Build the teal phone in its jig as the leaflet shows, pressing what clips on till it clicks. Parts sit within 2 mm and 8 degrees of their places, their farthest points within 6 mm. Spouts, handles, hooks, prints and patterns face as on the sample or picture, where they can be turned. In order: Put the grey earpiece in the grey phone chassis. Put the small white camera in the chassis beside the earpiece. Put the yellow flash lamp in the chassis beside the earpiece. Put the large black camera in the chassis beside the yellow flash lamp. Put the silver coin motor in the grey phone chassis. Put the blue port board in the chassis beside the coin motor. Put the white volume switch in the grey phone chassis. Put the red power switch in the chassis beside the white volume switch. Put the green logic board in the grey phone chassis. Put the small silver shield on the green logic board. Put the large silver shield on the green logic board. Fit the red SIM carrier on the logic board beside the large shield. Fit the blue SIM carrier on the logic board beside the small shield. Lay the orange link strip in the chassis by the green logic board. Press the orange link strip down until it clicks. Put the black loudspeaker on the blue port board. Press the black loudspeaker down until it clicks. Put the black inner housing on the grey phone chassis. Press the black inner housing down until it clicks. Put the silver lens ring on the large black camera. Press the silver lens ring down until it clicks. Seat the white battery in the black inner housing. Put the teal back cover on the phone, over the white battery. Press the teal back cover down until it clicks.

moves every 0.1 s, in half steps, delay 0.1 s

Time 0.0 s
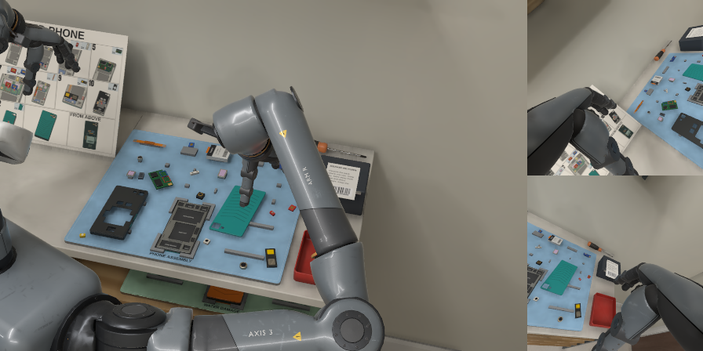C540 R509705487500600499556501583096t517487622i529606624m506607625r482607621e537694398 L400697555500600499444499417096t517513622i529394623m506393625r482393621e322705504

hold
B505500500
B518500500
B534500500
B543500500
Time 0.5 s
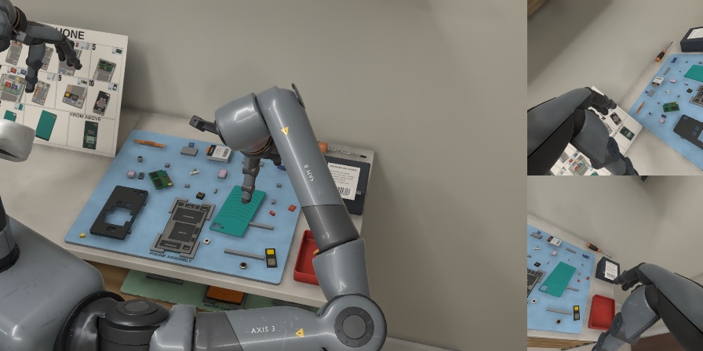C540 R510704489500600500556500583096t517487622i529606624m506607625r482607621e539694400 L400696557500600500444500417096t517513622i529394623m506393625r482393621e324705507

B541500500
B530500500
B514500501
hold
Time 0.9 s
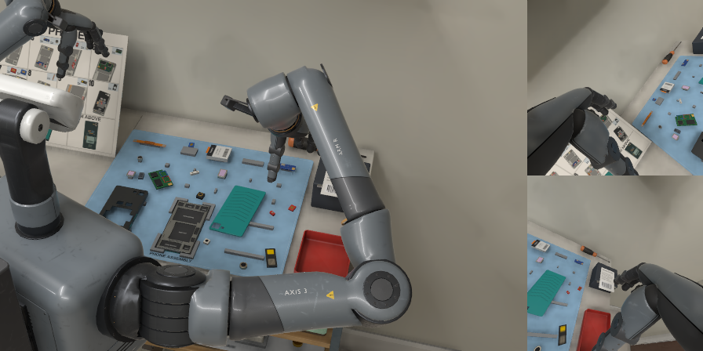C540 R522706506499600498556502583096t517487622i529606623m506607625r482607621e548694414 L412698574499600498444498417096t517513622i529394623m506393625r482393621e333705520

hold
hold
hold
hold
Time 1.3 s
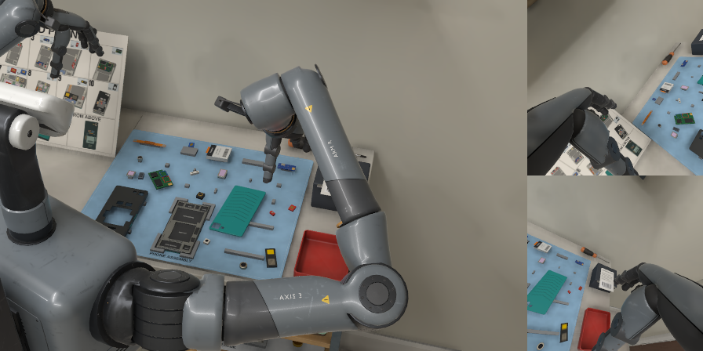C540 R519704503500600500555500583096t517487622i529606623m506607625r482607621e548694415 L410696571500600500444500417096t517513622i529394623m506393625r482393621e333705520

hold
hold
hold
hold
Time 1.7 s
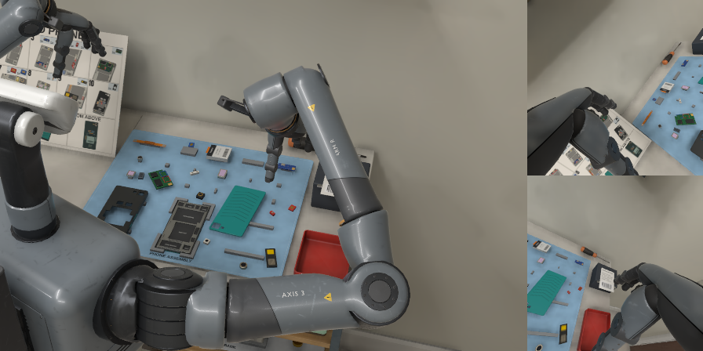C540 R520705504500600499555501583096t517487622i529606623m506607625r482607621e549694415 L410697572500600499444499417096t517513622i529394623m506393625r482393621e333705521

hold
Rm500493500r500499500
Rm500467495r502480501
Rm500445474r504449488
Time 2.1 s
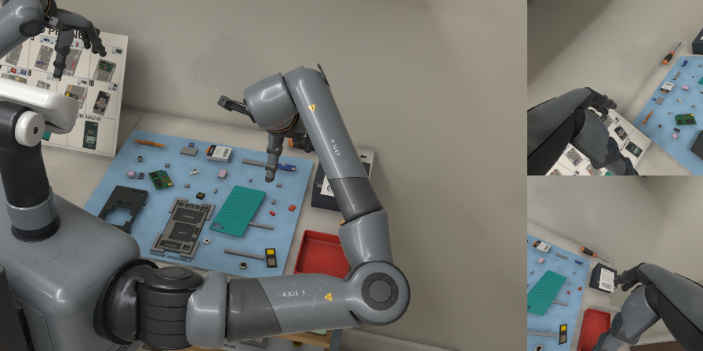C540 R520705504500600499555501583096t517487622i529606623m506602625r482605621e548694415 L411697572500600499444499417096t517513622i529394623m506393625r482393621e333705521

Ri500499500m500450458r505438458
Rm500473462r503459449
Rr500486462
Rm500497492
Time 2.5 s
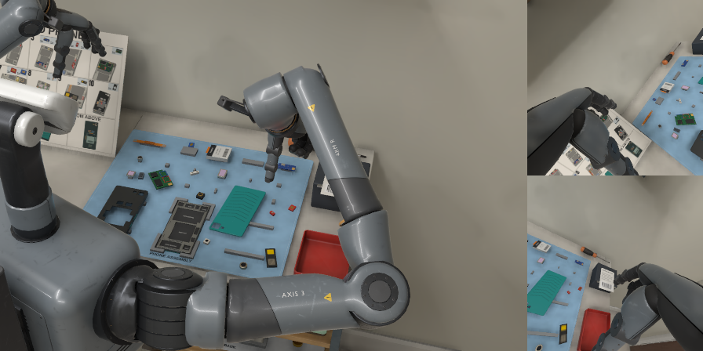C540 R520705504500600499555501583071t517487622i529605624m506545582r487540576e548694415 L410697572500600499444499417096t517513622i529394623m506393625r482393621e333705521

Rm500499495r500500495
Rt500503501i499492502m500500496
R497500505t500508502i499487502
R489502513500498500500t500512501i499485498
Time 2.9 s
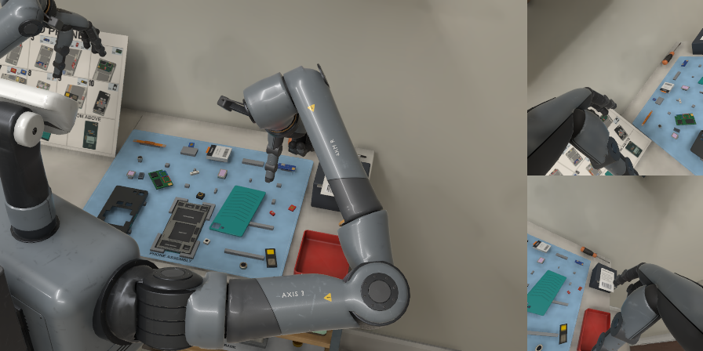C540 R520705504500600499555501583067t517489622i528600625m506544575r487540567e548694415 L410697572500600499444499417096t517513622i529394623m506393625r482393621e333705521

R471502525500496500500t500511501i499489495
R455500537500494500500t500510497i499490489
R443500546500492500500t500511491i499489487
R436502552500492500500t500513485i499490490
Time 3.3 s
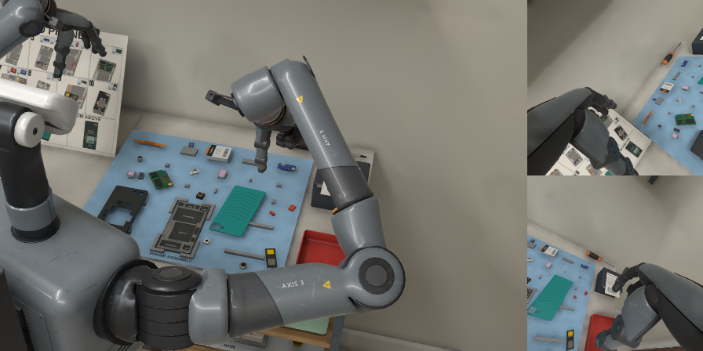C540 R513705510500600499553501585042t517504622i527582617m506544575r487540567e548694422 L411697572500600499444499417096t517513622i529394623m506393625r482393621e333705521

R434508552500492500500t500511487i499490495
R436516552500492500500t500510492i499491498
R436526552502490500500t500509497i499494499e474510566
R436536552502492501500t500505499i500496500e475518559
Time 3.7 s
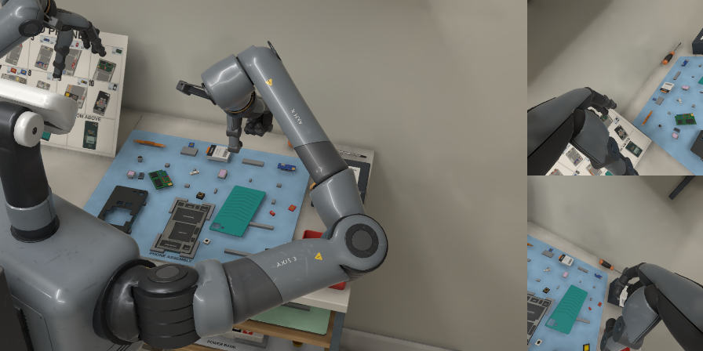C540 R499708522500600499547501588021t517519608i526569609m506544575r487540567e543693437 L410697572500600499444499417096t517513622i529394623m506393625r482393621e333705521

R436548552500492502500e473518553
R436554552502492500500t500501500e467518553
R436560552502490500500t500502500e468528548
R436568552502490500500t500503500
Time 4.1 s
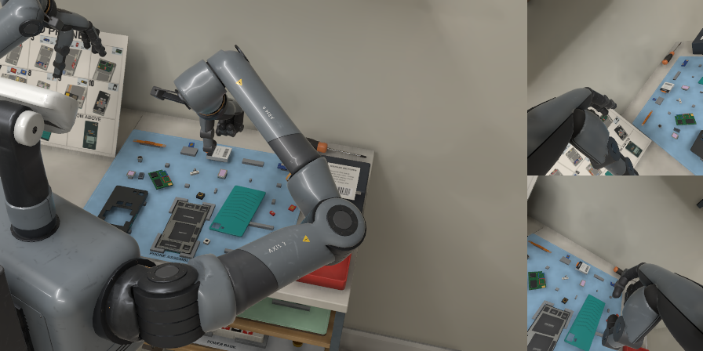C540 R484718533500600499542501591016t517523607i526567609m506544575r487540567e536697450 L410697572500600499444499417096t517513622i529394623m506393625r482393621e333705521

R436572552500492500500t500501500i500498499r500500499
R436574552500492502500t500504499i499495498m500500498r500500498
R438576549502492501500t500501500i500499500m500500499r500500499
R438578549502492500500t500501500i500502501m500500501
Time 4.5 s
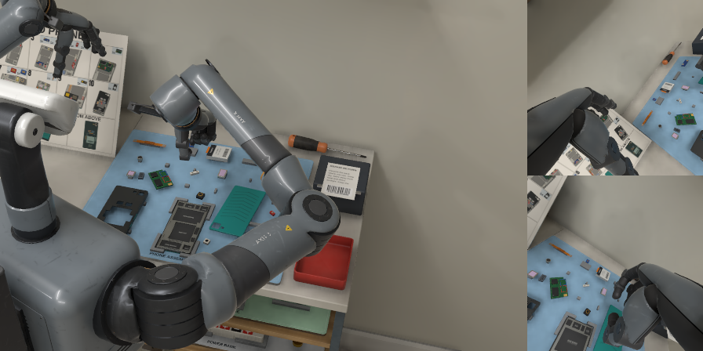C540 R470734544500600498536502593011t517526607i525563608m506544574r487540566e527703460 L410697572500600499444499417096t517513622i529394623m506393625r482393621e333705521

R438576551502492500500m500500501r500500501e446534539
R436574552502492500500e443534536
R436572552500490502500e438528535
R436568552500490502500e438510535
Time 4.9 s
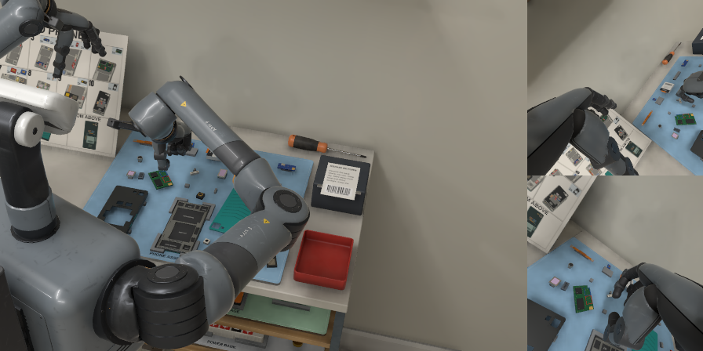C540 R456750555500600499530501596012t517527607i526566609m506544575r487540567e515709469 L410697572500600499444499417096t517513622i529394623m506393625r482393621e333705521

R438562551502492500500e436498533
R442554550502492500500
R452544542502494501500
R466538529502496501500
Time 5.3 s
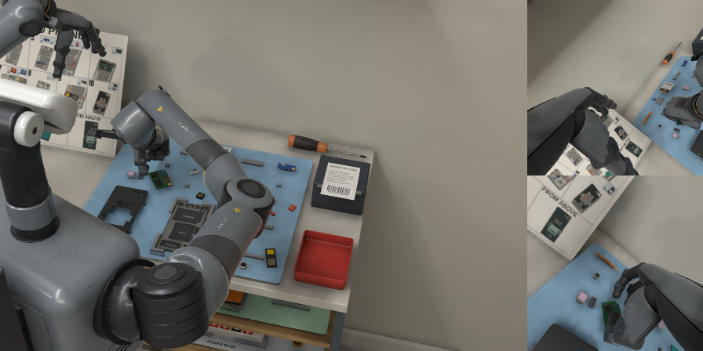C540 R443763565500600498523502597012t517527607i526566609m506544575r487540567e501710476 L410697572500600499444499417096t517513622i529394623m506393625r482393621e333705521

R483526516
R495514505
R500506502
hold
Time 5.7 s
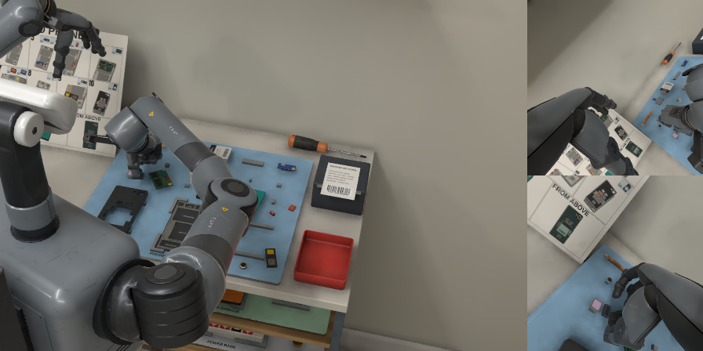C540 R439768568500600499522501598012t517527607i526566609m506544575r487540567e494712478 L410697572500600499444499417096t517513622i529394623m506393625r482393621e333705521

hold
hold
R501502498
R501506498500504500500
R500510498502506500500
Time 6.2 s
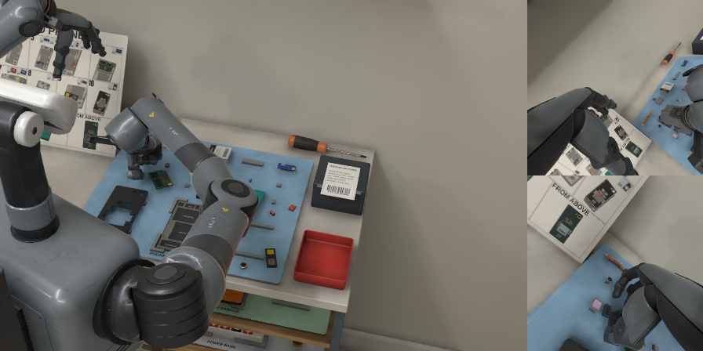C540 R439768568500600499522501598012t517527607i526566609m506544575r487540567e494712477 L410697572500600499444499417096t517513622i529394623m506393625r482393621e333705521

R500510498
R500508498500500500500
R500508500
R500510500e497496503
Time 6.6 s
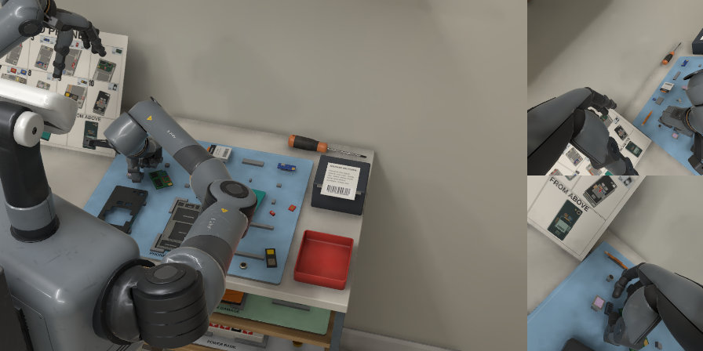C540 R439770568500600500525500597012t517527607i526566609m506544575r487540567e493713477 L410697572500600499444499417096t517513622i529394623m506393625r482393621e333705521

R500510500e500488502
R500508500e500490502
R500506500
R500506500
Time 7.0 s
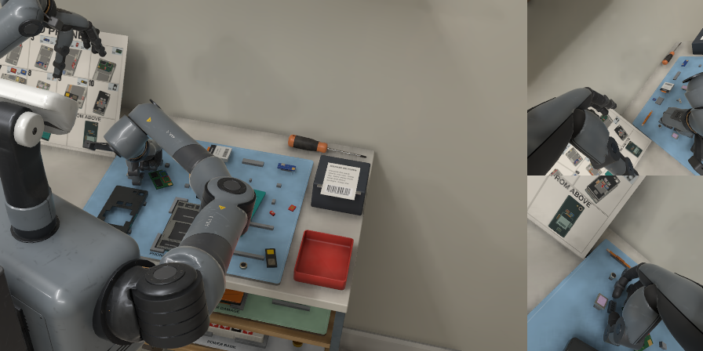C540 R439773568500600500524500597012t517527607i526566609m506544575r487540567e493712478 L410697572500600499444499417096t517513622i529394623m506393625r482393621e333705521

R500506498
hold
R500502500
R500504500
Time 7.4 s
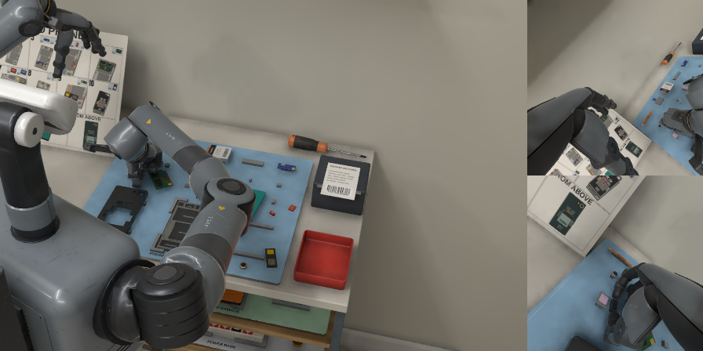C540 R439774568500600500525500597012t517527607i526566609m506544575r487540567e493712478 L410697572500600499444499417096t517513622i529394623m506393625r482393621e333705521

R500504500
R500500500
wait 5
R502496500
R502492500
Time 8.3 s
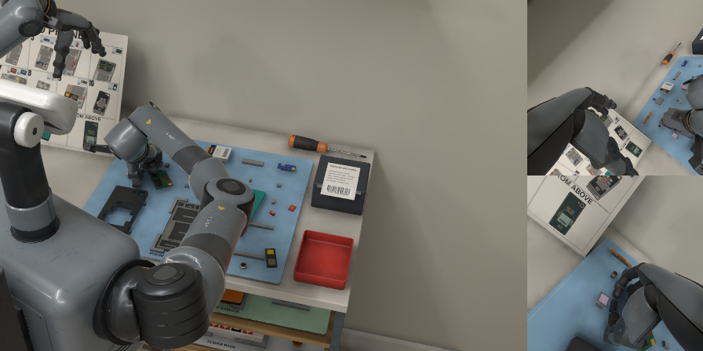C540 R439774568500600500525500597012t517527607i526566609m506544575r487540567e493712478 L410697572500600499444499417096t517513622i529394623m506393625r482393621e333705521

hold
hold
hold
R500500498t500505500i500495500
R499500496
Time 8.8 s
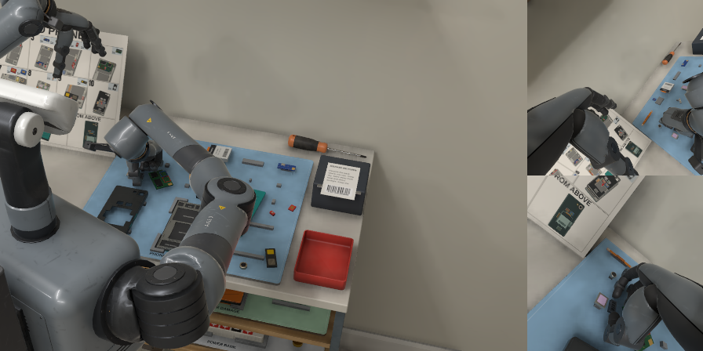C540 R439773568500600500525500597012t517527607i526566609m506544575r487540567e493712478 L410697572500600499444499417096t517513622i529394623m506393625r482393621e333705521

Ri500495500
Ri500495500
Rt500499500i500499500
Rt500499499i500498498m500500499r500500499
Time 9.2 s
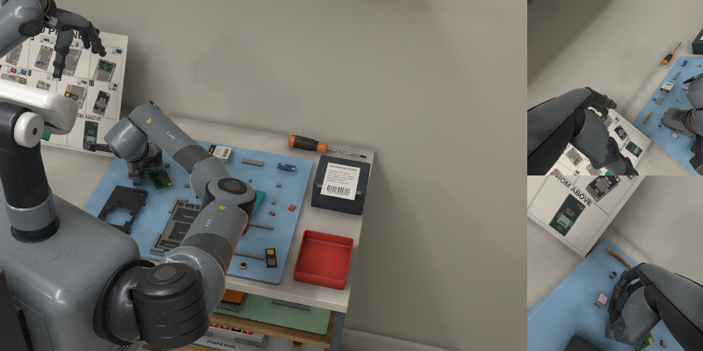C540 R439773568500600500525500597005t517530608i525561609m506544575r487540567e493712478 L410697572500600499444499417096t517513622i529394623m506393625r482393621e333705521

Rt501502499i500497498m500500497r500500497
Rt501502499
Rt501504499i500496499m500500497r500500497
Rt500504499m500500497r500500497
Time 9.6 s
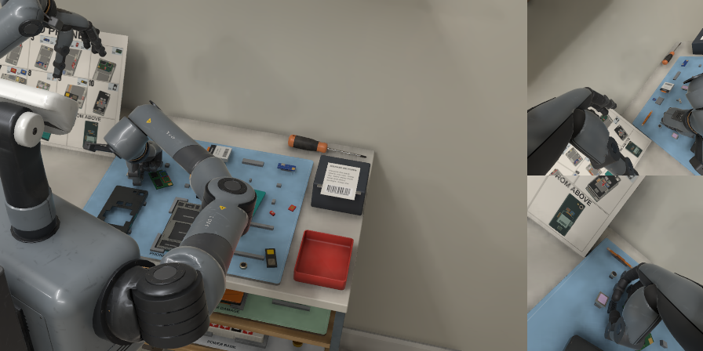C540 R439773568500600500525500597006t517529607i525560609m506544572r487540564e493712478 L410697572500600499444499417096t517513622i529394623m506393625r482393621e333705521

R500498500m500500497r500500497
R500494500m500500497r500500497
R501490498500502500500m500500497
R508484492500512500500
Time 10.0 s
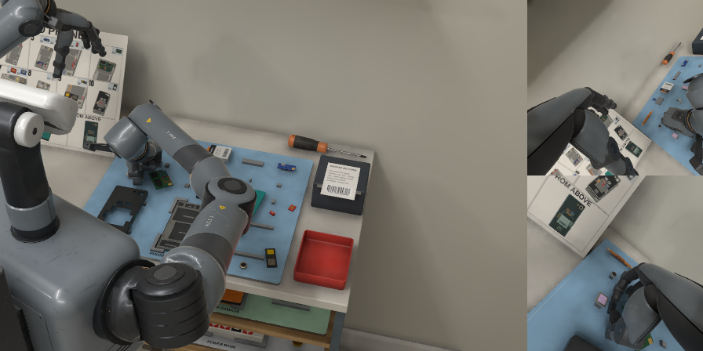C540 R439773568500600500525500597006t517530608i525560609m506544569r487540561e493711478 L410697572500600499444499417096t517513622i529394623m506393625r482393621e333705521

R515480486500522500500m500500498r500501499
R522480480500534500500
R527482475500544500500
R531486472500550500500m500501499r500501499
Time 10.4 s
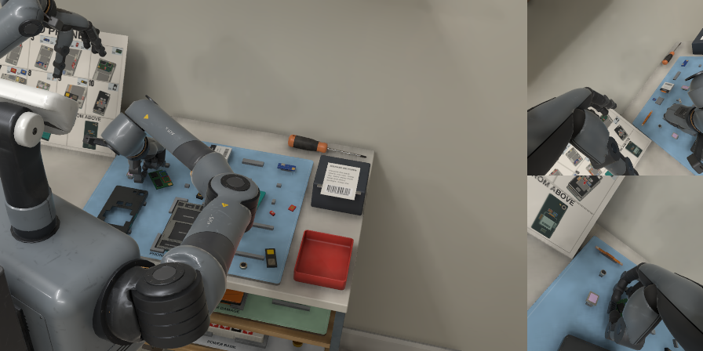C540 R442769565500600500539500592006t517530608i525560609m506544566r487541559e495709478 L410697572500600499444499417096t517513622i529394623m506393625r482393621e333705521

R532492470498550500500
R532498470498550500500e497488503
R532500472498552500500e493488504
R531500472500552500500e491494504
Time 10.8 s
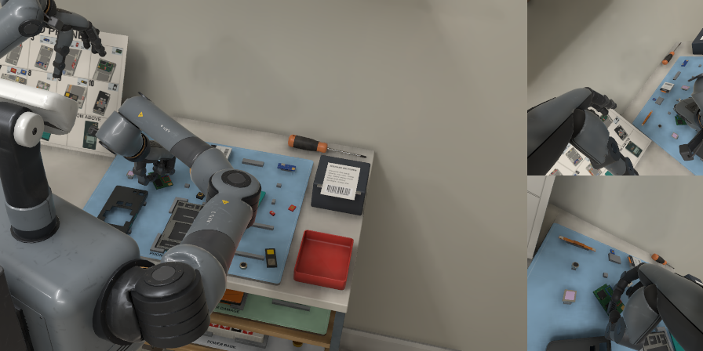C540 R449767559499600500570501571006t517530608i525560609m506545565r487542558e495707478 L410697572500600499444499417096t517513622i529394623m506393625r482393621e333705521

R528500471498550500500e493488504
R531500472498550500500e493486504
R532498472498550499500e491484504
R531500472498550500500e493484504
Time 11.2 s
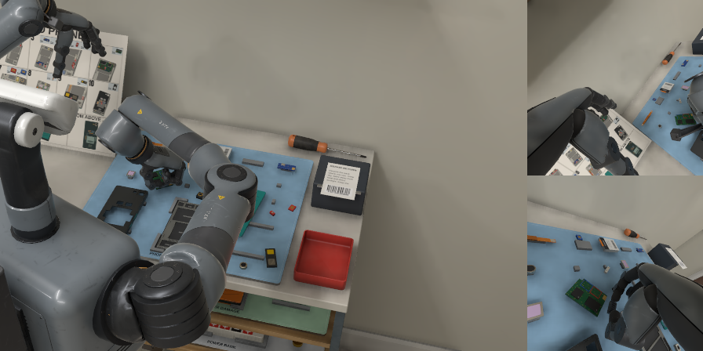C540 R455767554499600500590501544006t517530608i525560609m506545565r487542558e494705479 L410697572500600499444499417096t517513622i529394623m506393625r482393621e333705521

R529500473500550500500e493486504
R531500472498550500500e495484503
R531500472498550500500e495480503
R531504472498548500500e497482503
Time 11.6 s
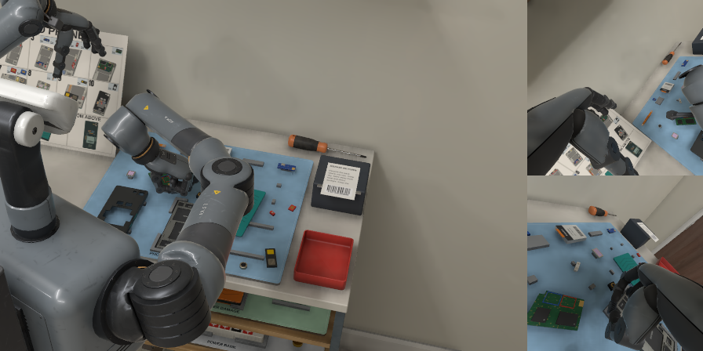C540 R462767547499600500600501503006t517530608i525560609m506545565r487542558e493701480 L410697572500600499444499417096t517513622i529394623m506393625r482393621e333705521

R529508475498546500500e497490503
R524510480498540500500e498496500
R517512486500528500500e498492500
R508510492500514500500e495496503
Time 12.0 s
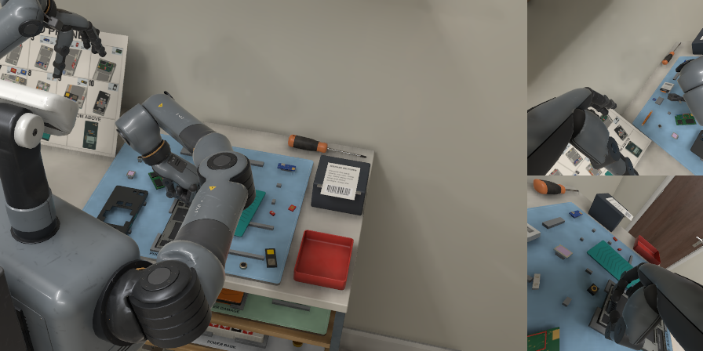C540 R468769542498600499595501469006t517530608i525560609m506545565r487542558e493699480 L410697572500600499444499417096t517513622i529394623m506393625r482393621e333705521

R503508497500506500500e496496501
hold
hold
hold
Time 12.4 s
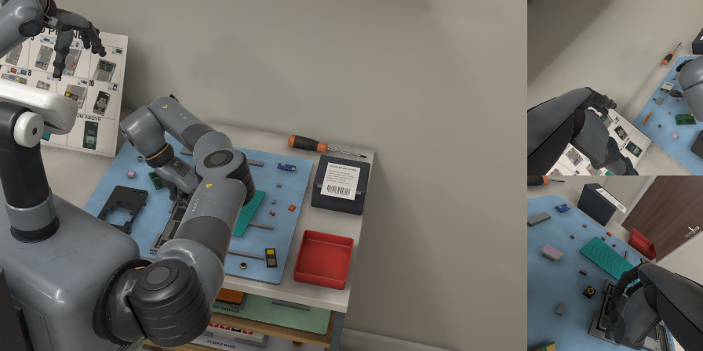C540 R469770541498600500593501462006t517530608i525560609m506545565r487542558e492698480 L410697572500600499444499417096t517513622i529394623m506393625r482393621e333705521

hold
R500502500
R500504502502502500500
R500506502
R500506500500500500500
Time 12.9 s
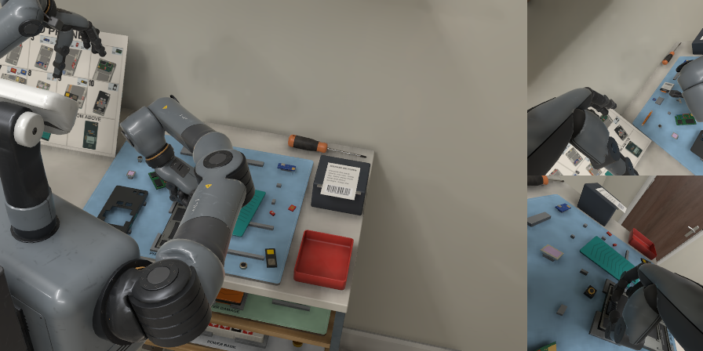C540 R469771541499600500592501462006t517530608i525560609m506545565r487542558e492698480 L410697572500600499444499417096t517513622i529394623m506393625r482393621e333705521

hold
R500504500
R500504500
hold
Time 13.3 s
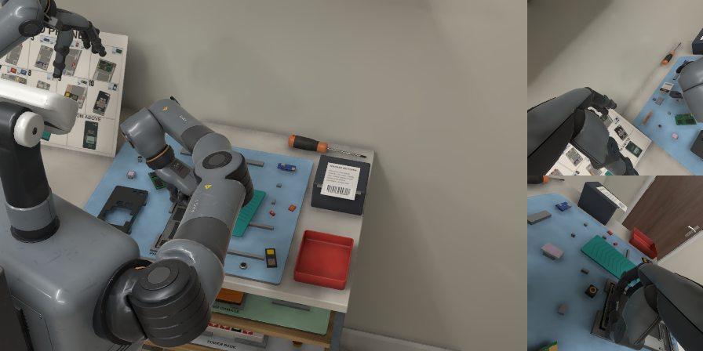C540 R469772541499600500592501462006t517530608i525559609m506545565r487542558e492698480 L410697572500600499444499417096t517513622i529394623m506393625r482393621e333705521

hold
Rt501503499i500497499
Rt500501500i500499500
R500498500t500499500i500501500
R500496500t500498500i500502500
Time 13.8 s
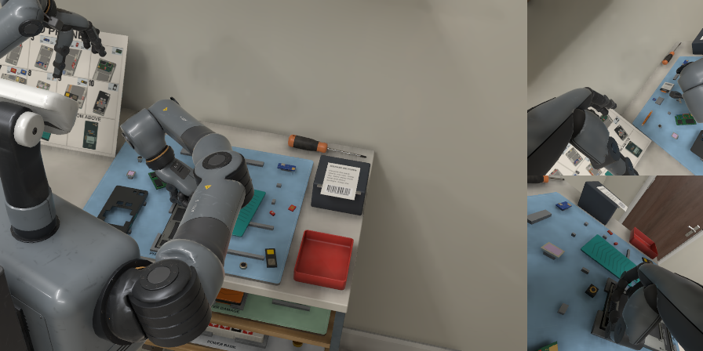C540 R469772541499600500592501462006t517529608i525559609m506545565r487542558e492699480 L410697572500600499444499417096t517513622i529394623m506393625r482393621e333705521

R500494500t500497500i500503500
R500492500t500499500i500504500m500499504r500499504
Rm500500506r500499505
Rt500501500m500500506r500499506
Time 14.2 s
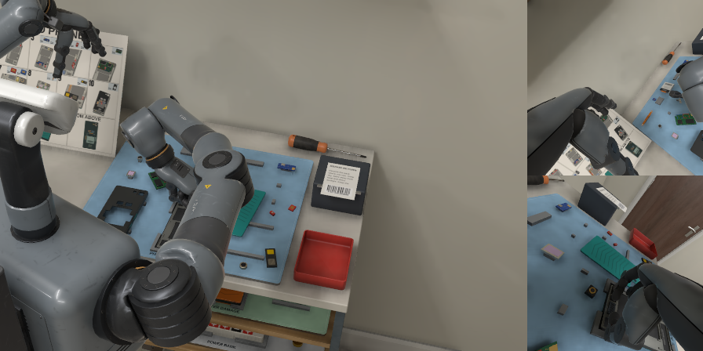C540 R469771541499600500593501462010t517527608i525562609m506545565r487542558e492698480 L410697572500600499444499417096t517513622i529394623m506393625r482393621e333705521

Rm500500505r500500504
Rm500499504r500500503
Rt501502500i500498500r500500502
R501498498t501502499i500497499m500500501r500500501
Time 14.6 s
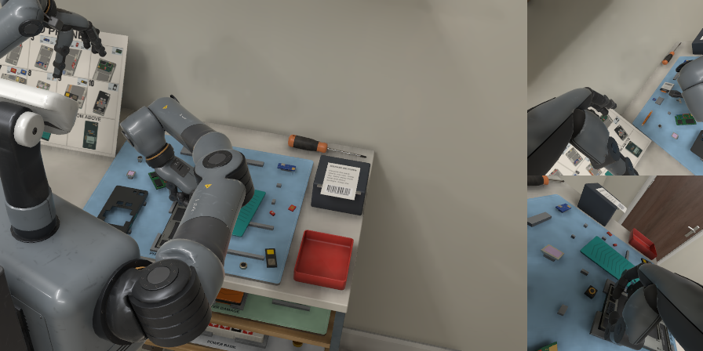C540 R469771541499600500593501462010t517528608i526564609m506544573r487541565e492698480 L410697572500600499444499417096t517513622i529394623m506393625r482393621e333705521

R501494496500496500500t500502500i500499500
R504490491500488500500t500501499i500498499
R508488482500476500500t500501500i500501500
R514488470500462500500i500498499
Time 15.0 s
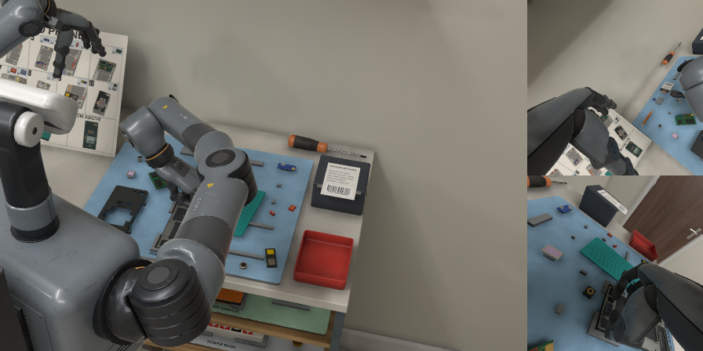C540 R470770540499600500594501466006t517530607i525562609m506544574r487540566e494697480 L410697572500600499444499417096t517513622i529394623m506393625r482393621e333705521

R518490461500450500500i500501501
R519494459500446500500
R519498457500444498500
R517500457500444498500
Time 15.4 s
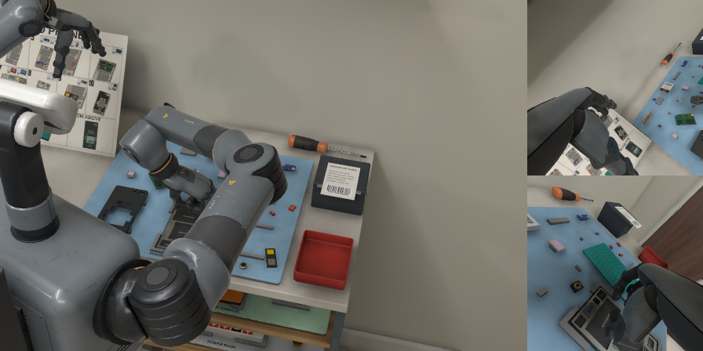C540 R473768533499600500600501499006t517531607i525562609m506544574r487540566e507689475 L410697572500600499444499417096t517513622i529394623m506393625r482393621e333705521

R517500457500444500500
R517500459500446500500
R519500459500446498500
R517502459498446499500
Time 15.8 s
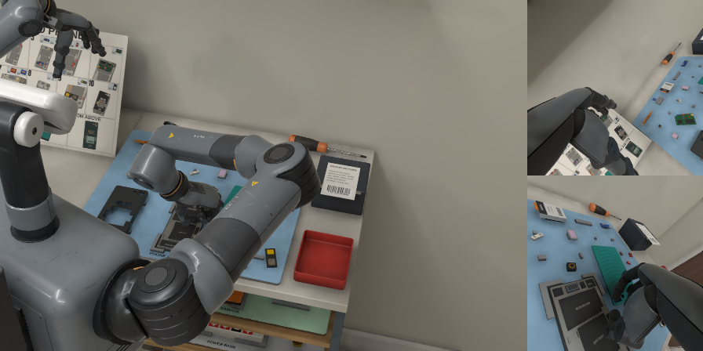C540 R477768524499600500592501540006t517531607i525562609m506544574r487540566e520682466 L410697572500600499444499417096t517513622i529394623m506393625r482393621e333705521

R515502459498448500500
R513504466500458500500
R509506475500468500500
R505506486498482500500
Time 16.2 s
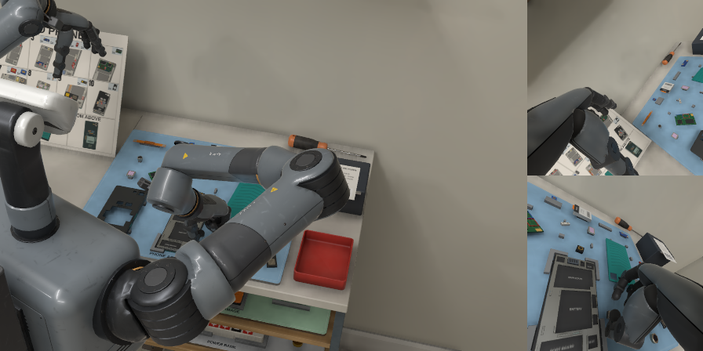C540 R481769516500600500570500571006t517531607i525562609m506544574r487540566e529677455 L410697572500600499444499417096t517513622i529394623m506393625r482393621e333705521

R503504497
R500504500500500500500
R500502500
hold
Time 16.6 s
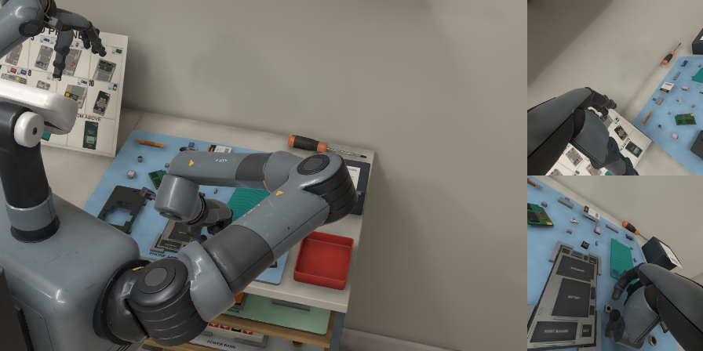C540 R482770514500600499564501577006t517531607i525562609m506544574r487540566e531677453 L410697572500600499444499417096t517513622i529394623m506393625r482393621e333705521

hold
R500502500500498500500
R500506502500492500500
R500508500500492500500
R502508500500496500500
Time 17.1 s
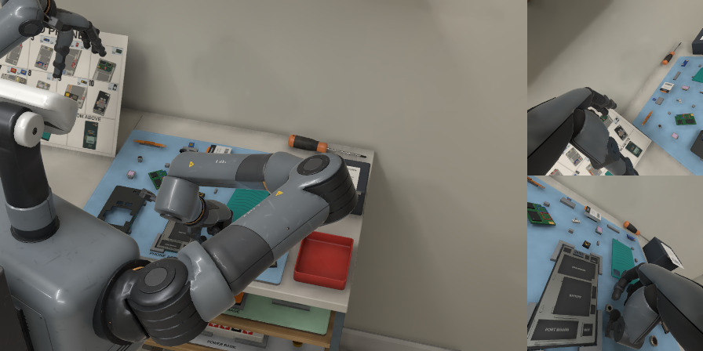C540 R482770514500600499562501578006t517531607i525562609m506544574r487540566e531677453 L410697572500600499444499417096t517513622i529394623m506393625r482393621e333705521

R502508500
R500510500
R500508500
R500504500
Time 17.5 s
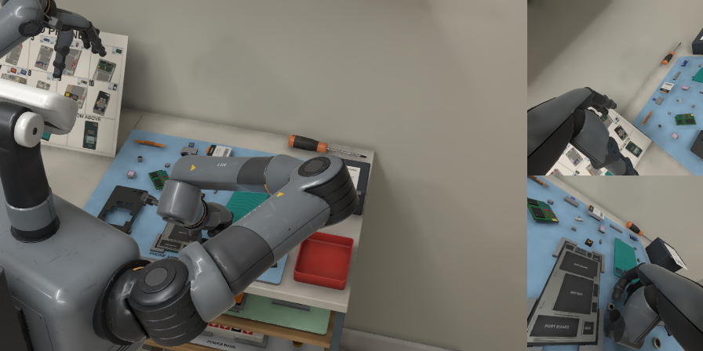C540 R482772514500600499561501579006t517531607i525562609m506544574r487540566e531678453 L410697572500600499444499417096t517513622i529394623m506393625r482393621e333705521

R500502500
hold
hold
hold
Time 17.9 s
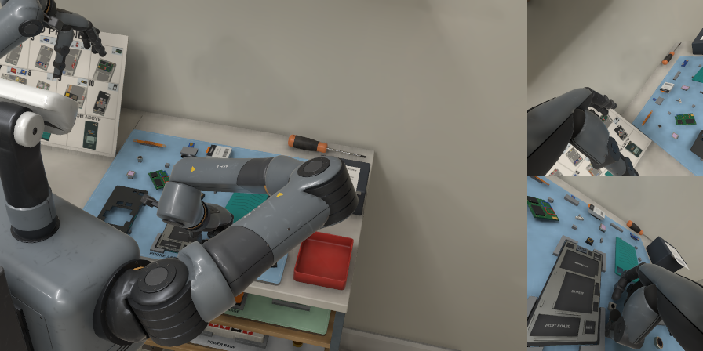C540 R482773514500600499561501579006t517531607i525562609m506544574r487540566e531679453 L410697572500600499444499417096t517513622i529394623m506393625r482393621e333705521

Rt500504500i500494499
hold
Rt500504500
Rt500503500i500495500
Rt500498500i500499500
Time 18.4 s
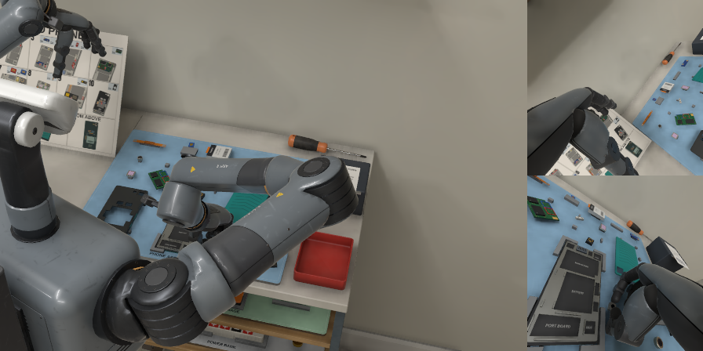C540 R482773514500600499561501579000t517534607i525557609m506544574r487540566e531679453 L410697572500600499444499417096t517513622i529394623m506393625r482393621e333705521

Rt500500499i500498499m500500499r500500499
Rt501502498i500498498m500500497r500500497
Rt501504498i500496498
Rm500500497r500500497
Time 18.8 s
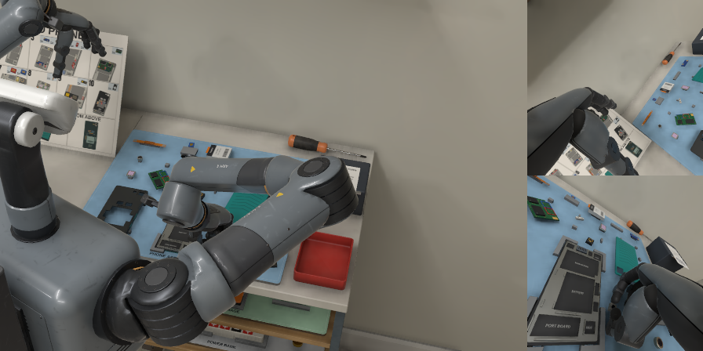C540 R482773514500600499561501579000t517533607i525556609m506544573r487541564e531678453 L410697572500600499444499417096t517513622i529394623m506393625r482393621e333705521

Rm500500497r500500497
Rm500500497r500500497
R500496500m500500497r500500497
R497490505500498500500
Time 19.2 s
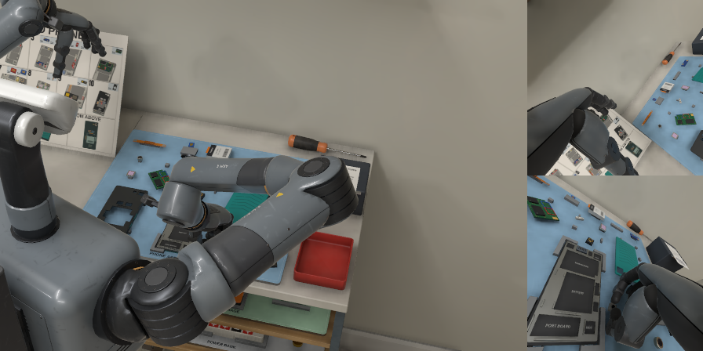C540 R482773514500600499561501579000t517533607i525556609m506544569r487541561e531679453 L410697572500600499444499417096t517513622i529394623m506393625r482393621e333705521

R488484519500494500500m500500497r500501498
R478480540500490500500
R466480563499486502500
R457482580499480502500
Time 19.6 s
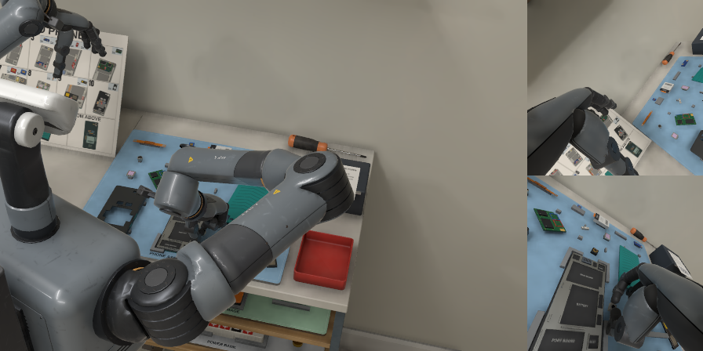C540 R479769520500600499556501583000t517533607i525556609m506544566r487541559e530678455 L410697572500600499444499417096t517513622i529394623m506393625r482393621e333705521

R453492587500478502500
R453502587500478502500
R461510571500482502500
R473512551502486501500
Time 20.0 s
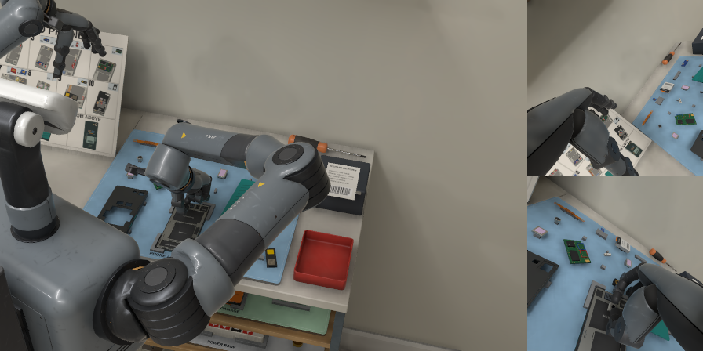C540 R468768539498600498543503590000t517533607i525556609m506544565r487542558e522681464 L410697572500600499444499417096t517513622i529394623m506393625r482393621e333705521

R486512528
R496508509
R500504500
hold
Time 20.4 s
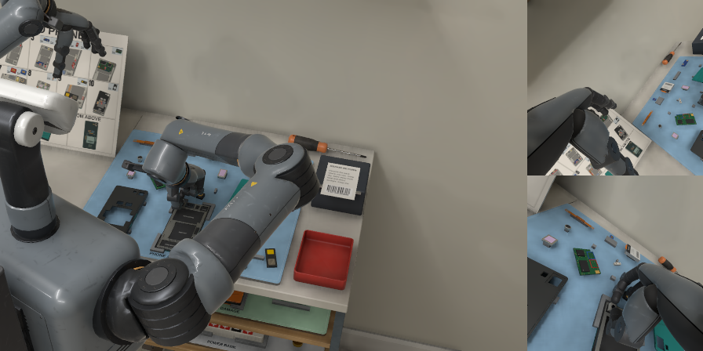C540 R465771544498600499539502592000t517533607i525556609m506544565r487542558e518684468 L410697572500600499444499417096t517513622i529394623m506393625r482393621e333705521

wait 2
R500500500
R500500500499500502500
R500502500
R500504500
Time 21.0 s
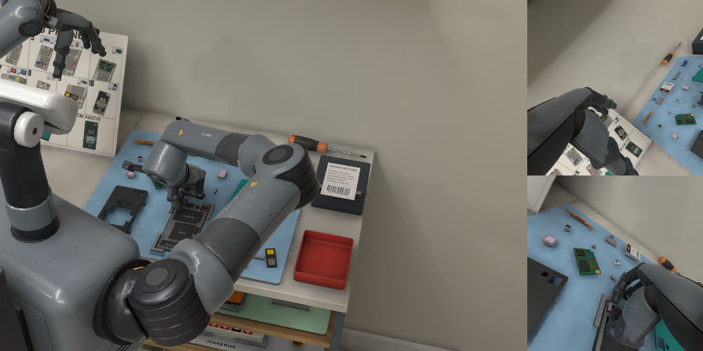C540 R465771544497600498539503592000t517533607i525556609m506544565r487542558e518684468 L410697572500600499444499417096t517513622i529394623m506393625r482393621e333705521

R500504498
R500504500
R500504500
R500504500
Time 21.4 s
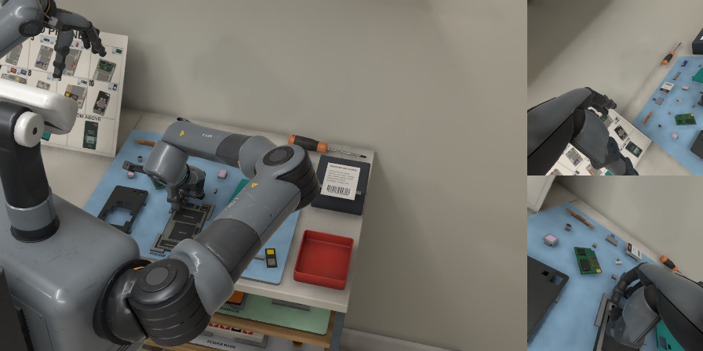C540 R465772544497600498539503592000t517533607i525556609m506544565r487542558e518685468 L410697572500600499444499417096t517513622i529394623m506393625r482393621e333705521

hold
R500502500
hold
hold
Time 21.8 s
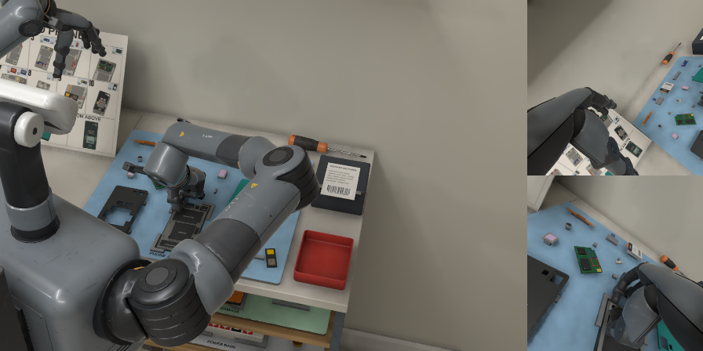C540 R465772544497600498539503592000t517533607i525556609m506544565r487542558e518685468 L410697572500600499444499417096t517513622i529394623m506393625r482393621e333705521

hold
Rt500502500i500498499
Rt499500500i500499500
R500498500t500499500i500501500
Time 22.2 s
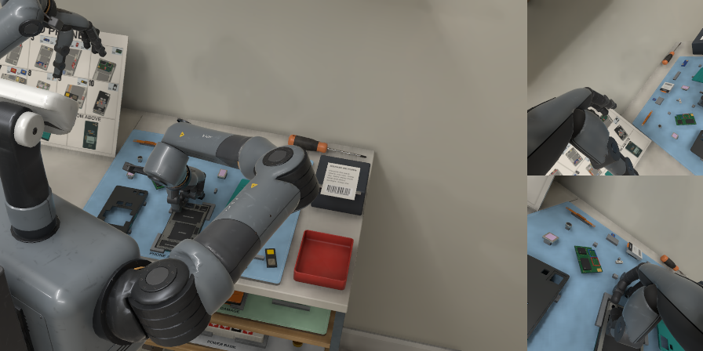C540 R465772544497600498539503592000t517533608i525556609m506544565r487542558e518685468 L410697572500600499444499417096t517513622i529394623m506393625r482393621e333705521

R500496500t500498500i500502500
R500492498t500497500i500504500m500500501
R500492498t500499500i500504500m500500505r500499504
Rm500500506r500499505
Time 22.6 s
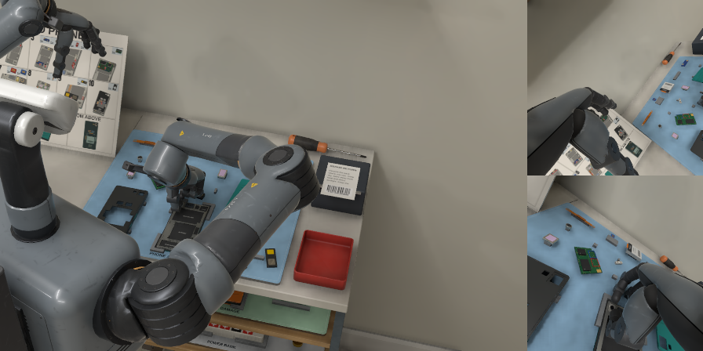C540 R465771544497600498539503592004t517531607i525559609m506544566r487541559e518685468 L410697572500600499444499417096t517513622i529394623m506393625r482393621e333705521

Rm500500506r500499506
Rm500500504r500500504
Rm500500503r500500503
Rt500499500i500501500
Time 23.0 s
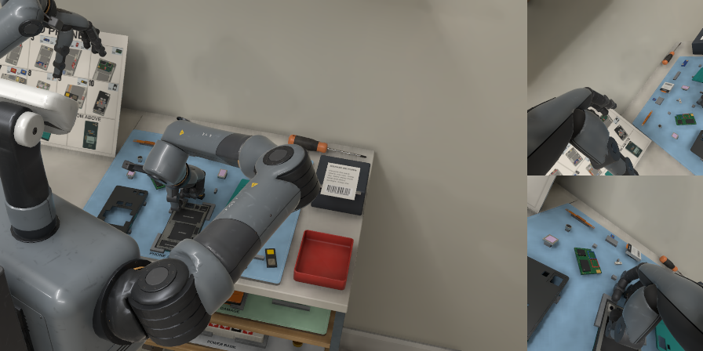C540 R465771544497600498539503592004t517531607i525561609m506544574r487540566e518684468 L410697572500600499444499417096t517513622i529394623m506393625r482393621e333705521

R500496500
R500492498i500501500
R493486496500498500500
R481484490500496500500
R458484479498490499500
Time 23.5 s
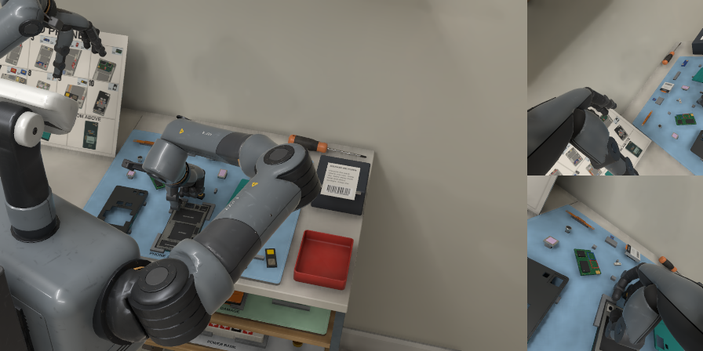C540 R464769543497600498538503592005t517531607i525562609m506544574r487540566e518684467 L410697572500600499444499417096t517513622i529394623m506393625r482393621e333705521

R433486466498486499500
R414492458498482499500
R407496454498480499500
R405498452498478499500
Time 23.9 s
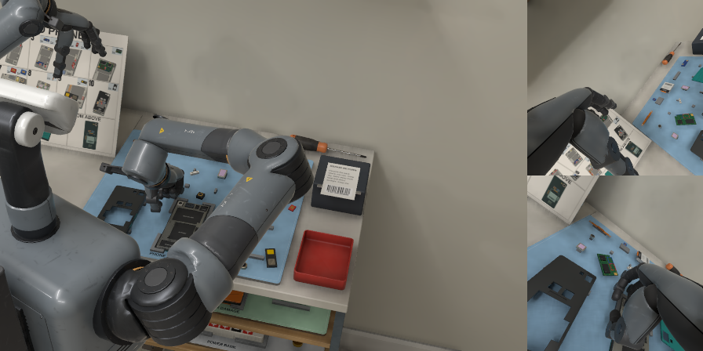C540 R452767536498600496529504596006t517531607i525562609m506544574r487540566e514681469 L410697572500600499444499417096t517513622i529394623m506393625r482393621e333705521

R407500452496478499500
R405500452496480499500
R405500454498480499500
R412504457498480500500
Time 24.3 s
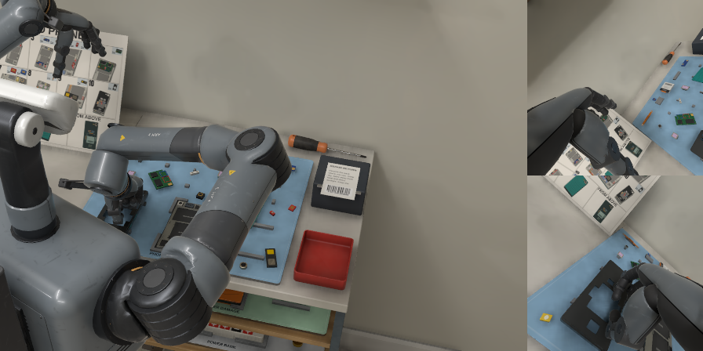C540 R431766526500600494514506599006t517531607i525562609m506544574r487540566e505681475 L410697572500600499444499417096t517513622i529394623m506393625r482393621e333705521

R423508462496482501500
R449512473498488500500
R474512486
R490510494
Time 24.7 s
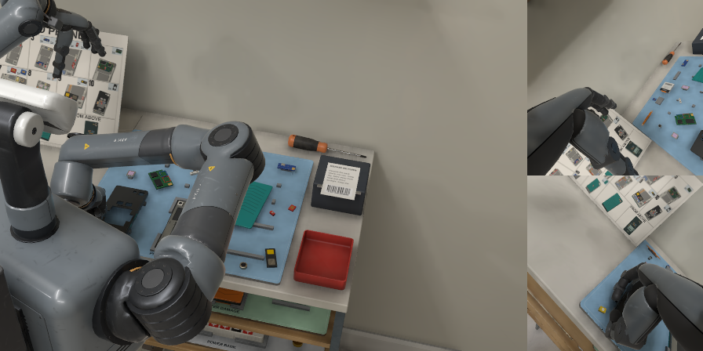C540 R415768517501600492501508600006t517531607i525562609m506544574r487540566e495682478 L410697572500600499444499417096t517513622i529394623m506393625r482393621e333705521

R500508498498500500500
hold
hold
R500500500
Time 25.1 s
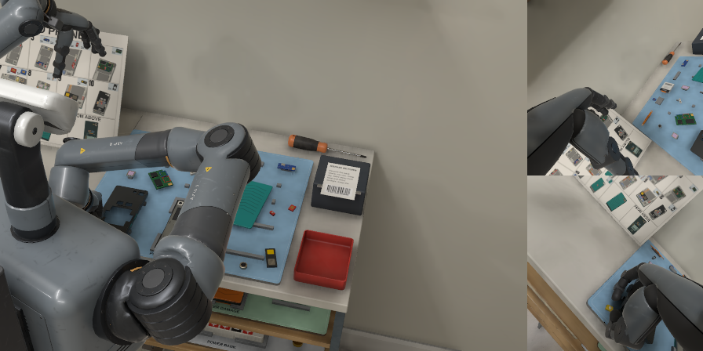C540 R414770517501600492501508600006t517531607i525562609m506544574r487540566e494683479 L410697572500600499444499417096t517513622i529394623m506393625r482393621e333705521

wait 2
R500502500500504500500
R502506500500508502500
R502508500
R500510500500502500500
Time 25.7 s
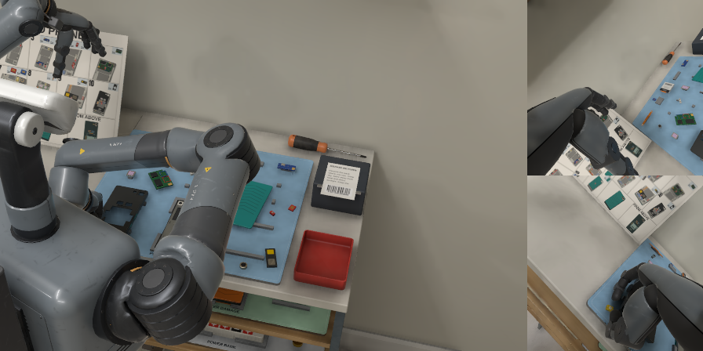C540 R414770517501600492503508600006t517531607i525562609m506544574r487540566e493683479 L410697572500600499444499417096t517513622i529394623m506393625r482393621e333705521

R500510500
R500508500
R502506500
hold
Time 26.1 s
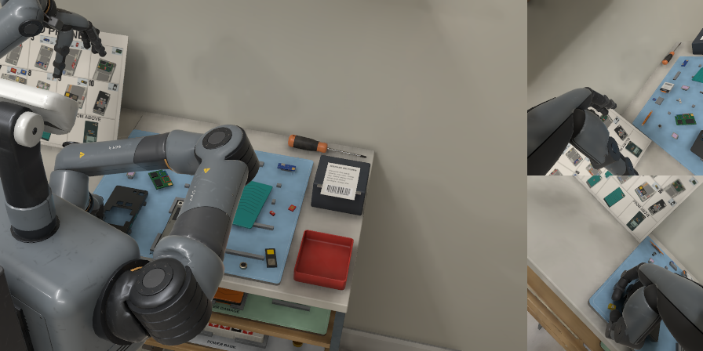C540 R414772517500600492505508600006t517531607i525562609m506544574r487540566e493684479 L410697572500600499444499417096t517513622i529394623m506393625r482393621e333705521

hold
R500500500
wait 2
Rt500505500i499495500
R500500500500502500500
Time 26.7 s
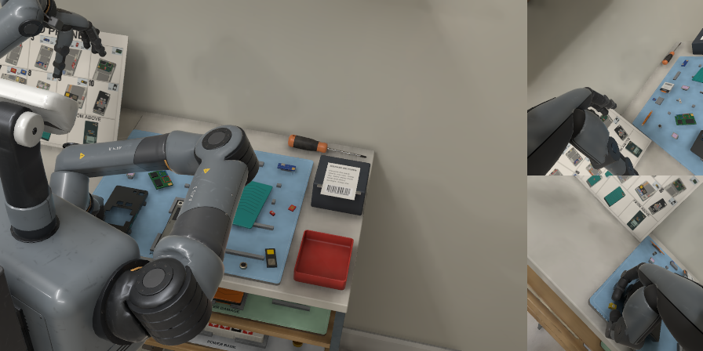C540 R414773517500600492505508600005t517531607i525561609m506544574r487540566e493685479 L410697572500600499444499417096t517513622i529394623m506393625r482393621e333705521

Rt500505500i499495500
Ri499495500
Rt500502500i499495500
Rt500503500i499495500
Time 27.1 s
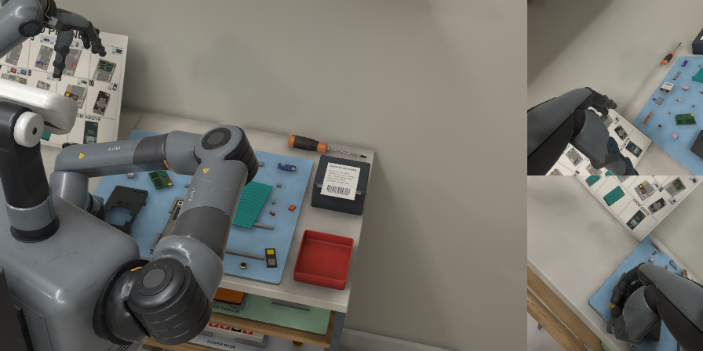C540 R414773517500600492505508600000t517536608i525555609m506544574r487540566e493685479 L410697572500600499444499417096t517513622i529394623m506393625r482393621e333705521

Rt501500499i500499499
Rt501503497i500497497m500500498r500500498
Rm500500497r500500497
Rt501505498i500496498m500500497
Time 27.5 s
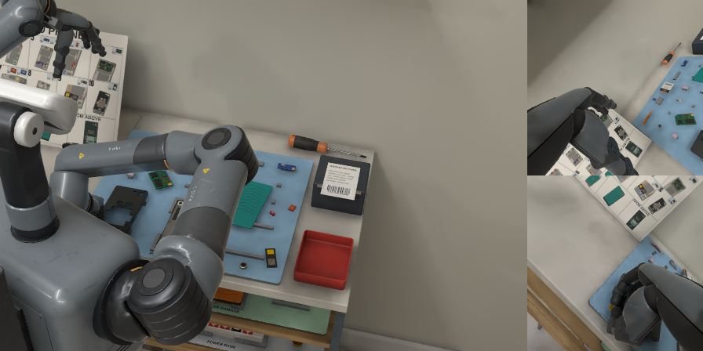C540 R414773517500600492505508600000t517535607i525554609m506544573r487540565e493685479 L410697572500600499444499417096t517513622i529394623m506393625r482393621e333705521

R500498500m500500497r500500497
R500492500m500500497r500500497
R500486500m500500497r500500497
R504478501500504500500
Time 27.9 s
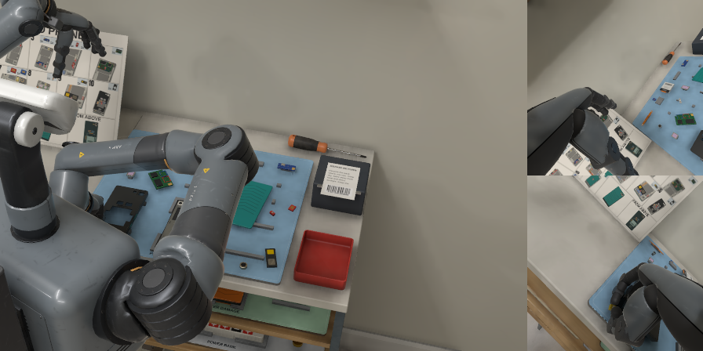C540 R414772517500600492505508600000t517536608i525554609m506544569r487540561e493684479 L410697572500600499444499417096t517513622i529394623m506393625r482393621e333705521

R511472502500510500500m500500497r500501498
R524468507502522500500
R540470513502536500500
R551476517502546500500i500495497m500501499r500501499
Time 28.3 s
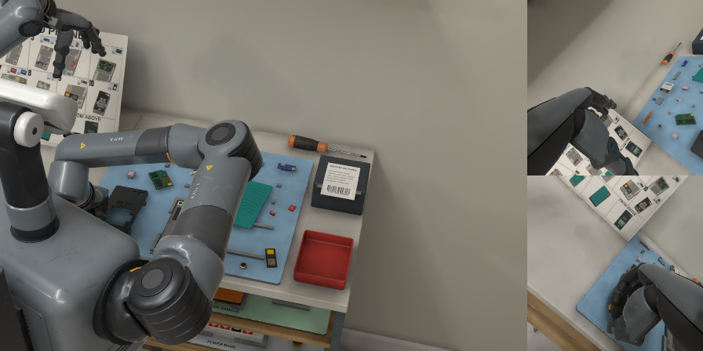C540 R418766518500600493517507598000t517536608i525554609m506544566r487541559e494681478 L410697572500600499444499417096t517513622i529394623m506393625r482393621e333705521

R556482518501550498500
R556490520501550498500
R556498520502550500500
R556502520502552500500
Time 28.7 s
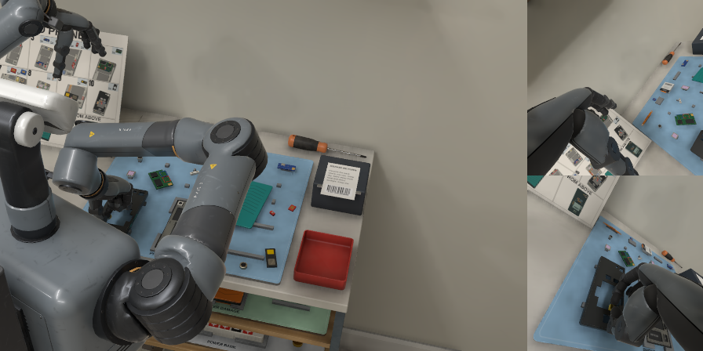C540 R430763523498600494552506585000t517536608i525554609m506545565r487542558e496679477 L410697572500600499444499417096t517513622i529394623m506393625r482393621e333705521

R556502520502552500500e506514501
R556500520502550500500e506516501
R556500518500550500500
R556500518500552500500
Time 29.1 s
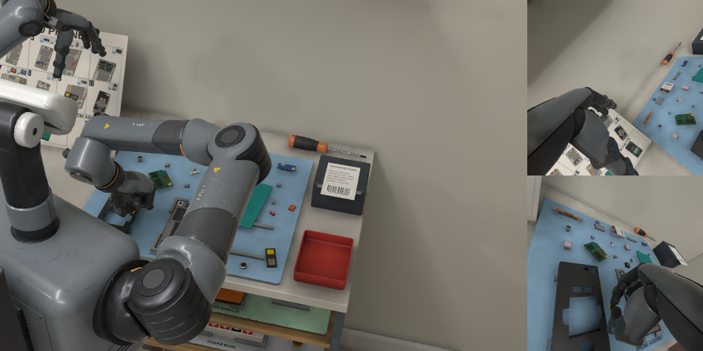C540 R442763527496600497580505559000t517536608i525554609m506545565r487542558e498682477 L410697572500600499444499417096t517513622i529394623m506393625r482393621e333705521

R554500520500552500500
R554500520500550500500
R554500520500550502500
R556500520502552501500
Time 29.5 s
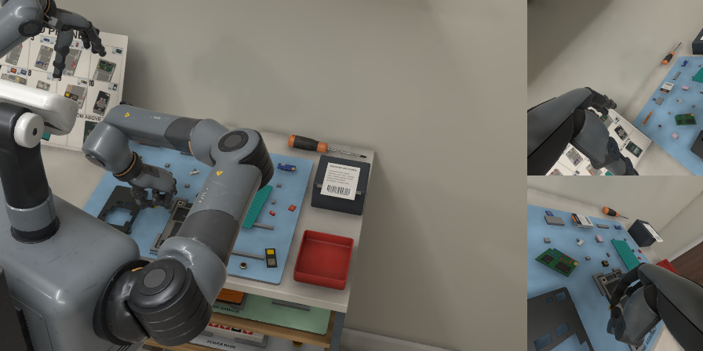C540 R453763532495600499597506524000t517536608i525554609m506545565r487542558e499685477 L410697572500600499444499417096t517513622i529394623m506393625r482393621e333705521

R556500520500552502500
R554504520499550502500
R552508521500550502500
R550514519500546502500
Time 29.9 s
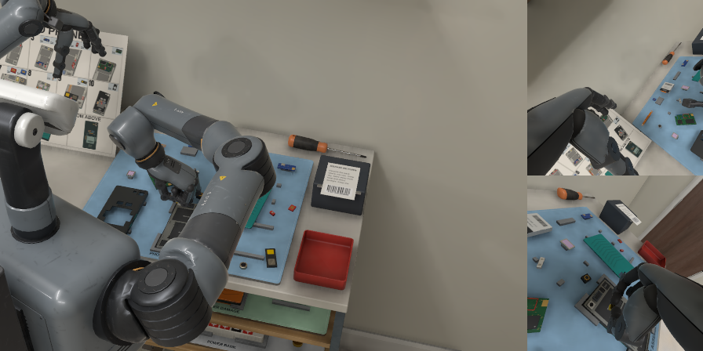C540 R465764536493600501599507486000t517536608i525554609m506545565r487542558e500688477 L410697572500600499444499417096t517513622i529394623m506393625r482393621e333705521

R545520516500542502500
R531526511500528502500
R516524507500514500500
R505520503500506500500
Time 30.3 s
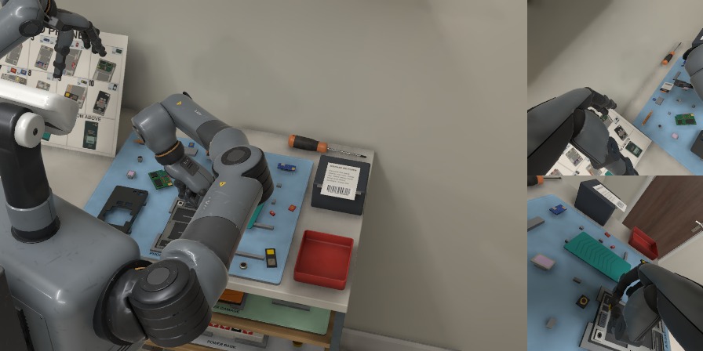C540 R473767540492600503592509462000t517536608i525554609m506545565r487542558e500694478 L410697572500600499444499417096t517513622i529394623m506393625r482393621e333705521

R500512500
R500506498
hold
hold
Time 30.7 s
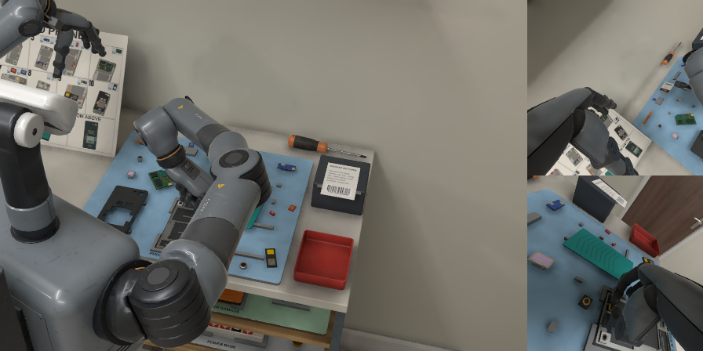C540 R473771540492600503591508459000t517536608i525554609m506545565r487542558e499696478 L410697572500600499444499417096t517513622i529394623m506393625r482393621e333705521

R500500500
hold
R500500502499500502500
R501502504
R500504502
R500504500
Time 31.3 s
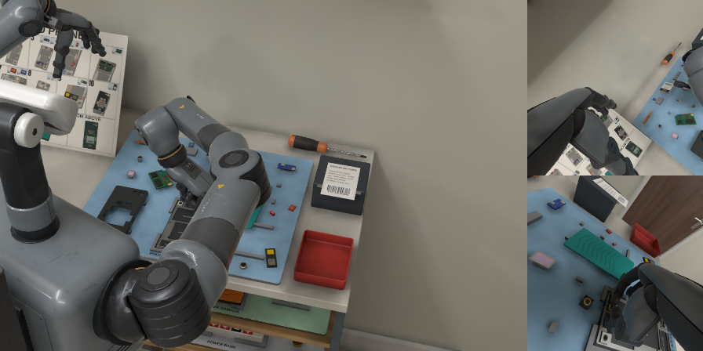C540 R474771540491600502591509459000t517536608i525554609m506545565r487542558e499696478 L410697572500600499444499417096t517513622i529394623m506393625r482393621e333705521

hold
R500502500
R500502500
R500502500
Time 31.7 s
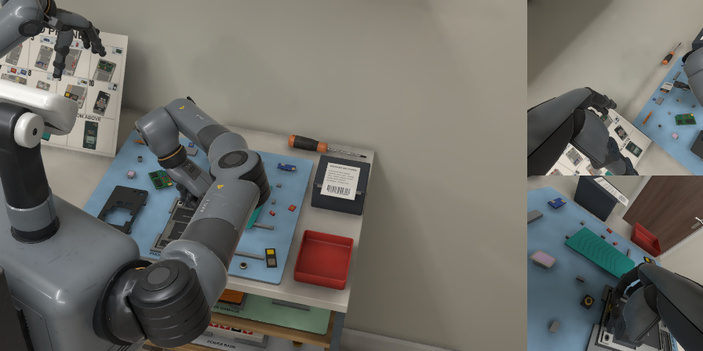C540 R474771540491600502591509459000t517536608i525554609m506545565r487542558e499696478 L410697572500600499444499417096t517513622i529394623m506393625r482393621e333705521

R500502500
hold
hold
Rt501502499i500497498
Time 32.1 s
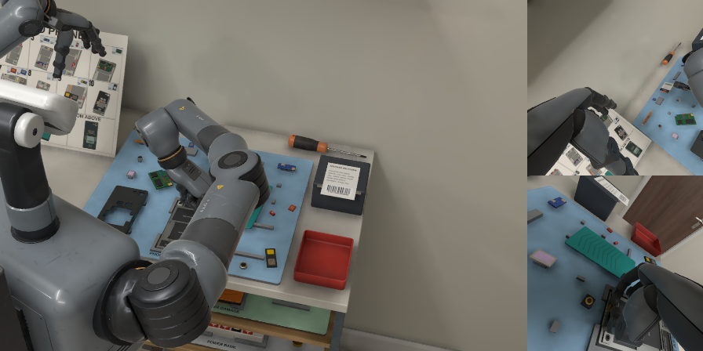C540 R474772541491600502591509459000t517536608i525554609m506545565r487542558e499697478 L410697572500600499444499417096t517513622i529394623m506393625r482393621e333705521

Rt500499500i500499500
R500498498i500501500
R500496498t500498500i500502500
R500492500t500497500i500504500
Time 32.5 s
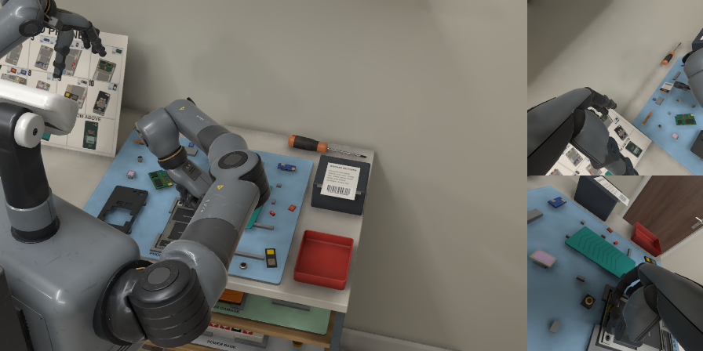C540 R474772540491600502591509459000t517535608i525554609m506545565r487542558e499697478 L410697572500600499444499417096t517513622i529394623m506393625r482393621e333705521

R500492500t500496500i500506500m500499505r500499504
Rt500498500m500500506r500499505
Rm500500506r500499505
Rm500500505r500499504
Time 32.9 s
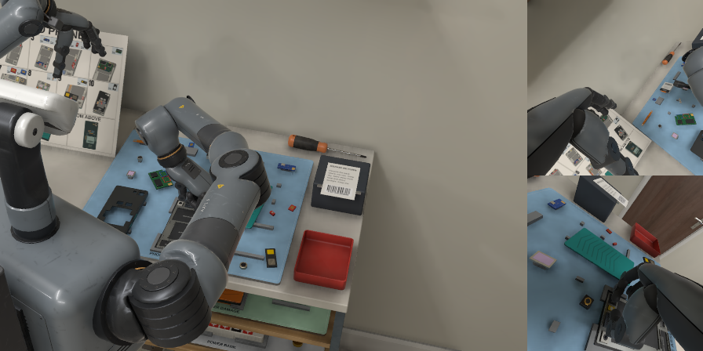C540 R473771540491600502591509459004t517532608i525560609m506544569r487541562e499696478 L410697572500600499444499417096t517513622i529394623m506393625r482393621e333705521

Rr500499503
hold
Rm500500501r500500501 Lm500507500r500502500
Rr500500501 Lm500533495r502520501
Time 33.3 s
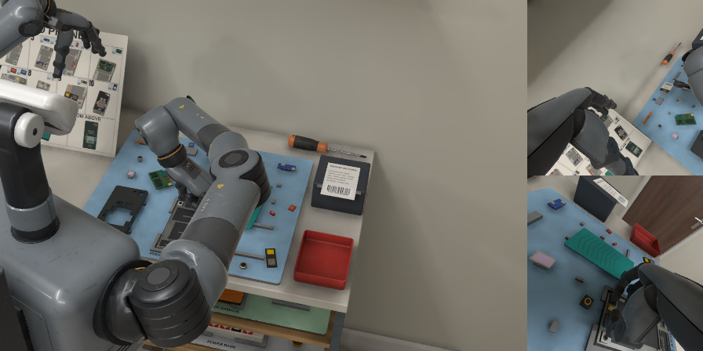C540 R473771540491600502591509459004t517532608i525560609m506544574r487540566e499696478 L410697572500600499444499417096t517513622i529394623m506393625r482393621e333705521

Lm500555474r504551488
Li500501500m500550458r505561459
Lm500527462r503542450
hold
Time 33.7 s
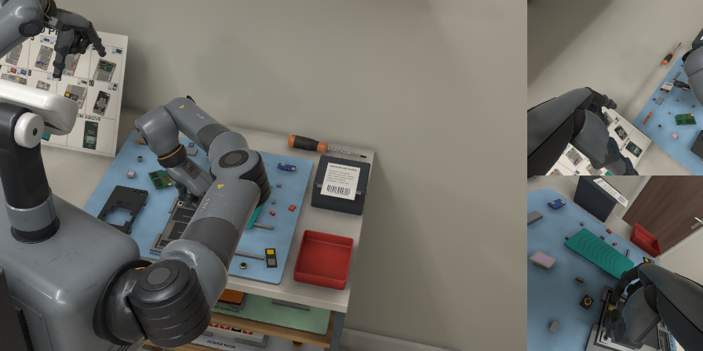C540 R473771540491600502591509459004t517532608i525560609m506544575r487540567e499696478 L410697572500600499444499417073t517513622i529395624m506453591r487455594e333705521

Lm500502493
Lm500500495r500500494
R500498500 L502500500t500497501i499508502m500500496r500499495
R501494498 L509500496500502500500t500492502i499513502r500499497
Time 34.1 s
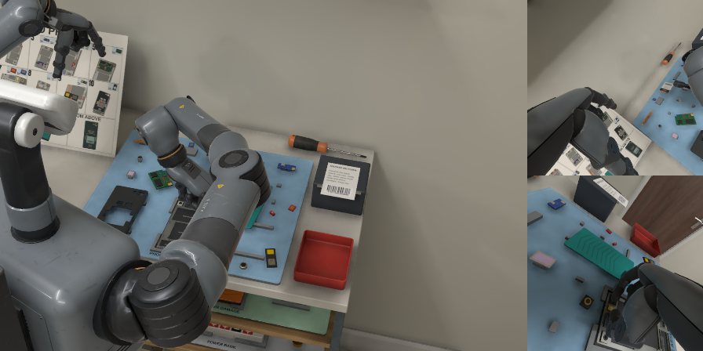C540 R473771540491600502591509459004t517532608i525560609m506544575r487540567e499696478 L410697572500600499444499417071t517513622i529395624m506456577r487461569e333705521

R505488495500498500500 L523500493500506500500t500488501i499515498
R519478485500492500500 L556498483500514500500t500489501i499511495
R537470473502484500500 L586498474500522500500t500490497i499510489
R560462459501476498500 L605498465502528500500t500489491i499511487
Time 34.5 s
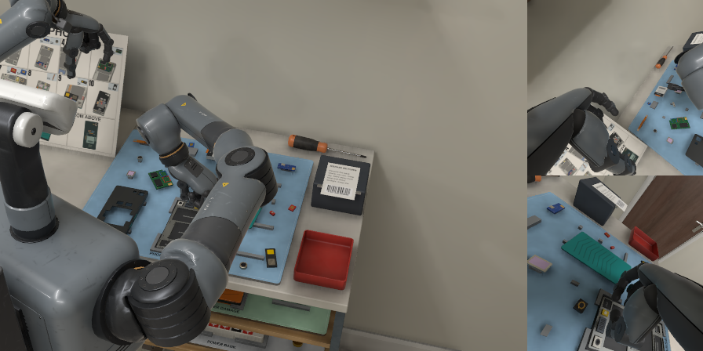C540 R476767538491600502592509463004t517532608i525560609m506544575r487540567e502694477 L418697570500600499438499421048t517500624i527414621m506456575r487460567e335702522

R578458447501470498500 L611502464502530500500t500487485i499510490
R584454439501466498500 L605512465500530498500t500489487i499510495
R582452440501464498500 L599524469500532498500t500490492i499509498
R582454440499464496500 L592540472500532498500t500491497i499506499
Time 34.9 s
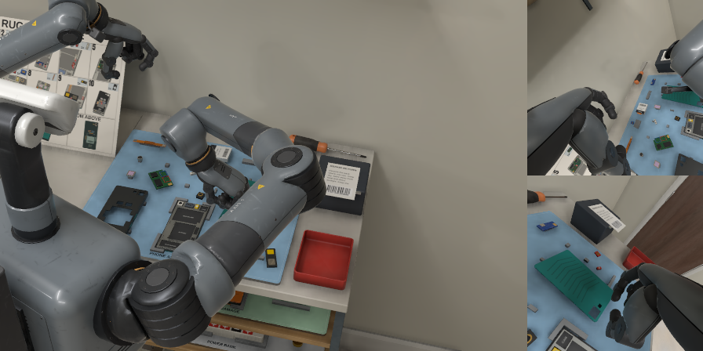C540 R493758527492600503599508485004t517532608i525560609m506544575r487540567e521683465 L441699563499600499423499436026t517484609i526428609m506456575r487460567e346699531

R582456440499466496500 L584552474500532500500t500489499i499505500
R584462439501466496500 L577564476502530500500t500496500i500502500
R585468441501466498500 L569572478501530498500t501493498i499510496m500500497r500500498
R583478442500466498500 L561578480500530498500t500502500i500502500m500500499r500499500
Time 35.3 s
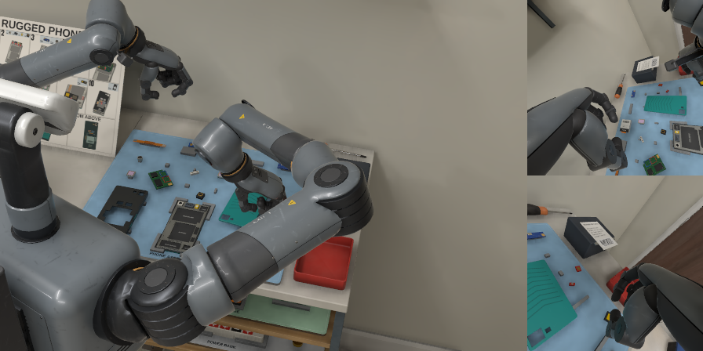C540 R511749515494600502599506512004t517532608i525560609m506544575r487540567e536674444 L459711558499600500410499456013t517474608i526434609m506456575r487460567e358705537

R583488442499466496500 L554584483500530498500t500499500
R585496441499464496500 L546590487500530500500i500500501m500500501
R584498439499464496500 L540592487500532500500t501490496i499510495m500500498r500500498
R584498439501466498500 L534592488500530498500t500499500i500501500m500500501r500501500
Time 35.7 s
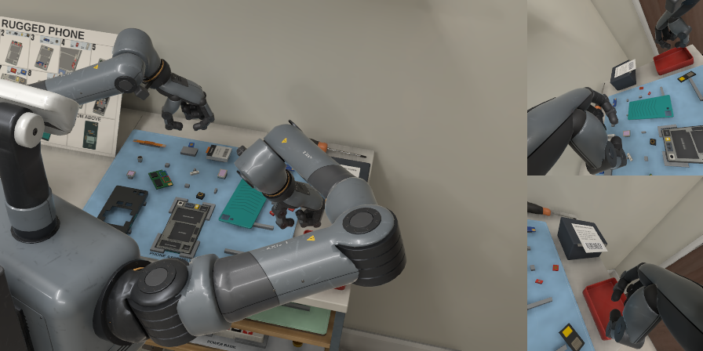C540 R530747502496600501592504538004t517532608i525560609m506544575r487540567e544672418 L470730555499600499402499478009t518472607i525438608m506456574r487459567e364714537

R584498439501466498500 L529592491501530498500i500496502
R582500440499466496500 L519588494502530500500
R583500442499464496500 L513584495500530500500
R585500441500464498500 L506576499500530500500
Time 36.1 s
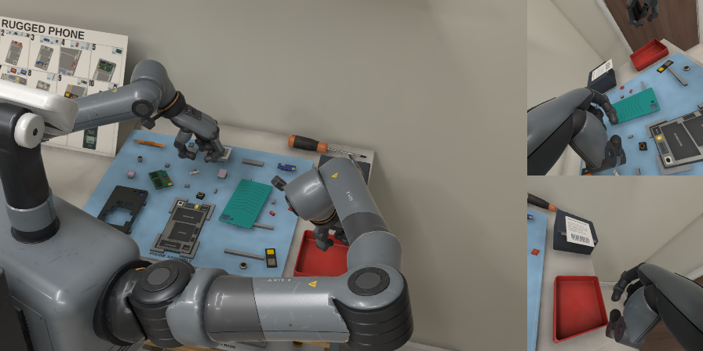C540 R548747490497600500580502561004t517532608i525560609m506544575r487540567e543673392 L476749553500600500400500501009t517471607i525437609m506456575r487460567e368723535

R585500441500466498500 L500568502500530500500i500499500
R578500445500468498500 L496560501500524500500
R567500452500470498500 L496548501500516500500
R546500467500480498500 L496534501500510500500
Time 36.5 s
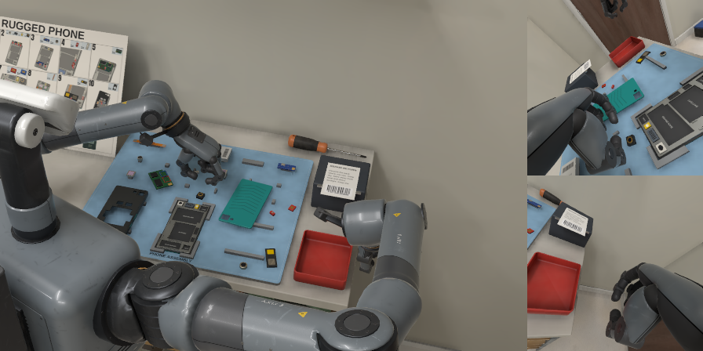C540 R565747478498600500562501578004t517532608i525560609m506544575r487540567e537675375 L476764553500600500402500520009t517472607i526436609m506456575r487460567e369728534

R525500484500490498500 L496520501
R511500493 L499510502
hold
hold
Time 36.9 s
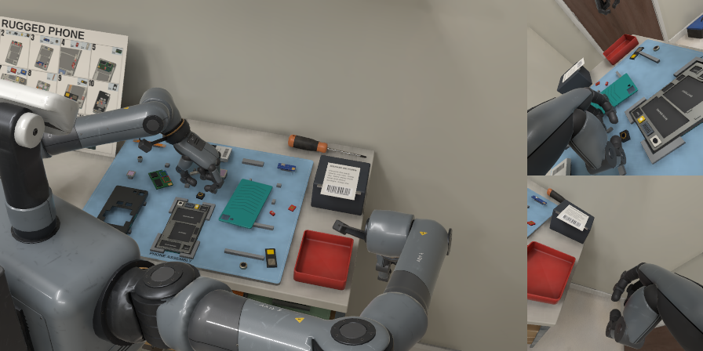C540 R571747475499600500556501583004t517532608i525560609m506544575r487540567e535675372 L475768553500600500403500523010t517472607i526436609m506456575r487460567e369729533

hold
hold
R498500500500498500500
R496500501
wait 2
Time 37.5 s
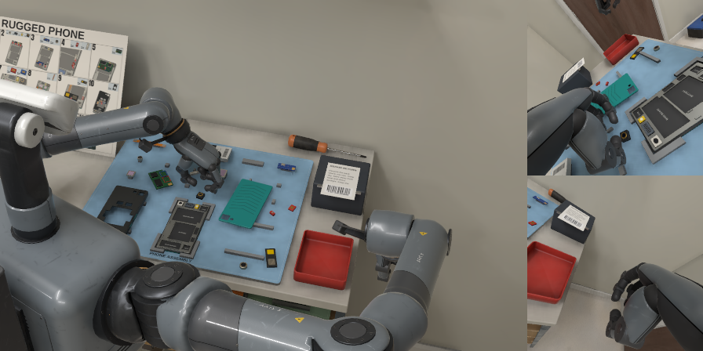C540 R570747475499600500556501583004t517532608i525560609m506544575r487540567e535675372 L475768553500600500403500523010t517472607i526436609m506456575r487460567e369729533

hold
L498502500
L498506500500502500500
L498508500
L498508499
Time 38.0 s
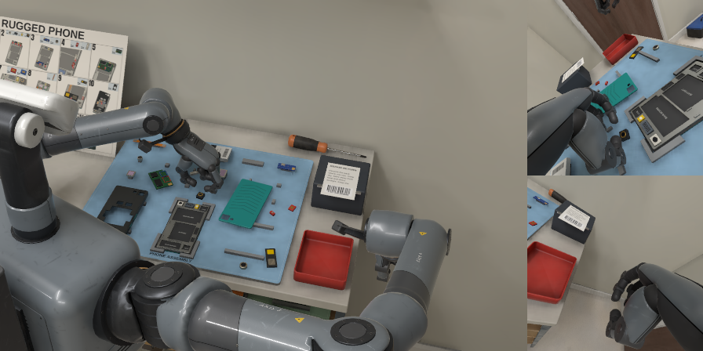C540 R570747475499600500556501583004t517532608i525560609m506544575r487540567e535675372 L475768553500600500403500524010t517472607i526436609m506456575r487460567e369730533

L500510498
L500510500
L500510500
L500510500
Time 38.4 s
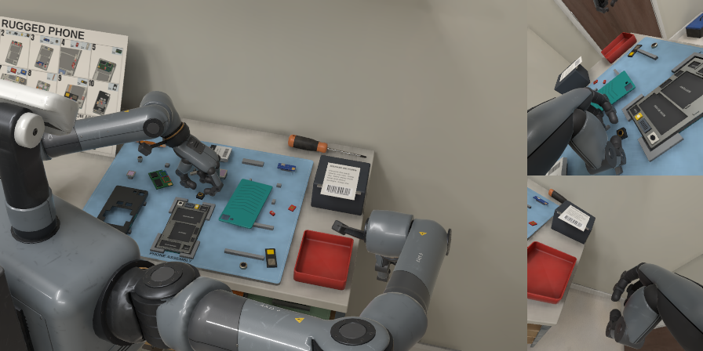C540 R570747475499600500556501583004t517532608i525560609m506544575r487540567e535675372 L475770553500600500403500524010t517472607i526436609m506456575r487460567e369730533

L500510500
L500510500
L500510500
L500510500
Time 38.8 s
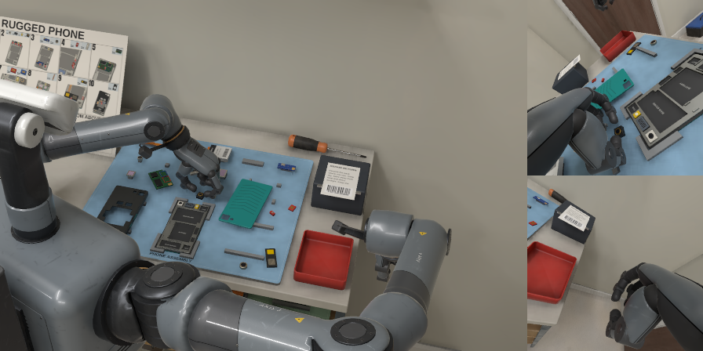C540 R570747475499600500556501583004t517532608i525560609m506544575r487540567e535675372 L475773553500600500403500524010t517472607i526436609m506456575r487460567e369731532

L500508500
L500506498
hold
L500502500
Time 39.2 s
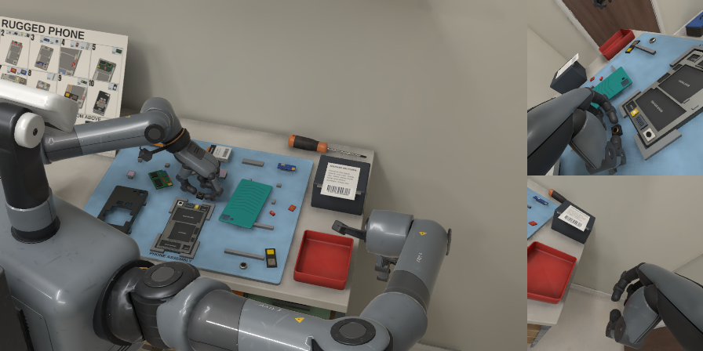C540 R570747475499600500556501583004t517532608i525560609m506544575r487540567e535675372 L475774553500600500403500524010t517472607i526436609m506456575r487460567e369732532

L500502500
L500504500
L500504500
hold
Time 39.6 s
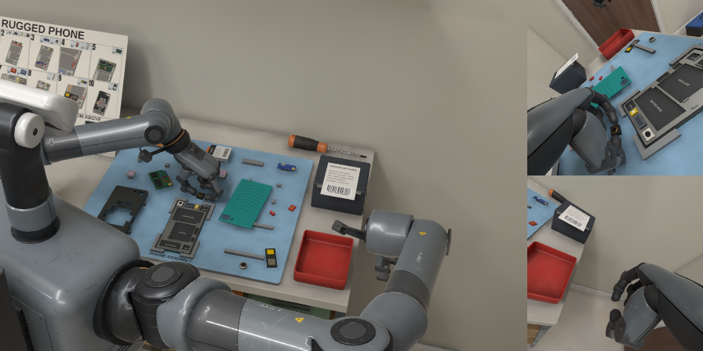C540 R570747475499600500556501583004t517532608i525560609m506544575r487540567e535675372 L475775553500600500403500524009t517472607i526436609m506456575r487460567e369732532

L498502500
hold
L500500500
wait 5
L500494502
L502488501498500500500
hold
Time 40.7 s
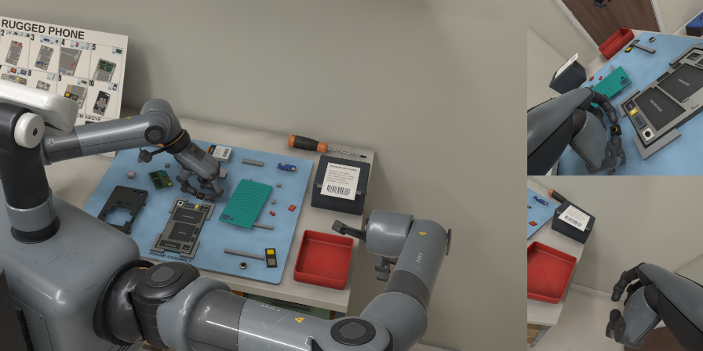C540 R570747475499600500556501583004t517532608i525560609m506544575r487540567e535675372 L475775553500600500403500524010t517472607i526436609m506456575r487460567e369732532

hold
hold
Lt500495500i500505500
hold
Li500505500
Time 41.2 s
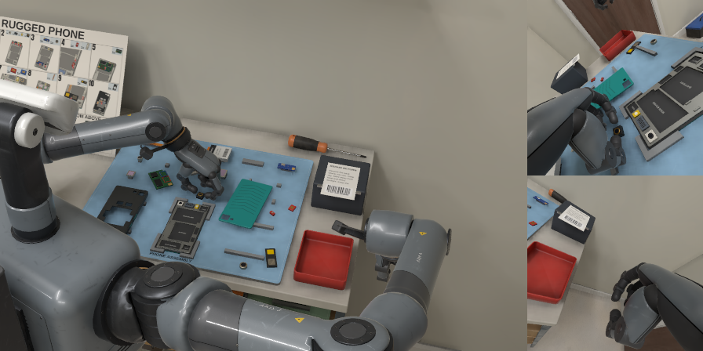C540 R570747475499600500556501583004t517532608i525560609m506544575r487540567e535675372 L475774553500600499403500524008t517471607i525437609m506456575r487460567e370732532

L498498500i500505500
Li500505500
Lt500501500i500501499m500500499
Lt501498498i500502497m500500497r500500497
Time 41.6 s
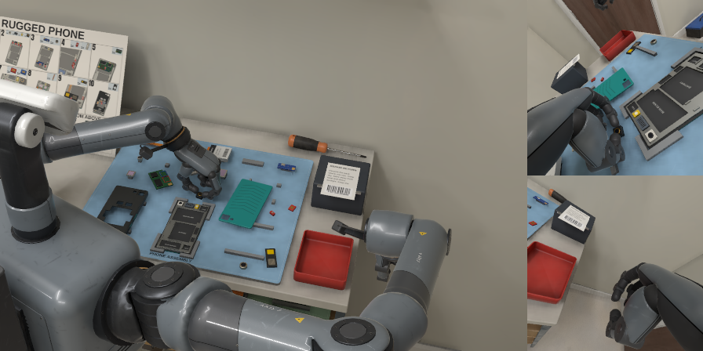C540 R570747475499600500556501583004t517532608i525560609m506544575r487540567e535675372 L475773553500600499403500524003t517468608i525442610m506456575r487460567e369731532

hold
Lt501495498i500504498m500500497r500500497
Lm500500497r500500497
Lm500500497r500500497
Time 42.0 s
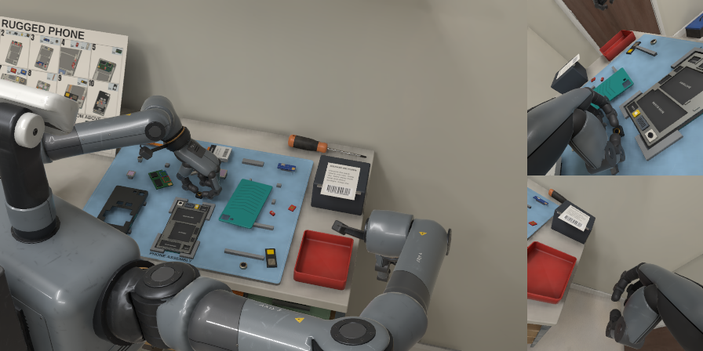C540 R570747475499600500556501583004t517532608i525560609m506544575r487540567e535675372 L475773553499600499403500524003t517469607i525442608m506456572r487460564e369731532

L500496498m500500497r500500497
L501490498m500500497r500499497
L502484491500496500500
L503480485500492500500m500500497
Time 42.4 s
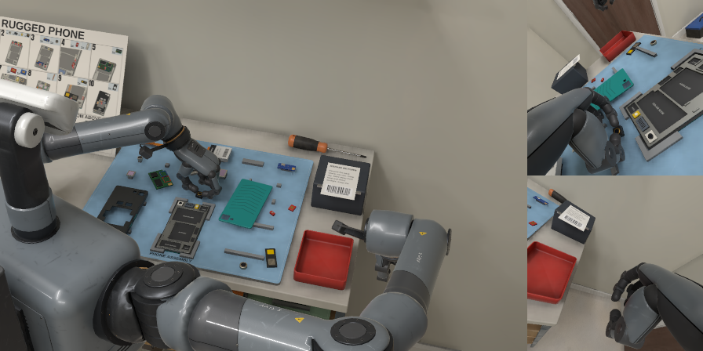C540 R570747475499600500556501583004t517532608i525560609m506544575r487540567e535675372 L475772553500600499403500524003t517468607i525442609m506456568r487460560e369731532

L504480474500488500500r500499499
L507482468500486502500
L508492465500484502500
L507502468500484502500
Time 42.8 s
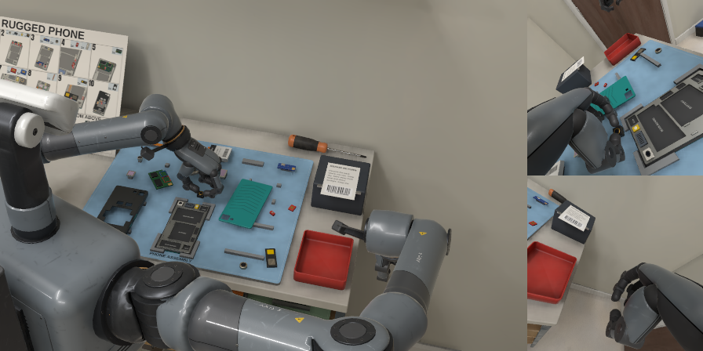C540 R570747475499600500556501583004t517532608i525560609m506544575r487540567e535675372 L476768548499600499401499516003t517468607i525442609m506456565r487458558e368731532

L506510472500488500500
L505512478500490500500
L502512489
L501508498
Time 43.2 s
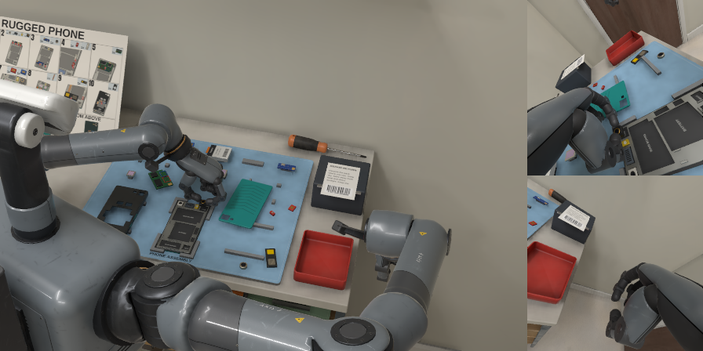C540 R570747475499600500556501583004t517532608i525560609m506544575r487540567e535675372 L478770542498600499400498506003t517468607i525442609m506456565r487458558e368733531

L500506500
hold
hold
hold
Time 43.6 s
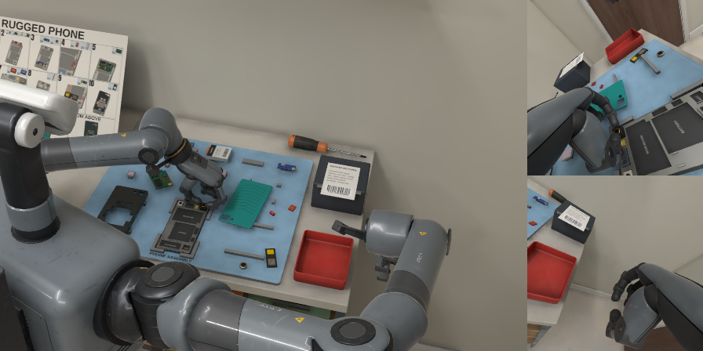C540 R570747475499600500556501583004t517532608i525560609m506544575r487540567e535675372 L478771541498600499400498506003t517468607i525442609m506456565r487458558e368734530

hold
L500502500498498500500
hold
L500504500
L500504500
L500504500
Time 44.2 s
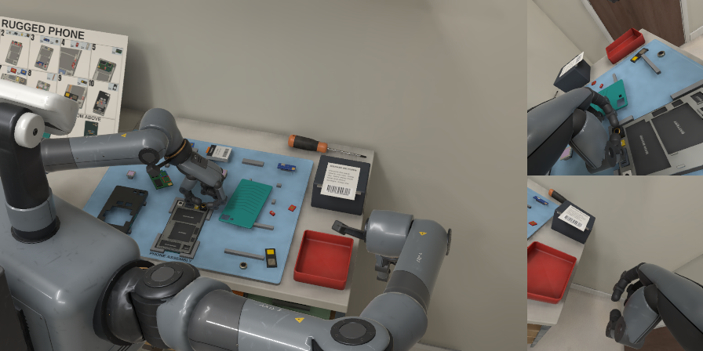C540 R570747475499600500556501583004t517532608i525560609m506544575r487540567e535675372 L478772541498600498400498505003t517468607i525442609m506456565r487458558e368734530

L500504500
L500504500
L500504500
hold
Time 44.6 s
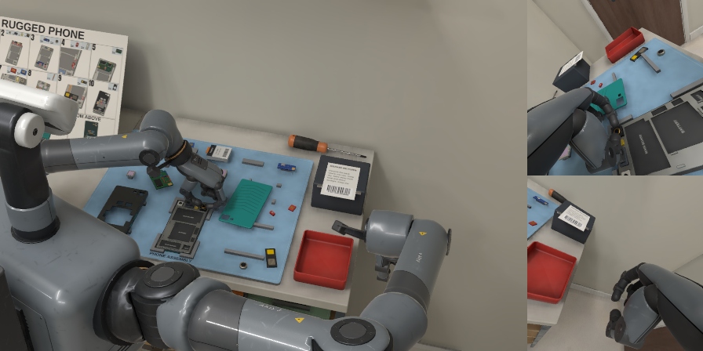C540 R570747475499600500556501583004t517532608i525560609m506544575r487540567e535675372 L478773541498600498400498505003t517468607i525442609m506456565r487458558e368734530

hold
hold
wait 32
Lt500497499i500503499
Lt500499500i500501500
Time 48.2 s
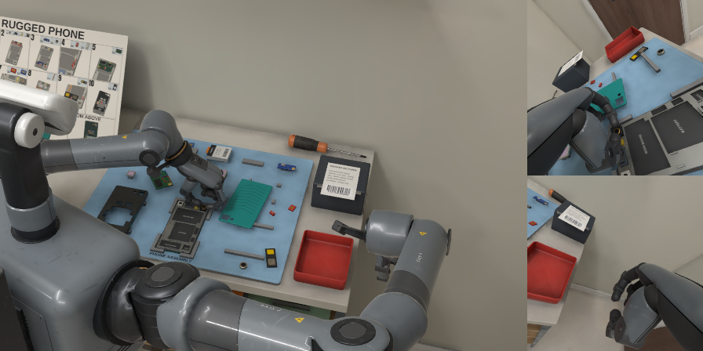C540 R570747475499600500556501583004t517532608i525560609m506544575r487540567e535675372 L478773541498600498400498505003t517468607i525442609m506456565r487458558e368735530

L500498500t500501500i500499500
L500496500t500502500i500498500
L500492500t500503500i500497500
L500492500t500501500i500497500m500500504r500501504
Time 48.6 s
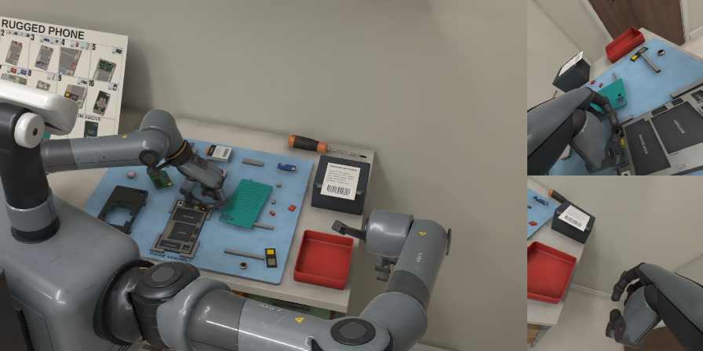C540 R570747475499600500556501583004t517532608i525560609m506544575r487540567e535675372 L478772541498600498400498505005t517469607i525440609m506456565r487458558e368734530

Lm500500506r500501505
Lm500500506r500501506
Lm500500505r500500504
Lm500500504r500500503
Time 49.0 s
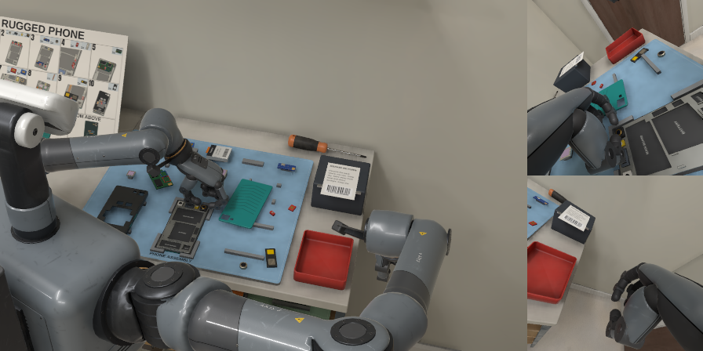C540 R570747475499600500556501583004t517532608i525560609m506544575r487540567e535675372 L478771541498600498400498505006t517470607i525438609m506456571r487459563e368734530

Lt500499500
L498498500
L495494503r500500501
L481492517500496500500
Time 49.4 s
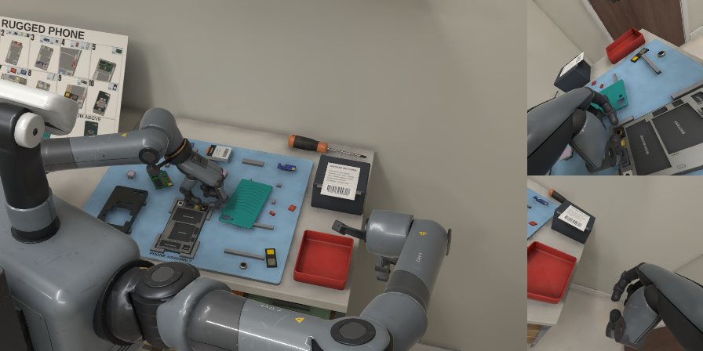C540 R570747475499600500556501583004t517532608i525560609m506544575r487540567e535675372 L478771541498600498400498505006t517469607i525438609m506456574r487459566e368734530

L465490535500494500500
L445490556500490500500
L430492572500488500500
L424496577501488498500
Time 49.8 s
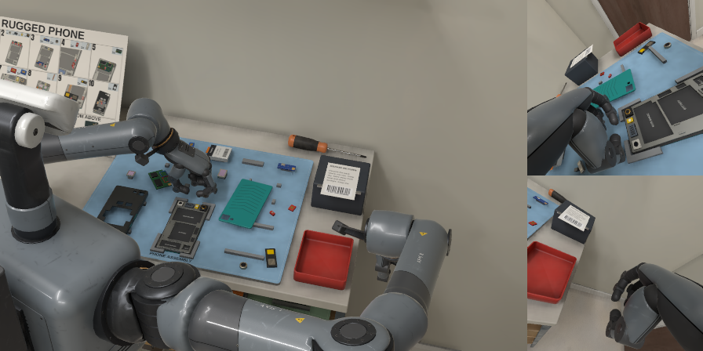C540 R570747475499600500556501583004t517532608i525560609m506544575r487540567e535675372 L469769550498600498400498499006t517469607i525438609m506456574r487459567e362731530

L424498579501486498500
L424500579500486500500
L424500579500486500500
L424500579500486500500
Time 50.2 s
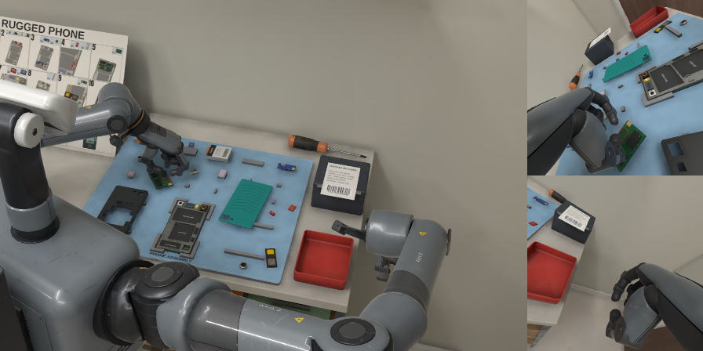C540 R570747475499600500556501583004t517532608i525560609m506544575r487540567e535675372 L452769567499600499401499489006t517469607i525438609m506456574r487459567e350726527

L425502575502486500500
L440502561502490500500
L457504545500492500500
L477502524
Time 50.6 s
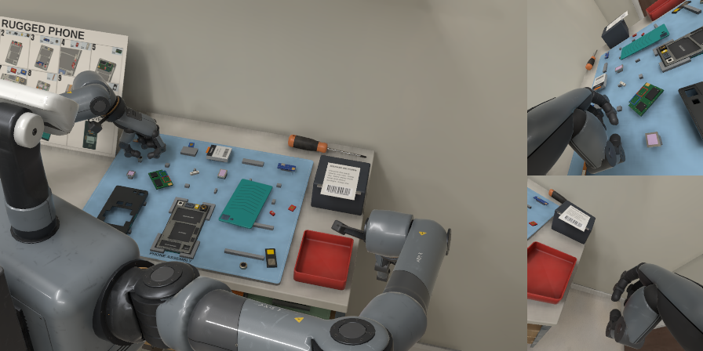C540 R570747475499600500556501583004t517532608i525560609m506544575r487540567e535675372 L437769582501600499402500480006t517469607i525438609m506456574r487459567e344723525

L492502508
hold
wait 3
L500502500
L500506500
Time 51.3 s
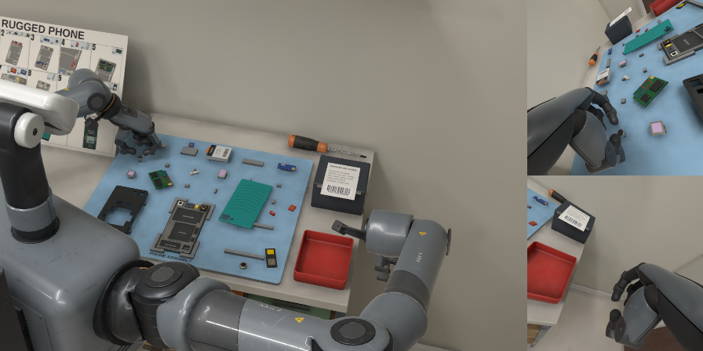C540 R570747475499600500556501583004t517532608i525560609m506544575r487540567e535675372 L435769584500600499402500479006t517469607i525438609m506456574r487459567e343722524

L500510500
L500510500
L500508500
L500506500
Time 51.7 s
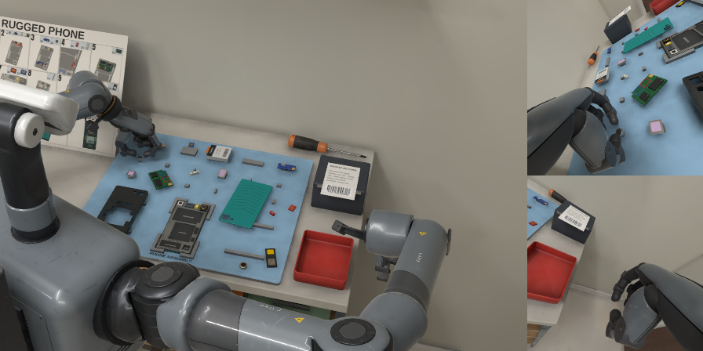C540 R570747475499600500556501583004t517532608i525560609m506544575r487540567e535675372 L435771584500600499402500479006t517469607i525438609m506456574r487459567e344723524

L500504500
hold
hold
hold
Lt500496500i500505500
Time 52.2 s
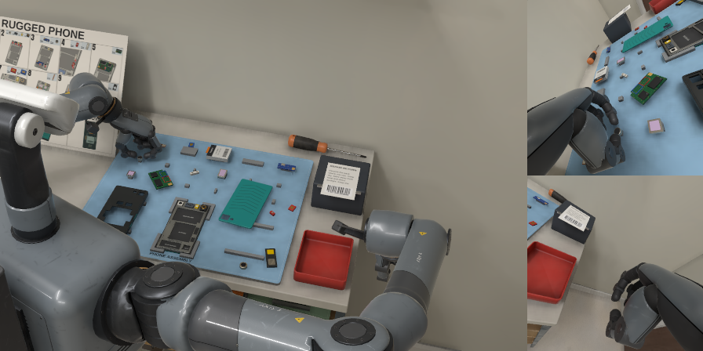C540 R570747475499600500556501583004t517532608i525560609m506544575r487540567e535675372 L435772584500600499402500479006t517469607i525438609m506456574r487459567e344724524

hold
Li500505500
Lt500497500i500505500
Lt500502500i500501499
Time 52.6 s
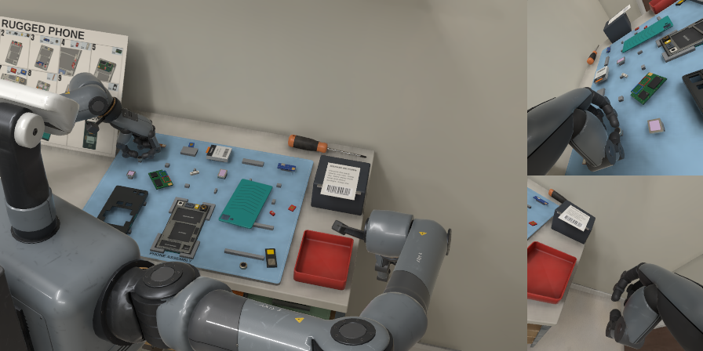C540 R570747475499600500556501583004t517532608i525560609m506544575r487540567e535675372 L435772584500600499402500479000t517466608i525443609m506456574r487459567e344724524

Lt501499499i500503498m500500499r500500499
Lt501497498m500500497r500500497
Lt501495498i500503499
Lm500500497r500500497
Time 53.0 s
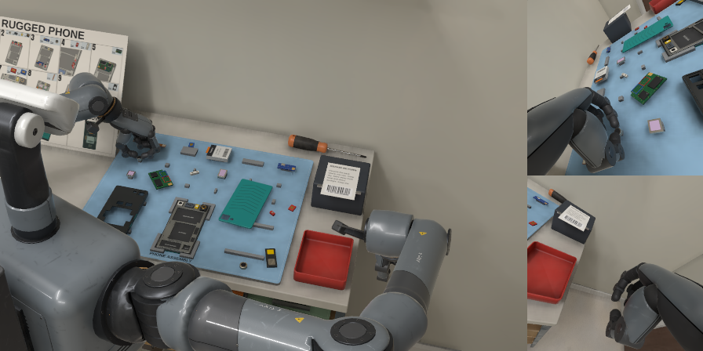C540 R570747475499600500556501583004t517532608i525560609m506544575r487540567e535675372 L435772584500600499402500479000t517467607i525444609m506456573r487459565e344724524

Li500504498m500500497r500500497
Lm500500497r500500497
L500496498m500500497r500500497
L501492494500504500500
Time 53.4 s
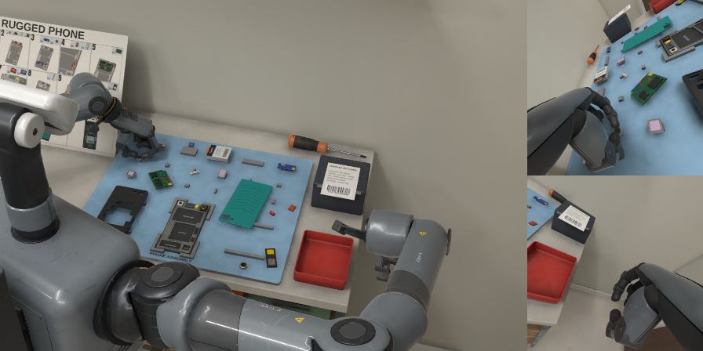C540 R570747475499600500556501583004t517532608i525560609m506544575r487540567e535675372 L435772584500600499402500479000t517466607i525444609m506456569r487459561e344724524

L509488477500512500500m500500497r500499498
L521484456500522500500e501492504
L533484431500534502500e503492505
L541488412500544502500
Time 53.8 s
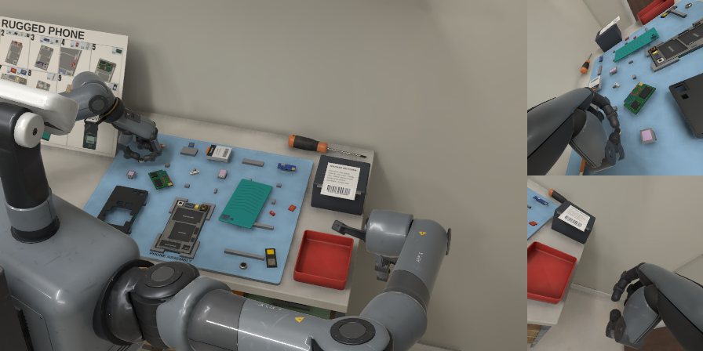C540 R570747475499600500556501583004t517532608i525560609m506544575r487540567e535675372 L438769577500600500400500491000t517466607i525444609m506456566r487458559e343722524

L545492403500548500500
L547496403500550500500
L547500401499550502500
L547500401499550502500
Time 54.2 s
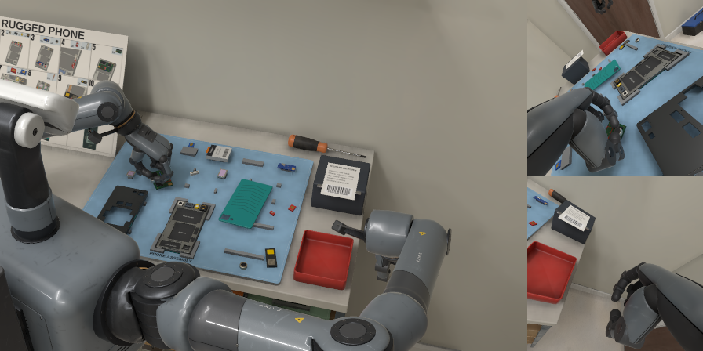C540 R570747475499600500556501583004t517532608i525560609m506544575r487540567e535675372 L449768557499600500404499527000t517466607i525444609m506456565r487458559e347724526

L545500401498550500500
L545498401500548500500
L545498401500548500500
L545500401499550502500
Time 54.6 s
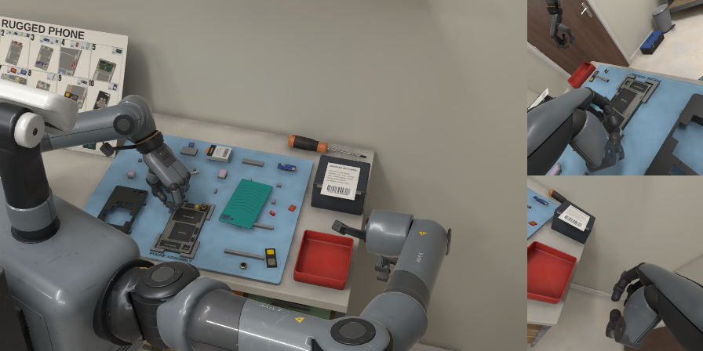C540 R570747475499600500556501583004t517532608i525560609m506544575r487540567e535675372 L458768538499600500417499556000t517466607i525444609m506456565r487458559e356728529

L545506401499548502500
L544510406498546500500
L536512424498538500500
L524512445498528500500
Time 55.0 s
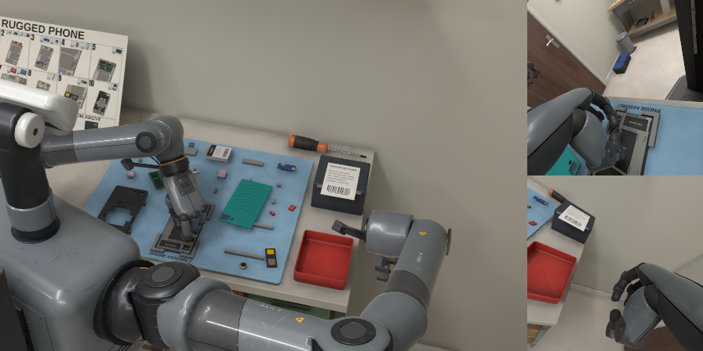C540 R570747475499600500556501583004t517532608i525560609m506544575r487540567e535675372 L469769515498600500446498584000t517466607i525444609m506456565r487458559e371732532

L514510470500514500500
L504508489500506500500
hold
hold
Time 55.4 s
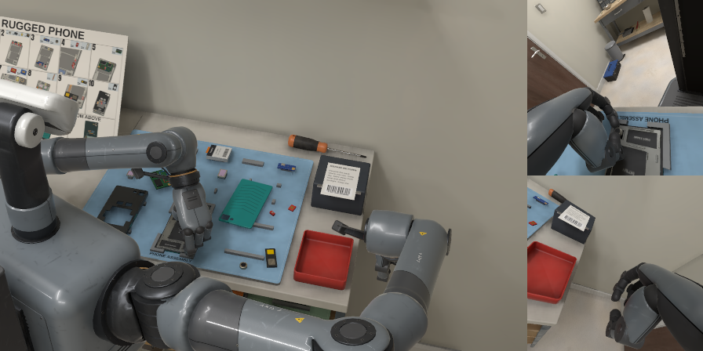C540 R570747475499600500556501583004t517532608i525560609m506544575r487540567e535675372 L471771509497600500455498589000t517466607i525444609m506456565r487458559e377734532

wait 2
L500502502
L500504502500500502500
L500504500
L500504500
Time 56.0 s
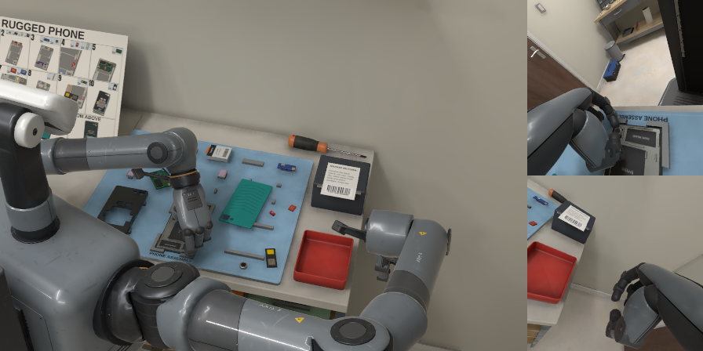C540 R570747475499600500556501583004t517532608i525560609m506544575r487540567e535675372 L471772509497600500455498589000t517466607i525444609m506456565r487458559e378734532

L500504500
L500504500
L500504500
L500504500
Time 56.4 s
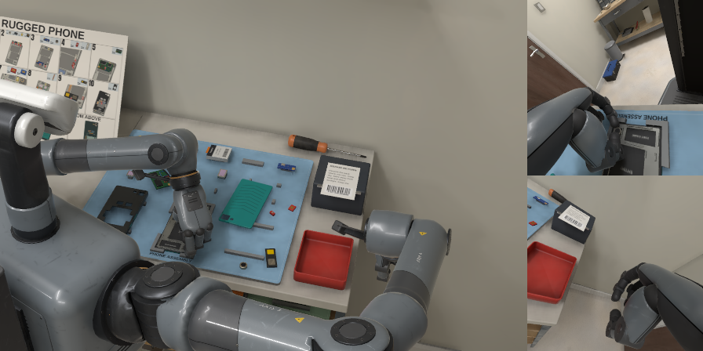C540 R570747475499600500556501583004t517532608i525560609m506544575r487540567e535675372 L471773509496600500455498589000t517466607i525444609m506456565r487458559e378734532

hold
hold
Lt500498499i500502499
Lt500500499i500501500
L500498500t500501500i500499500
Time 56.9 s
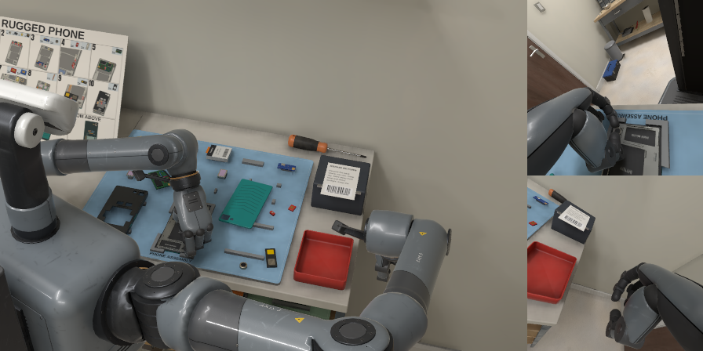C540 R570747475499600500556501583004t517532608i525560609m506544575r487540567e535675372 L471773509497600500455498589000t517466608i525444609m506456565r487458559e378734532

L500496500t500502500i500498500
L500494500t500503500i500496500m500500501
L500494500t500501500i500496500m500500505r500501504
Lm500500506r500501505
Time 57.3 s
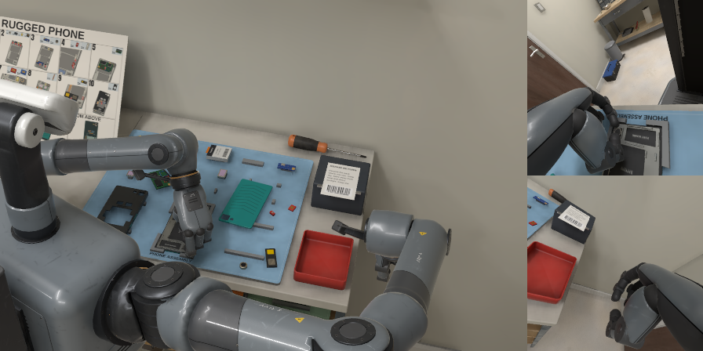C540 R570747475499600500556501583004t517532608i525560609m506544575r487540567e535675372 L471772509496600500455498589003t517468607i525442609m506456566r487458559e378734532

L500498500i500499500m500500506r500501505
Lm500500504r500500504
Lm500500503r500500503
hold
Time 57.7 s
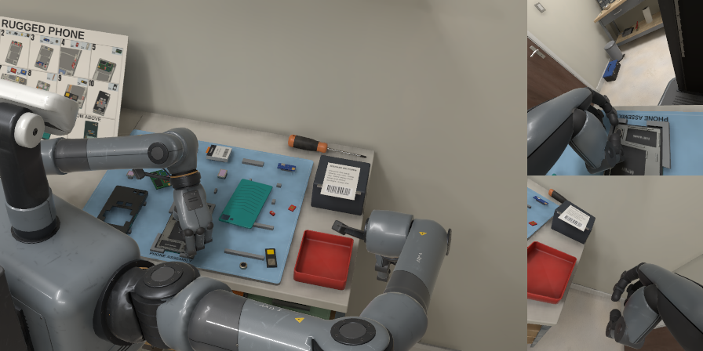C540 R570747475499600500556501583004t517532608i525560609m506544575r487540567e535675372 L471772509496600500455498589004t517468607i525439609m506456573r487460565e378734532

R497500503502500501500
R490500511505502505500
R482500519509506512500
R474498529515508519500
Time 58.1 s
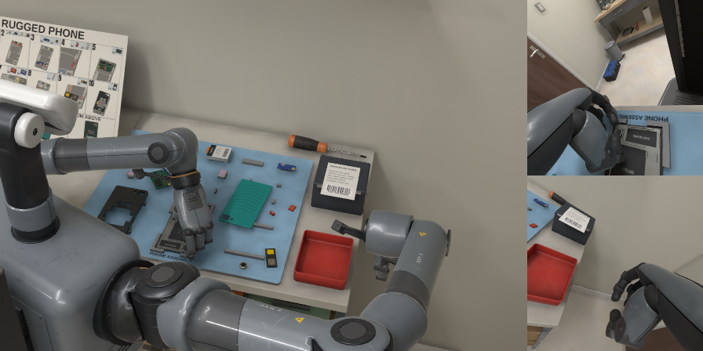C540 R569747476498600501556500583004t517532608i525560609m506544575r487540567e535675372 L471772509496600500455498589004t517468607i525439609m506456574r487460566e378734532

R466496539520512524500
R458494549524516531500
R450490557528520539500
R449486561531524546500
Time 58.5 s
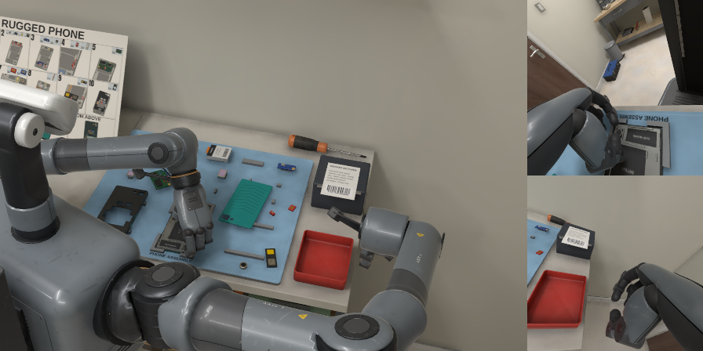C540 R561746484480597515563501577004t517532608i525560609m506544575r487540567e537676374 L471772509496600500455498589004t517468607i525439609m506456574r487460566e378734532

R449482565535530553500e514516515
R454478566537536561500e514522515
R462474566537542569500e514522517
R476468565537548578500e515524519
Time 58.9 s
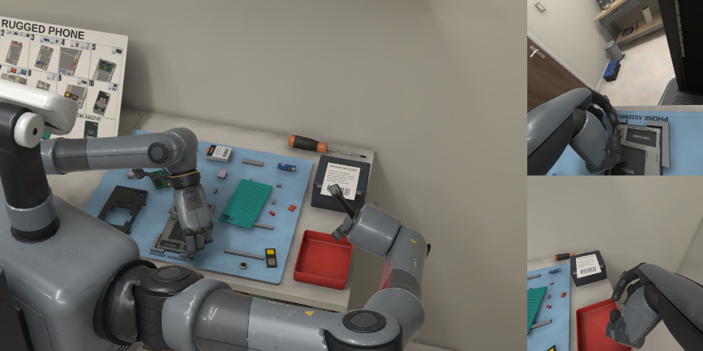C540 R549742499452576544577512563004t517532608i525560609m506544575r487540567e539679378 L471772509497600500455498589004t517468607i525439609m506456574r487460566e378734532

R493474559536556586500e515536513
R514482550533564591500
R537496535530570596500
R554506522530576604500
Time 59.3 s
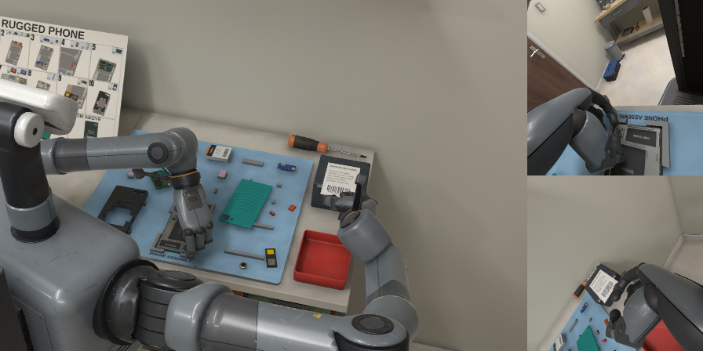C540 R547734513446526580578551536004t517532608i525560609m506544575r487540567e543685381 L471772509497600500455498589004t517468607i525439609m506456574r487460566e378734532

R557504515532578610500
R544486514534574609500
R531472511537566604500
R524474505537562604500
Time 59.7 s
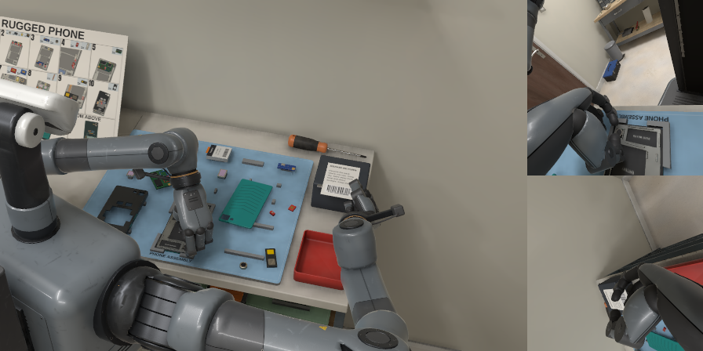C540 R560732518498480598532593519004t517532608i525560609m506544575r487540567e544694383 L471772509496600500455498589004t517468607i525439609m506456574r487460566e378734532

R521484495537562604500e501534504
R517496486535560605500e500534502
R511506479533560605500
R502514475532558603500
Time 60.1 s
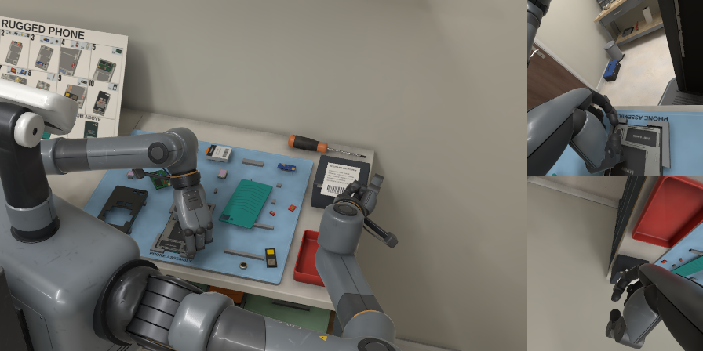C540 R567728518552478582478590538004t517532608i525560609m506544575r487540567e545701384 L471772509497600500455498589004t517468607i525439609m506456574r487460566e378734532

R492520473530558602500
R485522473527560600500
R489518470527564596500e496538499
R502514465527566588500e490562500
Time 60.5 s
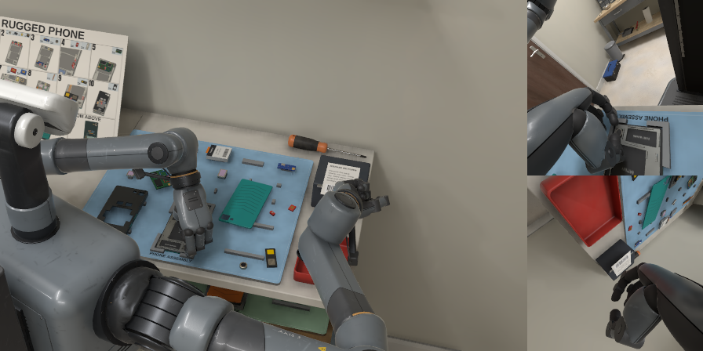C540 R567734510585527545448539576004t517532608i525560609m506544575r487540567e544706383 L471772509497600500455498589004t517468607i525439609m506456574r487460566e378734532

R513510460525566580500e486570501
R518510453521566573500e484564500
R516514447518564568500e481560496
R514516445515558562500e478556495
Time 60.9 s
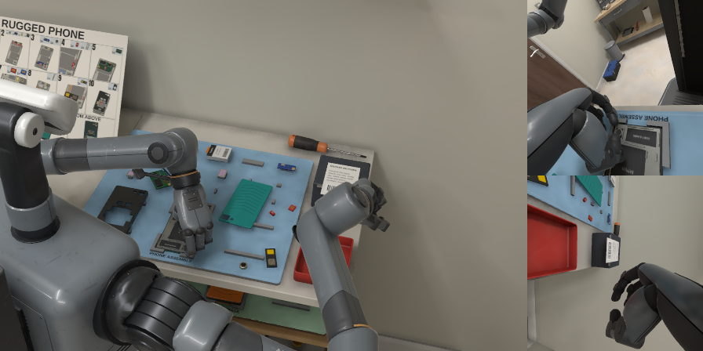C540 R569738500568572514480499598004t517532608i525560609m506544575r487540567e541719383 L471772509496600500455498589004t517468607i525439609m506456574r487460566e378734532

R512516444513554556500e478550493
R510516444510550551500e477544491
R506516447508546545500e478538493
R505514452507540539500e478534493
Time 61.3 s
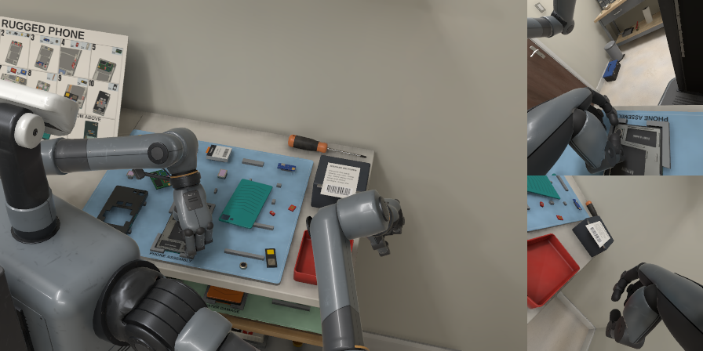C540 R570743487533594501524491597004t517532608i525560609m506544575r487540567e536730381 L471772509496600500455498589004t517468607i525439609m506456574r487460566e378734532

R502512456504534534500e482526494 L498500500
R502510465502526528500e486518495
R502508473503520520500e488514494
R501506479501514514500e491510496
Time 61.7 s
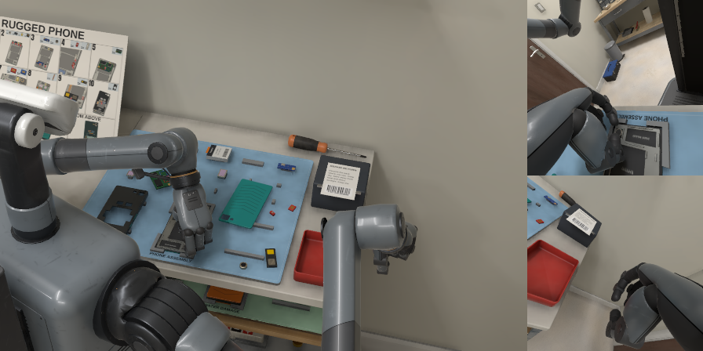C540 R570746478507600499549497587004t517532608i525560609m506544575r487540567e532737379 L471772509497600500455498589004t517468607i525439609m506456574r487460566e378734532

R499502488500508508500
hold
hold
R500500500
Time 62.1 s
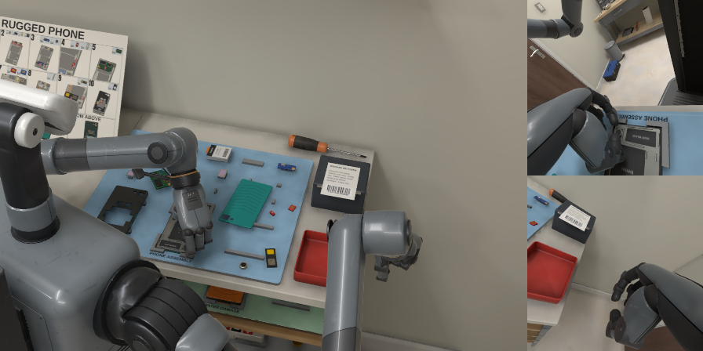C540 R570747475499600500556501583004t517532608i525560609m506544575r487540567e531738378 L471772509496600500455498589004t517468607i525439609m506456574r487460566e378734532

hold
R500500500
hold
R497500505t501496500i501505500 L500496500
R494500512 L498492500
R486500530500498500500 L492484508500494500500
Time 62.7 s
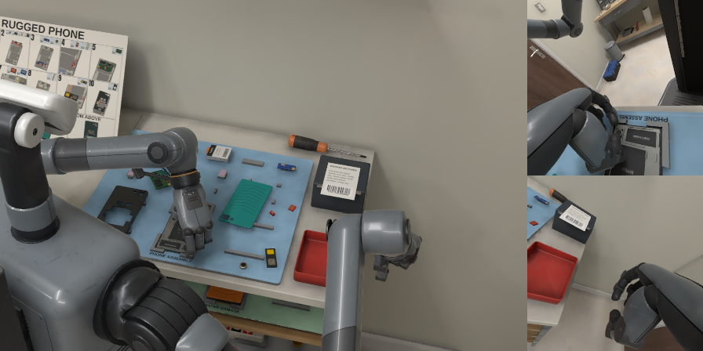C540 R570747476499600500555501583007t517530608i525563609m506544575r487540567e531738379 L471771509497600500455498589004t517468607i525439609m506456574r487460566e378734532

R478500554500496500500 L481476517500482500500
R470500575500496500500 L468468528502470500500
R465498588500496500500 L454460541501458498500
R462498593502496500500 L446456550501450498500
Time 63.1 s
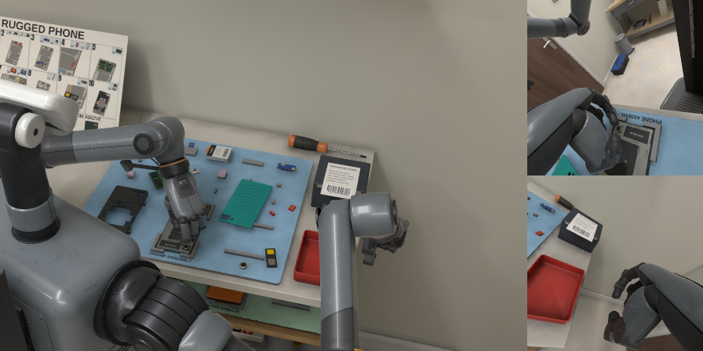C540 R566747486499600499554501584010t518528608i526565609m506544575r487540567e534737386 L467767513496600501444497583004t517468607i525439609m506456574r487460566e371732532

R460498593502494500500 L444454550500448498500
R462500593 L444454550500448500500e414454483
R464500591502496500500 L443456548500448500500
R464500591502494500500 L444458550502448500500
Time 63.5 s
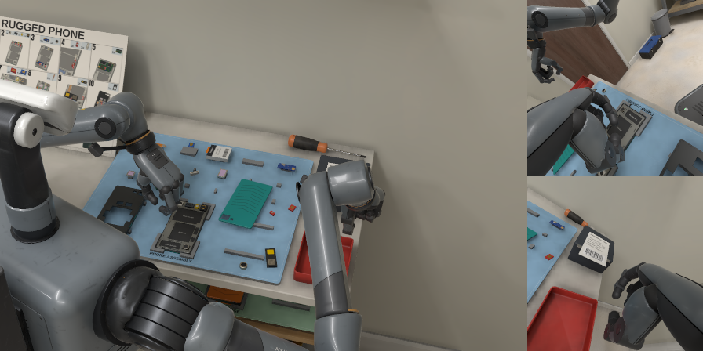C540 R556747509499600499550501586010t518528608i526565609m506544575r487540567e538737403 L454755525498600500414498552004t517468607i525439609m506456574r487460566e352724529

R464498591502494500500 L443464548501448498500
R462498591502496500500 L443472548500448498500
R462500591502496500500 L444480550500448500500
R464506591500494500500 L444488550500448500500
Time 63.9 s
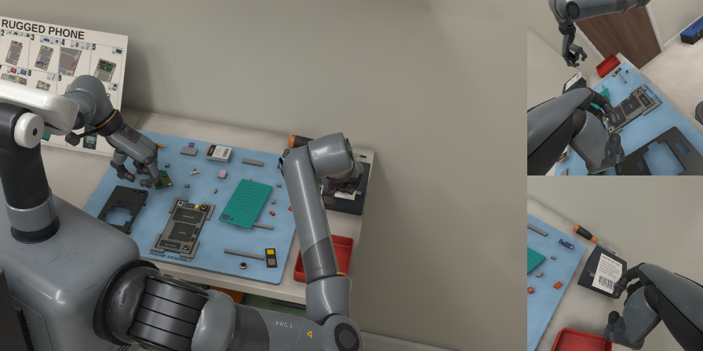C540 R549747526499600500547501588010t518528608i526565609m506544575r487540567e537735422 L443749534499600500402499519004t517468607i525439609m506456574r487460566e335713521

R464514593500494500500 L445496548500448500500
R464522593502496500500 L443500548502448500500
R464532593502496500500 L441500549502448500500
R464540591502496500500 L441502549500448500500
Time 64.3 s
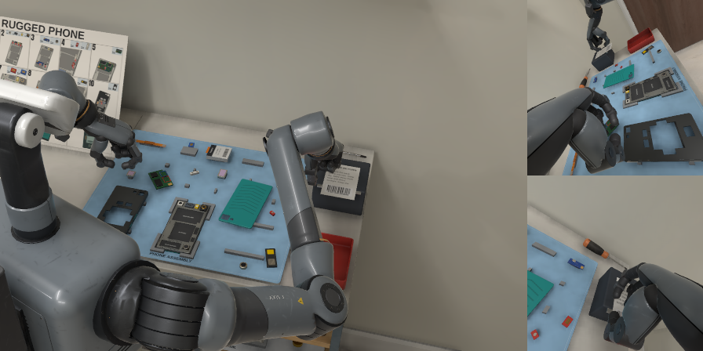C540 R540750546499600499544501590010t518528608i526565609m506544575r487540567e532732439 L431747544499600500402499480004t517468607i525439609m506456574r487460566e324705510

R464544591502494500500 L441502549500446500500
R466548590 L443500548500446500500
R466548590502496500500 L443500548500448500500
R469544579504496499500 L445502546500450500500
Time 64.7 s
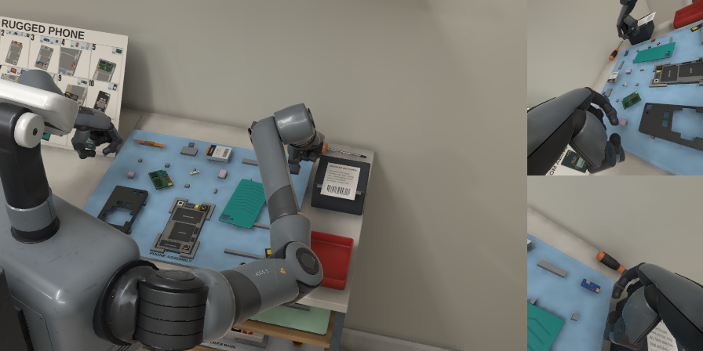C540 R531760568499600499541502591010t518528608i526565609m506544575r487540567e522729455 L417747556500600499420500440004t517468607i525439609m506456574r487460566e319710501

R475540561504496499500 L450502540500454500500
R485534541 L460500532500464500500
R494522518 L478500520500478502500
R501514504 L492500508500490502500
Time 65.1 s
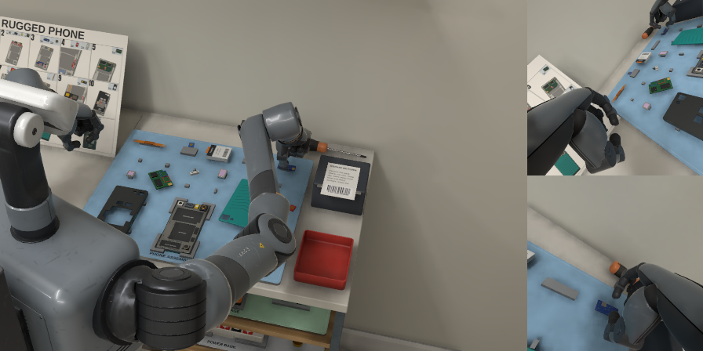C540 R526768580500600500538501592010t518528608i526565609m506544575r487540567e510724467 L407747564501600499442499419004t517468607i525439609m506456574r487460566e317714496

hold
hold
hold
hold
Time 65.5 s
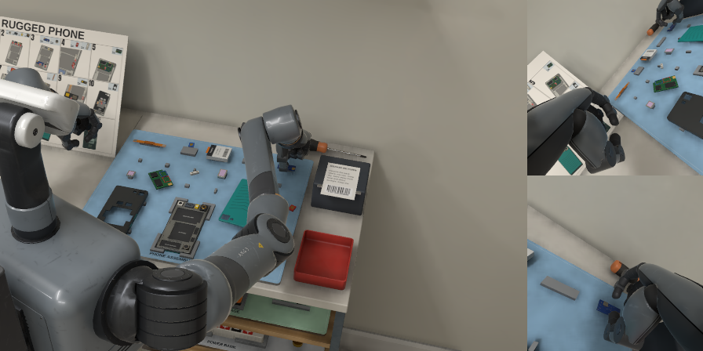C540 R526769580500600500538500592010t518528608i526565609m506544575r487540567e509724467 L407747564500600499444499417004t517468607i525439609m506456574r487460566e317714497

hold
hold
R501500498
hold
hold
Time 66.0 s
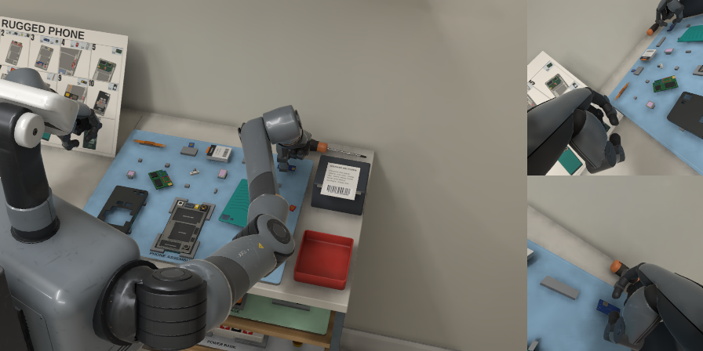C540 R526769580500600500538500592010t518528608i526565609m506544575r487540567e510724467 L407747564500600499444499417004t517468607i525439609m506456574r487460566e317714497

hold
R500502500 L498500500
R500506500
R500508500
R500508500
R500508500500502502500
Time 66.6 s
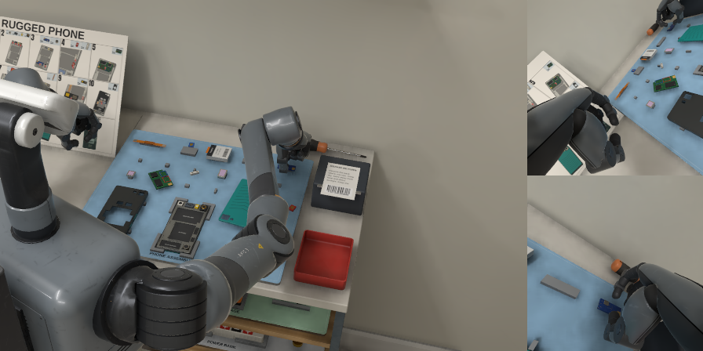C540 R526770580500600500539500592010t518528608i526565609m506544575r487540567e509725467 L406747564500600499444499417004t517468607i525439609m506456574r487460566e317714496

R500510500
R500508500500500500500
R498506500
hold
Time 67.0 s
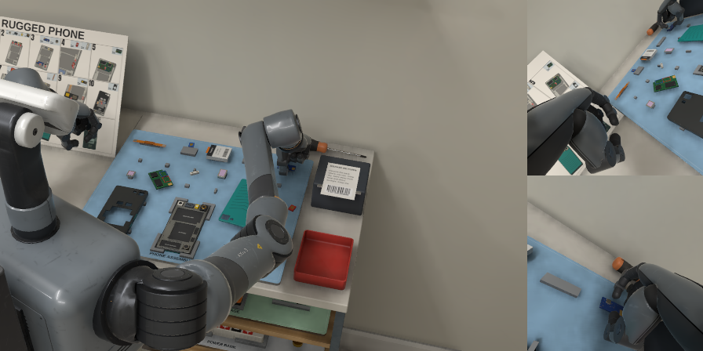C540 R526772580499600500539500592010t518528608i526565609m506544575r487540567e509725467 L406747564500600499444499417004t517468607i525439609m506456574r487460566e317714496

R500500500
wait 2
Rt500503500i500497500
Rt500505500i500494500
hold
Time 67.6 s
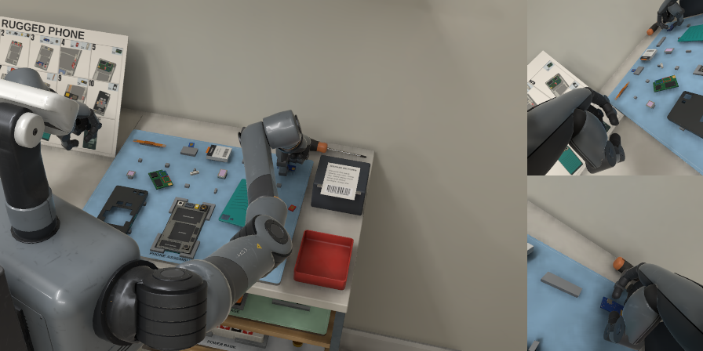C540 R526772580499600500539500592010t518528608i526565609m506544575r487540567e509725467 L406747564500600499444499417004t517468607i525439609m506456574r487460566e317714496

Ri500494499
Rt500499500
Rt500499499i500497498m500500499r500500499
Rt501502498i500497498m500500497r500500497
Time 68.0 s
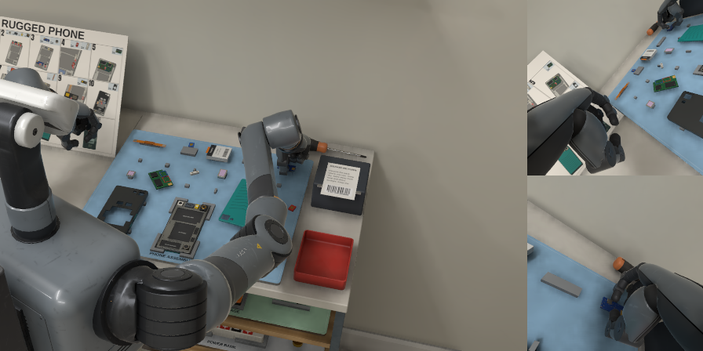C540 R526772580499600500539500592004t517531608i525559609m506544575r487540567e509725467 L406747564500600499444499417004t517468607i525439609m506456574r487460566e317714496

hold
Rt501505498i500496499m500500497r500500497
Rm500500497r500500497
Rm500500497r500500497
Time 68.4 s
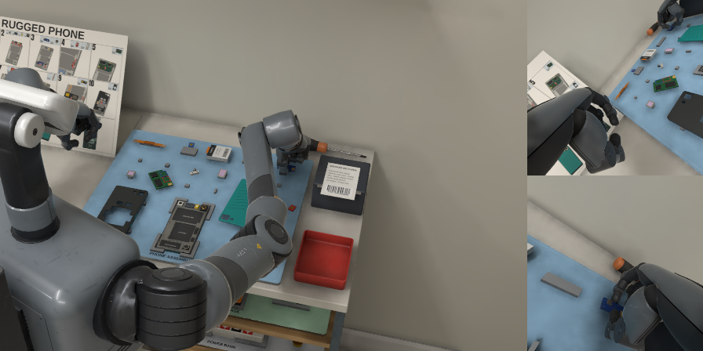C540 R526772580499600500539500592005t517530607i525558609m506544572r487540564e509725467 L406747564500600499444499417004t517468607i525439609m506456574r487460566e317714496

R500496500m500500497r500500497
R498492499500498500500
R491486490500488500500m500500497r500501498
R485484479500476500500
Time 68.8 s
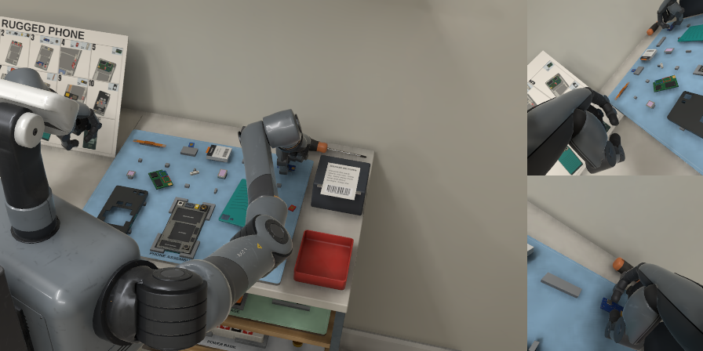C540 R526772580499600500539500592005t517530607i525558610m506544568r487540560e509725467 L406747564500600499444499417004t517468607i525439609m506456574r487460566e317714496

R478486466500464500500
R470488458500456500500m500500499r500501499e545520455
R466492452500450500500
R466496452500448500500
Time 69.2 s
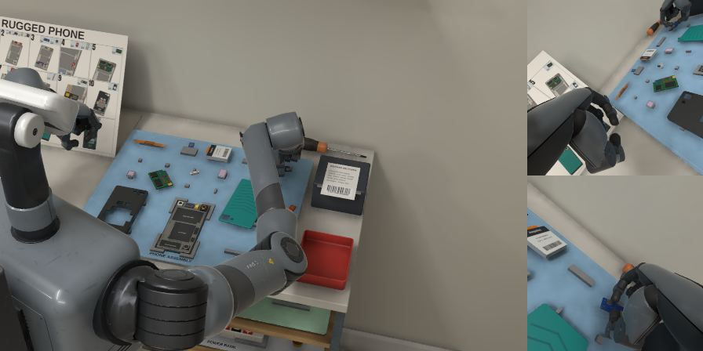C540 R522769575500600501519500598005t517530607i525558610m506544566r487541559e517729459 L406747564500600499444499417004t517468607i525439609m506456574r487460566e317714496

R466500452499450502500
R466500452499450502500
R464500451498448500500
R464500451500448500500
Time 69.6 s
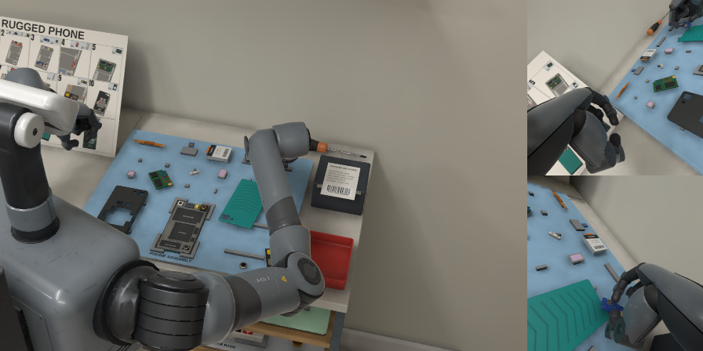C540 R514768563500600501477499597005t517530607i525558610m506544565r487542558e523733451 L406747564500600499444499417004t517468607i525439609m506456574r487460566e317714496

R464500451498448500500
R464500453498448500500
R464500453498448500500
R464500451498448500500
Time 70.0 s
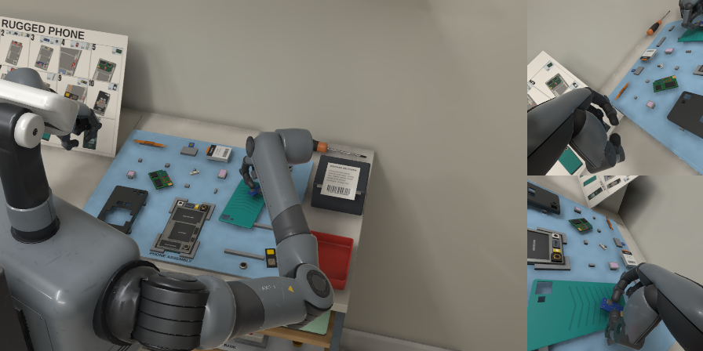C540 R508768553500600501446500584005t517530607i525558610m506544565r487542558e527734446 L406747564500600499444499417004t517468607i525439609m506456574r487460566e317714496

R464500451499448502500
R466500450499448502500
R466500450498448500500
R464500451498448500500
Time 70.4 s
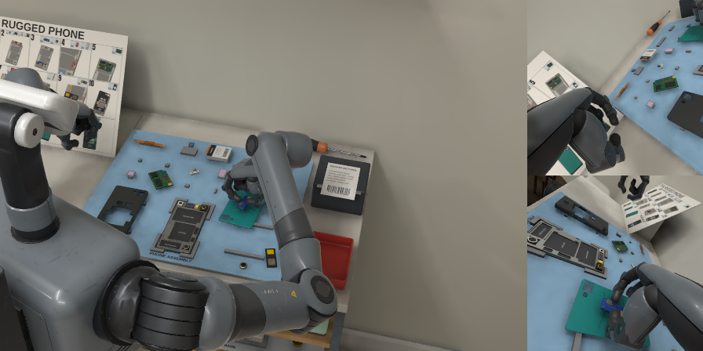C540 R499768541500600501416499554005t517530607i525558610m506544565r487542558e528734444 L406747564500600499444499417004t517468607i525439609m506456574r487460566e317714496

R462502451498450500500
R463504449498450500500
R463508449498448500500
R466514452498450500500
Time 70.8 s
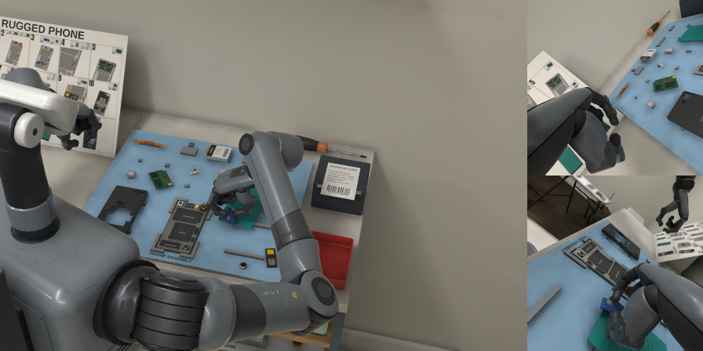C540 R492768531500600501402500519005t517530607i525558610m506544565r487542558e529734443 L406747564500600499444499417004t517468607i525439609m506456574r487460566e317714496

R471516462498460500500
R479518472498472499500
R488516484498484500500
R497510495500494500500
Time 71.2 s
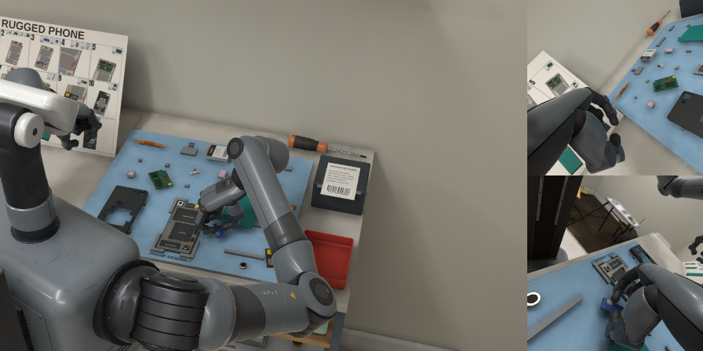C540 R486771522500600501401500489005t517530607i525558610m506544565r487542558e528735443 L406747564500600499444499417004t517468607i525439609m506456574r487460566e317714496

hold
hold
hold
R500500502497500505500
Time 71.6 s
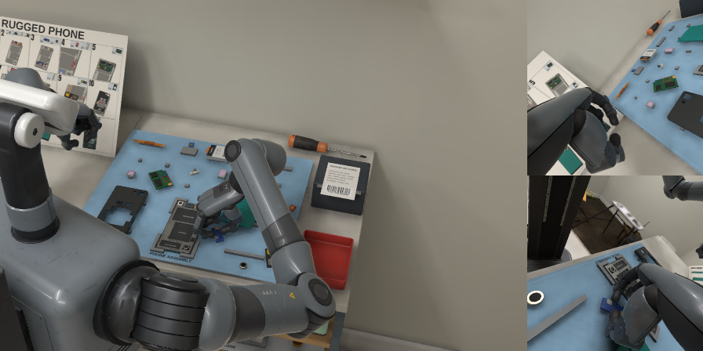C540 R485773521500600501401500486005t517530607i525558610m506544565r487542558e527736443 L406747564500600499444499417004t517468607i525439609m506456574r487460566e317714496

R502502501494500512500
R502504501495500514500
R502506501
R500504500499500502500
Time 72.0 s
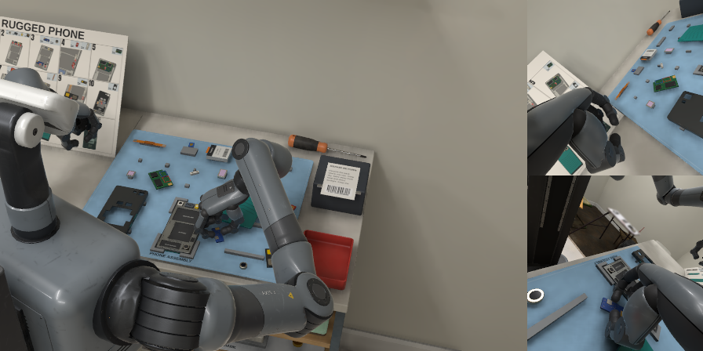C540 R485773521493600497401493486005t517530607i525558610m506544565r487542558e527736444 L406747564500600499444499417004t517468607i525439609m506456574r487460566e317714496

hold
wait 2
Rt500502500i500498499
Rt500500501i500499500
R500498500t500499500i500501500
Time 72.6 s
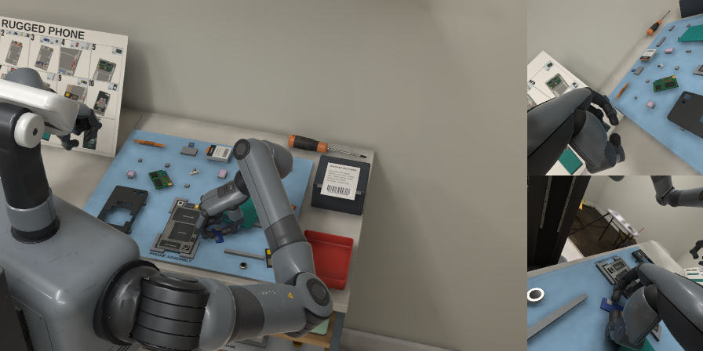C540 R485773521493600497401493486005t517530608i525558610m506544565r487542558e526736444 L406747564500600499444499417004t517468607i525439609m506456574r487460566e317714496

R500496500t500498500i500502500
R500494500t500497500i500503500
R500494500t500499500i500504500m500500504r500499504
R500496500t500501500m500500506r500499505
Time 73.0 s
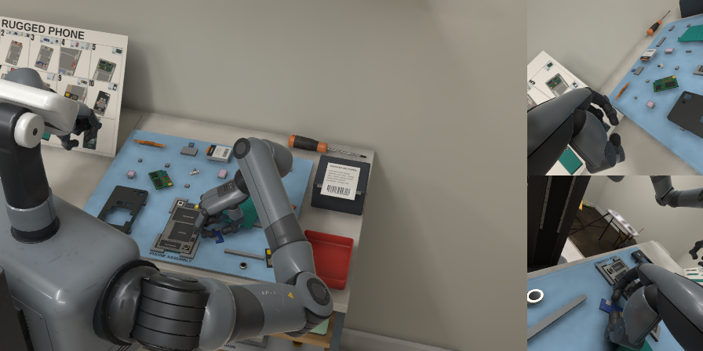C540 R485773521493600497401493486007t517529608i525560610m506544565r487542558e526736444 L406747564500600499444499417004t517468607i525439609m506456574r487460566e317714496

Rm500500506r500499506
Ri500501499m500500505r500499505
Rm500500504
R500498500i500499500r500500502
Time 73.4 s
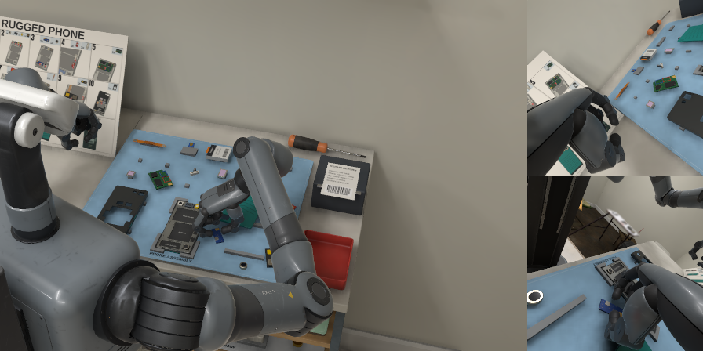C540 R485772521493600497401493486008t517529608i525563609m506544573r487540565e527736444 L406747564500600499444499417004t517468607i525439609m506456574r487460566e317714496

R500496500t500502499i500497499m500500501r500501500
R500492500500502500500t500501500i500499500r500500501
R500488500500512500500t500502499i500498499r500500499
R501484498500522498500t500501500i500501500r500500501
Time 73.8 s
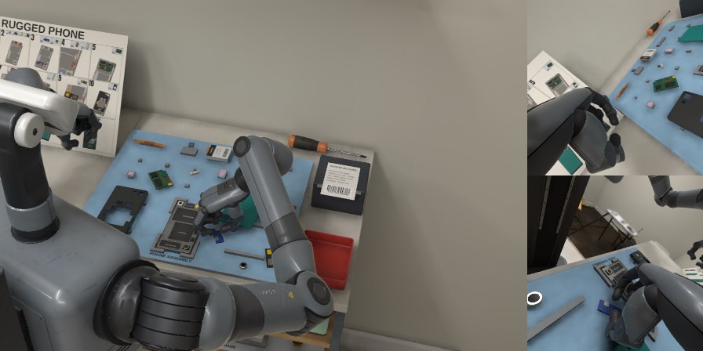C540 R485771522493600497401493488006t517530607i525561608m506544575r487540567e527736444 L406747564500600499444499417004t517468607i525439609m506456574r487460566e317714496

R501484498497536497500
R501486498498546499500t500500501i500501501e520506461
R501490498500552498500
R503496495499552496500
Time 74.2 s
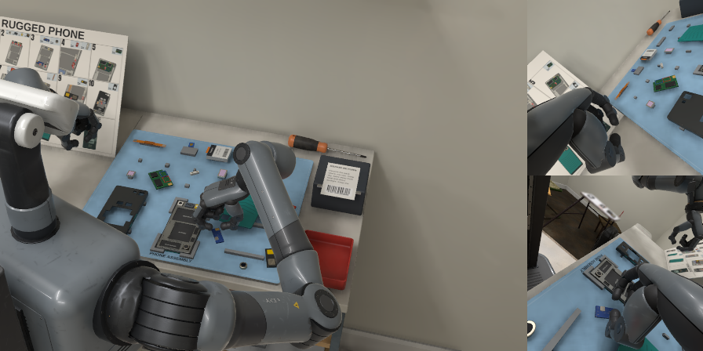C540 R486768521494600497402494517005t517531608i525562609m506544575r487541567e530737438 L406747564500600499444499417004t517468607i525439609m506456574r487460566e317714496

R503498495499552496500
R501500496500552498500
R501500498500554498500
R501500498500552498500
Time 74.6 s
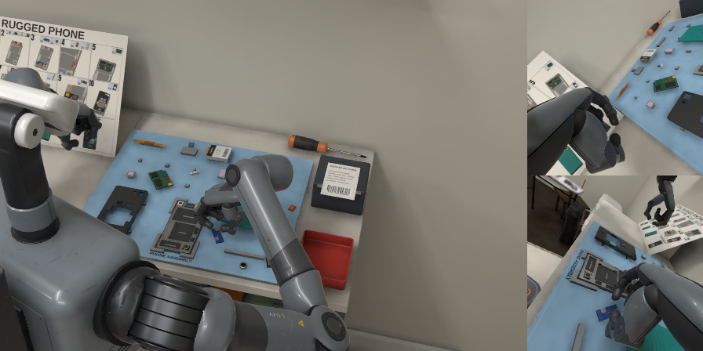C540 R486768520495600498413497549005t517531608i525562609m506544575r487541567e532739428 L406747564500600499444499417004t517468607i525439609m506456574r487460566e317714496

R503500495500552498500
R501500494500552498500
R501500496499552496500
R501500496499554496500
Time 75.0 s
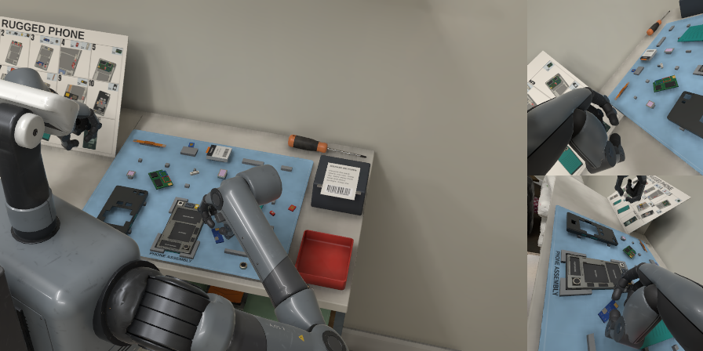C540 R487767520497600499442499582005t517531608i525562609m506544575r487541567e532743421 L406747564500600499444499417004t517468607i525439609m506456574r487460566e317714496

R501504496501554498500
R501506496501550498500
R501508496500540498500
R500508498500530498500
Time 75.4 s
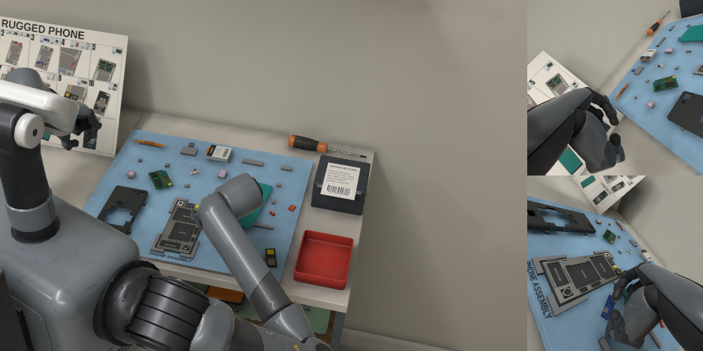C540 R487768519498600500473500596005t517531608i525562609m506544575r487541567e529747417 L406747564500600499444499417004t517468607i525439609m506456574r487460566e317714496

R500508500500516500500
R502506500500506500500
R502504500
hold
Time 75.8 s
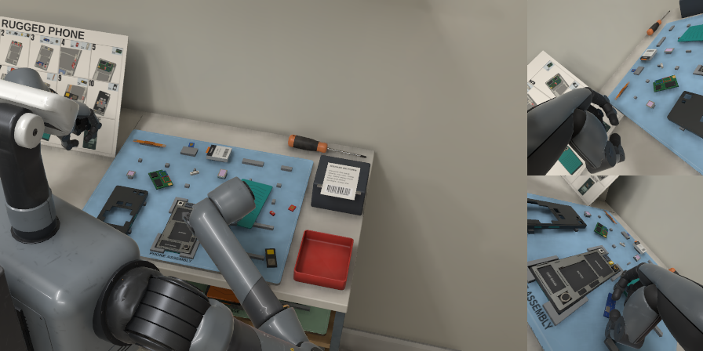C540 R487770519499600500488500599005t517531608i525562609m506544575r487541567e527750417 L406747564500600499444499417004t517468607i525439609m506456574r487460566e317714496

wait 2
R500502498
R498504499
R498508499
R500508500
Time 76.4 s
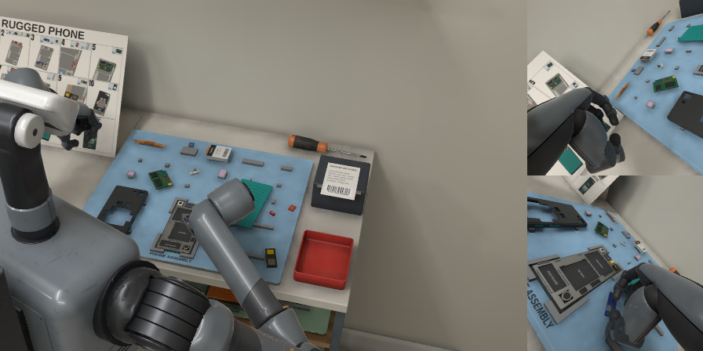C540 R487770518499600500487500599005t517531608i525562609m506544575r487541567e527750416 L406747564500600499444499417004t517468607i525439609m506456574r487460566e317714496

R500508500
R500508500
R500508500
R500506500
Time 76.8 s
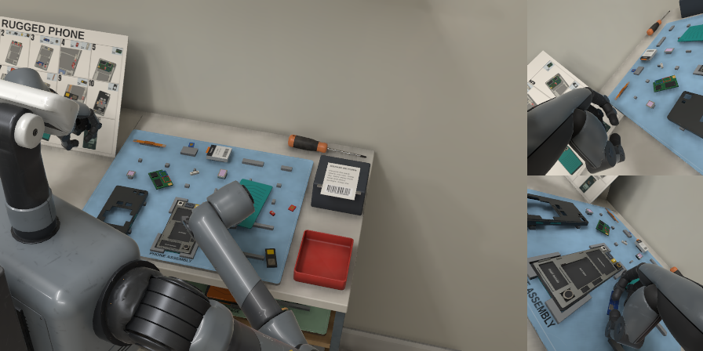C540 R487772518499600500487500599005t517531608i525562609m506544575r487541567e527750416 L406747564500600499444499417004t517468607i525439609m506456574r487460566e317714496

hold
R500502498
R500504498
R500500500t500499500
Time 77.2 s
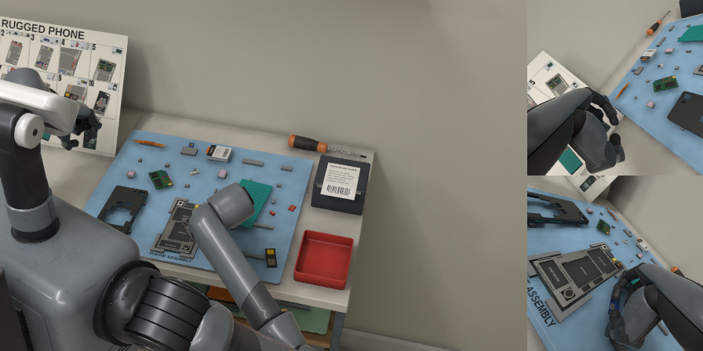C540 R487773518499600500487500599005t517531608i525562609m506544575r487541567e527750416 L406747564500600499444499417004t517468607i525439609m506456574r487460566e317714496

hold
hold
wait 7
Rt500505500i500495500
hold
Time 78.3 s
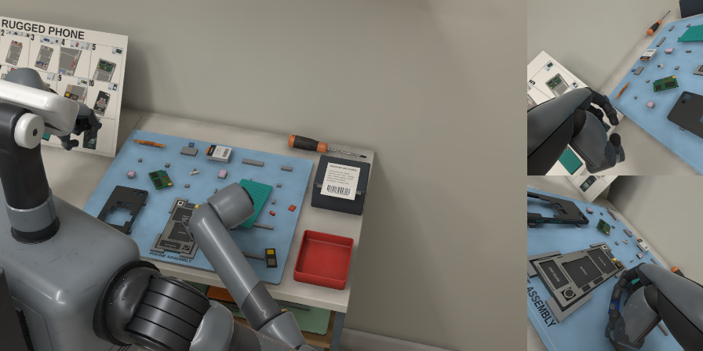C540 R487773518499600500487500599006t517531608i525562609m506544575r487541567e527750416 L406747564500600499444499417004t517468607i525439609m506456574r487460566e317714496

Ri500495500
Rt500503500i500495500
Ri500495500
Rt500503500i500495500
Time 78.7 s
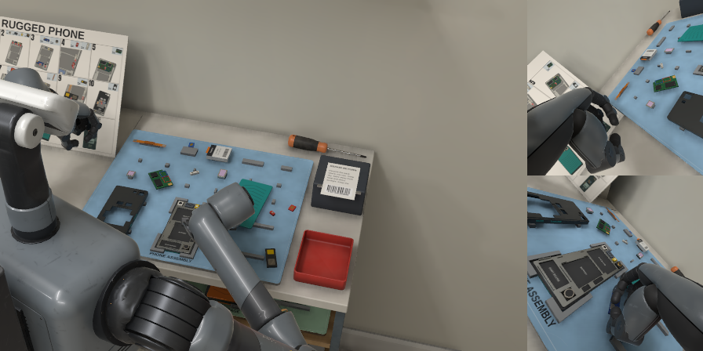C540 R487773518499600500487500599000t517536608i525555609m506544575r487541567e527750416 L406747564500600499444499417004t517468607i525439609m506456574r487460566e317714496

Rt500500499i500498499r500500499
Rt501503498i500497497m500500498r500500497
Rt501504497i500496496m500500497
Rm500500497r500500497
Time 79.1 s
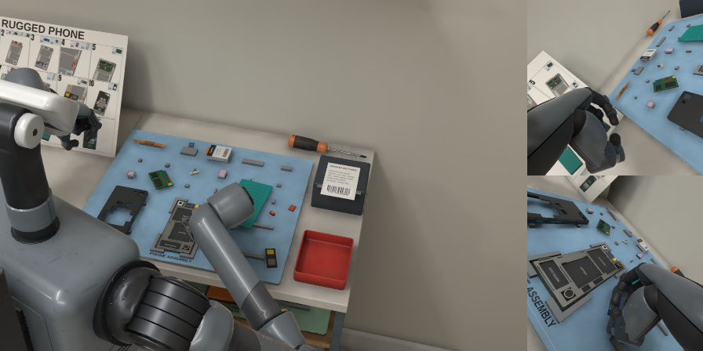C540 R487773518499600500487500599000t517535608i525554609m506544573r487541565e527750416 L406747564500600499444499417004t517468607i525439609m506456574r487460566e317714496

Rt501506498i500494497m500500497r500500497
R500496500m500500497r500500497
R498490499500496500500m500500497r500500497
R491484498500488500500
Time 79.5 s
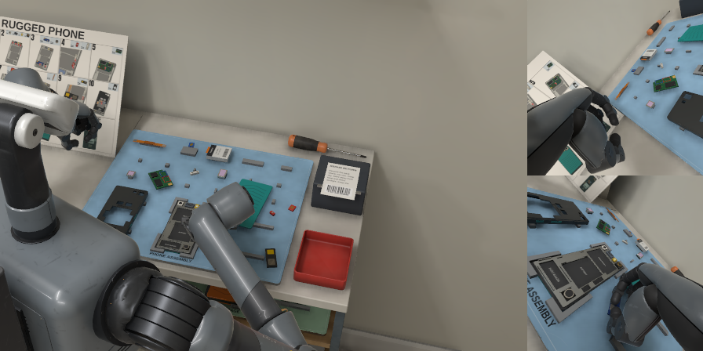C540 R487773518499600500487500599000t517535608i525554609m506544570r487541562e527750416 L406747564500600499444499417004t517468607i525439609m506456574r487460566e317714496

R485480495500480500500t501506497m500500497r500500497
R476478493500468500500
R469480491500458500500
R465486492500454500500m500500497r500501498
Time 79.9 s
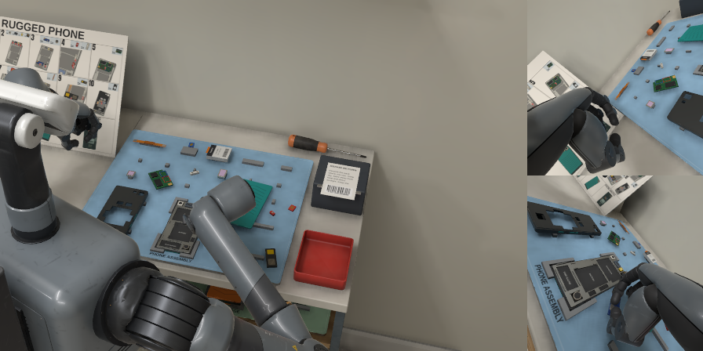C540 R483768517499600500469500595000t517536608i525554610m506544566r487541558e529748417 L406747564500600499444499417004t517468607i525439609m506456574r487460566e317714496

R463492492500452500500
R463498490500452500500
R463500490500452500500m500501499r500501499
R465500490500454502500
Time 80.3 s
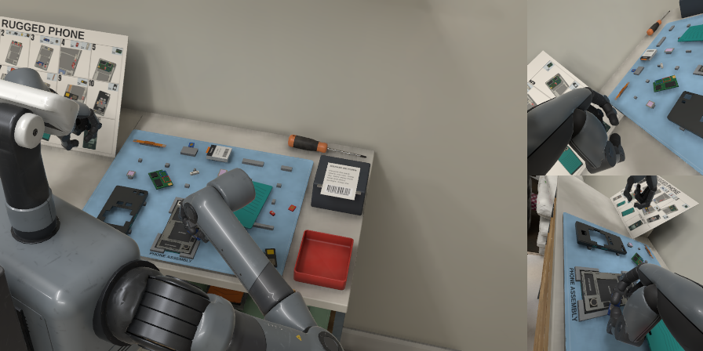C540 R475767515500600500437500578000t517536608i525554610m506544564r487542557e531744421 L406747564500600499444499417004t517468607i525439609m506456574r487460566e317714496

R464500488500454502500
R462504488498454500500
R465508490498454500500
R472512492500462500500
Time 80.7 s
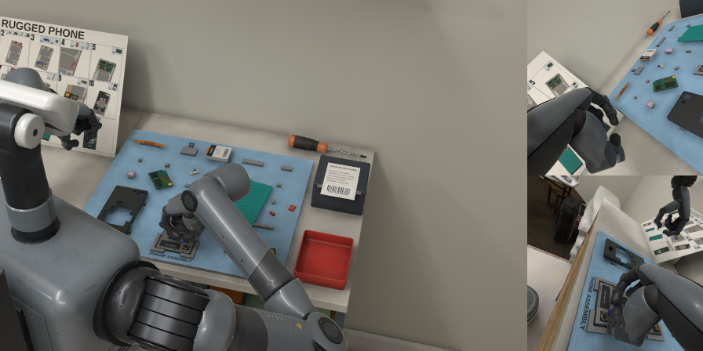C540 R467768512499600499414500551000t517536608i525554610m506545563r486542556e531742426 L406747564500600499444499417004t517468607i525439609m506456574r487460566e317714496

R480512494500474500500
R489512496500486500500
R496508499
R500504500
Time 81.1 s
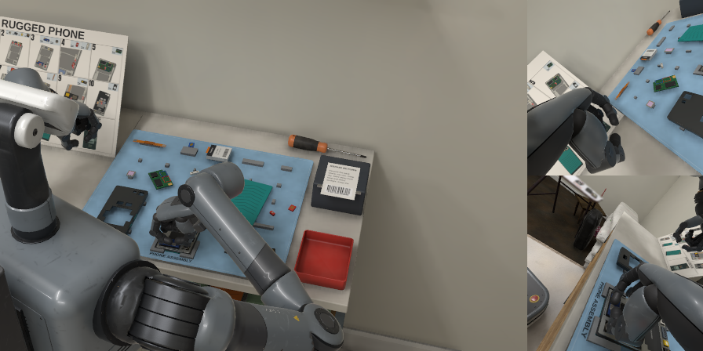C540 R463770511499600500407500536000t517536608i525554610m506545563r486542556e530741430 L406747564500600499444499417004t517468607i525439609m506456574r487460566e317714496

hold
hold
hold
R500500500498500500500
R502502500
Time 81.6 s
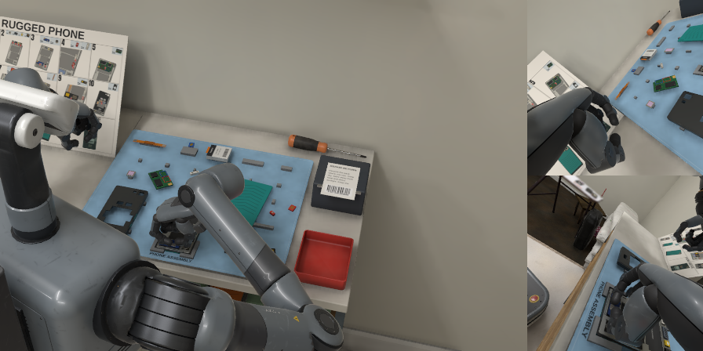C540 R463771511499600500407499536000t517536608i525554610m506545563r486542556e530741430 L406747564500600499444499417004t517468607i525439609m506456574r487460566e317714496

R502502500498500500500
R500504500498500500500
hold
R500502500
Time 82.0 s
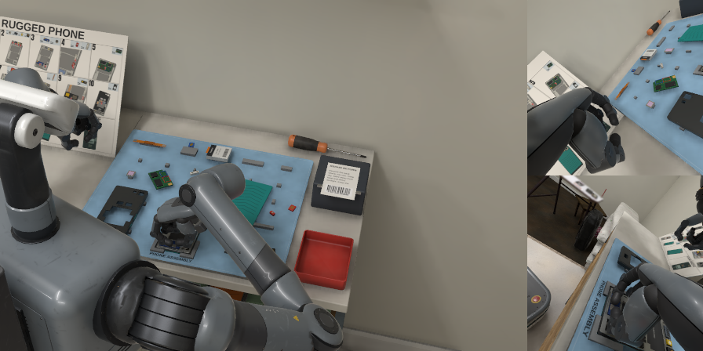C540 R463771511499600498407500536000t517536608i525554610m506545563r486542556e530741431 L406747564500600499444499417004t517468607i525439609m506456574r487460566e317714496

R500502500
hold
R500502500
hold
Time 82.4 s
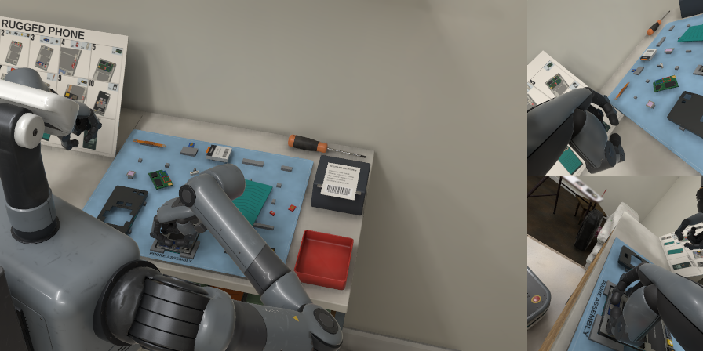C540 R463772511499600498407500536000t517536608i525554610m506545563r486542556e530742431 L406747564500600499444499417004t517468607i525439609m506456574r487460566e317714496

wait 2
Rt501503498i500497498
Rt500501500i500499500
R500498500t500499500i500501500
R500496500t500498500i500502500
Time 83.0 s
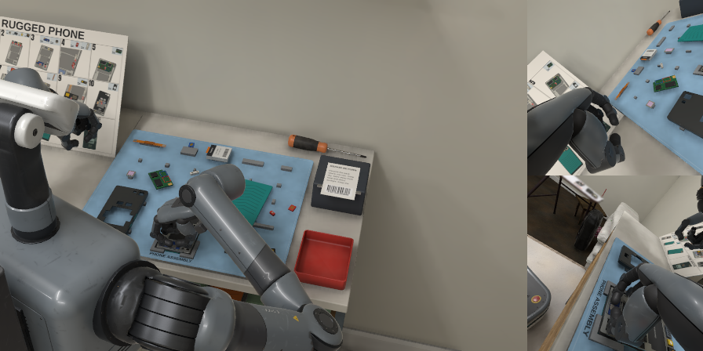C540 R463772511499600498407500536000t517535608i525554610m506545563r486542556e530742431 L406747564500600499444499417004t517468607i525439609m506456574r487460566e317714496

R500494500t500497500i500503500
R500494500t500496500i500506500m500499505r500499504
Rt500498500m500500506r500499505
R500498500i500503499m500500506r500500506
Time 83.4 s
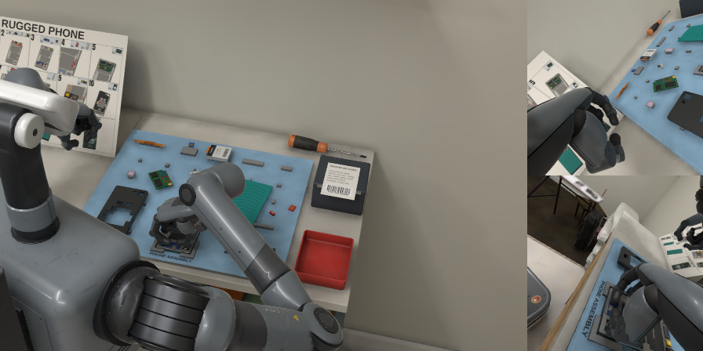C540 R463771511499600498407500536001t517533608i525557610m506545563r486542556e530741431 L406747564500600499444499417004t517468607i525439609m506456574r487460566e317714496

Rm500500506r500499506
Rm500499505r500499505
R500498498m500499504 L502500500t500503500i500497500
R501494498m500500502r500500502 L508500498500502500500t500505500i500495500
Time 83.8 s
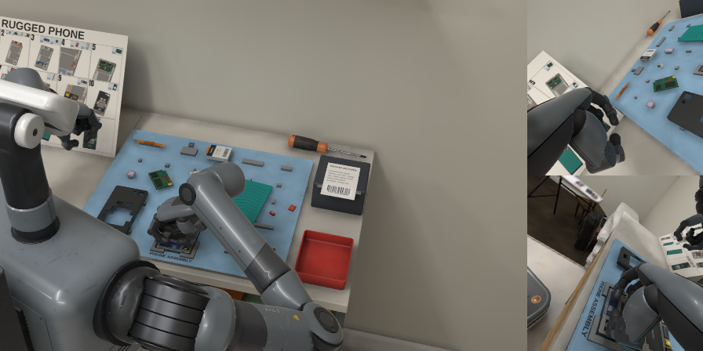C540 R463771511499600498407500536004t517532608i525561609m506544573r487541565e530741431 L406747564500600499444499417004t517468607i525439609m506456574r487460566e317714496

R506488499500502500500 L521500493
R521480493500510500500 L554500485500506500500i500497500
R540472487500520500500 L585500478500508500500
R559468480500528500500 L595498476500508500500
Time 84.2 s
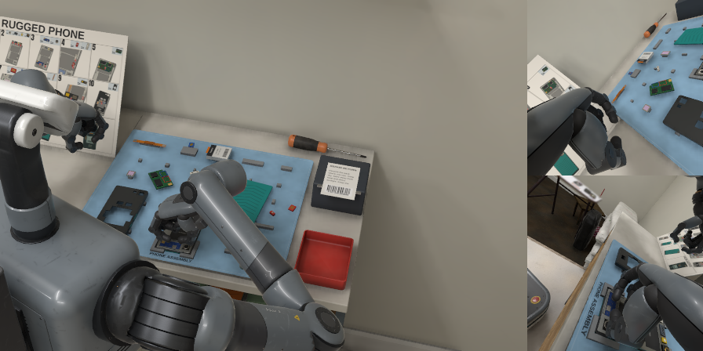C540 R464769511499600498407500537004t517532608i525561609m506544575r487541567e531740430 L410748563500600499443499418011t517473607i526435609m506456574r487460566e319711501

R570466475500532500500 L589498477500508500500
R578462472500536500500 L584498482500508498500e554512563
R585456470500542498500 L587498486500510498500e564570563
R591454468500544498500 L591500487500510498500
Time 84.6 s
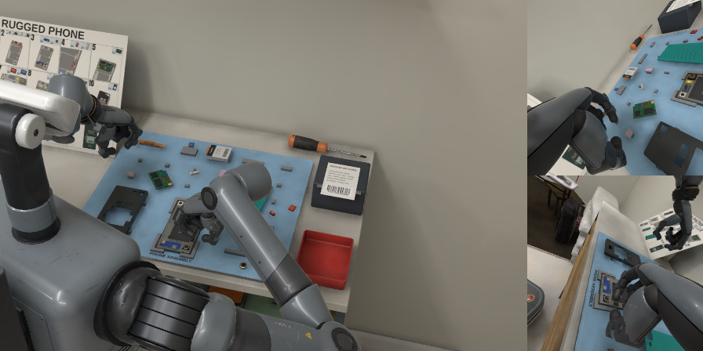C540 R480760506499600499420500559004t517532608i525561609m506544575r487541567e537738417 L431748559499600499438498422012t517473607i526434609m506456574r487460566e328703515

R595456468500544500500 L588500490501510498500
R595462466500544500500 L579502494502510500500
R593464466500546498500e502476430 L570504500500512500500
R593472466500546498500e497480433 L561512506500512498500
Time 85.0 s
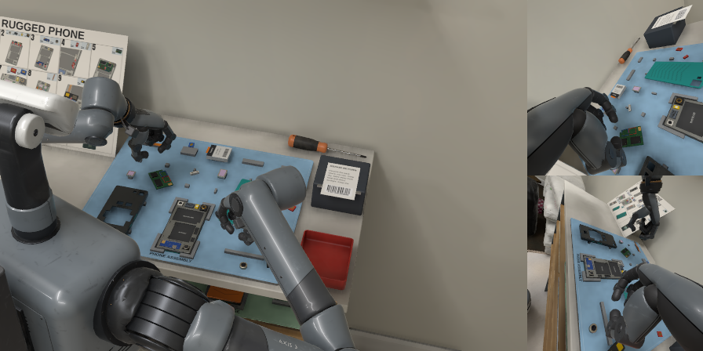C540 R497752500499600499440500580004t517532608i525561609m506544575r487541567e541731400 L448748557500600499432499426012t517473607i526434609m506456574r487460566e344716527

R593482466500546498500 L554522512500510498500
R593490466500544500500 L549532517500510500500
R593496466500544500500 L544538521502510500500
R595500466500546498500 L535544527501510498500
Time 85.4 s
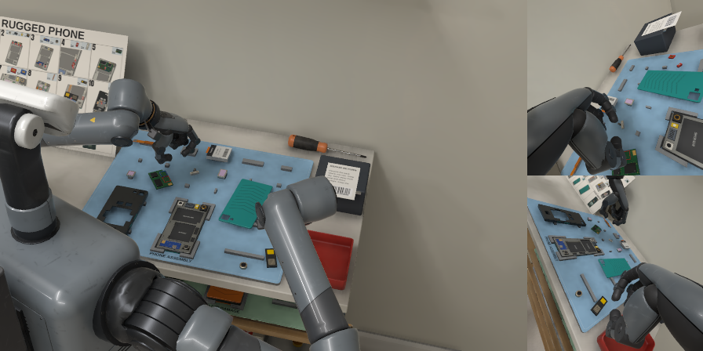C540 R520746492499600500475500597004t517532608i525561609m506544575r487541567e540727385 L462752560499600498426498433012t517473607i526434609m506456574r487460566e356722532

R593500466500546498500 L526546531500510498500
R591500467500546500500 L519546537500510500500
R591500467500544500500 L513546540502510500500
R593500466500544498500 L509542539501508498500
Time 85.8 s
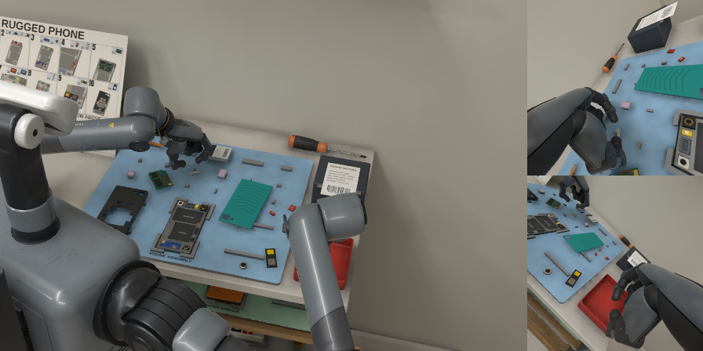C540 R538746486499600500505500600004t517532608i525561609m506544575r487541567e536725375 L468761565499600499422499438012t517473607i526434609m506456574r487460566e361726533

R593500466500546498500 L503538532500506498500
R587500467500544498500 L499528521500504500500
R581500471500540500500 L498520511
R562500477500530500500 L500510502
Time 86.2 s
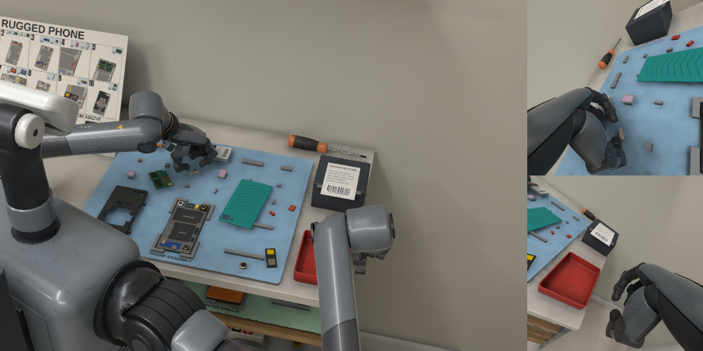C540 R561746479499600501541500591004t517532608i525561609m506544575r487541567e534725371 L469770573500600499418499443012t517473607i526434609m506456574r487460566e363728532

R538500485500520498500 L500504500
R517500492
hold
R500500500500500500500
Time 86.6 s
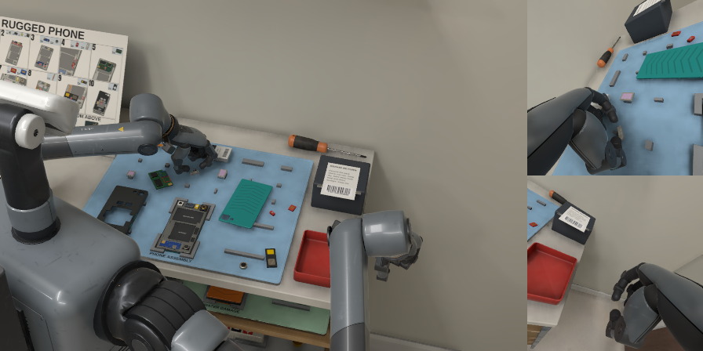C540 R570747475499600501555500583004t517532608i525561609m506544575r487541567e534725371 L469772574500600499418499443012t517473607i526434609m506456574r487460566e363728532

hold
hold
L500502500
L502506500
L502510500
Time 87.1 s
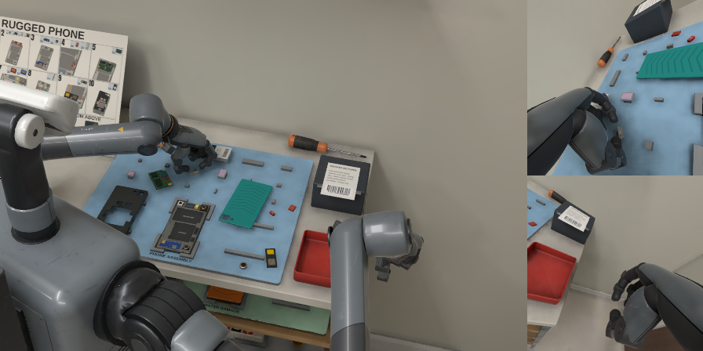C540 R570747475499600501556500583004t517532608i525561609m506544575r487541567e534725371 L469772574500600499418499443012t517473607i526434609m506456574r487460566e363728532

L500510500500500498500
L500508500
L500504500
L500502500
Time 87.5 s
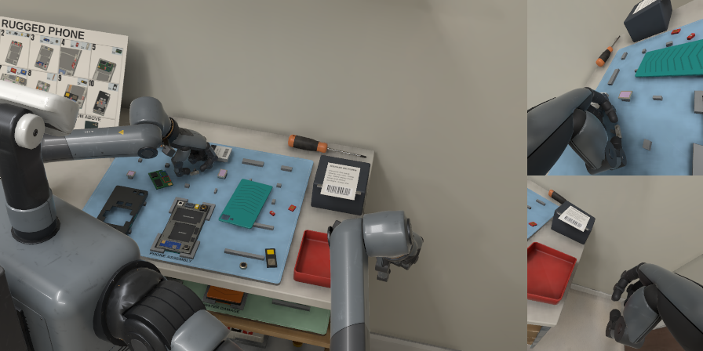C540 R570747475499600501555500583004t517532608i525561609m506544575r487541567e534725371 L469774574500600499418500443012t517473607i526434609m506456574r487460566e363729532

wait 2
Lt500498501i500503500
L500500500500498502500t500495501i499505500
Lt500496500i499505500
L500500500i499505500
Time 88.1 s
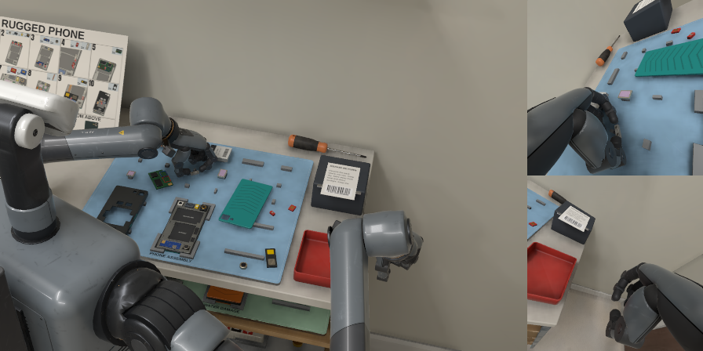C540 R570747475499600501555500583004t517532608i525561609m506544575r487541567e534725371 L469774574500600499418500443010t517472608i526435609m506456574r487460566e364730532

Lt500502499i500501499
Lt501499499i500503498m500500498r500500498
Lt501498498i500503498m500500497r500500497
Lt501496499i500503499m500500497
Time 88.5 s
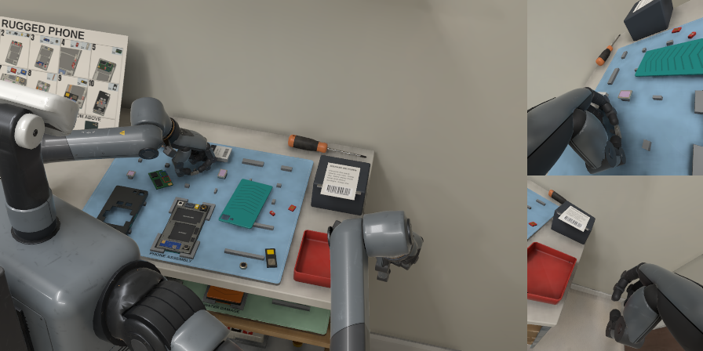C540 R570747475499600501555500583004t517532608i525561609m506544575r487541567e534725371 L469774574500600499418499442007t517471608i525439609m506456574r487460566e364730532

Li500504499m500500497r500500497
Lm500500497r500500497
Lm500500497r500500497
L500496500m500500497r500500497
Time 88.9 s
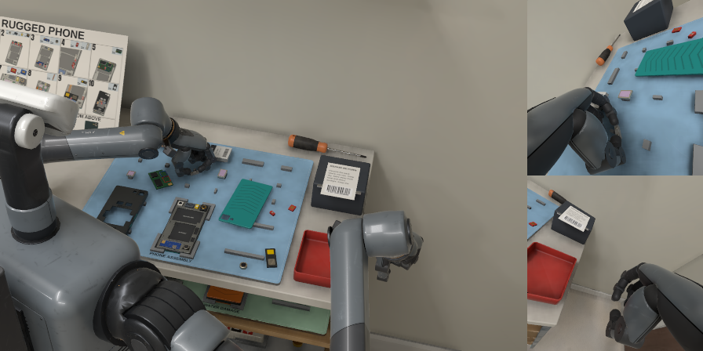C540 R570747475499600501555500583004t517532608i525561609m506544575r487541567e534725371 L469774574500600499418499442007t517471608i525439609m506456570r487459562e364730532

L501492496500498500500
L501484479500488500500m500500497r500499498
L503480458500478500500
L503480436500468500500
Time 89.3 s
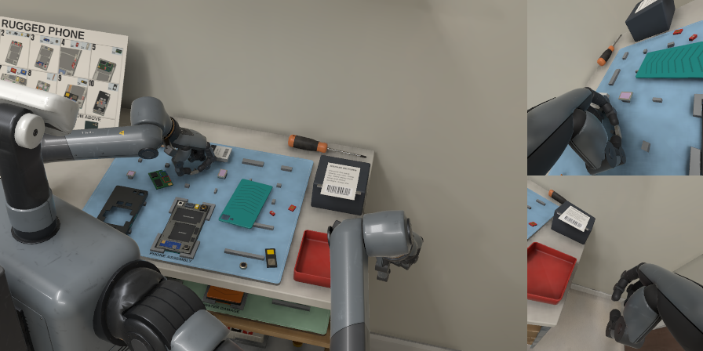C540 R570747475499600501555500583004t517532608i525561609m506544575r487541567e534725371 L469773572500600499421499439007t517471608i525439609m506456566r487459559e364730532

R500498500 L505482417500460500500
L507486408500454500500
R500500500 L507494406498452500500
L506498404498452500500e551534488
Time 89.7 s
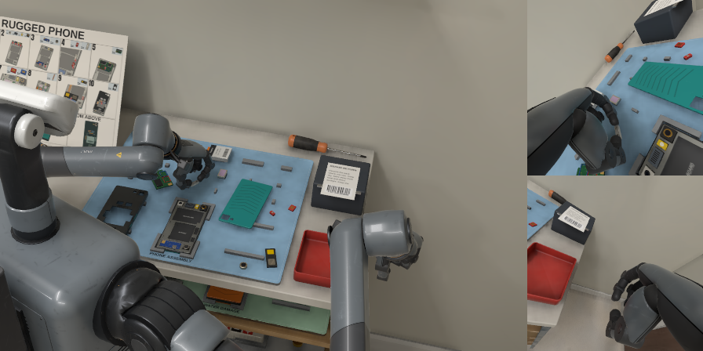C540 R570746475499600501555500583004t517532608i525561609m506544575r487541567e534725371 L470769558500600499437499422007t517471608i525439609m506456565r487459558e366735529

L506500404499454502500
L507504406500454502500
L507510408499456502500
L507512424499464502500e561524482
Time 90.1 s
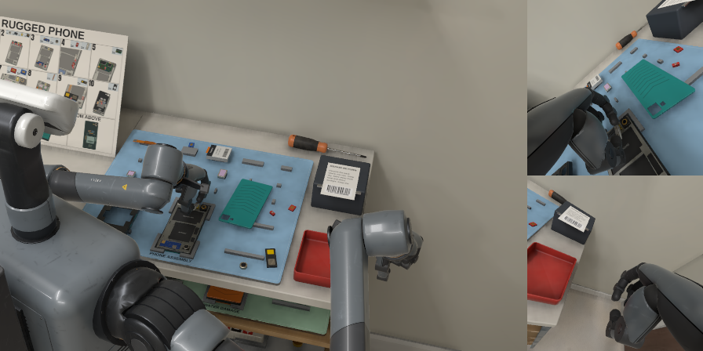C540 R570747475499600501555500583004t517532608i525561609m506544575r487541567e534725371 L472769535501600498472499404007t517471608i525439609m506456565r487459558e378743526

L507514443499474502500e546474520
L503512470500484502500e524458533
L498510492
hold
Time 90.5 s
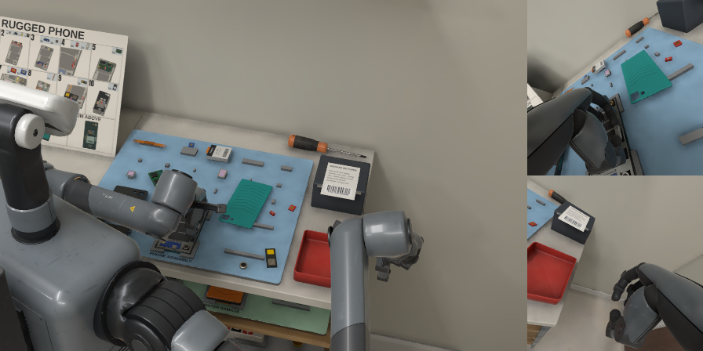C540 R570747475499600501555500583004t517532608i525561609m506544575r487541567e534725371 L474771523500600499493499400007t517471608i525439609m506456565r487459558e388742527

hold
hold
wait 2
L500502500
hold
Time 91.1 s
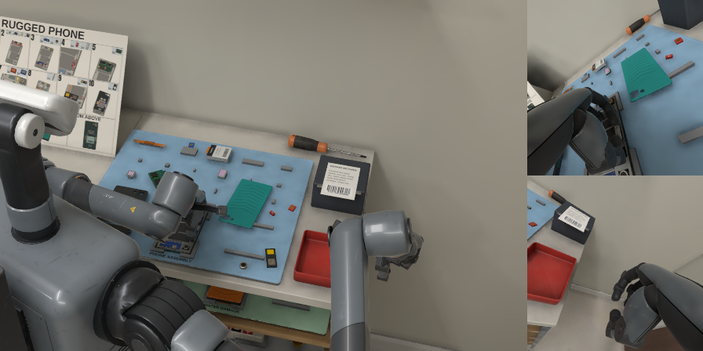C540 R570747475499600501555500583004t517532608i525561609m506544575r487541567e534725371 L473772523500600498493498400007t517471608i525439609m506456565r487459558e388741528

L500504498500500498500
L500504498
L500504500
L500504500
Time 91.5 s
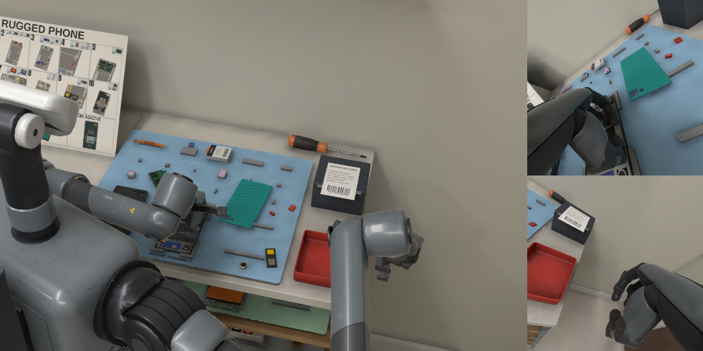C540 R570747475499600501555500583004t517532608i525561609m506544575r487541567e534725371 L473773522500600498493498400007t517471608i525439609m506456565r487459558e388742527

L500504500
L500504500
L500498500
hold
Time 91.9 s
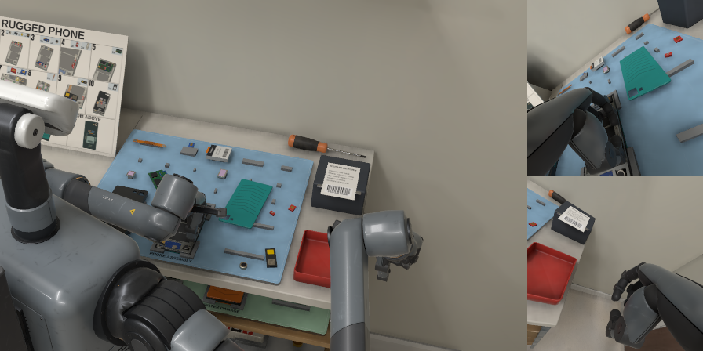C540 R570747475499600501555500583004t517532608i525561609m506544575r487541567e534725371 L474773523500600498493498400007t517471608i525439609m506456565r487459558e388742527

hold
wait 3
Lt500498499i500502499
Lt500500499i500501500
L502498500t500501500i500499500
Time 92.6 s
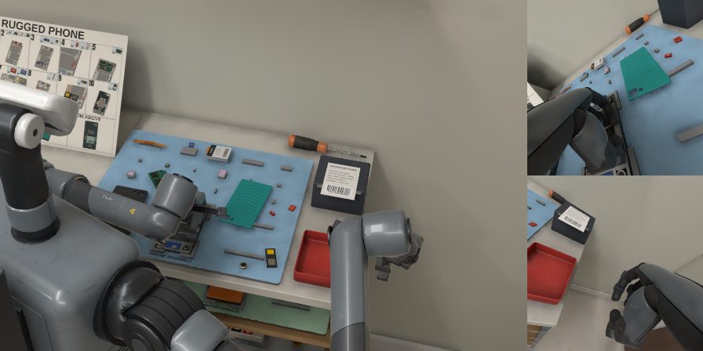C540 R570747475499600501555500583004t517532608i525561609m506544575r487541567e534725371 L474773523500600498493498400007t517471608i525439609m506456565r487459558e388742527

L500496500t500502500i500498500
L500494500t500503501i500497500
L500494500t500501500i500496500m500500504r500501504
L500496500m500500506r500501506
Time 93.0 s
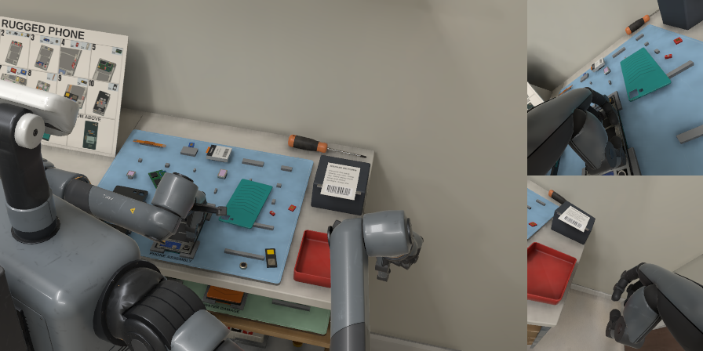C540 R570747475499600501555500583004t517532608i525561609m506544575r487541567e534725371 L474772523500600498493498400009t517473608i525438609m506456565r487459558e388742527

Lt500499500m500500507r500501506
Lt500499500m500500506r500500504
hold
L500498500t500497500i500503500r500500502
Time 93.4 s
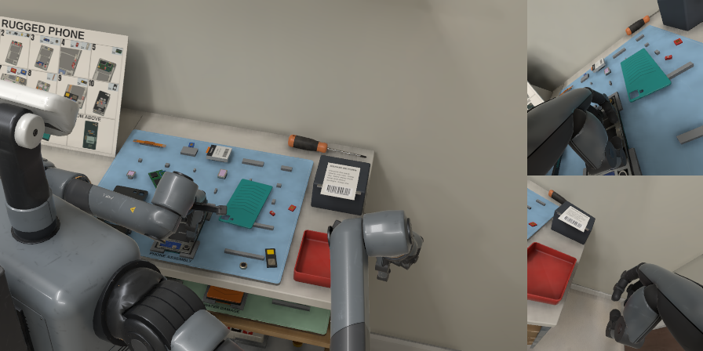C540 R570747475499600501555500583004t517532608i525561609m506544575r487541567e534725371 L474772523500600498493498400011t517473608i526435609m506457573r487460565e388742527

L500496500t500499499i500502499r500500501
L504494501500502500500t501497499i500504498m500500498r500500499
L518492506500508500500t500497500i500503500m500500501r500500501
L534490515500514500500t500500499i500502500m500500501r500500501
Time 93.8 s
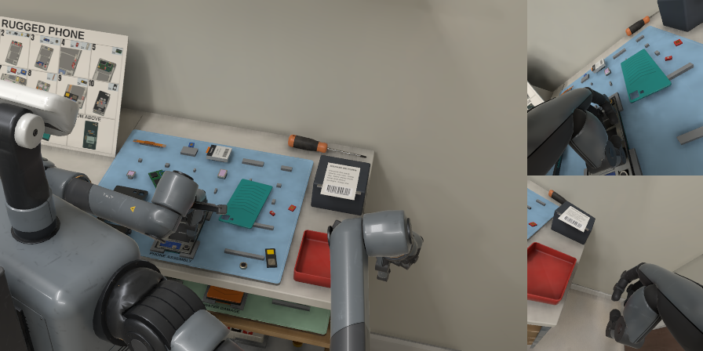C540 R570747475499600501555500583004t517532608i525561609m506544575r487541567e534725371 L474771523500600498493498400008t517471607i525437608m506456574r487460566e388742528

L554488522500524500500t500501501i500501501r500500501
L570490527500530500500t500501500i500501500
L577494529502532500500t500498500i500503499m500500498r500500498
L577498531502534500500t500499500i500500499m500499500r500500499e532468513
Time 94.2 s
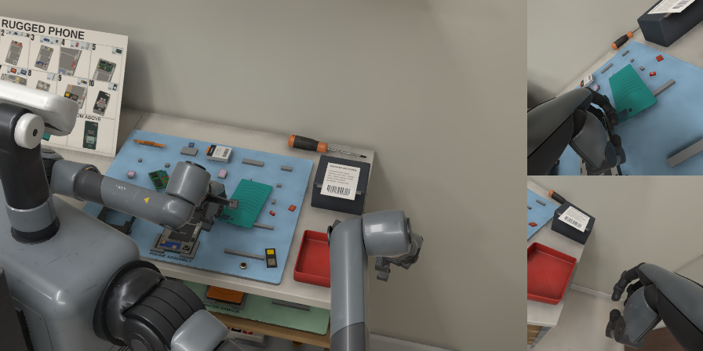C540 R570746475499600501555500583004t517532608i525561609m506544575r487541567e534725371 L483769526500600498480498402006t517470607i525439609m506456575r487460567e394737530

L577500531501536498500t500498500i500499500m500500501r500500501
L579500531500534498500m500500501r500500501
L577502531500534498500
L575506530501532498500
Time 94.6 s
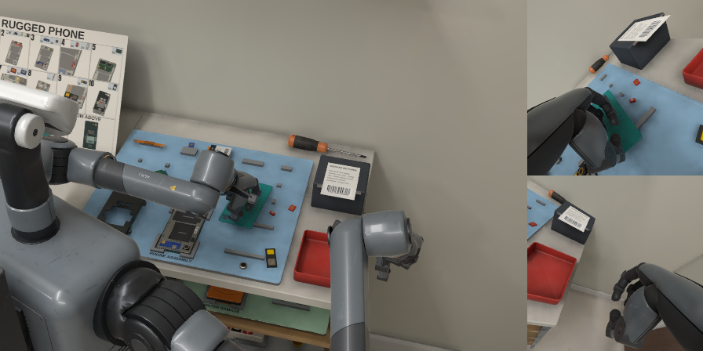C540 R570747475499600501555500583004t517532608i525561609m506544575r487541567e534725371 L501769534499600499453498412004t517468607i525440608m506456575r487460567e402731532

L561510523501526498500
L545510516501520498500
L523508509500512500500
L507508504
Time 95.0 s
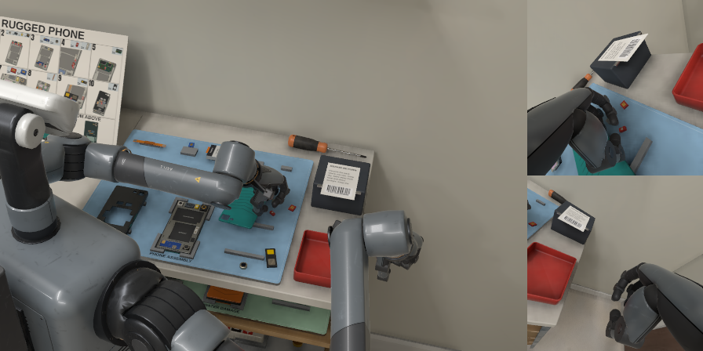C540 R570747475499600501555500583004t517532608i525561609m506544575r487541567e534725371 L515771540499600499437499422004t518468607i525439609m506456575r487460567e409728531

hold
hold
hold
L500502500
L500506500
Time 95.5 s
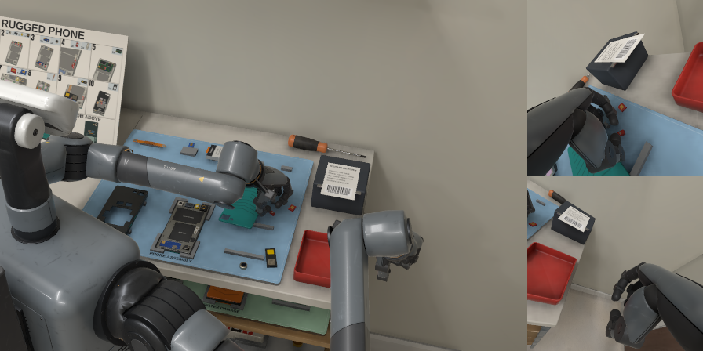C540 R570747475499600501555500583004t517532608i525561609m506544575r487541567e534725371 L516772540499600499435499424004t518468607i525439609m506456575r487460567e409728531

L500510498500498498500
L500510498
L500508500
L500506500
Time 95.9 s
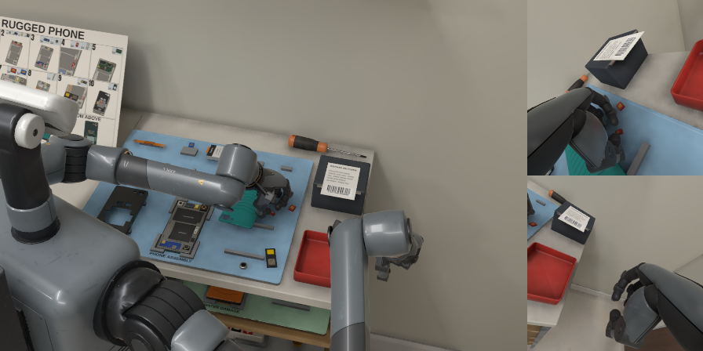C540 R570747475499600501555500583004t517532608i525561609m506544575r487541567e534725371 L516774540500600499436499423004t518468607i525439609m506456575r487460567e409729530

hold
hold
hold
Lt500495500i500504500
hold
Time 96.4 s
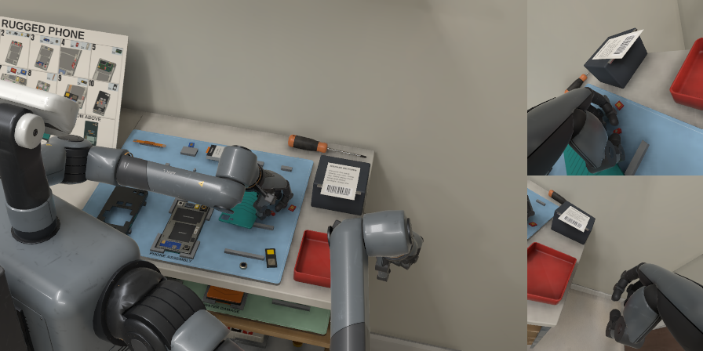C540 R570747475499600501555500583004t517532608i525561609m506544575r487541567e534725371 L516774540500600499436499423004t517468607i525439609m506456575r487460567e409730530

Li500505500
Lt500497500i500505500
Li500505500
Lt500497500i500505500
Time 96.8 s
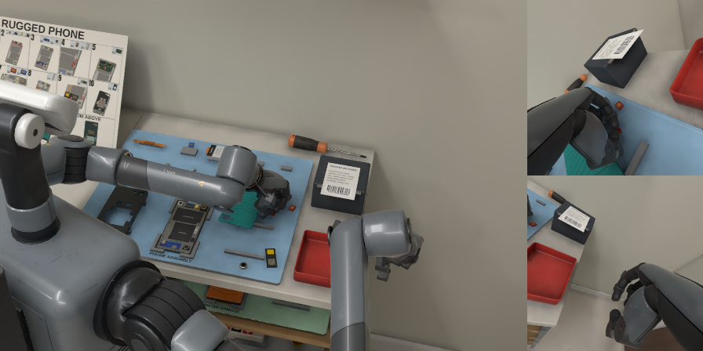C540 R570747475499600501555500583004t517532608i525561609m506544575r487541567e534725371 L516774540500600499436499423000t517463608i525446609m506456575r487460567e409730530

Lt500500499i500501499
Lt501497497i500503497m500500497r500500497
hold
Lt501495498i500504498m500500497r500500497
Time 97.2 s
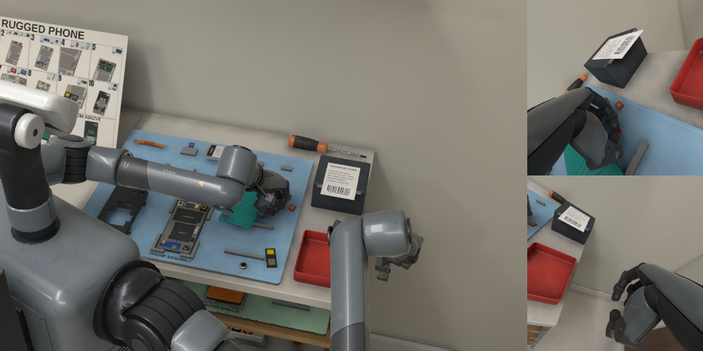C540 R570747475499600501555500583004t517532608i525561609m506544575r487541567e534725371 L516774540500600499436499423000t517464607i525446609m506456573r487460565e409730530

Lm500500497r500500497
L498494499m500500497r500500497
L495490497500504500500m500500497r500500497
L483484490500512500500e478490513
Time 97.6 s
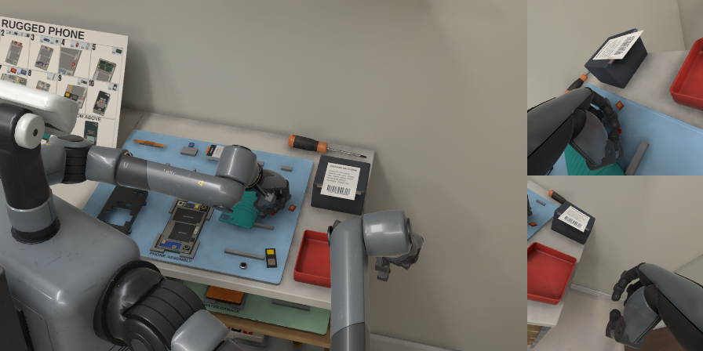C540 R570747475499600501555500583004t517532608i525561609m506544575r487541567e534725371 L516774540500600499436499423000t517463608i525446609m506456570r487460562e409730530

L465480481500522500500m500500497r500499498e457490520
L444478472500534500500e434492524
L430482465500542500500e417492523
L423488460500548500500m500499498r500499499e408488521
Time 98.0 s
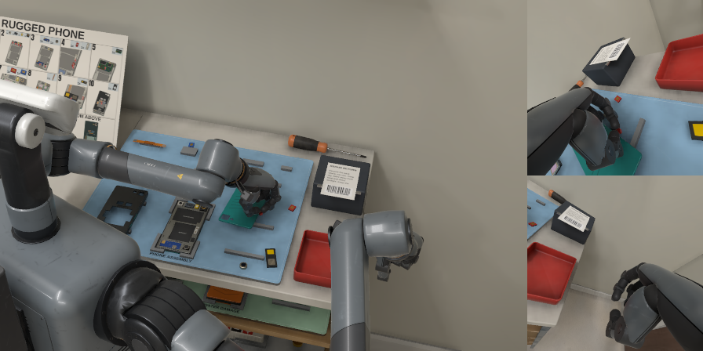C540 R570747475499600501555500583004t517532608i525561609m506544575r487541567e534725371 L507769535500600499422500437000t517463608i525446609m506456566r487459559e400728534

L420492457500550500500e407484515
L420496457499550502500
L420500457499550502500
L420506457499550502500
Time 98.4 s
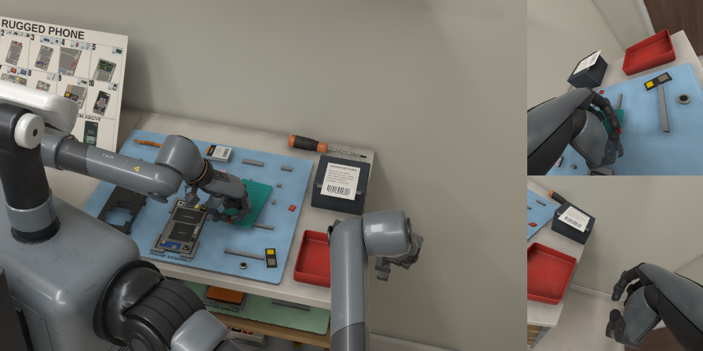C540 R570746475499600501555500583004t517532608i525561609m506544575r487541567e534725371 L492768527500600499406500465000t517463608i525446609m506455565r487458558e380725537

L425510458498548500500
L439512467498540500500
L455514476498528500500
L476512487499516502500
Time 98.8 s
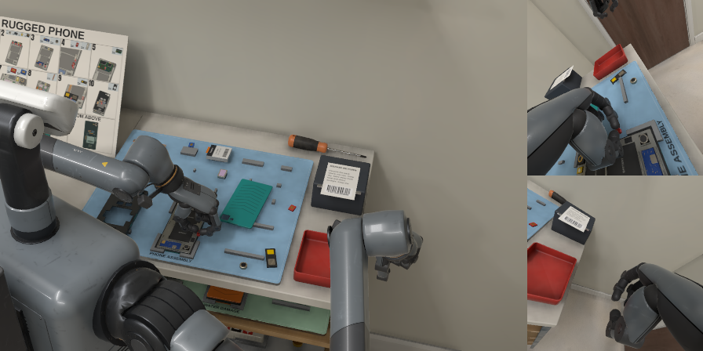C540 R570746475499600501555500583004t517532608i525561609m506544575r487541567e534725371 L475770517500600499400500501000t517463608i525446609m506455565r487458558e364719536

L491510496
hold
L500502500500500500500
hold
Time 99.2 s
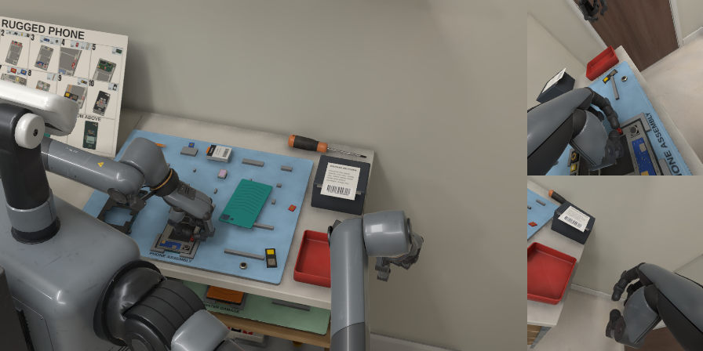C540 R570747475499600501555500583004t517532608i525561609m506544575r487541567e534725371 L473771516499600499400499505000t517463608i525446609m506455565r487458558e361718535

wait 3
L498502500
hold
L498504500
L500504500
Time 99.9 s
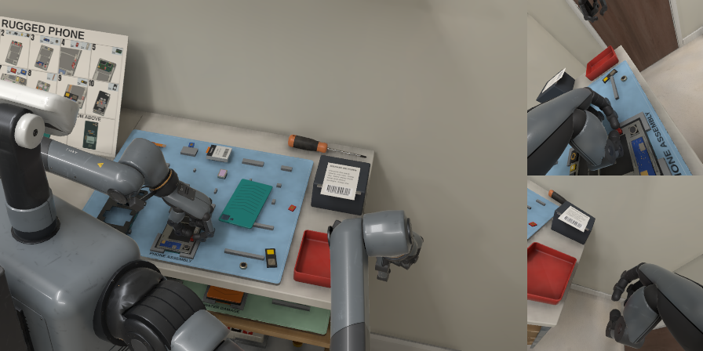C540 R570747475499600501555500583004t517532608i525561609m506544575r487541567e534725371 L473772516499600499400499505000t517463608i525446609m506455565r487458558e361719535

L500504500
L500504500
L500504500
hold
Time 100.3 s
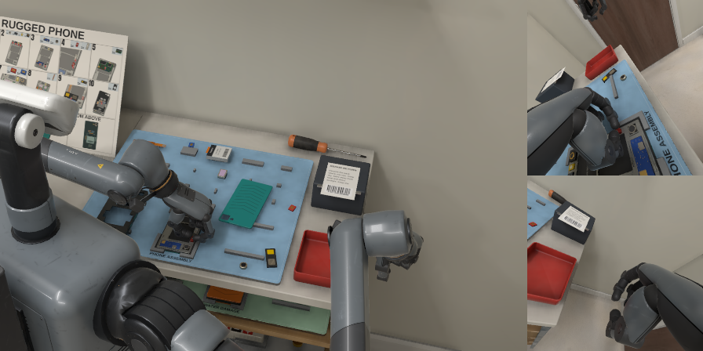C540 R570747475499600501555500583004t517532608i525561609m506544575r487541567e534725371 L473773516499600499400499505000t517463608i525446609m506455565r487458558e361719535

hold
L500500500
hold
Lt501497499i500504498
Lt500499499i500501499
Lt500501500i500499500
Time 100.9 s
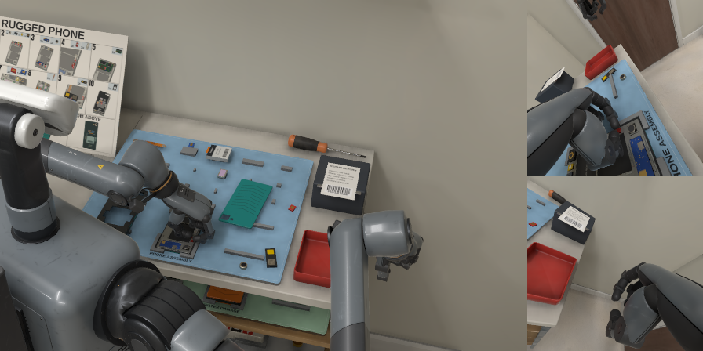C540 R570747475499600501555500583004t517532608i525561609m506544575r487541567e534725371 L473773516499600499400499505000t517463608i525446609m506455565r487458558e361719535

L500498500i500498500
L500496500t500502500i500497500
L500494500t500505500i501494500m500501504r500501503
L500492500t500504500m500501507r500501505
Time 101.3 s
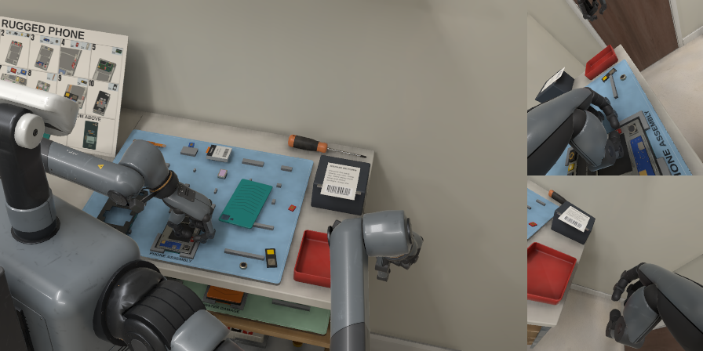C540 R570747475499600501555500583004t517532608i525561609m506544575r487541567e534725371 L473773516499600499400499505000t517464608i525444609m506455565r487458558e361719535

Lm500501507r500501506
Lm500500505r500501505
Lm500500503
Lm500500502
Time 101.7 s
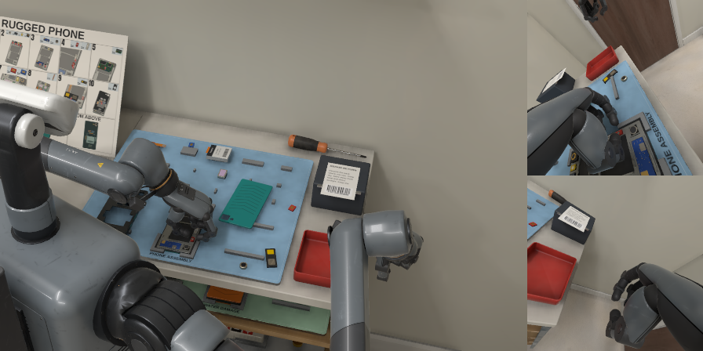C540 R570747475499600501555500583004t517532608i525561609m506544575r487541567e534725371 L473772516499600499400499505004t517468608i525439609m506456572r487459565e361719535

Lt500502500i500498500r500500501
L500498500t500508501i501492500m500500501
L499494504500498500500t500513501i501487500
L490490521500492500500
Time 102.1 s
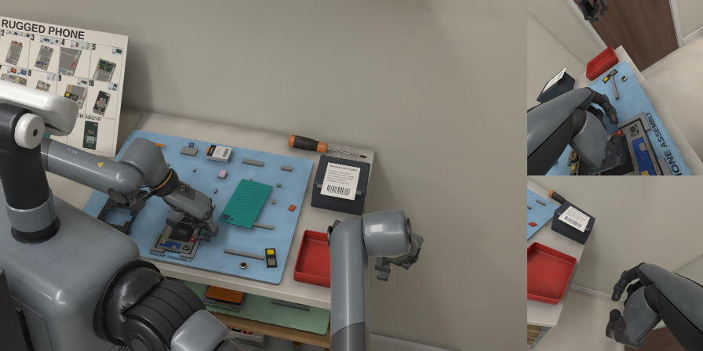C540 R570747475499600501555500583004t517532608i525561609m506544575r487541567e534725371 L473771516499600499400499505011t517473608i526434609m506456575r487460566e361719535

L480488539500484500500t500506499
L471488562500476502500e466470496
L463492580499470502500
L461494589499466502500
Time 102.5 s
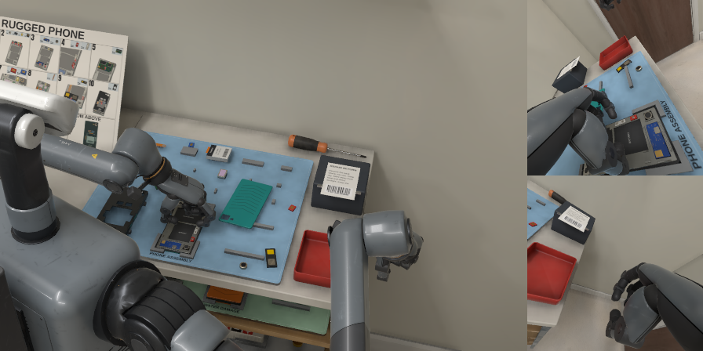C540 R570747475499600501555500583004t517532608i525561609m506544575r487541567e534725371 L468769526499600498400498491024t517481607i526426609m506456575r487460567e357715534

L459498590500464502500
L459500590501464504500
L459502588501464504500
L461502587500466502500
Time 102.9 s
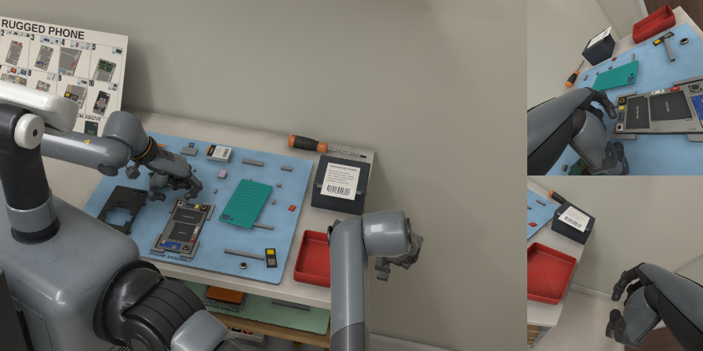C540 R570746475499600501555500583004t517532608i525561609m506544575r487541567e534725371 L460769543497600497405497468024t517481607i526426609m506456575r487460567e349710532

L462502583500468502500
L469502569500472502500
L476504549500480502500
L486504528500488502500
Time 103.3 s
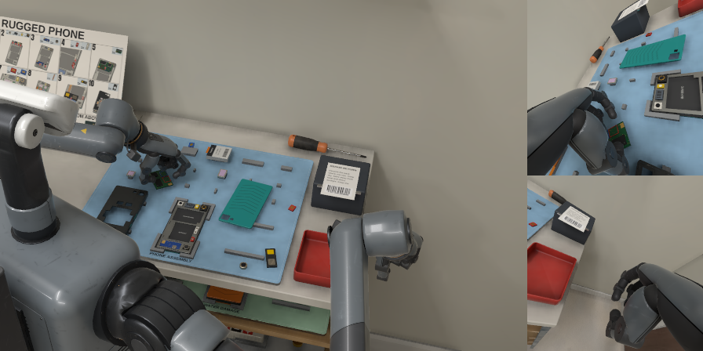C540 R570746475499600501555500583004t517532608i525561609m506544575r487541567e534725371 L452770562496600496417495445024t517481607i526426609m506456575r487460567e346707530

L496504509
L500502502
hold
hold
hold
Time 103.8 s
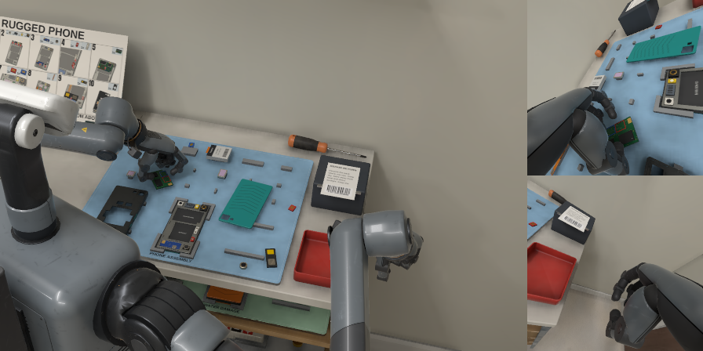C540 R570747475499600501555500583004t517532608i525561609m506544575r487541567e534725371 L450770564496600496418494442024t517481607i526426609m506456575r487460567e346708530

L500502498
L500506498502500500500
L500508500
L500508500
L500508500
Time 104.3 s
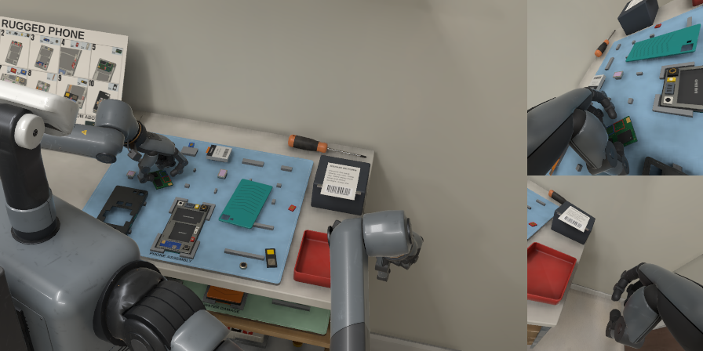C540 R570747475499600501555500583004t517532608i525561609m506544575r487541567e534725371 L450771564496600497418495442024t517481607i526426609m506456575r487460567e345708530

L500506500
hold
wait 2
Lt500495500i499505500
hold
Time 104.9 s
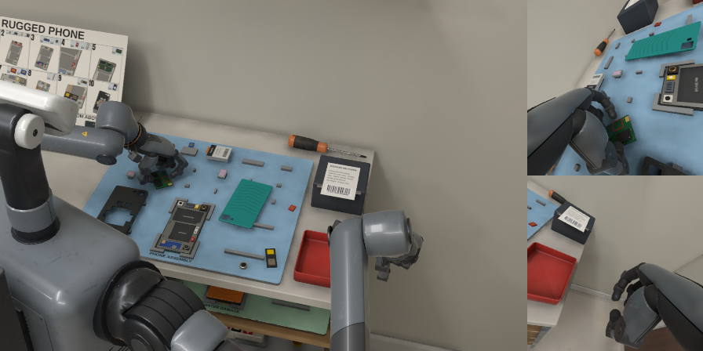C540 R570747475499600501555500583004t517532608i525561609m506544575r487541567e534725371 L450772564496600497418495442024t517481607i526426609m506456575r487460567e346709530

Li499505500
Lt500501500i500501499
Lt501500500i500503499m500500499
Lt501497499i500505498m500500497r500500497
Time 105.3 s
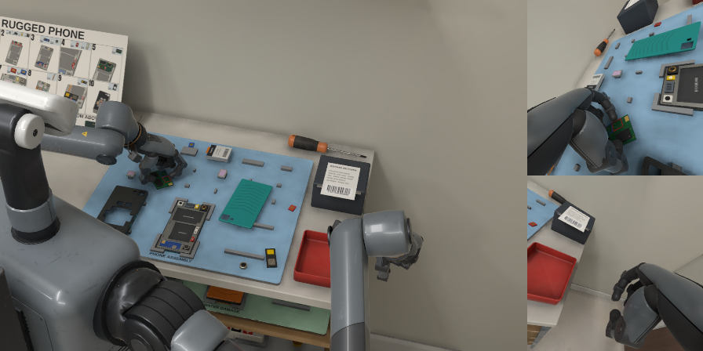C540 R570747475499600501555500583004t517532608i525561609m506544575r487541567e534725371 L450772564496600497418495442019t517478608i526430609m506456575r487460567e346709530

Lt501496499i500505498
Lt500495499i499505499m500500497r500500497
Li500504499m500500497r500500497
Lt499500501i500500502m500500503r500500503
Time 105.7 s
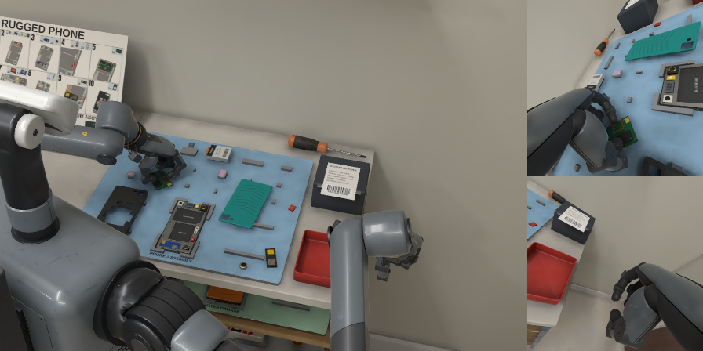C540 R570747475499600501555500583004t517532608i525561609m506544575r487541567e534725371 L450772564496600497418495442013t518475607i526435607m506456572r487460564e346709530

Lt500500501
Lt500499500i500501500m500500503r500500503
Lt501496499i500504498m500500497r500500498
L500500500r500500497
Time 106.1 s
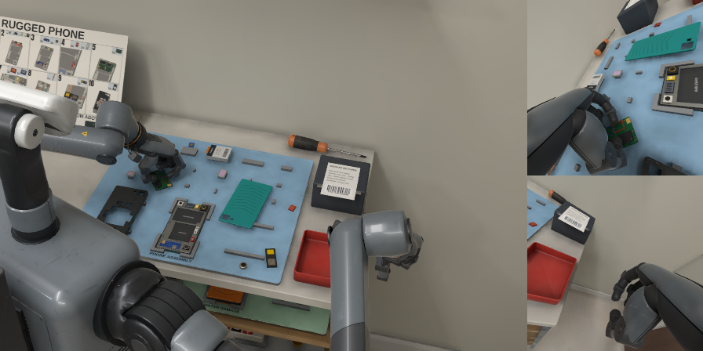C540 R570747475499600501555500583004t517532608i525561609m506544575r487541567e534725371 L450772564496600497418495442011t517474607i526436609m506456574r487460566e346709530

Lt500501500i500498500m500500499r500500499
Lt499508502i501490502m500500503r500500502
Lt499510501i501487502m500500504r500500503
hold
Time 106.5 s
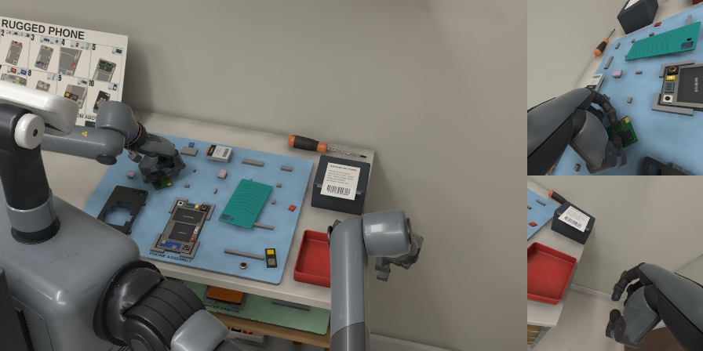C540 R570747475499600501555500583004t517532608i525561609m506544575r487541567e534725371 L450772564496600497418495442011t518474607i526435608m506457572r487460565e346709530

Lt500504500
hold
hold
L500498500
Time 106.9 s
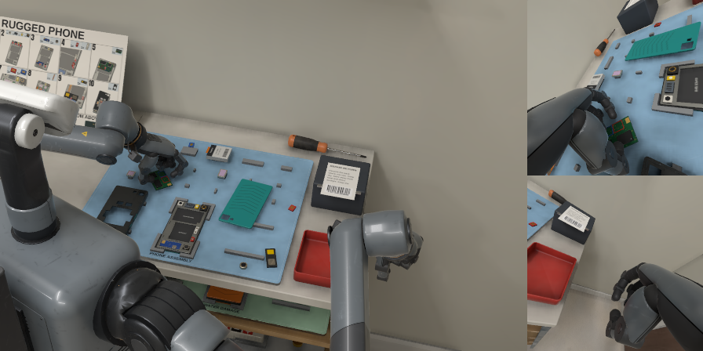C540 R570747475499600501555500583004t517532608i525561609m506544575r487541567e534725371 L450772564496600497418495442023t517481608i526426609m506457575r487460567e346709530

L500496500
L500492500
L500488500
L500488500
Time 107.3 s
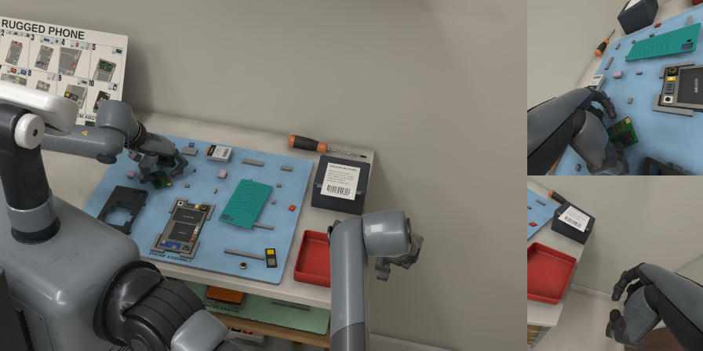C540 R570747475499600501555500583004t517532608i525561609m506544575r487541567e534725371 L450772564496600497418495442024t517481608i526426609m506456575r487460567e346708530

L500492500
hold
hold
L500498500t500501500i500499500
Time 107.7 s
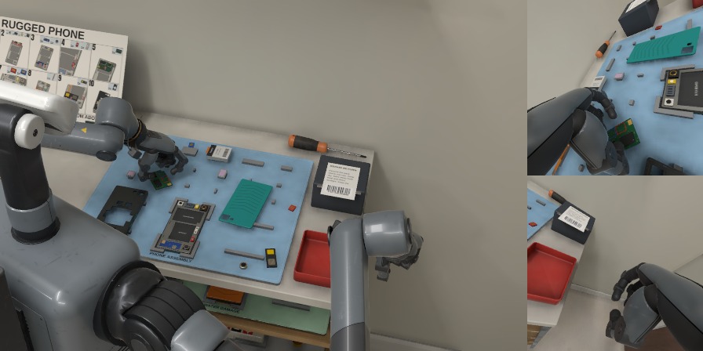C540 R570747475499600501555500583004t517532608i525561609m506544575r487541567e534725371 L450770564496600497418495442024t517481608i526426609m506456575r487460567e345708530

L500496500500498500500t500504500i500496500
L498494500500488500500
L496494499502476500500
L496496499502462500500
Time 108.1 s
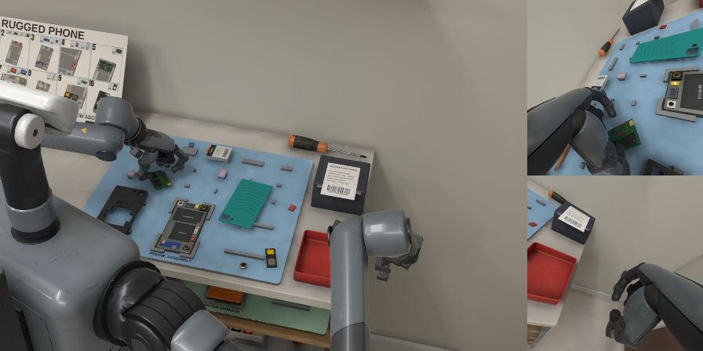C540 R570747475499600501555500583004t517532608i525561609m506544575r487541567e534725371 L450769564496600497422495437029t517485608i527423609m506456575r487460567e345708530

L496496499502452500500
L493498497502448500500
L493500497504448499500
L493500497504446499500
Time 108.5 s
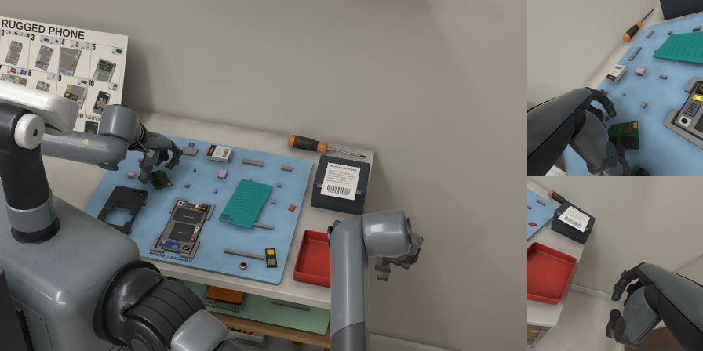C540 R570747475499600501555500583004t517532608i525561609m506544575r487541567e534725371 L449768564497600497449496414029t517485608i527422609m506456575r487460567e347712530

L493500497502446500500
L495500497502446500500e533524511
L495500497502446500500
L495500497502446500500
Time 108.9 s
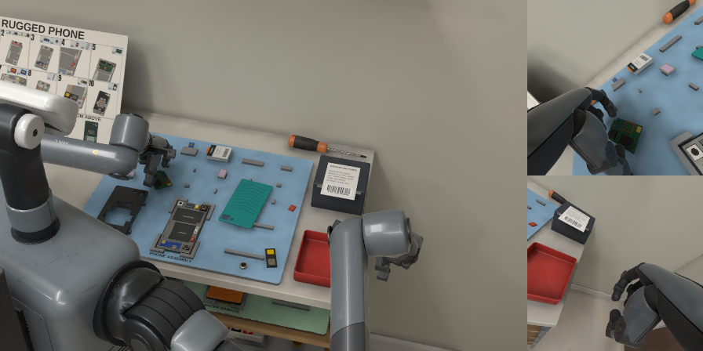C540 R570747475499600501555500583004t517532608i525561609m506544575r487541567e534725371 L448768563499600499487498401029t517485608i527422609m506456575r487460567e353718532

L495502497500448500500
L495500497500448500500
L495500495500446500500e545520506
L495502495500446500500e543504510
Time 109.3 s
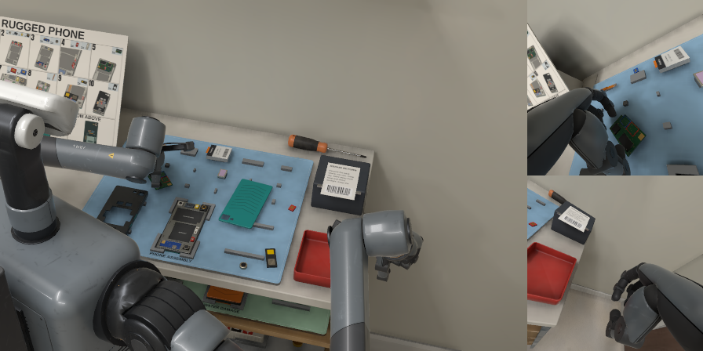C540 R570746475499600501555500583004t517532608i525561609m506544575r487541567e534725371 L447768563500600499527499404029t517485608i527422609m506456575r487460567e362724533

L497504497502450500500e539486516
L498506499502460500500e530482514
L498504500500470500500e521482511
L500504500500484500500
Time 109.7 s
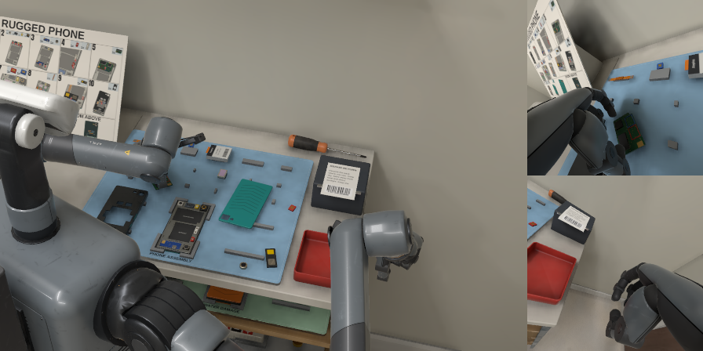C540 R570747475499600501555500583004t517532608i525561609m506544575r487541567e534725371 L446769562500600500557500418029t517485608i527422609m506456575r487460567e370723536

L500504500500494500500e505488505
Le501488504
hold
L500500498
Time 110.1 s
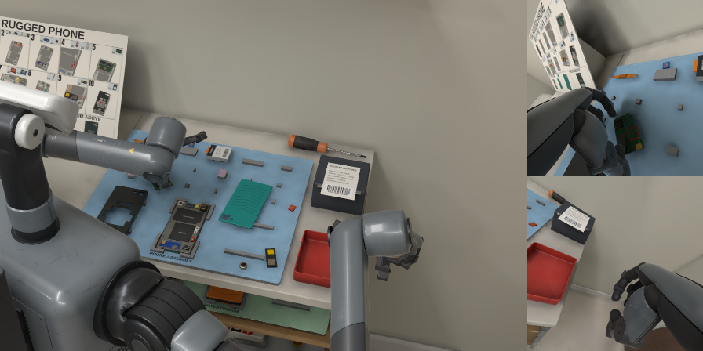C540 R570747475499600501555500583004t517532608i525561609m506544575r487541567e534725371 L446770562500600500562500421029t517485608i527422609m506456575r487460567e371720537

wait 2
L500504500
L502508500e503490503
L501510498e505484505
L500508500e501484504
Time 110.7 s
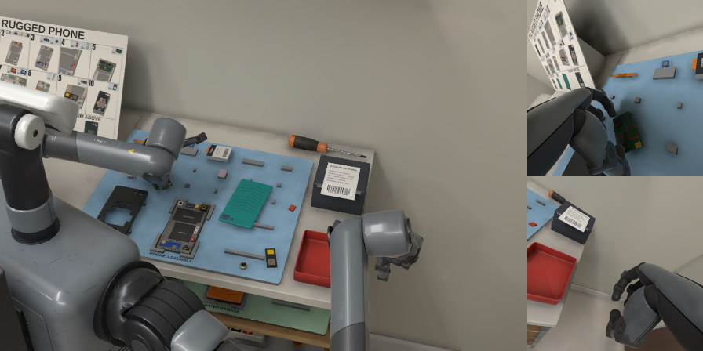C540 R570746475499600501555500583004t517532608i525561609m506544575r487541567e534725371 L446771562500600499561499421029t517485608i527422609m506456575r487460567e371719538

L500506500e501486504
L498504500e501488504
hold
hold
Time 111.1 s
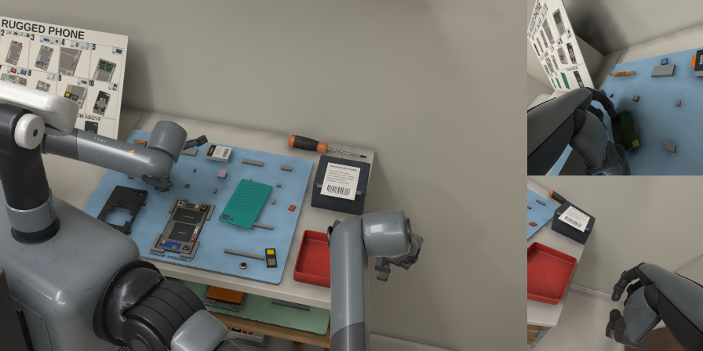C540 R570747475499600501555500583004t517532608i525561609m506544575r487541567e534725371 L446772562500600499562500421029t517485608i527422609m506456575r487460567e372716538

hold
Lt500495500i499505500e500492502
L500500500500502500500
Li499505500
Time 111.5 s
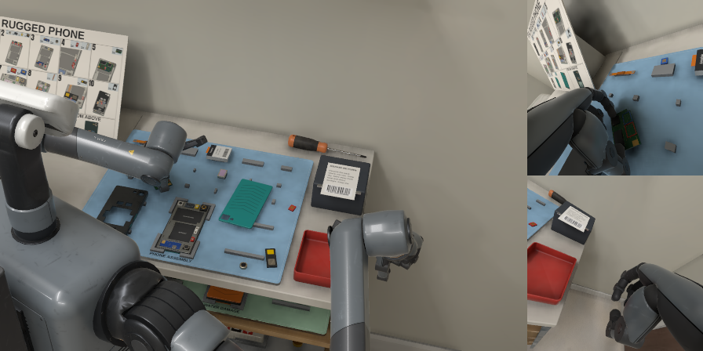C540 R570746475499600501555500583004t517532608i525561609m506544575r487541567e534725371 L446772562500600500561500421027t517484608i527424609m506456575r487460567e372715539

L500500500t501499499i500502499
Lt501496499i500505498m500500497r500500498
Lt501494498i500507497r500500497
Lm500500497r500500497
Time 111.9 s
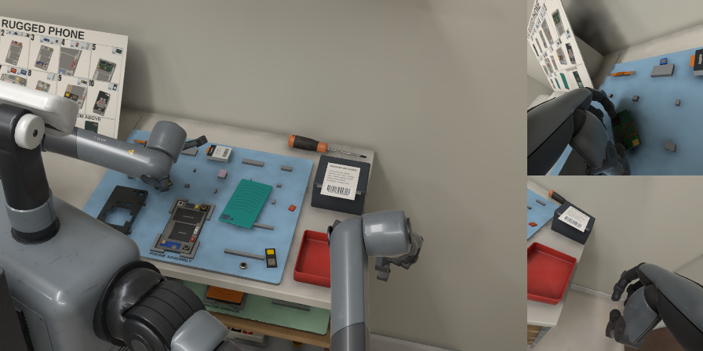C540 R570747475499600501555500583004t517532608i525561609m506544575r487541567e534725371 L446772562500600499561500421027t517484608i527424609m506456573r487460565e372715539

Lt500493499m500500497r500500497
Lm500500497r500500497
Lm500500497r500500497
hold
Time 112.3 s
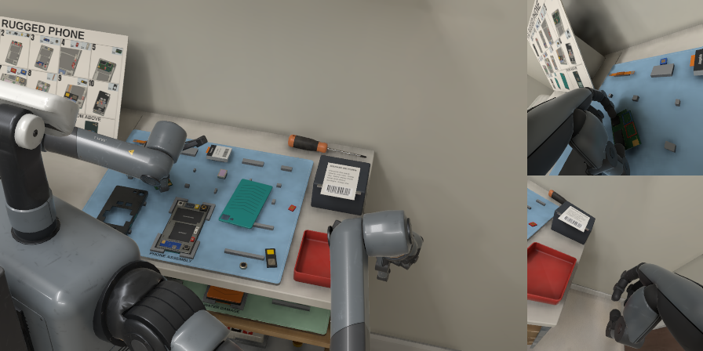C540 R570747475499600501555500583004t517532608i525561609m506544575r487541567e534725371 L446772562500600499561500421027t517484608i527424609m506456570r487460562e372715539

L500496500t501493498m500500497r500500497e503486503
L501492498500504500500e503476505
L505486495500514500500m500500497r500499498e495470505
L508484492500524500500e488474503
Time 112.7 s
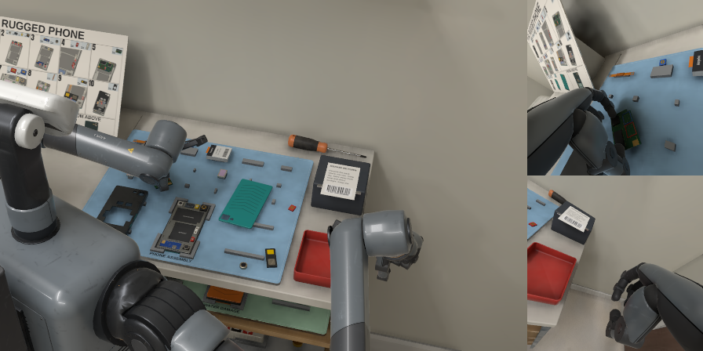C540 R570747475499600501555500583004t517532608i525561609m506544575r487541567e534725371 L446771562500600499559500419027t517484608i527424609m506456566r487460558e372712539

L511484487500536500500e482478500
L514486482500548500500m500499498r500499499e475480498
L516492480500554500500e472482496
L518496479500554500500e470486495
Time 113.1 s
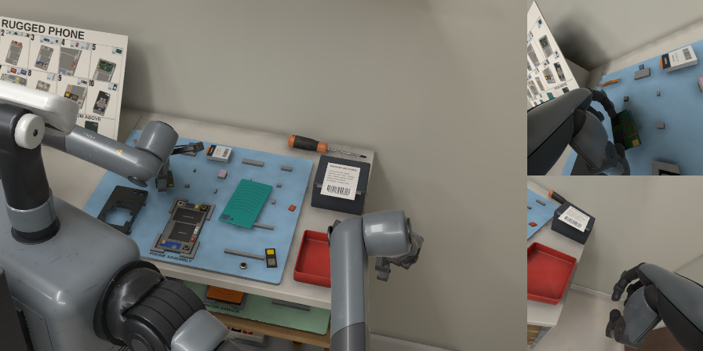C540 R570747475499600501555500583004t517532608i525561609m506544575r487541567e534725371 L449768559500600499532499405028t517484608i527424609m506456564r487458557e368707539

L518498481500554498500e467496491
L518498481500554498500
L518500481502554500500
L518500479502554500500
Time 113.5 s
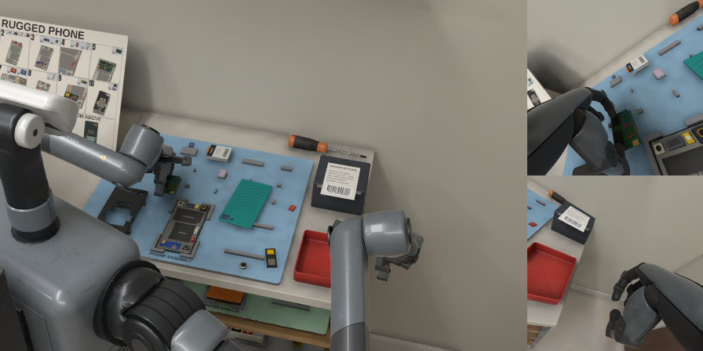C540 R570747475499600501555500583004t517532608i525561609m506544575r487541567e534725371 L453768554500600499492499400028t517484608i527424609m506455563r487458557e362705538

L518500479500554498500
L518500479500554498500
L518500481500554500500
L518500481500554500500
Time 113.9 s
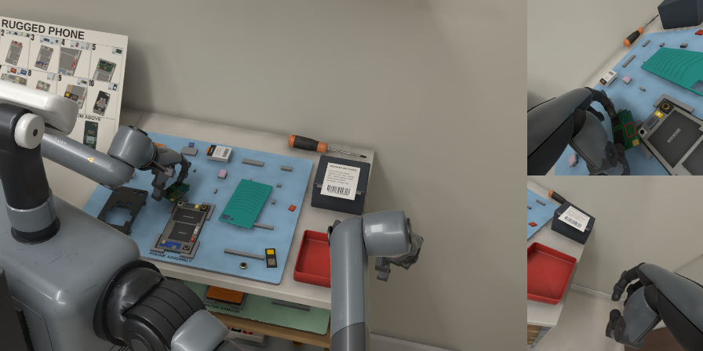C540 R570747475499600501555500583004t517532608i525561609m506544575r487541567e534725371 L457768550501600500453500412028t517484608i527424609m506455563r487458557e356703536

L520500479500556500500e489480496
L520500479500556500500
L520498479500554500500
L520500479500554498500
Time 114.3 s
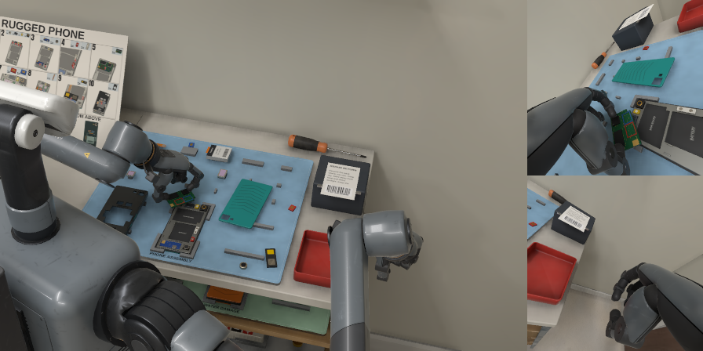C540 R570747475499600501555500583004t517532608i525561609m506544575r487541567e534725371 L461768546500600500424500435028t517484608i527424609m506455563r487458557e353700535

L520500479500554500500
L520500479500554500500
L519504477500554500500
L518510479500552500500e523480509
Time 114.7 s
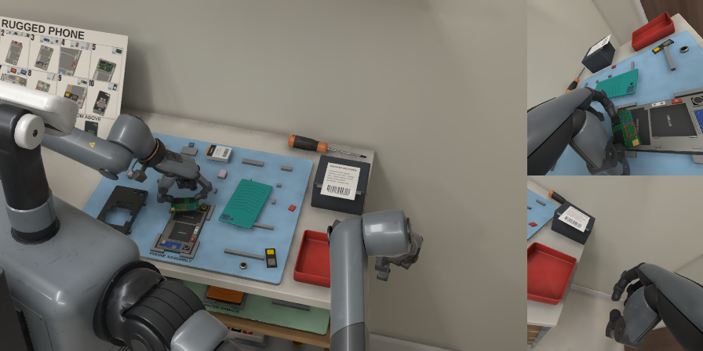C540 R570746475499600501555500583004t517532608i525561609m506544575r487541567e534725371 L466768541501600499403501475028t517484608i527424609m506455563r487458557e355697535

L516512482500544500500
L511512487502532500500
L504512493500518500500
L501508498
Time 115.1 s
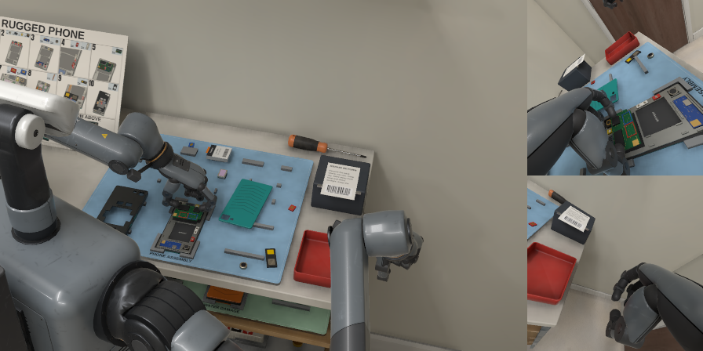C540 R570747475499600501555500583004t517532608i525561609m506544575r487541567e534725371 L469771538502600500400502504028t517484608i527424609m506455563r487458557e359694537

hold
L500502500500500500500
L500500500
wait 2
L498500500498500500500
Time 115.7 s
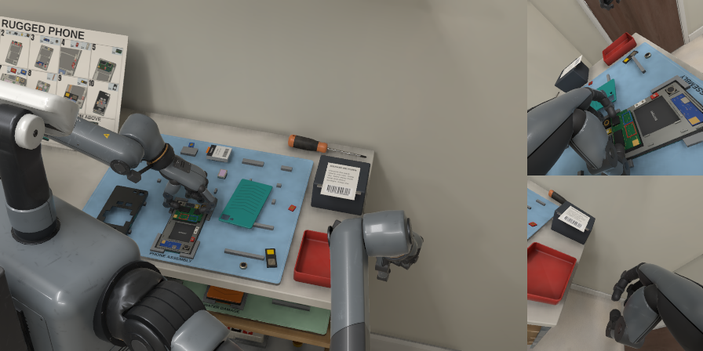C540 R570747475499600501555500583004t517532608i525561609m506544575r487541567e534725371 L470771538501600499400502505028t517484608i527424609m506455563r487458557e360695538

L498502500497500503500
L498504500
L500504500
L500504500
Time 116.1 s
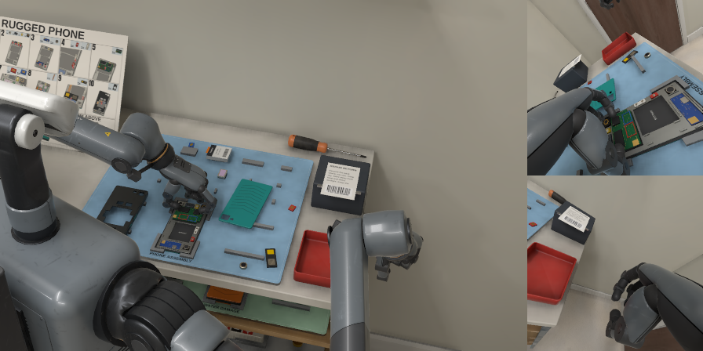C540 R570747475499600501555500583004t517532608i525561609m506544575r487541567e534725371 L469772538500600498400500505028t517484608i527424609m506455563r487458557e360695538

L500504500
L500504500
L500504500
hold
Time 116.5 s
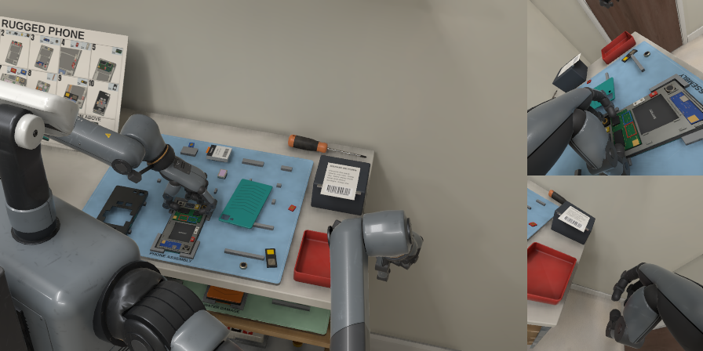C540 R570746475499600501555500583004t517532608i525561609m506544575r487541567e534725371 L469773538500600498400500505028t517484608i527424609m506455563r487458557e361695538

L500502500
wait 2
Lt500496499i500504499
Lt500500501i500501500
L500496500t500501500i500499500
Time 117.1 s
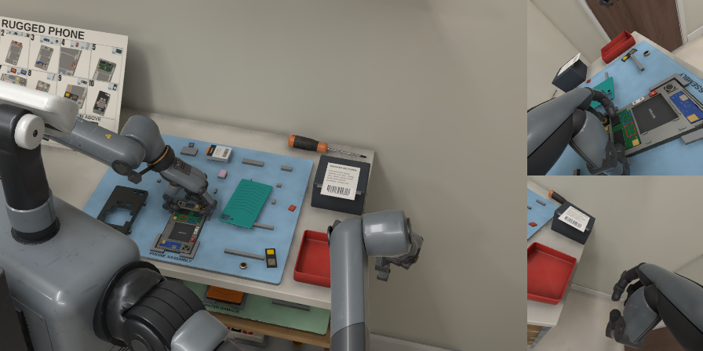C540 R570747475499600501555500583004t517532608i525561609m506544575r487541567e534725371 L469773538500600498400500505028t517484608i527424609m506455563r487458557e361695538

L500494500t500502500i500498500
L500490500m500500501r500500501
L500490500i500499500m500501505r500501505
Lm500500506r500502506
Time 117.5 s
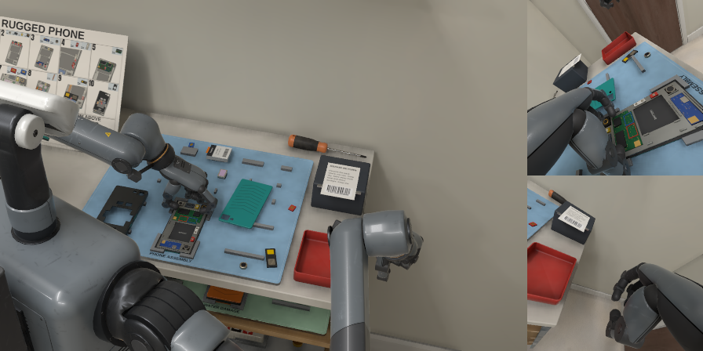C540 R570747475499600501555500583004t517532608i525561609m506544575r487541567e534725371 L469772538500600498400500505030t517485608i527422609m506455564r487458558e361695538

L500498498m500500506r500502506
Lm500500506r500501505
Lm500500505
Lt501497499i500503500m500500504
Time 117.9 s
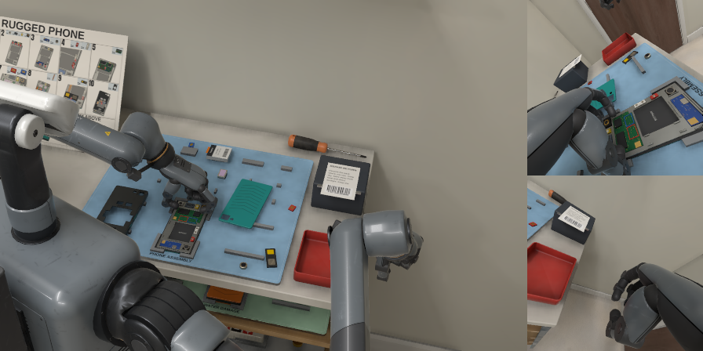C540 R570747475499600501555500583004t517532608i525561609m506544575r487541567e534725371 L469771538500600498400500505030t517486608i527422609m506456572r487460565e360694538

L500498500t500492499i499508500
L499494502500498500500t500488500i499512500
L490490509500488500500t500489500i499510500
L479490515500476500500t500500499i500501499m500500499
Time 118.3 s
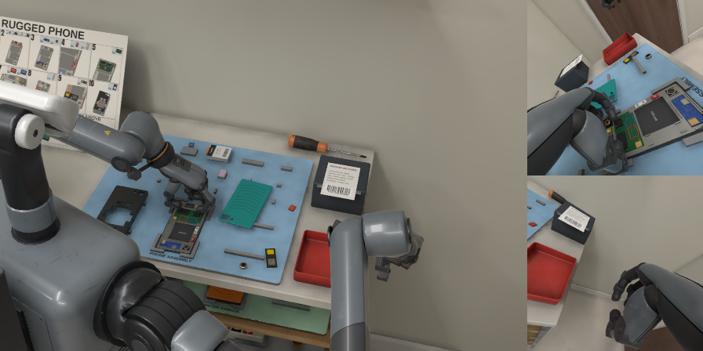C540 R570747475499600501555500583004t517532608i525561609m506544575r487541567e534725371 L469770538500600498400500503016t517476608i526432609m506456575r487460566e360694538

L467490526500464500500t500506500i500502500m500501500
L459492534500454500500t500502500i500502500m500501500
L455496537500450500500t500498500m500500501
L455498537500448500500t500496500
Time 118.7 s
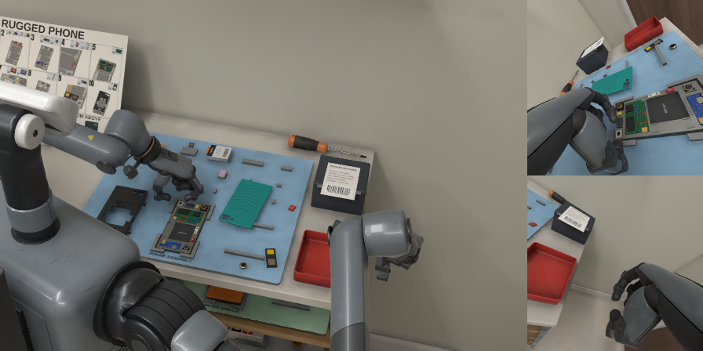C540 R570747475499600501555500583004t517532608i525561609m506544575r487541567e534725371 L461769544500600498403500475015t517477608i526435609m506457575r487460566e353694535

L453502538500446502500t500495500
L455500537500448502500t500499500i500502500m500500499
L455500537500448500500t501497499i500504499m500500498r500499499
L453500536500448500500t500501500i500501500m500500499r500500501e483490488
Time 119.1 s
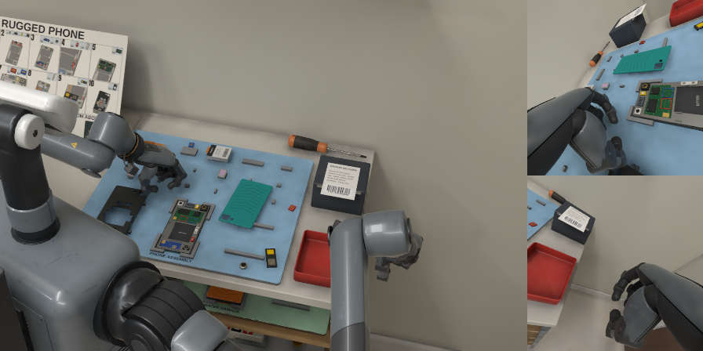C540 R570747475499600501555500583004t517532608i525561609m506544575r487541567e534725371 L453769551500600498418499443011t517473608i526436609m506456575r487460566e346694531

L453502536500448500500t500499500i500498500m500500501r500500501
L455500537502448500500m500500501
L455500535500448502500
L455500535500448502500
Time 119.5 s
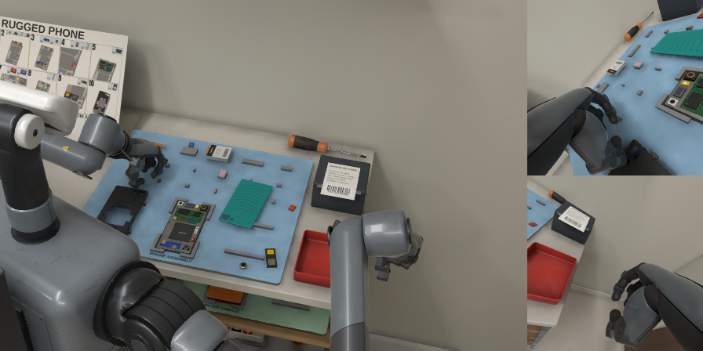C540 R570747475499600501555500583004t517532608i525561609m506544575r487541567e534725371 L441769559501600498450499414010t518472607i526436609m506456575r487460567e342693528

L455502535500448502500
L459504534500452500500
L468504528500460500500
L475506518500470502500
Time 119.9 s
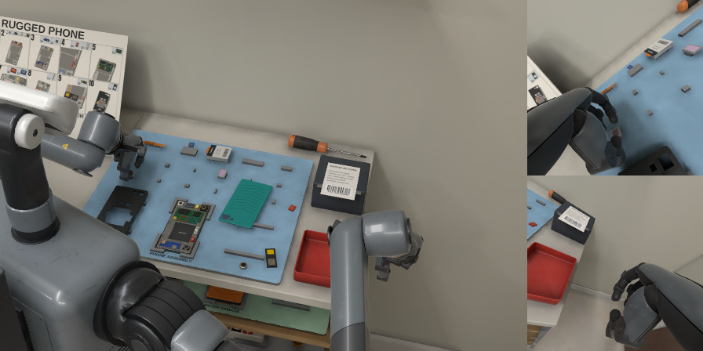C540 R570747475499600501555500583004t517532608i525561609m506544575r487541567e534725371 L433769566500600498481498402010t518472607i526436609m506456575r487460567e341693528

L486506509500484502500
L495504503
hold
L500502500500500500500
hold
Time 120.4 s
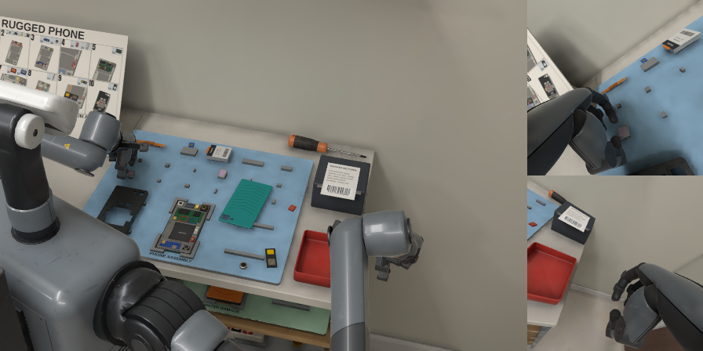C540 R570747475499600501555500583004t517532608i525561609m506544575r487541567e534725371 L429770569500600499495499400010t518472607i526436609m506456575r487460567e342694528

hold
hold
L501502498
L501506498
L500510500
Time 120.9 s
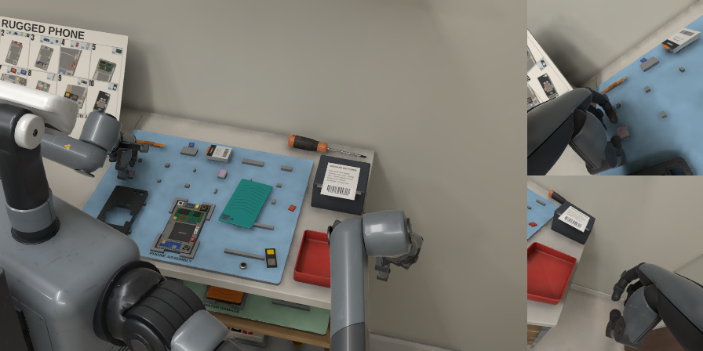C540 R570747475499600501555500583004t517532608i525561609m506544575r487541567e534725371 L429771568500600499495499400010t518472607i526436609m506456575r487460567e342694528

L500510500
L500508500
hold
L500500500502500500500
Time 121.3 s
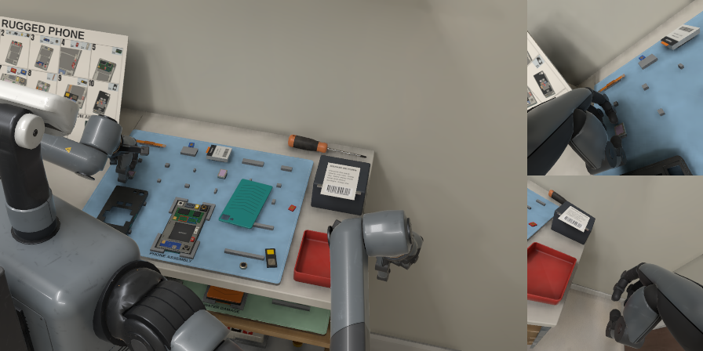C540 R570747475499600501555500583004t517532608i525561609m506544575r487541567e534725371 L429773568500600498495498400010t518472607i526436609m506456575r487460567e343696528

L500500500
hold
hold
Lt500498500i500502500
Lt500495500i500504500
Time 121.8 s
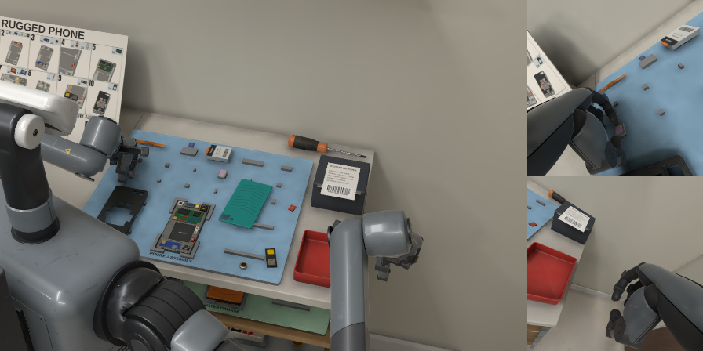C540 R570747475499600501555500583004t517532608i525561609m506544575r487541567e534725371 L429773568500600499495499400010t518472607i526436609m506456575r487460567e342696528

Li500504500
Li500505500
Li500504500
Lt500502499i500501499
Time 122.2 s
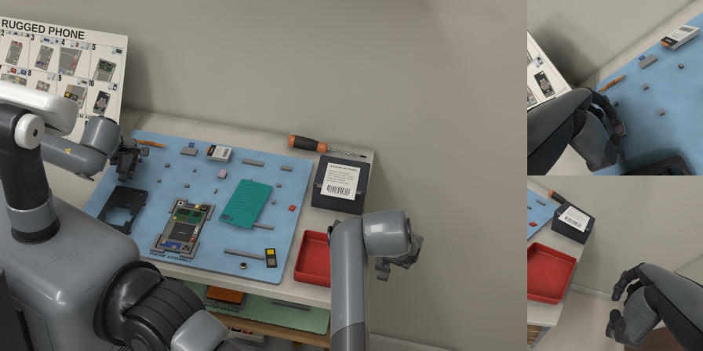C540 R570747475499600501555500583004t517532608i525561609m506544575r487541567e534725371 L429773568500600499495499400004t517468608i525440609m506456575r487460567e342696528

Lt501499498i500503498m500500497r500500497
Lt501497498i500503498
Lt501495498i500504498m500500497r500500497
Lt500495499m500500497r500500497
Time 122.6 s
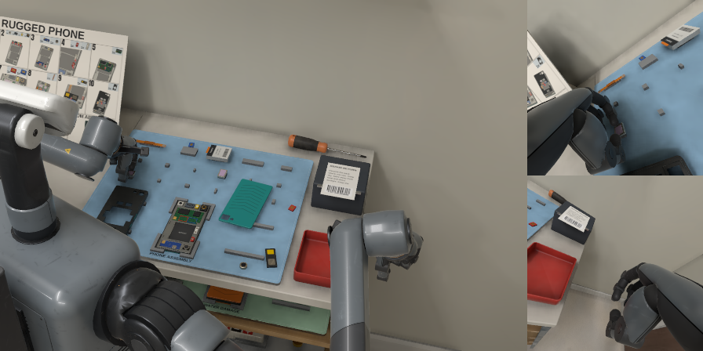C540 R570747475499600501555500583004t517532608i525561609m506544575r487541567e534725371 L429773568500600499495499400005t518469607i525441608m506456573r487460564e342696528

Lt500496499i500503499r500500498
Lt500499500i500501500m500500501r500500501
Lt500501500i500499500
L500498498t500502500
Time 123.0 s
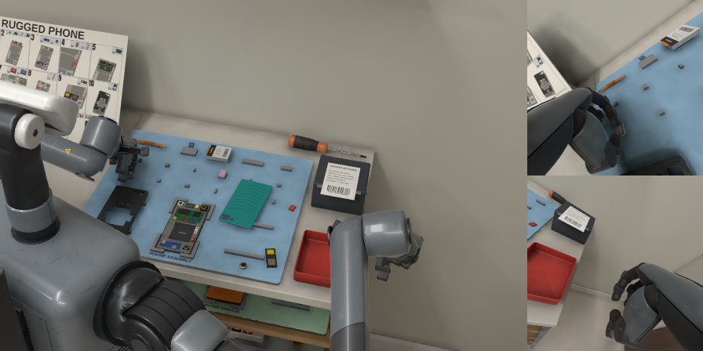C540 R570747475499600501555500583004t517532608i525561609m506544575r487541567e534725371 L429773568500600499495499400004t517469607i525441609m506456571r487460563e342696528

Lt500503500i500497500
Lt500502500i500496500m500500502r500500502
hold
Lm500500502r500500502
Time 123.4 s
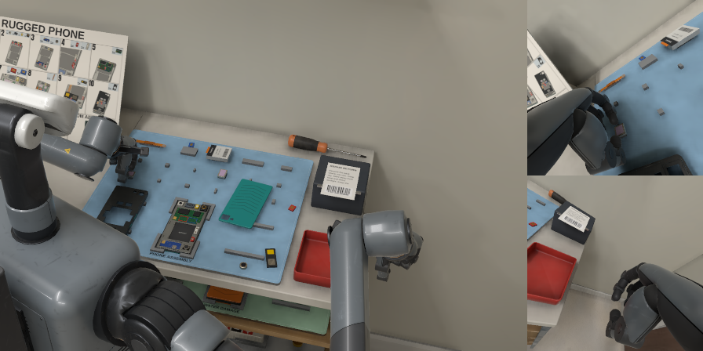C540 R570747475499600501555500583004t517532608i525561609m506544575r487541567e534725371 L429773568500600499495499400008t517471607i525437609m506456573r487460565e342696528

hold
Lt500498500i500502500m500500501r500500501
Lt500495500i499505500
hold
Li499505500
Lt500502500i500501500
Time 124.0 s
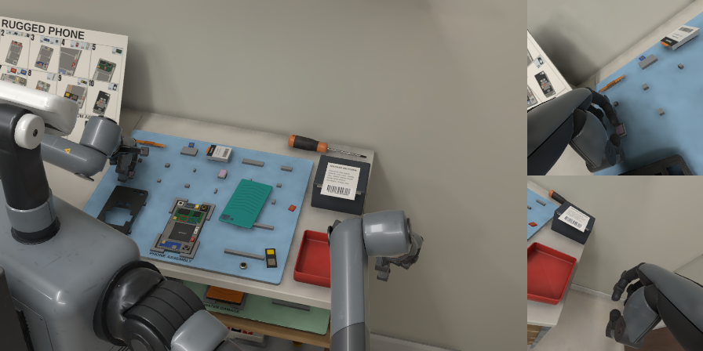C540 R570747475499600501555500583004t517532608i525561609m506544575r487541567e534725371 L429773568500600499495499400004t517469607i525439609m506456575r487460566e342696528

Lt501499499i500503498m500500499r500500499
Lt501497498i500504497m500500497r500500497
Lt501495498i500505498
Lm500500497r500500497
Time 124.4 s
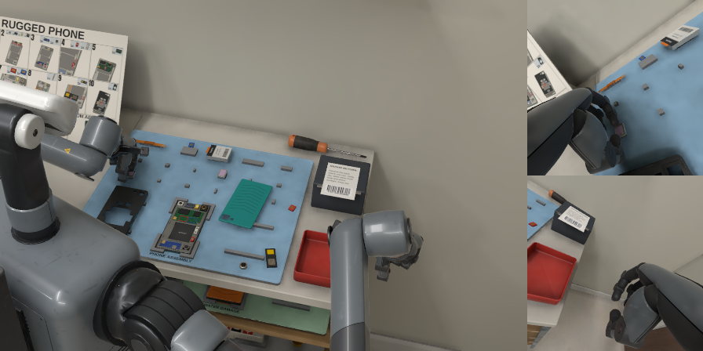C540 R570747475499600501555500583004t517532608i525561609m506544575r487541567e534725371 L429773568500600499495499400004t517469608i525441608m506456573r487460565e342696528

Lm500500497r500500497
Lt501494498m500500497r500500497
Lm500500497r500500497
hold
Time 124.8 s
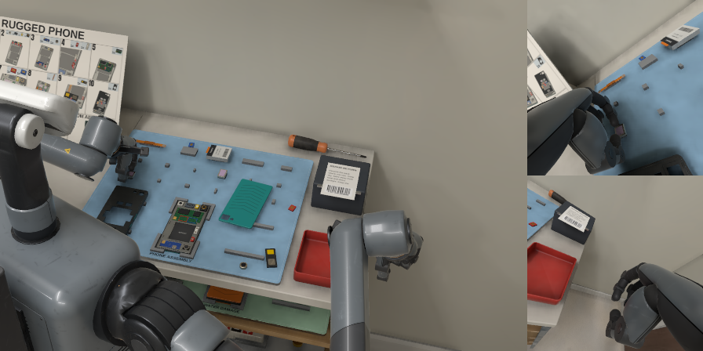C540 R570747475499600501555500583004t517532608i525561609m506544575r487541567e534725371 L429773568500600499495499400004t517469608i525441609m506456569r487460561e342696528

Lm500500497r500499497
hold
Lm500500497
Lm500499498r500499499
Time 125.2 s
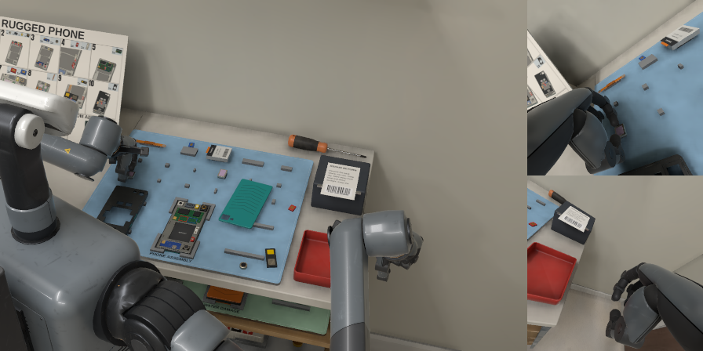C540 R570747475499600501555500583004t517532608i525561609m506544575r487541567e534725371 L429773568500600499495499400004t517469608i525441609m506456566r487459558e342696528

hold
L501496498
L503492495
L517488486
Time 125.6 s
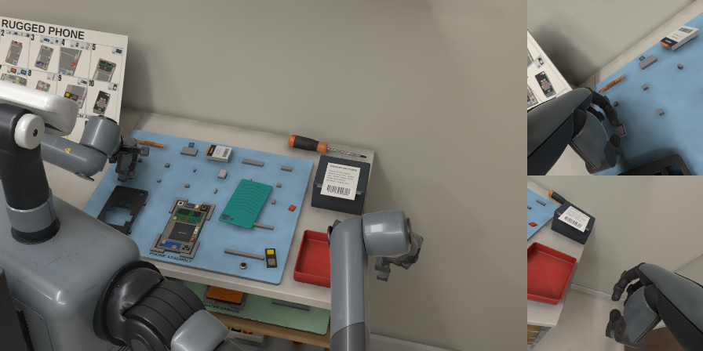C540 R570747475499600501555500583004t517532608i525561609m506544575r487541567e534725371 L429772568500600499495499400005t517469608i525441609m506455564r487458557e342696528

L533484474e524500515
L554484459e539512526
L570486447499502502500e557526532
L577494441e567532534
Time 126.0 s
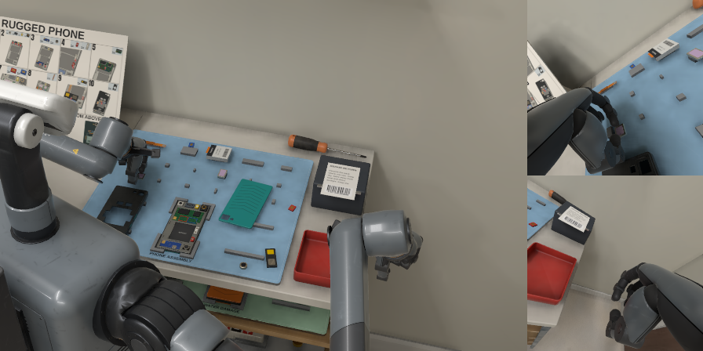C540 R570747475499600501555500583004t517532608i525561609m506544575r487541567e534725371 L438769561500600499495499400005t517469608i525441609m506455564r487458557e347697531

L577496441
L576500439498500500500
L576500439
L575504442498500500500
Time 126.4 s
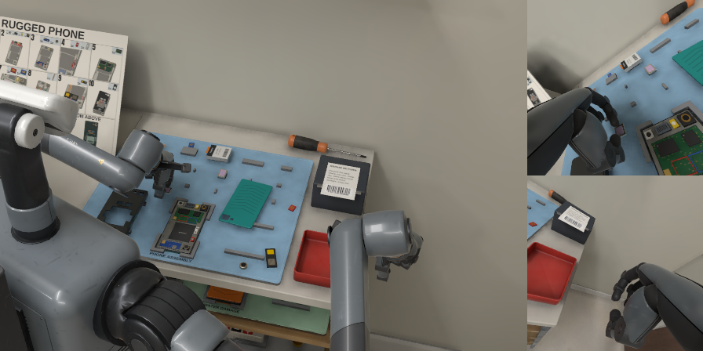C540 R570747475499600501555500583004t517532608i525561609m506544575r487541567e534725371 L455768549499600498494498400005t517469608i525441609m506455564r487458557e363704538

L573506442498502500500e591522510
L559510453e573518504
L543510465e553516500
L523510482
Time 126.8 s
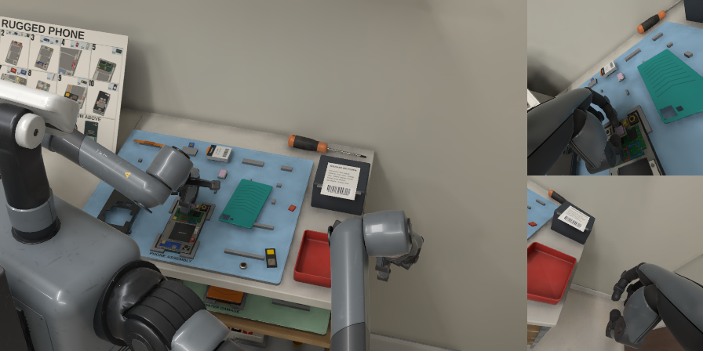C540 R571747475499600501555500583004t517532608i525561609m506544575r487541567e534725371 L470770538498600497493497400005t517469608i525441609m506455564r487458557e381710541

L507506494
L500502500500500500500
hold
hold
hold
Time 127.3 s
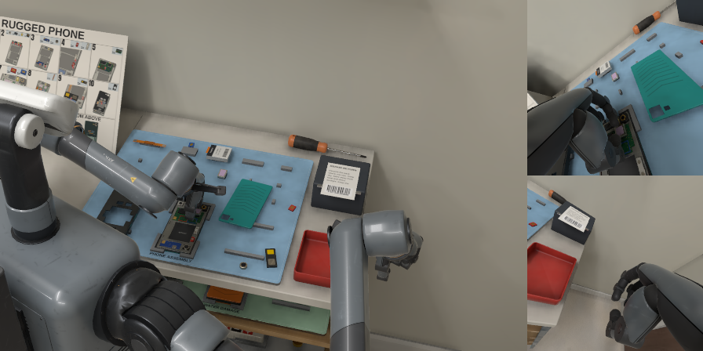C540 R570746475499600501555500583004t517532608i525561609m506544575r487541567e534725371 L471771536498600497494497400005t517469608i525441609m506455564r487458557e385711541

L500500500499500502500
L498502500497500503500
L500502500497500503500
L500504500
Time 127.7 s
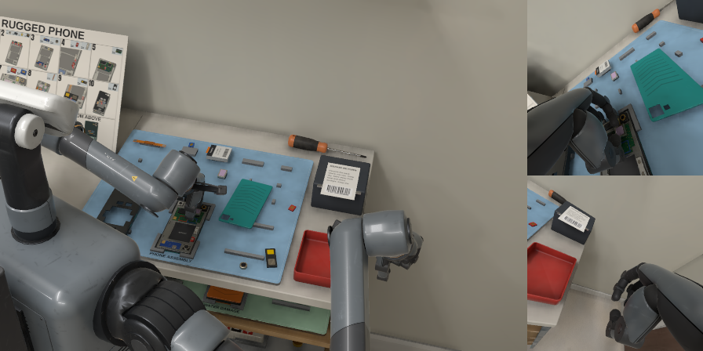C540 R570747475499600501555500583004t517532608i525561609m506544575r487541567e534725371 L471771536497600496494495400005t517469608i525441609m506455564r487458557e385711541

L500504500
hold
L500502500
L500502500
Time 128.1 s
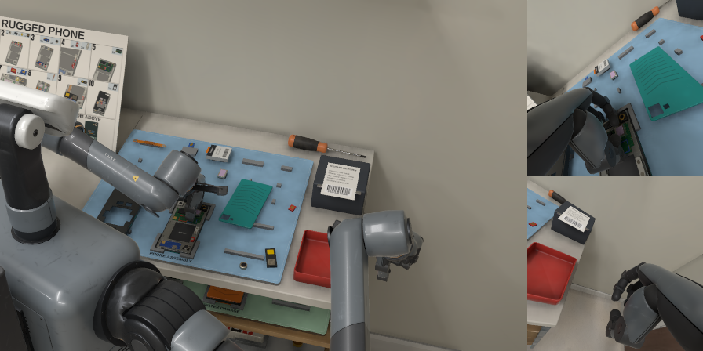C540 R570747475499600501555500583004t517532608i525561609m506544575r487541567e534725371 L471772536496600495494495400005t517469608i525441609m506455564r487458557e385712541

hold
hold
hold
Lt501497499i500503499
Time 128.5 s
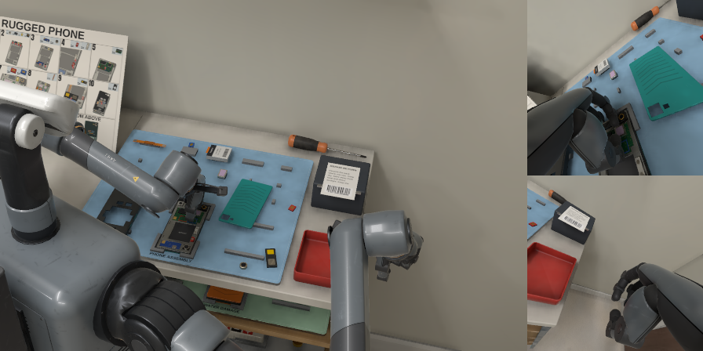C540 R570747475499600501555500583004t517532608i525561609m506544575r487541567e534725371 L471772536496600495494495400005t517469608i525441609m506455564r487458557e385712541

Lt500501500i500501500
L500498500i500499500
L500496500t500502500i500498500
L500494500i500495500m500501505r500501504
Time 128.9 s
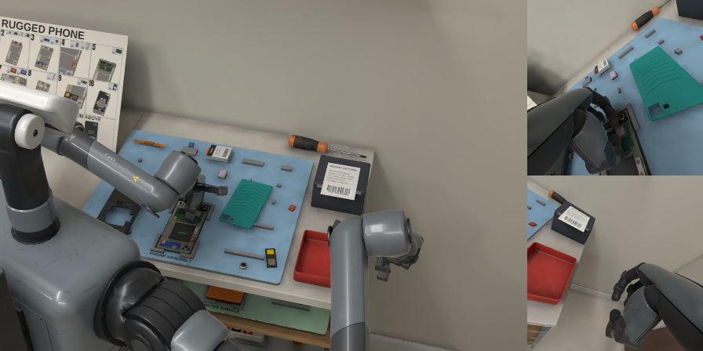C540 R570747475499600501555500583004t517532608i525561609m506544575r487541567e534725371 L471772536496600495494495400005t517470608i525441609m506455564r487458557e385712541

L500492500t500501500m500501507r500501505
Lm500501507r500501505
Lm500500506r500501505
Lr500501505
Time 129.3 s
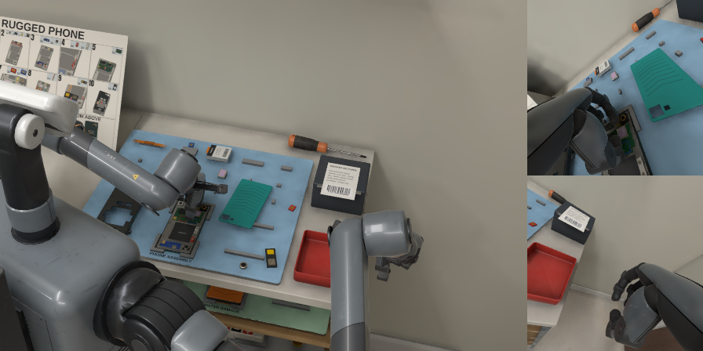C540 R570747475499600501555500583004t517532608i525561609m506544575r487541567e534725371 L471771536496600495494495400008t517471608i525437609m506457571r487459562e385711541

hold
Lt500501500i500499500
L500498500
L500494502500502500500
L504492509500512500500
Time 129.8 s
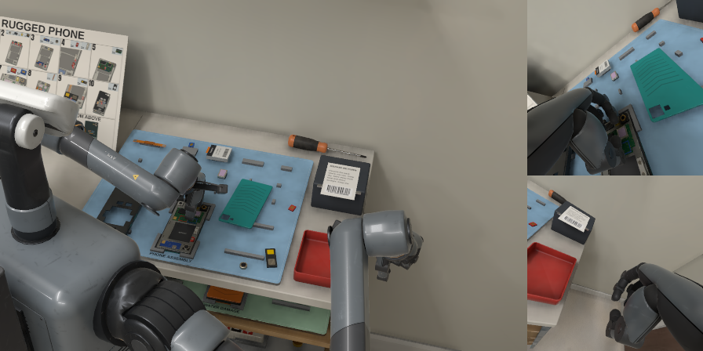C540 R570747475499600501555500583004t517532608i525561609m506544575r487541567e534725371 L471771536496600495494495400009t517471608i525436609m506456574r487460567e385711541

L508490517500524498500
L511492530500534498500
L515494538499544496500
L516496541501550496500
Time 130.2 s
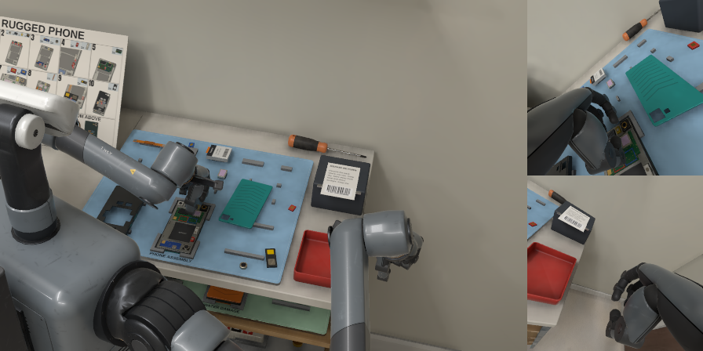C540 R570747475499600501555500583004t517532608i525561609m506544575r487541567e534725371 L473769540496600495478495403009t517472608i526436609m506456574r487460567e382709541

L516498543501552496500e461478499
L516500543500552498500e469478499
L518500543500552498500e477480499
L518502541500552498500
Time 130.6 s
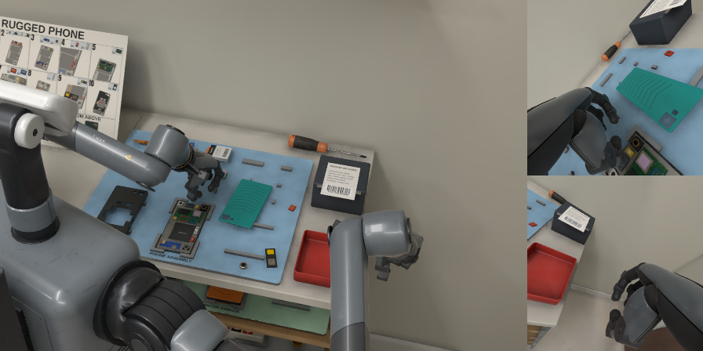C540 R570746475499600501555500583004t517532608i525561609m506544575r487541567e534725371 L476769548497600497447496415009t517472608i526436609m506456574r487460567e374705541

L518500541499550496500
L516500541499550496500
L518500541501552498500
L518500541501552498500
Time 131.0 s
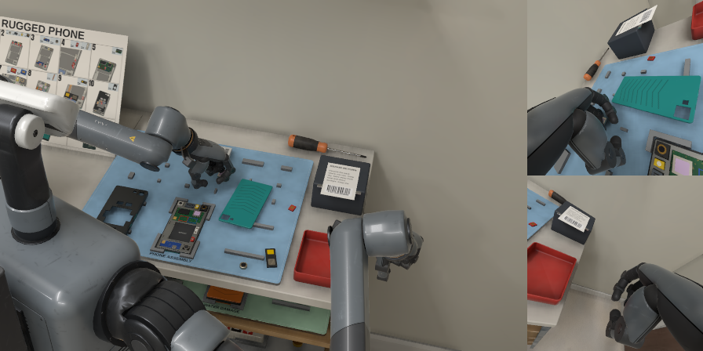C540 R570747475499600501555500583004t517532608i525561609m506544575r487541567e534725371 L480769557498600497419497441009t517472608i526436609m506456574r487460567e372701541

L518500541501552498500
L517500539501552498500
L517502537501550498500
L515502529500542500500
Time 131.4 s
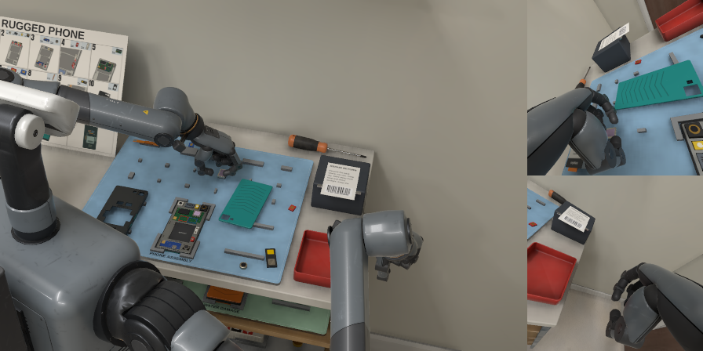C540 R570747475499600501555500583004t517532608i525561609m506544575r487541567e534725371 L484769567499600499402499481009t517472608i526436609m506456574r487460567e377699542

L511506520500530500500
L504506509502516500500
L500504502502506500500
hold
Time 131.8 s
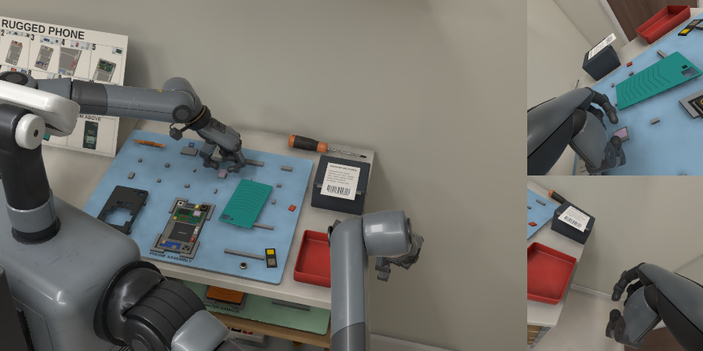C540 R570747475499600501555500583004t517532608i525561609m506544575r487541567e534725371 L487770572500600499400500503009t517472608i526436609m506456574r487460567e383701542

hold
hold
L499502502
L499506502
L498508500e504498501
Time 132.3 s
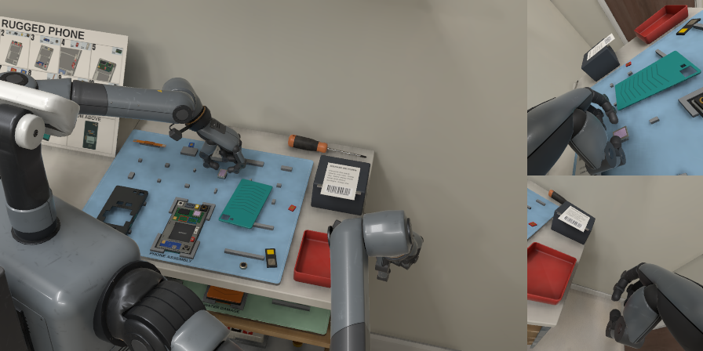C540 R570747475499600501555500583004t517532608i525561609m506544575r487541567e534725371 L487770573500600500400500504009t517472608i526436609m506456574r487460567e383701542

L498510500e504498501
L500508500
L500506498
hold
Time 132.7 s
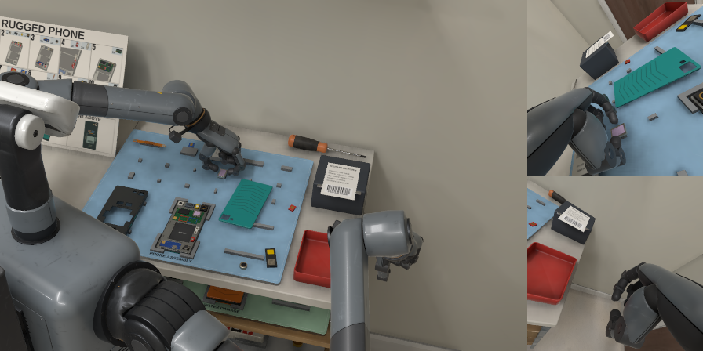C540 R570747475499600501555500583004t517532608i525561609m506544575r487541567e534725371 L487772573500600500400500504009t517472608i526436609m506456574r487460567e384702542

hold
L500500500
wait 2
L500500502t500495500i499506500
hold
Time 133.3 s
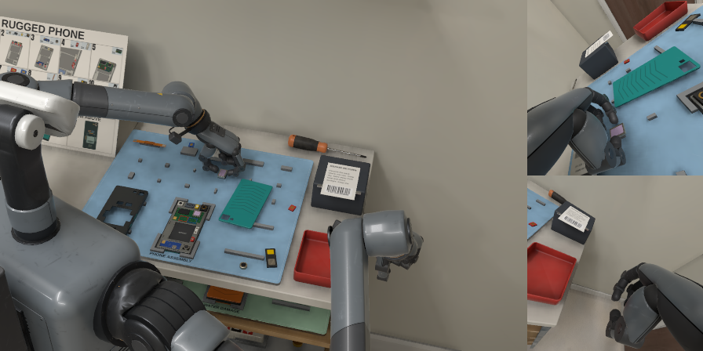C540 R570747475499600501555500583004t517532608i525561609m506544575r487541567e534725371 L486773573500600500400500504009t517472608i526436609m506456574r487460567e383702542

Li499506500
Lt501503500
L500500498t501500499i500503498r500499499
Lt501498498i500503497m500500497r500500497
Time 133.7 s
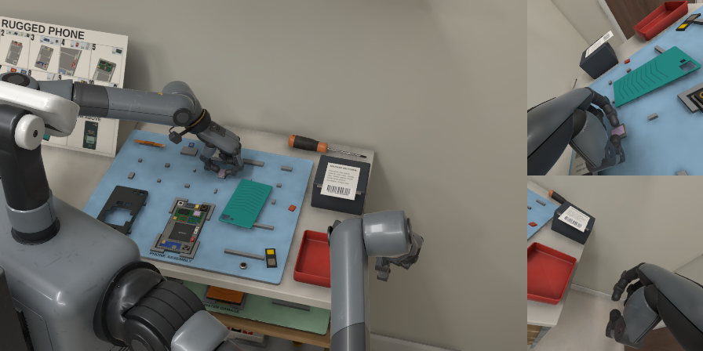C540 R570747475499600501555500583004t517532608i525561609m506544575r487541567e534725371 L487773573500600500400500504005t517470608i525442610m506456574r487460567e384702542

hold
Lt501495498i500504499m500500497r500500497
Lm500500497r500500497
Lm500500497r500500497
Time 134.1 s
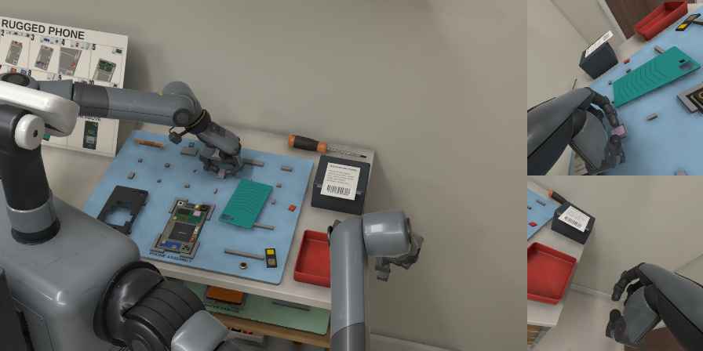C540 R570747475499600501555500583004t517532608i525561609m506544575r487541567e534725371 L486773573500600500400500504005t517470608i525442609m506456571r487460563e384702542

Lm500500497r500500497
L500496500
L500492498500498500500m500500497r500499498
L494488491500488500500
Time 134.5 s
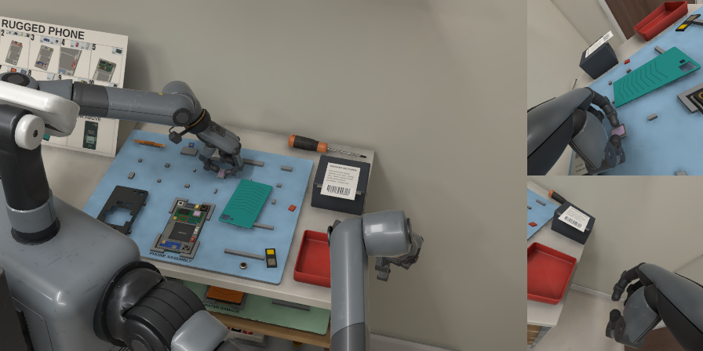C540 R570747475499600501555500583004t517532608i525561609m506544575r487541567e534725371 L486773573500600500400500504005t517470608i525442610m506456568r487460560e383702542

L488484484500478500500
L482484474500464500500t500495498m500499499r500499499
L476486467498454500500
L474492461498450499500
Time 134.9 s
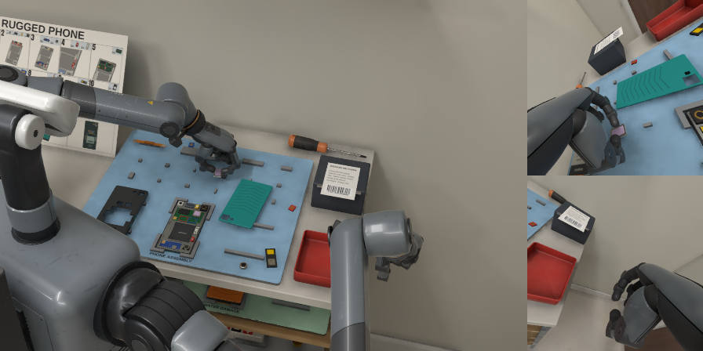C540 R570747475499600501555500583004t517532608i525561609m506544575r487541567e534725371 L484769568500600500401500483005t517470607i525442610m506456565r487458558e378698542

L474496461498448499500
L474500461498448499500
L475500463498448499500
L473500463498448500500
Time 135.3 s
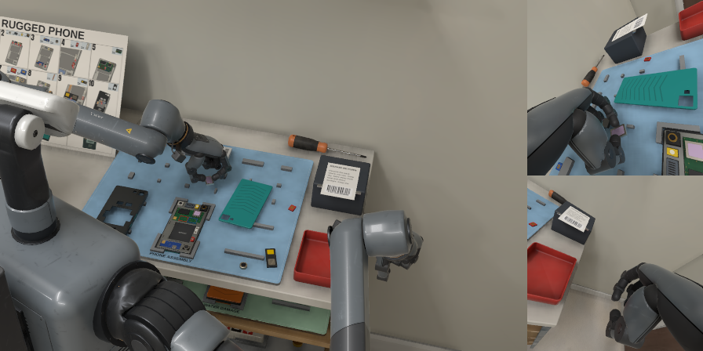C540 R570747475499600501555500583004t517532608i525561609m506544575r487541567e534725371 L479768560500600498412499452005t517470607i525442610m506455565r487458558e370698541

L474500461498448500500
L474500461498448500500e502512500
L474500461498448500500e511508502
L474500461498448500500e515510503
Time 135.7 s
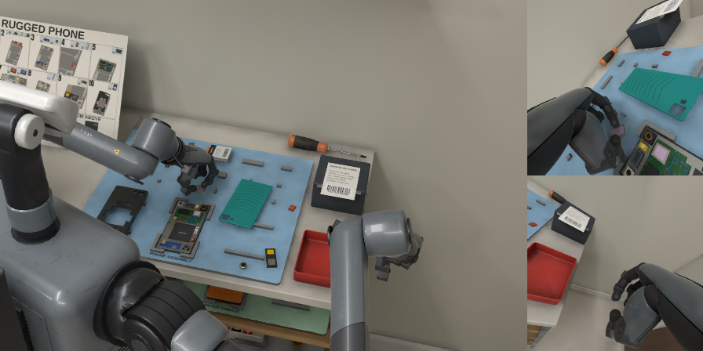C540 R570746475499600501555500583004t517532608i525561609m506544575r487541567e534725371 L472768551501600497441498420005t517470607i525442610m506455565r487458558e367701540

L476502458498448500500e521518503
L476504460499450502500e528518504
L477508462497452503500e531520503
L480512468497460503500e527520502
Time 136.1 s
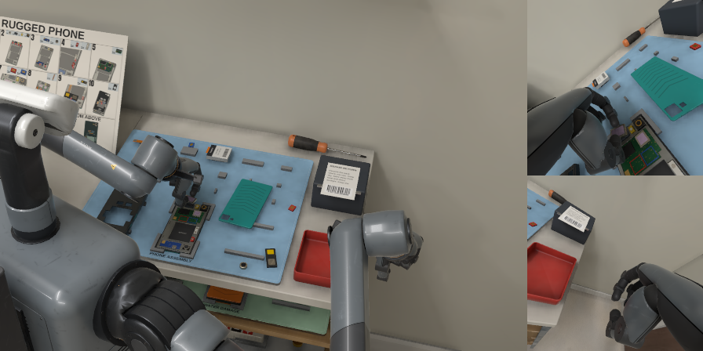C540 R570746475499600501555500583004t517532608i525561609m506544575r487541567e534725371 L467769542502600497475497403005t517470607i525442610m506455565r487458558e371705541

L486512476498470500500e523516501
L493512487498484500500
L497508495499494502500
hold
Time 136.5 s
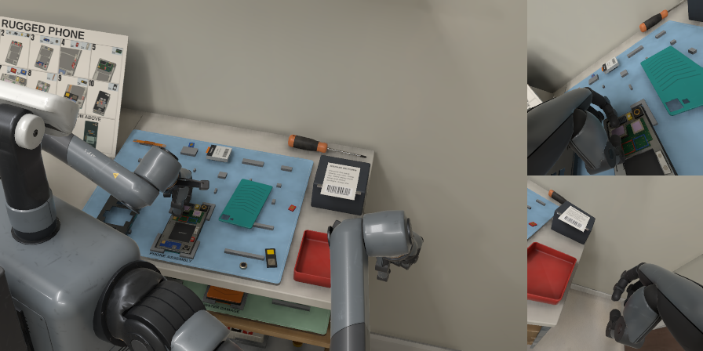C540 R570747475499600501555500583004t517532608i525561609m506544575r487541567e534725371 L465771538502600495493496400005t517470607i525442610m506455565r487458558e375708541

L500502500
hold
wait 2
L500500500503496497500
L500502500507494496500
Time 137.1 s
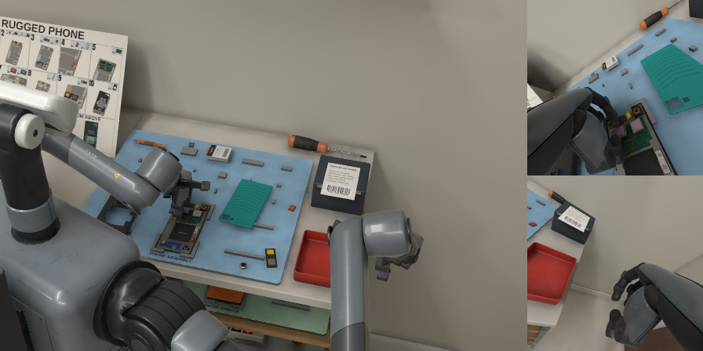C540 R570747475499600501555500583004t517532608i525561609m506544575r487541567e534725371 L465771538501600495494495400005t517470607i525442610m506455565r487458558e376708541

L500504498506496499500
L500506498
L500504500t501496499i500505497
L500504500
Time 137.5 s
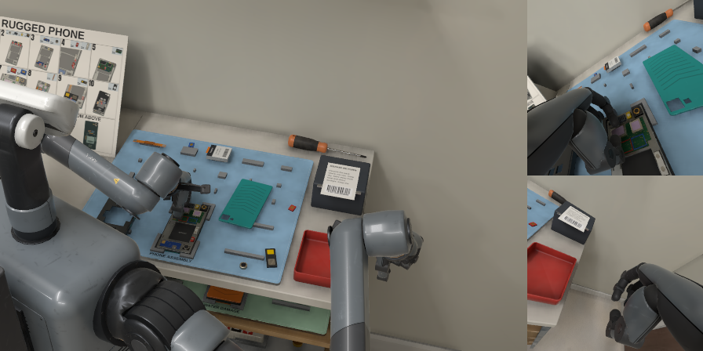C540 R570747475499600501555500583004t517532608i525561609m506544575r487541567e534725371 L465772538503600499497499400005t517470607i525442610m506455565r487458558e377710541

hold
L500502500
hold
hold
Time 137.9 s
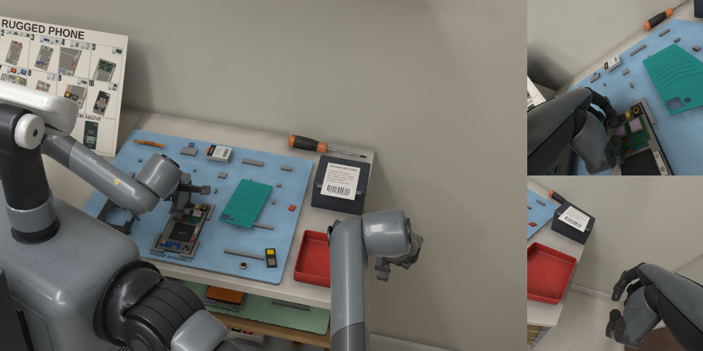C540 R570747475499600501555500583004t517532608i525561609m506544575r487541567e534725371 L465773538503600499497499400005t517470608i525442609m506455565r487458558e377710541

hold
Lt500497499i500503498
Lt500499500i500501500
L500498500t500501500i500499500
L500494500t500502500i500498500
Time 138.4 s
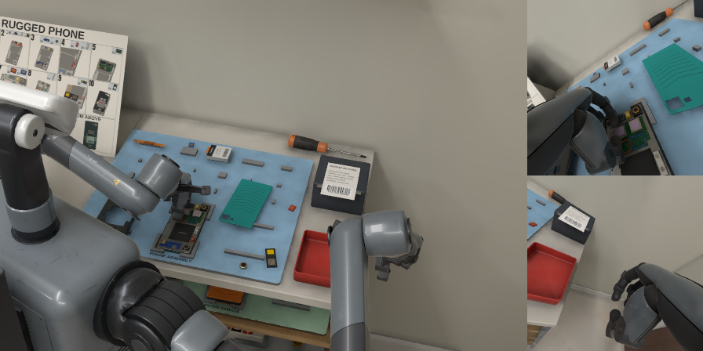C540 R570747475499600501555500583004t517532608i525561609m506544575r487541567e534725371 L465773538503600499497499400005t517470608i525442609m506455565r487458558e377710541

L500492500t500503500i500497500
L500494500t500501500i500495500m500501504r500501504
L500496500t500499500m500501507r500501505
Lm500501507r500501506
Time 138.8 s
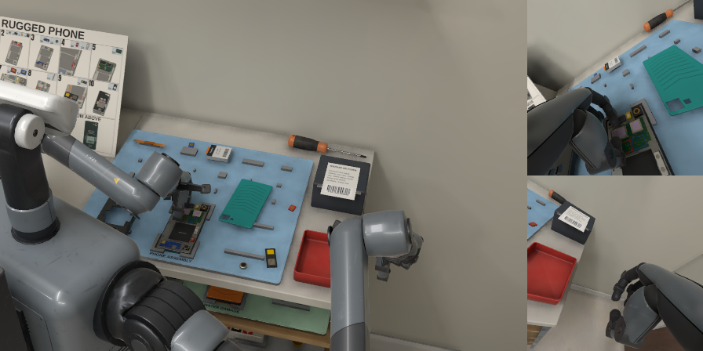C540 R570747475499600501555500583004t517532608i525561609m506544575r487541567e534725371 L465772538503600499497499400009t517473608i525440609m506455565r487458558e377709541

Lm500500505r500501505
Lm500500503
Rt500498499i500502500 Lr500500502
R497500507500496500500 L498494500t500499500m500500501
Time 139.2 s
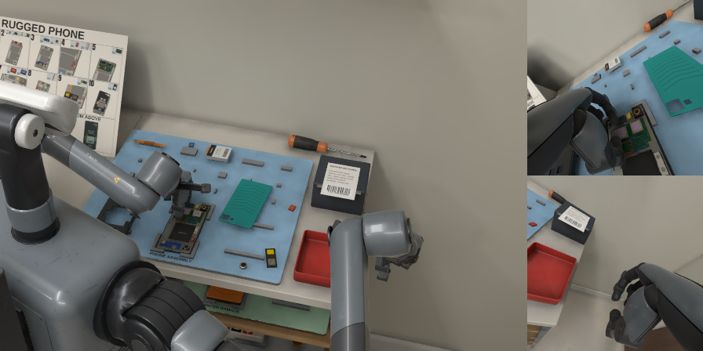C540 R570747475499600501555500583004t517532608i525561609m506544575r487541567e534725371 L465771538503600499497499400008t517471608i525437609m506456574r487460566e377709541

R491500516500492500500 L496486501500502500500
R480498538500482500500t501499500 L483478508500506500500
R466498557500472500500 L465470516500510500500
R457498572500466500500 L443462528500516502500
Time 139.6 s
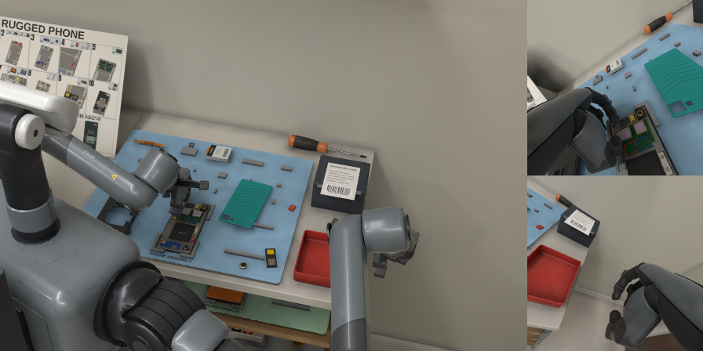C540 R569747478499600501552500586007t517530607i525563609m506544575r487541567e536724374 L464769538503600499495499400008t517470608i525437609m506457574r487460566e374708541

R456498576502464500500 L430460533500518502500e402444478
R467498559502472500500e513500530 L442468526500514500500e420450475
R478500536500482500500e510506533 L463478517500510500500
R485502524500486500500 L474484512500508502500
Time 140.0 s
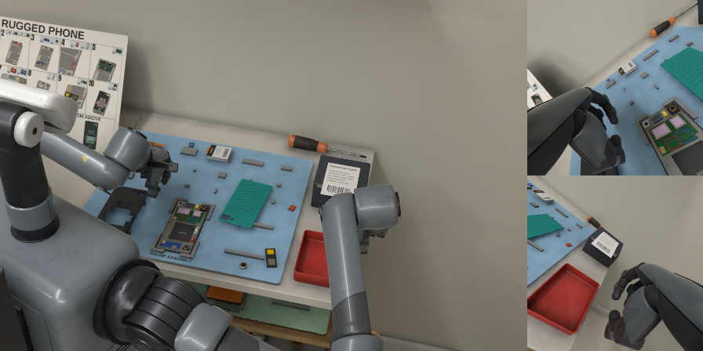C540 R560746493499600501529499596007t518530607i525563609m506544575r487541567e540723384 L452762544502600499484499401007t517470608i525437609m506457574r487460566e357698536

R487500524500488500500 L478486511500508502500e461502484
R487500526500488500500 L478486511500508500500e460538478
R486498526502488500500 L476488510500508500500e457578473
R482500529502486500500 L468484514500508500500e456600463
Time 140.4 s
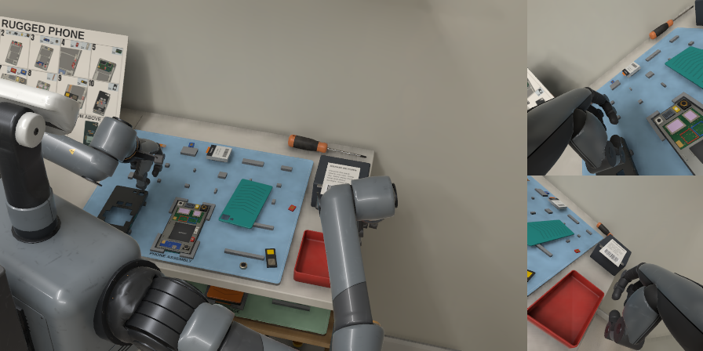C540 R557746499499600500518500598007t518530607i525563609m506544575r487541567e542725390 L446758546502600499477500403007t517470608i525437609m506457574r487460566e348699532

R479498534500484500500 L461480519500508500500e458606452
R476502538500482500500 L457480520500508500500e467606446
R477500540500480500500 L456480523500508502500e477598446
R473502550500476500500 L447478527500512502500e483596436
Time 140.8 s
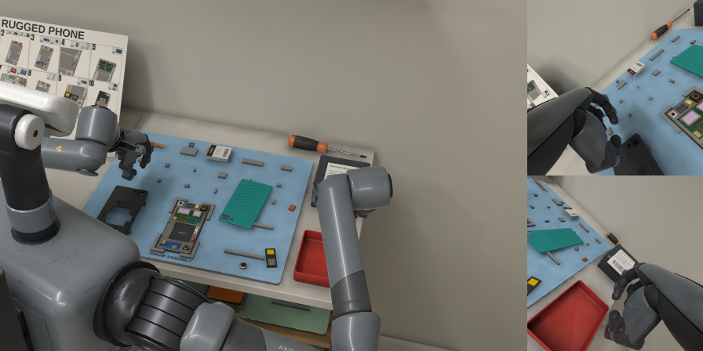C540 R553746505499600501508499600007t518530607i525563609m506544575r487541567e543726397 L440754549502600499471499404007t517470608i525437609m506457574r487460566e340720523

R462506566500468500500 L432474532500518502500e481590426
R455514578500462500500 L418478537500520502500e473560428
R451524581500462500500 L415486540502522501500e462526435
R451532581502462500500 L419490539502522501500
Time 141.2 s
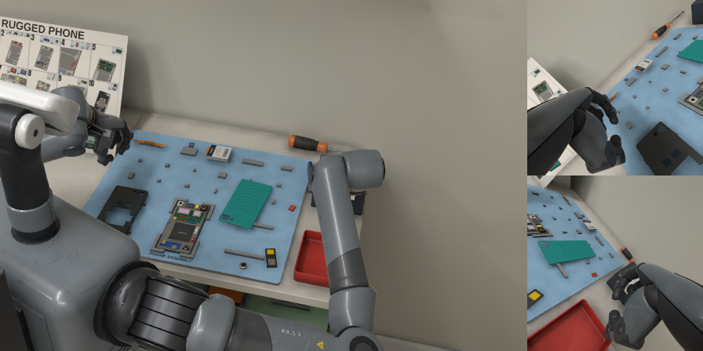C540 R544748519499600500483500599007t518530607i525563609m506544575r487541567e543727411 L425748556501600498459499409007t517470608i525437609m506457574r487460566e335738508

R451538581502460500500 L426494534500520502500
R455542578502462500500 L444498525500516502500
R459546571500466500500 L467500516500510502500
R468548555500474500500 L485500508
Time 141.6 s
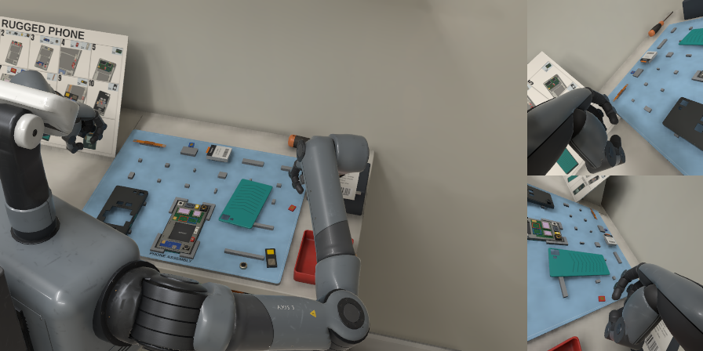C540 R533756537499600500455499589007t518530607i525563609m506544575r487541567e538728430 L409747563501600499446500416007t517470608i525437609m506457574r487460566e329739497

R481546531502484500500
R493540512502492500500
R499536502
R500528500
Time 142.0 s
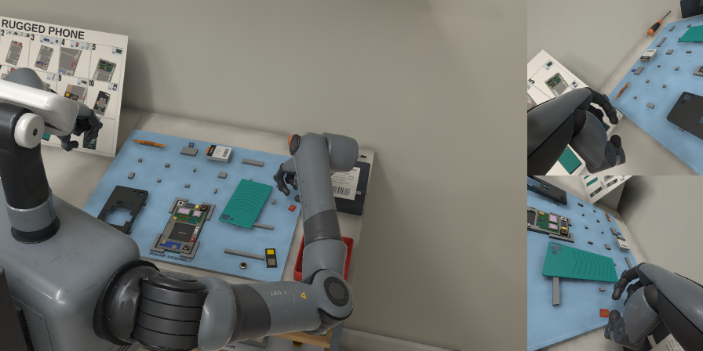C540 R528765545499600500443500582007t518530607i525563609m506544575r487541567e534729440 L407747564500600499444499417007t517470608i525437609m506457574r487460566e328739496

R500520500
R500510500
R500504500
hold
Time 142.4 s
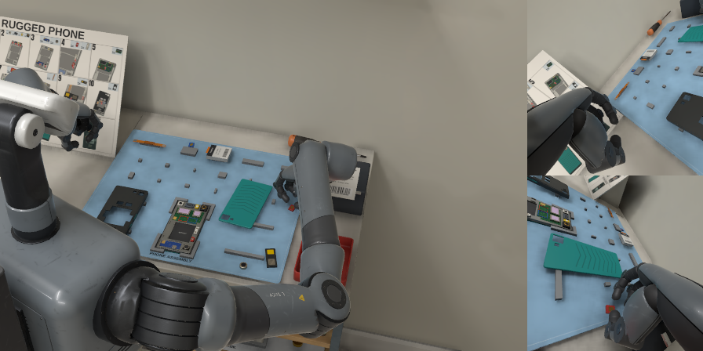C540 R528771545499600500443499582007t518530607i525563609m506544575r487541567e533731439 L407747564500600499444499417007t517470608i525437609m506457574r487460566e328739497

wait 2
R500502500
R501506498
R501510498
R500508500
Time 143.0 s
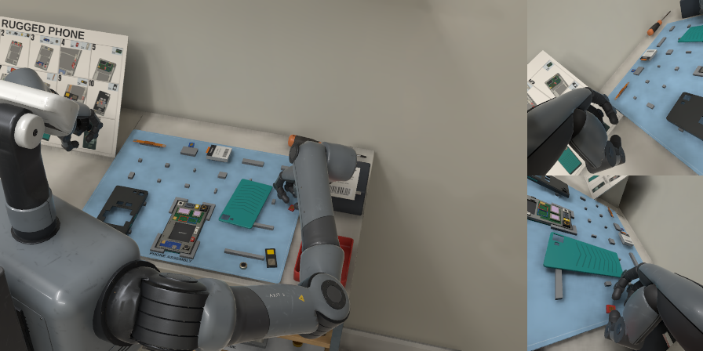C540 R528771545499600500443499582007t518530607i525563609m506544575r487541567e533731439 L407747564500600499444499417007t517470608i525437609m506457574r487460566e328739497

R498506500
R500504500
hold
hold
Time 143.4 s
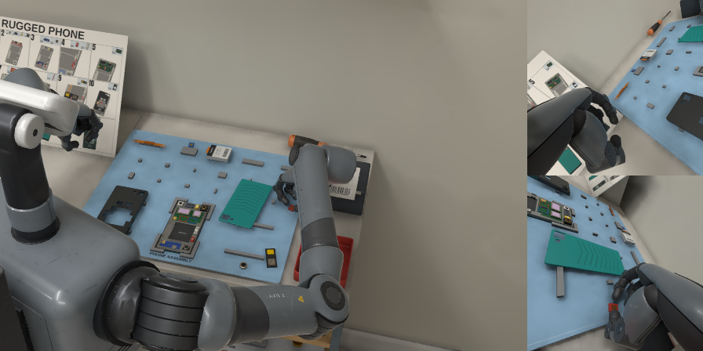C540 R528773545499600500443499582007t518530607i525563609m506544575r487541567e532732439 L407747564500600499444499417007t517470608i525437609m506457574r487460566e328739497

hold
Rt500505500i500495500
hold
Ri500495500
Rt500502500i500495500
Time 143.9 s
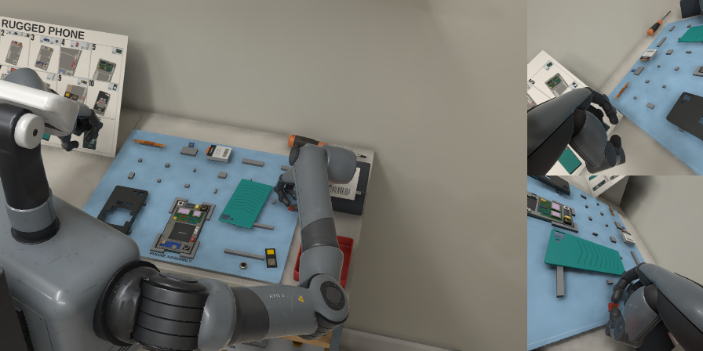C540 R528773545499600500443499582001t518534607i525558609m506544575r487541567e532732439 L407747564500600499444499417007t517470608i525437609m506457574r487460566e328739496

Rt500502500i500495500
Rt500502500i500495500
Rt500503500i500496500
Rt500504500
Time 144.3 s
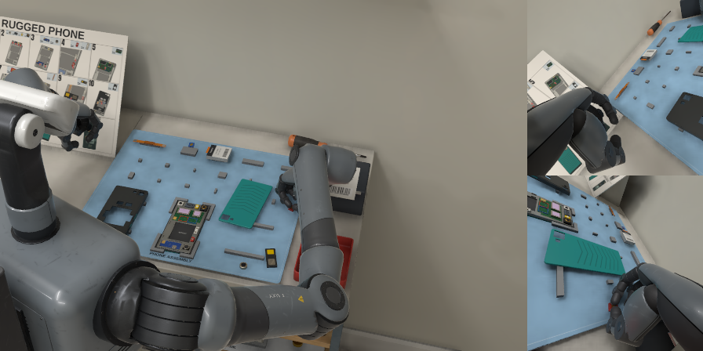C540 R528773545499600500443499582000t518536607i524553609m506544575r487541567e532732439 L407747564500600499444499417007t517470608i525437609m506457574r487460566e328739497

Rt500504500
Rt500504500i500499500
Rt500498500i501505500
Rt500492500i501510499
R498498500t500490501i501510500
R498494500t500493500
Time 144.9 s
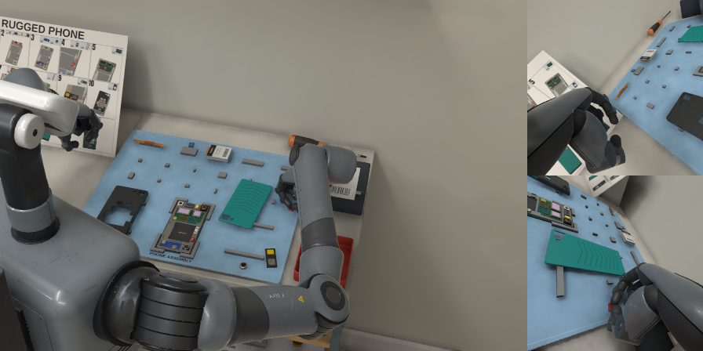C540 R528773545499600500443499582000t518538608i525554609m506544575r487541567e532732439 L407747564500600499444499417007t517470608i525437609m506457574r487460566e328739497

R500492500
R500488500i500501500
R500488500
R500492500
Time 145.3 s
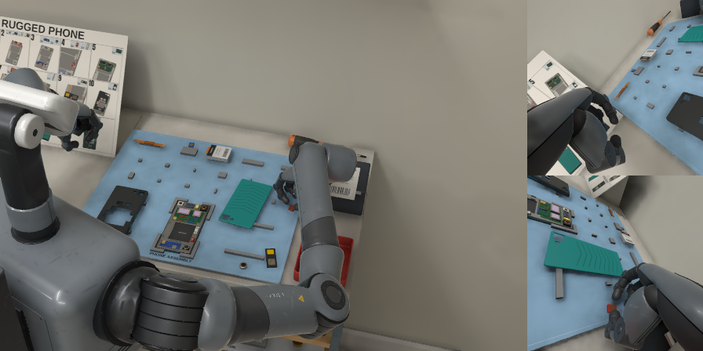C540 R528772545499600500443499582007t518530608i525562609m506544575r487541567e533731439 L407747564500600499444499417007t517470608i525437609m506457574r487460566e328739497

hold
hold
R500494500 L510500498t500501500
R500486500 L523500495
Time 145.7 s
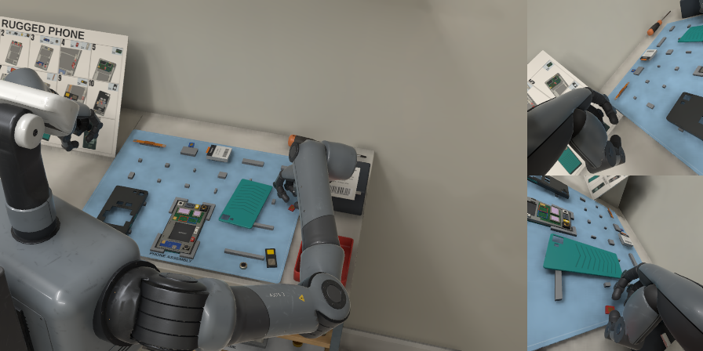C540 R528770545499600500443499582007t517530608i525563609m506544575r487541567e533731440 L407747564500600499444499417007t517470608i525437609m506457574r487460566e328739497

R500476500 L553500488
R500470498 L579498479500498500500
R503462495500502500500 L597498475500496500500
R509458486500506500500 L607498473
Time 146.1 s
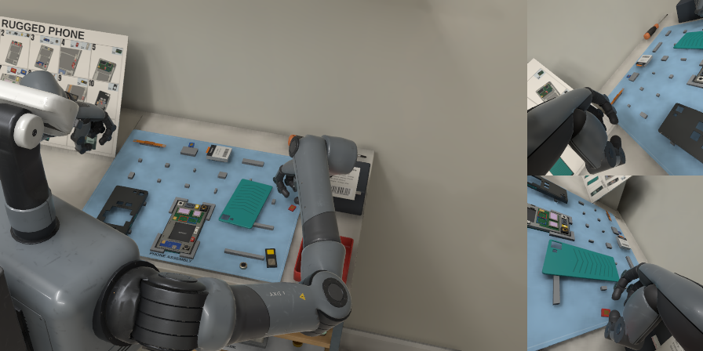C540 R528766545499600500443499582007t517530608i525563609m506544575r487541567e534730440 L417747562500600499445499417008t517471608i525437609m506457574r487460566e332738504

R519454467500516500500 L607498473501498498500
R529454448500524500500 L603498474501498498500
R538454436500532500500 L600500473500498498500
R543458428500534502500 L597500475500496500500
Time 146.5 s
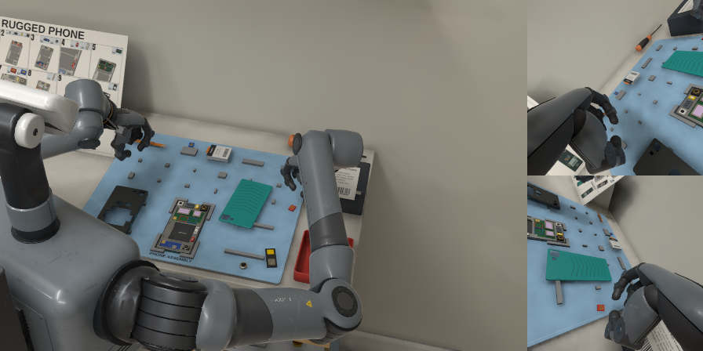C540 R531757540500600501450499587007t517530608i525563609m506544575r487541567e538728432 L437747557500600499447499415008t517471608i525437609m506457574r487460566e346736519

R543464428500534502500 L593500476
R543470428500536500500 L589498477500498498500
R541478429498536500500e512486421 L585498478500498498500
R540486427498534500500 L584500480500496500500
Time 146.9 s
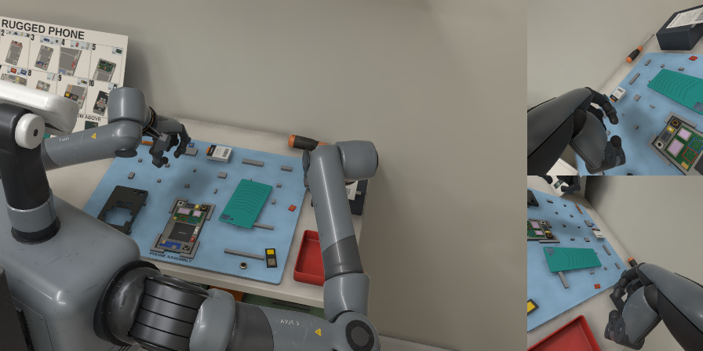C540 R542748523500600501477499597007t517530608i525563609m506544575r487541567e542728415 L461747552500600499449499414008t517471608i525437609m506457574r487460566e365737528

R542494426498534500500 L580500481
R543500428500534500500 L576500482500498498500
R541502429500534500500 L574500483500498498500
R539500427498534500500 L570500484
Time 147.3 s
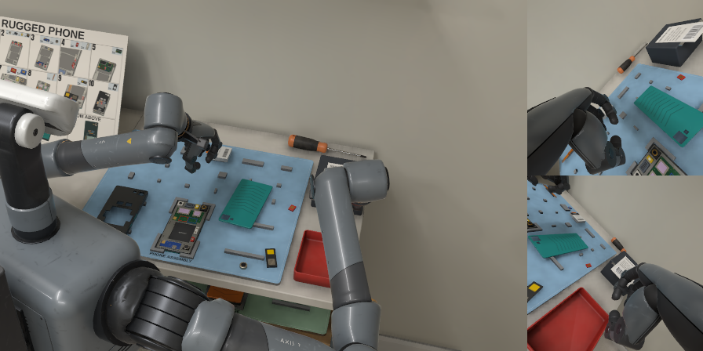C540 R551746508500600501503499600007t517530608i525563609m506544575r487541567e543725398 L478747548500600499451499413008t517471608i525437609m506457574r487460566e383736531

R540500427498536500500 L568498484502496500500
R543500428500536500500 L565498487
R543500428500534500500 L563500487500498498500
R541500429498534500500 L558500486500498498500
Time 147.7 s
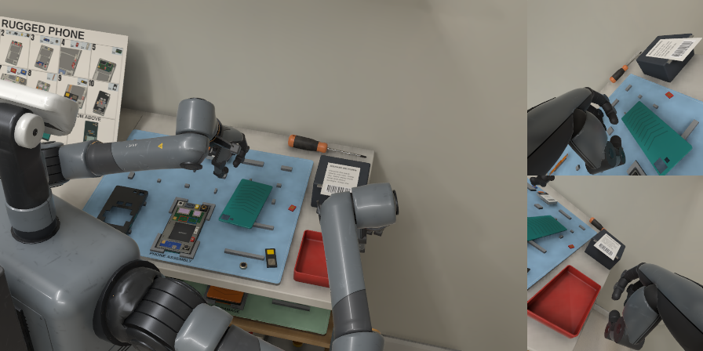C540 R560746492500600501530499595007t517530608i525563609m506544575r487541567e540723382 L493747545499600499453499412008t517471608i525437609m506457574r487460566e398734531

R536500434498532500500 L555500487500496498500
R533500441500528500500 L553500490
R523500460500520500500 L549500491502498500500
R511502479498510500500 L545500492502496500500
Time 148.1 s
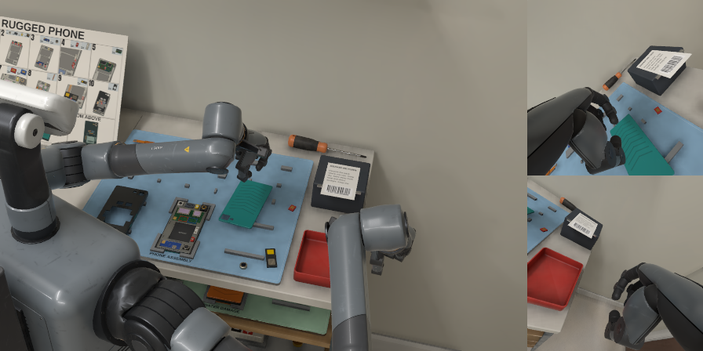C540 R569746478500600501551499586007t517530608i525563609m506544575r487541567e535722371 L506748543500600499455499411008t517471608i525437609m506457574r487460566e410732529

R503502493498504500500 L544500494
L540500495500498500500
R500498500 L538500495500496500500
L536498496
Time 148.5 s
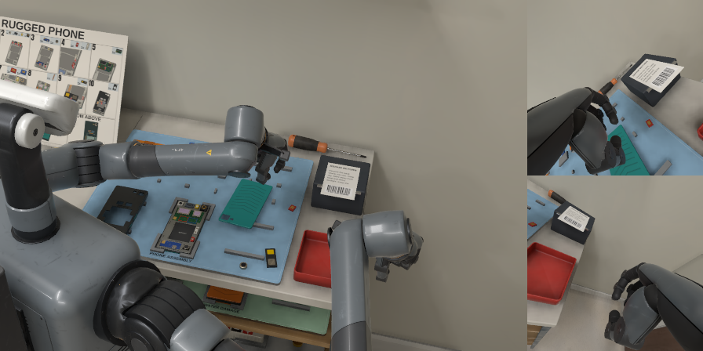C540 R570747475499600501556500583007t517530608i525563609m506544575r487541567e535722370 L515748542500600499457499410008t517471608i525437609m506457574r487460566e419729526

L532498497500498498500
L528500498500498498500
L524500498500496500500e519480495
L522500499e516474500
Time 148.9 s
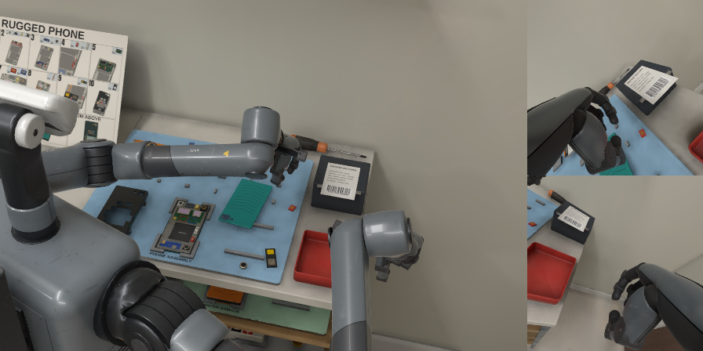C540 R570746475499600501556500583007t517530608i525563609m506544575r487541567e535722370 L522747541500600499459499409008t517471608i525437609m506457574r487460566e425726523

R500500500 L521504501502498500500e513478501
L516510500501496498500e510488498
L513518503500496498500e509496494
L511526504e506504492
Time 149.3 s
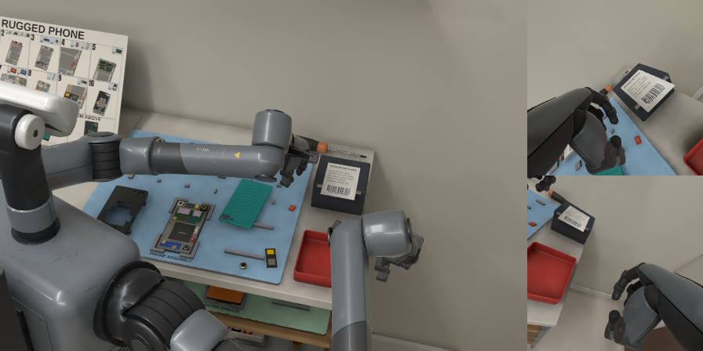C540 R570747475499600501556500583007t517530608i525563609m506544575r487541567e535722370 L527749541500600500461500408008t517471608i525437609m506457574r487460566e429721523

L507536504500498500500e504510493
L505542505500496500500e503512493
L502544508
L498548509500498500500
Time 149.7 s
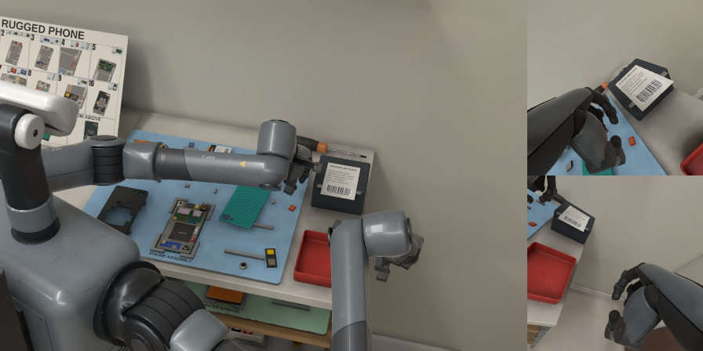C540 R570747475499600501556500583007t517530608i525563609m506544575r487541567e535722370 L529756542500600499463499407008t517471608i525437609m506457574r487460566e430723521

L496548509500496500500
L494544510
L494538508
L493534506502498500500
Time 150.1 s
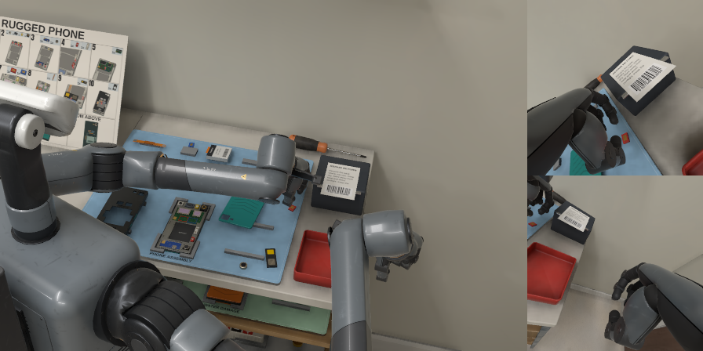C540 R570746475499600501556500583007t517530608i525563609m506544575r487541567e535722370 L528766544500600499465499406008t517471608i525437609m506457574r487460566e429726520

L497524503
L498514500
L500506500
hold
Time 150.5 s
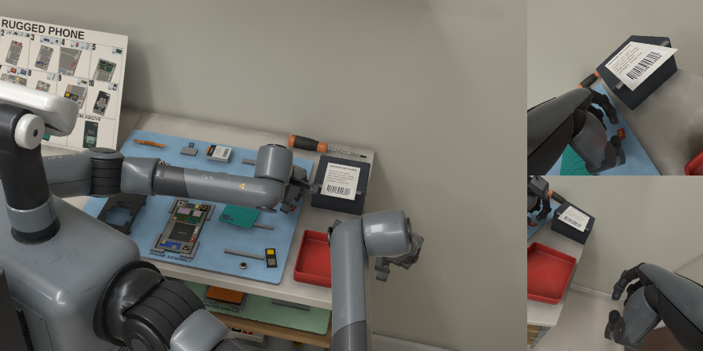C540 R570746475499600501556500583007t517530608i525563609m506544575r487541567e535722370 L527772545500600500466500406008t517471608i525437609m506457574r487460566e428729519

hold
hold
L500502500
L498506500
L498510500
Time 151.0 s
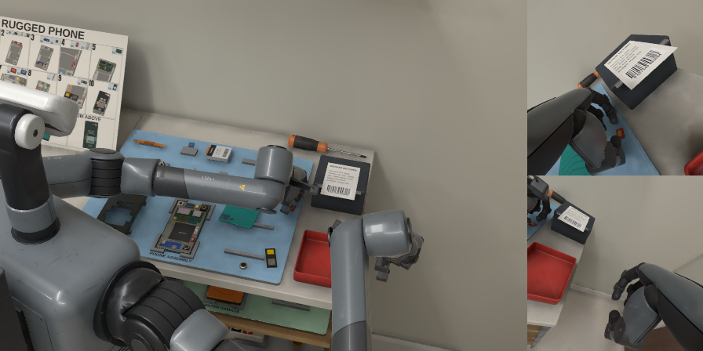C540 R570746475499600501556500583007t517530608i525563609m506544575r487541567e535722370 L527772545500600500466500406008t517471608i525437609m506457574r487460566e428729519

L498510500
L500508500
L500506500
hold
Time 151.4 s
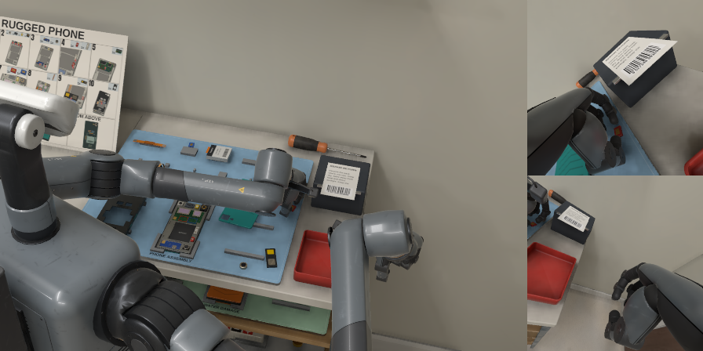C540 R570746475499600501556500583007t517530608i525563609m506544575r487541567e535722370 L527774545500600500466500406008t517471608i525437609m506457574r487460566e428730519

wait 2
Lt500495500i499505500
L498500500
Li499505500
L500500500t501500500i500503500
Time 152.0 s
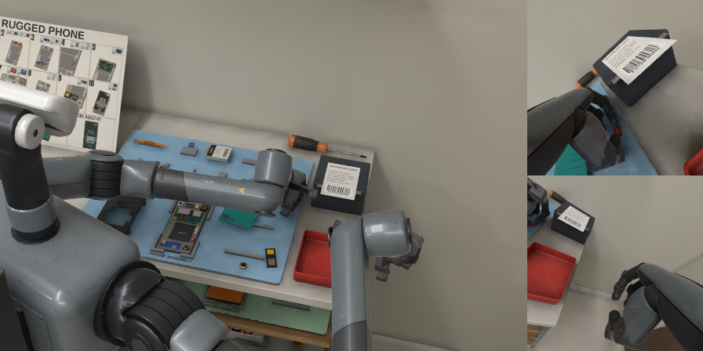C540 R570746475499600501556500583007t517530608i525563609m506544575r487541567e535722370 L527774545500600500466500406005t517469608i525439609m506457574r487460566e427730519

Lt501500498i500503498
Lt501498498i500504497m500500497r500500497
hold
Lt501495498i500504498m500500497r500500497
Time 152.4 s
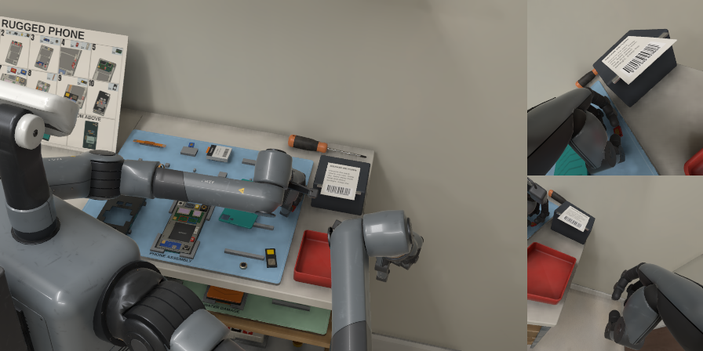C540 R570746475499600501556500583007t517530608i525563609m506544575r487541567e535722370 L527774545500600500466500406004t517469608i525442609m506456574r487460566e427730519

Lm500500497r500500497
Lm500500497r500500497
L500498500m500500497r500500497
L500494498
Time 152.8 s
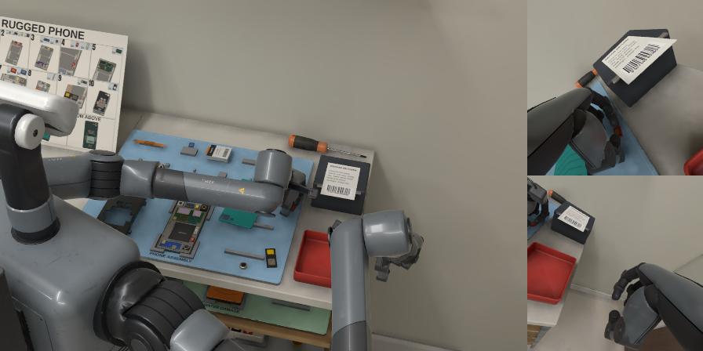C540 R570746475499600501556500583007t517530608i525563609m506544575r487541567e535722370 L527774545500600500466500406004t517469608i525442609m506456569r487460562e427730519

L495490497500502500500m500500497r500499498
L483484496500512500500
L466480496500522500500
L443480493500534500500e425510546
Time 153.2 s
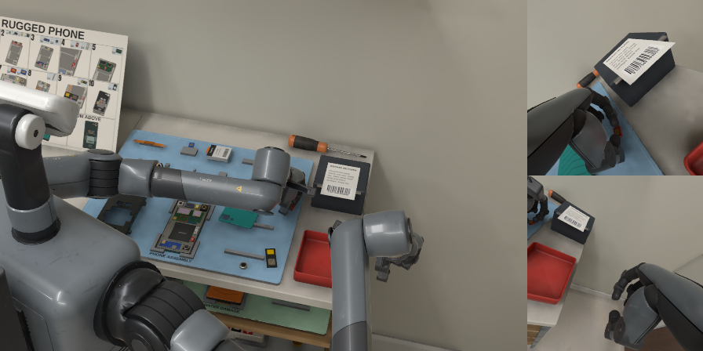C540 R571747475499600501556500583007t517530608i525563609m506544575r487541567e535722370 L526772544500600500463500407004t517469608i525442609m506456566r487459559e425730520

L428480490498544500500e405510549
L421486488498548500500e395510543
L421492486498550500500e395506535
L421498486499550502500
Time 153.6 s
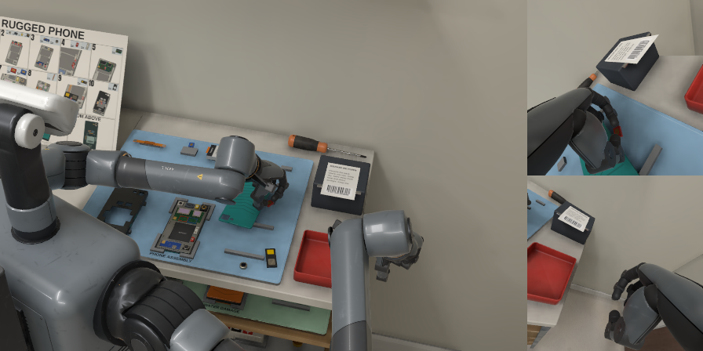C540 R570746475499600501556500583007t517530608i525563609m506544575r487541567e535722370 L514769542500600500441500420004t517469608i525442609m506456566r487459559e406733530

L421500486499550502500
L421500486498550500500
L418500484498550500500
L420500484498550500500
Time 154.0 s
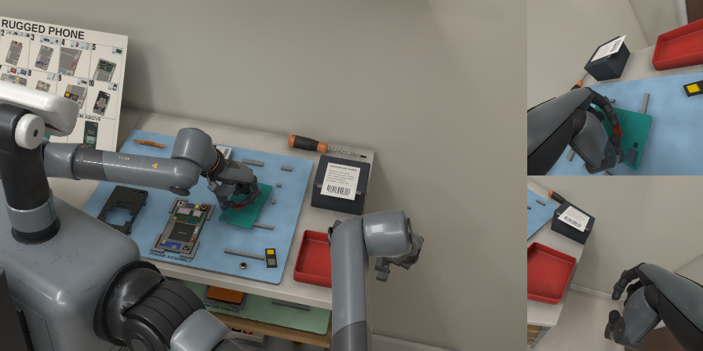C540 R570747475499600501556500583007t517530608i525563609m506544575r487541567e535722370 L495768538500600499413499451004t517469608i525442609m506456566r487459559e384732534

L421502486498550500500e408460503
L423506485498550500500
L425508485498548500500
L438510488498540500500
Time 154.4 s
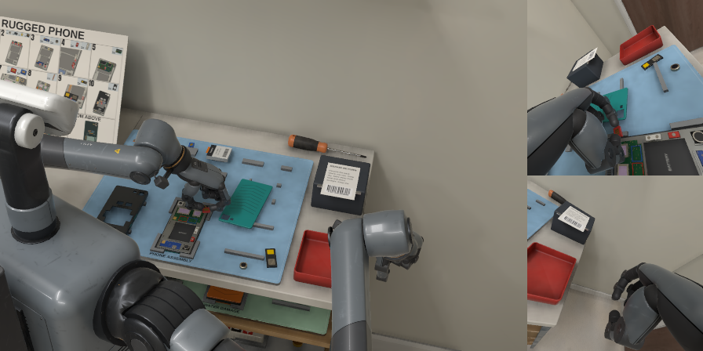C540 R570746475499600501556500583007t517530608i525563609m506544575r487541567e535722370 L478768534500600499401500485004t517469608i525442609m506456566r487459559e364725534

L455512492498530500500
L476512495498516500500
L492508500
hold
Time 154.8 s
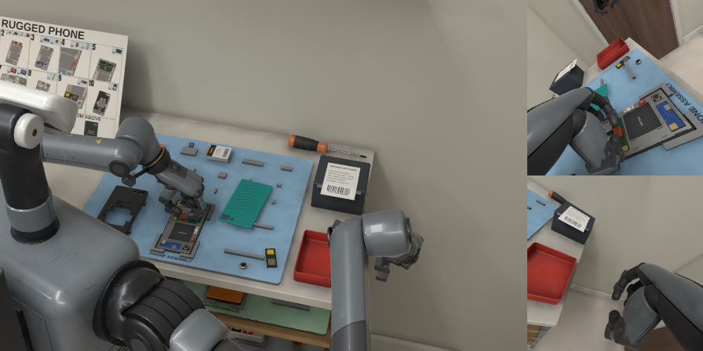C540 R570746475499600501556500583007t517530608i525563609m506544575r487541567e535722370 L467771532500600498400500508004t517469608i525442609m506456566r487459559e354720532

L500502502500500502500
hold
L500500500
hold
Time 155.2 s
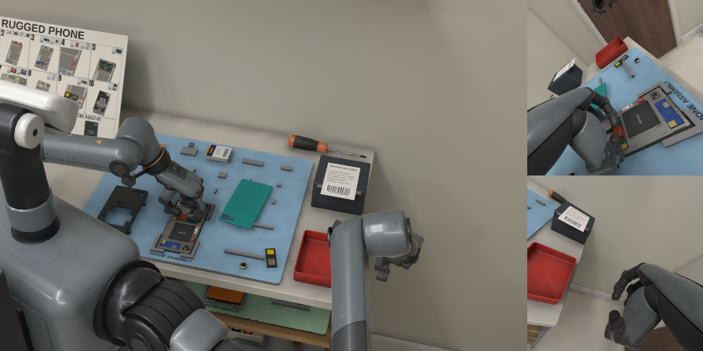C540 R570746475499600501556500583007t517530608i525563609m506544575r487541567e535722370 L467771532499600498400499508004t517469608i525442609m506456566r487459559e355720532

L500500500498498500500
L498502500497498503500
L498504500
L500504500
L500504500
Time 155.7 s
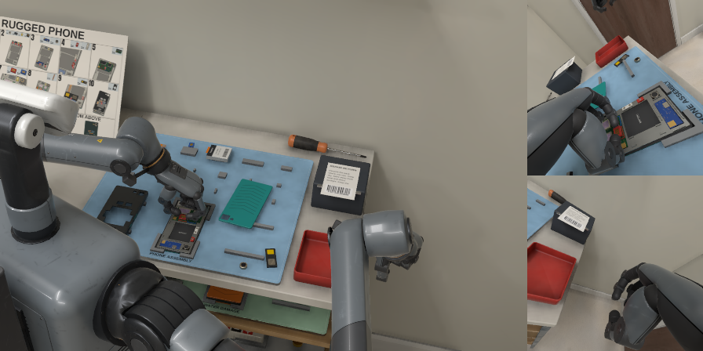C540 R570746475499600501556500583007t517530608i525563609m506544575r487541567e535722370 L467772532498600497400498507004t517469608i525442609m506456566r487459559e355720532

hold
L500502500
L500502500
hold
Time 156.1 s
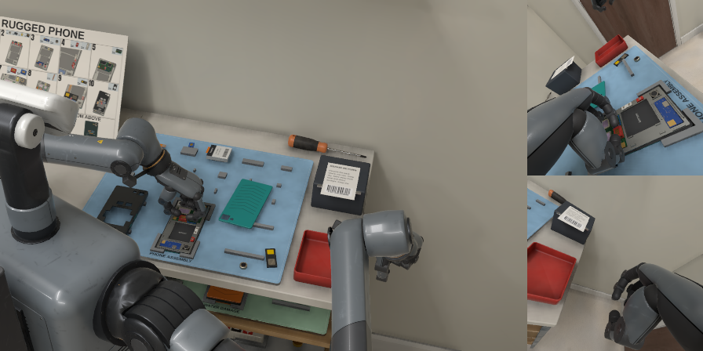C540 R570746475499600501556500583007t517530608i525563609m506544575r487541567e535722370 L467772532498600497400498507004t517469608i525442609m506456566r487459559e355720532

hold
hold
Lt500497499i500502499
Lt500499500i500501500
L500496498t500501500i500499500
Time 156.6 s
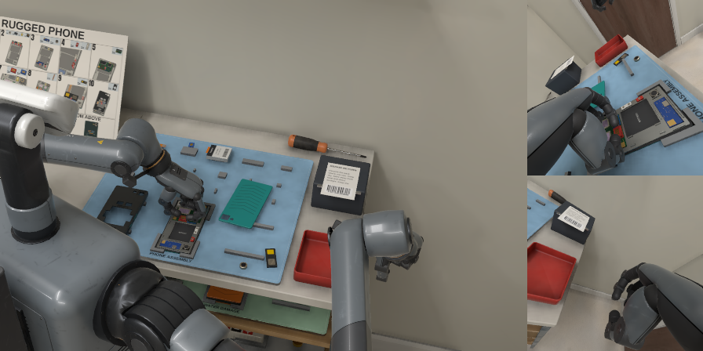C540 R570746475499600501556500583007t517530608i525563609m506544575r487541567e535722370 L467773532498600497400498507004t517469608i525442609m506456566r487459559e355720532

Lt500502500i500498500
L500494500t500503500i500497500
L500494500t500501500i500496500m500500504r500501504
L500494500m500500506r500501505
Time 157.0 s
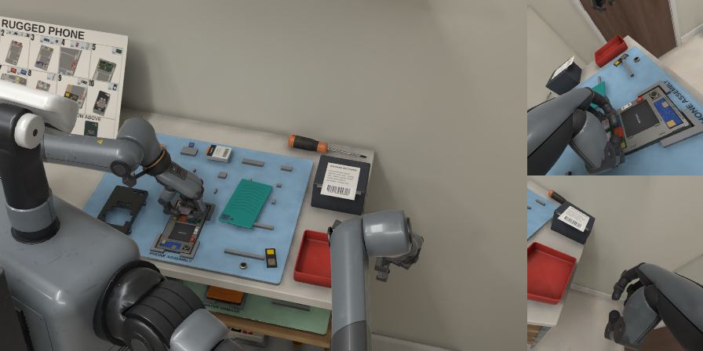C540 R570746475499600501556500583007t517530608i525563609m506544575r487541567e535722370 L467772532498600497400498507006t517471608i525440609m506456566r487459559e355720532

Lt501499500m500500506r500501506
Lm500500505r500500504
hold
Lt500499500i500501500m500500502r500500502
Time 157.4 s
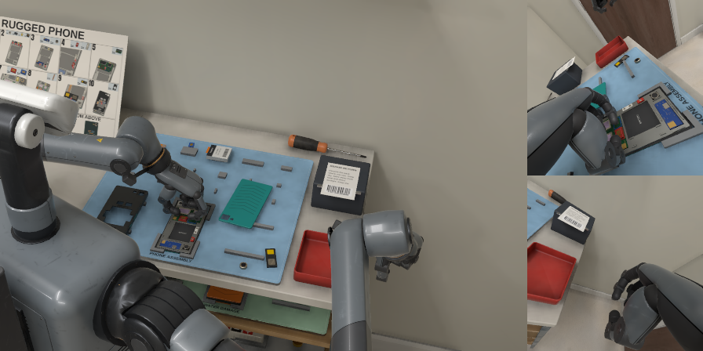C540 R570746475499600501556500583007t517530608i525563609m506544575r487541567e535722370 L467771532498600497400498507007t517470608i525437609m506457573r487460565e355720532

L500496500r500500501
L500492500
L499488506
L500486518
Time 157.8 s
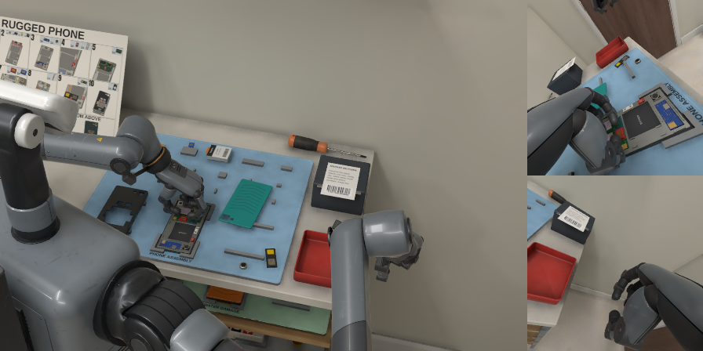C540 R570746475499600501556500583007t517530608i525563609m506544575r487541567e535722370 L467770532498600497400498507006t517470608i525438609m506457575r487460567e355719532

L499486548500498500500
L499488576500496502500
L499492595500494502500
L501496602502494501500
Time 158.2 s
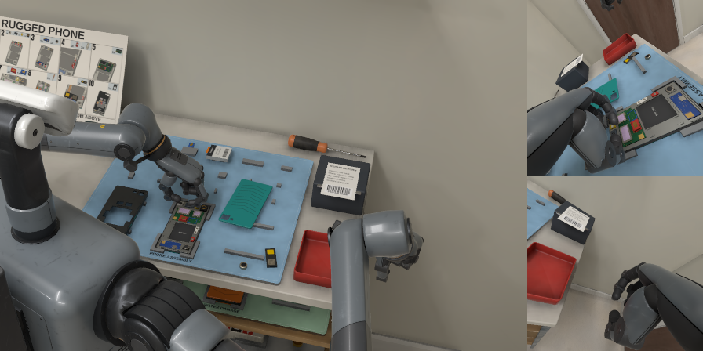C540 R570746475499600501556500583007t517530608i525563609m506544575r487541567e535722370 L467768542498600497400498505006t517470608i525438609m506457575r487460567e356717533

L500500607502494500500
L498500607502494500500
L498500605502496501500
L500498605502496501500
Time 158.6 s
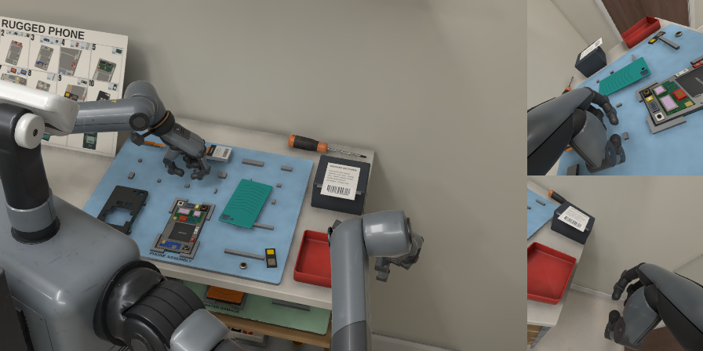C540 R570746475499600501556500583007t517530608i525563609m506544575r487541567e535722370 L466768565497600498400497501006t517470608i525438609m506457575r487460567e361717536

L500500605502494501500
L500502605502494501500
L500508598502494501500
L500512586502494501500
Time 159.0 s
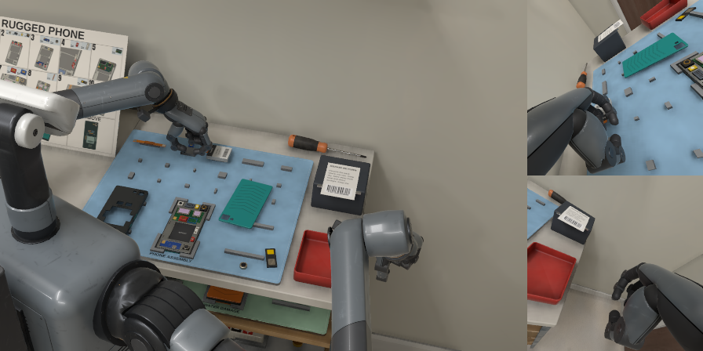C540 R570746475499600501556500583007t517530608i525563609m506544575r487541567e535722370 L466768588496600499400496497006t517470608i525438609m506457575r487460567e372717538

L499516558
L499516531
L499514513
L499510504502498500500
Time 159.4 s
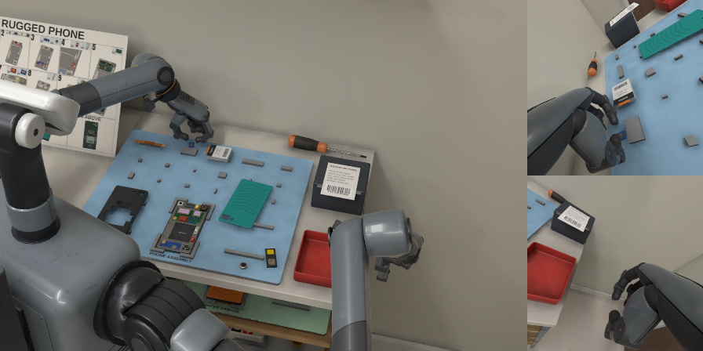C540 R571747475499600501556500583007t517530608i525563609m506544575r487541567e535722370 L466770601495600499400495495006t517470608i525438609m506457575r487460567e382717540

hold
hold
hold
L500496498i500499500
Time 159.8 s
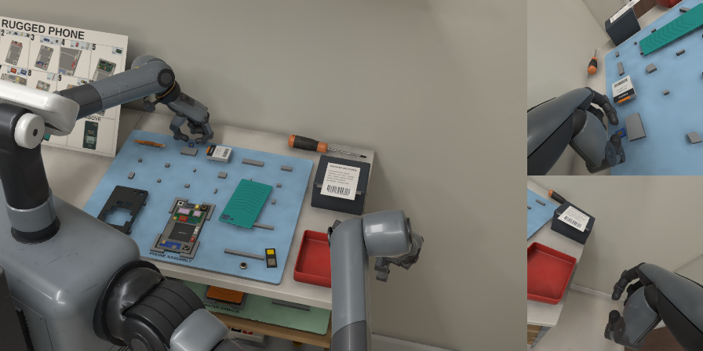C540 R570746475499600501556500583007t517530608i525563609m506544575r487541567e535722370 L466772602496600500400496494006t517470608i525438609m506457575r487460567e383717539

L501492494
L498490476e476492503
L497488453
L493488426499500502500
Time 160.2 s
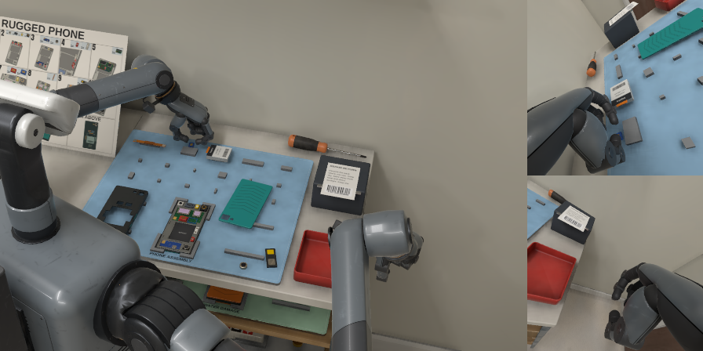C540 R571747475499600501556500583007t517530608i525563609m506544575r487541567e535722370 L466771599495600500400495494006t517469608i525437609m506457575r487460567e380716539

L492490405
L492494395499500502500
L492496395
L493500393499502502500
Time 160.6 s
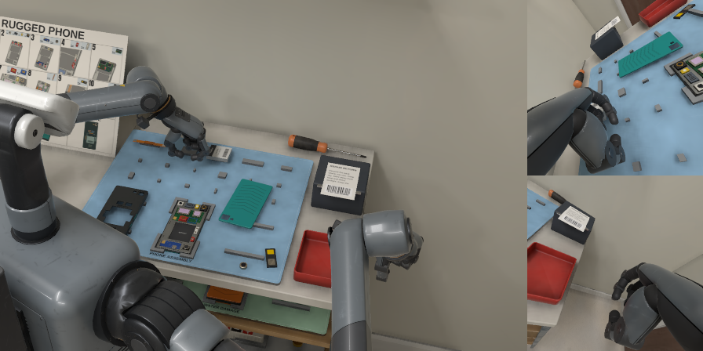C540 R570746475499600501556500583007t517530608i525563609m506544575r487541567e535722370 L464769578494600499400494494006t517469608i525437609m506457575r487460567e366716537

L493500393499502504500
L493500393
L494500395499500502500
L494504395e477496491
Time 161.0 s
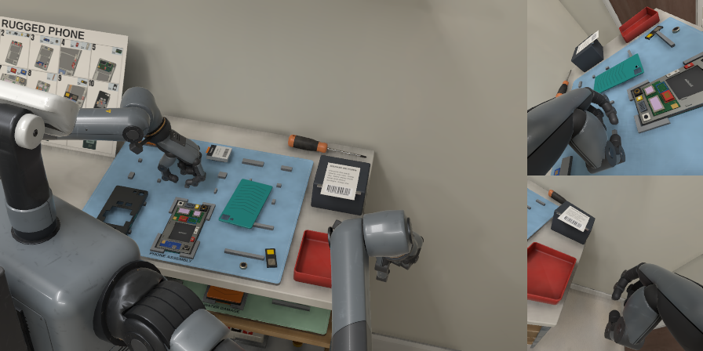C540 R570746475499600501556500583007t517530608i525563609m506544575r487541567e535722370 L463769557492600499400492495006t517469608i525437609m506457575r487460567e357716534

L493506401499500502500
L494508419
L497508441499500502500
L499508467
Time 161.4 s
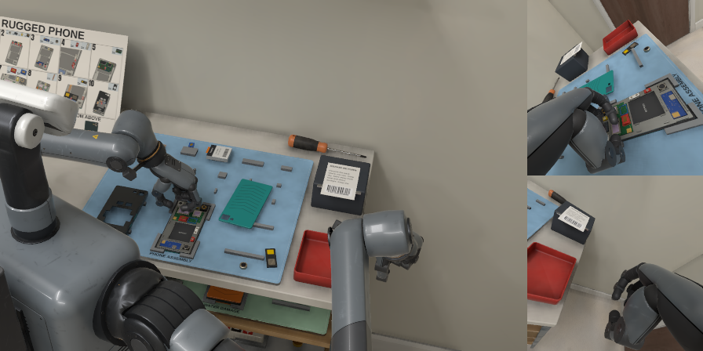C540 R570746475499600501556500583007t517530608i525563609m506544575r487541567e535722370 L462770535490600499401490495006t517469608i525437609m506457575r487460567e353716532

L499506488
L500504498
hold
L500500500
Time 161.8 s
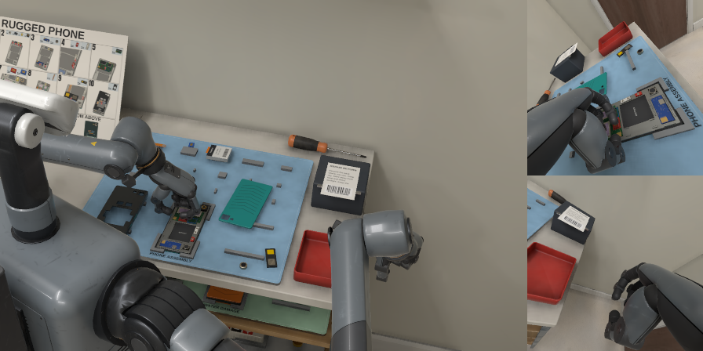C540 R570746475499600501556500583007t517530608i525563609m506544575r487541567e535722370 L462771532490599498401490495006t517469608i525437609m506457575r487460567e353717532

hold
L500500500
L500502500
L500504500
L500506502
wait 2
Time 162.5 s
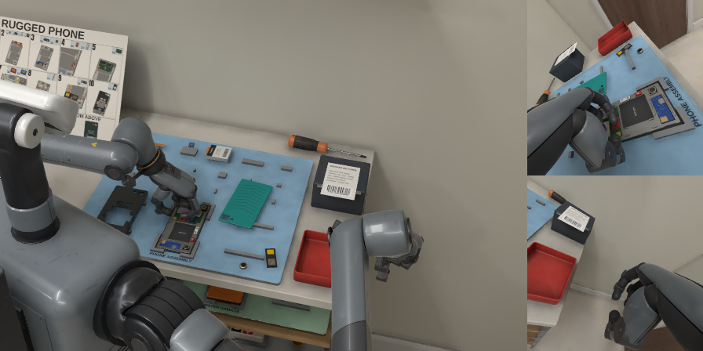C540 R570746475499600501556500583007t517530608i525563609m506544575r487541567e535722370 L462772532490599498401490495006t517469608i525437609m506457575r487460567e353718532

L499502502
hold
L500502502
L500502502
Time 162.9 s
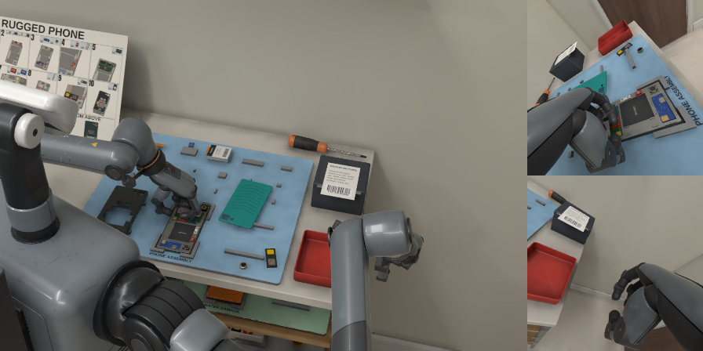C540 R570746475499600501556500583007t517530608i525563609m506544575r487541567e535722370 L462772532490599498401490495006t517469608i525438609m506457575r487460567e353718532

L500502502
L500502502
hold
hold
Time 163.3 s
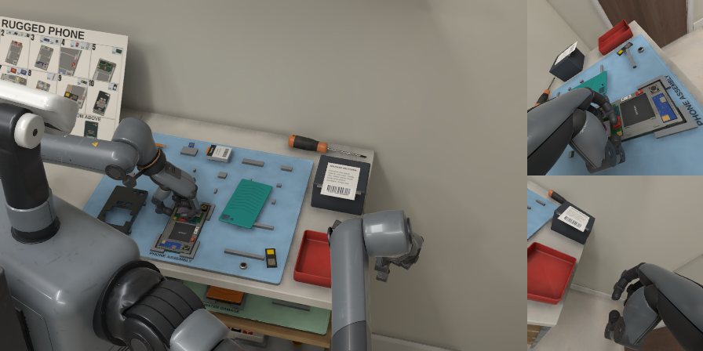C540 R570746475499600501556500583007t517530608i525563609m506544575r487541567e535722370 L462772533490599498401490495006t517469608i525438608m506457575r487460567e354718532

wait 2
Li500499501
L500500500
L500496500
L505492495499500496500
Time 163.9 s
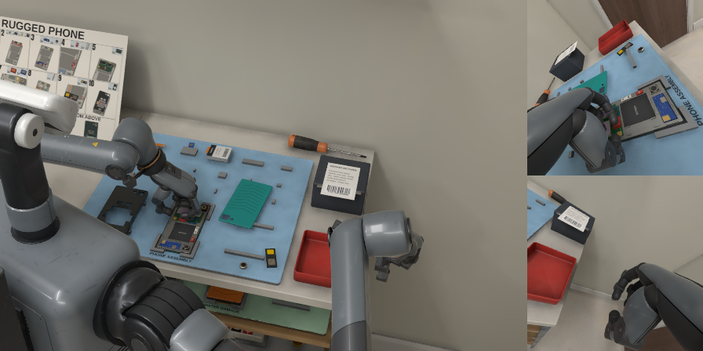C540 R570746475499600501556500583007t517530608i525563609m506544575r487541567e535722370 L462772533490599498401490495006t517469608i525438609m506457575r487460567e354718532

L512490489500500492500
L515492486501500487500
L517494486501500485500
L512496491502500489500
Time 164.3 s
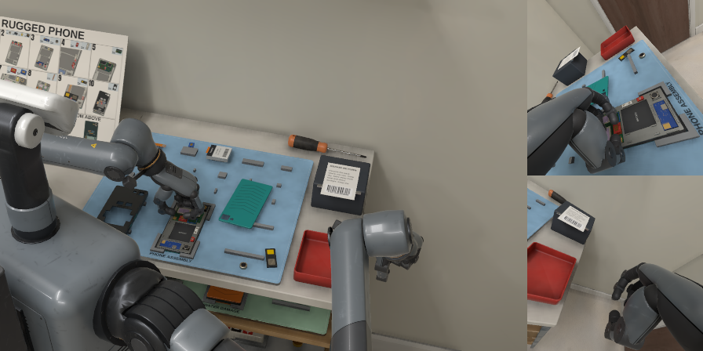C540 R570746475499600501556500583007t517530608i525563609m506544575r487541567e535722370 L465770531495600498400495495006t517469608i525437609m506457575r487460567e353719532

L505500497i500501500
hold
hold
hold
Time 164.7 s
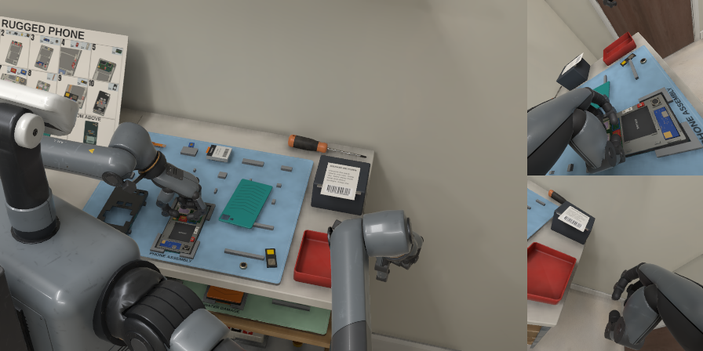C540 R570746475499600501556500583007t517530608i525563609m506544575r487541567e535722370 L466770530500600499400500495006t517469608i525437609m506457575r487460567e353720531

L500498500
L501496504
L500494525
L499494549
L499496576500500502500
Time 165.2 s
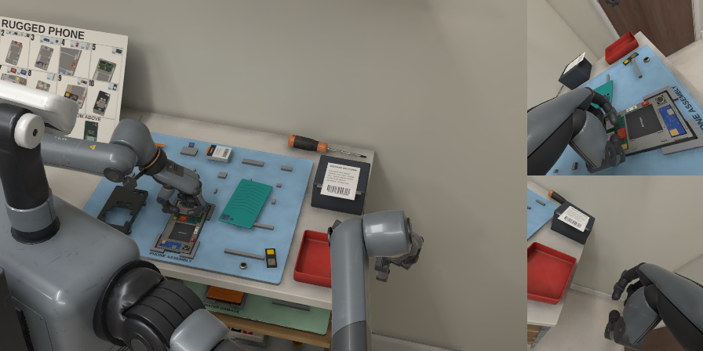C540 R570746475499600501556500583007t517530608i525563609m506544575r487541567e535722370 L466769533500600499400500495006t517470608i525438609m506457575r487460567e353719531

L500498597
L500498607500500502500
L501498611500498502500
L501498611500498502500
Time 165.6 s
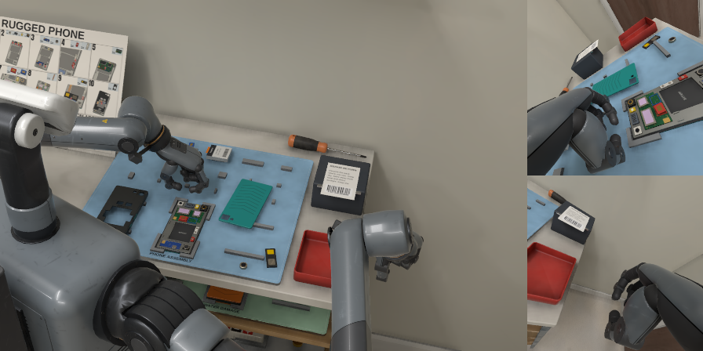C540 R570746475499600501556500583007t517530608i525563609m506544575r487541567e535722370 L466769554498600499400498494006t517470608i525438609m506457575r487460567e355716533

L501500609
L501500609500500502500
L501500609
L501502611500498502500
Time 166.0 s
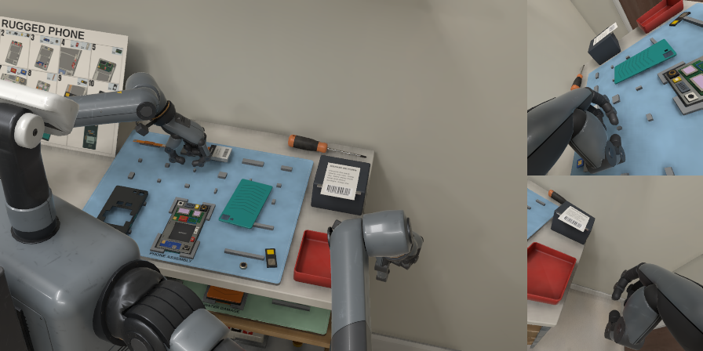C540 R570746475499600501556500583007t517530608i525563609m506544575r487541567e535722370 L466769578497600499400497494006t517470608i525438609m506457575r487460567e364716537

L500508605
L499510584
L500512562502500501500
L500510535
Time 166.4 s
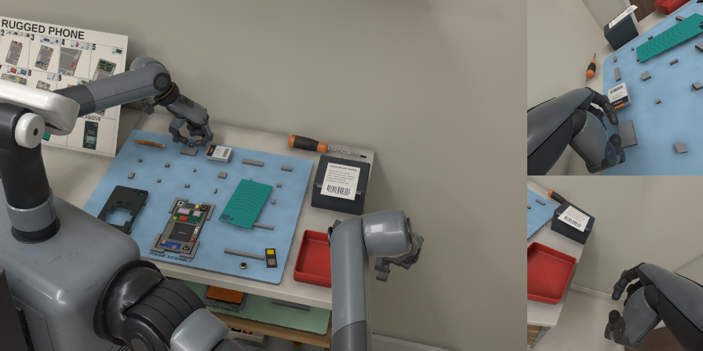C540 R570747475499600501556500583007t517530608i525563609m506544575r487541567e535722370 L466771599496600499400496493006t517470608i525438609m506457575r487460567e378716539

L499506513
hold
L498502500
hold
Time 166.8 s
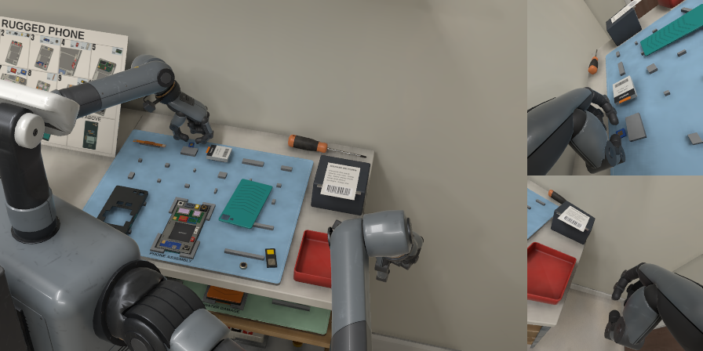C540 R570746475499600501556500583007t517530608i525563609m506544575r487541567e535722370 L466772602496600500400496493006t517470608i525438609m506457575r487460567e382716540

hold
hold
L500504500
L500508498
L500510498
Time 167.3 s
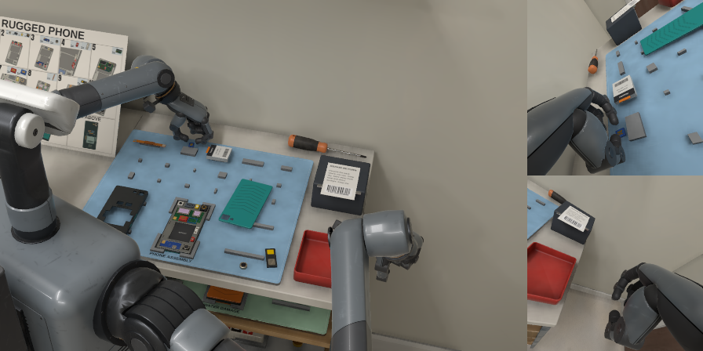C540 R570746475499600501556500583007t517530608i525563609m506544575r487541567e535722370 L465772602496600500400496493006t517470608i525438609m506457575r487460567e382717539

L500508500
L500506500
L500504500
hold
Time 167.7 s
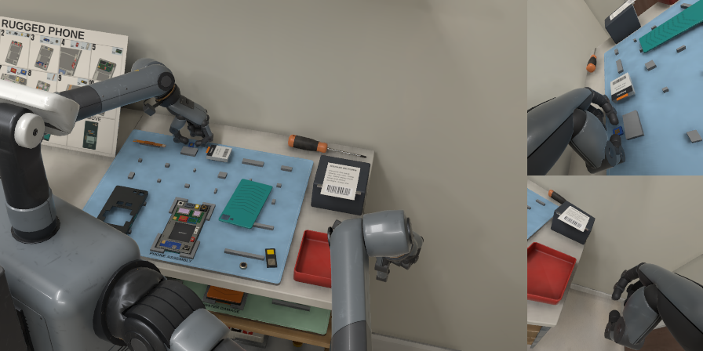C540 R570746475499600501556500583007t517530608i525563609m506544575r487541567e535722370 L465774602496600500400496493006t517470608i525438609m506457575r487460567e382717539

hold
hold
Lt500496500i500506500
L500498502502498500500
L500498500t500496500i499506500
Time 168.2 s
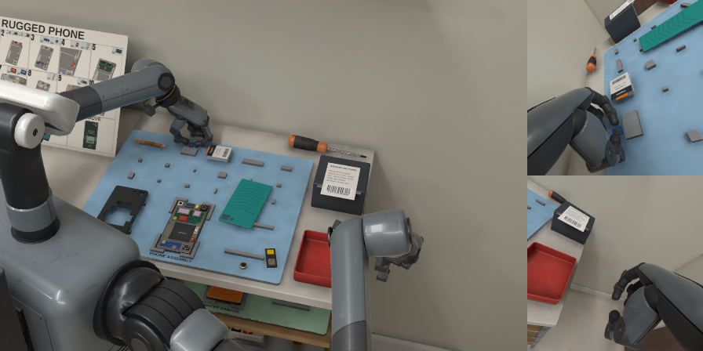C540 R570746475499600501556500583007t517530608i525563609m506544575r487541567e535722370 L465774602496600500400496493002t517468608i525441610m506457575r487460567e382718539

Lt500497500i500506499
Lt500500499i500502498
Lt501498498i500504497m500500498r500500498
Lt501497497i500503497m500500497r500500497
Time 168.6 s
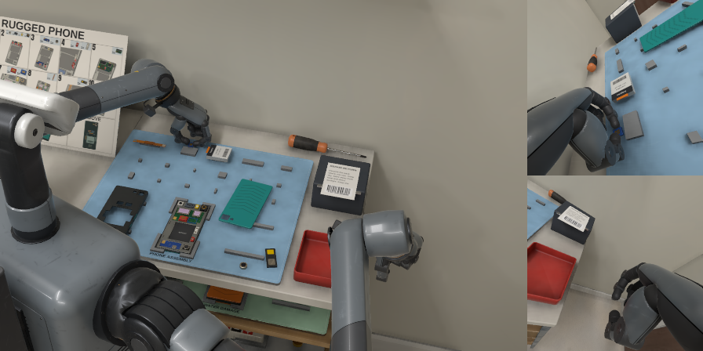C540 R570746475499600501556500583007t517530608i525563609m506544575r487541567e535722370 L465774602496600501400496492000t517467608i525444609m506457574r487460567e382718539

Lt501495497i500504498m500500497r500500497
Lt501495498m500500497r500500497
Lm500500497r500500497
Lm500500497r500500497
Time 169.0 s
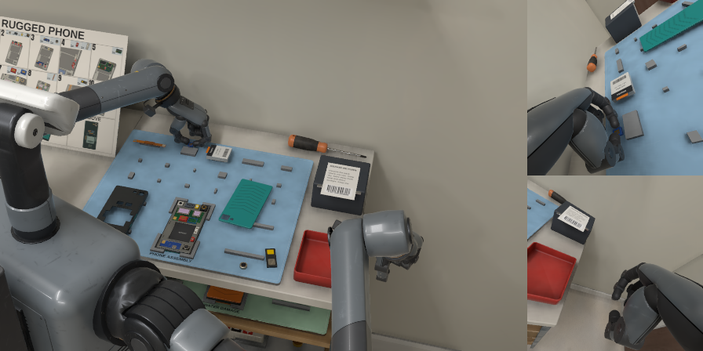C540 R570746475499600501556500583007t517530608i525563609m506544575r487541567e535722370 L465774602496600501400496492000t517467607i525444609m506457570r487460563e382718539

L500494500
L500490498m500500497r500499498
L501482494500504500500
L501476485500510500500
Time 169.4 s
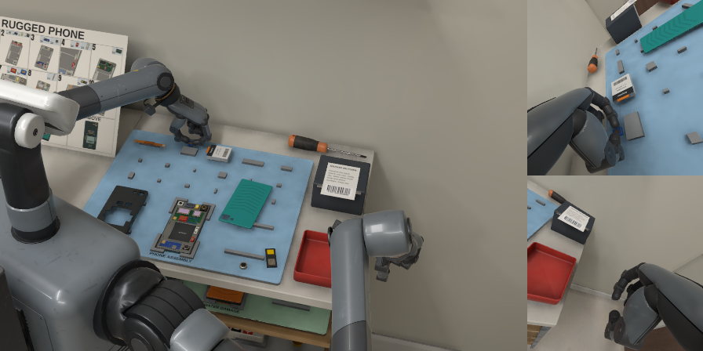C540 R570746475499600501556500583007t517530608i525563609m506544575r487541567e535722370 L465773601496600501400496493000t517467608i525444609m506456567r487459560e381717539

L502474467502522500500m500499499r500499498e484486504
L504476448502534500500
L505482435502542500500
L507490426500548502500
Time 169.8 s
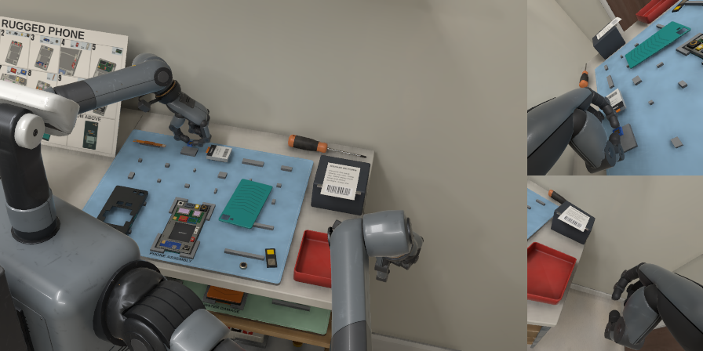C540 R570747475499600501556500583007t517530608i525563609m506544575r487541567e535722370 L466768595496600502400496508001t517467608i525444609m506456566r487458558e378715540

L507496426500550502500
L507498426502550501500
L505500425503550503500
L505500425503550503500
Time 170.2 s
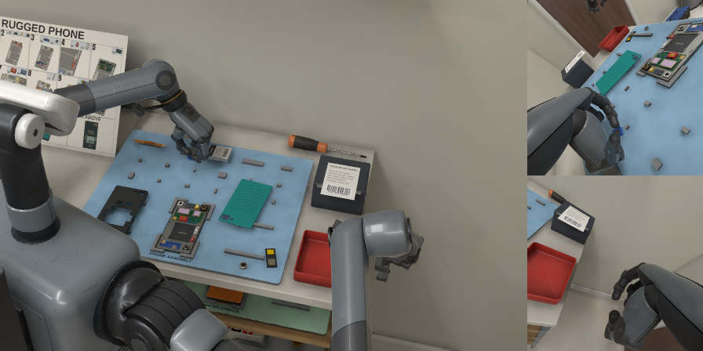C540 R570747475499600501556500583007t517530608i525563609m506544575r487541567e535722370 L468767577497600506412494547001t517467608i525444609m506456565r487458558e377716539

L505500425501550504500
L505502425501550504500e511496502
L507500424501550504500
L506500427503548505500
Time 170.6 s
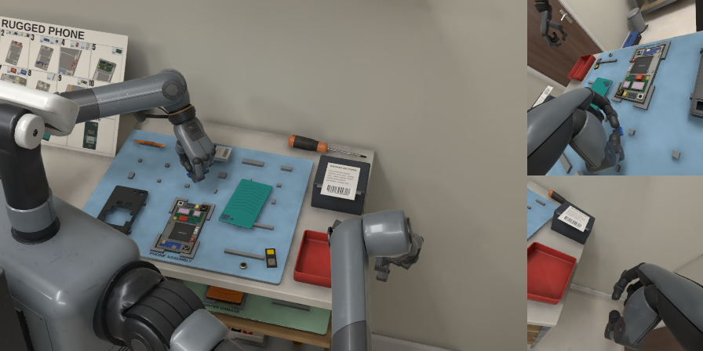C540 R570747475499600501556500583007t517530608i525563609m506544575r487541567e535722370 L469767563497600509432492573001t517467608i525444609m506456565r487458558e379716539

L505500425503548505500
L505500425501548506500
L507500424501550506500
L506502427503548505500
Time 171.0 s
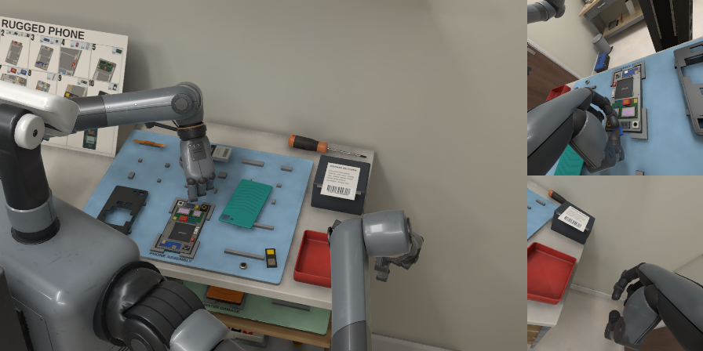C540 R570746475499600501556500583007t517530608i525563609m506544575r487541567e535722370 L471767545497599512468488594001t517467608i525444609m506456565r487458558e383717540

L505508431504544507500
L502512440502538508500
L503514460501526504500
L503516479500514502500
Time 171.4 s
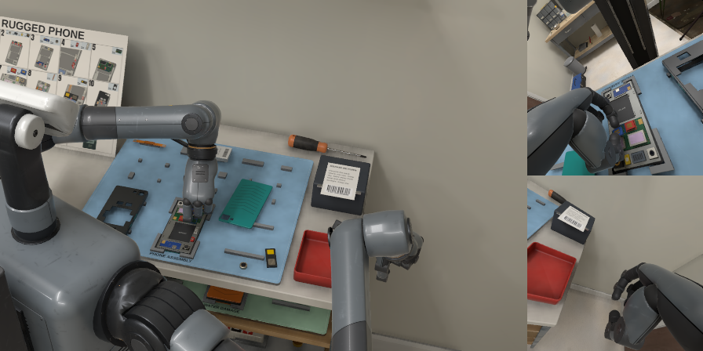C540 R570746475499600501556500583007t517530608i525563609m506544575r487541567e535722370 L472769531497599515499485599001t517467608i525444609m506456565r487458558e390718539

L500514492500506500500
L500510498500502500500
hold
hold
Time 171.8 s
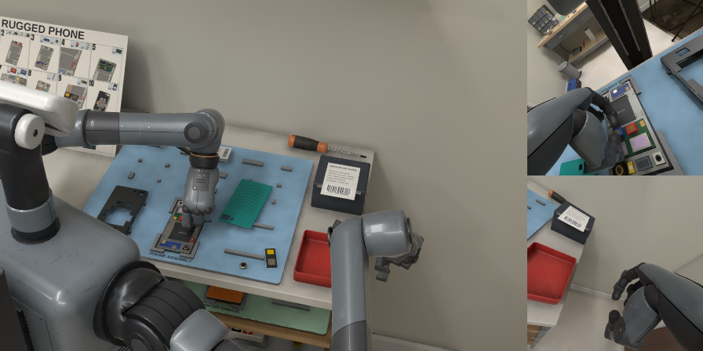C540 R570746475499600501556500583007t517530608i525563609m506544575r487541567e535722370 L473771529498599515503485599001t517467608i525444609m506456565r487458558e391719539

hold
L499500502
L499502502
L499504502499500502500
L499504502
hold
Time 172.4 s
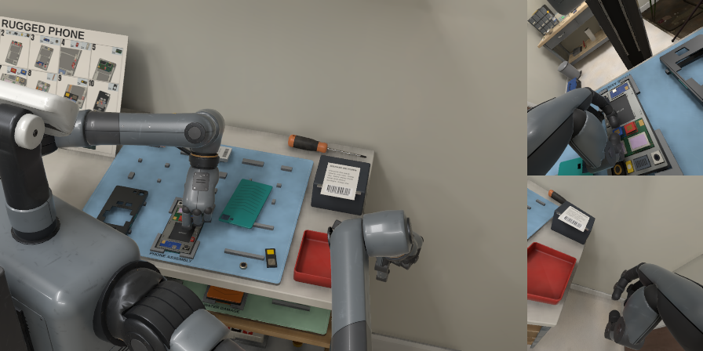C540 R570746475499600501556500583007t517530608i525563609m506544575r487541567e535722370 L472772529497599515503485599001t517467608i525444609m506456565r487458558e392719539

L500502500
L500502500
hold
L501500498
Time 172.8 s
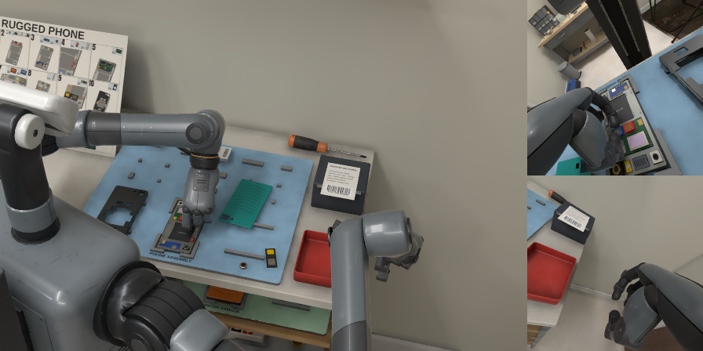C540 R570746475499600501556500583007t517530608i525563609m506544575r487541567e535722370 L472772530497599515503485599001t517467608i525444609m506456565r487458558e392719538

hold
L501500498
hold
hold
hold
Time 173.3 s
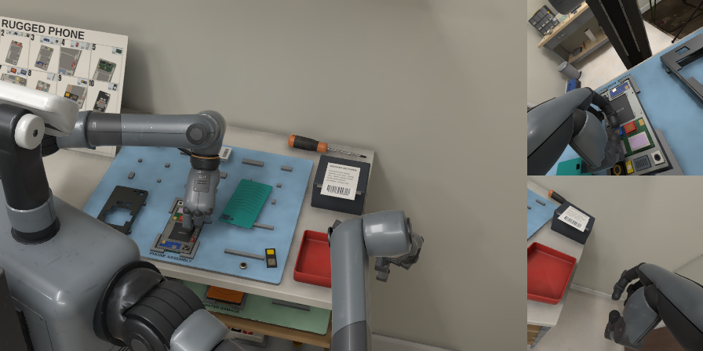C540 R570746475499600501556500583007t517530608i525563609m506544575r487541567e535722370 L473772529497599515503485599001t517467608i525444609m506456565r487458558e392719538

Lt501497499i500502499
Lt500499500i500501500
L500498500t500501500i500499500
L500496500t500502500i500498500
L500494500t500503500i500497500
L500492500t500501500i500496500m500501504r500501504
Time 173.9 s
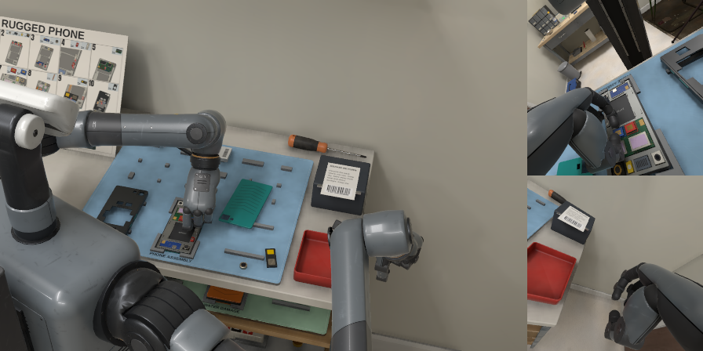C540 R570746475499600501556500583007t517530608i525563609m506544575r487541567e535722370 L473772529497599515504485599002t517468608i525443609m506456565r487458558e392719538

Lt500499500m500500506r500502506
Lm500500507r500502506
Lm500500505r500500505
Lm500500503r500500503
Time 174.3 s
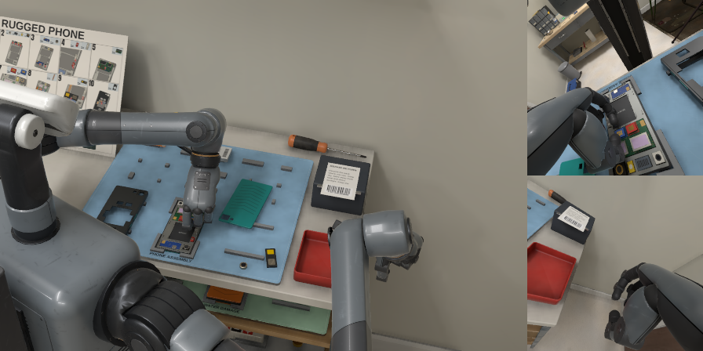C540 R570746475499600501556500583007t517530608i525563609m506544575r487541567e535722370 L473771529497599515504485599004t517468608i525440609m506456571r487460563e392719539

Lr500500502
L500500498492500500500m500500501
L499500496483500498500
L501500494475500498500
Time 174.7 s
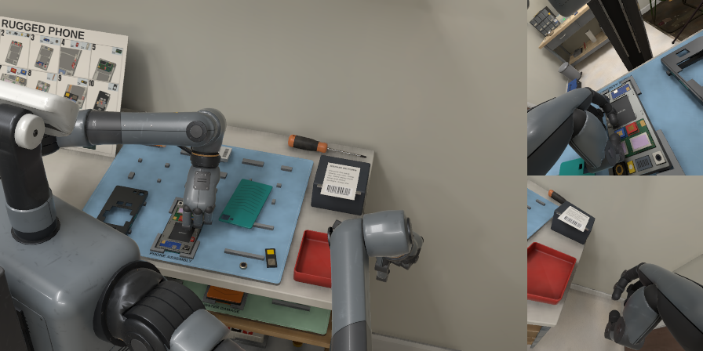C540 R570746475499600501556500583007t517530608i525563609m506544575r487541567e535722370 L473771529497599513504488599004t517468608i525439609m506456574r487460566e392719538

L500500492471500499500
L498500492473500498500e503506497
L499500494481500498500
L500502498489500498500
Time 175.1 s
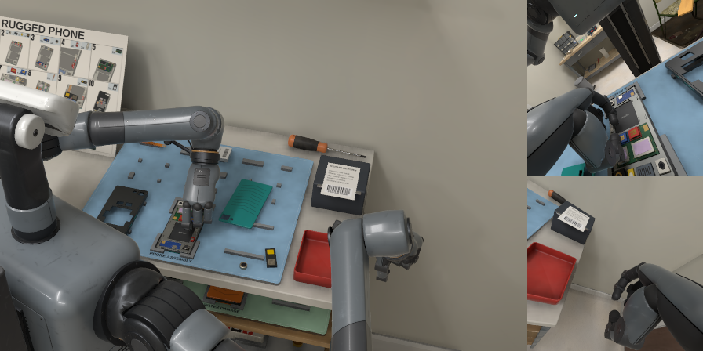C540 R570746475499600501556500583007t517530608i525563609m506544575r487541567e535722370 L473771527499600493503507600004t517468608i525439609m506456575r487460566e393722538

L500504498
L500504500
L500504500
L498504500
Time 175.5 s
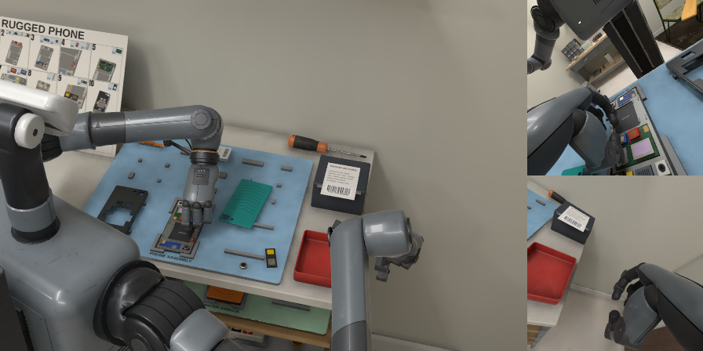C540 R570746475499600501556500583007t517530608i525563609m506544575r487541567e535722370 L473772526499599488503512599004t517468608i525439609m506456575r487460566e393722537

hold
L496504499
hold
L496502501
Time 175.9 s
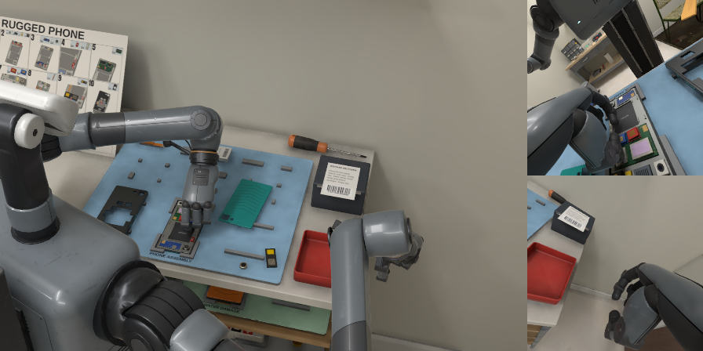C540 R570746475499600501556500583007t517530608i525563609m506544575r487541567e535722370 L472772526499599489503511599003t517467607i525439609m506456575r487460566e393722537

hold
L498502500
Lt501502501
hold
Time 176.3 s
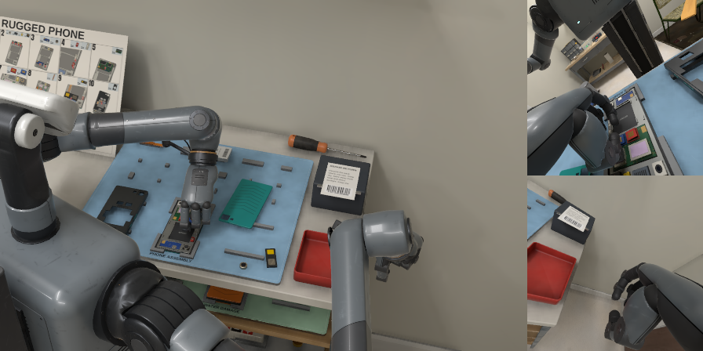C540 R570746475499600501556500583007t517530608i525563609m506544575r487541567e535722370 L472772526499599489503511599003t517467607i525439609m506456575r487460566e392722537

hold
Lt500502502
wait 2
L500500500t499501501
L500496500502500500500
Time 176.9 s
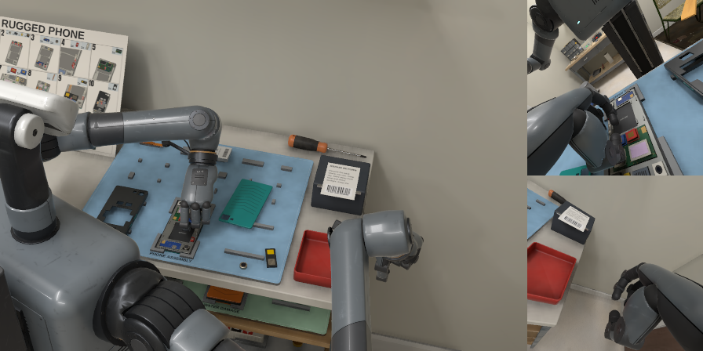C540 R570746475499600501556500583007t517530608i525563609m506544575r487541567e535722370 L472772526499599489503511599004t518468608i525439609m506456575r487460566e392722537

L501492506506500499500
L503490512512500499500
L503492514514500499500t500499499
L503496514512500499500
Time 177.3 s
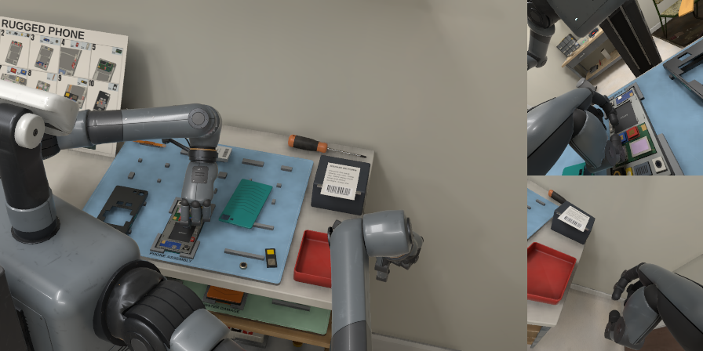C540 R570746475499600501556500583007t517530608i525563609m506544575r487541567e535722370 L472770528500600495503505600005t517469608i525439609m506456575r487460566e392721538

hold
L500500502502500501500
hold
hold
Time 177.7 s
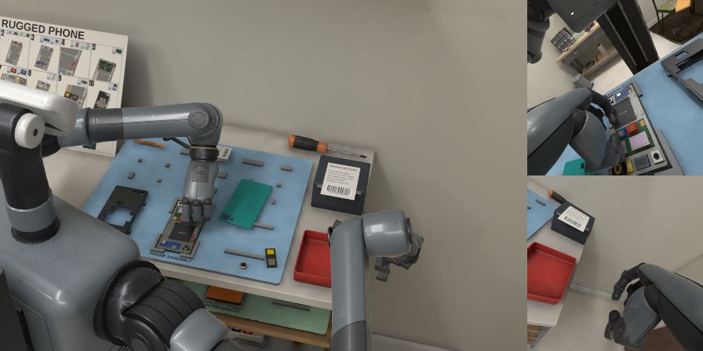C540 R570746475499600501556500583007t517530608i525563609m506544575r487541567e535722370 L473770530500600499503501600004t517468608i525439609m506456575r487460566e392720538

L500498500
L499498502500498500500
L496496509500488500500
L492494518500476500500
L486494530500464500500
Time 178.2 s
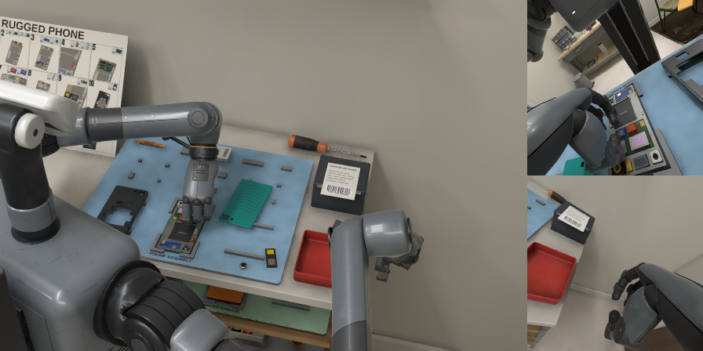C540 R571747475499600501556500583007t517530608i525563609m506544575r487541567e535722370 L472770531499600499500501600004t517468608i525439609m506456575r487460566e391720538

L484496537500456500500
L481500541500450500500
L481500543500448500500
L481500541500448500500e442488499
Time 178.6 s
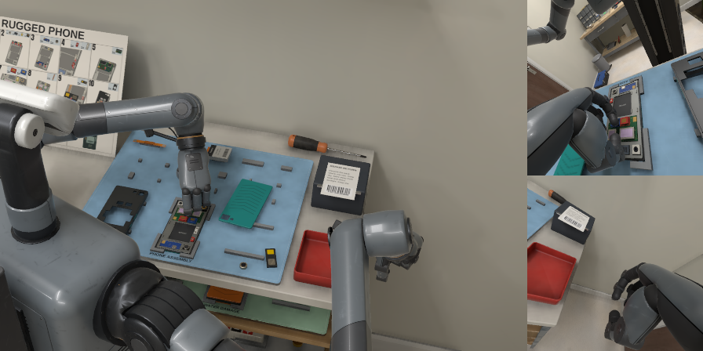C540 R570746475499600501556500583007t517530608i525563609m506544575r487541567e535722370 L469769538499600499469501595004t517468608i525439609m506456575r487460566e382720539

L481500541500448498500
L481500541500448498500
L481500541500450500500
L481500541502450500500
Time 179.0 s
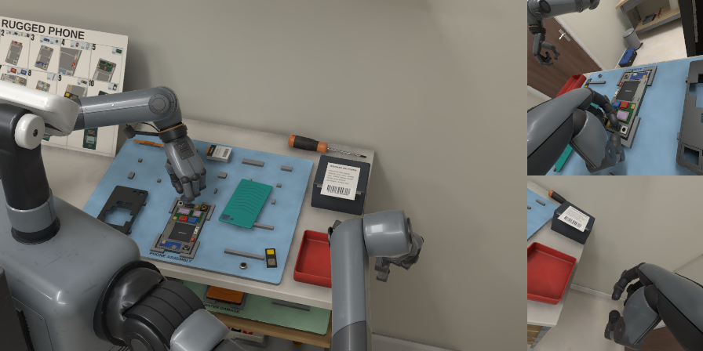C540 R570747475499600501556500583007t517530608i525563609m506544575r487541567e535722370 L465769547500600499434501576004t517468608i525439609m506456575r487460566e370718538

L481500541502448500500
L481500541500448500500
L479500542500448500500
L480500539500450500500
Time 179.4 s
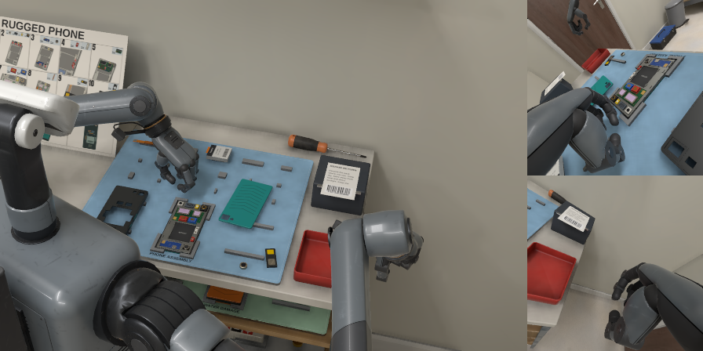C540 R570746475499600501556500583007t517530608i525563609m506544575r487541567e535722370 L461769556500600499411500545004t517468608i525439609m506456575r487460566e360716535

L480500539500450500500
L481500541502448500500e467480489
L478500540502448500500e471480490
L478498540500448500500e475488489
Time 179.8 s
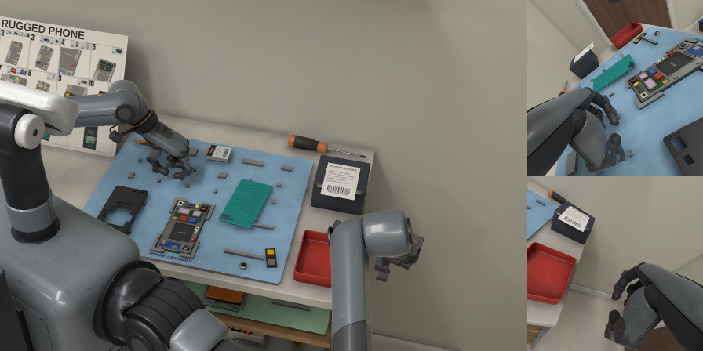C540 R570746475499600501556500583007t517530608i525563609m506544575r487541567e535722370 L457769564500600499401500513004t517468608i525439609m506456575r487460566e352713533

L480502539500448500500e479492490
L481502541500448500500
L480500539500448500500
L478500540502448500500
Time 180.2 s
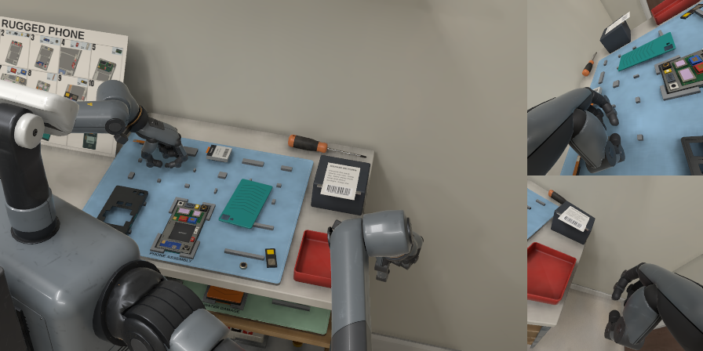C540 R570746475499600501556500583007t517530608i525563609m506544575r487541567e535722370 L452769574500600499405499470004t517468608i525439609m506456575r487460566e348711531

L478500540502448500500
L480500539500448500500
L480500539500448500500
L480498539502448500500
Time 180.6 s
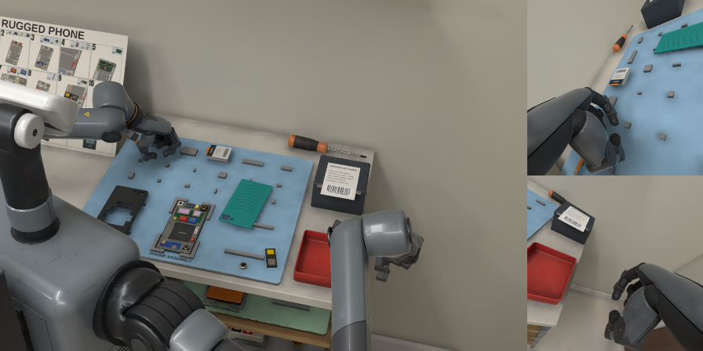C540 R570746475499600501556500583007t517530608i525563609m506544575r487541567e535722370 L447769581500600499420499440004t517468608i525439609m506456575r487460566e347712530

L480500538500448500500
L480500538500448500500
L480500538500448500500
L482502537500448500500
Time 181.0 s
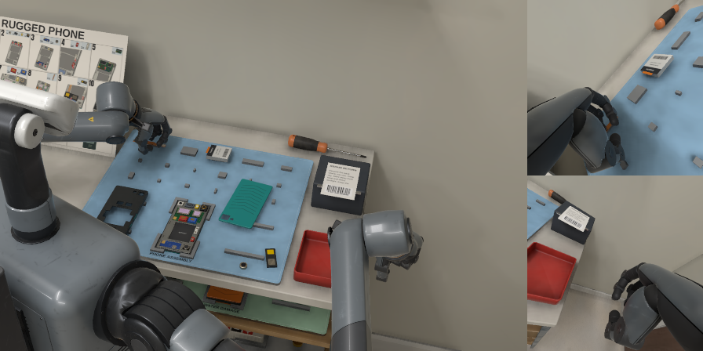C540 R570746475499600501556500583007t517530608i525563609m506544575r487541567e535722370 L442769591500600499453499412004t517468608i525439609m506456575r487460566e349716530

L483504535500450500500
L486504528502460501500
L489506521502472501500
L493506512500484500500
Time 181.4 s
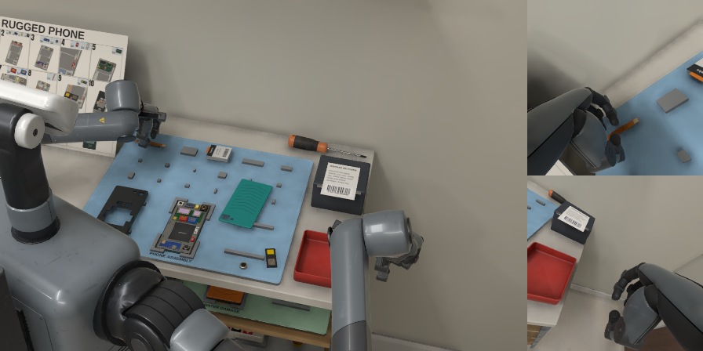C540 R570746475499600501556500583007t517530608i525563609m506544575r487541567e535722370 L439770597500600499484499401004t517468608i525439609m506456575r487460566e354720532

L497504505
hold
hold
hold
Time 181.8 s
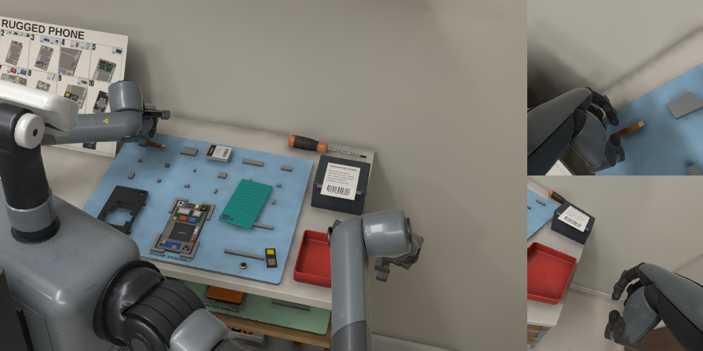C540 R570746475499600501556500583007t517530608i525563609m506544575r487541567e535722370 L438771600500600499494499400004t517468608i525439609m506456575r487460566e356721532

L501502498
L501506498
L501510498e500496502
L500510500
hold
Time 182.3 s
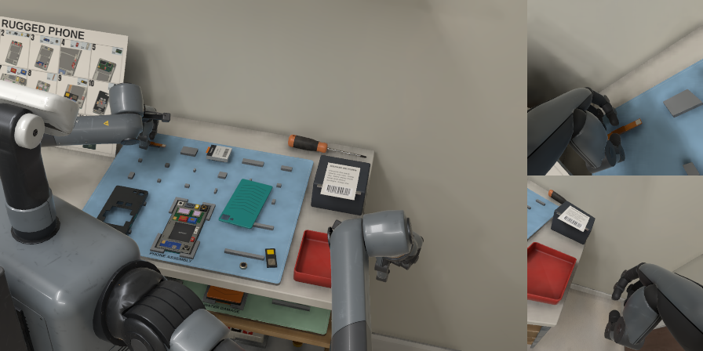C540 R570747475499600501556500583007t517530608i525563609m506544575r487541567e535722370 L438772599500600499494499400004t517468608i525439609m506456575r487460566e356721532

L500504500
hold
L500502500
hold
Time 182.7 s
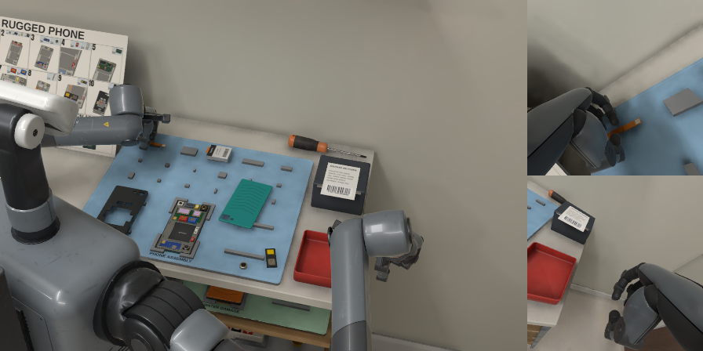C540 R570746475499600501556500583007t517530608i525563609m506544575r487541567e535722370 L438773599500600499494499400004t517468608i525439609m506456575r487460566e356721532

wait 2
L498500499t500495500i499505500
hold
L498498500500498500500i499506500
L500498500t500497500i499506499
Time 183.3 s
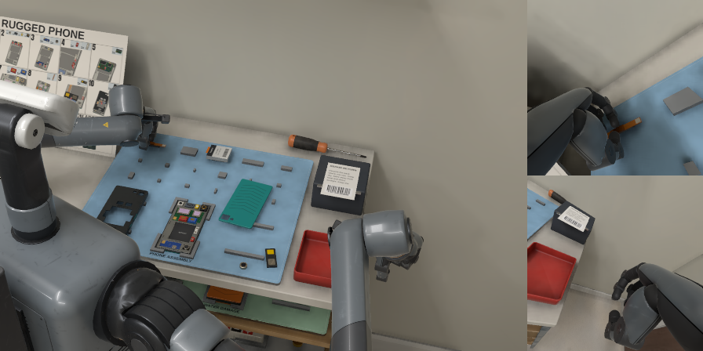C540 R570746475499600501556500583007t517530608i525563609m506544575r487541567e535722370 L438773599500600499494499400000t517464608i525444609m506456575r487460566e355721532

L502500500t500502500i500501499
Lt501499499i500502498m500500499
Lt501497497i500503497m500500497r500500497
hold
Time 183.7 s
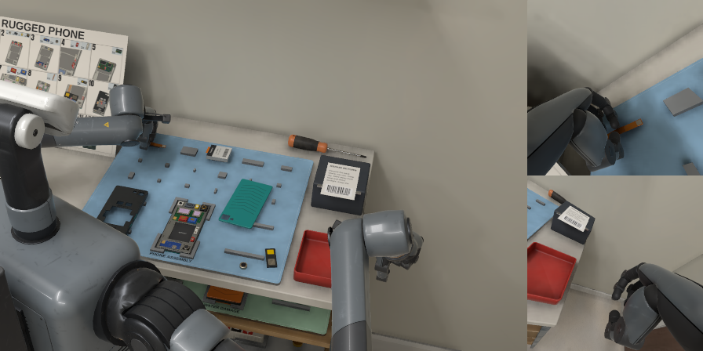C540 R570746475499600501556500583007t517530608i525563609m506544575r487541567e535722370 L438773599500600499495499400000t517465608i525446609m506456574r487460566e356721532

Lt501495498i500504499m500500497r500500497
Lm500500497r500500497
Lm500500497r500500497
L500496498m500500497r500500497
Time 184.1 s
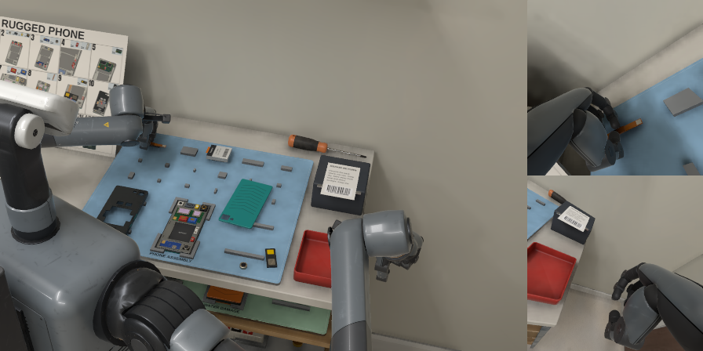C540 R570746475499600501556500583007t517530608i525563609m506544575r487541567e535722370 L438773599500600499495499400000t517465608i525445610m506456570r487460562e356721532

L501494496500502500500
L506490480500512500500i500504497m500500497r500499498
L509486461500524500500
L515484441500536500500
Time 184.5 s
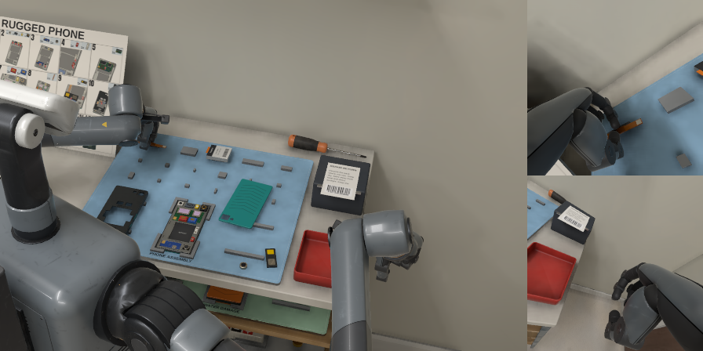C540 R570747475499600501556500583007t517530608i525563609m506544575r487541567e535722370 L439772596500600499489499401000t517464608i525445610m506456567r487459559e355720532

L521486423500546502500t501496498m500499499r500499499
L524490416500550502500
L523496415498552500500
L523498415498552500500
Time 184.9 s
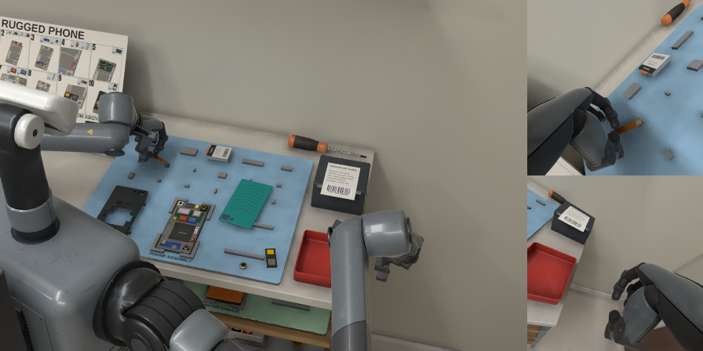C540 R570746475499600501556500583007t517530608i525563609m506544575r487541567e535722370 L443769582499600500461500408000t517465608i525445609m506455565r487458558e348717529

L523500415498552500500
L525502412498552500500e486482495
L525500412498552500500e491480498
L525500414498552500500
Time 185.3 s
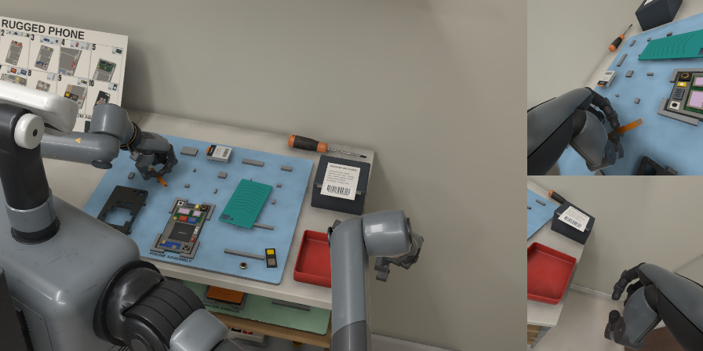C540 R570746475499600501556500583007t517530608i525563609m506544575r487541567e535722370 L449769561499600499425499434000t517465608i525445609m506455565r487458558e343713527

L525500414499552502500
L525500412499552502500
L525500412496552501500
L525504414496550501500
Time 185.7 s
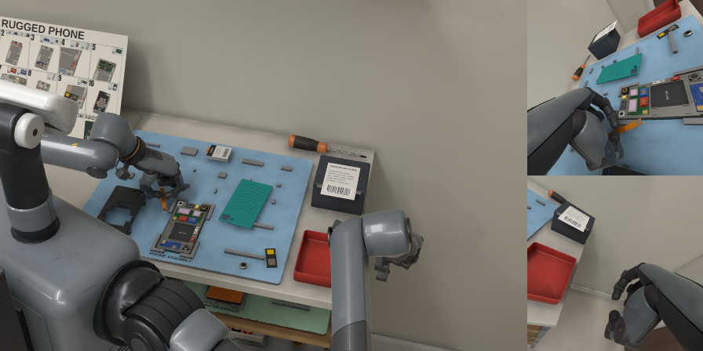C540 R570746475499600501556500583007t517530608i525563609m506544575r487541567e535722370 L455769542497600499406497467000t517465608i525445609m506455565r487458558e343711528

L524508416498548500500
L519510432498540500500
L513512450498530500500
L506510474498516500500
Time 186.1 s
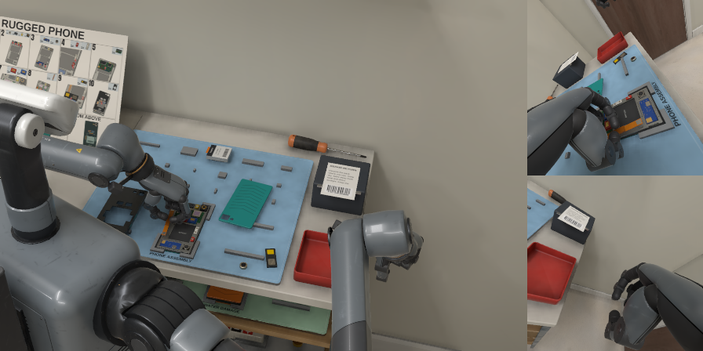C540 R570746475499600501556500583007t517530608i525563609m506544575r487541567e535722370 L460770526497600499400497499000t517465608i525445609m506455565r487458558e347713530

L502508491
hold
L500502500500500500500
hold
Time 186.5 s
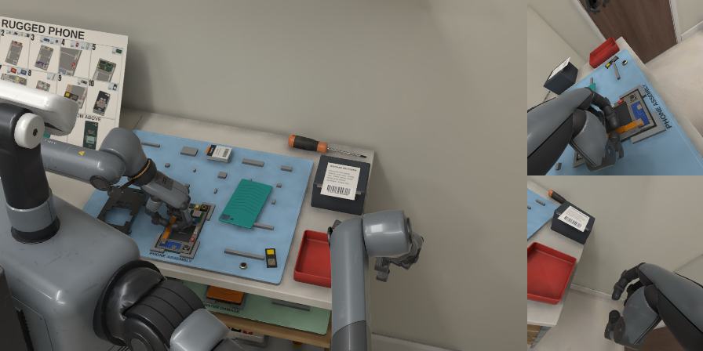C540 R570746475499600501556500583007t517530608i525563609m506544575r487541567e535722370 L460772524497600499400497504000t517465608i525445609m506455565r487458558e348715530

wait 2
L498500500
L498502500
L498504500
hold
L500502500
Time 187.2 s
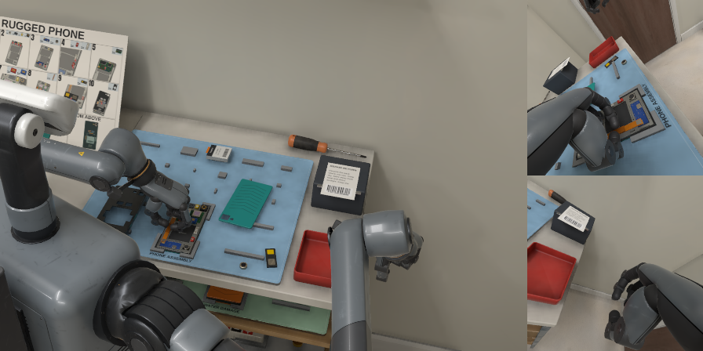C540 R570746475499600501556500583007t517530608i525563609m506544575r487541567e535722370 L460772524497600499400497504000t517465608i525445609m506455565r487458558e348715530

L500502500
hold
L500502500
hold
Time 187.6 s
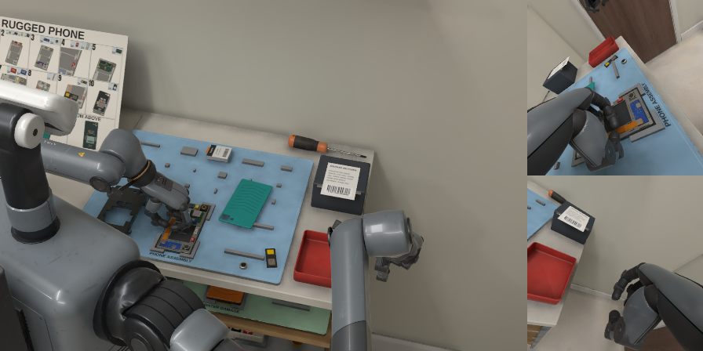C540 R570746475499600501556500583007t517530608i525563609m506544575r487541567e535722370 L460773524497600499400497504000t517465608i525445609m506455565r487458558e348715530

hold
Lt501497499i500503499
L500500500t500499500i500501500
L500498500t500501500i500499500
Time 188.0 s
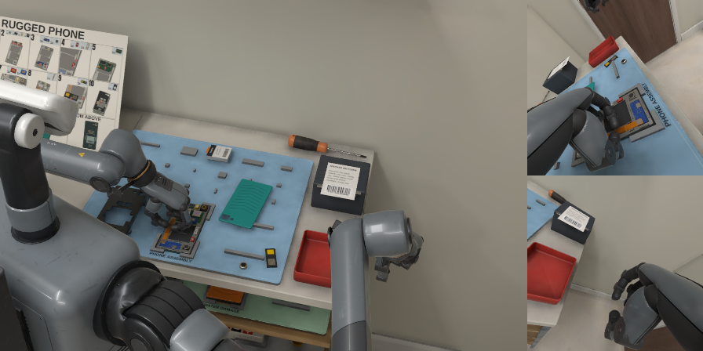C540 R570746475499600501556500583007t517530608i525563609m506544575r487541567e535722370 L460773524497600499400497504000t517465608i525446609m506455565r487458558e348715530

L500496500t500502500i500498500
L500494500t500503500i500497500
L500494500t500503500i500494500m500501504r500501504
Lm500501507r500501505
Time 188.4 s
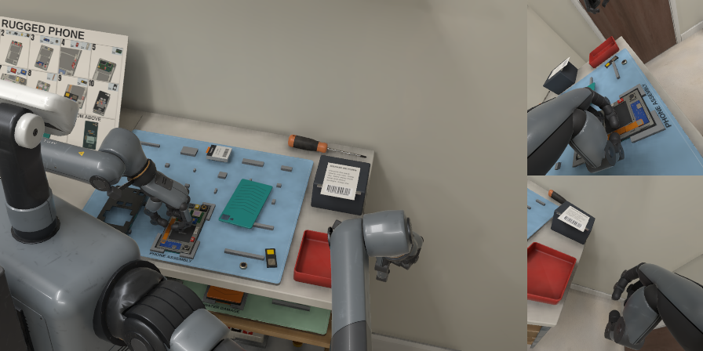C540 R570746475499600501556500583007t517530608i525563609m506544575r487541567e535722370 L460772524497600498400497504002t517467608i525443609m506455565r487458558e348715530

Li500497500m500501507r500501506
Lm500500505r500501505
Lm500500503
Lt500496500i500503500m500500502r500500502
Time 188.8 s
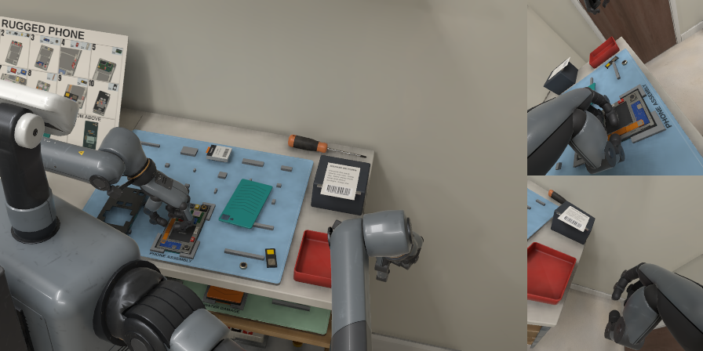C540 R570746475499600501556500583007t517530608i525563609m506544575r487541567e535722370 L460772524497600499400497504004t517469608i525439609m506456573r487460565e348715530

L498500499501500496500t500494500i499505500
L496500499501500494500t500495500i499505500
L496502499t500497500i499506500
L498504500500500498500t500497500i499506500
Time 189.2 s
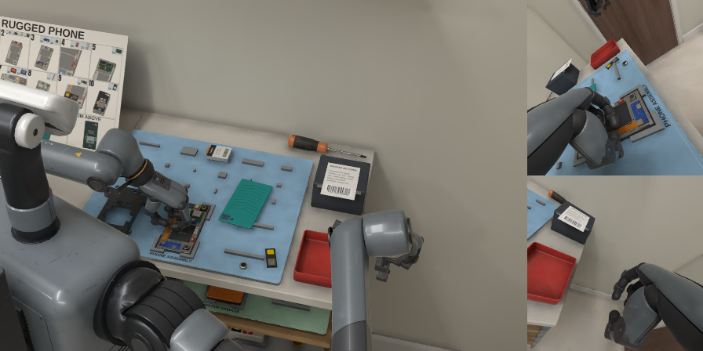C540 R570746475499600501556500583007t517530608i525563609m506544575r487541567e535722370 L460772524499600499400499504000t517463608i525444609m506457575r487460566e347714529

L502506500t500497500
L502508500t500496500
L500510500t500499500i500501499
L498514500t501496497i499506496m500500499r500500499
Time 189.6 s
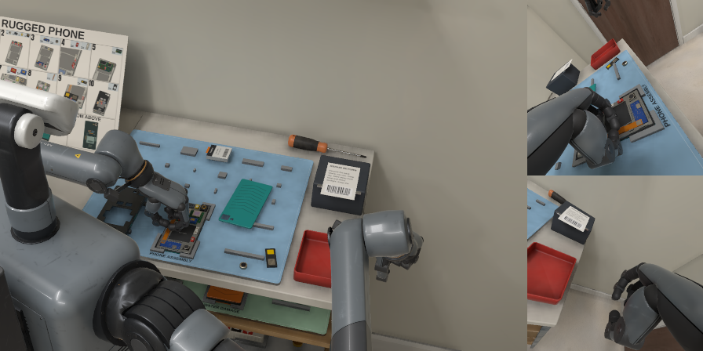C540 R570746475499600501556500583007t517530608i525563609m506544575r487541567e535722370 L460772523500600499400500504000t517461608i524449609m506457575r487460566e347715529

L498518500t502490495i499511493m500500497r500500497
L498518500t503487493i499514491
Lm500500497r500500497
Lm500500497r500500497
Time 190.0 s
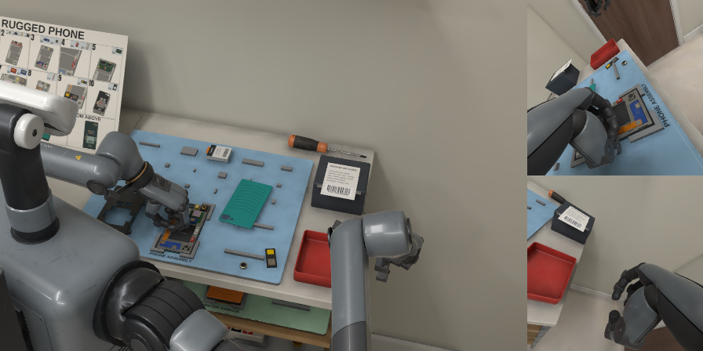C540 R570746475499600501556500583007t517530608i525563609m506544575r487541567e535722370 L460773523501600499400501504000t516459605i524451607m506456572r487460564e347716529

Lm500500497r500500497
Lm500500497r500500497
Lm500500497r500500497
Lm500500497
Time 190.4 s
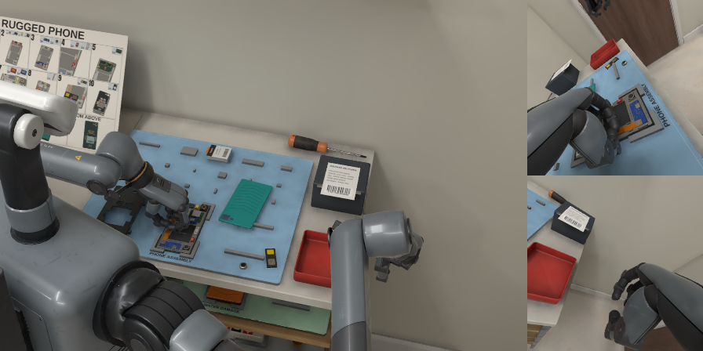C540 R570746475499600501556500583007t517530608i525563609m506544575r487541567e535722370 L460773523501600499400501504000t516459605i524452607m506456568r487460560e347716529

Lm500500497r500499498
Lm500500497
L496510501m500499498r500499499
L498504500r500499499
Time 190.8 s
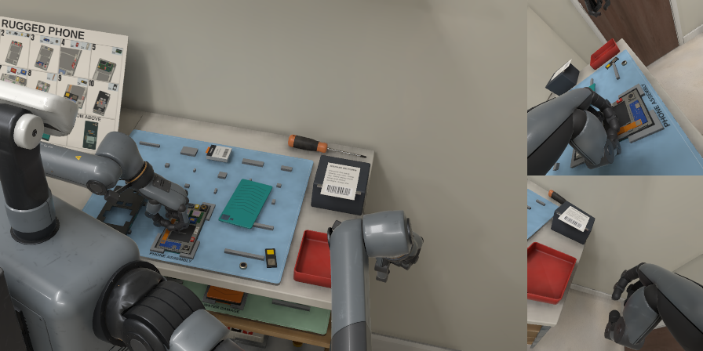C540 R570746475499600501556500583007t517530608i525563609m506544575r487541567e535722370 L460773523501600499400501504000t516459605i524452607m506456564r487459558e347716529

L498500500r500499499
L498496500t504487494r500499499
L498490500
L500488500
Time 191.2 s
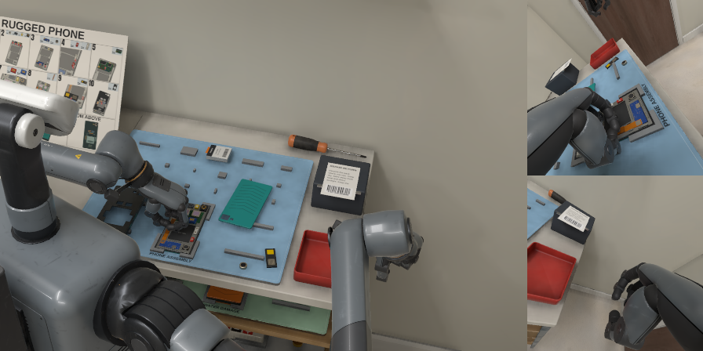C540 R570746475499600501556500583007t517530608i525563609m506544575r487541567e535722370 L460773523500600499400500504000t516459606i524452608m506455564r486457556e347715529

L500492500t503489494i499510493
Lr500500501
L500500500t504490495
Lt504490495i499509494m500500501
Lt503494497i499506496m500499498r500499498
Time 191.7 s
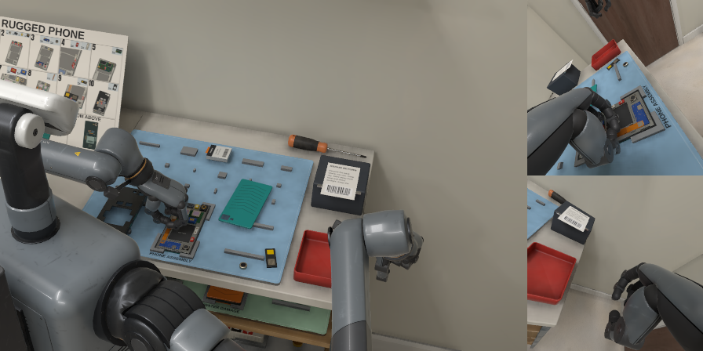C540 R570746475499600501556500583007t517530608i525563609m506544575r487541567e535722370 L460771524500600499400500504000t515458606i524452608m506455564r486457557e346714529

Lt502498499i500502498
Lt502502500i500499500
Li500499500m500501503r500501502
Lt501500500m500501504r500502504
L500498500t500504501i500495501m500501505r500502504
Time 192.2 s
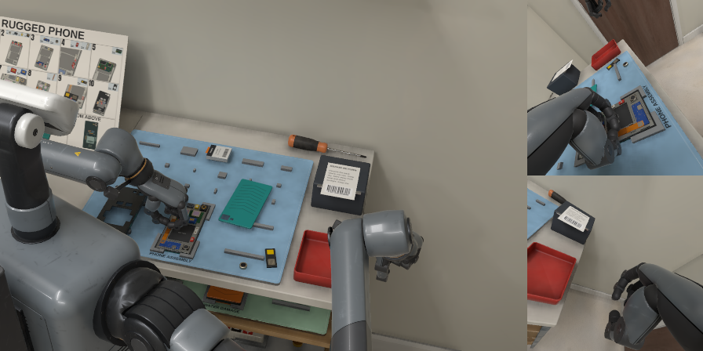C540 R570746475499600501556500583007t517530608i525563609m506544575r487541567e535722370 L460771524500600499400500504000t516461607i524450608m506455563r486457556e346714529

L502496500500502500500t500514503i502483502m500500506r500502506
L513492495500510500500t500523503i502473502m500500506r500502507
L530488489500518500500t500521502i502477501m500500506r500500506
L550488484500530500500t500514501m500500505r500500504
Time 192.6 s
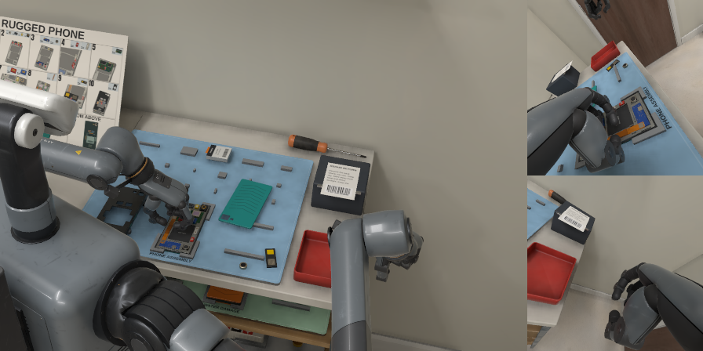C540 R570746475499600501556500583007t517530608i525563609m506544575r487541567e535722370 L461770523500600499400500507013t516474609i526433610m506456570r487460563e348714530

L565492479500542500500t501506499
L572494475500548500500t501502499
L576496472500548500500t501500499i500501500
L576498472500548500500
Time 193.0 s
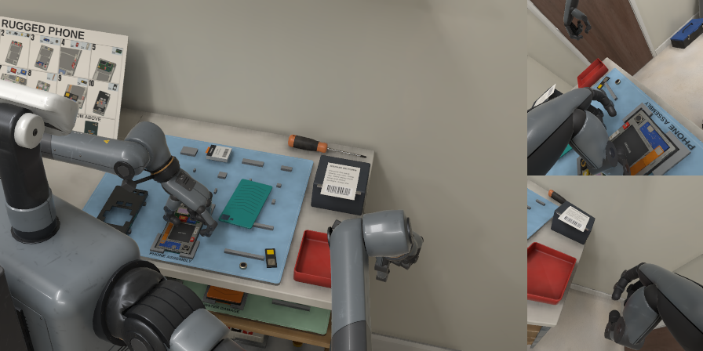C540 R570746475499600501556500583007t517530608i525563609m506544575r487541567e535722370 L474769519500600499406500535033t517487609i527420610m506456575r487460567e363718536

L574500473502548500500t500499500
L574500475501548498500
L574500475500548498500
L574498473500548500500
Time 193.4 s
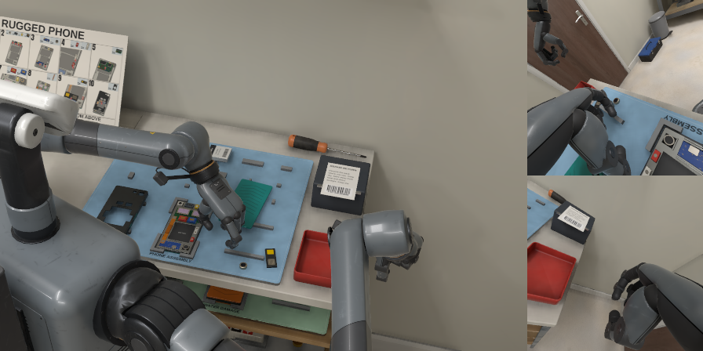C540 R570746475499600501556500583007t517530608i525563609m506544575r487541567e535722370 L490769514500600499425500566031t517486609i527421611m506456575r487460567e386720539

L574498473500548500500
L574502473500548500500
L570508473501546498500
L559512478501538498500
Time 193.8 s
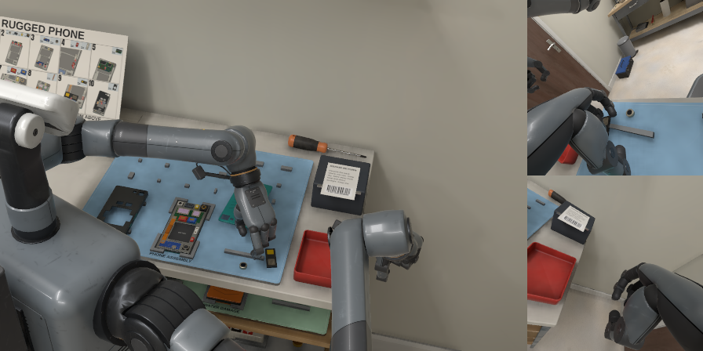C540 R570746475499600501556500583007t517530608i525563609m506544575r487541567e535722370 L506769508499600499453501588031t517486609i527421611m506456575r487460567e410720534

L543512484500528500500
L525510492500516500500
L510508498
L500504502502502500500
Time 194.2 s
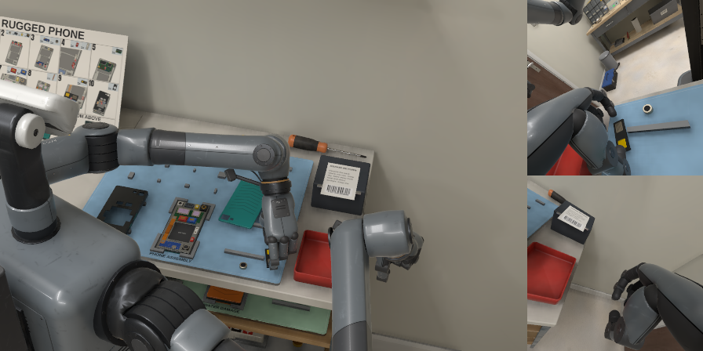C540 R571747475499600501556500583007t517530608i525563609m506544575r487541567e535722370 L517771505500600499474501597031t517486609i527421611m506456575r487460567e426718526

hold
L500500500
hold
hold
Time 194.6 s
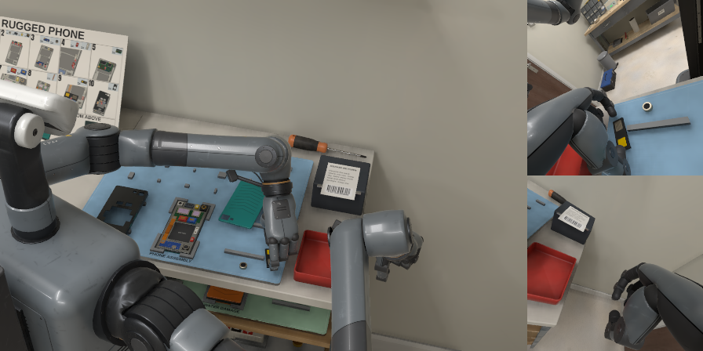C540 R570746475499600501556500583007t517530608i525563609m506544575r487541567e535722370 L517772505500600500475500597031t517486609i527421611m506456575r487460567e427718525

L498502500
L498506500500498500500
L500510500
L500510500
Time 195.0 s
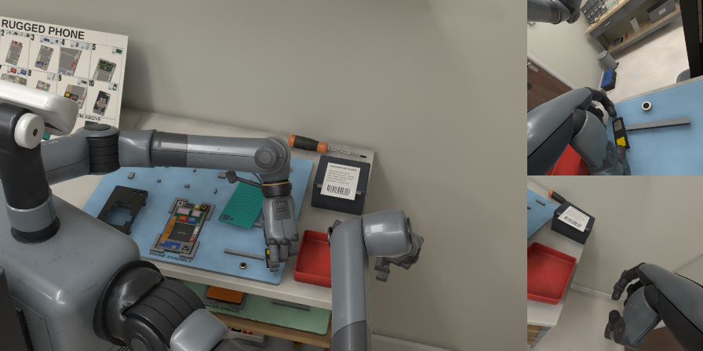C540 R570746475499600501556500583007t517530608i525563609m506544575r487541567e535722370 L517773505500600500474500597031t517486609i527421611m506456575r487460567e427719525

L500508500
hold
L500502500
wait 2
L498500500t500501500i500501498
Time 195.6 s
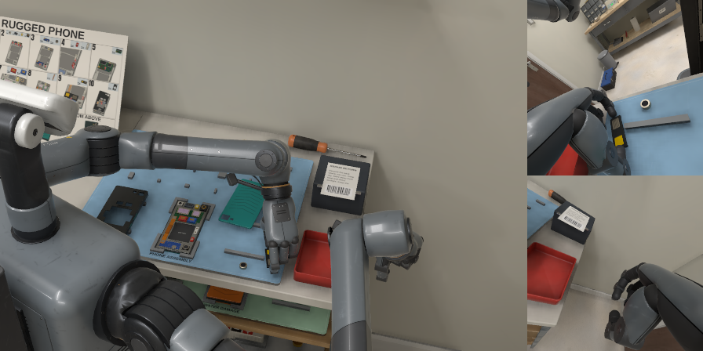C540 R570746475499600501556500583007t517530608i525563609m506544575r487541567e535722370 L517774505500600500474500597031t517486609i527421611m506456575r487460567e427719525

L496500499i500504498
L498502500i500504499
Li499505500
L502500500t500498500i500501500
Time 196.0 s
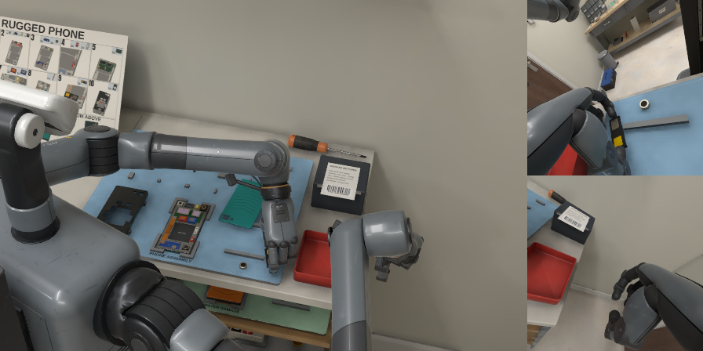C540 R570746475499600501556500583007t517530608i525563609m506544575r487541567e535722370 L516774505500600500474500597030t517487609i527424609m506456575r487460567e426720525

Lt500495499i500502499m500500498r500500498
Li500503499m500500497r500500497
Lm500500497r500500497
Lm500500497r500500497
Lm500500497r500500497
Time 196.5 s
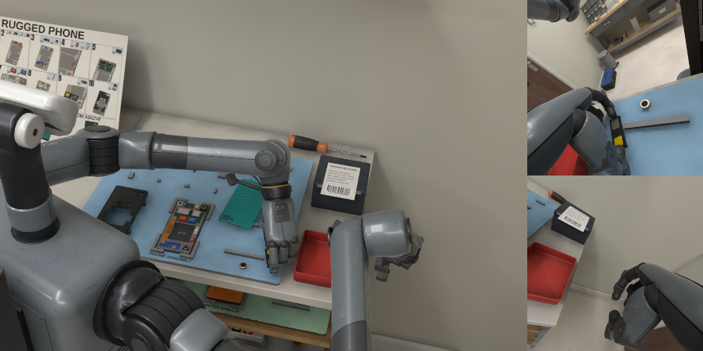C540 R570746475499600501556500583007t517530608i525563609m506544575r487541567e535722370 L517774505500600500474500597029t517485609i527424609m506456573r487460565e427719525

L500500500m500500497r500499498
L500496500e499492504
L498490500
L494482499500496500500
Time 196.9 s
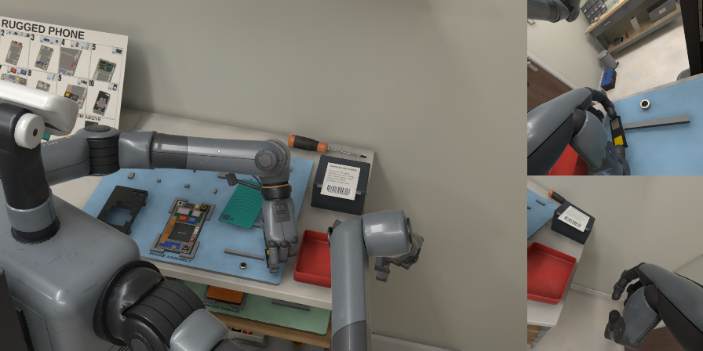C540 R570746475499600501556500583007t517530608i525563609m506544575r487541567e535722370 L517774505500600500474500597029t517485609i527424609m506456569r487459561e427719525

L484474504500490500500t501495499i500505498m500500498r500499498
L463474509500474500500
L441478512500460498500t501494499i500507498m500500497r500499497
L425486513500452498500
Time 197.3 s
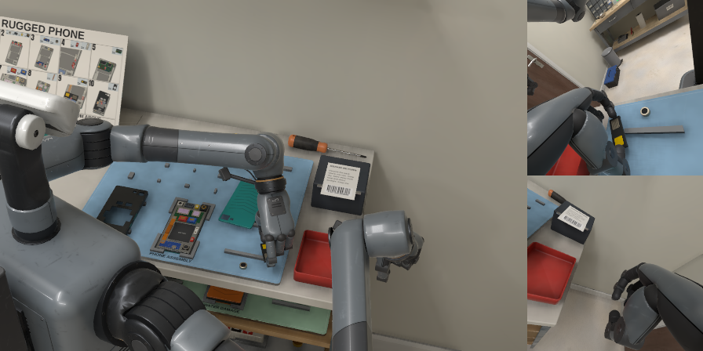C540 R571747475499600501556500583007t517530608i525563609m506544575r487541567e535722370 L513769505500600500465500594029t517485609i527424609m506456567r487458560e420718530

L417490513500448500500m500500497r500499498
L416496511500446500500e378492531
L416500511500444500500
L416500511500446500500
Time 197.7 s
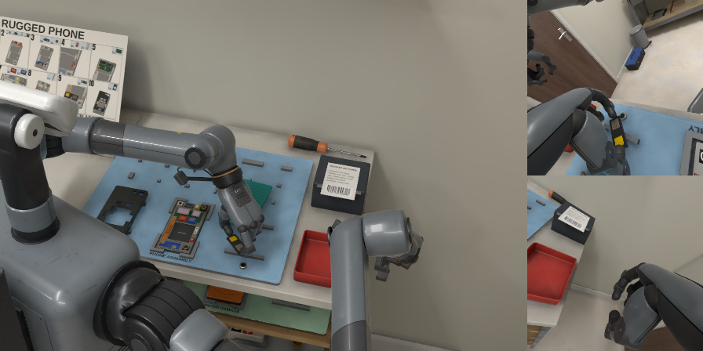C540 R570746475499600501556500583007t517530608i525563609m506544575r487541567e535722370 L496767508500600501432500573029t517485609i527425609m506456564r486457557e393719539

L414500510500446500500
L414500510498444499500
L416502511498446499500
L422506510500450500500
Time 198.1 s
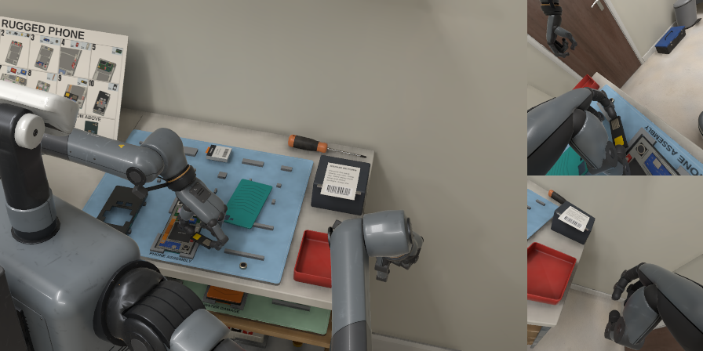C540 R570747475499600501556500583007t517530608i525563609m506544575r487541567e535722370 L479767510500600501411500545029t517485609i527425609m506456563r486457557e368717538

L434512507500456500500
L456514504500470500500e446538463
L476516503500484500500e472572459
L489514505499492502500e487560470
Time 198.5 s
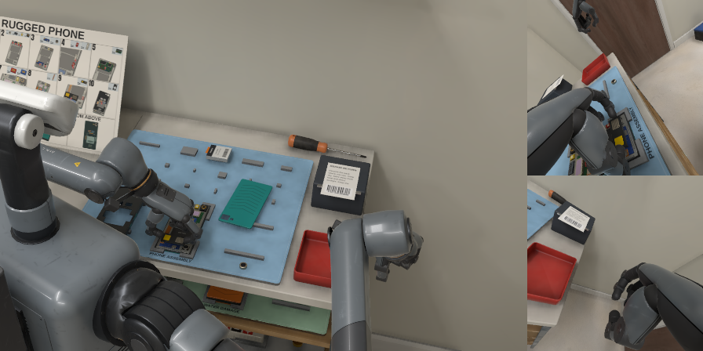C540 R570746475499600501556500583007t517530608i525563609m506544575r487541567e535722370 L464768511501600500401501511029t517485609i527425609m506456563r486457557e350718530

L497510503
hold
hold
L500500500502500500500
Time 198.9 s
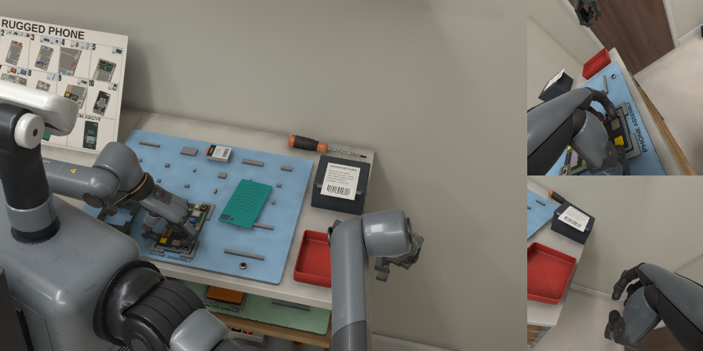C540 R570746475499600501556500583007t517530608i525563609m506544575r487541567e535722370 L462771512500600500400500506029t517485609i527425609m506456563r486457557e349726526

hold
hold
L500500500498500500500
L500500500492502502500
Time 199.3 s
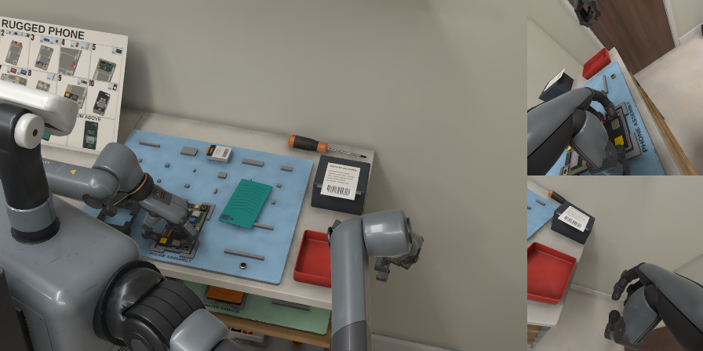C540 R570746475499600501556500583007t517530608i525563609m506544575r487541567e535722370 L462771512500600501400500506029t517485609i527425609m506456563r486457557e349726526

L500502502487504505500
L500502500491504504500
L502502500
L500502500
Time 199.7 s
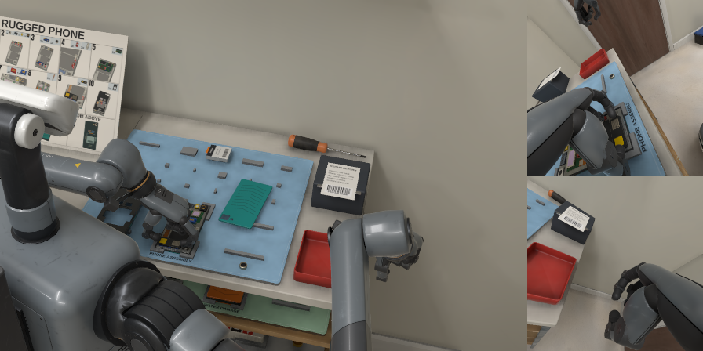C540 R570746475499600501556500583007t517530608i525563609m506544575r487541567e535722370 L462771512498600494400498508029t517485609i527425609m506456563r486457557e350725527

hold
hold
L500502500
hold
hold
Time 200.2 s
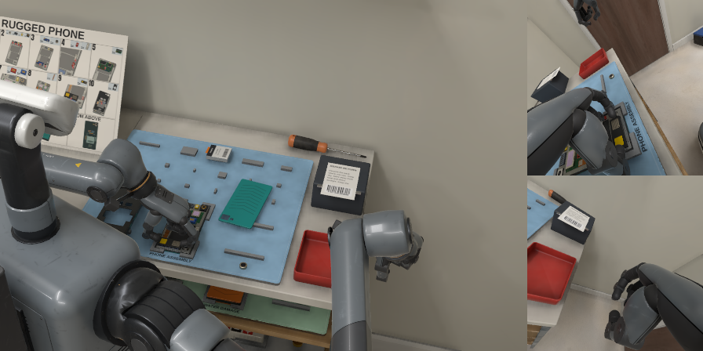C540 R570746475499600501556500583007t517530608i525563609m506544575r487541567e535722370 L462772512498600494400498508029t517485609i527425609m506456563r486457557e350725527

hold
Lt501497499i500503499
Lt500501500i500501500
L500496500t500501501i500499500
L500494500
L500492500m500500501
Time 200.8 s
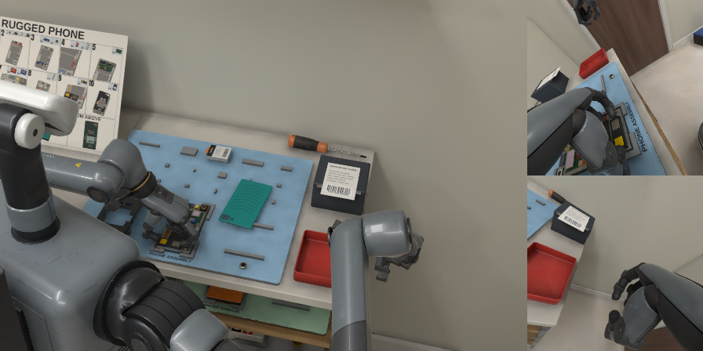C540 R570746475499600501556500583007t517530608i525563609m506544575r487541567e535722370 L462771512498600494400498508029t517486609i527424609m506456563r486457557e350725527

L500490500t500499498i500498500m500501505r500502504
Lt500499498m500501507r500502506
Lm500501507r500502507
Lm500500506r500501505
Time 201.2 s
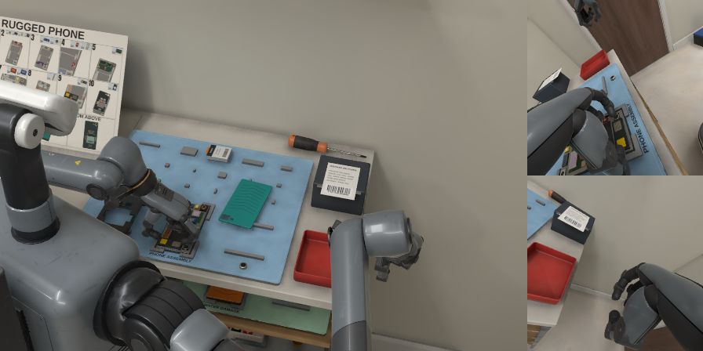C540 R570746475499600501556500583007t517530608i525563609m506544575r487541567e535722370 L462770512498600494400498508029t517485608i527422609m506457569r487459562e350725528

Lt500501500m500499504
Lt501497500i500503500m500499503r500500502
Lt501495500i500505500
Lt500495500
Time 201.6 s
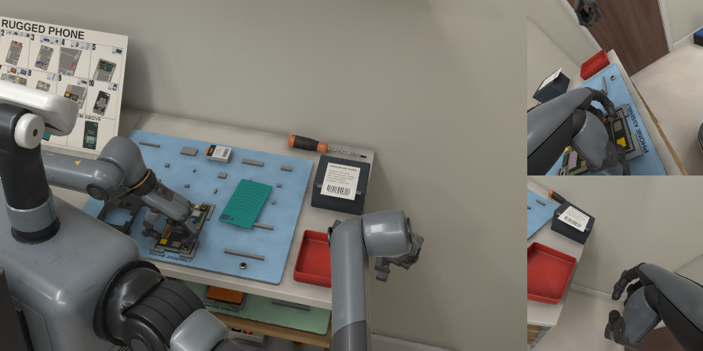C540 R570746475499600501556500583007t517530608i525563609m506544575r487541567e535722370 L462770512498600494400498508028t517484608i527424609m506456575r487460566e350725528

L500500498502500500500t500496500i500505500
Lt500497500i500505500
L498502500501500498500i500505500
L498502500503500497500t500498500i500505500
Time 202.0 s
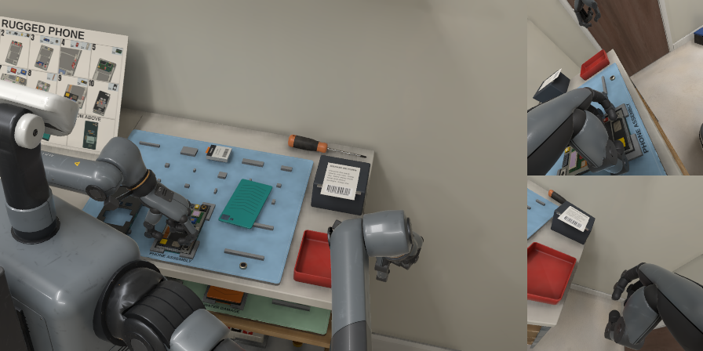C540 R570746475499600501556500583007t517530608i525563609m506544575r487541567e535722370 L462770512498600495400499508019t517479608i526430609m506456575r487460567e350725527

Lt500497500i500505500
L500500500502500500500t500497500i500505500
L500502500502500500500t500497499i500505500
Lt500497499i500505500
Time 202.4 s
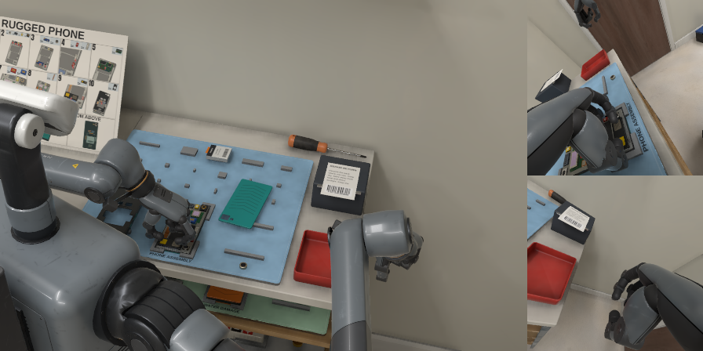C540 R570746475499600501556500583007t517530608i525563609m506544575r487541567e535722370 L462770512499600497400500508013t518475608i525436609m506456575r487460567e349725527

L500500500502500500500t500496500i500505500
L500500500t500496500i500505500
L500504500t500496500i500505500
L500508500t500496500i500505500
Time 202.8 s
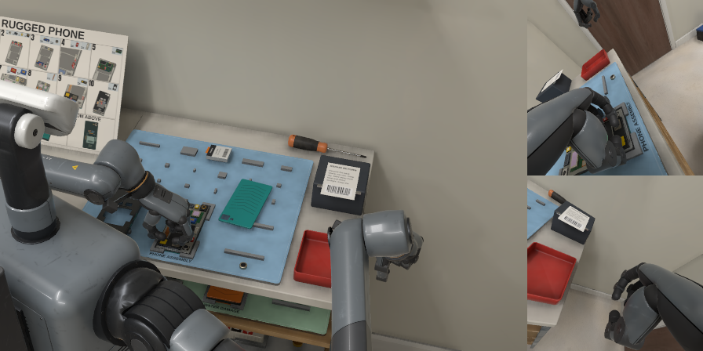C540 R570746475499600501556500583007t517530608i525563609m506544575r487541567e535722370 L462771512500600498400500508005t518471608i525443609m506456575r487460567e349725527

L500510500i500505500
L498512500t500496500i500505500
L498514500t500496500
L498520500500500500500t500496500
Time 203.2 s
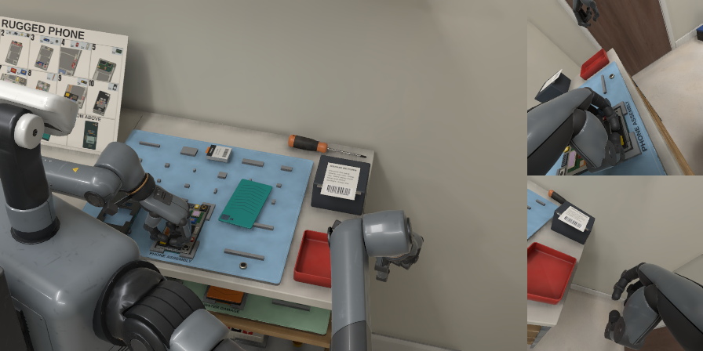C540 R570746475499600501556500583007t517530608i525563609m506544575r487541567e535722370 L462772512500600498400500509000t518467607i524449608m506456575r487460567e349726526

L498524500t500496501
L496526501
hold
Lt500498502
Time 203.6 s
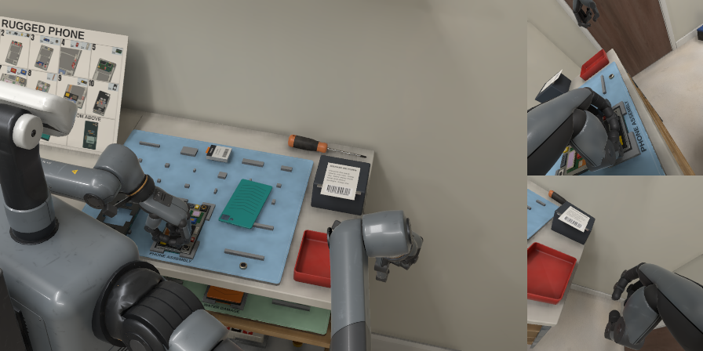C540 R570746475499600501556499583007t517530608i525563609m506544575r487541567e535722370 L462773511501600499400501509000t517463606i524451607m506456575r487460567e349727526

Lt500498502
hold
L497524503t500498502
Lt500500501i500501501
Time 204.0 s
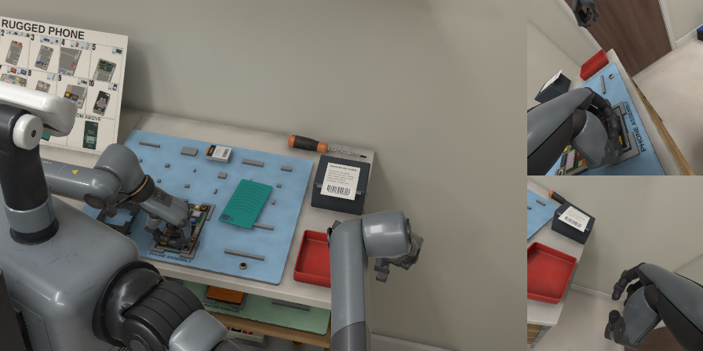C540 R570746475499600501556500583007t517530608i525563609m506544575r487541567e535722370 L462773511501600498400501509000t517461606i524451607m506456575r487460567e349727526

Lt501495498i499506497m500500497r500500498
L497518503t502490496i499510494r500500497
L497510503t502488495i499511493m500500497r500500497
L497502505m500500497r500500497
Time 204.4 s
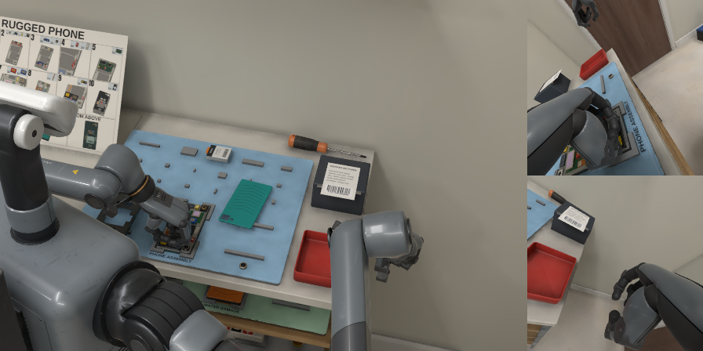C540 R570746475499600501556500583007t517530608i525563609m506544575r487541567e535722370 L462773511501600498400501509000t517461605i524452606m506456573r487460565e349727526

L499496504m500500497r500500497
L499490502i499511493m500500497r500500497
L500486500t503488494m500500497r500500497
Lt503487494m500500497r500500497
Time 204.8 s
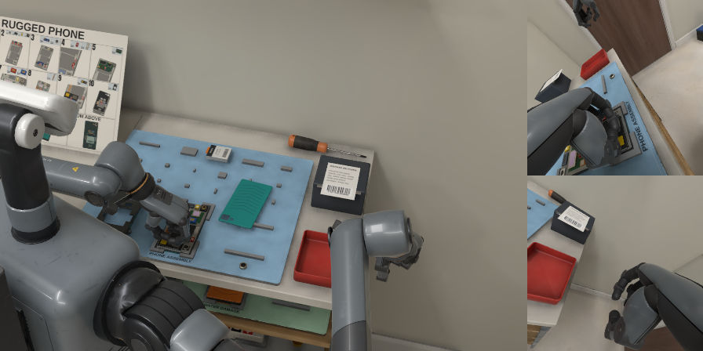C540 R570746475499600501556500583007t517530608i525563609m506544575r487541567e535722370 L462771512500600498400500508000t516460605i524452607m506456569r487460561e349726526

L500496500i499511492m500500497
Lm500500497r500499498
Lt504488494
Lm500499498r500499499
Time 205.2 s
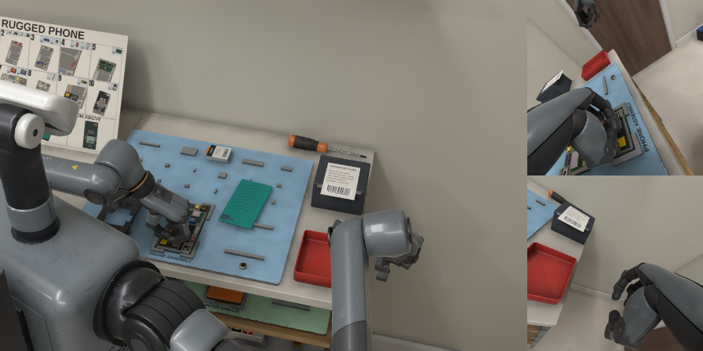C540 R570746475499600501556500583007t517530608i525563609m506544575r487541567e535722370 L462770512500600498400500508000t515459606i524452607m506456565r487459557e349725527

L500496498t503493497i500506496m500500497r500499498
L498488500t502499499i500502499m500500497r500499498
L489478507500502500500t501502501i500498501m500499498e494544475
L477468518500504500500t501502500i500498500m500500502r500500501e499624426
L458466532500506500500m500500505r500500503e518666385
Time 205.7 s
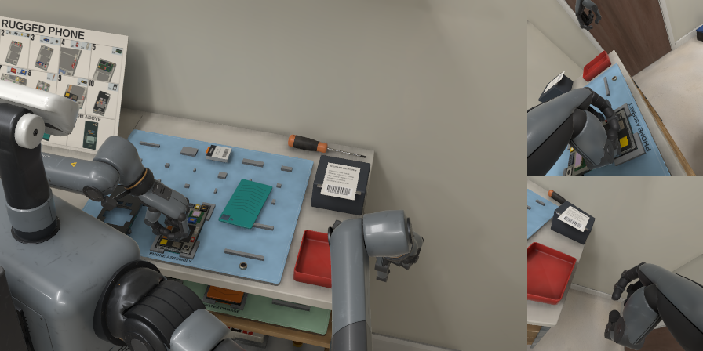C540 R571747475499600501556500583007t517530608i525563609m506544575r487541567e535722370 L461768512500600498400500509000t516461606i524451608m506455561r486458555e348728525

L434464550500506500500m500501505r500501504e530640380
L419466560500508500500t501495498i499505497m500500504r500501504e513578417
L418470560500510502500t502489495i499510494r500500502e487518464
L419478560500512502500t502488494i499510493m500500498r500499498e473492488
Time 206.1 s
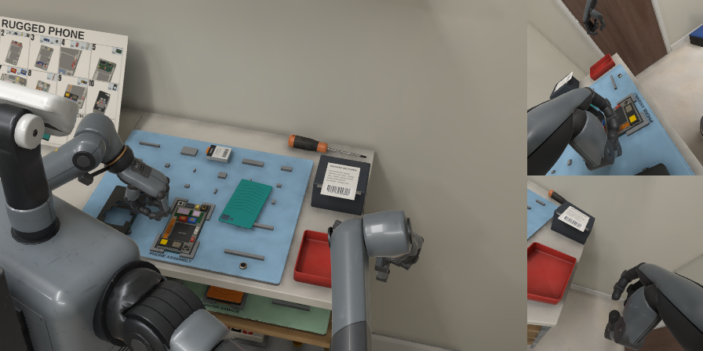C540 R570746475499600501556500583007t517530608i525563609m506544575r487541567e535722370 L449760521502600498401502514000t516461606i524450607m506456567r487459559e352755503

L427488556500510500500t502494497i500505497m500500497
L443494546502508500500t502500500i500500499
L466498529t501503501i500498501m500500497r500499498
L484500512500502502500t501503501i500498501m500499500r500501500
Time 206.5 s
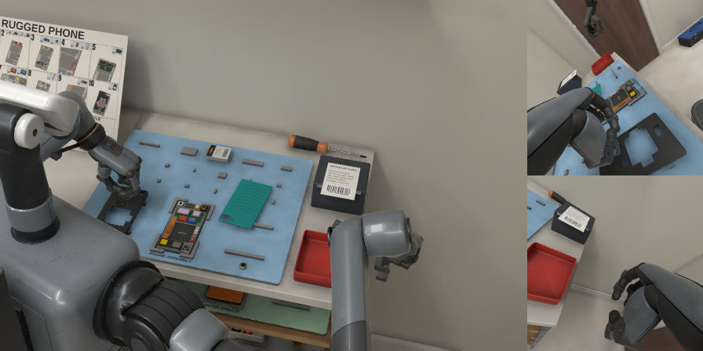C540 R570746475499600501556500583007t517530608i525563609m506544575r487541567e535722370 L434757533503600499402503521000t515459606i524451607m506456565r487458558e346754500

L493502506m500500502r500501502
Lt501499499i500501499m500501504r500501503
L500500500t502493496i500507495m500501503
Lt502487493i499511492m500500501
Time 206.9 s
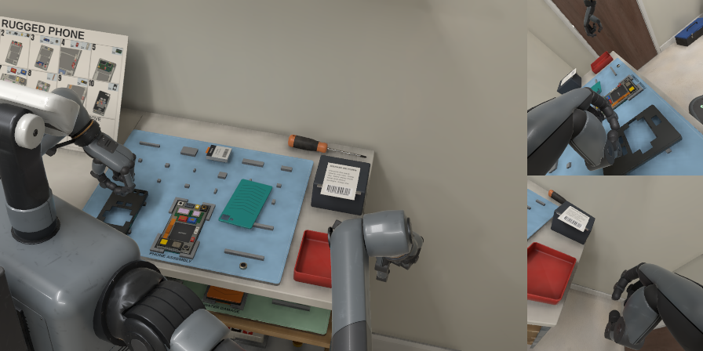C540 R570746475499600501556500583007t517530608i525563609m506544575r487541567e535722370 L431757535502600499402502522000t516462606i524449608m506456566r487458559e345753500

Lt501491495i499507496r500500499
Lt501498504i500497509m500501509r500500499
Lt496521517i502471520m500493534r500501502
Lt495543517i504452518m500468552r500501505
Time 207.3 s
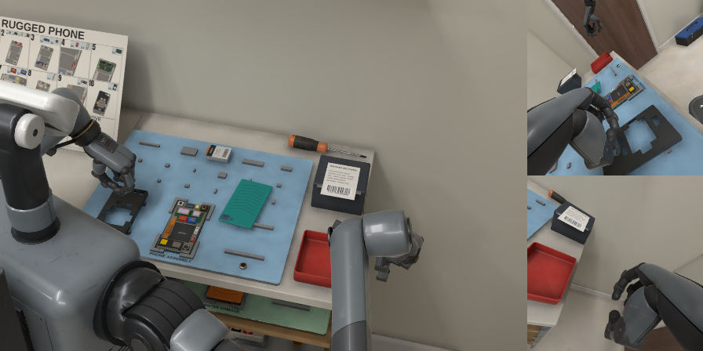C540 R570746475499600501556500583007t517530608i525563609m506544575r487541567e535722370 L431757535502600499403502522000t515459606i524451608m506457569r487458559e345753500

Lt500548509i504456507m500444544r500501506
Lt504534500i503472497m500450521r500501505
Lt505517498i502485496m500472504r500500503
Lm500485500
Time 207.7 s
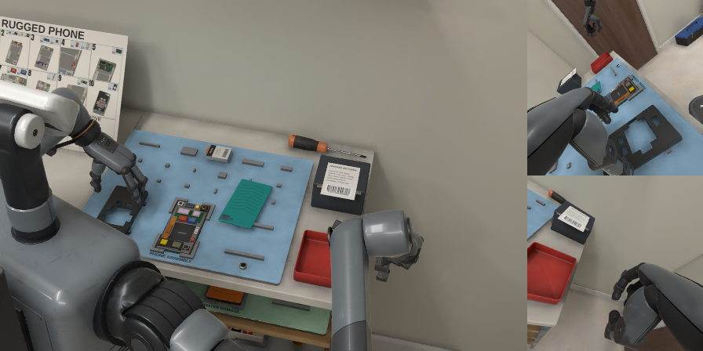C540 R570746475499600501556500583007t517530608i525563609m506544575r487541567e535722370 L431757535502600499403502522086t514507623i528400625m506408625r487460565e345753500

Li500497499
hold
L500502500t500496502i499505502m500504500
L500506500m500504500
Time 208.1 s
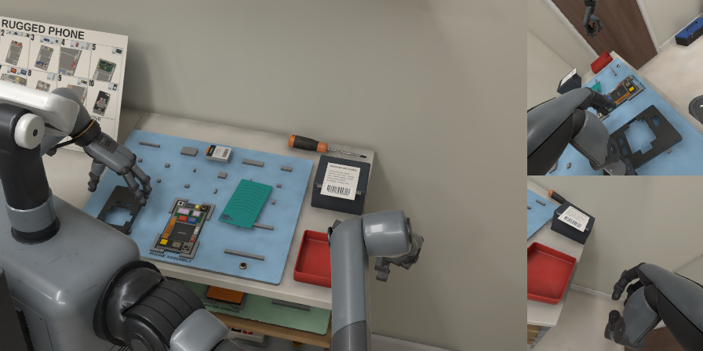C540 R570746475499600501556500583007t517530608i525563609m506544575r487541567e535722370 L431757535502600499402502522096t516514622i529393623m506394625r487460567e345753500

L500510498t501495502m500504500
L500516498t501495501i500505500m500504499
L500520500t500494502i500502501m500502500
L500522502t500500501m500501500
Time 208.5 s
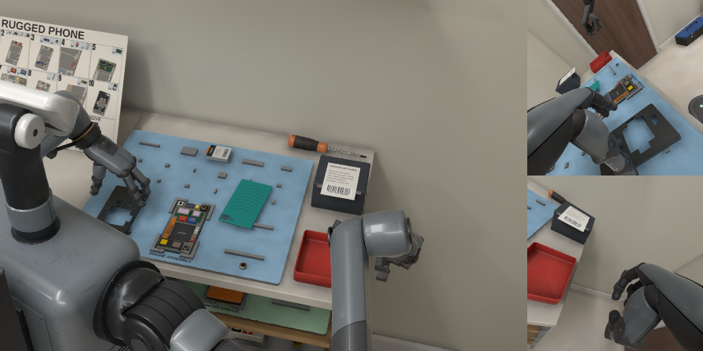C540 R570746475499600501556500583007t517530608i525563609m506544575r487541567e535722370 L431759534502600499402502522093t517508623i529399625m506399625r487460567e345754499

L500522500t500498501i500501500m500503500
L500522500t500489502i499508501m500508500r500500498
L500518500t500502500i500500499m500501500r500500501
L500514500t500503499i500498499m500497500r500500501
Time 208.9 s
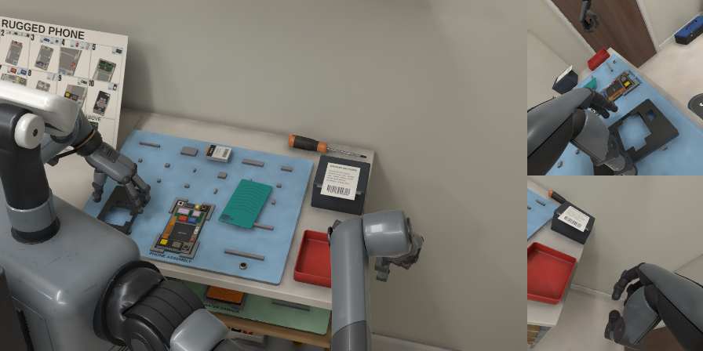C540 R570746475499600501556500583007t517530608i525563609m506544575r487541567e535722370 L431764535502600499403502522083t517503625i528403626m506404625r487460566e344754497

L500508500m500496500r500500501
hold
hold
L500500500
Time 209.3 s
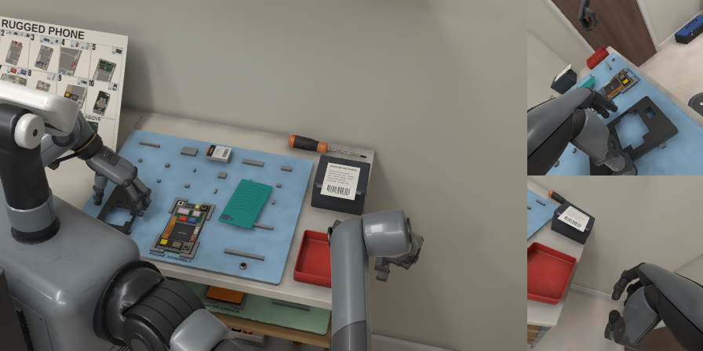C540 R570746475499600501556500583007t517530608i525563609m506544575r487541567e535722370 L431766535502600499402502522088t517505624i528401625m506401625r487460567e343755496

hold
L500502500
L500506500
L500508500
L500510500
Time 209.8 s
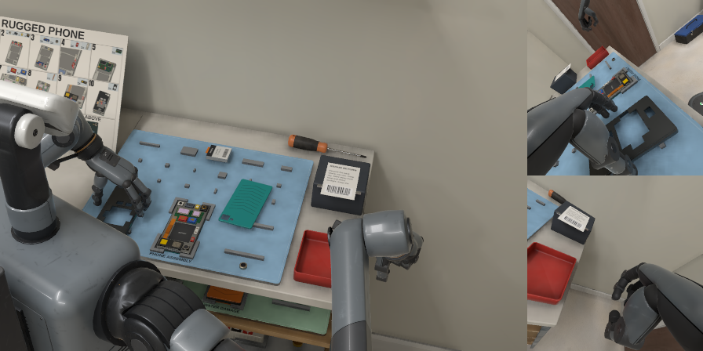C540 R570746475499600501556500583007t517530608i525563609m506544575r487541567e535722370 L431766535502600499402502522088t517506624i528401625m506401625r487460567e343755496

L500510500
L500510500
L500508500
hold
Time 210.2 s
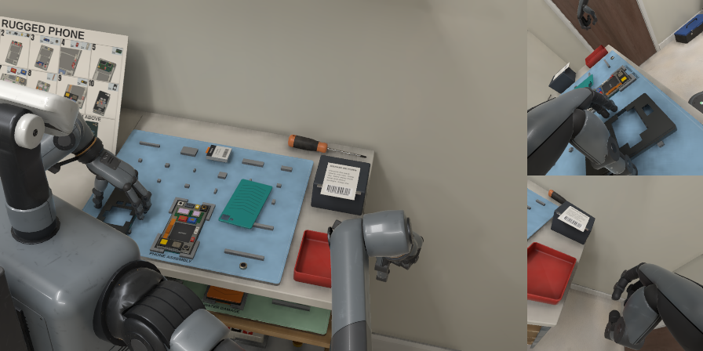C540 R570746475499600501556500583007t517530608i525563609m506544575r487541567e535722370 L431768535502600499402502522088t517506624i528401625m506401625r487460567e343755495

L500502500
hold
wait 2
L498500500t500495500i499505500m500505500
Lt500490500i499511500m500510500
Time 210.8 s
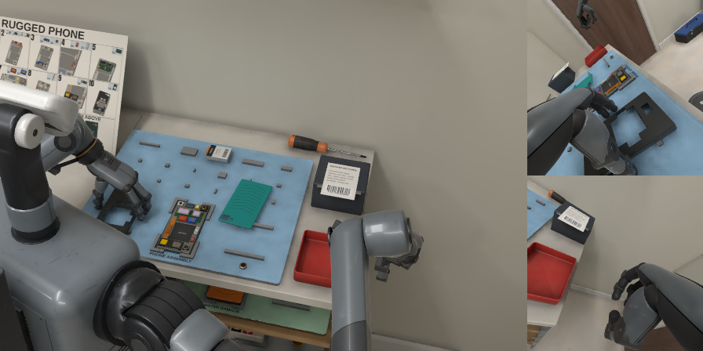C540 R570746475499600501556500583007t517530608i525563609m506544575r487541567e535722370 L432769535502600499402502522088t517506624i528401625m506401625r487460567e343755494

Lt500498500i500501500m500501500
Lt500494501i500502501m500502500r500500498
Lt500488501i500504501m500504500r500500497
L500500498t500486501i499507501m500507500r500500497
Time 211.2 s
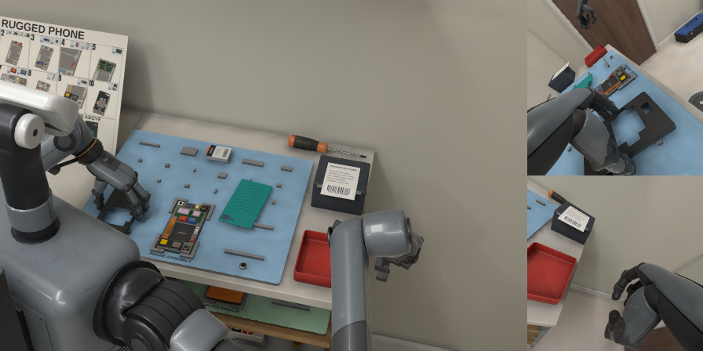C540 R570746475499600501556500583007t517530608i525563609m506544575r487541567e535722370 L431769535502600499402502522078t517500624i528406625m506406625r487460566e343755494

Li500507500r500500497
Lt501489500r500500497
Lr500500497
Lr500500497
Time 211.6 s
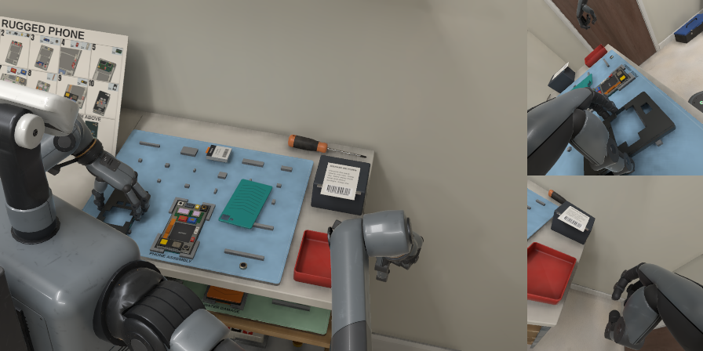C540 R570746475499600501556500583007t517530608i525563609m506544575r487541567e535722370 L431769535502600499402502522075t516498624i528408625m506407625r487459562e343755494

hold
L500496500r500499497
L505492497
L525488492
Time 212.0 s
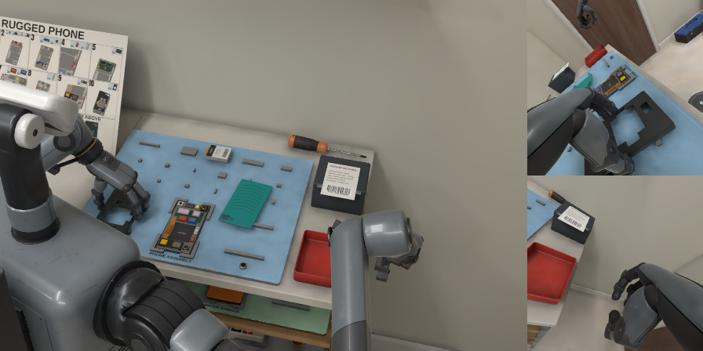C540 R570746475499600501556500583007t517530608i525563609m506544575r487541567e535722370 L431769534502600499402502522075t516498624i528408625m506407625r487459558e343755494

L549484489r500499499e533506529
L578482482e553510541
L601484474e569508550
L611492472e576506546
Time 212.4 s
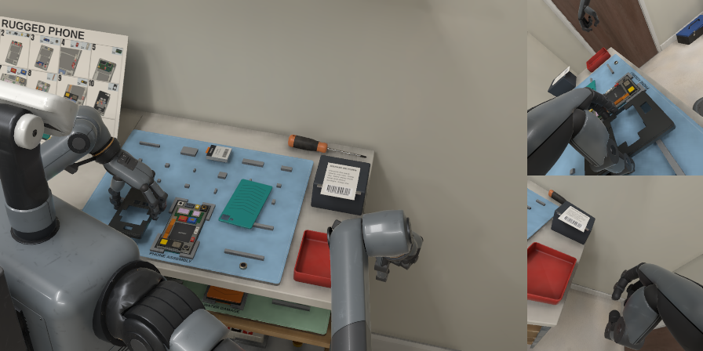C540 R570746475499600501556500583007t517530608i525563609m506544575r487541567e535722370 L444766531501600499403502522075t516498624i528408625m506407625r487458557e349756500

L607502473e577506538
L587508478e565506524
L562512484
L535510492
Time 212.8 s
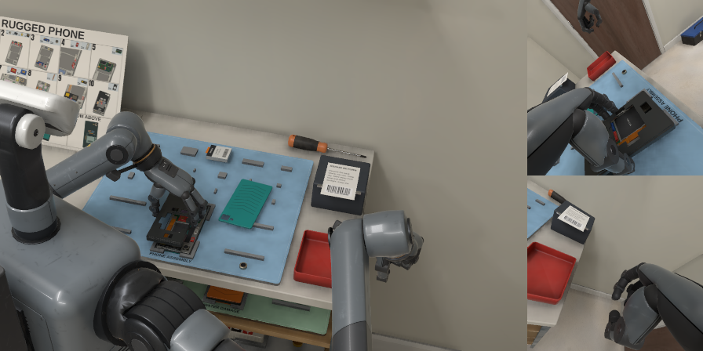C540 R571747475499600501556500583007t517530608i525563609m506544575r487541567e535722370 L465766527501600499403501522075t516498624i528408625m506407625r487458557e365757509

L514508497
hold
hold
hold
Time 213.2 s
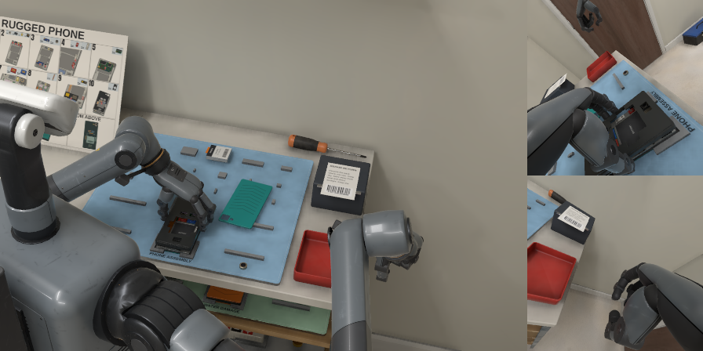C540 R570746475499600501556500583007t517530608i525563609m506544575r487541567e535722370 L468768526502600499402502522075t516498624i528408625m506407625r487458557e368758510

L498500499502500500500
L498504499504500499500
L500506498504500499500
L500508500
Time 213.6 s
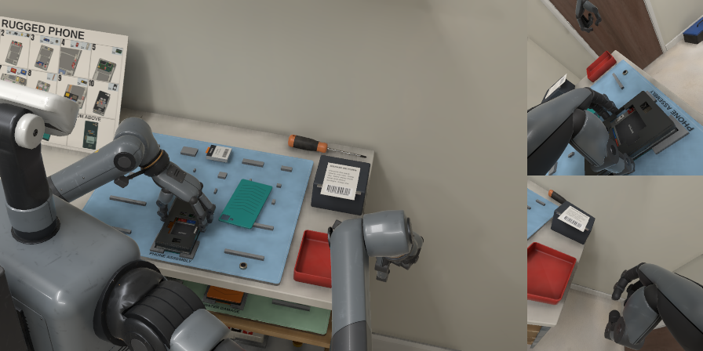C540 R570747475499600501556500583007t517530608i525563609m506544575r487541567e535722370 L468768526502600500403502522075t516498624i528408625m506407625r487458557e368758509

L500506502
L500506500
L500506500
L498506500
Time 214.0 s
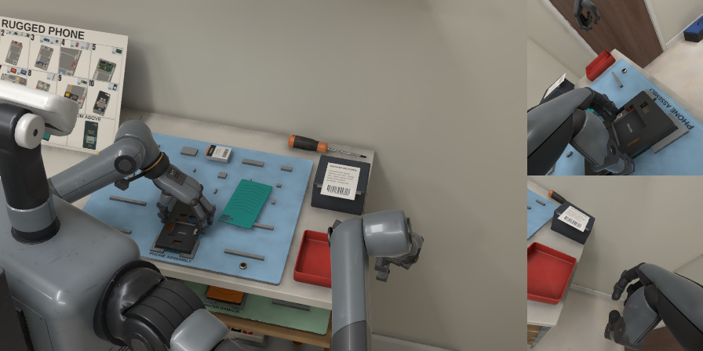C540 R570746475499600501556500583007t517530608i525563609m506544575r487541567e535722370 L468770526502600501402502522075t516498624i528408625m506407625r487458557e367758509

hold
L500502500
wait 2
Lt501494501i500503501m500503500
L500500500t501500500i500500501m500501500
L500496500t500501500i500499500m500499500
L500494500t500501500i500499500m500498500
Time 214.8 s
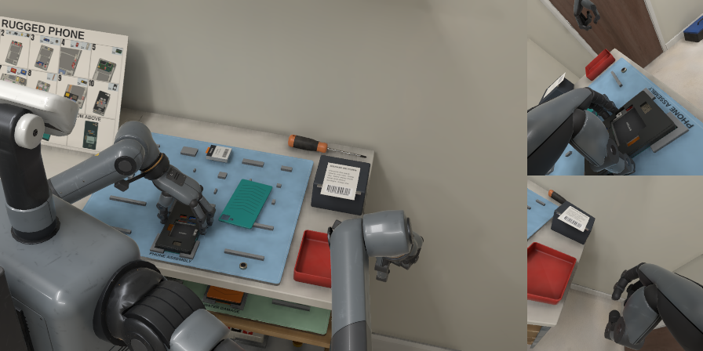C540 R570746475499600501556500583007t517530608i525563609m506544575r487541567e535722370 L468770526502600501403502522076t517499624i528407625m506407625r487458557e367758508

L500488500t500502500i500498499m500497500
L500484500t500502500i500497500m500497500
L500486500t500502500
L498492500i500498500r500501505
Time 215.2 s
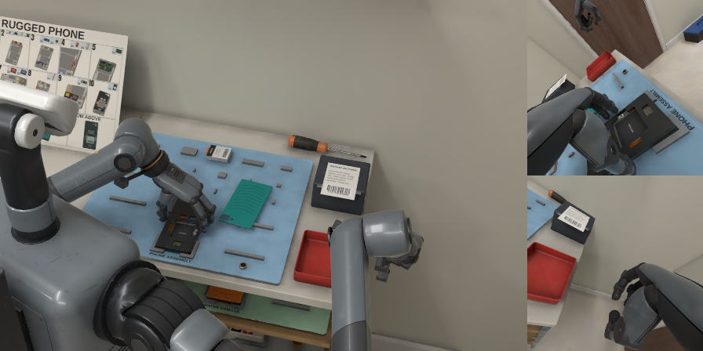C540 R570746475499600501556500583007t517530608i525563609m506544575r487541567e535722370 L468768526502600501403502522081t517502624i528405625m506404625r487458557e368758509

L498496500t500501500m500499500
Lt500501500r500501505
Lr500501505
Lr500501504
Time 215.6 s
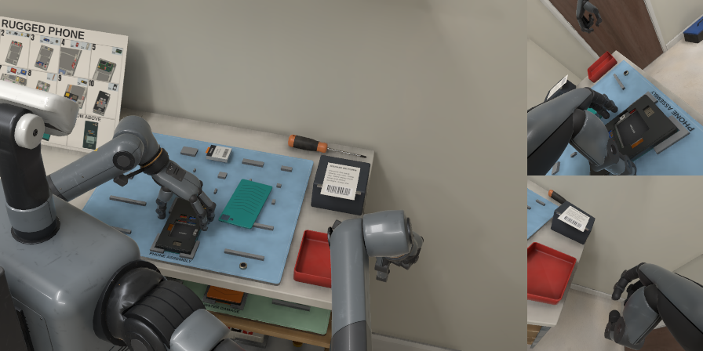C540 R570746475499600501556500583007t517530608i525563609m506544575r487541567e535722370 L468767526502600501403502522084t516503624i528403625m506403625r487459562e368757510

Lt500498500i500502500m500502500r500500503
L500500502t500492500i499508500m500508500
L503500505t500489500i499511500m500512500r500500501
L504498509t500489500i499511500m500512500
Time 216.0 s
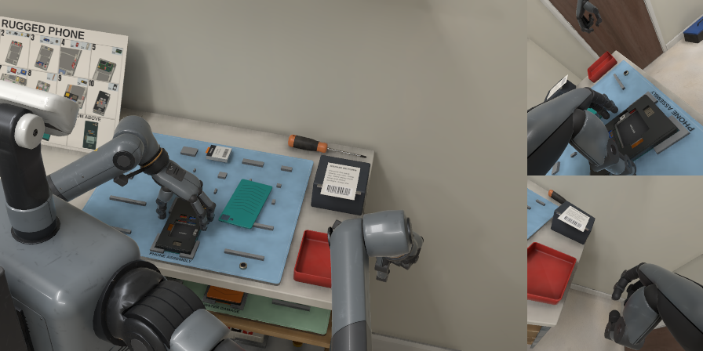C540 R570746475499600501556500583007t517530608i525563609m506544575r487541567e535722370 L468767526502600501403502522079t516501624i528406625m506405625r487459566e368757510

L505498513498500500500t500490500i499511500m500511500
L506498515t500498500i500501500m500501500
L506498517498500499500t501490499i500504500m500505499r500500498
L506498517t500498500i500503500m500503500r500500501
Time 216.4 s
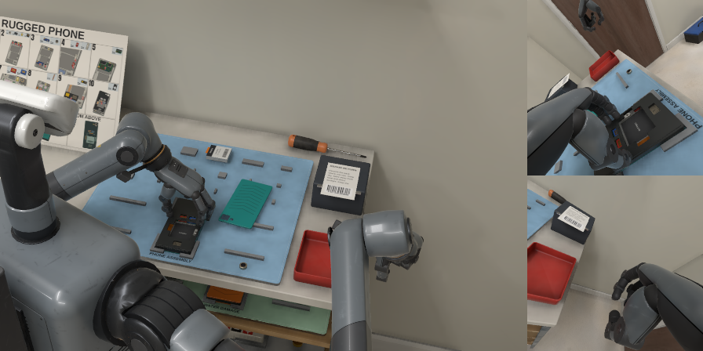C540 R570746475499600501556500583007t517530608i525563609m506544575r487541567e535722370 L469767529502600500402502522054t517489624i527418625m506418625r487460567e369757511

L505496513t500497500r500500501
L504498509498500500500t500492499i500505499m500505499r500500499
L502500508t501482497i499509499m500509498r500500497
Lt500501500i500499500m500499500r500500501
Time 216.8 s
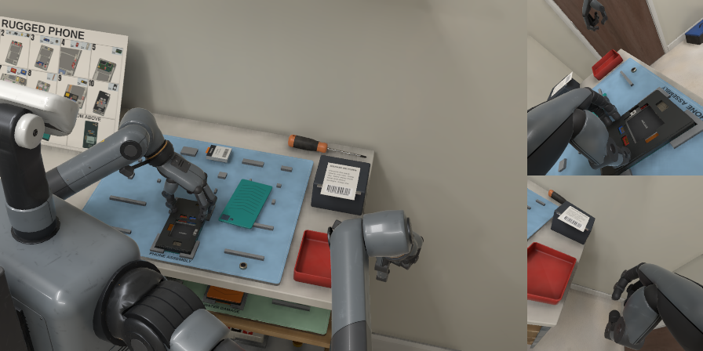C540 R570746475499600501556500583007t517530608i525563609m506544575r487541567e535722370 L470766532502600499402503522045t517484624i526422625m506422624r487460567e371756513

L500502502r500500502
L500506500
L500510500
L500512500t500502500
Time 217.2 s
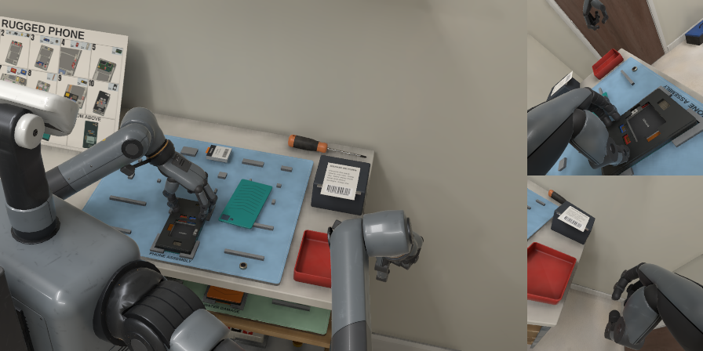C540 R570746475499600501556500583007t517530608i525563609m506544575r487541567e535722370 L470767532502600499402503522045t517483623i526422625m506422624r487460567e371756513

L500514500t500502500
L498518500t500502500
L498520500
L498522500t500502501
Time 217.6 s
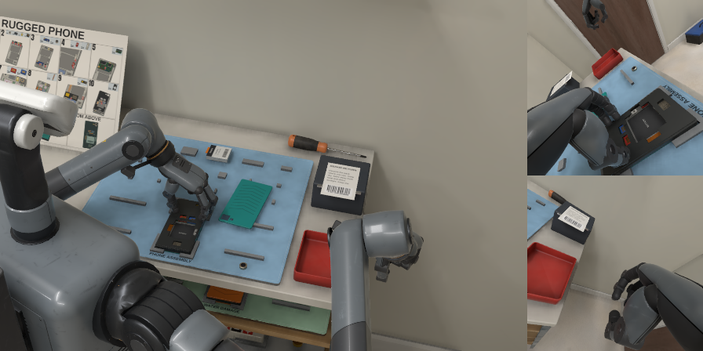C540 R570746475499600501556500583007t517530608i525563609m506544575r487541567e535722370 L470767532502600499402502522046t517484623i526421625m506422624r487460567e371756513

hold
Lm500499501
Lt501502501
hold
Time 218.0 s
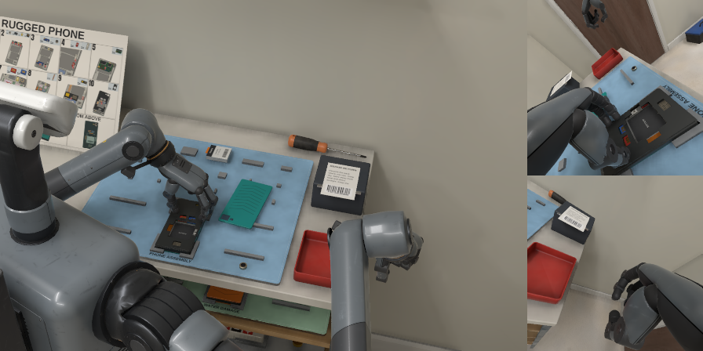C540 R570746475499600501556499583007t517530608i525563609m506544575r487541567e535722370 L470767532502600500402502522046t516484623i526421625m506422624r487460567e371756513

Lt501503501
Lm500498501
L499524502
L499528502
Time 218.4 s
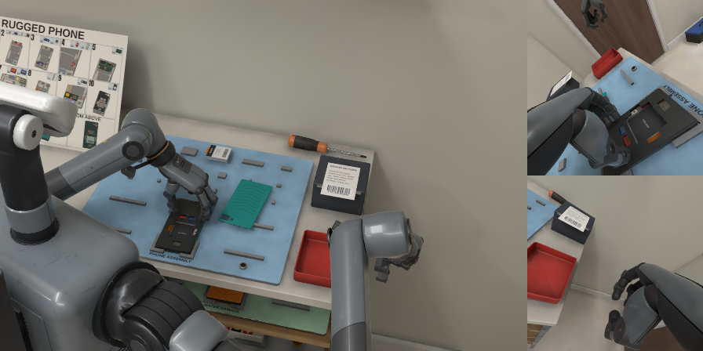C540 R570746475499600501556500583007t517530608i525563609m506544575r487541567e535722370 L470767532502600500402502522046t517485624i526421625m506423624r487460567e371756513

L499532502m500497501
L499536502
Lm500497501
L497536503
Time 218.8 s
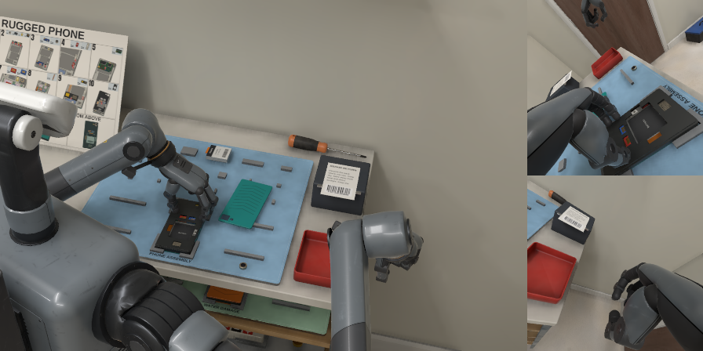C540 R570746474499600501556499583007t517530608i525563609m506544575r487541567e535722370 L470767532501600500402501522047t517485624i526421625m506422625r487460567e371756513

hold
Lt501502500
hold
hold
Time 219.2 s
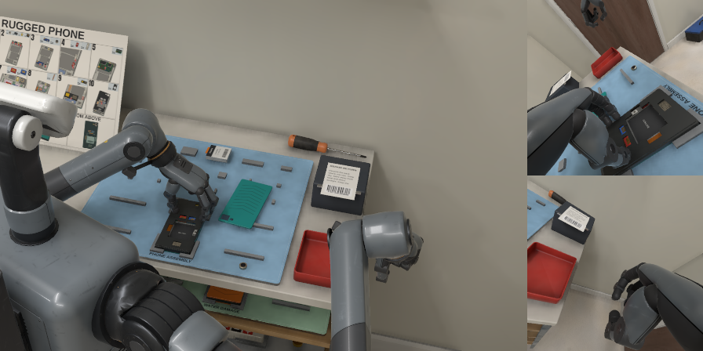C540 R570746474499600501556499583007t517530608i525563609m506544575r487541567e535722370 L470767532501600500402501522048t517486624i526421625m506421625r487460567e372756513

Lt501501501
L497530503
L497522503
L497512503t501501501m500499500
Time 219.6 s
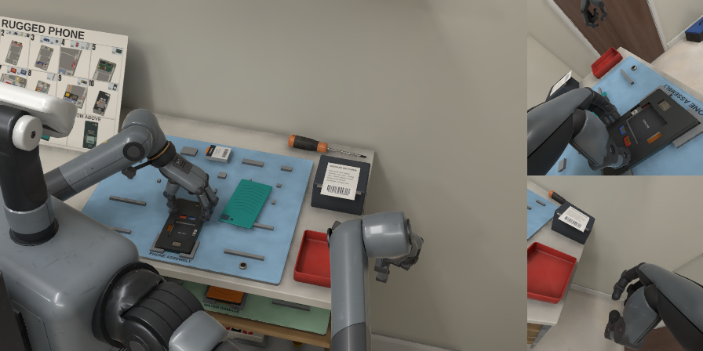C540 R570746474499600501556499583007t517530608i525563609m506544575r487541567e535722370 L470767532501600500402501522048t517486623i526421625m506421625r487460567e371756513

L499504502
L498498500
L498492500m500501500
L498490500
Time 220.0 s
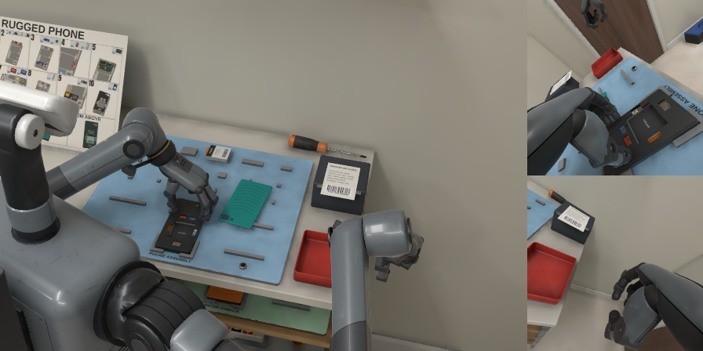C540 R571747475499600501556500583007t517530608i525563609m506544575r487541567e535722370 L470767532501600499402501522049t517486624i526421625m506420625r487460567e371756513

Lt500499499
Lt499499499m500501500
hold
hold
L500496498
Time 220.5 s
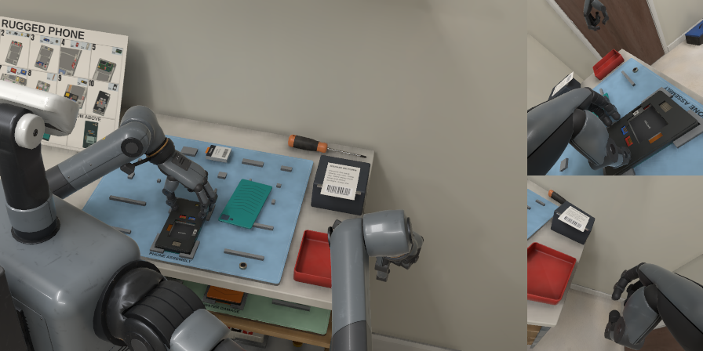C540 R570746475499600501556500583007t517530608i525563609m506544575r487541567e535722370 L470765532502600499402502522048t517485623i526421625m506421625r487460567e371755513

L503494495500502500500
L515488484500508500500
L530486468500516500500
L546486450500526500500e550496511
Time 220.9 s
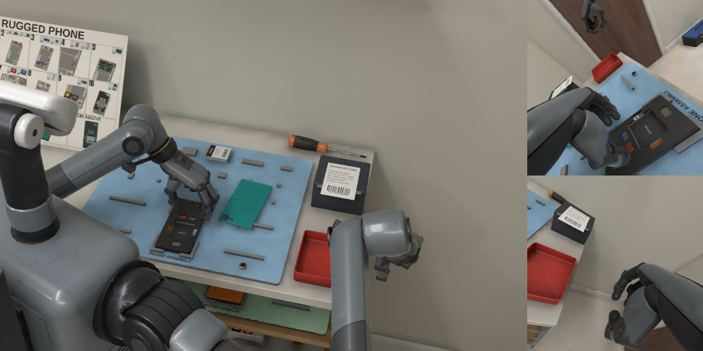C540 R570746475499600501556500583007t517530608i525563609m506544575r487541567e535722370 L472764530502600498403503526048t517485623i526421625m506421625r487460567e373755514

L557488437502532501500e564494512
L564490430502534501500
L566496429500536500500
L566498429500536500500
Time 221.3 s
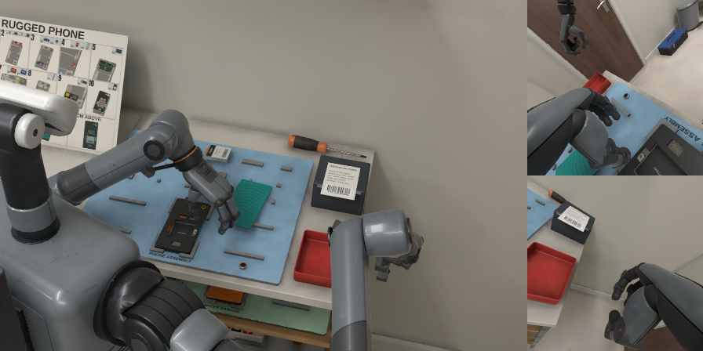C540 R570746475499600501556500583007t517530608i525563609m506544575r487541567e535722370 L485761517501600499412501548048t517485623i526421625m506421625r487460567e385753517

L564500430500536500500
L558500433500534500500
L550500441500528500500
L536498459500520500500
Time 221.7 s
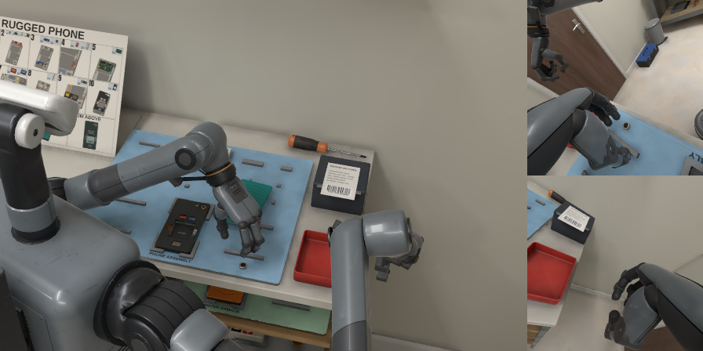C540 R570746475499600501556500583007t517530608i525563609m506544575r487541567e535722370 L497761504500600499426501567048t517485623i526421625m506421625r487460567e401749518

L520498479500510498500
L506500492500504498500
hold
hold
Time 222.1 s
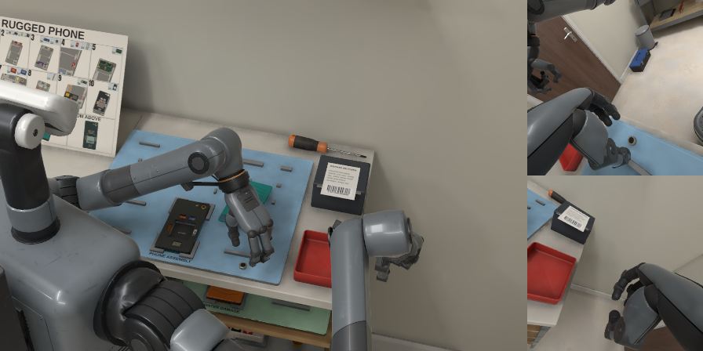C540 R570746475499600501556500583007t517530608i525563609m506544575r487541567e535722370 L502761498500600499433501574048t517485623i526421625m506421625r487460567e407747518

hold
Li500499500m500501499
Lt500506501i501492501m500510495
Lt500516501i502483501m500525480
Lt501523499i502481500m500531463
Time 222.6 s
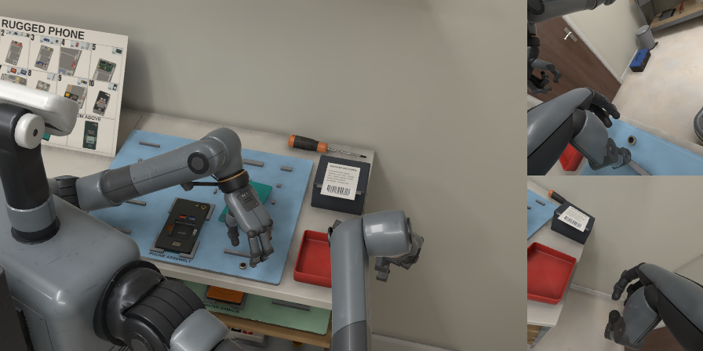C540 R570746475499600501556500583007t517530608i525563609m506544575r487541567e535722370 L502761498500600499433501574049t517487624i527419625m506425623r487460567e407747518

Lt501519498i502483498m500521460
Lt500513498i501490498m500509473
Lm500501489
Lm500501496
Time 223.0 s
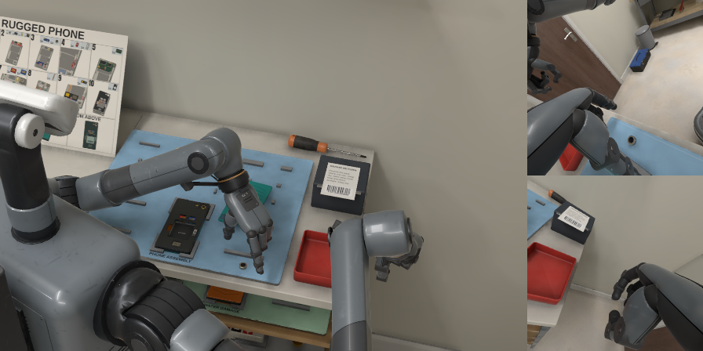C540 R570746475499600501556500583007t517530608i525563609m506544575r487541567e535722370 L502761498500600499433501574069t517511622i529395624m506456578r487460567e407747518

Lm500500498
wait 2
Lt500495501i500501500
Lt500486502i499506501
L500502498t500484499i499511501
L500504498t500485494i499514498
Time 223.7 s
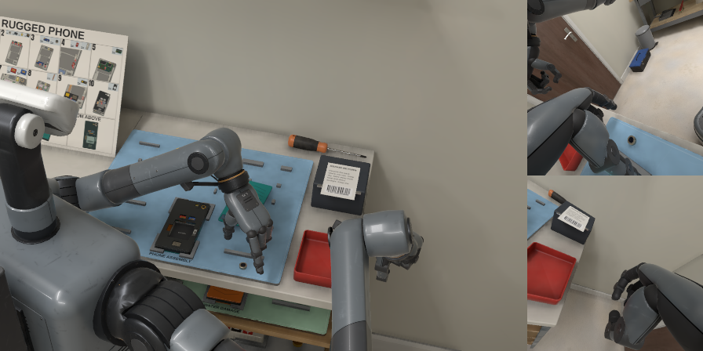C540 R570746475499600501556500583007t517530608i525563609m506544575r487541567e535722370 L502761498500600499433501574064t517507623i529398624m506456575r487460567e407747518

L500504500t500487487i499512495
L500504502t500488486i499512488
L500506500t500489491i499512487
L500506500t500490496i499511490
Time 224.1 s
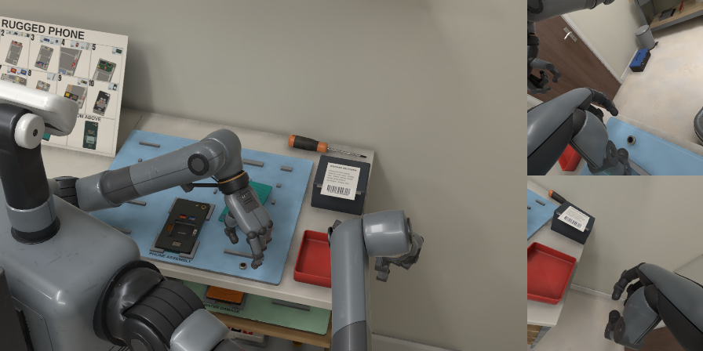C540 R570746475499600501556500583007t517530608i525563609m506544575r487541567e535722370 L502762498500600499433501574035t517487611i527416619m506456575r487460567e407748518

L500506500t500490499i499510496
L498508500t500490500i499509499
L498508500t500497500i500501499
L500508500t501500499i500503498m500500499r500500499
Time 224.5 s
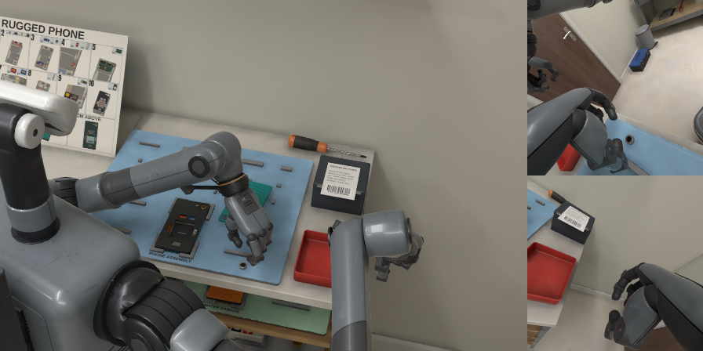C540 R570746475499600501556500583007t517530608i525563609m506544575r487541567e535722370 L502763498500600499433501574017t517476608i526429609m506456575r487460567e406748517

L500508500t500506500i500503500m500501500
L500510500t500499500m500500501
L500510500i500504501
L500510500t500496500
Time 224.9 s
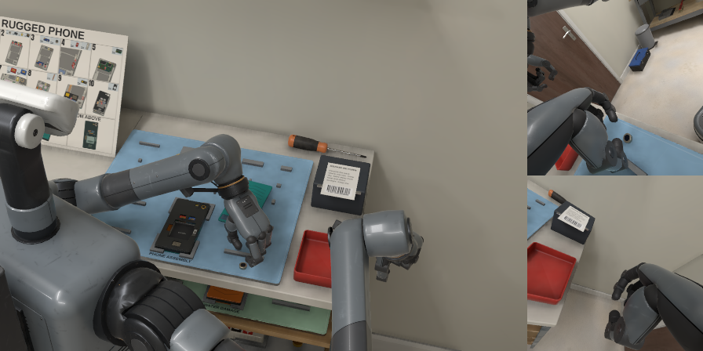C540 R570746475499600501556500583007t517530608i525563609m506544575r487541567e535722370 L502766498500600499433501574015t517476608i526433609m506457575r487460566e406749517

L500508500t500499500i500501500m500500499
L500508500t501495498i500506497m500500498r500500499
L500508500t499500500i500501500m500500499r500500501
L500510500t500499499i500502499r500500501
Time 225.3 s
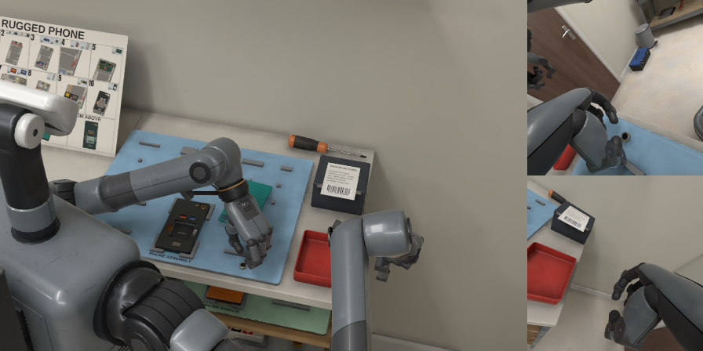C540 R570746475499600501556500583007t517530608i525563609m506544575r487541567e535722370 L502768498500600499433501574009t518472607i525437608m506456574r487460566e405749517

L500508500t499501501i500497502m500500501
L500508500i500498501
L500506502
L500506502
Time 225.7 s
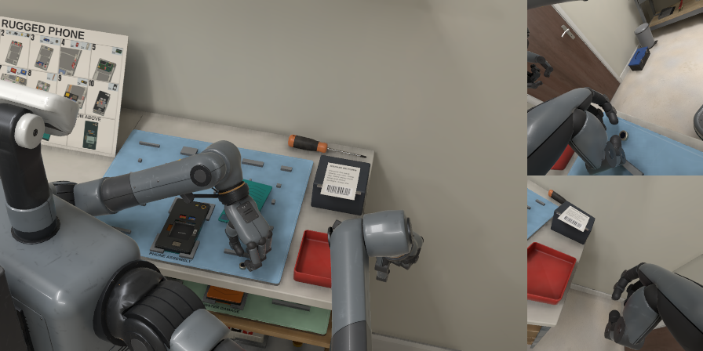C540 R570746475499600501556500583007t517530608i525563609m506544575r487541567e535722370 L502770498500600499433501574008t517471608i525437609m506456575r487460567e405750516

L500506500
L498506500
L498504500
L500502500
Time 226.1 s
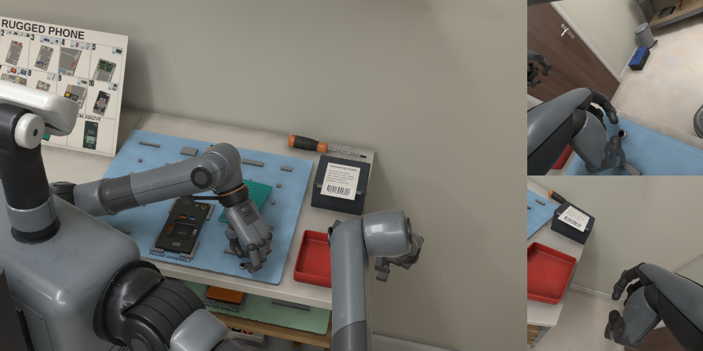C540 R570746475499600501556500583007t517530608i525563609m506544575r487541567e535722370 L502771498500600499433501574009t517471608i525436609m506456575r487460567e404750516

L500502500
hold
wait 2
L500502498
L498506499
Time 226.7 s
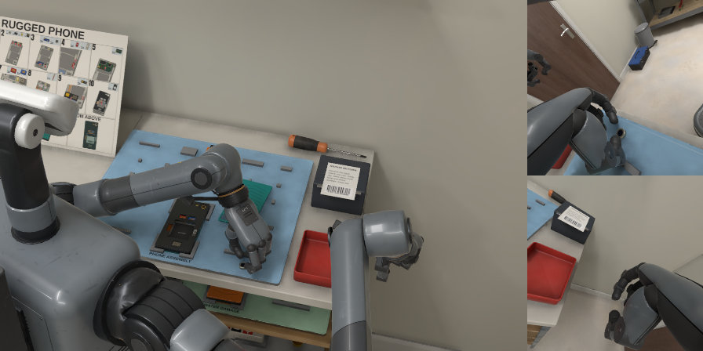C540 R570746475499600501556500583007t517530608i525563609m506544575r487541567e535722370 L502771498500600499433501574009t517471608i525436609m506456575r487460567e404750516

L498508500
L498510500
L500508500
L500506500
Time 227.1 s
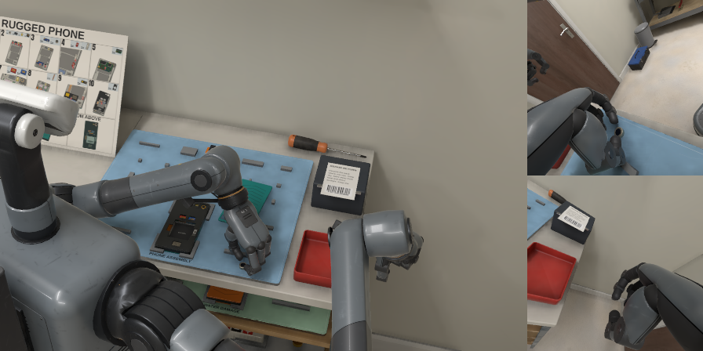C540 R570746475499600501556500583007t517530608i525563609m506544575r487541567e535722370 L502773498500600499433501574009t517471608i525436609m506456575r487460567e404751516

hold
hold
hold
Lt500495500i499505500
L502500501
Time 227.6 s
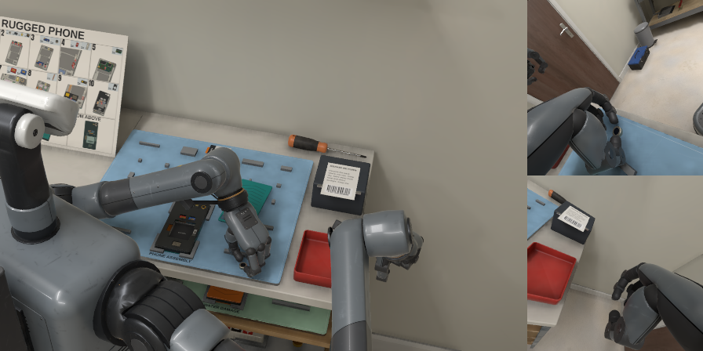C540 R570746475499600501556500583007t517530608i525563609m506544575r487541567e535722370 L502774498500600499433501574009t517471608i525436609m506456575r487460567e404751516

Li499505500
L500498498t501500500
Lt501500499i500502499m500500499r500500499
Lt501498498i500503498m500500497r500500497
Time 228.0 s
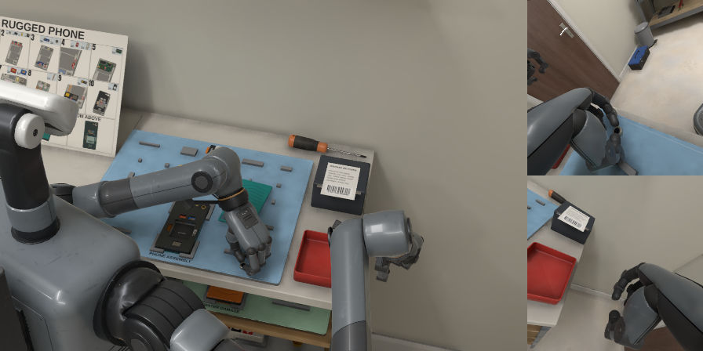C540 R570746475499600501556500583007t517530608i525563609m506544575r487541567e535722370 L502774498500600499433501574003t517468608i525441609m506456575r487460567e404751516

hold
Lt500496498i499504498m500500497r500500497
Lm500500497r500500497
L498500500m500500497r500500497
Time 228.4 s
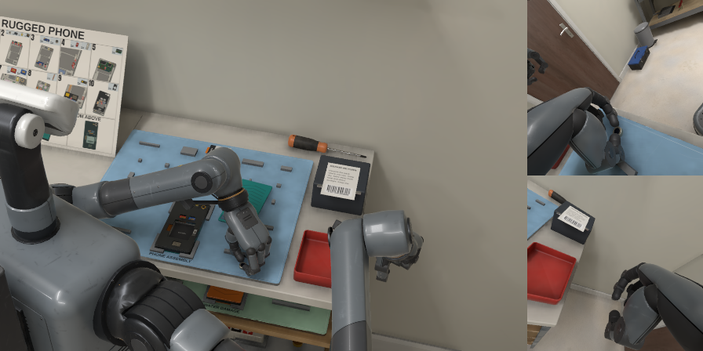C540 R570746475499600501556500583007t517530608i525563609m506544575r487541567e535722370 L502774498500600499433501574003t517468607i525442609m506456572r487460564e404751516

Lt501496499m500500497r500500497
L500496500
L499490504m500500497r500499498
L489484521
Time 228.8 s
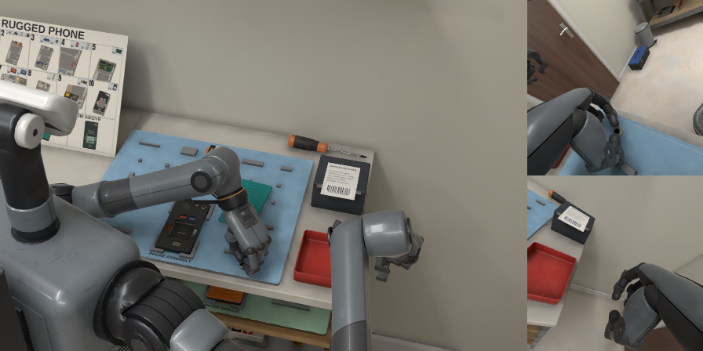C540 R570746475499600501556500583007t517530608i525563609m506544575r487541567e535722370 L502774498500600499433501574003t517468608i525442609m506456568r487460560e404751516

L477482542e484498510
L463480568
L453482587
L448486596
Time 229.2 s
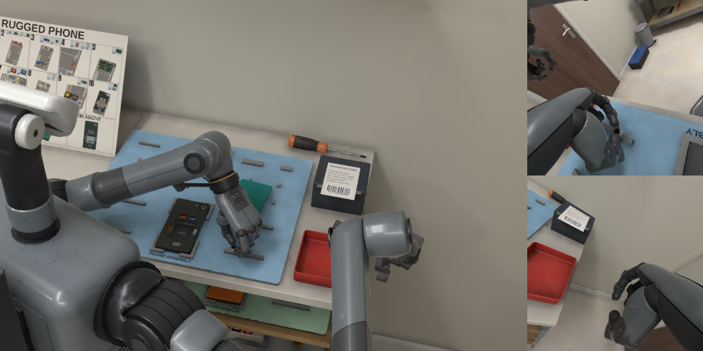C540 R571747475499600501556500583007t517530608i525563609m506544575r487541567e535722370 L496769509501600499433501574003t517468608i525442609m506456566r487459559e400750518

L449494598
L449500598
L450502594
L458504575500500500500
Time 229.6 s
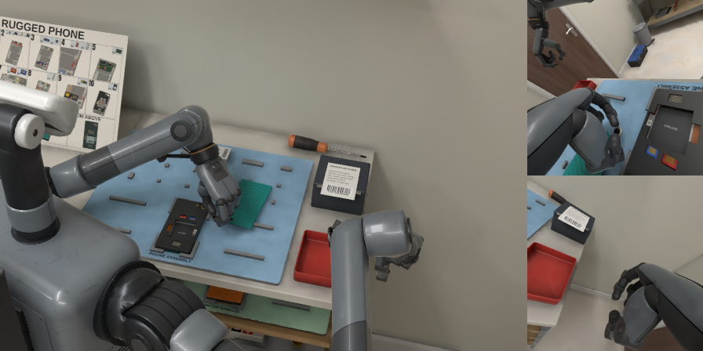C540 R570746475499600501556500583007t517530608i525563609m506544575r487541567e535722370 L484768530501600499433501574003t517468608i525442609m506456566r487459559e392747523

L470506554
L484506528
L496504511502500500500
L500502502
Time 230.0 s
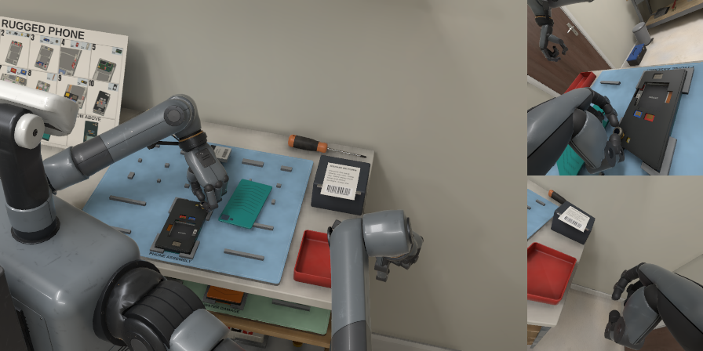C540 R570746475499600501556500583007t517530608i525563609m506544575r487541567e535722370 L479769540501600499433501574003t517468608i525442609m506456566r487459559e388745525

L500502500
hold
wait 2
L500500498500500502500
L500502500
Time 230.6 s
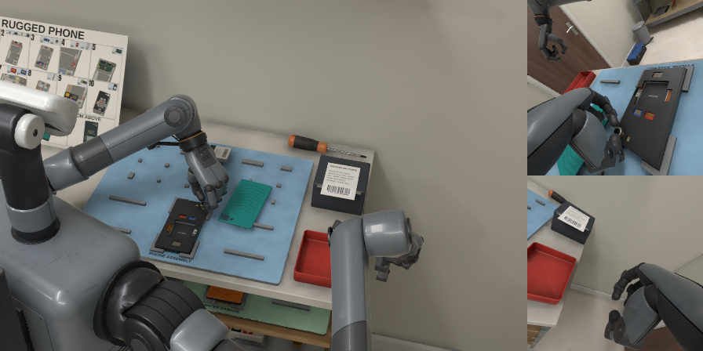C540 R570746475499600501556500583007t517530608i525563609m506544575r487541567e535722370 L479770540501600500433501574003t517468608i525442609m506456566r487459559e388745525

L500502500
L500504500
hold
hold
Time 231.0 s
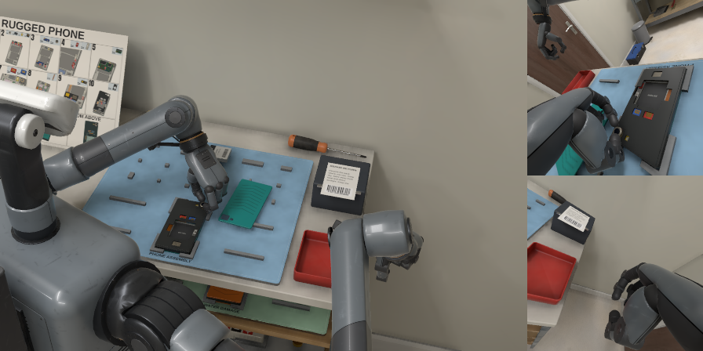C540 R570746475499600501556500583007t517530608i525563609m506544575r487541567e535722370 L479770540500600500433500574003t517468608i525442609m506456566r487459559e388745525

hold
L500502500
hold
hold
L500500500
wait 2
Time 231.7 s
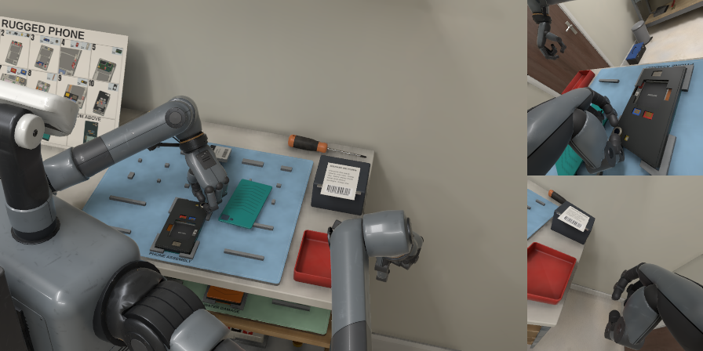C540 R570746475499600501556500583007t517530608i525563609m506544575r487541567e535722370 L479771540500600500433500574003t517468608i525442609m506456566r487459559e388745525

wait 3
Lt501497499i500502499
Lt500499500i500501500
L500498500t500501500i500499500
L500496500t500502500i500498500
L500494500t500503500i500497500
L500494500t500501500i500496500m500500504r500501503
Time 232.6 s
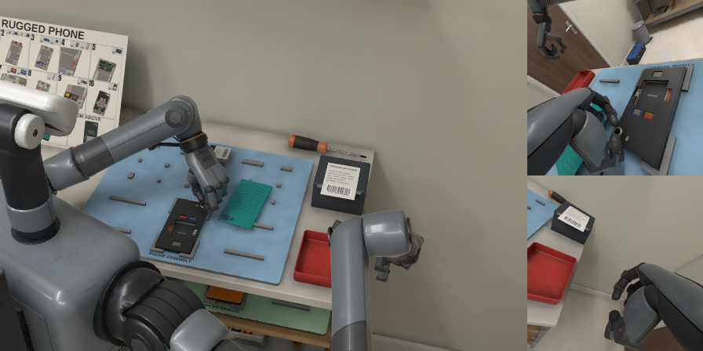C540 R570746475499600501556500583007t517530608i525563609m506544575r487541567e535722370 L479770540500600500433500574004t517469608i525441609m506456566r487459559e388745525

L500496500m500500506r500501505
Lm500500506r500501506
Lm500500505
Lr500500503
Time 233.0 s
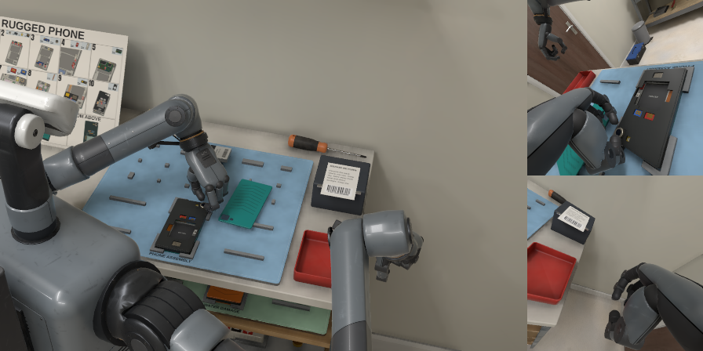C540 R570746475499600501556500583007t517530608i525563609m506544575r487541567e535722370 L479769540500600500433500574007t517470608i525437609m506456571r487460564e388744526

Lt501497500i500503500m500500502
Lt501495500i500505500
L498500500
L498502500498500500500t500497500i500505500
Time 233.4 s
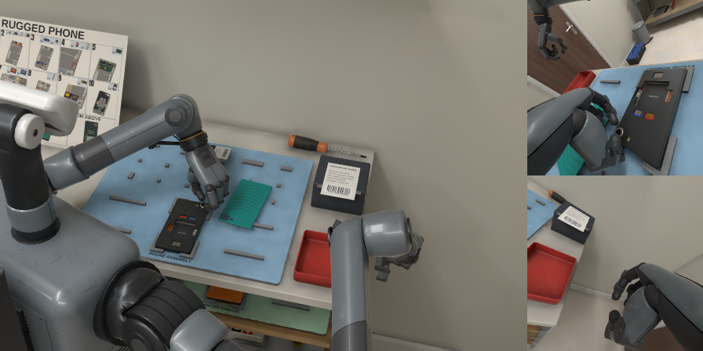C540 R570746475499600501556500583007t517530608i525563609m506544575r487541567e535722370 L479769540500600500433500574003t517468608i525440609m506456575r487460566e388744526

L500504500t500498500i500505500
L500506500t500498500i500505500
L500510500t500497500i500505500
L500514500t500497500
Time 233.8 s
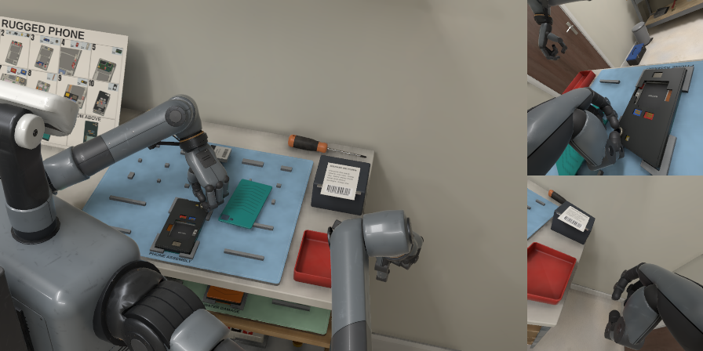C540 R570746475499600501556500583007t517530608i525563609m506544575r487541567e535722370 L479770540500600499433501574000t518465608i525445609m506456575r487460567e388744525

L500516500t500497500
L498520500
L498524500t500497501
hold
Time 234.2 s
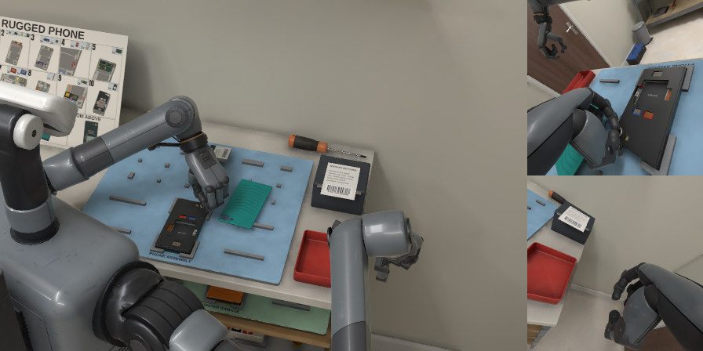C540 R570746475499600501556500583007t517530608i525563609m506544575r487541567e535722370 L479771540501600499433501574000t518462606i524449608m506456575r487460567e388745525

hold
hold
L500516500
L500510500t500500501i500501500
L500504500t501494497i500507496m500500498r500500498
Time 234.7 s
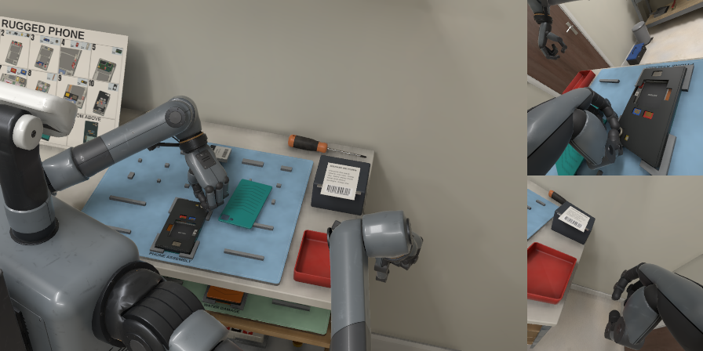C540 R570746475499600501556500583007t517530608i525563609m506544575r487541567e535722370 L479771540501600499433501574000t518461607i524449608m506456575r487460567e388745525

L500498500t502489494i499511493m500500497r500500497
L500492500t502487493i499512492m500500497r500500497
L500488500i499512492m500500497r500500497
Lt503488494m500500497r500500497
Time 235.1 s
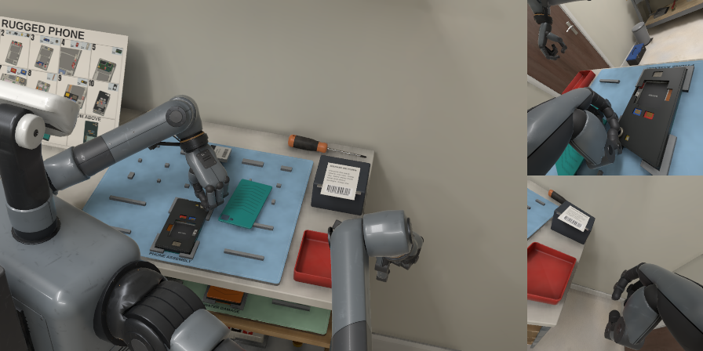C540 R571747475499600501556500583007t517530608i525563609m506544575r487541567e535722370 L479770541500600499433501574000t517460606i524451607m506456572r487460564e388744526

L500496500t503487494i499512492m500500497r500500497
Lm500500497r500500497
Lt504487493m500500497r500500497
Lt504489494i499510493m500500497r500499498
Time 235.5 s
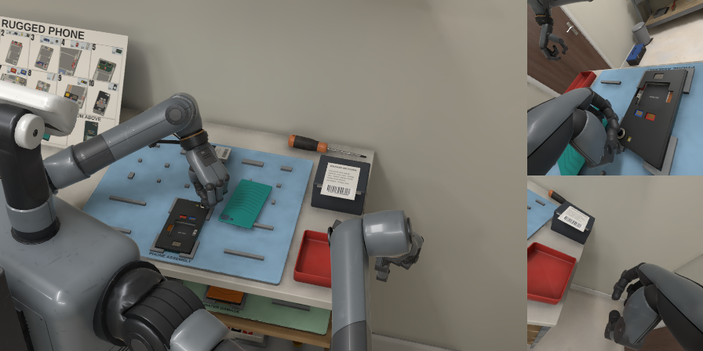C540 R570746475499600501556500583007t517530608i525563609m506544575r487541567e535722370 L479769541500600499433501574000t516458606i524452608m506456568r487460560e389744526

Lt503491496i499508495m500500497r500499498
Lt503496498i500504497m500500497r500499497
Lt502500500i500500499m500500497
Lt501501500i500498500m500499499r500499500
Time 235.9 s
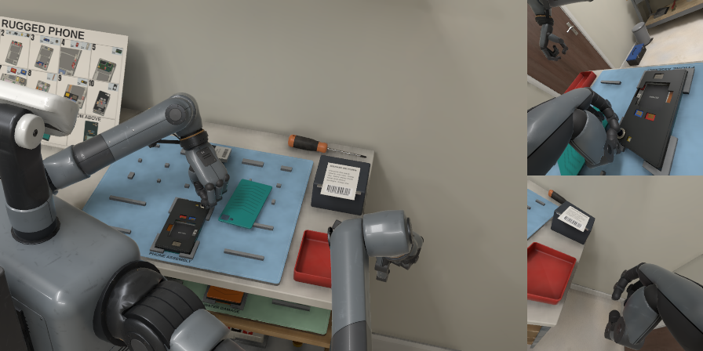C540 R570746475499600501556500583007t517530608i525563609m506544575r487541567e535722370 L479769541500600499433501574000t516459606i524451608m506456564r487459557e389744526

Lm500500502r500499502
L500500502500498500500t500504501i500495501m500500504r500500503
L501498506500492500500t500514502i501484502m500501507r500501505
L501498514500480500500t500523501i502475501m500500509r500501505
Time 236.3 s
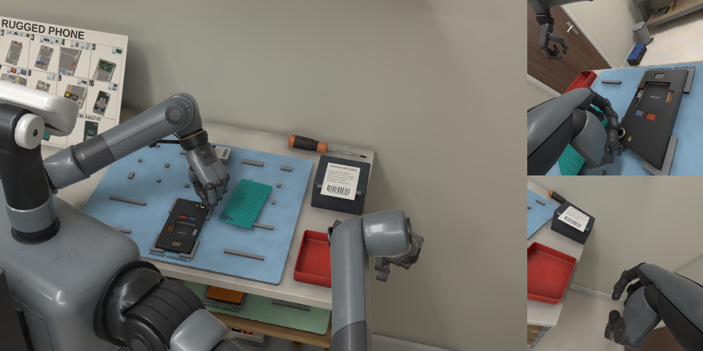C540 R570746475499600501556500583007t517530608i525563609m506544575r487541567e535722370 L479769541500600499432501573000t516462607i525446609m506456566r487458558e389744526

L502500526500466500500t500520501i502479500m500500507r500501506
L502500534500456500500t500513501i501488499m500500504r500501505
L503500538500450500500t501505499r500501504
L503500538500448500500t501501499
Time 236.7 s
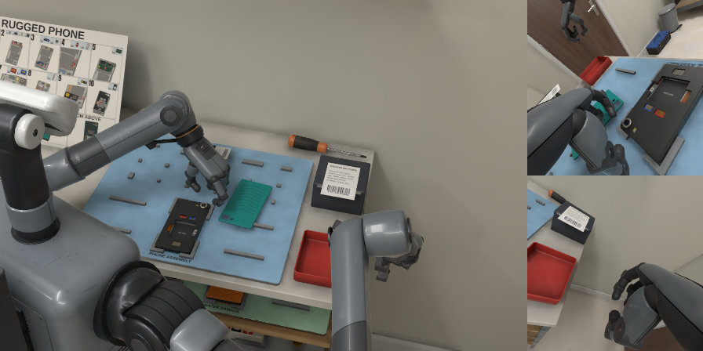C540 R570746475499600501556500583007t517530608i525563609m506544575r487541567e535722370 L479769546500600499417501556028t516484609i527423609m506456574r487460565e386745525

L503500538502448500500
L503500540502448500500i500501500
L503500538500448500500
L503500538500448500500
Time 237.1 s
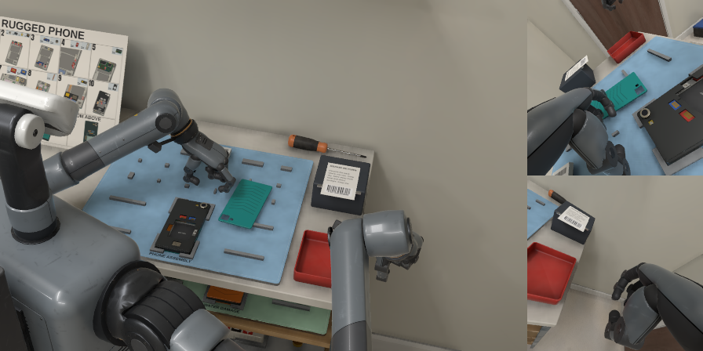C540 R570746475499600501556500583007t517530608i525563609m506544575r487541567e535722370 L480769556500600499401500516029t517485608i527422609m506457575r487460567e383747523

L505500538502448500500
L503500538502448500500
L502500536500448500500
L502500536500448500500
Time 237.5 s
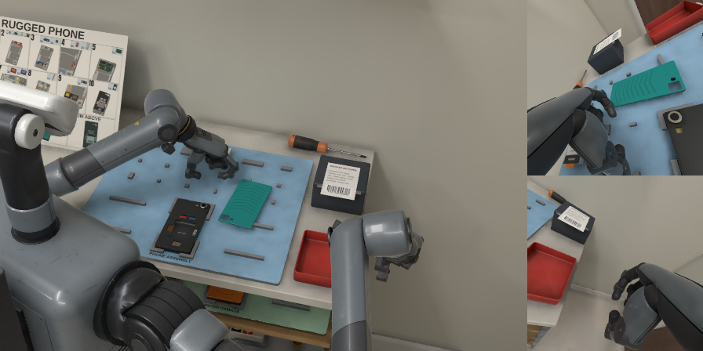C540 R570746475499600501556500583007t517530608i525563609m506544575r487541567e535722370 L481768564500600499403500477029t517485608i527423609m506457575r487460567e383749521

L505502538500448500500
L505500538502448501500
L504500536502448501500
L502500536500448500500
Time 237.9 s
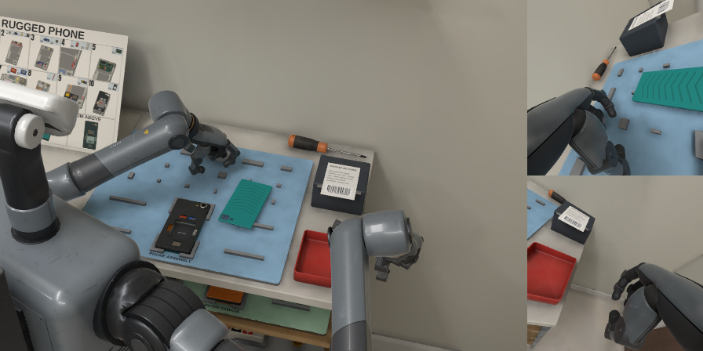C540 R570746475499600501556500583007t517530608i525563609m506544575r487541567e535722370 L481769572500600500419500441029t517485608i527423609m506457575r487460567e386750520

L502500534500450500500
L502500536502448500500
L504500536502448500500
L506498534500448500500
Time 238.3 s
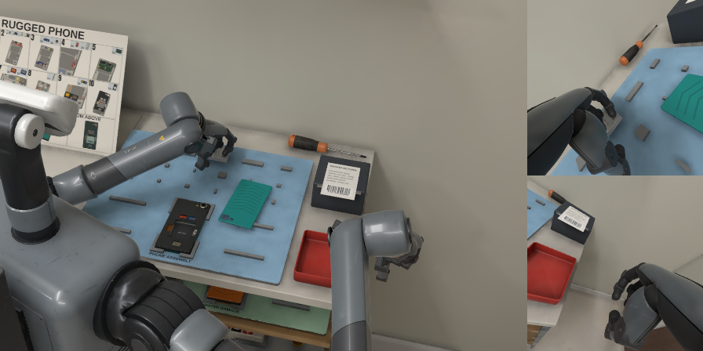C540 R570746475499600501556500583007t517530608i525563609m506544575r487541567e535722370 L482769579500600499443500418029t517485608i527423609m506457575r487460567e393750520

L504500534500448502500
L503500532502452501500
L505500530502458500500
L503500522500468500500
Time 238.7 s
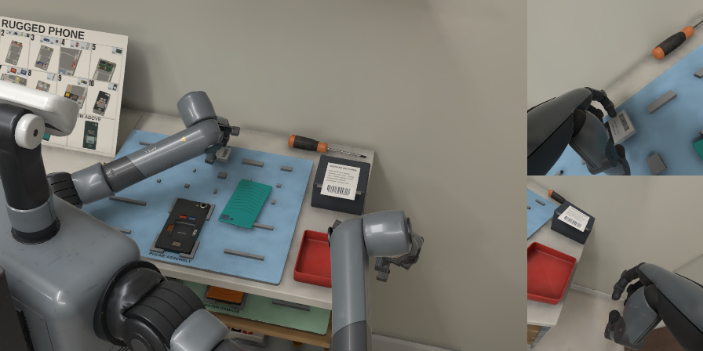C540 R570747475499600501556500583007t517530608i525563609m506544575r487541567e535722370 L483769588500600500482500402029t517485608i527423609m506457575r487460567e402747520

L501500512500482500500
L499500504
hold
L500498500500500500500
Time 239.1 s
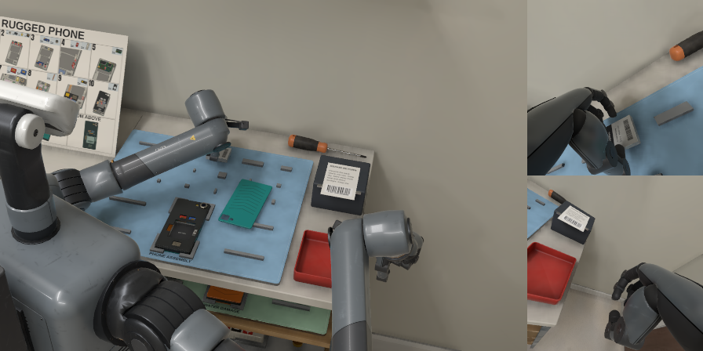C540 R570746475499600501556500583007t517530608i525563609m506544575r487541567e535722370 L483769590500600500494500400029t517485608i527423609m506457575r487460567e407745520

hold
hold
Le485490516
L500498500e467472536
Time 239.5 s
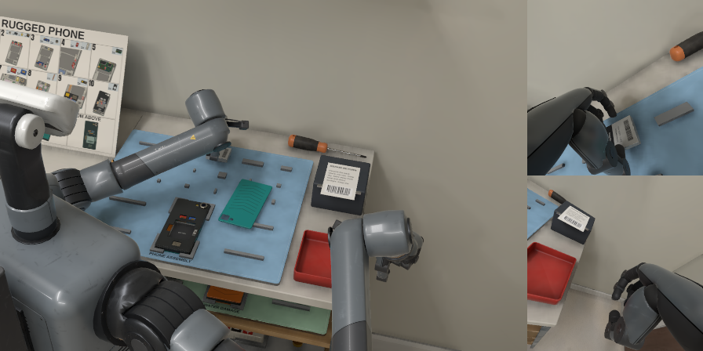C540 R571747475499600501556500583007t517530608i525563609m506544575r487541567e535722370 L483769590500600500494500400029t517485608i527423609m506457575r487460567e407745520

L500498500502500500500e462458548
Le462450548
L500500500e467444545
Le473438541
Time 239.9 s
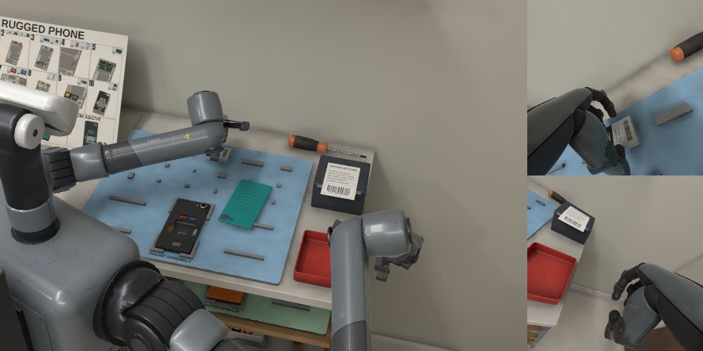C540 R570746475499600501556500583007t517530608i525563609m506544575r487541567e535722370 L483769590500600501494501400029t517485608i527423609m506457575r487460567e400737529

L500498500e478434538
L500498500e483432533
Le488430527
L502498500e495426524
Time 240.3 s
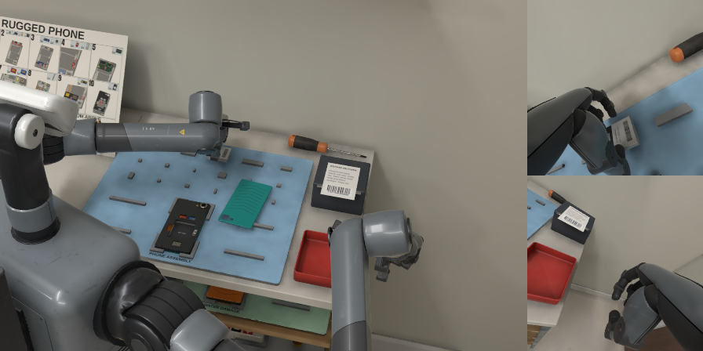C540 R570747475499600501556500583007t517530608i525563609m506544575r487541567e535722370 L483769590500600500494500400029t517485608i527423609m506457575r487460567e394723537

Le498424519
Le501422514
L500498500e504426507
L502498500500502500500e511430504
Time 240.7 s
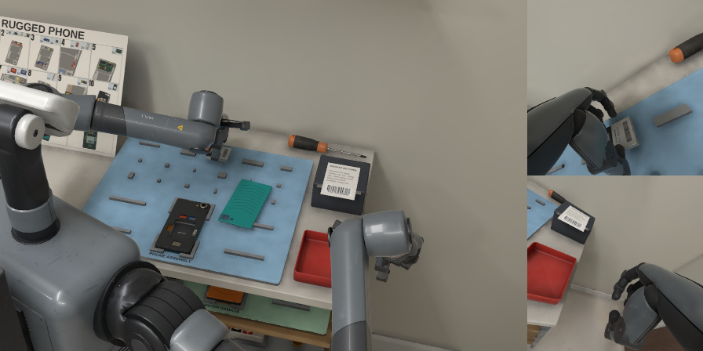C540 R570747475499600501556500583007t517530608i525563609m506544575r487541567e535722370 L483769590500600500494500400029t517485608i527423609m506457575r487460567e394707541

Re500502500 Le516428500
L500500498e521428495
Le526426490
Le524448490
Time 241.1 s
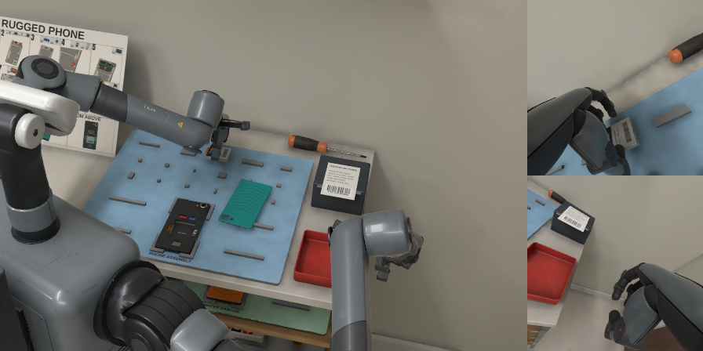C540 R570746475499600501556500583007t517530608i525563609m506544575r487541567e535722370 L483769590500600500494500400029t517485608i527423609m506457575r487460567e397691541

hold
hold
hold
L498502500
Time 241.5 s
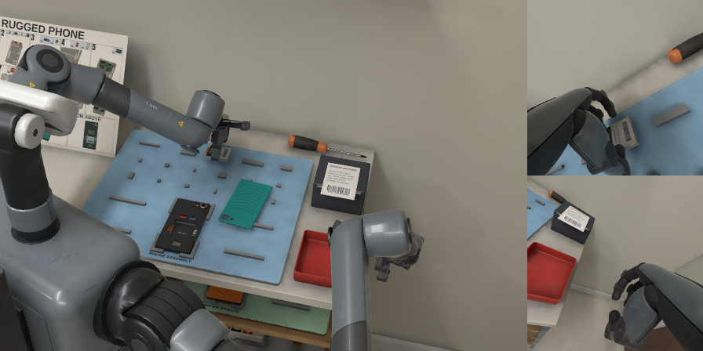C540 R570746475499600501556500583007t517530608i525563609m506544575r487541567e535722370 L483769590500600500494500400029t517485608i527423609m506457575r487460567e400685540

L498506500
L496508499498498500500
L494510499
L494510501
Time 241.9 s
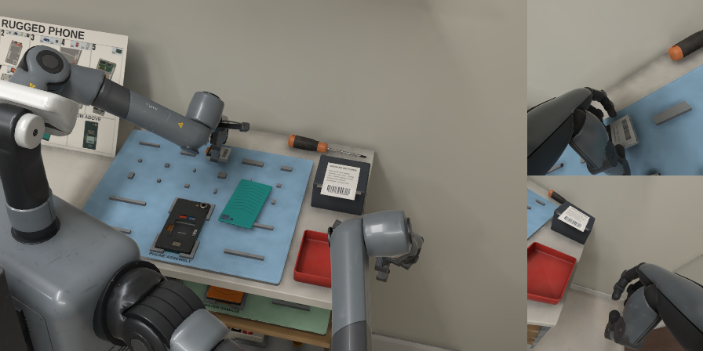C540 R570746475499600501556500583007t517530608i525563609m506544575r487541567e535722370 L482770590500600499495499400029t517485608i527423609m506457575r487460567e400685540

L496508501
hold
L500502500
hold
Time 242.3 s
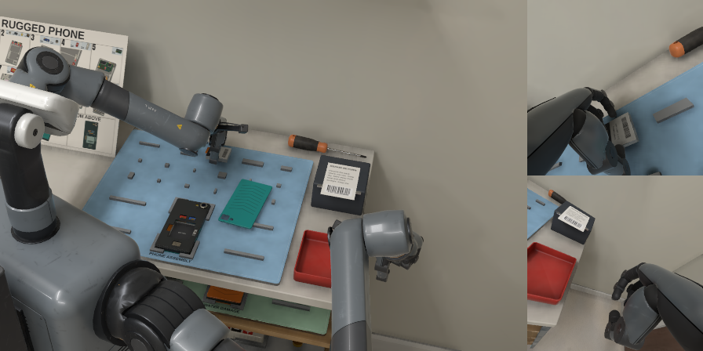C540 R570746475499600501556500583007t517530608i525563609m506544575r487541567e535722370 L482771590500600499495499400029t517485608i527423609m506457575r487460567e400686540

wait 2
Lt500495500i499505500
hold
Li499505500
Lt500501499i500501499
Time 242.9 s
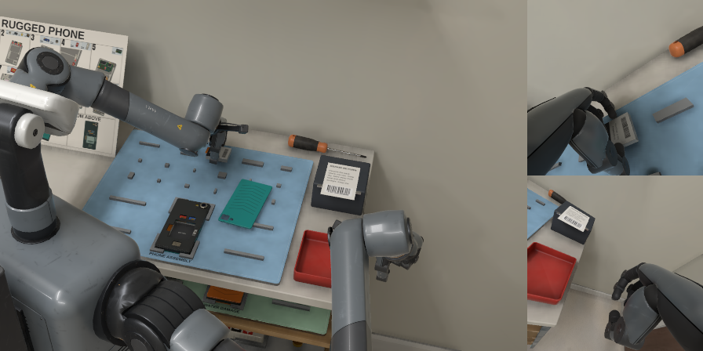C540 R570746475499600501556500583007t517530608i525563609m506544575r487541567e535722370 L482772590500600499495499400025t517483608i526425609m506457575r487460567e400686540

Lt501498499i500503499m500500499r500500499
Lt501497499i500504499m500500497r500500497
Lt501495499i500505499
Lt500494499i499506498m500500497r500500497
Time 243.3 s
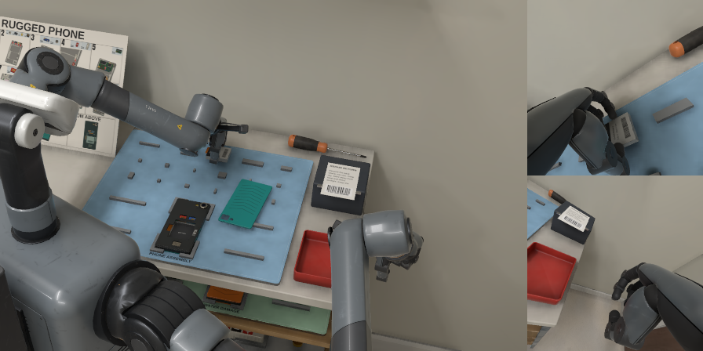C540 R570746475499600501556500583007t517530608i525563609m506544575r487541567e535722370 L482771590500600499495499400024t517482608i526427609m506456573r487460566e400686540

Lt500494499i499507498m500500497r500500497
Lt500493499m500500497r500500497
L500500500t501493498m500500497r500500497
L500496498
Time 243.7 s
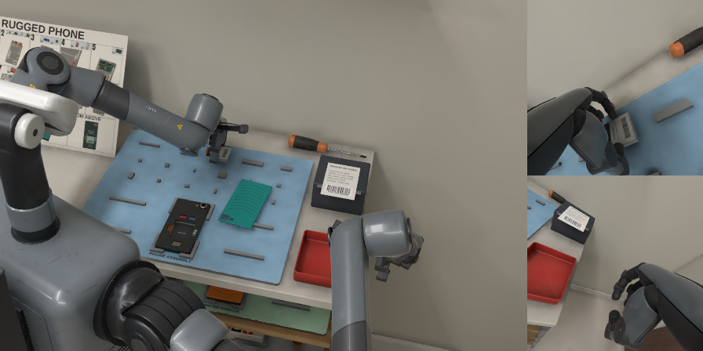C540 R570746475499600501556500583007t517530608i525563609m506544575r487541567e535722370 L482771590500600499495499400024t517482608i526427609m506456569r487460562e400686540

L499492496500502500500m500500497r500499497
L496488482500512500500
L492484467500524500500m500500497r500499498e469474501
L486482448500536500500
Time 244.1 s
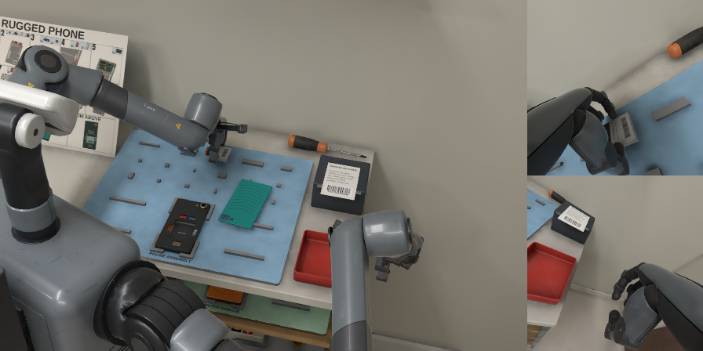C540 R571747475499600501556500583007t517530608i525563609m506544575r487541567e535722370 L481770588500600499491499400024t517482608i526427610m506456566r487459558e398685540

L482484432500546500500
L480490424500550500500m500499499r500499499
L480496424500552498500e440482498
L480500424500554498500
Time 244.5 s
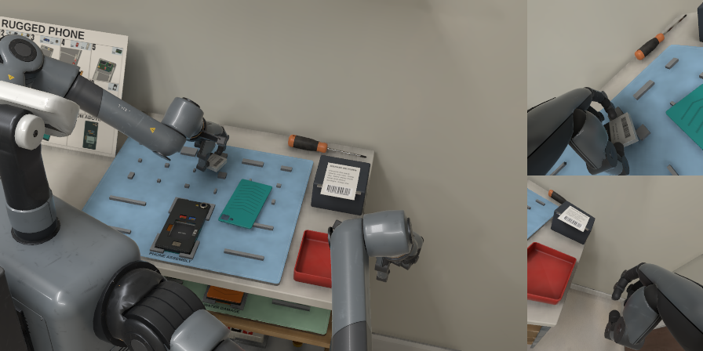C540 R570746475499600501556500583007t517530608i525563609m506544575r487541567e535722370 L479767577500600500465499406024t517482608i526427610m506456564r487459557e386680540

L482500422498554500500
L482502422498552500500
L482500424500552500500
L480500423500552500500e467490491
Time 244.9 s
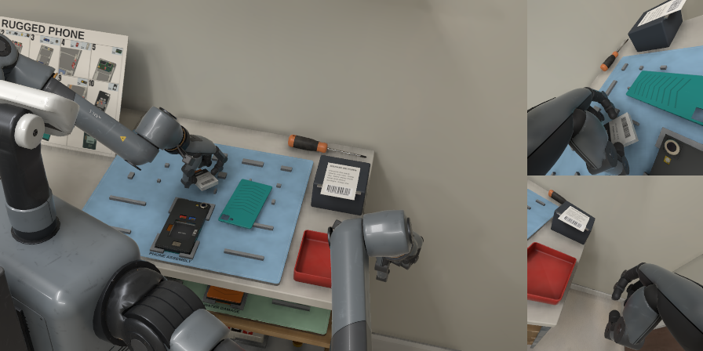C540 R570746475499600501556500583007t517530608i525563609m506544575r487541567e535722370 L475767560500600499431500427024t517482608i526427610m506455563r487458557e375678539

L482500422498552500500e471484490
L482500422498552500500e477484491
L482502422498552500500e484484491
L482502424500552500500e492480492
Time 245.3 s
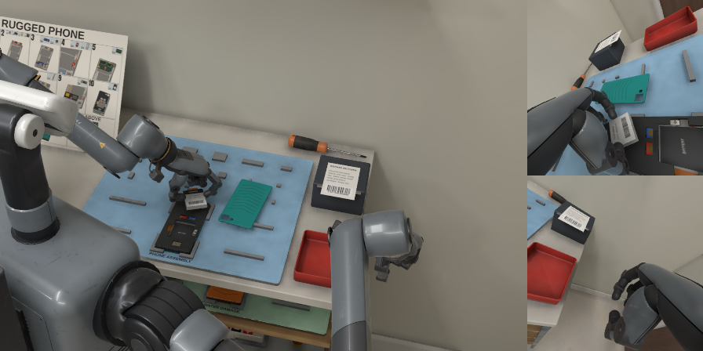C540 R570747475499600501556500583007t517530608i525563609m506544575r487541567e535722370 L471767541500600499407500464024t517482608i526427610m506455563r487458557e368675537

L483504426500550500500e498478492
L486506440500540500500e505480495
L490506455498530500500
L494506475498516500500
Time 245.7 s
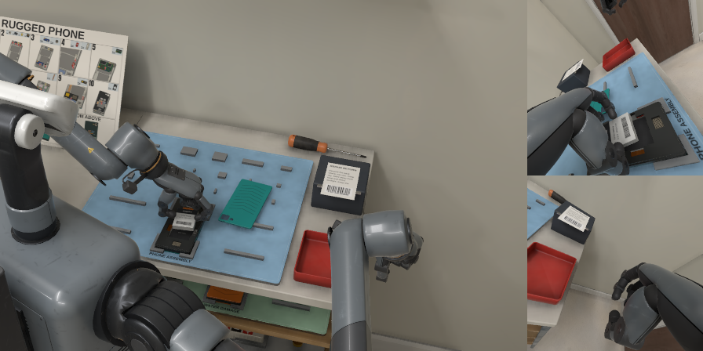C540 R570747475499600501556500583007t517530608i525563609m506544575r487541567e535722370 L468767525501600499400501498024t517482608i526427610m506455563r487458557e368671536

L498504490498506500500
hold
hold
L500500500
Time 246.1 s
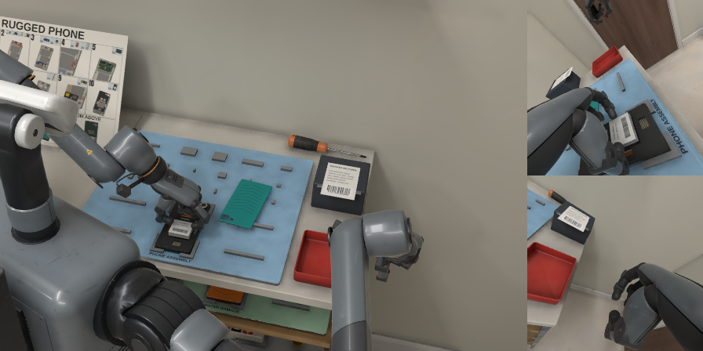C540 R570746475499600501556500583007t517530608i525563609m506544575r487541567e535722370 L467768522501600498400501506024t517482608i526427610m506455563r487458557e369670535

L498502500
L496502501498498499500
L498502500
L498502500500500498500
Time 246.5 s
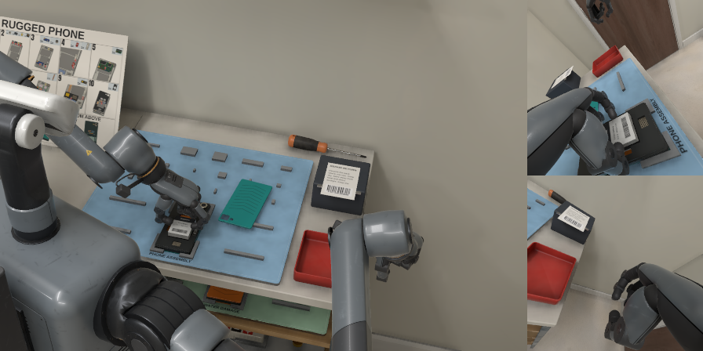C540 R570747475499600501556500583007t517530608i525563609m506544575r487541567e535722370 L466769522501600497400502505024t517482608i526427610m506455563r487458557e368671536

L500504500
hold
L500502500
L500502500
hold
L500500500
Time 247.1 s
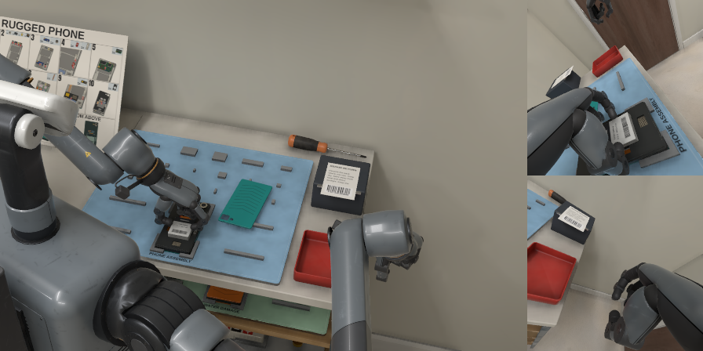C540 R570746475499600501556500583007t517530608i525563609m506544575r487541567e535722370 L466769522502600497400502506024t517482608i526427609m506455563r487458557e368672536

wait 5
Lt501496499i500505498
Lt500499500i500501500
L500498500t500501500i500499500
L500496500t500502500i500498500
L500494500t500503500i500497500
L500494500t500502500m500501505r500501504
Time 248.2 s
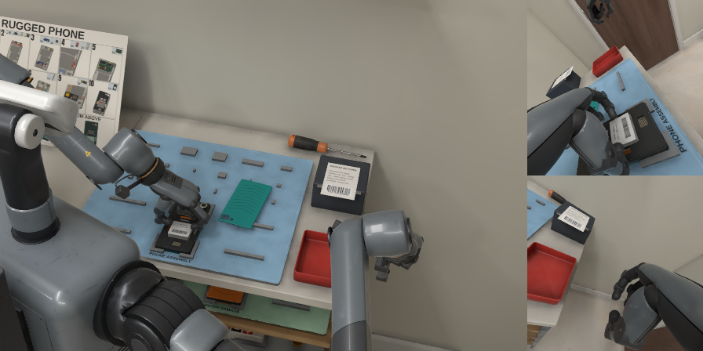C540 R570746475499600501556500583007t517530608i525563609m506544575r487541567e535722370 L466769522502600497400502506026t517483608i526426610m506455563r487458557e368672536

L500496500m500500506r500502506
Lm500500506r500502506
Lm500500506r500501506
Lm500500505r500500504
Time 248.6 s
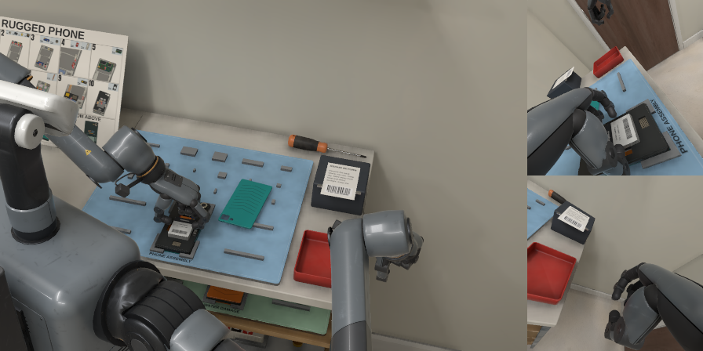C540 R570746475499600501556500583007t517530608i525563609m506544575r487541567e535722370 L467768522502600497400502506028t517485608i527424610m506456569r487460562e367671535

Lt501497500i500503500m500500504r500500503
Lt500495500i499506500
hold
Lt500496500i500506500
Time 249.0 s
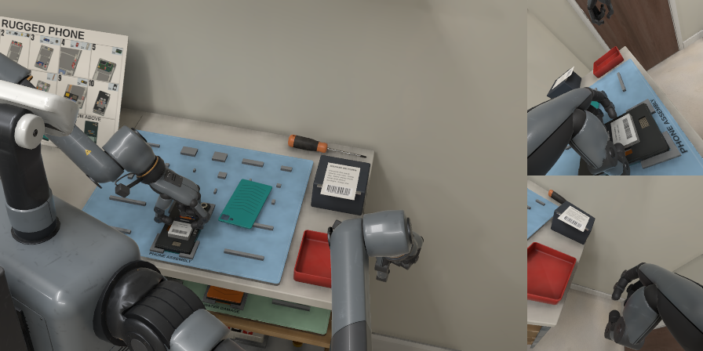C540 R570746475499600501556500583007t517530608i525563609m506544575r487541567e535722370 L467768522502600497400502506025t517482608i526427610m506456575r487460567e367671535

Li499506500
L500500500500500502500t500498500i499506500
Lt500497499i499506499
Lt500497499i500506499
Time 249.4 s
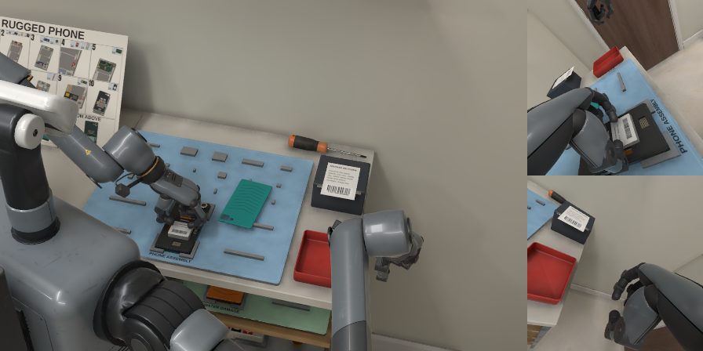C540 R570746475499600501556500583007t517530608i525563609m506544575r487541567e535722370 L466768522502600497400502506017t517478608i526434610m506456575r487460567e368671535

L500500500502500501500t500496500i500506500
Lt500496500i500505500
Lt500496500i500505500
Lt500496500i500505500
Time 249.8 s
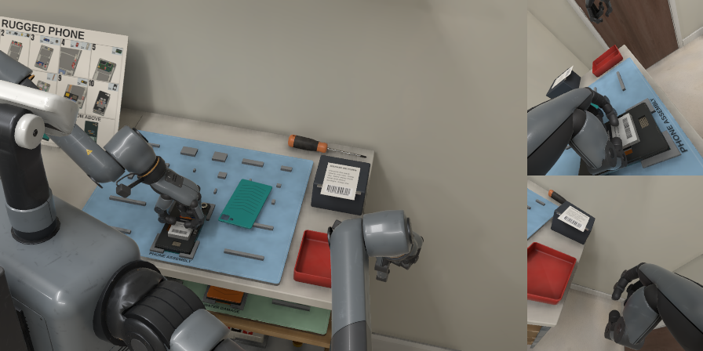C540 R570746475499600501556500583007t517530608i525563609m506544575r487541567e535722370 L467768522501600498400501506010t517474607i525441609m506456575r487460567e368670535

Lt500496500i500505500
L500502500t500496500i500505500
L500506500t500496500
L500508500t500495500
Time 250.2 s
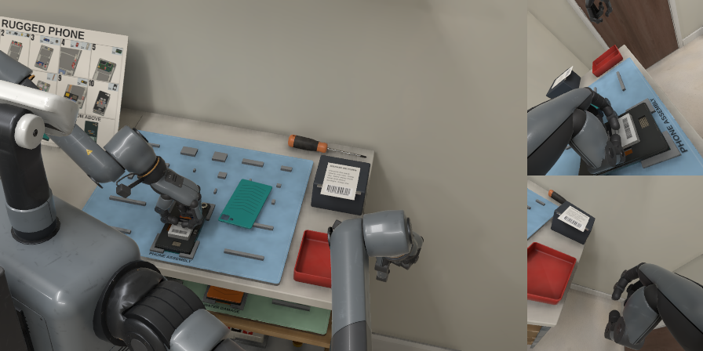C540 R570746475499600501556500583007t517530608i525563609m506544575r487541567e535722370 L467768522501600498400501506000t517469608i524448609m506456575r487460567e369670535

L500510500t500495500
L500514500t500495500
L500516500t500496500
L498516500t500496500
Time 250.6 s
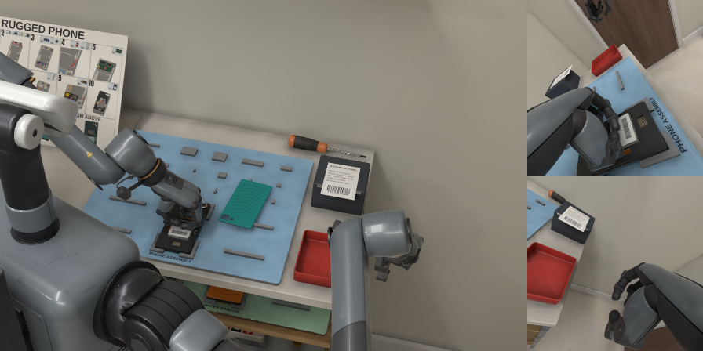C540 R570746475499600501556500583007t517530608i525563609m506544575r487541567e535722370 L467770522501600498400501506000t517463607i524450609m506456575r487460567e369672536

L498516500t500496500
L498516500
L498516500t501498499i500503498
L498520500t501493496i499508495m500500497r500500498
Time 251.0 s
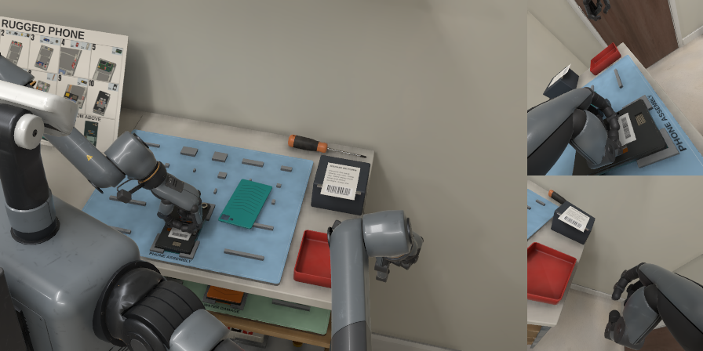C540 R570746475499600501556500583007t517530608i525563609m506544575r487541567e535722370 L467772522501600498400501506000t517461607i524449609m506456575r487460567e369674537

L498524500t502488494i499513492r500500497
Lt502487494m500500497r500500497
Li499512493m500500497r500500497
L497522503m500500497r500500497
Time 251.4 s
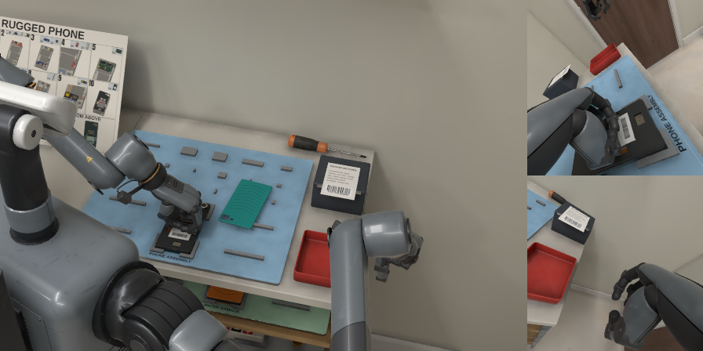C540 R570746475499600501556499583007t517530608i525563609m506544575r487541567e535722370 L467772522501600499400501506000t517460605i524451607m506456572r487460564e369675537

Lm500500497r500500497
Lm500500497r500500497
Lm500500497r500500497
Lm500500497
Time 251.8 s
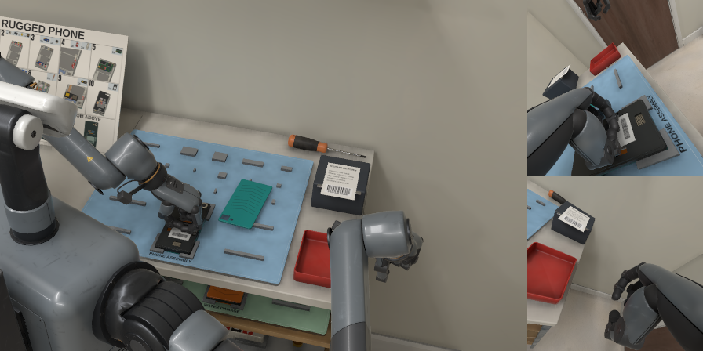C540 R570746475499600501556500583007t517530608i525563609m506544575r487541567e535722370 L467772522501600498400502506000t516459605i524452606m506456568r487460560e369675537

L497518503m500500497r500499498
L497512503
L497506503m500499498r500499499
L497500503r500498499
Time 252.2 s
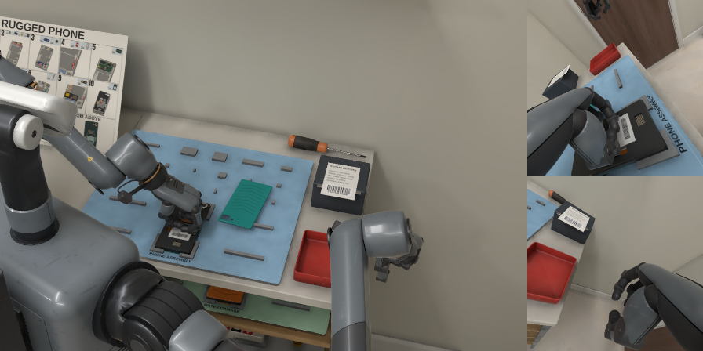C540 R570746475499600501556500583007t517530608i525563609m506544575r487541567e535722370 L467772522501600498400501506000t516459605i524452606m506456565r487459558e369675537

L497494503500500502500
L498490500t504488494
L500488498t504487494
hold
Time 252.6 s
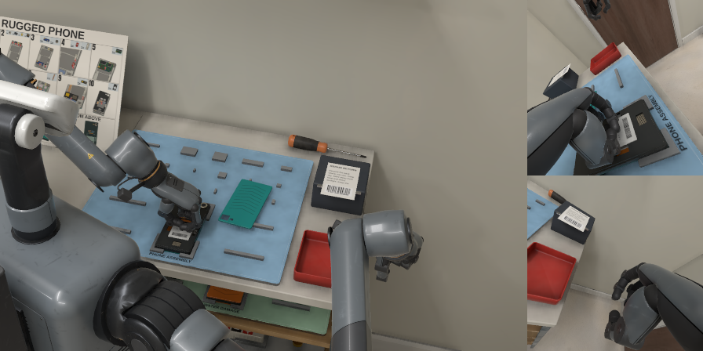C540 R570746475499600501556500583007t517530608i525563609m506544575r487541567e535722370 L467771522500600498400500506000t515458606i524452607m506455563r486457556e369673536

Lt504489495i499510494
Lt504491496i499508495m500500501r500500501
Lt504492496i500507495
Lt504494497i500505496
Lt503497498i500503497m500499498r500499498
Lt502499499i500501499
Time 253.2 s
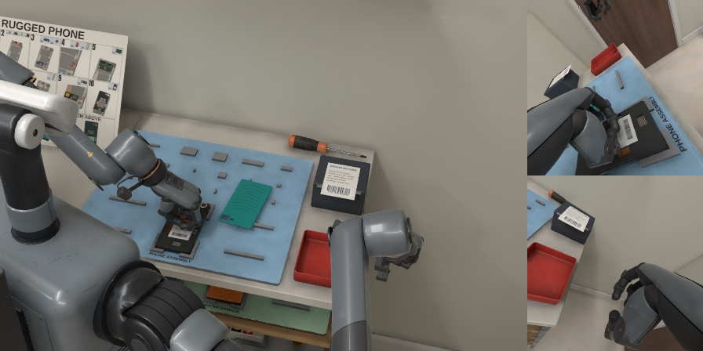C540 R570746475499600501556500583007t517530608i525563609m506544575r487541567e535722370 L467770522500600498400500506000t515458606i524451608m506455564r486457557e369672536

Lt501501500i500499500m500500499r500500499
L500496500m500501503r500501502
L500488500500498500500m500502504r500502504
L503478503500490500500m500501504
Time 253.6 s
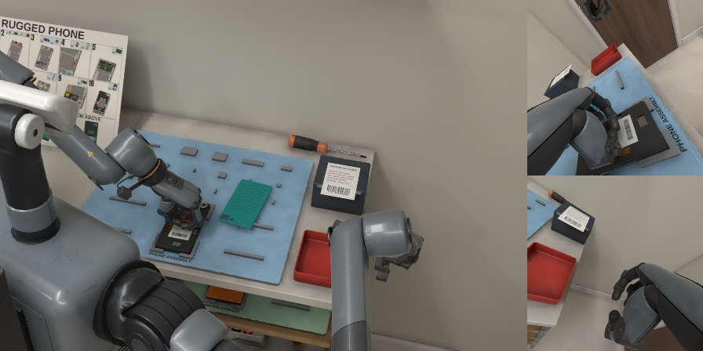C540 R570746475499600501556500583007t517530608i525563609m506544575r487541567e535722370 L467769522500600498400500506000t516460607i524449608m506455564r486457557e369672536

L508470506500480500500m500501503r500501503
L512464509500468500500i500501499m500500502
L515464513500456500500
L520468516500450500500m500500501e509500502
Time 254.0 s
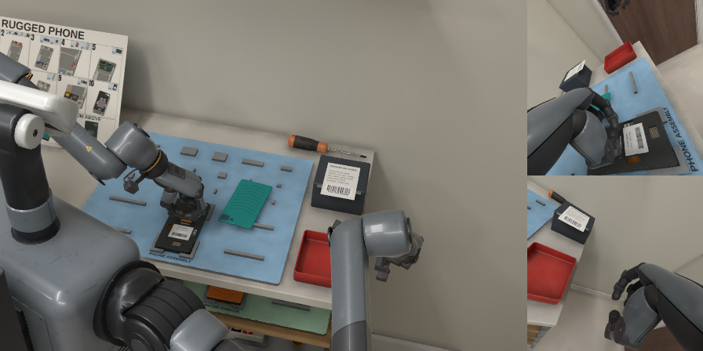C540 R570746475499600501556500583007t517530608i525563609m506544575r487541567e535722370 L469763524500600498401500487000t516460607i524449608m506456568r487459560e367671535

L522474515500448500500e522496505
L522484515500448500500e532500507
L520494516500448500500
L520500516502448500500
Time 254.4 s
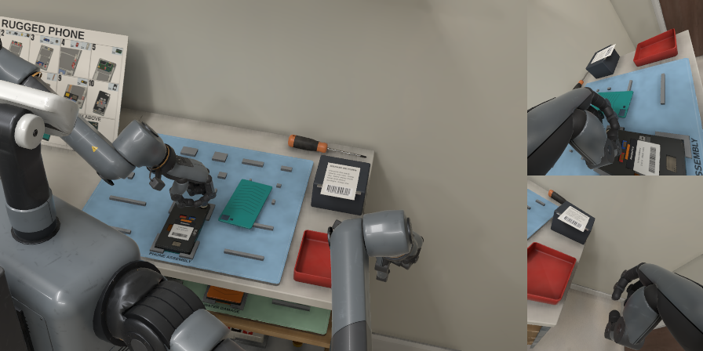C540 R570747475499600501556500583007t517530608i525563609m506544575r487541567e535722370 L473758527500600498413499450000t516460607i524449608m506456569r487459561e371671536

L522500515502448500500
L522500513500448500500i500502500
L522500513500448500500t501499500e560496502
L522500513500448502500e567490497
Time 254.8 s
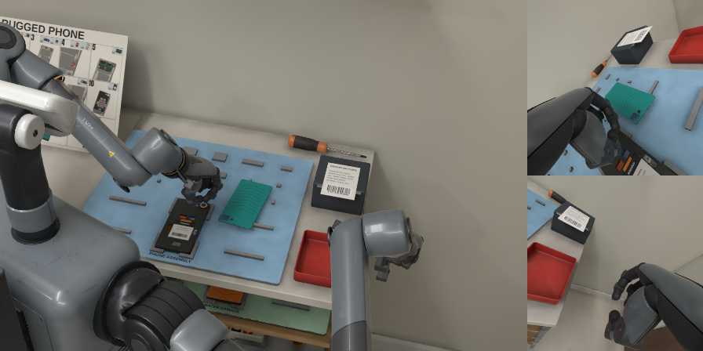C540 R570746475499600501556500583007t517530608i525563609m506544575r487541567e535722370 L477758531500600498435499424000t516460607i524449608m506456569r487459561e381672538

L522498513500448502500i500501499
L520500514500448500500t501498499
L522500513500448500500
L522500513500448502500
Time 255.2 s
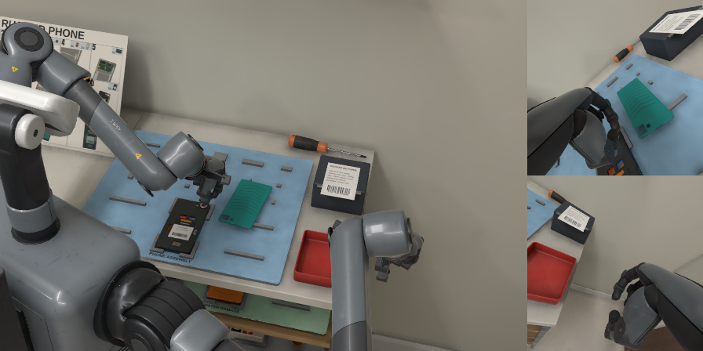C540 R570746475499600501556500583007t517530608i525563609m506544575r487541567e535722370 L482758534500600498474498403000t516460607i524449608m506456569r487459561e395672538

L522500513500448502500e562506485
L522500513500448502500e560506484
L522498513502448501500e558510482
L522500513502448500500
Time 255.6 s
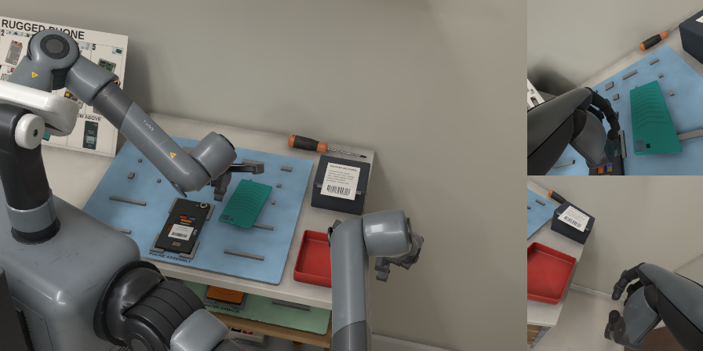C540 R571746475499600501556500583007t517530608i525563609m506544575r487541567e535722370 L487758537499600498514498401000t516460607i524449608m506456569r487459561e408674535

L522500515500448500500
L524500515500448500500
L524500513500448502500
L524500513500448502500
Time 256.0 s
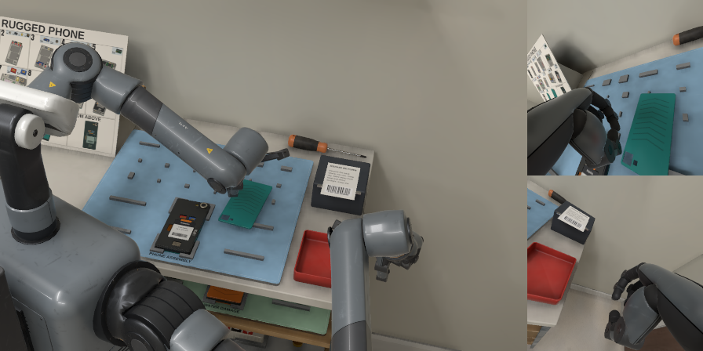C540 R570746475499600501556500583007t517530608i525563609m506544575r487541567e535722370 L492759541499600498551499414000t516460607i524449608m506456569r487459561e419678532

L522500513500448502500e550520470
L522502515500448500500e553512463
L524500515502448500500e557508454
L524500513502452501500t501499499e554510448
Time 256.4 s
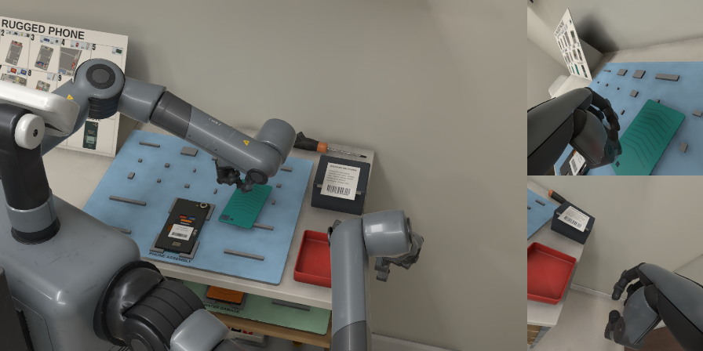C540 R570746475499600501556500583007t517530608i525563609m506544575r487541567e535722370 L496759544499600498577500437000t516460607i524449608m506456569r487459561e431683525

L521498511500456502500e550520449
L515498511500466500500e535524463
L508500506500480500500e518522479
hold
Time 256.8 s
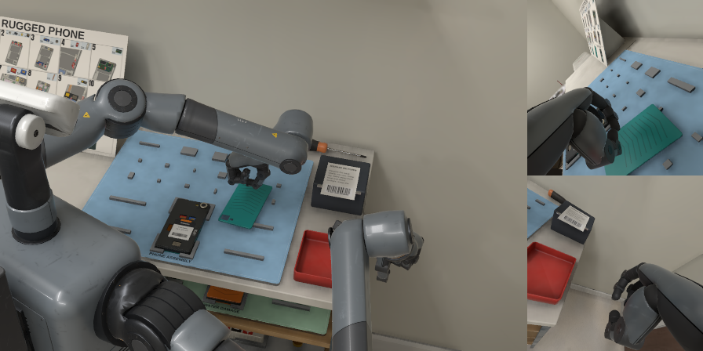C540 R571747475499600501556500583007t517530608i525563609m506544575r487541567e535722370 L501758546498600498594501465000t516460607i524449608m506456569r487459561e441687515

hold
hold
hold
Lt500501502i500499502m500500502
Lt500510510i501484514m500502514r500500501
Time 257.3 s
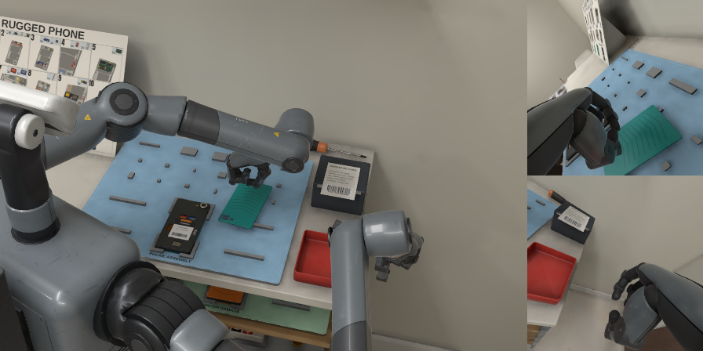C540 R570746475499600501556500583007t517530608i525563609m506544575r487541567e535722370 L501759546498600498595501468000t516460607i524449608m506456569r487459561e442688515

Lt497529517i503465519m500484542r500501503
Lt500542514i504454511m500451551r500501504
Lt501541504i504462499m500439536r500501505
Lt503523499m500453513
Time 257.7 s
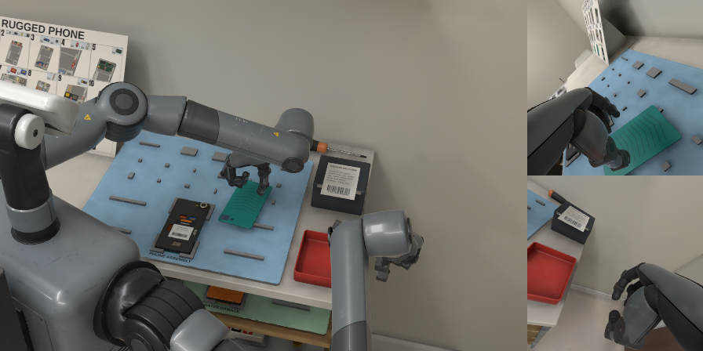C540 R570746475499600501556500583007t517530608i525563609m506544575r487541567e535722370 L501758546498600498595501468062t515496625i528407627m506427620r487460564e442688515

Lt501512497m500479501
Lt501504499i500498500m500493500
hold
Lt500499500i500503501m500500499
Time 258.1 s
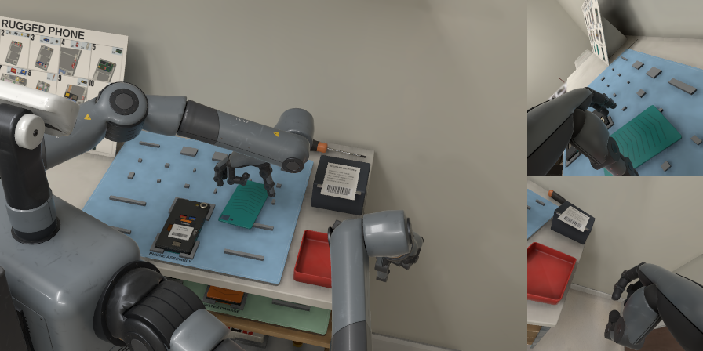C540 R570746475499600501556500583007t517530608i525563609m506544575r487541567e535722370 L501758547498600498595501467096t517513622i529393623m506394625r487460567e442688515

L500502500t500496501i499508501m500504499
L500506500m500504500
L500512500t500495501m500506500
L500518502m500504500
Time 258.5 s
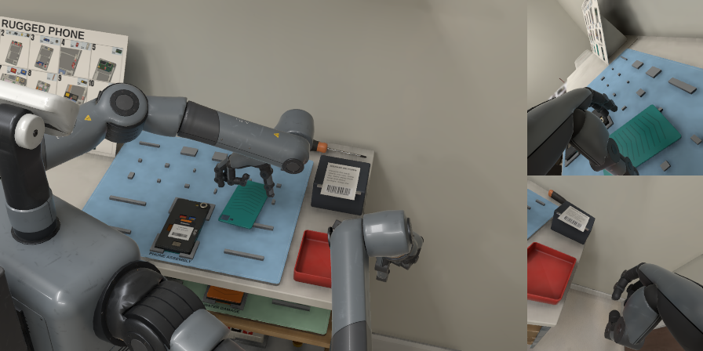C540 R570746475499600501556500583007t517530608i525563609m506544575r487541567e535722370 L501759547498600498595501467094t517509623i528401624m506397625r487460567e442688515

L500522502
L500524500
L500522500
L500520500
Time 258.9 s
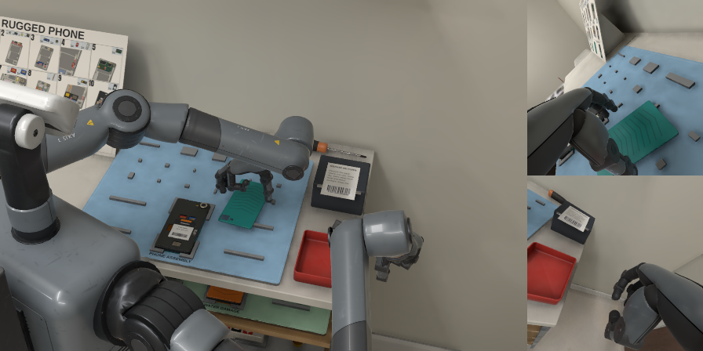C540 R570746475499600501556500583007t517530608i525563609m506544575r487541567e535722370 L501764547498600498595501467088t517506623i528402624m506401624r487460567e443691514

L500516500
L500512500
hold
L500502500
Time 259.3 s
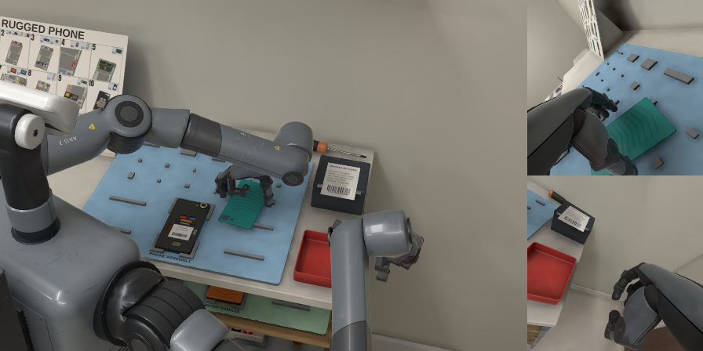C540 R570746475499600501556500583007t517530608i525563609m506544575r487541567e535722370 L501767547498600498595501467089t517506623i528402624m506401624r487460567e444694513

hold
L500500500500498500500
hold
hold
L498500500
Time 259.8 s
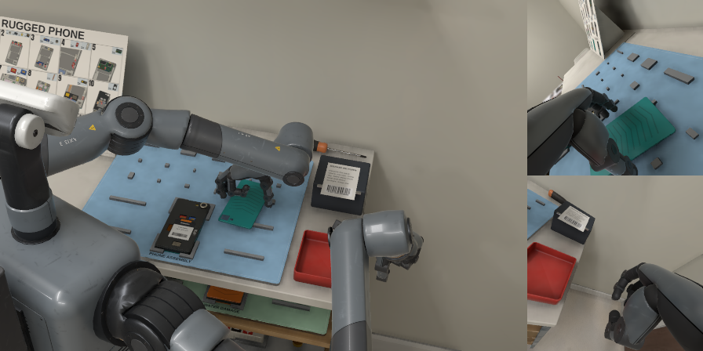C540 R570746475499600501556500583007t517530608i525563609m506544575r487541567e535722370 L501767547498600498595501468089t517506623i528402624m506401624r487460567e444694513

L498502500
L498506500500500498500
L500510500
L500510500
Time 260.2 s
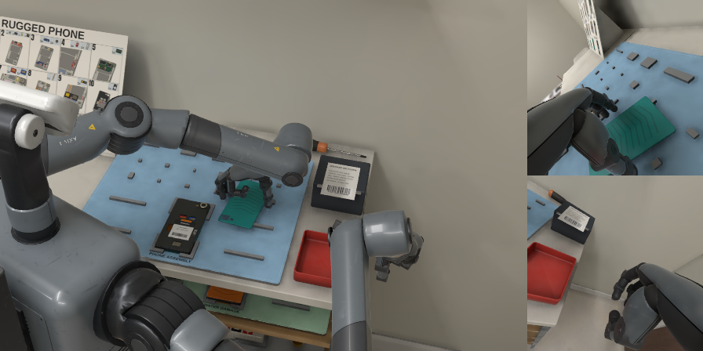C540 R570746475499600501556500583007t517530608i525563609m506544575r487541567e535722370 L501768547499600498595500468089t517506623i528402624m506401624r487460567e444694514

L500510500
L498508500
L500506500
L500504500
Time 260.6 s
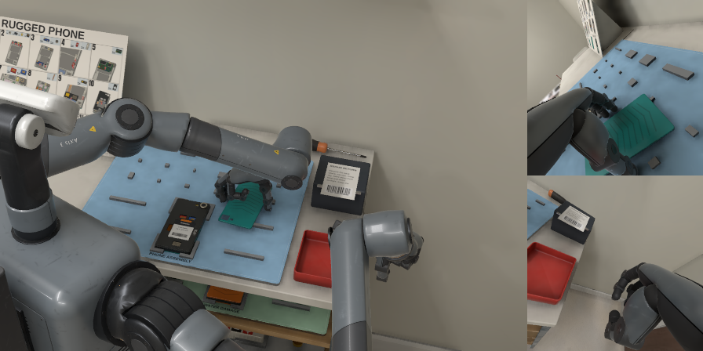C540 R571747475499600501556500583007t517530608i525563609m506544575r487541567e535722370 L501770547499600498595500468089t517506623i528402624m506401624r487460567e444696513

L500502500
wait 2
Lt500498500i500503500m500502500
Lt500494500i499507500m500507500
Lm500506500
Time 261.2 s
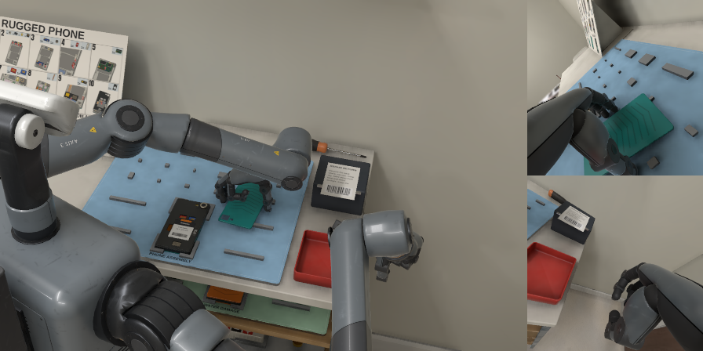C540 R570746475499600501556500583007t517530608i525563609m506544575r487541567e535722370 L501771547499600498595500468086t517505623i528404624m506402624r487460567e444696513

Lt500495500i499506500m500505500
Lt500499500i500502500m500505500
Lt500496501i500503501m500501501
Lt500491501i500505501m500502500r500499498
Lt500486501i500506501m500504500r500500497
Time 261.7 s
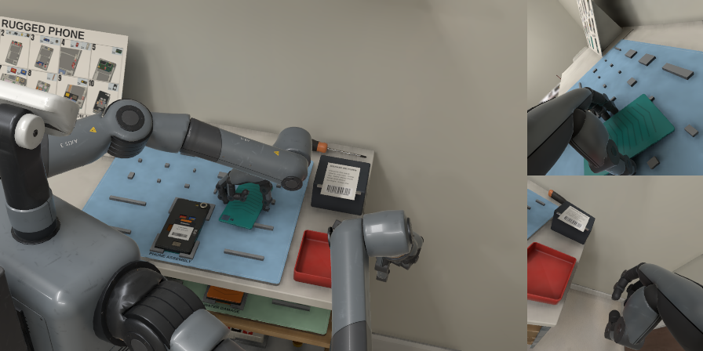C540 R570746475499600501556500583007t517530608i525563609m506544575r487541567e535722370 L501771547499600498595500468077t517501623i528408624m506408624r487460567e444696513

Lr500500497
Lt501488501i500507500r500500497
Lt501489501r500500497
Lr500500497
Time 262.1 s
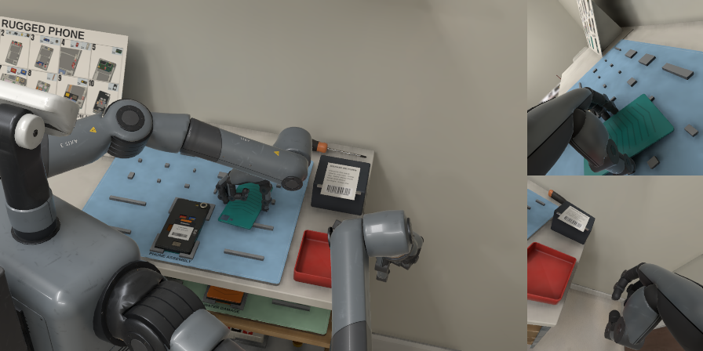C540 R570746475499600501556500583007t517530608i525563609m506544575r487541567e535722370 L501771547499600498595500468075t516499624i528409625m506408625r487460563e444696513

hold
Lr500500497
hold
hold
L500496500t502489501r500499498
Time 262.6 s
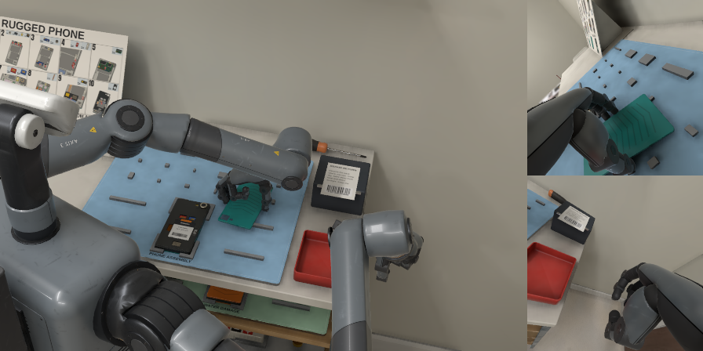C540 R570746475499600501556500583007t517530608i525563609m506544575r487541567e535722370 L501771547499600498595500468075t516499624i528409624m506408625r487460559e444696513

L498490500500502500500
L496484499500512500500
L491478496500524498500r500498499
L486478491500538498500e465444537
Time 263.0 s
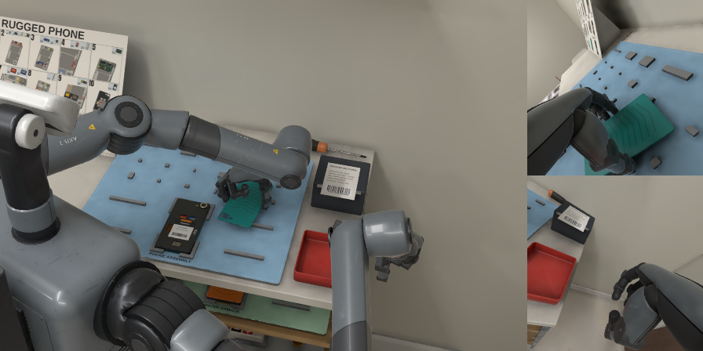C540 R571747475499600501556500583007t517530608i525563609m506544575r487541567e535722370 L501769547499600498594500465075t517500624i528409624m506408625r487459557e443694515

L479480490500546498500e459438536
L477486489500552500500
L478494487500554500500t499492499i500504500m500504500
L478498487500554500500t498505499i500497500m500500501r500502508
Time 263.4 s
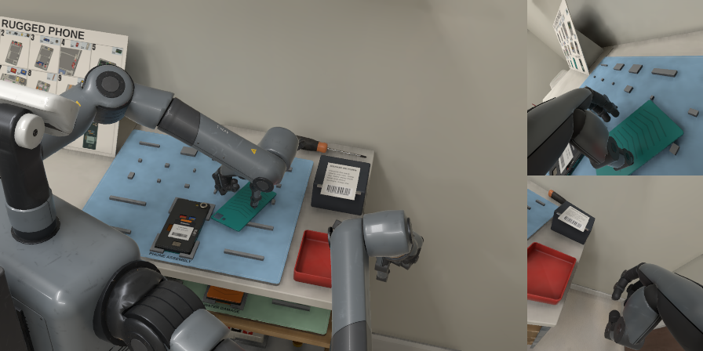C540 R570746475499600501556500583007t517530608i525563609m506544575r487541567e535722370 L497765545499600498577499437060t518490625i527415625m506411624r486457556e434682522

L483498490500542498500m500499500
L490500494500520498500
Lr500501505
hold
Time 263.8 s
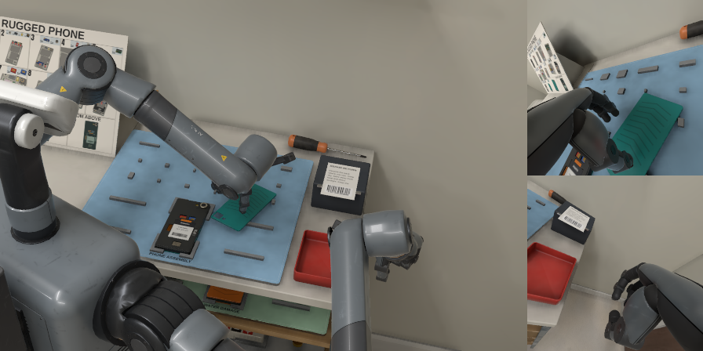C540 R570746475499600501556500583007t517530608i525563609m506544575r487541567e535722370 L493765542500600498555498417066t517494624i527412625m506412625r487459564e426676527

L500500500500500500500
hold
hold
hold
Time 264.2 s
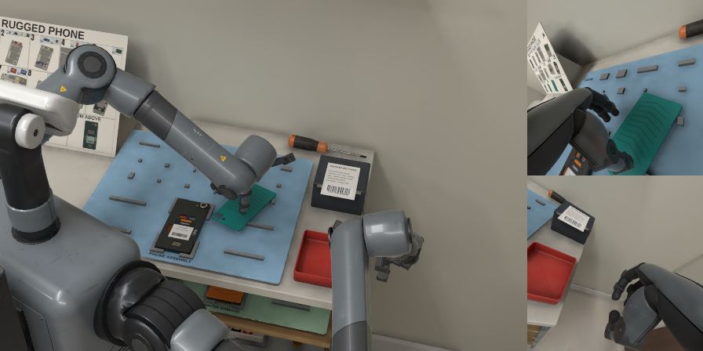C540 R571747475499600501556500583007t517530608i525563609m506544575r487541567e535722370 L494765542500600498555498416067t516495624i527412625m506411625r487460567e426676527

hold
hold
L499498496500496500500
L500496490500490500500
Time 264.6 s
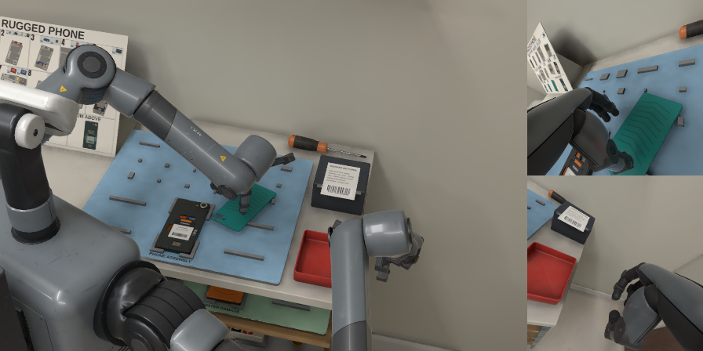C540 R571747475499600501556500583007t517530608i525563609m506544575r487541567e535722370 L494765542500600498555498417067t516495624i527412625m506411625r487460567e426676527

L498494484500482500500
L499492478500476500500
L498490474500472500500
L497488470500468500500
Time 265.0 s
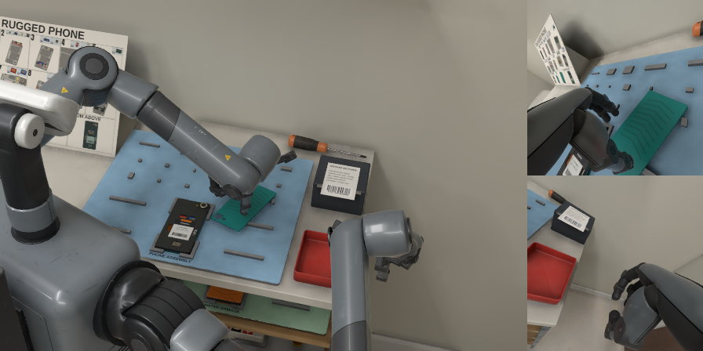C540 R570746475499600501556500583007t517530608i525563609m506544575r487541567e535722370 L493764539500600498565499424067t516495624i527412625m506411625r487460567e428676526

L497488468500466500500
L497490470500466500500e520490479
L498490472500468500500e524478472
L498490476500472500500e524466464
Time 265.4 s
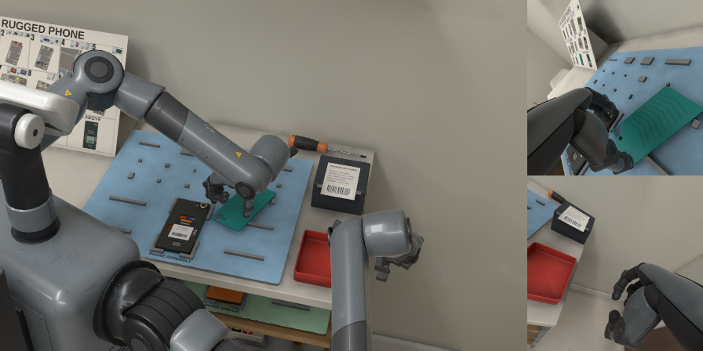C540 R570747475499600501556500583007t517530608i525563609m506544575r487541567e535722370 L493761533501600499582499442067t516495624i527412625m506411625r487460567e432676523

L498494482498480500500e523462460
L497496488498488500500e520466462
L499496494500494500500e511480477
hold
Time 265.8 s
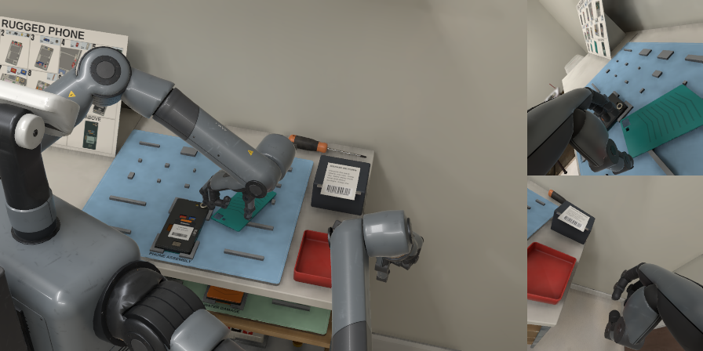C540 R571746475499600501556500583007t517530608i525563609m506544575r487541567e535722370 L493760529501600499590498456067t516495624i527412625m506411625r487460567e436669515

hold
hold
hold
hold
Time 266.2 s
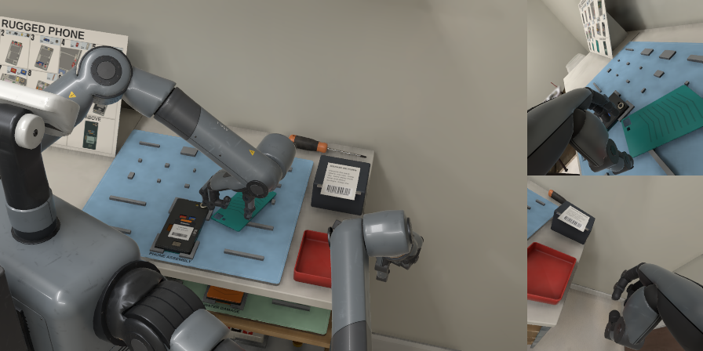C540 R570746475499600501556500583007t517530608i525563609m506544575r487541567e535722370 L493759528501600499590498457067t516495624i527412625m506411625r487460567e437668514

Lt500502500i500497500m500505499
Lt501508500i501492501m500522491
Lt500512500i501486500m500540470
Lt500514499i501487499m500534460
Lt500510498m500519463
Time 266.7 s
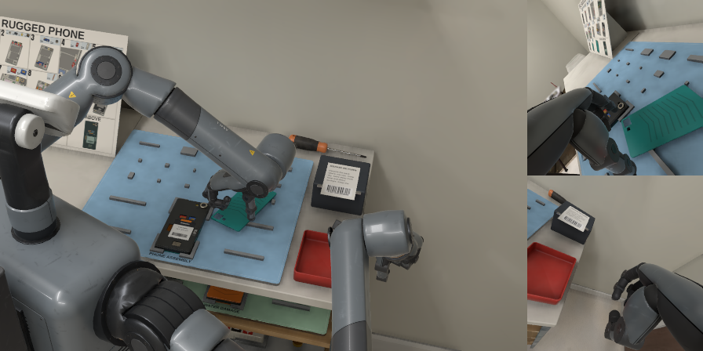C540 R570746475499600501556500583007t517530608i525563609m506544575r487541567e535722370 L493759528501600499590499457066t517505624i528399625m506445604r487460567e437668514

Lm500506480
Lm500502492
hold
Lt500498501i500502501
L500502500t500493502i499508501
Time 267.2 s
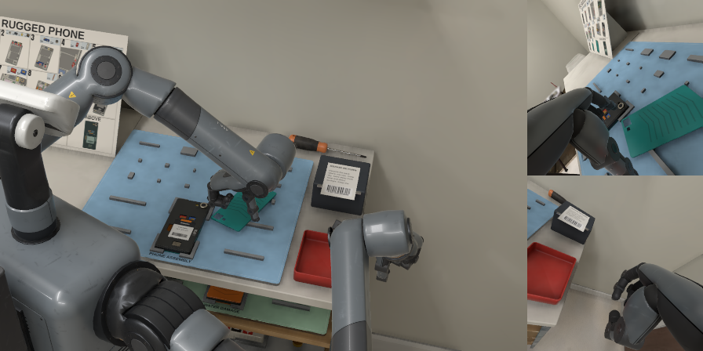C540 R570746475499600501556500583007t517530608i525563609m506544575r487541567e535722370 L493759528501600499590499457070t517512622i529397624m506456575r487460567e437668514

Lt500488501i499511500
L500504500t500487501i499511498
L500506500t500491500i499510493
L500508500i499509491
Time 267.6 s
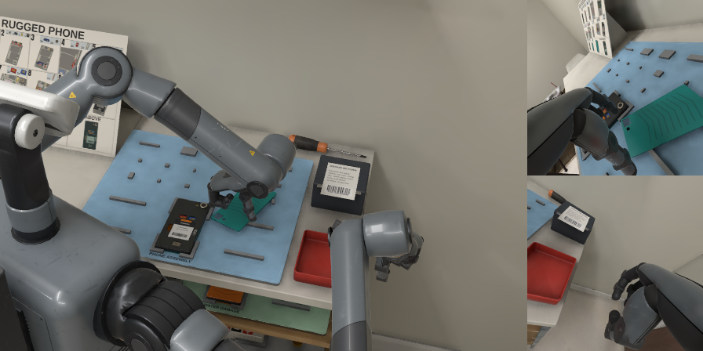C540 R570746475499600501556500583007t517530608i525563609m506544575r487541567e535722370 L493760528501600499590498457053t517502625i528409625m506456575r487460567e437668514

L500508500t500498496i500504493
L500510500t500493491i500503493
L500512500t500492492i500501500
L500512500t500497500i500504499m500500498r500500498
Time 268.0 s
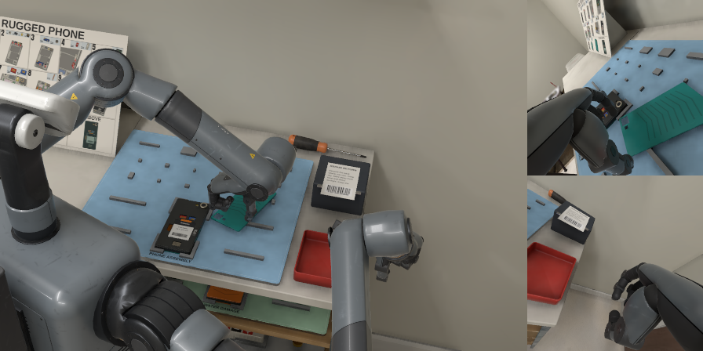C540 R570746475499600501556500583007t517530608i525563609m506544575r487541567e535722370 L493762528501600499590499457040t517493621i527418615m506456575r487460567e437670514

L500512500t500501498i500501498m500500499r500500499
L500512500t500499497i500499500e507502494
L500512498t500497498i500501501
L500510498t500498495i500500499m500500501r500500501
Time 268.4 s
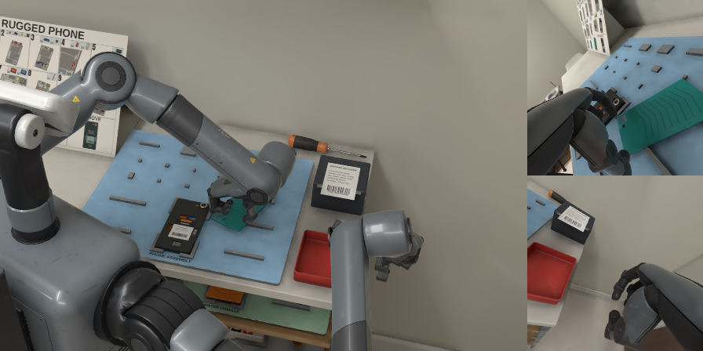C540 R570746475499600501556500583007t517530608i525563609m506544575r487541567e535722370 L493765528501600499590499457036t517490616i527420613m506456574r487460566e438671514

L498512500t500500501i500502498
L499510502t500501498i500499499
L500510500t500500499i500501500
L500508498t501496498i500503499m500500498r500500498
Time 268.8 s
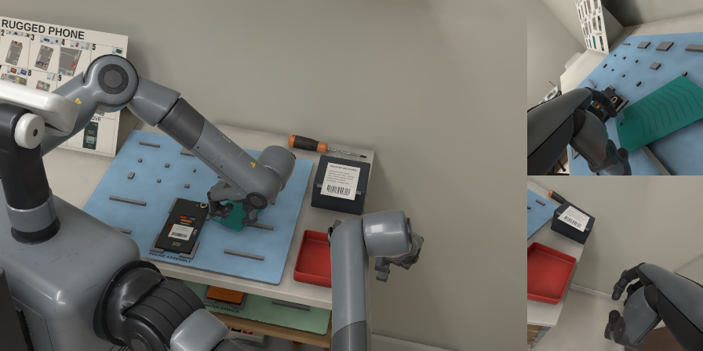C540 R570746475499600501556500583007t517530608i525563609m506544575r487541567e535722370 L493767528501600499590499457034t517488614i527421613m506456575r487460567e439672514

L500506498t500501500i500500499m500500499r500499500
L500504500t500501498i500498500m500500501r500500501e505500495
Lm500500501r500500501
L500500500
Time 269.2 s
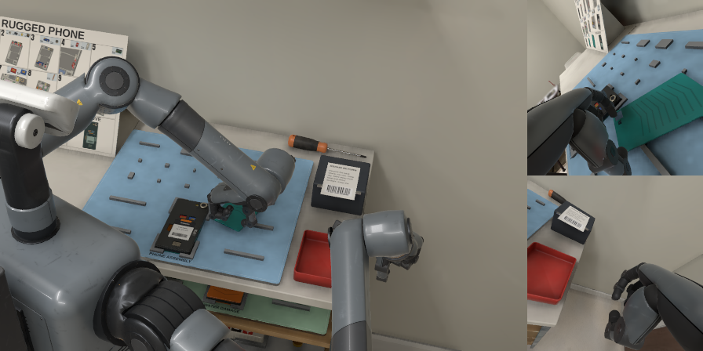C540 R570747475499600501556500583007t517530608i525563609m506544575r487541567e535722370 L493769528501600499590499457033t517488613i527421612m506456574r487460566e440673513

Li500499500
L498500500
hold
hold
L498504500
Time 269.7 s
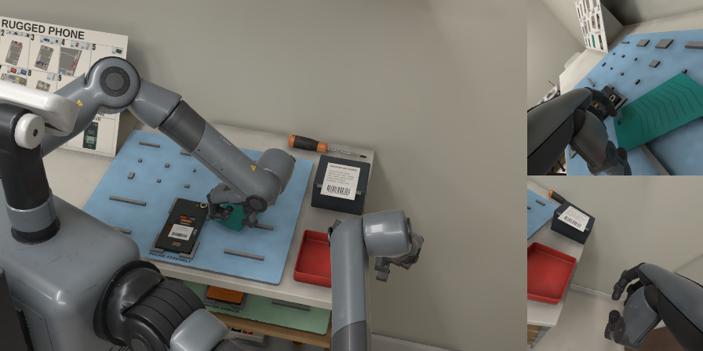C540 R570746475499600501556500583007t517530608i525563609m506544575r487541567e535722370 L493769528501600499590498457034t517488611i527419612m506456575r487460567e440672513

L499508502500498498500e503498495
L499510502e503498495
L500510500e503502497
L500510498e503504497
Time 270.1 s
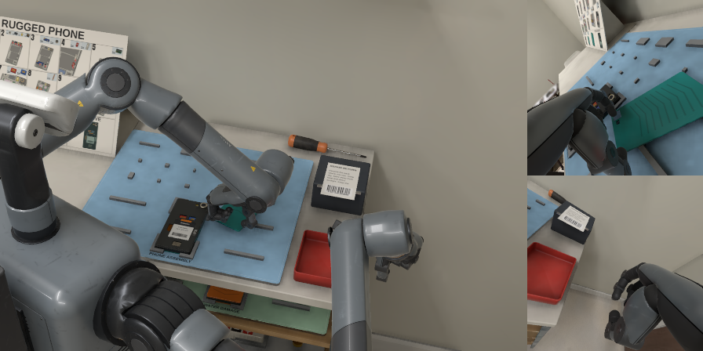C540 R570746475499600501556500583007t517530608i525563609m506544575r487541567e535722370 L493770529502600499591498458034t517488611i527419612m506456575r487460567e440672512

L500510500
L500506500
L500504500
hold
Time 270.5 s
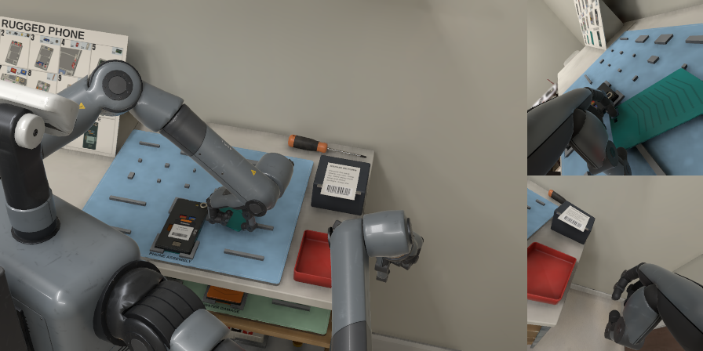C540 R570747475499600501556500583007t517530608i525563609m506544575r487541567e535722370 L493772529502600499591498458034t517488611i527419612m506456575r487460567e441673512

hold
hold
hold
hold
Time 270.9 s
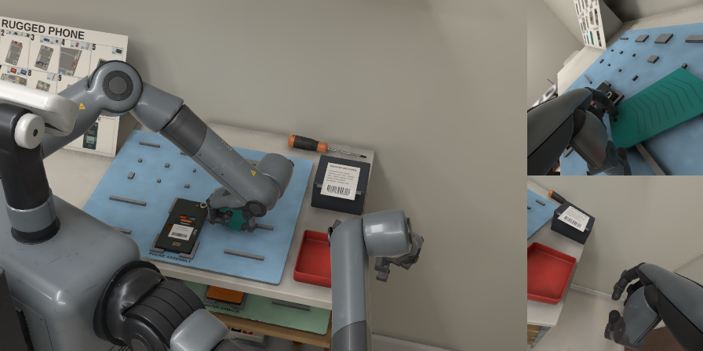C540 R570746475499600501556500583007t517530608i525563609m506544575r487541567e535722370 L493772529502600499591498458034t517488611i527419612m506456575r487460567e441674512

Lt500495497i500505497
L498500500
Lt500495497i500504497
Lt500499501i500503500
Lt500496500i499507499m500500497r500500497
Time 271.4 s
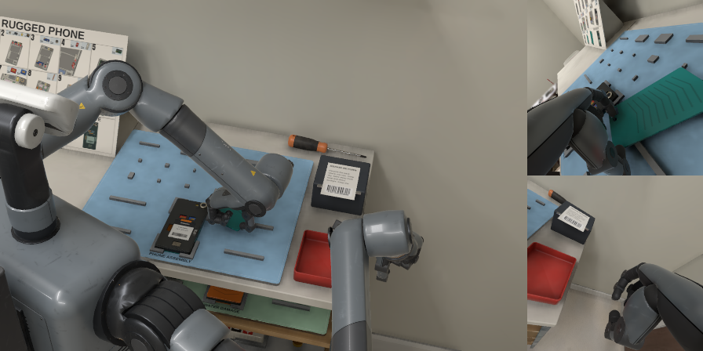C540 R570746475499600501556500583007t517530608i525563609m506544575r487541567e535722370 L492772529502600499591498458031t517485609i527420610m506456575r487460567e441673512

Lt501492500i499511498
Lt501490499m500500497r500500497
Lm500500497r500500497
Lm500500497r500500497
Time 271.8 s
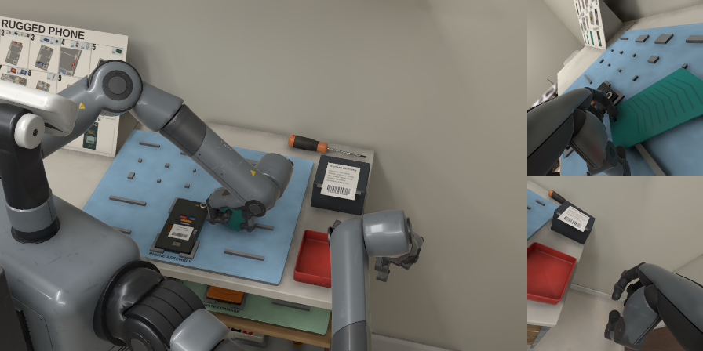C540 R570746475499600501556500583007t517530608i525563609m506544575r487541567e535722370 L492772529502600499591498458031t517486610i527422611m506456572r487460564e441673512

Lm500500497r500500497
L500500500m500500497r500500497
L500496500
L500490500m500500497r500499497
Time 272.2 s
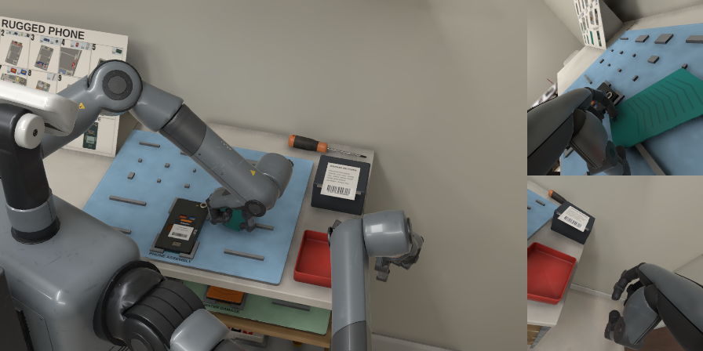C540 R570746475499600501556500583007t517530608i525563609m506544575r487541567e535722370 L492772529502600499591498458031t517486610i527421611m506456568r487460560e441673512

L496484499500504500500
L490480500500510500500m500500497
L478478503500524500500m500499498r500499499
L466480504500538500500e468446505
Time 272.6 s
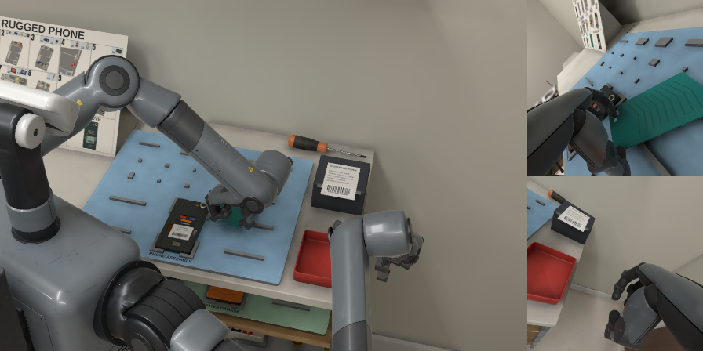C540 R571747475499600501556500583007t517530608i525563609m506544575r487541567e535722370 L492769529502600499589498455031t517486610i527421611m506456565r487459557e439670513

L457484508502546500500
L455490510502552500500
L456496512502554500500
L458500514502552500500
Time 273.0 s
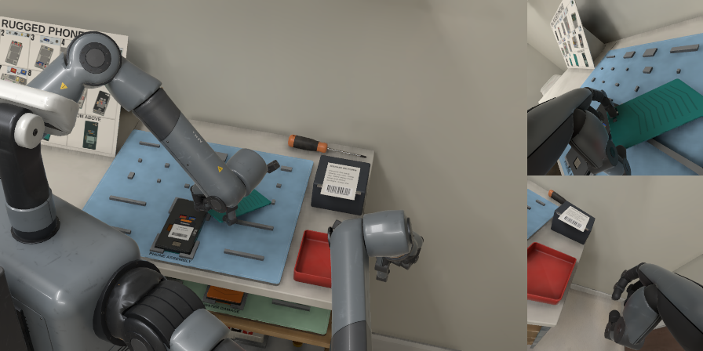C540 R570746475499600501556500583007t517530608i525563609m506544575r487541567e535722370 L483766530502600499570498429031t517486610i527421611m506455564r487458557e431659514

L460500515502552501500
L463500517500552502500e458466506
L468500520500552500500e450474514
L470500521500552500500e434494536
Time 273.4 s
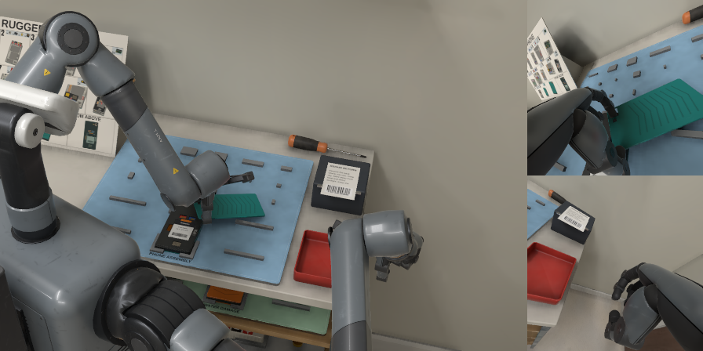C540 R570746475499600501556500583007t517530608i525563609m506544575r487541567e535722370 L474766533501600499537498407031t516486610i527421611m506455564r487458557e421651516

L472500521500552500500e420512554
L476500522502552500500e413524557
L480500521501552498500e407532552
L482500521500552498500e404534545
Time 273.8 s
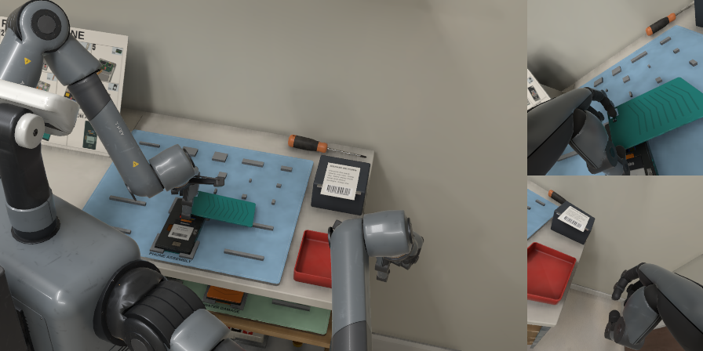C540 R570746475499600501556500583007t517530608i525563609m506544575r487541567e535722370 L468766537500600498498498400031t516486610i527421611m506455564r487458557e405652526

L484500520500552500500e404540539
L488498519502552500500e405544532
L492498518502552500500t503490498r500499500e411546523
L494500518500552500500e419544513
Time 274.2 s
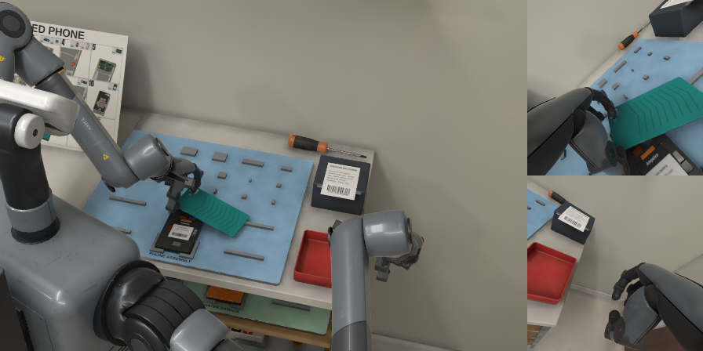C540 R570746475499600501556500583007t517530608i525563609m506544575r487541567e535722370 L465766541500600498460499409031t516486610i527421611m506455564r487458557e385661534

L497500515500552500500e428540507
L499500513500552500500e439536504
L502500510500552498500e451528501
L504500509500552498500e465520498
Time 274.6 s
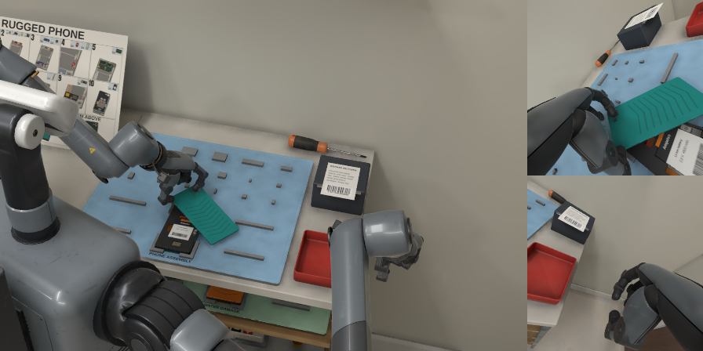C540 R570746475499600501556500583007t517530608i525563609m506544575r487541567e535722370 L464766544500600498431499428031t517486610i527421611m506455564r486457557e370669535

L505500505500554500500e481506496
L506500501500554502500e495494497
L507498496500554500500e510484498
L507500494500550500500e524472497
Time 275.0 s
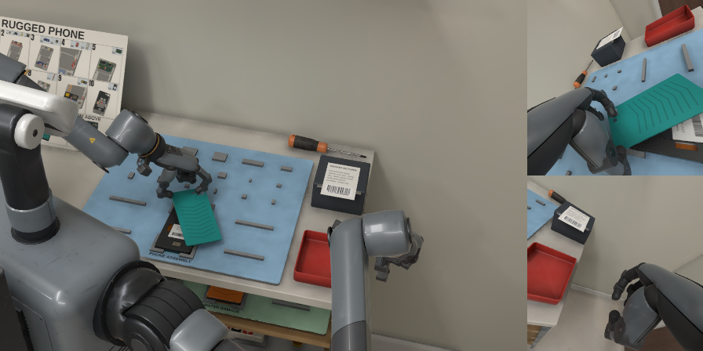C540 R570746475499600501556500583007t517530608i525563609m506544575r487541567e535722370 L465766545500600498406499465032t518486610i527421611m506455564r486457557e365671535

L507500496500540500500e534468496
L505504495500532500500e537464493
L505504495500526502500e543464492
L503504495500522502500t500490498
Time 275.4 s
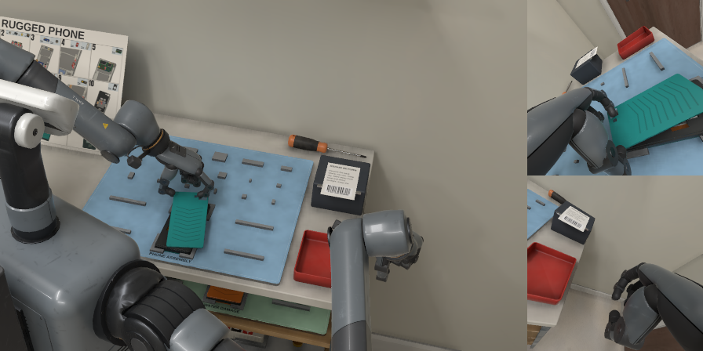C540 R570746475499600501556500583007t517530608i525563609m506544575r487541567e535722370 L467766544500600497400500492032t518486610i527421611m506455564r486457557e372665534

L503506493500516500500t498503499i500497500m500501508r500502507
L501508496500510500500
Lr500501507
Lm500500505r500501505
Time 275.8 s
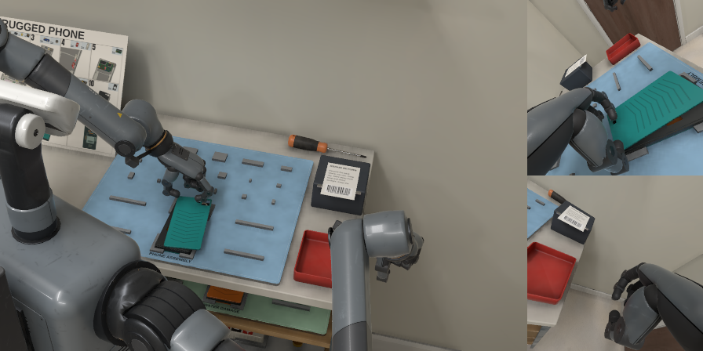C540 R571747475499600501556500583007t517530608i525563609m506544575r487541567e535722370 L468767543500600498400501507022t517480608i526427609m506456570r487459562e375663534

hold
hold
L500494498
L498490492500502500500e486506501
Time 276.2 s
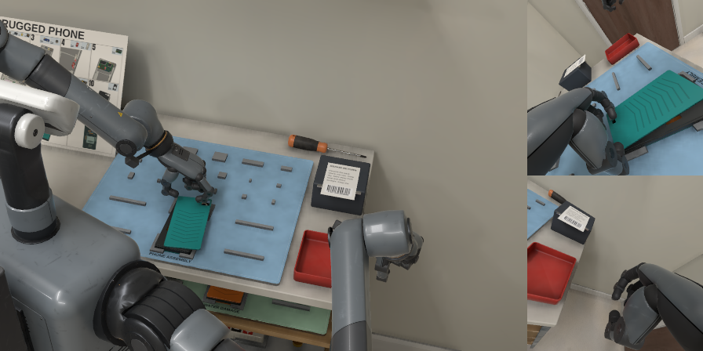C540 R571746475499600501556500583007t517530608i525563609m506544575r487541567e535722370 L468768543500600498400500507024t517482608i526426609m506456574r487460567e375664534

L500482475501508498500e478510501
L502480454501512498500e475510500
L502478438503516497500e479506497
L503480432503518497500
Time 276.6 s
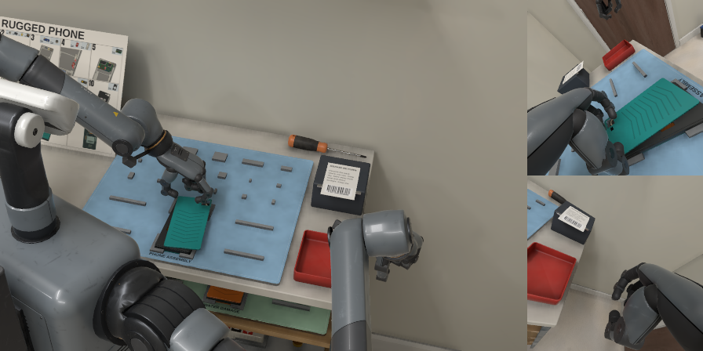C540 R570746475499600501556500583007t517530608i525563609m506544575r487541567e535722370 L468765540501600499401501511024t517482608i526426609m506456575r487460567e371665534

L503484450504512499500
L502492473502506500500
L499498488
hold
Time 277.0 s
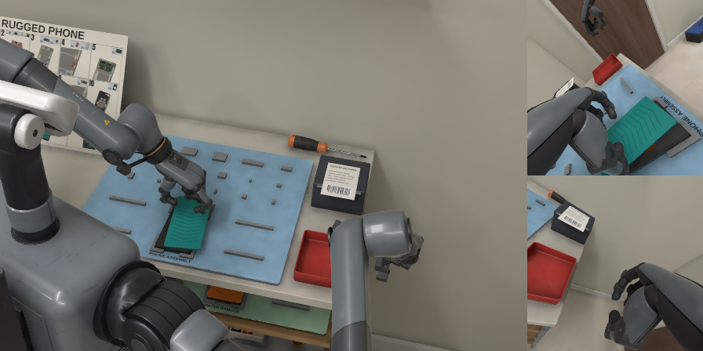C540 R570746475499600501556500583007t517530608i525563609m506544575r487541567e535722370 L469761528502600501402502522024t517482608i526426609m506456575r487460567e370664533

L500500500
hold
Li500499501
Lt500502504i500495506m500500505
Lt500510512i501485514m500495523
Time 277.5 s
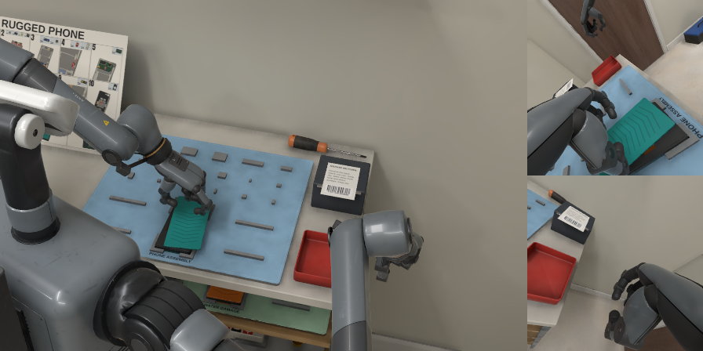C540 R570746475499600501556500583007t517530608i525563609m506544575r487541567e535722370 L469761527502600501402502522024t517482608i526426609m506456575r487460567e369664533

L500500500500502500500t500521515i502475513m500472543
Lt500526509i502478507m500449542
Lm500444523
Lm500463506
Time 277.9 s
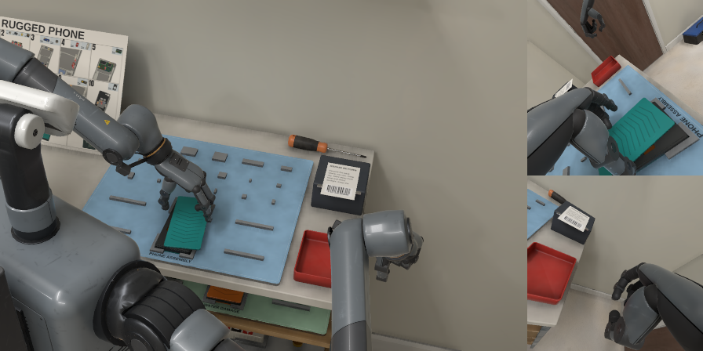C540 R570746475499600501556500583007t517530608i525563609m506544575r487541567e535722370 L469761527502600501403502523081t517506623i529398624m506419624r487460567e370664533

Lt501504499i500497499
Lt500503499
hold
Lt500501500
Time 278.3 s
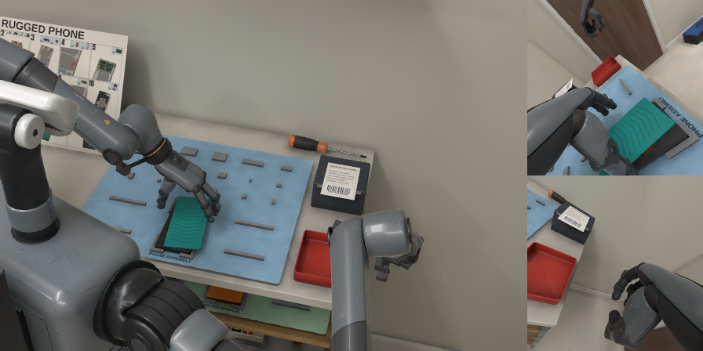C540 R570746475499600501556500583007t517530608i525563609m506544575r487541567e535722370 L469761527502600501403502523096t517513622i529394623m506394625r487460567e370664533

hold
L500504500
L500508500
L500514500
L502520500
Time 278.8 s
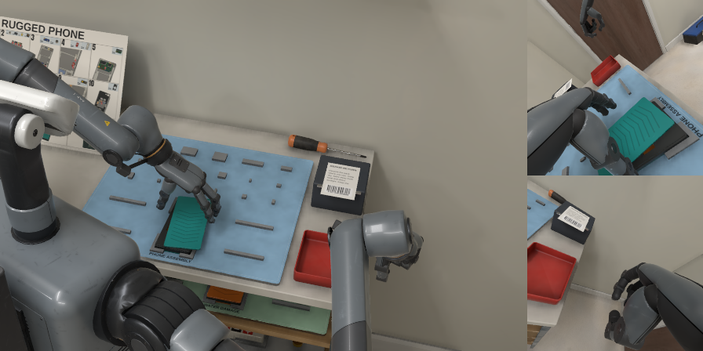C540 R570746475499600501556500583007t517530608i525563609m506544575r487541567e535722370 L469762527502600501403502523096t517513622i529394623m506394625r487460567e370665534

L500520500
L500516500
L500508500
hold
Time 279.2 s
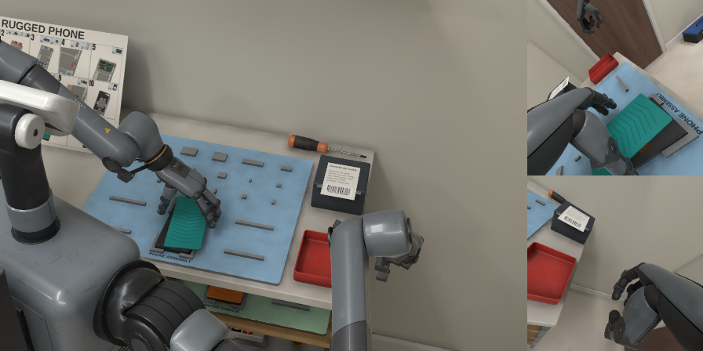C540 R570746475499600501556500583007t517530608i525563609m506544575r487541567e535722370 L469766527502600501403502523096t517513622i529394623m506394625r487460567e371667535

hold
hold
L498504500
L498508500
L498508500
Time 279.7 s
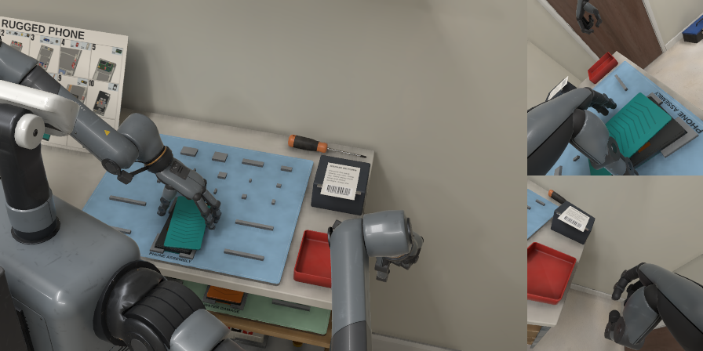C540 R570746475499600501556500583007t517530608i525563609m506544575r487541567e535722370 L469767527502600501403502523096t517513622i529394623m506394625r487460567e371668535

L500508500
L500508500
L500506500
hold
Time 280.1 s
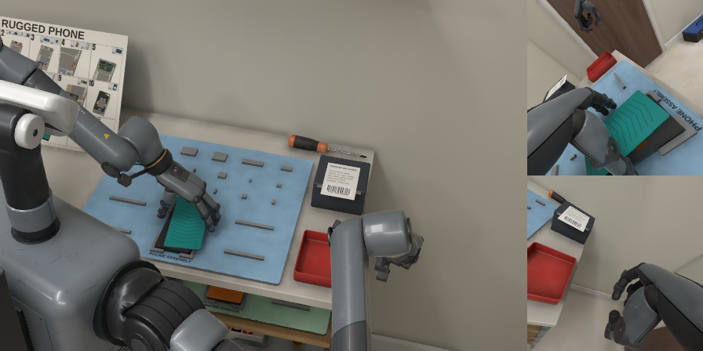C540 R570746475499600501556500583007t517530608i525563609m506544575r487541567e535722370 L469768527502600501403502523096t517513622i529394623m506394625r487460567e371669536

hold
L498500500t500499500i500503501
L494500501t500494502i499511502m500506500
L492500502t500489501i498516501m500511499
L492500502t500486501i499513500m500511499
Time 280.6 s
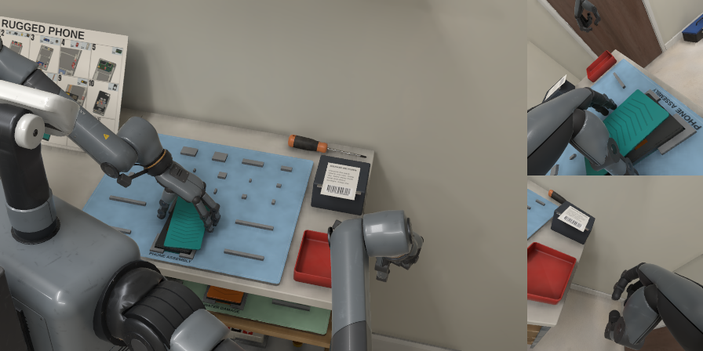C540 R570746475499600501556500583007t517530608i525563609m506544575r487541567e535722370 L468769527502600501403502523096t517512622i529396624m506394625r487460567e371670536

Lt500488500i500503500m500511500
Lt500502500m500506500
Lt500501500i500502500m500501500
Lt500492501i500506500m500501500r500500499
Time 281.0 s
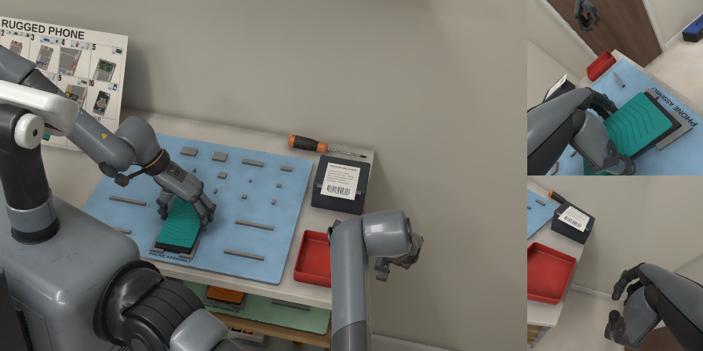C540 R570746475499600501556500583007t517530608i525563609m506544575r487541567e535722370 L467769528502600501403502523076t517500623i528407625m506407624r487460567e370669536

Lt500485501i500507500m500504500r500500497
Lt501483501i499508501m500506500
Lr500500497
Lr500500497
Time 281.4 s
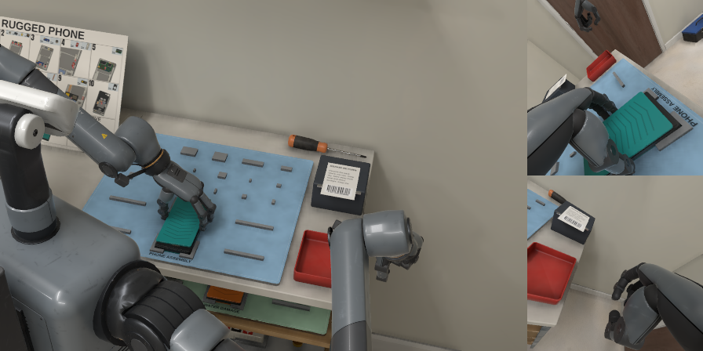C540 R570746475499600501556500583007t517530608i525563609m506544575r487541567e535722370 L467769528502600501403502523074t516499624i528409625m506408624r487460564e370669536

Lr500500497
Lr500500497
hold
L500498498r500499497
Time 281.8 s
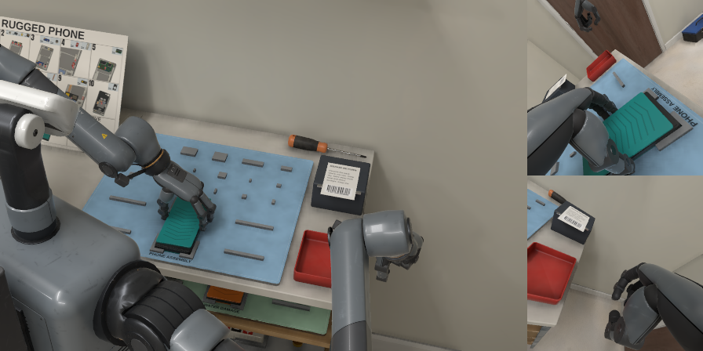C540 R570746475499600501556500583007t517530608i525563609m506544575r487541567e535722370 L467769528502600501403502523074t516499624i528409625m506409624r487460561e370669536

L499496496499500502500
L501496494499500504500e504498501
L500498492499502506500r500499499e501508504
L498500492e499506502
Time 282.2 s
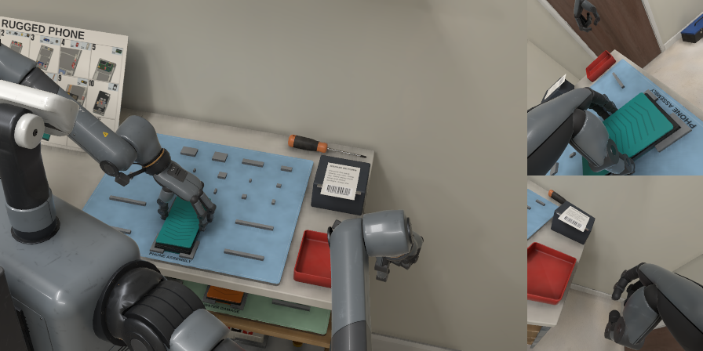C540 R570746475499600501556500583007t517530608i525563609m506544575r487541567e535722370 L467768527501600500403501523074t516499624i528409625m506409624r487459558e371669535

L497500495
hold
L500500498
hold
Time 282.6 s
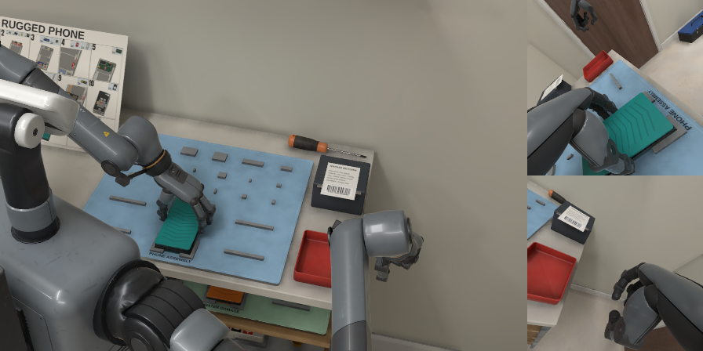C540 R570746475499600501556500583007t517530608i525563609m506544575r487541567e535722370 L467768526499600500403499524074t516499624i528409625m506409624r487458557e370670536

hold
hold
L500500500498500500500
hold
L500502500
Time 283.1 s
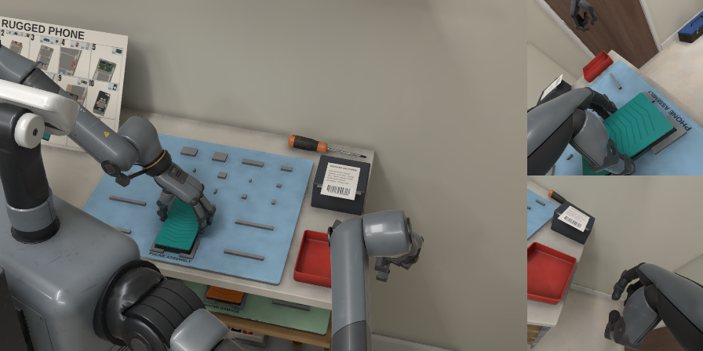C540 R570746475499600501556500583007t517530608i525563609m506544575r487541567e535722370 L467768525499600500403499524074t516499624i528409625m506409624r487458557e370670536

hold
L500502500500498500500
L500504500
hold
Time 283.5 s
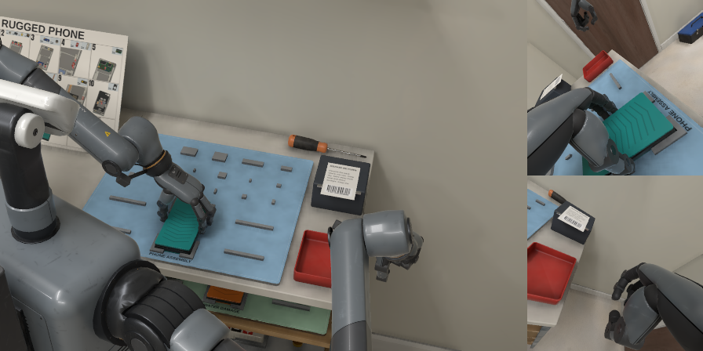C540 R570746475499600501556500583007t517530608i525563609m506544575r487541567e535722370 L467769526499600499403499523074t516499624i528409625m506409624r487458557e371670536

L500504500
hold
Lt503485500r500499499
hold
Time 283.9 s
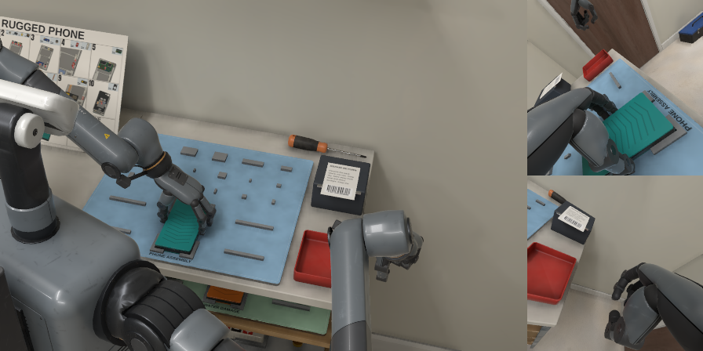C540 R570746475499600501556500583007t517530608i525563609m506544575r487541567e535722370 L467769525499600499403499523074t516499624i528409625m506409624r487458557e371671536

hold
Lt501489501i499507500m500504500
Lt500496500i500502500m500501500
L500496500t500501500i500499500m500499500
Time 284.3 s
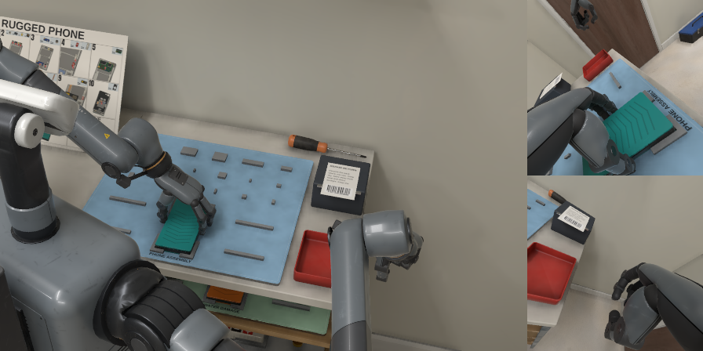C540 R570746475499600501556500583007t517530608i525563609m506544575r487541567e535722370 L467769526499600499403499523074t517499623i528409625m506409624r486457556e371671536

L500492500t500501500i500499500
L500488500t500501500i500498500m500498500
L500486498t500502500i500498500m500497500
L500486498t500503500i500496500m500496500
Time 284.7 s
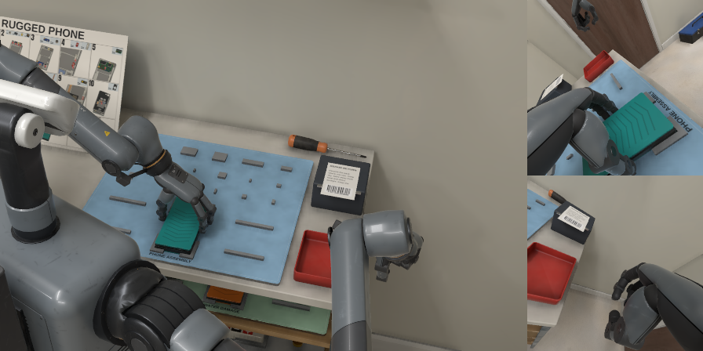C540 R570746475499600501556500583007t517530608i525563609m506544575r487541567e535722370 L467768525499600499403499523079t517502623i528406625m506407624r486457556e370670536

L500490500m500496500r500501502
Lr500501505
Lr500501505
Lr500501505
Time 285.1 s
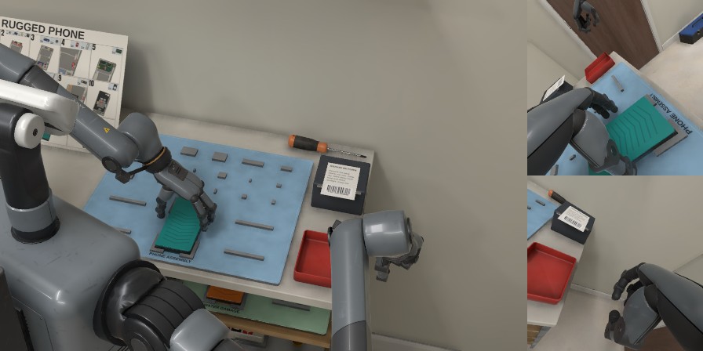C540 R570746475499600501556500583007t517530608i525563609m506544575r487541567e535722370 L467766525499600499403499523086t517505623i528403625m506402624r487458560e370669535

Lr500501505
Lt500495500i500503500m500503500r500501505
Lt500490500i499508500m500509500
L500500502500500498500t500487500i499512500m500512500
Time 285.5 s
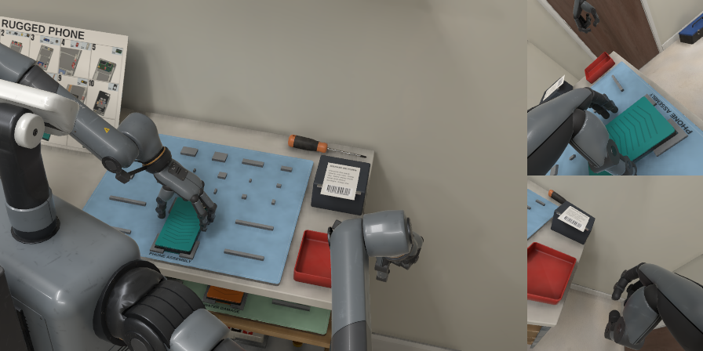C540 R570746475499600501556500583007t517530608i525563609m506544575r487541567e535722370 L467766525499600499403499523081t517502623i528405625m506404624r487459566e370669535

L501498504t500487500i499511500m500512500
L502498508500498498500t500498500i499506500
L502498508500498498500t500493500m500503500r500500499
L500500508497500497500t500499500i500502500m500502500r500501500
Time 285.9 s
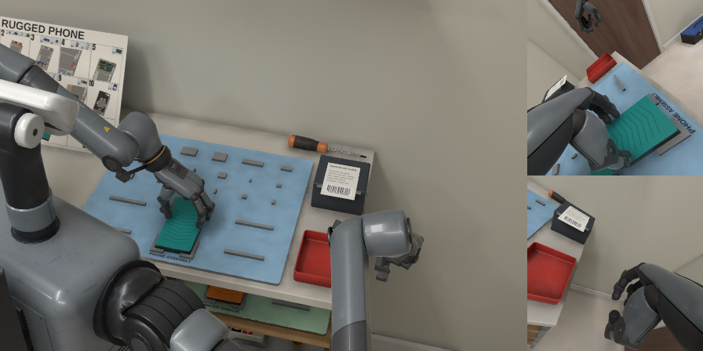C540 R570746475499600501556500583007t517530608i525563609m506544575r487541567e535722370 L467766527500600499402500522057t517490623i527417625m506417624r487460567e369669535

L500500508t500496500i500505500m500504500r500501500
L499500506500500498500t500494500i500503500r500500499
L501498504500498498500t501483498i499508499m500508498r500500498
L501498504t500499500i500501500m500501500r500499500
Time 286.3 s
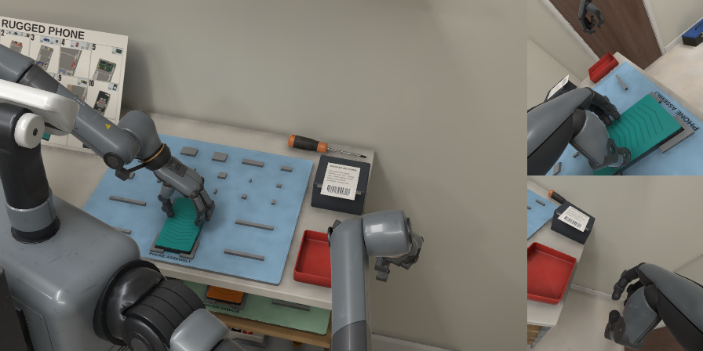C540 R570746475499600501556500583007t517530608i525563609m506544575r487541567e535722370 L468766528502600498403502522049t517486623i527420625m506420625r487460566e369669535

L500502502r500500501
L500504500
L500506500
L498508500
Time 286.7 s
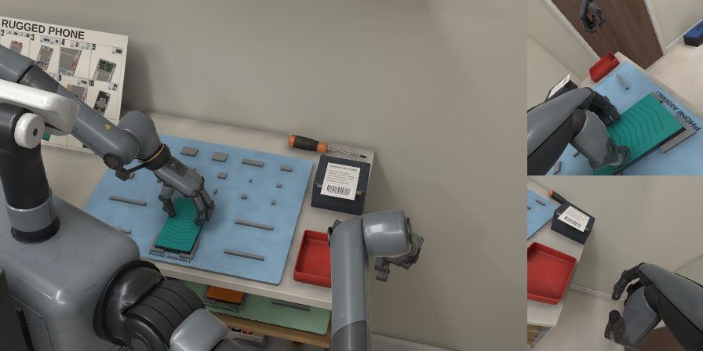C540 R570746475499600501556500583007t517530608i525563609m506544575r487541567e535722370 L468766528502600498402503521045t517484623i526422625m506422624r487460566e369669535

L498510500
L498514500
L498518500t500501500
L499520502
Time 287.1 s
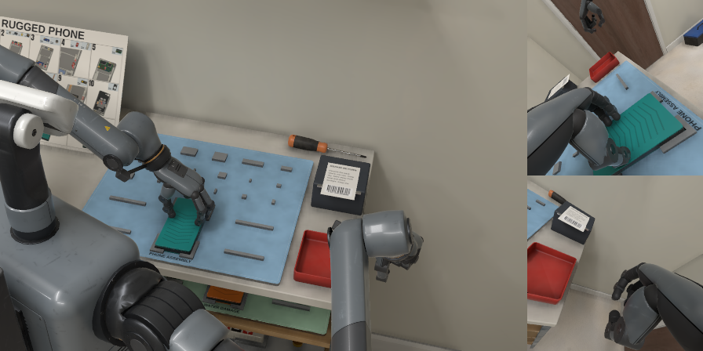C540 R570746475499600501556500583007t517530608i525563609m506544575r487541567e535722370 L468766528503600498402503521046t517485623i526422625m506422624r487460566e369670536

Lt500501501
L497520503i500499500
hold
hold
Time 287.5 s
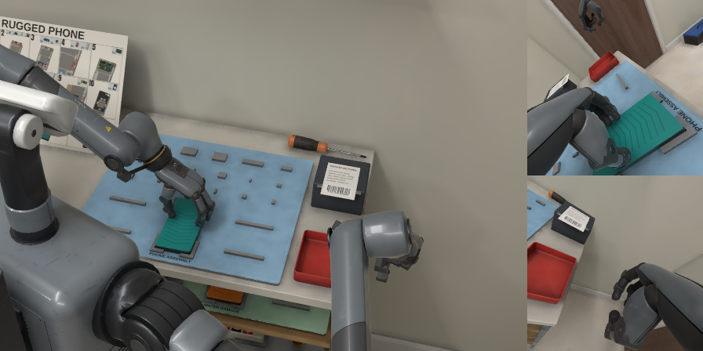C540 R570746475499600501556500583007t517530608i525563609m506544575r487541567e535722370 L468767528502600499402502521048t517486623i526422625m506422624r487460566e370670536

hold
hold
hold
L497514503t500500501e498504500
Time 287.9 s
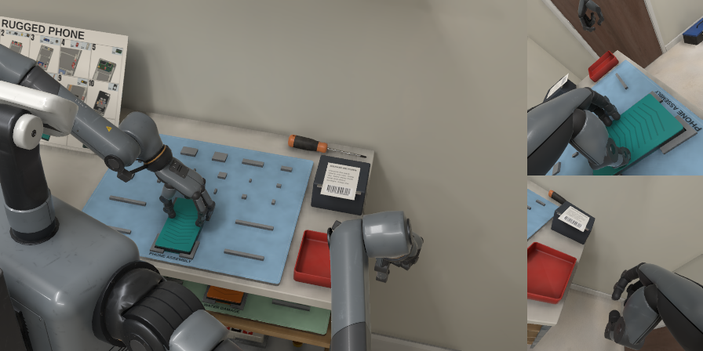C540 R570746475499600501556500583007t517530608i525563609m506544575r487541567e535722370 L468767528501600499402501521048t517486624i526421625m506422624r487460566e370670536

L497508503e498500499
L497504503t500499500e494500499
L497500503
L497496503
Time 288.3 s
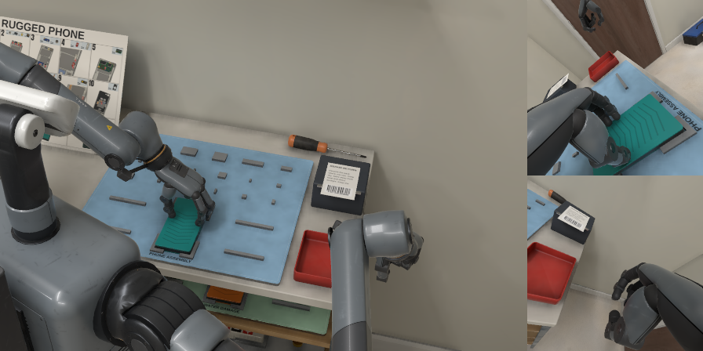C540 R571746475499600501556500583007t517530608i525563609m506544575r487541567e535722370 L468766528501600498402502521047t517485624i526421625m506422624r487460566e370669535

L498490500t500501500
hold
hold
hold
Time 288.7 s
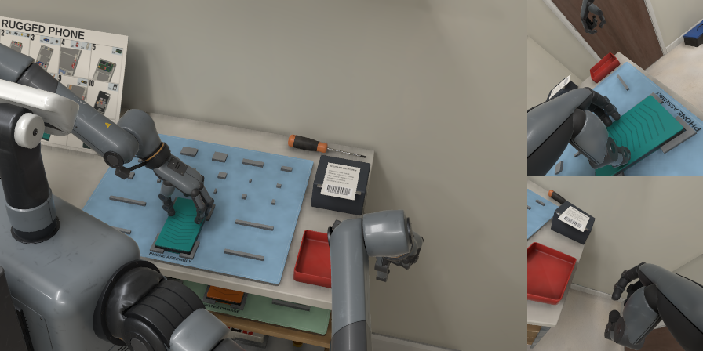C540 R570746475499600501556500583007t517530608i525563609m506544575r487541567e535722370 L468765528502600498402503521047t517485624i526421625m506422624r487460566e369668535

hold
Rt500495500i501505500 L500494500t500505500i500495500m500494500
Rt500490500i501511500 L500486500t500511500i501489500m500489500
Rt500486502i502515501 L500474498t500516500i501485500m500485500
Rt499483509i501517509 L500466498t500517499i501486500m500483500
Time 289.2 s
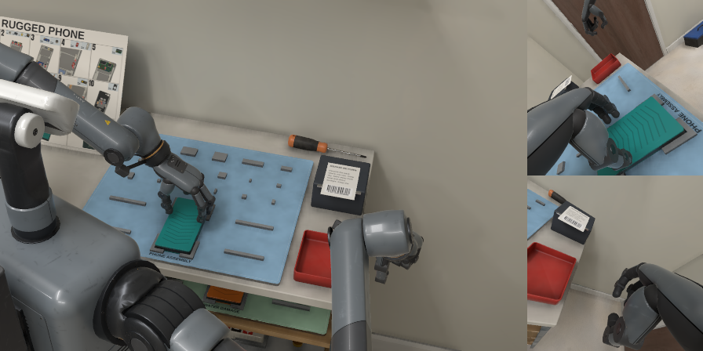C540 R570746475499600501556500583018t517523608i526570609m506544575r487541567e535722370 L468763528502600498402503521063t517492624i527413625m506414625r487460566e368668535

Rt499484514i501517516 L500456500t500517498i501485499m500483500
Rt500483512i501516512 L500450500t500512498i501489499m500488500
Rt500484507i501516505 L500446500i501493499
Rt500483500i501512500 L500444500e484482485
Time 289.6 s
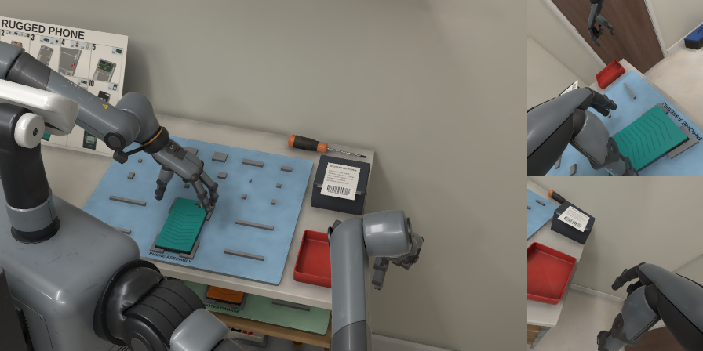C540 R570746475499600501556500583051t517501623i528594625m506544575r487541567e535722370 L468753528503600498402503521096t516512622i529395624m506394625r487460566e364665532

Ri501509499 L500446498
L500446500
L500452500
L500458500
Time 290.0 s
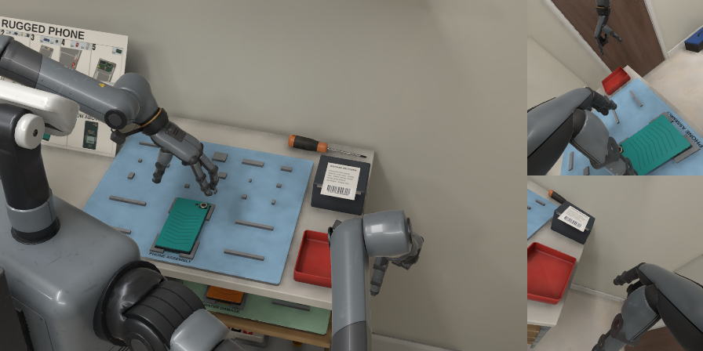C540 R570746475499600501556500583070t516488622i529604624m506544575r487541567e535722370 L468741528503600498402503521096t516513622i529396624m506394625r487460566e361663529

L500468500
L500476502
hold
L500496500
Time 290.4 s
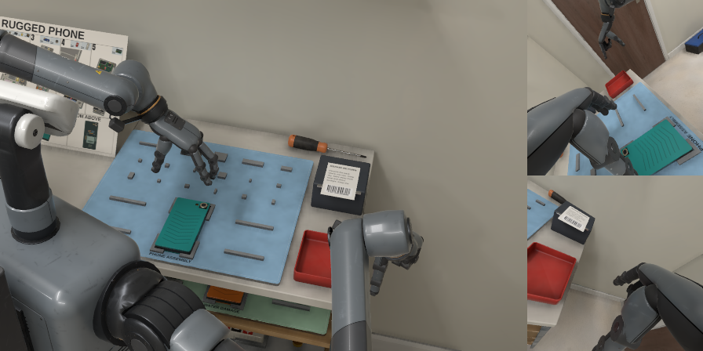C540 R570746475499600501556500583070t516487621i529604624m506544575r487541567e535722370 L468735529503600498402503521096t516513622i529396624m506394625r487460566e359662528

hold
hold
hold
hold
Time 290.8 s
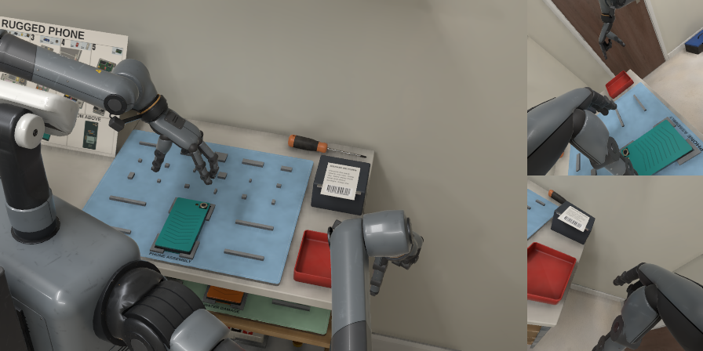C540 R570746475499600501556500583070t516487621i529604624m506544575r487541567e535722370 L468735529502600498402503521096t516513622i529396624m506394625r487460566e359662528

hold
hold
hold
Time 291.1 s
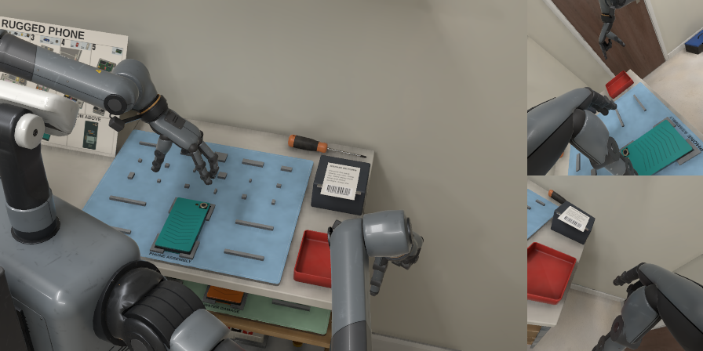C540 R570746475499600501556500583070t516487621i529604624m506544575r487541567e535722370 L468735529502600498402503521096t516513622i529396624m506394625r487460566e359662528

hold
hold
hold
hold
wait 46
done
